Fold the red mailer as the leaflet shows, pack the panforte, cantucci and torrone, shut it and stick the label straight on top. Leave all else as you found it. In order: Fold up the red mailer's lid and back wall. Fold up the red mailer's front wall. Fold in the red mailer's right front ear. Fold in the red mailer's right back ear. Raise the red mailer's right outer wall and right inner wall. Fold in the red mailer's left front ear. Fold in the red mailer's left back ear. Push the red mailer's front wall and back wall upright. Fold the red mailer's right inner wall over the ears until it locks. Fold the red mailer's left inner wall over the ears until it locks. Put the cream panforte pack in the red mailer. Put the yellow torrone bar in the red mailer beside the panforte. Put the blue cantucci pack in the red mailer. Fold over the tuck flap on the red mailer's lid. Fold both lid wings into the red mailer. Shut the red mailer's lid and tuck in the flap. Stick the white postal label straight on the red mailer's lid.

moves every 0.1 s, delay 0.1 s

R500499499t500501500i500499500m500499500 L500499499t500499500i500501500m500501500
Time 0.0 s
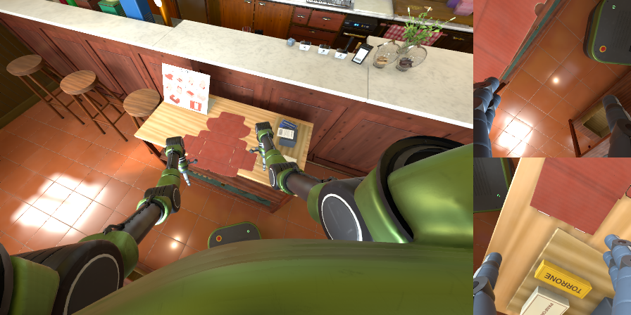C562 R538730367500600500479500598126t500425646i512574647m488574647e543644303 L423730344500600500521500402126t500575645i512426647m488426647e433644281 E487562

R499494506504502501500t500509500i500491500m500491500 L490495512505500504500t500491500i500509500m500509500
R496486517509504503500t500512500i500488500m500488500 L474489533512500511500t500488500i500512500m500512500
R495483523509508504500t500511500i500489500m500489500 L459485547519500519500t500489500i500511500m500511500
R494485522505511505500t500510499i500490499m500490499 L450485550522500523500t500489500i500511500m500511500
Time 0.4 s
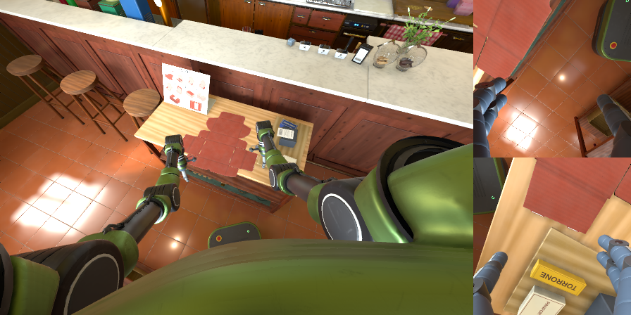C562 R537728371498600506482494598112t500435646i512564647m488564647e544645303 L418729351493599508520509403113t500566646i512436647m488436647e432643282 E487562

R495490515501514505500t500511500i500489500m500489500 L447489541523501526500t500489500i500511500m500511500
R495495508499516506500t500511500i500489500m500489500 L445494533523502527500t500489500i500511500m500511500
R495497505499517506500t500512500i500488500m500488500 L447490530524504528500t500489500i500511500m500511500
R495497503499517507500t500511500i500489500m500489500 L449479534525505528500t500489500i500511500m500511500
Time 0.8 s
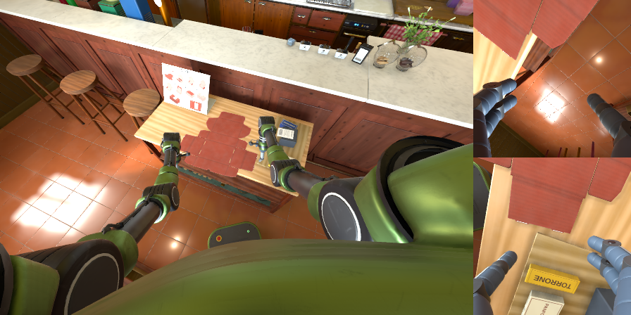C562 R536725376493599509499491600087t500447646i512551647m488551647e545643305 L399725366466588533512539409088t500553646i512448647m488448647e432643282 E487562

R495494506500517507500t500511500i500489500m500489500 L454466540526507527500t500489500i500511500m500511500
R495491510501516507500t500511500i500488500m500488500 L458457544526508526500t500489500i500511500m500511500
R495488514501516507500t500512500i500488500m500488500 L465450545525510525500t500489500i500512500m500512500
R496486515501517507500t500512500i500488500m500488500 L470445545525512525500t500488500i500512500m500512500
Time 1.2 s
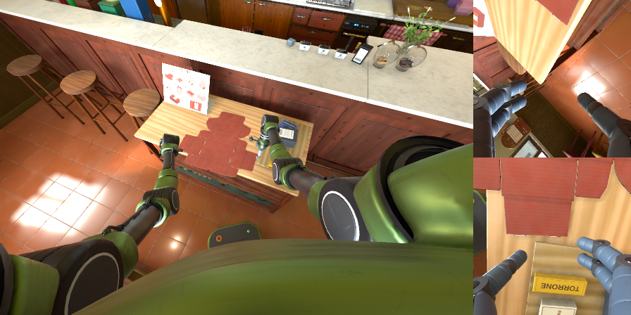C562 R534723379488599511519492598060t500461646i512538647m488538647e547642307 L383714381446560559489565424062t500540646i512461647m488461647e431645279 E487562

R496484516501517507500t500512500i500488500m500488500 L478441543525514525500t500488500i500512500m500512500
R496484515501517508500t500505499i500496499m500496499 L485437541524515525500t500498499i500502499m500502499
R496483515500516508500t500516495i500487497m500487497 L494435538523517524500t500489497i500509498m500509498
R497482514499516508500t500503499i500498499m500498499 L502434536522519523500t500495500i500505500m500505500
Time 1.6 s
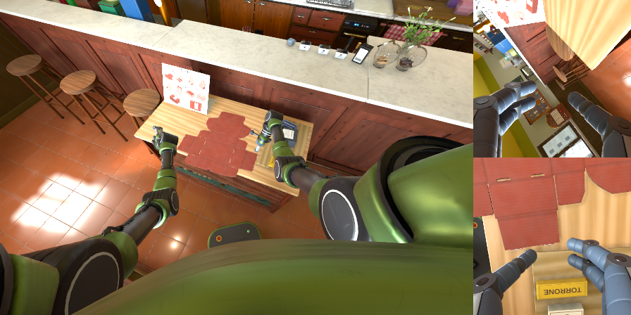C562 R532718385482597515539494592038t500472645i512527646m488527646e549641309 L376693396445525580459575449041t500530646i512471647m488471647e431645278 E487562

R497481514499516508500t500513497i500490498m500490498 L511436532521521522500t500490498i500508499m500508499
R498480514499516508500t500496502i500502501m500502501 L519438530520523522500t500480493i500516496m500516496
R498480515498516509500t500506498i500494499m500494499 L527442526518524522500t500496499i500503499m500503499
R498479514498516509500t500494502i500503501m500503501 L534445522516526521500t500506502i500497501m500497501
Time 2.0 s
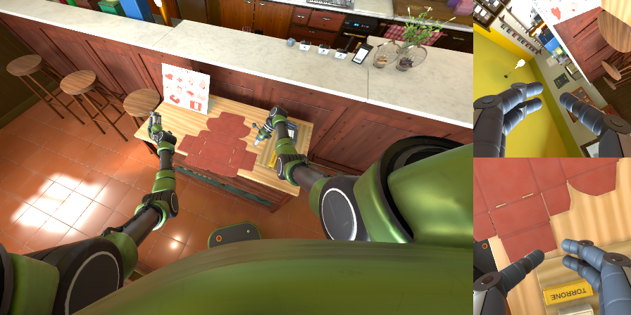C562 R531712391476595517556499583023t500480644i512521645m488521645e551640310 L380671409465491593431570481013t500514641i512483644m488483644e431646277 E487562

R498478514497515509500i500502501m500502501 L541451518513527521500
R499478513497515510500 L547457514511528520500i500495502m500495502
R500476513496515510500i500502501m500502501 L552465509508529520500
R500476512496515510500 L556473504505531520500
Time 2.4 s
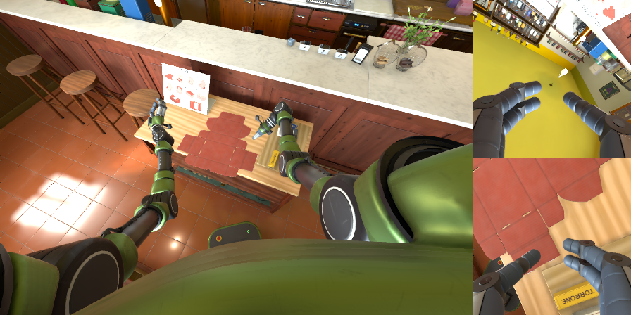C562 R530705396469593519570509571029t500476645i512522646m488522646e553638312 L395654415500472596415551515029t500524645i512478646m488478646e430647276 E487562

R499474512496514510500 L558483498502531519500
R500474512496514511500 L558493493498531519500
R500473511495513511500 L557502488495531518500
R501472511495513512500 L555510483492531518500
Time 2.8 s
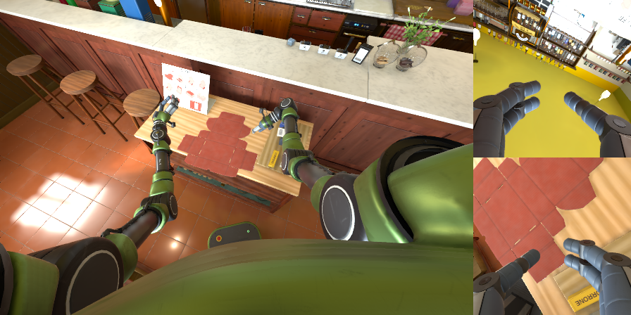C562 R530697400461590520579521558030t500476645i512523647m488523647e555637314 L416650415540475588417532546030t500524645i512477647m488477647e430647274 E487562

R501477508496510509500 L550519478488530518500
R501486504497506506500 L544527473485529517500
L537534469482527517500
L530540465479525516500
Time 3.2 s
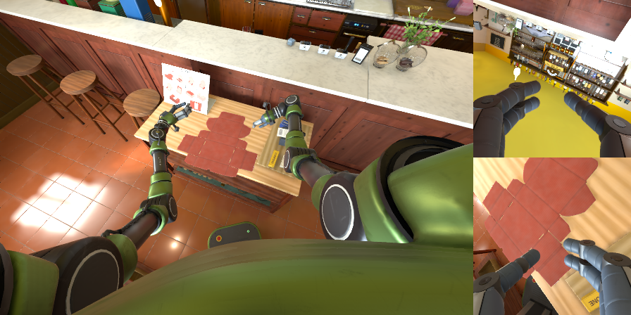C562 R530690403454587520582532548030t500476645i512523647m488523647e557636315 L433657408571498571432524569030t500524645i512477647m488477647e429648273 E487562

L521543460476522516500
L513545456474520516500
L505545453472517516500
L498544450470514515500
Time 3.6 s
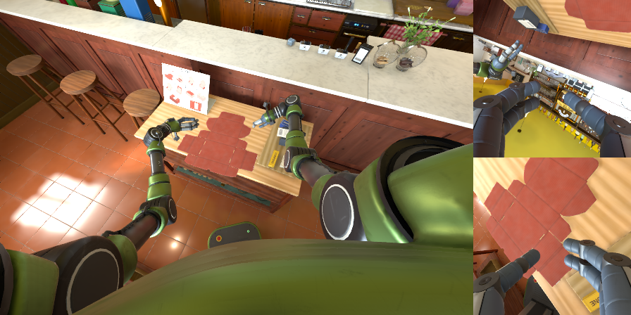C562 R530690403454586520582533547030t500476645i512523647m488523647e558636315 L441673394583529547445533577030t500524645i512477647m488477647e429649271 E487562

L490540448468511515500
L485537446467508515500
L485527456474505512500
L490515472484503507500
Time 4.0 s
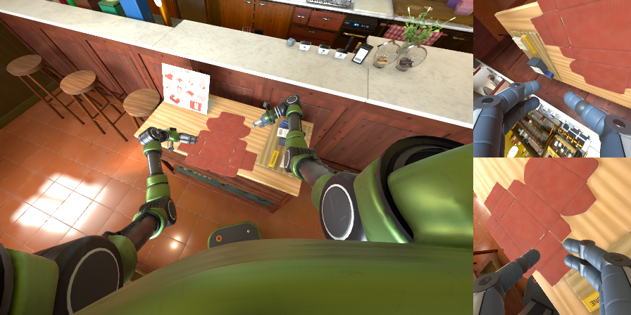C562 R530690403454586520582532547030t500476645i512523647m488523647e558636315 L437688376580556521447550568030t500524645i512477647m488477647e429649270 E487562

hold
hold
hold
hold
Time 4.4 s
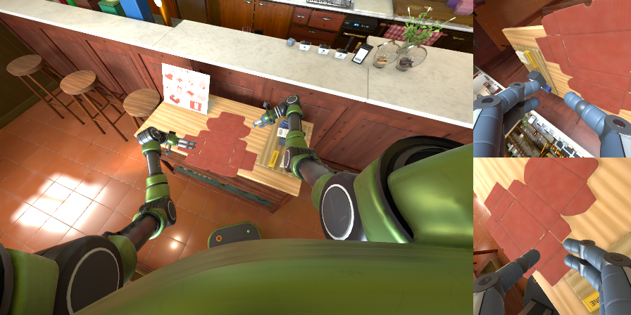C562 R530690403454586520582532547030t500476645i512523647m488523647e558636315 L435691371578561514446554564030t500524645i512477647m488477647e428649270 E487562

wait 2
R499498498 L501499498
R499498497
hold
L500499499
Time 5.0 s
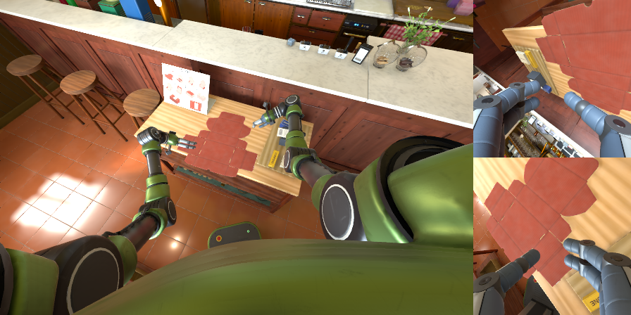C562 R530690403454586520582532547030t500476645i512523647m488523647e558636315 L436690371578561514446554564030t500524645i512477647m488477647e428649270 E487562

hold
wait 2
B502505497
B504512491
B507520485
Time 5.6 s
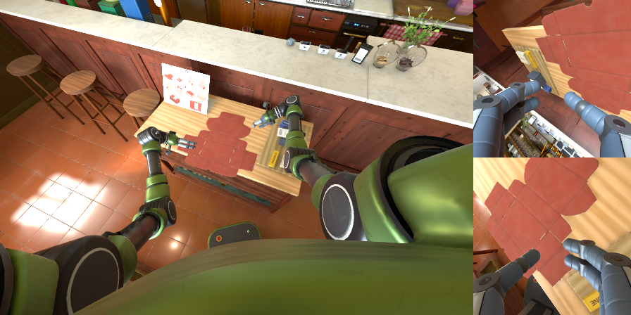C562 R530690403454586520582533547030t500476645i512523647m488523647e557636315 L435690371578561514446554564030t500524645i512477647m488477647e428649270 E487562

R496498499 L496500499 B510528480
B512535475
B515541469
B517547465
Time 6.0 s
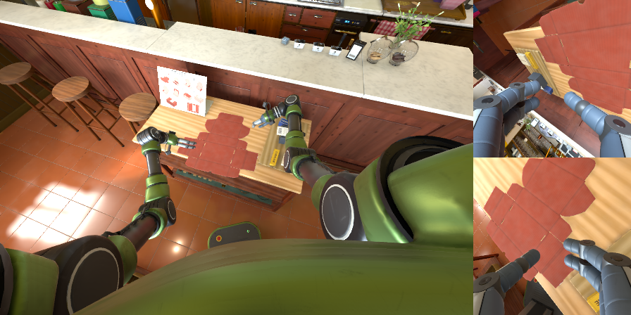C562 R529689403454586520582533547030t500476645i512523647m488523647e556636315 L435690371578561514446554564030t500524645i512477647m488477647e427649270 E487562

B519553461
B521556458
B523559456
B524562454
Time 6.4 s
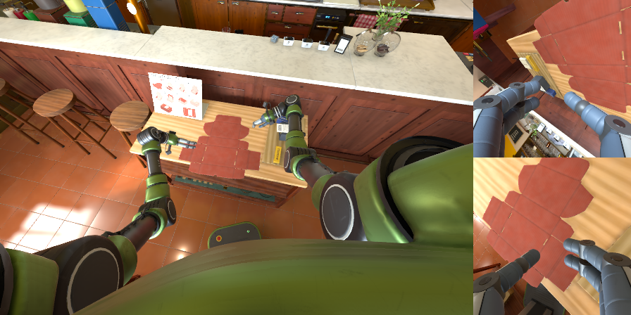C562 R530689404454586520582532547030t500476645i512523647m488523647e557636315 L435690372578561514446554564030t500524645i512477647m488477647e428649270 E487562

B524565452
B524565451
B524565452
B524564453
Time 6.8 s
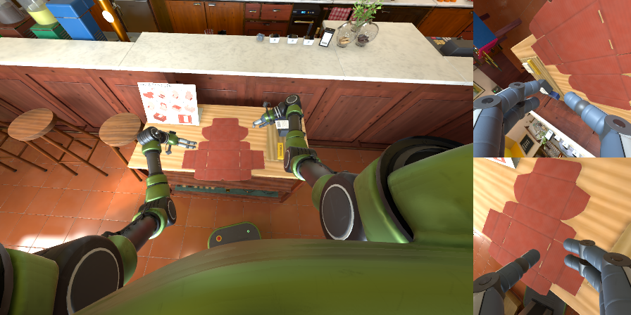C562 R530689403454586520582532547030t500476645i512523647m488523647e558636315 L436690372578561514446554564030t500524645i512477647m488477647e429649270 E487562

B523561454
B522558456
B520554460
B519550463
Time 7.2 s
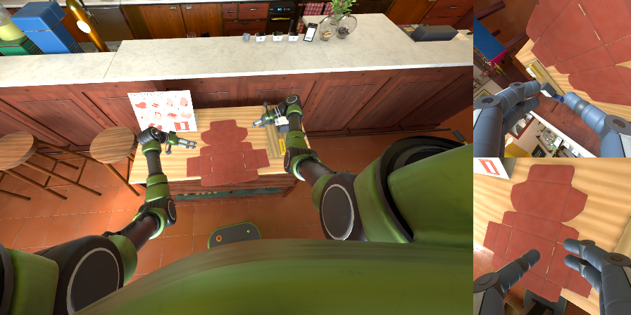C562 R531689403454586520582532547030t500476645i512523647m488523647e558636315 L436690372578561514446554564030t500524645i512477647m488477647e429649270 E487562

B516544467
B514538472
B511532477
B508525482
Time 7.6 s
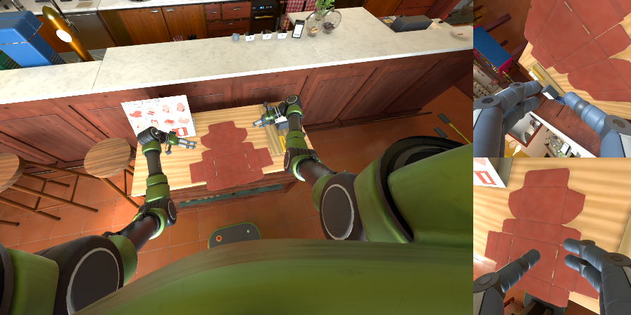C562 R531689403454587520582532547030t500476645i512523647m488523647e559636314 L436690371578561513446555564030t500524645i512477647m488477647e430649269 E487562

B505516488
B503508494
hold
hold
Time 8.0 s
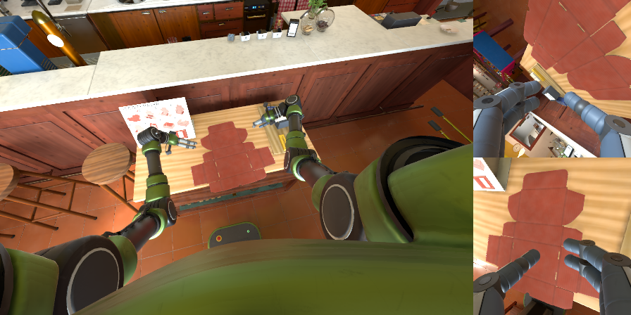C562 R531689403454587520582532547030t500476645i512523647m488523647e559636315 L437690371578561514446555564030t500524645i512477647m488477647e430649269 E487562

hold
hold
hold
hold
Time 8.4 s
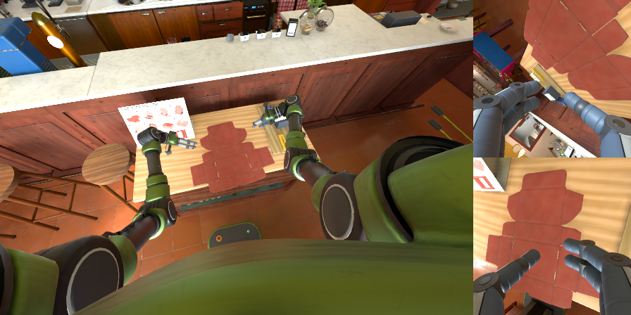C562 R530689403454586520582533547030t500476645i512523647m488523647e557636315 L435690371578561514446554564030t500524645i512477647m488477647e428649270 E487562

R499500498 L499501499
R500504498e500503502 L500504498e499504502
R501510498e500510502 L501510498e499511502
R501517499e500517503 L501517498e499518502
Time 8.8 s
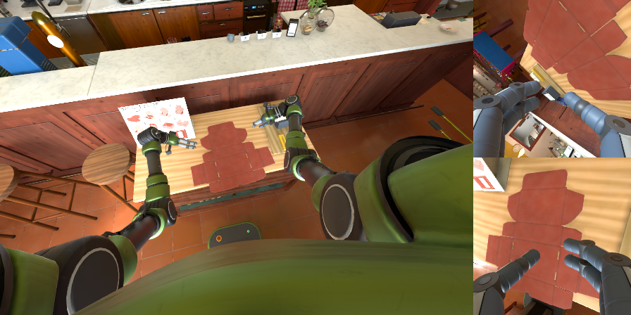C562 R530690403454586520582532547030t500476645i512523647m488523647e558636315 L436691371578561514446554564030t500524645i512477647m488477647e429649270 E487562

R500524499e500521503 L500524499e499523503
R499529499e500523503 L500530499e499525503
R499530499e500524503 L499530499e499525502
R499529499e500524503 L500529499e499525502
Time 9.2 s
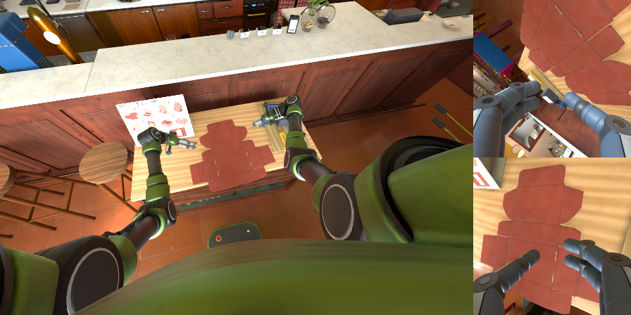C562 R530690403454586520582532547030t500476645i512523647m488523647e557636315 L436691371578561513446554564030t500524645i512477647m488477647e428649270 E487562

R500527499e500524503 L500527499e499525502
R500525498e500525502 L500525498e499525502
R500524498e500525502 L500525499e499525502
R500525498e500525502 L500526499e499525502
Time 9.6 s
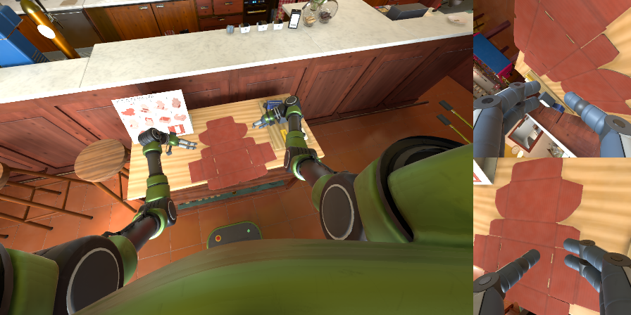C562 R530691403454586520582532547030t500476645i512523647m488523647e558636315 L436692371578561514446554564030t500524645i512477647m488477647e429649270 E487562

R500526499e500524503 L500527499e499525502
R500525499e500524503 L500525499e499525502
R500524499e500524502 L500524499e499525502
R500524498e500524502 L500524499e499525502
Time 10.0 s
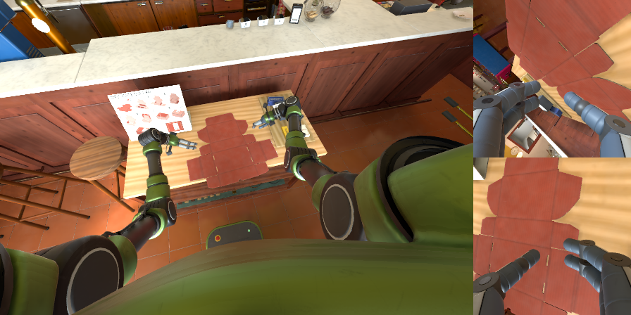C562 R530691403454586520582532547030t500476645i512523647m488523647e558636315 L436692371578561514446554564030t500524645i512477647m488477647e429649270 E487562

R500524498e500524502 L500524498e499525502
R500525499e500524502 L500525498e499525502
R500524499e500524502 L500525499e499525502
R499524499e500524502 L500525499e499525502
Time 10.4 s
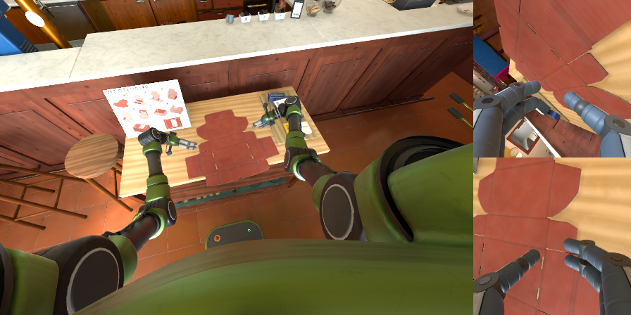C562 R530691403454586520582532547030t500476645i512523647m488523647e558636315 L436692371578561514446554564030t500524645i512477647m488477647e428649270 E487562

R499524499e500524502 L500525499e499525502
R499523499e500525502 L500523499e499525502
R500518499e500524501 L499518499e499524502
R500511498e500517501 L499511499e499517502
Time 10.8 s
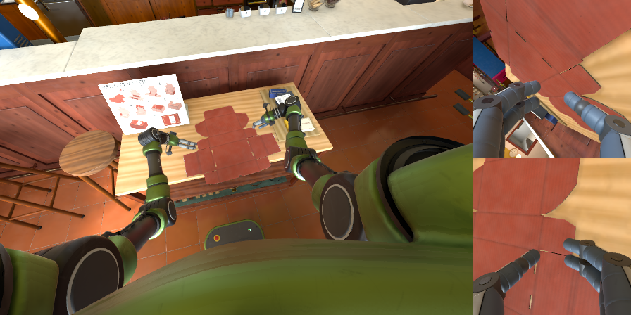C562 R530691403454586520582532547030t500476645i512523647m488523647e558636315 L436692371578561513446554564030t500524645i512477647m488477647e429649270 E487562

hold
R500501498
hold
hold
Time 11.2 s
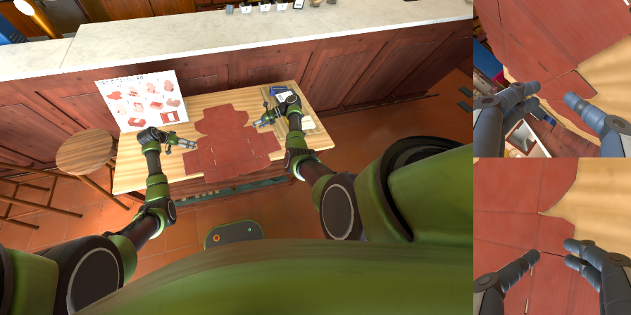C562 R530689403454586520582532547030t500476645i512523647m488523647e558636315 L436690371578561514446554564030t500524645i512477647m488477647e428649270 E487562

E503495
E511481
E518468
E519467
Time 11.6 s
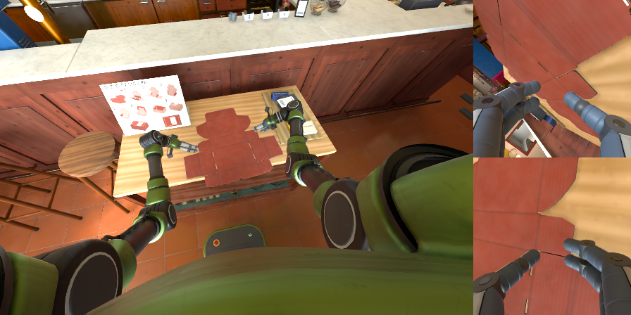C560 R534690402454586521583532545030t500476645i512523647m488523647e560637313 L439691372578561512448554566030t500524645i512477647m488477647e429650271 E489559

hold
hold
hold
hold
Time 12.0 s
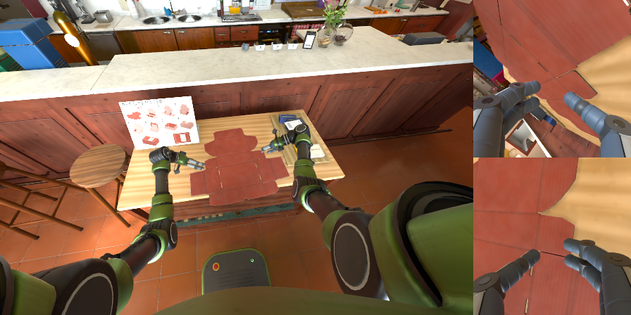C554 R544692398456586524585532541030t500476645i512523647m488523647e564639308 L447693374579561507451554568030t500524645i512477647m488477647e432652273 E492554

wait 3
R501508501 L501508499
R501517503500499500500 L502517500500499500500
R502524504 L503524501
R502525505 L503525501
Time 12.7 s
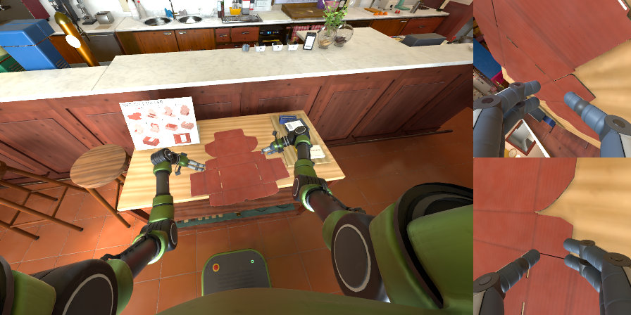C554 R544695399455586523585533541030t500476645i512523647m488523647e564637309 L447696374579561508451554568030t500524645i512477647m488477647e432652274 E492554

R502522503 L502522500500499500500
R501516500 L502517498
R497509493 L505510495
R495503487 L509505490
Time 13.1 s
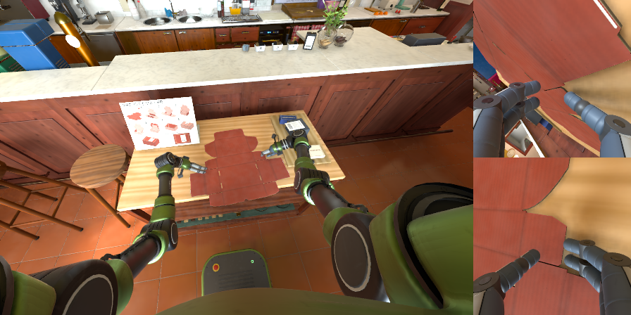C554 R545703400455586523585533541030t500476645i512523647m488523647e566633314 L448704374579561508451555568030t500524645i512477647m488477647e432652273 E492554

R495501479499499499500 L510502485500502500500t500501501
R498500475498498498500 L509502481499504500500
R499500474498498498500 L505501480498505500500
R499500474498498498500 L501502480498506500500t500503501
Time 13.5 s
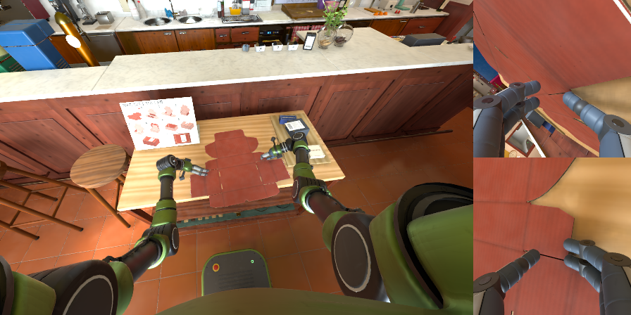C554 R543703394456587522585532542030t500476645i512523647m488522646e564638308 L451704371579561507452554569028t500522645i512477647m488477647e433653271 E492554

R496500473498499499500 L495501480498506500500
R491500471499501499500 L490501478498505500500
R484500470m500501500 L483502477499504500500t500504502
R478500470500502500500 L477502477499503500500
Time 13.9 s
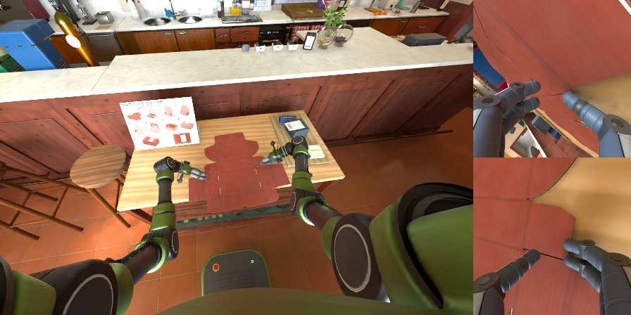C554 R542703385458588520585531542030t500476645i512523647m488523646e562645299 L449704364579561501456555571028t500522645i512477647m488477647e433654267 E492554

R473500473 L472502478499503500500t500505502
R472500476500502501500m500501501 L471502480t500506501
R476500482m500500501 L475502484t500506501
R481500487 L481502488499501500500t500507501
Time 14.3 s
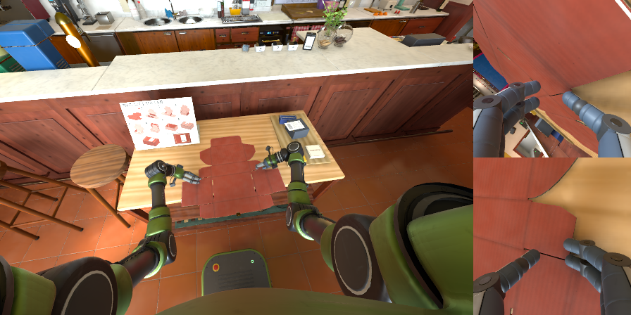C554 R534703377458588522586531540030t500476645i512523647m488524646e557652288 L440704358579561499458555572028t500522645i512477647m488477647e431655265 E492554

R488501492 L489502492
R494501496 L494502495
Lt500507501
Lt500508501
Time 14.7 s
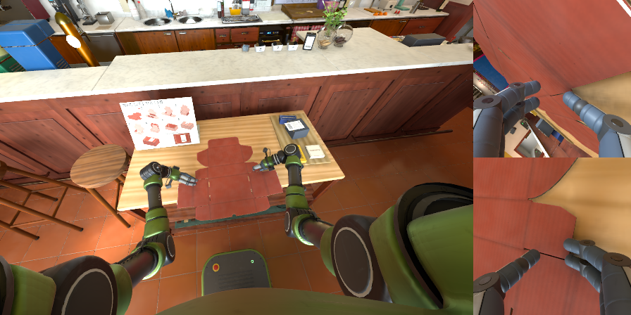C554 R530703375458588522586531540030t500476645i512523647m488523647e555654284 L437704356579561498459555572028t500523645i512477647m488477647e430656264 E492554

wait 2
R498483498498495489500 L499493498t500511501i500498500m500498500
R497467496498491478500 L498484499
R496462491503490470500 L495480506497497498500t500510501
R495471481509492468500m500499499 L493481512495494495500t500499500
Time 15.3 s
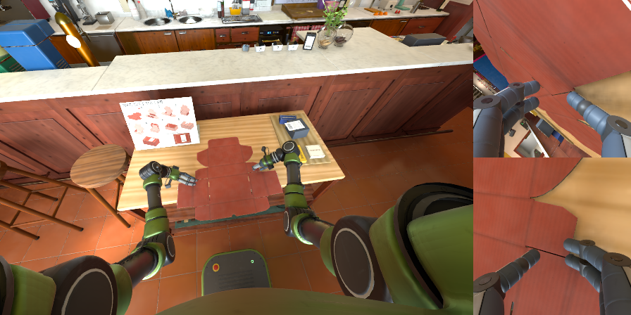C554 R530699374467592519587523544030t500476645i512523647m488524647e554653285 L437702356579561498459556572037t500530646i512476647m488476647e430656263 E492554

R494480467515492469500 L491484517494491492500t500494500
R492486454518490471500 L492486518493491491500
R490489443519485472500 L492489519493490491500
R487492435518481473500 L493490520493490492500
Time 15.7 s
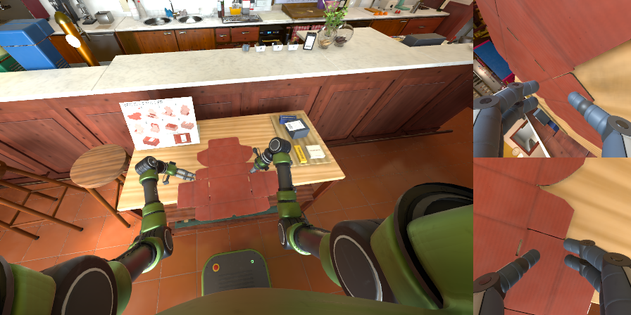C554 R529691365499595530583484553030t500476645i512523647m488523646e549657274 L435696361583555501458563565036t500528646i512475647m488475647e428653268 E492554

R485494432516478473500 L494492521492490492500
R484496432514477474500 L495493521492491492500
R483498436514476476500 L495495520492491492500
R483500440516476479500 L496497520493490493500
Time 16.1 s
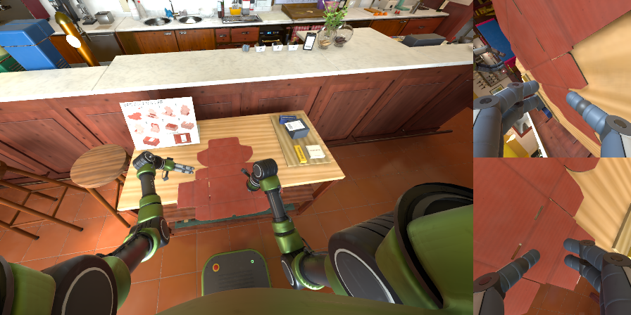C554 R524689343519584551558449563030t500476645i512523647m488523646e551660249 L433693368588547506458573553035t500527646i512475647m488475647e424650276 E492554

R481505443520475484500 L497498521493490493500
R480508445523474488500 L498499521492490493500
R479512447525473492500 L499500521492490493500
R479516451525473495500 L500500521492490493500
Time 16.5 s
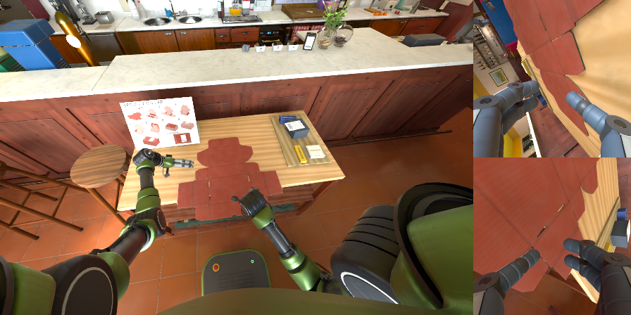C554 R517690324518566573526425561030t500476645i512523647m488523646e567657231 L431693376591539512459581542035t500527646i512475647m488475647e421645283 E492554

R480521456525472497500 L501501522492490493500
R482526461524471499500 L502501522492490493500
R484534466523469501500 L502502523492490493500
R487540471522470502500t500503500i500496500m500497500 L503502521492490494500
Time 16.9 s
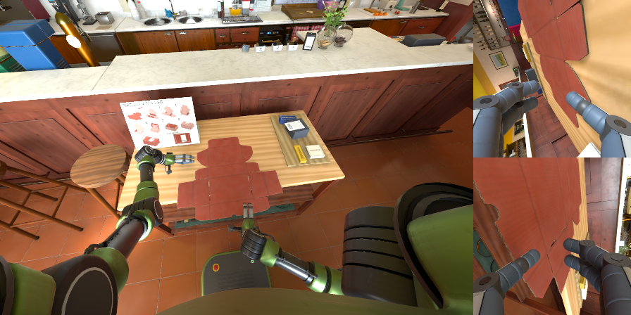C554 R509696310495541591504409541030t500476645i512523647m488523646e592649233 L431693384593533519463588529035t500527646i512475647m488475647e418640290 E492554

R491538484522479502500t500504500i500495500m500496500 L502501515494493496500
R494530498521488503500t500504500i500495500
R495518512516495503500t500504500i500495500m500496500
R495509520510498502500t500504500i500495500m500496500
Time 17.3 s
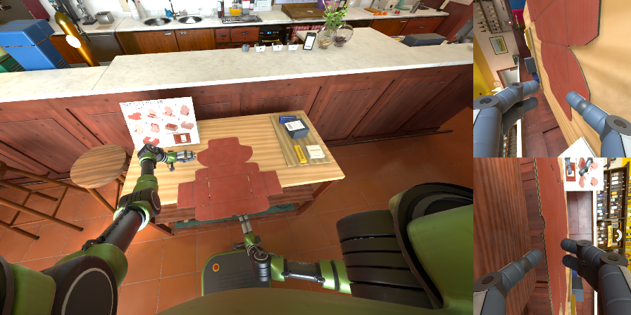C554 R504708304470516594498401516023t500479645i512519647m488520646e599646244 L432693390592529525466592519035t500527646i512475647m488475647e417634296 E492554

R495503521t500504500i500495500m500496500
R497500518t500504500i500495500m500496500
R499499511t500504500i500495500m500496500
Rt500504500i500495500m500496500
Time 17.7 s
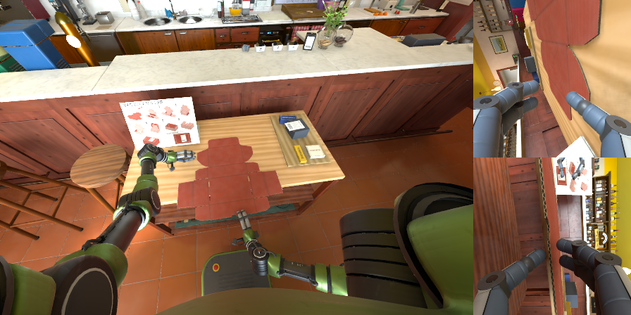C554 R503710311468507595499400507014t500484645i512513647m488515646e594649237 L432693390592529525466592518035t500527646i512475647m488475647e417634296 E492554

R500500501t500504500i500495500m500496500
Rt500504500i500495500m500496500
Rt500504500i500495500m500496500
Rt500504500i500499499m500496500
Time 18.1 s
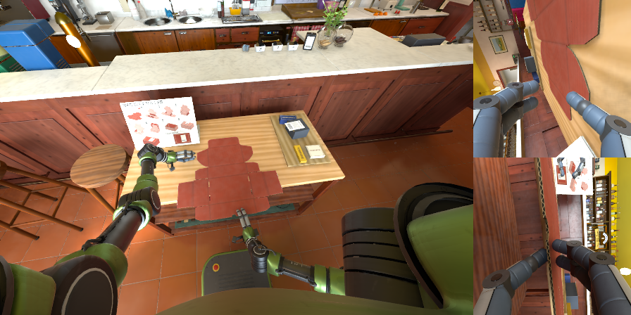C554 R503710312468507595499400507004t500488645i512508647m488511646e593649235 L432693390592529525466592518035t500527646i512475647m488475647e417634296 E492554

R501504500504501500500t500499500i500500499m500496500
R501509500507501501500t500499500m500496500
R500513500510500501500t500507497i500493497m500496498
R500514500511500502500t500519490i500484493m500487493
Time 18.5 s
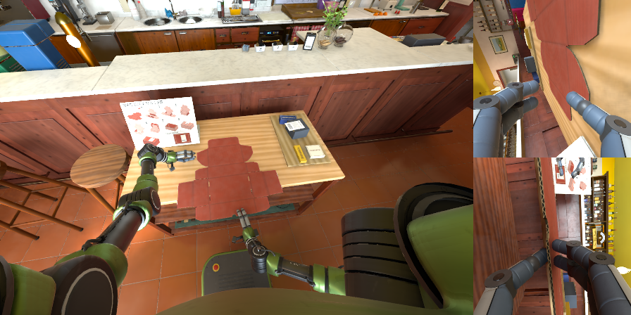C554 R503711312469503595499400503002t500489646i512508647m488508647e592649236 L432693390592529525466592518035t500527646i512475647m488475647e417634296 E492554

R500514500511500502500t500529482i500476487m500478487
R500515501511500502500t500529481i500474486m500476486
R499514502511500502500
R499514502510500501500m500477487
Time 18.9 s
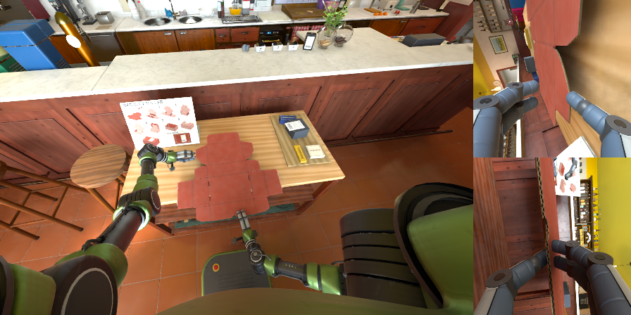C554 R503715313469490595502400490000t500492644i512506646m488507646e588652240 L432693390592529525466592518035t500527646i512475647m488475647e417634296 E492554

R499509501507500501500
hold
hold
hold
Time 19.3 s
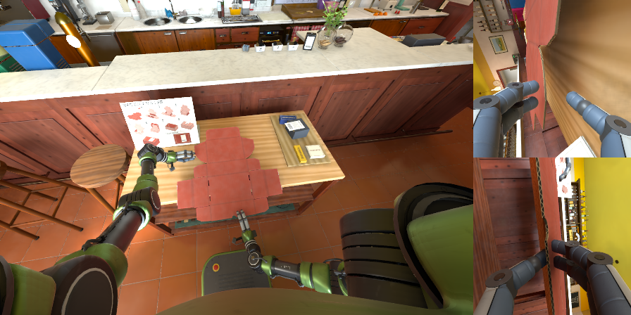C554 R503719314469480593503402480000t500492644i512506646m488506646e582654241 L432693390592529525466592518035t500527646i512475647m488475647e417634296 E492554

hold
L518497502t500495500i500505500m500505500
L536495506501501500500t500494500
L548495507t500494500i500505500m500505500
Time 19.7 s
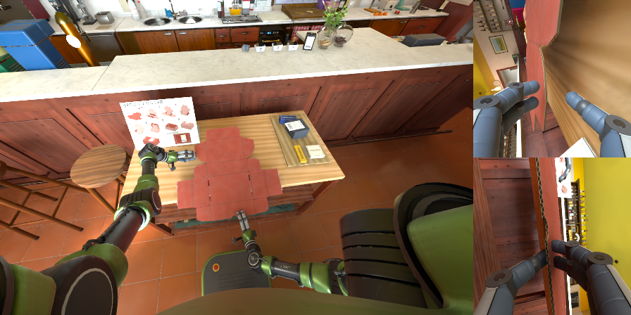C554 R503719314469480593503402480000t500492644i512506646m488506646e583654242 L437693391592529525466592519028t500523646i512478647m488478647e420636296 E492554

L549496507t500494500i500505500m500505500
L542499505t500494500i500505500m500505500
L533499504t500494500i500505500m500505500
L520499502t500494500i500505500m500505500
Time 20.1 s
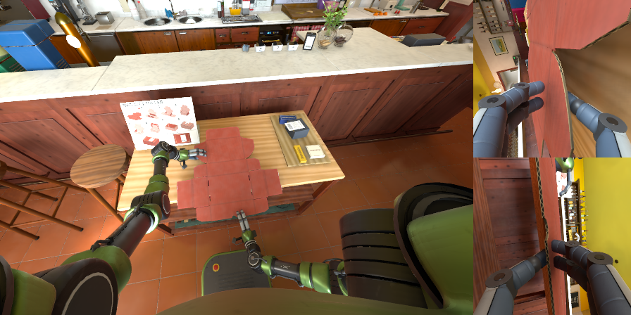C554 R503719314469480593503402480000t500492644i512506646m488506646e582654242 L450692393592529524466592519017t500517646i512483647m488483647e425638295 E492554

L510499500t500494500i500505500m500505500
Lt500494500i500505500m500505500
Lt500494500i500506500m500506500
Lt500494500i500506500m500506500
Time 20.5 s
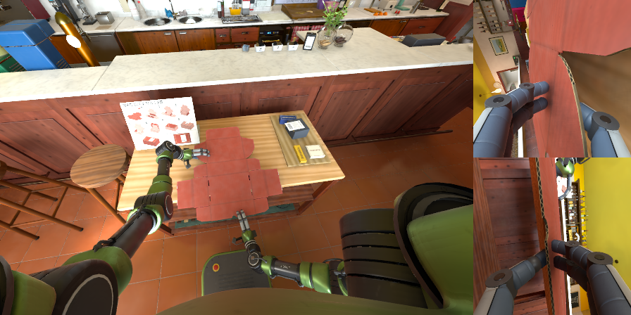C554 R503719314469480593503402480000t500492644i512506646m488506646e582654242 L454692393592529524466592519005t500510646i512488647m488488647e427639295 E492554

R500499499499500500500 L500499499501500500500i500506500m500506500
R501494498495500499500 L500498498506500500500t500493497i500505498m500505498
R501488496490500498500 L500497497511500501500t500481489i500514493m500514493
R501483496487500498500 L501496495515500502500t500470480i500522487m500522487
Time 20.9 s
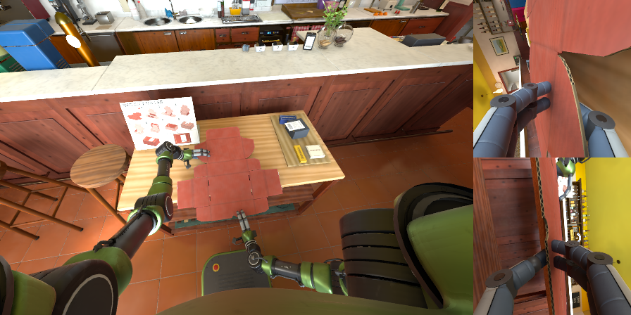C554 R503718313469483594502401483000t500492644i512506646m488506645e583654241 L454692393593528525466591523000t500508647i512491648m488492647e427639294 E492554

R500481496486500498500 L501496494517500502500t500468477i500525485m500524486
R500480497485500498500 L501497492518501500500i500526485
R500480498486500498500t500528482i500474485m500479488 L501497489520502498500t500469479i500526486
R499485499490500498500 L502490484525505497500
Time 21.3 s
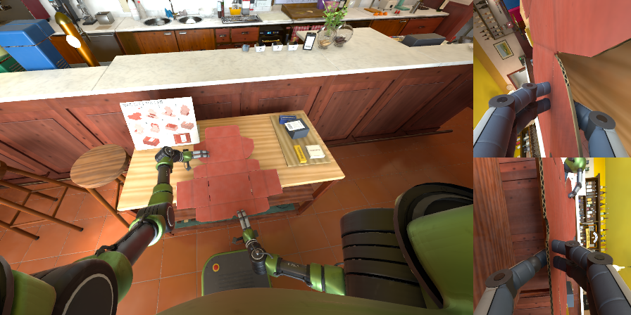C554 R503712312469500595500400500000t500492644i512506646m488506645e591650238 L454691392592524530465585540000t500506645i512492646m488493646e428645287 E492554

L504482477531507496500
L505477471535509496500
L506477466536509497500
R497498502 L506479464537510498500
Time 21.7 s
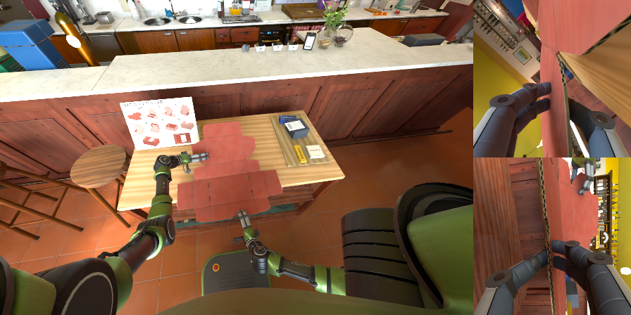C554 R504710311469507595499400508000t500492644i512506646m488506645e594649236 L455684385596509528473566570000t500506645i512492646m488493646e429650277 E492554

L506481463537511499500
L507485461537510500500
L507489460537508502500
L507493458536505503500
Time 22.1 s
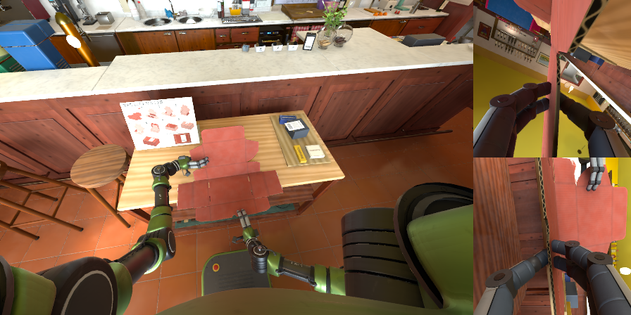C554 R503710312469507595499400507000t500492644i512506646m488506645e593649236 L456678373598498518483531594000t500506645i512492646m488492646e431654268 E492554

L507496457536503505500t500471480m500525486
L507501457536501505500
L507506457535501505500
R499500501500500500500 L506511459534503505500
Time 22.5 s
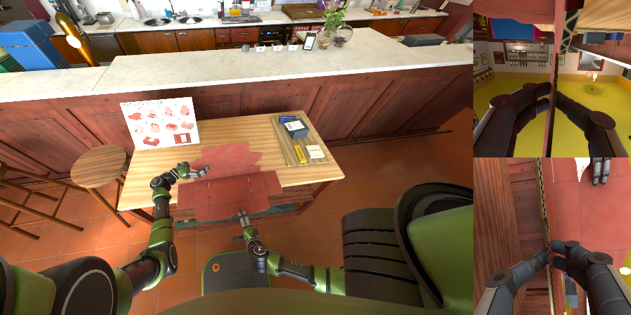C554 R503710312469507595499400507000t500492644i512506646m488506645e593649236 L458676359599497514486489598000t500505644i512492646m488492646e433658257 E492554

L506515461532506507500
L505520463531509509500
L504522467528511510500
L503518478519509507500
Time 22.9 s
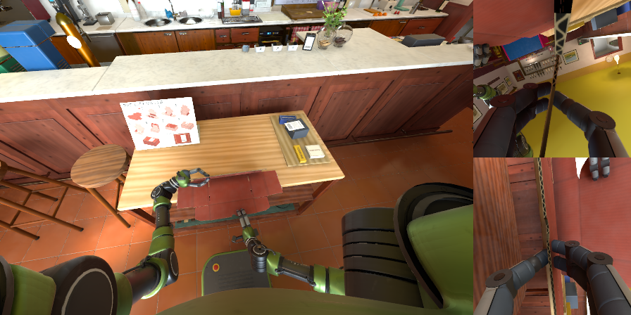C554 R502709313468507595499400507000t500492644i512506646m488506645e592649236 L461681345600502504497449586000t500505644i512493646m488491647e435659252 E492554

L500511489510505504500t500472482m500527485
hold
L499503499
hold
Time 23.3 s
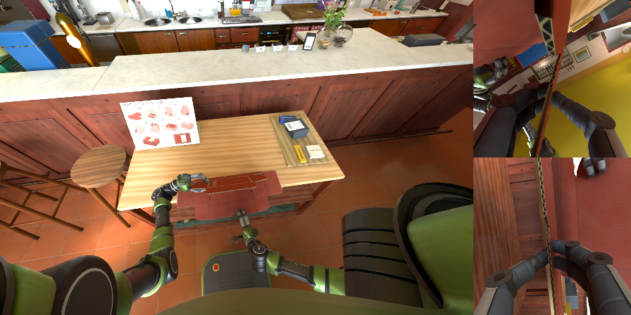C554 R502709313468507595499400507000t500492644i512506646m488506645e592649236 L461683342600505500503441581000t500505644i512493646m488491647e434659253 E492554

Rt500527483i500473484
L499507495504502503500
L501516487513506507500
L502525480520509512500
L502530478525510515500m500528484
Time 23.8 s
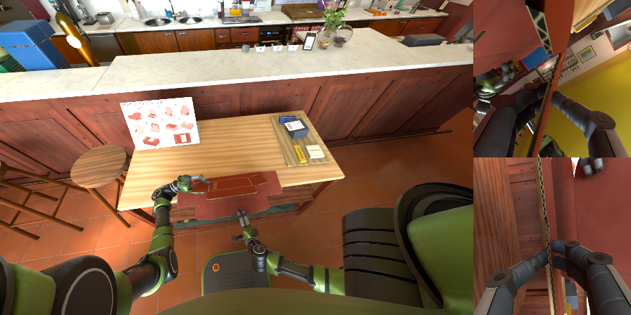C554 R502709313468507595499400507000t500492644i512506646m488506645e592649236 L462686339600510497508435575000t500505644i512493646m488490647e434659253 E492554

L502528482522508513500
L501519488i500521487m500531482
L500511494505503504500
Li500518489m500533480
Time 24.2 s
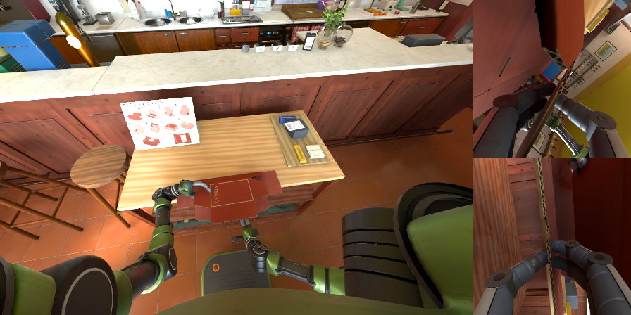C554 R503710313468507595499400507000t500492644i512506646m488506645e592649236 L462693334597523494522420556000t500506644i512496645m488488648e433658255 E492554

hold
hold
L499501500491500499500
L499496504480498495500
L498490508469496492500
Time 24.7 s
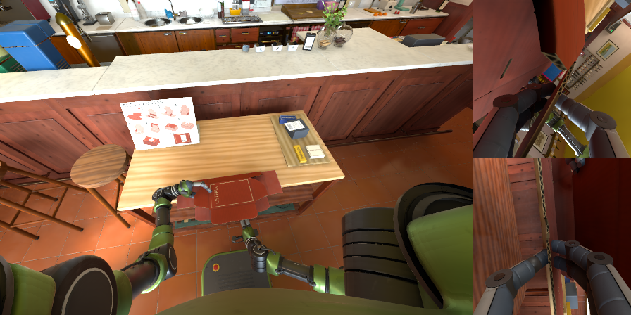C554 R503710313468507595499400507000t500492644i512506646m488506645e592649236 L462693334597523493523421557000t500506644i512496645m488488648e433658255 E492554

L497487511464494490500m500534479
L497486514462493490500
L497487515462493490500
L497487516462492491500
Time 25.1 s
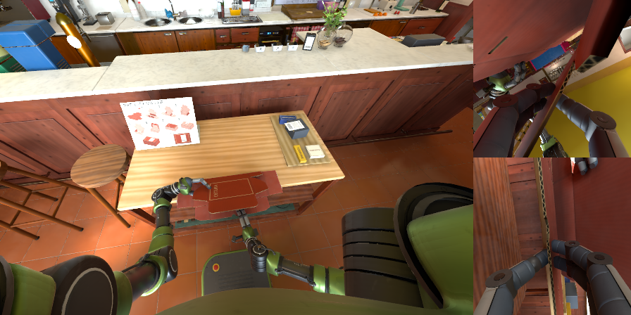C554 R502709313468507595499400507000t500492644i512506646m488506645e592649236 L462688337599510493512444582000t500506644i512496645m488488648e434659253 E492554

L496488516462492492500t500472483m500535479
L496489516462491493500
L496490516463491494500
Ri500472483m500479489 L496490516463491495500
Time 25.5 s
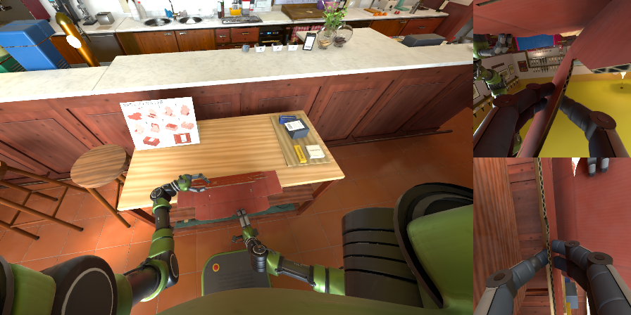C554 R503709313469507595499400507000t500492644i512506646m488506645e592649236 L461683342600499499501482598000t500506644i512496645m488488648e435659250 E492554

L497491516463492496500
R500500499 L497492517460492496500
L497492518456493496500i500517490
L498493518460494497500
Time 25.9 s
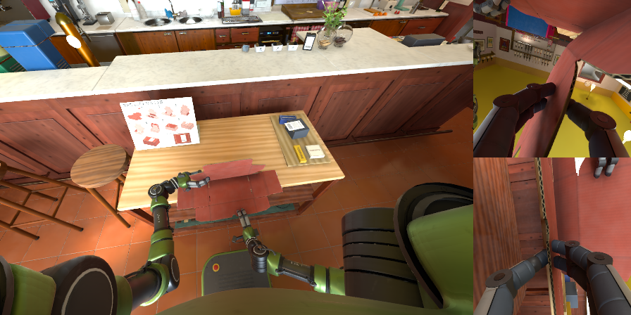C554 R503710313469507595499400507000t500492644i512506646m488506646e593649236 L460679348599495509492524597000t500507645i512497645m488488648e436660247 E492554

L499495515472496498500i500515492m500533480
L499496516486498499500t500484492i500508496m500518492
L498496521497499500500t500499500i500499500m500500501
L497496528503500501500t500501500i500499500m500499500
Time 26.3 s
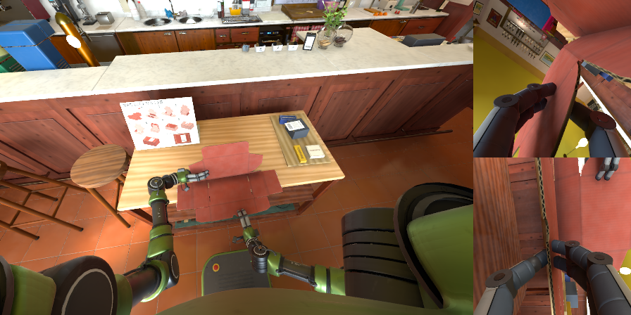C554 R503710312469507595499400507000t500492644i512506646m488506646e593649236 L459677354599496516489554583000t500507645i512497645m488488647e435659250 E492554

L496498533504500502500t500502500i500497500m500498500
L495500535505500502500t500503499i500496500m500498499
L495503536505499502500t500508499i500490500m500494499
L495506534505497502500t500514499i500485500m500492499
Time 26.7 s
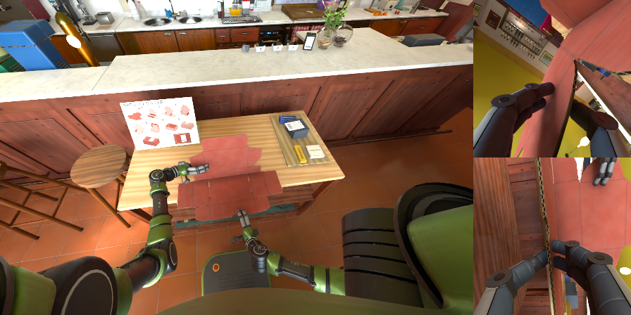C554 R503710312469507595499400507000t500492644i512506646m488506646e593649236 L458676365599497515488550586004t500510646i512494646m488485648e432657260 E492554

L496508531505494504500t500510500i500487501m500495499
L496508523504494504500i500492501
L498504513
hold
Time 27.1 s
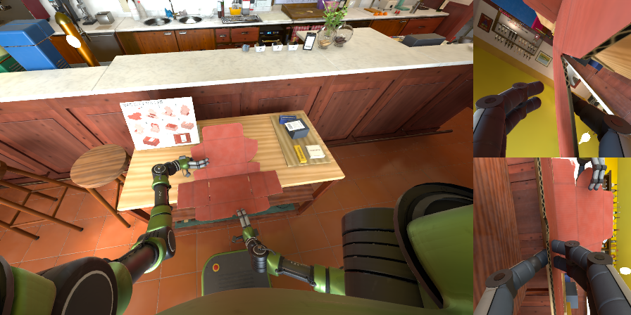C554 R503710312469507595499400507000t500492644i512506646m488506646e593649235 L456679375598499520483545588025t500522645i512480646m488479647e430654268 E492554

hold
hold
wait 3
R501501499
hold
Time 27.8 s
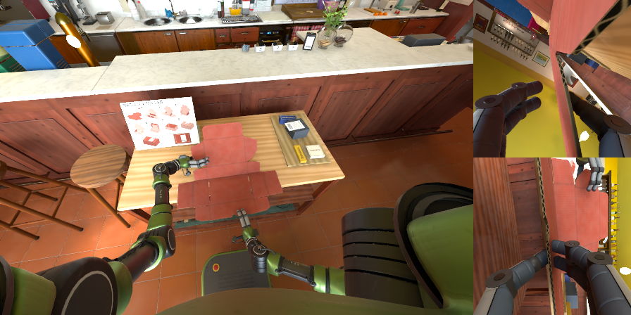C554 R503710312469507595499400507000t500492644i512506646m488506646e593649235 L456679377598500521481544588026t500522645i512480646m488479647e430654269 E492554

hold
hold
Rt500527484i500472482 L481505504485502496500t500505500i500495500m500495500
L462509507473505492500t500507500i500492500m500493500
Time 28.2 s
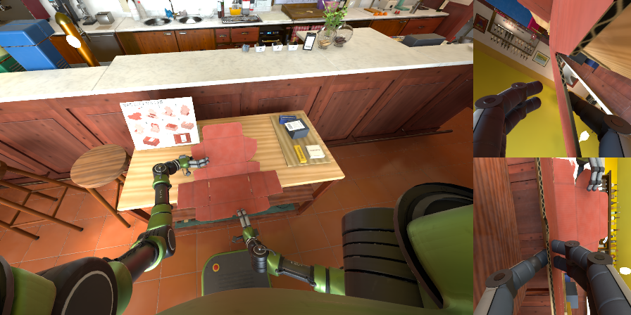C554 R503710312469507595499400507000t500492644i512506646m488506646e593649235 L456680377598500521481545587026t500522645i512480646m488479647e430654269 E492554

R500500500 L445508504474504492500
L441504496486504497500i500496500
L452497482501508508500t500509500i500490500m500490500
L468490472512515518500t500517500i500483500m500483500
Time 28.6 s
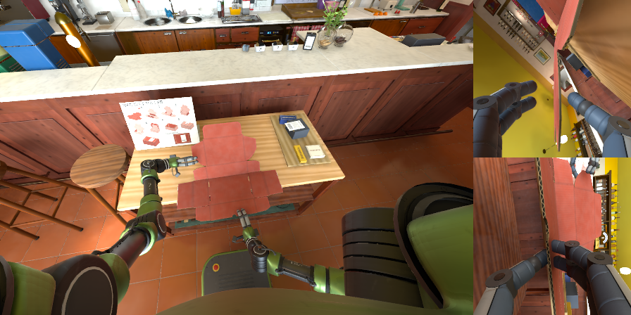C554 R503710312469507595499400507000t500492644i512506646m488506646e593649235 L439682378599498517489566574040t500529645i512472646m488472647e422647279 E492554

L483488466518520524500t500519500i500481500m500481500
L491489466520523526500
L498492469521524526500
L503494472521524526500
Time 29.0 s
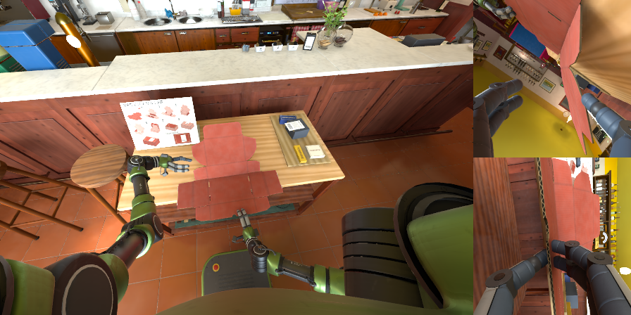C554 R503710313469507595499400507000t500492644i512506646m488506646e593649235 L432679367597523496492546588077t500548645i512454647m488454647e419648278 E492554

L510497475522524525500
L515499477522525524500
L521503478522525523500
L525506478522526523500
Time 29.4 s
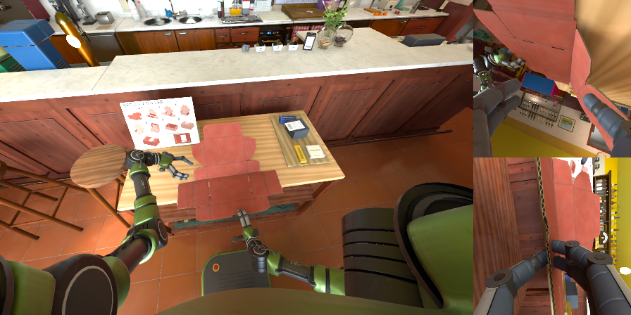C554 R503710312469507595499400507000t500492644i512506646m488506646e593649235 L435679358582553480509522597079t500549645i512453646m488452647e423650274 E492554

L527511477522525523500
L528513477522526522500
L528515478523526522500
L527515480523526521500
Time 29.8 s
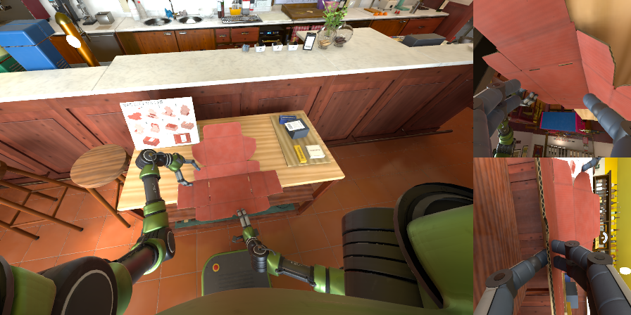C554 R503710313469507595499400507000t500492644i512506646m488506646e593649235 L443684350557579477535502594079t500549645i512453646m488452647e430654267 E492554

L524515484523526521500
L523514488523526520500
L524514493523526520500
L526514496523527520500
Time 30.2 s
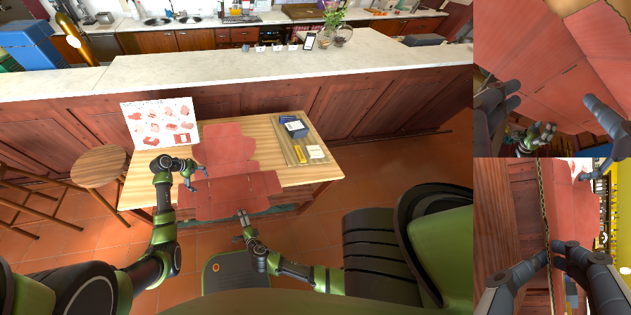C554 R503710313469507595499400507000t500492644i512506646m488506646e593649235 L451689346530595488563490577079t500549645i512453646m488452647e437658257 E492554

L529514501523527520500
Ri500471481m500480489 L531514504523527520500
L533514508523527519500
L534514511524527519500
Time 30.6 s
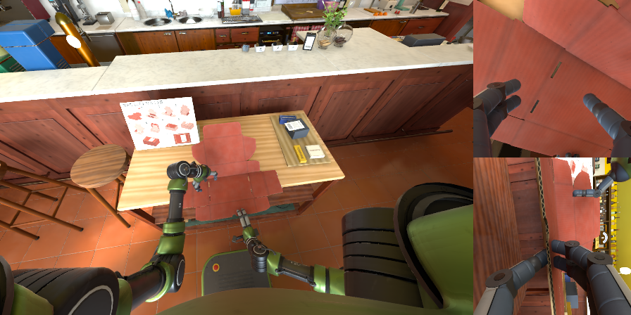C554 R503710313469507595499400507000t500492644i512505646m488506646e592649235 L460695347505599509586491550079t500549645i512453646m488452647e440659250 E492554

L534515515524527519500
L533515516523526518500
L523516512516518513500
R500499499 L512518506
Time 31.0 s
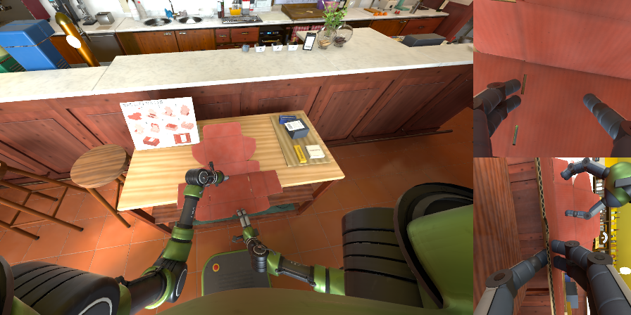C554 R503710313469507595499400507000t500492644i512505646m488506646e592649235 L471700353491593536598502520079t500549645i512453646m488452647e442660246 E492554

R500494500495500499500 L503520502
R500488501489500498500 L500520500501501500500
R499482503484500497500 L500515499
R499478504480500496500
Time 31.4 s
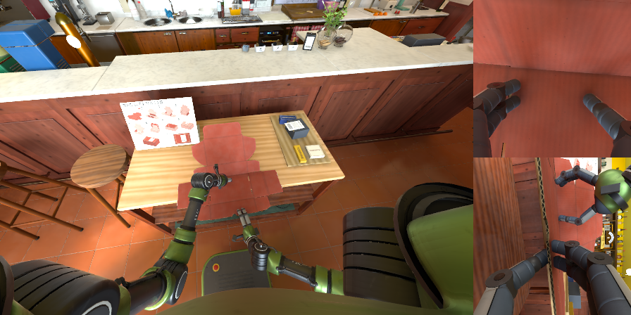C554 R503708313469514594498401514000t500492644i512505645m488506646e593648233 L473705354489590541599505515079t500549645i512453646m488452646e442660245 E492554

R498476508478500496500
R497475512476500496500
R495476516475499497500 Lt500501501
R494477520475499497500
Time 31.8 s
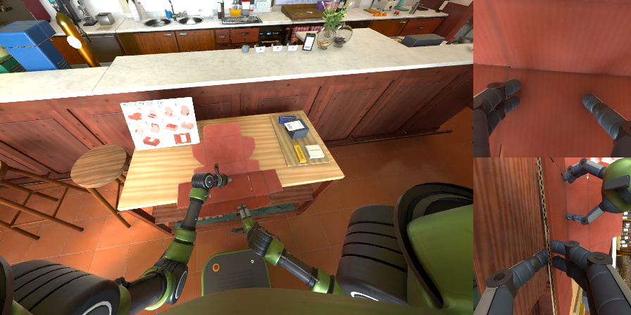C554 R503702316471540587494408540000t500492644i512505645m488506645e588648225 L473705355489590542599505516079t500548645i512453646m488451645e442660246 E492554

R493479523476499497500 Lt500502501m500502502
R492481526479499496500t500521489i500478487m500485493
R489479527487498491500t500507497i500492496m500495498 Lm500503502
R486478528496496487500t500499500i500500499m500501500 L498512496t500503500
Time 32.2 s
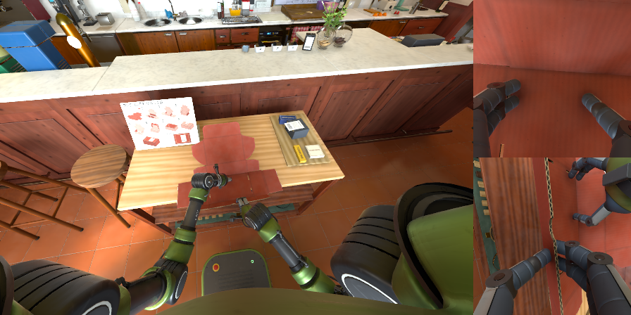C554 R502696322472563572490423563000t500492644i512506646m488506646e572654225 L473705356489590543599505515079t500547646i512453646m488450646e442660246 E492554

R486483531501496489500t500498500i500501499m500502499 Lt500504500m500504502
R488491533t500498500i500501499m500504500 Lt500505500
R491500533t500500499i500502499m500505500 Lm500505501
R492507532t500495498i500512499m500515500 Lt500506500
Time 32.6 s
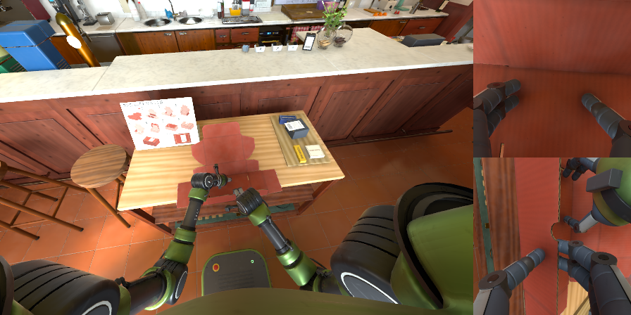C554 R499691331476568570479426564011t500482646i512511647m488509646e561659236 L473705355489590543599505515079t500547646i512453646m488449647e442660245 E492554

R493513528t500493499i500512499m500516500 Lm500508501
R494517524t500492500i500512499m500515500 Lm500509501
R496514516t500494501i500506500m500506501 Lm500509501
Rt500496500i500501500m500499500 Lt500497500i500502500m500504500
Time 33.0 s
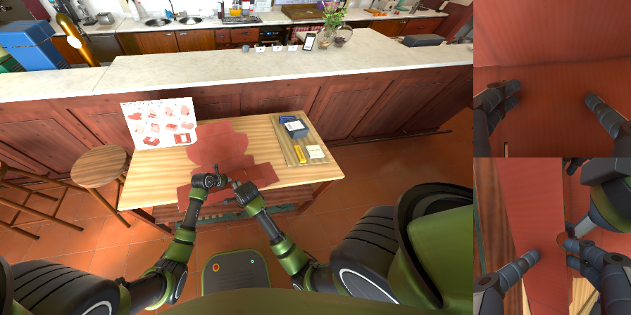C554 R497695339476567570479426564032t500476645i512524646m488525646e556660242 L473705355489590542599505515083t500552645i512453646m488450647e443660245 E492554

Ri500498500 Lt500491500i500506500m500505500
R499503504t500498501m500497500 Lt500486500i500509500m500509500
Rt500500501 Li500507500
R499502503t500512497i500491497m500490497 Lt500491500i500502500m500510501
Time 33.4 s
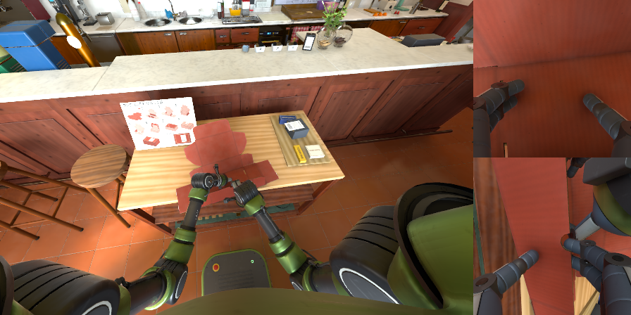C554 R497696340476567570479426564031t500474644i512523646m488523646e555660243 L473705355490590543599504515077t500548645i512459646m488448646e442660245 E492554

R499496501t500523492i500482494m500482494 Lt500496500i500497500m500509501
R499487498t500525490i500482494m500481493 Lt500499500i500496500m500508501
R500477492502501500500t500517494i500491497m500489496 Lt500502501i500495500
R501470486505500501500t500506498i500500501m500498499 Lm500507501
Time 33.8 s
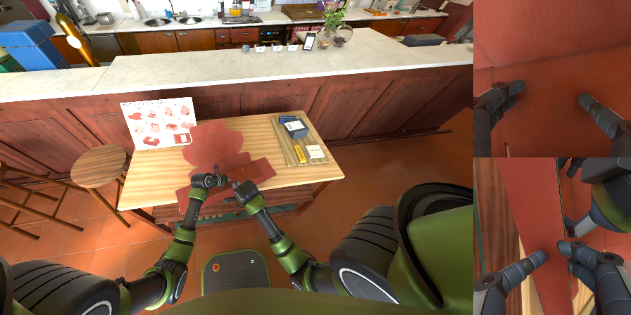C554 R497694339476568569479427564006t500486641i512509642m488510643e556660243 L473705355489590542599505515073t500542645i512457646m488448646e442660245 E492554

R502463478510500503500t500499501i500506502m500504501 Lt500505501i500497500
R504463474514501504500t500500502i500504503m500500501 Lm500506501
R504473479511501504500t500487506i500512504m500512504 Li500498500m500505501
Rt500489504 Lt500504500
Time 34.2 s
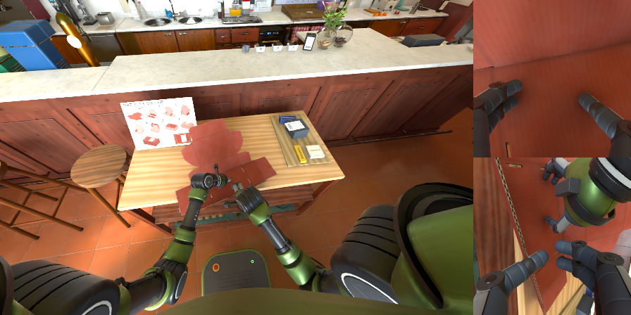C554 R498682332474559576481419556008t500487642i512513644m488512644e561659237 L473705355490590542599504515075t500544645i512454647m488449646e443660245 E492554

R501495497503500501500t500491503
Lt500504500
hold
Lm500503501
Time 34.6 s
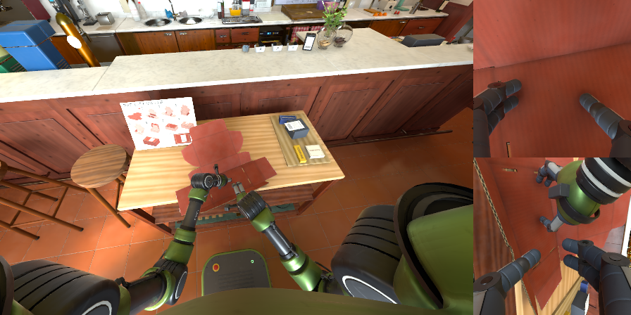C554 R498680330474556579482417553028t500477646i512521647m488522647e565658234 L473705355489590542599505515076t500544645i512453646m488450646e442660245 E492554

hold
hold
R501502502
hold
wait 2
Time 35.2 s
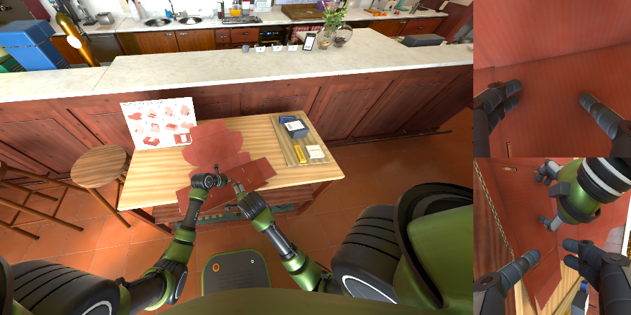C554 R499680331474556579482417553028t500477646i512521647m488522647e565658234 L473705355489590542599505515076t500544645i512453646m488450646e443660245 E492554

R507503497498495501500t500503500i500498500m500497500
R515507493497490502500t500506498i500496499m500496499
R520511490497487504500t500503500i500498500m500497500
R521513489498486505500t500506498i500496499m500496499
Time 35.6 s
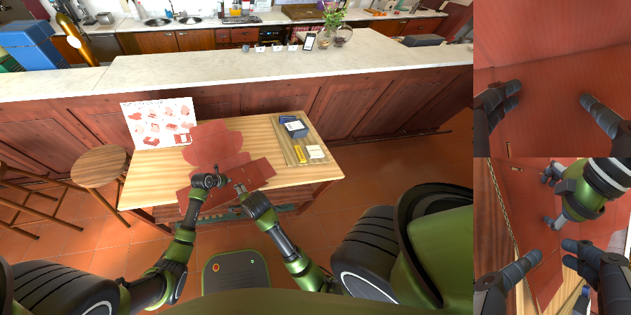C554 R501682329468557576480418553022t500480645i512519646m488519646e566657231 L473705355489590542599505515076t500544645i512453646m488450646e443660245 E492554

R520517490499486506500t500499501i500500501m500500501
R517520492500488506500t500503500i500497500m500497500
R509525501501492505500t500503501i500496501m500496501
R500528510t500504500i500495500m500495500
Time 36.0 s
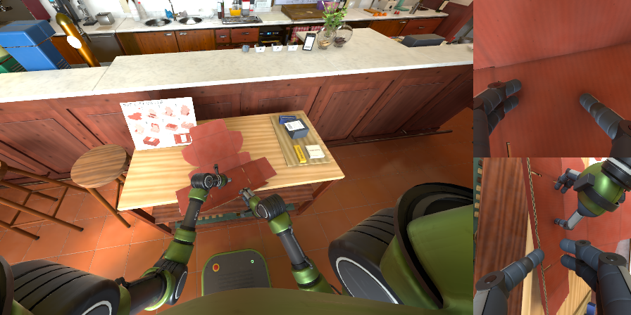C554 R507687326452555569477417551018t500482645i512517647m488517647e565654220 L473705355489590542599505515076t500544645i512453646m488450646e442660245 E492554

R494527516t500504500i500495500m500495500
R493523516t500505500i500494500m500494500
R495515510i500495500m500495500
Rt500505500i500495500m500495500
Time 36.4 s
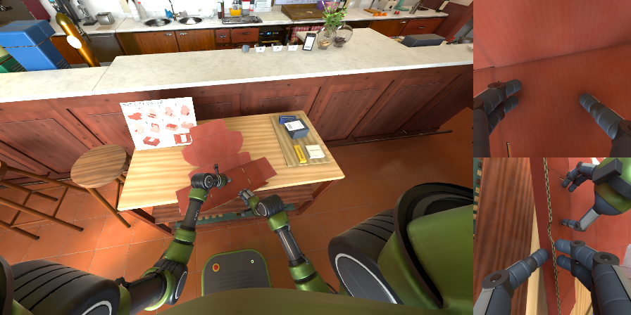C554 R506696330450553568478416549007t500488645i512511647m488511647e562655221 L473705355489590542599505515076t500544645i512453646m488450646e443660245 E492554

R499503502t500499500i500494500m500494500
Rt500501500i500499500m500499500 L500509497
Rt500512494i500491495m500491495 L500503498
R500500500t500524486i500483490m500483490 L500497500496500499500
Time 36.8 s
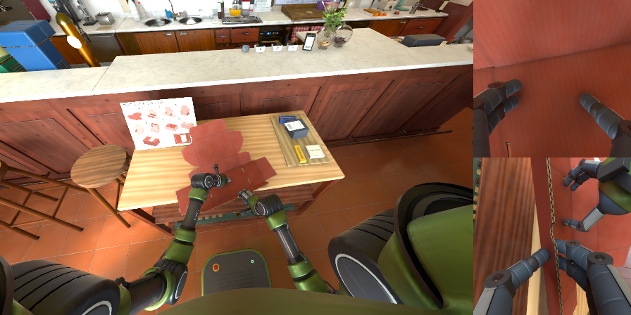C554 R505697331450553568478416550001t500489645i512508647m488507647e562655222 L473705355489590542599505515076t500544645i512453646m488450646e442660245 E492554

R499500497500502500500t500530480i500477486m500477486 L502495503485500495500
R498499492500505500500t500528482 L505495506475500492500
R495499486500509500500i500477487 L508496508477500493500
R494500481500512500500 L511497508486500496500t500502500i500499500
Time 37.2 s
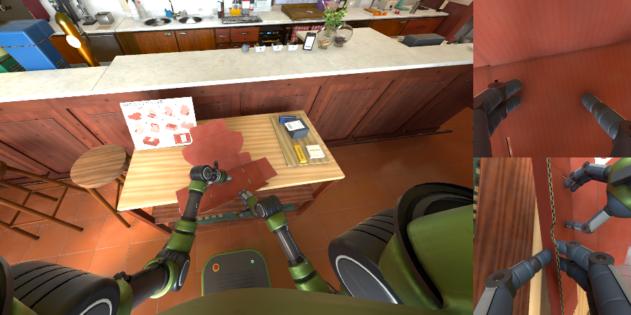C554 R505697329453554570479416551000t500493643i512507646m488506645e563655221 L474704355495597525599502514078t500548645i512453646m488452647e444659252 E492554

R492500478500514500500t500526484 L514498507
R492499477500514500500 L516499507t500501500
R491499480500513500500 L515500506i500499500
R492500483500511500500 L512501506
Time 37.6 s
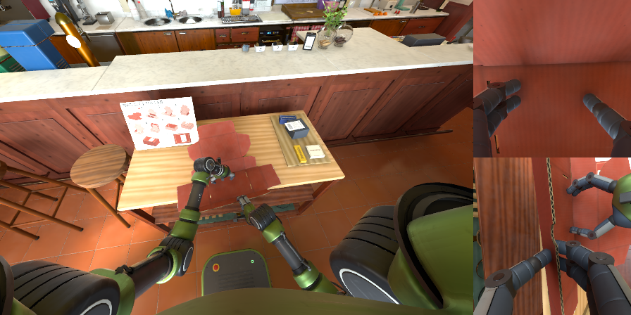C554 R503697323464554576488416553000t500493643i512507646m488506645e571653220 L479704358497599517599501514079t500549645i512453647m488452647e446657261 E492554

R495501489500508500500 L508506504
L503511502
L501514500
L499517499500500500500m500500501
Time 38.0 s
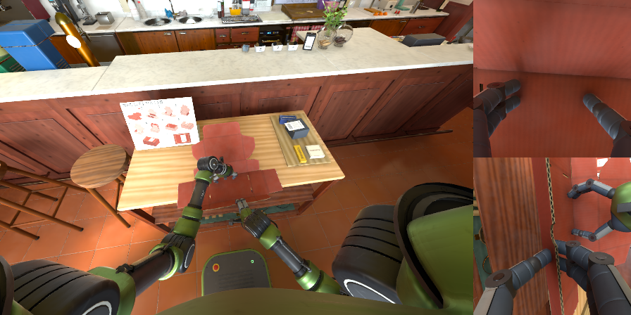C554 R501697319471554579492416554000t500492643i512507646m488506645e576653224 L482705359496599517599501514080t500549645i512452647m488451646e447656263 E492554

L499517498
Lm500502502
hold
Lt500502501m500503502
Lm500503503
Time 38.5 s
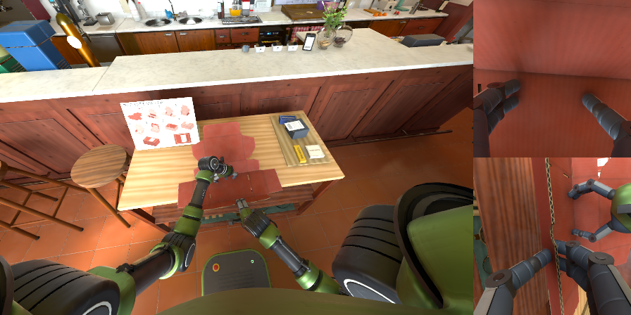C554 R501698320471554579492416554000t500492643i512506646m488506645e576653225 L482706360496598517599502514080t500548645i512452647m488450645e447656265 E492554

Lm500504503
R500497499498500500500t500514493i500488494m500488494 Lt500503501
R500496499494500499500t500501500i500499500m500499500 Lt500503501m500504503
R498490504491498495500t500499500i500501500m500501500 Lm500505503
R496479512490494488500t500498500i500503500m500503500
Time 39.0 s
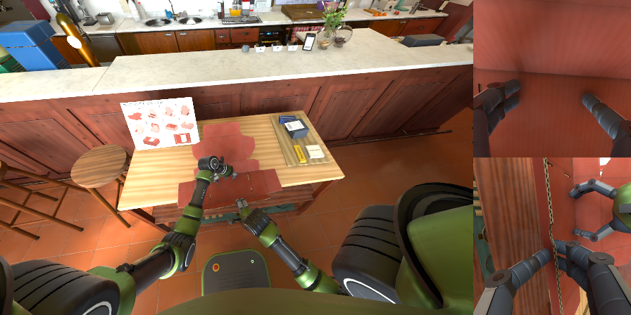C554 R501698320472557577492418557000t500490644i512507646m488507646e575653225 L482705360496598517599502514080t500548645i512452647m488450646e447656265 E492554

R494474522492493487500t500498499i500504499m500504499 Lm500505503
R493478530495495490500t500493500i500510500m500510500 Lt500504501
R493486534t500487500i500512501m500513501 Lm500505503
R493494536t500487500 Lm500505502
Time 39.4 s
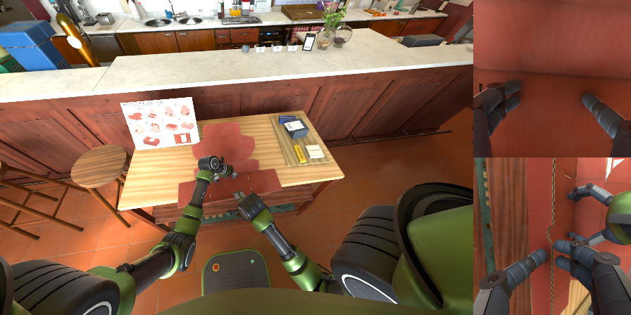C554 R500690327475567570478425563012t500483645i512513646m488512646e565657234 L482705361495598517599502514080t500548646i512452647m488451647e447656266 E492554

R494501534t500489500m500507501 Lm500505502
R495508532t500493500i500503500 Lm500505502
R495515528
R496520523t500498501 Lt500503500
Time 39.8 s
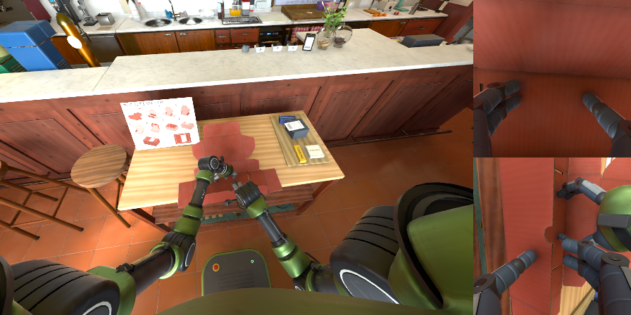C554 R498690337475567570477426563033t500471644i512521647m488521647e557660242 L482705361495598517599502515080t500549646i512452647m488452647e447656266 E492554

R497520517t500499501
Rt500499502
Rt500499502 Lt500503499
hold
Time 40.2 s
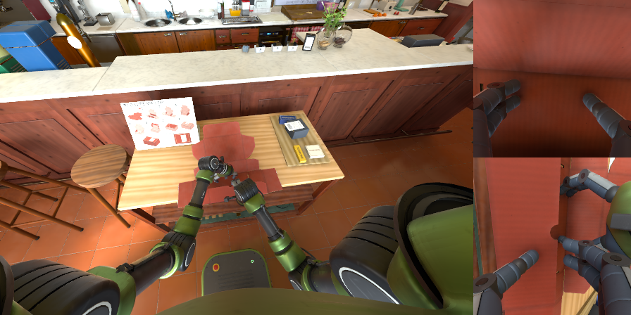C554 R497695342476567570477426564029t500475644i512522646m488521647e555660245 L482705361495598517599502515080t500549646i512452647m488452647e447656266 E492554

hold
Rt500497502 Lt500503500
Rt500496503
hold
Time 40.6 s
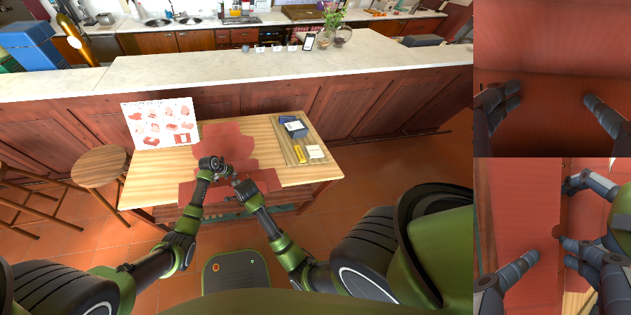C554 R497695342476568569477426564028t500476645i512522646m488521647e554660245 L482705361494598517599503515081t500550645i512452647m488452647e447656266 E492554

R499501503 Lm500505501
R499496501
R500488495501500501500
R501479488502500501500t500497501 Lt500502501
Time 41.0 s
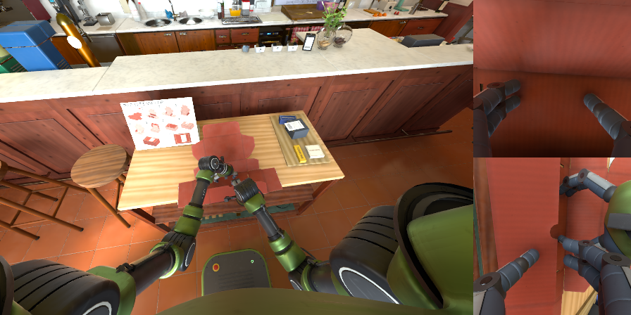C554 R497694341476568570477426564031t500474647i512522646m488521647e555660245 L482705361495598518599502515081t500550645i512452647m488452646e447656266 E492554

R503471480506500503500t500499500
R505465474511500505500
R505469475513500505500t500502499
R504480484t500503499 Lt500501500
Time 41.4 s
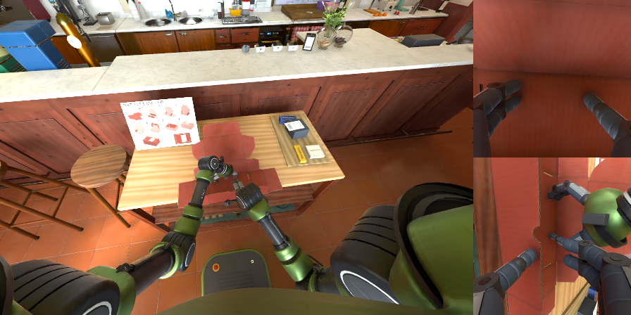C554 R499682333473559576480420556033t500472647i512522646m488521647e562658237 L482705361496598517599502515081t500550646i512452647m488452646e447656265 E492554

R502491494t500503499 Lm500505503
Rt500503499
Rt500503499
Lm500506503
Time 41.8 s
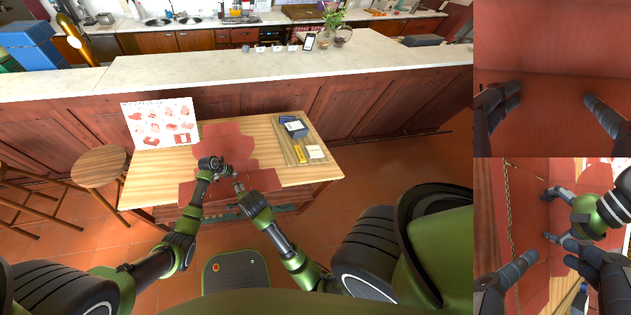C554 R499680331473556578481417553030t500475646i512522646m488521647e564658234 L482705361495598517599502515081t500550645i512452647m488451646e447656265 E492554

Lt500501501
hold
hold
R499502502
Lt500501500m500506502
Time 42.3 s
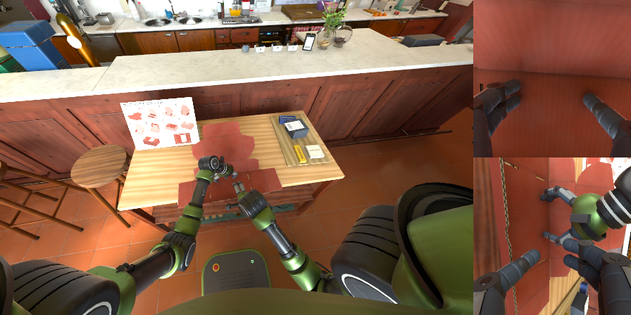C554 R499680331472556578481417553028t500476645i512522646m488521647e564658234 L482705361495598517599502515080t500549646i512452647m488452647e447656265 E492554

hold
hold
R500495501
R502492499499501501500
R512494491497509508500
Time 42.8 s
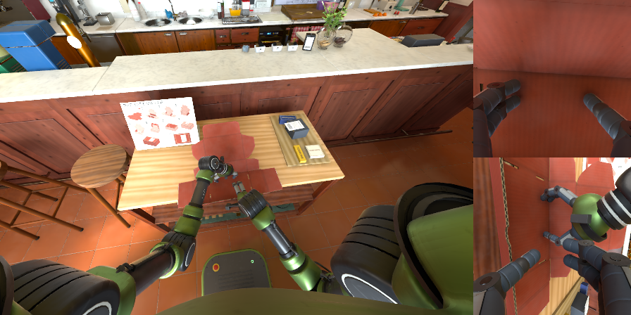C554 R499680331473556578481417553028t500476645i512522646m488521647e564658235 L482705361495598517599503515080t500550645i512452647m488452647e447656265 E492554

R525500482494518516500
R535506477491525521500 Lt500500501
R539508477490528524500t500504500i500496500m500495500
R541511480490530524500t500511500i500489500m500490500 Lm500506501
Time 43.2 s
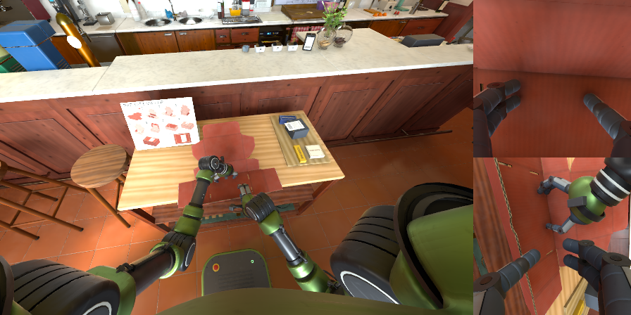C554 R506679327477557579502419559028t500476645i512522646m488521647e569655227 L482705361495598517599503515080t500550645i512452647m488452647e447656265 E492554

R543512483490530523500t500508497i500494498m500493498
R545515487490530523500t500502500i500498500m500497500
R544518491491531522500t500502500i500499500m500498500 L498517496
R535522494491531522500t500513496i500490497m500490497 Lt500500499m500507502
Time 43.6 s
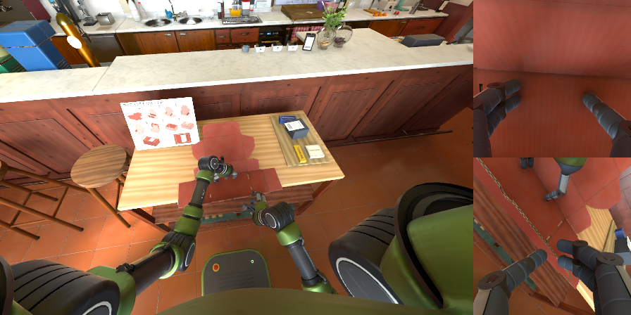C554 R520683320489561578545433559012t500485644i512515646m488514646e568648209 L482705361496598517599502515080t500549646i512452647m488451646e447656265 E492554

R522527497491531522500t500501500i500498500m500497500 Lt500500499
R511536499491531522500t500503499i500497499m500496499
R506540502491530521500t500510495i500491497m500490496 Lt500499500
R510528514490522517500t500500501i500500501m500499500 Lt500499501
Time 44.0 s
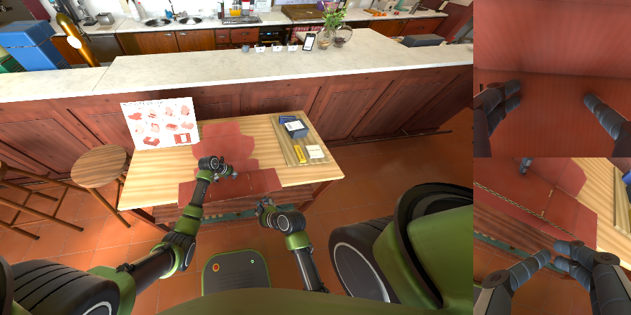C554 R530692318500568574579455542004t500489644i512511645m488509645e559645200 L482705361495598517599503515081t500550645i512452647m488452646e447656266 E492554

R517510528489513513500t500507497i500494498m500494498
R517496537489512512500t500493503i500504502m500505502
R511490540488516512500t500495503i500504502m500506502 Lt500499501
R502490538487516513500
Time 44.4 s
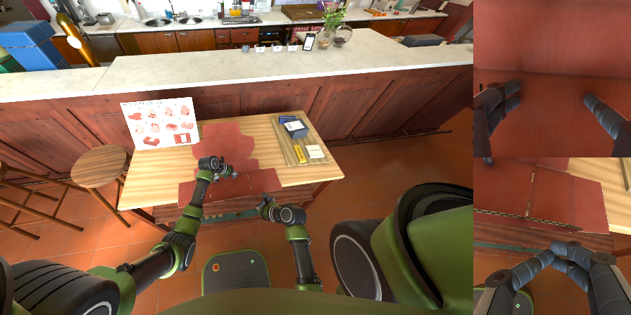C554 R535698325502576565593475527000t500494642i512506644m488505644e550650208 L482705361495598517599502515081t500550645i512452647m488452646e447656266 E492554

R495489536487512514500 Lm500507503
R492491530486499514500i500502501
R491493524486488514500
R490493521485487515500 Lt500498501
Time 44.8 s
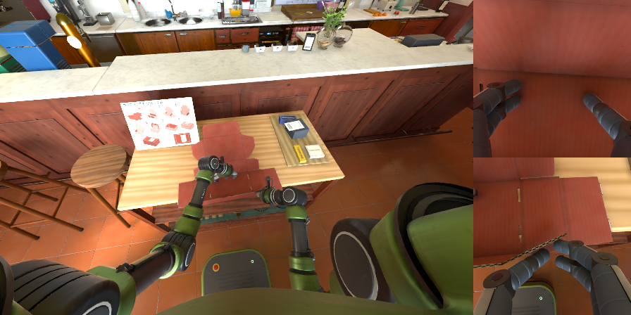C554 R534695336497585552598494516005t500488645i512511646m488511646e548657225 L482705361495598517599502515080t500550645i512452647m488452646e447656265 E492554

R486493520485493516500
R479494518484498516500t500498501 Lm500508502
R472494515483501516500 Lt500499501
R466496509482502516500t500495502
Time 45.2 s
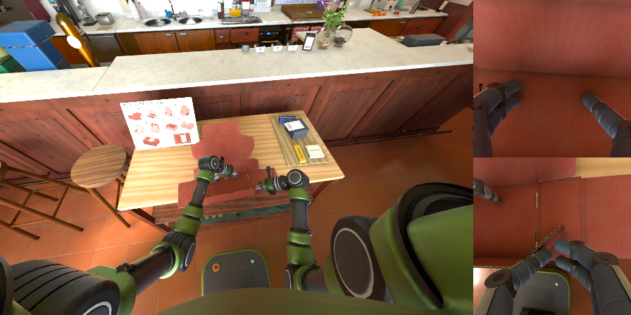C554 R530693342476590535595516525002t500492644i512511647m488511646e549660243 L482705361495598518599502515080t500548646i512452647m488450647e447656265 E492554

R463499501482502516500t500494502
R465502492482503516500t500493502 Lm500510501
R470504487483503515500 Lt500501500
R480504489488502511500 Lm500510501
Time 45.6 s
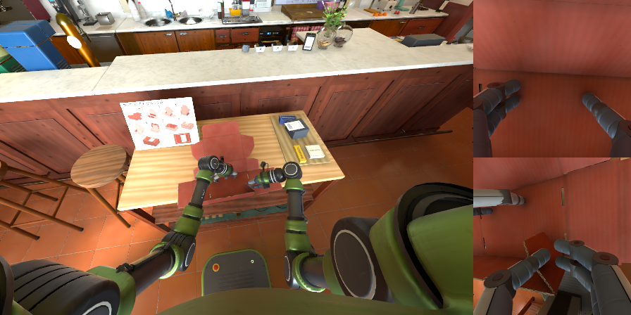C554 R518692343459590517591538518006t500488646i512511647m488511646e550660251 L482705361495598517599502515080t500548646i512452647m488451647e447656265 E492554

hold
R496501498 Lm500510502
R499501499499500501500
R499500500t500501500
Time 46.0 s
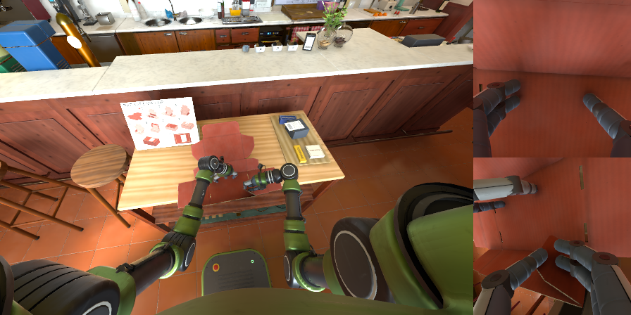C554 R513692340451587509587548512008t500486646i512511647m488511646e550660252 L482705361495598517599502515080t500549646i512452647m488451646e447656265 E492554

Lm500511502
hold
R504489505502497500500t500491500i500509500m500509501
R512469513505493499500t500480499i500517500m500517501
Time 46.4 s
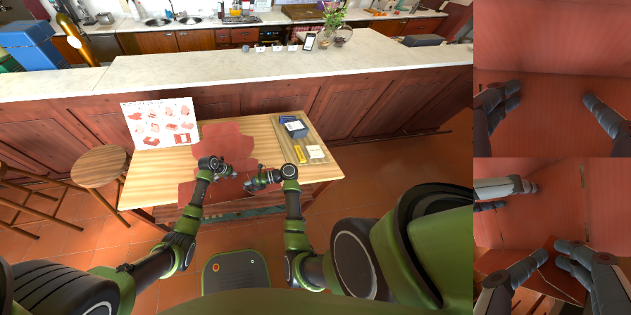C554 R513692340451587508587548511008t500486646i512511647m488511646e550660252 L482705361495598517599502515080t500549646i512452647m488451646e447656265 E492554

R521461523508489499500t500478498m500516500
R528469533510487500500t500487499i500510500
R534486542511489501500t500499500
R539501550513493503500t500504501 Lm500512502
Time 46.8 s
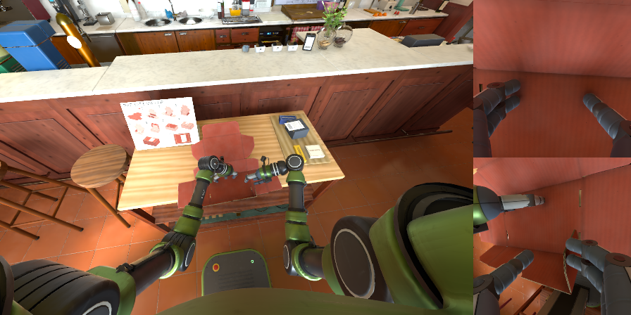C554 R519682346450586510585547524043t500466645i512527647m488526647e551660261 L482705361495598517599502515080t500549646i512452647m488451646e447656265 E492554

R539511555514497504500
R535517556514497504500
R526523554514495504500t500501500
R514529551513492503500
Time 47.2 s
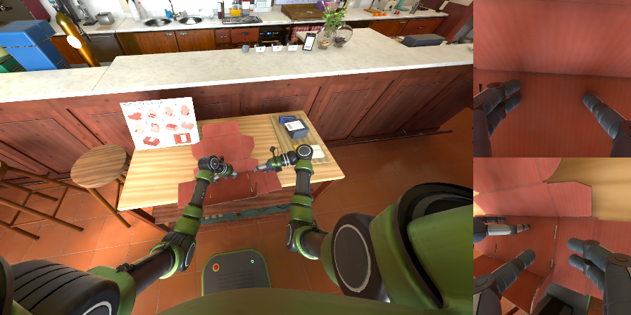C554 R533685366445581521581545539041t500470646i512528647m488528646e557655280 L482705361495598517599502515080t500549646i512452647m488451646e447656265 E492554

R503532546511490503500
R495532539508488503500 Lm500513502
R491530532505487504500
R489528528504487504500
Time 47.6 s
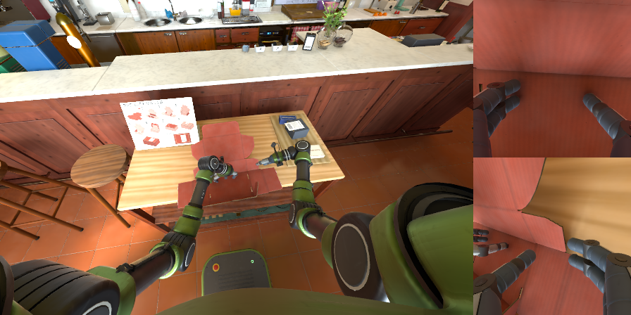C554 R535694380439576524574543552041t500470646i512528647m488528646e560650293 L482705361495598517599502515080t500549646i512452647m488451646e447656265 E492554

R485521518502489503500
R480512506501492502500
R476504496499495501500 Lm500514502
R474499491499497501500t500502500i500498500m500499500
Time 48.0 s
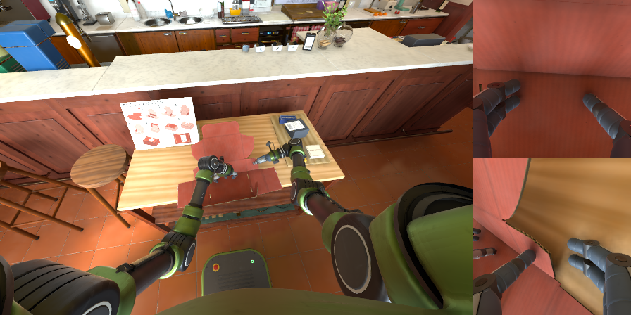C554 R530701386433572517564544563040t500470646i512528647m488528646e562639309 L482705360495598517599502515080t500549645i512452647m488451646e447656265 E492554

R480492485501501502500t500510500i500494500m500490500
R491485477504505503500t500505500
R499480471502511504500t500505500i500494500m500495500
R501479470498516506500t500504500i500494500
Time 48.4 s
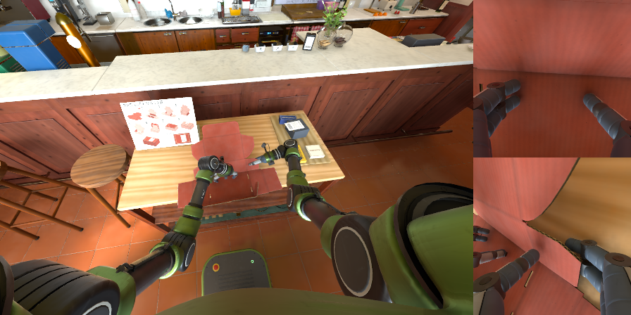C554 R523699382432571518563545563029t500477646i512524647m488522647e559645301 L482705360495598517599502515080t500549645i512452647m488451647e447656265 E492554

R498481470492521506500t500505499i500497499m500497499 Lm500514501
R493485472488524506500t500513496i500492497m500489497
R488488474483526506500t500518492i500488495m500483494
R484491476480527506500t500514494i500490496m500486495
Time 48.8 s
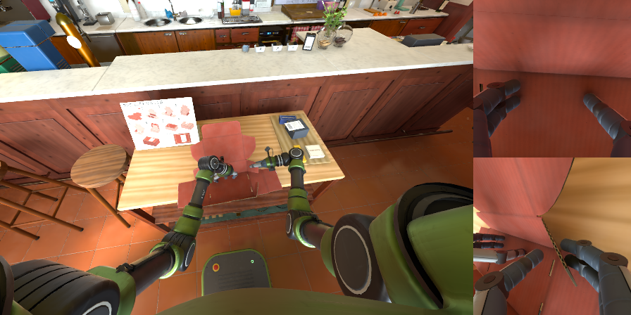C554 R523693373433569529573552545020t500482645i512518646m488521647e556655281 L482705361495598517599502514080t500550645i512452647m488452646e447656265 E492554

R478493481478527506500t500492503i500504502m500502501
R474494486477527506500t500487505m500503502
R470496493476527507500t500487505m500502502
R467499499476527507500t500495502 Lt500497500
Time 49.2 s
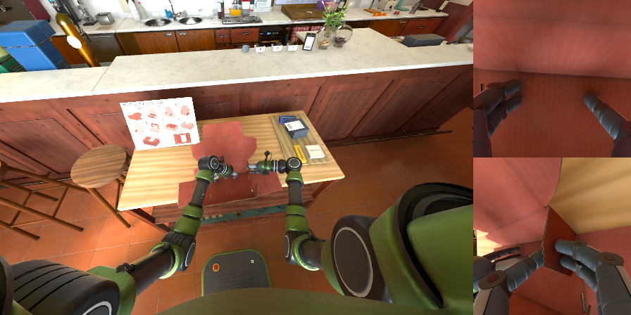C554 R516690366439572532578563507015t500484644i512515645m488518646e552659265 L482705360495598517599502514081t500551645i512452647m488453646e447656265 E492554

R467502505480523505500t500500501 Lm500512502
R470504508485517504500t500502499
R478504508491510502500m500498499 Lt500496501
R488503505496505501500
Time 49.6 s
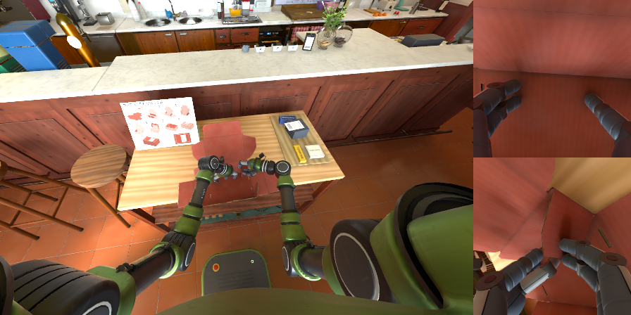C554 R506690367443576530570565470022t500480646i512518646m488520647e550660259 L482705361495598517599503514081t500551645i512452647m488453646e447656265 E492554

Lt500495501m500511503
hold
Lt500495501
R499501501i500500501
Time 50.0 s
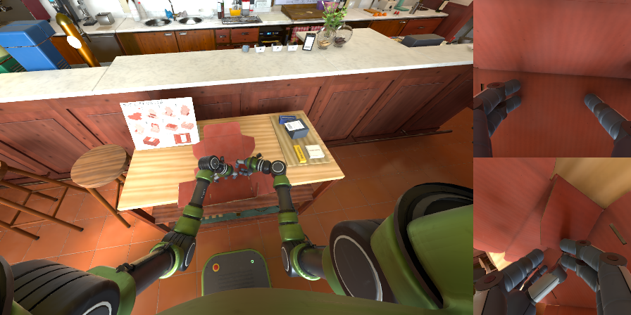C554 R503691368443577530568564465020t500481645i512518646m488518647e550660259 L482705361495598517599503514081t500551645i512452647m488453647e447656265 E492554

R503499503 Lt500495501m500511502
R513493507502497500500
R525487510506492499500 Lt500494501
R535485505512483498500 Lm500510502
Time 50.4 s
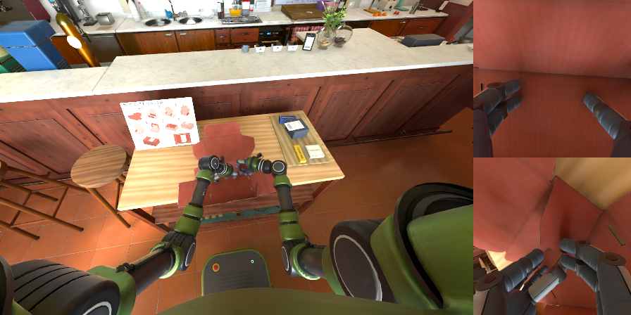C554 R504690369443577530568564466020t500481645i512518647m488518647e550660260 L482705361495598517599503514081t500550646i512452647m488453647e447656266 E492554

R542488500516474497500
R547493498519469496500i500500499
R545497498517472497500 Lm500510501
R533502495508486501500 Lt500494500
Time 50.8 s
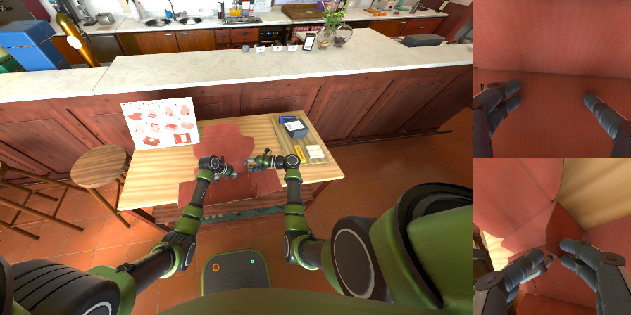C554 R517686369438574527575565495020t500481645i512518647m488518647e552659268 L482705361495598517599503514080t500550646i512452647m488452647e447656265 E492554

R520506491498502505500
R514509485490512507500 Lt500494500
R515510481488517508500
R518510477487518509500
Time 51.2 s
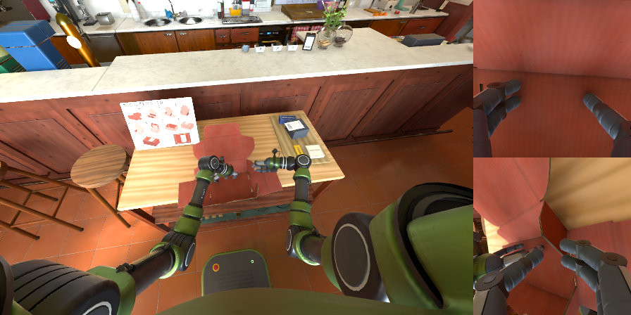C554 R526687366434570526573568502020t500481645i512518646m488518647e554659269 L482705360495598517599502514080t500550645i512452647m488452646e447656265 E492554

R523510474488518509500
R528510470491516509500 Lt500493501
R535510465495513509500
R547511457499511508500
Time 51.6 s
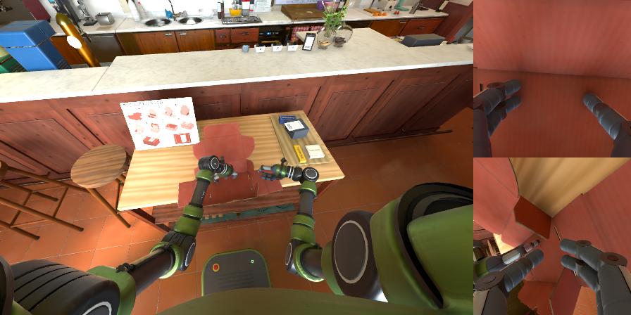C554 R534690357432567530563574478020t500481645i512518646m488518647e552660257 L482705361495598517599502514080t500550645i512452647m488452646e447656265 E492554

R554511454501509508500
R552512457504508509500
R544516465506509510500
R533522473508510512500
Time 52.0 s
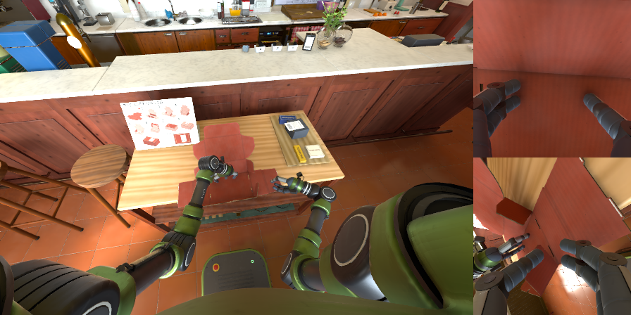C554 R551693343430559539552581471020t500481645i512518646m488518647e548660249 L482705361495598517599502514080t500550645i512452647m488452646e447656265 E492554

R524528480510511514500
R517535486511512515500
R513541490511512515500
R510545495511513515500
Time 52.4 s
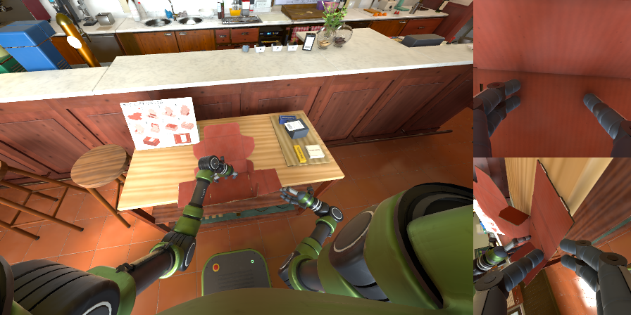C554 R561701335427542554534591475020t500481645i512518646m488518647e547660249 L482705361495598517599502514080t500550645i512452647m488452646e447656265 E492554

R505547500511514514500 Lt500492501
R498547510509516511500
R490541518506516508500
R484526525504510505500 Lm500511502
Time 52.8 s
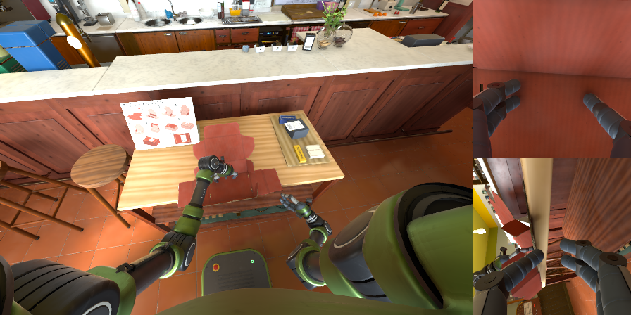C554 R563716335432521570515598485020t500481645i512518646m488518647e556660256 L482705361496598517599502514080t500549646i512452647m488452646e447656265 E492554

R483507526504504503500
R487487519 Lt500493500
R491474510501499500500
R494462503499498499500
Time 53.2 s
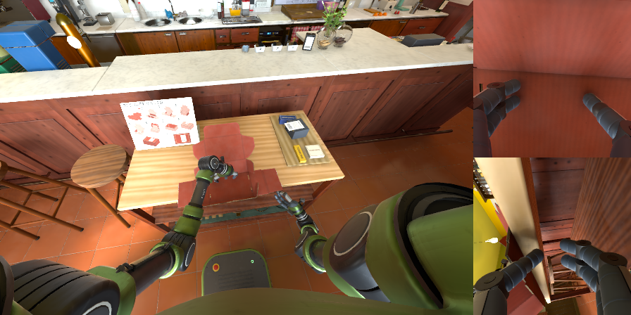C554 R559721343437514577509599489020t500481645i512518646m488518647e562659264 L482705360496598517599502514080t500549646i512452647m488451646e447656265 E492554

R494455501499495498500 Lm500512502
R491453501497490497500
R488454502495484495500m500501500
R485458503495481493500
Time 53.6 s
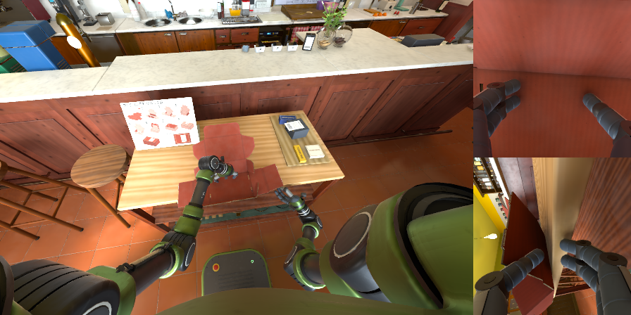C554 R557707344433516573511599488020t500481645i512518646m488518647e551660253 L482705361495598517599502514080t500549645i512452647m488452646e447656266 E492554

R482463504496480492500t500495500i500504500m500504500
R479470508501481491500t500494500 Lm500512502
R476475511505482490500t500493500i500504500m500504500
R474480514508482489500t500492500i500505500m500505500 Lt500494501
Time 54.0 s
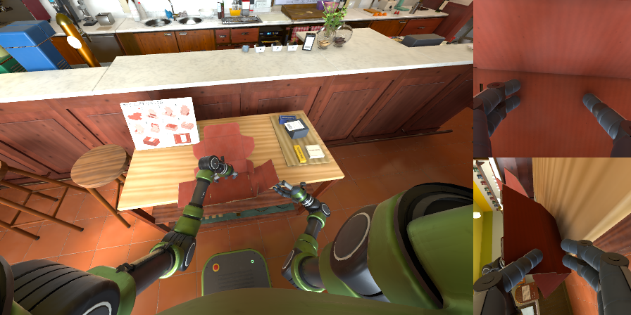C554 R551694344421526555523596488025t500478645i512521646m488521647e550660251 L482705361495598517599502514080t500549645i512452647m488451647e447656265 E492554

R473483516508482489500t500492501i500505500m500505500
R475485516508483489500t500490501i500506500m500506500
R476488515508485490500t500491500i500505500m500505500
R477490513508486491500t500490500i500506500m500506500
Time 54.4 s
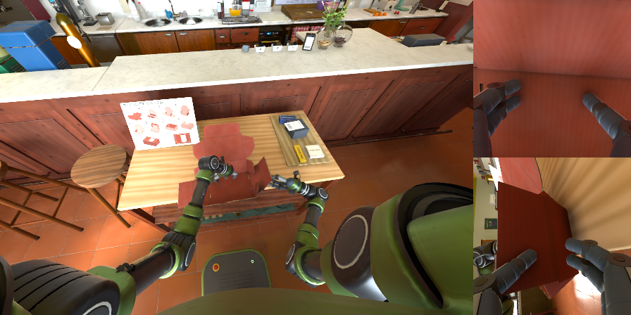C554 R542688349415533541537593502039t500470645i512526646m488526647e553660257 L482705361495598517599502514080t500549646i512452647m488452647e447656265 E492554

R478491513508486491500t500491500i500505500m500505500
R478493512507486491500t500491500i500506500m500506500
R478494512506487491500t500491500i500506500m500506500
R477497510504491494500t500492499i500507500m500506500 Lt500495500
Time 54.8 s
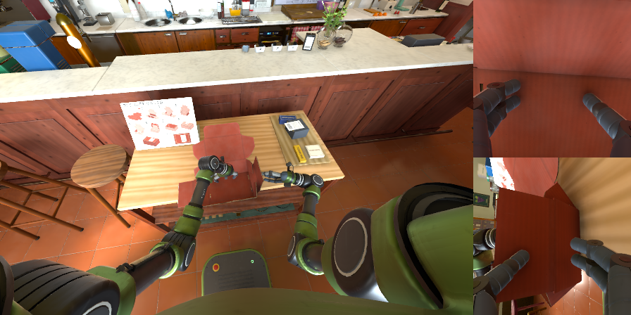C554 R534685353413540528546587519056t500459645i512533646m488533647e556659266 L482705361495598517599502514080t500549646i512452647m488452647e447656265 E492554

R476498509t500492499i500507500m500507500
R475499508t500493499i500506500m500506500
R474500507t500493500i500507500m500507500 Lm500512501
R473500505t500494500i500506500m500506500
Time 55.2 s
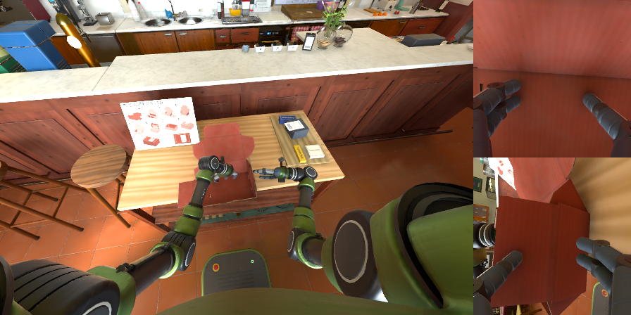C554 R527684356413543524548584524070t500452644i512540646m488540647e556659267 L482705361495598517599503514080t500549645i512452647m488452647e447656265 E492554

R473501504501501499500t500497501i500504500m500504500
R476502503503503491500t500500501
R482503501506506483500t500504501i500499500m500499500
R486505500508508477500t500505500 Lt500494501m500512502
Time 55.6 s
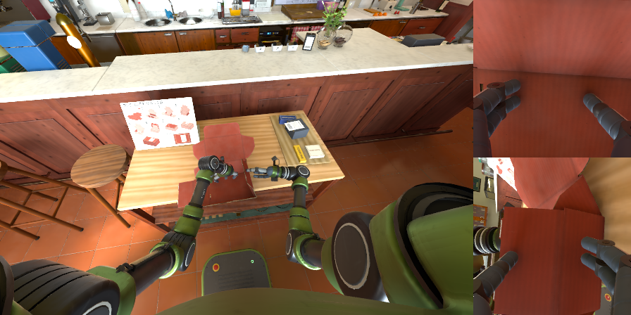C554 R519684357414545525550583525080t500447645i512545646m488545647e554659266 L482705361495598517599502514080t500549645i512452647m488452646e447656265 E492554

R489506499510509475500t500505500i500497500m500497500
R491508499511508474500t500505500
R493508500510507475500t500506500
R495506501507505482500
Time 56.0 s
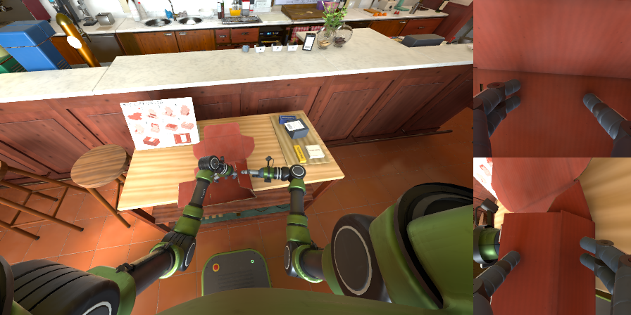C554 R515686357432563538573563527075t500450645i512543646m488543647e551660257 L482705361495598517599502514080t500549645i512452647m488452646e447656265 E492554

Rt500506500
Rt500504501i500497500m500497500 Lt500494501
Rt500510500i500492499m500493499
Rt500517499i500488499m500488499
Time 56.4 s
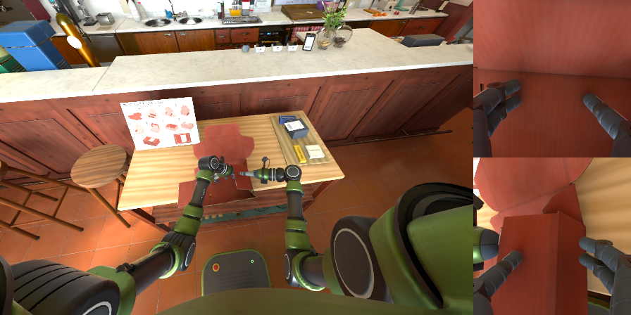C554 R515687358444570545583549527072t500453645i512542646m488542647e550660252 L482705361495598517599502514080t500550645i512452647m488452646e447656266 E492554

R499503501t500519498i500489499m500489499
Rt500500501i500506501m500505501
Rm500509501
Rt500492502
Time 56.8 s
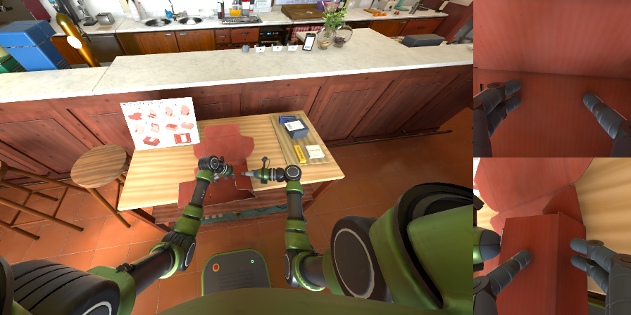C554 R515687358444570545583549527051t500464645i512532646m488532646e550660252 L482705361496598517599502514080t500549646i512452647m488452646e447656265 E492554

Rt500493501
R499502501t500495500i500501500
R512494504498498505500t500488499i500507500m500507500
R530482509494496512500t500488499m500507500 Lm500511502
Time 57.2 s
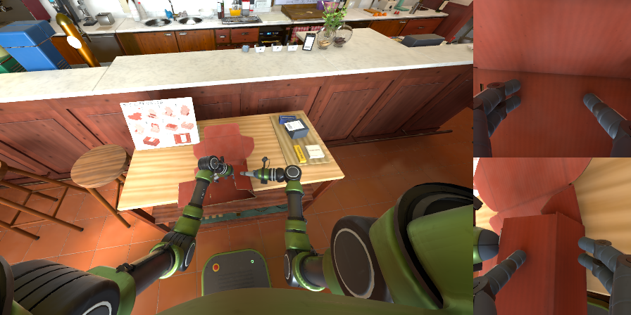C554 R515687358444570545583549527067t500457646i512541647m488541647e550660252 L482705361496598517599502514080t500550646i512452647m488452646e447656265 E492554

R550477510494496512500t500490499 Lt500493500m500511503
R564481508496498506500
R571491506498500497500 Lm500511503
R573499507499502489500t500499500
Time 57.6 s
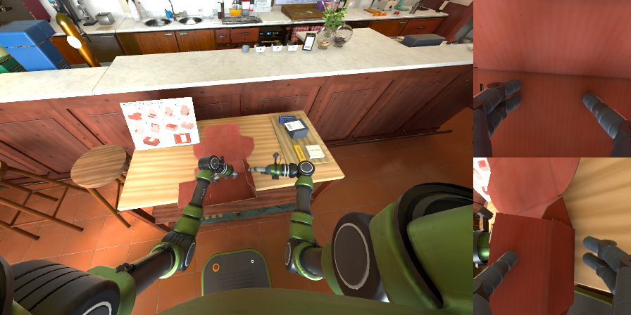C554 R528681360435565539576559527084t500446645i512547647m488547647e553660260 L482705361495598517599502514080t500549646i512452647m488452647e447656265 E492554

R566498508499503481500t500503500
R554490507499503475500t500505501
R535477505499504472500 Lm500511502
R515468502500505471500t500504501 Lm500512501
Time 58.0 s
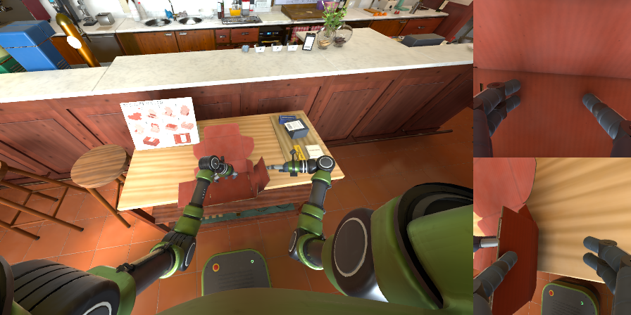C554 R551680362449576540586545524083t500447645i512548647m488547647e557659267 L482705361495598517599503514079t500548645i512452647m488451647e447656265 E492554

R485468496500505473500t500502500 Lt500495501
R456472490500504475500
R433479484499503478500
R421485481500502480500
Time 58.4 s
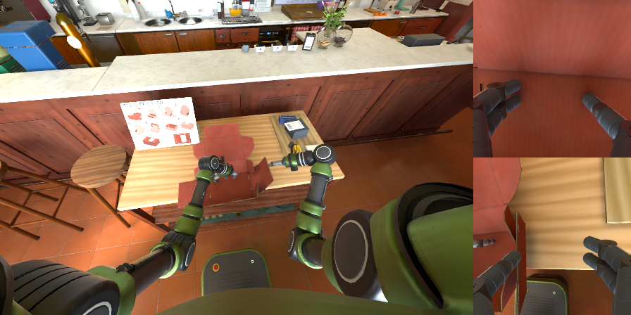C554 R551670361478588542597515519079t500451646i512548647m488548647e555659267 L482705361495598517599503514080t500549646i512452647m488452647e447656265 E492554

R419496481500502485500 L497503497
R424507482 L497485496
R431520484 L488469485503503500500
R438530484 L474457470509507502500t500501500m500501500
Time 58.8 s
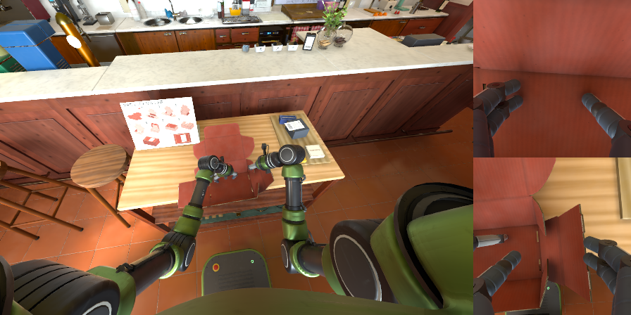C554 R525668354497591541599496516079t500451646i512548647m488548647e550660260 L482704359495599516599503514073t500546646i512452647m488458648e447656264 E492554

R447542485 L462457454513510504500t500504499m500493499
R457553487 L457462445514512505500t500500499i500502500m500501499
R468563491 L459468440515513505500t500490499i500510500m500512499
R479570495 L463472436514513506500t500488500i500512500m500511499
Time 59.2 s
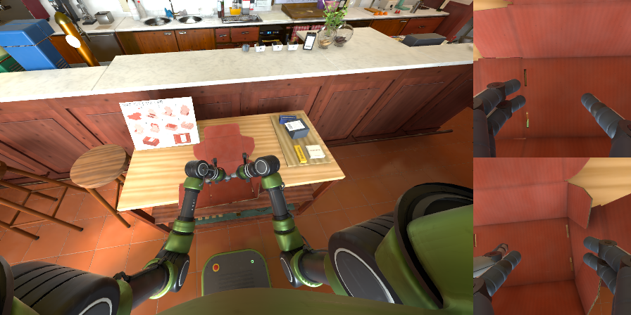C554 R506680350498591541599495516079t500451646i512548647m488548647e549660253 L471691347495596529600504504074t500547646i512452647m488458647e443659248 E492554

R488562498 L466480431514513506500t500488500i500512500m500512499
R496547499 L467488428514513506500t500488500i500512500m500513500
R499531499 L468502429514513507500t500488500i500512500m500512500
R500522498 L470514434515513507500t500488500i500512500m500512500
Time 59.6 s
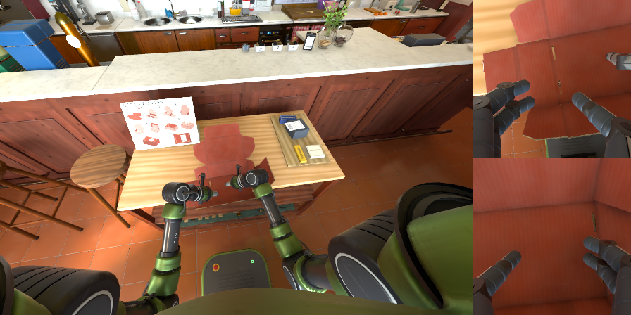C554 R500701349497591541599495516079t500451646i512548647m488548647e551660249 L459683326495589545599511490046t500533646i512466647m488473647e440659220 E492554

R501518499 L474533453515513507500t500488500i500512500m500512500
R501517499 L478549477514512507500t500488500i500512500m500505500
R501518499 L483543502511509506500t500495500i500512500m500506500
L486521518t500495500i500505500
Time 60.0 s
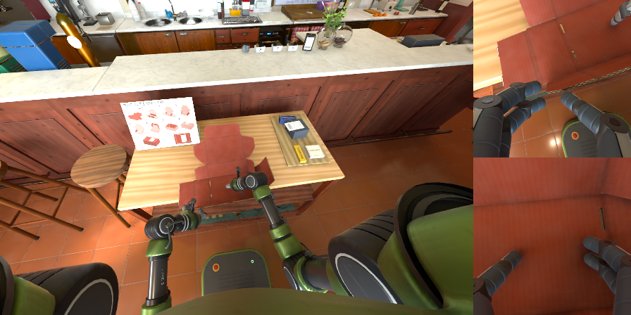C554 R500705351497590543599496516080t500451645i512548647m488549646e551660250 L449692310497579561595521478018t500518646i512480647m488486647e447650196 E492554

L489501525500501498500t500497500i500505500
L491492524494497493500t500496499i500502499m500503499
Rt500498501m500498502 L495490522491492488500t500491496i500507497m500507497
Rm500497502 L499490520489488485500t500499500i500502500m500499500
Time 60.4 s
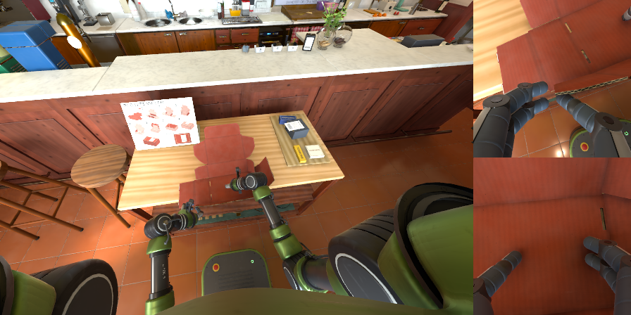C554 R500705351497590543599496516079t500452645i512548647m488550645e551660250 L445696316499577564595521476008t500513646i512487647m488489647e450653202 E492554

L503491519488489484500i500501501m500498501
Rm500496503 L506492518488493483500
Rt500497501 L509493518487494483500
L513494517487494482500t500502501
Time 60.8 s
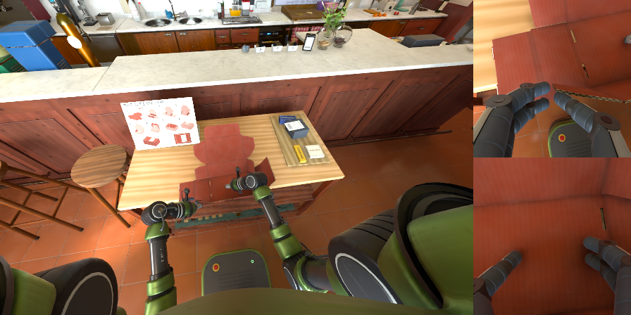C554 R500705351497590543599496516079t500452645i512548647m488550645e551660250 L446693322507584553599501486005t500511645i512489647m488489647e448657213 E492554

L519494519486492482500
Rm500496502 L524493521486491481500t500502501
Rt500496500m500495502 L530494520486491481500
L536496517486490480500
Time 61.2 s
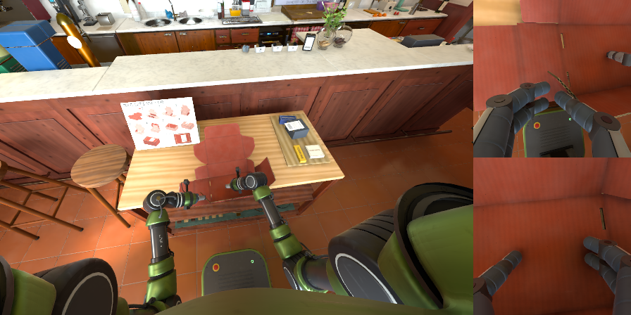C554 R500705350497590543599496516079t500452646i512548647m488549646e551660250 L452691327521589540598479496006t500512646i512489647m488489647e444659224 E492554

L539501510486490480500
Rt500496500 L540505502485490480500
R502518499 L530506498489493485500
Rm500495503 L517504498493496491500
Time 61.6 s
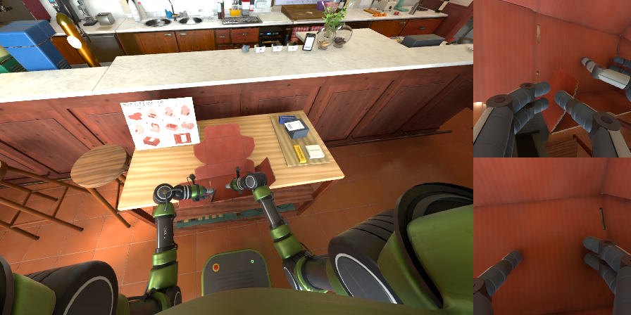C554 R500705350497590543599495516080t500452645i512548647m488549646e551660250 L464690330538588528590458513006t500512646i512489647m488489647e442660228 E492554

hold
hold
Rt500496500m500495502
hold
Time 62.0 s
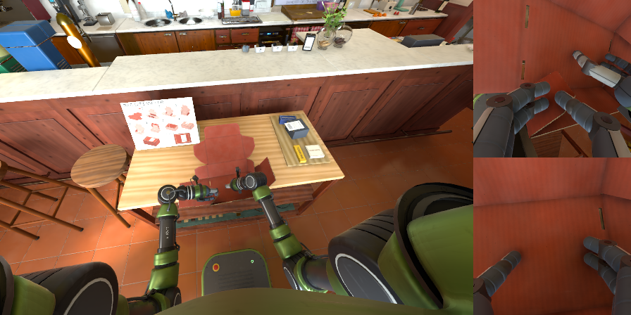C554 R500705350498590543599495516080t500451645i512548647m488548647e551660250 L469691329544587524586452519006t500512646i512489647m488489647e442660228 E492554

Lt500501500
Rm500495502
Rt500496501 L501502503
L501503504t500501500
hold
L500502503
hold
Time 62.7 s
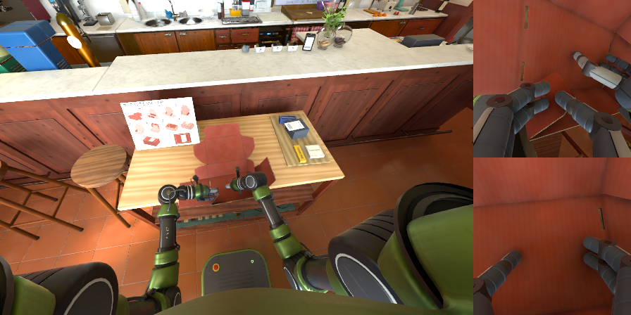C554 R500705350498590543599495516080t500451646i512548647m488548647e551660250 L469692330544587525586452518006t500513646i512489647m488489647e442660228 E492554

hold
L489479507502504501500t500506500i500495500m500495500
Rm500495501 L477461512504508503500t500516499i500487500m500487500
L465461520506512503500t500521499i500484500m500484500
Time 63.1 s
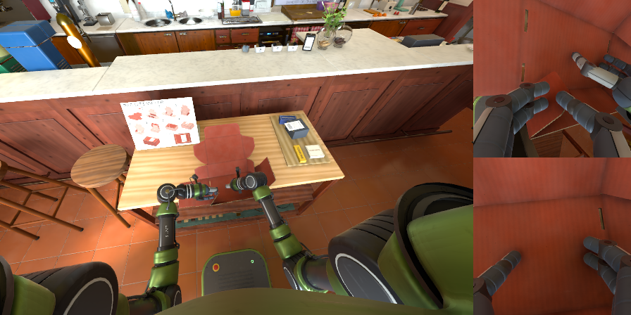C554 R500705351498590543599495516080t500451646i512548647m488548647e551660250 L467688331544586525586452516011t500515646i512487647m488487647e442660229 E492554

L458478526506513503500
Rt500496500 L451497535506514501500t500505500
L445510541506513500500t500498501
L445518545507513498500
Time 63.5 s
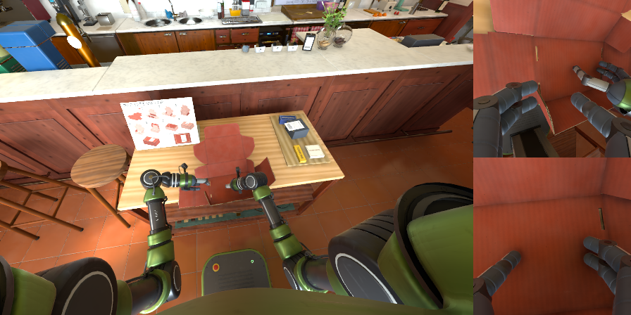C554 R500705350497590543599495516080t500451646i512548647m488548646e551660250 L453681340545586525588453499042t500532645i512473647m488473647e439660244 E492554

Rm500495502 L449523546508513497500
L460529548509512496500t500499500
L472533550509511495500
L485535549508510495500
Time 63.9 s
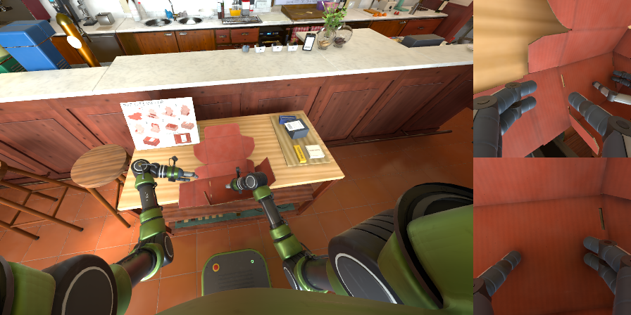C554 R500705350497590543599495516080t500451646i512548647m488548646e551660250 L437689355553581525585450481040t500529646i512472647m488472647e429656264 E492554

L495535546508508494500
L502532540507507495500
L511523527
L520512514502502499500
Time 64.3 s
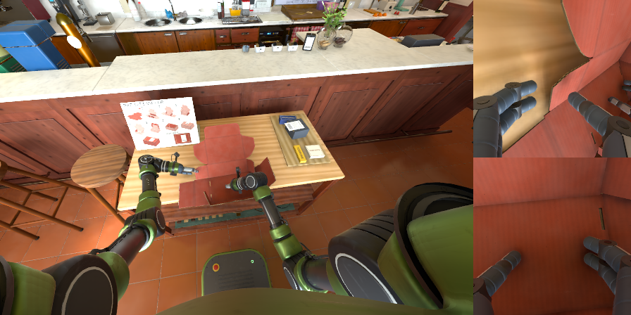C554 R500705350497590543599495516080t500451645i512548647m488548646e551660250 L435700370561574527578447468040t500529646i512472647m488472647e421646283 E492554

L526505504
Rm500494503 L528499497501499500500t500495500i500506500m500506500
L522491486504497500500
L515483476506493500500t500495500m500506500
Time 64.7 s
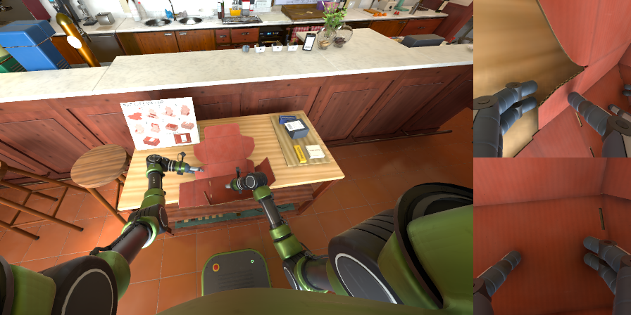C554 R500705350497590543599495516080t500451645i512548647m488548646e551660250 L443701371562574527578447467035t500527646i512475647m488475647e423645286 E492554

L511479472505485498500t500495500i500506500m500506500
L512479473502479496500t500495500m500501500
L515481475499474494500t500496499i500503499m500504499
L519484478496473493500t500490496i500507497m500510496
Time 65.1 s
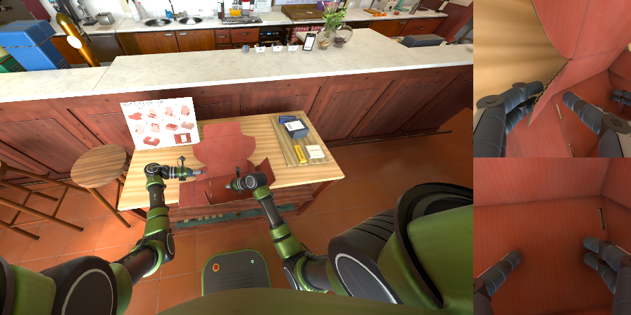C554 R500705350498590543599495516080t500451645i512548647m488548647e551660250 L447694363557571541582447479025t500521646i512481647m488477648e430655267 E492554

L522487482492472491500t500485493i500511495m500516494
L525490487488472489500t500489495i500509497m500513495
Rm500495502 L527493495484473488500t500493497i500507498m500510497
L529494503482473486500t500510505i500492504m500496502
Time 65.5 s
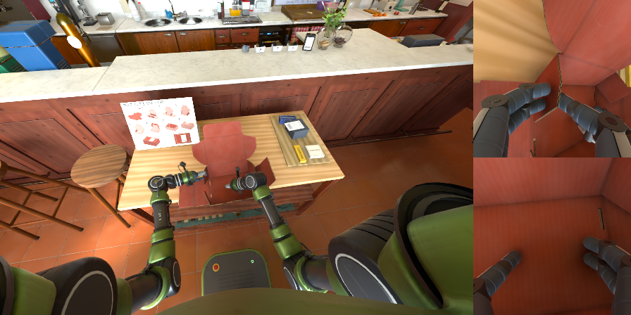C554 R500705350498590543599495516080t500451645i512548647m488548647e551660250 L454690357548571551578439512006t500511641i512490643m488484645e438660246 E492554

L530496512480473486500t500511505i500491504
Rm500495501 L529498519481474486500t500510504m500499501
L527503524485479489500t500504502m500500501
L523505525491485492500t500499500
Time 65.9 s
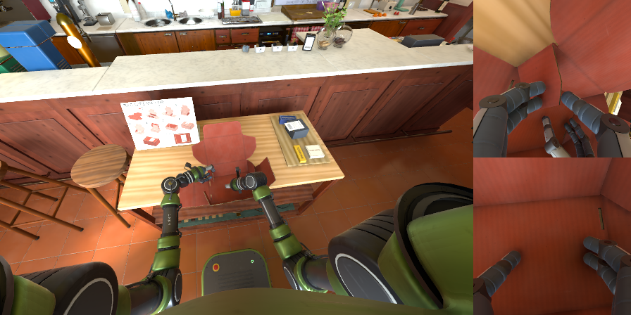C554 R500705351498590543599495516080t500451645i512548647m488548647e551660250 L464689361544576549559435548023t500522646i512483647m488480647e440660240 E492554

L515505518495492496500m500502500
hold
Lm500501499
Rm500495502
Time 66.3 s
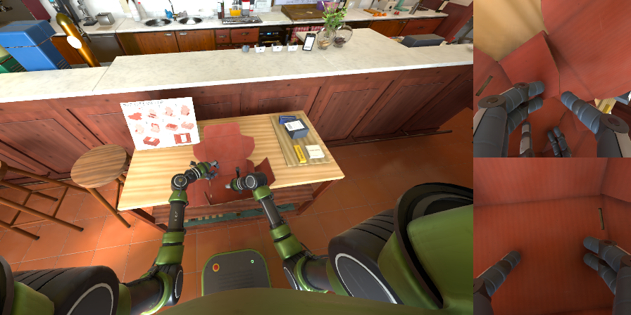C554 R500705350497590543599495516080t500451645i512548647m488548646e551660250 L469690366543577548551436557021t500520646i512482647m488481647e440660243 E492554

L500501502
hold
L494498499501502500500
L485492495503505501500
Rt500497500 L474489489506513504500
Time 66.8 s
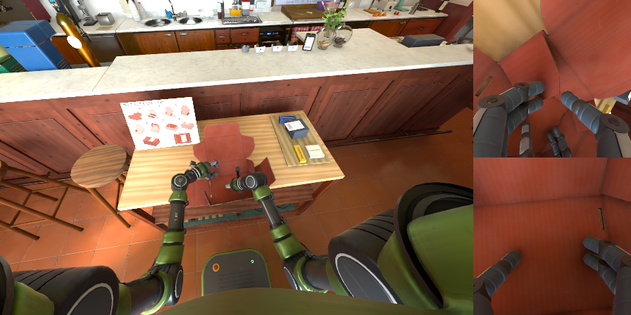C554 R500705350497590543599495516080t500450645i512548647m488548646e551660250 L469690366543576548551435557021t500520646i512482647m488482647e440660243 E492554

L467488484510522507500
L461491481514529509500
L456494481516533510500i500499500
L462498480506525506500t500508499i500491500m500491500
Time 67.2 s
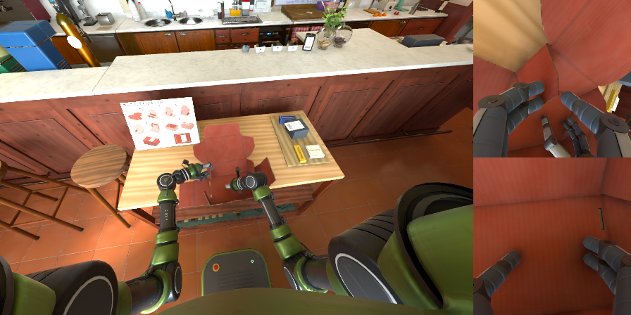C554 R500705350497590543599495516080t500451645i512548647m488548646e551660250 L459686361548574547566434537021t500520646i512482647m488482646e439660245 E492554

Rt500497501m500495503 L474500477490511500500t500509499i500490500m500490500
L485504475476498495500
Rt500497501 L491505476469491492500t500504500
Rm500495502 L494507480466488491500
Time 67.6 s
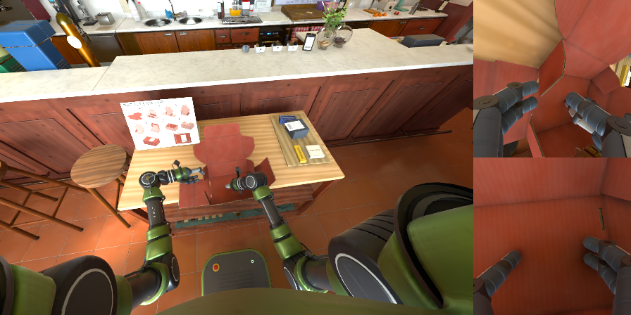C554 R500705350498590543599495516080t500451645i512548647m488548647e551660250 L449685352554577534573437527037t500528645i512473647m488474647e436660249 E492554

L494508485466487491500
L495509491467486491500
L497511496467485490500
L497513501468484490500
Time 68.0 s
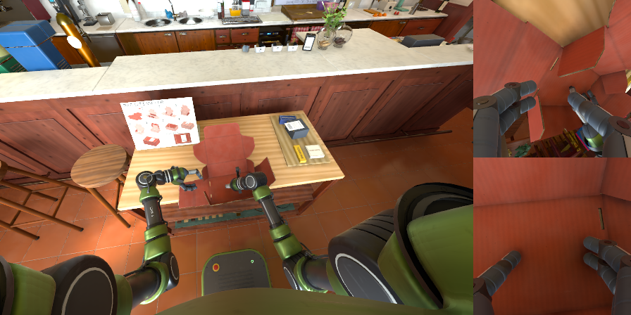C554 R500705350498590543599495516080t500451646i512548647m488548647e551660250 L446688346559580512560447560040t500529645i512472647m488472647e436659250 E492554

Rt500497500 L496514505469484490500
L495516508469483490500
L493518511469482490500
L492521514470482489500
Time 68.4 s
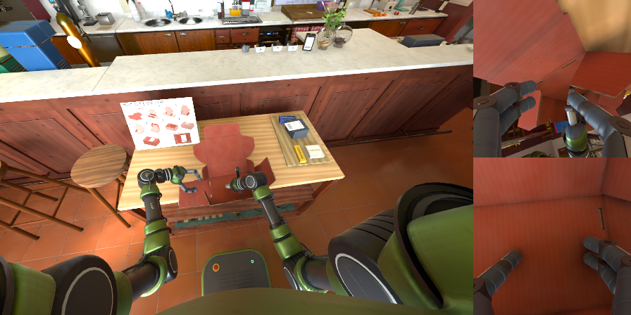C554 R500705350498590543599495516080t500451646i512548647m488548647e551660250 L445692346568573494541469586040t500529645i512472647m488472647e433658255 E492554

L490523517471481489500
L492519515477485492500
Rm500496501 L495512510486491496500
hold
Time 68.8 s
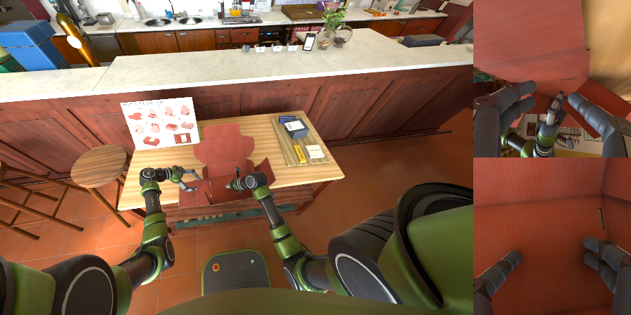C554 R500705350498590543599495516080t500451645i512548647m488548647e551660250 L442699350578561487519497598040t500529645i512472647m488472647e430656262 E492554

hold
hold
Rm500495502
Lt500505501i500495501m500495501
Lt500526502i500475502m500475502
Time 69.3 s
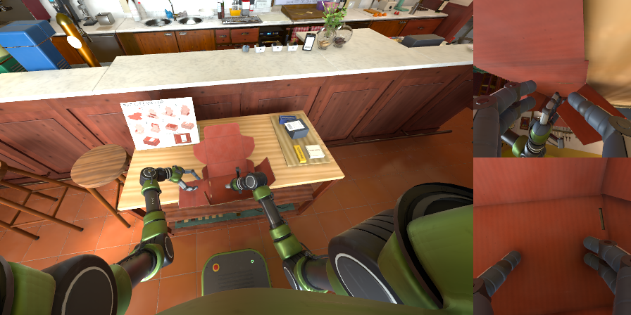C554 R500705350497590543599495516080t500451645i512548647m488548646e551660250 L442700351579559486516502599040t500529645i512472647m488472647e429656264 E492554

Lt500548496i500449495m500449495
Lt500563483i500443488m500443488
Lt500549481i500448480m500448480
Lt500530483i500468483
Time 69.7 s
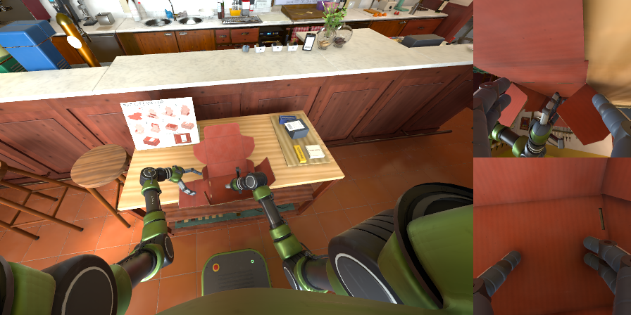C554 R500705350497590543599495516080t500451645i512548647m488548646e551660250 L442700351579559486516501599126t500572644i512429646m488429645e429656263 E492554

Lt500513491i500484489m500484489
hold
hold
L509507504499499500500
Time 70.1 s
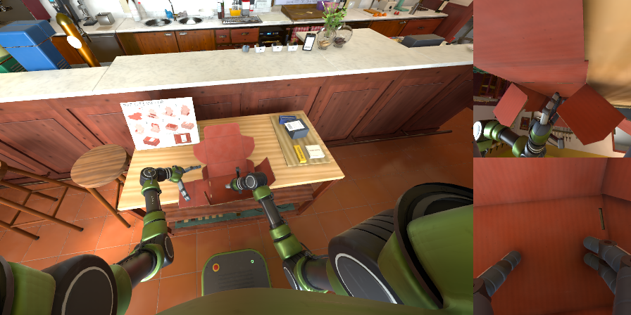C554 R500705350497590543599495516080t500451645i512548647m488548646e551660250 L442700351579559486516501599126t500603627i512398629m488398629e429656263 E492554

L523517508
L533521510
Rt500497501 L536517510499500501500
L529509507
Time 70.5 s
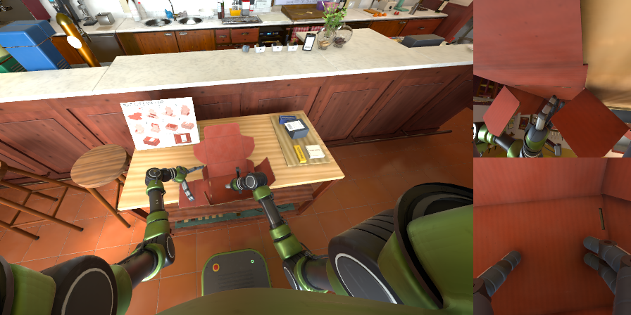C554 R500705350497590543599495516080t500451645i512548647m488548646e551660250 L448704353580559486516502599126t500603627i512397628m488398629e431656264 E492554

Rm500495503 L517504504
L509500496501499499500
L506497487503497497500
Rm500495502 L507495482504496495500
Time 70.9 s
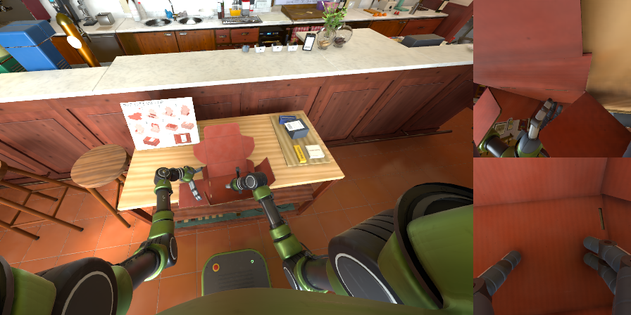C554 R500705350497590543599495516080t500451646i512548647m488548647e551660250 L455706353579559486515502599126t500603627i512397628m488398629e433657261 E492554

Rt500497500 L507495482505494496500
L508496485505494497500
L508497486504494498500
L508498487504494499500t500499501
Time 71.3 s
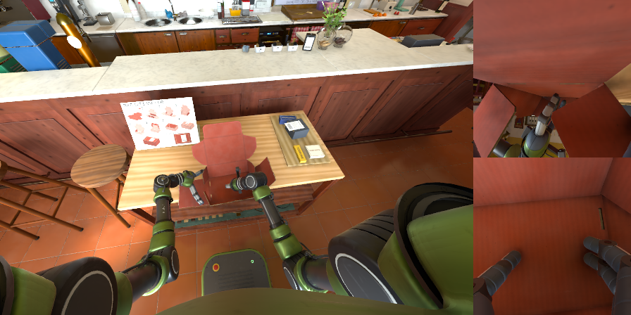C554 R500705350498590543599495516080t500451646i512548647m488548647e551660250 L458704348582557494509497599126t500604626i512397628m488398629e436659253 E492554

L508500487505494500500
L507503490507494502500t500498501
L506507495509493505500
L506509499510492507500
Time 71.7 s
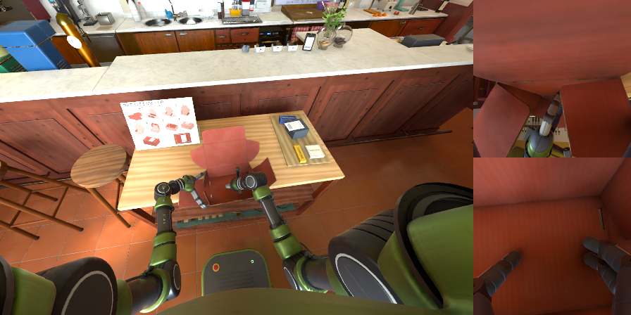C554 R500705350498590543599495516080t500451646i512548647m488548647e551660250 L460704344582557504502491600126t500604626i512397628m488398629e439660243 E492554

L508509502510490508500
L509508502507488506500
L510505502504487503500t500502498
L508501501499489499500
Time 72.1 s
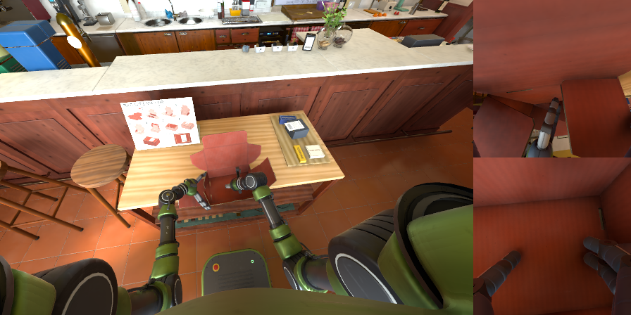C554 R500705350498590543599495516080t500451646i512548647m488548647e551660250 L462706344576562519492479598126t500601629i512397628m488398629e442660234 E492554

Rm500495501 L505497500495494495500t500501499i500501501m500501501
L501494501493499492500t500498502
L499492502492501491500t500495504i500503503m500504503
L497493503494501494500
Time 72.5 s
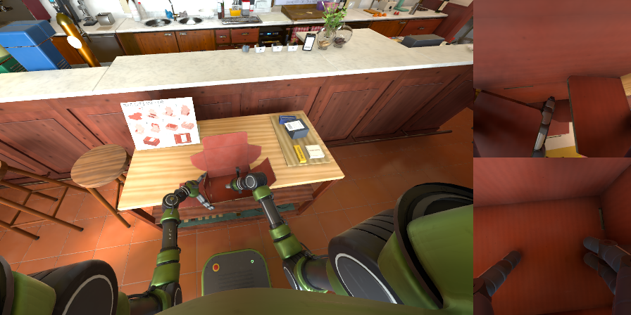C554 R500705350497590543599495516080t500451646i512548647m488548646e551660250 L464705344577559524482483597126t500601628i512398629m488398629e442660231 E492554

Rt500497500 L497495504496501497500t500497503
L497497504t500498501i500502501
L497498504m500502502
L497499504500500500500
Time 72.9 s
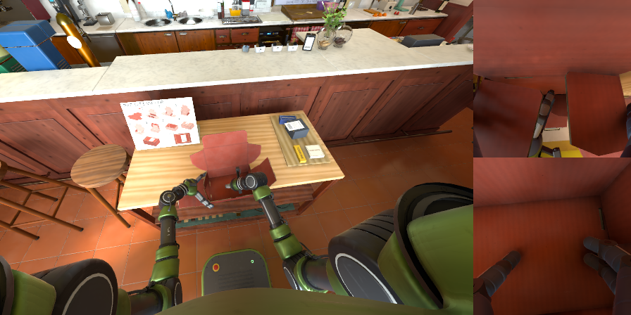C554 R500705350497590543599495516080t500451645i512548647m488548646e551660250 L463703344580556520483489598126t500597631i512401632m488400630e442660233 E492554

Rm500495502 Li500501501m500503503
L499500502t500499501i500502501m500504503
hold
hold
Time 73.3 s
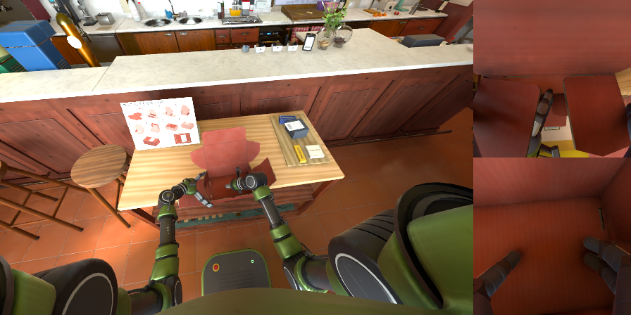C554 R500705350497590543599495516080t500451645i512548647m488548646e551660250 L462702345580556520483489598126t500597631i512402632m488400631e442660234 E492554

Lt500498501
Rm500495503
hold
Lt500498501i500501500m500503502
Rt500498501 Lt500498502i500501501m500504502
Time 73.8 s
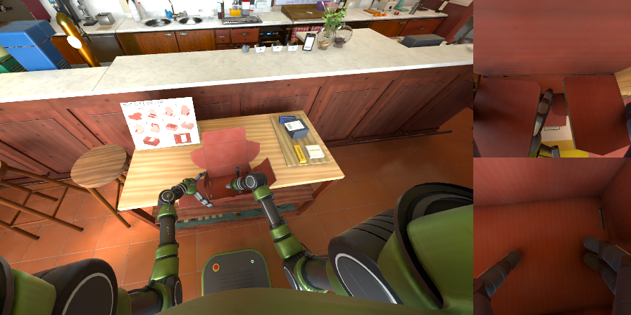C554 R500705350498590543599495516080t500451645i512548647m488548646e551660250 L462702345580556520483489598126t500596632i512404633m488402632e442660234 E492554

Lt500497502i500501501
Li500502501m500504502
hold
Lt500497502m500503502
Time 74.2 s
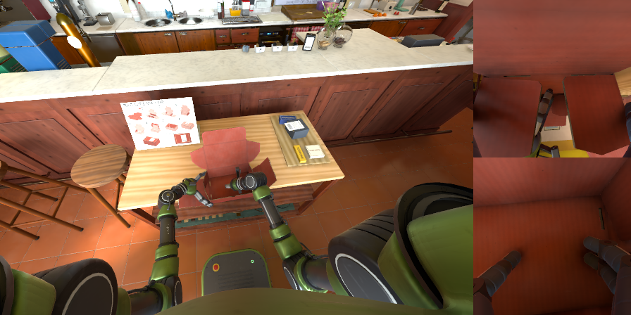C554 R500705350498590543599495516080t500451646i512548647m488548647e551660250 L462702345580556520483489598126t500595632i512405634m488404633e442660234 E492554

Lt500496503i500501501m500504503
Rm500494502 Lt500495503i500502501
Lt500495503m500505503
Rt500497500m500494501 L500501501t500494503i500503501m500505503
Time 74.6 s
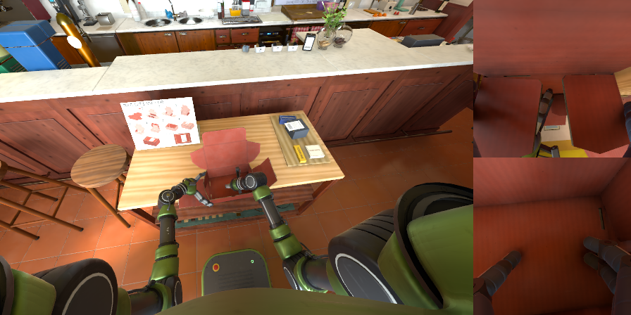C554 R500705350498590543599495516080t500451646i512548647m488548647e551660250 L462702345580556521483489598126t500594633i512407635m488405633e442660234 E492554

Lt500493504i500505502m500508504
L500501501t500492505i500505503m500507504
Lm500507504
Lt500493505i500505503
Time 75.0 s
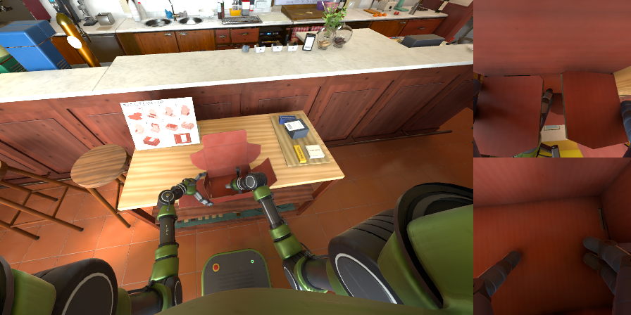C554 R500705350497590543599495516080t500451645i512548647m488548646e551660250 L461702345580556521483489598126t500590635i512411637m488409635e442660234 E492554

Li500506503
Li500507503m500506503
Lt500493504i500508504
Lm500505503
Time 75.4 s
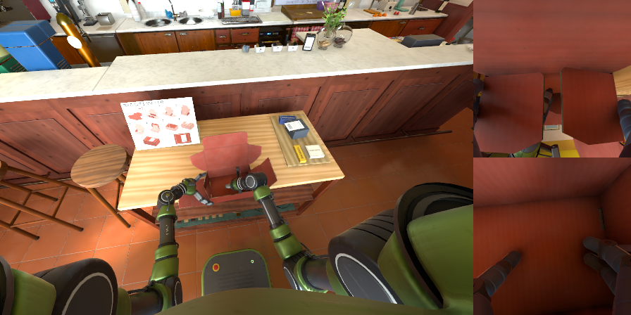C554 R500705351497590543599495516080t500451645i512548647m488548646e551660250 L461702345580556521482489598126t500589637i512413638m488411636e442660234 E492554

Lt500494503i500508504m500503502
Rt500497501m500494502 Li500509504
hold
R501516499 Li500510505
R500507500 Lt500497502i500505503m500500501
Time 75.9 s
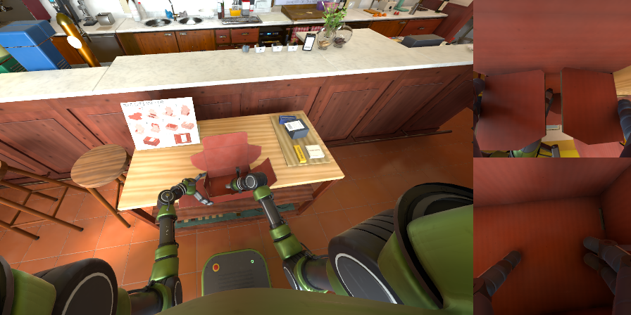C554 R500705351497590543599495516080t500451646i512548647m488548646e551660250 L461702345580556521483489598126t500588637i512415638m488412637e442660234 E492554

R498495501 Lt500498501i500502501m500499499
R498481501t500497500
R500465501t500499500m500497501 Li500503502
R509448498t500507499i500495500m500499499
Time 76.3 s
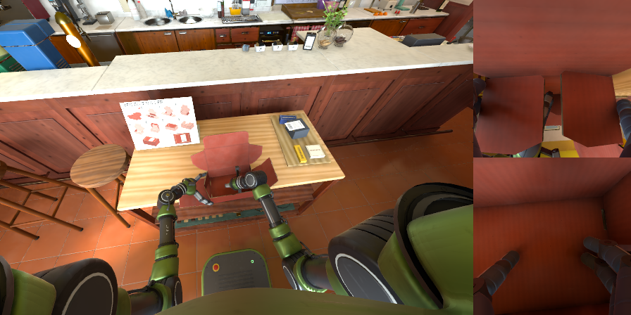C554 R499702349497591541599496516080t500448646i512548647m488544648e551660249 L462702344580556520483490598126t500588637i512415639m488410636e442660232 E492554

R520440496500499500500t500514499i500491500m500495499 Lm500501501
R532439499t500500499i500499500m500502499
R542443505t500496500i500504500m500505499
R552452510500500500500 L500500500t500497502i500498499m500504503
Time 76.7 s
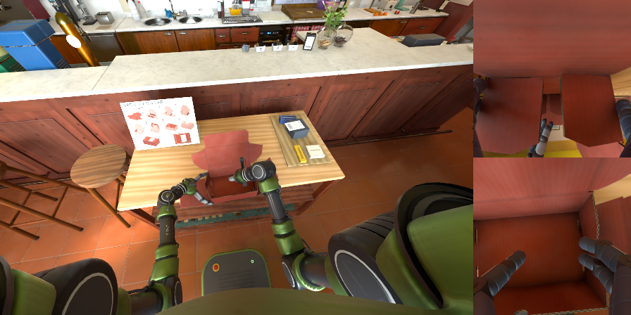C554 R507682349497591542598496517070t500455645i512543647m488543647e550660251 L462702344580556520483489598126t500588637i512416640m488409636e442660233 E492554

R559462514 Lt500496503i500499499m500505503
R566474515500500502500
R572485517500499505500 Lt500496502m500504502
R580497518500499509500 Lt500497502i500501501m500504503
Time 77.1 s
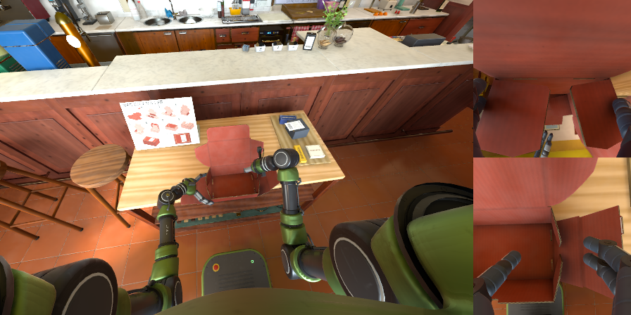C554 R526670354495591542598498518079t500451646i512548647m488547647e550660257 L462702344580556520483489598126t500585639i512415639m488413638e442660233 E492554

R584507519500499513500 Lt500496502i500502502m500504503
R581514518501500516500 Lt500496502i500503502
R570519515502500519500 Lt500499500
R548524510502500522500 Lt500502499i500501500
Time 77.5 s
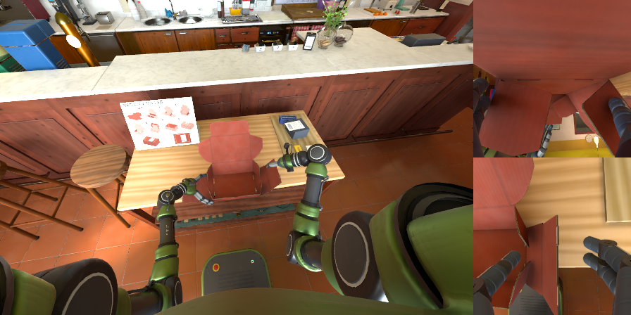C554 R553672360479588542597514519080t500451646i512548647m488548646e555659264 L461702344580556520483489598126t500581641i512417641m488417641e442660232 E492554

R526529505502498526500 Lt500504498i500498499m500499499
R508535502501498530500 Lt500504498m500498499
R497537501501497531500 Lt500506497i500495498m500496498
R488530499500497526500 Lm500496498
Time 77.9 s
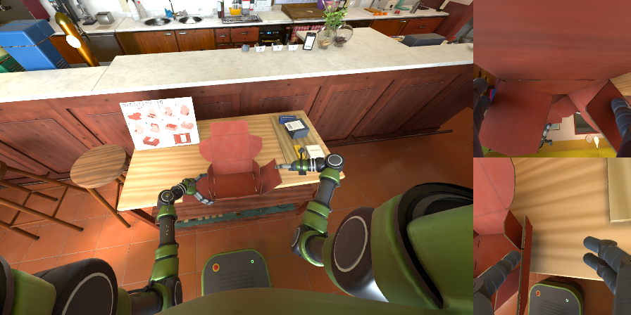C554 R561682362452577543588543522080t500451646i512548647m488548646e560658268 L461702344580556520483489598126t500584639i512416640m488416640e441660232 E492554

R481518498500497519500
R475504496500496511500 Li500499499
R470494494500495505500
R467485493
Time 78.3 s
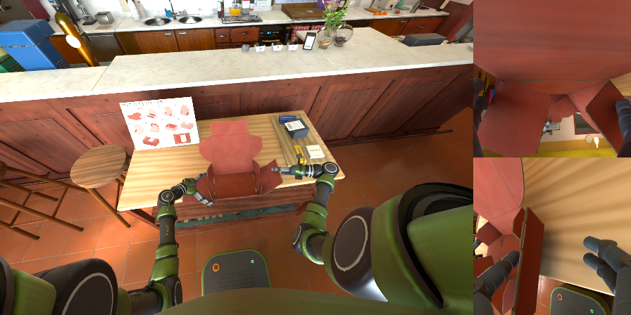C554 R555688362434564540575561525080t500451646i512548647m488548646e561658269 L461702344580556520483489598126t500588637i512413639m488413638e441660232 E492554

R466481492499498501500t500501500i500499500m500499500
R465484492498498503500i500500499m500500501
R465490493497497507500i500499500m500499500
R465496493496496510500
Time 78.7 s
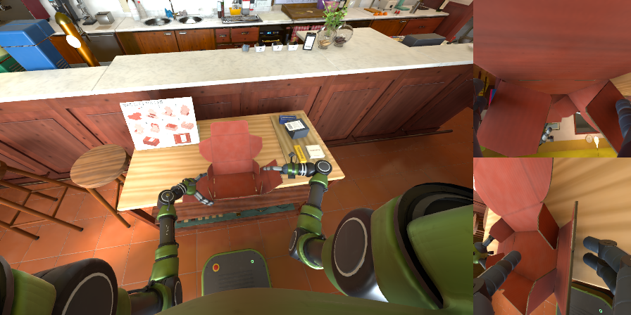C554 R543682360432563537573563527079t500451646i512547646m488548647e558659266 L462702344580556520483489598126t500588637i512413638m488413638e442660233 E492554

R464499494496496513500i500499500m500500499
R463502494495496515500t500504500i500496500m500498500
R462504494495495515500t500508500i500493500m500495500
R462506494494495515500t500508499i500493500m500494500
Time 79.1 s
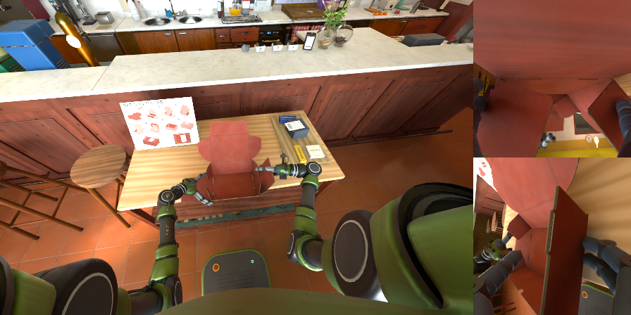C554 R531682358421554530561575526076t500453646i512545646m488547646e556659265 L461702344580556520483489598126t500588637i512413638m488413638e441660232 E492554

R464506494495495514500t500499500i500501500m500499500
R475505495496497510500i500504500m500502500
Rt500495500i500505500
R495502498t500498500i500502500 Lm500502501
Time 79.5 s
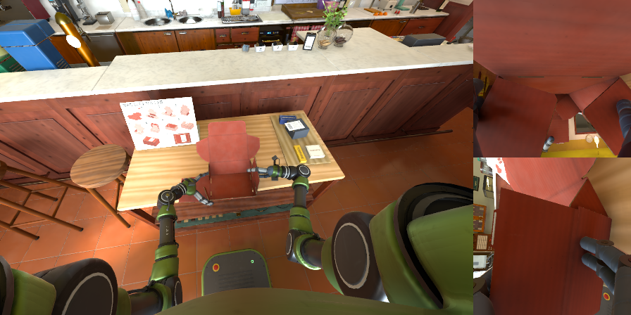C554 R520683357413544524549584525075t500454645i512544647m488546646e555659266 L461702344580556520483489598126t500589637i512413638m488411637e442660233 E492554

Rt500499500m500499501
hold
Rm500498501 Lm500502501
Rt500501501 Lm500503501
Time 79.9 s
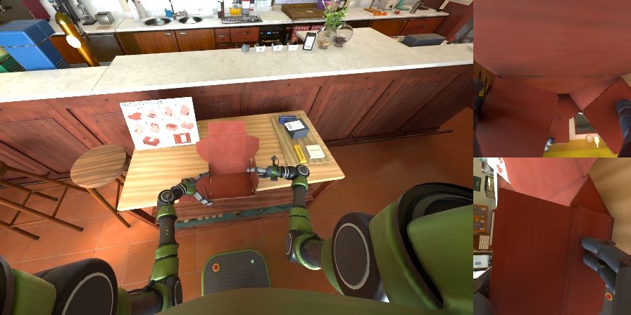C554 R519683357413543523548584524078t500451645i512546647m488547646e554659266 L461702344580556520483489598126t500589637i512413638m488412637e441660233 E492554

R502501499t500502500i500498500 Lt500506495i500494496m500496497
R509503500t500507500i500496500m500496500 Lt500516487i500485490m500485490
R517505501i500495500m500495500 Lt500518486m500482488
R523507501t500507500m500495500 Lt500515487m500488492
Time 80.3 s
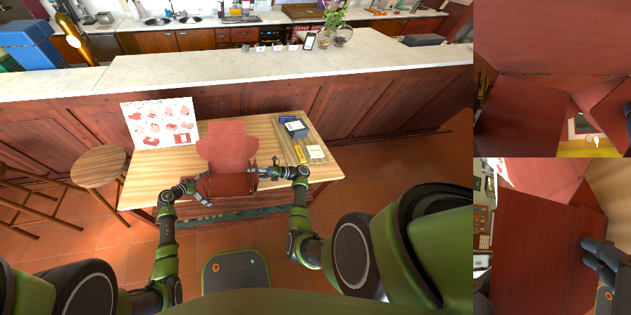C554 R521684357413543523548584524074t500454645i512544647m488546647e555659266 L461702344580556520483489598126t500597631i512404633m488404632e442660233 E492554

R525509501t500506500i500494500m500494500 Lt500510490m500497498
R525510501t500496500i500504500m500502500 Lt500500499
R525505501501500497500t500494500 Lt500499501
R528488499502502488500t500493500 Lt500496503m500501501
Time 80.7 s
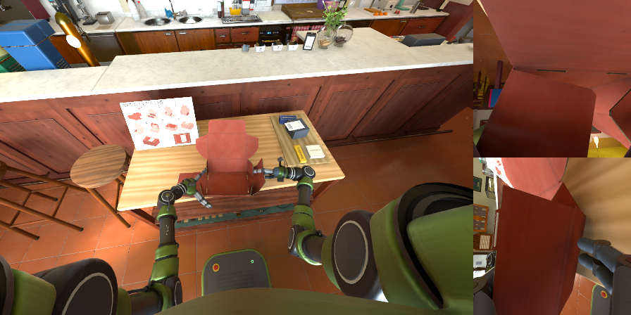C554 R529687357413543523548584524068t500457645i512541647m488542647e557658269 L461702344580556520483489598126t500606624i512399630m488397628e441660232 E492554

R529470496502505478500 L498499499t500499501
R526455493503507472500t500499500 L491496498
R520450492503508469500t500501500 L482492497
R511456493503507469500 L472487499
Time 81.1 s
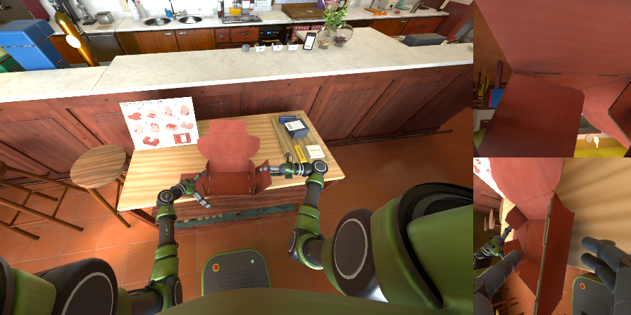C554 R539678356427562529568569523076t500452645i512545647m488545647e557659266 L460702343580556520483489598126t500603627i512399630m488397628e441660232 E492554

R501465494503507469500 L468487502500502500500
R486477495503507469500 L472492508498507501500
R472485495503507470500 L480498513496512502500
R456493493503507471500 L485500516494516502500
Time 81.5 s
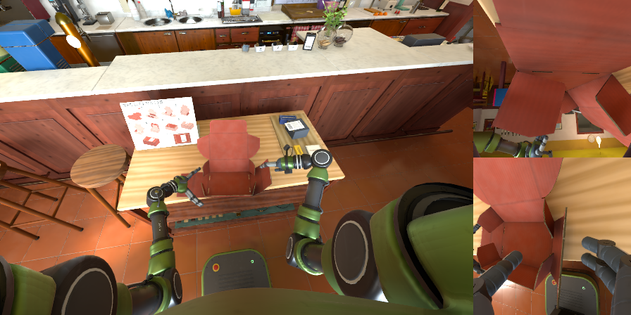C554 R539668355457583536590539518075t500453645i512545646m488545647e554659262 L450698345581556516487490599126t500603627i512399630m488397629e440660237 E492554

R446500491503506473500 L487502517494518502500
R441511489503506476500 L487502517494518502500
R442522488503505479500 L487502517494518502500
R446532488502504485500 L488501517494518502500
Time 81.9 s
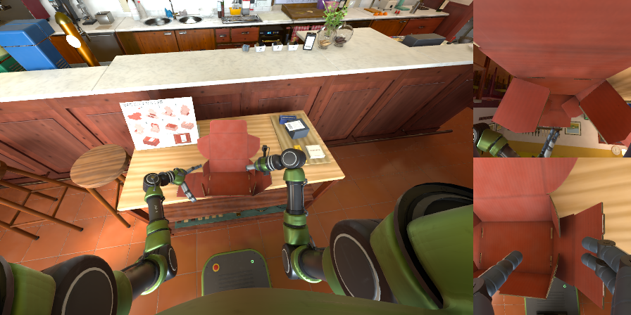C554 R522669352488591540599508511075t500453645i512545646m488545647e550660256 L446699350581559495508497600126t500603627i512399630m488397629e434658254 E492554

R453540490502502490500t500498500i500503500m500503500 L489501516495516502500
R462548493 L493500511496511502500
R471554495i500502500
R480558496
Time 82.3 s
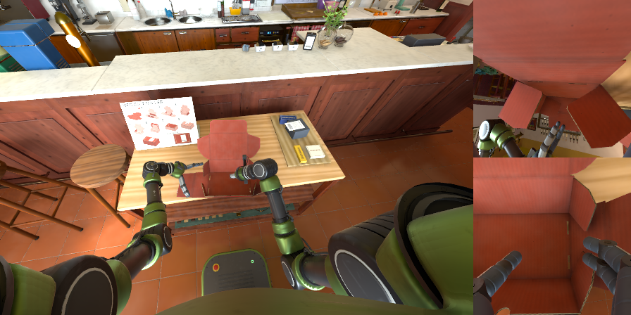C554 R506683350501591541600495508078t500452645i512547647m488547647e550660251 L443700355578559478524503597126t500603627i512399630m488397629e427653270 E492554

R488557496
R494547497
R498534499
R500524499
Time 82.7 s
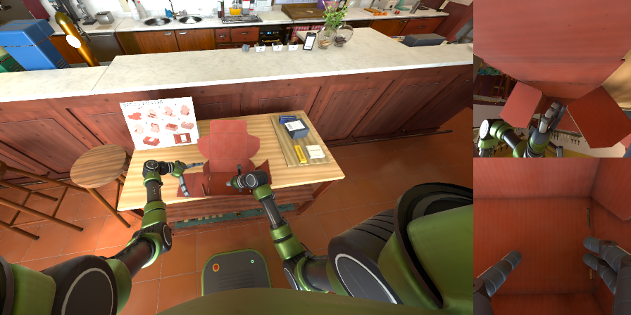C554 R502701349501591542600496508079t500451645i512548647m488548647e551660248 L443700355577560478525504597126t500603627i512399630m488397629e427652271 E492554

R501519499
R501516499
R501517498
R502518498
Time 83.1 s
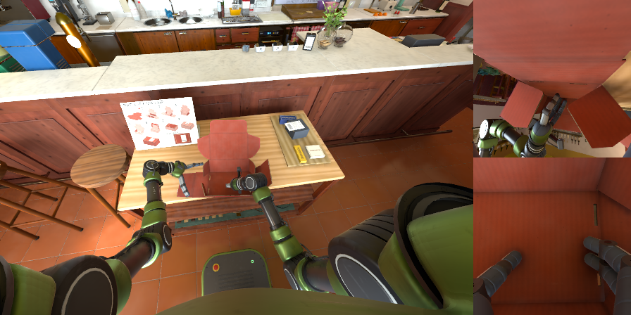C554 R501705350500590543600496508079t500452645i512548647m488549646e552660248 L443700356577560478525504597126t500603627i512399630m488397629e427652272 E492554

Rt500498501
hold
Rt500497501m500497502
Rm500497503
Rm500496503
Rt500496501
Rm500496503
Rt500496501m500496503 L501499500
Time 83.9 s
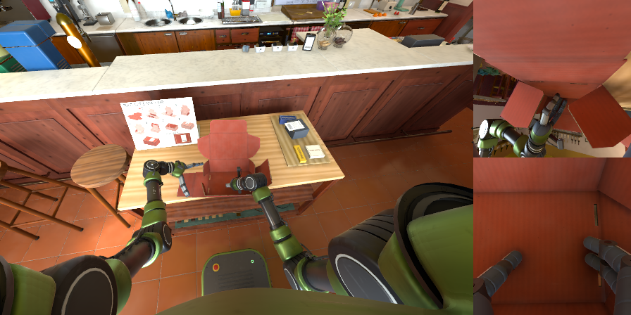C554 R501705351500590543600496508079t500452645i512548647m488549646e551660249 L443700356577560478525504597126t500603627i512399630m488397629e427652273 E492554

hold
R502518499t500496501m500496503
Rt500495501m500496503
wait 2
Rt500495500m500495502 L510511513501504499500
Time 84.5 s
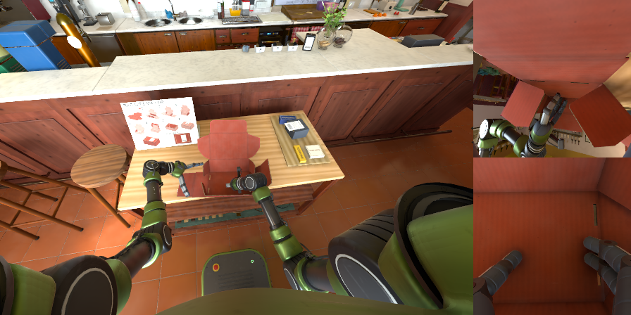C554 R501705351501590543600495508079t500452646i512548647m488549647e551660249 L443700356577560478525504597126t500603627i512399630m488397629e427652273 E492554

L521520522502507498500
Rt500494500 L530520522502507499500
L532513513
L523506505500501500500
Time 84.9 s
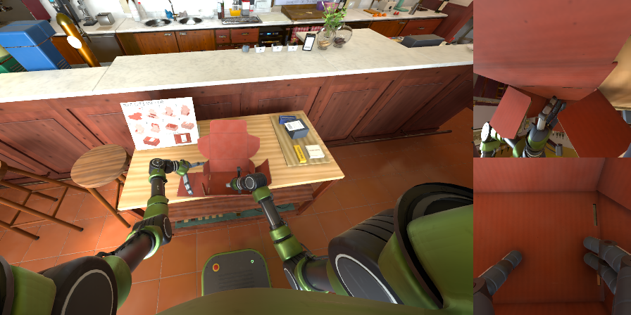C554 R501705351501590543600495508079t500452646i512548647m488548647e551660249 L448704361577559474531502595126t500603627i512399630m488397629e427649280 E492554

L513502500
L507499493501496498500
L506497486502494497500
Rt500494499 L506496482503492496500
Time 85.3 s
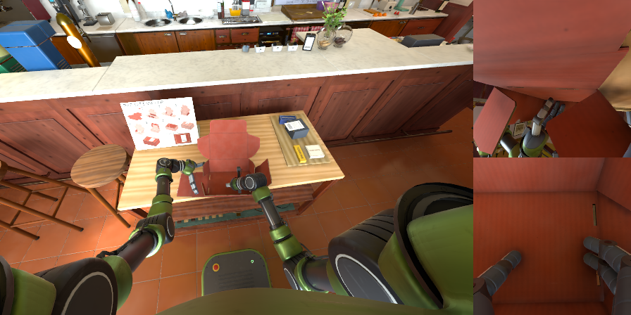C554 R501705351501590543600495508079t500451646i512548647m488548647e551660249 L454705361577559474531501595126t500603627i512399630m488397629e429650279 E492554

L506496483503493497500
L507498485504493498500
L506500487506494500500t500499501
L506503491508494501500
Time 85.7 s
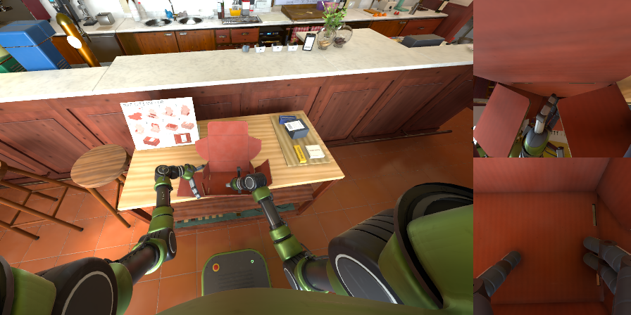C554 R501705351501590543600495508080t500451645i512548647m488548646e551660249 L456704355581557484522496597126t500604626i512399630m488397629e432655267 E492554

L506505495509494503500
L507506499508492504500t500498502
Rt500495501 L509505500506490504500
L511504501504488502500t500497502
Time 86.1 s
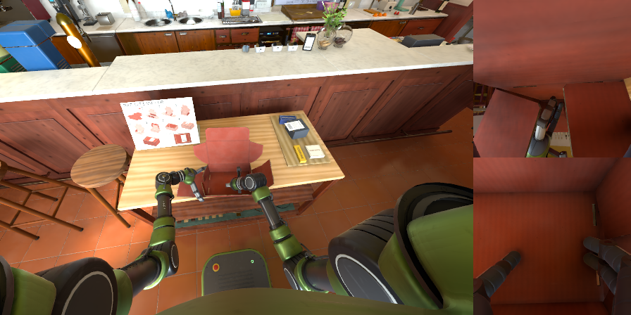C554 R501705351501590543600495508080t500451645i512548647m488548646e551660249 L458705353580560496514488598126t500604626i512399630m488397629e435658257 E492554

L511502501502488500500
Rm500496502 L509499501499492498500
L506497500495496497500i500505503m500505503
L503496501494499496500t500502499i500506504
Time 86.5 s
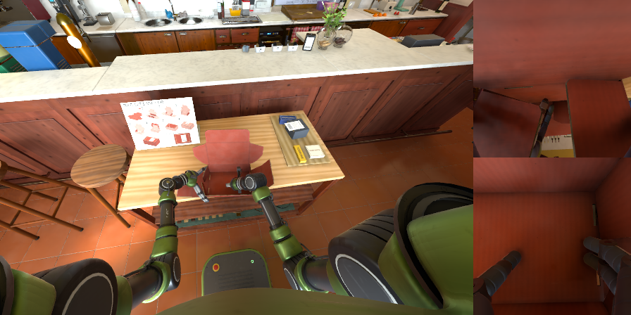C554 R501705351501590543600495508080t500451646i512548647m488548647e551660249 L461706353579560508501485599126t500601628i512399630m488397628e438660250 E492554

Rt500494500 L502495503493501496500i500506503m500501500
Rm500496502 L501493504492501496500i500506503
L500492505491501497500t500496504i500502502m500503503
L499492505492500498500t500495504i500501501m500504503
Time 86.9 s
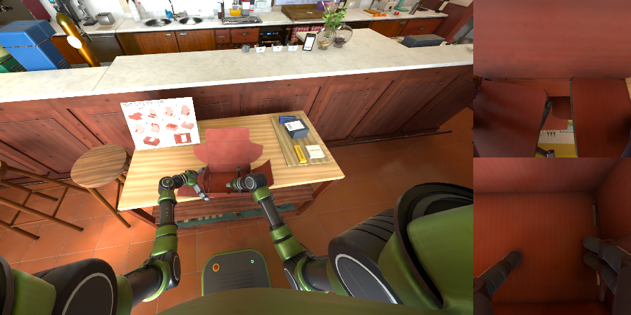C554 R501705351501590543600495508079t500451646i512548647m488548647e551660249 L461704353582557505499493600126t500604626i512406634m488401631e437659251 E492554

L499494505494500500500t500494504i500501501m500505504
L500496504
L500498503498501500500
Lt500498502i500502501m500504503
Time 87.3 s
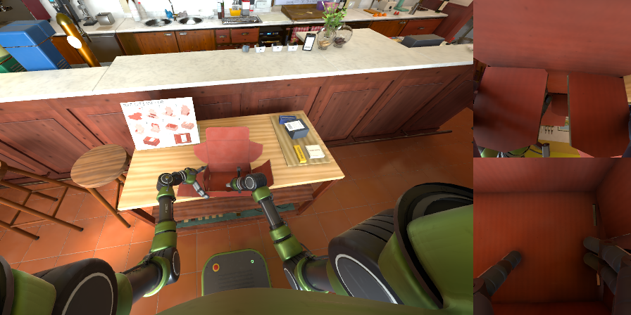C554 R501705351501590543600495508080t500451646i512548647m488548647e551660249 L461701354583556501499500600126t500599630i512408635m488403632e436659254 E492554

Rt500494500 Lt500498502m500505502
Lt500497502i500503501m500505502
Lt500497502i500502501m500503501
Rt500493500 Lt500497502i500502501m500502501
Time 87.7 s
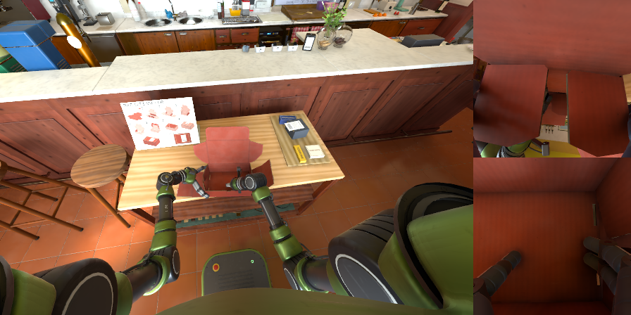C554 R501705351501590543600495508080t500451646i512548647m488548647e551660249 L460701354583555500500501600126t500598631i512410636m488407634e436659255 E492554

Lt500496503i500502501m500502502
R501515499 Lm500503502
R500510500
R499504501 Lt500497502
R498498501
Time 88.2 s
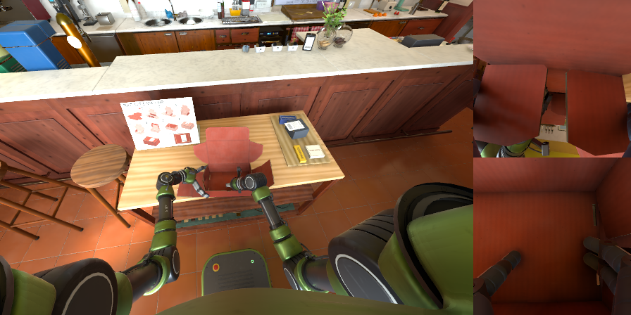C554 R501705351501590543600495508080t500451646i512548647m488548647e551660249 L460701354583555500500501600126t500597632i512411637m488407634e436659255 E492554

R498488502 Li500502501
R499474504t500505500i500497500m500496500 Li500503502
R501456504500502501500t500517500i500489500m500491499 Li500501501m500503502
R502441503500506501500t500528498i500482499m500485498 Lt500498501i500502501
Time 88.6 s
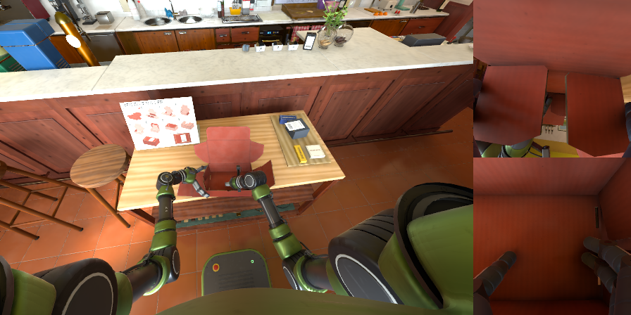C554 R501701350501591542600495509084t500446646i512547647m488545648e551660249 L461701353583555499500501600126t500595632i512412637m488408635e436659253 E492554

R512435502500508500500t500501500i500502500m500503499 Lt500497502i500503502
R529437501t500491500i500509500m500509499 Lt500497502i500502501m500503501
R547446502 Lt500496502i500504502m500503502
R561456502 Li500504503m500503502
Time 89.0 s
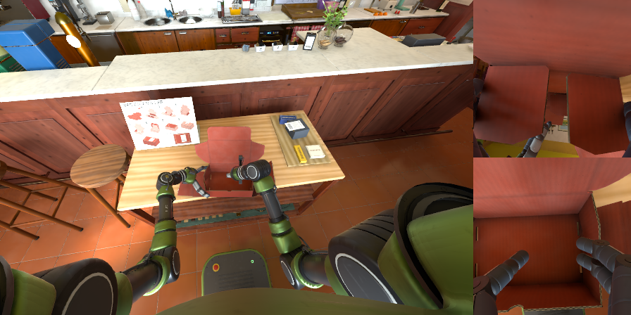C554 R504681352503591542600496502067t500457646i512542647m488542647e549660253 L461701353583555499500501600126t500594633i512414638m488409636e436659253 E492554

R569468503500500502500 Lt500496503i500505503m500503502
R573481504501500505500 Lt500495504i500507504m500505503
R575494504502499509500 Lt500495503m500504502
R576503504502498513500 Lt500496502m500502502
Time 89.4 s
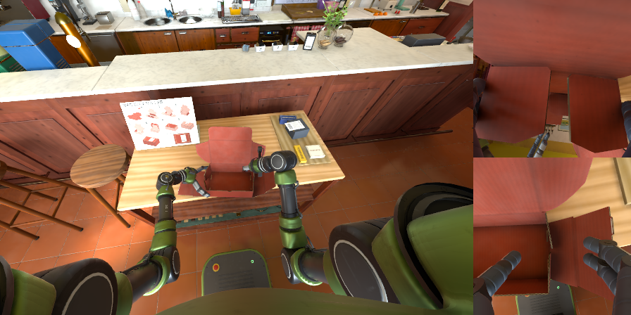C554 R526669353501591542600499501079t500451646i512547646m488547646e550660255 L460701353583555499500501600126t500592634i512415640m488411637e436659253 E492554

R576512504503498516500 Lt500497502i500495497m500499500
R577520505503498518500 Lt500504498i500489494m500495497
R563521503503498515500 Lm500496497
R539515501502499509500
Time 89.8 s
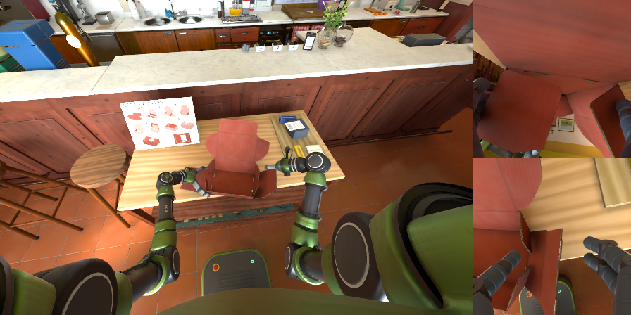C554 R551672354483588544599516504079t500451646i512547646m488548646e552660256 L460701353583555499500501600126t500589637i512415639m488412638e436659253 E492554

R516507500
Li500499499
R500500499
hold
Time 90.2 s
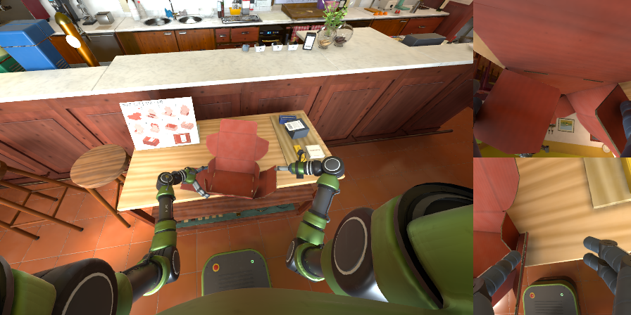C554 R561675355476586546597524506079t500451646i512547646m488548646e554660258 L460701353583556499500501600126t500592635i512409636m488409635e436659253 E492554

hold
L484497504500501500500t500503497i500496498m500496498
L470495509500503501500t500511492i500489493m500489493
L467496516500510501500i500489493
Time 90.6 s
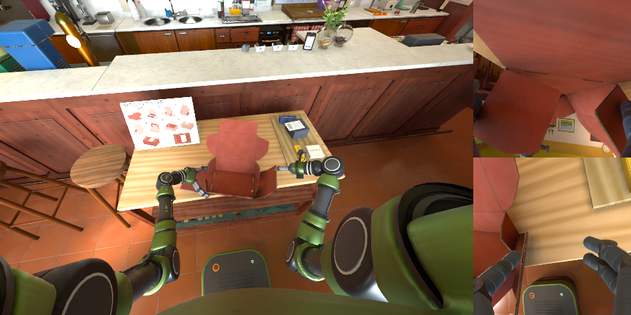C554 R561675355476586546597524505079t500451646i512547646m488548646e554660258 L459701354583555499500501600126t500593634i512408635m488408635e436658254 E492554

L474500521500517502500
L484503524501522502500
R497498498500500499500 L491505524501523502500
R484491494499501495500 L497506522501524502500
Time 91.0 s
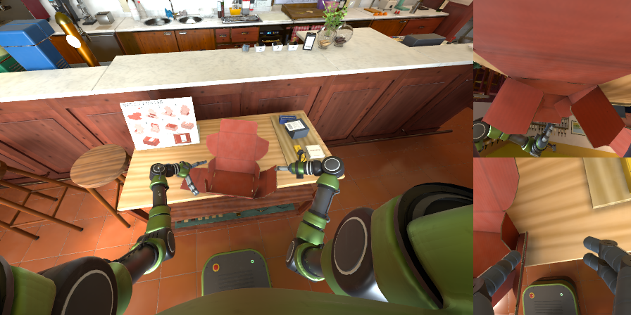C554 R561675355476586546597524505079t500451646i512547646m488548646e554660258 L450701360581557486516501599126t500603627i512398629m488400630e429653270 E492554

R469483489498501490500 L502506519500523502500
R457479486498501486500 L508505513500518502500
R452481485498501485500 L515505507500512501500
R451486486498502485500 L525506499
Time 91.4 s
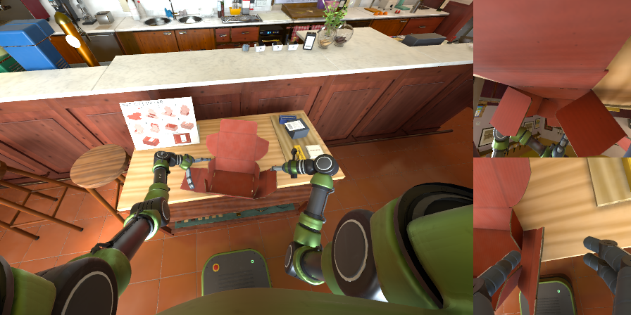C554 R553671352485589544599515504079t500451646i512547646m488548646e552660254 L450703366574558465542501591126t500603627i512398629m488400630e424640292 E492554

R452491488498502486500 L531505493
R452498490499501490500 L526503486501499500500
R451504492500500494500 L515501480501496500500
R451511493 L506500475501492500500
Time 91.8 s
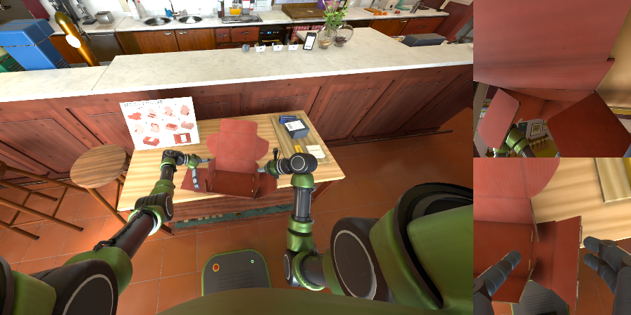C554 R536668348501591542600498502079t500451646i512547646m488548646e550660251 L459705365572559462546501589126t500603627i512398629m488400630e428640292 E492554

R452517494 L504500472500490499500
R456523495 L504499470500488499500
R460527496 L506499469500488499500
R465534497 L507499472500488500500
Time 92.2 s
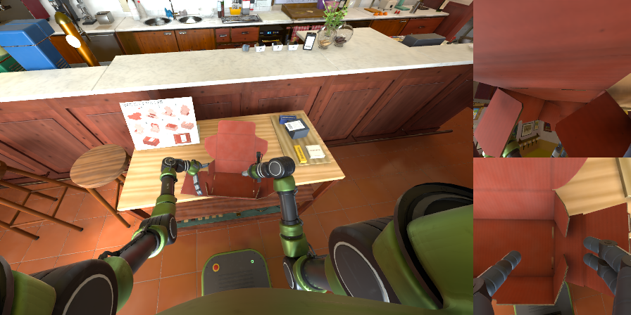C554 R520673347504591541600495502079t500451646i512547646m488548646e551660248 L461705357575559470537501593126t500603627i512398629m488400630e432651276 E492554

R470537498 L507499476500490500500
R480529498 L505499485
L502499492
hold
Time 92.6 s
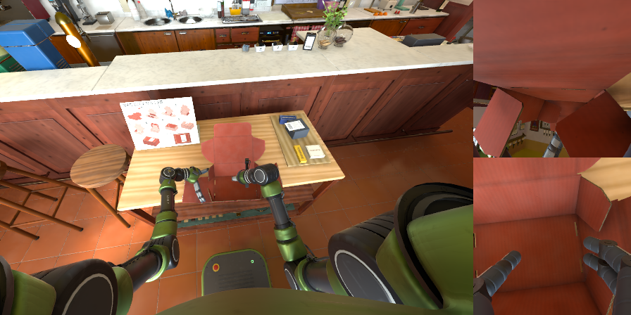C554 R509685347504591541600495502079t500451646i512547646m488548646e552660246 L463705349578559479525500597126t500603627i512398629m488400630e435657261 E492554

hold
hold
hold
hold
hold
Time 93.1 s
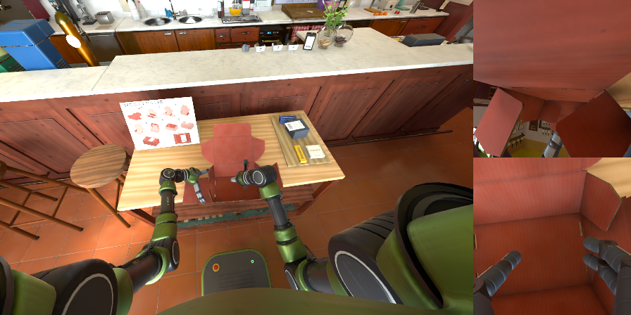C554 R509686347503591542600496502079t500451646i512547646m488548646e552660246 L463705349578559480525501597126t500603627i512398629m488400630e435657260 E492554

R501498498 L500499498
hold
R501498498
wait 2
R500502499
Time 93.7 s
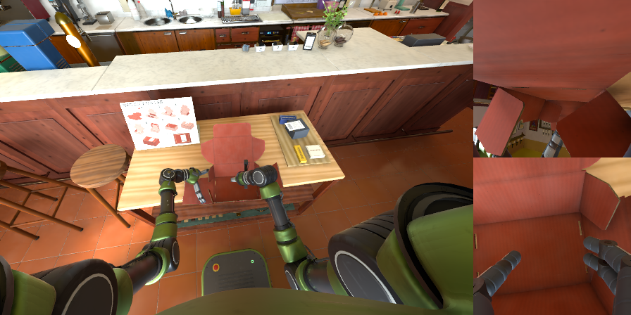C554 R509685346503591542600496502079t500451646i512547646m488548646e552660246 L463705348578559480525501597126t500603627i512398629m488400630e435657260 E492554

R498516500500498500500
R497533501500496500500
R497542501500496500500
R499542500
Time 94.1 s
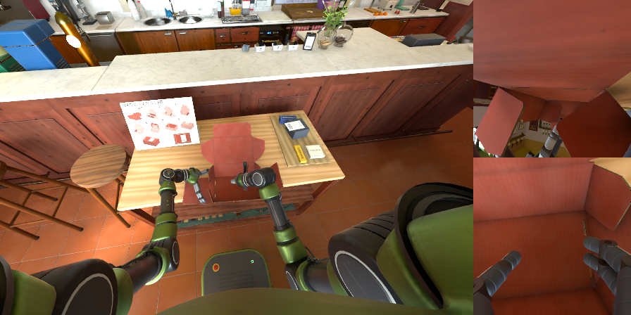C554 R508692347502591542600495505079t500451646i512547646m488548646e552660245 L463705348578559480525501597126t500603627i512398629m488400630e435657260 E492554

R500534499
R501526499
R500519499
R500515499 L501499498500499500500
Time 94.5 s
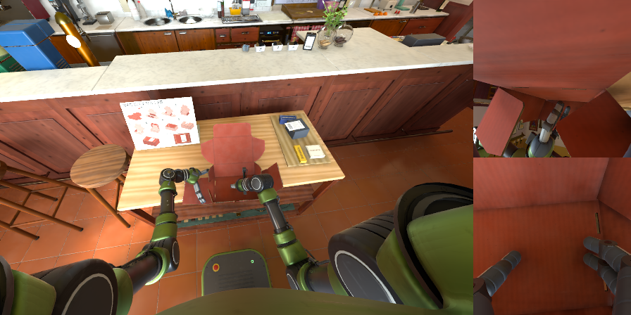C554 R508704347502591542600496506079t500451646i512547646m488548646e553660243 L463705348578559480525501597126t500603627i512398629m488400630e435657260 E492554

R500513499 L504498497501498499500
R501516499m500500501 L506497495501497497500
R501516499 L508496492502495497500
L508496490503494497500
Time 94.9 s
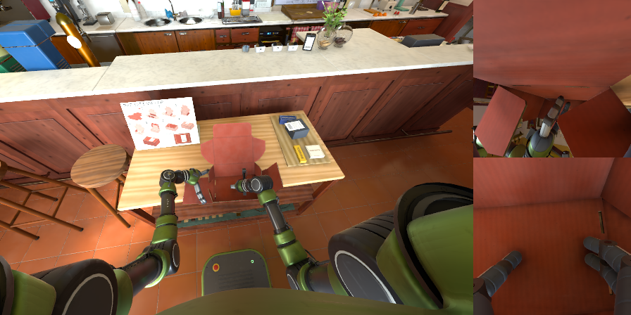C554 R508705348501590543600496506079t500452645i512547646m488549645e553660244 L464705348580557482522499598126t500604626i512398629m488400630e435658260 E492554

R502516499m500498502 L508498488505494499500
Rt500497500 L507500488506495500500
L507502492508495502500t500499501
Rt500497501m500497503 L507504496508494504500
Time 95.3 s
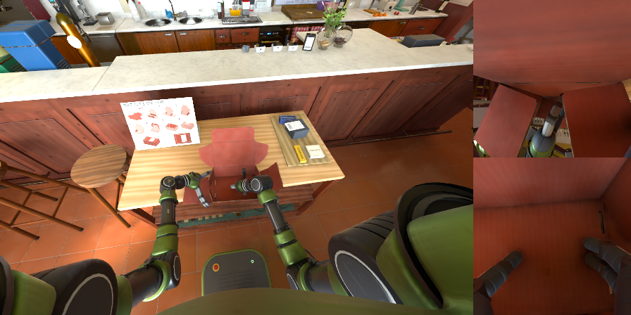C554 R508705348501590543600496506079t500452645i512547646m488550645e553660245 L466704345582557491514494599126t500604626i512398629m488400630e438659251 E492554

Rt500497501 L509505500508492504500
Rt500496501m500496503 L511504501506490504500t500498502
Rt500496501 L512503502504489503500
L512501502502491501500t500497502
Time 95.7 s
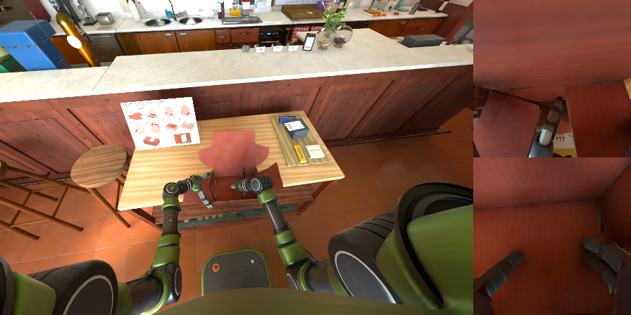C554 R508705348502590543600495506079t500452645i512547646m488549646e553660245 L468706345580560505504487599126t500605625i512398629m488400630e440660243 E492554

L509497502498495499500t500497503
Rt500495501 L506494502494500497500t500496503
Rm500496503 L506492501492503494500
Rm500495503 L506491502491505491500t500498501m500501500
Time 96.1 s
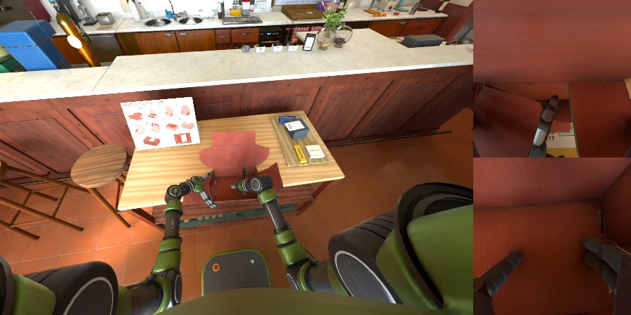C554 R508705349502590543600495506079t500453646i512547646m488549646e553660245 L470705345580559509497490599126t500603627i512398629m488400630e441660239 E492554

L506490504491506489500t500498502i500503502m500504503
Rt500493500m500494502 L506490505490508489500i500503503m500504503
Rt500492500 L507489506490509489500t500497503i500505504m500504503
Rt500491500m500493501 L507490506490509489500t500495504m500503502
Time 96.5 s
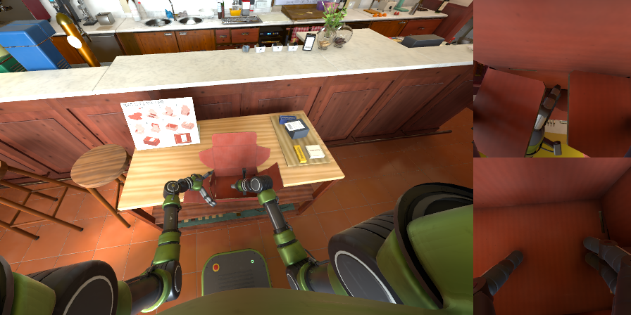C554 R508705349502590543600495505078t500454646i512547646m488550647e553660245 L471701345587549499501501600126t500603627i512400630m488402631e440660245 E492554

Rm500493501 L506493504493508492500t500494505
Rm500493501 L505496502496505496500m500501501
Rt500491499m500492501 L504498501498503499500m500501501
Rt500490499
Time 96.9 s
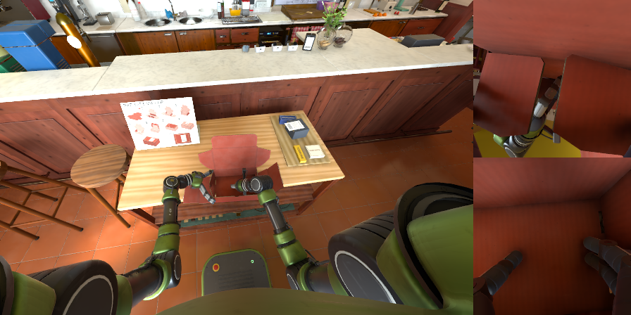C554 R508705348502590543600495505079t500453646i512547646m488550647e553660244 L472699346591540490507508599126t500601628i512403633m488403632e438659252 E492554

L503500500t500497503
Rm500492502
Rt500490500
Rm500492502 Lt500496503
L502500500
L500500500
L498500500
Rt500489500m500492502
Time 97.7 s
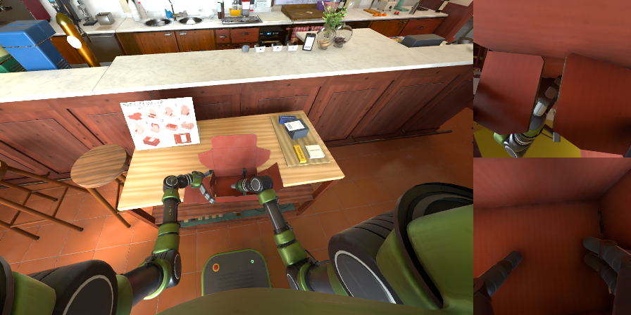C554 R508705349502590543600495505079t500452645i512547646m488549646e553660245 L472698346591540489508509599126t500601628i512403633m488402632e438659252 E492554

Rm500492502
Lm500503501
Lm500502501
Rt500491499 Lt500498501i500499499
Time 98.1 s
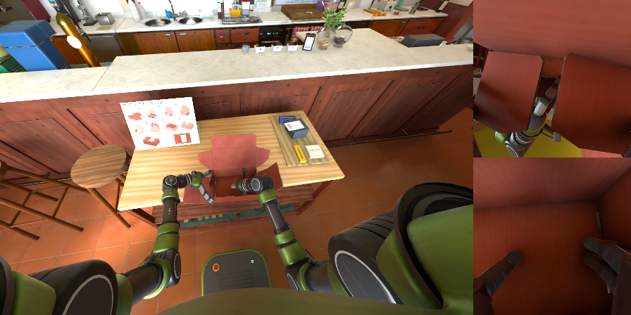C554 R508705349502590543600495506080t500450646i512547646m488547646e552660245 L471698346591540489508509599126t500600629i512403633m488403632e437659253 E492554

Lt500499501
R499516498 Lm500499500
R500512498 Lt500501499i500499499m500500501
R500507498t500492499m500494502 L500500500i500499499
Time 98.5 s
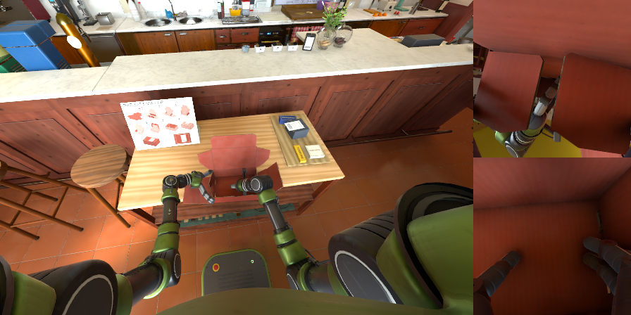C554 R508705349502590543600495506081t500449645i512547646m488547646e552660245 L471698346591540489508509599126t500600629i512402632m488403632e437659253 E492554

R500504498t500494500 Lm500501501
R500501499t500497500 Li500499499
R501497499t500500501
R501495499t500502500
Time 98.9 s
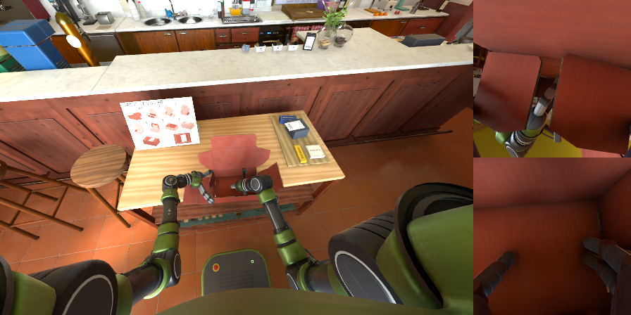C554 R508705348503591542600494506087t500443645i512547646m488547647e553660244 L471698345591540488509509599126t500599630i512401631m488402632e438659251 E492554

R500495499t500506500m500496500
R500496499t500507500m500502499
Rm500505498 Lt500502499
Lt500501500m500499499
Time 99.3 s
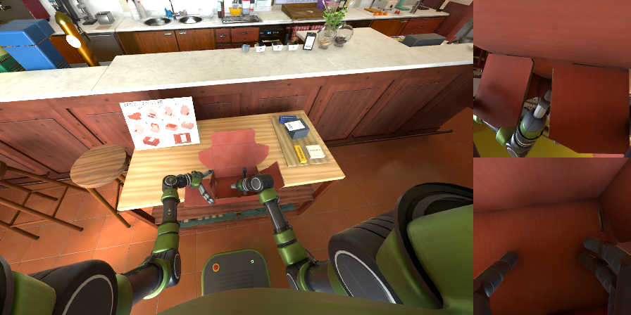C554 R508703347502591542600495506080t500448645i512547646m488543648e552660244 L471698345591540488509509599126t500599630i512401631m488402632e437659251 E492554

hold
Rm500502500 Lt500499500m500498498
hold
Lt500500499
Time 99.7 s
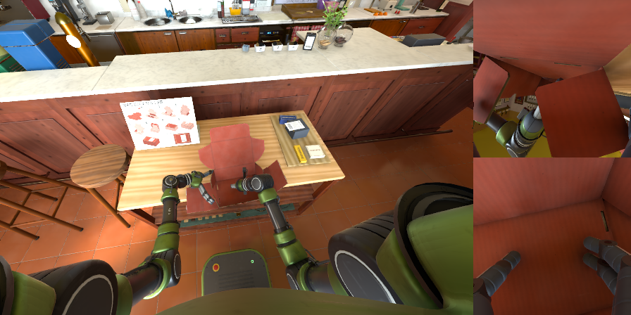C554 R508703347501591542600496506080t500450645i512547646m488547646e552660244 L471698345591540488509509599126t500600629i512401631m488402631e437659251 E492554

hold
R500498499 L499500499t500505497i500497498m500497498
R500487499 L489500502t500505496
R501472500500499500500 L477499505i500497498m500497498
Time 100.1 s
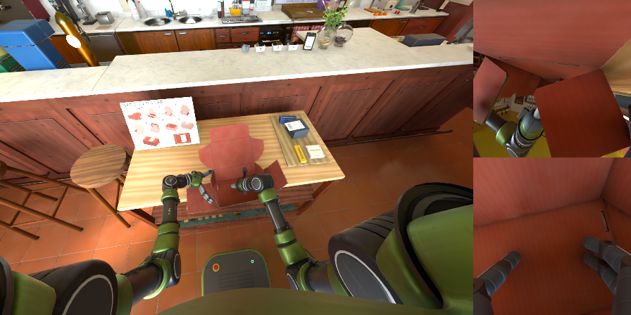C554 R508703347501591542600496506080t500450645i512547646m488548647e553660243 L471698345591540488509509599126t500600629i512401631m488401631e437659251 E492554

R508461503500495500500 L465497504
R517457507500490500500 L458494500t500497503i500504503m500504503
R524457508500489500500 L463490491504505503500t500489508i500513509m500513509
R528457509500491500500 L475487483508510507500t500487509i500513508m500513508
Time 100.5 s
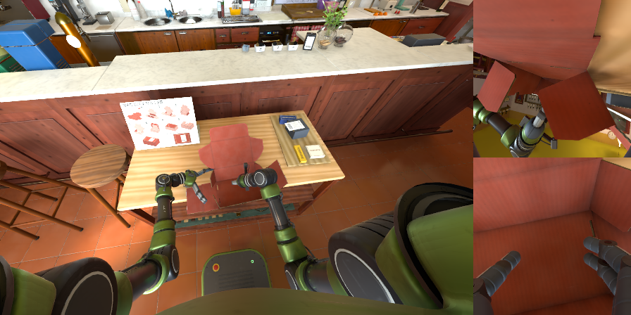C554 R510692348499591542599496511080t500450645i512547646m488548647e552660246 L461698347591540488509509599126t500601628i512398629m488398629e435658254 E492554

R531459508500494500500 L486485479511513510500t500490507i500511507m500511507
R535461507 L492485478512515510500t500492505i500509505m500509505
R539467508 L494485480512515510500t500487508i500513508m500513508
R542471510 L495486483512516510500t500487508i500513508m500513508
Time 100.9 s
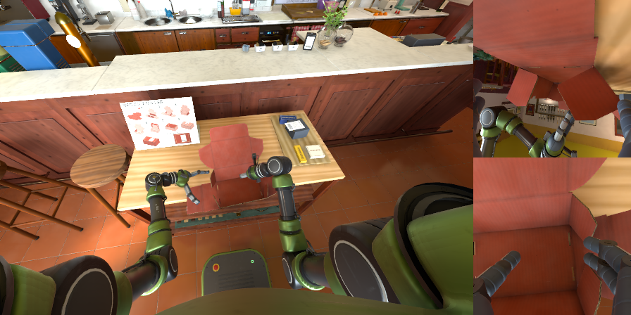C554 R520678351495591542598496520080t500450645i512547646m488548647e550660252 L454693341585550482521499598126t500589637i512412638m488412638e434659253 E492554

R546478512 L496486486513516510500t500488506i500511506m500511506
R548483512 L498486489513516509500t500489503i500511504m500511504
R550490510500500503500 L499486491513515509500t500489502i500511502m500511502
R550495509500500507500 L500486493513515509500t500487501i500513501m500513501
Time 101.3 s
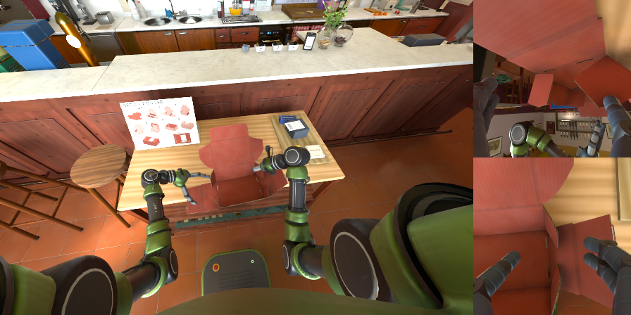C554 R535670355495591542598496520080t500450645i512547646m488548647e551660260 L452689335574563476539488591126t500574645i512426646m488426646e435659252 E492554

R551500507502501510500 L501486496513516509500t500488500i500512500m500512500
R551504505504503512500 L502485499513516509500t500490500i500511500m500511500
R552508503505504513500 L504485502513516508500t500490499i500511499m500511499
R552511503505505513500 L507484505513516508500t500490500i500511500m500511500
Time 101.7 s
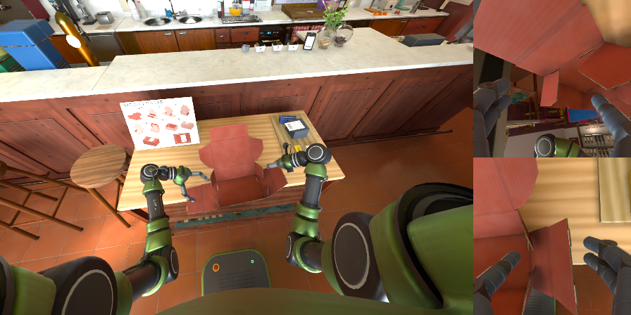C554 R552669358486589543598506519080t500450645i512547646m488548647e554659263 L452685334562574474557480580101t500559646i512441647m488441647e435658253 E492554

R552516501505506513500 L509484509513516508500t500489500i500512500m500511500
R551519500505506512500 L511484512514516507500t500488500i500512500m500512500
R537515499503505508500 L512485513514516507500t500489500i500512500m500512500
R520508499502503504500 L513487513514516507500t500489500i500512500m500512500
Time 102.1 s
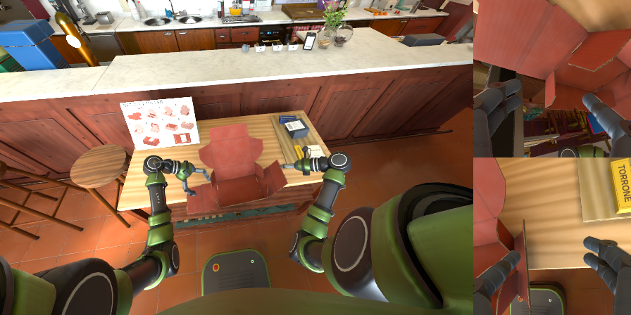C554 R570674359475583550597521514080t500450645i512547646m488548647e558659263 L454680337550583476573475564075t500547646i512455647m488454647e435658258 E492554

L512490514513516507500t500488500i500512500m500512500
L510494513513516507500t500488500i500512500m500512500
L509496513513516506500t500488500i500512500m500512500
L508499513514516506500t500492498i500506499m500506499
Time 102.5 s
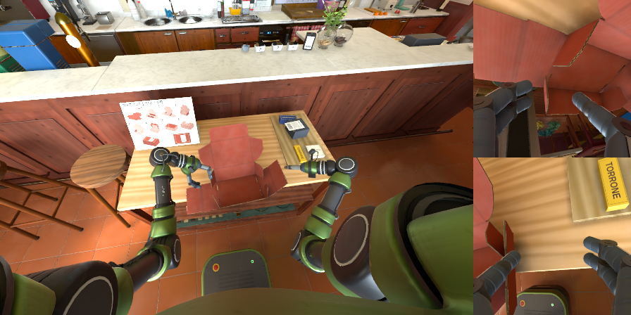C554 R575676359473581552596524512080t500450645i512547646m488548647e559659263 L458676342538590482585473544047t500533646i512468647m488468647e436656263 E492554

L506500514514517506500t500497500i500502500m500502500
L505502515514517506500t500494498i500504499m500505499
L504504515513517505500t500484495i500512497m500513497
L503505516513517505500t500498500i500502500m500502500
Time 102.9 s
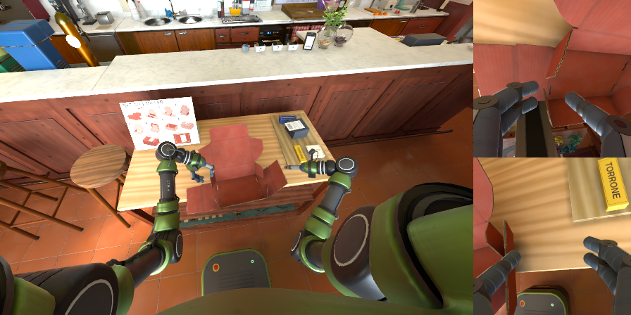C554 R575676359473581552596524512080t500450645i512547646m488548647e559659263 L460677347529595490594474522033t500525645i512475646m488475646e437655267 E492554

L502508517513517505500t500492498i500507499m500507499
L501509516513516505500t500508503i500495502m500495502
L501507512509512504500
hold
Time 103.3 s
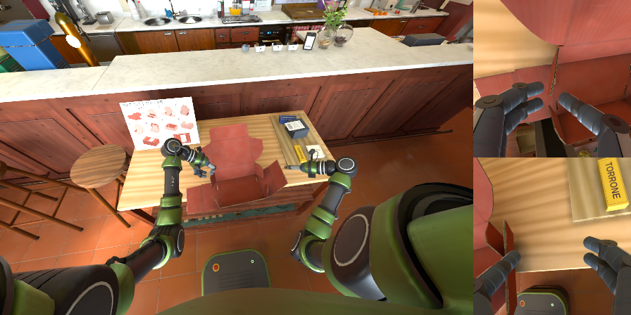C554 R575676359473581552596524512080t500450645i512547646m488548647e559659263 L461679353522598500597478499018t500517643i512482645m488482645e438653271 E492554

hold
L499500499501500500500
L499499499
hold
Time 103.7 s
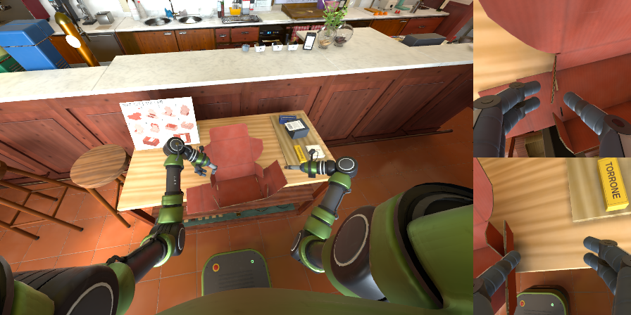C554 R575676358473581552596524512080t500450645i512547646m488548647e559659263 L462680355520598503598480492029t500524645i512477647m488478647e438653272 E492554

hold
hold
R499500499 L499500499
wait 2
L501507494504500501500t500495500i500505500m500505500
L504514490507499501500
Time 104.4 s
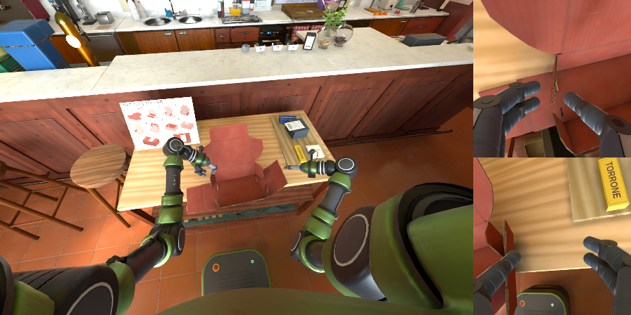C554 R574676358473581552596524512080t500450645i512547646m488548647e559659263 L461680355520598503598480493029t500524645i512477647m488478647e438653272 E492554

L505522491506499501500t500495500i500505500m500506500
L506524496t500495500i500505500m500506500
L504522500t500495500i500505500m500505500
L503518501t500495500i500505500m500506500
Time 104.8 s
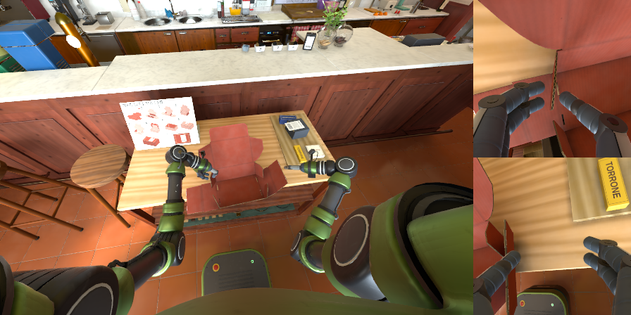C554 R574676359473581552596524512080t500450645i512547646m488548647e559659263 L463687353519598509598481492016t500517645i512483647m488484647e439656266 E492554

L502511500t500495500i500505500m500506500
Lt500495500i500505500m500506500
Lt500495500i500505500m500506500
Lt500495500i500506500m500506500
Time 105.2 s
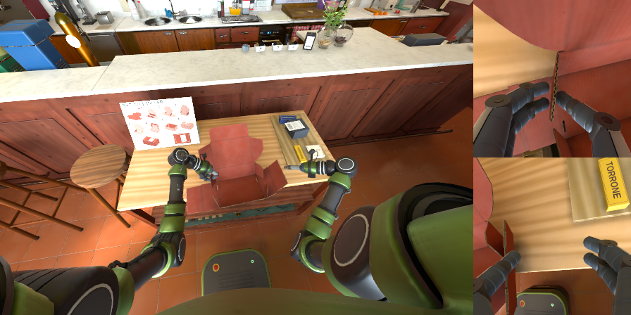C554 R574676358473581552596524512080t500450645i512547646m488548647e559659263 L464691353519598509598481492004t500511645i512489647m488491647e439656265 E492554

Lt500495500i500506500
Lt500499500i500501500m500502499
Lt500488493i500509495m500511494
L499500499501500500500t500476485i500517490m500520489
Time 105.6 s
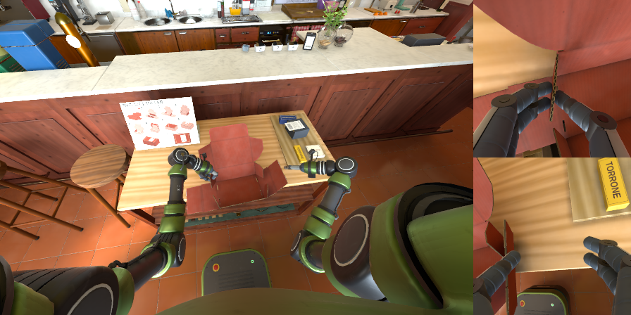C554 R574676359473581552596524512080t500450645i512547646m488548647e559659263 L464691353519598509598481492000t500510646i512492647m488492648e439656265 E492554

L497500497505500501500t500469479i500524486m500526485
L495500495510501502500t500471480i500523487
L492500495513501503500t500472481
L489501495514502503500
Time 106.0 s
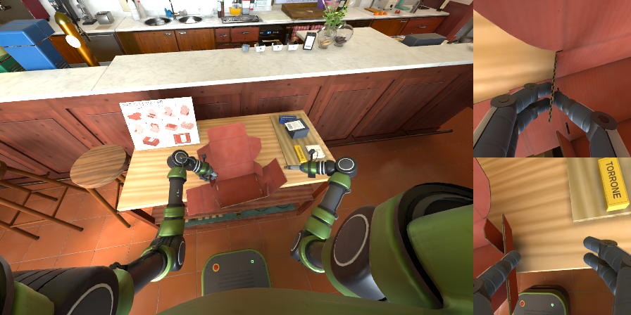C554 R574676358473581552596524512080t500450645i512547646m488548647e559659263 L463692353518597515598483491000t500507644i512493646m488494646e439657262 E492554

L487502497515502503500
L486503497515502503500
L486503498515502503500
L486504497515502503500
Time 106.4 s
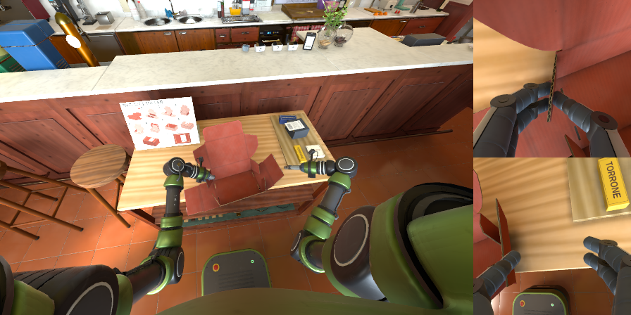C554 R574676359473581552596524512080t500450645i512547646m488548647e559659263 L459692352515594531598489486000t500507644i512493646m488494646e439659254 E492554

L488503496515502503500
L490504495515501502500
L493505494515501502500
L495505493514501502500
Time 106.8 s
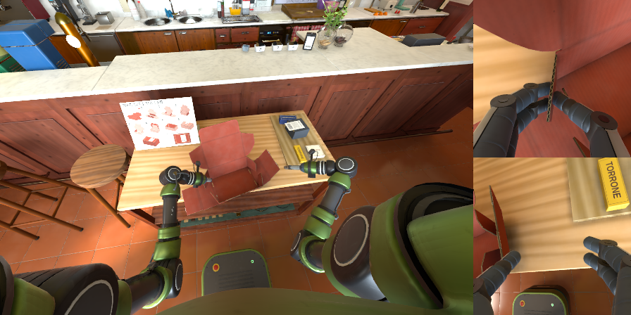C554 R574676359473581552596524512080t500450645i512547646m488548647e559659263 L455694352513587547598494482000t500507644i512493646m488494646e439660245 E492554

L497504494510500502500
hold
hold
L500500500501500500500
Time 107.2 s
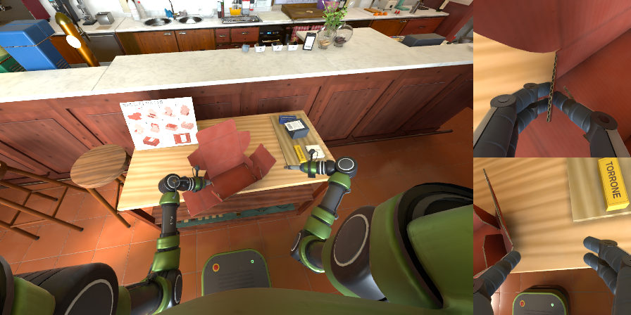C554 R574676359473581552596524512080t500450645i512547646m488548647e559659264 L454695351512582556598498482000t500507644i512493646m488494646e440660238 E492554

hold
L500500499
L500500500
L501500502501498501500
L502500504501497502500
L502500505502495503500
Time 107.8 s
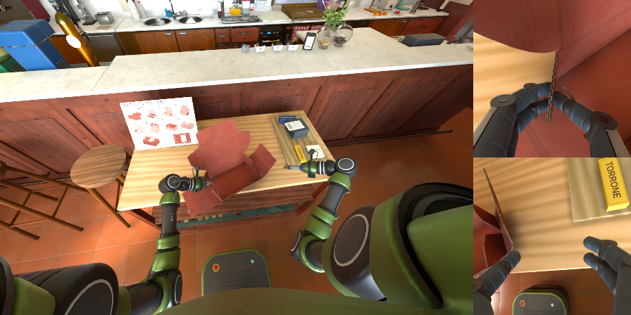C554 R574676359473581552596524512080t500450645i512547646m488548647e559659264 L454695351511582556598499482000t500507644i512493646m488494646e440660238 E492554

L503501506502495503500t500473483i500524486m500526485
L504501507503494503500
L504501508503493503500
L505501508503493503500
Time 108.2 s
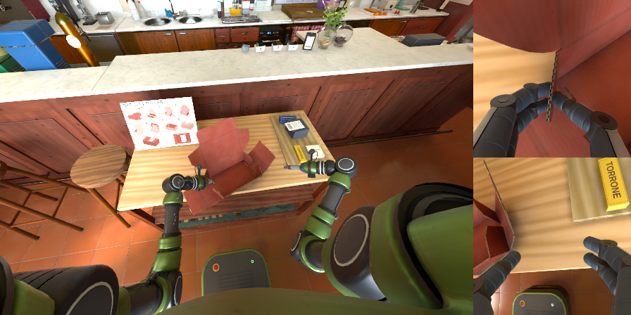C554 R574676359473581552596524512080t500450645i512547646m488548647e559659264 L455695354505581558599503488000t500507644i512493646m488494646e440660238 E492554

L505501508503492503500
L506502508504493503500
L506502508504493503500
L506502507504494502500
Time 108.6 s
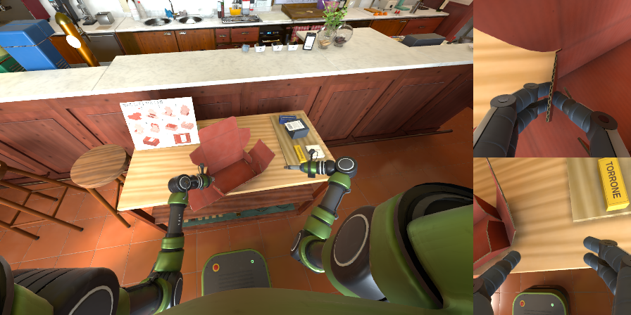C554 R574676359473581552596524512080t500450645i512547646m488548647e559659264 L457695357497579561600507497000t500507644i512493646m488494646e440660237 E492554

L506501506503494501500
L505501505503495501500
L504501503
L502501501502498500500
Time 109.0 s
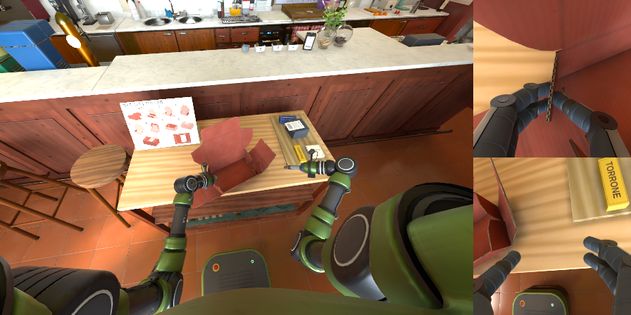C554 R574676359473581552596524512080t500450645i512547646m488548647e559659264 L459696359491577564600509504000t500507644i512493646m488494646e441660237 E492554

L500500500
hold
hold
L497500498500502500500
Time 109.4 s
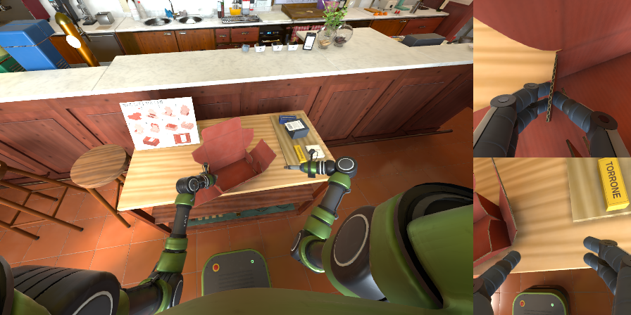C554 R574676359473581552596524512080t500450645i512547646m488548647e559659264 L459696360489576565599509506000t500507644i512493646m488494646e440660237 E492554

L495500496500505500500
L492500495500508500500
L491500493500510500500
L490500493500511500500
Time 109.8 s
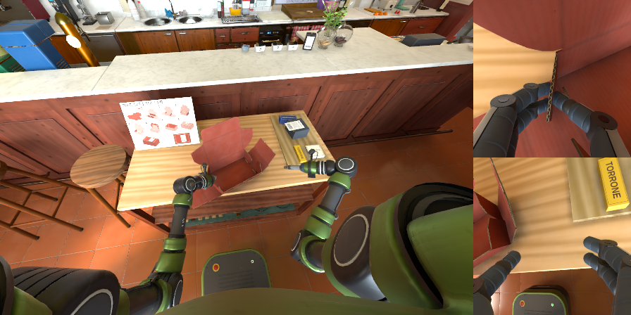C554 R574676359473581552596524512080t500450645i512547646m488548647e559659264 L458696359493576565600509500000t500507644i512493646m488494646e440660237 E492554

L490500492500512500500
L490500492500513500500
L491500492500513500500
L492500493500512500500
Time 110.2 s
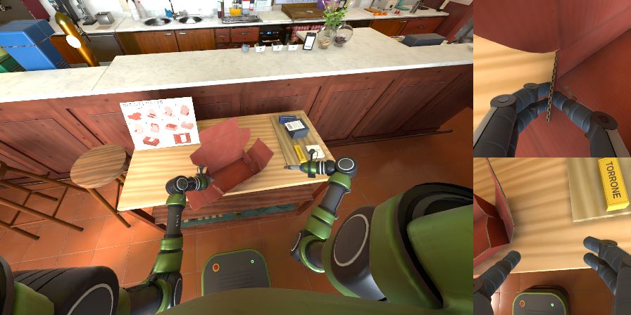C554 R574676359473581552596524512080t500450645i512547646m488548647e559659264 L455696356502576565598509486000t500507644i512493646m488494646e440660237 E492554

L493500493500511500500
L494500494500510499500
L495499495500509499500
hold
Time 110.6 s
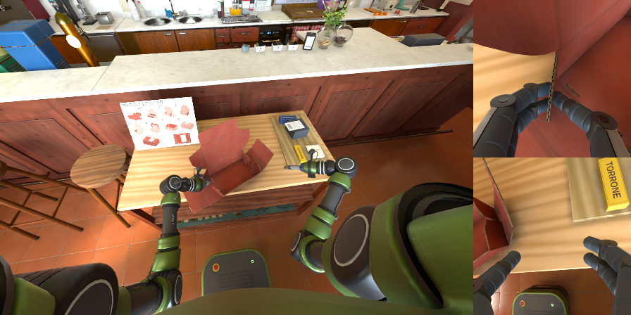C554 R574676359473581552596524512080t500450645i512547646m488548647e559659264 L453696354511576564596509473000t500507644i512493646m488494646e440660238 E492554

L498499498
hold
Lt500474484
hold
hold
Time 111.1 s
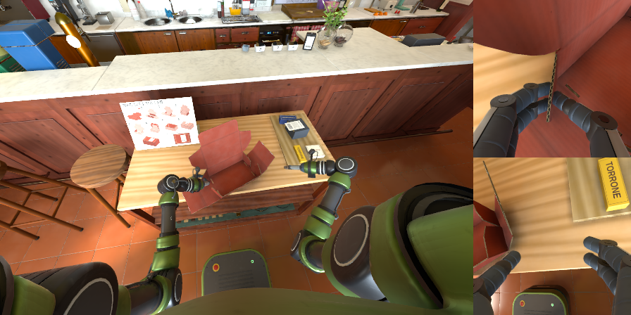C554 R574676359473581552596524512080t500450645i512547646m488548647e559659263 L452696354514576564595509469000t500507644i512493646m488494646e440660238 E492554

R494503516499498503500
R488508533499496505500
R484511547498494507500
R481513552498493508500 L500500500
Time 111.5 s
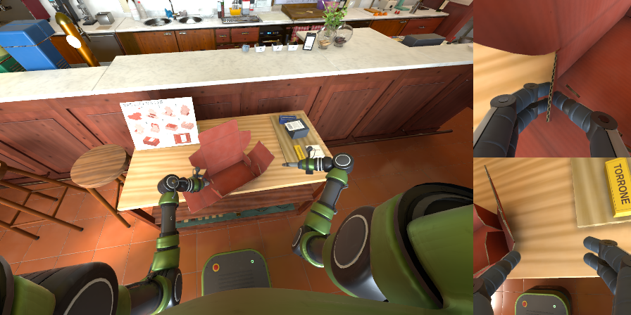C554 R572678366469581550595528515080t500450645i512547646m488548647e561658267 L452696354514576564595509469000t500507644i512493646m488494646e440660239 E492554

R476515559498491511500
R471518563498490514500
R469517561498489516500
R470516553497489516500
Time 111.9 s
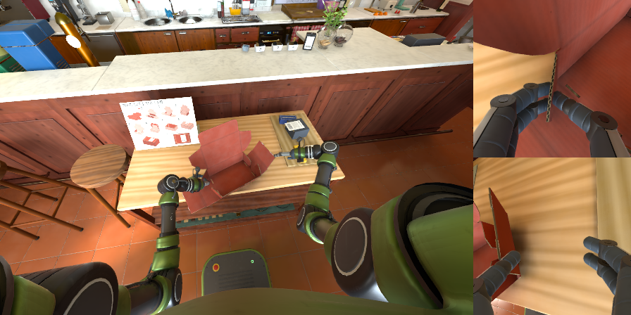C554 R564684386453577543588541524080t500450645i512547646m488548647e567652285 L452696354514576564595509469000t500507644i512493646m488494646e440660238 E492554

R476512539497489514500
R482509527498490512500
R484506516498492511500
R482504505498494509500 Li500525485m500527484
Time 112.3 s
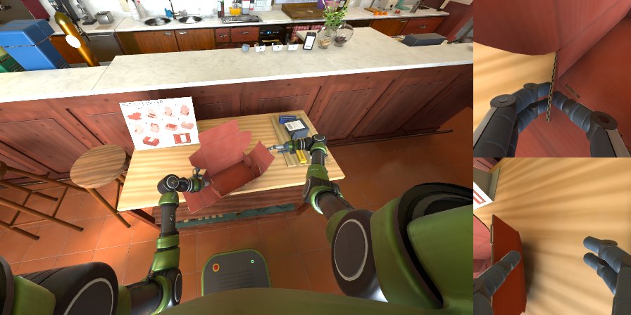C554 R556688399435568534576556533080t500450645i512547646m488548647e573637307 L452696353514576564595509469000t500507644i512493646m488494646e440660238 E492554

R478502494499496506500
R477498486
R477492480
R478484477
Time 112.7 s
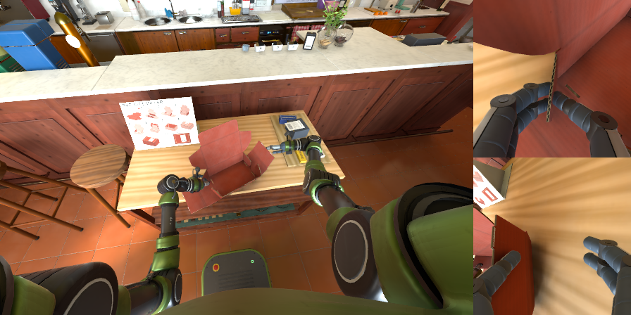C554 R549689398429564530571561536080t500450645i512547646m488548647e573632312 L452696353514576564595509469000t500507644i512493646m488494646e440660238 E492554

R478481476
R478483476499499502500
R479488476498499503500t500501500i500499500
R479493476497498506500i500500501m500499500
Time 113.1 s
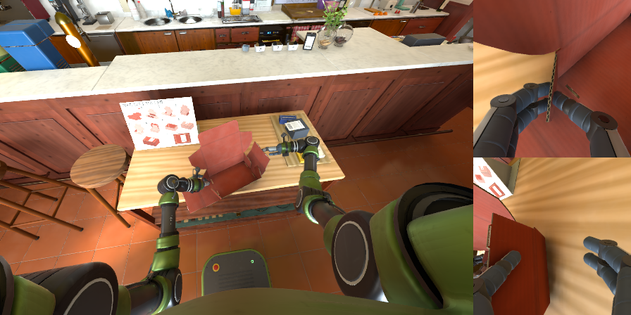C554 R542683391429564530570562535080t500451645i512547646m488548647e567644300 L452696354514576564595509469000t500507644i512493646m488494646e440660238 E492554

R479497475496497508500i500499500
R478499475496497509500
R478500474495497510500t500501500i500500499
R478501474495497510500i500499500m500499500
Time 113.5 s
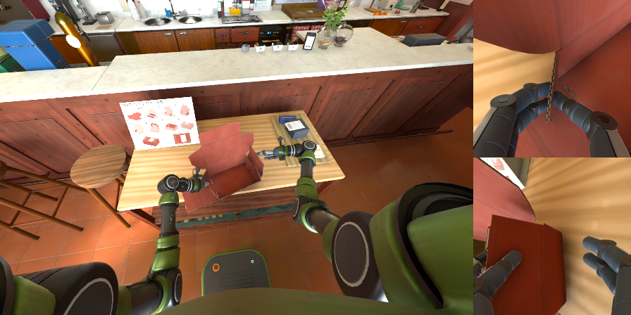C554 R534682382423559525564569534078t500452645i512546647m488548647e564648293 L452696354514576564595508469000t500507644i512493646m488494646e440660238 E492554

R478501474495496510500
R477502473495496510500m500499500
R477502473495496510500t500501500
R477503473495497509500m500498500
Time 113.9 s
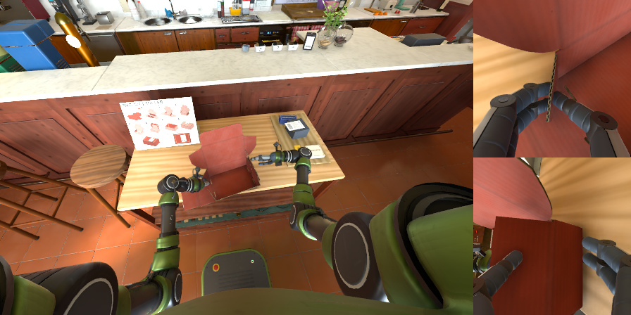C554 R526683374416550518554578532076t500453645i512546647m488547647e561652288 L452696354514576564595508469000t500507644i512493646m488494646e440660238 E492554

R478503474496497509500
R484502481497498506500m500499500
hold
Lt500475485
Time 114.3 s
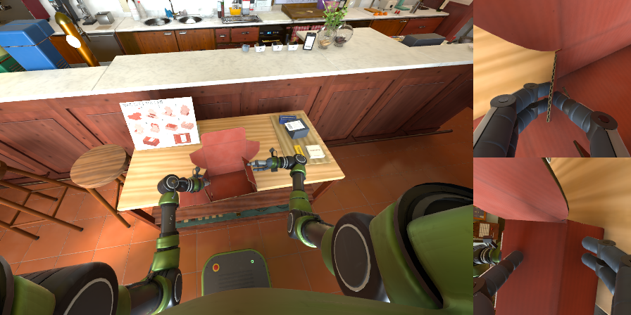C554 R520683366411543513545584530074t500454645i512546647m488546647e558654282 L452696354514576564595509470000t500507644i512493646m488494646e440660238 E492554

Rt500499500
hold
hold
R496500494498509500500i500499500
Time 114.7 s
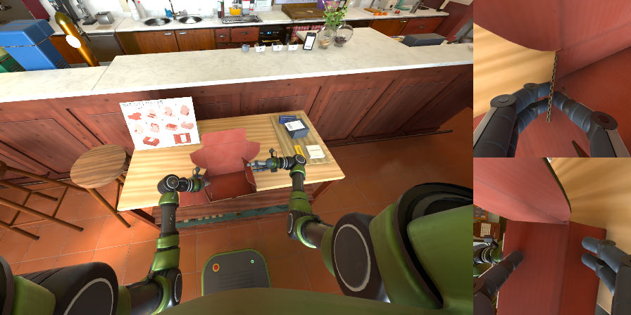C554 R519684366411543513545584530075t500454645i512546647m488546647e558654282 L452696354514576564595509470000t500507644i512493646m488494646e440660238 E492554

R493500489497517498500t500501500
R490501487500518491500t500505500i500497500m500497500
R490501490505514483500t500509500i500494500m500493500
R490503494509509477500t500515498i500489499m500488499
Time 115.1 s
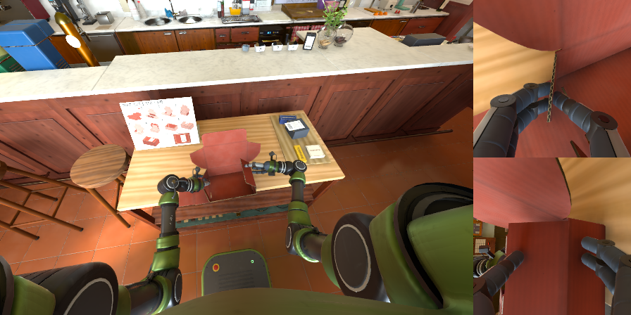C554 R517684363416548526554582521071t500456645i512544647m488544647e555658271 L452696354514576564595509470000t500507644i512493646m488494646e440660238 E492554

R490506496511507475500i500489499m500489499
R492507496511506475500t500497500i500501500m500501500
R492508496512506475500t500495502i500502501m500500501
R494510496512505474500t500494502
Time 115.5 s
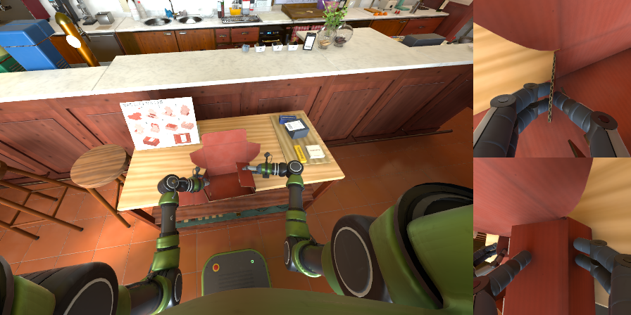C554 R515686363436566539576560524057t500463644i512537646m488538646e552660260 L452696354513576564595509470000t500507644i512493646m488494646e440660239 E492554

R495511496512505475500t500498501i500499500m500498500 Li500527484
R497511497509504480500t500500501
R498510497506503486500
R499507499503501492500t500502501
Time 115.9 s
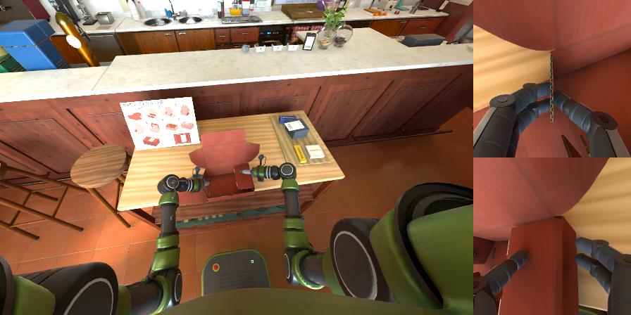C554 R514689362457574551590535525061t500459646i512537647m488537647e550660253 L452696354513576564595508470000t500507644i512492646m488495646e440660239 E492554

Rt500502500
R499506499t500503500
Rt500504500
Rt500505500
Rt500505500
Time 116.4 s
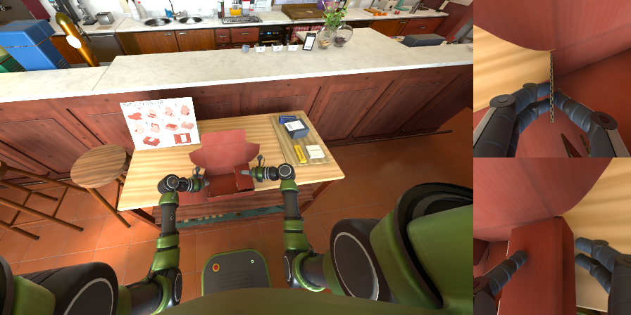C554 R514689362460574553592532525061t500459646i512537646m488537647e550660251 L452696354513576564595508470000t500507644i512492646m488495646e440660239 E492554

R499504499t500506500 Lt500486494i500515493m500513494
R499502499t500506500 Lt500499500i500501500m500501500
R500501499t500507500 Lt500501500i500499500m500499500
Lt500502500i500497500m500497500
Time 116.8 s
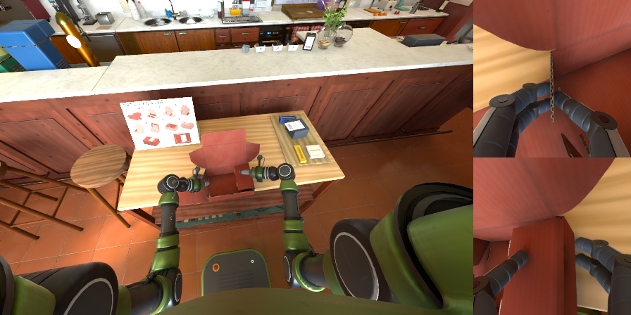C554 R514689362460575553592532525060t500460646i512537646m488537647e550660251 L452696354514576564595508470000t500509645i512491647m488494647e440660239 E492554

L500498497t500503499i500497499m500497499
R500502499 L499492493t500508500i500492500m500490500
L498486488500497501500t500511500i500491500m500489500
Rt500504499 L497480486498490501500t500508500i500493500
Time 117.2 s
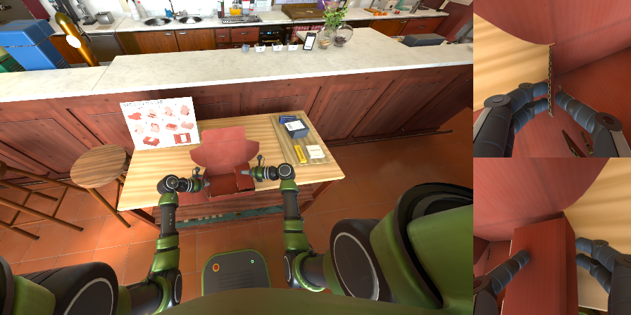C554 R514689362460575553592531525058t500462646i512537646m488537647e550660251 L452694353514576564595509470010t500514645i512486646m488488646e440660238 E492554

L498480483496485501500t500504500
L499483482496481500500i500499500
L502489479497481499500
Rt500502500 L504492477498481498500
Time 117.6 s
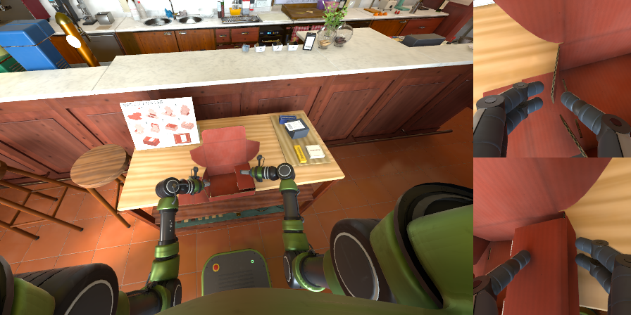C554 R514689362461575553592531525056t500464645i512537646m488537647e550660251 L451688347502578562599508486022t500520645i512481646m488481646e441660232 E492554

L508495474499481497500
Rt500501500 L510496471500482496500
L513497468501482495500
L515497465502483494500
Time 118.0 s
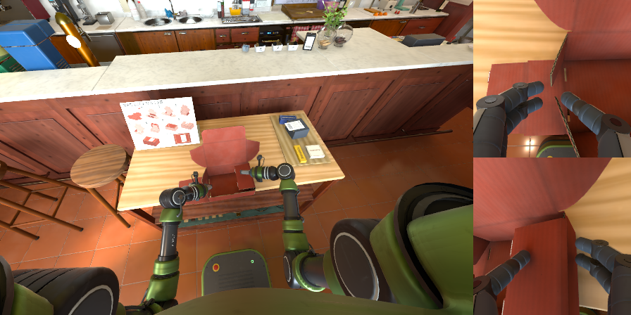C554 R514689362461575553592531525057t500463645i512537646m488537647e550660251 L454687337490580560599504511022t500520645i512481646m488481646e440658217 E492554

L513502473502486495500t500496500i500504500m500504500
Rt500500501 L507510489502492496500
L502517504i500504500m500504500
L500519513t500496500i500504500m500504500
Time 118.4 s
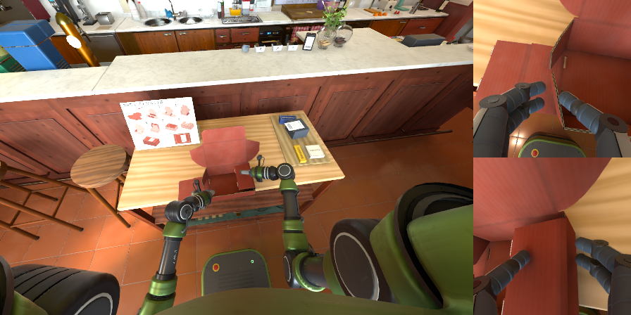C554 R514689362461575553592531525057t500463645i512537646m488537647e550660251 L457688332487579560597499523016t500517645i512484646m488484646e438656209 E492554

L501516514i500504500m500504500
L505509510t500496500i500504500m500504500
Rt500501500 L506504504t500496500i500505500m500505500
L505500501i500505500m500505500
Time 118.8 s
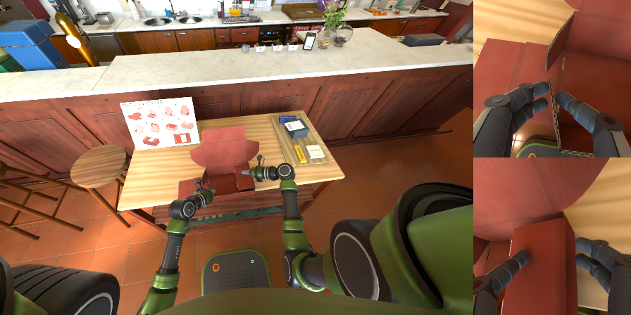C554 R514689362461575553592531525058t500462646i512537646m488537647e550660251 L457693335487579560597499523008t500513645i512488646m488488646e438657212 E492554

Lt500496500i500505500m500505500
Lt500496501i500505500m500505500
L500500501498501500500t500501500i500501500m500502500
Rt500501499 L500501503495503500500t500490495i500509496m500508496
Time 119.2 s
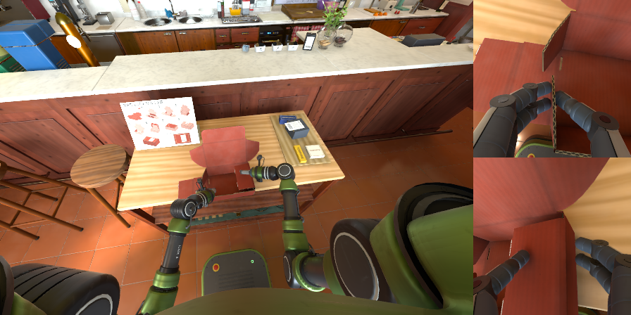C554 R514689362461575553592531525058t500462646i512537646m488537647e550660251 L458693336487579560597499523001t500510646i512492647m488493647e438657213 E492554

L500503505492504499500t500478487i500518490m500517491
L500503506490503499500t500470480i500524485m500523486
L499503505491501498500t500472481i500523486m500521487
L499502503494500499500i500523487m500522488
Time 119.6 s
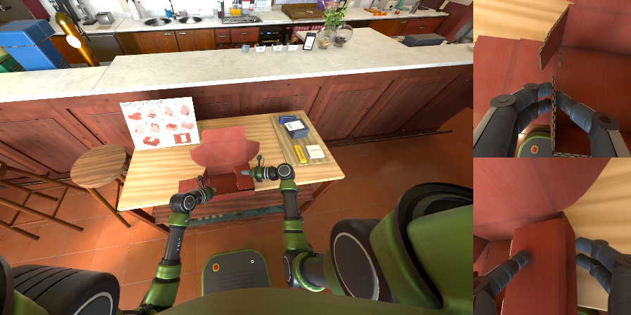C554 R514689362461575553592531525058t500462645i512537646m488537647e550660251 L459694337490584553598500519000t500508644i512494645m488495645e439659218 E492554

Lt500473483
L500500499m500522488
hold
Rt500500501
R500501499500501499500
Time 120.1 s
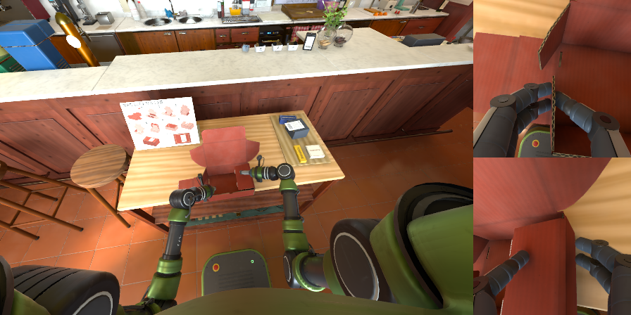C554 R514689362461575553592531525058t500462645i512537646m488537647e550660251 L458695338490586550598500520000t500508643i512494645m488495645e439659221 E492554

R498505494501504497500t500504500i500497500m500497500
R496509489502508495500t500511498i500492499m500492499
R497511489503508493500t500522495i500484497m500484497
R499509492503506492500t500524493i500481496m500481496
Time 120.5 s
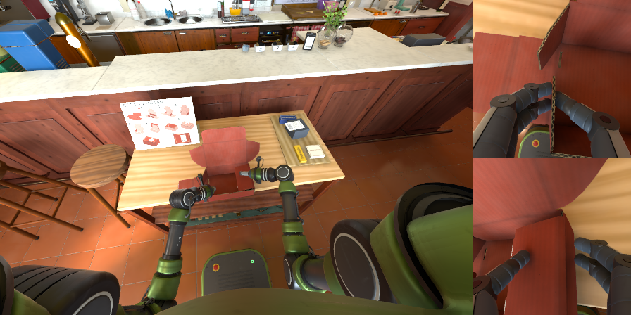C554 R514691361465576555594528521053t500465645i512535646m488535646e550660248 L458695338490586550598500520000t500508643i512494645m488495645e439659221 E492554

R501508496503504493500t500515496i500489498m500486497
R501508498503503494500t500512497i500486497m500483496 Li500522488m500524486
R501507498502502495500t500505500i500492499m500490499
R501507498502501496500t500504501m500490499
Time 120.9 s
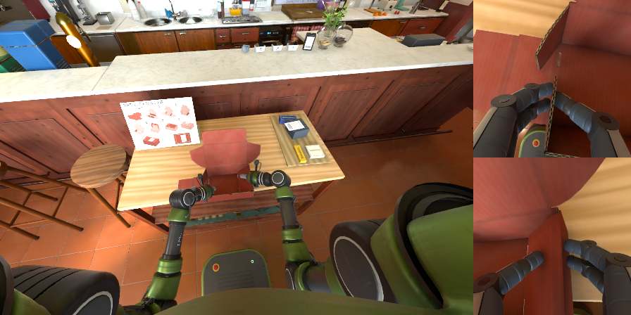C554 R514694359475576559597519516024t500481641i512522644m488523644e551660243 L458695338490586550598500520000t500508643i512495645m488493646e439659222 E492554

R501507498501501497500t500502501i500497500m500495500
R501507499t500499502i500500501m500498501
R500506499t500496502i500503502m500501501
R500505500500500499500t500495501i500504501m500502501
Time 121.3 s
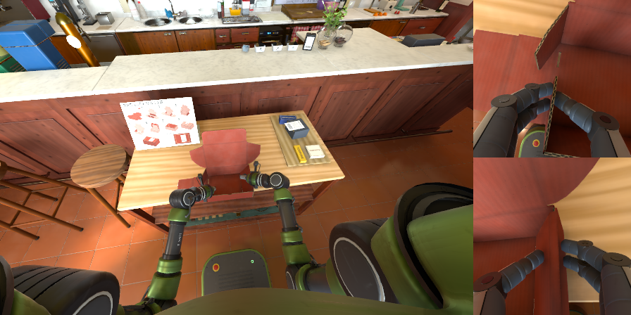C554 R515695359479576561598515515021t500482643i512519644m488520645e551660242 L458695338490586550598500519000t500508643i512495645m488493646e439659222 E492554

Rt500496501i500503501m500502501
R500501499t500497501i500503501m500502501
R500500499i500503501
Rt500499500m500502500
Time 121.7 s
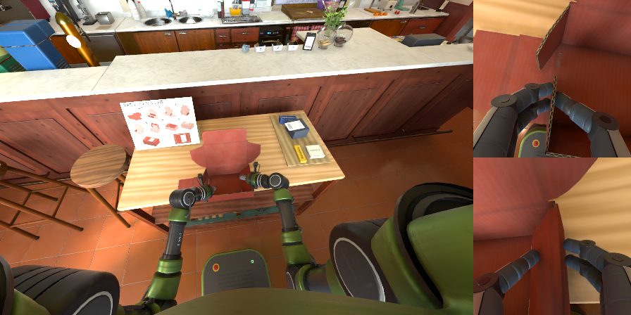C554 R515696359480576561598514515030t500475645i512523646m488523646e551660242 L458695338490586550598500520000t500508643i512495645m488494646e439659222 E492554

Rt500499500i500502500
hold
Rt500501500
R500500499500501500500t500499500i500497500m500497500
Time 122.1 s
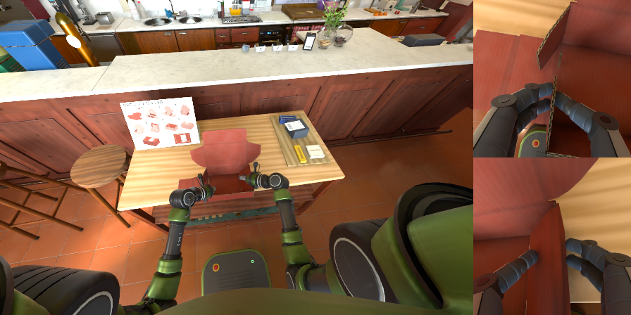C554 R515696359480576561598514515034t500474645i512525646m488525646e551660242 L458695338490586550598500520000t500508643i512495645m488494646e439659222 E492554

R501501495500503500500t500506499i500495499m500495499
R501503491501504500500t500515495i500489497m500489497
R501503491501504499500t500526489i500481493m500481493
R502503494t500530485i500477491m500475490
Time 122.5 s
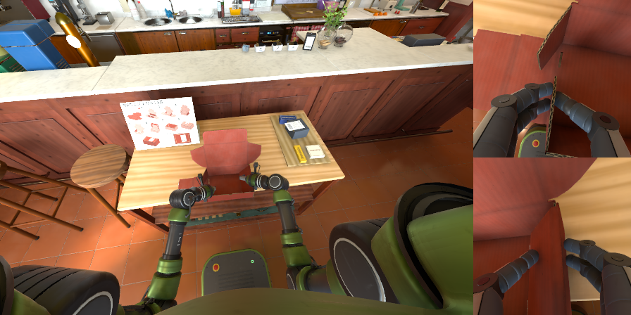C554 R515696358481576562598514512029t500476645i512522646m488523646e551660240 L458695338490586550598500520000t500508643i512495645m488494646e439659221 E492554

R502502497500501499500t500522490m500477491
R502502499t500519492i500478492m500476491 Lt500474484i500520489m500527485
R503502499
R504502500500500501500t500520491
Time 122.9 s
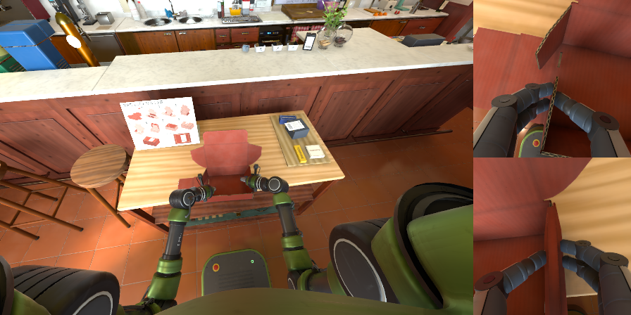C554 R516697357484576563599513510013t500486641i512516644m488517644e552659238 L458695338490586550598500519000t500507643i512495645m488493646e439659222 E492554

R504503500500500503500i500480491
R504503500499500505500
R503502500499500509500
R503502500498500512500
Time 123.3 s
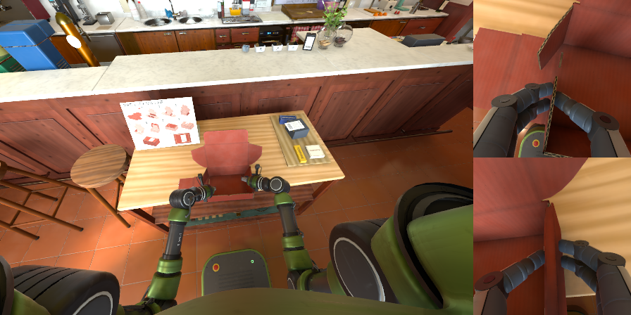C554 R517697357482575563598515510013t500485642i512514644m488516645e551659238 L458695338490586550598500520000t500508643i512495645m488493646e439659222 E492554

R503501500498500514500
R503500500498500515500
R502500500498500515500t500522489i500484492
R502499499498500515500t500523489i500483492m500477490
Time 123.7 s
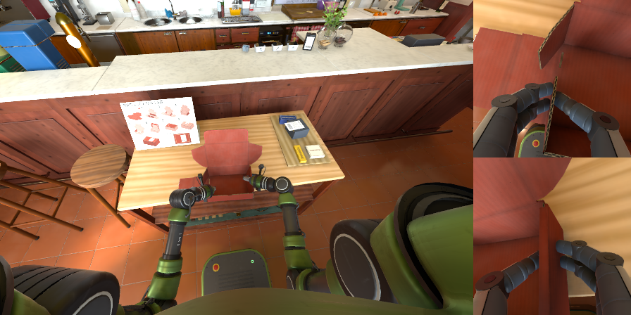C554 R518697357471573562595529510009t500487642i512511644m488515644e550660238 L458695338490586550598500520000t500508643i512495645m488493646e439659222 E492554

R502498499498500515500t500520490i500485493m500477490
R502498499499500515500i500486494
R501498500499500512500t500522488
Rm500476489
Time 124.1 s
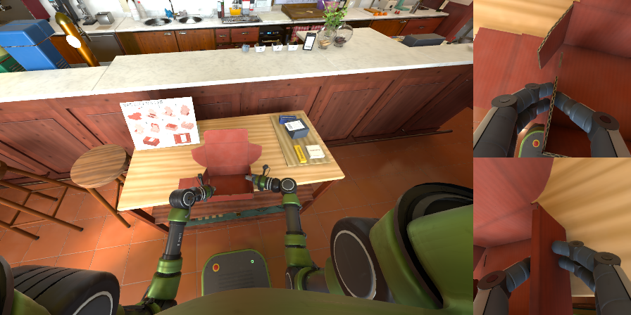C554 R518697357460569560589544509007t500487643i512508643m488514645e549660239 L458695338490586550598500519000t500507643i512495645m488493646e439659221 E492554

hold
Rt500524487i500489495
hold
hold
R499501498500500496500
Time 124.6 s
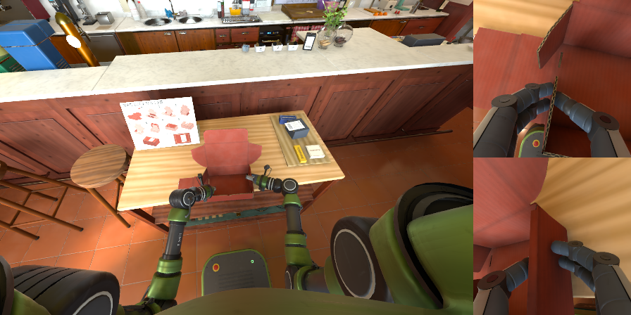C554 R518697357457567560587548510008t500486643i512508643m488515645e549660240 L458695338490586550598500519000t500507643i512495645m488493646e439659221 E492554

R498504498501500489500
R497506498502500481500 Lm500527484
R497508498502500476500
R497510498502500472500
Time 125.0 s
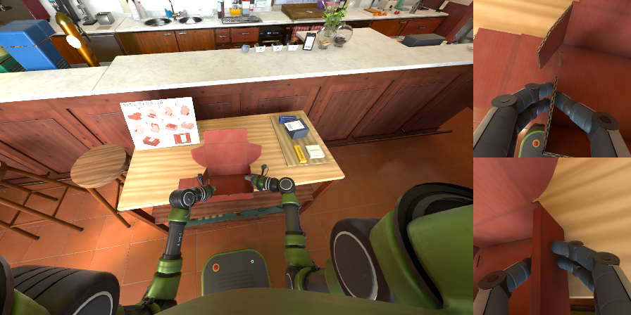C554 R518697358468572561594533511005t500488642i512508643m488512644e550660239 L458695338490586550598500519000t500508643i512495645m488493646e439659222 E492554

R497511497502500470500
R497512497502500469500
R497513497502500469500t500522488i500485493m500483492
R497513497502500469500
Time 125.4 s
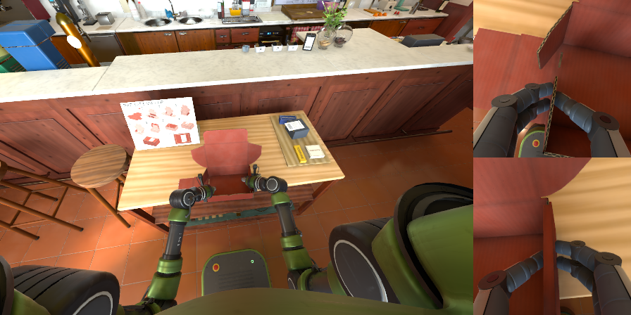C554 R517698358494576565599499511003t500490641i512510643m488510644e552660239 L458695338490586550598500520000t500508643i512495645m488493646e440659222 E492554

R498513497502500471500
R500513498500500479500
R501512498
R502511498498500495500
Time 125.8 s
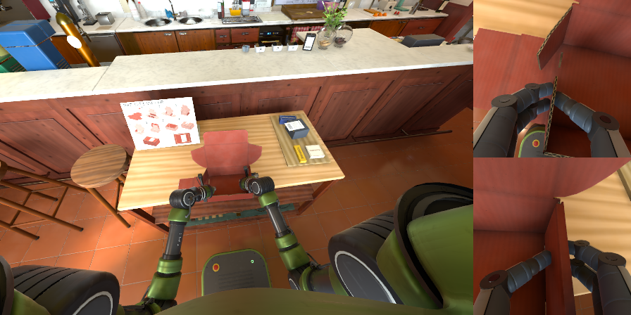C554 R517698358516572567595470510003t500493639i512515644m488510644e554660241 L458695338490586550598500520000t500508643i512495645m488493646e440659222 E492554

R503511498
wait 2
Lt500486493i500511495m500515493
Lt500499500i500501500m500501500
Lt500501500i500499500m500499500
Lt500502500i500497500m500497500
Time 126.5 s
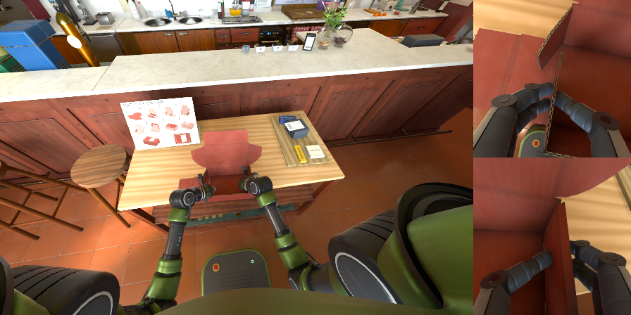C554 R517698358518572567594468509003t500493639i512516645m488511644e554660242 L459695338490586550598500520000t500509644i512494646m488492646e440659222 E492554

Lt500503499i500497499m500497499
Lt500508500i500491500m500492500
Lt500509501i500491500m500492500
Lt500506502i500492501
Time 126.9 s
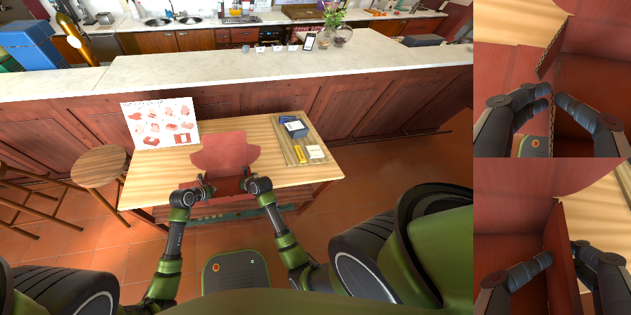C554 R517698358518572567594468509002t500494639i512515645m488512645e554660242 L458695338490586550598500520010t500514644i512488646m488487646e440659222 E492554

Rt500515492i500478491
Lt500501501
hold
hold
L501497498
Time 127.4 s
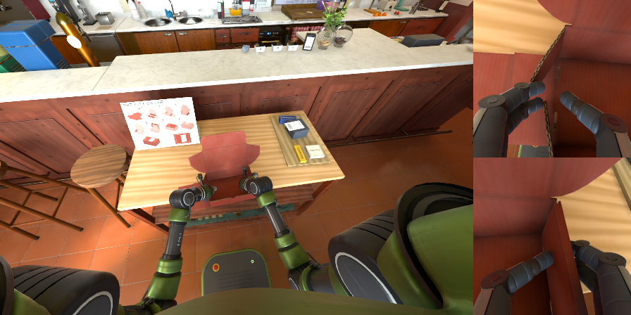C554 R517699358518572567594467510002t500494638i512515645m488512645e554660242 L458695338490586550598500520019t500519646i512483646m488482646e440659222 E492554

L501491495
L502484491499503500500
L503478487499508501500
L503478488498513501500
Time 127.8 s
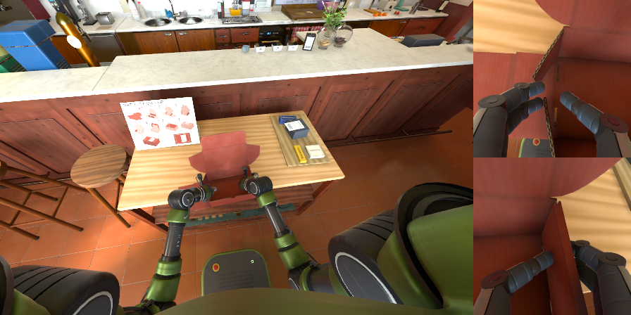C554 R517699358518572567594467510002t500494638i512515645m488512645e554660242 L459691336491586550598500518019t500519646i512482646m488482646e439659221 E492554

L501484493499516500500
L497491501499517499500
L494497509500517499500
L490500517501517499500
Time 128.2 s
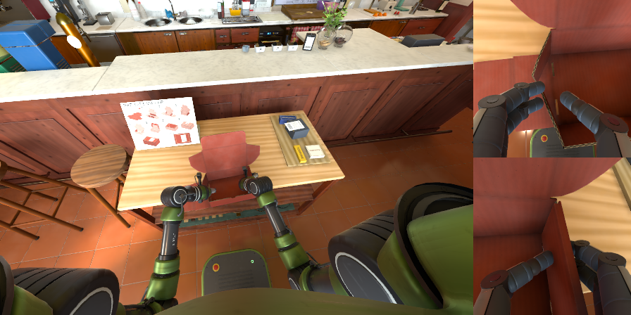C554 R517699358518572567594467510002t500494638i512515645m488512645e554660242 L459686334500587550600500500019t500519646i512482646m488482646e440659222 E492554

L486501524502517498500
L481501533503517497500
L477501541504517497500
L481506541504514497500t500495500i500505500m500504500
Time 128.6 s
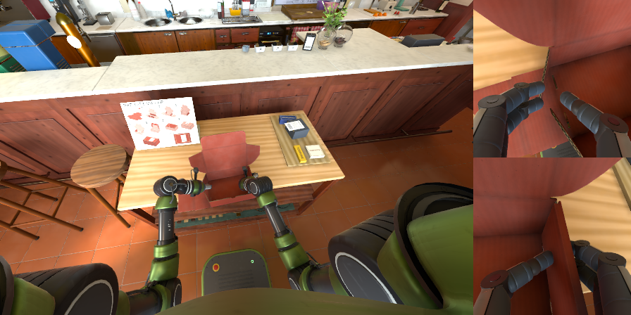C554 R517699358518572567594467510002t500494638i512515645m488512645e554660242 L454686343513585551598498479019t500519646i512482646m488482646e441660233 E492554

L490514533
L499520523501504500500t500495500i500505500
L504521516t500500499i500505500m500504500
L505517511t500501500i500505500m500504500
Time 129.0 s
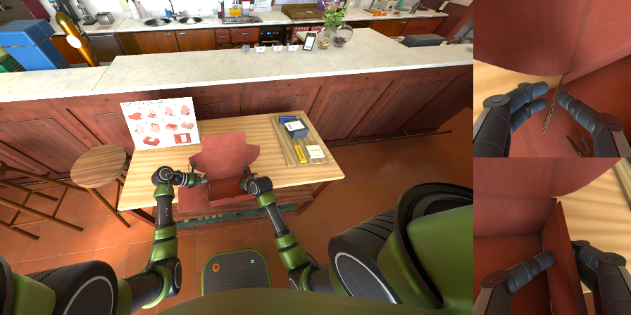C554 R517699358518572567594467510002t500495638i512516645m488512645e554660242 L451691353520583552595496469011t500514646i512487647m488486646e439660246 E492554

L503510506i500505500m500504500
Li500505500m500504500
Li500505500m500504500
Li500504500m500504500
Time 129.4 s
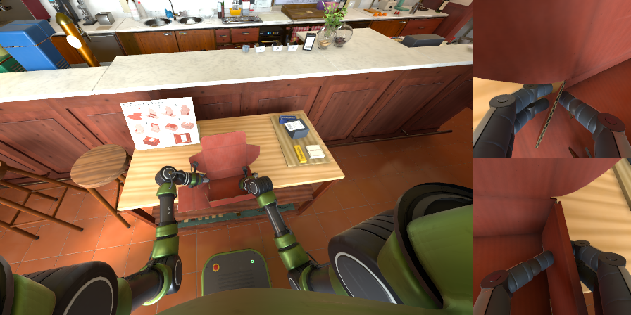C554 R517699358518572567594467510002t500495638i512516645m488512645e554660242 L452694356519583552595497469008t500516646i512493647m488490646e439660248 E492554

Lm500504500
L502501499501496500500t500499499m500499500
L505502498503490501500t500491497i500506497m500505498
L508502496504485501500t500481491i500513493m500512494
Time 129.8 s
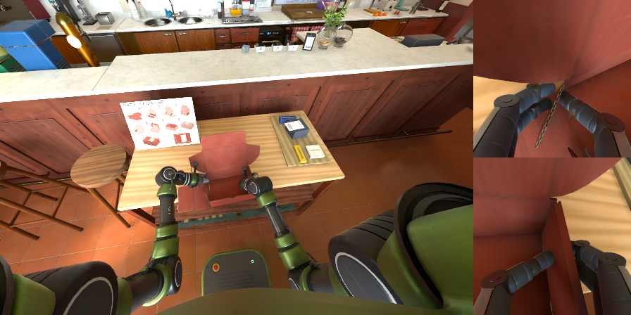C554 R517699358518572567594467510002t500495638i512516645m488512645e554660242 L452695355518583553596497472004t500516645i512496647m488493646e439660248 E492554

L509502495505483501500t500484493i500511494m500511495
L509502496505483501500m500511495
L507502496505486501500t500484493i500512494m500512494
L506502497504490500500t500481491i500515492m500514493
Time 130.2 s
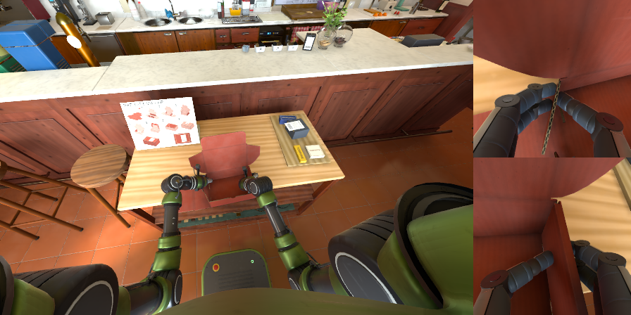C554 R517699358518572567594467510002t500495638i512516645m488512645e554660242 L455695354505580560600500492000t500511644i512498645m488495645e441660237 E492554

L504502499502495500500t500479489i500518490m500516492
Lt500477486i500521487m500518490
Lt500474485i500523486m500520489
hold
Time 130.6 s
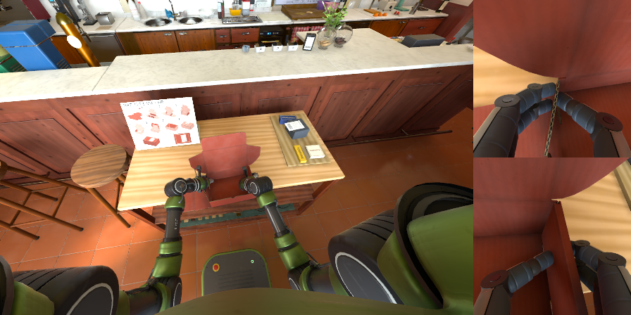C554 R517699358518572567594467510002t500495638i512516645m488512645e554660242 L455695354502579562600500497000t500510643i512498645m488496645e441660235 E492554

Lt500475485
hold
R502512498499500498500
R502513498499500495500
R502514498500500493500
R501515498500499493500
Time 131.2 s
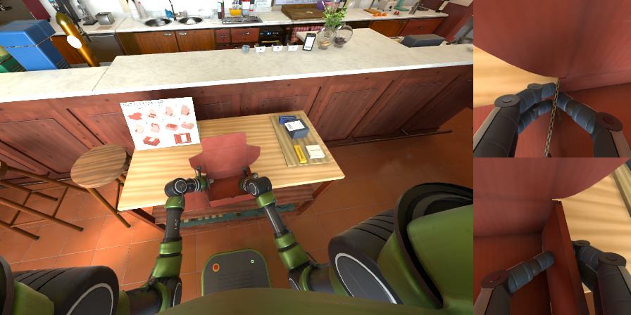C554 R517699358520571568593464509002t500495638i512516645m488512645e554660242 L455695354502579562600500497000t500510643i512498645m488496645e441660235 E492554

R502515498499499495500
Li500524485
hold
hold
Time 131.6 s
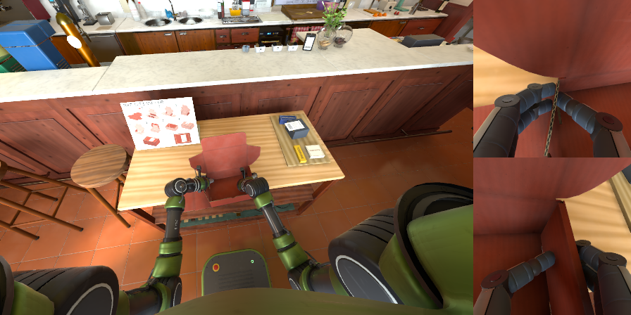C554 R517699358524569569591460509002t500496637i512517646m488513645e554660243 L455695354502579562600500497000t500510643i512498645m488496645e441660235 E492554

R503516498
R503518498
R503519498
R504519498
hold
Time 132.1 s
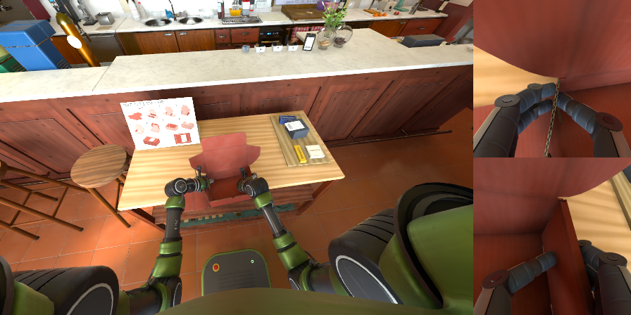C554 R516700358523568569591460509002t500497636i512518646m488514645e554660243 L455695354502579562600500497000t500510643i512498645m488496645e441660235 E492554

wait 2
R504515498 Lt500487493i500513493m500510495
R503513498 Lt500501500i500501500m500501500
R503512498 Lt500501500i500499500m500499500
L501500500t500502500i500497500m500497500
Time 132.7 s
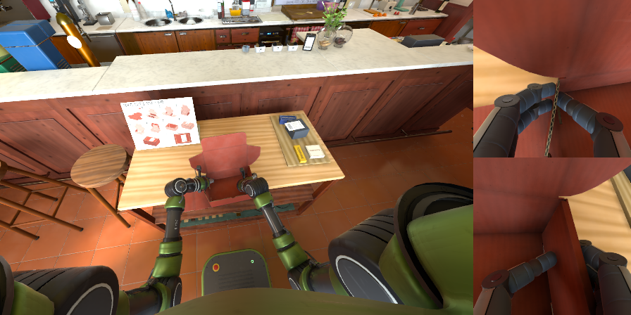C554 R516700358523569569591460509002t500497636i512518646m488514645e554660243 L455695354502579562600500497000t500512643i512497645m488496645e441660235 E492554

L501495496t500503500i500497500m500496500
L500488490i500497500m500496500
L500479483
L503472480t500500502i500496501m500498502
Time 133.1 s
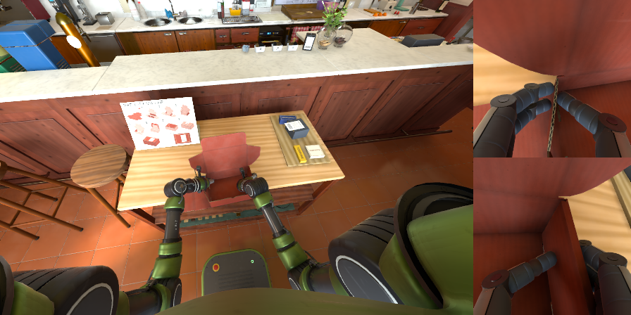C554 R516700358523569569591460509002t500497636i512518646m488514645e554660243 L455694352502579562600500497005t500515644i512494646m488492645e441660233 E492554

L516468484497502500500t500499502i500497501
L532467492495505500500
L544468499493507500500t500496500
L548469504492507500500t500496499i500503499m500504499
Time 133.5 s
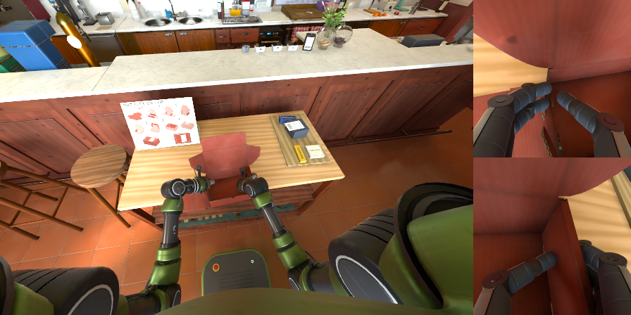C554 R516700358523569569591460509002t500497636i512518646m488514645e554660243 L460684347503580560600500495008t500515646i512490647m488489647e441660231 E492554

L549470507492507500500t500497500i500499500m500501500
L549471510492507501500i500499500
L549471514492507501500m500499500
L549470518492507501500m500499500
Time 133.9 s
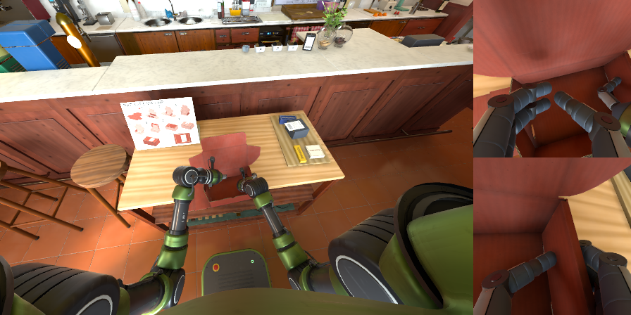C554 R516700358523569569591460509002t500497636i512518646m488514645e554660243 L476673348507585552599500487003t500511645i512490646m488491647e442660244 E492554

L549470521492507501500
L550473523492507501500
L550479523492507502500
L550487522492507502500
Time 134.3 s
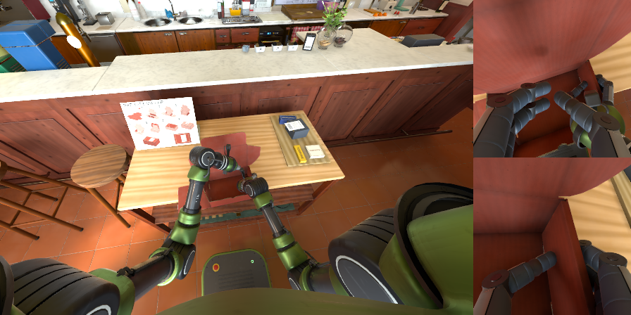C554 R516700358523569569591460509002t500497636i512518646m488514645e554660243 L493663354510590543598500479004t500511646i512490647m488490647e449656263 E492554

L551500521492507502500
L551512519493507502500
L543524515493507503500
L530533510493506503500
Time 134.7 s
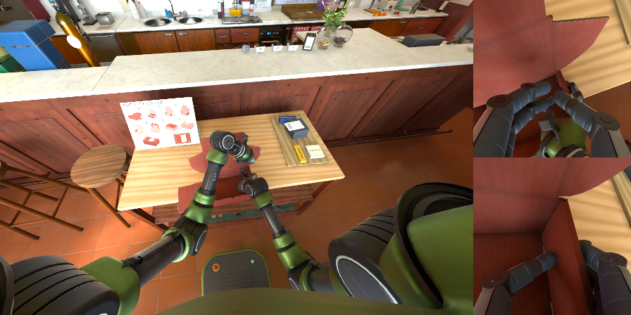C554 R516700358523569569591460509002t500497636i512518646m488514645e554660243 L510662361510594533596500471004t500511646i512490647m488490647e458649277 E492554

L517542505493506503500
L509547502494506503500
L503536500
L501520500
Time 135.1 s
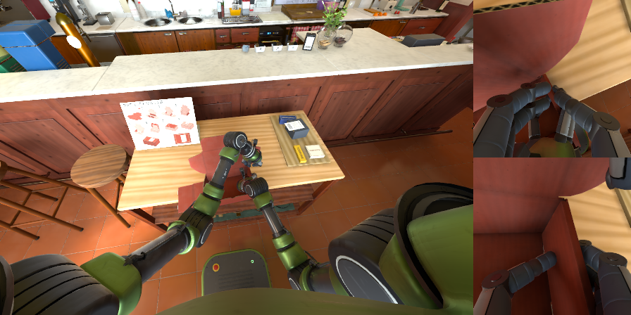C554 R516700358523569569591460509002t500497636i512518646m488514645e554660243 L518675363508597525593502464004t500511646i512490647m488490647e462646282 E492554

hold
hold
hold
hold
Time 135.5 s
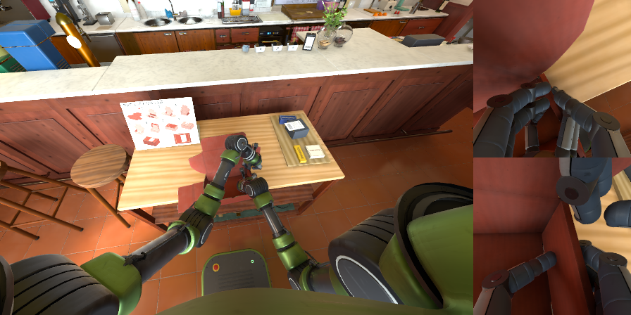C554 R516700358523569569591460509002t500497636i512518646m488514645e554660243 L519680363508597523593502462004t500511646i512490647m488490647e462646281 E492554

hold
L500500501
L500500502
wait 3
L501506501
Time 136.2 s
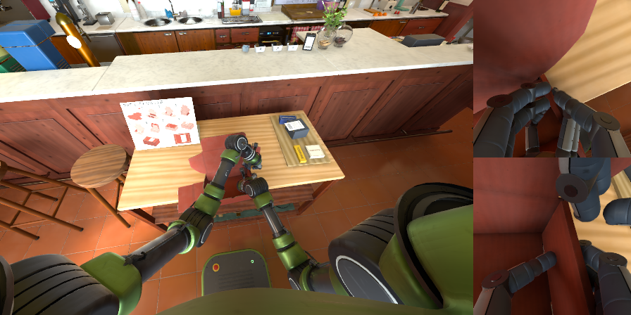C554 R516700358523569569591460509002t500497636i512518646m488514645e554660243 L518680364508597523593502462004t500511646i512490647m488490647e462646282 E492554

L501512501500500501500
L501515501
L501513501
L500511500
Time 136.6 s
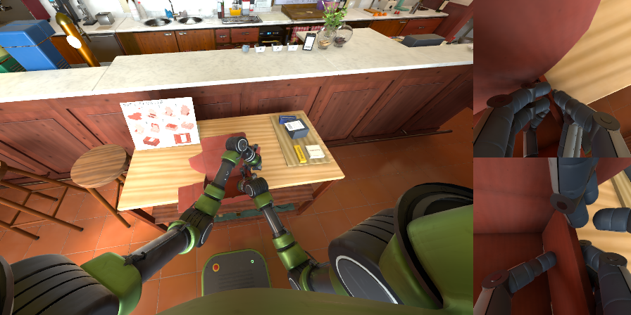C554 R516700358523569569591460509002t500497636i512518646m488514645e554660243 L519684364507597523593503462004t500511646i512490647m488490647e462646282 E492554

L500509500
L500510500
L500512500m500499501
hold
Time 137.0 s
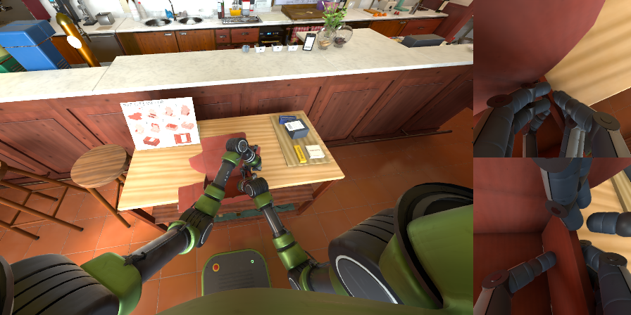C554 R516700358523569569591460509002t500497637i512518646m488514645e554660243 L519685365507597524593503462004t500511646i512490647m488491645e462646282 E492554

Lm500498503
Lm500497504
hold
Lm500496505
L501510499m500495505
L501511499
L501514499m500494505
L501517499
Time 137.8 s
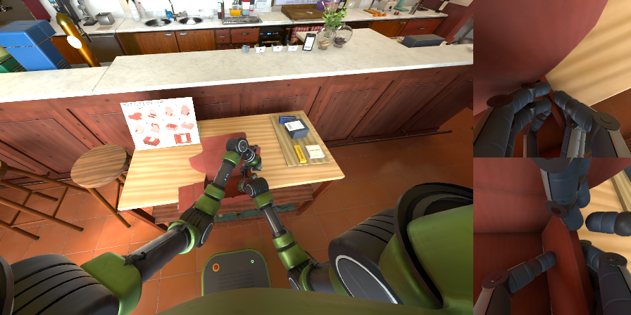C554 R516700358523569568591460509002t500497637i512518646m488514645e554660243 L519685365507597524593503462003t500511646i512490647m488492645e462646282 E492554

L501519499m500493505
L501520499
L501520499m500492506
Lm500491507
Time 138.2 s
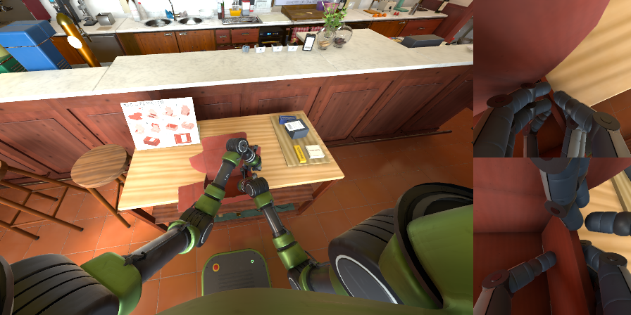C554 R517700359523569568591460509002t500497637i512519646m488514645e554660244 L519686365506597524593503462003t500511646i512490647m488493644e463646283 E492554

Lm500490507
hold
Lm500489508
L501518499m500488508
L501512499m500487508
L501504499m500487508
L501494499499500499500m500486508
L500484500
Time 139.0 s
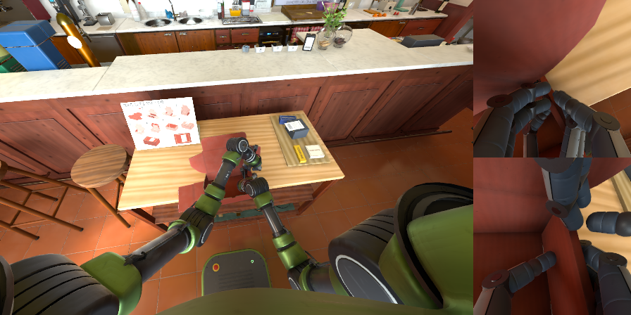C554 R516700358523569568591460510002t500497637i512518646m488514645e554660244 L519685365506597524592503462004t500511646i512490647m488491646e463646283 E492554

L500471501
L500463500m500505497
L500472499m500510495
L500485499m500510494
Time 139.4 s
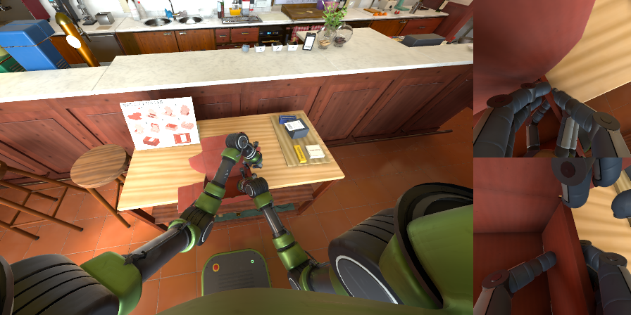C554 R516700357523569568591460510002t500497636i512518646m488514645e554660242 L519677364507597523593502462009t500511646i512490647m488480652e463645283 E492554

hold
hold
hold
hold
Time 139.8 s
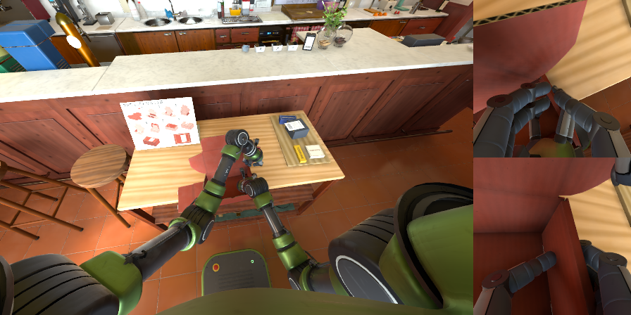C554 R516700358523569568591460510002t500497636i512518646m488514645e554660243 L519673364507597523593502462004t500511646i512490647m488490646e463645284 E492554

L493484496495491498500
L486469491491482496500
L479461488488476494500
L475464486487474494500t500504500i500496500m500495500
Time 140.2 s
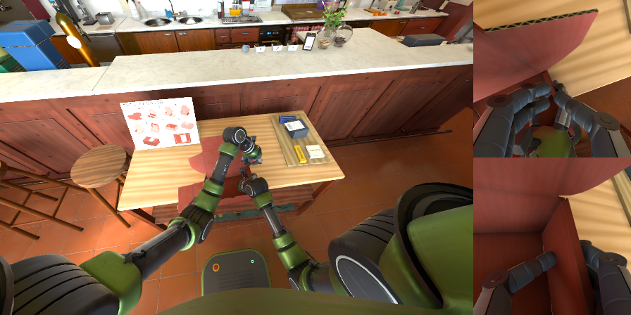C554 R516700358523569568591460510002t500497636i512518646m488514645e554660243 L516667362507598518596498474004t500511646i512490647m488490646e462645284 E492554

L472475485486474493500t500513500i500488500m500487500
R502510498 L470487484486474493500t500521500i500480500m500479500
R501505498 L465497482486474493500t500526500i500474500m500474500
R500499499500500500500 L462502481486474492500t500527500i500472500m500472500
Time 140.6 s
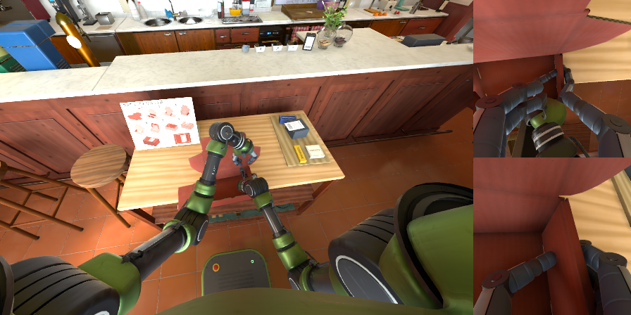C554 R516700358523569568591460510002t500497637i512518646m488514645e554660242 L507659357512599505599488505032t500526646i512477647m488476646e458647283 E492554

R499498499 L457505480486475491500t500527500i500472500m500472500
R499499500500501500500 L454507479486475491500
R499499500500502500500 L452509479486475490500
R500499501501503499500 L450510480486475490500
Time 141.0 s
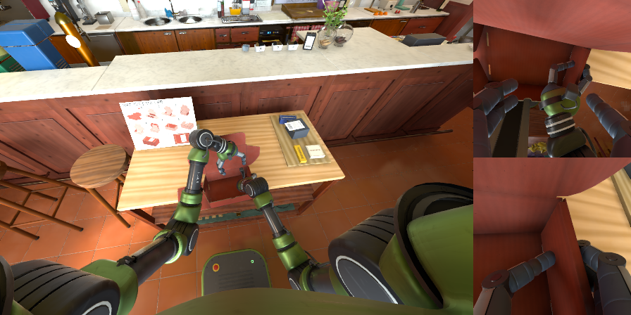C554 R516700357523570568591460509002t500496637i512517646m488514645e554660242 L492660349522597494591482537091t500555646i512447647m488447647e449652274 E492554

R500500501501503499500 L450512481487475490500
R499500502500504499500 L451513483487475490500
R499500502 L453515486487475489500i500499500
R499501501500502500500 L454516489487475488500
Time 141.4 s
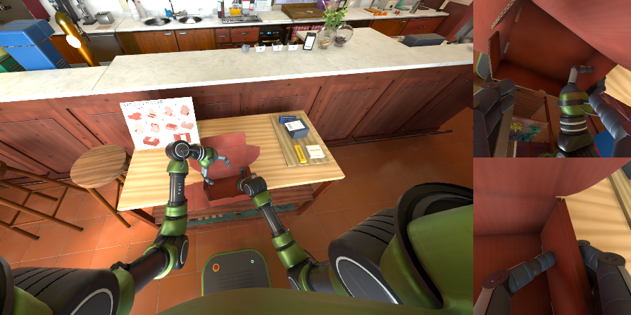C554 R516699358526570567591460506002t500496637i512517646m488514645e554660243 L476664344537592487573480565095t500557646i512445647m488445647e442656264 E492554

R500505500 L453518492488476487500
R500508500 L451521494488476487500
L450525496488476487500
R501508499 L452528498489476487500
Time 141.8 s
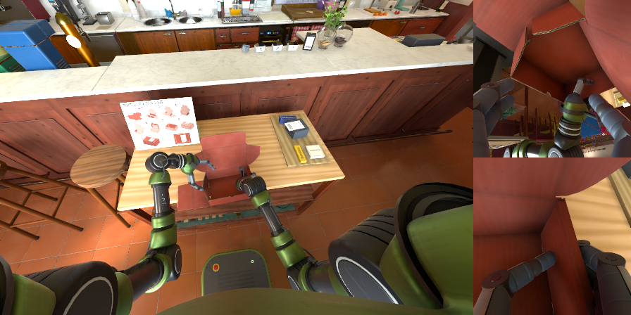C554 R515700359527569567592460504002t500497637i512517646m488514645e553660244 L460671342555583487548481586095t500557646i512444647m488445647e437658256 E492554

L458532499489476486500
L467533500489476486500
L480535499490476485500
R502508499500501499500 L490537499490476485500
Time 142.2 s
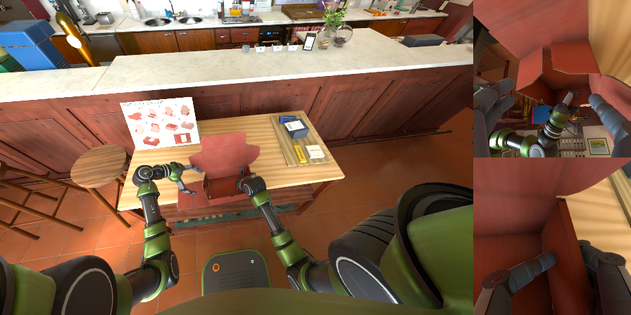C554 R516700359527569567592460505002t500497637i512517646m488514645e553660244 L447681342571571495519488598095t500557646i512444647m488445647e436659250 E492554

L500541499491476484500
L504542499492477485500
L505531499494484489500
hold
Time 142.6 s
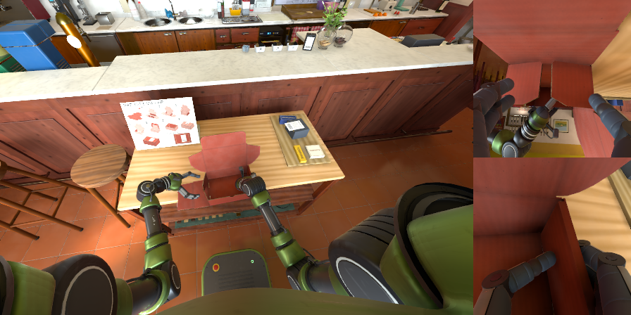C554 R515700359527569567592460504002t500497637i512517646m488514645e553660245 L446694342582556509490498600095t500557646i512444647m488444647e438660243 E492554

L501505501
L501501500500499500500
hold
L501500500
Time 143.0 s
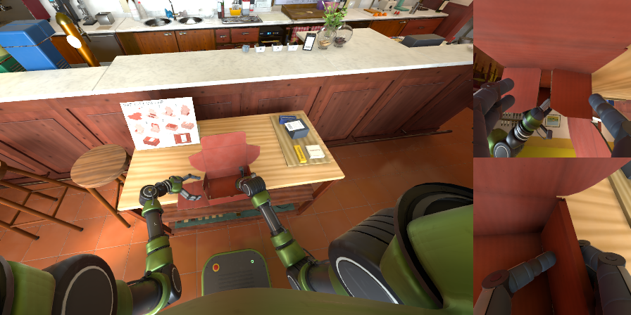C554 R515700359527569567592460504002t500497637i512517646m488514645e553660245 L446697342583554512486500599095t500557646i512444647m488444647e439660240 E492554

hold
L505500498500499500500
R501507499 L514501495500497500500
L522502495
L528502498500498501500
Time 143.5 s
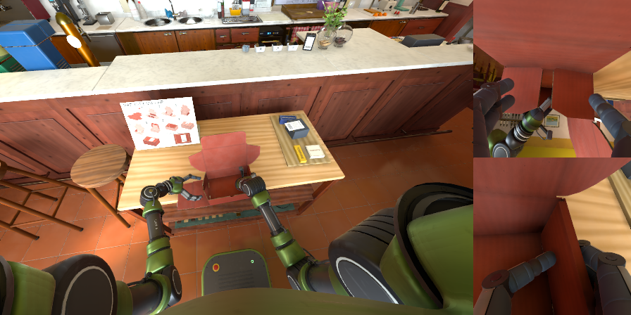C554 R516700359527569567592460504002t500497637i512517646m488514645e553660245 L448697342583554513484500599095t500557646i512444647m488444647e440660239 E492554

L530501502
L531501505
L531501505
L531501505
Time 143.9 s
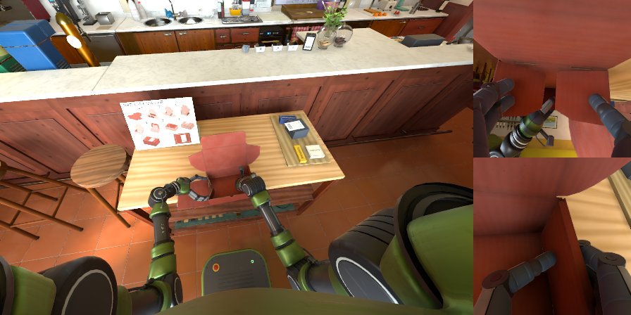C554 R515700359527569567592460504002t500497637i512517646m488514645e553660245 L457697342582555515482500598096t500557646i512444647m488444647e442660235 E492554

L530500505t500500499m500499500
L528500505t500501499
L522498504
L514495503m500498500
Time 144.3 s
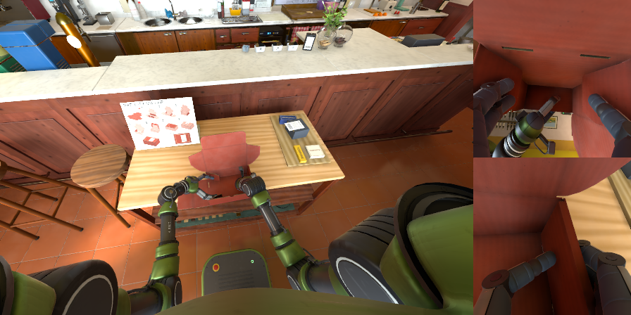C554 R515700359527569567592460504002t500497637i512517646m488514645e553660245 L467697343582555514483500598094t500556645i512444647m488445647e441660234 E492554

L504486501t500502500
L497474500
L492465498504502501500t500491500i500507500m500508500
L490462496510505503500t500487500i500511500m500511500
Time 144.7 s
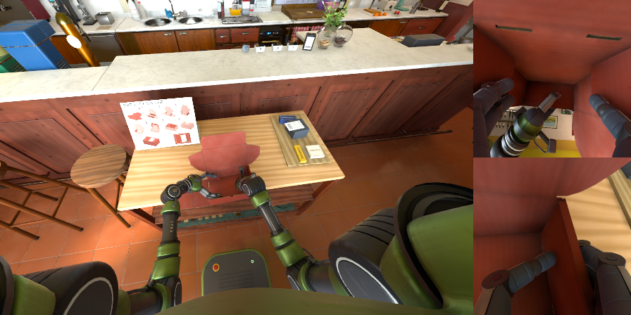C554 R515700359527569567592460504002t500497637i512517646m488514645e553660245 L470693344582555515482500598096t500557645i512444647m488444647e441660233 E492554

L487467493515508504500t500488500i500511500m500511500
L483476491519510506500t500488500i500511500m500512500
L476485490521510507500t500488500i500511500m500512500
L468491489523509507500t500488500i500512500m500512500
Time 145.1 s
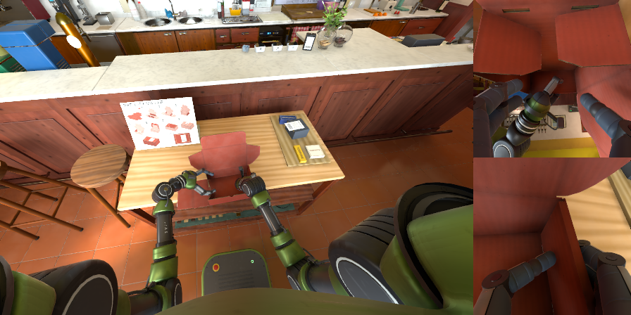C554 R515700359527569567592460504002t500497637i512517646m488514645e553660245 L465682342581556517490485598071t500544645i512456647m488456647e442660232 E492554

L469494491520507506500t500488500i500512500m500512500
L480497494t500488500i500512500m500512500
Lt500488500i500513500m500512500
Lt500493500i500512500m500512500
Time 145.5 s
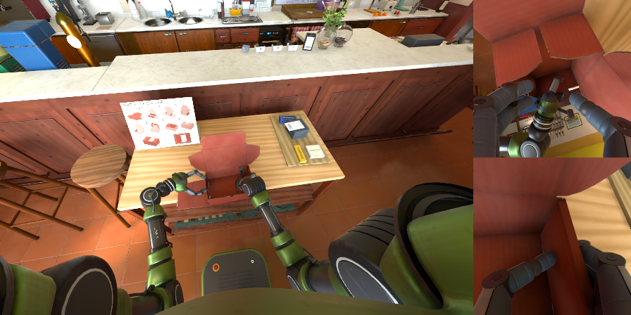C554 R515700359527569567592460504002t500497637i512517646m488514645e553660245 L456679339579557523501462593042t500529645i512470647m488470647e443660230 E492554

Lt500488496i500510497m500510497
Lt500497500i500503500m500503500
Rt500510496i500481492m500484493 L499500499501500501500t500494498i500505498m500505498
R501508499t500503499i500493498m500494498 L490501495507502503500t500502502i500500501m500500501
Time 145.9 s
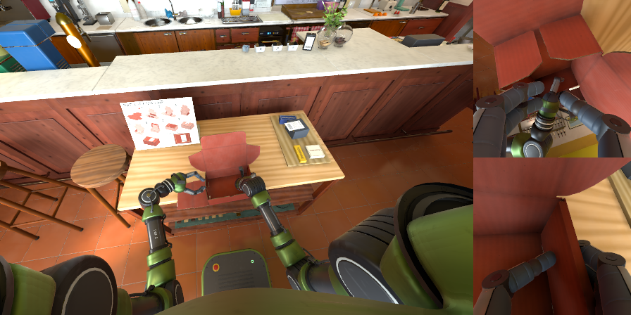C554 R515700359527569567592460504002t500497637i512517646m488514645e553660245 L455679339579557523501462592018t500517644i512482646m488482645e443660230 E492554

R500509499t500499500i500501500m500501500 L480502489514503506500t500495499i500505499m500505499
Rt500498500i500502500m500502500 L474503484519504508500t500502501i500499501m500499501
R500508499499500500500t500496501i500502500m500502500 L472505481521504509500t500502501
R500506499497500502500t500496501i500503500m500502500 L473506480521505509500
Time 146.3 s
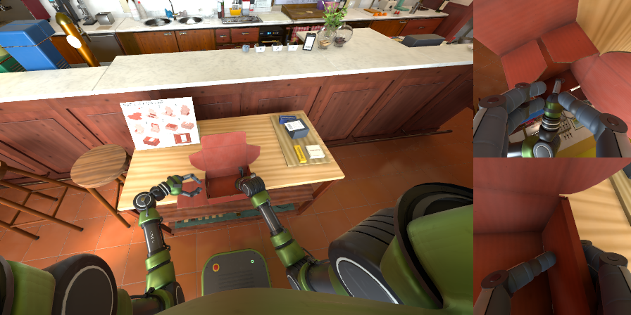C554 R515701359527569567591460504006t500496637i512520647m488517646e553660245 L450680336576558528506450587015t500516644i512484646m488484646e445660228 E492554

R501504499495500504500t500480506i500512500m500513501 L474508478521504510500
R501503499493500505500t500463507i500519500m500525500 L475509476520503511500
R501502499492500505500t500467506m500527499 L476512474520502512500
R500500499491500505500t500481503m500514500 L478515471519500514500
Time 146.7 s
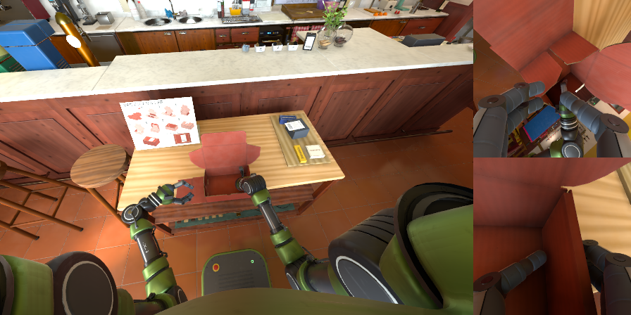C554 R515702358525574563593463507034t500478643i512530647m488528647e552660246 L440682329571558539516432571020t500519645i512482647m488482646e449659225 E492554

R500500499491500505500m500503500 L479518469518499515500
R500502499491500505500t500496501m500497501 L481522468518498515500
R500502499490500505500t500496501m500497500 L483524470518498514500
R500503499490499505500 L484527473517498510500
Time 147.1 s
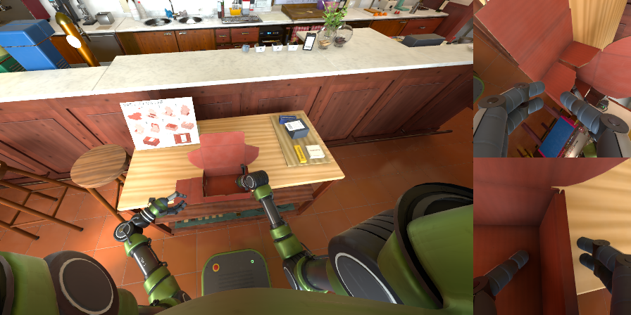C554 R515702358520581555595470510063t500461645i512540647m488542647e551660249 L432688319561559553528421555020t500519645i512482647m488482646e456658222 E492554

R500503499490499505500t500495501 L485529476517497504500
R500503499491500505500 L486531479517492498500
R500503499490500505500t500496500 L487534481517487493500
R501503499490500505500 L490536483516485490500
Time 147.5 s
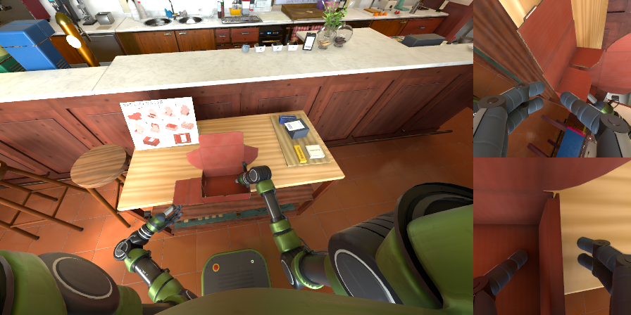C554 R514703358514588546597478514064t500459646i512540647m488540646e549660253 L427698311554550567531413539020t500519645i512482647m488482646e460657224 E492554

R501502499490500505500 L492539486516486489500
R501502499491499505500 L495545493516486490500
R500502499491499505500 L497548501515486492500
R500505499 L501543513512487493500
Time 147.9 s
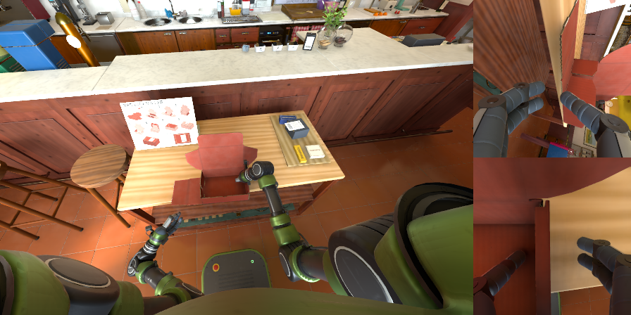C554 R514704358508593535598486516066t500457646i512540647m488540646e548660258 L423711307546528584515404524020t500519645i512482647m488482646e457659229 E492554

R500508499t500500501 L503531523509488495500
R501512499t500501500 L505515528
R501516498 L506501527502496499500
R502520499 L506483519
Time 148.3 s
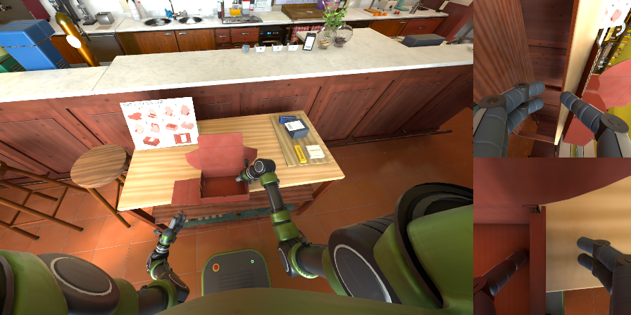C554 R514704358503595531598491517065t500458645i512540647m488540646e548660260 L424722314535514592505401513020t500519645i512482647m488482646e444660235 E492554

R503523499 L504468511
L504458505498503501500
Rt500497503 L505454504497506501500
L508454505495512503500
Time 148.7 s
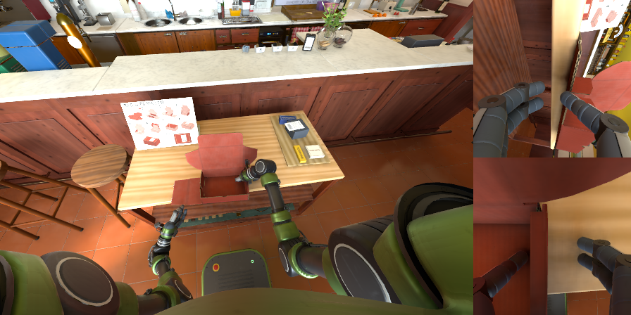C554 R513705359500595532598494517062t500460643i512540647m488540646e548660261 L425714319535514592505401513020t500519645i512482647m488482646e450660230 E492554

L512456507493516504500t500502500i500498500m500499500
R503521499t500496503 L514461509493519505500t500503501
Rt500496503 L515466512495520507500t500507501i500496500m500496500
L517472516498519509500t500508501i500496500m500496500
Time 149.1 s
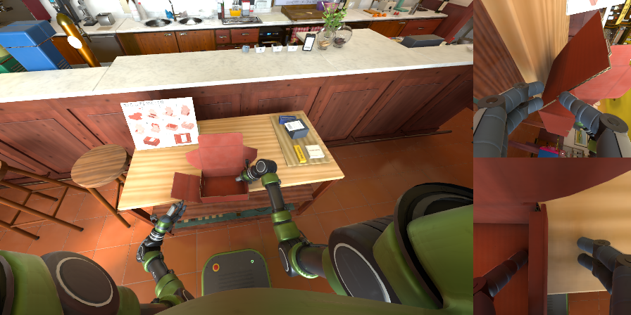C554 R513705359499595532598495517062t500461644i512540647m488540646e548660261 L429699321549522584512403519019t500518645i512481647m488481646e456658225 E492554

Rt500495504 L518476519501518511500t500505500i500497500m500496500
Rt500494504 L519481522503517513500t500504500i500495500m500495500
L520484523505517513500t500503500i500496500m500495500
Rt500492503 L520487522505516512500t500505500i500493500m500494500
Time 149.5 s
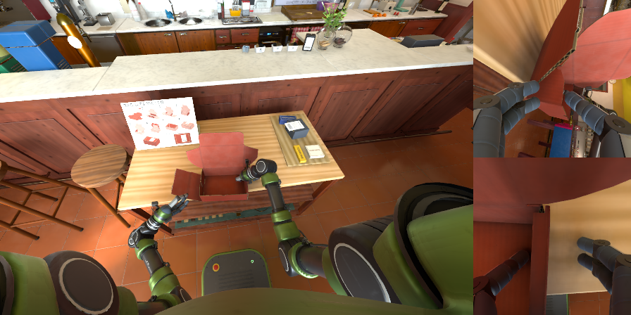C554 R513705360499595532598496517061t500462646i512540647m488540646e548660262 L435690325563530572528405515032t500525646i512476646m488477646e452659227 E492554

Rt500491502 L519489522504516511500i500492501
Rt500489502 L518492522503515511500t500506499i500486501m500494500
R503523496 L518493522503515511500t500503500i500486502m500497500
Rt500487501 L518496521503514510500t500506500i500479502m500494500
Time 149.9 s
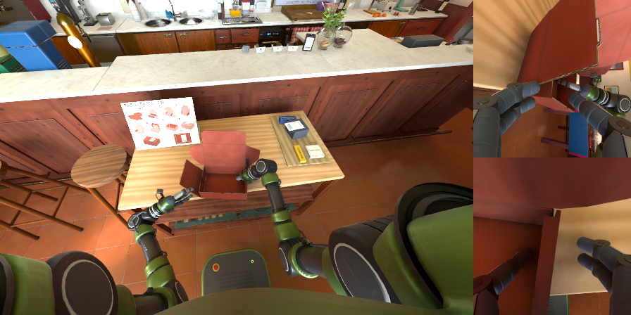C554 R513705360499595532598495517059t500464646i512540647m488540646e548660262 L441685332570536561543410503040t500530646i512476644m488471647e446660232 E492554

Rt500486501 L518498521503512509500t500503500i500479503m500496500
Rt500485501 L519501520502509506500t500507500i500473503m500492500
Rt500485501 L521503519t500503500m500497500
Rt500484501 L523504519t500508500i500465502m500492500
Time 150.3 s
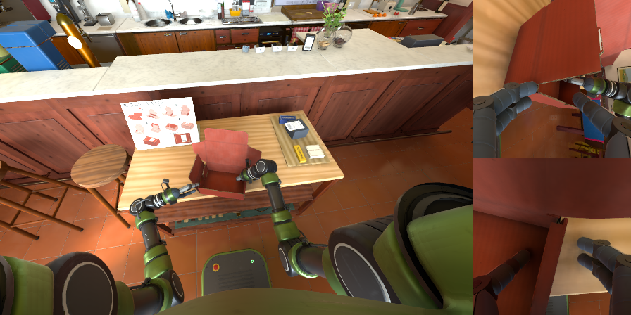C554 R514705360499595533599495516060t500463646i512540647m488540646e548660262 L446683337574542553553416493049t500536645i512474644m488465647e441660238 E492554

L524505518t500502500i500468501m500498500
Rt500483501 L527507516t500508500i500464499m500492500
Rt500480501 L529510516i500464499
Rt500478501 L524511512i500464498
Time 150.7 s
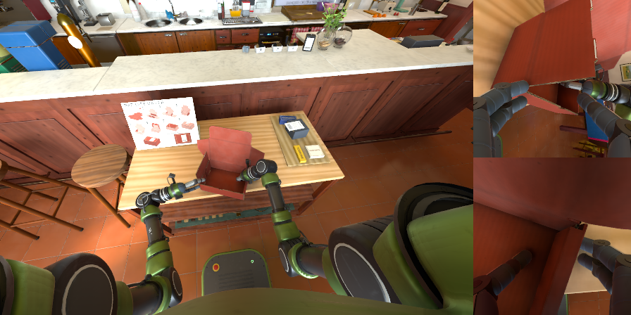C554 R514705360500595533598494516057t500466645i512540647m488540646e549660262 L452681343573543553555417491063t500541646i512462644m488460647e440660240 E492554

Rt500476501 Li500464498
Rt500474501
Rt500473501
Rt500474501
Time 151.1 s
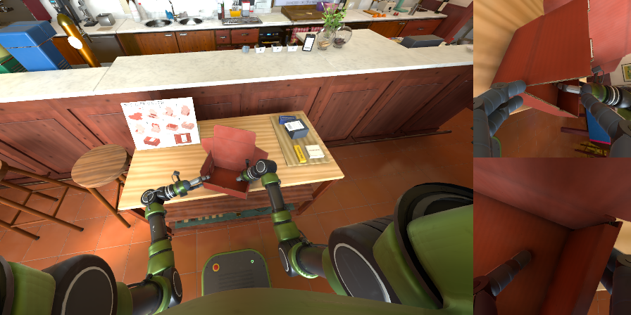C554 R514705360500595532598494517060t500463644i512541647m488540646e548660262 L456681345573543553556418490072t500546646i512459644m488455647e440660240 E492554

Rt500477501
L507513503
Rt500502501i500497500m500497500 L505513502497501498500t500503500i500463497m500497500
Rt500517499i500491499m500491499 L502512500499500499500
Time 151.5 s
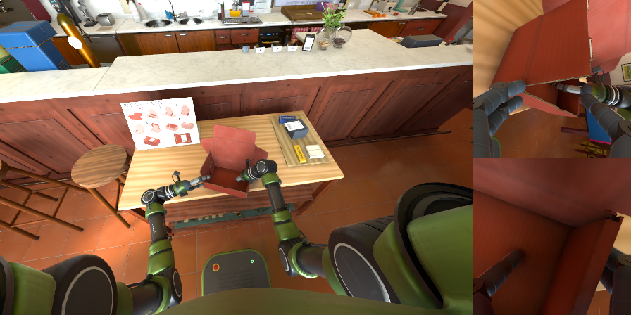C554 R514705360499595532598495517073t500451645i512541647m488540646e548660262 L456681345573543553556418490072t500546646i512459644m488455647e440660240 E492554

Rt500531496i500483497m500483498 L487512498500500500500
Rt500541491i500473495m500476495 L466512497i500461496
Rt500536494i500475496m500484497 L447514499i500460494
Rt500525497i500478497m500487498 L439516503i500461493
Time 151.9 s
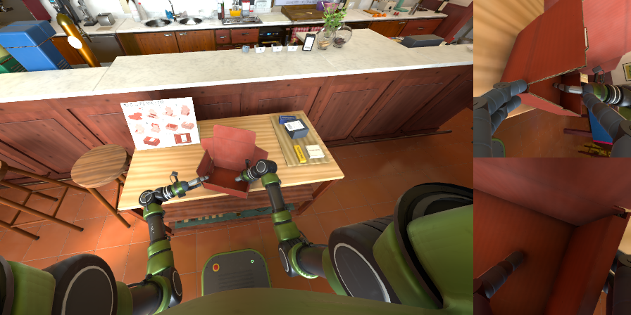C554 R513706359498595532599496517060t500460643i512541646m488531646e548660261 L452681344572543555558419488076t500549646i512458647m488453647e440660240 E492554

Rt500506502i500484498 L437515512i500492498
Rt500496504i500489499m500493501 L436517519i500520504
Rt500492506i500492500m500495502 L439520525i500527505
Rt500490506i500494500m500496502 L444520529i500521503
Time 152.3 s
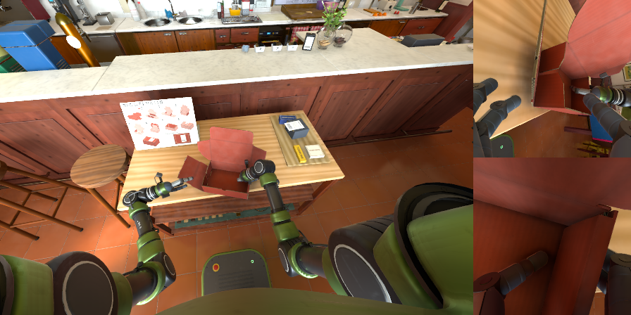C554 R514706359504595532598490517024t500486638i512529646m488526644e548660261 L431686346573543554556418490090t500549646i512431644m488453647e431659251 E492554

Rt500489506i500495500m500496502 L456516536499501505500
Rt500487506i500495500m500497502 L473509543499503513500
Ri500496500m500498502 L493503554499505521500i500502500
Rt500486505m500498501 L514499564500506526500
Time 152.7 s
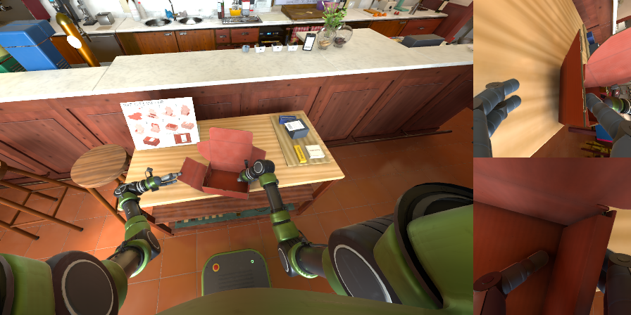C554 R514706359505595532598489517025t500487639i512530647m488527645e548660261 L415692358572546552559420489080t500549646i512451647m488452647e416652268 E492554

Ri500497499 L522498559500506522500
Rm500498501 L517498538500503514500
L508500517
Rt500486506i500498500 L503501505500500502500
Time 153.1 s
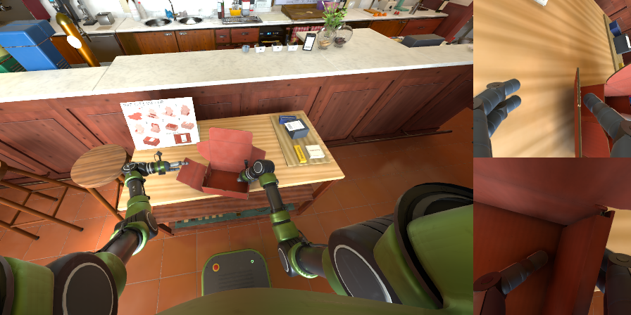C554 R514706359505595532598489517025t500486639i512529647m488527645e548660261 L419692376561563548576437484080t500549646i512452647m488452647e414645281 E492554

hold
Rm500499501
R501515498 L498499500
R500507498 L489493499
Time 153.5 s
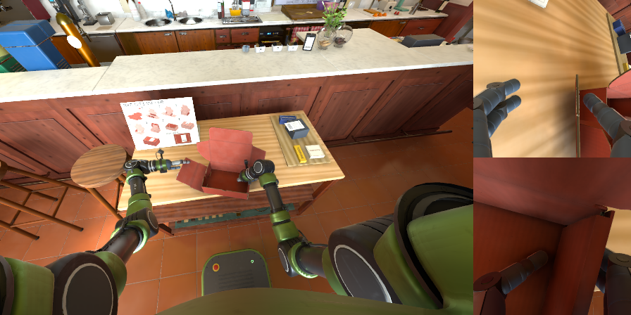C554 R514706359505595532598489517025t500486640i512529647m488527645e548660261 L420692377560564548577439484080t500549646i512452647m488452647e415645282 E492554

R499498498 L479487497
R497491495499502500500 L470488494
R495487492t500476505i500511500m500513501 L467494492
R496489492500503500500t500485502i500506500m500507501 L473503490500499500500
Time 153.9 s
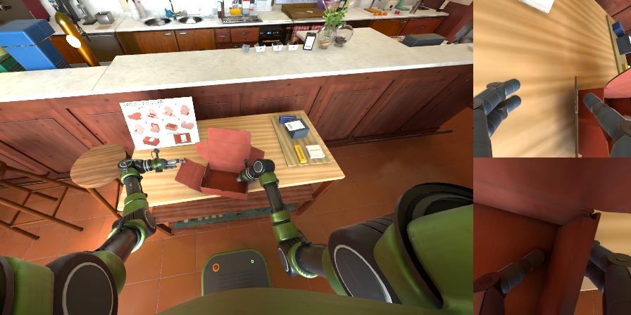C554 R514705357505595530598490517032t500478644i512528647m488526646e548660260 L414689376560564548577439484080t500549646i512452647m488452647e412644281 E492554

Rt500486500i500511500m500512500 L484510489
R500497497 L504514486500497500500
Rt500496500 L520515483500496500500
L522512486
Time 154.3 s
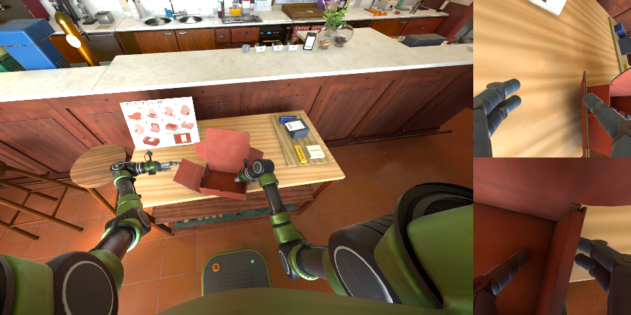C554 R513702355506595530598490514061t500460645i512538647m488538647e549660258 L408691372560564549577438485080t500549646i512452647m488452647e410643280 E492554

hold
L506502497
L502500499
hold
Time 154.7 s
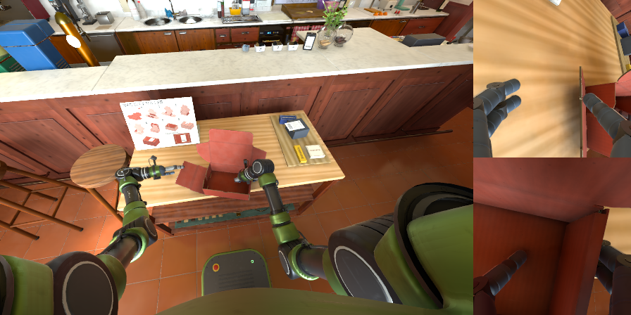C554 R512702355506595530598490514064t500459646i512540647m488540646e548660258 L413694369558564550578438488080t500549646i512452647m488452647e414648274 E492554

hold
hold
hold
R502501499 L502499498
hold
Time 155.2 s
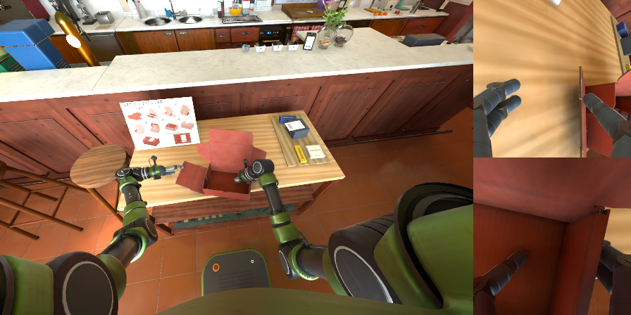C554 R513702355506595530598490514064t500459646i512540647m488540646e548660258 L413694369558564550578438488080t500549646i512452647m488452647e414648274 E492554

hold
hold
R501503499 L492498498t500496500i500504500m500504500
R501507499 L483497498i500503500m500503500
R501511499 L476500498t500485499i500511500m500511500
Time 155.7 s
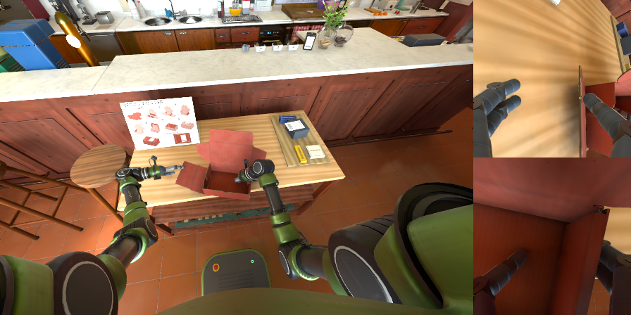C554 R513703355506595530599490514064t500459646i512540647m488540646e548660258 L413694369558564550578438488079t500549646i512452647m488453647e414648274 E492554

R501511499 L476505498t500475496i500519498m500519498
R501510499 L483509498t500501500i500501500m500499500
R502509499500500499500 L491509499i500494500m500494500
hold
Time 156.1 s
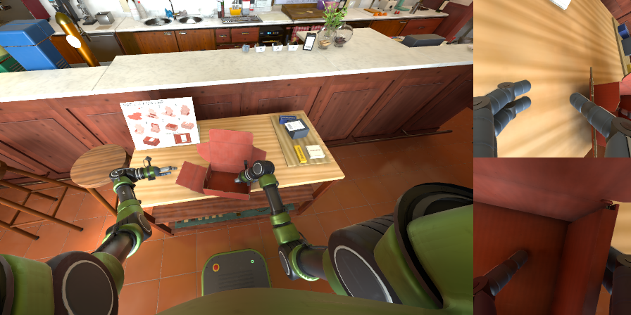C554 R513705356504595531599491514063t500460645i512540647m488540646e549660258 L405695369559563550578438487047t500531644i512466646m488466646e409645278 E492554

L500503500i500495500
Rt500497501
R502508499 Lt500501500
Rt500497501
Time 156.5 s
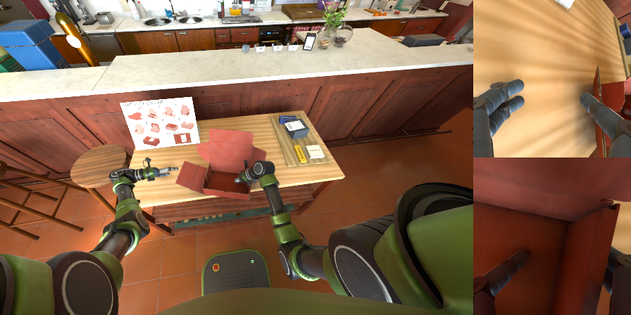C554 R513705356503595531599492514063t500460645i512540647m488540646e549660258 L404697369559564550578438487071t500544646i512456647m488457646e408644279 E492554

hold
Rt500496501
hold
L501500501
Rt500495502
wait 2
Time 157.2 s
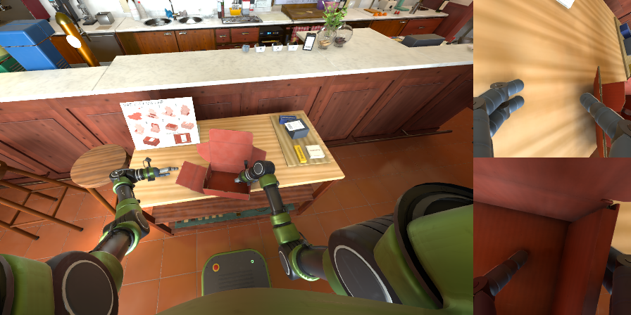C554 R513705356503595531599492514063t500460645i512540647m488540646e549660258 L404697369558564550578438488071t500545646i512456647m488457646e408643279 E492554

Rt500494501
Rt500494501
hold
Rt500494501 L502499500499500500500t500492500i500508500m500509500
L504500500499499498500t500488500i500512500m500512500
Rt500494501 L506501499499498496500t500488500i500512500m500512500
L507502499498498496500t500497500i500503500m500503500
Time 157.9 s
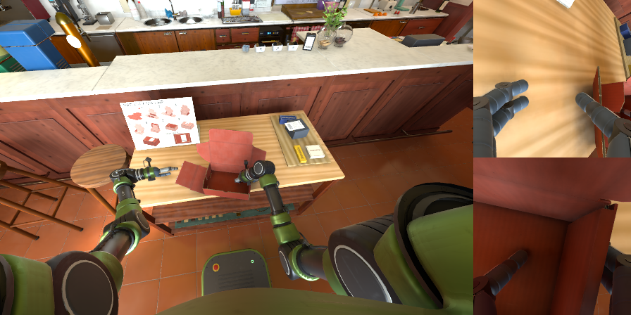C554 R513704356503595531599492514063t500460646i512540647m488540646e549660258 L405697369559563550577437488055t500537646i512464647m488465646e408644279 E492554

Rt500493501 L507502499498497496500t500486497i500511498m500511498
L507501500498497496500t500497500i500502500m500502500
L507501499499497495500t500486497i500511498m500510498
L507501499499498495500t500503501i500499501m500499501
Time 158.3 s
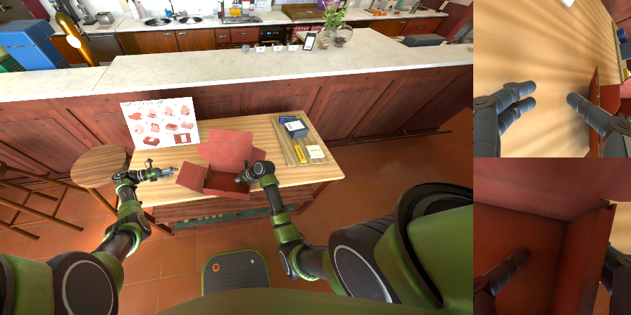C554 R513704356503595531599492514064t500459646i512540647m488540646e549660258 L407698369560562551574433492039t500528645i512471646m488472646e409645278 E492554

L507502499499498495500
L507502499498498495500
L510502499
L515502498499499498500
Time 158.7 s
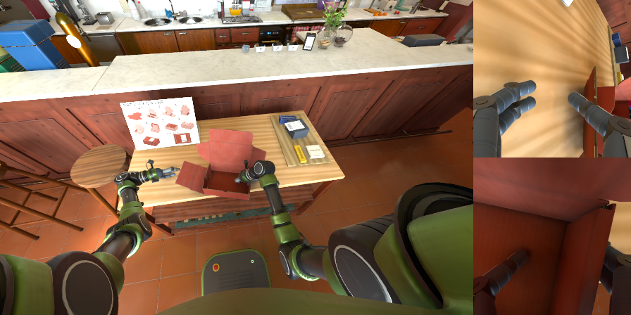C554 R513704356503595531599492514064t500459646i512540647m488540646e549660258 L409698368563559551570429495041t500529645i512471647m488472646e410645277 E492554

L520499497
L521493497
L521485497t500501500m500499500
L520476496
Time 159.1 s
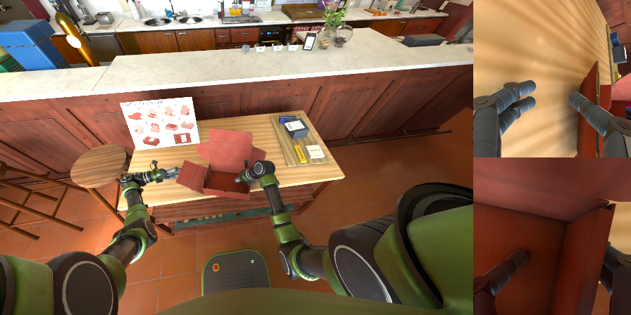C554 R513704356503595531599492514064t500459646i512540647m488540646e549660258 L415698368563558551570428496042t500530645i512471647m488471647e414648274 E492554

L522471493501499501500t500503500i500497500m500496500
L524470489501499503500m500497500
L526473485501498504500t500505500i500495500m500495500
L528476482501498504500
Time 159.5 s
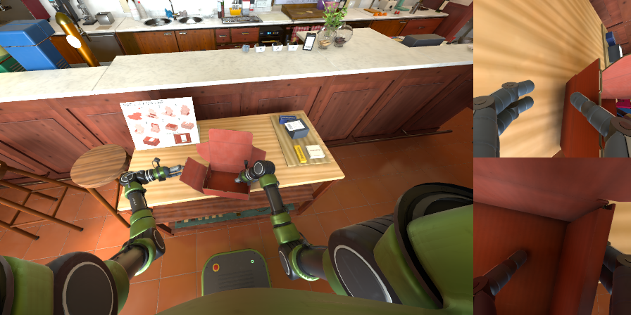C554 R513704356503595531599492514064t500459646i512540647m488540646e549660258 L423688365561560552571430497046t500532645i512469647m488469647e421653266 E492554

L530479481501498504500t500505500i500495500m500495500
L532481480501497505500t500505500i500496500
L534484480501497505500t500507500i500495500m500495500
L534488480501497505500t500506500i500496500
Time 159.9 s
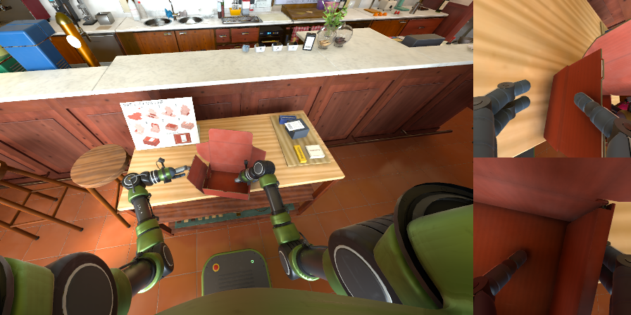C554 R513704356503595531599492514064t500459646i512540647m488540646e548660258 L433681359556563554575434498056t500538645i512464647m488464646e430658255 E492554

Rt500495500 L534492482500498501500t500507500i500495500m500495500
L533496484500499495500t500506500
L532501487500501488500t500507500i500496500m500496500
L531506490500502483500m500497500
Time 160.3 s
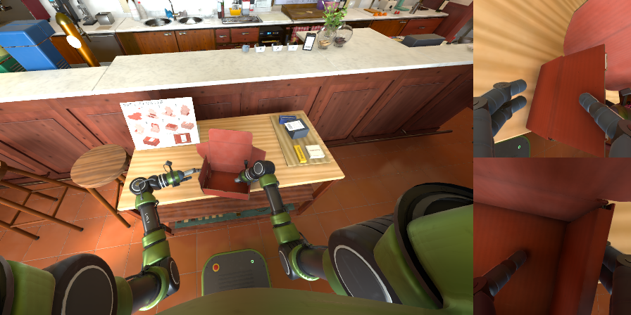C554 R513705356503595531599492514065t500458645i512540647m488540646e548660259 L444679353555563556575434500068t500544645i512459647m488459646e437660245 E492554

L530511493499503480500t500506500i500496500m500496500
L531515494499503479500
Rt500496501 L525514496499502482500
L516509498t500502500
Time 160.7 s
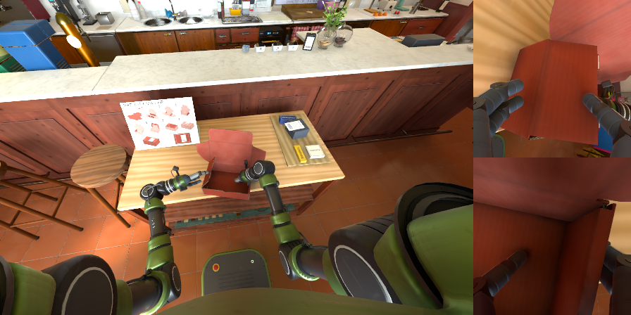C554 R513705356503595531599492514064t500458645i512540647m488540646e548660259 L455682350569549553558419499076t500549645i512456647m488456647e439660242 E492554

Rt500496502
Li500501500m500502500
Rt500494502 Lt500493500i500505500m500506500
hold
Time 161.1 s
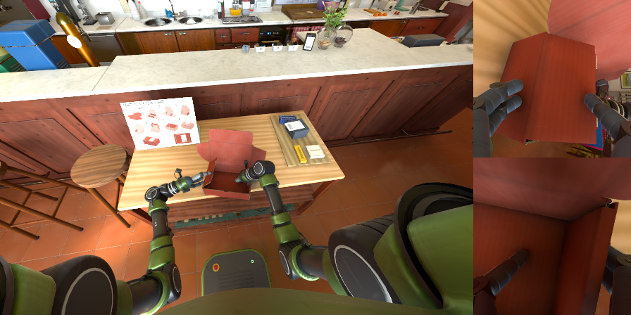C554 R513704357503595531599492514062t500461646i512540647m488540646e549660259 L457683350572544553553415499079t500550645i512455647m488453646e439660242 E492554

Rt500493501 L502501500500500502500
Rt500492501 L504503503501502512500
L505505505501503523500
L507506506502504530500
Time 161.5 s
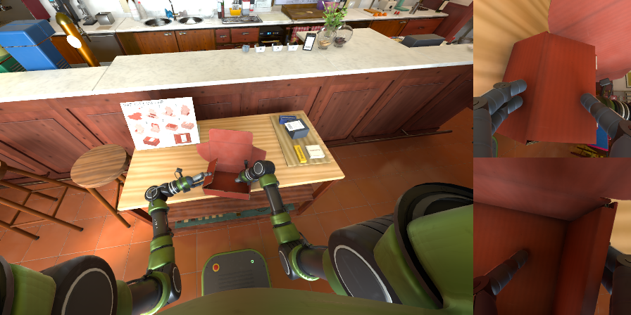C554 R513704357503595531599492514063t500460646i512540647m488540646e548660259 L457684350569549553559419498070t500545645i512460647m488456646e439660241 E492554

Rt500492500 L507507505504505531500t500494500i500504499m500507500
L506508503505505529500t500493500i500505499m500507500
L505509502506505528500t500492500i500506500m500507500
L504510501506505526500t500491500i500507500m500507500
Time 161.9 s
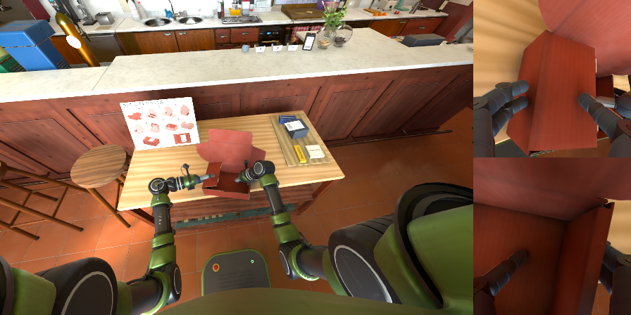C554 R513705357503595531599492514065t500458645i512540647m488540646e548660259 L459687351552568552583444491061t500541645i512463646m488463646e439660241 E492554

L503512501507504524500m500506500
L502513500506503520500t500493499i500505499m500506499
L500512500505502516500t500492498i500506499m500507499
Rt500495501 L499511500504500512500t500491498i500506499m500507499
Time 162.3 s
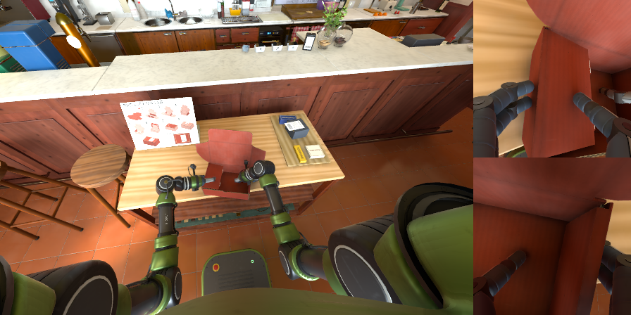C554 R513705357503595531599492514066t500457645i512540647m488540646e548660259 L460691352534575556594470483049t500535645i512470646m488468646e440660240 E492554

L498509500503499510500t500492499i500506500m500507500
Rt500496501 L498508499503498508500t500497500i500502500m500504500
L498508499502498506500t500497500i500502500m500504500
L498508499502498504500t500496500
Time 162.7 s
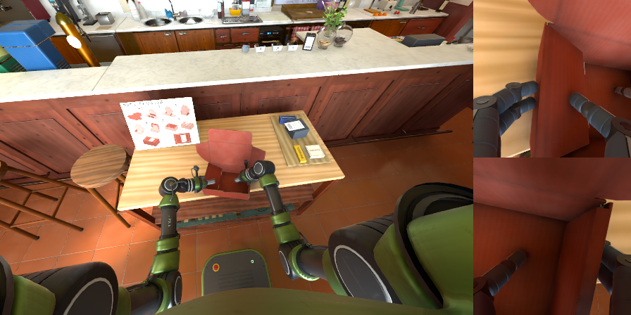C554 R512705357503595531599492514065t500458645i512540647m488540646e548660259 L459694352525577559597481483040t500531644i512474645m488473646e440660237 E492554

Rt500496501 L498507500501499503500
Rt500497501 L498506500501499503500
L498505500
L498505500501499501500
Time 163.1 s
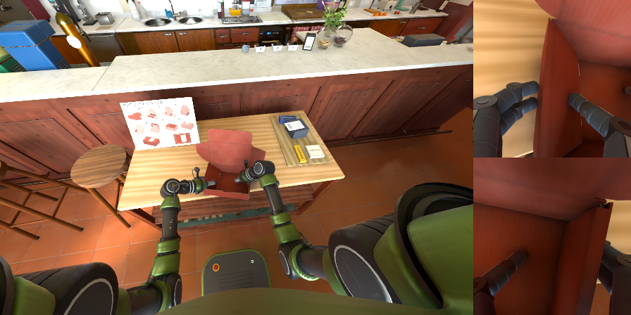C554 R512705357503595531599492514065t500458645i512540647m488540646e548660259 L458696352521576561598486484036t500529644i512475645m488475646e441660236 E492554

L497505500t500497500i500503500m500502500
L497505500500499501500
Rt500497502 L497504500500499501500t500497500m500502500
L497503500500499501500t500497500i500502500m500502500
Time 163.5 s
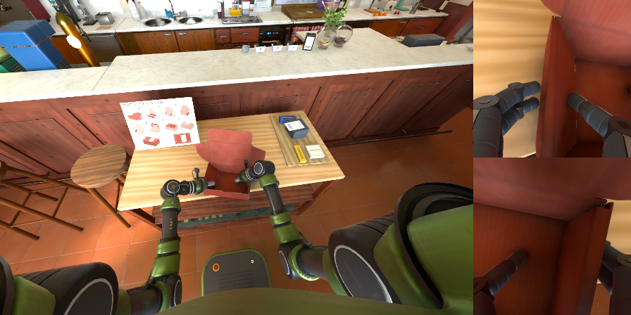C554 R512705357503595531599492514065t500458645i512540647m488540646e548660259 L457697352520576562598487485033t500528644i512477645m488477646e441660235 E492554

Rt500498501 L496503500t500496500i500502500m500503500
L496503500t500494499i500503500m500503500
L496503501499500498500t500493499i500504500m500504500
L496502501499500497500t500492498i500504499m500504499
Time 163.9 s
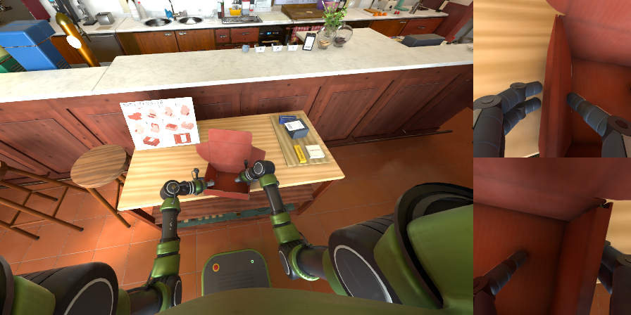C554 R512704357503595531599493514065t500458646i512540647m488540646e548660259 L456697352519576562598487486029t500526645i512480645m488479646e441660235 E492554

L496501501499500495500t500492498i500505499m500505499
Rt500500501 L496499500499500492500t500491498i500505499m500505499
L497498501499500489500t500491498i500505499m500505499
L497497501498500486500t500490497i500505499m500505499
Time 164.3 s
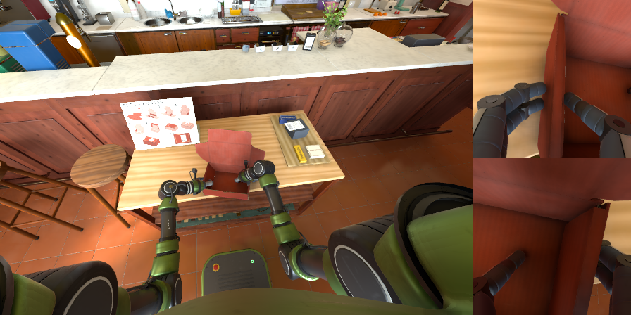C554 R512704356503595531599493514066t500457646i512540647m488540646e548660259 L455698352525575561597479486019t500521644i512486644m488484645e441660236 E492554

Rt500502501 L497497501498500485500t500490497i500505499m500507498
L497497501498499485500t500490497i500505499m500508498
Rt500502500 L497497501498499485500t500489497i500505499m500510497
Rt500502500 L497496501498499485500t500488496i500505499m500511497
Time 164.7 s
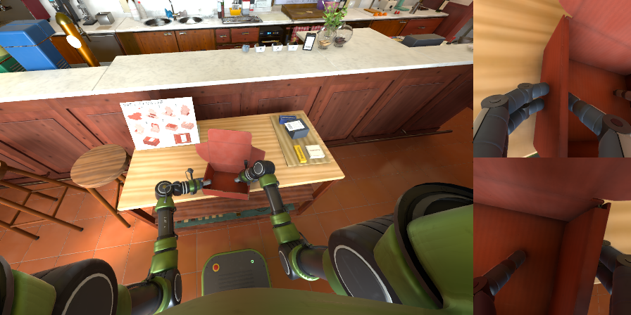C554 R512704356503595531599493514066t500457646i512540647m488540646e548660259 L455697352536572559593465487016t500519644i512488644m488484645e440660238 E492554

Rt500503500 L497496501499500486500t500486495m500512496
L497496500499500489500t500485494i500505498m500514495
Lt500484494i500505498m500515495
Rt500504501 Lt500483493i500505498m500516494
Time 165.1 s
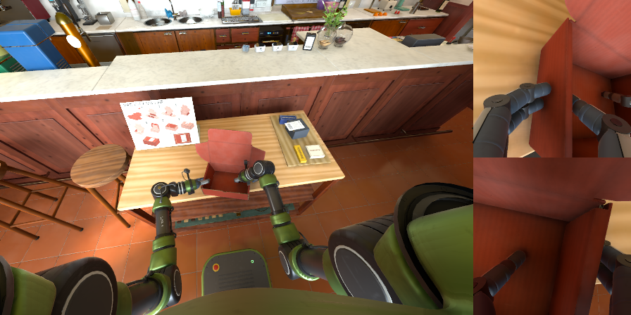C554 R512705356503595531599493514066t500457645i512540647m488540646e548660258 L455697352546568558587452487016t500520645i512490644m488483646e440660240 E492554

hold
Lt500481492i500505498m500518493
Rt500505501
Lt500479491i500506497m500519492
hold
Rt500505501 L499497500500500496500t500478490i500508497m500521492
L499497500499500491500
Rt500506501 L498498501498500489500t500477489i500509497m500522491
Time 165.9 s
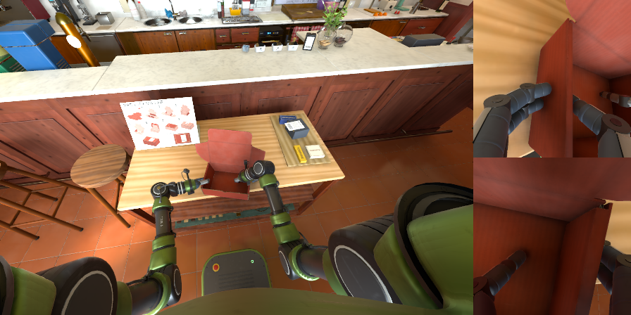C554 R512704356502595531599493514065t500458646i512540647m488540646e548660258 L455697352547567557586450487016t500520645i512491644m488483646e440660241 E492554

Rt500506500
Lt500476488i500509496m500524489
hold
L500498499t500476488i500510496m500527488
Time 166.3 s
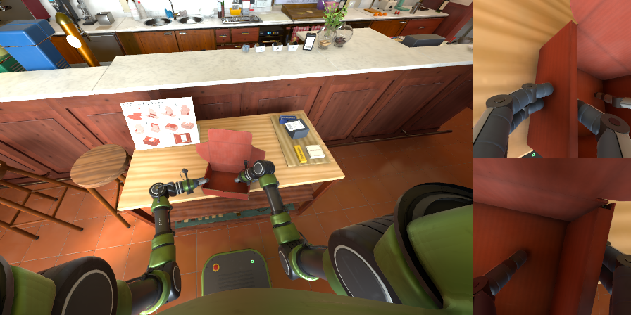C554 R512705356503595531599493514064t500459645i512540647m488540646e548660258 L455697352552565556582444488012t500517644i512493644m488483646e439660242 E492554

hold
Lt500475487i500510495m500528487
Lt500474487i500511495
Lt500473486m500529486
hold
L500498499500500497500t500472485i500513494m500530485
L499498500499500493500
L498498501498500490500
L498498501498500490500
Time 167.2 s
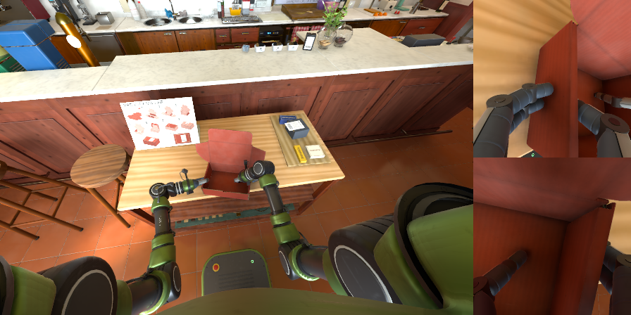C554 R512705356503595531599493514064t500459645i512540647m488540646e548660258 L455697352553564556581443489012t500517644i512493644m488483646e439660242 E492554

Rt500505501
Li500510495
hold
hold
L501501500500500504500
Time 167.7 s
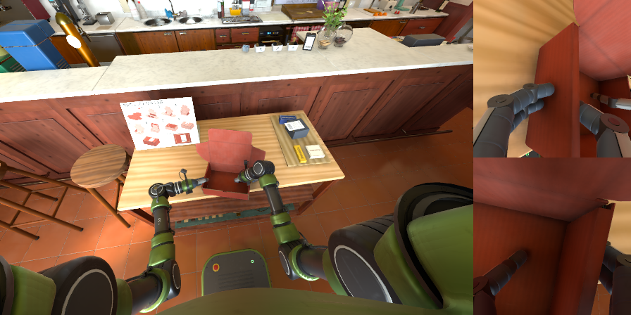C554 R512704356503595531599493514064t500459646i512540647m488540646e548660259 L454697353555562555579439489011t500517644i512494643m488483646e438660244 E492554

L502504500501500513500m500531484
L503506499502500522500
L504508499503500528500
L504509498504500532500i500509496m500526486
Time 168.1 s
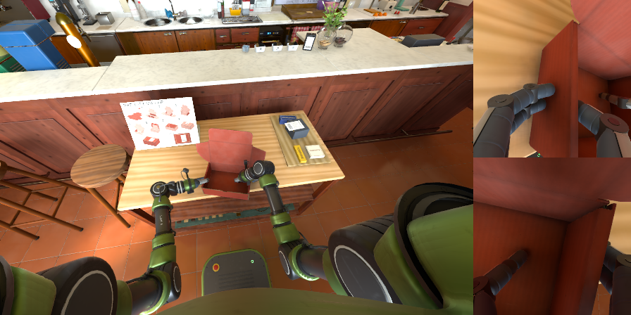C554 R512705357503595531599493514064t500459646i512540647m488540646e548660259 L455697353546568557587452488008t500516643i512495643m488487645e439660242 E492554

L504509499504500535500m500523488
Rt500504500 L504510499504500537500
L504511498503500538500t500476487i500510496m500519490
L503512498503500537500i500515493m500516493
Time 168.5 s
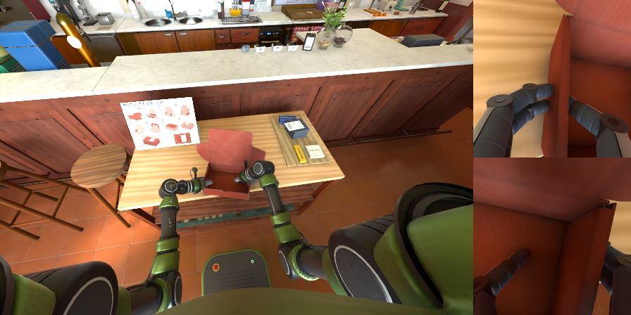C554 R512705357503595531599493514063t500460646i512540647m488540646e548660259 L455698354517577562599490486003t500513642i512494642m488492643e441660237 E492554

L503513498503500534500
Rt500504500 L501512498502500524500
hold
L498511499
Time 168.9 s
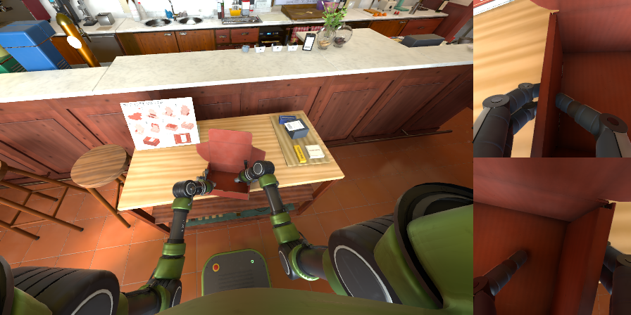C554 R512705357503595531599493514064t500459645i512540647m488540646e548660259 L456699354487574566595528488003t500510640i512488644m488492643e440660234 E492554

hold
L498511499498501502500
Rt500504501
hold
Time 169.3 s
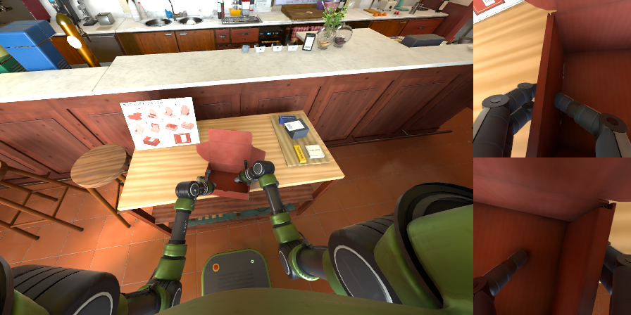C554 R512705357503595531599492514064t500459645i512540647m488540646e548660259 L456699354484573567594532488003t500510639i512488645m488492644e440660233 E492554

hold
R502502499
R501495498
R502483495
R503470491t500502500 Lt500481491i500522490
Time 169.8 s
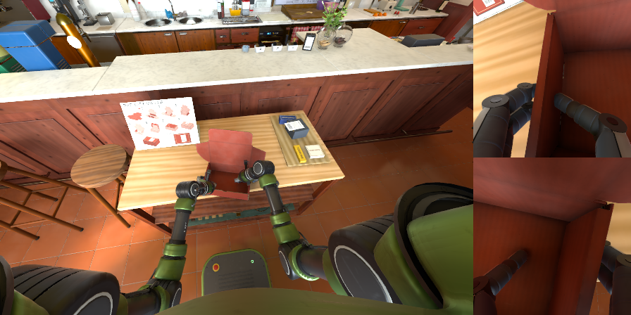C554 R512704356504595530599492514062t500460646i512540647m488540646e548660259 L456699353484573567594532488003t500509639i512487645m488491644e440660233 E492554

R503464489t500498500 L498510498
R502465488t500497499
R501467489
R499468490t500505500i500496500m500496500
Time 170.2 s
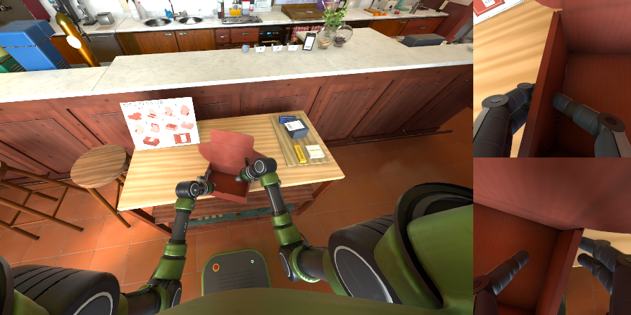C554 R513694353505595531598490514062t500461646i512540647m488540646e548660257 L455699353483573567594533487002t500508639i512487645m488490644e440660233 E492554

R489468496499498500500t500505500i500495500m500495500
R478467503499496500500t500505500i500495500m500495500
R469468508499495501500t500505500i500495500m500495500
R464470510498495501500t500505500i500495500m500495500
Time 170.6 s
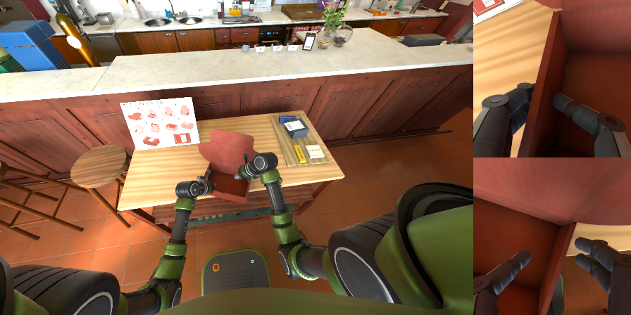C554 R510683351505595530598490516055t500465646i512536647m488536646e547660260 L455699353483573567594533487002t500508639i512487645m488490644e440660233 E492554

R461473511498495501500t500505500i500495500m500495500
R458476512499494502500t500505500i500495500m500495500
R455479513499494502500t500505500i500494500m500495500
R453482513499494502500t500505500i500494500m500495500
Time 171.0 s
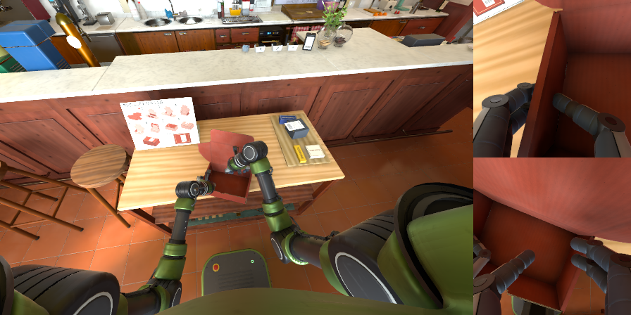C554 R498673355502596529597491522044t500470646i512531647m488531647e542658271 L455699353483573567594533487002t500508639i512487645m488490644e440660233 E492554

R452485514498495501500t500505500i500494500m500495500
R451489514498495501500t500505500i500494500m500495500
R450494514499495501500t500505500i500494500m500495500
R448498513499494502500t500505500i500494500m500495500
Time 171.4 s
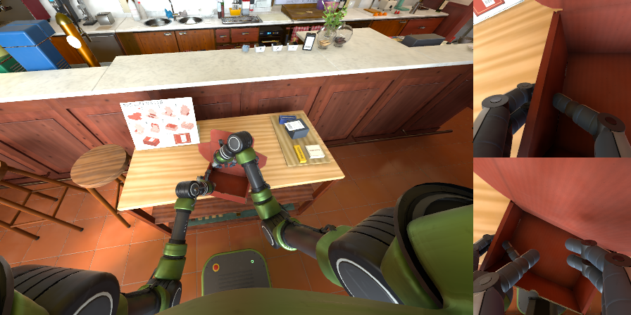C554 R482668359499596527596493529032t500476646i512524647m488525647e534654282 L456699353483573567594533487002t500508639i512487645m488490644e440660233 E492554

R448502512499494502500t500505500i500494500m500495500
R451506512499494502500t500505500i500494500m500495500
R459511509499495502500t500505500i500494500m500495500
R469517506499495502500t500505500i500494500m500495500
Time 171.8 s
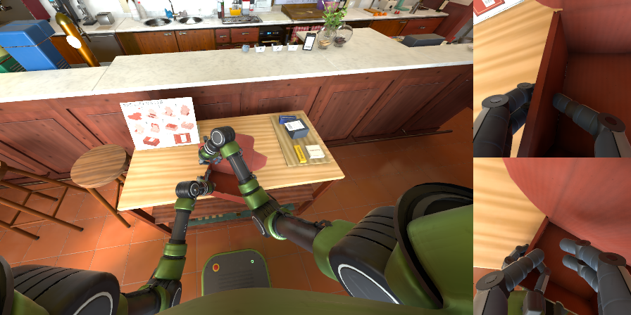C554 R464668364496597525594495535019t500482646i512517647m488520647e525648290 L456699353483573567594533487002t500508639i512487645m488490644e440660233 E492554

R479530503499495501500t500505500i500494500m500495500
R487539501499495501500t500504500m500495500
R493532500499496501500m500495500
R497518499t500502499i500498499m500499500
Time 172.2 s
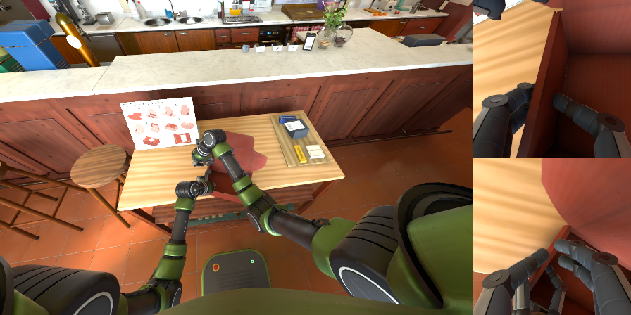C554 R456677366493597523591497541008t500488646i512511647m488514647e522646292 L456699353484573567594533487002t500508639i512487645m488489644e440660233 E492554

Rt500501500i500500499m500497500
hold
Ri500501500
hold
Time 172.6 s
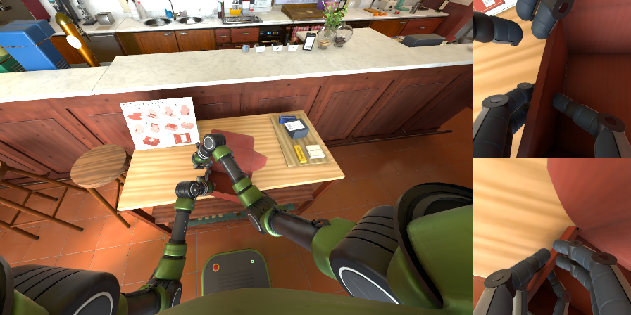C554 R455681366492597523591498542004t500489645i512510646m488511647e522647291 L456699353484573567594533487002t500508639i512487645m488489644e440660233 E492554

R500500500
R500501500
R500505500
R500509500
R500511500
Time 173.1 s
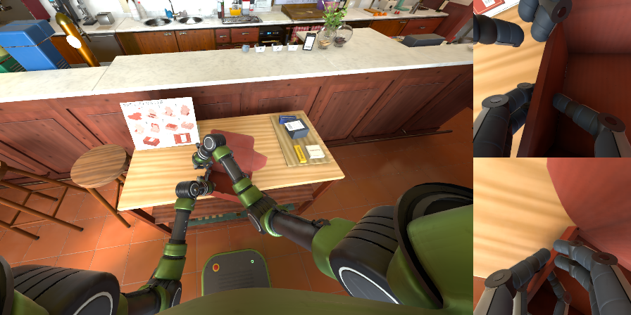C554 R455682366492597523591498542004t500489646i512510646m488510647e523647291 L456699353484573567594533487002t500508639i512487645m488489644e440660233 E492554

R500511500
R500510500
R500511499
R500514499m500501501
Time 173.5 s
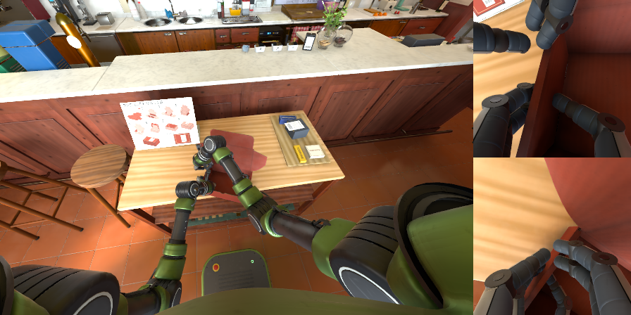C554 R455685366492597523591498542003t500489646i512510646m488509645e523647291 L455699353483573567594533487002t500508639i512487645m488489645e440660233 E492554

R500516498
R499517498m500502503
R499518497m500503504
Rm500504505
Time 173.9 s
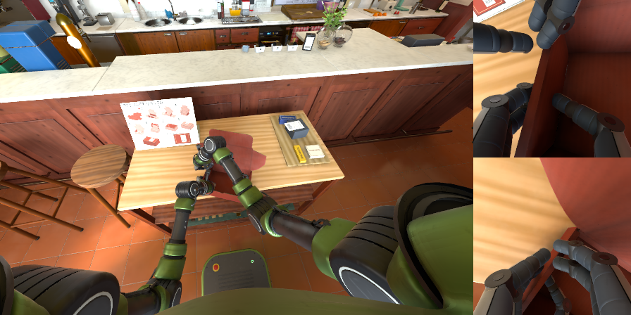C554 R455686367492597524591497542002t500489646i512510646m488507643e522647291 L455699354483573567594533488003t500507639i512486645m488489645e440660234 E492554

R500516497m500505506
R500509497m500507507
R500500497m500508508
R499490498m500509508
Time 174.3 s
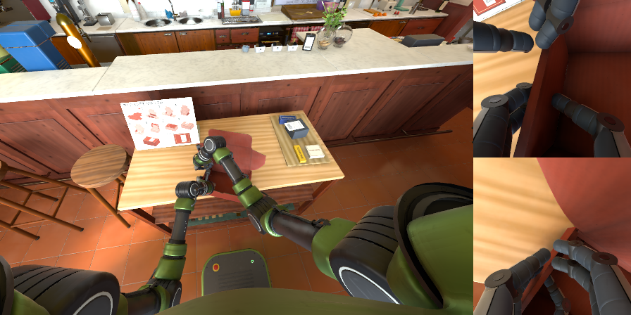C554 R455685367492597523591497542002t500489646i512510646m488506644e522647292 L455699354483573567594533488002t500507639i512486645m488489645e440660234 E492554

R499482499m500509506
R500482500
R500487500m500499498
Rm500496497
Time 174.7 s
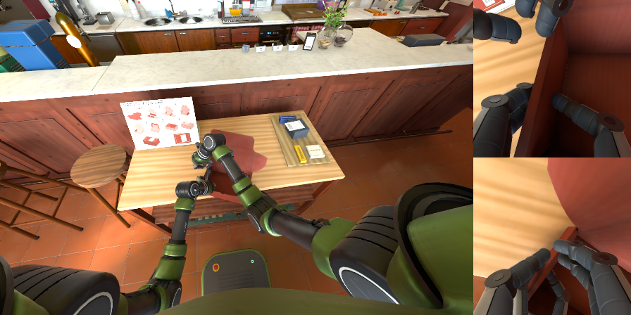C554 R455680366492597523591498542006t500489646i512510646m488515650e522646291 L456699353483573566594533487002t500507639i512486645m488489645e440660233 E492554

Rm500495496
hold
Rm500499499
hold
hold
R499500500
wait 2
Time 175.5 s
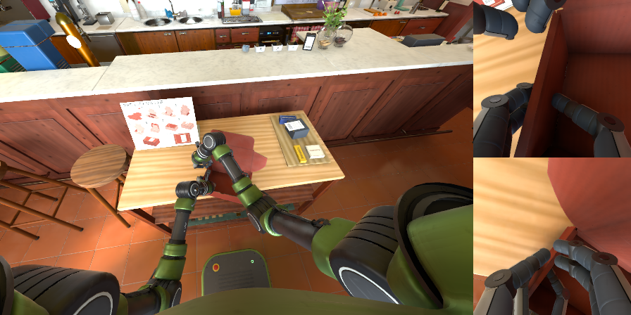C554 R455680366492597523591498542004t500489646i512510646m488510647e522646292 L455699353483573566594533487002t500507639i512486645m488489645e440660233 E492554

R500500500
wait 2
L500505499t500492496i500512495m500511496
L500502500t500501500i500501500m500501500
Lt500501500i500499500m500499500
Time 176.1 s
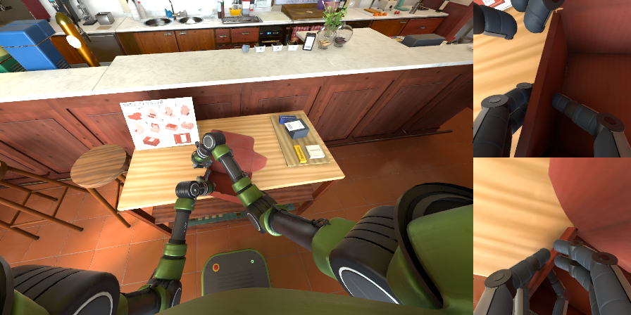C554 R455680366492597523591498542004t500489646i512510646m488510647e522646292 L456699353483573566594533487003t500507639i512486646m488488645e440660233 E492554

L500502500t500502500i500498500m500498500
Lt500503501i500497500m500497500
L501500499t500508502i500494500m500493500
Lt500513505m500492501
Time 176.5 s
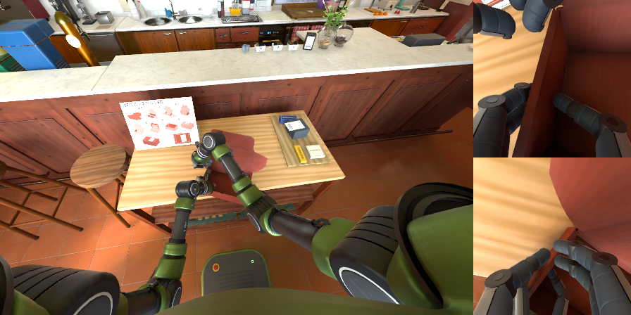C554 R455680365492597523591498542004t500489646i512510646m488510647e522646291 L456699353484574565594533487009t500510639i512483646m488485645e441660233 E492554

Lt500512505
hold
Li500499501
R503490500501503500500
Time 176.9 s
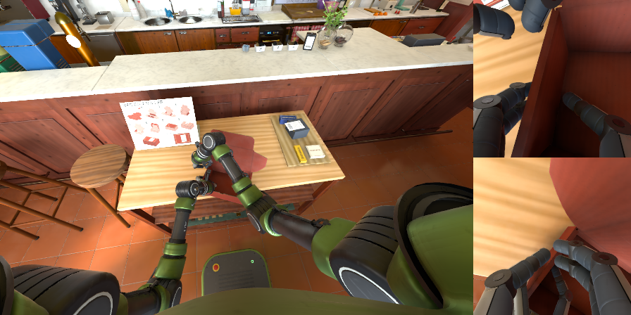C554 R455680365492597523591498542004t500489646i512510646m488510647e522646291 L456699353484574565594533487027t500523645i512478646m488478646e441660233 E492554

R507472500503508499500
R514464498505513499500 Lt500501501
R522468495507516499500
R534479490507517499500
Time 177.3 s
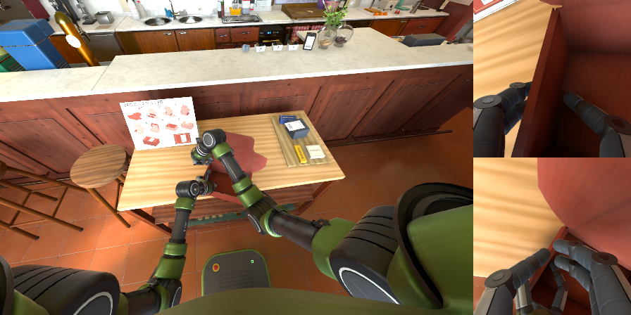C554 R457671365495596527594496533004t500489646i512510646m488510647e523647290 L456699353484574565594533487029t500524645i512477647m488478646e441660233 E492554

R546487484508516500500
R553494480508516500500
R555500478509516500500
R554508477509516500500 L501500504500501498500
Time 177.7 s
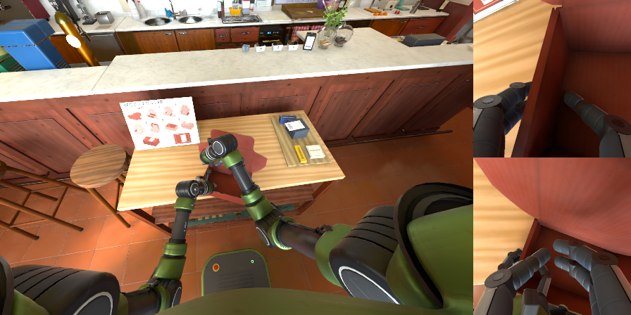C554 R472667361501593536599493514004t500489646i512510646m488510647e530653280 L456699353484574565594533487029t500524646i512477647m488478646e441660233 E492554

R552518475510515500500 L502500512499503493500
R549529477510515500500 L502501519498504489500
R544536481511514500500 L503501523498505487500
R536540489512514501500 L503501525498506486500
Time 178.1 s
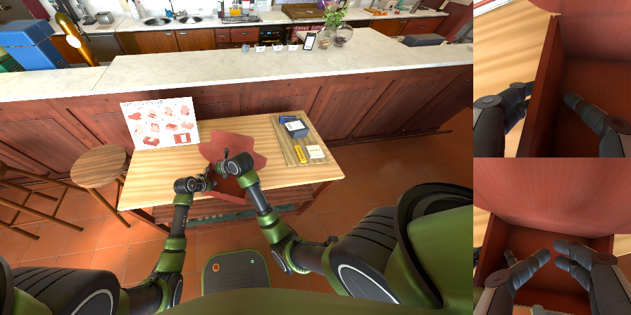C554 R490674353508589546600493495004t500489646i512510646m488510647e542659263 L456700357492576565595525483029t500524646i512477647m488478646e441660237 E492554

R527543499512513501500 L503501525498506486500
R519545507513512502500 L503501525499506486500
R515549512514512502500 L503501525499506486500
R511542514512509502500 L503500524499505488500
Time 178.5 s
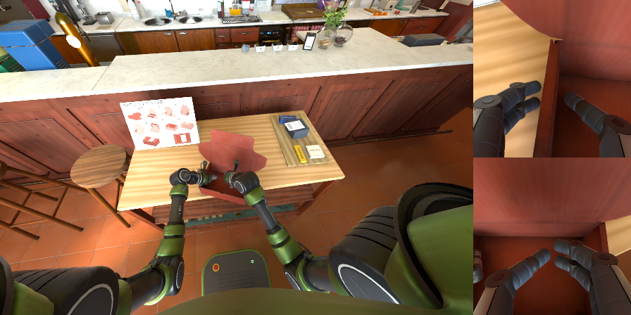C554 R499688354515582556598497479004t500489646i512510646m488510647e552660248 L458701366509577563597508476029t500524646i512478647m488478646e440660248 E492554

R508526515 L503499521
R504511519504500500500 L501499518499499497500
R499502526501494500500 L495500516500493499500
R494500532501489500500 L490499515500489500500
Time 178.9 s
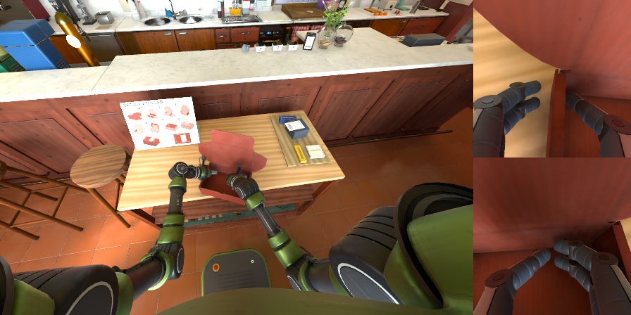C554 R502697360517577562597500474004t500489646i512510646m488510647e553660245 L459701373517577562597500474029t500524646i512478647m488478646e439658257 E492554

R492499536500487500500 L487500515500487500500
R490499537500486500500 L487499515500486500500
R490499539500485500500 L487499516500485500500
R490499539500484500500 L487499515501485501500
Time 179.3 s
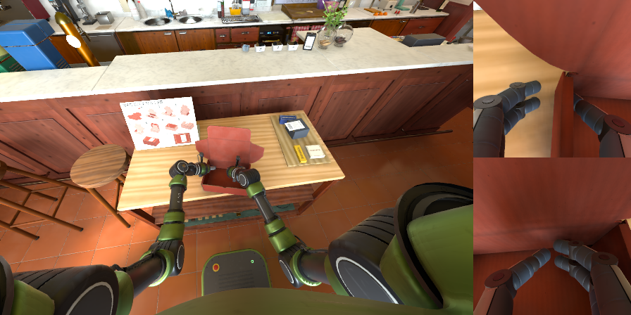C554 R499697372508577564599500489004t500489646i512510646m488510647e548660254 L454701379508577563599499489029t500524646i512478647m488478646e439657259 E492554

R490499538500485500500 L488499515501485501500
R490499535500486501500 L490499513501486501500
R491499530500488501500 L491499511500488500500
R493499523500490500500 L493499508500490500500
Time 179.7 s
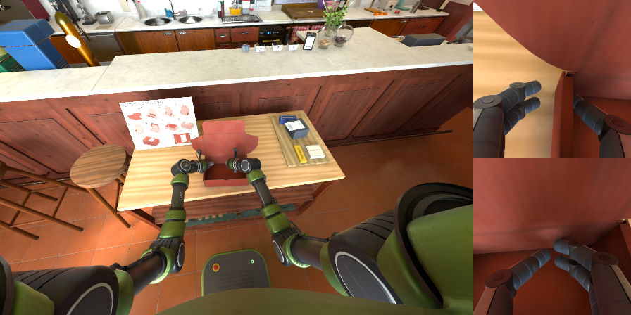C554 R495697385496577564600500506004t500489646i512510646m488510647e544658267 L450701384496577564600500506029t500524646i512478647m488478646e439657261 E492554

R495498516500493500500 L495499506500493500500
R497495506 L498496500
R500491494500498500500 L501491491500498500500
R502486482 L503481480
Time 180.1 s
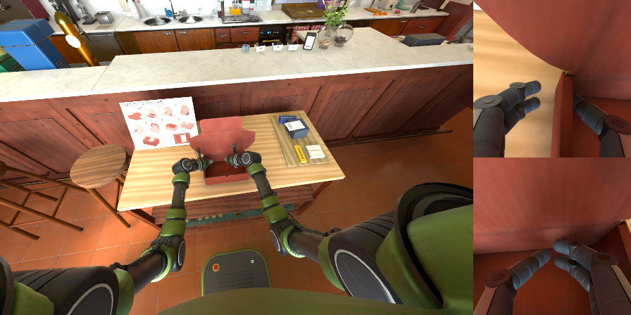C554 R493697390491577563599500514004t500489646i512510646m488510647e542657274 L448700386491577563599500514029t500524646i512478647m488478646e440657261 E492554

R504483471 L505468471
R506475464 L506457465
R506463461 L506450461
R518453469497507501500t500491500i500508500m500508500 L496454465498497494500t500497499i500502499m500501500
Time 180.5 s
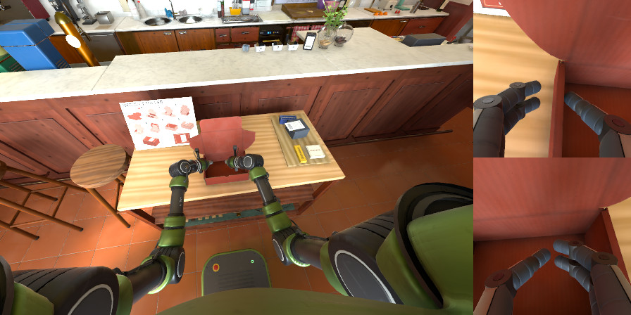C554 R495688379491577563599500514004t500489646i512510646m488510647e545659265 L450687375491577563599500514029t500524646i512478647m488478646e440659252 E492554

R537449483492518502500t500483500i500517500m500517500 L477467474493493483500t500493498i500506498m500504499
R555450496487529503500t500476500i500524500m500524500 L459477481489489473500t500497499i500503499m500501500
R565454501485535504500t500473500i500527500m500528500 L448479483487488466500t500494498i500505499m500505499
R568462498485538505500t500472500i500528500m500529500 L442473480488489463500t500502501i500498501m500500501
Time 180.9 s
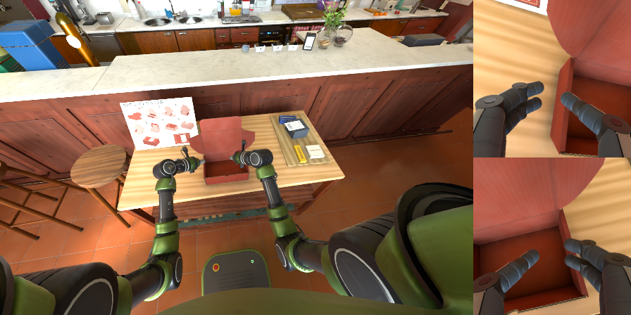C554 R507674375501582557600503493040t500471646i512528647m488527647e546659264 L442678368502583556595481523022t500520644i512481646m488480646e439659250 E492554

R567472491486539506500t500472500i500529500m500529500 L439465473490491462500i500498501
R566482485487540507500t500479500i500522500m500522500 L437456465492493463500
R565491480487540507500t500488499m500513499 L436451457495495465500m500499500
R565497476488540508500t500495499 L437448451498497468500
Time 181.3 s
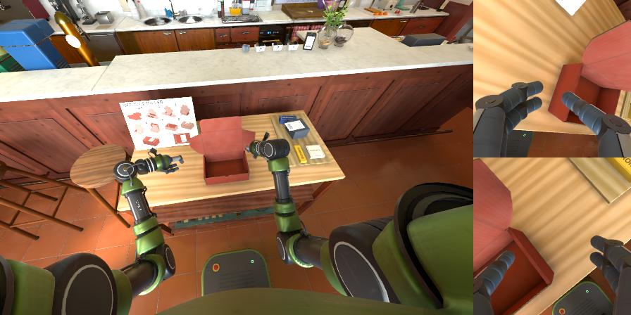C554 R530665371516591538586506450102t500440646i512559647m488559647e547659267 L422666358534581548576446537024t500521645i512480646m488480647e432658253 E492554

R566500473489540509500 L440449446500498472500
R568503469491540509500 L443450441502500476500
R569505466492540509500 L447453436504502479500
R570509462493540509500 L459462444504502485500
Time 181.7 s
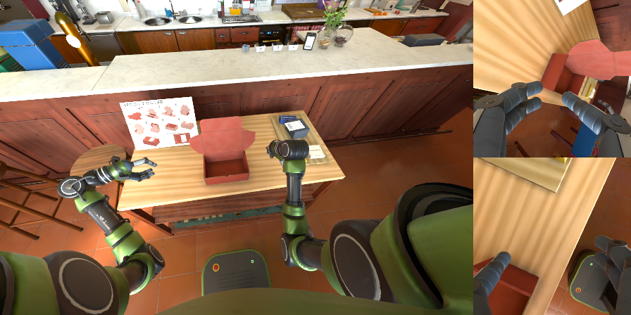C554 R552665361518597518554505416107t500437645i512561647m488562646e550659265 L402649340558566549554425538024t500521645i512480647m488480647e422657253 E492554

R570512459494540510500 L476477464
R570517454495540510500 L491490484501501496500
R571521450496540510500
R571527446498540510500
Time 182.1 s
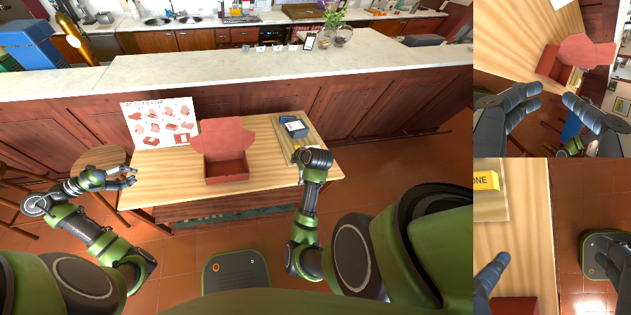C554 R575670347511599504510503401107t500437645i512561647m488562646e552660257 L394641329565557550546418535024t500521645i512480647m488480647e417656252 E492554

R570532441499540510500 L501499500
R556530447499533508500
R534520465499521504500
hold
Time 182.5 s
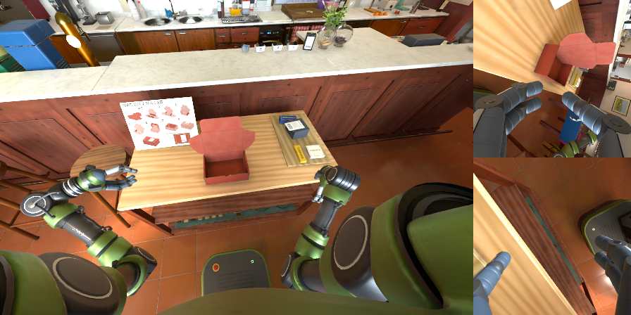C554 R596679329500600500468500405107t500437645i512561647m488562646e548660247 L393641329565557550545418535024t500521645i512480647m488480647e416656252 E492554

hold
R502501499
hold
hold
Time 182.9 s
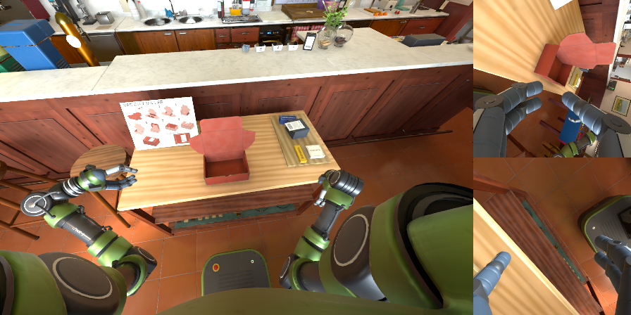C554 R598681326500600500463500407107t500437645i512561647m488562646e547660245 L393641329565557550545418535024t500521645i512480647m488480647e416656252 E492554

hold
R502500499 L500499498
R502500499 L500499498
hold
hold
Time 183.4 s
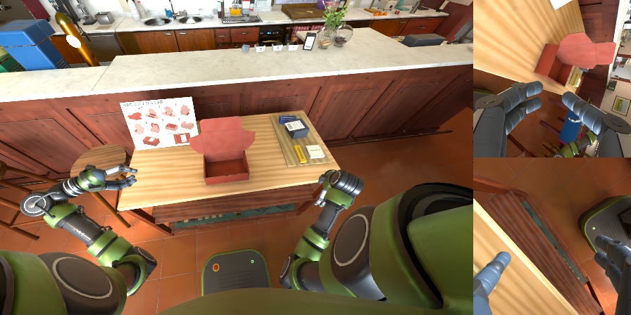C554 R598681326500600500463500407107t500437645i512561647m488562646e547660245 L393641329565557550545418535024t500521645i512480647m488480647e416656252 E492554

hold
B500497501
B502491506
B504481512
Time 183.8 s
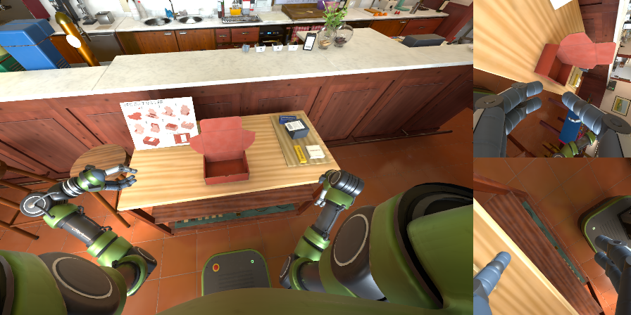C554 R599681326501600500463500407107t500437645i512561647m488562646e547660245 L394641329565557550545418535024t500521645i512480647m488480647e417656252 E492554

R503501500 B506471518
B508462524
B510455529
B512448534
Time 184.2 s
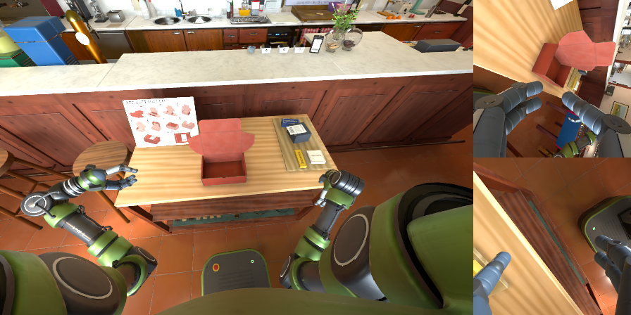C554 R599681327500600500463500407107t500437645i512561647m488562646e546660245 L394641329565557550545418535024t500521645i512480647m488480647e415656252 E492554

B513442537
B514438540
R501500499 B515436541
L502499499 B516435542
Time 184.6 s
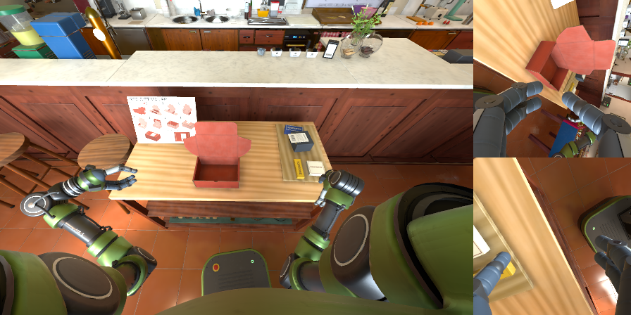C554 R599681327500600500463500407107t500437645i512561647m488562646e544660244 L394641329565557550545418535024t500521645i512480647m488480647e414656252 E492554

B516436542
B515437541
B514440539
B513445536
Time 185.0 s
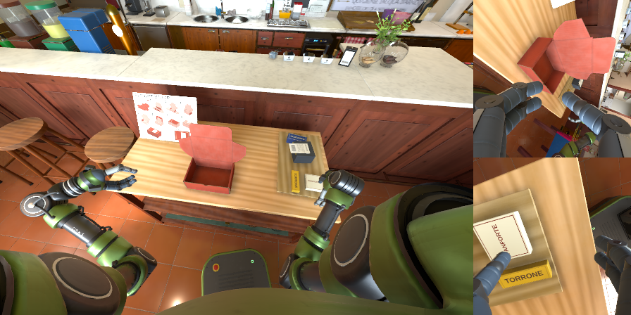C554 R598681326500600500463500407107t500437645i512561647m488562646e544660244 L393641329565557550545418535024t500521645i512480647m488480647e413656252 E492554

B511452531
B509459527
L497500498500500500500 B507467522
L497500498 B505475516
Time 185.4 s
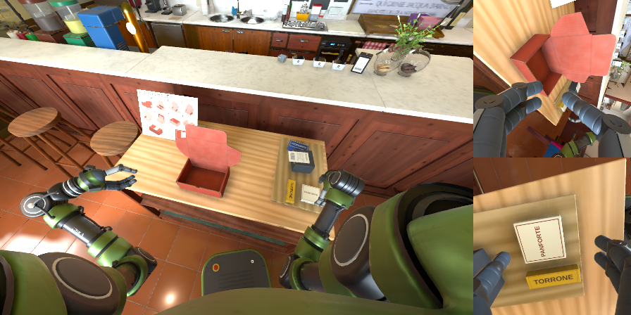C554 R598681326500600500463500407107t500437645i512561647m488562646e544660244 L393640328565557550546418535024t500521645i512480647m488480647e414656251 E492554

B503485509
hold
hold
hold
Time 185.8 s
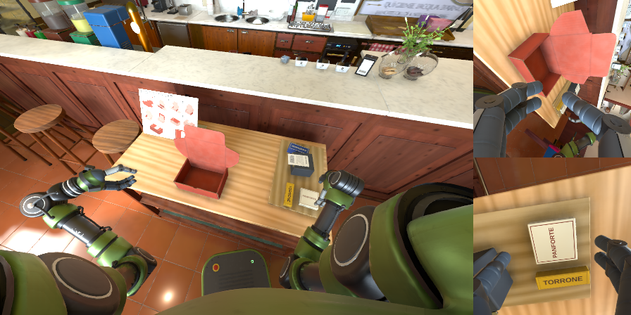C554 R598681326500600500463500407107t500437645i512561647m488562646e546660245 L393640328565558550546418535024t500521645i512480647m488480647e415656251 E492554

hold
hold
hold
hold
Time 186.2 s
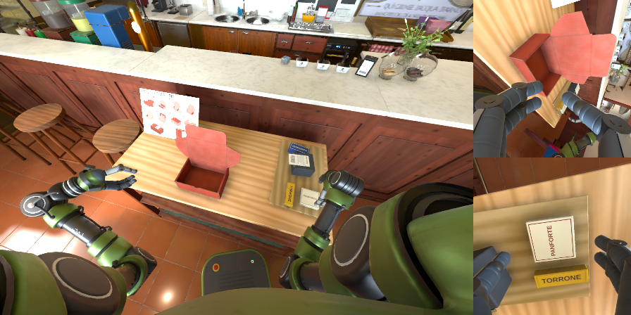C554 R599681326500600500463500407107t500437645i512561647m488562646e547660245 L394641329565557550546418535024t500521645i512480647m488480647e417656252 E492554

hold
hold
E497502
E479512
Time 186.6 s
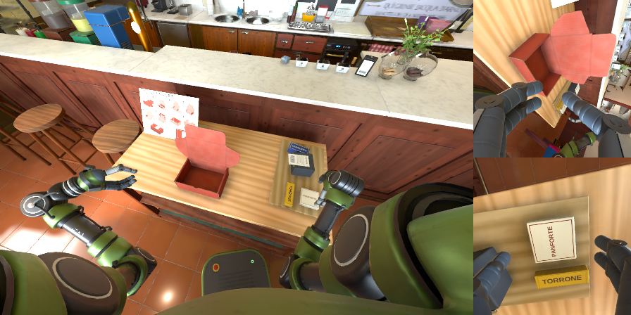C554 R599681326500600500463500407107t500437645i512561647m488562646e547660245 L393641329565557550546418535024t500521645i512480647m488480647e416656252 E492554

E455527
E436538
E438537
hold
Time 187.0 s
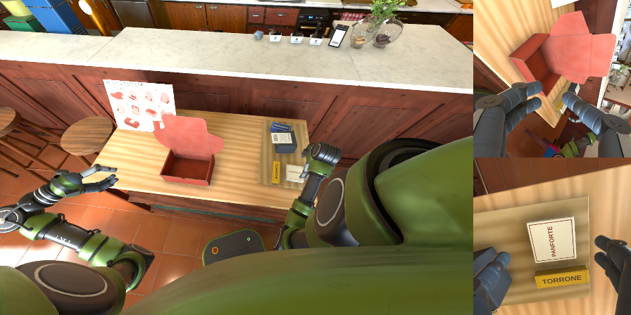C560 R579679345500600500482500402107t500437645i512561647m488562646e544658256 L377639309555557561538418543024t500521645i512480647m488480647e414654238 E481560

hold
hold
hold
hold
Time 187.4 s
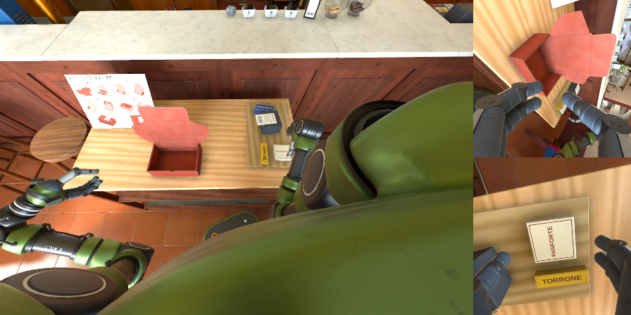C564 R567678354500600500492500400107t500437645i512561647m488562646e541657262 L370638297548557566534418547024t500521645i512480647m488480647e414653230 E475564

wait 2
R491519500500498494500t500498500i500502500m500502500
R483538500500496490500
R483549499500495490500
R491546499
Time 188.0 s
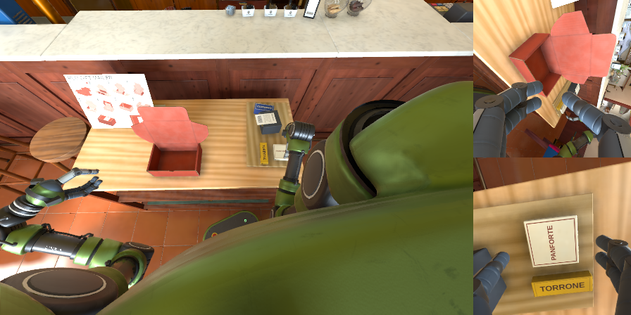C564 R564685354507600499494500400111t500435645i512563647m488564646e540657258 L370638297548557566534418547024t500521645i512480647m488480647e414653230 E475564

R497538499
R500529499t500505500i500497500m500495500
R501518499t500512500i500489500m500488500
Rt500512500i500489500m500488500
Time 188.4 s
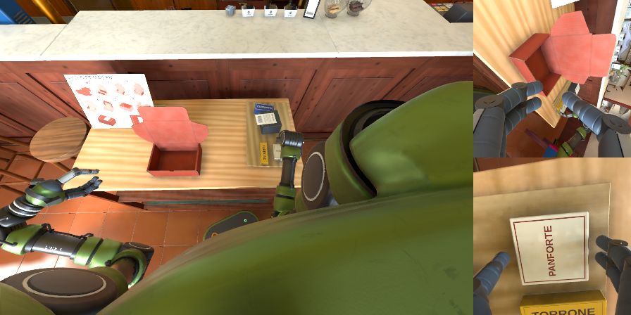C564 R562698354511599500496500400107t500438645i512562647m488562646e540656253 L370638297548557566534418547024t500521645i512480647m488480647e414653230 E475564

Rt500510500i500489500m500490500
Rt500503500i500499500m500498500
Rt500507501i500497501m500495501
Rt500511501i500494501m500492501
Rt500511501i500493501
Rt500512500i500491500m500489500
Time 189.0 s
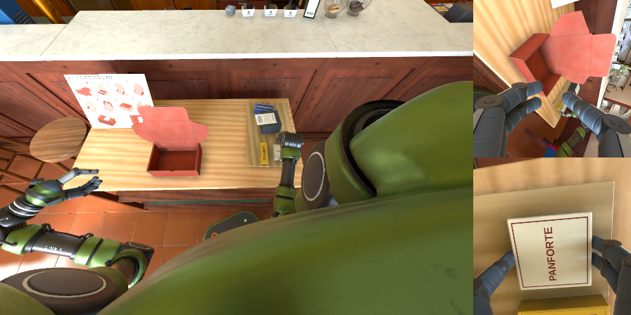C564 R562699354511599500496500400089t500447646i512554647m488553647e540656252 L370638297548557566534418547024t500521645i512480647m488480647e414653230 E475564

hold
Ri500491500
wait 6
R501494499
R498486499500499500500
R485471496500493500500
R469459493500486500500
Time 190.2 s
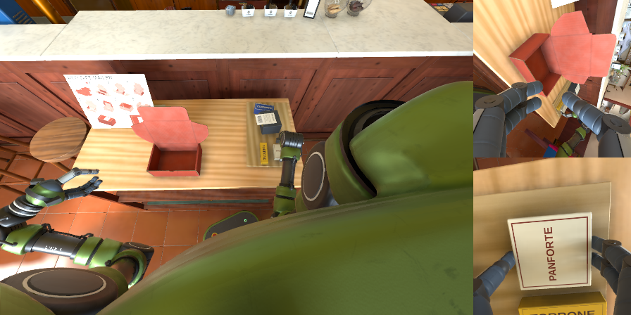C564 R562697354511599500497500400089t500447645i512553647m488553646e540656252 L370638297548557566534418547024t500521645i512480647m488480647e414653230 E475564

R453452489499480500500
R443453486499478500500
R436460484499477501500
R432468483499477501500
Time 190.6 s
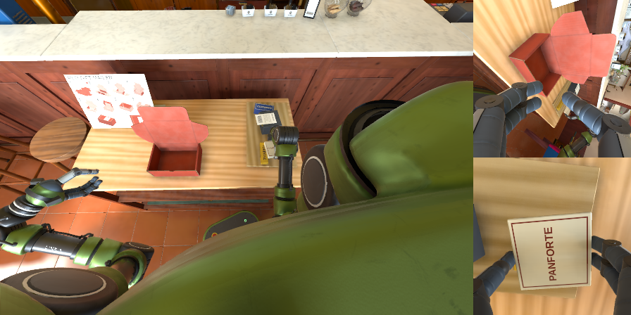C564 R546682351511599502519500402089t500447645i512553647m488553646e542656251 L370638297548557566534418547024t500521645i512480647m488480647e414653230 E475564

R429480482499477501500
R426489481500477500500
R424496480500475499500
R421498479501473498500
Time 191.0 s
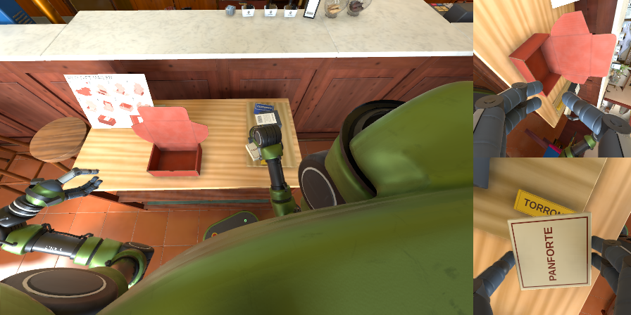C564 R522675345511599504545499411089t500447645i512553647m488553646e547656252 L370638297548557566534418547024t500521645i512480647m488480647e414653230 E475564

R420499478501472497500
R419500478502472498500
R418500480501474499500
R418500482500476501500
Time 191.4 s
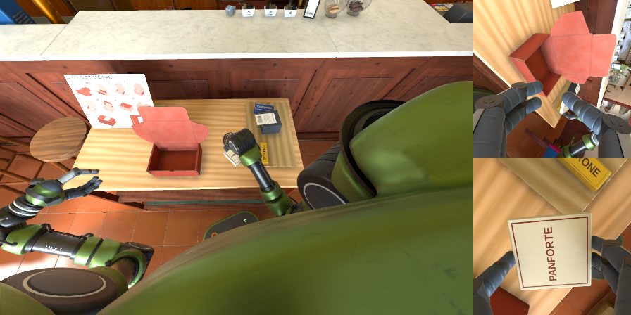C564 R495675339513599510571498429089t500447645i512553647m488553646e549657259 L370638297548557566534418547024t500521645i512480647m488480647e414653230 E475564

R419499486498479503500
R420499490497482504500
R420499494496482504500
R420499497497481503500
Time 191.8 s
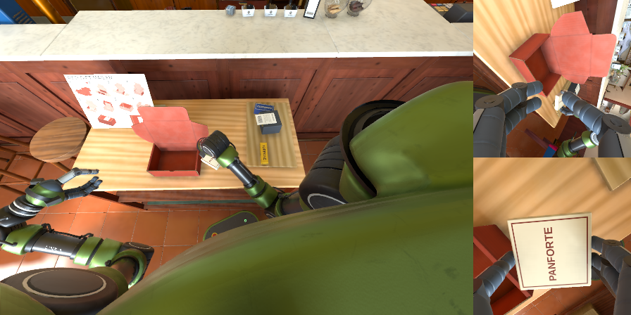C564 R467675335509599510586498448089t500447645i512553647m488553646e540657269 L370638297548557566534418547024t500521645i512480647m488480647e414653230 E475564

R420500501498480502500
R419500504499479502500
R418500508500478502500
R418500510500477502500
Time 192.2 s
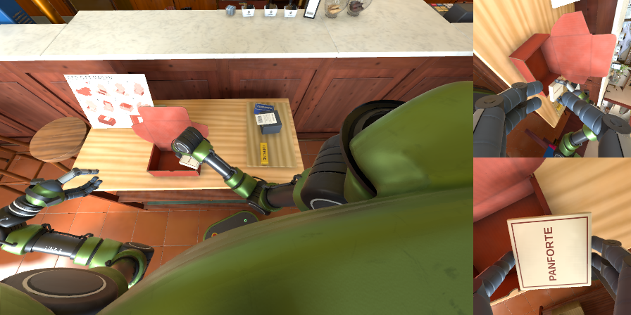C564 R440676335505599509595498470089t500447645i512553647m488553646e523654280 L370638297548557566534418547024t500521645i512480647m488480647e414653230 E475564

R418500514500477502500
R422500515500479502500
R445499512500485502500
R471498506
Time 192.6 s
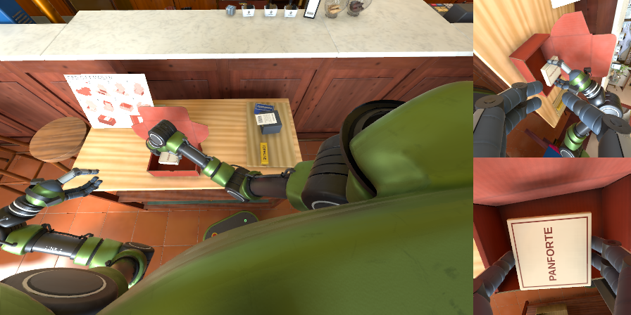C564 R413677340502599510600499495089t500447645i512553647m488553646e504645290 L370638297548557566534418547024t500521645i512480647m488480647e415653230 E475564

hold
hold
hold
hold
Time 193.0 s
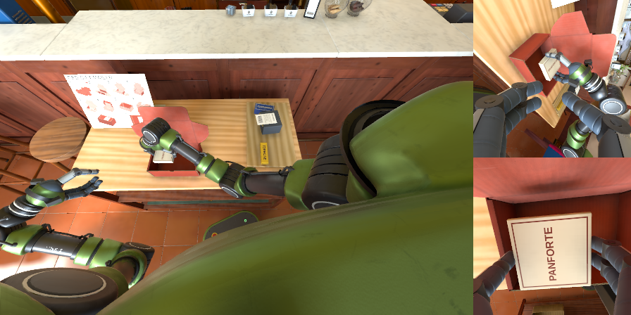C564 R408677341500599510600500500089t500447645i512553647m488553646e498642293 L370638297548557566534418547024t500521645i512480647m488480647e415653230 E475564

hold
hold
R500498500
R500498500
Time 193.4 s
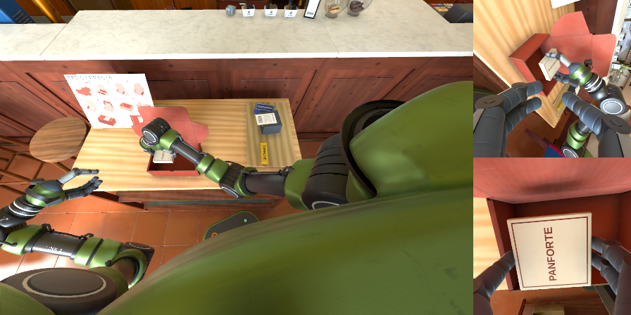C564 R408677341500599510600500499089t500447645i512553647m488553646e499642293 L370638297548557566534418547024t500521645i512480647m488480647e415653230 E475564

hold
hold
R502507501
R502517502
R503530501
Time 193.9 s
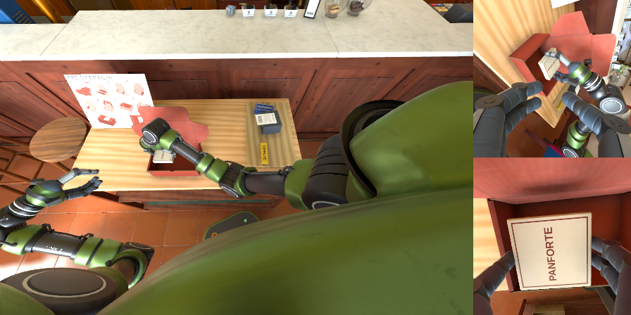C564 R408678342500599510600500499089t500447645i512553647m488553646e498642293 L370638297548557566534418547024t500521645i512480647m488480647e415653230 E475564

R502537500
R502543499
R502543499
R502536499
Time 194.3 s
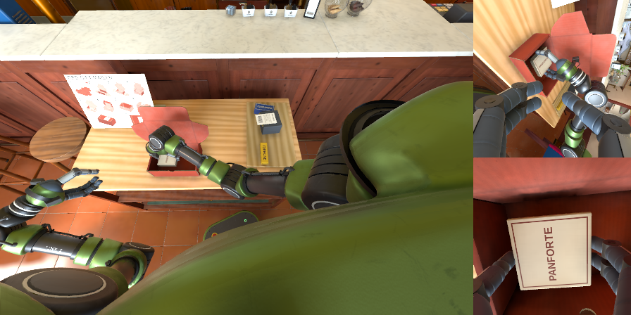C564 R408691342500599510600500499089t500447645i512553647m488553646e500643292 L370638297548557566534418547024t500521645i512480647m488480647e415653230 E475564

R502525500
R501515500
R501509500t500509500i500494500m500492500
Rt500503500i500498500m500497500
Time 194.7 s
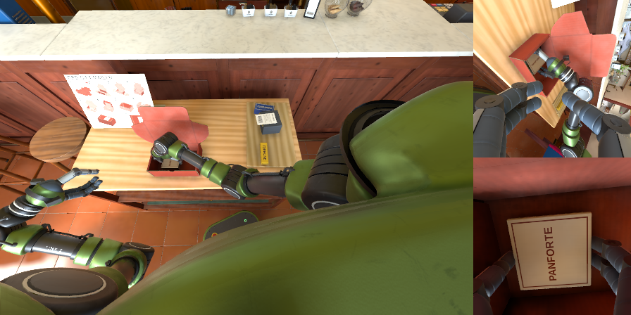C564 R408701342500599510600500499089t500447645i512553647m488553646e500643292 L370638297548557566534418547024t500521645i512480647m488480647e415653230 E475564

R501501499t500499500i500501500m500501500
Rt500498500i500502500m500502500
Rt500497500i500503500m500503500
Rt500496500i500504500m500504500
Rt500493500i500505500m500505500
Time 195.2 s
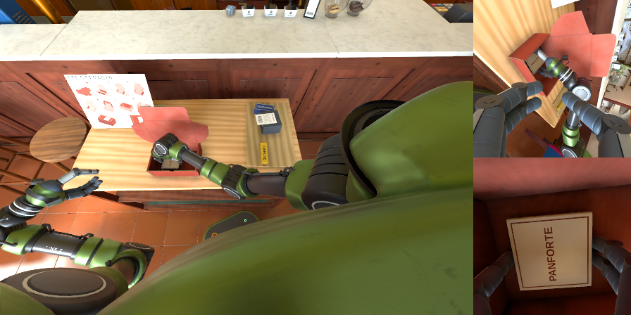C564 R408702342500599510600500499094t500445645i512556647m488555646e500643292 L370638297548557566534418547024t500521645i512480647m488480647e415653230 E475564

Rt500495500
Ri500502500
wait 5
R501497500
R501488500
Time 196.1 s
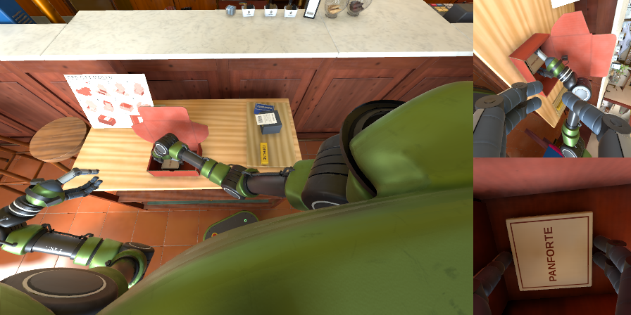C564 R408702342500599510600500499104t500439645i512560647m488560646e500643292 L370638297548557566534418547024t500521645i512480647m488480647e415653230 E475564

R501476500
R501464499
R502456499
R502451499
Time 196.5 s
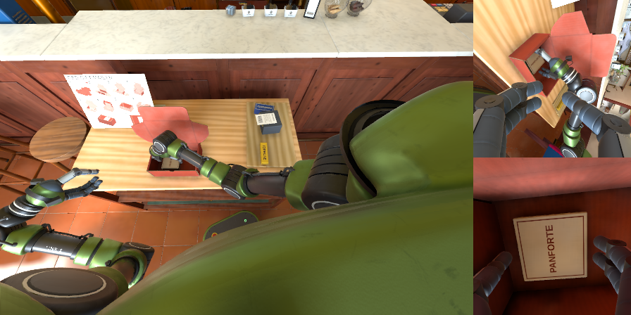C564 R408695342500599510600500499104t500439645i512560647m488560646e500643292 L370638297548557566534418547024t500521645i512480647m488480647e415653230 E475564

R506452498t500505500i500496500m500495500
R527462493500500499500t500513500i500489500m500487500
R552475487501501497500i500489500m500487500
R572485484501502497500t500512500i500489500m500487500
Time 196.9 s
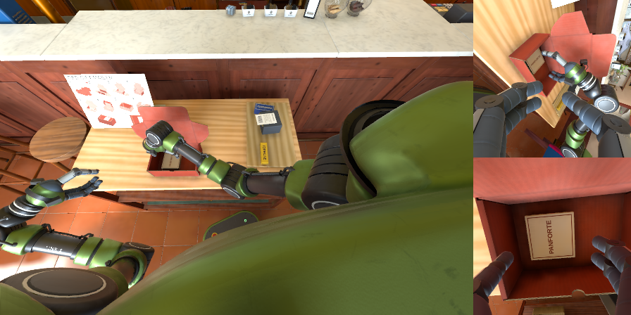C564 R410680341500599510600500500095t500444645i512556647m488555646e501643292 L370638297548557566534418547024t500521645i512480647m488480647e415653230 E475564

R580489485501502497500t500512500i500488500m500487500
R582491487501502497500t500506500i500488500m500494500
R581492490501502496500t500505500i500495500m500495500
R579494494t500504500i500495500m500496500
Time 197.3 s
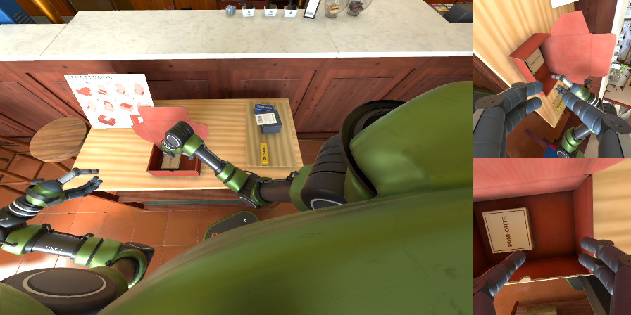C564 R435675336503599512600498497066t500458645i512542647m488541646e517652284 L370638297548557566534418546024t500521645i512480647m488480647e414653230 E475564

R579496498500501496500i500499500m500497500
R578497502500501497500i500497500
R578498505501501497500t500504500i500497500m500497500
R577500509t500501500i500498500m500499500
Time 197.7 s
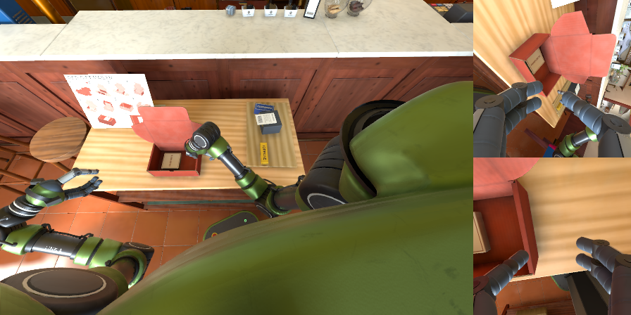C564 R461673335506599513600494496060t500461645i512539647m488538646e533656276 L370638297548557566534418547024t500521645i512480647m488480647e414653230 E475564

R577501513501501498500
R577503518501500498500t500499500
R577503521502500498500
R577504522
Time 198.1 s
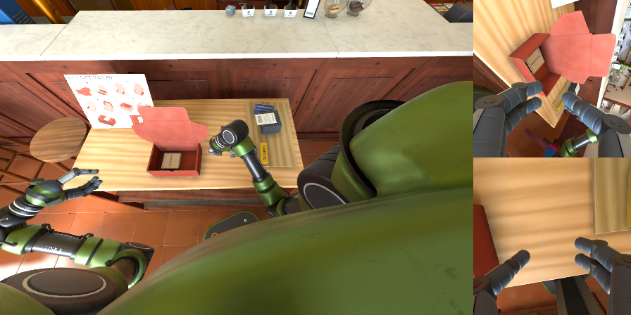C564 R487673339508599514600493495057t500463645i512537647m488537646e543657267 L370638297548557566534418546024t500521645i512480647m488480647e414653230 E475564

R577504523503499498500
R576504522503499499500
R575504522504499499500
R573504520504499499500
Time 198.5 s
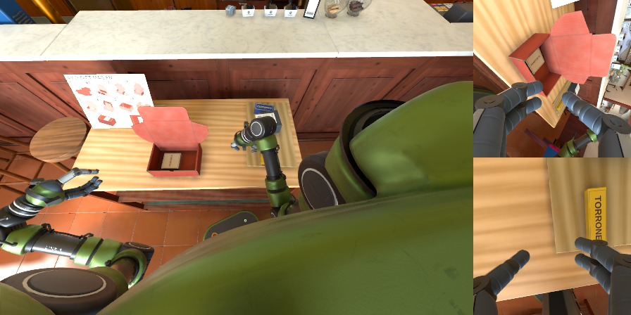C564 R512674346509598516600492496057t500462645i512537647m488537646e544657262 L370638297548557566534418547024t500521645i512480647m488480647e414653230 E475564

R568503518504499499500
R548502512
R526501507
hold
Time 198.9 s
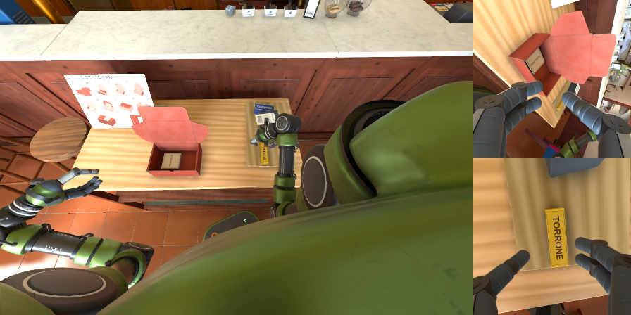C564 R534675352508598520600492497057t500462645i512537647m488537646e542657263 L370638297548557566534418547024t500521645i512480647m488480647e414653230 E475564

R503500501
hold
hold
R501500499
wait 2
R501500499
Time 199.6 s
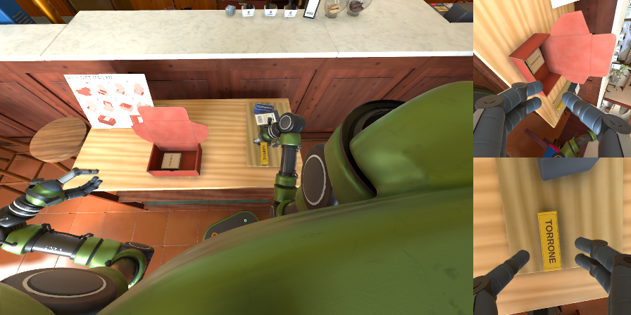C564 R537676353509597521600491497057t500462645i512537647m488537646e542657263 L370638297548557566534418547024t500521645i512480647m488480647e414653230 E475564

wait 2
R501522499500499500500
R501543499
R501553499
R501548499
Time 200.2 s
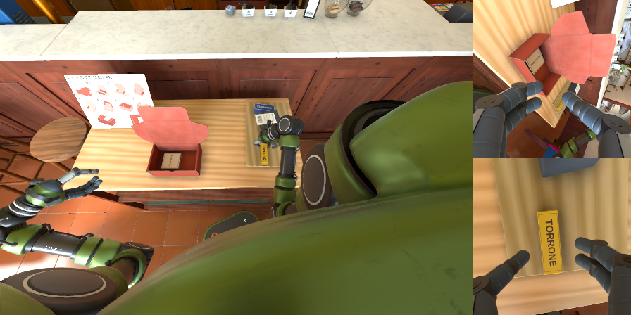C564 R537682353509597521600491497057t500462645i512537647m488537646e542657261 L370638297548557566534418547024t500521645i512480647m488480647e414653230 E475564

R501538499
R500529499t500504500i500496500m500496500
R500518499t500512500i500488500m500488500
Rt500512500i500488500
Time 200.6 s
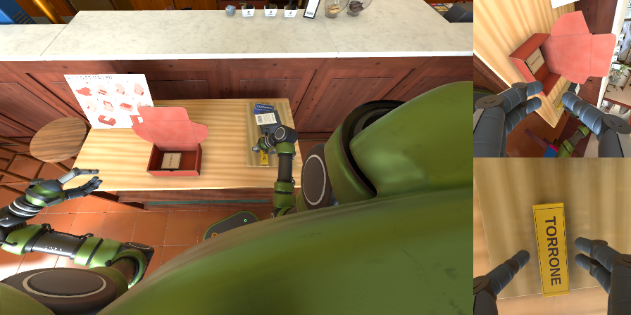C564 R537696353509597521600491498056t500463645i512536647m488536646e542657257 L370638297548557566534418547024t500521645i512480647m488480647e414653230 E475564

Rt500508500i500492500m500493500
Rt500504499i500496499m500497499
Rt500507498i500495498m500495499
Rt500511497i500492498m500492498
Rt500510497i500492498
Rt500510497i500491498m500492498
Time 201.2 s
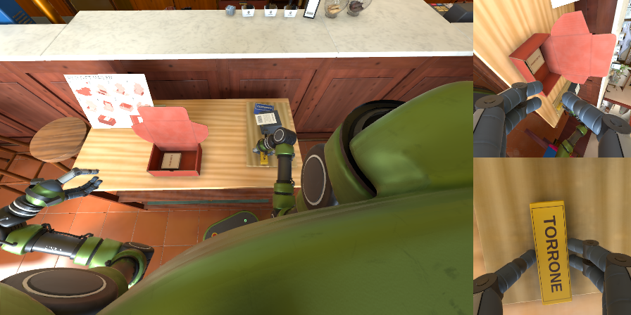C564 R537699353509597521600491498035t500474645i512527646m488526646e542657256 L370638297548557566534418547024t500521645i512480647m488480647e414653230 E475564

Rm500491498
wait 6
R501498500
R501494500
R499486499
R488471496499500499500
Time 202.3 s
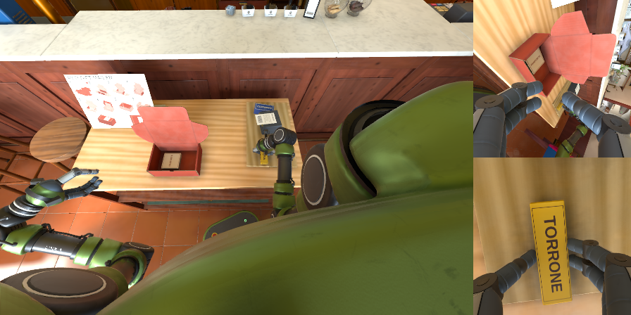C564 R537698353509597521600491498035t500474645i512526646m488526646e542657256 L370638297548557566534418547024t500521645i512480647m488480647e414653230 E475564

R475457492498500497500
R461449488498500496500
R451449485498500496500
R443460482498500497500
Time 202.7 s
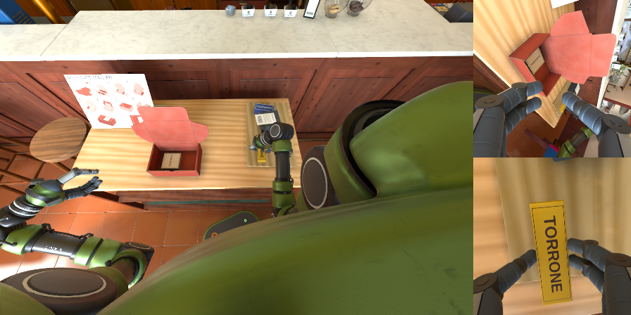C564 R529686351512597519599488498035t500474645i512526646m488526646e543657258 L370638297548557566534418547024t500521645i512480647m488480647e414653230 E475564

R437473480499500497500
R432486477
R429494475500500499500
R426498474
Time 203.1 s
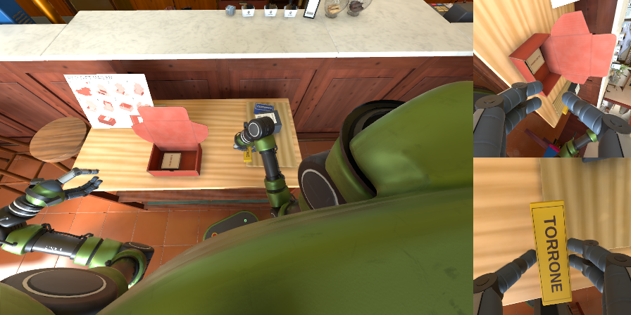C564 R509675345516597518599484498035t500474645i512526646m488526646e544657263 L370638297548557566534418547024t500521645i512480647m488480647e414653230 E475564

R423500474
R423500477501499501500
R424500482501499502500
R424501488501499503500
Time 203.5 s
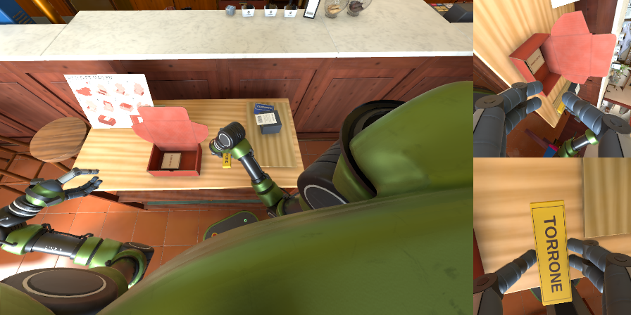C564 R483675337517597518598483498035t500474645i512526646m488526646e541657269 L370638297548557566534418547024t500521645i512480647m488480647e414653230 E475564

R424501495501500504500
R424502502501499504500
R423502508501499505500
R422503515501499505500
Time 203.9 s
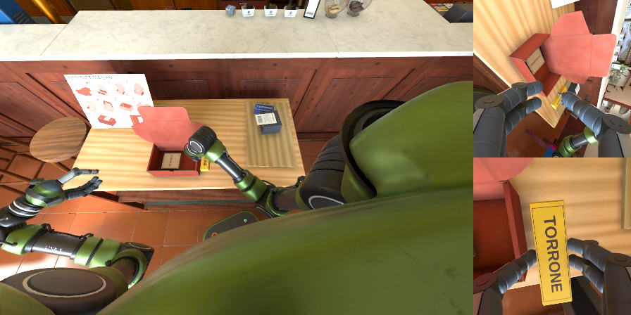C564 R457675335515597520599485498035t500474645i512526646m488526646e529656277 L370638297548557566534418547024t500521645i512480647m488480647e414653230 E475564

R426503519501499505500
R448502515
R474501509
R493500504
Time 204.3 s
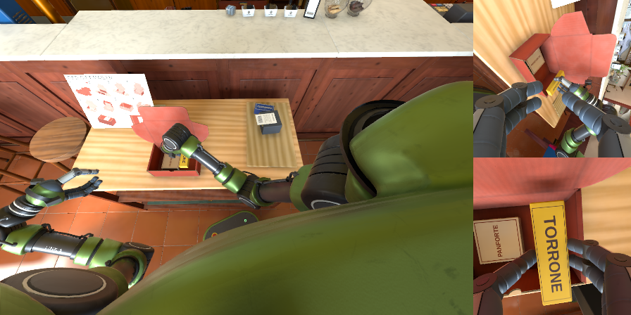C564 R432676340511597521599489499035t500474645i512526646m488526646e513650285 L370638297548557566534418547024t500521645i512480647m488480647e415653230 E475564

hold
R502499501500500502500
hold
hold
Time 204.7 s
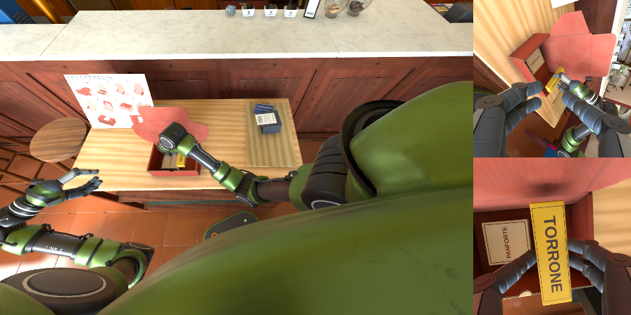C564 R430676341509597521600491499035t500474645i512526646m488526646e512650286 L370638297548557566534418547024t500521645i512480647m488480647e414653230 E475564

hold
R501499499
hold
R502498499
hold
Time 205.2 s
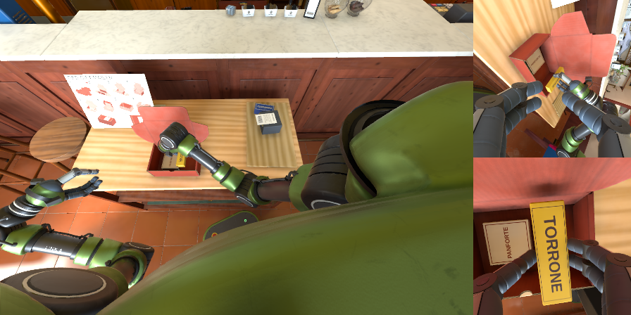C564 R430676341508597521600492499035t500474645i512526646m488526646e512650286 L370638297548557566534418547024t500521645i512480647m488480647e414653230 E475564

hold
hold
R502508501
R502518502500501500500
R503530501
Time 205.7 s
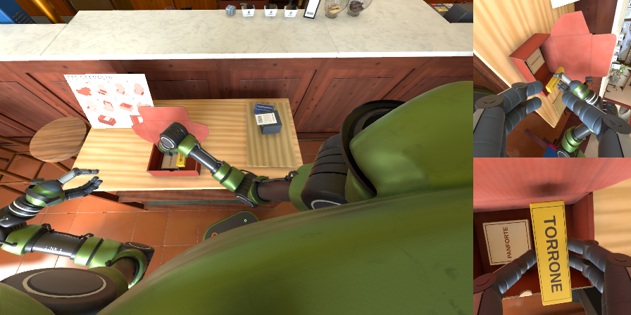C564 R430677341508597521600492499035t500474645i512526646m488526646e512650286 L370638297548557566534418547024t500521645i512480647m488480647e414653230 E475564

R502538500
R502544500
R502544500
R502536500
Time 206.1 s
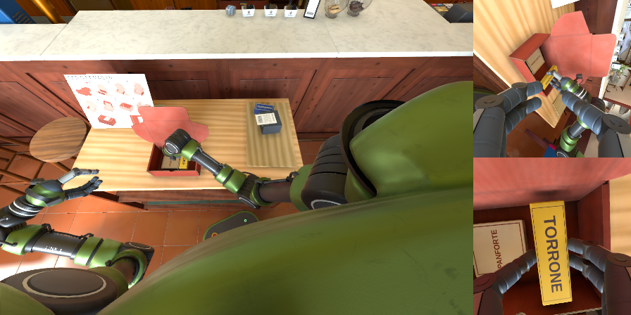C564 R430689341509598520600491498035t500474645i512526646m488526646e515651285 L370638297548557566534418547024t500521645i512480647m488480647e414653230 E475564

R502526499
R502516499
R501510499t500507499i500493499m500493499
Rt500502500i500498500m500498500
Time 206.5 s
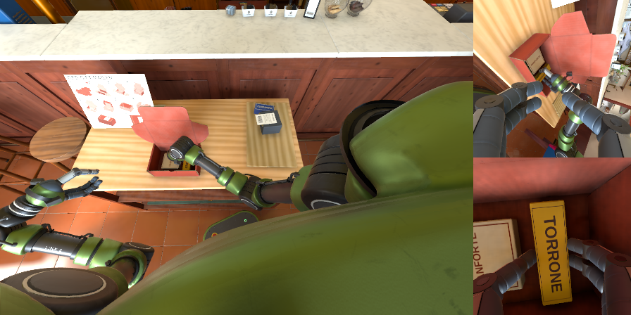C564 R431699341509597520600491498035t500474645i512526646m488526646e516652284 L370638297548557566534418547024t500521645i512480647m488480647e414653230 E475564

R501502499t500499500i500501500m500501500
Rt500498500i500502500m500502500
Rt500497500i500504500m500503500
Rt500496500i500504500m500504500
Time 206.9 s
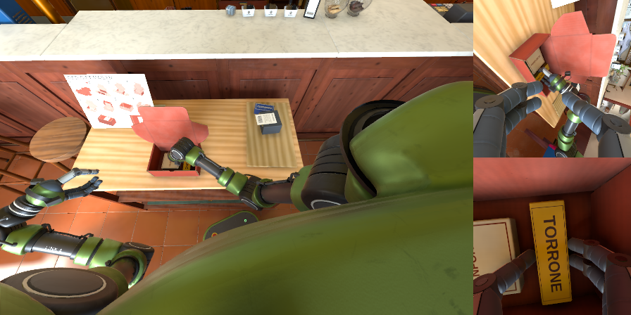C564 R431701341509597521600491498039t500472645i512528647m488528647e516652284 L370638297548557566534418547024t500521645i512480647m488480647e414653230 E475564

Rt500494500i500505500m500505500
Rt500493500
Rt500493500m500503500
hold
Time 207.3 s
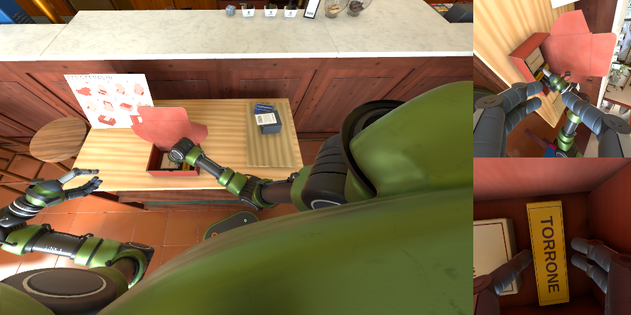C564 R431701341509597520600491498049t500466645i512533647m488532647e516652284 L370638297548557566534418547024t500521645i512480647m488480647e414653230 E475564

hold
Rm500502500
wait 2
R501497500t500499500
R501488500t500500501
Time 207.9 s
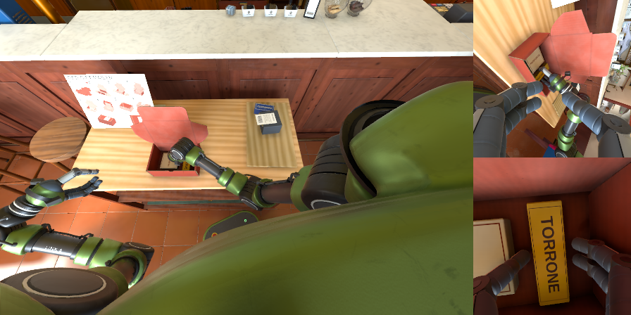C564 R431701341509597520600491498053t500463645i512533647m488533647e516652284 L370638297548557566534418547024t500521645i512480647m488480647e414653230 E475564

R501477500
R501465499t500502500
R501458499
R501454499m500499500
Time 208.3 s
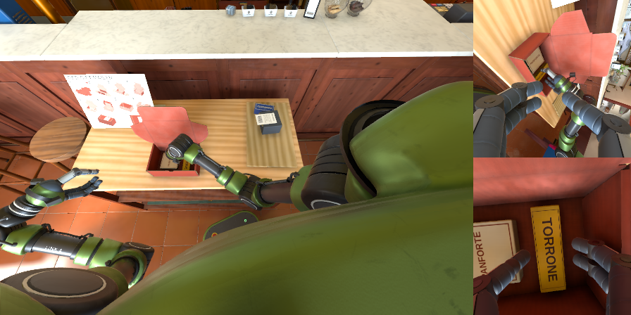C564 R430693341508597521600492499053t500464646i512533647m488534647e516652284 L370638297548557566534418547024t500521645i512480647m488480647e414653230 E475564

R506454498500500499500t500496500i500505500m500504500
R529459489499501498500t500488500i500514500m500513500
R556467479498502497500t500480500i500521500m500521500
R576474475497503496500t500475500i500526500m500526500
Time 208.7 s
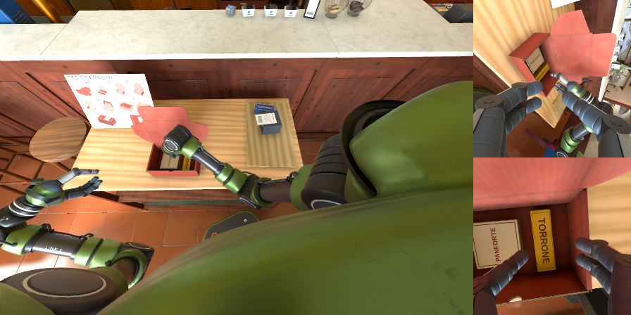C564 R435678339510597520600491498066t500458646i512541647m488541647e515651285 L370638297548557566533418547024t500521645i512480647m488480647e415653230 E475564

R582478478496503496500t500473500i500527500m500525500
R578482488496503496500t500479500i500521500m500521500
R572487500495503496500i500513499m500513499
R564492516495503497500
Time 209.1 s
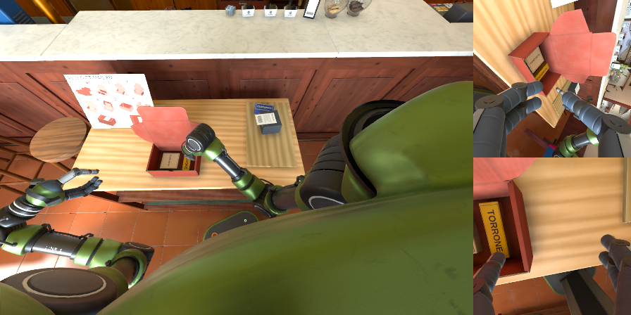C564 R461671333513598516599487495126t500427646i512572647m488571647e529656278 L370637297548557566534418546024t500521645i512480647m488480647e414653230 E475564

R558497530495503498500
R554499542496502498500
R552501550496502499500
R551501558496502500500
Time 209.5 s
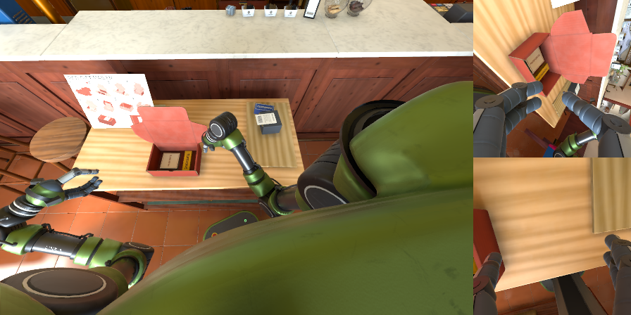C564 R481670343516598510599485493126t500425646i512574647m488574646e535656277 L370638297548557566534418547024t500521645i512480647m488480647e414653230 E475564

R550501563497503501500
R549501568497503501500
R549501570497503501500
R549501573497502502500
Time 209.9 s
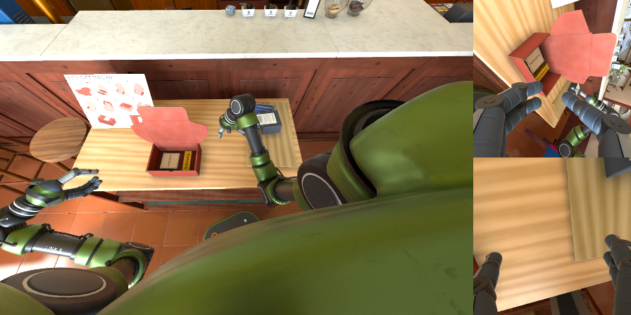C564 R497670364515599505599486491126t500425646i512574647m488574646e534655287 L370638297548557566534418547024t500521645i512480647m488480647e414653230 E475564

R549501573498502503500
R548501573499502503500
R548501572499503504500
R547500570499503504500
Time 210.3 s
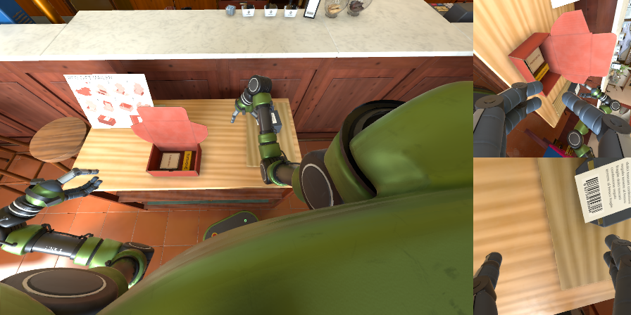C564 R513671389511599501599489489126t500425646i512574647m488574646e536649306 L370638297548557566534418547024t500521645i512480647m488480647e414653230 E475564

R548500567499503504500
R547500564500503505500
R547500562501503505500
R546500561501503505500
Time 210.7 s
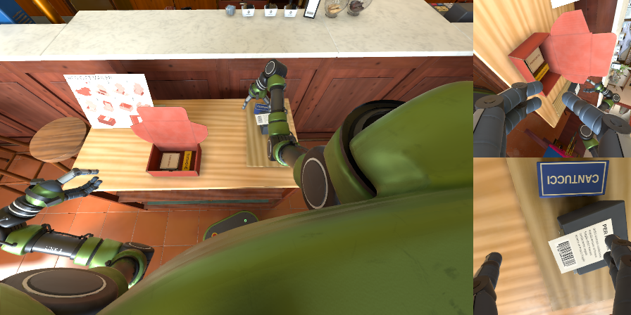C564 R530671412506600499599494486126t500425646i512574647m488574646e542638324 L370638297548557566534418547024t500521645i512480647m488480647e414653229 E475564

R543500557502503505500
R530500539
R516500520
hold
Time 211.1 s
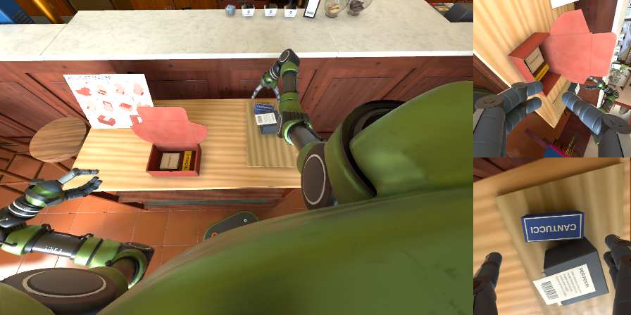C564 R543672429500600499598499483126t500425646i512574647m488574646e550622339 L370637297548558566534418547024t500521645i512480647m488480647e414653229 E475564

R500498500501500500500
hold
hold
hold
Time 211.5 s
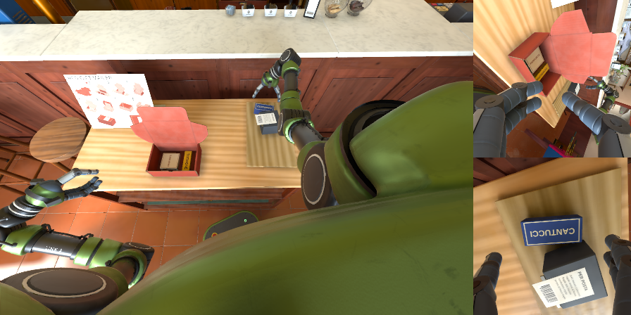C564 R543671430500600500598500482126t500425646i512574647m488574646e551620341 L370638297548557566534418547024t500521645i512480647m488480647e414653229 E475564

R500500499
R499500499
R498500499
hold
hold
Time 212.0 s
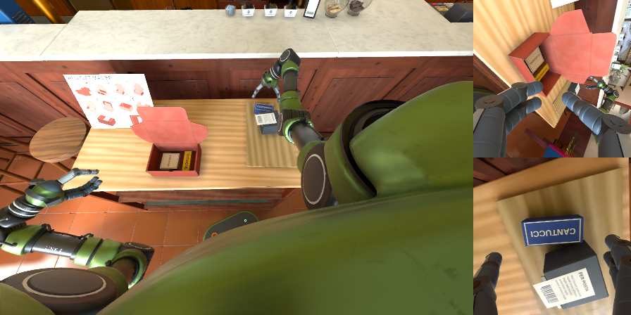C564 R543672430500600500598500483126t500425646i512574647m488574646e551620341 L370638297548557566534418547024t500521645i512480647m488480647e414653229 E475564

hold
hold
R501520501500501500500
R502540503500502500500
R502551503
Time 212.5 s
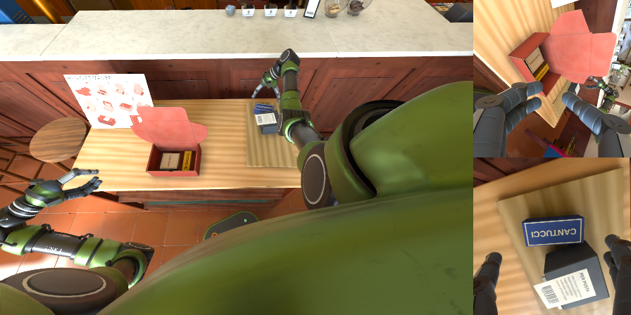C564 R543673431500600500598500482126t500425646i512574647m488574646e551620341 L370638297548557566534418547024t500521645i512480647m488480647e414653229 E475564

R502547501
R501537499
R500528498t500504500i500496500m500495500
R500516498t500512500i500488500m500488500
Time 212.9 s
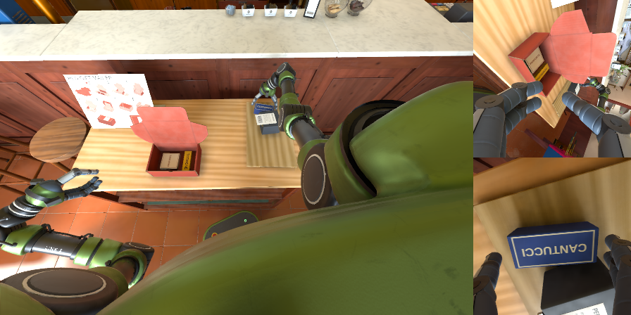C564 R543690431500600500598500481126t500425646i512574647m488574646e551616343 L370638297548558566534418547024t500521645i512480647m488480647e414653229 E475564

Rt500502501i500498501m500498501
Rt500504502i500498502m500498502
Rt500508504i500495503m500495503
Rt500510503m500492503
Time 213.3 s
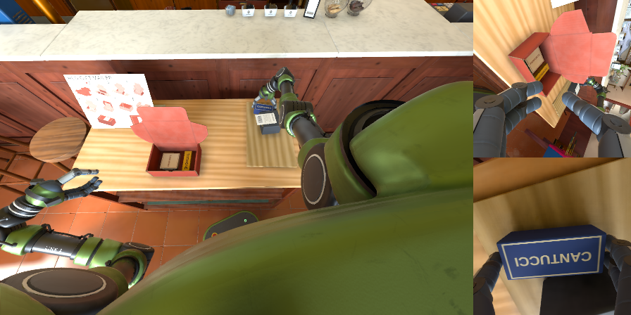C564 R543694431500600500598500481124t500429646i512571647m488570647e551614345 L370638297548557566534418547024t500521645i512480647m488480647e414653229 E475564

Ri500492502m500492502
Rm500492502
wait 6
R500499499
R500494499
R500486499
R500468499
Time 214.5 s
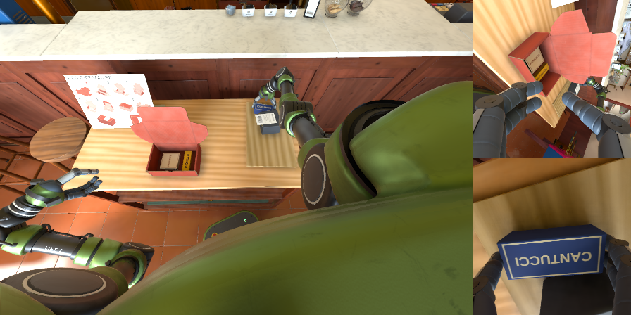C564 R543693431500600500598500481121t500431647i512569648m488569648e551614345 L370638297548557566534418547024t500521645i512480647m488480647e414653229 E475564

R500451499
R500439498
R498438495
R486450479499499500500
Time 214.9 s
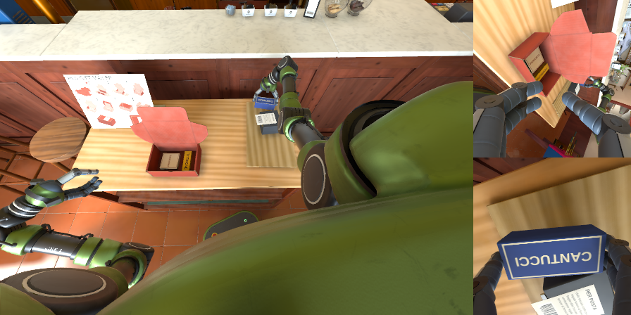C564 R543678432500600501598500481121t500431647i512569648m488569648e551619342 L370637296548558566534418547024t500521645i512480647m488480647e414653229 E475564

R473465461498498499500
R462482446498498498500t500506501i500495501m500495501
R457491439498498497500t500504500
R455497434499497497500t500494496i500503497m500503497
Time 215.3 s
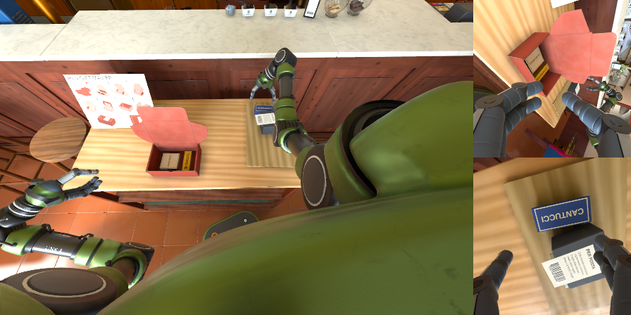C564 R534666419502600500598498482105t500439649i512562650m488562649e547628334 L370638297548558566534418547024t500521645i512480647m488480647e414653229 E475564

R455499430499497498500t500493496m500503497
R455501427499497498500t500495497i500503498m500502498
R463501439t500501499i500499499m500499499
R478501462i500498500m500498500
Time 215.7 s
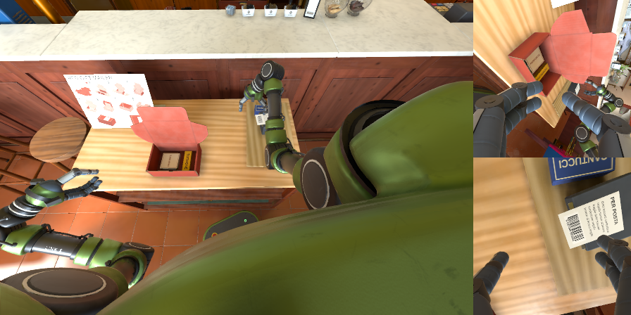C564 R519666397505600500599495486112t500435646i512565647m488563647e540642318 L370638297548557566534418547024t500521645i512480647m488480647e414653230 E475564

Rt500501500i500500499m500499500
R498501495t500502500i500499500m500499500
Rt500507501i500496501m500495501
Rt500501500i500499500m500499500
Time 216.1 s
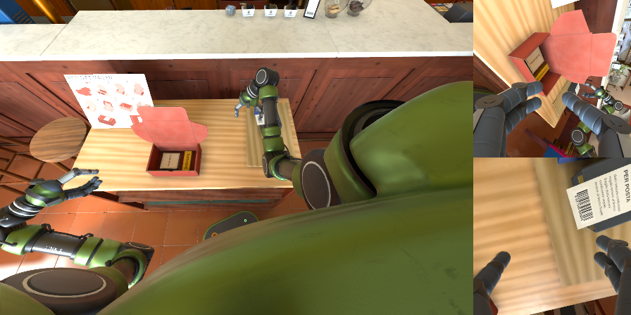C564 R515666391505600499599494486108t500437646i512563647m488561647e538646311 L370638297548557566534418547024t500521645i512480647m488480647e414653230 E475564

Rt500498500m500501500
R504500504t500490499i500508499m500510499
R513501516500501501500t500487500i500513500m500513500
R521503529t500489499m500512499
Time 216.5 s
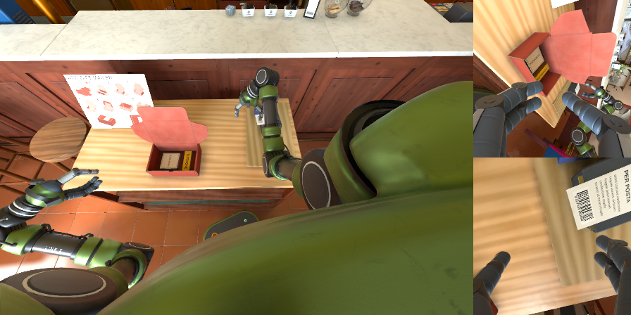C564 R515666391505600499599495486114t500434646i512565647m488565647e538646311 L370638297548557566534418547024t500521645i512480647m488480647e414653230 E475564

R526505537501502501500i500506500m500506500
R528505540501501501500
R529505539501501502500t500499500
R529505539501501502500
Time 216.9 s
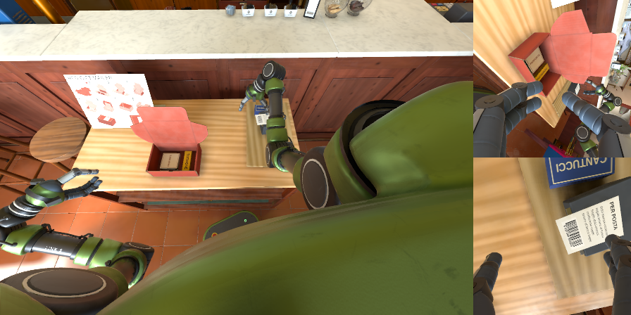C564 R524668403504600499599496485126t500425645i512574647m488574647e541641319 L370638297548557566534418547024t500521645i512480647m488480647e414653229 E475564

R528505539501502502500
R528505539
R528505539501502501500
R528505539501502501500
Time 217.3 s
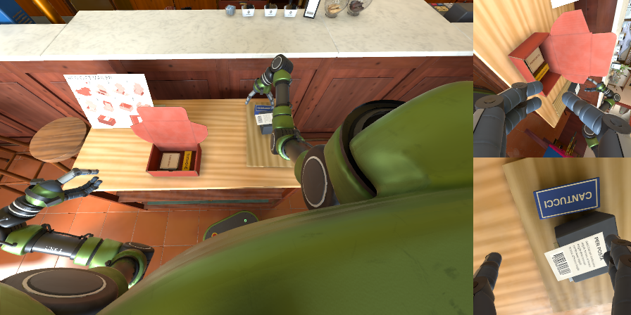C564 R533670417502600499599498483126t500425645i512574647m488574647e545634329 L370638297548557566534418547024t500521645i512480647m488480647e414653230 E475564

R528504539
R524503534501501501500
R516501522
hold
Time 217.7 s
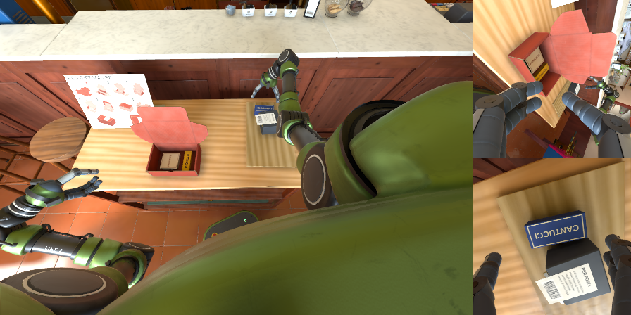C564 R542672430500600499598500481126t500425645i512574647m488574647e550621340 L370638297548557566534418547024t500521645i512480647m488480647e414653229 E475564

hold
hold
hold
R500511496501497500500
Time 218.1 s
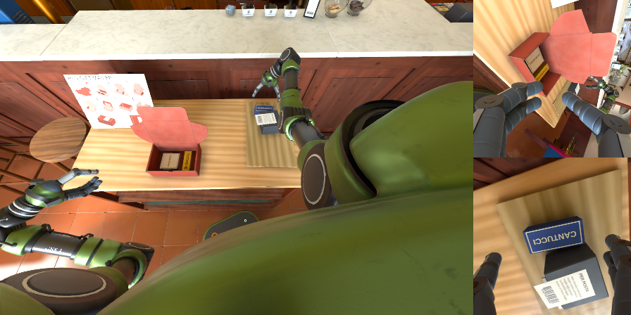C564 R543672431500600500598500481126t500425645i512574647m488574647e551618342 L370638297548557566534418547024t500521645i512480647m488480647e414653229 E475564

R501523495501493500500
R501532493500491500500
R501533493500490500500
R501532495
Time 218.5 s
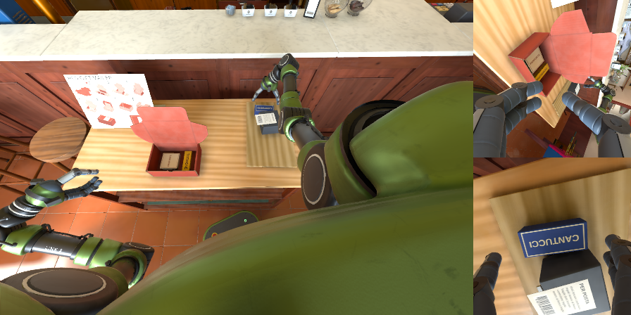C564 R543679430500600500599500489126t500425645i512574647m488574647e551619342 L370638297548557566534418547024t500521645i512480647m488480647e414653229 E475564

R500531496
R500527498
R500521498
R500515499
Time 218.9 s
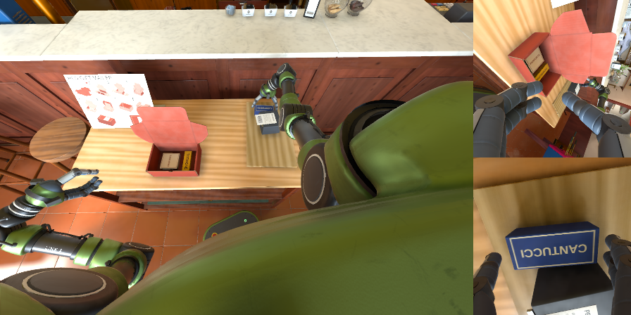C564 R543690429500600500600500493126t500425645i512574647m488574647e552616343 L370638297548557566534418547024t500521645i512480647m488480647e414653229 E475564

R500510498
R500505498
hold
hold
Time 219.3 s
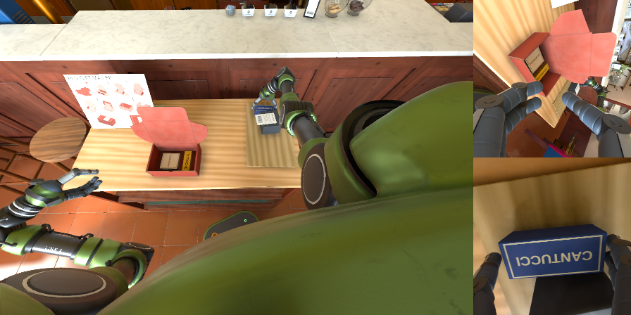C564 R543694429500600500600500493126t500425645i512574647m488574647e552614345 L370638297548557566534418547024t500521645i512480647m488480647e414653229 E475564

Rt500504500i500495500m500496500
Rt500512500i500488500m500488500
Rt500512500
Rt500505500i500496500m500496500
Rt500504503i500499502m500499502
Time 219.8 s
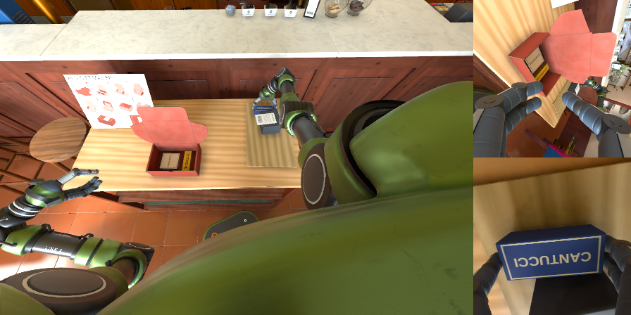C564 R543694429500600500600500493120t500431644i512568646m488568646e552614345 L370638297548558566534418547024t500521645i512480647m488480647e414653229 E475564

Rt500509504i500494503m500494503
Rt500514505i500490504m500489504
Ri500489503
Rt500513503i500488503m500488503
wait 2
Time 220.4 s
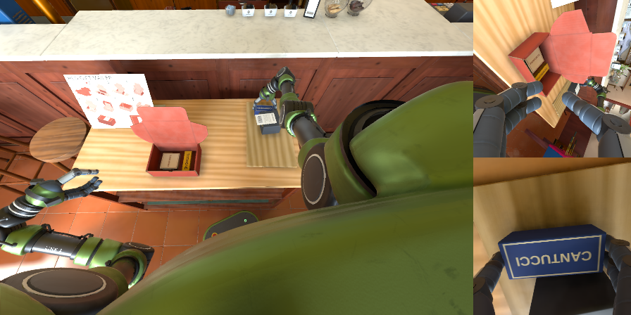C564 R543694429500600500600500493119t500433646i512568648m488568647e552614345 L370638297548557566534418547024t500521645i512480647m488480647e414653229 E475564

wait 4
R500497498
R500495499
R500492499
R500489498
R500491498
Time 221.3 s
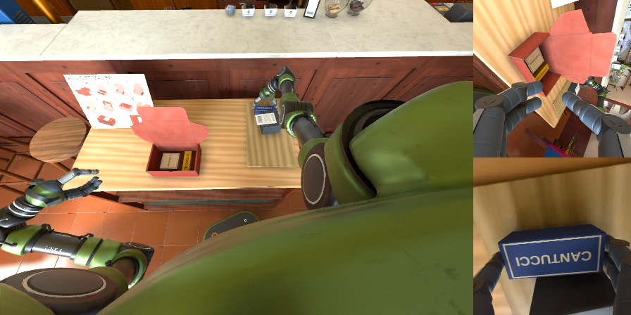C564 R543693429500600500600500493119t500433646i512568648m488568647e552615345 L370638297548558566534418547024t500521645i512480647m488480647e414653229 E475564

hold
R500496498
hold
hold
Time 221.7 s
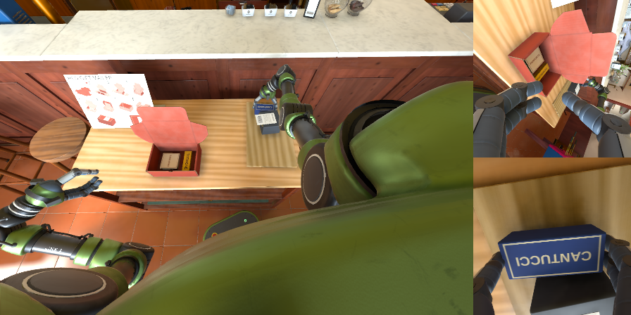C564 R543691429500600500600500493119t500433646i512568648m488568647e552616344 L370637297548557566534418547024t500521645i512480647m488480647e414653229 E475564

hold
R495496500
R487492502
R472487504500499499500
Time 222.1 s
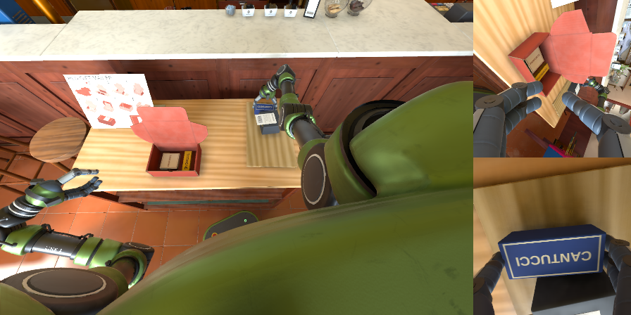C564 R543690429500600500600500493119t500433646i512568648m488568647e551616344 L370637297548558566534418547024t500521645i512480647m488480647e414653229 E475564

R460484505
R452481501499498498500
R450480495499498497500
R450479488
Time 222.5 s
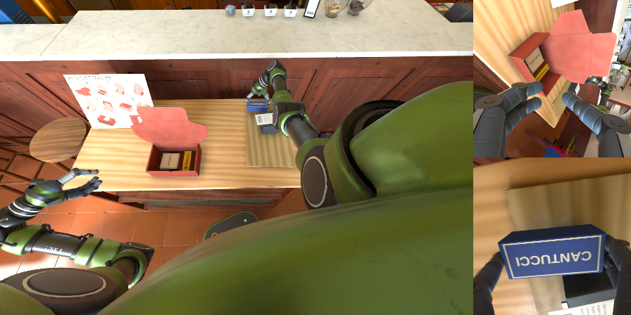C564 R530685431502600499600498494119t500433646i512568648m488568647e546615345 L370638297548558566534418547024t500521645i512480647m488480647e414653229 E475564

R450478482500499497500
R451478478500499498500
R453479474500499498500
R459482469500499498500
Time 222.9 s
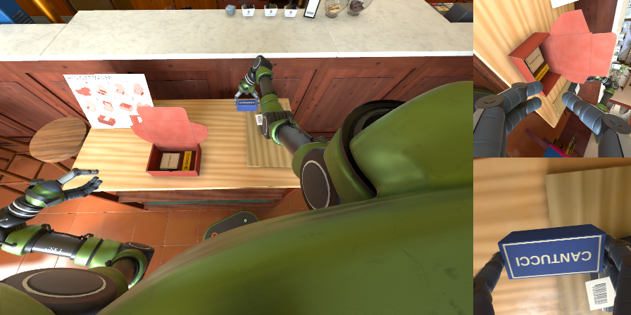C564 R513678426505600499600495496119t500433646i512568648m488568647e537621340 L370638296548557566534418547024t500521645i512480647m488480647e414653229 E475564

R465485462
R474487454499499498500
R482489446
R488490440
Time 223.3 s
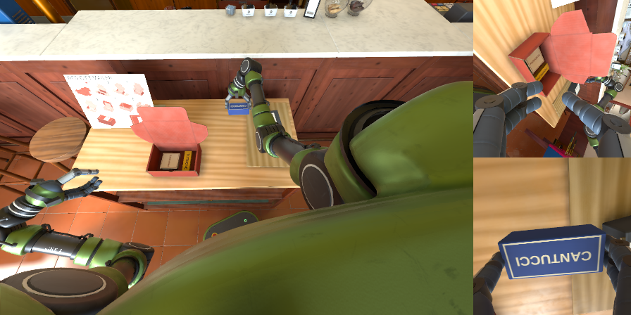C564 R501674413508600499600492497119t500433646i512568648m488568647e531631331 L370638296548557566534418547024t500521645i512480647m488480647e414653229 E475564

R490491437500500499500
R490492437
R488494437500499499500
R486496438
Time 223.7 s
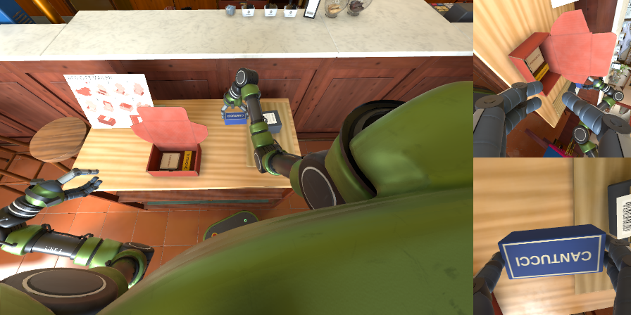C564 R496671390509600500600491497119t500433646i512568648m488568647e530645312 L370638297548557566534418547024t500521645i512480647m488480647e414653230 E475564

R484498438
R483498437500500500500
R483498436
R482498436
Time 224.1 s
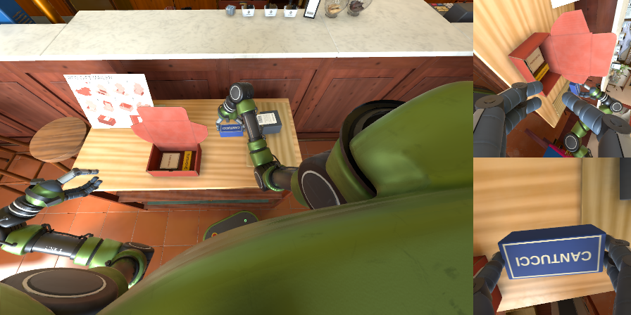C564 R491670371510600500600490498118t500433646i512568648m488568647e531650300 L370638297548557566534418547024t500521645i512480647m488480647e414653230 E475564

R481498436500499500500
R480499438
R478499441500499501500
R476499446
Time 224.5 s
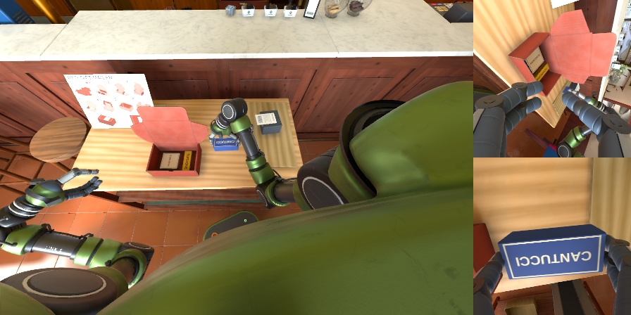C564 R483670350510600501600490498118t500433646i512568648m488568647e533655286 L370638297548557566534418547024t500521645i512480647m488480647e414653230 E475564

R473499451500500502500
R469499459
R466499466500500502500
R462499474500500502500
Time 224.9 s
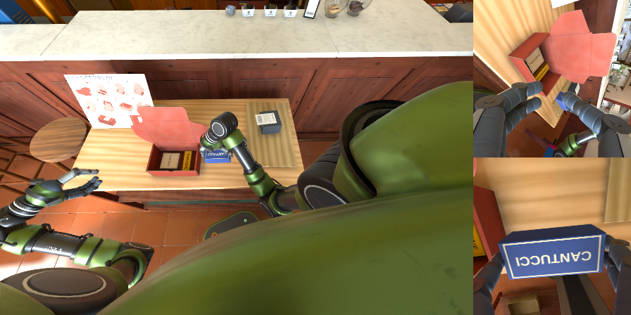C564 R473670335508600502600492498118t500433646i512568648m488568647e535656277 L370638297548557566534418547024t500521645i512480647m488480647e414653230 E475564

R458499481
R453499489500500503500
R449499495
R445500501499500503500
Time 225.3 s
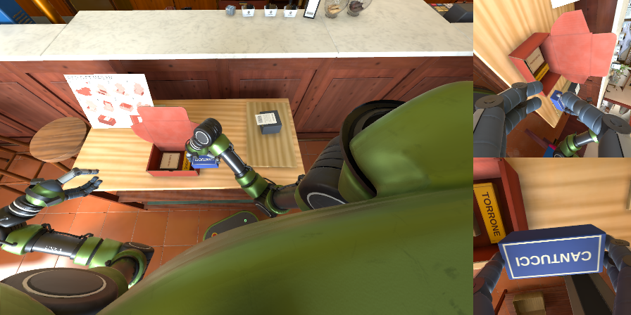C564 R458670329506600502600494498118t500433646i512568648m488568647e531656278 L370638297548557566534418547024t500521645i512480647m488480647e414653230 E475564

R442500507499500503500
R438500514499499504500t500511503i500488503m500487503
R435500520
R432500526500500504500
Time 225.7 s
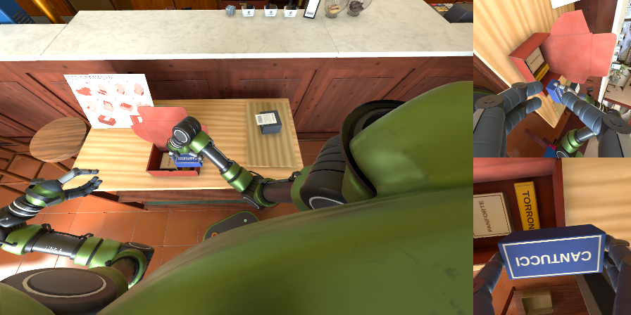C564 R438671332504600501600496499119t500432646i512568648m488568647e519652285 L370638297548557566534418547024t500521645i512480647m488480647e414653230 E475564

R433499528500500504500
R452499522
hold
hold
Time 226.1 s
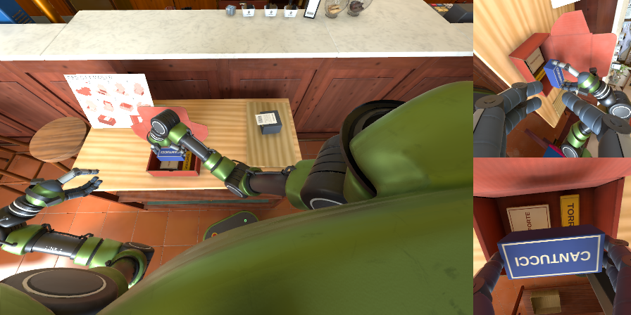C564 R418671340501600500600499499119t500431646i512567648m488567648e504644294 L370638297548557566534418547024t500521645i512480647m488480647e415653230 E475564

hold
hold
hold
hold
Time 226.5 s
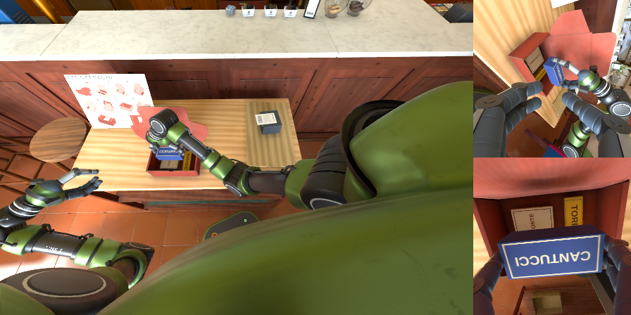C564 R417671341500600500600500499119t500431646i512567648m488567648e502643295 L370638297548557566534418547024t500521645i512480647m488480647e414653230 E475564

hold
R502498500
hold
hold
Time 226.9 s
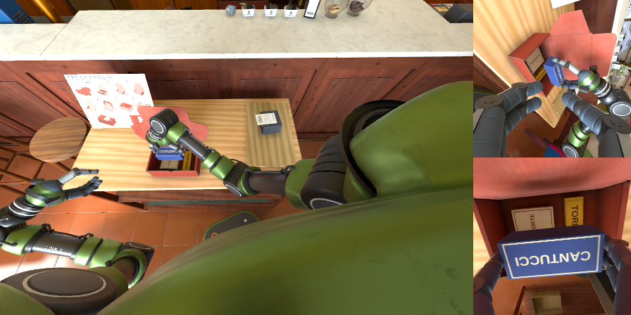C564 R417671341500600500600500499119t500431646i512567648m488567648e502643294 L370638297548557566534418547024t500521645i512480647m488480647e415653230 E475564

hold
hold
R501508500
R502517500
R502525500
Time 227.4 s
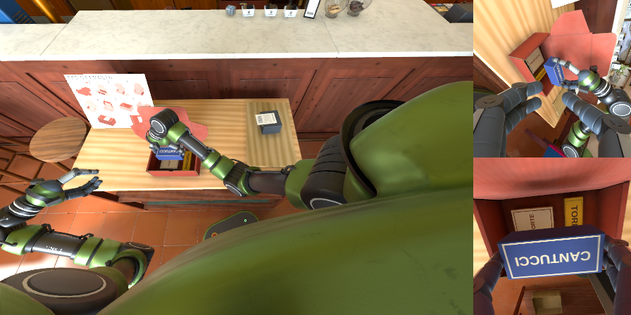C564 R417671341500600500600500499119t500431646i512567648m488567648e502643294 L370638297548557566534418547024t500521645i512480647m488480647e415653230 E475564

R502529499
R502530499
R502530499
R501526499
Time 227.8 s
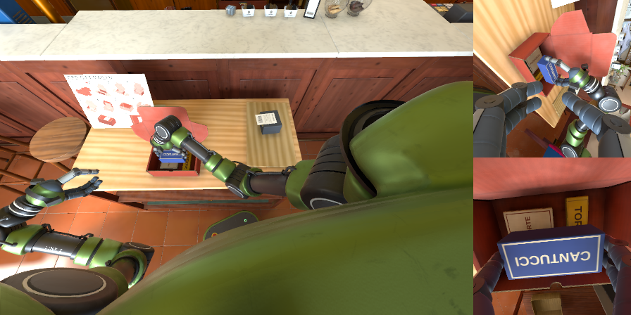C564 R417681341500600500600500499119t500431646i512567648m488567648e504645293 L370638297548557566534418547024t500521645i512480647m488480647e415653230 E475564

R501521499
R501515499
R501510500t500509502i500492502m500492502
Rt500503501i500497501m500497501
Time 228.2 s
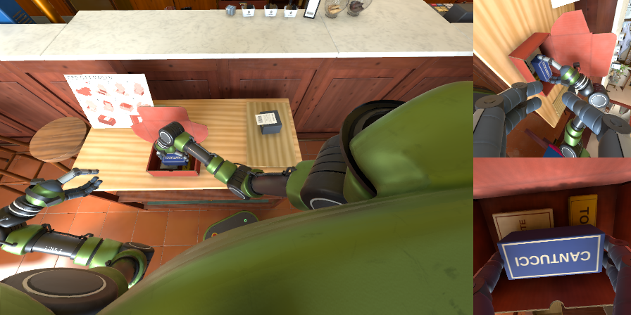C564 R417689341500600500600500499119t500431646i512567648m488567648e506646292 L370638297548557566534418547024t500521645i512480647m488480647e415653230 E475564

Rt500499500i500501500m500501500
Rt500498500i500502500m500502500
Rt500497500i500502500m500503500
hold
Rt500499501
Ri500501500m500501500
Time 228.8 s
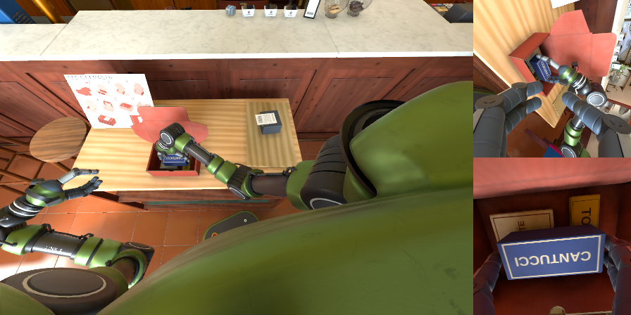C564 R417691341500600500600500499126t500427646i512570648m488571647e506646292 L370638297548557566534418547024t500521645i512480647m488480647e415653230 E475564

Rt500499500i500502500m500501500
Rm500502500
Rm500501500
Rt500499499i500501499
hold
Rm500500499
R502498499t500499500i500501500
R502488499i500501500
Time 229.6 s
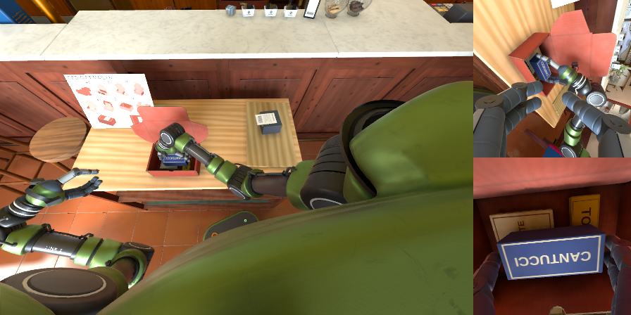C564 R417691341500600500600500499126t500425645i512573647m488573647e506646292 L370638297548557566534418547024t500521645i512480647m488480647e415653230 E475564

R502478499m500501500
R501468500
R504466500501499500500t500504500i500496500m500495500
R517466501507493501500t500512500i500488500m500488500
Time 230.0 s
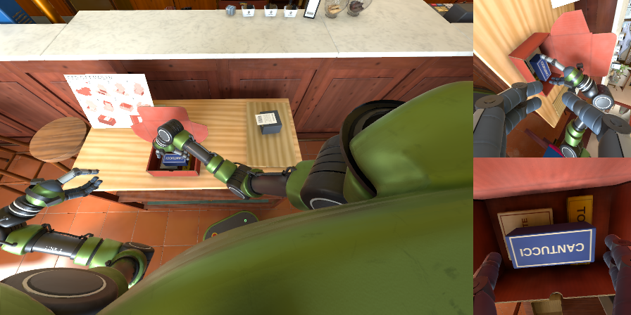C564 R417683341500600501600500499126t500425645i512574647m488574647e505645293 L370638297548557566534418547024t500521645i512480647m488480647e414653230 E475564

R533469502513486502500t500512500m500488500
R546476503518481503500t500511500i500489500m500489500
R552483504520478503500t500503500i500501500m500499500
R554492504522478503500t500504501i500497501m500496501
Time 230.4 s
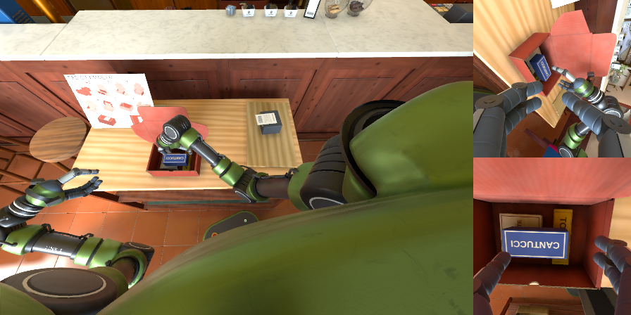C564 R428674342496599515599502515105t500438646i512561647m488560647e511649290 L370638297548557566534418547024t500521645i512480647m488480647e415653230 E475564

R553498505522478503500t500502500i500498500m500497500
R553505505523478503500t500503499
R551510505522480502500t500502499i500498499m500497499
R537509502516486502500t500503499i500497499
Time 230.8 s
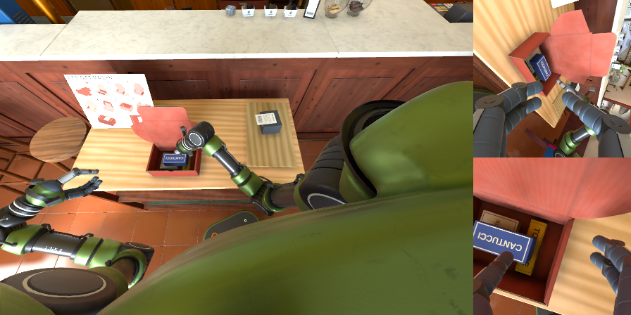C564 R445673344485591538591498541099t500441646i512559647m488557647e528655280 L370638297548557566534418547024t500521645i512480647m488480647e414653230 E475564

R520504501t500503500i500499500m500499500
Rt500509501i500494501m500494501
Rt500500501i500499500m500501500
R501500500t500498500m500501500
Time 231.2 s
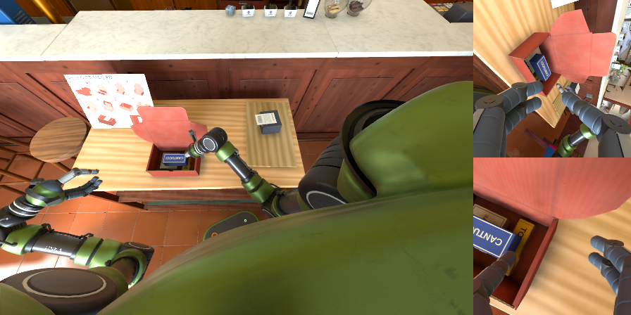C564 R451675345480586546587494548090t500447646i512555647m488553647e537657273 L370638297548557566534418547024t500521645i512480647m488480647e414653230 E475564

hold
hold
hold
R502500499
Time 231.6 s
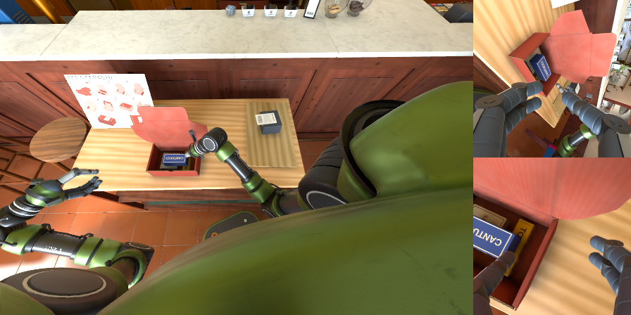C564 R452675345480586546587494548095t500443646i512556647m488555647e537657273 L370638297548557566534418547024t500521645i512480647m488480647e414653230 E475564

R502500499
hold
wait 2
B499505497
B499513491
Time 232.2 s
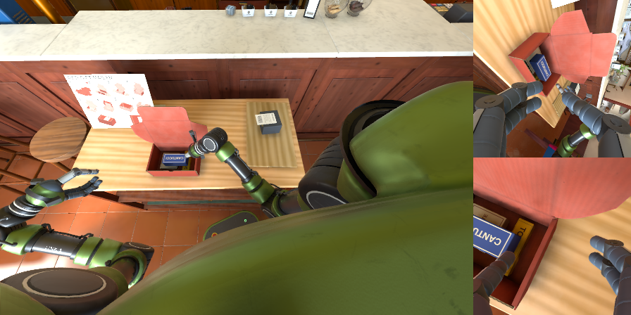C564 R452675345480587546587494548095t500443646i512556647m488555647e537657272 L370638297548557566534418547024t500521645i512480647m488480647e414653230 E475564

B498522484
B497531479
B496540474
B496546468
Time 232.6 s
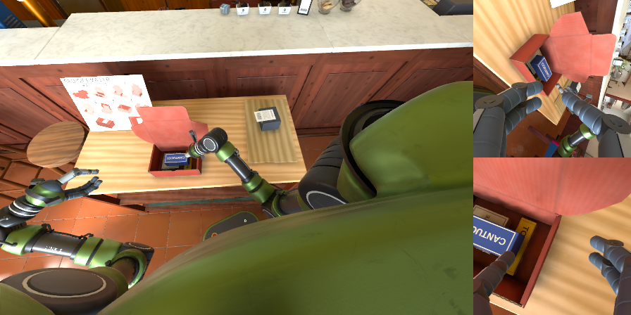C564 R451675345480587546587495548095t500443646i512556647m488555647e537657273 L370637297548558566534418547024t500521645i512480647m488480647e415653230 E475564

B496551464
B496556461
B496560459
B496561458
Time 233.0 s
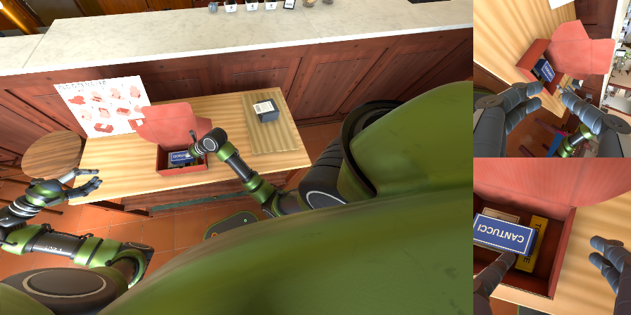C564 R452675345480586546587494548095t500443646i512556647m488555647e539657275 L370637297548557566534418547024t500521645i512480647m488480647e416653230 E475564

B496561458
B496561458
B496558459
B496554462
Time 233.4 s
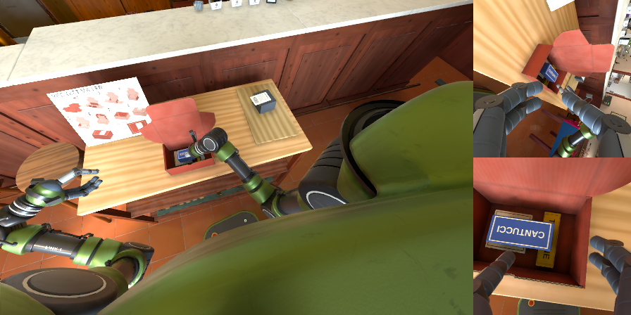C564 R452675345480586546587494548095t500443646i512556647m488555647e539657275 L370638297548557566534418547024t500521645i512480647m488480647e417653231 E475564

B496549466
B496543470
B497536475
B498528481
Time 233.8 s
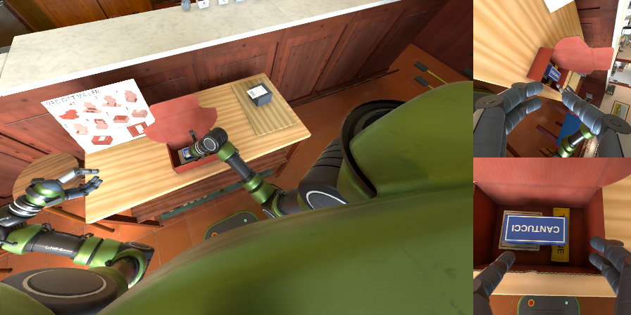C564 R453675346480586546587494548095t500443646i512556647m488555647e539657274 L371638297548557566533418546024t500521645i512480647m488480647e417653231 E475564

B498519487
B499510493
hold
hold
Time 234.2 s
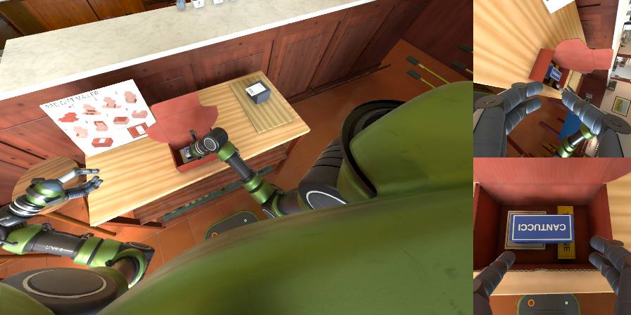C564 R453675346480586546587494548095t500443646i512556647m488555647e538657273 L371638298548557566534418546024t500521645i512480647m488480647e416653231 E475564

hold
hold
hold
hold
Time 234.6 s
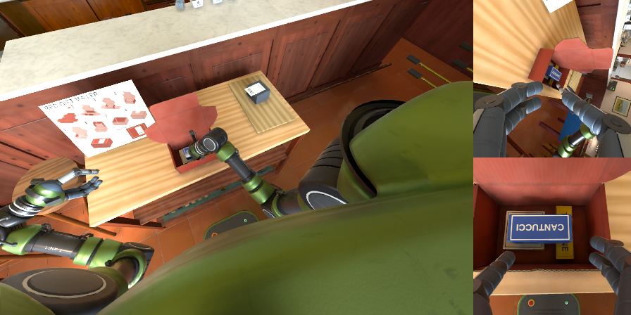C564 R452675345480587546587494548095t500443646i512556647m488555647e537657272 L370638297548557566534418547024t500521645i512480647m488480647e414653230 E475564

hold
hold
hold
E508498
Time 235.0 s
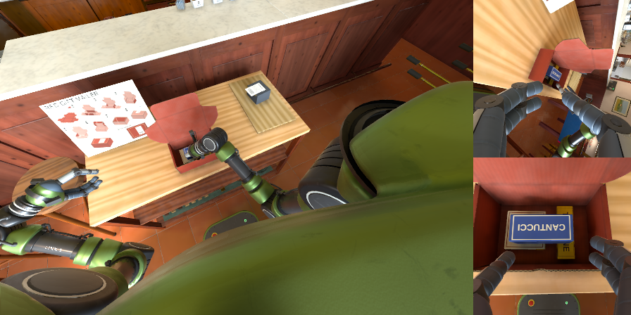C564 R452675345480586546587494548095t500443646i512556647m488555647e537657273 L370638297548557566534418547024t500521645i512480647m488480647e414653230 E475564

E532492
E561484
E583478
E584477
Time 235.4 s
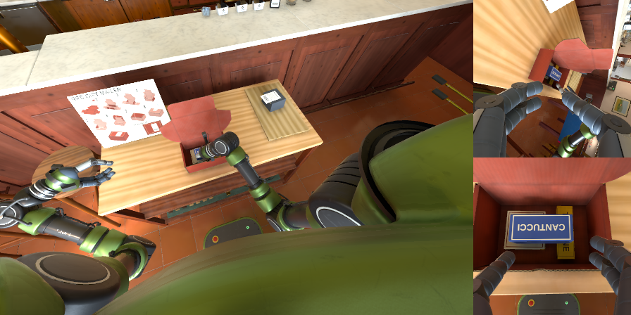C561 R470676350488587549594494534095t500443646i512556647m488555647e543658265 L382638316558557558540418541024t500521645i512480647m488480647e415653242 E484562

E564482
hold
hold
hold
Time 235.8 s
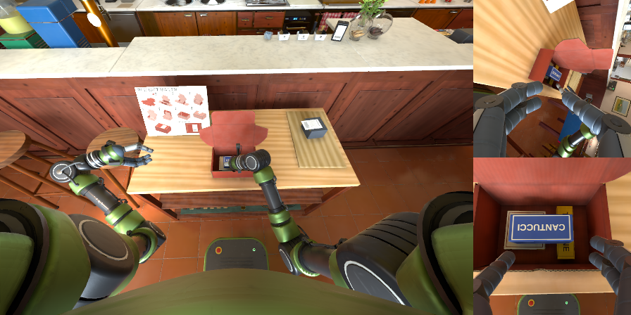C557 R501677352501587550599494508095t500443646i512556647m488555647e550659251 L407640342571557541550418529024t500521645i512480647m488480647e420655263 E499557

hold
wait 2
L503498501498500499500
R500502499 L516494512490499494500
R500505500 L531489526480499488500
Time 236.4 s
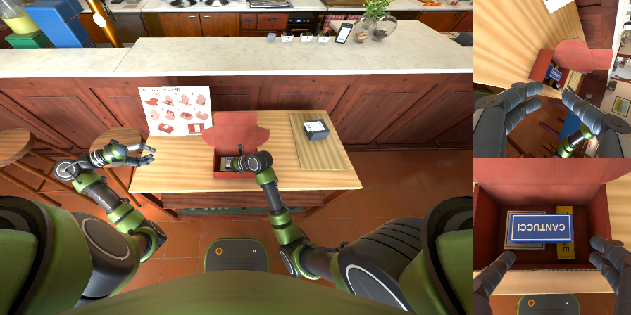C557 R503677352501587550600494507095t500443646i512556647m488555647e550659251 L408640343572557540550418529024t500521645i512480647m488480647e420655263 E500557

R499507500 L541487536473499484500
R499507501 L545487541470498483500
R499507500 L545489543469498483500
R499507500 L545492543468497483500
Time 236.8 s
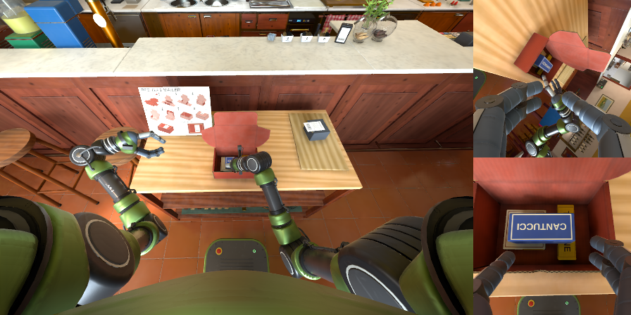C557 R502679352501587550600494507095t500443646i512556647m488555647e550659250 L420636353580555525537422551024t500521645i512480647m488480647e420653270 E500557

R499507499500499500500 L544495543468497483500
R499509500 L543498544468496483500
R499516502 L542500545468496483500
R500523504 L541502547468495484500
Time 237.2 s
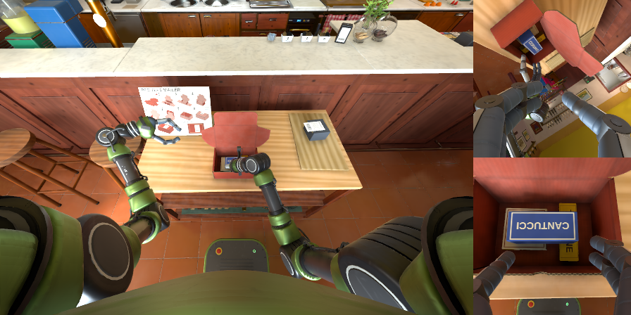C557 R501682353501587550600494508095t500443646i512556647m488555647e550659250 L435634367589544508522442578025t500521645i512480647m488480647e422650279 E500557

R501523499 L540504548468495484500
R501516495 L538506549468494484500
R501508493 L537509550468493485500
L537510547469493486500
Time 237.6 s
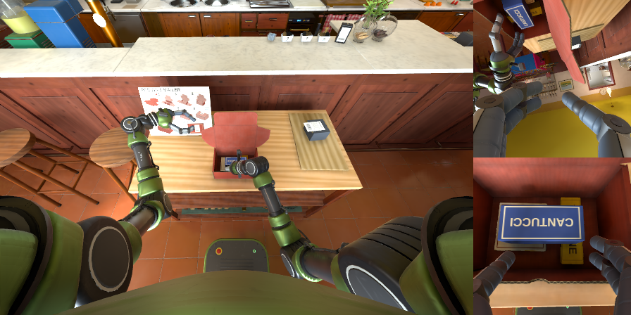C557 R501689353501587550600494508095t500443646i512556647m488555647e550659248 L448635383596527499509473596025t500521645i512480647m488480647e424646289 E500557

L543508533478495490500
L548504517t500496500i500504500m500504500
L547501505t500495500i500505500m500505500
L539499500
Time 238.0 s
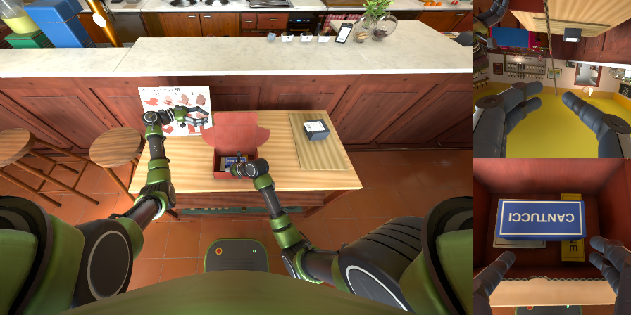C557 R501690352501587550599494508095t500443646i512556647m488555647e551659247 L463637396599514498502500600024t500521645i512480647m488480647e429642296 E500557

L525499498t500495500i500505500m500505500
L512499499500499500500t500495500i500505500m500505500
Lt500495500i500505500m500505500
Lt500495500i500505500m500505500
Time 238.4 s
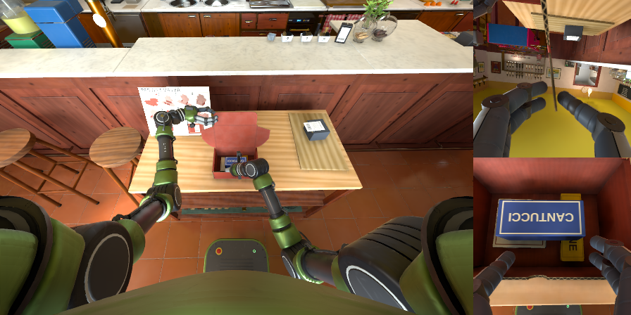C557 R501690352501587550600494508095t500443646i512556647m488555647e550659247 L472637396599514499501501600011t500515645i512486647m488486647e432644295 E500557

Lt500495500i500505500m500505500
L500499498502500500500t500495500i500505500m500505500
L501499494513500501500t500501500i500501500m500505500
L501499490525500501500t500497498i500503498m500502499
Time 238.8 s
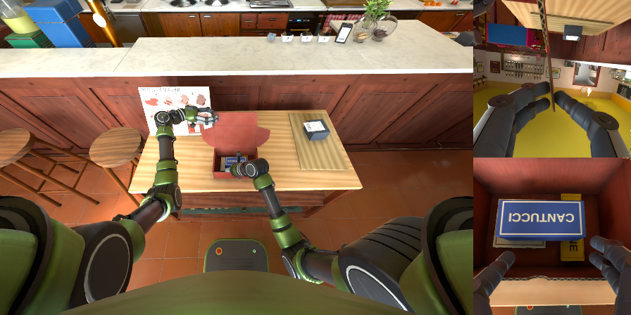C557 R501690352501587550600494508095t500443646i512556647m488555647e551659247 L473637396599514499501501600002t500510646i512490647m488492647e433644295 E500557

L501499486534500502500t500491496i500508497m500505498
L500499485537499502500t500485493i500512495m500508496
L500501481536498502500t500484493i500514494m500508496
L500503478533496502500
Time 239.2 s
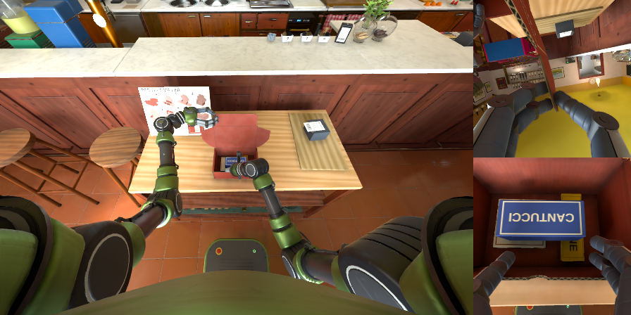C557 R501690352501587550600494508095t500443646i512556647m488555647e551659247 L473637393599515504501468595000t500510645i512489647m488496645e433647290 E500557

L500507476531495503500i500516493
L500510475529493504500m500504498
L500514476529491506500m500503498
L500518478529489507500
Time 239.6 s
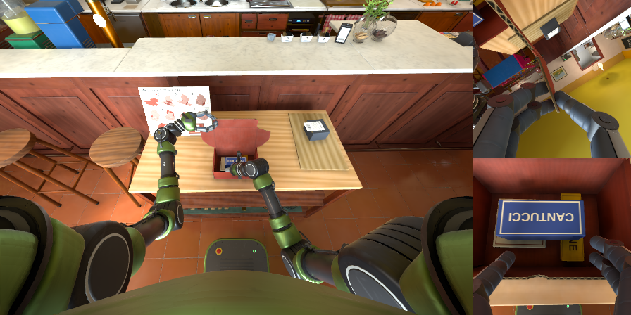C557 R501690352501587550600494508095t500443646i512556647m488555647e551659248 L473638386598514515498436577000t500510645i512490647m488498644e435652280 E500557

L500521480530488507500
L501523482531487508500i500511495
L501523485532486508500
L501524487533486508500i500507497m500507498
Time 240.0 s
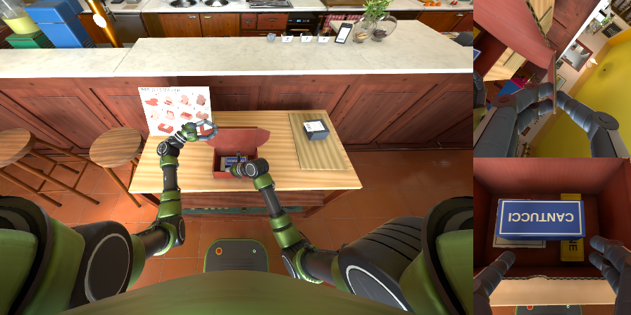C557 R501690352501587550600494508095t500443646i512556647m488555647e550659248 L473643380594514533495413549000t500510646i512494646m488496644e437656268 E500557

L501524491534487507500
L501524494535489507500
L501525498536492507500t500484492i500505498m500510496
L501524502537495507500
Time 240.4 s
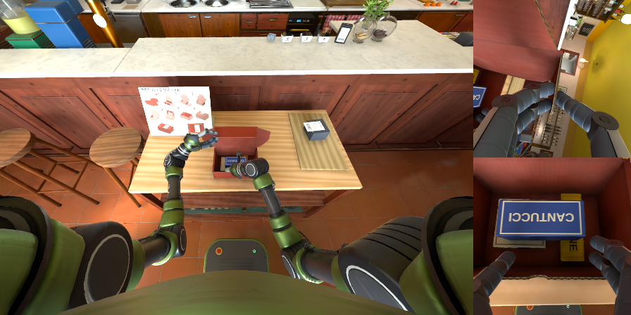C557 R501690352501587550600494508095t500443646i512556647m488555647e551659248 L473651377587504550499401511000t500510646i512496645m488494645e439658262 E500557

L501523506538499508500
L500520508536501508500
L500514506526502506500
hold
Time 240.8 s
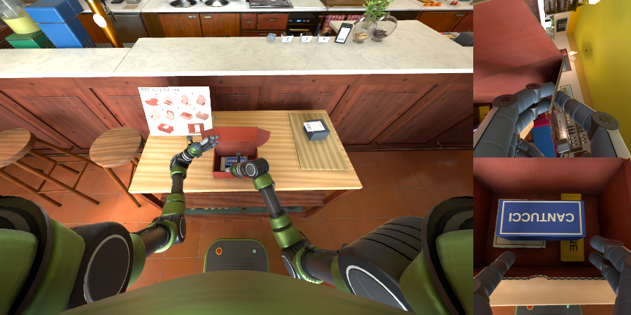C557 R501690352501587550600494508095t500443646i512556647m488555647e551659248 L473658378585489552507406468000t500510645i512496645m488494646e437654274 E500557

Li500503498m500512494
hold
hold
hold
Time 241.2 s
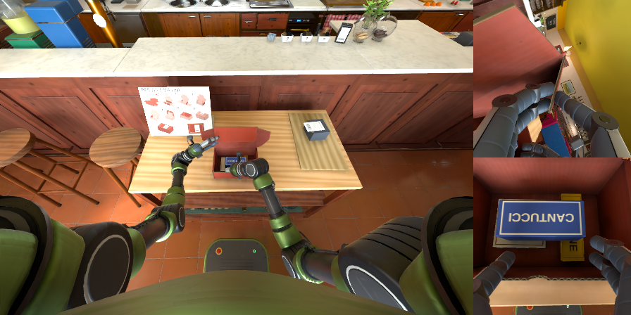C557 R501690352501587550600494508095t500443646i512556647m488555647e551659248 L473659379586484549509410456000t500510645i512495645m488494646e436652280 E500557

hold
hold
R499500500
hold
R499500500
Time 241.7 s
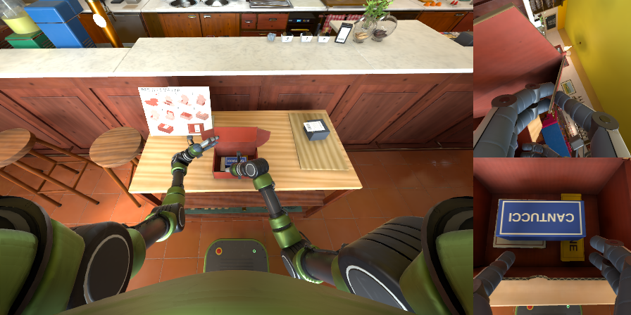C557 R501690352501587550600494508095t500443646i512556647m488555647e551659248 L473659379586485549509410456000t500510645i512495645m488494646e436652280 E500557

hold
hold
L501498497491500498500t500476487i500509496m500519490
L501493494482499496500t500469480i500516492m500525485
L501490492476498494500t500469479
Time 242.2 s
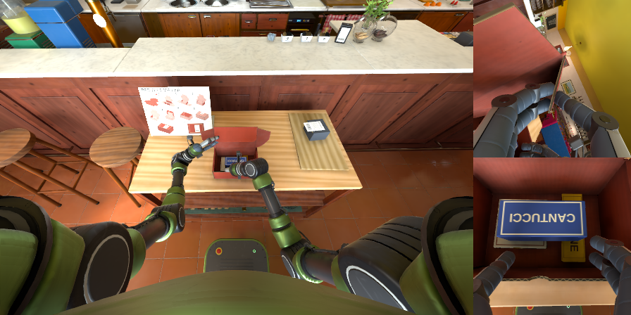C557 R501690352501587550600494508095t500443646i512556647m488555647e550659248 L473659379586485549508410458000t500509645i512495645m488494646e436652279 E500557

R500499499 L501487491473498494500t500476486i500512494m500520489
L500483493466501493500t500492496i500504498m500507497
R500497500t500496500i500505500m500505500 L500477496459505492500t500501500i500499500m500499500
R501485501t500493500i500507500m500507500 L499472501454510491500t500502500i500497500m500498500
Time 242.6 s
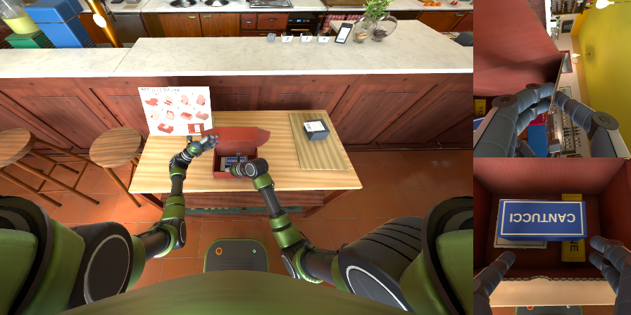C557 R501690353501587550600494508095t500443646i512556647m488555647e550659248 L473655377585496553503401487000t500509645i512496645m488493646e439657266 E500557

R505471500499499501500 L496471505456512490500i500499500m500499500
R524463492494495504500 L482477505468510492500t500501500i500498500m500498500
R543462483489492508500 L467485505482506497500t500504500i500494500m500495500
R555462484486489512500 L458490507498505507500t500514500i500484501m500486501
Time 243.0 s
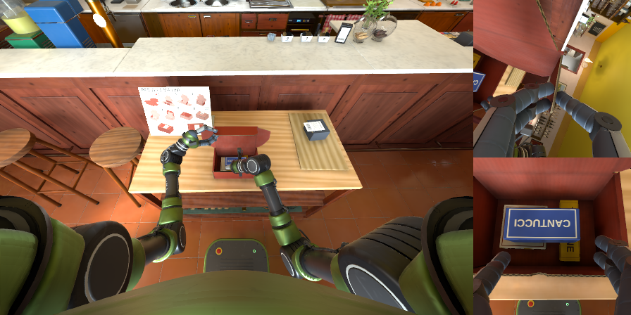C557 R503683352499588548599496510108t500437646i512562647m488562647e550659250 L471647378591511540496407536002t500512645i512494645m488492646e438657265 E500557

R556462491486488515500 L458491512510506516500t500521500i500477501m500479501
R552460508488487518500 L463491516518508522500t500526500i500472501m500473501
R549459525490488520500 L469493518521509523500t500527500i500471501m500471500
R547456541494490523500 L477495516522510523500t500527500i500470500m500471500
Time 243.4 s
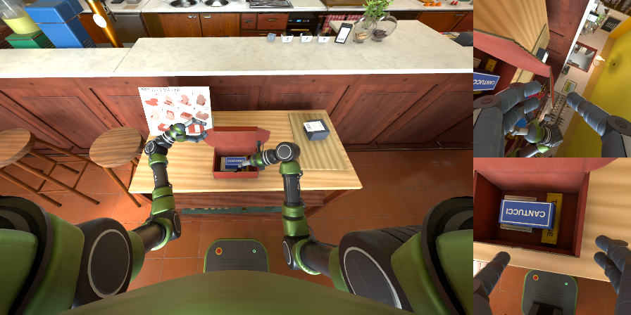C557 R520670349478592533596515522109t500436646i512562647m488562647e552658256 L457644382591522535511406531041t500531645i512473646m488473647e432654276 E500557

R546454552497492525500 L484496512523511522500t500524500i500473500m500474500
R542454558500494526500 L493497507524512522500m500482499
R536458559502494526500 L500500504524514521500
R524468555504493526500 L507506504524515519500
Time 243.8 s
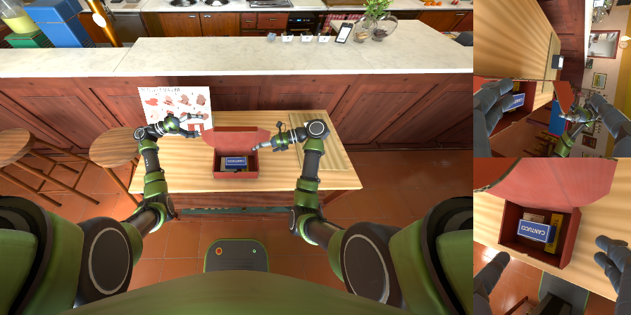C557 R535655364450583525585542531109t500436646i512562647m488562647e561652278 L451643386588536532538407502103t500561646i512441647m488441647e426647287 E500557

R510480551506492525500 L513512507523517518500m500499500
R494501548508493524500 L521519509523518516500
R484517544510494522500 L525521509522518514500
R484520530508497516500 L519516505516513509500
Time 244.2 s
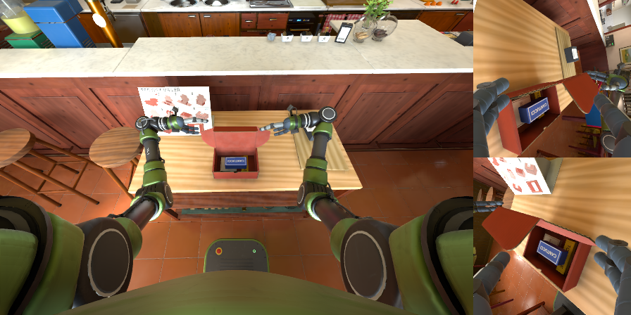C557 R539647383425562523566563541109t500436646i512562647m488562647e568641296 L454647389584547527554422469108t500563646i512438647m488437647e425641297 E500557

hold
L503502499503503502500
hold
R499500498500500500500
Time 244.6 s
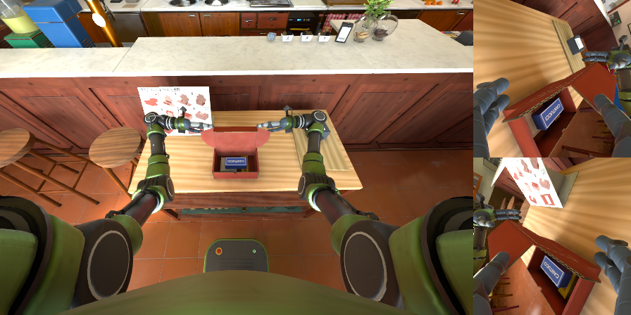C557 R535651390417550525555569548109t500436646i512562647m488562647e568637301 L459652390583550524555431452108t500563646i512438647m488438647e426638300 E500557

R500500499
hold
hold
hold
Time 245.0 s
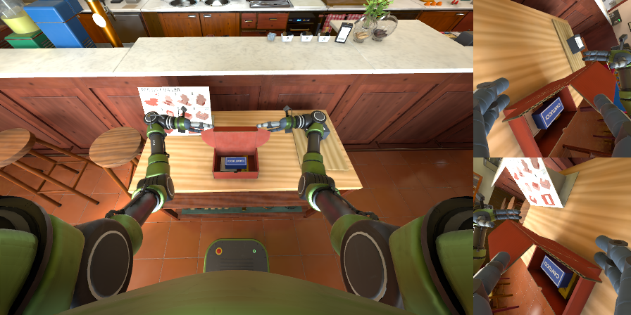C557 R535652390417549525555569548109t500436646i512562647m488562647e569637301 L459652390583550524555432452108t500563646i512438647m488438647e426638301 E500557

hold
R500498497
hold
R500499497 L499499499
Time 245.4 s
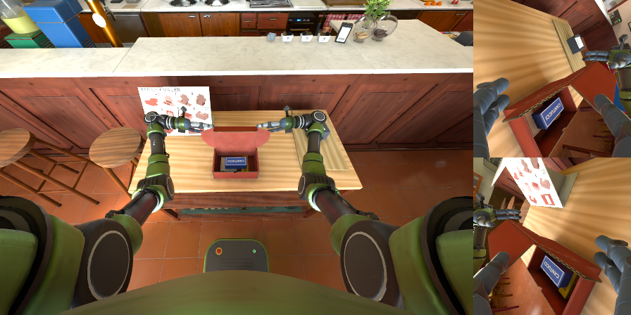C557 R535652390417550524555569548109t500436646i512562647m488562647e568637301 L459652390583550524555432452108t500563646i512438647m488438647e426638301 E500557

hold
hold
hold
R487498497 L512498497
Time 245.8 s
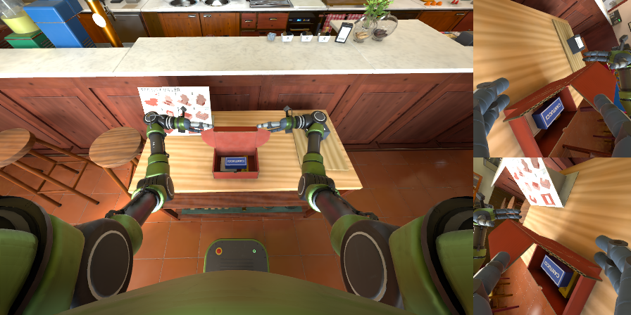C557 R535651390417550525555569548109t500436646i512562647m488562647e568637301 L459652390583550524555432452108t500563646i512438647m488438647e426638301 E500557

R477498496 L521498496
R478501494504499496500t500504501i500497501m500497501 L520501494504501503500t500496501i500503501m500503501
R488503493508499493500t500503500i500497500m500498500 L511503493508502507500t500497500i500503500m500503500
R496506492511498490500t500506501i500495501m500496501 L503506492511503510500t500494501i500504501m500505501
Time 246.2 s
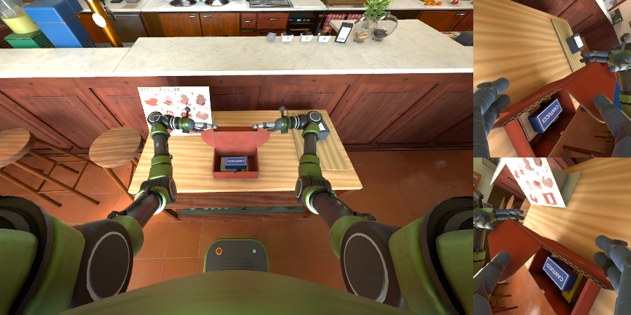C557 R529652389418551525556566549106t500438646i512561647m488561647e566639299 L464652389582551525556434450106t500562646i512439647m488439647e428639300 E500557

R500507492512499488500t500516501i500488501m500488501 L500507493512502512500t500484501i500512501m500512501
R501508494513500487500t500528500i500479501m500478501 L500508494512500513500t500472500i500521501m500521501
R500508495512502487500t500532498i500476500m500476500 L500508495511498514500t500469498i500524500m500524500
R500505495507504489500t500521498i500484499m500484499 L500505495507496512500t500481498i500514499m500515499
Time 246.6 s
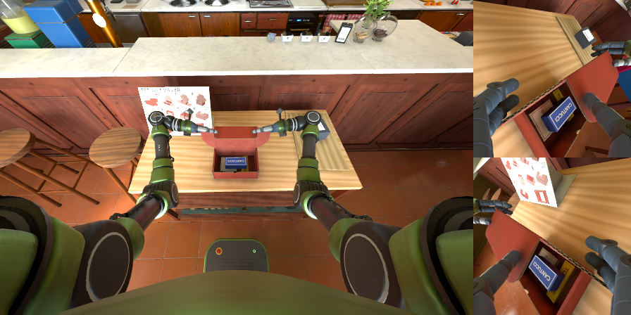C557 R529654387425558532564550558073t500456647i512546648m488546648e564642296 L464654387575558531563450441073t500544647i512454648m488454648e430642297 E500557

R500503494501506491500t500512497i500490498m500489498 L500502494501494509500t500514498i500492498m500491498
R500500495497508493500t500495500i500504500m500503500 L500500494497492506500t500524499m500484498
R500499494495508494500t500502501i500497500m500496500 L500499494495491505500t500510500i500500499m500497499
R500499494494509495500t500501502i500499501m500498501 L501498495495492504500t500503500i500498500m500497499
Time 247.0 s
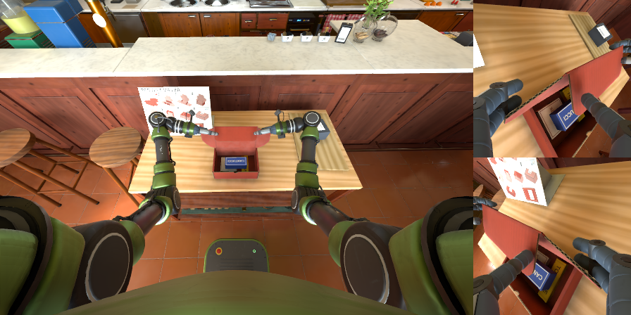C557 R529655386434565538573542554053t500466645i512536647m488537647e562645291 L464656386566565537572458445081t500550645i512453647m488451647e432645293 E500557

R499499494494509496500t500503501 L501497494494492504500t500496500i500501500m500499500
R498499493493509497500t500501500i500501500m500499500 L502497493494491503500t500497500i500501500m500502500
R498499492493509498500t500502500i500501500m500498500 L502497492493491502500t500491500i500507500m500509501
R497499491493510499500t500495500i500506500m500505500 L502498490493491501500t500480498i500516498m500518499
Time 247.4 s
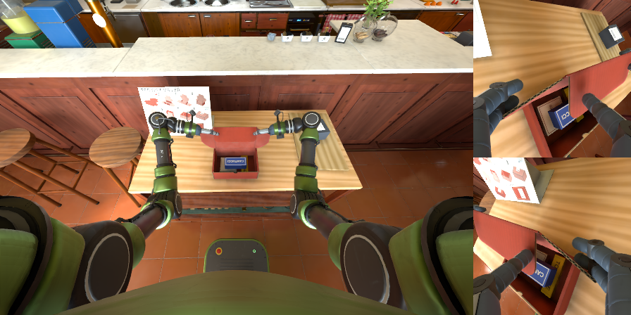C557 R529655384441570539579542544052t500466646i512534648m488536648e561647288 L464655384559571539579458456077t500547645i512456647m488450646e433647289 E500557

R497499490493510500500t500501500i500498500m500499500 L503498490493491500500t500478497i500517498m500520499
R496499491493509501500t500498501i500500501m500501500 L504498491493491499500t500481496i500515497m500519498
R496499492493508502500i500499500m500499500 L504499492493492498500t500508501i500493501m500501501
R497499494495506502500m500498500 L503499494t500514502
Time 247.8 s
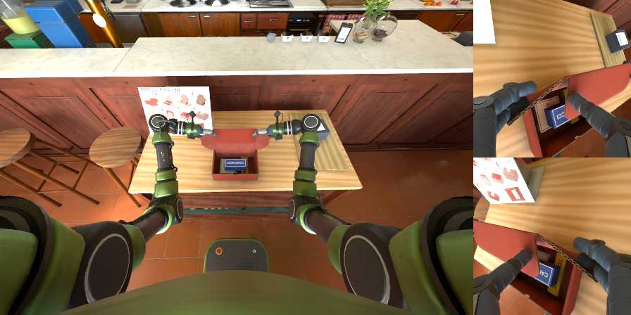C557 R528655381445573540583546532056t500465647i512535648m488539648e560649284 L465655382555574539583454468042t500528643i512473644m488464646e434649286 E500557

L502500496498497499500t500517503m500497501
Lt500511501
Rt500501500m500496500 Lt500501500
Lt500497500
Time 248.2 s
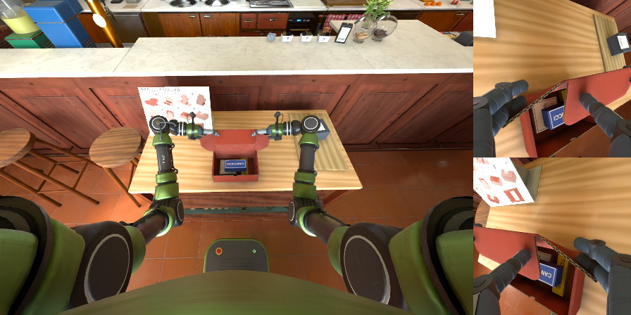C557 R528655380445574539583548527057t500464647i512535648m488539648e559650283 L465655381555574539584453472067t500545646i512462647m488459647e435650284 E500557

Rm500496499 Lt500495499m500502499
Rt500502499m500496499 Lt500497500
Lm500503500
Rm500496499 Lt500498500i500503500
Rt500503500m500495499 Lt500494499i500505500m500505500
Rm500495500 Lt500493499i500506500
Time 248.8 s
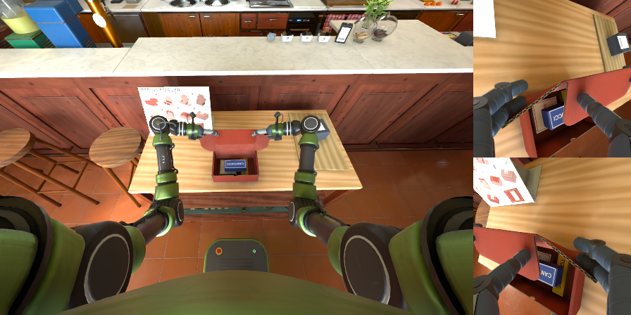C557 R528655380445574539583548527056t500463646i512536648m488539648e559650282 L465655381555574539584453472063t500541646i512462647m488460647e435650284 E500557

Rm500495500 Lm500506499
Rt500503500 Lt500497500
Lm500505500
Rt500504500m500495500 Lt500499500
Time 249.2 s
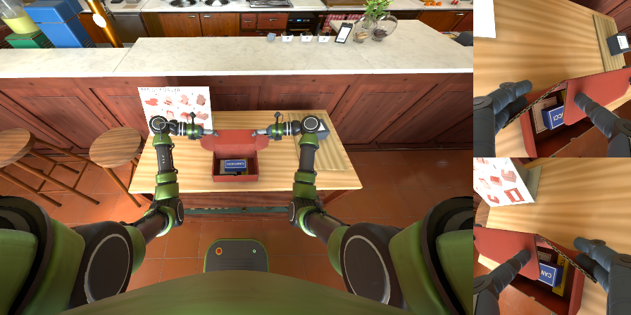C557 R528655380445574539583548527056t500464647i512536648m488538648e559650282 L465655381555574539584453472056t500537645i512467647m488461646e435650284 E500557

Lm500504500
Rt500507500i500497500m500491499 Lt500499500i500499500m500503500
R498500499498503498500t500505500i500499500m500493499 L500499498500499498500m500501500
R496500498495505497500t500508500i500496500m500490499 L499499497499498495500i500501500
R495500497493508497500t500507500i500498500m500491499 L500499496498497495500t500495500i500505500m500505500
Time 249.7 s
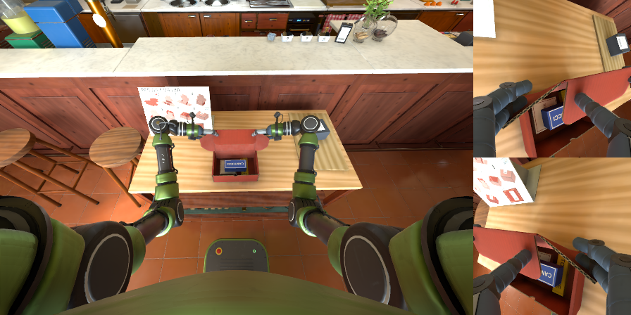C557 R528655380446575539584548525054t500465647i512534648m488538648e559650282 L465655381556574539583452473057t500537645i512467647m488460647e435650283 E500557

R496500496492509498500t500509500i500496500m500488499 L501499495497495496500t500489499i500509499m500509499
R497500495492510499500i500498500 L502499495496493498500t500482496i500514497m500516498
R498500495492510500500t500512499i500495500m500485498 L502499495494492499500t500482495i500513496m500517497
R497499495492510501500t500510499i500497500m500487498 L503499496494492499500t500486496i500511497m500517497
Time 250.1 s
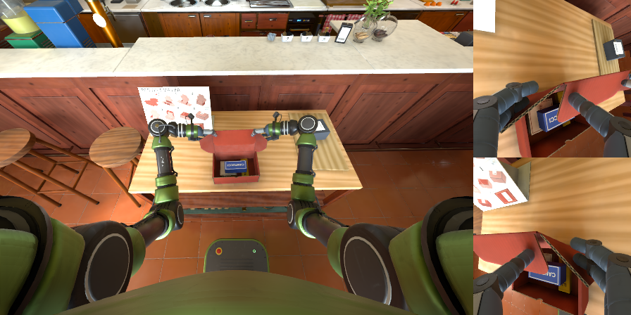C557 R527655379451579537587548513046t500470647i512531648m488534648e558651281 L466655379556573539582447479039t500527644i512477645m488464647e435651281 E500557

R497499496492510502500t500513498i500493500m500483497 L503500496494492499500t500493500i500505500m500514498
R496498496493510503500t500507498i500497499m500487497 L503500497494492498500t500500502i500501502m500510499
R496498496493510504500 L503499496495493497500t500503502i500498502m500508499
R497498497495507504500t500501499m500492498 L503499497496494497500t500504502i500497502m500506500
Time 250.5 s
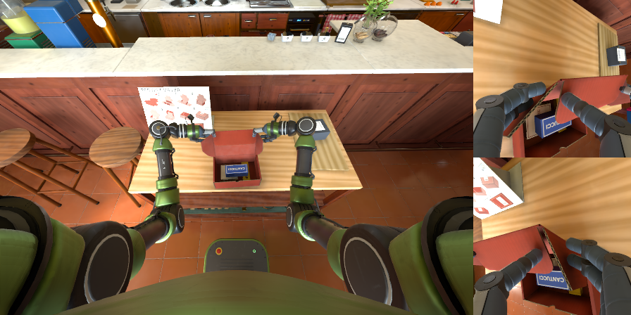C557 R526655378453581536586551498029t500480646i512526647m488526647e557652279 L466655378554575539583445491027t500521643i512483644m488469647e436652279 E500557

Rt500499500i500501500 Lt500504501i500496501m500505499
Rt500497501m500495499 Lt500504501m500504499
R499500499t500495501 Li500497501
Rt500495501m500496499
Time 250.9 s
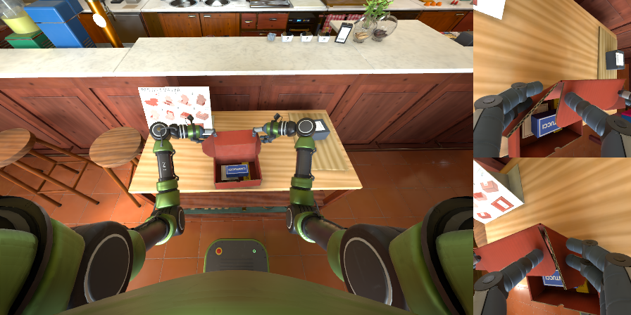C557 R525654378452581535584553493028t500480645i512526647m488524647e557652278 L467655378554574539582443495034t500525644i512480646m488467647e436653277 E500557

Rt500495501m500497499 Lt500502501m500505500
Rt500495501m500498499 Li500499500
Rt500496501m500499500 Lm500505500
Rt500497501m500499500 Li500499500m500505499
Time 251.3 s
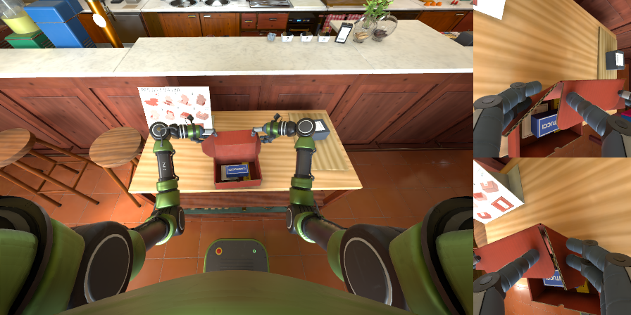C557 R525654378452581535584553493034t500474646i512526647m488525647e557652278 L467654378554574539582443496037t500527645i512478646m488467647e436653277 E500557

Rm500499500
Rm500499500
Rm500501500 Lt500501500
hold
hold
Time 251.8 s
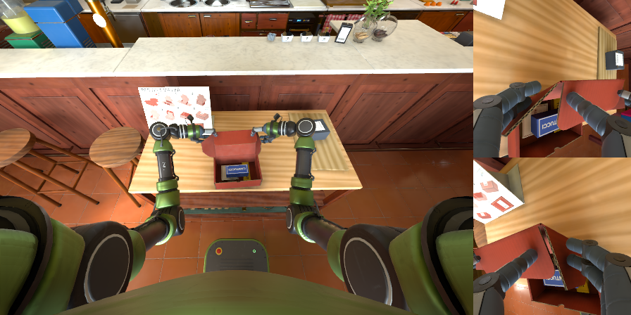C557 R525654378452581535584553493036t500473647i512526647m488526647e557652278 L467654378554574539582443495038t500527645i512478646m488467647e436653277 E500557

Rm500501500
hold
Rt500501500m500500501
hold
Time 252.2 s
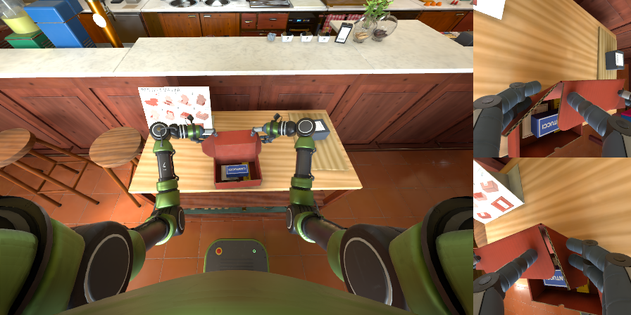C557 R525654378452581535584553493038t500473647i512526647m488528647e557652278 L467654378554574539582443496038t500528645i512478646m488467647e436653277 E500557

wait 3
Rt500501499
hold
Rm500498499
Rt500501500m500497499
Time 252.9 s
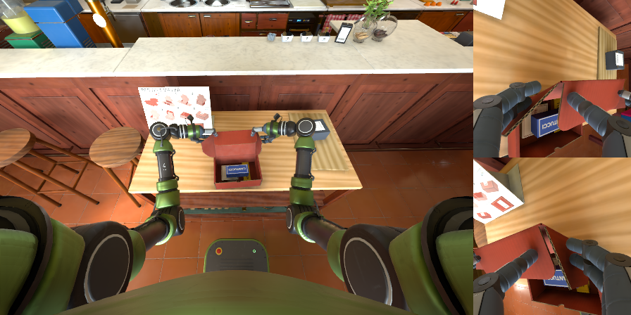C557 R525654378452581535584553493037t500473646i512526647m488529648e557652278 L467654378554574539582443496038t500528645i512478646m488467647e436653277 E500557

Rt500502500
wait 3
Rt500502500
hold
Rm500496499
hold
Rt500502500
Rm500496500
hold
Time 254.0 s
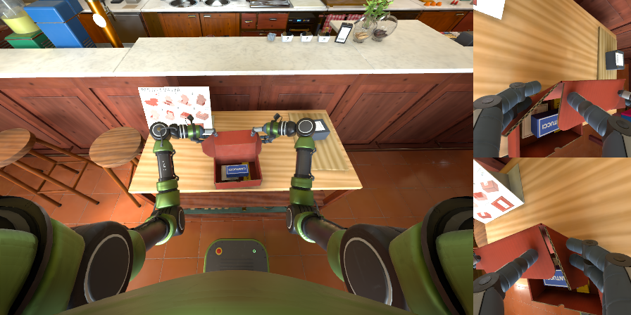C557 R525654378452580535584553493037t500473646i512526647m488529647e557652278 L467654378554574539582443496038t500528645i512478646m488467647e436653277 E500557

hold
hold
hold
hold
Rt500503500
hold
Rm500496499
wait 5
Rt500502499m500495499
hold
hold
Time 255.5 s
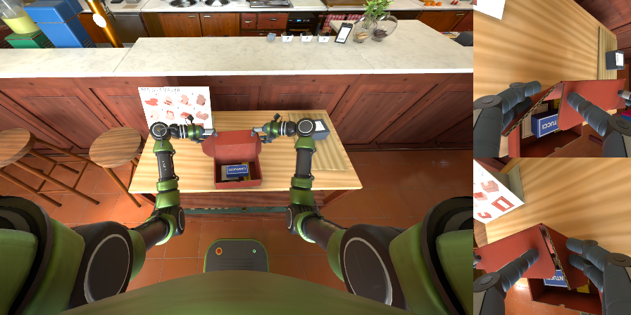C557 R525654378452580535584553493036t500474647i512526647m488529648e557652278 L467654378554574539582443496038t500528645i512478646m488467647e436653277 E500557

hold
Rm500496500
hold
hold
hold
hold
hold
Rt500502500
Rm500496499
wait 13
Rm500497499
hold
hold
hold
hold
hold
hold
Rt500501500
hold
hold
Rm500496500
hold
hold
hold
hold
R499500499500500499500 L501500499500500501500
R496500498500498493500 L500501498504502504500m500502500
R493500496500495487500m500497499 L499501497508503508500m500499500
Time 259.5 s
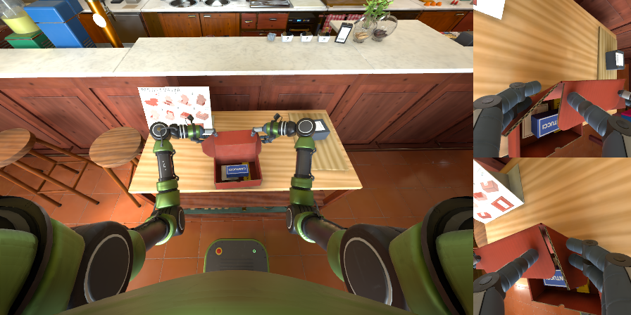C557 R525654378452581535584553493036t500474647i512526647m488528648e557652278 L467655378554574539582443496038t500528645i512478646m488467647e436653277 E500557

R493500496500495487500 L497502497508504508500t500502500i500498500m500498500
L496502497505504506500t500501500i500499500m500500499
R498500498 L496502497501502505500t500502500i500498500m500499500
R499500498 L497501496499499505500
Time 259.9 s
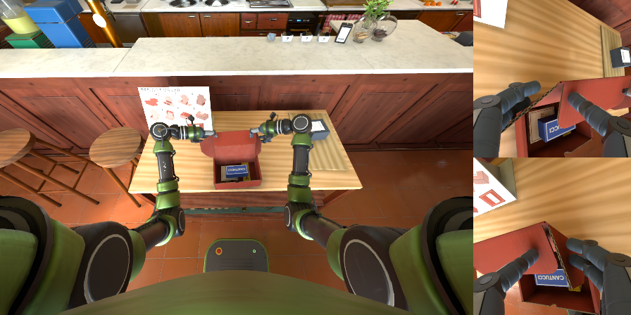C557 R523654377461586533590542497036t500474646i512526647m488529648e555652280 L466655378550575543586450488041t500529645i512477646m488465647e436653276 E500557

L498500494497498506500t500510500i500485500m500489500
R500500498500500499500 L498500493496497506500t500506500i500490500m500493500
R500499498 L498500493496497506500t500515500i500484500m500486499
R500500497500499499500 L499499494496497505500t500506500i500493500m500492499
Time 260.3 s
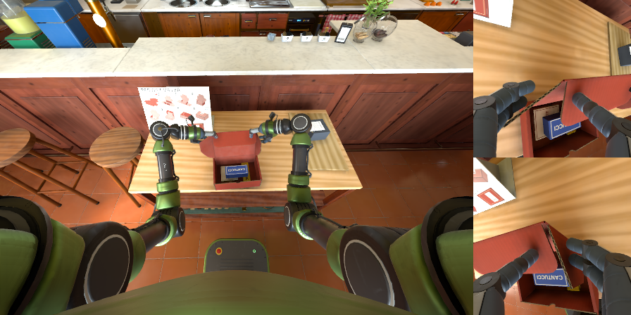C557 R523654377461586533591542497036t500474647i512526647m488528648e555652280 L465655376545579542589455490056t500536645i512468647m488459647e437653276 E500557

R499500496501499499500 L500498493496497504500i500494500m500492499
R499501495 L502497491496496503500i500501500m500498500
R499501494502499500500 L502498490496495502500t500492500i500506500m500507501
R499501493 L503497489497494502500t500483498i500514498m500516500
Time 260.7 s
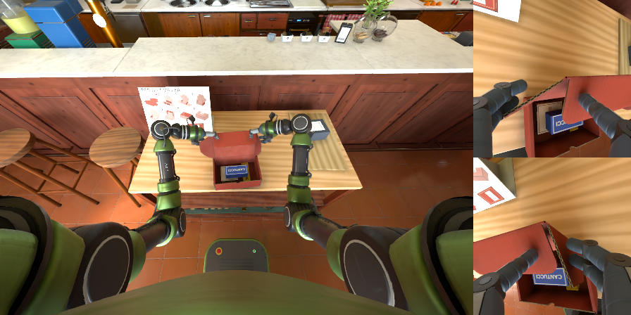C557 R523654376462586533591541499037t500473647i512526647m488528648e555652279 L464655374539583540591459495070t500543645i512461647m488449646e437654276 E500557

R499501493502499500500t500502499 L504498490496494501500t500474494i500520496m500524498
R498501493 L504498490496494500500t500469490i500524494m500529496
R498501493502499499500m500497500 L504500491496494500500t500481494i500514497m500519498
R498500494 L504500491496494499500t500486496i500511498m500520496
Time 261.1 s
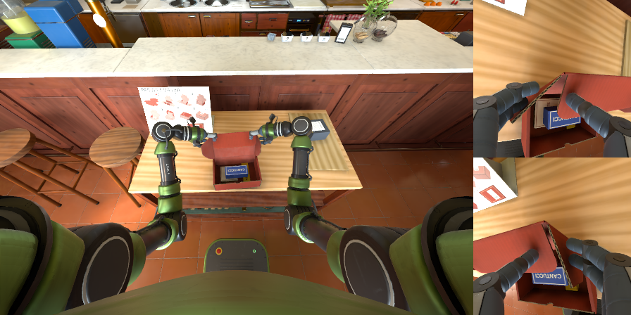C557 R523654374461585535591541501036t500474646i512526647m488528647e555653277 L465654371535585538592460503032t500521641i512480643m488465646e438655273 E500557

R499500494502499500500 L505500491496495499500t500500502i500501501m500510498
R499500494t500499501 L505500491497495498500t500512505i500490503m500501500
R499500495501499500500 Lt500521507i500482504m500493502
L502500496499498499500t500522506i500483503m500492502
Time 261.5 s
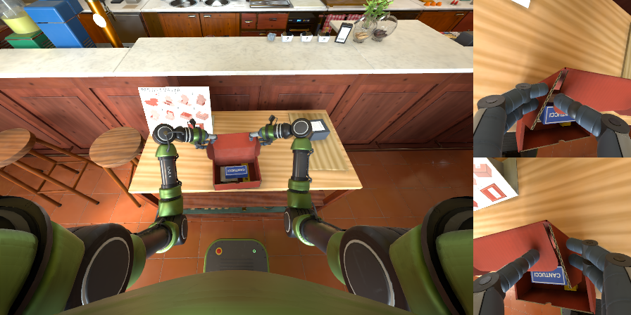C557 R523654372461585536591541502035t500475646i512526647m488528648e555653275 L467654368534586537591460511015t500513639i512485643m488476645e439655270 E500557

Lt500518504m500493502
Lt500507502
Rt500499500 Lt500501500
R499501499500500500500 Lt500497500
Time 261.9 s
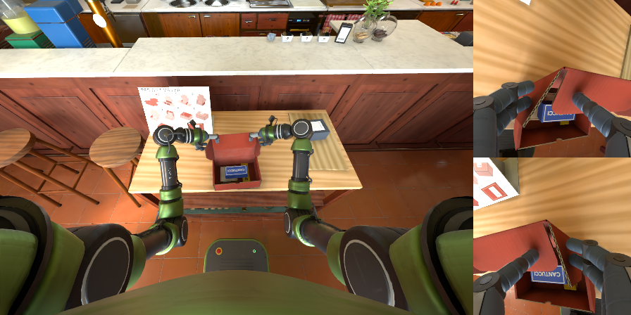C557 R522654372461584537591541503036t500474646i512526647m488528648e555654275 L467655367534587537590459513051t500536646i512469646m488466647e439656270 E500557

hold
Lm500503500
Rt500499501 Lm500503499
Rm500498499 Lm500504499
Lm500505499
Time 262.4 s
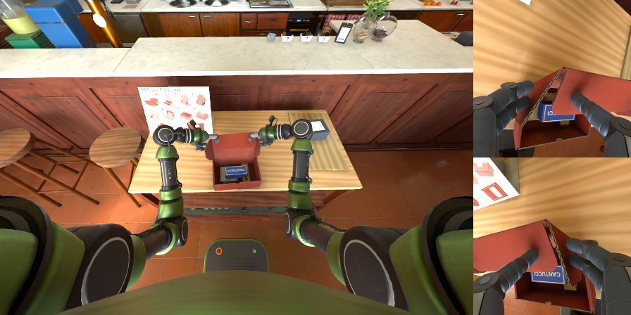C557 R522654372461584537591541504036t500474646i512526647m488528648e555654275 L467654367534587537590459513049t500533646i512469646m488465647e439656270 E500557

Lm500505499
Lm500506499
hold
Lm500506499
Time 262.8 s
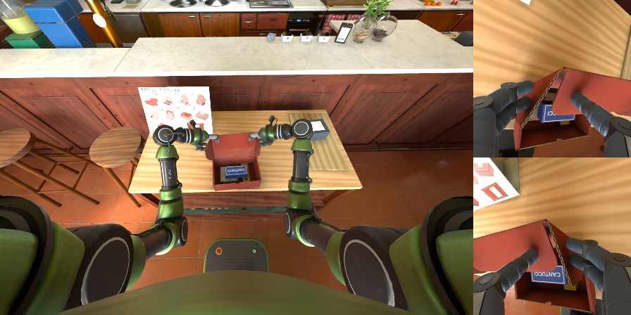C557 R522654372461584537591541504037t500474647i512526647m488529648e555654275 L467655367534587537590459513048t500533646i512469646m488466647e439656270 E500557

Lm500506499
Lm500507499
Rt500502500i500498500m500495499 L501499498t500499500m500502500
R496501497500499500500 L502499497501498498500t500491498i500505500m500506499
R494501496500498501500t500505500i500497500m500492499 L504499495502497496500t500483495i500512498m500512497
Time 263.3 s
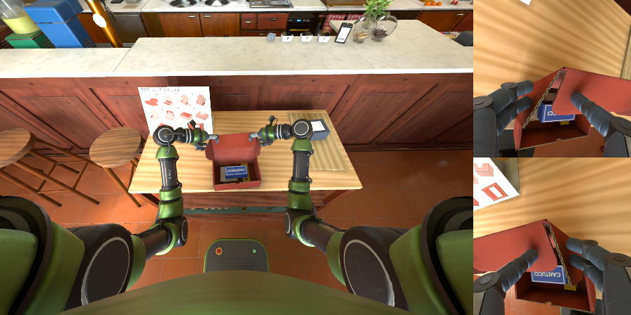C557 R522654372461584537591541504037t500474647i512526647m488529647e555654275 L467655367534587537590459513048t500533646i512469646m488467647e439656269 E500557

R493501495500498503500m500492499 L507499493502497496500t500474490i500520495m500521494
R494501495501498505500t500506500i500497500m500490499 L508500493503498496500t500472487i500523492m500527492
R496501495501498507500i500497500m500490499 L510500493505500496500t500484493i500513496m500519495
R497502494502497508500t500504500 L510500493507502495500t500518508i500488505m500495503
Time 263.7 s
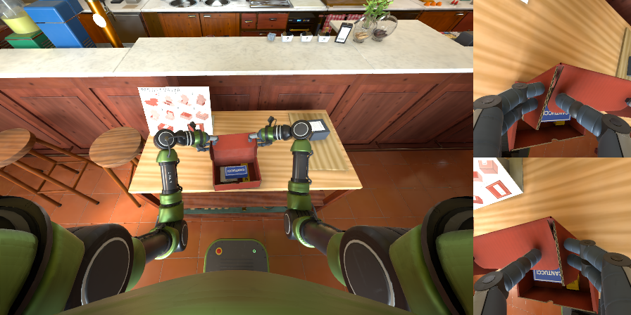C557 R521654370457583536590544506029t500478647i512523647m488526648e555654274 L469654366536584540588455514008t500508637i512486642m488479643e440657265 E500557

R497502491504495508500m500490498 L508501490509505495500t500523510i500485506m500491505
R497503488505494508500t500501499 L507503488509506494500t500523508i500485505m500491504
R498503490504496506500t500498500i500497500m500489498 L504503491507505496500t500509502i500491502m500497502
Rt500497500 Lt500501500m500501501
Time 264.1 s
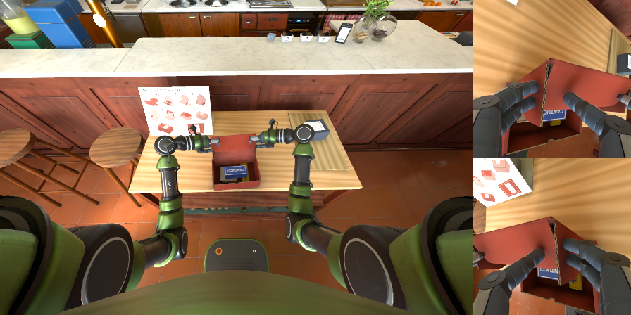C557 R520655368449577537585551512025t500482646i512523647m488525648e555655271 L471654363542578546586450507037t500526645i512473647m488471647e440658260 E500557

Ri500497500 Lt500498500m500504501
R497500499m500490498 Li500501500m500506500
R500500500500500500500m500490498 L500500500500500500500i500503500m500508500
Li500504500m500510499
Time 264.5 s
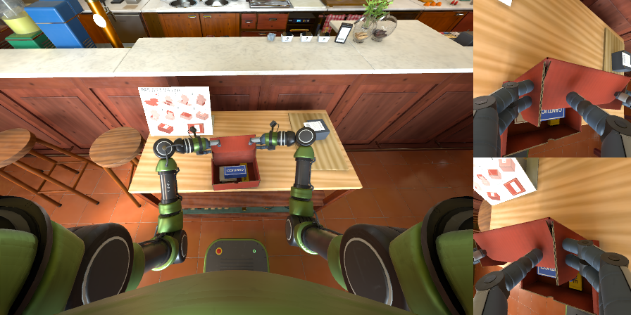C557 R520655367447575538584552514026t500479646i512521647m488524648e555656269 L471654362544576547586448503042t500527646i512469648m488467648e440658258 E500557

Li500505500m500511499
L501500499i500505499m500512498
Li500505499m500512498
Li500505498m500513497
Rm500492498 Li500505499m500513497
R498500497501499501500 L502500497501501498500i500505499m500514497
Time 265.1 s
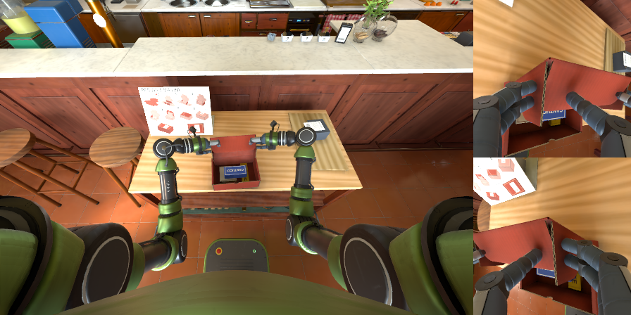C557 R521655367447576538584552514025t500479646i512520647m488522648e556656269 L471654362544576547586449503038t500527646i512473647m488470648e440658258 E500557

R497501492503497504500 L504502493504504496500i500505499m500514497
R496503486505495507500m500493498 L505505488507507494500m500515496
R498504481506493508500i500499500 L505507483509508493500i500506498m500516496
R499507480506492508500 L505508481509509494500
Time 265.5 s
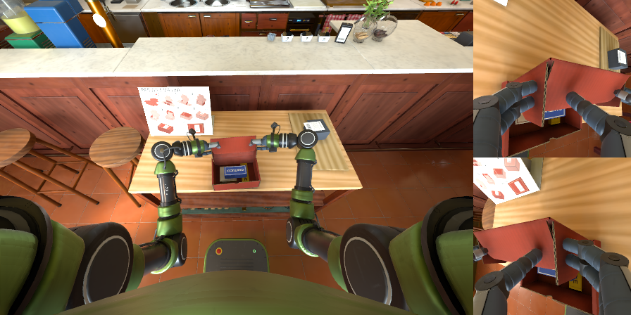C557 R521655364443572539582554519028t500479646i512522647m488525648e556656267 L471655360549572549584446497037t500527646i512474647m488471647e440659255 E500557

R500509480506491507500m500490497 L505509480508509494500m500517496
R500510480506490507500m500489497 L505510481508510495500
R500511480506490506500i500495500m500489497 L504511481508510495500i500506500m500518496
R500510482506491506500i500494499m500489497 L504510483507510496500m500518495
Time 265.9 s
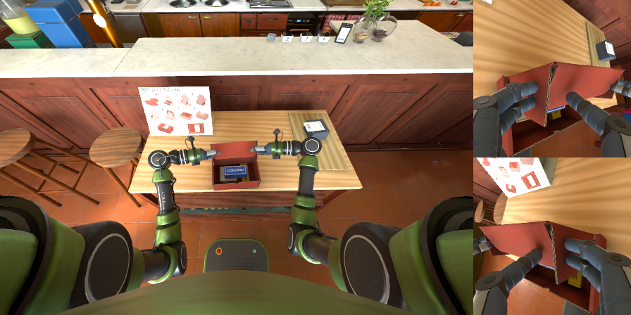C557 R522657358435565539576557531029t500479646i512524648m488525647e556657262 L471657354557565551580443483036t500527646i512474646m488472647e441659249 E500557

R498508487504493504500m500489497 L504508488
Ri500492499 Lm500517495
Rm500489498 L505502497501502498500i500506500
Ri500491499
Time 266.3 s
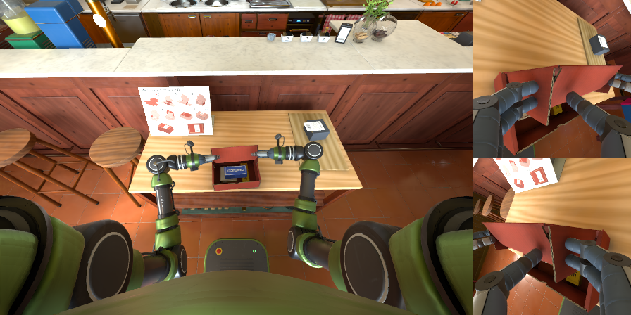C557 R523659355431561538572558539028t500479646i512525648m488524647e556658259 L471659350561561550578442475035t500527646i512474646m488474647e442659246 E500557

Ri500490499
Rm500489498 Lm500517495
Ri500489498
Li500507500
Ri500488498
hold
Ri500487497m500489497 Lm500517495
hold
Ri500486497
hold
Ri500486497 Lm500517495
Ri500485497
R494502497500498501500i500485496 L505502498500503499500
R494506490504496499500i500484496 L504506492503505502500
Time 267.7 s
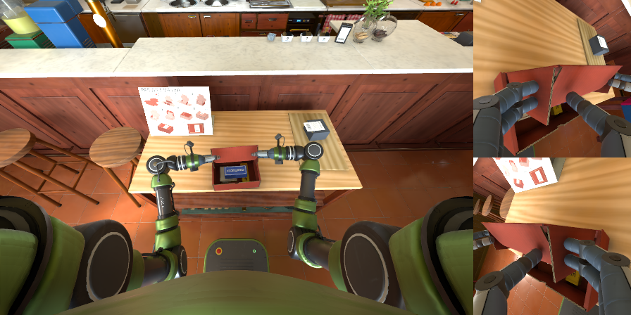C557 R523659355431561538572558539027t500479646i512524648m488523647e556658259 L471659350561561551578442475035t500527646i512475647m488475647e442659245 E500557

R493511483508494497500m500490498 L503511485506508505500
R494516480511492494500i500484496 L504516483509509508500
R495519482512492493500m500492498 L505519484510510509500m500516495
R495521487512492492500m500494498 L506521490511509510500i500508499
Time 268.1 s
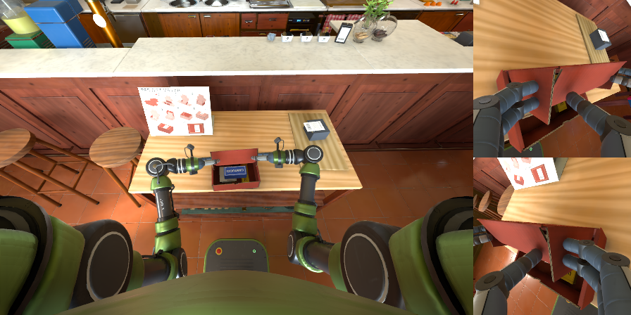C557 R523662351432561541573551545025t500479646i512522647m488520647e555659255 L470662346560561551580449468034t500527646i512474647m488477646e442659242 E500557

R495522494511493492500m500496499 L506522497511509510500m500513496
R495522501511495492500i500484497 L505522505510508510500
R495520506510496493500m500499500 L505520510509508509500m500510497
R495517509509497494500i500483496m500501500 L504517514507507507500m500509498
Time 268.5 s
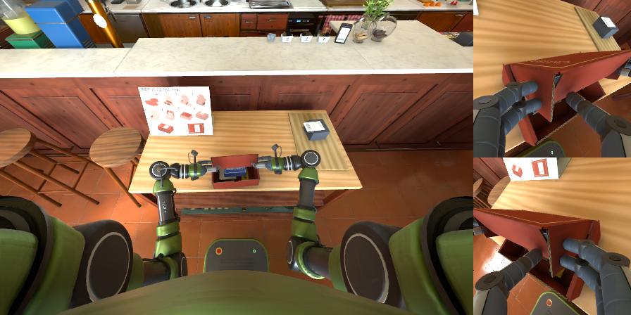C557 R523669349436562545575536556024t500479646i512523647m488517646e554659251 L470669345556562555582464456033t500527646i512473647m488480645e443659240 E500557

R495514509507498495500m500502501 L504514514506506506500i500510498m500507498
R495509506504498496500i500481495m500504501 L504509509m500505499
R495505502 L504505504i500511498m500504499
L504502501i500512498m500503499
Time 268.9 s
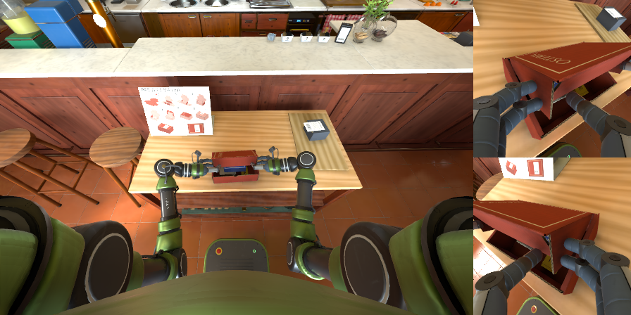C557 R523674352440562551577525559025t500479646i512524648m488519647e554659251 L470674349554562557582475449033t500527646i512472647m488481645e442659243 E500557

Ri500480494 Li500513497m500503499
Lm500502499
Ri500479493 Li500514497m500501500
Li500515497m500499500
Ri500478493 Li500516496
Lm500498500
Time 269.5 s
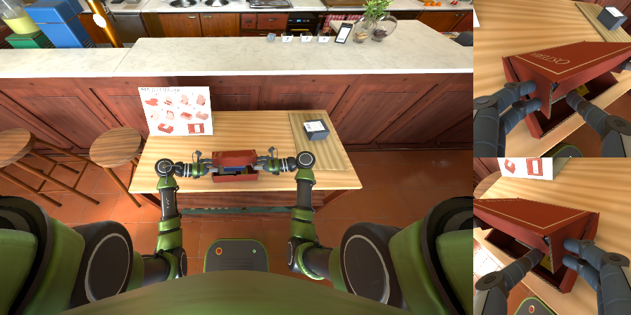C557 R523674352441563551577525559026t500479646i512523648m488520647e554659251 L470674349554562557582475449034t500527646i512471647m488479646e442659244 E500557

Ri500478493 Li500518496
Lm500497501
Li500519495m500497501
Ri500477492 Li500520495
Li500521495
hold
Ri500477492 Li500522494
L504501499500502500500i500523494
R495505496504498498500i500477492 L504507496504502503500
R495512493509498494500 L503513493508503508500i500524493
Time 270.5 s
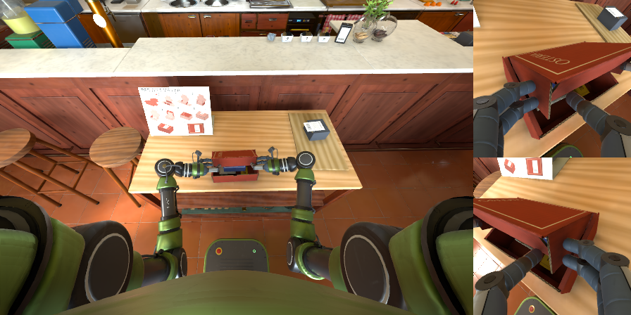C557 R523674352441563551577525559025t500479646i512522647m488520647e554659250 L470674350554562557582475449036t500527646i512471647m488476646e442659243 E500557

R495518491513498490500i500477492 L504519491512503512500i500524493
R495521490515498489500i500477492 L504522491513503513500i500524493
R495521492515499489500 L505522492513501512500i500524493
R495520493513500490500 L505520493511501511500i500525493
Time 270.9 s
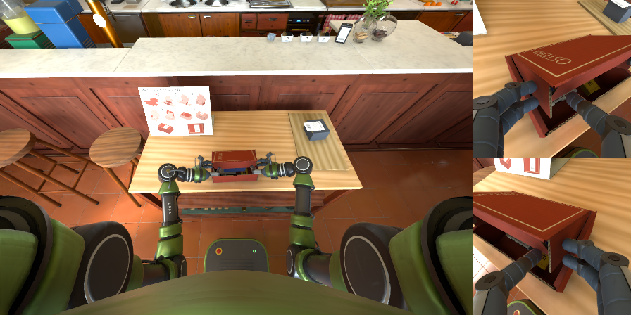C557 R523679350447561558579510561025t500479646i512521647m488521647e552659244 L470679348547561564584490447035t500526646i512472647m488476647e443659237 E500557

R495514495509500493500 L505515495507501508500
R495508497 Li500526493
L504506498501502502500i500526492m500499500
Li500526492
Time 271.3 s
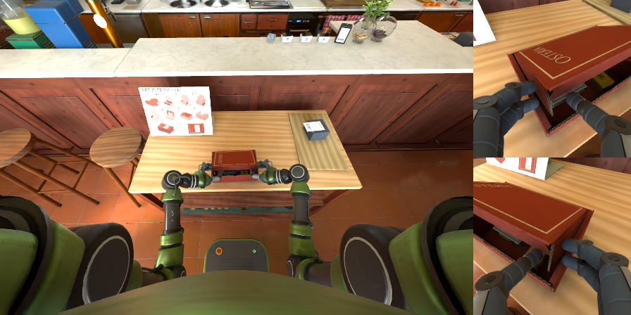C557 R523683349454558567580495560025t500479646i512521647m488521647e552659238 L470683347540558571585505448035t500526646i512473647m488476646e444658232 E500557

Rm500500501 Li500527492m500498501
hold
Li500527491m500497501
Li500528491
Rm500501501
hold
Lm500496502
Li500529490
Ri500478493 Lm500495502
hold
Rm500501502 Li500530490m500494502
Li500530489
hold
Rm500502501 Li500531489m500493502
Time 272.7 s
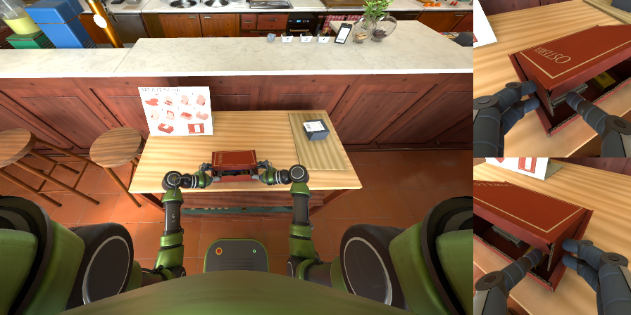C557 R523683349454558567580494560024t500479646i512521647m488520648e551659237 L470683347540558571585506448035t500526646i512473647m488477646e444658232 E500557

R495502500493498500500 L505503499492502499500
R495499500484498500500i500478492 L505499499484502499500i500531488
R496498500476498500500 L504498499476502499500i500532488m500493502
R496498500472498499500 L504498500472503498500m500493501
R495498501471498499500 L505498501471503498500m500496501
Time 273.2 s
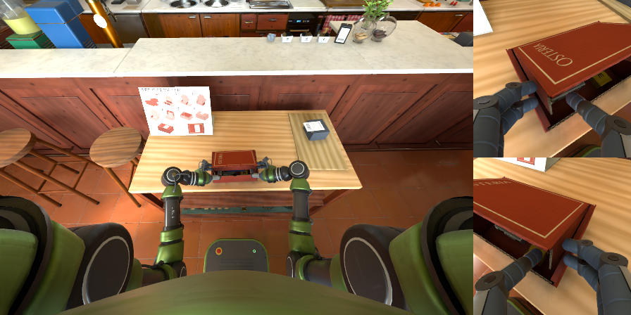C557 R523682349454567559580502560026t500479646i512521647m488522648e552659242 L470682347540566563586498448036t500526646i512474647m488474647e443659236 E500557

R495500500471497499500 L505498501471503498500m500503499
R495502500478497500500m500499500 L506500500478503499500m500505499
R495504499 L506502499487503499500
R495505498494498501500 L506504498m500503499
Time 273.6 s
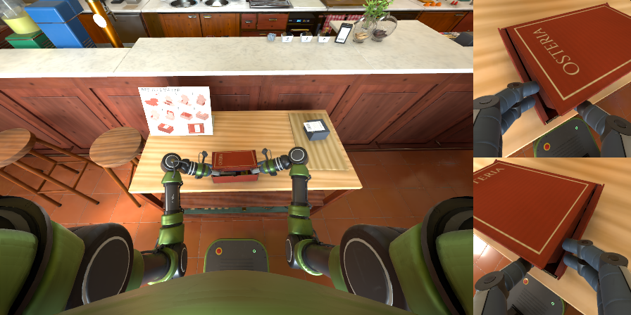C557 R523682348455582536580519557026t500478647i512521647m488522648e554659255 L470682346541582540585481452035t500527646i512476646m488472647e442659249 E500557

Rm500499500 L506503498
Lt500499499i500528490m500503499
Rt500502499
Ri500479492 Lt500498499i500527490
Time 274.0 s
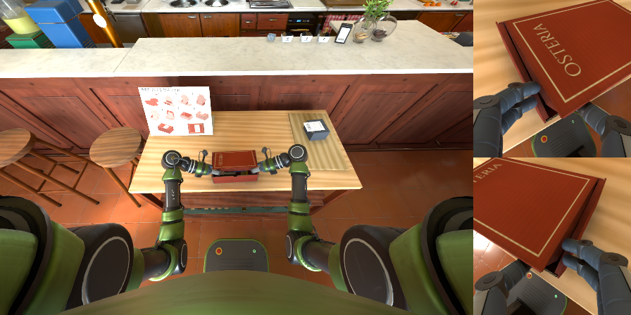C557 R523682348455584532580521556025t500478647i512521647m488521647e554658257 L470682346541584536585479452035t500527646i512477646m488473647e441659251 E500557

Li500527491
Rm500501500 Lt500498500i500526492m500503500
R494504499i500480493
Rt500503499m500501501 Li500525492
Lt500498500m500504499
Li500525492
Lt500498500
Li500524492
Lt500497499
Li500524493m500504499
Rt500503500i500479494 Li500523493
Rm500501502
hold
Rt500503499 Li500522493
Rm500500502
Ri500479493 Li500522494
Lm500505499
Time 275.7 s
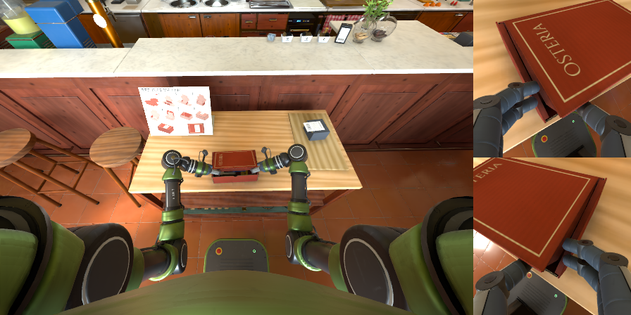C557 R523682349456584532580521556025t500479647i512521647m488521647e554658257 L470682346541584536585479452033t500526645i512476646m488475647e441659251 E500557

Li500521494
hold
Lt500499500
hold
Li500520494
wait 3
Li500519495
Rm500500501
hold
hold
Li500518495
hold
hold
Rt500503498i500480492 Li500517495
hold
Lm500505499
Rt500503499 Li500517496
Ri500480493
L505503498t500507500i500509498m500498500
Rm500501501 L502503493t500509500i500507498m500497500
Rt500503500 L498497488498501499500t500509500i500506498m500496500
L493483485496497501500t500504500i500506498m500496500
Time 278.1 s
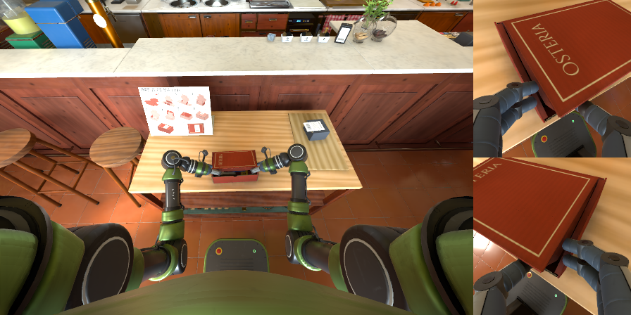C557 R523682349456584532580521556025t500479646i512521647m488520647e554658257 L470682346542584536585479452040t500530646i512474646m488473647e441659251 E500557

L492469488494491504500t500501500i500506498
Ri500486495 L496463494491484507500t500499500i500506498m500497500
Ri500492498m500506502 L503465501488477509500i500504499
Ri500497500 L509473506486474511500i500503499m500499500
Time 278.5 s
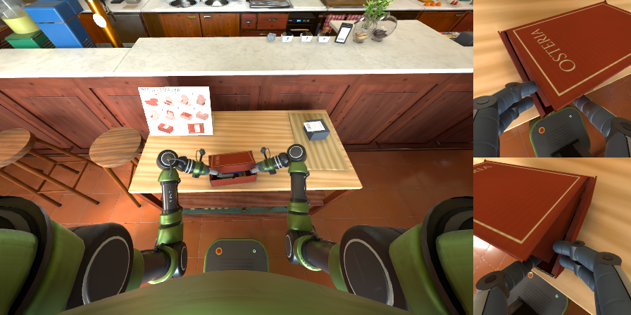C557 R522683348454584531579522557016t500481646i512508643m488519647e554658257 L467675342535587534590479461046t500534646i512473646m488469647e442659249 E500557

Ri500501501m500500499 L515481514486472512500i500502499
Rt500498500i500504502 L525489525486472512500
Ri500505502 L533494534486471512500t500499500i500503499
Ri500505502 L537497537486471511500
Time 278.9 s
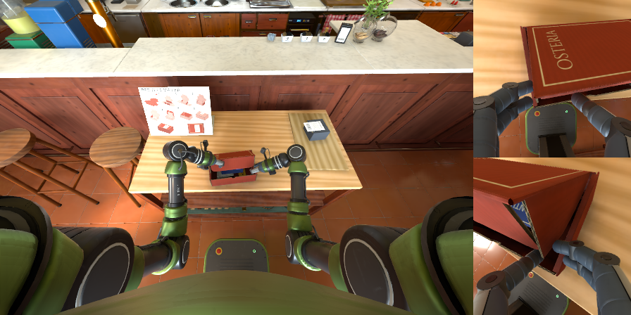C557 R522683348454583531579523557018t500481646i512511645m488521648e554658257 L471668346513596526599489494048t500533645i512469646m488468647e443658257 E500557

Ri500503501 L534501530488474510500
Ri500503501m500497500 L523511514492483507500t500501500i500506499
Rt500496501i500505501m500499500 L511517500496491504500t500502500i500498501
Rt500495500i500506500m500502500 L502514494i500496501
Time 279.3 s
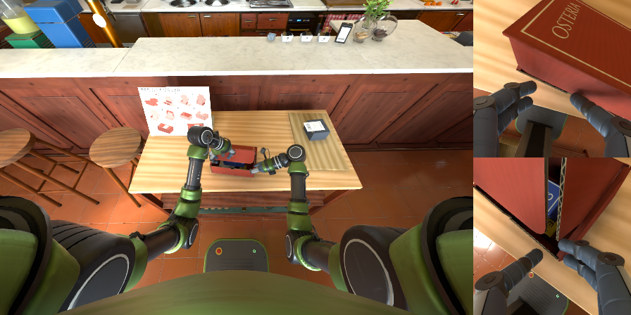C557 R522683348454583530579523557022t500480646i512517647m488521647e553658256 L481669355495599512597502524044t500532645i512473645m488468647e448655271 E500557

Ri500505500 Li500496501
Ri500504499m500503499
Ri500503500 Li500498500
Rt500499500m500502500
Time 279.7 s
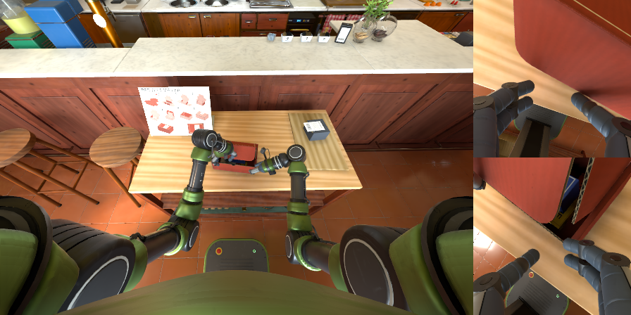C557 R522683348454583530579523557031t500475646i512523647m488523647e554658257 L482672354493599511596504526048t500533645i512469646m488468647e449656269 E500557

hold
Ri500501500m500501500 Lt500500501
hold
L500500500
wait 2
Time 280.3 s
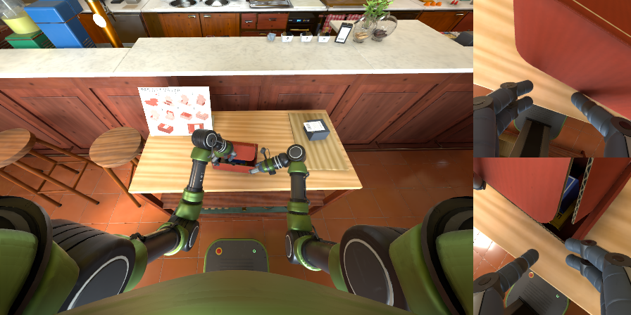C557 R522683348454583530579523557033t500474646i512525647m488525647e554658257 L482672354493599511596504526048t500533646i512468646m488468647e449656269 E500557

hold
R501491495 L499490495
R501482491499501499500t500497500i500503500m500503500 L499479494500501500500t500501499
R492476487498506494500 L502466502498504501500
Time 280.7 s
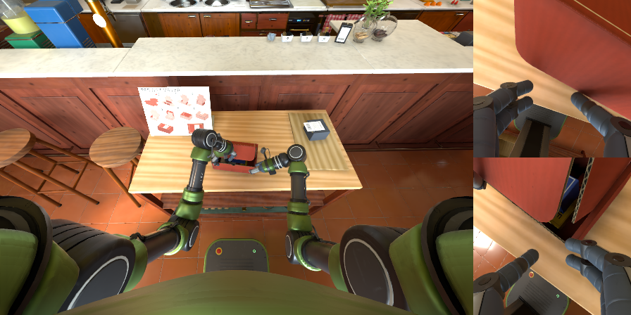C557 R522682347454583530579523557033t500474646i512525647m488525647e553658256 L482671354493599511596504526048t500533646i512468646m488468647e449656269 E500557

R482475485496511488500m500503500 L505460514495509503500
R474476487496516484500 L506459526493512504500
R473477492497518484500 L507462535493513503500
R474478498500520485500 L506468542495512501500
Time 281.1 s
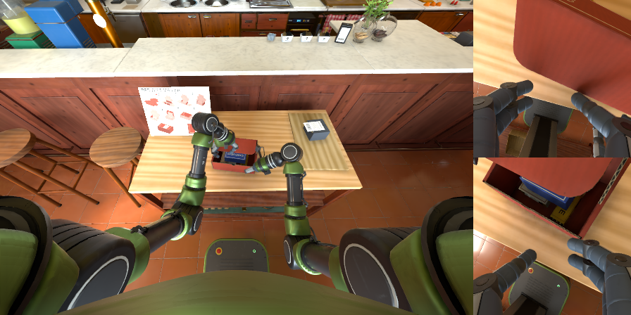C557 R517674343470590532588513545039t500471646i512528647m488528647e552659254 L483658359491599507598508516048t500533645i512468646m488468647e452651281 E500557

R476478502502521487500 L506475546497511499500
R476478507504522490500 L506488548496512499500
R475479512506523492500 L507502549493513501500
R473480518508524495500 L507518547490515502500t500500501
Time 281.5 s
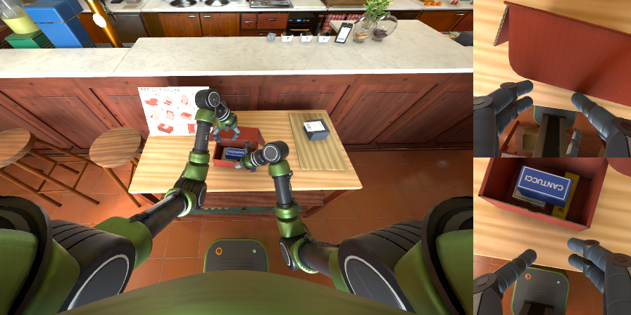C557 R509667345493592538598499521039t500471646i512528647m488528647e549658255 L486651375491600502600509501048t500533645i512468646m488468647e455640299 E500557

R472481523510523498500 L507529542489517503500
R471481528512522502500 L507538534489516501500
R473482529512520504500 L506541525491515499500
R480487521509514504500 L504531514
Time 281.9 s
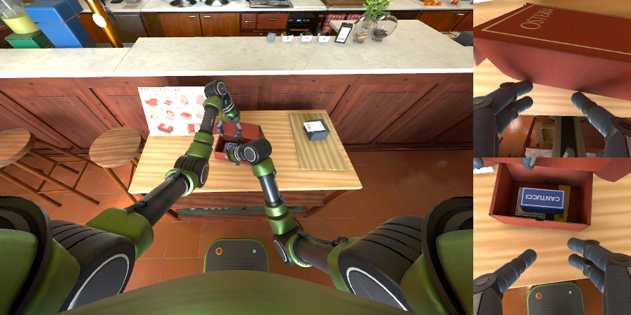C557 R500660353507588548600495494039t500471646i512528647m488528647e545658259 L489661389488599490598510481049t500534646i512468646m488468647e459626314 E500557

L502517504498505499500
R497497502503503501500
Lt500499499
L500499498500500500500
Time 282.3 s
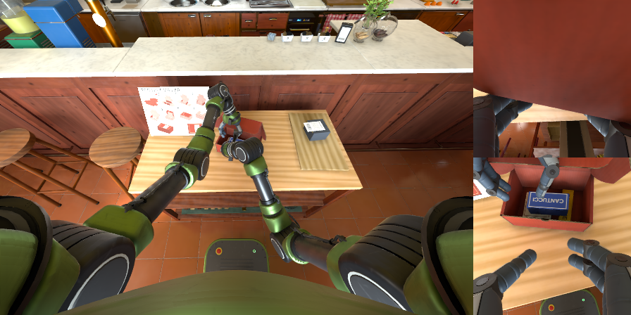C557 R496658358510585552599499484039t500471646i512528647m488528647e542657261 L489667391489599488596508475049t500534646i512468646m488468647e459620318 E500557

R500500499
hold
hold
Lt500501500
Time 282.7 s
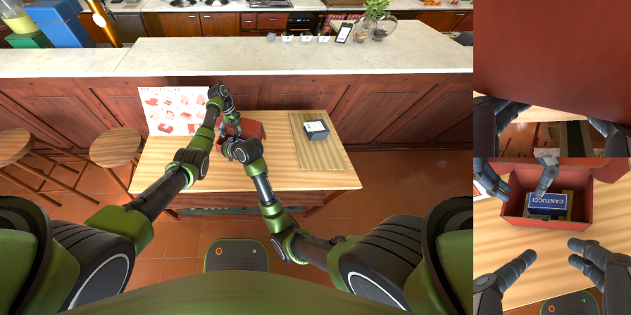C557 R496658358510584553599499484039t500471646i512528647m488528647e543657261 L489667391489599488596508475048t500533645i512468646m488468647e459620318 E500557

R500500500
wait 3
R500500499 Lt500500501
hold
hold
R511508490499496503500t500492500i500508500m500507500 L495500488505500498500
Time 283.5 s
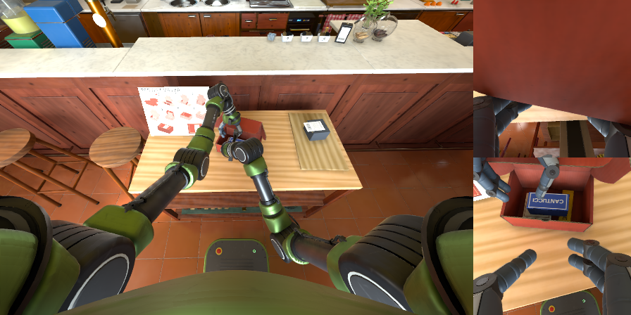C557 R496658358510584553599499484039t500471646i512528647m488528647e543657261 L489667391489599488596508475049t500534646i512468646m488468647e459620318 E500557

R522517483498493506500t500491500i500509500m500509500 L488500476511500496500
R529523480497491509500 L479502463517500494500
R529524484498491511500 L472503458519500492500t500504499i500496500m500496500
R527526493499493512500 L465510464515503488500t500505499i500495500m500495500
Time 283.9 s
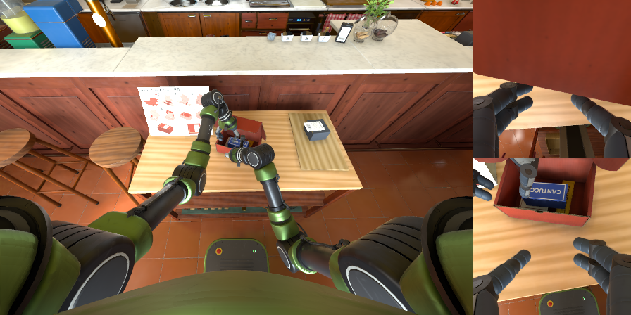C557 R503664353499586551599506492055t500463646i512536647m488536647e547658254 L485668383494600501597506476048t500533646i512468646m488468647e456632308 E500557

R524529503500495513500 L462517477510506483500
R524531512500497514500 L463522492506508480500t500502500
R526532517501499515500 L468525503505508478500
R528530519501501516500 L474526512506505477500
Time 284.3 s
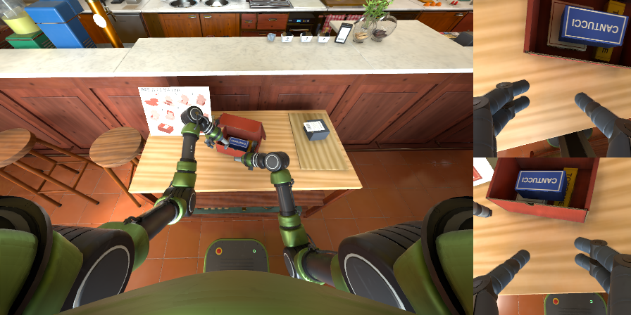C557 R511674355483585550598521498057t500463646i512536647m488537647e552659247 L473673378514598513595491469057t500538645i512463646m488464646e446645294 E500557

R530527519502503517500 L479527517508502476500
R529521520503505517500 L483524521509499477500
R526517523504507517500 L486521524510497478500
R522514529505510517500 L492518529510494479500
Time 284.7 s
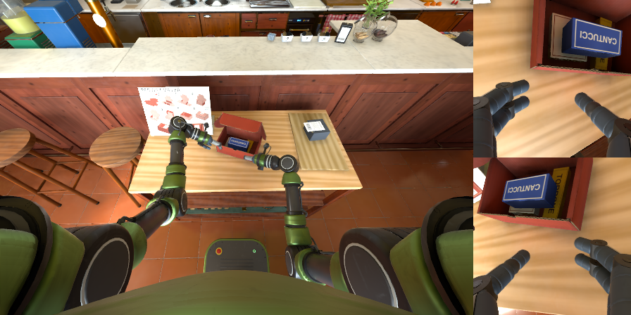C557 R520683362468579553591541495057t500462646i512536647m488537647e552659246 L467682384541589521588468465058t500538645i512463646m488463646e438646292 E500557

R519513534505512516500 L498516533511492479500
R517510539505514516500 L507512538511489480500
R514507539504514515500 L512509539511488482500
R510504528503511510500 L511505528508491488500
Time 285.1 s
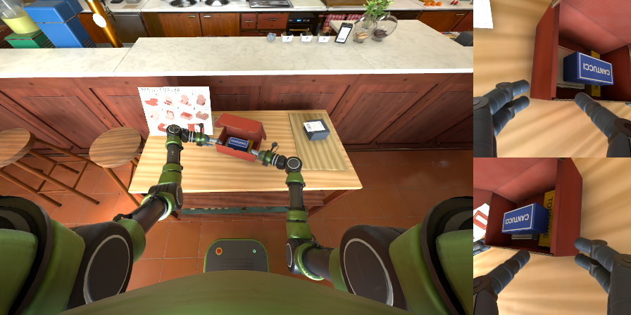C557 R527687374461568562580558486057t500462646i512536647m488537647e553659250 L467687396558573535581451468058t500538645i512463646m488463646e434643296 E500557

L507502514
hold
L501499499501499500500
R500499499
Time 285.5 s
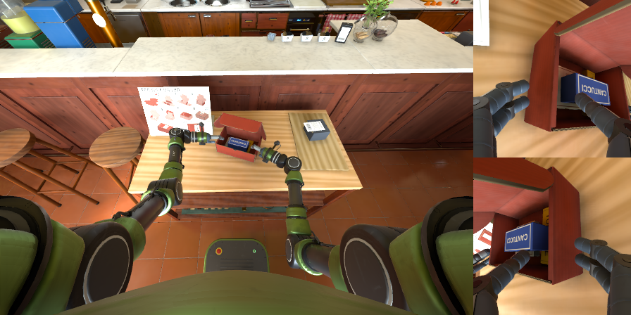C557 R528688379462564566575563482057t500462646i512536647m488537647e553659253 L470688402562566542579446470058t500538645i512463646m488463646e434641300 E500557

hold
R497500501 L503499498
R490500502 L508499495
R486500503 L512500494
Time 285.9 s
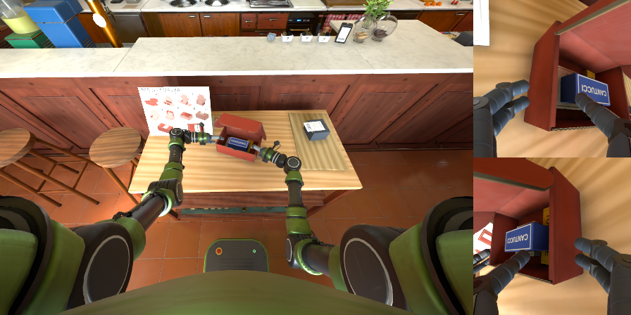C557 R528688380462564566575563482057t500462646i512536647m488537647e554659253 L470688401561566543579446470058t500538645i512463646m488463646e434641299 E500557

R485500503 L512500493
R490500499 L509500490500499500500
R495500492500497501500 L505500482500497500500
R498500484500495501500 L502500472500495500500
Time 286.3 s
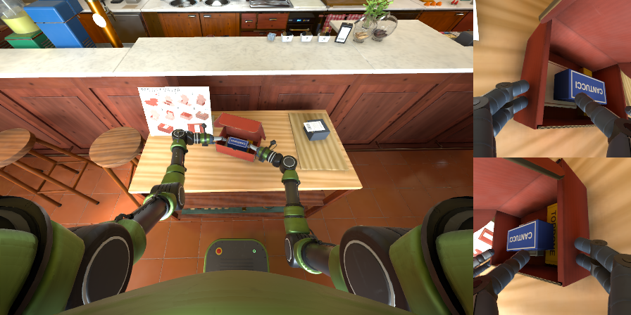C557 R524688381462565566575563482058t500462646i512536647m488538647e553659254 L473688399561567543579447471059t500538645i512463646m488461646e436643296 E500557

R500500478500492501500 L500500463500493500500
R501500473500491500500 L499501455499491500500m500504500
R501500469500489500500m500497500 L498501449499490499500
R501500467500489501500 L498500445500489499500m500505500
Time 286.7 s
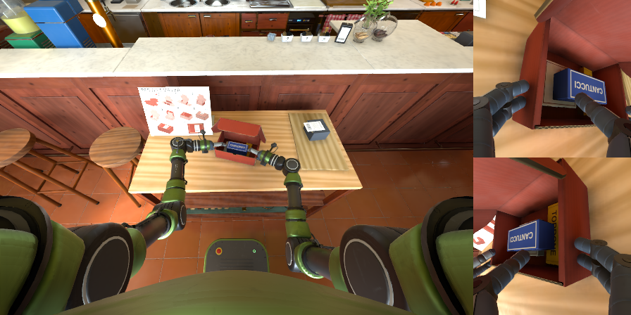C557 R524688374456565563577563488058t500462646i512536647m488539646e553659251 L473688388556567548582447478059t500538645i512463646m488460646e437651282 E500557

R500500466500488501500m500496500 L499500443500489499500m500506500
R500500466500488501500 L499500444500489499500
R500500468500488501500m500495500 L499500446500489499500m500507500
R499500471500489501500 L500500451500490499500
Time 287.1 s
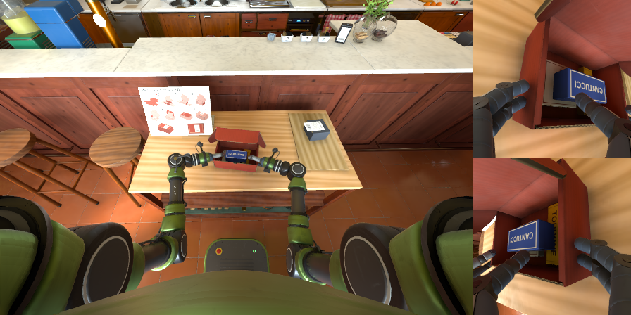C557 R524688363448564556577563499058t500462646i512536647m488539646e553659246 L471688370549567555584447489059t500538645i512463646m488460646e440658258 E500557

R499500475500491500500m500494500 L500500457500491499500m500508500
R498500479500493500500 L501500466500493499500
R499501484500495501500m500493500 L501500476500495499500m500508500
R499501490500496501500 L501500485500497499500m500508500
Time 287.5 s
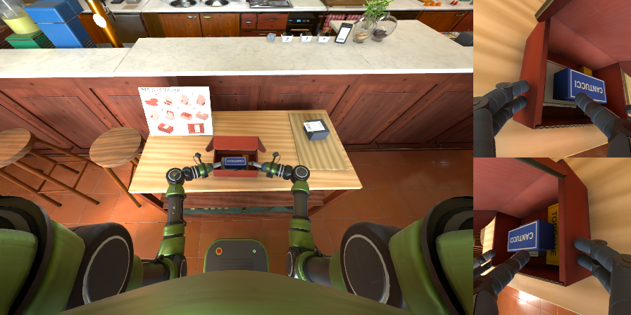C557 R524688355443564551577563507058t500462646i512536647m488539647e552659243 L471688356544567560585447497059t500538645i512463646m488461647e443659239 E500557

Rm500492500 L501500492m500509500
hold
R498500498m500492500 Lm500510499
hold
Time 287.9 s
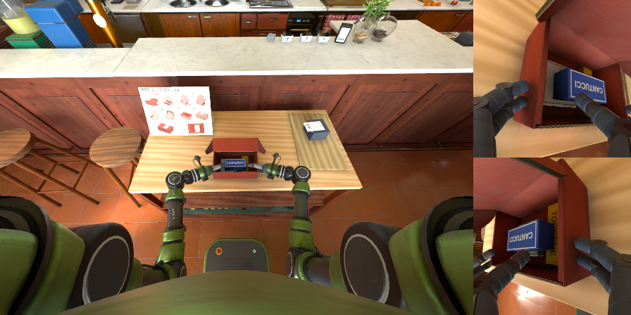C557 R524688353442564550577563509058t500462646i512536647m488538647e552659243 L471688354543567561585447499059t500538645i512463646m488461647e443659235 E500557

Lm500510499
R499500499m500492500 L500500499m500510499
R505498500m500491500 L492498500
R514495500t500504500i500496500m500496500 L482495500499500499500t500496500i500504500m500505499
R528491496502497503500t500505500i500495500m500500499 L466490497493502497500t500495500i500505500m500499500
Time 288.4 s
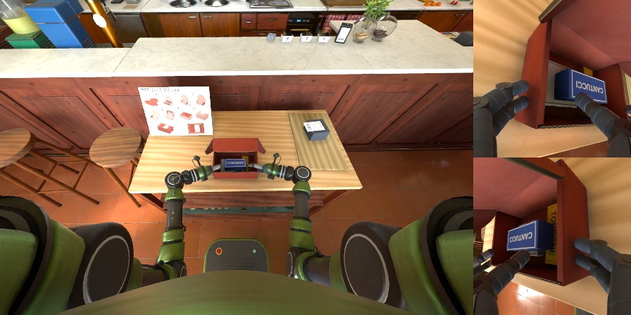C557 R525688353442564550577563509056t500463646i512536647m488536647e552659243 L469688354543567561585447499057t500538645i512463646m488465647e443659235 E500557

R539489490504493504500t500502500i500499500m500499500 L454485493486504496500t500495500
R541486490506490505500t500508498i500494499m500492499 L452481495481505495500t500495500i500505500
R537481495507489505500t500502500i500498500m500497500 L456476501479506496500t500495500i500504500m500497500
R530473502508489506500t500506499i500495499m500497499 L463469511478506497500t500499500i500501500m500501500
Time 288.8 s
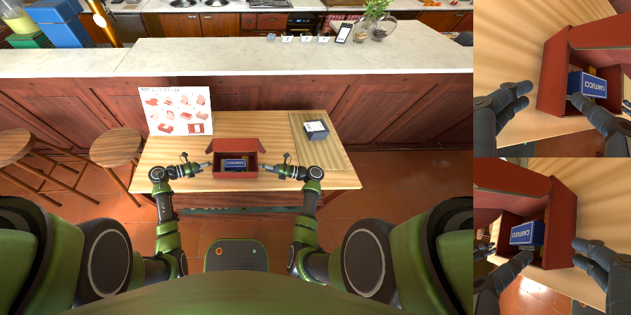C557 R537684351435559548573566518046t500469645i512532647m488531646e553659246 L455683353549573548582443504049t500532645i512468646m488463647e443659242 E500557

R525466507508490506500t500498500i500500501m500501500 L467462520477505497500t500492498i500506499m500508499
R520460509509490505500t500498500i500501500 L472459525477504498500t500499500i500502500m500503500
R516458510509490505500i500501500 L478460529477504499500m500505500
R509460515509490505500 L491465535477504500500t500502501m500505500
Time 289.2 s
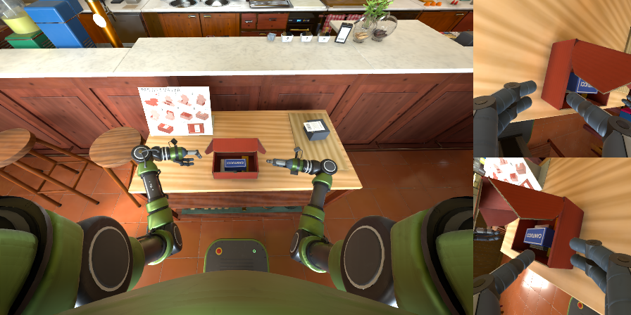C557 R545672353426550545566568533045t500469645i512531647m488531646e558658255 L445671358553581524581442514041t500527645i512472646m488467646e434657262 E500557

R501463521509491505500 L506471543477503500500m500505500
R492470528509492506500 L521479545477502501500t500494499i500504500
R484477530509492506500 L532485542477502502500t500501500i500500501
R474486526510491505500 L541491532477501503500t500501500
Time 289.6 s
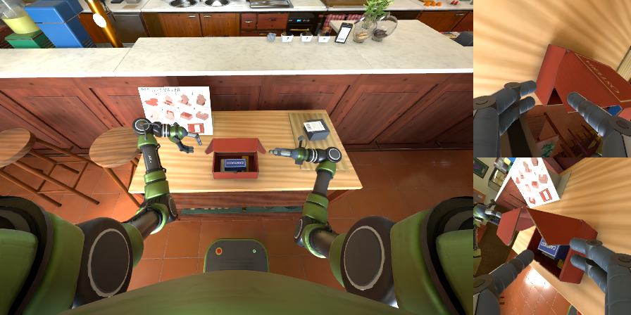C557 R545660360418540541557568547046t500468645i512531646m488531646e563656266 L447663372554584499582449526037t500527645i512473646m488471646e428648286 E500557

R468492519510490505500 L545495522478501503500i500499500
R467497510505490504500 L543498509485500502500
R471499503500490503500 L536499499492498501500
R477501498495491501500 L524501493497493497500
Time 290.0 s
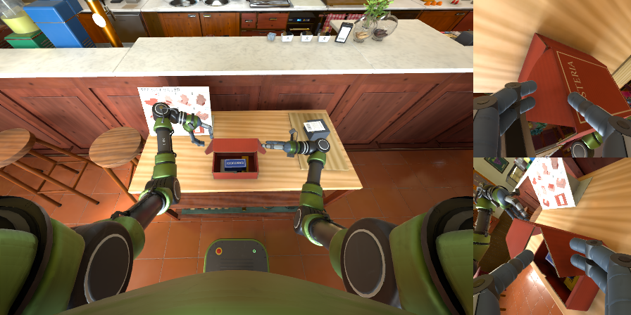C557 R534657367412532535547566558046t500468645i512531646m488531646e564653274 L461661378551583478584459536040t500529645i512473647m488471646e432640300 E500557

R482503495492494498500 L513502492497488494500
R482503494492502490500 L508503492497486492500
R478503494494510481500 L507502492498487492500m500502500
R477503494497515476500 L508502492499490493500
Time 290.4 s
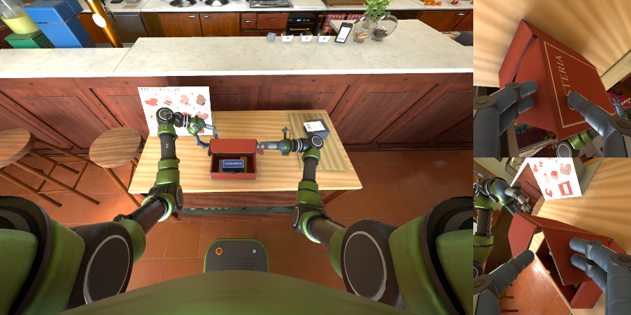C557 R528658366413540528548568555045t500468645i512531646m488531646e562652277 L467662377558580482576456548041t500529645i512473646m488469647e434644295 E500557

R478504493499517475500 L509502492501492495500m500504500
R482505493502516476500t500497501 L509502492503495497500i500501500m500505500
R487506492503514479500 L509503490506497499500
R492508490505508484500t500496501 L507504488509499500500
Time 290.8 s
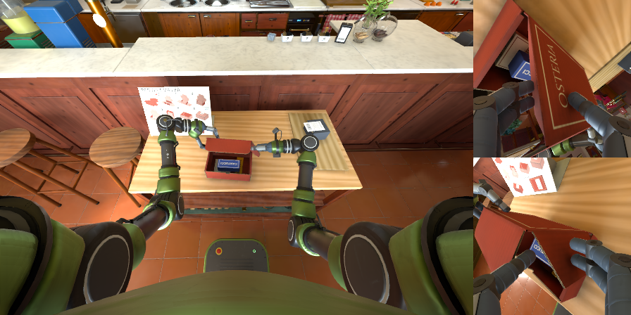C557 R522661364433562541574551543044t500470645i512531646m488531646e557656267 L469662375563577488569451554041t500529645i512470647m488472647e435648289 E500557

R496509489505504489500 L506505486511500501500i500504500
R498507491504501494500 L503504489509501501500m500499500
Rt500497501 L502503493505501501500i500505500
Lt500498500
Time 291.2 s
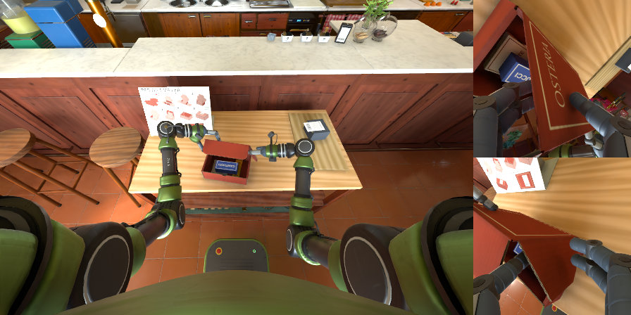C557 R520663362443567547582540542047t500467646i512531646m488531646e555658261 L471664371563578497569446549042t500531646i512471647m488473647e436651282 E500557

R501500499t500501500 Lt500497500
Li500504499
Lt500496500
hold
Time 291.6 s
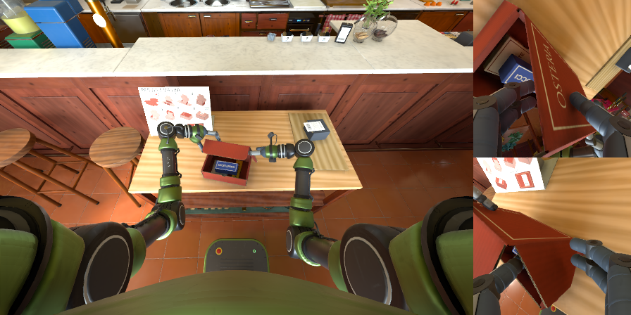C557 R520664361444567548582539542047t500467646i512531646m488531646e555658260 L471664371562578497569446548042t500531646i512472647m488472647e436651281 E500557

hold
Lt500496500
Lt500495499
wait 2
R503496490 L491495503496502507500
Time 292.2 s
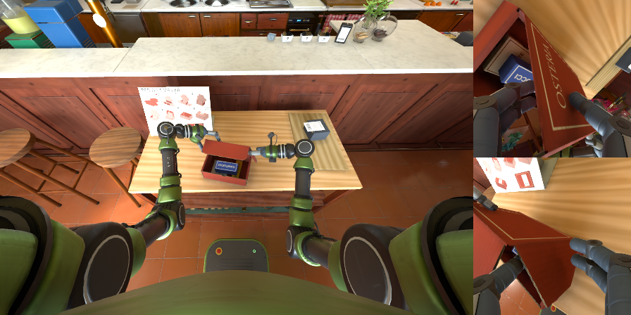C557 R520664361444567548582539542046t500467646i512531646m488531646e555658260 L471664371563578497569446548041t500530646i512472647m488472647e436651281 E500557

R506493482 L483492507493503512500
R512491475 L478492510497505509500
R517490473t500496499i500505500m500504500 L478495509502506501500t500497499
R520484477t500488499i500513500m500512500 L481498507503506497500
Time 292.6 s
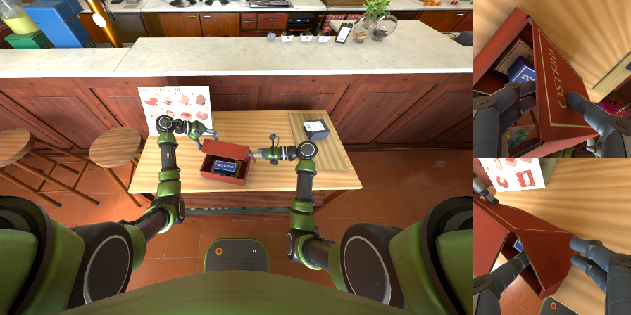C557 R522662357444567548582539542046t500467646i512531646m488531646e555658256 L467663373555583492575455548038t500528645i512472647m488472647e435649287 E500557

R519478484t500480499i500520500m500520500 L485498506502505498500i500501500
R513476493499501504500t500484500 L490498505501504501500t500499500i500498500
R506478500498502508500 L493498504501504502500t500502500
R500484504498502511500m500504500 L496499502501503502500t500503501
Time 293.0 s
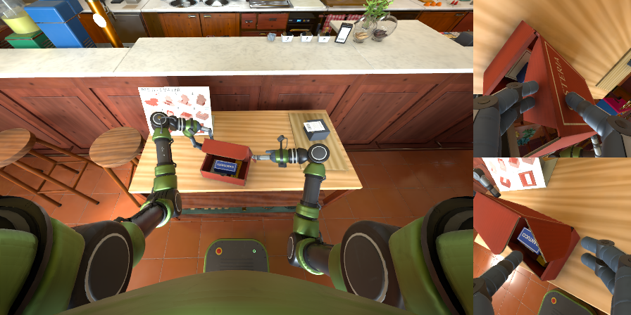C557 R528656351443567548582540541079t500451645i512547647m488547647e555659254 L461662376556582490577452542036t500526645i512474646m488471647e433646292 E500557

R496490506498503512500 L498499500
R492496506497503513500 Lm500502499
R488500505497503513500 Lt500501500
R484506504497504513500
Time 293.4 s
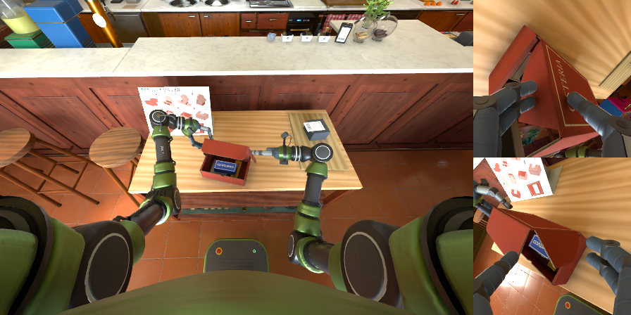C557 R527652353436560548577552537086t500448645i512551647m488551647e556658255 L460662376555583490579453540039t500528646i512473646m488471647e432645293 E500557

R482509504497504512500
R487508502498503508500
hold
R498501499 Lm500501500
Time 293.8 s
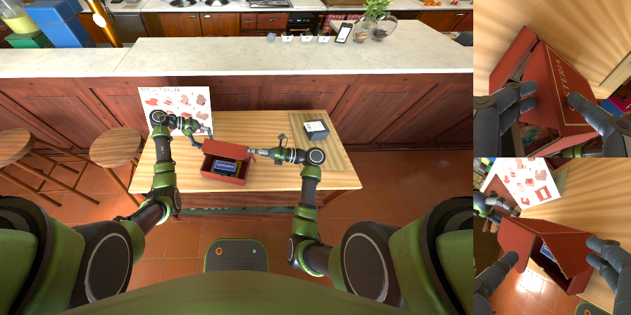C557 R522654355430553549570563532086t500448645i512551646m488552647e555659252 L460662376554583490579453540040t500529645i512473646m488472646e432645293 E500557

hold
hold
hold
R486502498502500499500t500503500i500497500m500497500 L500500499500500499500
R474504497t500507500i500495500m500495500 L499500499501500498500
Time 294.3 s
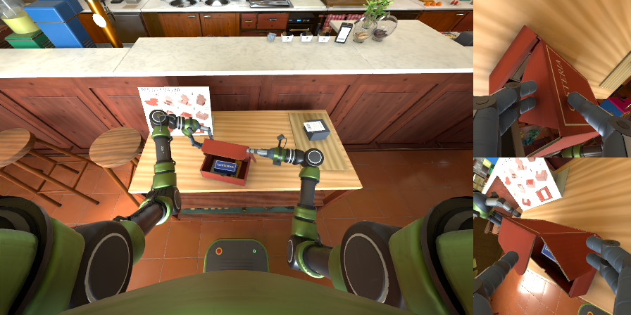C557 R521654355430552549570564532086t500448645i512551646m488552647e554659251 L460662376554583490579453540040t500529645i512473646m488472646e432645293 E500557

R473506495501501500500t500504500i500497500m500497500 L500500499
R483505495498503503500t500505500i500495500m500495500 L503500498501501500500
R491505494497503506500t500505500i500495500m500495500 L505500497501502501500
R494505495496502509500t500505500i500491500m500499500 L507500497501503502500
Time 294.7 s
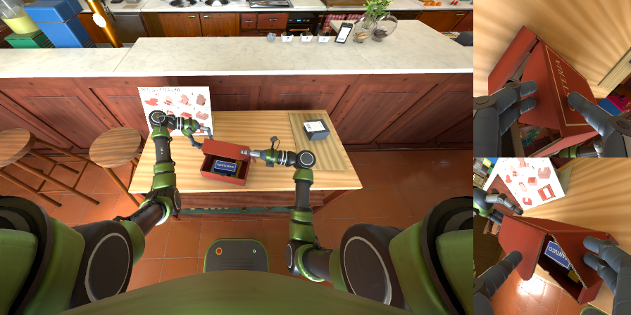C557 R514656354431552550570564532078t500453645i512547646m488548646e553659248 L460662376556582490578452539040t500529645i512473646m488472646e432645293 E500557

R494505496497500510500t500505500i500495500m500501500 L507499496500501502500
R494505497498498511500t500505500i500495500 L507499496498499502500m500501501
R494505498500497512500t500505500i500495500 L506499496497497502500
R495505499501496510500t500501500i500495500 L506499496497496502500
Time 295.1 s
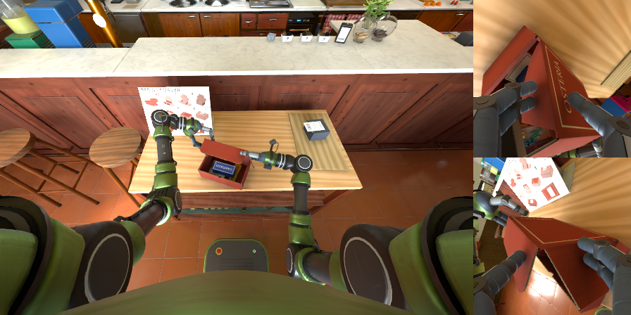C557 R511657353426546549563572529068t500459645i512540646m488548646e553659246 L462662376554584489580454538040t500529645i512473646m488472646e433645292 E500557

R496506498503496504500i500495500 L505500494499496502500
R496508496504496497500i500495500 L504501493501497501500
R496509495505497492500t500501500i500495500 L502502492504499500500
R497509494506499490500t500501500i500495500 L500501493505499500500m500503499
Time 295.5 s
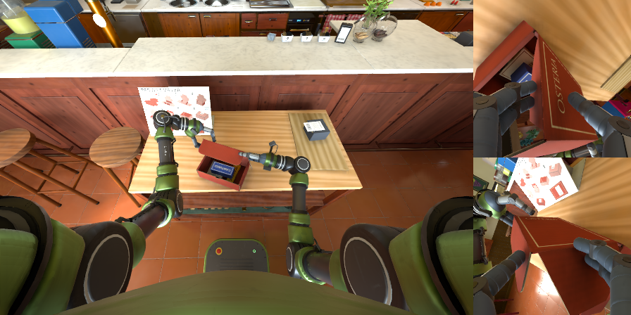C557 R510659352421540547557575533067t500457645i512534647m488549646e553659247 L463662374552585490580456542040t500529645i512473646m488471647e434647290 E500557

R497509494506500489500t500501500i500495500 L500502493505500500500
R498509495505501489500t500501500i500495500 L500502493506501500500
R498509496504502488500t500501500i500495500 L500503493506501500500
R498508496503503489500t500504500i500498500m500496501 L499503493506501499500
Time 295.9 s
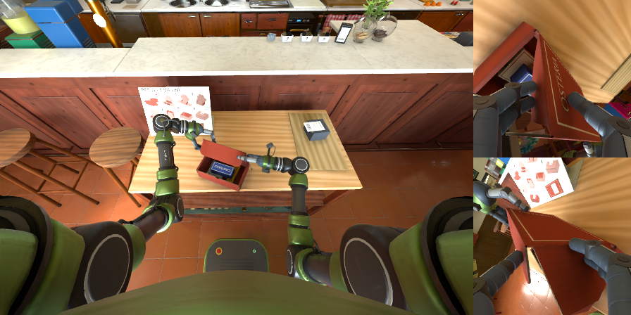C557 R509662351426546549565565538067t500455645i512529647m488549646e553659245 L463663372552585495579454539039t500529645i512473646m488472647e435649287 E500557

R498507497501503491500t500508500i500498500m500495501
Ri500500499
Rm500497500
hold
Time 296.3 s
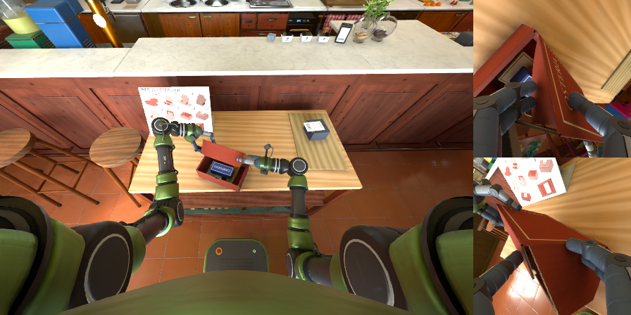C557 R509663351432551553573558538063t500455645i512526646m488544647e552659243 L463664371553585499579451536040t500530645i512473646m488473647e435650284 E500557

hold
R503493499t500504500m500499500 L499496501498507503500t500498500
R506482499t500501500m500501500 L496494504497512505500m500500499
R509472498t500499500 L493493507497513503500
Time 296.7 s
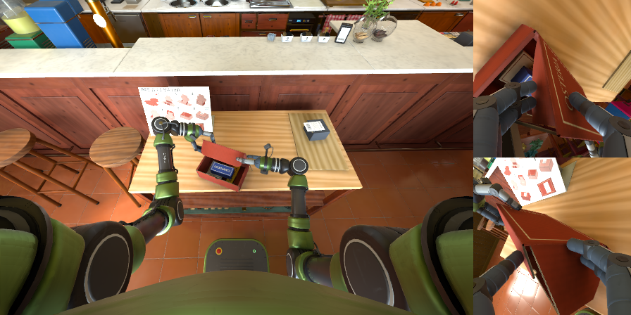C557 R509662350432552552573557538062t500456645i512527646m488544647e552659243 L463664371551586496581453534040t500530646i512473646m488473647e435650285 E500557

R511467495501500498500t500500501i500502501m500496500 L491495509499508500500m500501500
R512470488503500491500m500488499 L490496507499503498500m500501500
R512475481505499482500t500501500m500488500 L491497505499500498500
R511483476507500475500t500500499m500488500 Lt500501500
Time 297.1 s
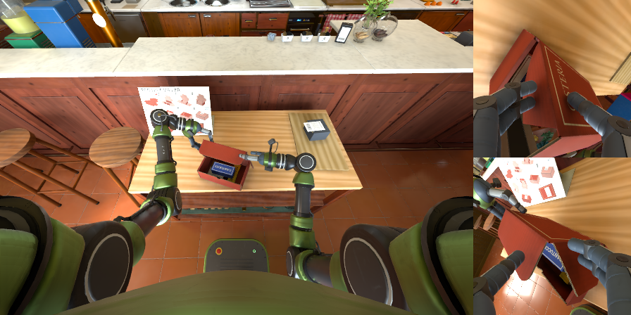C557 R513652348436555553576552538060t500456646i512528646m488538647e553659244 L460662373550586489584454527039t500528646i512473646m488471646e433645292 E500557

R510491474508500472500i500499500m500497500 L498499501m500502500
R507500472509500472500t500515498i500489497m500492498
R505507471510500473500t500504500i500497500m500497500
R500513474511500473500t500510500m500495500
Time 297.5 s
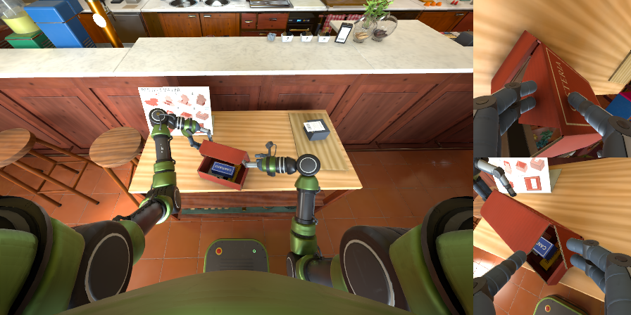C557 R516650340456567559588522542047t500462645i512524645m488529646e552659240 L459662374551585489584453528040t500529646i512473646m488472646e432645294 E500557

R496516480512501473500t500506501i500501501m500500501
R493520487513501474500t500516497i500489497m500490497
R492523492513501476500t500502500i500501500m500498500
R495517496509501483500t500503501
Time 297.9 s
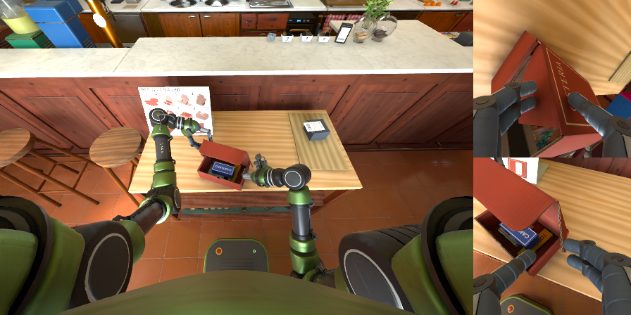C557 R515656334478569569590487541031t500473644i512520645m488524645e554658229 L459662375551585489584453528040t500529646i512473646m488472647e432645294 E500557

R498509498505500491500t500508499i500497500m500494500
Rt500501501i500503501m500501501 Lm500501500
Rt500500501
Rm500504501
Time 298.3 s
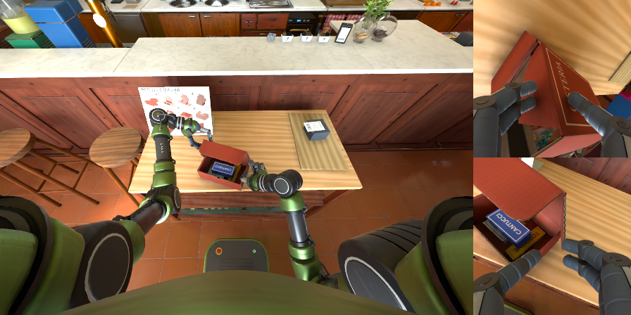C557 R514660334486567573588475540028t500477645i512522646m488522646e557657225 L459662375551585489584453528040t500529646i512473646m488472647e432645294 E500557

hold
hold
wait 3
R506504511500495499500t500503500i500499500m500498500 L501499499500497500500
R510509522500491498500t500508498i500495499m500494499 L501499499500495500500
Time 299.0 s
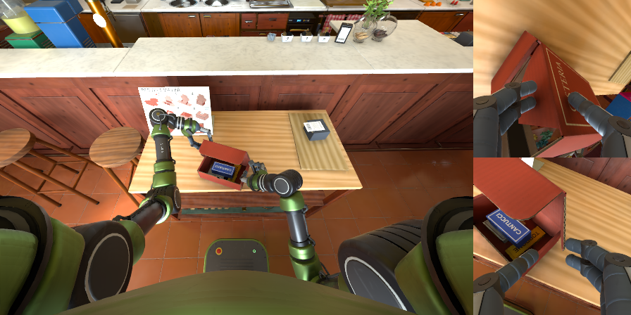C557 R514660334486567573588475540033t500474646i512525647m488524647e557657225 L459662375551585489584453528040t500529646i512473646m488472647e432645294 E500557

R509514528t500503499i500498500m500498500 Lm500501500
R504516525500497499500t500507498i500494499m500494499
R500514518500501500500t500502500i500498500m500497500
R499511511500502501500t500503501i500496500m500496500
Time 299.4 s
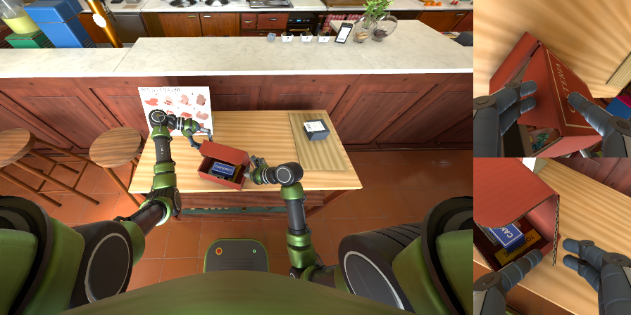C557 R517665342482567572584473547023t500480644i512521646m488520646e554659232 L459662375551585491583453531040t500529646i512473646m488472647e432645292 E500557

R499505506t500502501i500496500m500496500
Rt500503501i500496501m500496501
R500500500t500504500i500496500m500496500
Rt500505500i500496500m500495500
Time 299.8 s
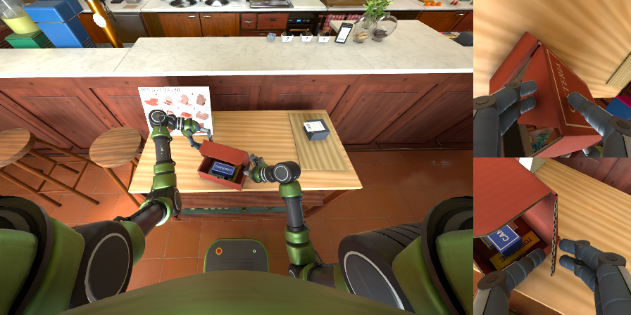C557 R516667345482567572585474545016t500483645i512517647m488516647e554659234 L459662375551585491583453531040t500529646i512473646m488472647e432646292 E500557

Rt500505500i500495500m500494500
R501499499t500505500i500495500 L501499499
R502497504498500502500t500505500i500495500m500495500 L503498502497500502500
R503495509496500505500t500505500i500501500m500494500 L505497504494500503500
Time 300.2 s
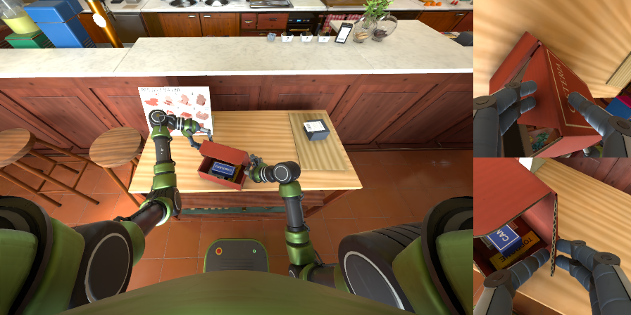C557 R516667345482567572585474545005t500489645i512512647m488510647e554659234 L459662375551585491583453532040t500529646i512473646m488472647e432646292 E500557

R505493515493500506500t500505500i500501500m500494500 L506496508491498504500
R505492519490500507500t500505498i500495498m500496498 L507496510488496504500
R504491522489503506500t500510494i500490496m500491495 L505496511488494504500
R501492522489509506500t500515490i500486494m500487492 L504496511488492504500
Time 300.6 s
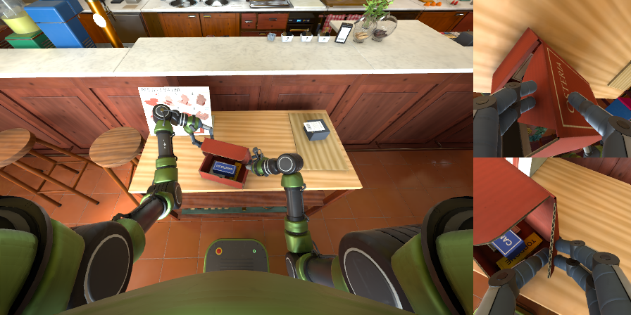C557 R518665350477572566587484547000t500492646i512511646m488508647e553659242 L461661377548586483584461538040t500529646i512473646m488472647e433643297 E500557

R495493521491520507500t500515491i500488495 L502496508490491503500
R489494518494529507500i500488496m500487494 L501497505493491502500
R484496515497534506500t500514493 L499498502496491501500
R482497514499534505500i500489496 L498498500498491500500
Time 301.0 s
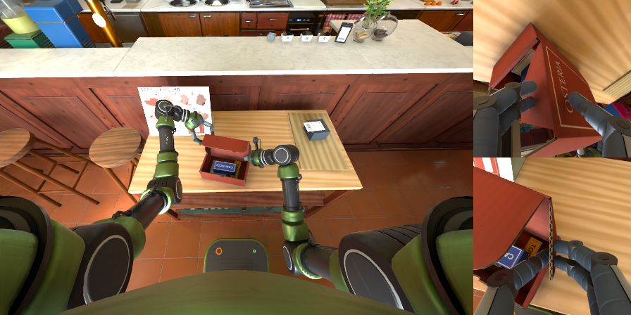C557 R516663357487577562597495526000t500493644i512509646m488507646e551659250 L461660380547585477581469551040t500529646i512473646m488472647e433640300 E500557

R482498514501533504500 L497499499500491500500
R482498514502531504500 L498499498501492500500
R483498512503529504500 L498500497501493500500
R485499509503525503500 L499500497502495500500
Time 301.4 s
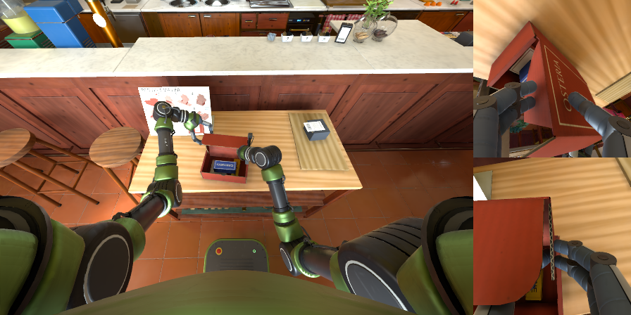C557 R511663363509577563599500487000t500493644i512509646m488508646e550659252 L460660380549585482575469559040t500529646i512473646m488472647e433641299 E500557

R489499505503517502500 L499500497
hold
R498499499501503501500
hold
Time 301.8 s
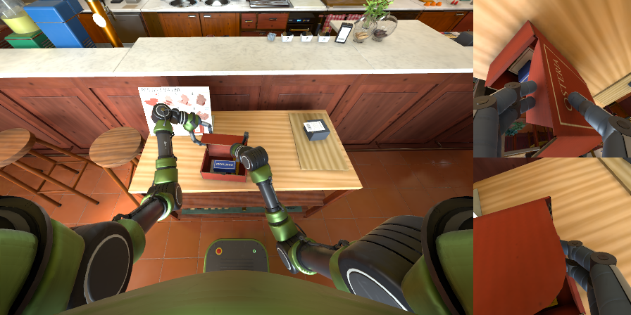C557 R508663365519575563595502469000t500493644i512509646m488508646e547658254 L460660380549586485573469561040t500529646i512473646m488472647e433643296 E500557

Lm500502499
Rm500485493
R502501495504497499500 L499500496500500495500
R503506489510491498500 L495503490501501486500
R504512482517486496500 L493506483507502482500
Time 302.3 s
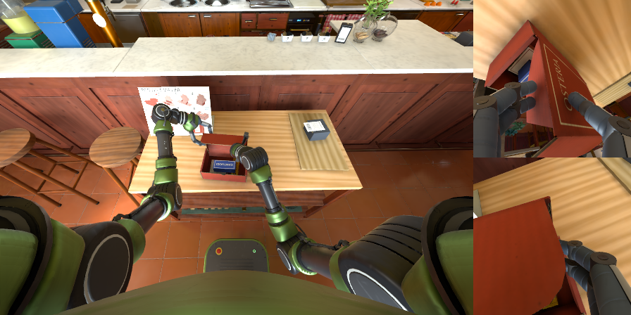C557 R508663365519575564595503469000t500493644i512509646m488507646e548659253 L460660380550585485573468560040t500529646i512473646m488472646e433643296 E500557

R504518477522484495500 L493509476516502486500m500501500
R505521479523483494500 L494510474523500492500
R505523485523483493500 L496511476526498496500
R506523494521483492500 L497512481525496498500
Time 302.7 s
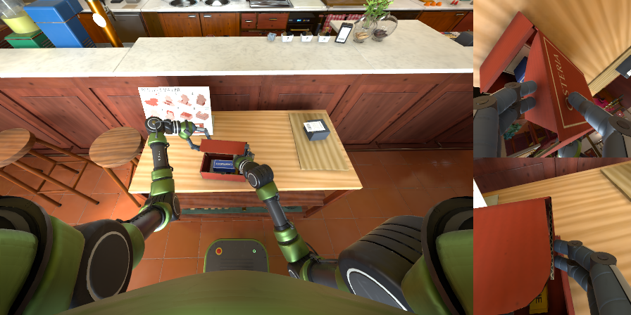C557 R509668359510558581599502487000t500493644i512509646m488507646e556659236 L458663374564577495567448553040t500529646i512473646m488472646e432649285 E500557

R506523501518484492500 L497513487523495498500
R506520506515486493500 L498512491520495499500
R505517509512488495500 L498511494517495499500m500502500
R504512508509491496500 L499508496512496500500
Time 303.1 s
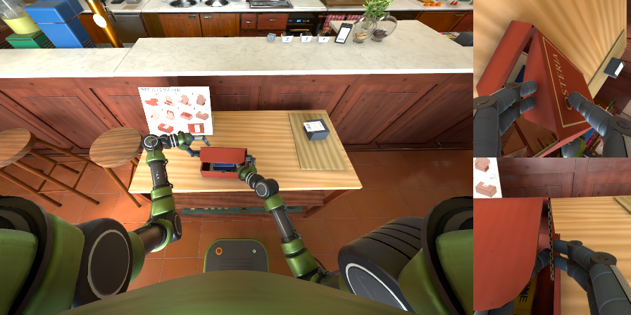C557 R510675359498538592600494505000t500493644i512509646m488507646e558658228 L456667370565573520563433539040t500529646i512473646m488471646e434655271 E500557

hold
hold
hold
hold
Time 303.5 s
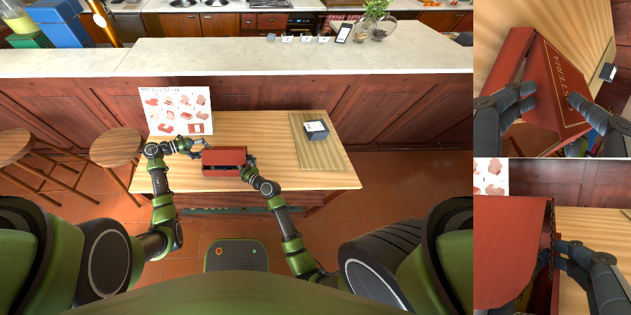C557 R511678361492531595599490512000t500493644i512509646m488507646e557658227 L456669369564571530562429534040t500529646i512473646m488472647e435657265 E500557

hold
L495496503t500508500i500491500m500492500
L490493509t500515500i500484500m500483500
L488491521m500481500
L491491534501501501500i500491500m500489500
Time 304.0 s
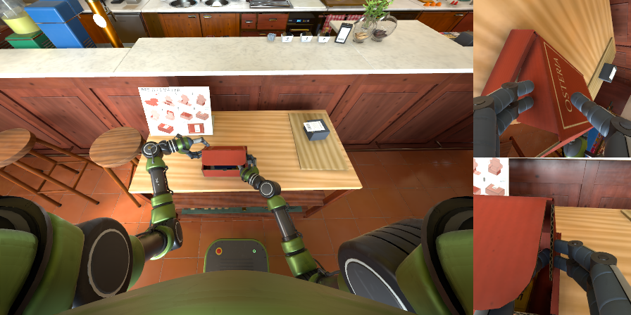C557 R511678361492531595599490512000t500493644i512509646m488507646e557658228 L455669370564571530562429534053t500536646i512466646m488466647e435656267 E500557

L500494543502506504500m500497500
L510497546504512508500m500502500
L519500543506516510500m500502500
L525502537507518511500
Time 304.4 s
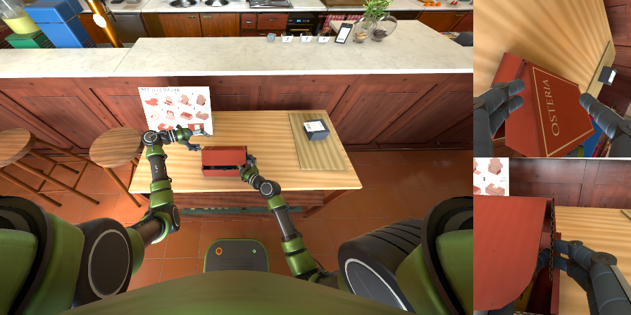C557 R511678361492531595599489512000t500493644i512509646m488507646e557658228 L454667383564572527566431529070t500544646i512457646m488456647e431651281 E500557

L532504529507519510500
Rt500513494 L537507522508520509500
L542511515508520508500
L545514510508520507500
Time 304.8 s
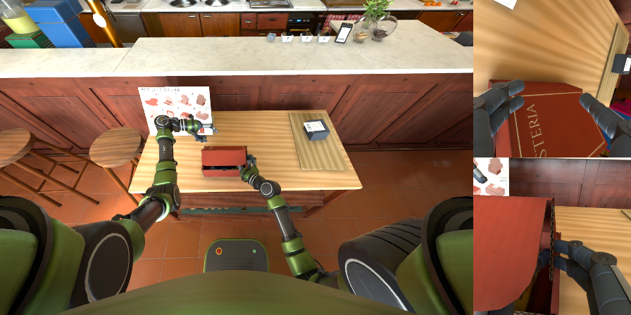C557 R511678361492531595599489512000t500493644i512509646m488507646e557658227 L464669394560578519578438507070t500544646i512457646m488457647e432642297 E500557

L545517505507520506500
L543519501507521504500
L540522496507521503500
L536522490507521502500
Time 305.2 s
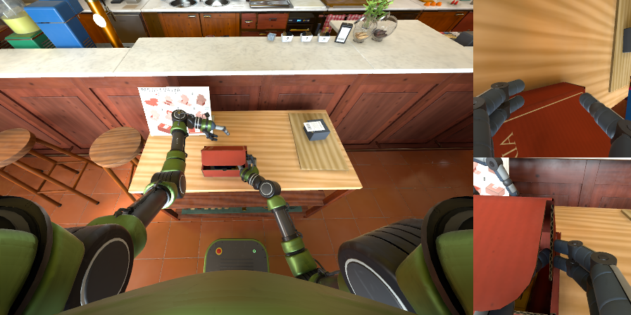C557 R511678361492531595599489512000t500493644i512509646m488506646e557658227 L478675397558580512581444482070t500544646i512457646m488457647e438635307 E500557

L527520482507522502500
L518516477507521501500
L508509481505515500500
L503504488
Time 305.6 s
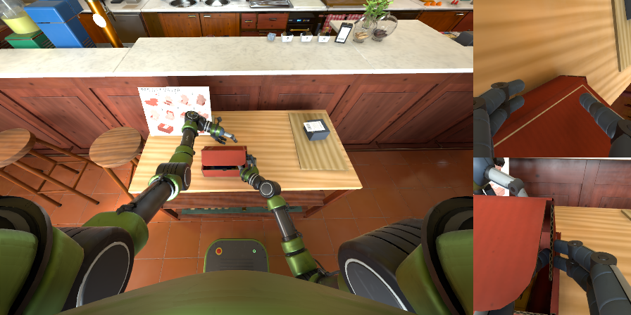C557 R511678361492531595599490512000t500493644i512509646m488506646e557658227 L488682392558581504575448458070t500544646i512457646m488457647e442631312 E500557

hold
hold
hold
L500499499
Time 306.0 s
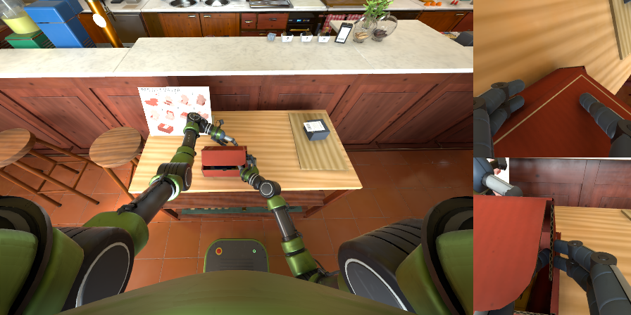C557 R511678361492531595599489512000t500493644i512509646m488506646e557658227 L489683389559581502571449452070t500544646i512457646m488457647e443631311 E500557

Rt500522488i500483492m500480489 L499500499
Rt500527483i500478489m500475486 L498501498501499501500
Rt500514492i500489495m500487493
Rt500499500i500500501m500501500 L498501497
R500499499t500498500i500502500m500502500 L499499498
Rt500497500i500503500m500503500
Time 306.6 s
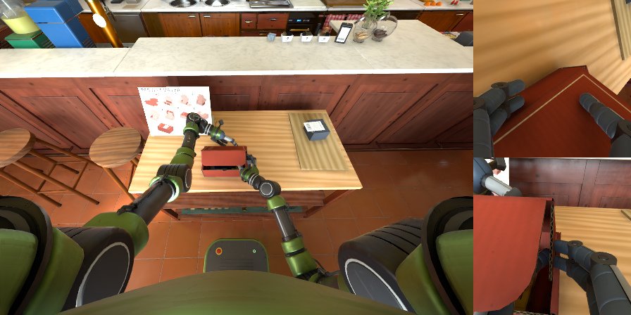C557 R511678361492531595599489512000t500492644i512509646m488507646e557658227 L489684389558581503572450452070t500544646i512457646m488457647e443632310 E500557

R500500497t500497500i500504500m500504500
R500502491t500492500i500509500m500509500
R500504477t500483501i500516501m500517501 Lt500499500
R501504459t500484501m500517501
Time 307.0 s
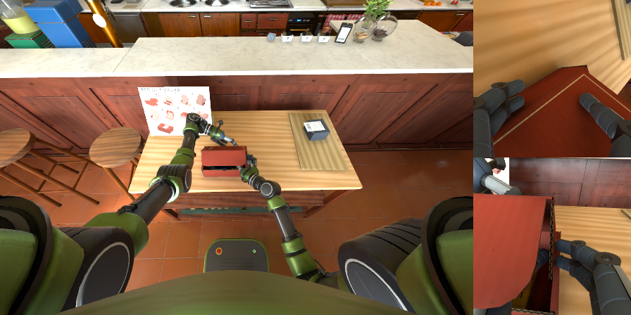C557 R511678360492531595599489512008t500488645i512514646m488511646e557658226 L489684389558581503572450452070t500545646i512457646m488457647e443632310 E500557

R500500449497498500500m500512500
R499492448492494501500t500495500
R493483457487492501500i500502500
R485475468484492501500t500499500
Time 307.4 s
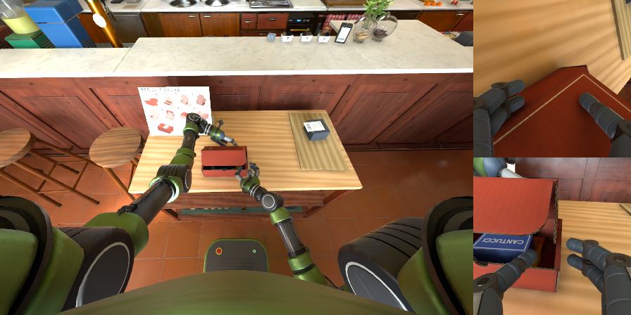C557 R510679345489534593598490515038t500472646i512527647m488527647e562654214 L489683389558581503572450452070t500544646i512457646m488457647e443632310 E500557

R478468478483494499500
R475462484482498497500
R473459490482502496500
R470460497482505496500
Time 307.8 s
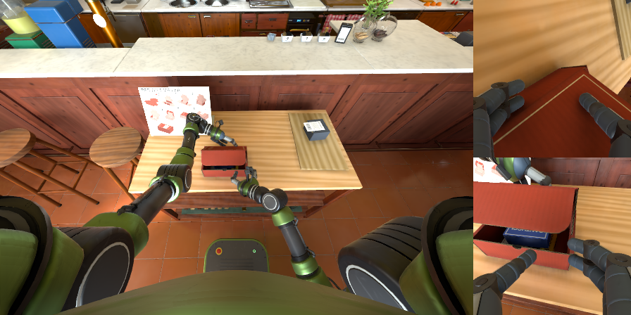C557 R504669336483552584597494524039t500471645i512528647m488528646e564654216 L489683389558581503572450452070t500544646i512457646m488457647e443632311 E500557

R467465507483509496500
R466474518483513496500
R468483527483516496500
R470492533484519497500
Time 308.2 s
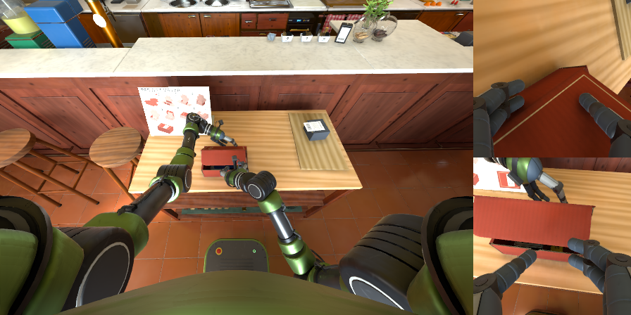C557 R493658338492568573598493517039t500471645i512528647m488528646e557659236 L489683389558581503572450452069t500544645i512457646m488457647e442632310 E500557

R477497529487517498500
R486499518492511499500
R495499507497505500500 Lt500501500
L501499498
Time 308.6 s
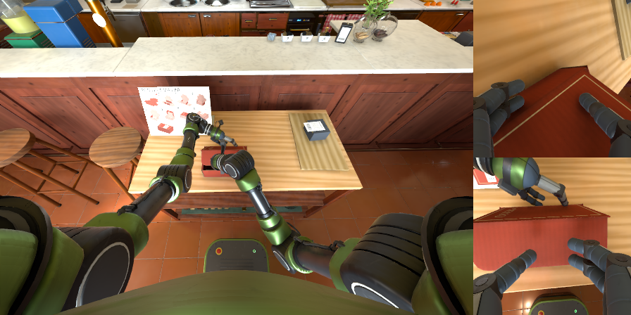C557 R486656347508579561600491499039t500471645i512528647m488528646e543658255 L489684388558581503572450452070t500544646i512457646m488457647e443632310 E500557

hold
hold
hold
R500509503500500502500
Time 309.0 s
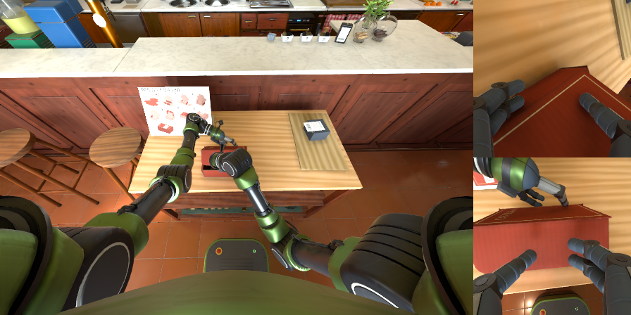C557 R485656348508579560600492498039t500471645i512528647m488528646e542658256 L489684389558581503572450452070t500544645i512457646m488457647e443632310 E500557

R500518506501501504500 L501499498500501500500
R501523507502500505500
R501522506502500505500
R501520505502502502500 L501499498501501501500
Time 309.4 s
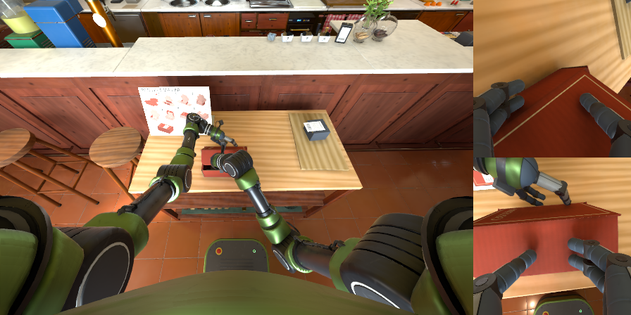C557 R485661350506579561600495497039t500472645i512528647m488528646e544658254 L489684388558581502572450452070t500545645i512457646m488457647e443632310 E500557

R500518504502505500500t500499500
R499519502502507499500 L500500498502502502500
R499519500502507499500 L500501497503503502500t500499500
R499521498501506500500 L500501496505503503500
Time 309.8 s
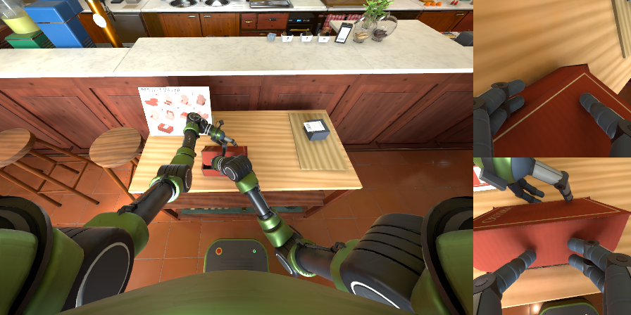C557 R485667352507578562600496493040t500471645i512528646m488528646e546659252 L489684388558582503572451450070t500545645i512457646m488457647e443632310 E500557

R500521496501506501500 L501501496506504503500
R501521495501505502500 L501501495506504504500
R501520495i500501500 L501501495506503504500
R501518495500502502500 L501502496506503504500
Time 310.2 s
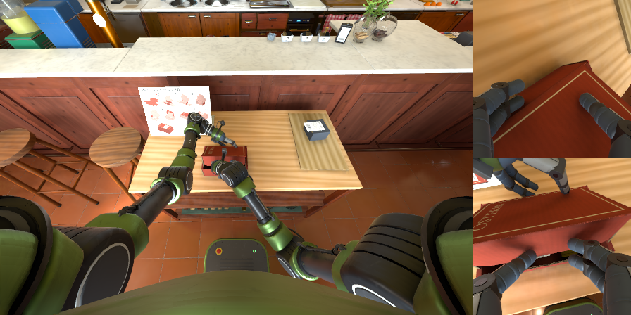C557 R485675351511577563599497486040t500471645i512528647m488528646e547659249 L489684388555583505571457444070t500544645i512457646m488457647e444634309 E500557

R500517496500502502500 L501502496506502503500
R500516496500502502500 L501502496505502503500m500501500
R500514496 L501502496505502503500
R500509497500501501500
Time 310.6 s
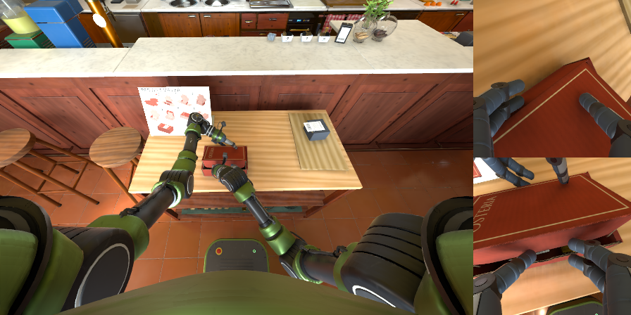C557 R485681349511577562599499483040t500471645i512528647m488528646e549659247 L489684387552585510571463440070t500544645i512457646m488457647e444636306 E500557

hold
hold
Rt500499501
hold
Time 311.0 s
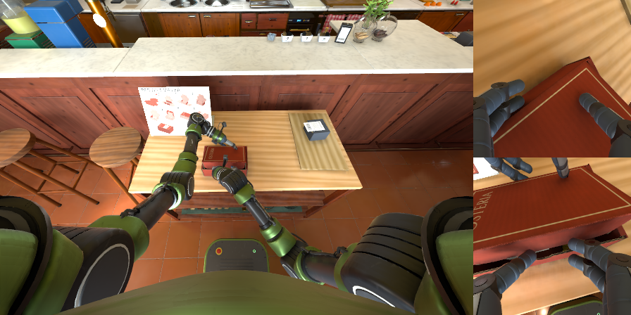C557 R485683348511578562598500482040t500471646i512528647m488528646e550659246 L489685387551585512571466438070t500544645i512457646m488457647e445637305 E500557

Lt500501500
R501500499 L500501498501501501500m500501499
R501499498 L500501498503503502500
R501495495t500499500 L500502498504504503500
R500488492 L500502497505504503500
R500478494 L500503496505502503500m500499500
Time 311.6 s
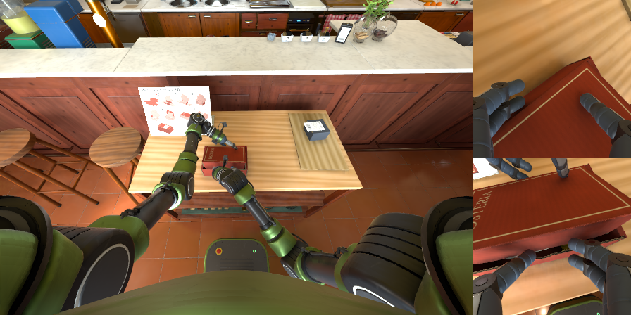C557 R485683348511578562598500483041t500470646i512528647m488528646e550659245 L489685387550586513570468436070t500545645i512457646m488458646e445637305 E500557

R500468500 L501504496505501503500t500498501m500499501
R499470516495495496500 L501505496504501503500
R497482536486485488500 L501505497504501503500t500497501
R497498540484481485500t500500499 L500506497504501503500
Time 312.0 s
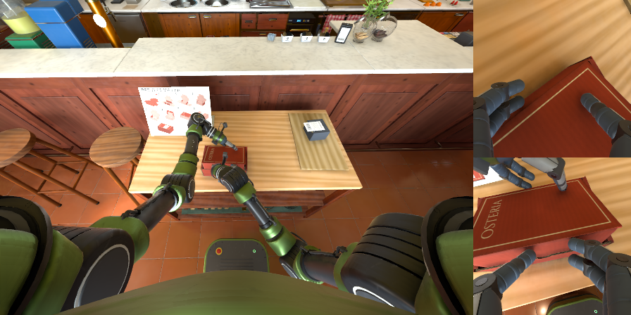C557 R485675348511578561599499484041t500470646i512528646m488528646e548659248 L489684387549586516569473433072t500546646i512457646m488457647e445638304 E500557

R498514525489487490500 Lt500497500
R500521505496495496500t500501500 L501503498504500502500i500502500m500502500
R501521494501500500500 L501501497504500503500t500492499i500505500m500505499
R501517492503502502500 L502501496505500503500t500487499i500509500m500509500
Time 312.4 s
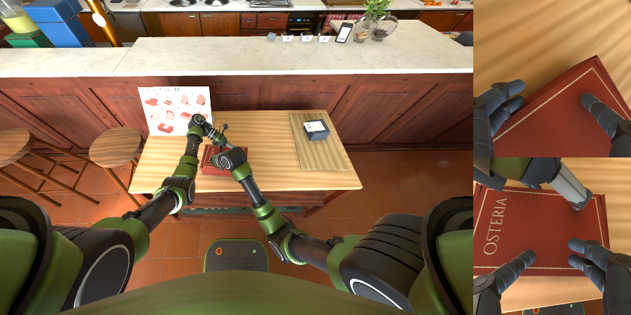C557 R484677356512585552599485501040t500470645i512528646m488528646e541657260 L489686386547586518569477431072t500546646i512457646m488457647e446640300 E500557

R501516495 L501502497504500502500
R500514497502502502500 L501502499504500501500i500507499m500508499
R500513499501501501500 Li500505500m500508500
R500509499 L501501499502500501500m500507499
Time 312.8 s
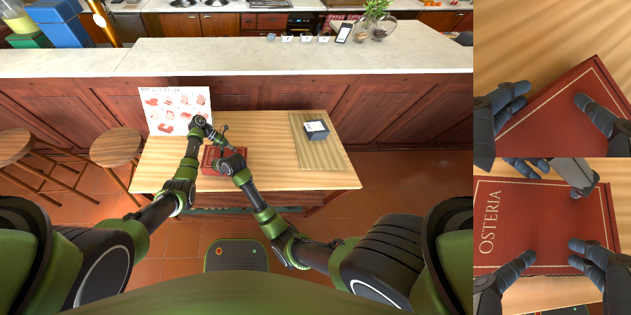C557 R484683356512584554599487498040t500471646i512528646m488528646e543658257 L489686386546586523569482430056t500536645i512466646m488461647e446642299 E500557

Rt500499500 Lt500498500
R501505499 Lt500499500i500499500m500504500
hold
Rt500497501 Lt500500501
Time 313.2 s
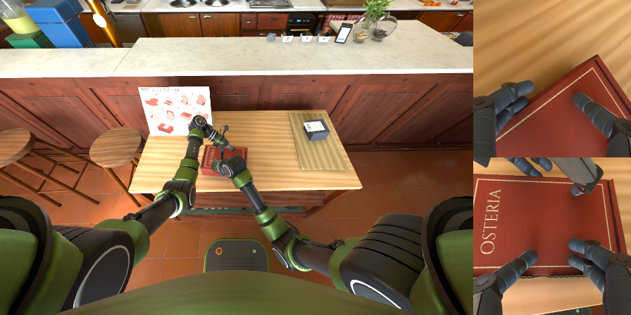C557 R484684356511583555599489498038t500473645i512528646m488528646e543658256 L489686386545586524569483430054t500536645i512468646m488462647e446642299 E500557

hold
Rt500496501 Lm500503499
Lt500501500i500499500
Rt500495501 Lm500503500
R501500499 L501497500
R501495499t500495502 L501493502
R501487499t500495502 L501486504
R500480499 L501482504t500504500i500494500m500498499
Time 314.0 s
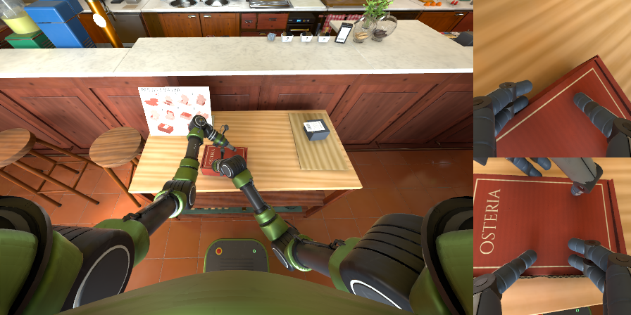C557 R484684355511583554599488498040t500471645i512528646m488528646e543658256 L489686386545586524569483430055t500537645i512467646m488463647e446642299 E500557

R500482499t500501500 L500485502t500507500i500490500m500493499
Rt500502499 Lt500507500m500493500
Rt500503499
hold
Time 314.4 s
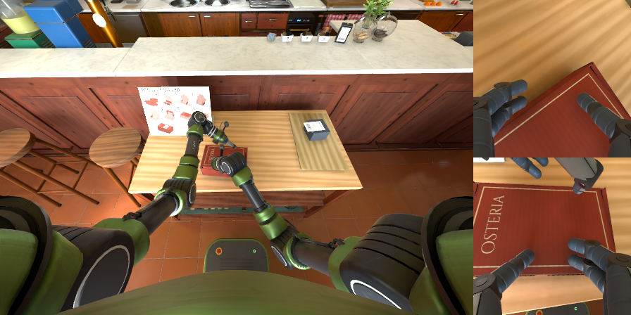C557 R484679355512583554599488498042t500469646i512528646m488528646e542658257 L489681387545586524569483430066t500542645i512459646m488459646e446641300 E500557

hold
hold
R500505498500503499500
R500509497499506499500
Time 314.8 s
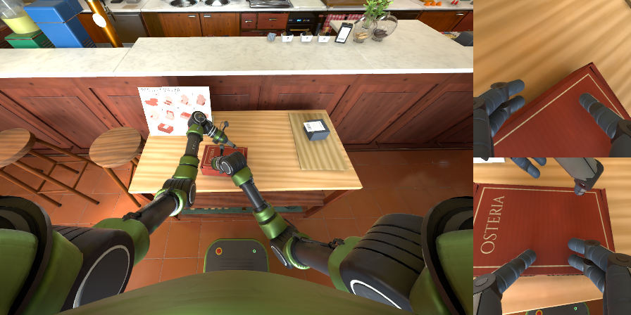C557 R484679355512583554599488498040t500471646i512528646m488528646e542658257 L489681387545586524569483430070t500544645i512457646m488457647e446641300 E500557

R500513497500506499500
R500513497500504500500
R501513498
R501511498
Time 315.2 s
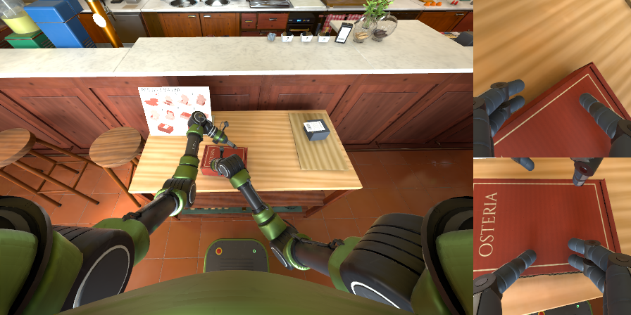C557 R484683355516583553599487492040t500471646i512528646m488528646e542658257 L489681387545586524569483430070t500544645i512457646m488457647e446641300 E500557

hold
R501505498500501500500
hold
hold
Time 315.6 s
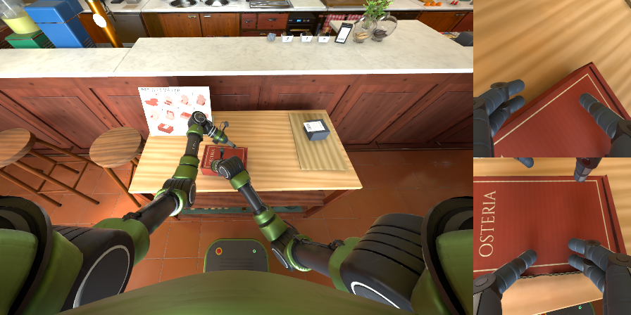C557 R484684355515583553599488491039t500472645i512528646m488528646e543658256 L489681387545586524569483430070t500544645i512457646m488457647e446641300 E500557

Rt500498500
Rt500498501
R501505499
R501508499
R501510499t500497501
R502512499
R502513499
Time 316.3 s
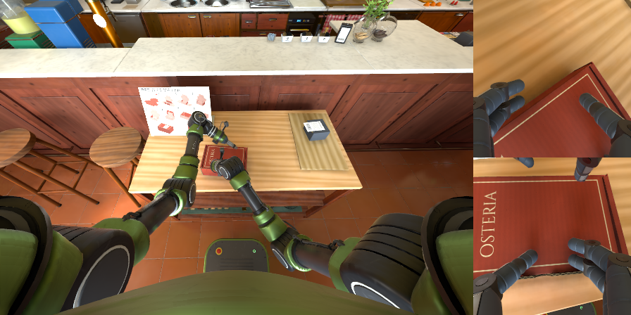C557 R484684355515583554599489490038t500473645i512528646m488528646e543658256 L489681388545586524569483430070t500544645i512457646m488457647e446641301 E500557

Rt500495502
Rt500494502
R503513498
Rt500493503m500499501
Rt500492503
hold
Rt500491502
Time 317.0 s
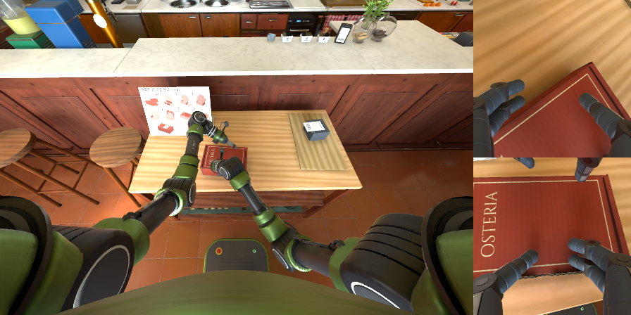C557 R484684356514583554599489490038t500473645i512528646m488528646e543658257 L489681388545586524570483430070t500544645i512457646m488457647e446641301 E500557

Rt500491502
R502510499
R502507499t500490502
R502504499
R502501499
R501498499t500490502
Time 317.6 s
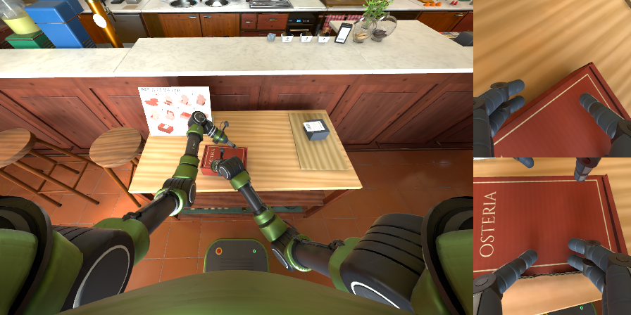C557 R484684355515583554599489490039t500472645i512528646m488527647e543658256 L489681388545586524570483430070t500544645i512457646m488457647e446641301 E500557

R500495499499499498500t500491502
R500491500499499498500
R500487501498498498500t500498501
R500488501t500505499
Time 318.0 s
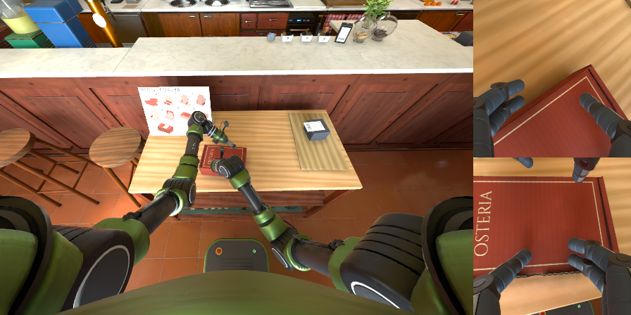C557 R484683355515584553599487491047t500463647i512528646m488528647e542658256 L489681387545586524570483430070t500544645i512457646m488457647e446641300 E500557

Rt500507498
Rt500507498 L501500499
R501499499
hold
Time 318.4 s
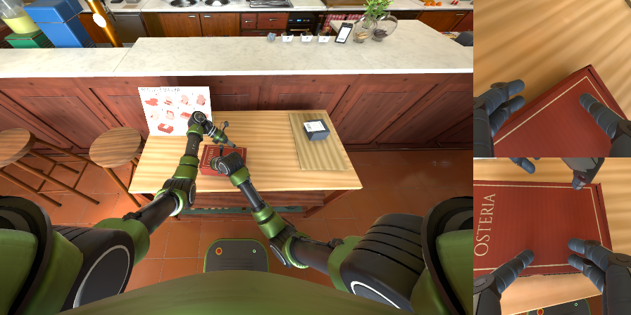C557 R484680355516584552599486493042t500469646i512528646m488528647e541657258 L489681387545586524569483430070t500544645i512457646m488457647e446641300 E500557

hold
R500494500
R500488500499500499500
R500484502498499499500
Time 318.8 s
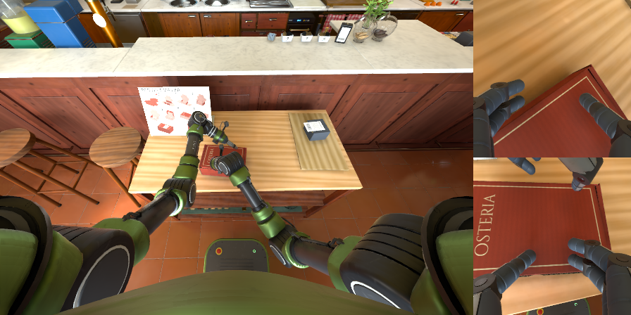C557 R484679355516584552599486493040t500471645i512528646m488528647e541657258 L489681387545586524569483430070t500544645i512457646m488457647e446641300 E500557

R501483504497498499500
R501483505497498499500
R501484506498498499500
R501488504
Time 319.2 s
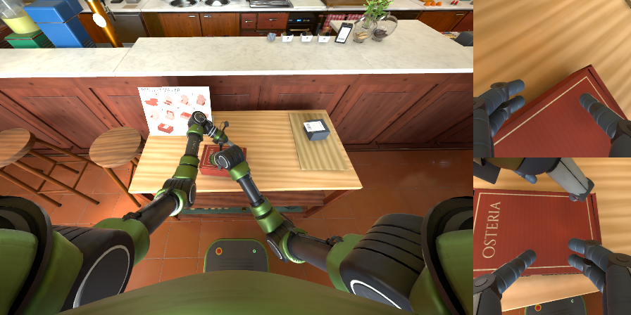C557 R484674357516586549599484495040t500471645i512528646m488528647e539656262 L489681387545586524569483430070t500544645i512457646m488457647e446641300 E500557

hold
hold
hold
hold
R493509495501501500500
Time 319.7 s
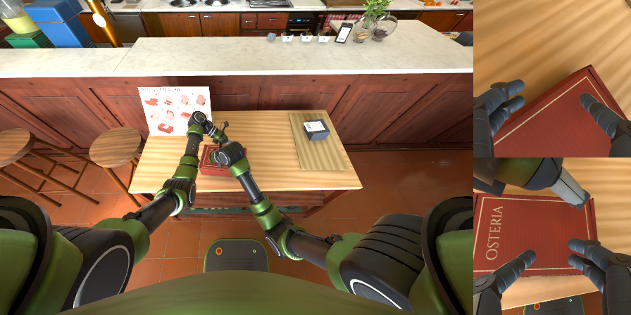C557 R485672358516586549599484496040t500471645i512528646m488528647e538656264 L489681387545586524569483430070t500544645i512457646m488457647e446641300 E500557

R487519492503503501500
R487526490503504502500
R493526491504503502500
R498523493503502502500
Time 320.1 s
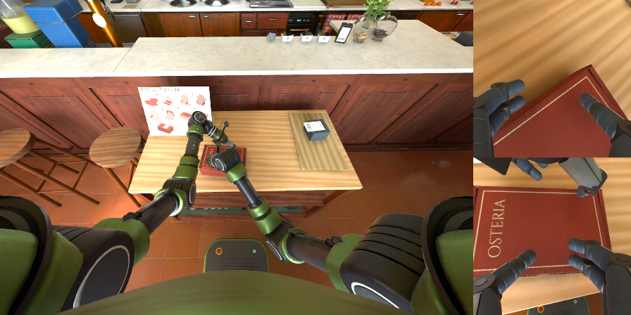C557 R481678356517585550599485492040t500471645i512528646m488528647e538656261 L489681387545586524569483430070t500544645i512457646m488457647e446641300 E500557

R500520495503502502500
R501516497
R500514498
R500512499
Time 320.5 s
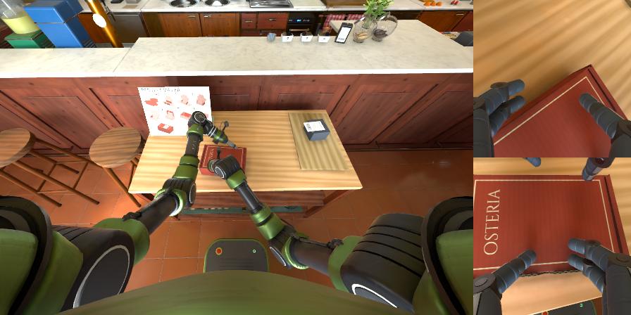C557 R481684355516583553599488490040t500471645i512528646m488528647e541657258 L489681387545586524569483430070t500544645i512457646m488457647e446641300 E500557

R501513498
R502514498t500498501
hold
Rt500496502m500499500
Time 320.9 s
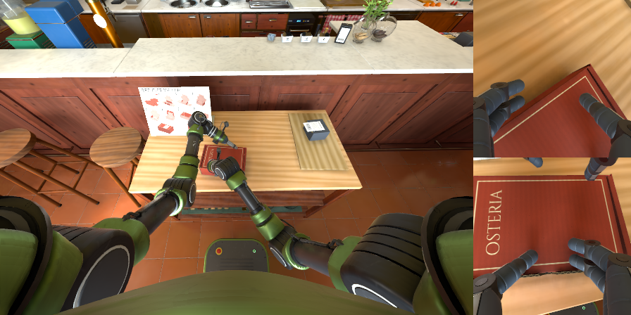C557 R480685356515583554599489490038t500474644i512528646m488529646e541657258 L489681388545586524570483430070t500544645i512457646m488457647e446641301 E500557

hold
Rt500495502
Rt500494502m500498500
hold
Rt500493502m500497500
R503513498t500492503m500497501
hold
Rt500491503m500497501
hold
Rt500491502m500497500
Rt500490502
hold
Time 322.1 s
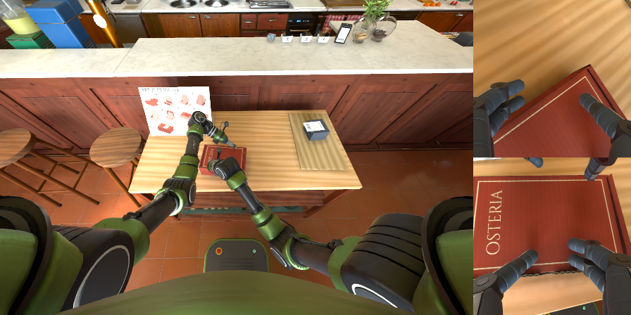C557 R480684356514583554599489490038t500473645i512528646m488528647e541658258 L489681388545586524570484430070t500544645i512457646m488457647e446641301 E500557

hold
Rt500489502
hold
hold
Rt500489502
Rt500488502
hold
hold
Rt500488503
Rt500487503
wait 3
Rt500486502m500499500
hold
hold
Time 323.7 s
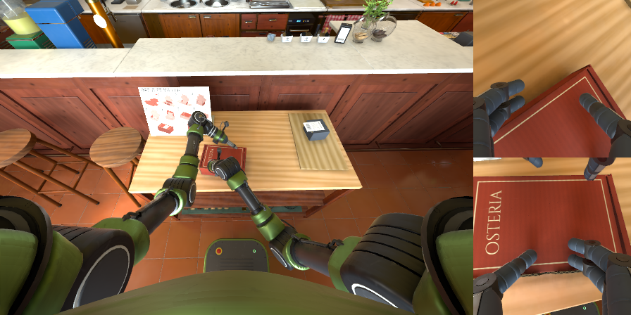C557 R480684356514583554599490490039t500472645i512528646m488527647e541658258 L489681388545586524570484430070t500544645i512457646m488457647e446641301 E500557

hold
hold
Rm500501500
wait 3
R501511499t500486502m500501501
R501508499
R501506499m500502501
R501503499
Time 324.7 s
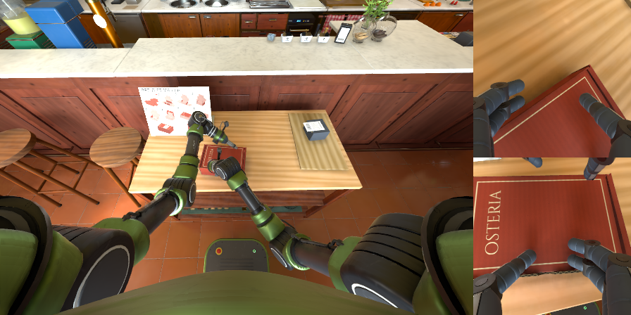C557 R480684355514583554599490490040t500470646i512528646m488527646e541658258 L489681388545586524570484430070t500544645i512457646m488457647e446641301 E500557

R501502498t500490502m500501500
R501502498499500497500t500494501
R501501498t500496501
R501500498t500499500
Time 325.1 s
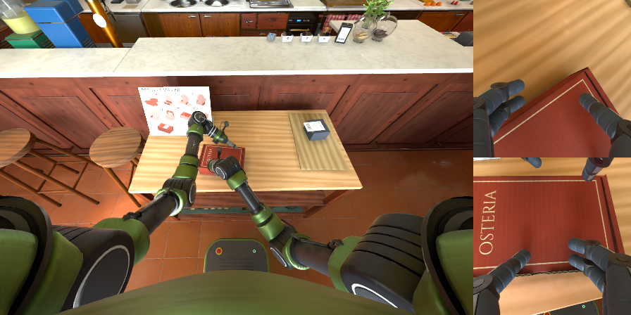C557 R481684355515583553599489490048t500463647i512528646m488528647e541657257 L489681388545586524570483430070t500544645i512457646m488457647e446641300 E500557

R500499499t500501500
R500498499t500503499
R500496499499499499500t500504499
R501493500499499499500t500506499
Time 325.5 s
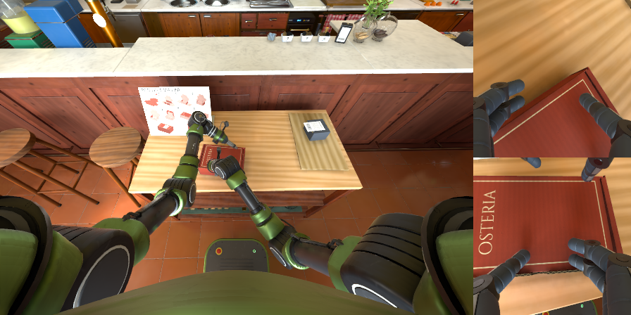C557 R481683354516583553599488490048t500463647i512528646m488528647e541657257 L489681387545586524569483430070t500544645i512457646m488457647e446641300 E500557

R501489501498499499500t500506499
R501485502498499499500
R500480504497498498500
R501478506497497498500
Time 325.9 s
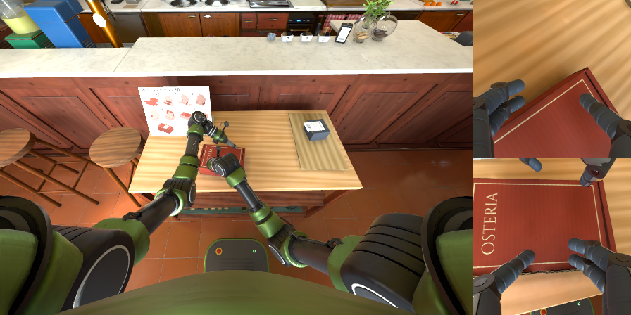C557 R481680355516584552599486491042t500470646i512528646m488528647e540657259 L489681387545586524569483430070t500544645i512457646m488457647e446641300 E500557

R501483505
R501490502
hold
hold
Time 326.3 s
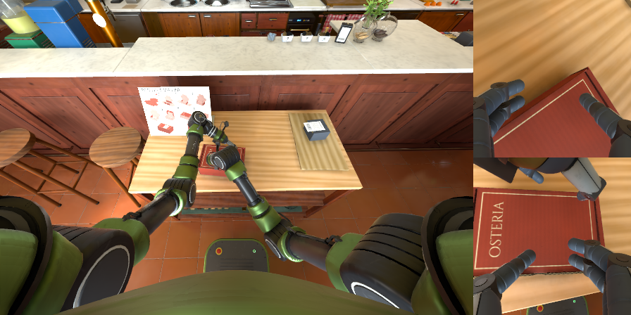C557 R481675357516585550599484494041t500470646i512528646m488528647e537656263 L489681387545586524569483430070t500544645i512457646m488457647e446641300 E500557

hold
hold
R524499511504501494500t500505500i500495500m500494500 L500491499t500491500i500509500m500508500
R549499522508501487500 L499481499499499499500t500488500i500512500m500512500
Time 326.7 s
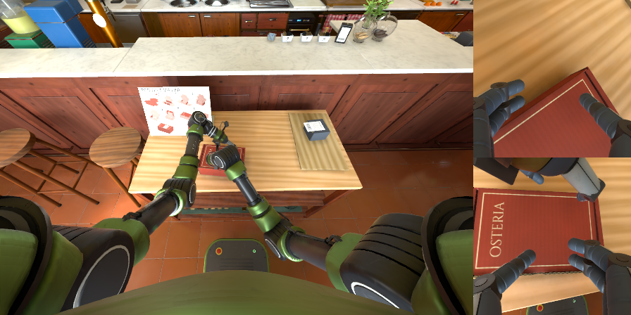C557 R481674357517585550599484494041t500470646i512528646m488528647e537656263 L489681387545586524570483430069t500544645i512457646m488457647e446641300 E500557

R567499531511502482500t500505500i500495500m500494500 L493472497493490497500t500488500i500512500m500512500
R573499533511501479500t500505500i500495500m500495500 L485469495485481495500t500488500i500512500m500512500
R574499533510501478500t500503499i500498500m500497499 L476472492479474492500t500488500i500511500m500512500
R574499533508500477500t500511497i500492498m500491497 L469475491476473490500t500488500i500511500m500513500
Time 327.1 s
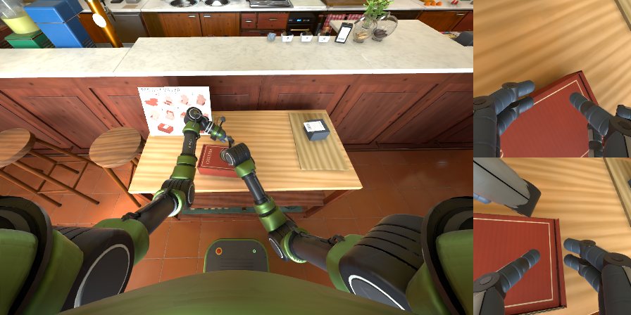C557 R503674367534574559593465490028t500477646i512522646m488521647e541656262 L486672386545587521577474442041t500529646i512471646m488471647e445641299 E500557

R573500534507500476500t500503499i500498499m500497499 L463479490475473489500t500488500i500511500m500513500
R573501535505500476500t500508497i500494498m500493498 L459482489474474488500t500489500i500511500m500512500
R574502536504499476500t500496501i500502501m500503501 L454487487474475486500t500495500i500510500m500506499
R574502536502498476500t500496502 L453490487475478486500t500495500i500505500m500505499
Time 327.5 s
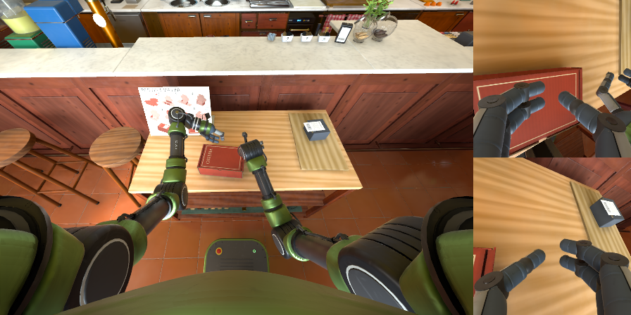C557 R529674379552557563581442487016t500484643i512518645m488515645e544657263 L474665383551586510585452480013t500515646i512484646m488485647e439643297 E500557

R574503536501498476500 L466494490482485489500t500499500i500500499m500502500
R574504535499498476500i500501501 L482497494t500494498i500502499m500505499
R575506536498497476500 Lt500499500i500502500m500501500
R575508536496497477500 Lt500496499i500503500m500503499
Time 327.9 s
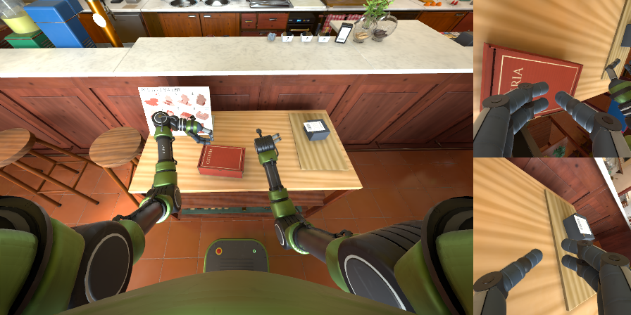C557 R555675392564541565562422489024t500479646i512520647m488519646e547655269 L463663380559580503580441505006t500511645i512488646m488490646e433644294 E500557

R575509537494496477500 Lt500492497i500506498m500505498
R575509537493496478500 Lt500501501i500500501m500499501
R574510537491496478500 Li500499501m500498501
R570510535491496480500
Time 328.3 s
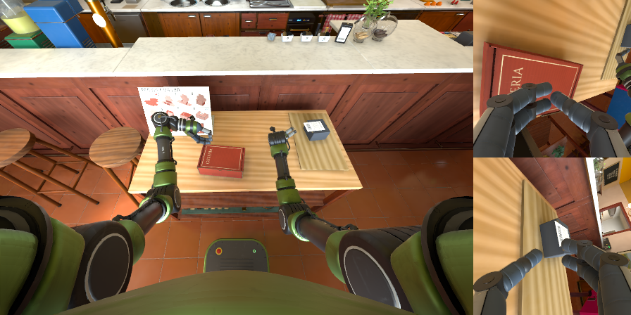C557 R580678404570528566539408497024t500479646i512520647m488519646e550652279 L463663380559580503580441505000t500508644i512491646m488491646e432644294 E500557

R550507525493497486500
R527503513 Lt500501500
hold
hold
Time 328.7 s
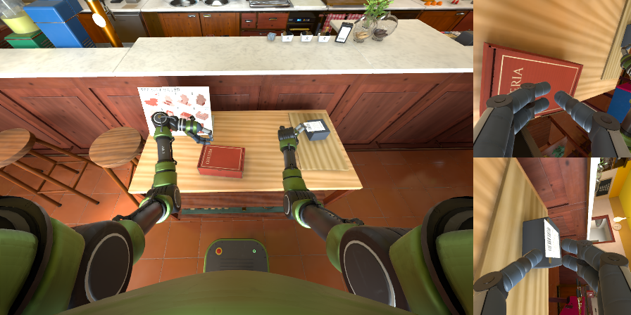C557 R596680412572522566525403505024t500479646i512520647m488519646e555647289 L463663380559581503580441505005t500512646i512489646m488489647e432644293 E500557

hold
hold
hold
hold
hold
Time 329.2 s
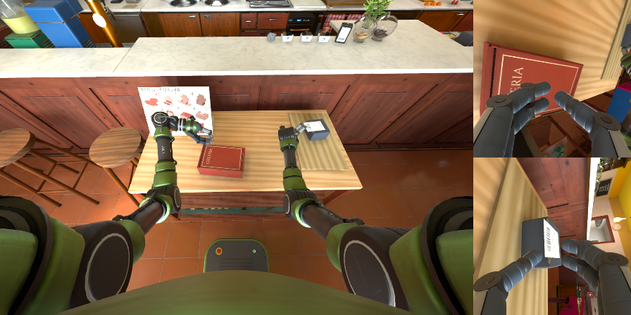C557 R596680412572522566524403505024t500479646i512520647m488519646e555647290 L463663380559580503580441505005t500512646i512489646m488489647e432644294 E500557

R499499499
hold
hold
hold
R509510507500499500500i500499500
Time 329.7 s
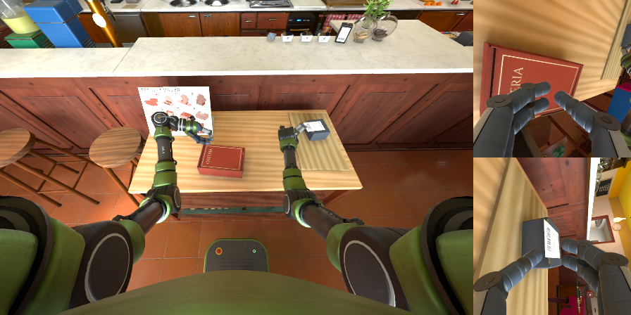C557 R596680412572522566524403505024t500479646i512520647m488519646e555647290 L463663380559580503580441505005t500512646i512489646m488489647e432644294 E500557

R518520515t500505498i500496498m500497499
R526520523500499499500t500504500i500496500m500498501
R529513525500499500500t500505500i500495500m500496500 L500500500
R526505522500499500500m500497501
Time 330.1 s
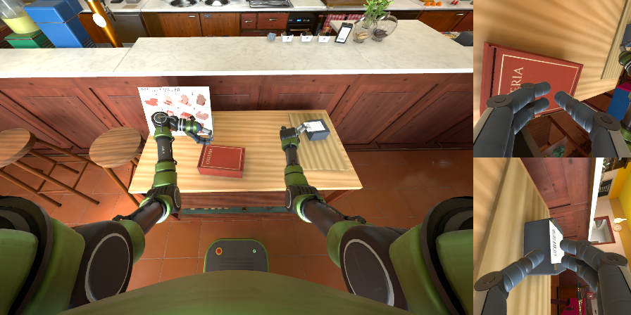C557 R601685417572521566524403505019t500482645i512517646m488518646e557643295 L463663380559580503580441505005t500512646i512489646m488489647e432644294 E500557

R520502516t500504500i500495500m500495500
R512500509t500504500i500495500m500496500
Rt500504500i500495500m500495500
Rt500504500i500495500m500495500
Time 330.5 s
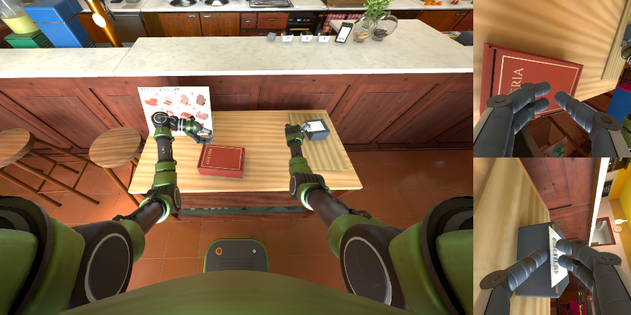C557 R608687423571521567524403505010t500486645i512513647m488514647e561637303 L463664380559580503580441505005t500512646i512489646m488489647e432644294 E500557

Rt500504500i500495500m500495500
Rt500504500i500495500m500495500
Rt500504500i500495500m500495500
Ri500499500m500499500
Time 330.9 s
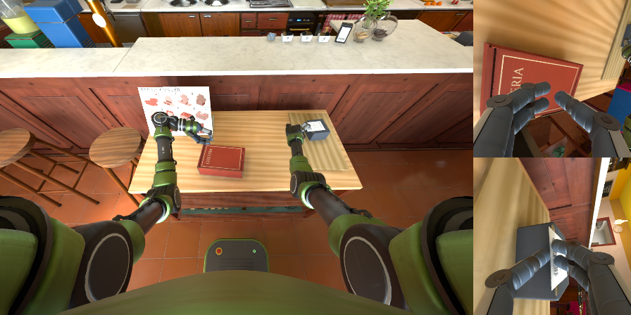C557 R609687424571521567524403506000t500490645i512507647m488509647e561636304 L463664380559580503580441505005t500512646i512489646m488489647e432644294 E500557

R500498499t500513494i500490495m500489495
R500495499t500524485i500481489m500480489
R501491499t500529479i500476485m500474485
R502485499500500501500t500528480m500476486
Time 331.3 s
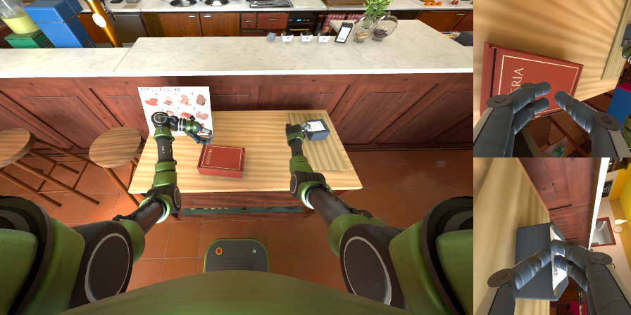C557 R609686424571521567524403506000t500493645i512506646m488507647e561636304 L463664380559580503580441505005t500512646i512489646m488489647e432644294 E500557

R504480499499500503500i500475486m500476487
R507473499499500504500t500527482m500477487
R511470499499500505500
R514467500499500506500t500526483
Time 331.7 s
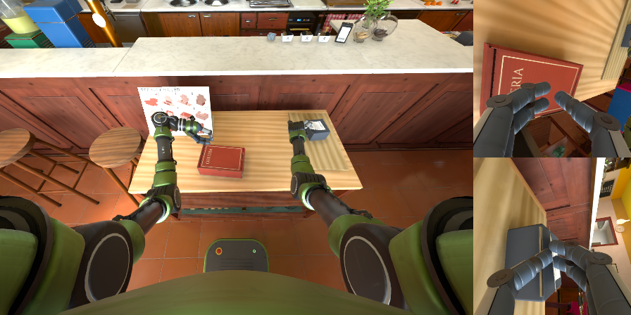C557 R610681424570524567526404506000t500494643i512505646m488505646e562637302 L463664380559580503580441505005t500512646i512489646m488489647e432644294 E500557

R516466501499500507500
R515464501
R515466501
R509475500
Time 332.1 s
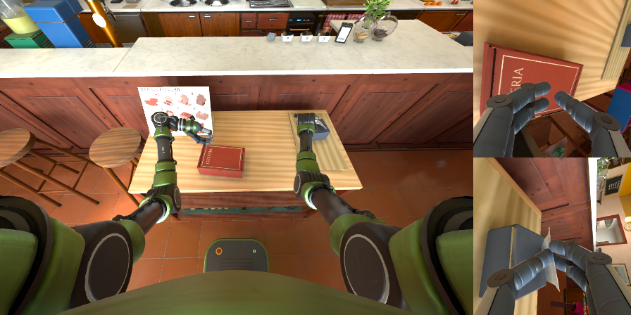C557 R615670424568529567533406507000t500494643i512505646m488505646e565636303 L463664380559580503580441505005t500512646i512489646m488489647e432644294 E500557

hold
hold
R501498499
hold
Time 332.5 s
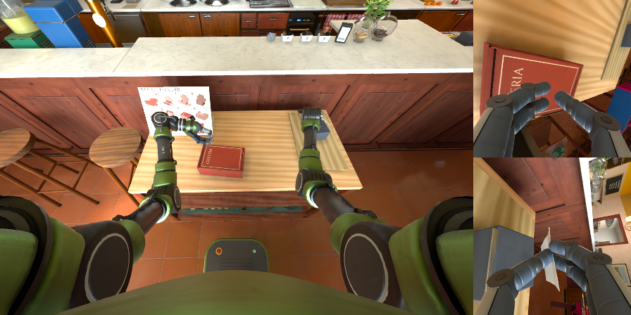C557 R617664425568530567534406507000t500494643i512505646m488505646e566635304 L463663380559580503580441505005t500512646i512489646m488489647e432644294 E500557

hold
hold
hold
R499498498
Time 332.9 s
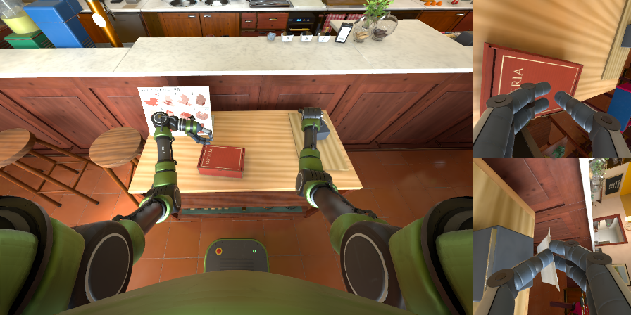C557 R617664425568530567534406507000t500494643i512505646m488505646e566635304 L463664380559580503580441505005t500512646i512489646m488489647e432644294 E500557

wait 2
R500499498
hold
Rt500526484i500475485
hold
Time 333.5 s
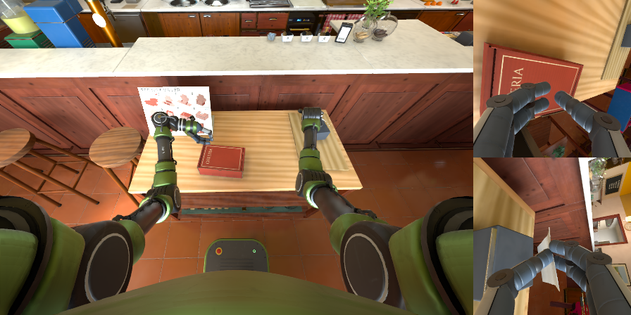C557 R617663424568530567534406507000t500494643i512505646m488505646e566635304 L463664380559580503580441505005t500512646i512489646m488489647e432644294 E500557

R487499493500497500500
R465499482500490500500
R444498471500484500500
R433497465501481500500
R430497463501480500500
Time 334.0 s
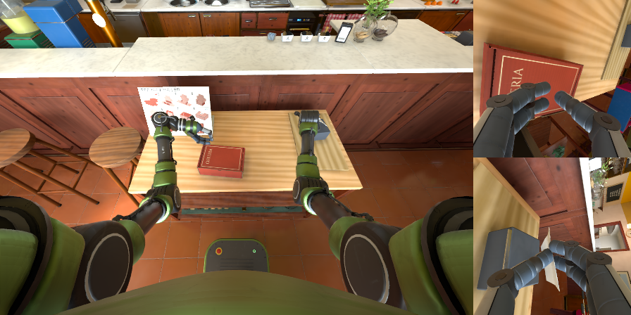C557 R608663420562530573533406511000t500494643i512505646m488505646e563641296 L463664380559581503580441505005t500512646i512489646m488489647e432644293 E500557

R429498464500480500500
R430499464500480500500
R429499465500479500500
R429499465500479500500
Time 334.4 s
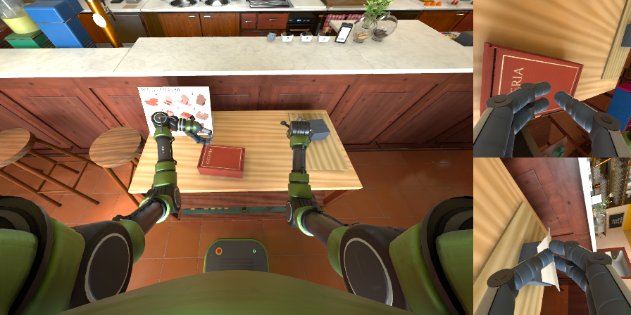C557 R584663409544530585530406518000t500494643i512505646m488505646e556651281 L463663380559580503580441505005t500512646i512489646m488489647e432644294 E500557

R429499465501479500500
R430499464501479500500
R430499465500479500500
R430498465500480500500
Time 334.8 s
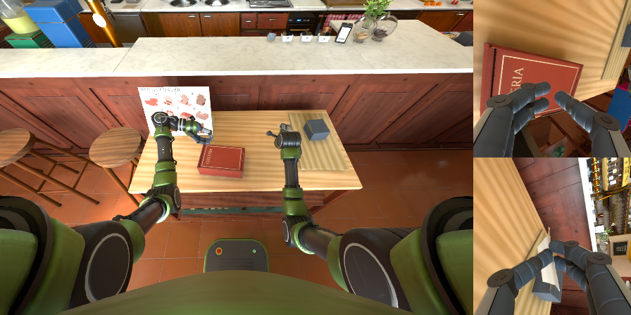C557 R559663397522530593525406524000t500494643i512505646m488505646e552656267 L463664381559580503580441505005t500512646i512489646m488489647e432644294 E500557

R430498466500480500500
R430499465500480500500
R430499465500479500500
R430500465500479500500
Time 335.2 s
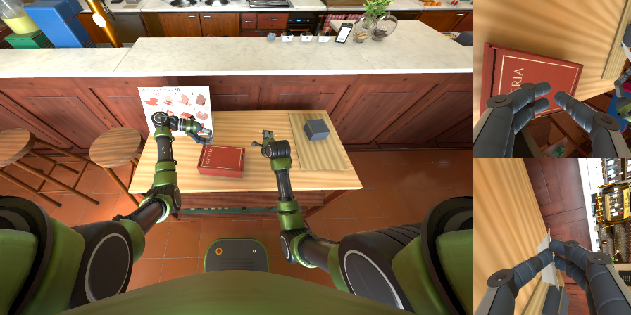C557 R534662386500530595518406529000t500494643i512505646m488505646e550658257 L463664381559580503580441505005t500512646i512489646m488489647e432644294 E500557

R431500466500479500500
R431503466500479500500
R431505466500479501500
R431509466500479501500
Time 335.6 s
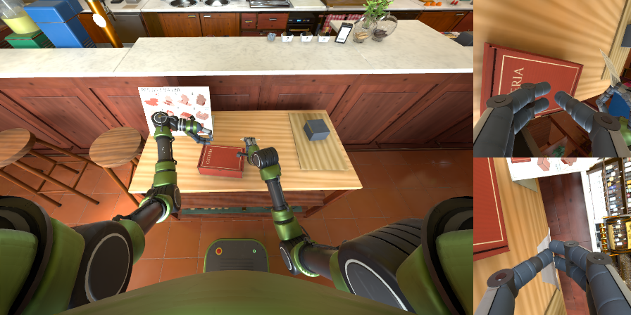C557 R509663375477530593510406533000t500494643i512505646m488505646e550659252 L463664381559580503580441505005t500512646i512489646m488489647e432644294 E500557

R431511466500479500500t500525485i500474484
R443510472500483500500
R466506482
R486502492
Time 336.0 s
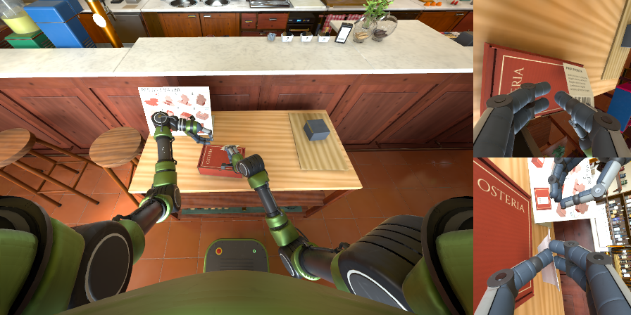C557 R486666364456530585502406535000t500494643i512505646m488505646e549659250 L463664381559580503580441505005t500512646i512489646m488489647e432644294 E500557

R497500497500498500500
hold
hold
R501505500500499501500 L505502498498501502500
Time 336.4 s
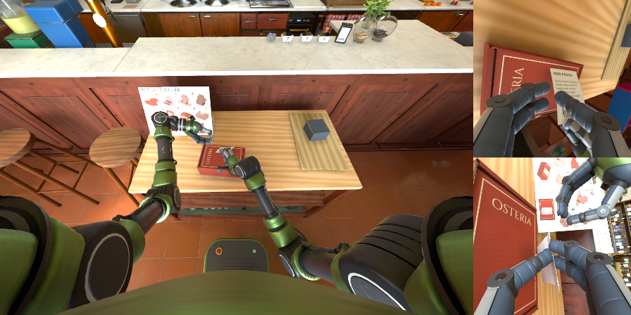C557 R482667362453530583501406535000t500494643i512505646m488505646e549659250 L463664381559580503580441505005t500512646i512489646m488489647e432644294 E500557

R500511500500498501500 L509506498497502504500
R500516500 L512509498495503506500
R500516499 L513510498495503506500
R501515496498500500500 L513509498495503507500
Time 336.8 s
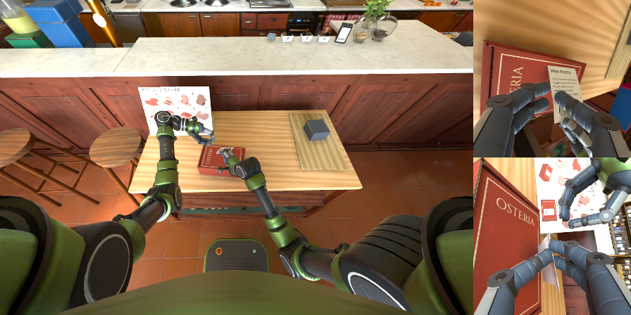C557 R482670363451530582501406535000t500494643i512505646m488505646e549659249 L465665380556583500582444505005t500512646i512489646m488489647e434644296 E500557

R500512494495501500500 L513509498495503506500
R500511493491501501500 L513509498495503507500
R500510493487501501500 L513510498495503506500
R500509495483501502500 L513510498496503507500
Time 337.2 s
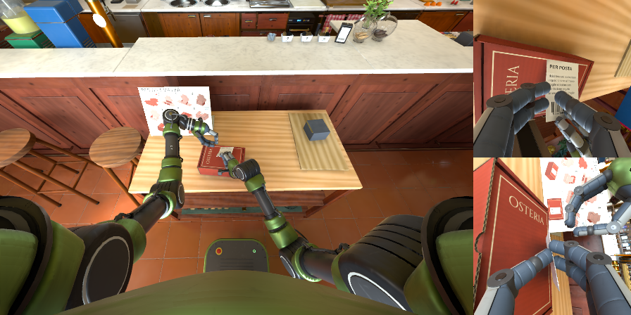C557 R482675361451535580502409541000t500494643i512505646m488505646e549659250 L469670380549587492587451505005t500512646i512489646m488489647e437642299 E500557

R500508496480502502500 L513510498496503507500
R500506497480502502500 L513509498496503507500
R500505498483501502500 L512509498495503506500
R500503499489501501500 L509506498
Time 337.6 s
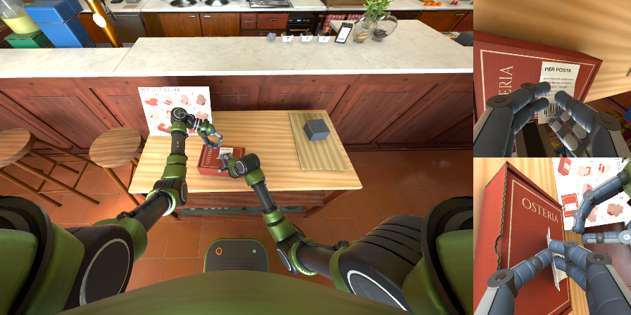C557 R481678360452549573505418558000t500494643i512505646m488505646e547658254 L473673379542590486591458504005t500512646i512489646m488489647e439641300 E500557

hold
R500500499498500500500 L502500499500500501500
hold
L500499499
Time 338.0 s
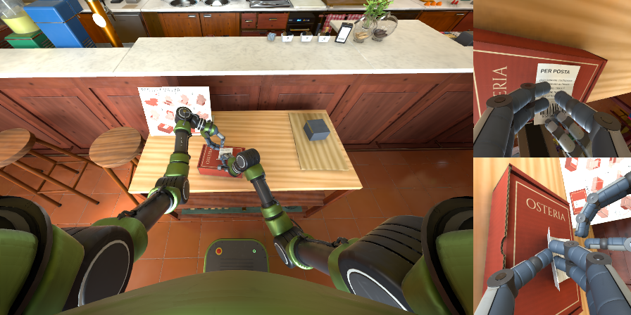C557 R481679360452555568506424565000t500494643i512505646m488505646e545658257 L475675379539590483592461504005t500512646i512489646m488489647e440640301 E500557

R501499499
L508503498
L521509497
L529515495
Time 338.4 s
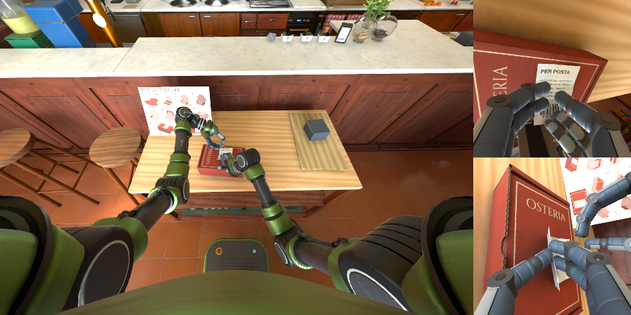C557 R481679360452555568506425565000t500494643i512505646m488505646e545658258 L476675379539591483592461504005t500512646i512489646m488489647e440640302 E500557

L528518495
L520520496
L510521498
Rt500513494i500486493m500488494 L504518498
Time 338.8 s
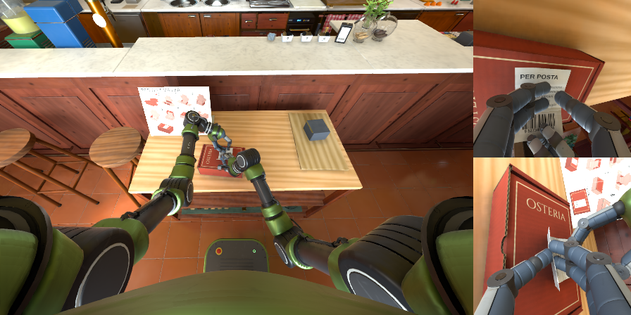C557 R481679360452555568506425565000t500494643i512505646m488505646e545658258 L484681378539591483592461504005t500512646i512489646m488489647e444641300 E500557

Rt500501500i500499500m500499500 L501511499
Rt500499500i500501500m500502500 Li500496502
Rt500498499i500502499m500503500 Li500494503
Rt500497499i500503499m500504500 Li500492504m500498501
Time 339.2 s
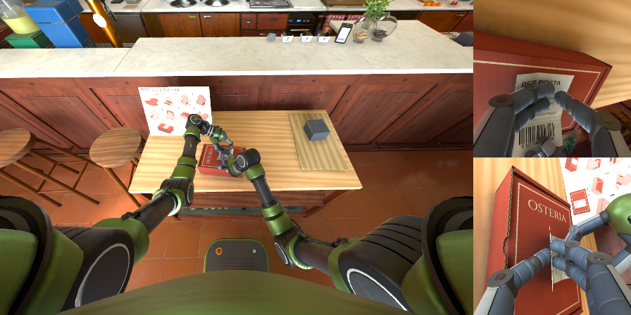C557 R482679360452555568506425565000t500492644i512506646m488506646e546658258 L485684378539591483592461504002t500512646i512495644m488491646e444641301 E500557

Rt500493500i500508500m500508500 Li500491504
Rt500491501i500508501m500508501 Li500489505m500497501
Rt500490502 Li500488505
Rt500492502 Li500487506m500496502
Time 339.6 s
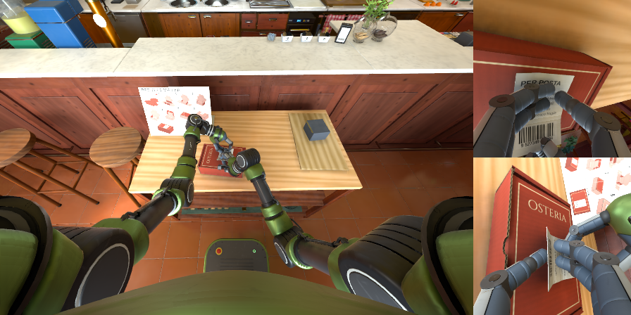C557 R481679360452555568506425565009t500486644i512512646m488512646e545658258 L485684378539591483592461504002t500512646i512495644m488491646e444641301 E500557

Rt500494501i500502500 Li500486506
Li500485506
Li500484506
Li500483507
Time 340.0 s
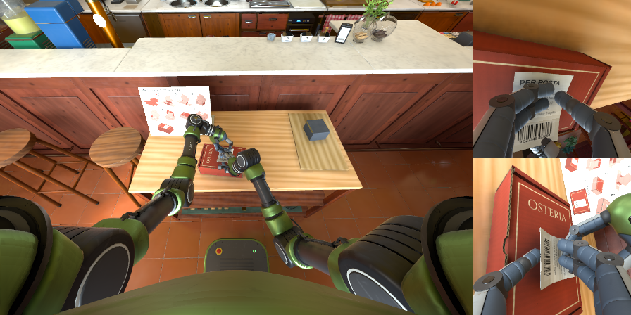C557 R482679360452555568506424565020t500478646i512516646m488515647e545658258 L485684378539591484592461504003t500512646i512494644m488490647e444641301 E500557

Rt500501500 Li500482507m500497501
R499499497t500502500 L500505498i500481507
R499498494 Li500480507
R499496488t500502500 Li500479507
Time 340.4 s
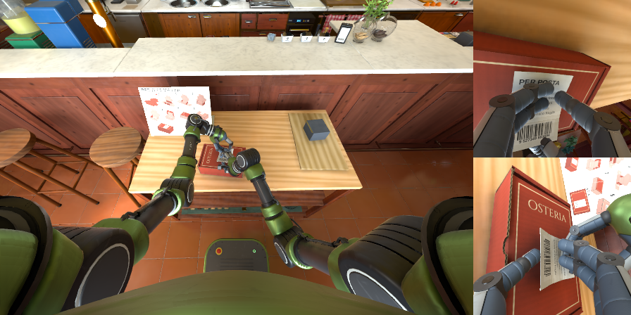C557 R481679360452555568506424565020t500478646i512516646m488515647e545658258 L485684379539591484592461504003t500512646i512493645m488489647e444641301 E500557

R498494482t500502500 Li500478507
R498493476 Li500477507
R497493472t500501499 Li500476507
R497490475500500497500t500504499i500499500m500498500 Lm500498500
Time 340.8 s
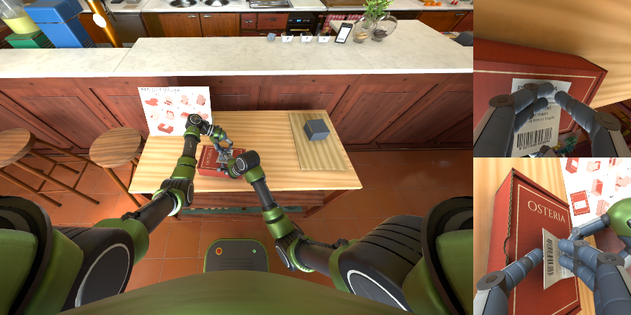C557 R481678356452555568506424565017t500481646i512516646m488515647e546658255 L485684378539591483592461504004t500512646i512493645m488489647e444641300 E500557

R498485485502500490500t500508497i500496499m500495498 Li500475507m500499500
R499485498503500484500t500513495i500491497m500490496
R499490510503500481500t500514494i500489496m500489496 Li500474507m500501500
R500500523503501480500t500508496i500493497m500493497
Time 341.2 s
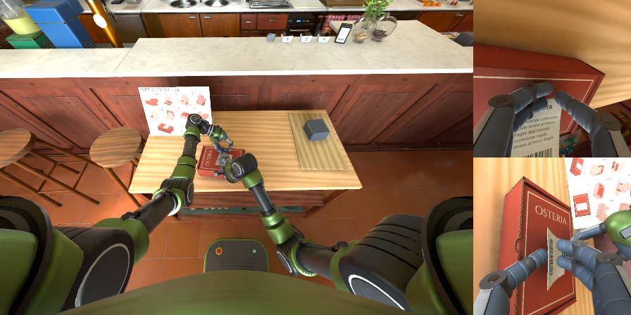C557 R480674350457558569499423564006t500488643i512513645m488511645e546659254 L485684379539591484592461504005t500512646i512492646m488487647e444641301 E500557

R501511538504501479500t500491505i500505503m500507503 Li500473507m500502500
R501518542503501483500t500488506i500507504m500510504 Li500472507m500501500
R502523535502500489500t500487506i500508504
R502521522t500492503i500503501m500503501 Li500471507
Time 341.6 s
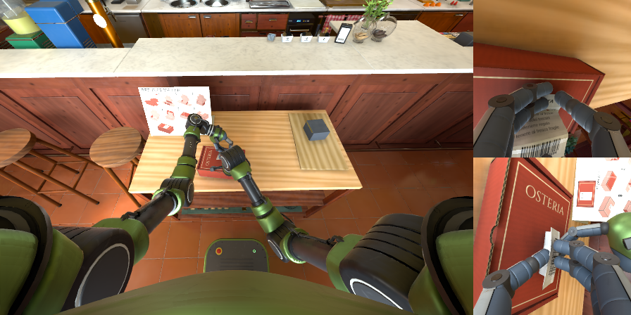C557 R481677361472564572482423561007t500487645i512512646m488511646e539656264 L485684379539591484592461504004t500512646i512492646m488489647e444641301 E500557

R502517510i500500499
R501512500 Li500470507
R499509492t500498500m500497500
R499507487t500499499 Li500469507
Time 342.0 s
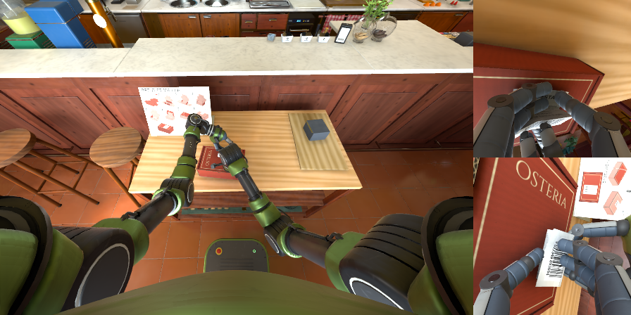C557 R481681367474563573478422559017t500482647i512516647m488517647e537655267 L485684379539591484592461503005t500512646i512491646m488489647e444641301 E500557

R498507483498500500500i500497499m500494499
R498507481t500497500i500496500
R498502484t500499500i500498500 Li500468507
R499502487m500500499
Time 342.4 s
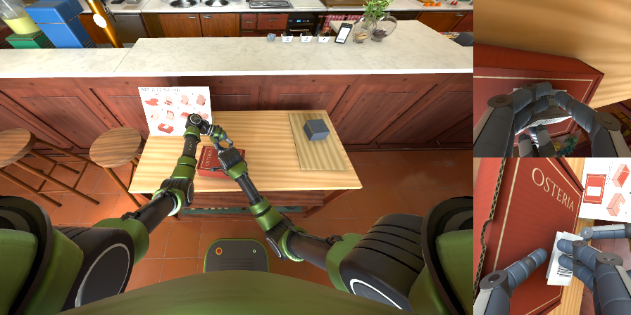C557 R481683362474564573478423560012t500485645i512514646m488514647e538656264 L485684379539591484592461503005t500512646i512491646m488489647e444641301 E500557

R499501491i500501500m500501500 Li500467506m500500499
Rt500497501
Li500466506
hold
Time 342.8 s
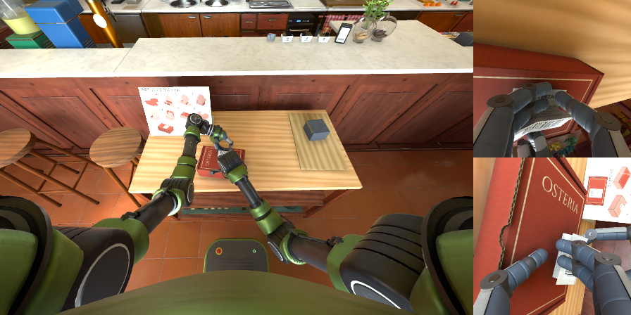C557 R480683359474564572478423560011t500486645i512514647m488513646e539657262 L485684379539591484592461503005t500512646i512491646m488489646e444641301 E500557

hold
R500498499t500497501 Li500466507
R500495497 Lm500500501
R500494492t500497501
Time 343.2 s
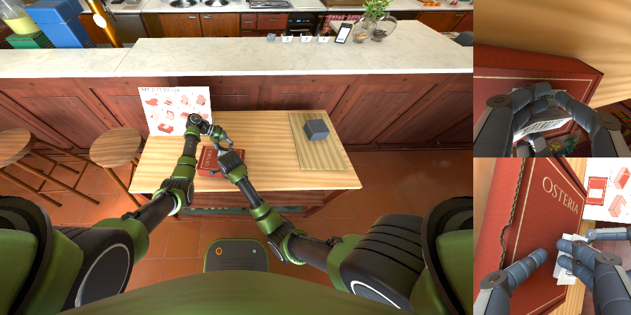C557 R480683359474564572479423560012t500485645i512514647m488514646e539657262 L485684379539591484592461503005t500512646i512490646m488489646e444641301 E500557

R499494487t500499500 Li500465507
R499495483t500501500
R499496480
R499497479t500502500
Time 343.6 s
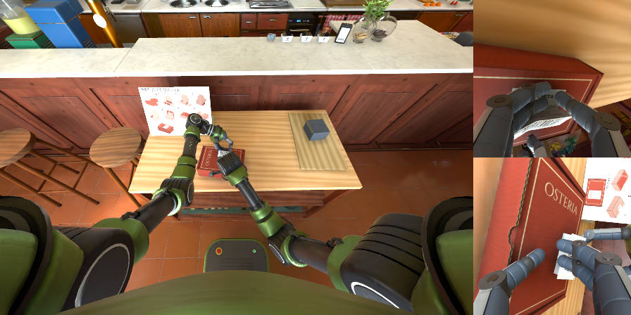C557 R480681355474564572479423560014t500483646i512514647m488514646e540657260 L485683379539591484592461503006t500512646i512490646m488488647e444641301 E500557

R499498479
R498499481 Lm500501500
R498498483 Li500465506m500501499
R499499489
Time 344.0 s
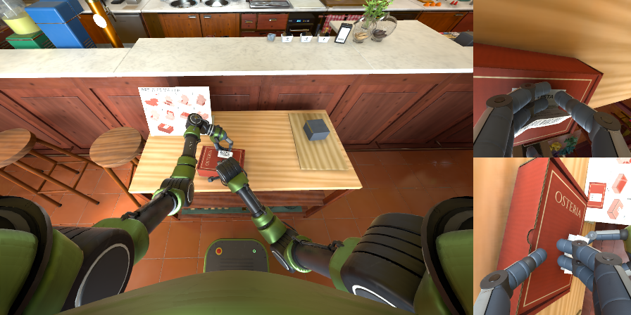C557 R480680348474564572479423560012t500485646i512514647m488514646e542658255 L485683379539591484592461503006t500512646i512490646m488488647e444641301 E500557

Lm500501499
hold
hold
hold
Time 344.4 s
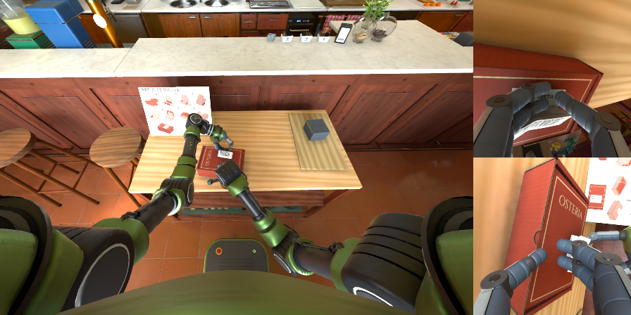C557 R479680345474564572479423560012t500485646i512514647m488514646e543658254 L485683379539591484592461503005t500512646i512490646m488489646e444641301 E500557

Lm500500501
R499501501
hold
hold
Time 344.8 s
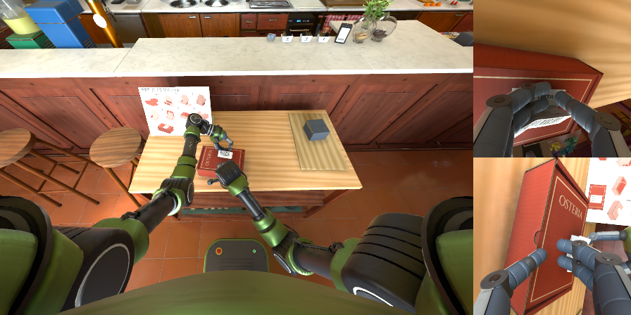C557 R479680346474564572479423560012t500485646i512514647m488514646e543658254 L485683379539591484592461503006t500512646i512490646m488489647e444641301 E500557

hold
R495500513501513506500t500496500i500504500m500504500
R490501525503526512500t500494500i500506500m500507500
R487502535504535516500 Lm500501499
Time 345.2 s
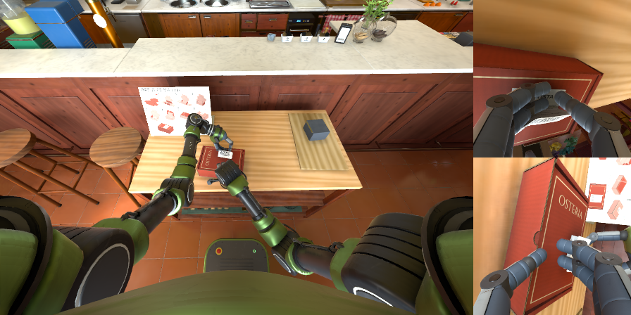C557 R479680347476564573482423561013t500484646i512515647m488514646e543658255 L485683379539591484592461503006t500512646i512489646m488489647e444641301 E500557

R487503538504536516500
R491502535503527513500
R495501531503516508500
R499500524502507504500
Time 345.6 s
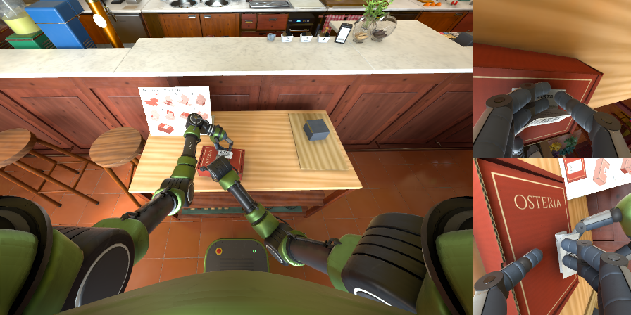C557 R476681359496557582519420557024t500479646i512520647m488520646e537656261 L485683379539591484592461503005t500512646i512489646m488490646e444641301 E500557

R501500520 Lm500499500
R502500515501501501500
R501500512502500500500
R501500508
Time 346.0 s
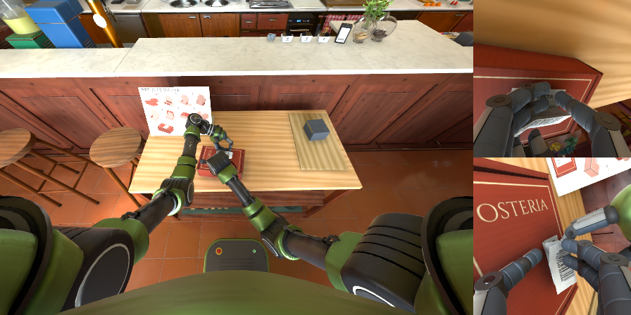C557 R476681367499556583525420554024t500479646i512520647m488520646e534655265 L485683379539591484592461503006t500512646i512489646m488489646e444641301 E500557

Lm500500501
hold
R500501501
Ri500502501 Li500466507
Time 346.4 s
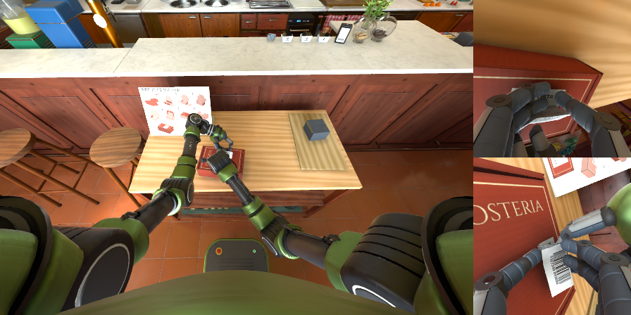C557 R476681369499554584525419553024t500479646i512519646m488520646e534655266 L485683379539591484592461503006t500512646i512489646m488488647e444641301 E500557

hold
R500499500502500500500 Lm500501499
R500496499506499499500
R500493499510498497500 Lm500501499
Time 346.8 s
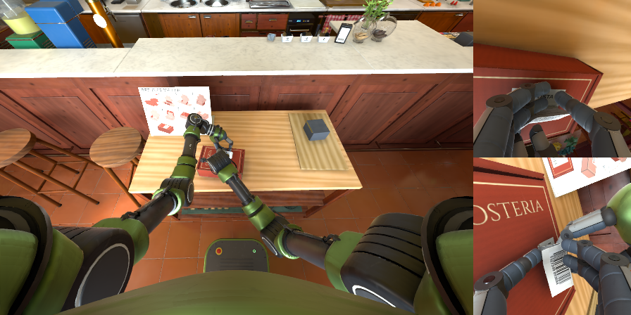C557 R476681369499554584525419552024t500479646i512520647m488520646e534655266 L485683379539591484592461503006t500512646i512489646m488488647e444641301 E500557

R501491499513497494500 Li500466506
R501490500513495491500 Lm500501500
R503491501513495489500i500499499
R505491502511495487500t500501499
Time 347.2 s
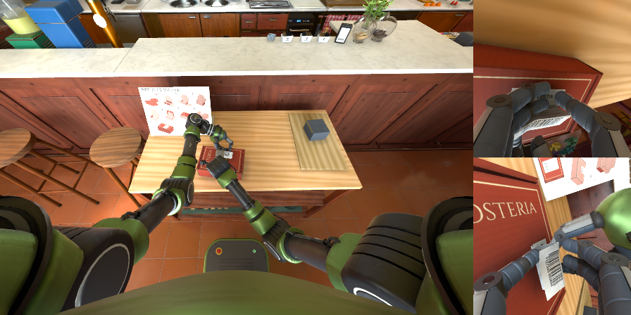C557 R476678368499541591517410541027t500477646i512521647m488520646e536656262 L485683379539591484592461503005t500512646i512489646m488490646e444640302 E500557

R508493503508495487500t500503499
R510494503505496488500
R512497502t500504499 Lm500496501
R509498501t500503499
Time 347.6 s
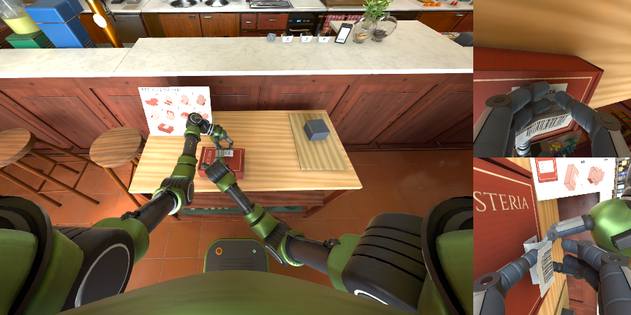C557 R478676369499534594503406534026t500477646i512520646m488520646e537656260 L485683379539591484592461503005t500512646i512488647m488491646e444640302 E500557

Li500468506
R504500500 Lm500496501
Li500469506
Lm500498500
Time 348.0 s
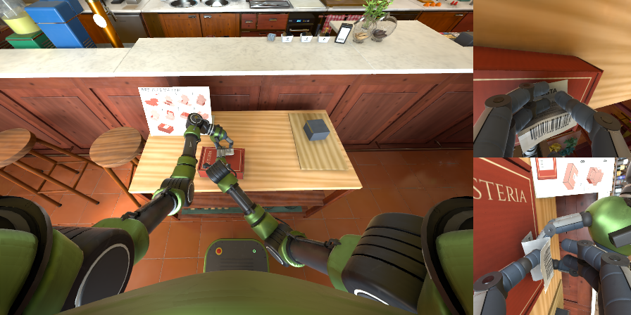C557 R480675369499533594500406533023t500480644i512520646m488520646e538657260 L486683379539591485592461504006t500512646i512488647m488490646e444641301 E500557

Rt500499501
Li500469506m500501500
Rt500502501i500497501m500496500
Rt500504500i500496500
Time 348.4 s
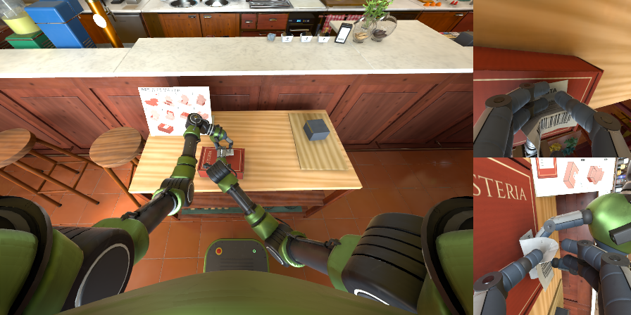C557 R480675369499533594500406533024t500479645i512520646m488520646e537657260 L485683379539591485592461503006t500512646i512488647m488488647e444641301 E500557

Rt500505500i500496500m500495500 Lt500501500
Rt500505500i500495500m500495500
Rt500504500i500495500m500495500 Li500470507
Rt500504500m500495500
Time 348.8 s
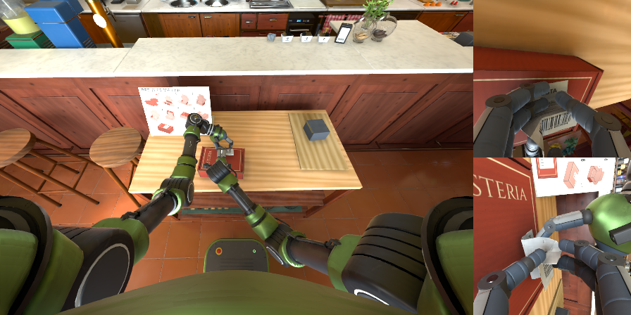C557 R480675369499533594500406533015t500484645i512516646m488516646e538657260 L485683379539591485592461503007t500512646i512488647m488489647e444641301 E500557

Rt500504500i500495500m500495500
Rt500504500i500495500m500495500 Li500470506
Rt500504500i500495500m500495500 Li500469506
Rt500504500i500495500m500495500 Lt500499500
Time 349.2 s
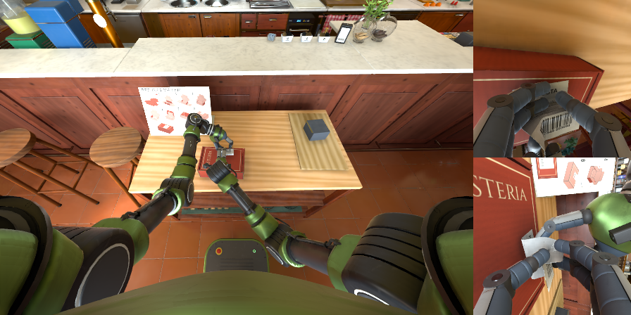C557 R480675369499533594500406533003t500490645i512510647m488509647e538657260 L485683379539591485592461503007t500513646i512489647m488489647e444641301 E500557

Rt500504501i500495500m500495500
Rt500503499i500497499m500496499
Rt500511495i500490496m500490496
Rt500514492i500488494m500487494
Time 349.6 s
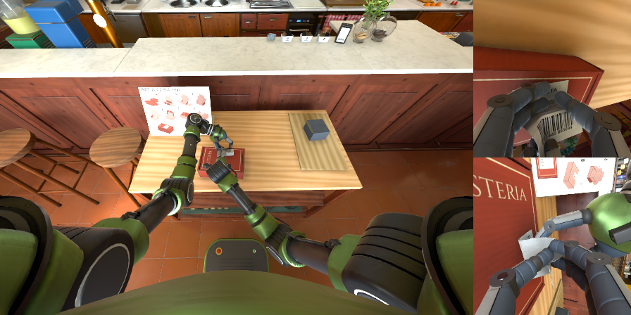C557 R480675369499533594500406533000t500494645i512505647m488505647e538657260 L485683379539591485592461503006t500512646i512489647m488489647e444641301 E500557

hold
Rt500512494m500489495
Ri500491496
hold
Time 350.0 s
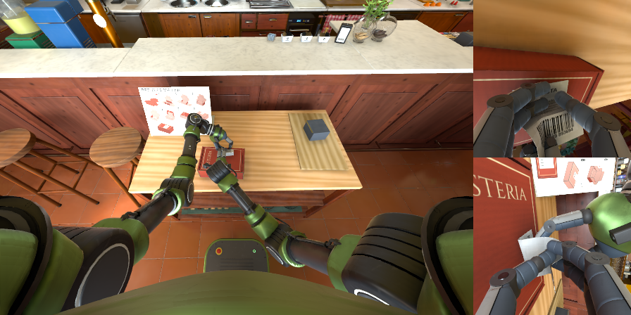C557 R480675369499533594500406533000t500497643i512502645m488503646e538657260 L485683379539591485592461503006t500512646i512489647m488489647e444641301 E500557

Li500469505
hold
Rt500512494m500489495
Ri500490495m500489494
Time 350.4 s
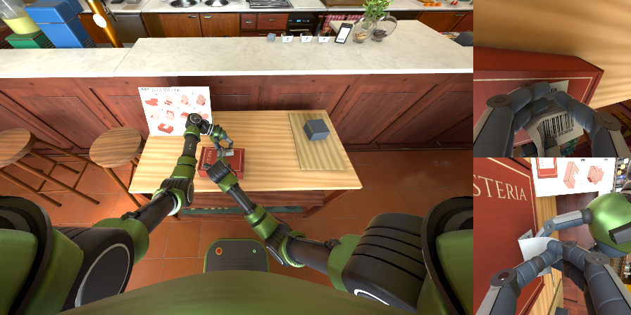C557 R480675369499533594500406533000t500497643i512502645m488503646e538657260 L485683379539591485592461503006t500512646i512489646m488489647e444641301 E500557

Rt500513493i500489495m500488494 Li500469506
hold
Rt500514492i500488494m500487493
hold
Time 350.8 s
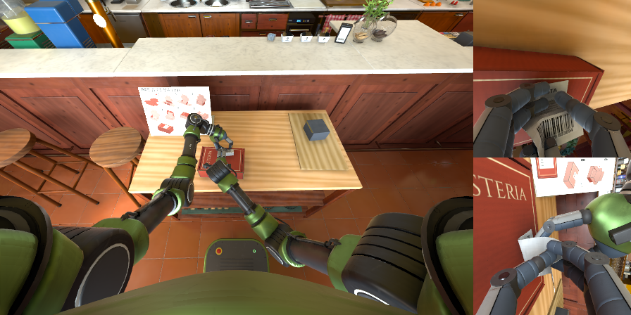C557 R480675369499533594500406533000t500497643i512502645m488503646e538657259 L485683379539591485592461503006t500512646i512489646m488489647e444641301 E500557

Rt500515492m500486493
R499500498t500515491i500487493
R498499496t500516491
R496499493t500516490m500485492
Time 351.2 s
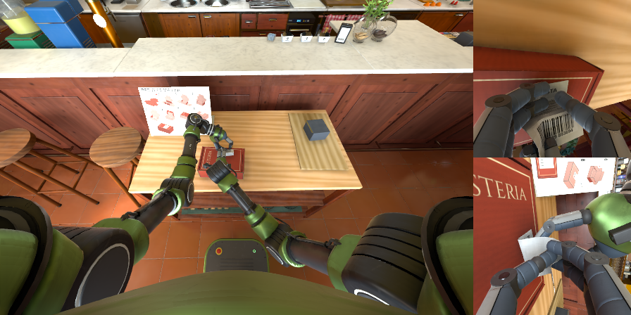C557 R480675369499533594500406533000t500498643i512502645m488503646e537657259 L485683379539591485592461503006t500512646i512489646m488489647e444641301 E500557

R495498491t500518489i500485492m500484491 Li500469507
R496499493
hold
R499500498m500484491 Li500470507
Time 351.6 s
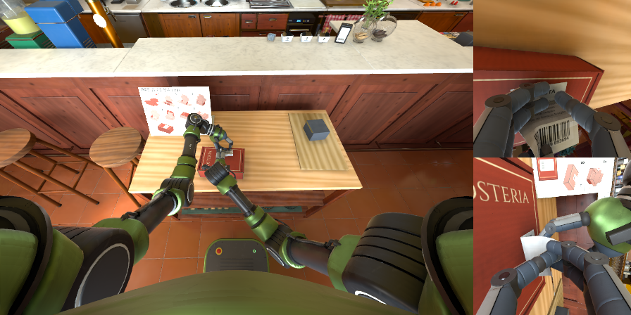C557 R479675366499533594500406533000t500498643i512502645m488502645e538657259 L485683379539591485592461503006t500512646i512488646m488489647e444641301 E500557

Rt500518489i500484492m500483491
hold
Rt500519488i500484491
R499500498499499500500t500520487i500483490m500482490
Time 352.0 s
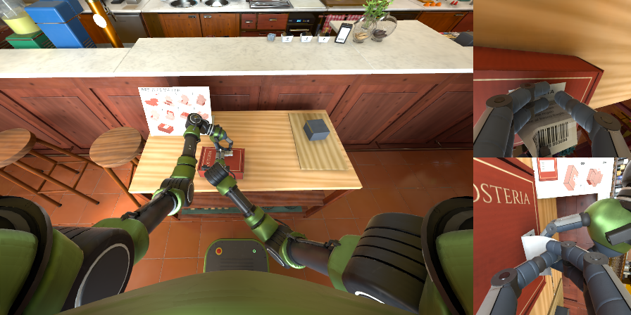C557 R478675366499533594500406533000t500498643i512501645m488502645e538657259 L485683379539591485592461503006t500512646i512489647m488489647e444641301 E500557

R499499494496497499500
R498499489493496497500t500521486i500482489m500481489 Li500470506
R498499485490495496500
R497500484488495495500t500522485m500480488
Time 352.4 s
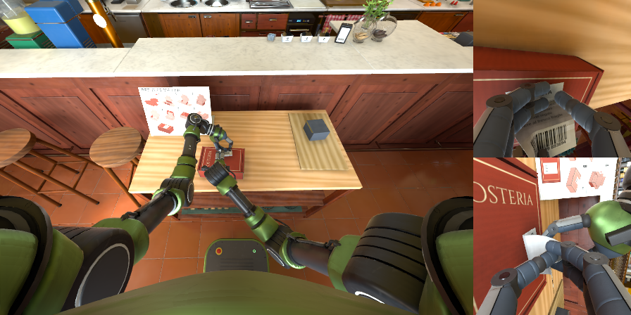C557 R478675364498536593498407536000t500499642i512501645m488502645e538657258 L485683379539591485592461503006t500512646i512489647m488489647e444641301 E500557

R497502483487495495500t500524484i500480488m500478487
R496504485487496496500
R497505487489496497500t500523484
R498505490491496497500t500518488i500485491m500480489
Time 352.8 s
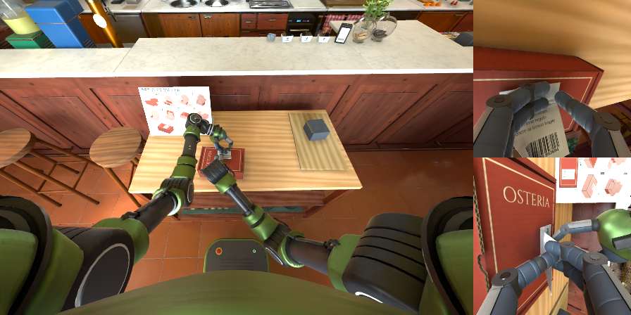C557 R477675359495549587490413549000t500500642i512500644m488503646e536656260 L485683379539591485592461503006t500512646i512489647m488489647e444641301 E500557

R499505493492497498500t500513493i500489494m500483491
R500503495494499499500t500507497i500494497m500488494
R500502498
hold
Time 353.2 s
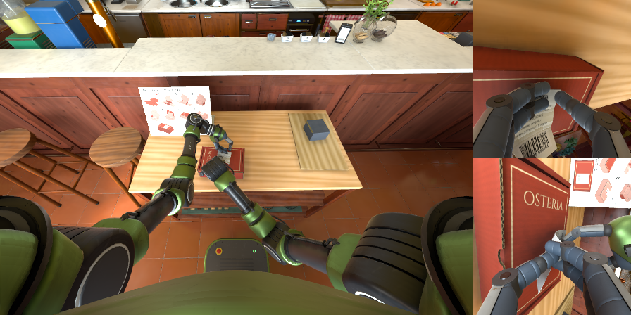C557 R476677356493558581486419556000t500500642i512501645m488503646e535656261 L485683379539591485592461503006t500512646i512489647m488489647e444641301 E500557

Ri500492496
Rt500509496i500491496
Rt500509495
Rt500510495i500490495m500487493
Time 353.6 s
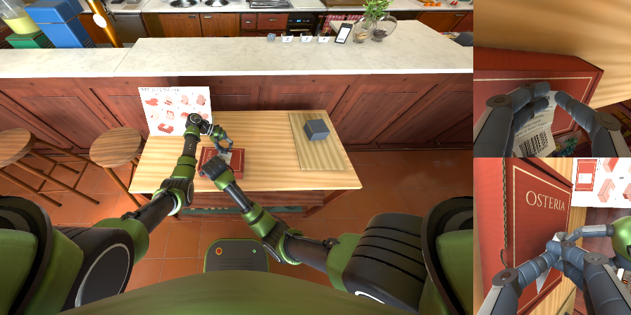C557 R476678355493559581487419558000t500500642i512501645m488503647e535656261 L485683379539591485592461503006t500512646i512489647m488489647e444641301 E500557

R502500499504498500500t500511494i500489494
R503501498508496501500m500486493
R504503497510495501500t500512493i500488494m500486492
R505503498511494502500m500485492
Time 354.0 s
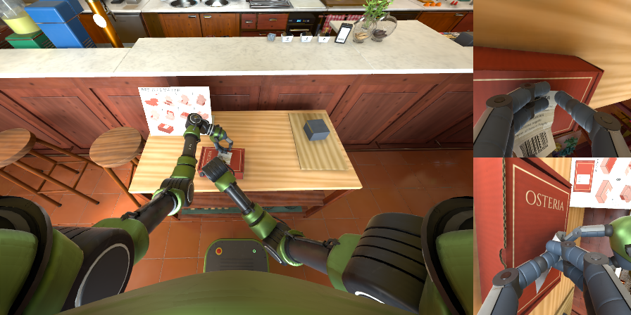C557 R476678355492556583486417554000t500501642i512501645m488503647e536656260 L485683379539591485592461503006t500512646i512489647m488489647e444641301 E500557

R505503498512494502500t500513493i500487494 Li500471506
R504502498512494502500t500513492i500487493m500484491
R503501498t500514492
Rt500514491i500486492m500484491
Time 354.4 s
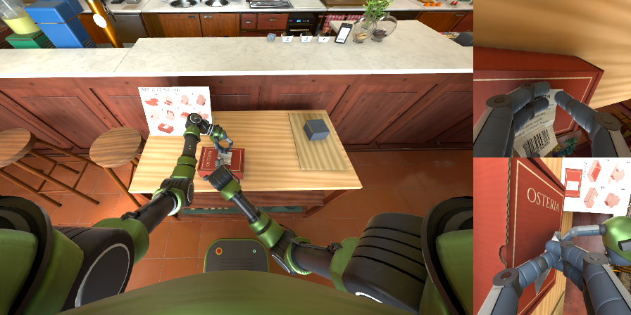C557 R478678355485544589484411542000t500501642i512501645m488502646e542658253 L485683379539591485592461503006t500512646i512489647m488489647e444641301 E500557

Rt500515491
Ri500486492m500483490
Rt500516490i500485492
Rm500482490
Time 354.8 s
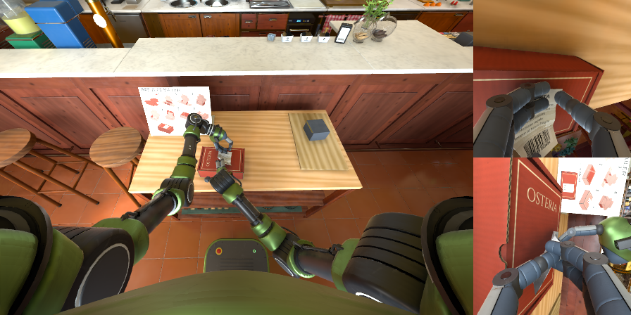C557 R478678355483541590484409538000t500501642i512500645m488502646e544659252 L485683379539591485592461503006t500512646i512489647m488489647e444641301 E500557

Rt500517489i500484491 L500507496
Rm500481489 L500504496
Rt500518488i500484491 L500500496
R500500500 L500496496
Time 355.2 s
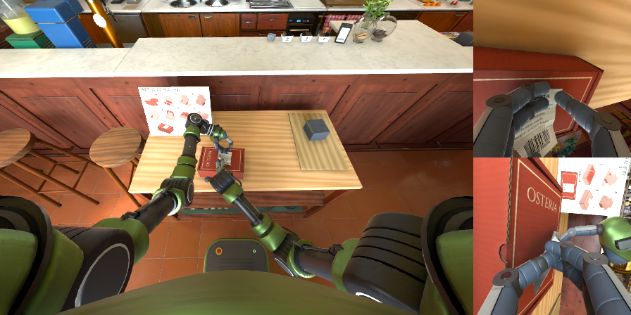C557 R478678355483541590484409538000t500501642i512500645m488502646e544659252 L485683379539591484592461503006t500512646i512488647m488489647e444641301 E500557

R500500500500500501500t500519487i500483490m500480488 L499494494
R501500500500499502500i500482490 L498494491i500478504
Rt500522485i500480488m500478486 L497496485504499500500i500484502
R502501501 L496500479513496499500i500490501
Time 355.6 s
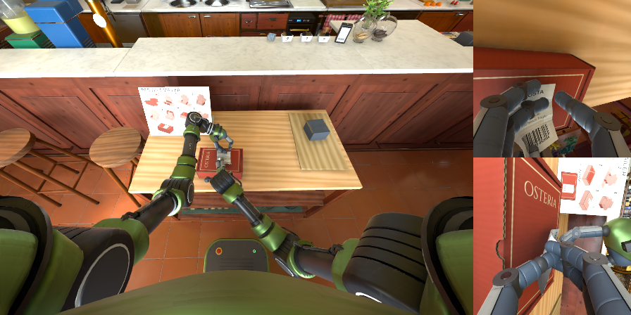C557 R478678354482541589485409539000t500501641i512500644m488502646e544659251 L485680378539591484592461503013t500512646i512475651m488489647e444641300 E500557

L497504478516495498500i500497500
R501500501m500478487 L497508482512496499500i500502500
L499508489i500505499
Li500507499
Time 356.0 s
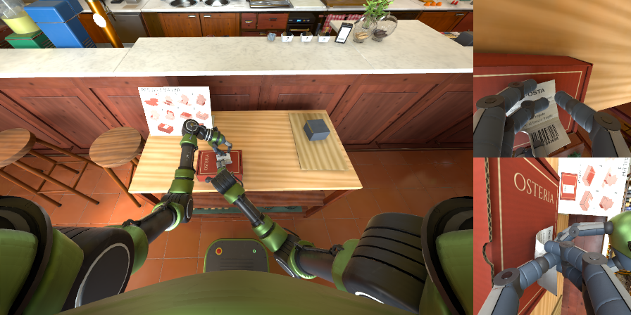C557 R478679354482541589485409539000t500503640i512499644m488500644e545659251 L484681373540591500591460501014t500512646i512473651m488489647e443649287 E500557

Li500507498
Rm500481488 Li500507498
Li500506498
L500500497i500506498
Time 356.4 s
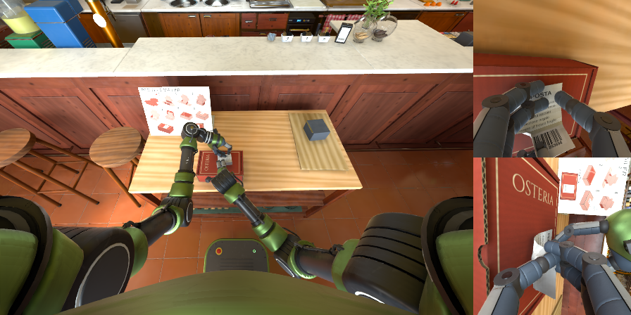C557 R478679354482541589485409539000t500503640i512499644m488498644e545659251 L484682372540592501592460501009t500512646i512483649m488489647e443650285 E500557

Li500505499
R500499499 L500498497i500504499
R500500498501499500500 L500497498
R500499495 L500496499
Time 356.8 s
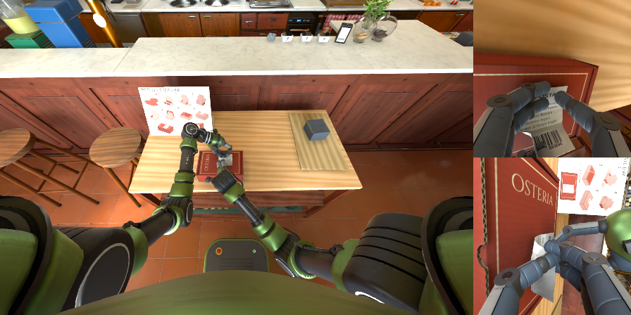C557 R478679354482541589485409539000t500504640i512499644m488497643e545659251 L484682372540591501591460501005t500512646i512490647m488489647e443650285 E500557

R500499492500498500500 L500496499
R500499489500498499500 Li500499500
R500500489500498499500
R500500490501498499500
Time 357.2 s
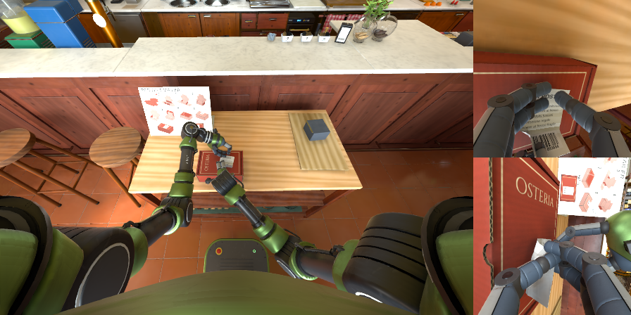C557 R478678352480541589484409538000t500504640i512499644m488496643e546659249 L484681371540592501591460501005t500512646i512490646m488489647e443650285 E500557

R499500492 Li500499500
hold
R500499497
hold
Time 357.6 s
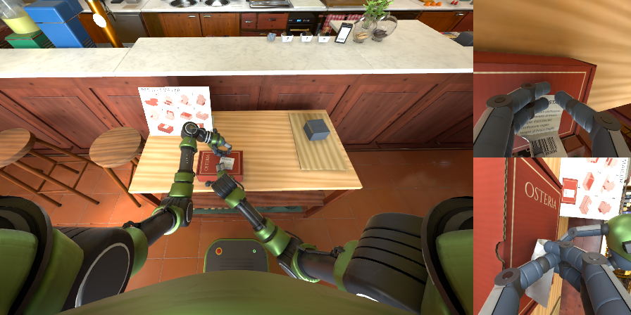C557 R478679350479540589483409537000t500504640i512499644m488496643e547659248 L484681372540592501591460501005t500512646i512489646m488489647e443650285 E500557

hold
hold
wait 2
R501499497 L501499498
hold
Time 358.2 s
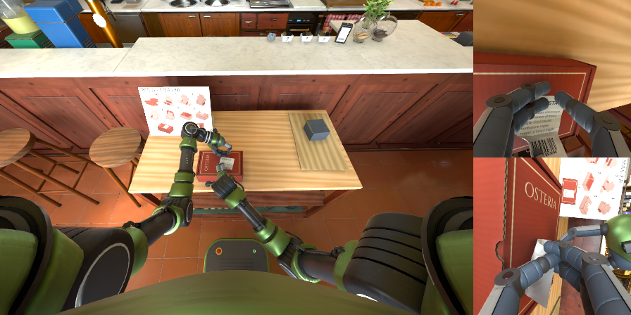C557 R478679350479540589483409537000t500504640i512498644m488496643e547659248 L484681372540591501591460501006t500512646i512489646m488489647e443650285 E500557

hold
hold
hold
R500499501500499500500 L500496499
R500498503500498500500 L500493499
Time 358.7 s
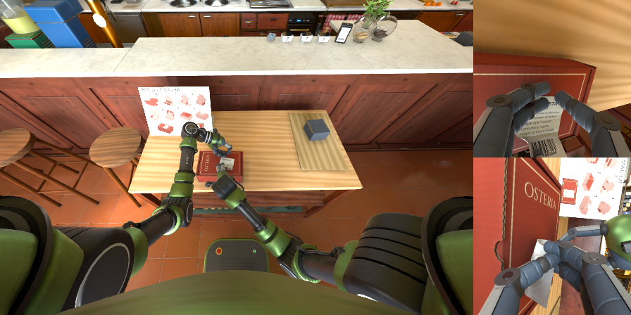C557 R478678349479540589483409537000t500504640i512498644m488496642e548659248 L484681371540592501591460501006t500512646i512489646m488489647e443650285 E500557

R498498505500496500500t500509495i500490495m500493497
R497498507500494500500
R496499508500493500500
R497499510500493500500t500504498i500494497m500498499
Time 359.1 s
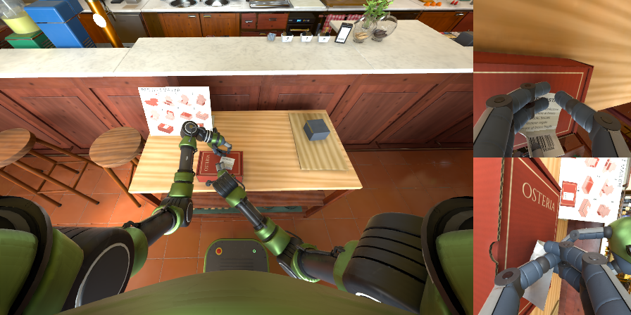C557 R477678351475540588481409536000t500504641i512499644m488495643e547659248 L484680371540592501591460501006t500512646i512489646m488489647e443650285 E500557

R497499509500493500500t500503499i500496498m500500499
R497500507500494500500
Rt500505498i500493497m500498499
Rt500506497i500492496m500496498
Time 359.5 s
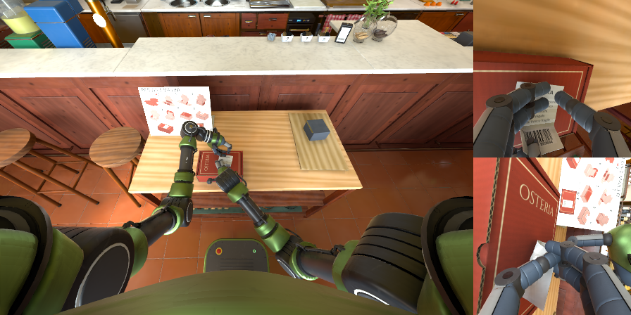C557 R476678354468541586478409535000t500503641i512500645m488496643e546659250 L484680371540592501591460501006t500512646i512489646m488489647e443650285 E500557

hold
Rt500502499i500495498m500499500
hold
hold
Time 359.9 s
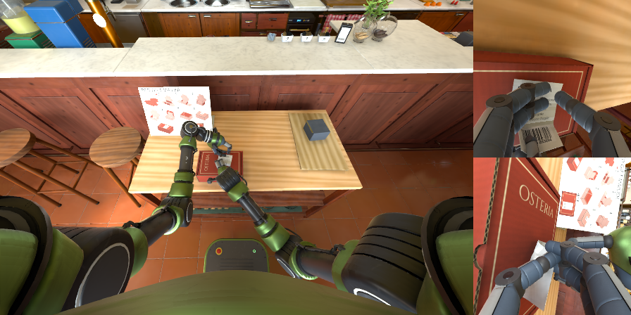C557 R476678355467541585477409535000t500504641i512500645m488496643e546659250 L484680371540591501591460501006t500512646i512489646m488489647e443650285 E500557

R498499500
R497498500t500501500i500496498m500501500
R496498501
hold
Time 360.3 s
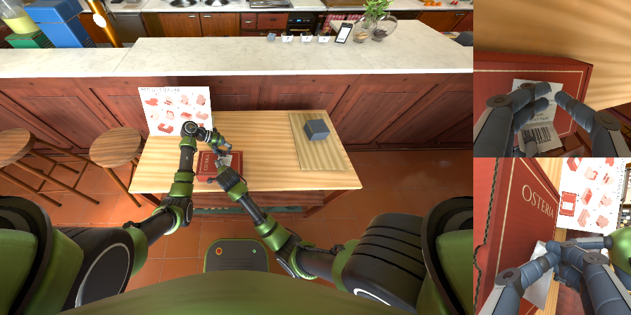C557 R475678355467541585477409535000t500503641i512501645m488496643e546659250 L484680371540592501591460501006t500512646i512489646m488489647e443650285 E500557

R500500500
R503500499
R506501499
R507501499
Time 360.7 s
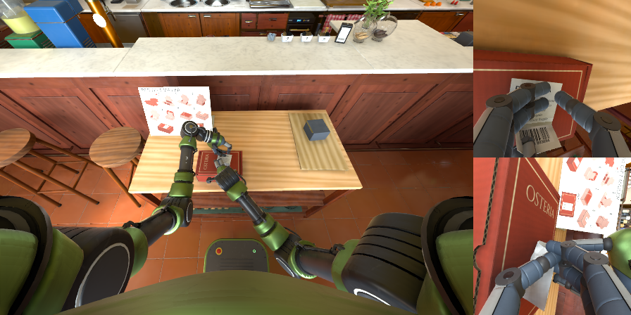C557 R475678355467541585477409535000t500504641i512501645m488496643e545659251 L484680371540591501591460501006t500512646i512489646m488489647e443650285 E500557

R506500499
hold
R502500499
hold
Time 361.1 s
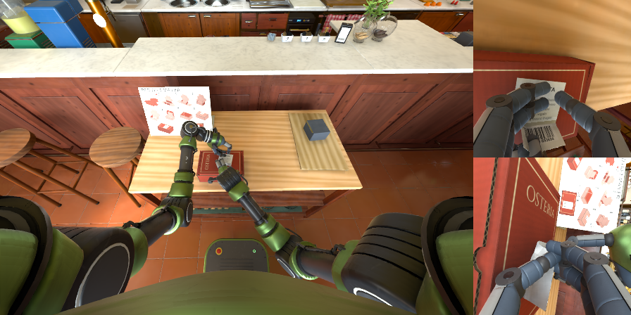C557 R476678355467541585477409535000t500504641i512501645m488496643e546659250 L484680371540591501591460501006t500512646i512489646m488489647e443650285 E500557

hold
L487498497500497499500
L473497495500494499500
L463499493500494500500
L462501493
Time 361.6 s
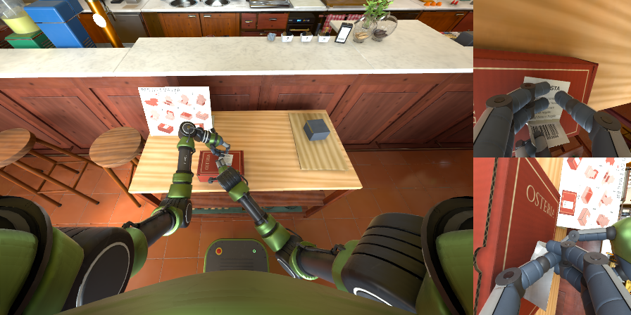C557 R476678355467541585477409535000t500504641i512501645m488497643e546659250 L480679371541591502591459504006t500512646i512489646m488489647e442651284 E500557

L470505495
L480508496
L490510498
L496511498
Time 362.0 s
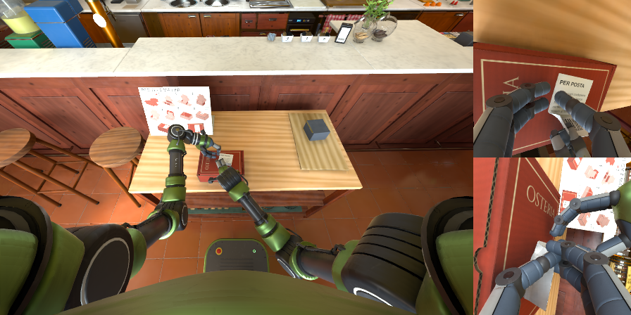C557 R477678355467541585477409535000t500504641i512501645m488497643e547659250 L469681370541591503591459507006t500512646i512489646m488489647e439651282 E500557

L499510499500500500500
L500509499
L501507499m500497501
Li500498501
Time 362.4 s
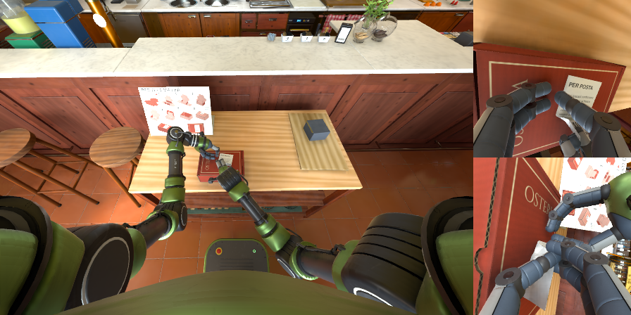C557 R477679355467541585477409535000t500503641i512501645m488496643e546659250 L468684369541591503591459507004t500512646i512491646m488491646e438652281 E500557

R502499500500498500500 Li500497502m500496501
R504499500500497500500
R506500500500496500500 Li500496503m500495502
R507500499500496500500 Li500495503
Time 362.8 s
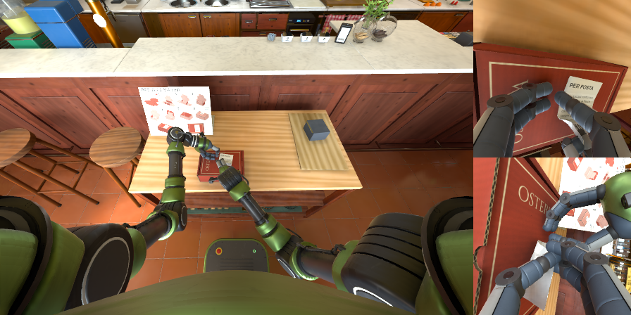C557 R477678355466541585477409534000t500503641i512501645m488496643e547659250 L468685370541591503591459507003t500512646i512492645m488492645e438652281 E500557

R508499499500496500500 Li500493503m500494503
R507499499500497500500 L501502499i500492503m500493503
R505499499 Li500491503m500492503
R503500499500499500500 Li500490503
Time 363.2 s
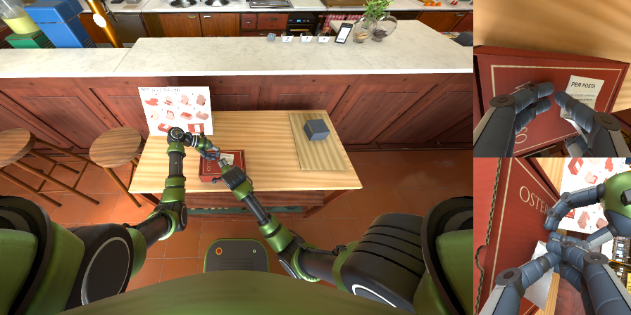C557 R479678355462541583475409533000t500504641i512501645m488497643e548659249 L468685369541591503591459507002t500512646i512493645m488492645e438652281 E500557

Li500489504m500491503
Lm500491503
Li500489504m500491503
Li500488504m500491503
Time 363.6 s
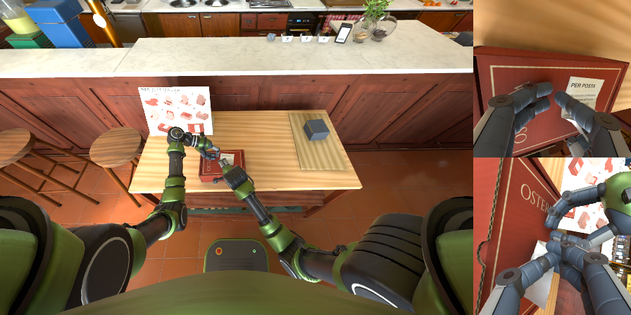C557 R479678355461541583475409533000t500504641i512501645m488497643e548659249 L468684370541591503591459507003t500512646i512492646m488491646e438652282 E500557

Lm500491503
Li500487504
Lm500490504
R500500500 Li500487504
Li500486504
hold
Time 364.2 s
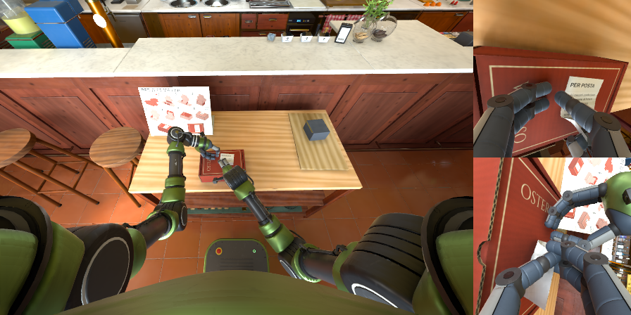C557 R479679355461541583475409533000t500504641i512501645m488497643e548659249 L468684370541591503591459507005t500512646i512490646m488490646e438652282 E500557

R500499500 Lm500490503
hold
Li500486504
L500506499
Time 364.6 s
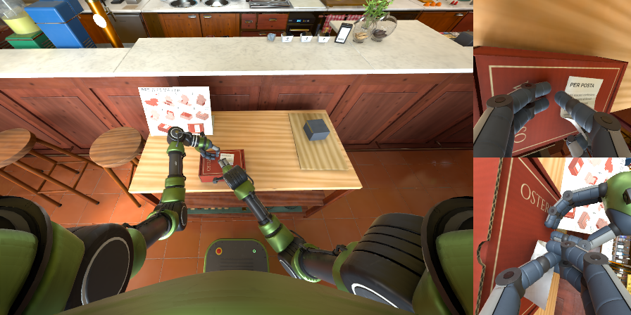C557 R479679356461541583475409533000t500504641i512501645m488497643e548659249 L468684370541591503591459507005t500512646i512490646m488489646e438652282 E500557

L500508499
L500510499m500490503
L500513499
L500513499i500485505m500489504
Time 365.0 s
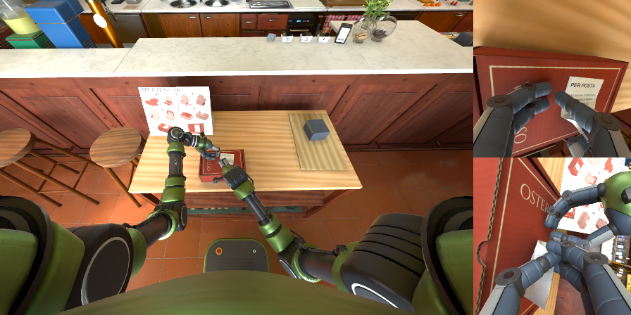C557 R479678356461541583475409533000t500504641i512501645m488497643e548659249 L468684370541591504591459506004t500512646i512491645m488490646e438652282 E500557

Li500484505
R500499500 Li500482506m500487505
R501497501 Lm500486505
R503496502 Li500480507m500485506
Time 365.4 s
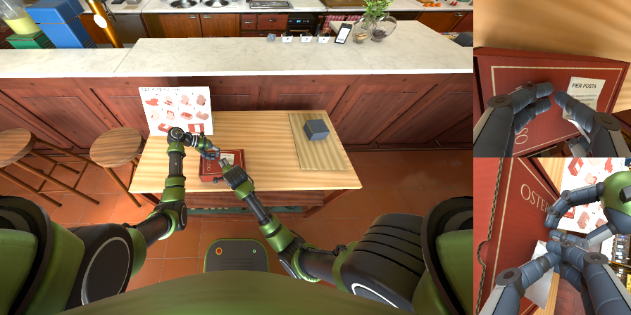C557 R479678356461541583475409533000t500503641i512501645m488497643e548659250 L468685371541591504591459506003t500512646i512492645m488492645e438652283 E500557

R504496502
R505497502 Li500479507m500484506
R505498501 Li500478507m500483506
R504499501
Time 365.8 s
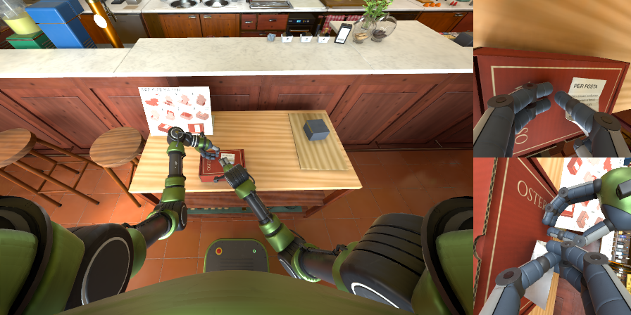C557 R481677357461541583475409533000t500503641i512501645m488497643e548659250 L468685371541591504591459506003t500512646i512492645m488492645e438652283 E500557

Li500477507m500482506
Li500476507
Lm500481506
Li500475507
Lm500480506
Li500474507
R499500501500499500500 L501513498m500479506
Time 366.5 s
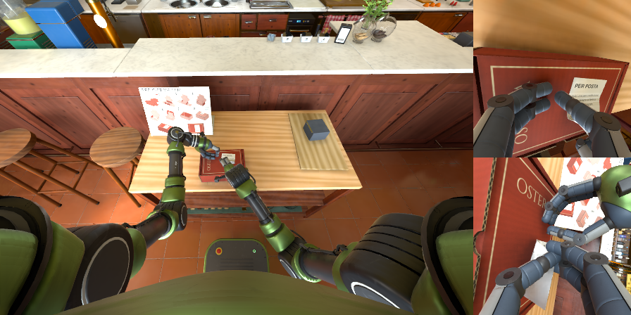C557 R481677357461541583475409533000t500504641i512501645m488497643e548659249 L468684371541591504591459506003t500512646i512492646m488491646e438652283 E500557

R497500501500497500500 Li500473507
R495500501500495500500
R494501501500494500500 Li500472507m500478506
R494502502500493500500
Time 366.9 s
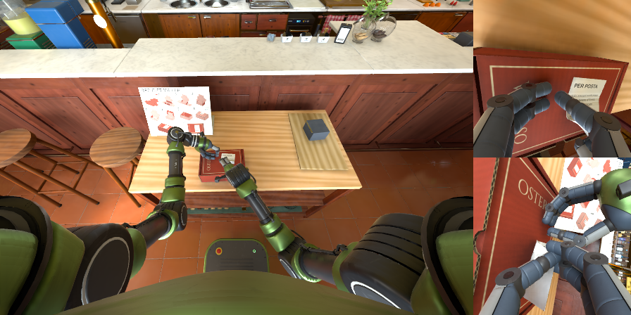C557 R481677357459541581474409532000t500503641i512501645m488496643e548659250 L468684371541591504591459506004t500512646i512491646m488490646e438652283 E500557

R495503502500493501500 Lm500479506
R498503503500494501500 Li500473506
R501503503500495500500
hold
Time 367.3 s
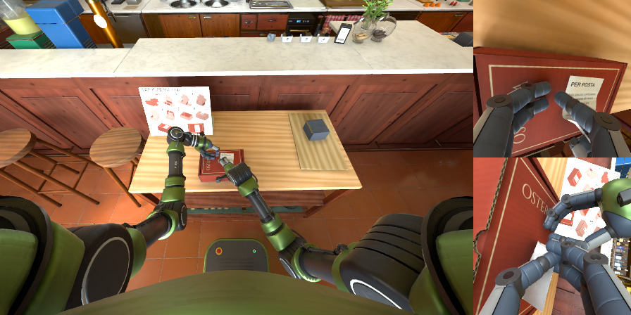C557 R480678357452540578472409530000t500503641i512501645m488496643e548659250 L468684371541591505591459506005t500512646i512490646m488489646e438652283 E500557

hold
hold
R500501500 Li500472506m500480506
hold
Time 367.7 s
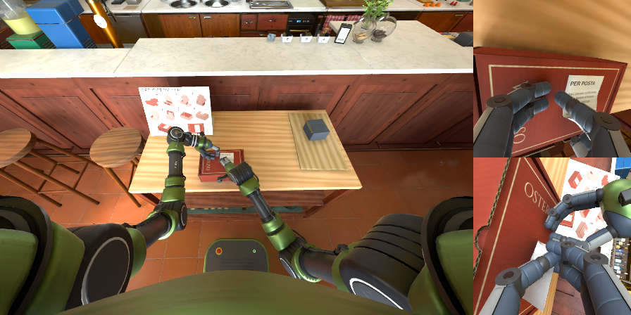C557 R480678357451540577471409529000t500503641i512501645m488496643e548659250 L468684371541591505591459506005t500512646i512490646m488489646e438652283 E500557

hold
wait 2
R500501502
Li500471507m500480507
hold
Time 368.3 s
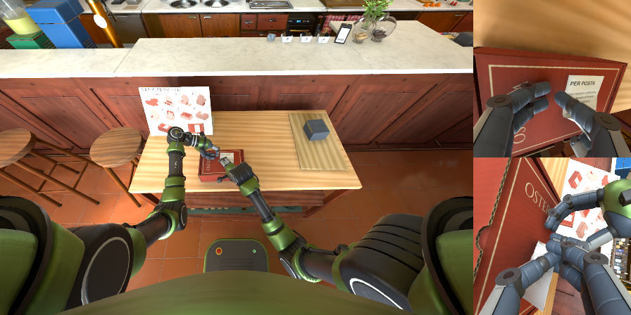C557 R480678357451540577471409529000t500503641i512501645m488496643e549659250 L468684371541591505591459506005t500512646i512490646m488489646e438652283 E500557

hold
Li500471506
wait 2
R501501501500498500500
R502501501500496500500 Lm500479505
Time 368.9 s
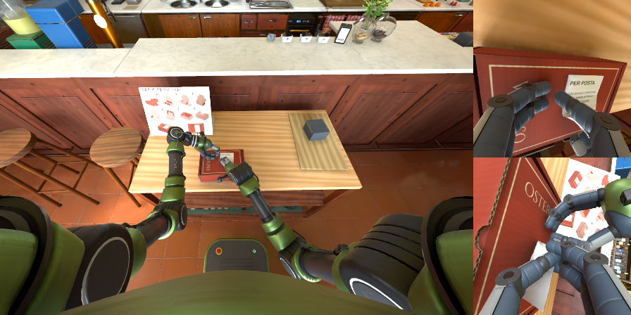C557 R480678357451540577471409529000t500503641i512501645m488496643e549659250 L468684371541591504591459506005t500512646i512490647m488489647e438652283 E500557

R502501501500496500500t500495501i500501499m500506501
Rt500484503i500511501m500516503
Rt500476504i500518501m500520503 Li500470505
Rt500474505i500518502m500524505
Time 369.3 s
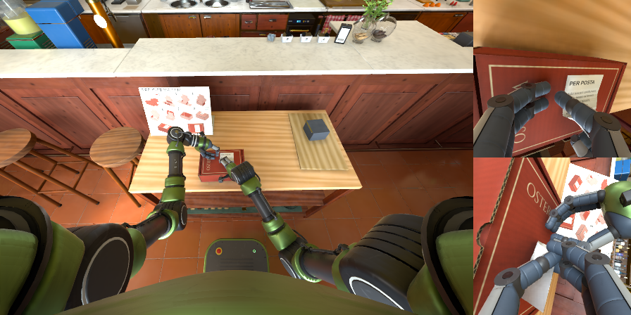C557 R480678357448540575470409528000t500503640i512502644m488497642e549659250 L468684371541591504591459506006t500512646i512489647m488489647e438652283 E500557

Rt500473505m500526505 Lm500480505
Rt500481503i500506501m500512502
Rt500482503m500503500
Rt500482503m500498500
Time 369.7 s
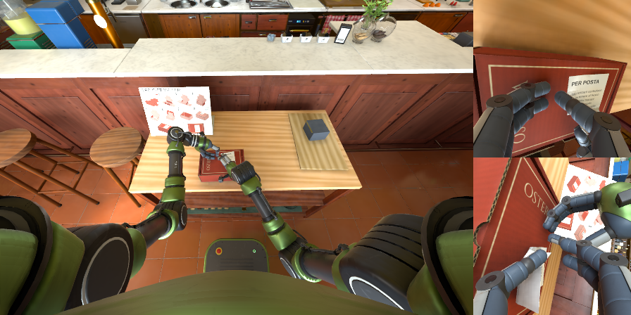C557 R480677358448540575470409527019t500484643i512519646m488522647e549659250 L468684371541591505591459506006t500512646i512489647m488489647e438652283 E500557

R502505501t500483504
Rt500483504
hold
Rt500484503
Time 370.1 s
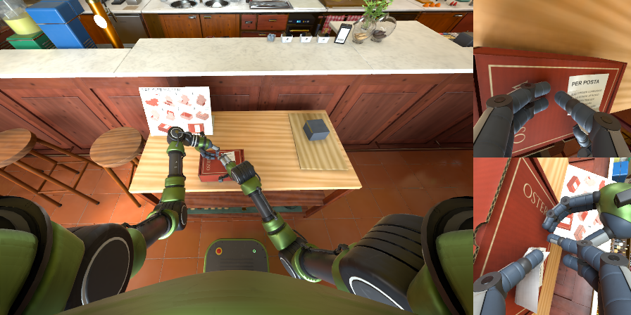C557 R480677358448540575470409527023t500480644i512520647m488520647e549659250 L468684371541591505591459506006t500512646i512489647m488489647e438652283 E500557

Rt500485503
hold
Rt500486503
hold
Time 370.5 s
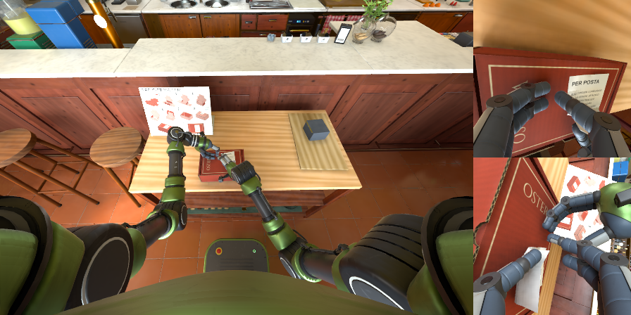C557 R480677358448540575470409527025t500477645i512520647m488520647e549659250 L468684371541591505591459506006t500512646i512489647m488489647e438652283 E500557

Rt500488503
hold
Rt500490502
hold
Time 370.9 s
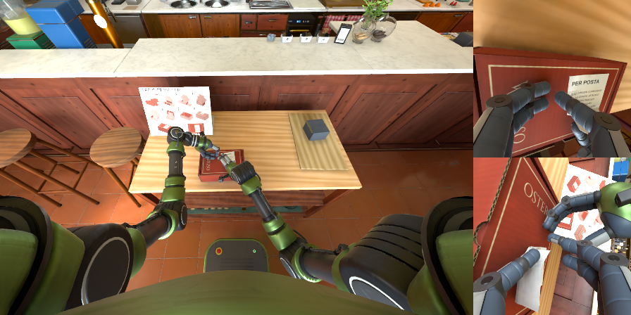C557 R480677358448540575470409527027t500476647i512520647m488520647e549659250 L468684371541591505591459506006t500512646i512489647m488489647e438652283 E500557

Rt500492501 Lm500481505
Rt500493501
hold
Rt500495501
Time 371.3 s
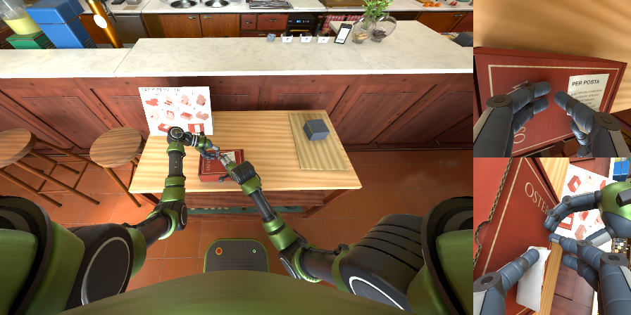C557 R480678357448540575470409528028t500475647i512520647m488520647e549659250 L468684371541591504591459506006t500512646i512489646m488489647e438652283 E500557

hold
Rt500496500 Li500470506
Rt500497500
Rt500498500
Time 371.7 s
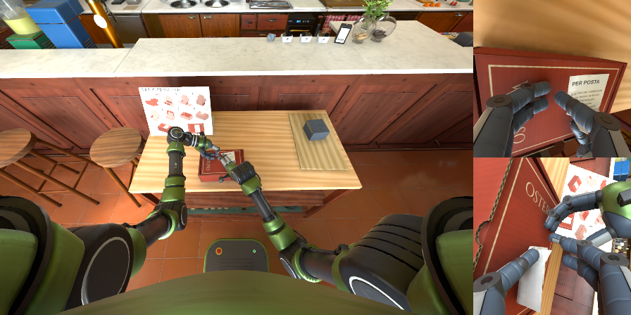C557 R481678357448540575470409528028t500475647i512520647m488520647e549659250 L468684371541591504591459506006t500512646i512489646m488489646e438652283 E500557

Rt500499500
Rt500499500
R502501500497506500500t500502499i500499500m500499500 Lm500481506
R504500500493516499500t500506498i500497499m500497499
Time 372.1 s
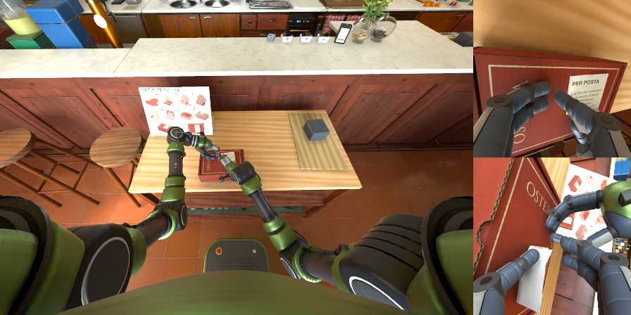C557 R481678357448540575470409528028t500475646i512520647m488520647e549659250 L468684371541591505591459506006t500512646i512489646m488489646e438652283 E500557

R508498502488526499500t500509497i500494498m500494498
R512496504484530499500t500512496i500492497m500492497
R515496506481530498500i500494498 Li500469506m500481506
R514500505479526497500t500506498i500495499m500495499
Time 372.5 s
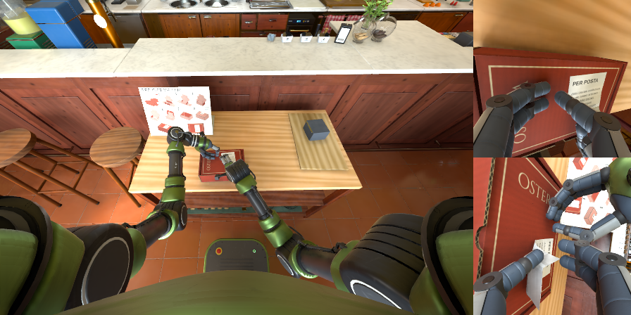C557 R483678358467549580478413545014t500483643i512515645m488515645e546659253 L468684371541591505591459506005t500512646i512489646m488490647e438652283 E500557

R511504505481520496500t500504499m500496500
R508506503485513497500i500497500
R506507502490507498500t500502500i500499500m500499500 Lm500477506
R504507500494503499500t500499501i500502501m500501501 Li500467507
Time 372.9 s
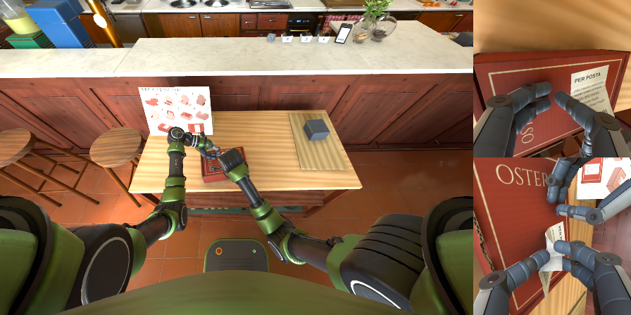C557 R487679359488567574490425566004t500489642i512510644m488511644e539656263 L469684371541591505591458506003t500512646i512491646m488492646e438652282 E500557

R504507498t500502500i500498500m500497500 Lm500476505
R504505496t500503499i500497500m500496499 Li500466506m500475505
R504503493t500504499i500496499
R505502491t500504499i500496499m500496499 Lm500475505
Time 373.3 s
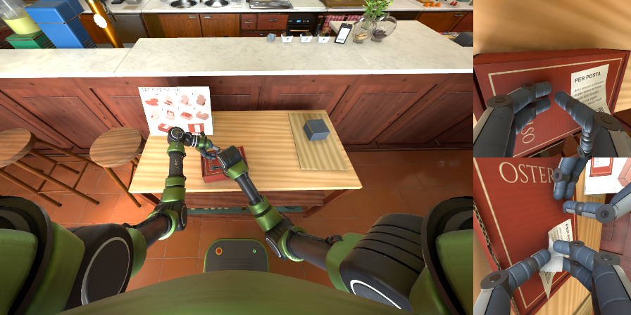C557 R487681358490570570492429570002t500490642i512509644m488509645e538656264 L469684371541591505591458506004t500512646i512491646m488491646e438652282 E500557

R505503490 Li500465507
R502502491t500501500i500499500m500498500 Lm500475506
R500502495t500497502i500502502m500501501
R499501498
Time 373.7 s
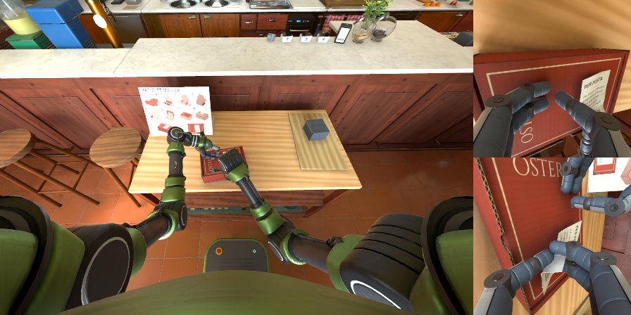C557 R488682355491570570491429570000t500494642i512506643m488506644e539657262 L468684371541591505591459506006t500512646i512489646m488489646e438652283 E500557

hold
Rt500500501i500499500
Rt500502499m500499500
Rt500503499i500497499m500498500 Li500468506
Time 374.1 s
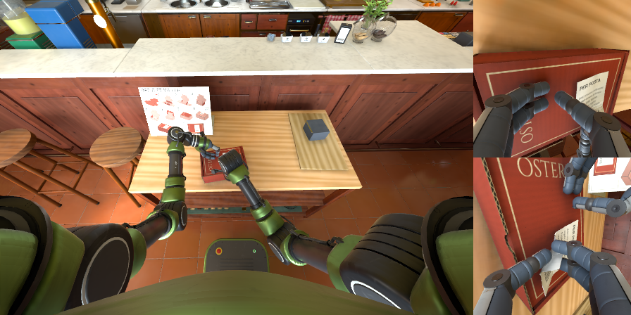C557 R488682355491570570491429570000t500491644i512508645m488507645e540657261 L468684371541591505591459506006t500512646i512488646m488489646e438652283 E500557

Rt500504498i500496499m500497499
Rt500503499i500497499
Rt500499501i500500501m500500501 Li500469507
hold
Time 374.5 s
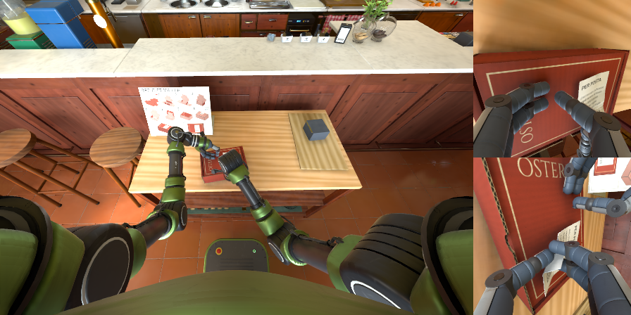C557 R488682355490570570491429570000t500494642i512505644m488505644e540657261 L468684371541591505591459506006t500512646i512488646m488489646e438652283 E500557

hold
Rm500499500
Rt500501500i500499500
Lm500477506
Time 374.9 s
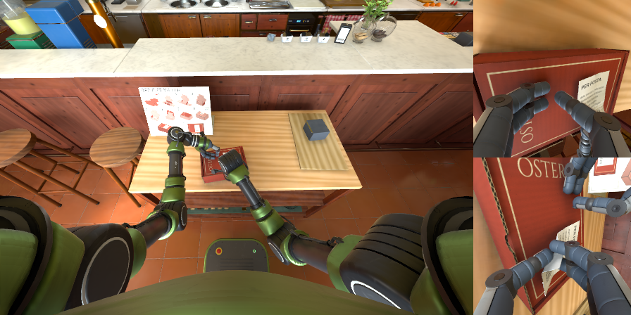C557 R488682355490570570491429570000t500493643i512506646m488506645e540657261 L468684371541591505591459506006t500512646i512489646m488489646e438652283 E500557

hold
R498500501m500499500
R497500501 Li500469506
R495500502
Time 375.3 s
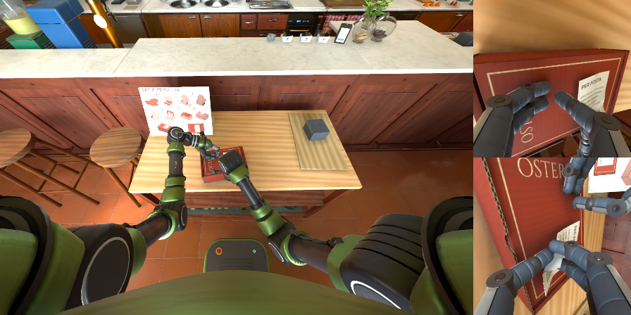C557 R488682355490570570491429570000t500493644i512505646m488505645e540657261 L468684371541591505591459506006t500512646i512489647m488489647e438652283 E500557

R494500502500499500500t500501500i500499500
R493500503 Lm500478505
R493500503500498500500
R493500503m500498500
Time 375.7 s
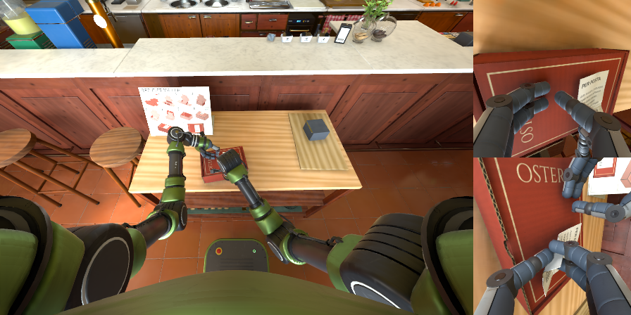C557 R486682355490570570491429570000t500493644i512505646m488505646e539657262 L468684371541591505591459506006t500512646i512489647m488489647e438652283 E500557

R493500503i500498499
R494500502500499499500
R495500502t500502499
R497501501500499500500
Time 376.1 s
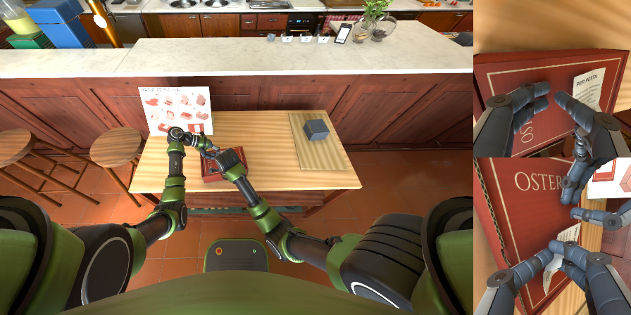C557 R484682356489570570490429570000t500493644i512504646m488504646e537656264 L468684371541591505591459506006t500512646i512489647m488489647e438652283 E500557

Rm500499499
Rt500502500
hold
hold
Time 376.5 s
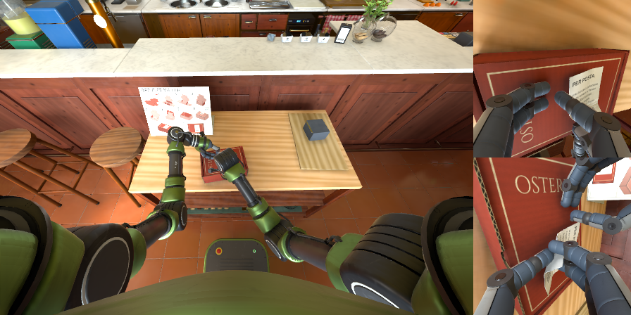C557 R484682356489570570489429570000t500494644i512504645m488504646e537656264 L468684371541591505591459506006t500512646i512489647m488489647e438652283 E500557

R498500501500502500500m500498499
R496500501500503500500
R495500502500504500500
R496500502500505500500
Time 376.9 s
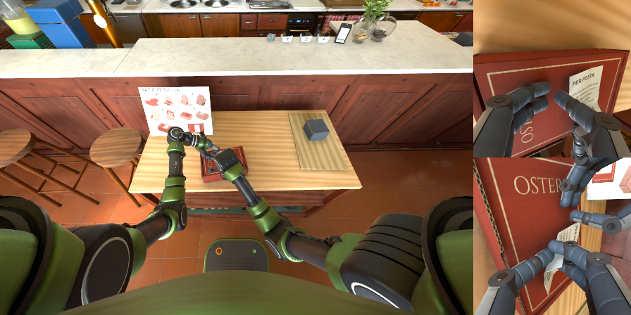C557 R483682356490570570490429570000t500494644i512504645m488505646e537656264 L468684371541591505591459506006t500512646i512489647m488489647e438652283 E500557

R497500502
hold
Lm500478506
hold
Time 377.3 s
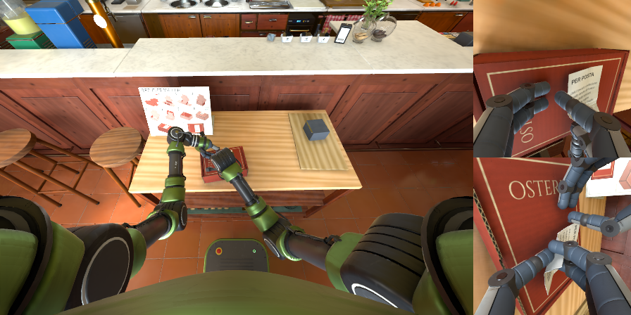C557 R482682357493570571493429570000t500494644i512504645m488505646e536656265 L468684371541591505591459506006t500512646i512489647m488489647e438652283 E500557

hold
L500512497
L500510497
L500507497m500479505
L499505497
L499503497
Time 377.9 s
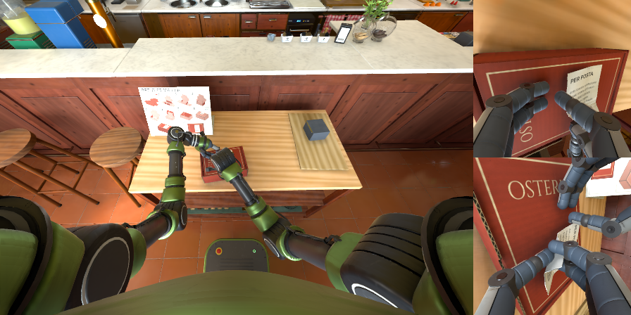C557 R482682357493570571493429570000t500494644i512504645m488505646e536655265 L468683371541591504591459506007t500512646i512487647m488487648e438652282 E500557

L499501497i500474505m500483504
L500498497i500477504m500487503
L500494497i500481503m500491502
L501490498i500486502m500496501
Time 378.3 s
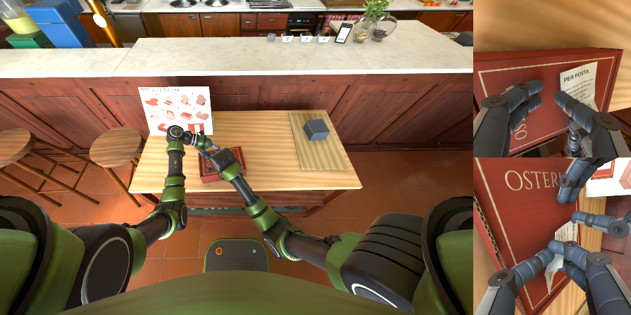C557 R482682356493570571493429570000t500494644i512504645m488505646e536655264 L468682370541591504591459506017t500512646i512478650m488478650e438651282 E500557

L501487498i500492502m500502500
L501489498i500499500m500513496
Rm500498500 L501493498i500516497m500515496
Rt500502499 Li500521495m500512496
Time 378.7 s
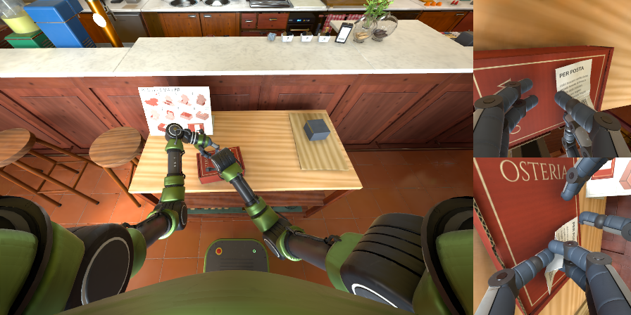C557 R483682356493570571493429570000t500494644i512504645m488505646e536655263 L468678369541591503591459507023t500512646i512467652m488477651e438651282 E500557

Li500518495
Ri500498500
Rm500498499
Li500502499
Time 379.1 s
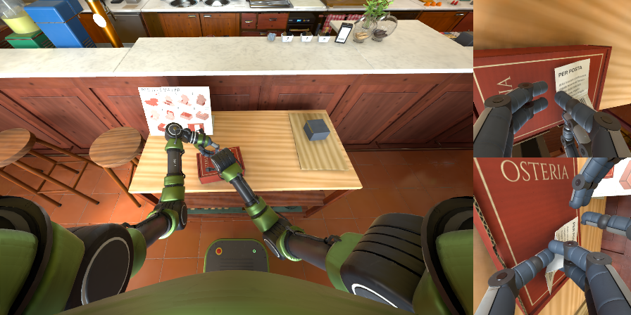C557 R483682356493570571493429570000t500494644i512504646m488504646e536655264 L468678369541591503591459507007t500512646i512487647m488488647e438651282 E500557

L501500499500499500500
R499500498 L507500501500497500500
R498500498i500498499 L514501504500495500500
R496500498 L519502505500493500500
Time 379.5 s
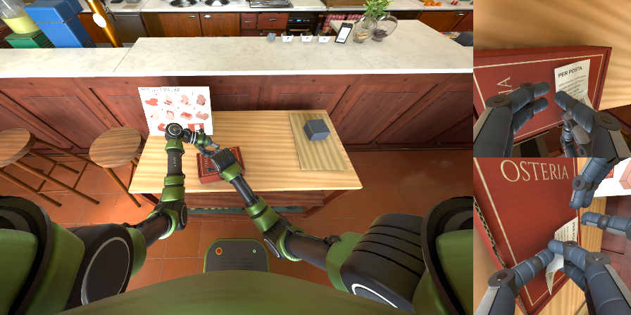C557 R482682356493570571493429570000t500494644i512504646m488504646e536655264 L469678369541591503591459508006t500512646i512489646m488488647e439651282 E500557

R495499498500499500500 L521502506500492500500
R494499498 L521502506500491500500
R494500498 L521502506501491500500
R495500498 L521503505501491500500
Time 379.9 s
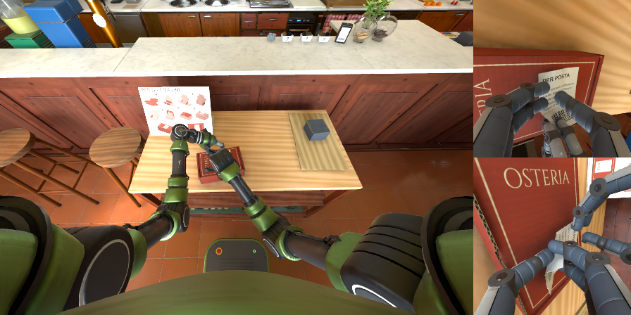C557 R481682356492570571493429570000t500494644i512504646m488504646e535655264 L475679372540591507590459516006t500512646i512489646m488488647e441652280 E500557

R496500498 L520503505501492500500
R498499498500499500500 L514501503
hold
L502499500500499500500
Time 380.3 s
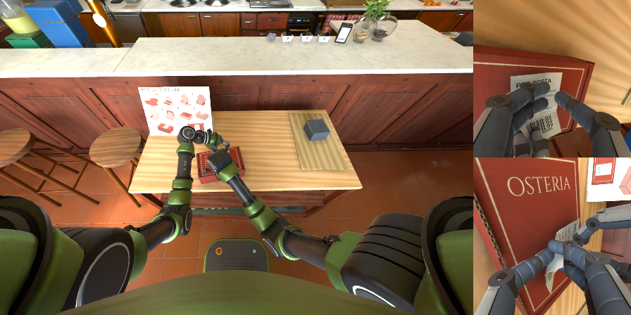C557 R479682355492570571492429570000t500494644i512504646m488504646e535655264 L482680374539591511588459524006t500512646i512489646m488488647e443653279 E500557

hold
hold
L501500499
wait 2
R501499498
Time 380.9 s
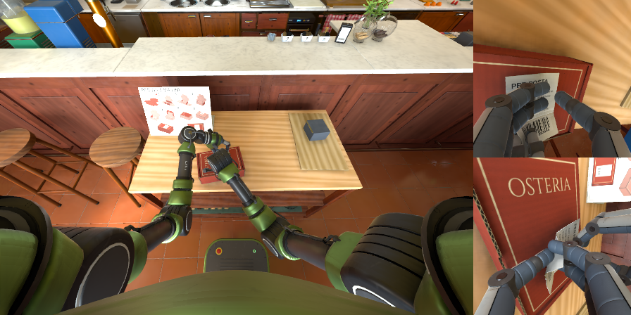C557 R479682355492571570492429570000t500494644i512504646m488504646e535655264 L482680374539591511588459525006t500512646i512489646m488488647e443653278 E500557

hold
L500499499
hold
hold
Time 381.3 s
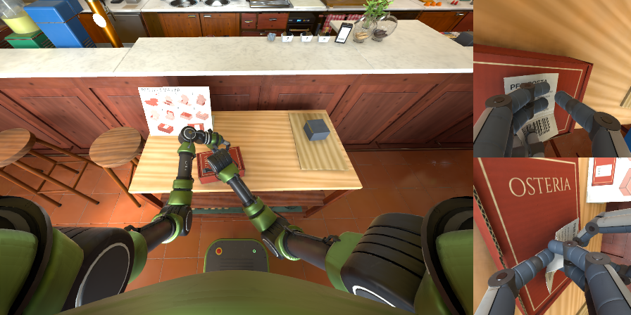C557 R479682355492571570492429570000t500494644i512504646m488504646e535655264 L482680374539591511588459525006t500512646i512489646m488488647e443653278 E500557

R500499499500502500500 L501502499
R498499499500504500500 L501504498
R497499499500504500500 L501506498
R498500499500504500500 L500506498
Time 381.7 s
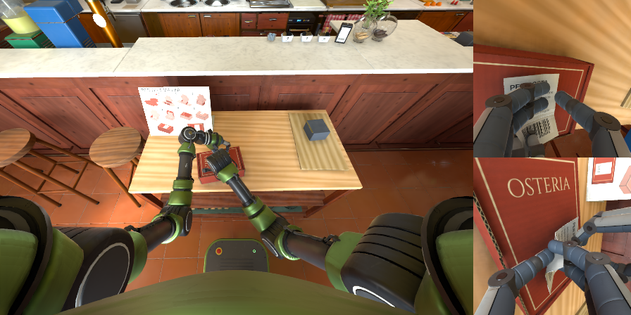C557 R479682355494571571494429570000t500494644i512504646m488504646e534655264 L482681374539591511588459525006t500512646i512489646m488488647e443653278 E500557

L500506499
R500499499 L501505499
R500499499 L501504499
L501504499
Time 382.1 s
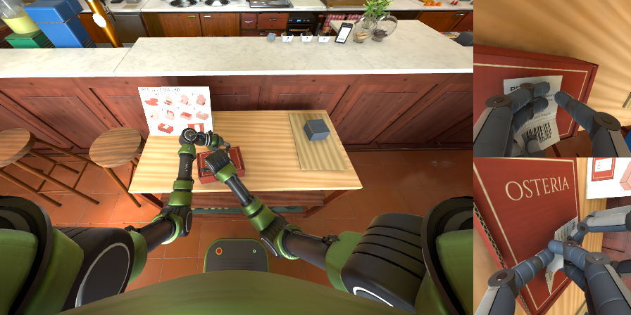C557 R478682355496571571496429571000t500494644i512504646m488504646e534655265 L482683374539591511588459525006t500512646i512489646m488488647e443653278 E500557

L500503499
L500503499
hold
L501503499
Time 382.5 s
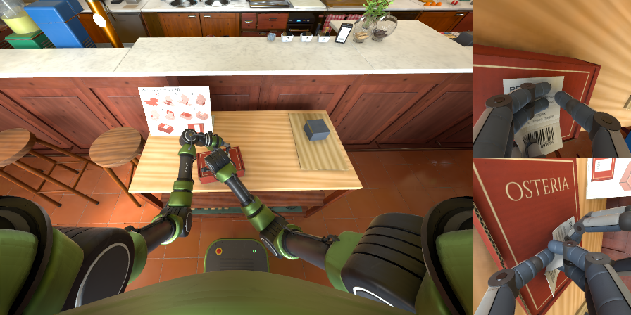C557 R478682355496571571496429570000t500494644i512504646m488504646e534655265 L482684374539591511588459525005t500512646i512490646m488489646e443653278 E500557

Li500499501
hold
hold
R499499499500502500500 Li500497502
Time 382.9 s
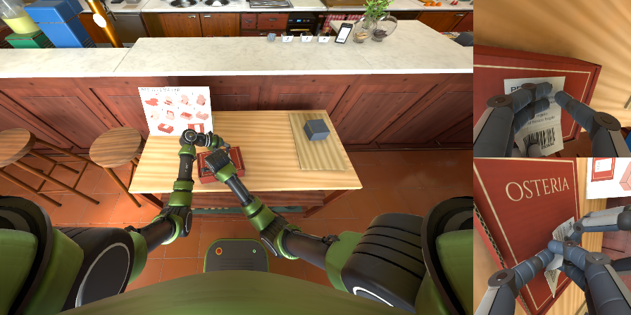C557 R478682355496571571496429570000t500494644i512504646m488504646e534655265 L482684374539591511588459525004t500512646i512491646m488490646e443653278 E500557

R498499499500504500500 Lm500498501
R497499499500505500500t500503499i500498499m500497499 Li500496502
R497500499500505500500t500504499i500497499
R497500500500505500500t500502499i500498499m500498499 Li500495502m500497501
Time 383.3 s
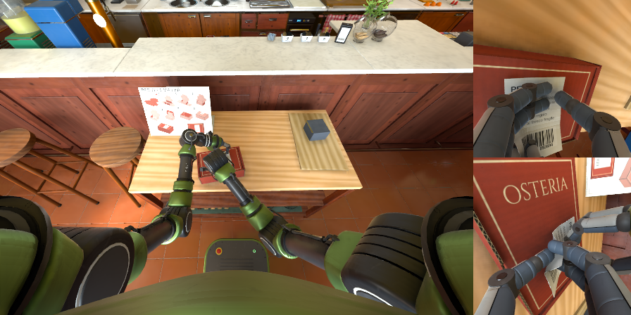C557 R477682355499571571499429571000t500494644i512504646m488504646e533654266 L482684374539591511588459525004t500512646i512491646m488490646e443653278 E500557

R497499500500504500500
Rt500502499m500497499 Lm500497502
Li500494503
Rt500503499i500497499m500496499
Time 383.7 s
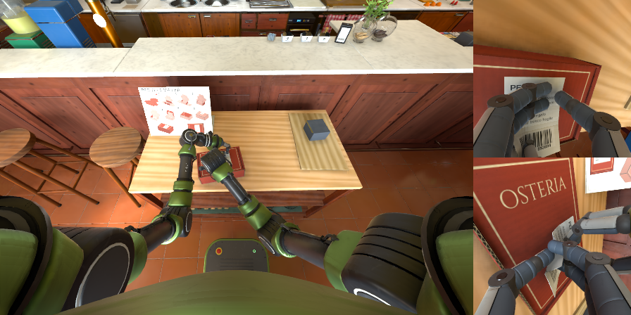C557 R477682355502571571501429571000t500494644i512503646m488504646e531654267 L482684374539591511588459525004t500512646i512491646m488490646e443653278 E500557

Rt500504498m500496498 Li500493503
Rt500506498i500496499m500495498 Li500493502m500497501
Rt500507497i500495498m500494497
Rt500508496i500494497m500493497
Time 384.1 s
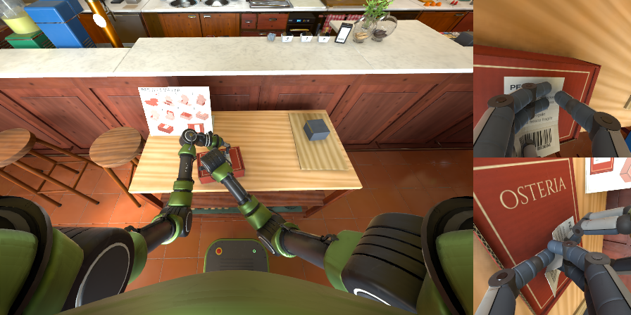C557 R477682355502571571501429571000t500495644i512503646m488504646e531654267 L482684374539591511588459525005t500512646i512491646m488490647e443653278 E500557

L501504499i500492502m500496501
Ri500493497 L500505499
L500506499i500492503
L500506499m500496502
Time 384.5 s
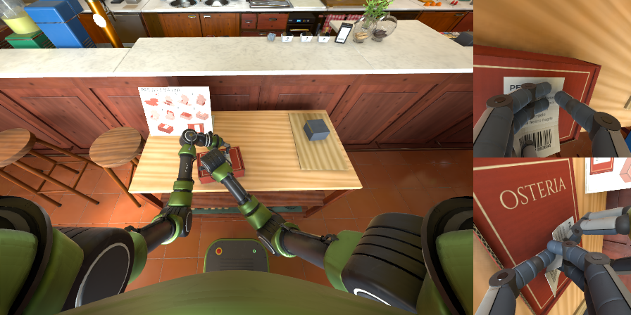C557 R476682355502571571501429571000t500495644i512503646m488504646e531654267 L482684374539591511588459525004t500512646i512491646m488490646e443653278 E500557

R500500499 L501507499i500491504
Rt500504499i500497499m500497499 L501508499
R500499500t500499500i500501500m500500501 L501509499i500490504m500495503
R500498501t500498500i500502500m500502500 Li500489504m500494503
R500497503t500497500i500503500m500503500 L501510499i500488504
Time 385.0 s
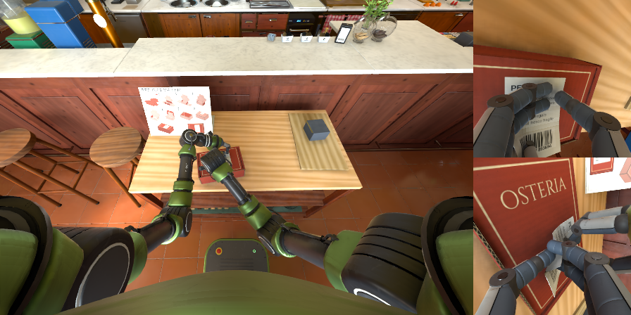C557 R477682356502571571501429571000t500496644i512503646m488504647e531654267 L482684374539591512588459525003t500512646i512492645m488491646e443653278 E500557

R500497503t500499500i500501500m500500499 Li500487505m500492504
R500497503t500498500i500502500m500501499 Li500486505
R501497503t500490501i500511500m500509500 L502510499m500491504
R501497503t500485501i500516500m500515500 Li500484505m500490504
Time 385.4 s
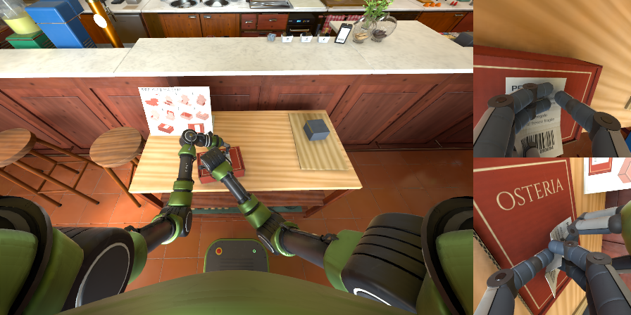C557 R476681357502571571501429571000t500494644i512504646m488506646e531653268 L482685375539591512588459524002t500512646i512493645m488492645e443653279 E500557

R501497502t500490502i500511501m500509501 Li500484506
R501497502t500491501i500511501m500510501 Li500483506m500489505
R501497502i500506501 Li500482506m500488505
R501498503
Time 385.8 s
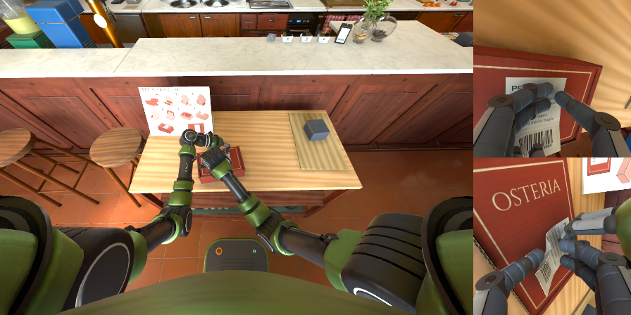C557 R477680358502571571501429571019t500481645i512518646m488517647e531653269 L482684375539591512588459524003t500512646i512492645m488492645e443653279 E500557

R501498502 Li500481506m500487505
Rt500499500 Li500480506
Lm500486505
Li500479506
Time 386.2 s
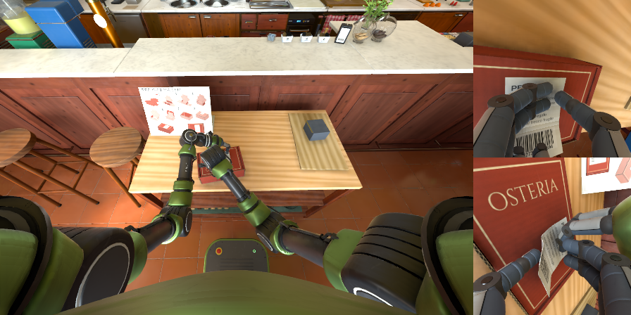C557 R477679358502571571501429571027t500477645i512522647m488522647e530653269 L482684375539591512588459524003t500512646i512492645m488491646e443653279 E500557

Lm500486505
Li500478506m500485505
hold
Li500478507
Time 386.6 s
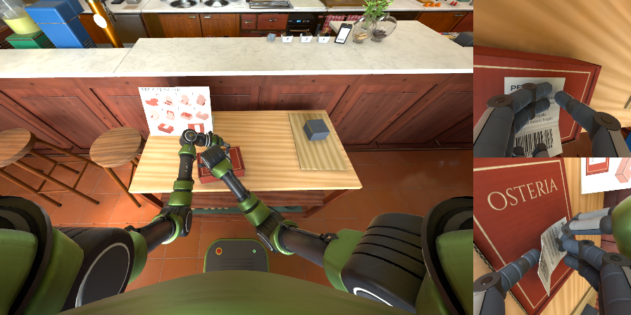C557 R477679358502571571501429571028t500477645i512522647m488522647e530653269 L482684375540591512588459524004t500512646i512491646m488491646e443653279 E500557

R500500501 Li500478507
Li500477507m500485506
R500501501 Lm500485505
Li500477506m500485505
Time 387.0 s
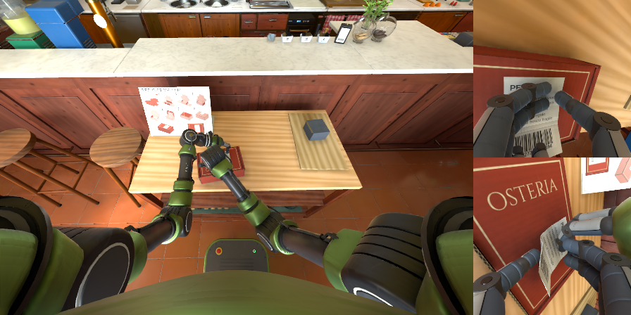C557 R476679358502571571501429571028t500477645i512522647m488522647e530653270 L482684375540591512588459524005t500512646i512490646m488490646e443653279 E500557

Li500477506
Lm500485505
Li500476506m500484505
hold
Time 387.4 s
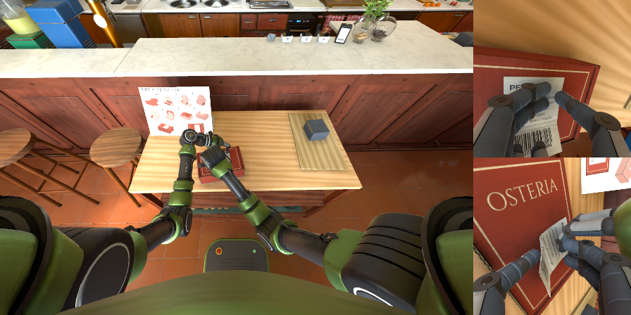C557 R476680359502571571501429571028t500477645i512522647m488522647e530653270 L482684375540591512588459524005t500512646i512490646m488490647e443653279 E500557

R501500499
R501501497
R502501494 Li500475506
R502501491
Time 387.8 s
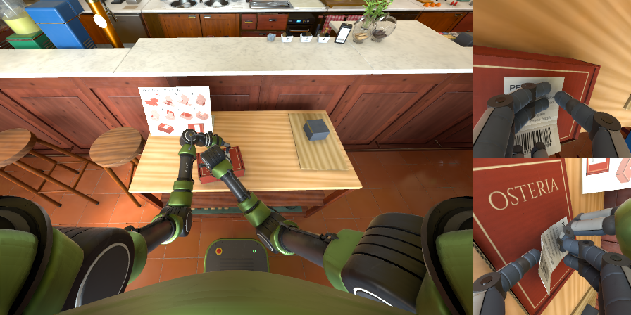C557 R477680358502571571501429571028t500477645i512522647m488522647e530653269 L482684375540591512588459524005t500512646i512490646m488490647e443653279 E500557

R502501489
R503501488
R503500487 Lm500483505
R503499487 Li500474506
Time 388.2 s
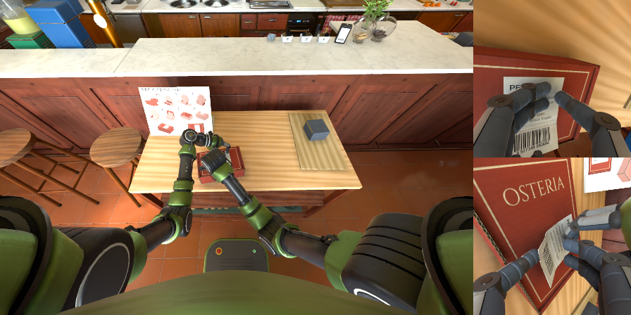C557 R477680354502571571501429571028t500477645i512522647m488522647e532654266 L482684375540591512588459524005t500512646i512490646m488490647e443653279 E500557

R503498487
R503497489
R502497493
Li500474506
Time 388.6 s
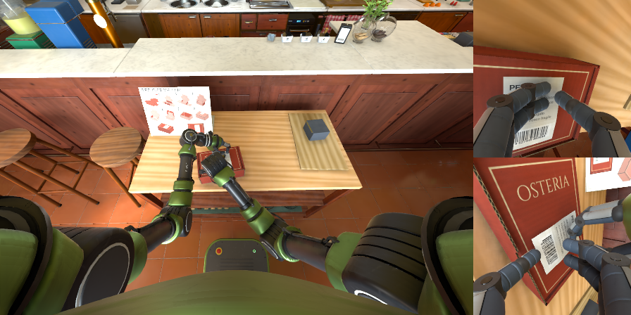C557 R478679350502571571502429571028t500477645i512522647m488522647e533655264 L482684375540591512588459524005t500512646i512490646m488489647e443653279 E500557

hold
hold
R500499500t500504500i500496500m500495500 Li500473505m500483504
R501498502t500505500i500495500m500494500
R503501514500494500500t500505500i500495500m500494500
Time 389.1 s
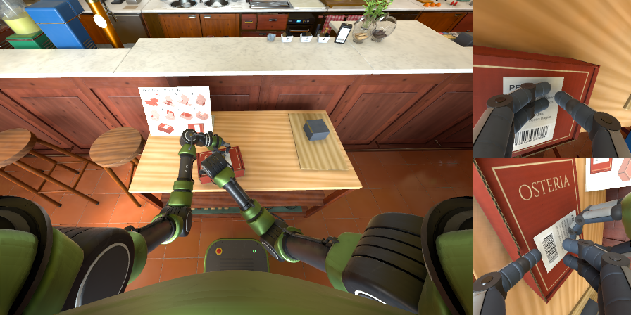C557 R478679349502571571501429571025t500478645i512520647m488520647e534655264 L482684375540591512588458524006t500512646i512489646m488489647e443653279 E500557

R505505527499488500500t500505500i500495500m500495499
R507508537498484500500t500503499i500498499 Li500474506m500484505
R507509538498483500500t500506498i500495498m500494498
R506510527499488500500t500502500i500499500m500499500
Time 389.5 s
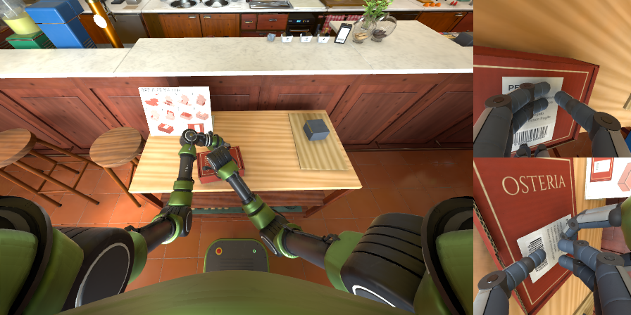C557 R480680358492572569492430571014t500484645i512515646m488514646e533655267 L482684375540591512588459524006t500512646i512489646m488488646e443653279 E500557

R503510514t500504499i500496499m500497499
R501509504t500507497i500494498m500495498
R500507499t500498501i500500501m500501501
R501504495m500503501 Lm500485505
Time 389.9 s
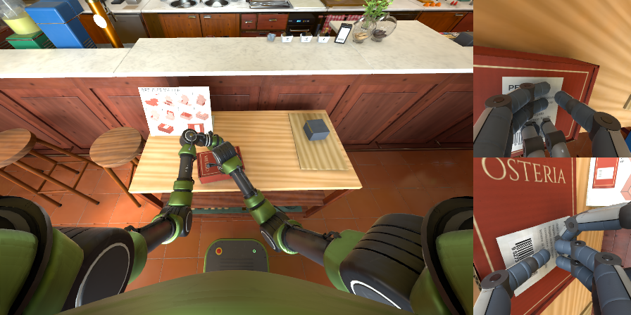C557 R481683363487572568486431571003t500490643i512511645m488510645e534654270 L482684375540591512588459524006t500512646i512489646m488488646e443653279 E500557

R502502491t500493504
R503502487t500492504 Li500474507
R503503485t500491503
R503503484t500490503
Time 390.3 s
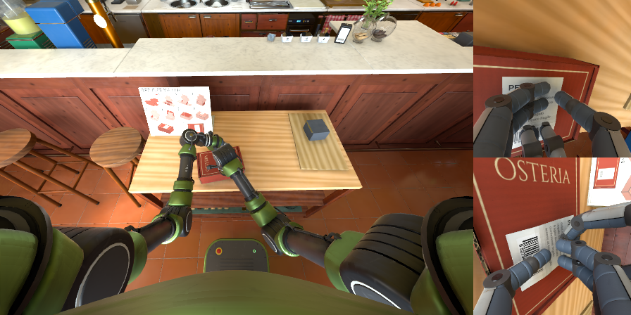C557 R481683360487572569487430570007t500490644i512513647m488514646e535654268 L482684375540591512588458524006t500512646i512489646m488488646e443653279 E500557

R503503485t500490503 Lm500485505
R502500490t500489503
R501497495t500489503
R500494500 Lm500486505
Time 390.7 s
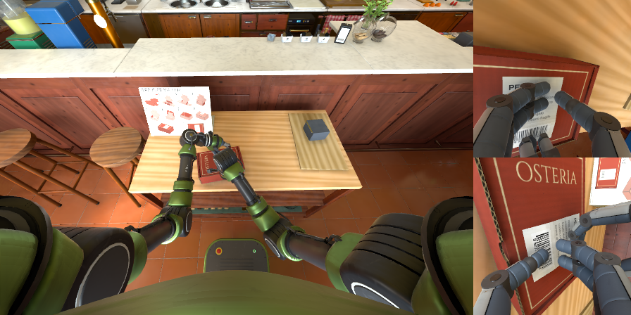C557 R482683356487572569487430570010t500486645i512513647m488514646e537656265 L482684375540591512588458524006t500512646i512489647m488488647e443653279 E500557

R499492502
R499494503
hold
Rt500505499 Li500473506
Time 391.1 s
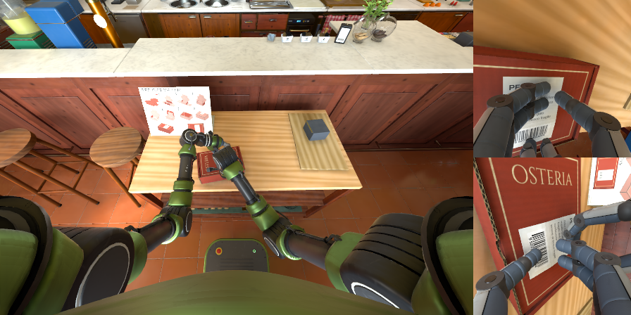C557 R482681357487572568487430571019t500478647i512513647m488514646e536655266 L482684375540591512588458524006t500512646i512489647m488489647e443653279 E500557

Rt500507498
hold
hold
R494499502500497500500
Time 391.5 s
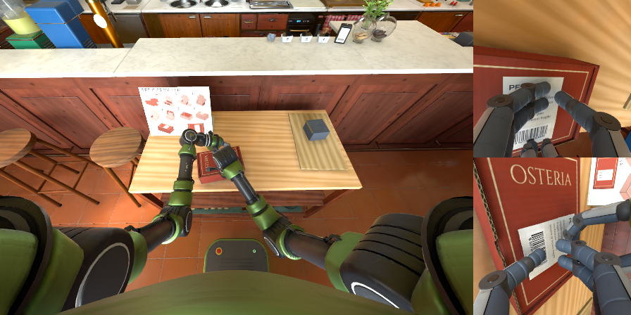C557 R482681357487572568487430571013t500484646i512513647m488514646e536655266 L482684375540591512588458524006t500512646i512489647m488489647e443653279 E500557

R488498503500496500500t500501500
R482500505500495500500
R481504506500496500500
R486508505 Lm500486504
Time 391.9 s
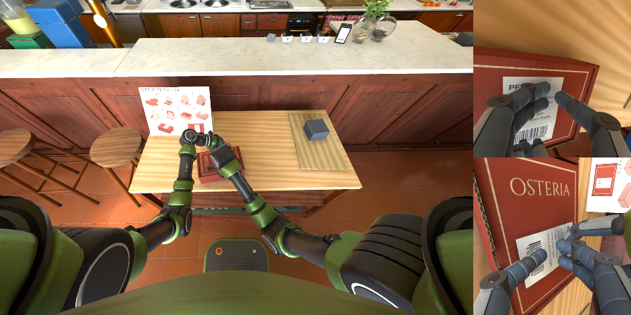C557 R478681358484572568483430570012t500485646i512513647m488514646e534655267 L482684375540591512588458524006t500512646i512489647m488489647e443653279 E500557

R493509502
R498508500
R500507499 Li500472506
R500505496
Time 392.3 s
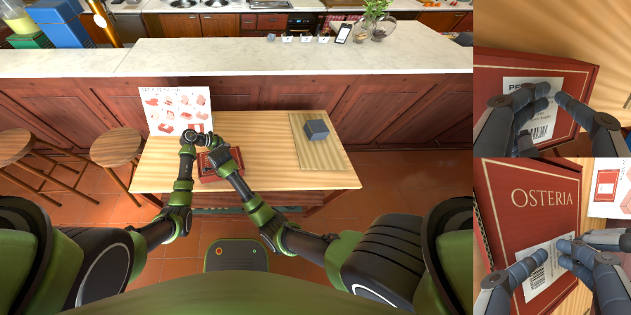C557 R475683359483572568482430570010t500487645i512513647m488514646e533654268 L482684375540591512588458524006t500512646i512489647m488489647e443653279 E500557

R500504492t500497501 Li500472505
R500503489t500495501
R500502488t500494502
R500499491t500493502
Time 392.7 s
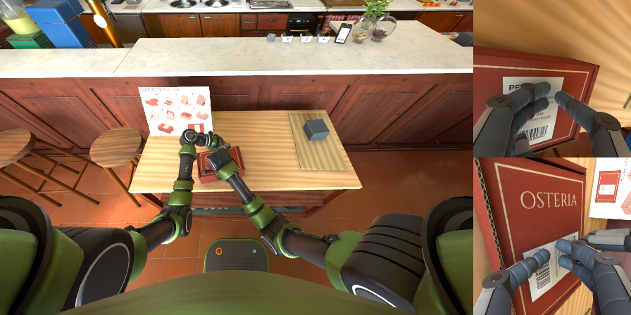C557 R475684356483572568482430569008t500489644i512513647m488514646e534655267 L482684375540591512588458524006t500512646i512489646m488489647e443653279 E500557

R500496495
R500493500t500493502
R501491504
R507491510500501500500t500498501
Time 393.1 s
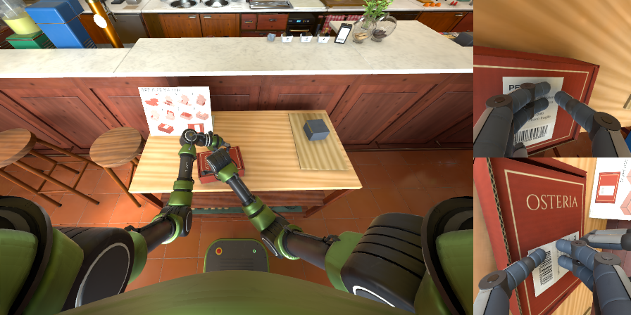C557 R475682354483572567482430570014t500483646i512513647m488514646e534655266 L482684375540591512588459524006t500512646i512489646m488489647e443653279 E500557

R515492515500502500500t500502500 Li500472506
R523496520500503500500t500503499
R527499523500503500500t500503499
R525503523500503500500
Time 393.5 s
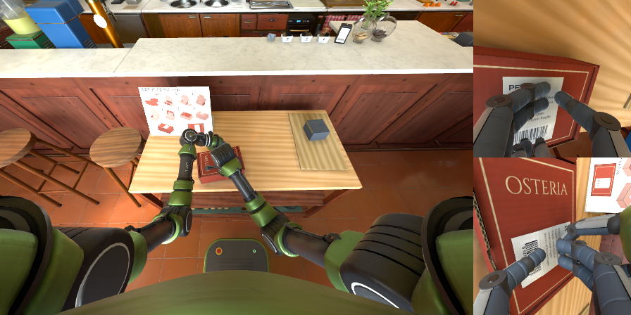C557 R480680360484572568484430570013t500483646i512513647m488514646e534654268 L482684375540591512588458524006t500512646i512489646m488489647e443653279 E500557

R520506520500503500500
R512508512
R506510505
R502509501
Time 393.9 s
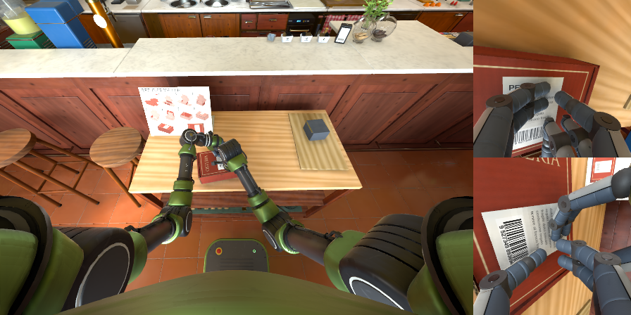C557 R486682365486572568486430571012t500484646i512513647m488514646e536654270 L482684375540591512588459524006t500512646i512489646m488489647e443653279 E500557

R501507499
R502505495
R504504490 Li500471506
R505503486t500495502
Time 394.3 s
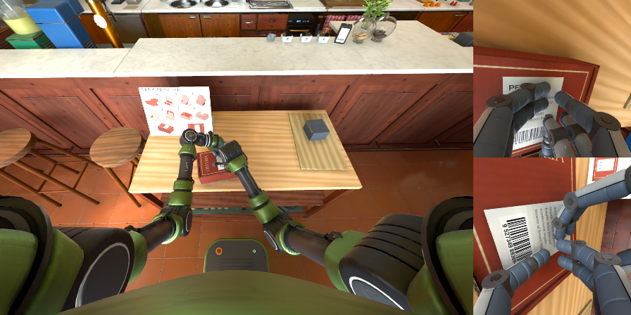C557 R487683365486572568486430570007t500489644i512513647m488514646e536654269 L482684375540591512588458524006t500512646i512489646m488489647e443653279 E500557

R505503483t500493502
R505503483t500492503
R505503484t500492503
R504500488t500492503
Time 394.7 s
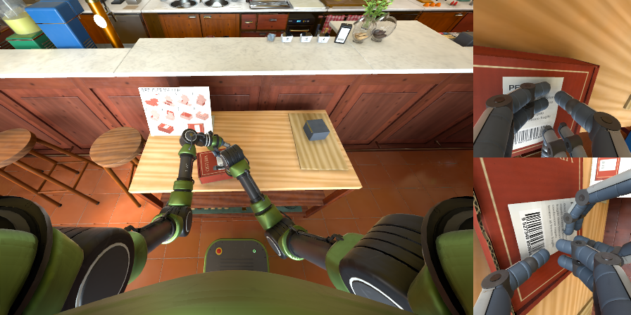C557 R489684360486572569486430570008t500488644i512513647m488514646e538656265 L482684375540591512588459524006t500512646i512489646m488489647e443653279 E500557

R502497493t500491503 Lm500487504
R500494498
R499491502t500493502
R502488500
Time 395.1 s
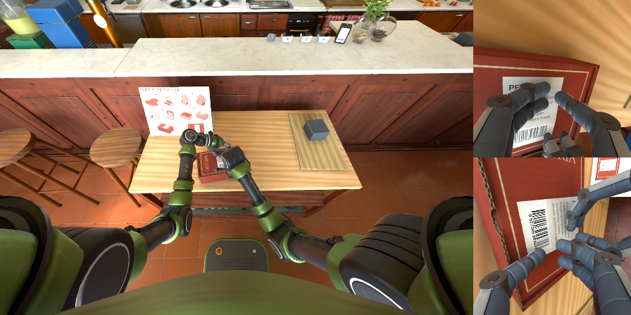C557 R489682357486572568486430570015t500482647i512513647m488514646e540656263 L482684375540591512588459524006t500512646i512489646m488489647e443653279 E500557

R505485497t500501499
R505489496t500505498
hold
R501498499
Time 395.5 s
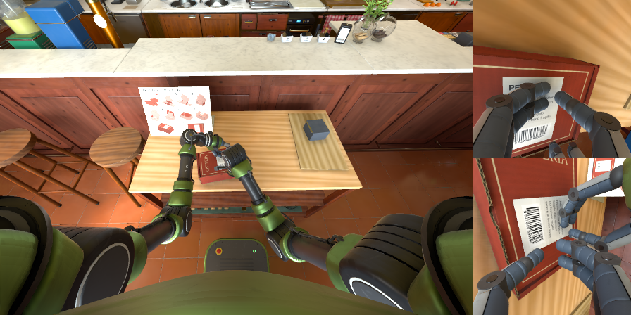C557 R490678357486572568486430570014t500482646i512513647m488514646e539656264 L482684375540591512588459524006t500512646i512489646m488489647e443653279 E500557

Rt500502500
hold
hold
R508493498504500503500 L500512498
R517486496508500505500 L499510498
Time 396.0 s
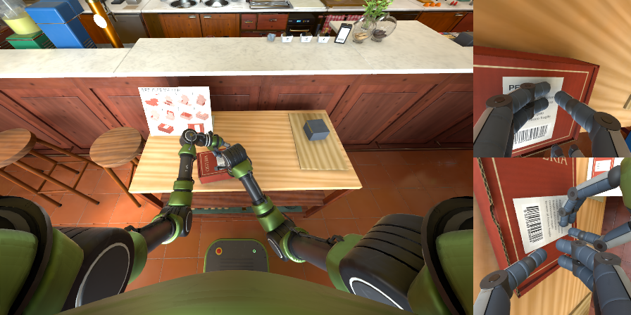C557 R491678356486572568486430570012t500485646i512513647m488514646e540656264 L482684375540591512588459524006t500512646i512489646m488489647e443653279 E500557

R531483495510500505500 L500509498
R540484496509500504500 L500508498
R546485497508500502500 L499507498i500471506
R548485498507500501500 L499507498
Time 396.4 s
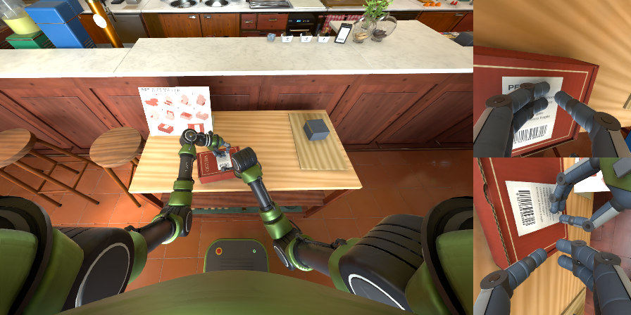C557 R499673355483564575490423564012t500485646i512513647m488514646e545658256 L482684375540591512588459524007t500512646i512488647m488488647e443653279 E500557

R548486498507500500500 L498506498m500489504
R548486498507501500500 L499506498m500491503
R548486498507501499500 L499505498i500475505
R546487499506501499500 L499505498i500477505m500493502
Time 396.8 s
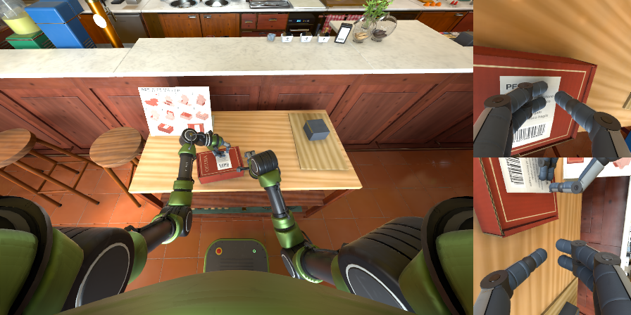C557 R515668354482558580491418557012t500485646i512513647m488514646e551659248 L482683375540591512588459524010t500512646i512485648m488485648e443653279 E500557

R532491499504501499500 L499504498m500494502
R517495499 L499503498i500479504m500496501
L499500498i500481504m500498500
L499496498i500483503m500500499
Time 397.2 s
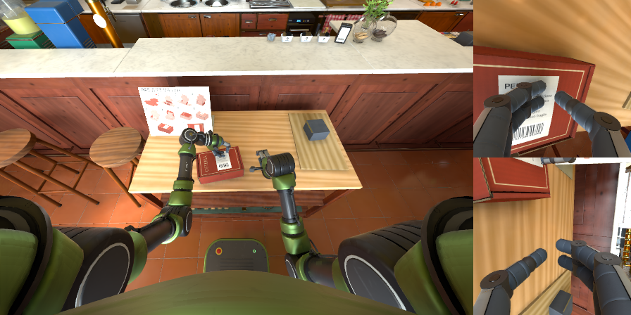C557 R528664354483554583490416553012t500485646i512513647m488514646e552659243 L482682375539591512588459524012t500512646i512483649m488483649e442653279 E500557

L499492498i500485503m500503499
L499490498i500489502m500506498
L500492498i500496500m500506498
Li500504499
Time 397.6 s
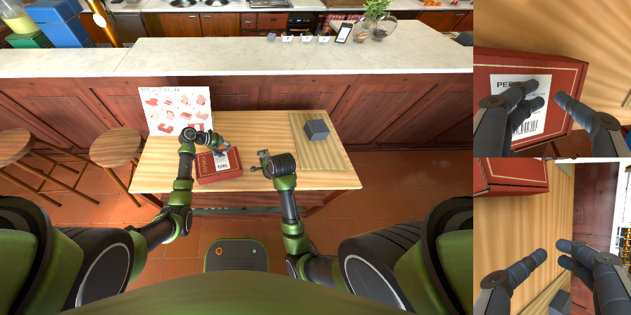C557 R528664354483553583490416553012t500485646i512513647m488514646e553659242 L482680374539591511588459525017t500512646i512472652m488484648e443653278 E500557

Li500515496
Li500516496
Li500513496
hold
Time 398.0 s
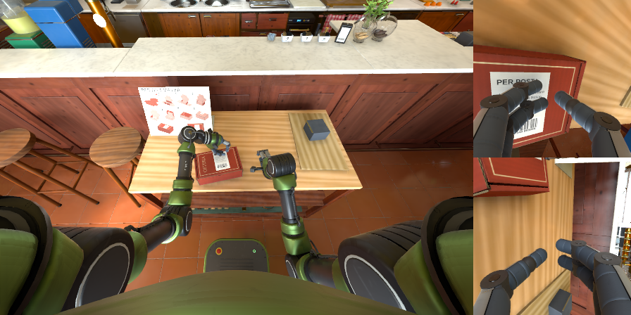C557 R528664354483553583490415553012t500485646i512513647m488514646e553659242 L482679374539591511588459525010t500512646i512482649m488488647e443653278 E500557

hold
hold
R500500498 Li500501500
hold
hold
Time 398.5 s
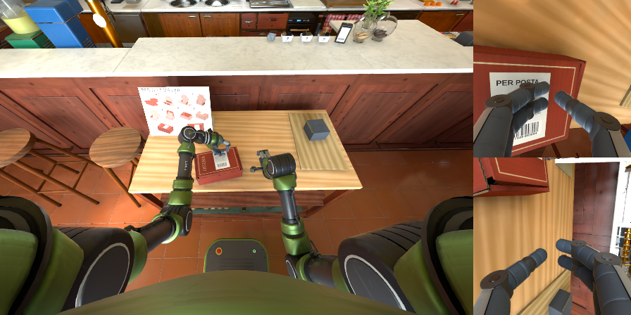C557 R528664353483553583490416553012t500485646i512513647m488514646e553659242 L482679374539591511588459525006t500512646i512488647m488488647e443653278 E500557

hold
R477499498497508506500t500496500i500504500m500504500
R454500497493516513500t500488500i500513500m500512500
R438500496491521518500t500486500i500514500m500513500
R437501495489523519500
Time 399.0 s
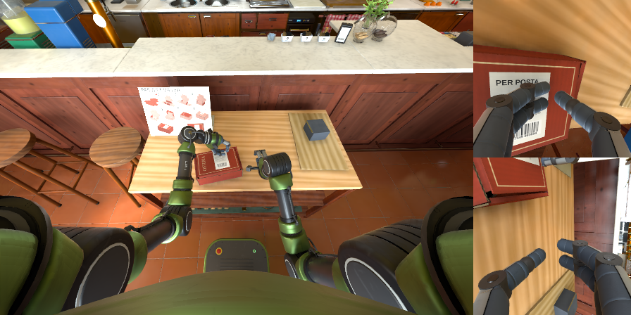C557 R522664353486555582500417555019t500481646i512517647m488518646e552659244 L482679374539591511588459525006t500512646i512489647m488488647e442653279 E500557

R440502495489523520500
R445503495489524520500
R450504495489524520500m500501500
R455505495489524521500
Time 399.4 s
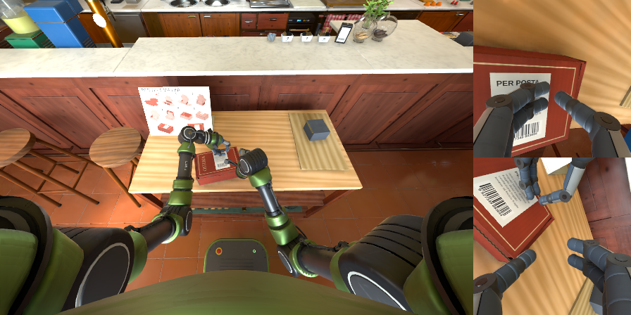C557 R502665352495563578534428560040t500471646i512528647m488527646e547659253 L482679374539591511588459525006t500512646i512489647m488488647e443653278 E500557

R459506495489524521500
R464507496489523521500
R469507496489523520500
R474508496489523520500
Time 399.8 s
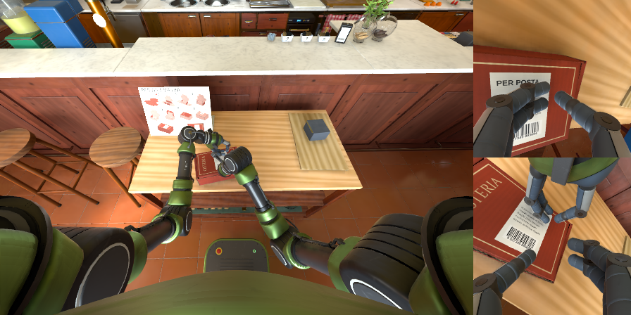C557 R487667351501571570566447554040t500470646i512528647m488528646e542657258 L482679374539591511588459525006t500512646i512489647m488488647e443653278 E500557

R479509497490524520500
R484510497490524520500
R489512497491521518500
R493514497492518515500
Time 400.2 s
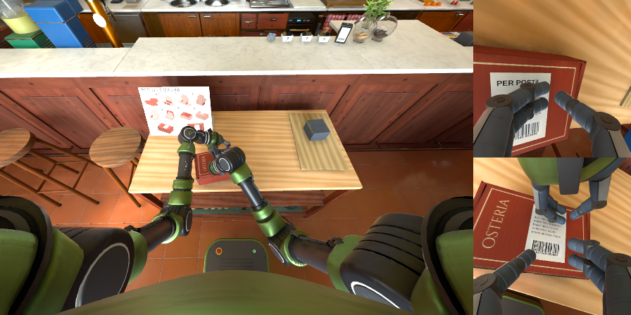C557 R479670350502580560588471537040t500470646i512528647m488528646e540657260 L482679374539591511588459525006t500512646i512489647m488488647e443653278 E500557

R498521497495511510500
R500526496
R502522496
hold
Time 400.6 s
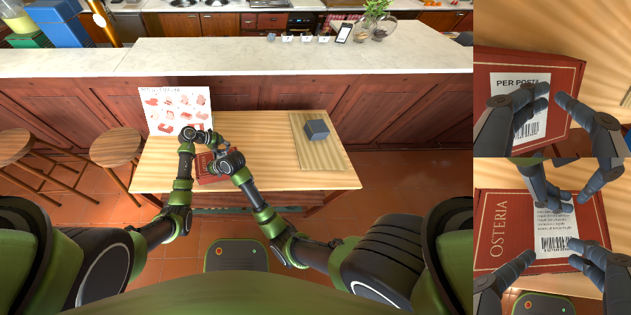C557 R477677349499584554596486523040t500470646i512528647m488528646e542658257 L482679374539591511588459525006t500512646i512489647m488488647e443653278 E500557

hold
hold
Rt500501500
R500500500500501500500
hold
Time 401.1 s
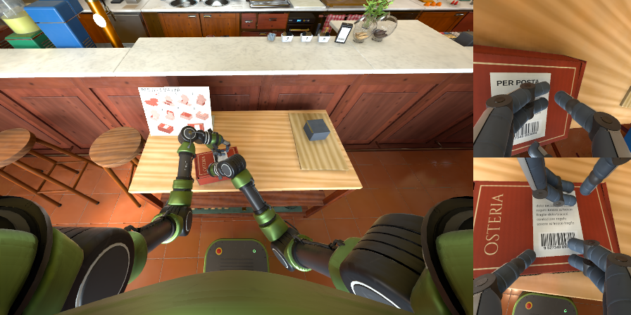C557 R477680349499584554596486523040t500470646i512528647m488528646e543658256 L482679374539591511588459525006t500512646i512489647m488488647e443653278 E500557

hold
Rt500500499
R501501499
R501505498
R501508498501500501500
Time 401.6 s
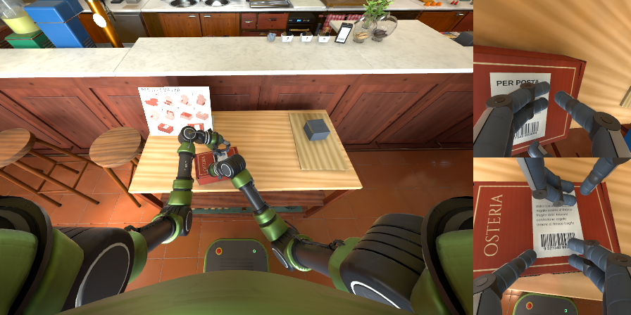C557 R477680349499584554596486522039t500471645i512528647m488528646e543658256 L482679374539591511588459525006t500512646i512489647m488488647e443653278 E500557

R501510497t500500501
R501509498501501501500
R501508498t500499501
R500507499
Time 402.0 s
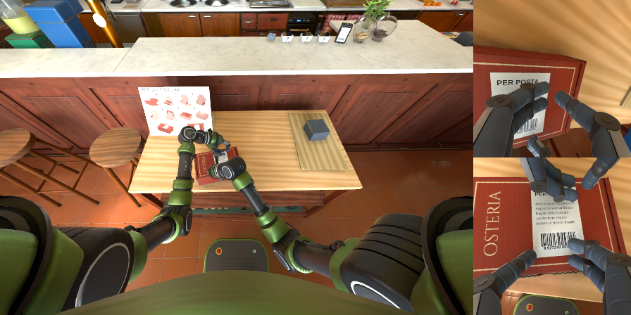C557 R477683349499584555597487522039t500471645i512528647m488528646e544658255 L482679374539591511588459525006t500512646i512489647m488488647e443653278 E500557

R500506499
R501508499500500500500
R501509499
R501510499t500497501
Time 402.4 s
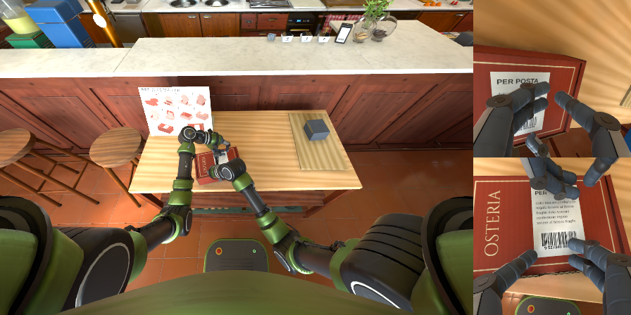C557 R477684349498583556597488521038t500473645i512528647m488528646e544658254 L482679374539591511588459525006t500512646i512489647m488488647e443653279 E500557

R502512499
R502512499t500495501
Rt500495502
Rt500494502
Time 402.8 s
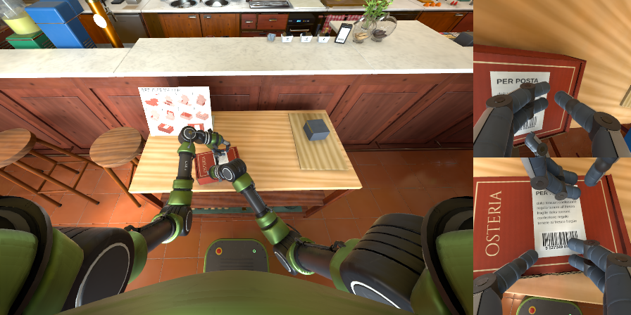C557 R477685349497583556597489521037t500474644i512528647m488528646e545658254 L482679374539591511588459525006t500512646i512489647m488488647e443653279 E500557

Rm500500501
Rt500493502
hold
R502512499t500492503 L500500500500499500500
R502513499 L503504501500498500500
R502514499t500491503 L505509502500497500500
Rm500500501 L505512502
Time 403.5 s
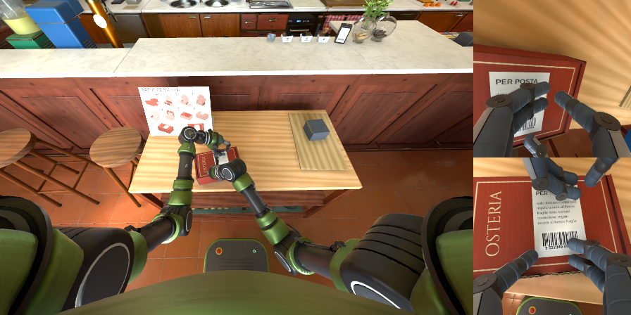C557 R477685349497583556597489521037t500474645i512528647m488528646e544658255 L483680375539591512587459526006t500512646i512489647m488488647e443653279 E500557

Rt500490503 L503512502
L501511501
Rt500489503 L499508500
L493505499
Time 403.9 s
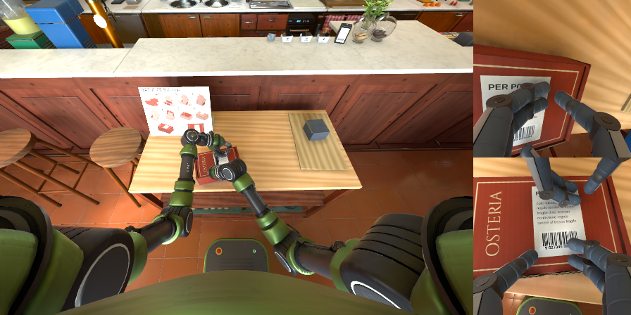C557 R477684350497583556597489522037t500473645i512528647m488528647e544658255 L483684375539591512587459527006t500512646i512489647m488488647e443653279 E500557

Rt500488503m500501501 L486503497
Rt500488502 L481503496
Rt500488502 L478502495i500496501
Rt500487502 L477502495
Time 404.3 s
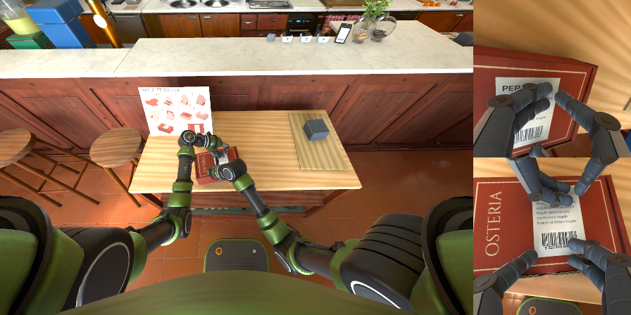C557 R477684350497583556597489522038t500473645i512528647m488527647e544658255 L479684374539591513587459527003t500512646i512492646m488491646e442654278 E500557

L477502495i500495502m500497502
Rt500487502m500502501 L478502496i500495502
Rm500503501 L481501496i500494502m500496502
Rt500486502 L486498497
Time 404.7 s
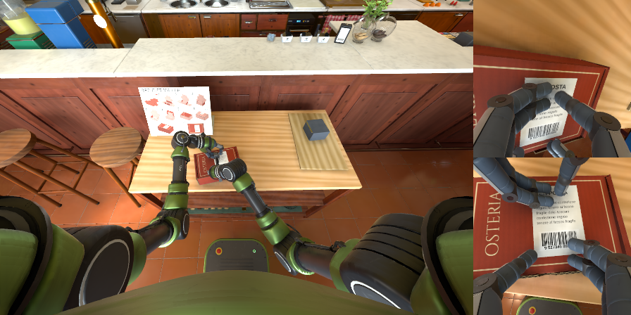C557 R477684350497582556597489521038t500472645i512528647m488527647e544658255 L472684373539591513587459527003t500512646i512492645m488491646e440654277 E500557

L492495498i500493503m500495502
L497490500
Rm500504501 L502488501m500499500
Rt500485502 L511491499i500501499m500501499
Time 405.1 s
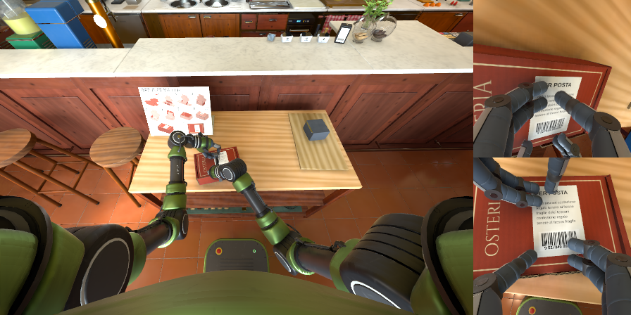C557 R477684350497583556597489521038t500472645i512528647m488527647e544658255 L470682372539591512587459527009t500512646i512485648m488487648e439654276 E500557

Rm500504500 L520496496i500503499m500502499
L526500493i500504498
Rt500484503m500505501 L528502493
L528503492
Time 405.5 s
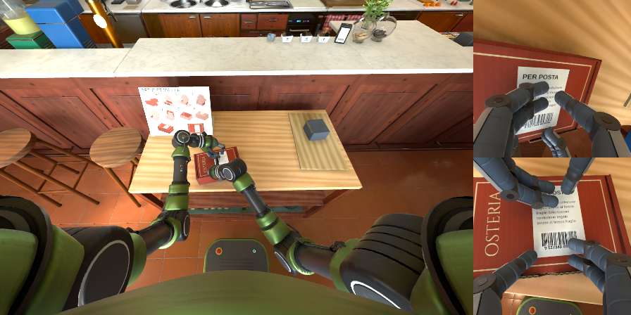C557 R477684350497583556597489521038t500472645i512528647m488528646e544658255 L476681371539591512587459527006t500512646i512488647m488489647e441654275 E500557

Rm500504501 L526504493
Rt500483503 L519506495
L509509498
L502510499
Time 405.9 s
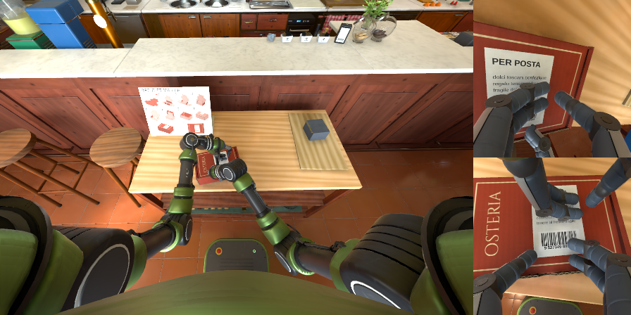C557 R477684350496583556597490521039t500472645i512528647m488529647e544658255 L484682368539591512587459527006t500512646i512489646m488489647e443655273 E500557

Rt500483502m500502501 L498508500
L493505499
Rm500501501 L486503498
Rm500501500 L481502496i500499501
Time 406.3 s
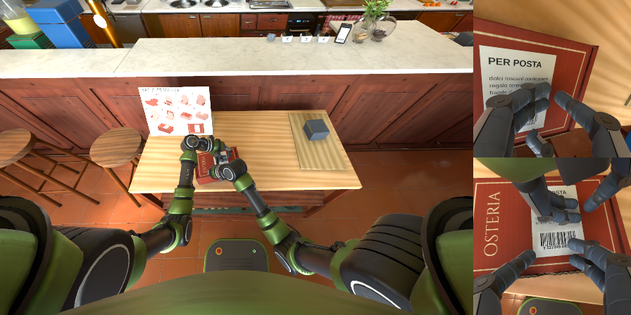C557 R477684350496582556597490521042t500469646i512528647m488529647e544658255 L484684368539591512587459527004t500512646i512490646m488490646e443655272 E500557

L479501495
Rt500486502m500501500 L478501495i500497502m500497501
Rt500498501i500498500m500498500 L478501495
Rt500505499i500495499m500495499 L479501496i500496502m500497501
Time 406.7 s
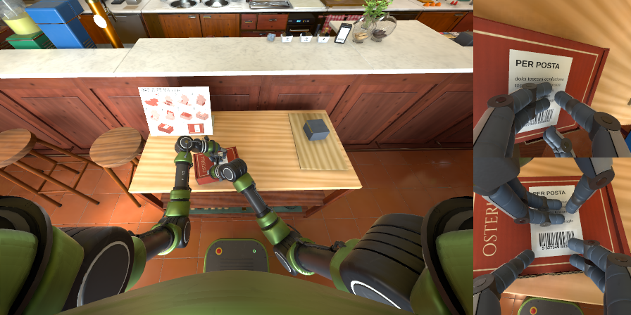C557 R477684350496582556597490521043t500469645i512528647m488529647e544658254 L477684367539591512587459527004t500512646i512491646m488491646e441656270 E500557

Rt500509498i500493498m500492498 L481501496m500497501
L486498497i500495502
Ri500497499m500491499 L492494498m500496501
L499490500i500495502
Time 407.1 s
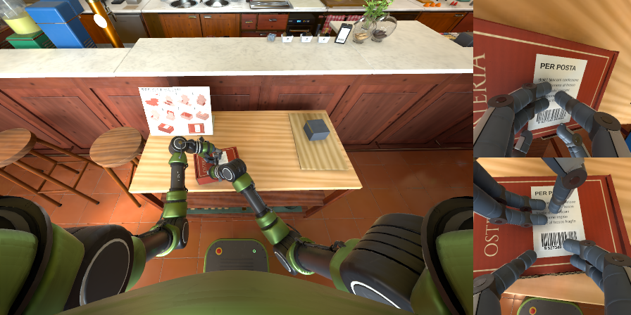C557 R477685350497583556597489521037t500472644i512522645m488530646e545658255 L472684365539591512587459527005t500512646i512490647m488489647e441656269 E500557

L501485501i500498500m500500499
Rt500504500i500501500 L493479500i500501499m500502500
Rt500503501i500502501m500493500 L481474499i500502499
Rt500502501m500494500 L462474497m500501500
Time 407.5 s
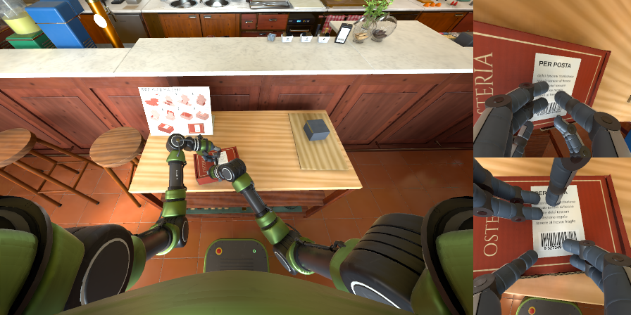C557 R476685350497583556597489521035t500473644i512522645m488530646e544658255 L470678365539591512587459527007t500512646i512487647m488488647e440656270 E500557

Rt500501501i500503501m500495500 L447476494
Rm500496500 L437479491
Rt500500501i500503500 L434480489
Rt500499501m500497500 L433481489
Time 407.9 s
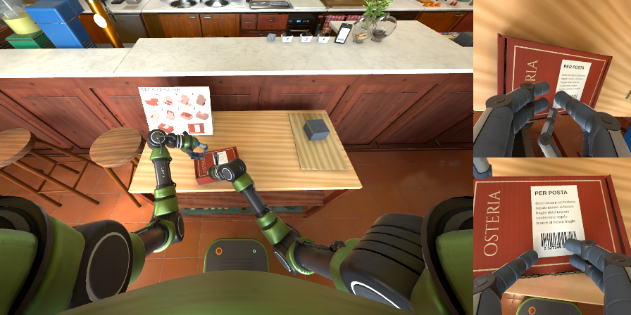C557 R477685350497583556597489522036t500473644i512524646m488529646e545658255 L452670363539591513587459527006t500512646i512488647m488489647e436655272 E500557

L436482490
L455488493
Rt500501501m500496500
Ri500499500m500495500 L493498499
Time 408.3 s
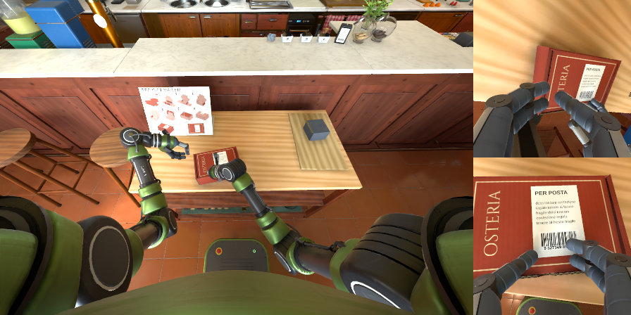C557 R477685350497583556597489522037t500473644i512526646m488530646e545658255 L433665360540591513587459527006t500512646i512488647m488489647e429653275 E500557

Rt500502501i500498500
hold
Ri500499500
Rt500500501i500501500m500496500
Rt500499501
Ri500502500 L502501502
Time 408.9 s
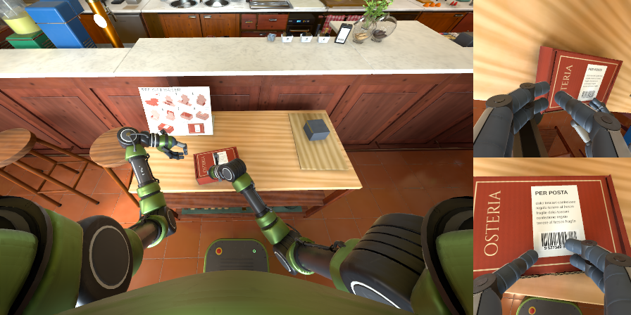C557 R477685350497583556597489522036t500474644i512525646m488530646e545658255 L432665360539591512587459527006t500512646i512488647m488489647e428653276 E500557

Rt500498501m500497500
hold
Rt500499501
Rt500500501i500499500m500496500
Rt500502501i500498500m500495500
Rt500502500
R504513499
R504512499t500501501
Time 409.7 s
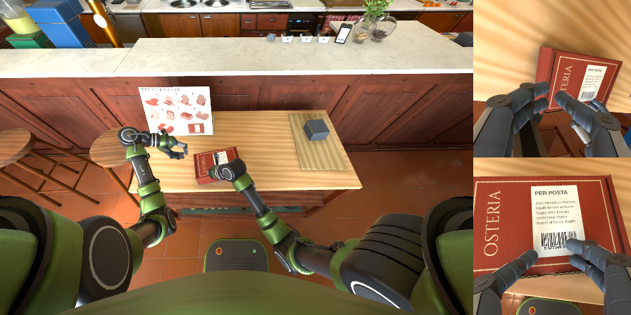C557 R477685350497583556597489522037t500473644i512525646m488530646e545658255 L432665361539591512587459527006t500512646i512488647m488489647e428653276 E500557

R504510499t500500501i500501500m500496500
R504508499
R504507499
R503506499t500499501i500501500m500497500
R503505499
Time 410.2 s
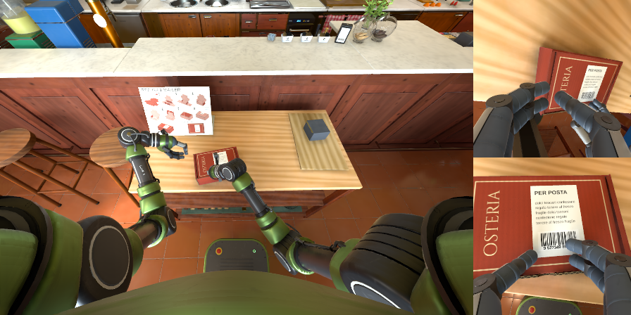C557 R477684349497583556597489522037t500473644i512525646m488528646e545658254 L432665360539591512587459527006t500512646i512488647m488489647e428653276 E500557

R503504499i500501501
R503503499t500499501m500499500
Ri500501500
R502502499t500499501i500502500m500501500
R502502499t500499501
Ri500501500
R502501499t500499501
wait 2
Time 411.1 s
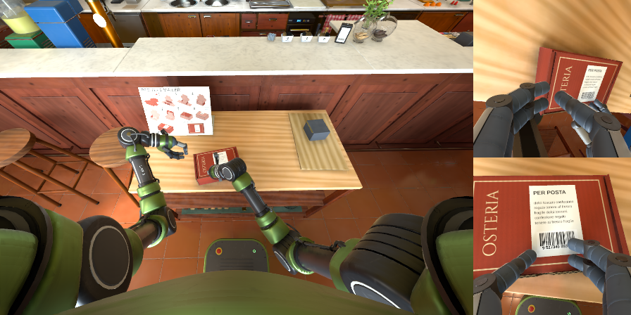C557 R477684349498583555597488521039t500471646i512528646m488527646e545658254 L432665360539591512587459527006t500512646i512488647m488489647e428653275 E500557

R501500499t500499500
hold
R501499499
R501498499
R501496499
R501493499
R501490499t500501500
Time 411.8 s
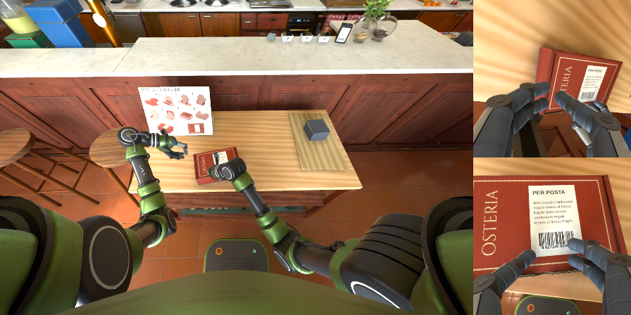C557 R477684348499584555597487521040t500470646i512528646m488527646e544658254 L432665360539591512587459527006t500512646i512488647m488489647e428653275 E500557

R501487499
R501485499
R501484499
R501486499
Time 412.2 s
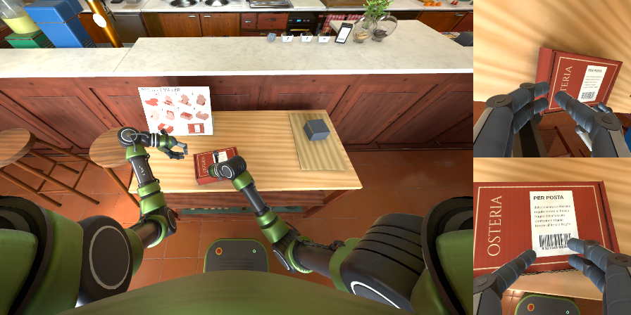C557 R478680348499583555597487522039t500471646i512528647m488527646e544658255 L432665360539591512587459527006t500512646i512488647m488489647e428653275 E500557

hold
hold
hold
hold
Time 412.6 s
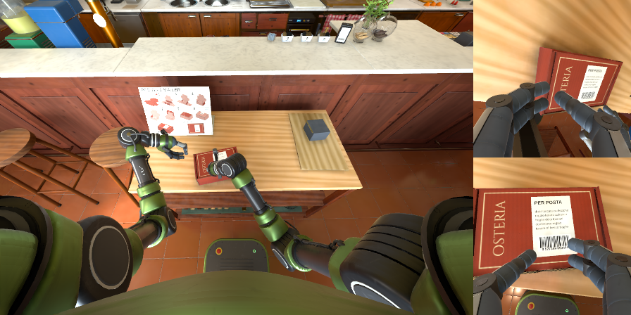C557 R478676348499583555597487521039t500471646i512528647m488527646e543658256 L432665360539591512587459527006t500512646i512488647m488489647e428653275 E500557

R508492499t500492500i500508500m500509500 Lt500508500i500492500m500492500
R517485499t500485500i500515500m500516500 Lt500517500i500484500m500484500
R533483501m500514500 Lt500516500m500484500
R547485503
R556487505
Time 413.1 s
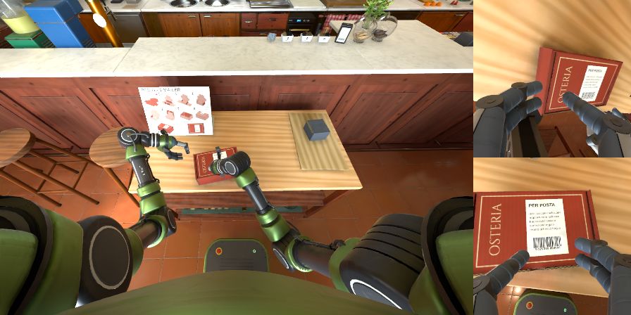C557 R482673349499583555597487522063t500460646i512539647m488539647e545658255 L432665360539591512587459527031t500525646i512477647m488477647e428653275 E500557

R559488506
R559488506
R559488506
R559488506
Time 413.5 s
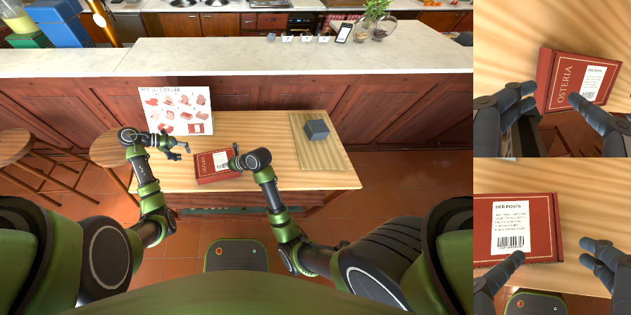C557 R501669351498583555597488522069t500456646i512542646m488542646e549659252 L432665360539591512587459527039t500529646i512473647m488472647e428653275 E500557

R559488506
R559488506
R555488505
R539492503
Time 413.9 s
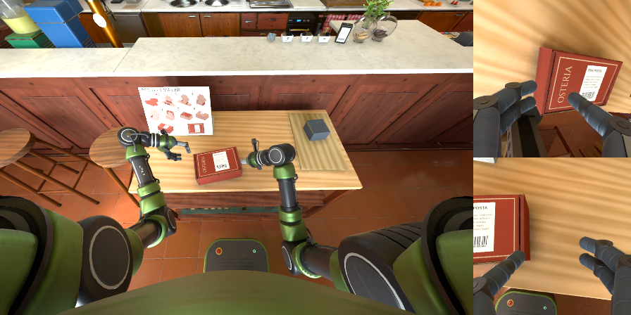C557 R521665353498583555597488522069t500456646i512542646m488542646e551659252 L432665360539591512587459527040t500529646i512473647m488472647e428653275 E500557

R521496501
hold
hold
hold
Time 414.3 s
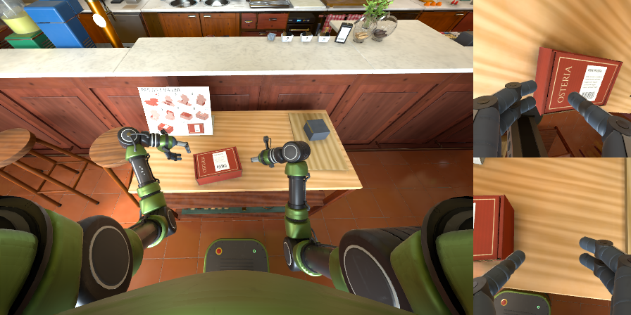C557 R531663354498583555597488522069t500456646i512542646m488542646e552659253 L432665360539591512587459527040t500529646i512473647m488472647e428653275 E500557

hold
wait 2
L500498498
hold
hold
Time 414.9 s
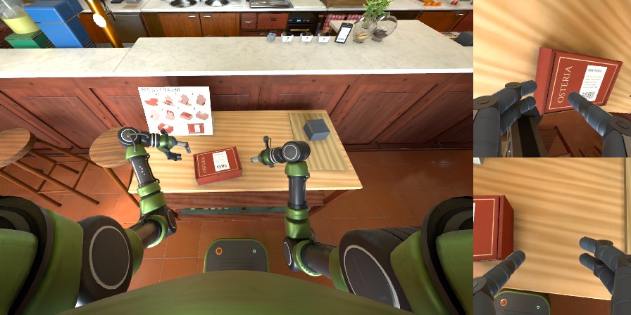C557 R531663354499583555597487521069t500456646i512542646m488542646e552659253 L432665360539591512587459527040t500529646i512473647m488472647e428653275 E500557

hold
hold
hold
hold
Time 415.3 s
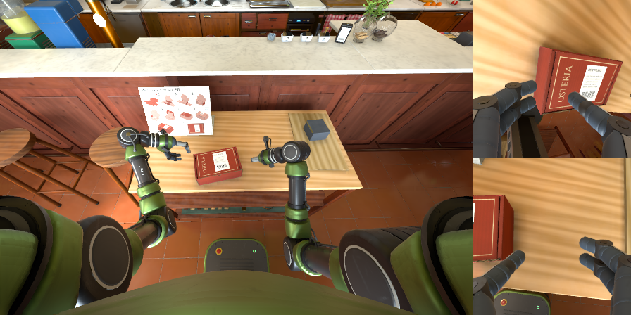C557 R531663354499583555597487521069t500456646i512542646m488542646e552659253 L432665360539591512587459527040t500529646i512473647m488472647e428653275 E500557

hold
hold
hold
hold
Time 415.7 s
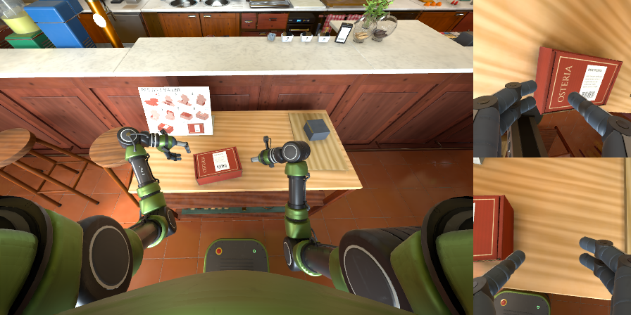C557 R531663354499583555597487521069t500456646i512542646m488542646e552659253 L432665360539591512587459527040t500529646i512473647m488472647e428653275 E500557

done
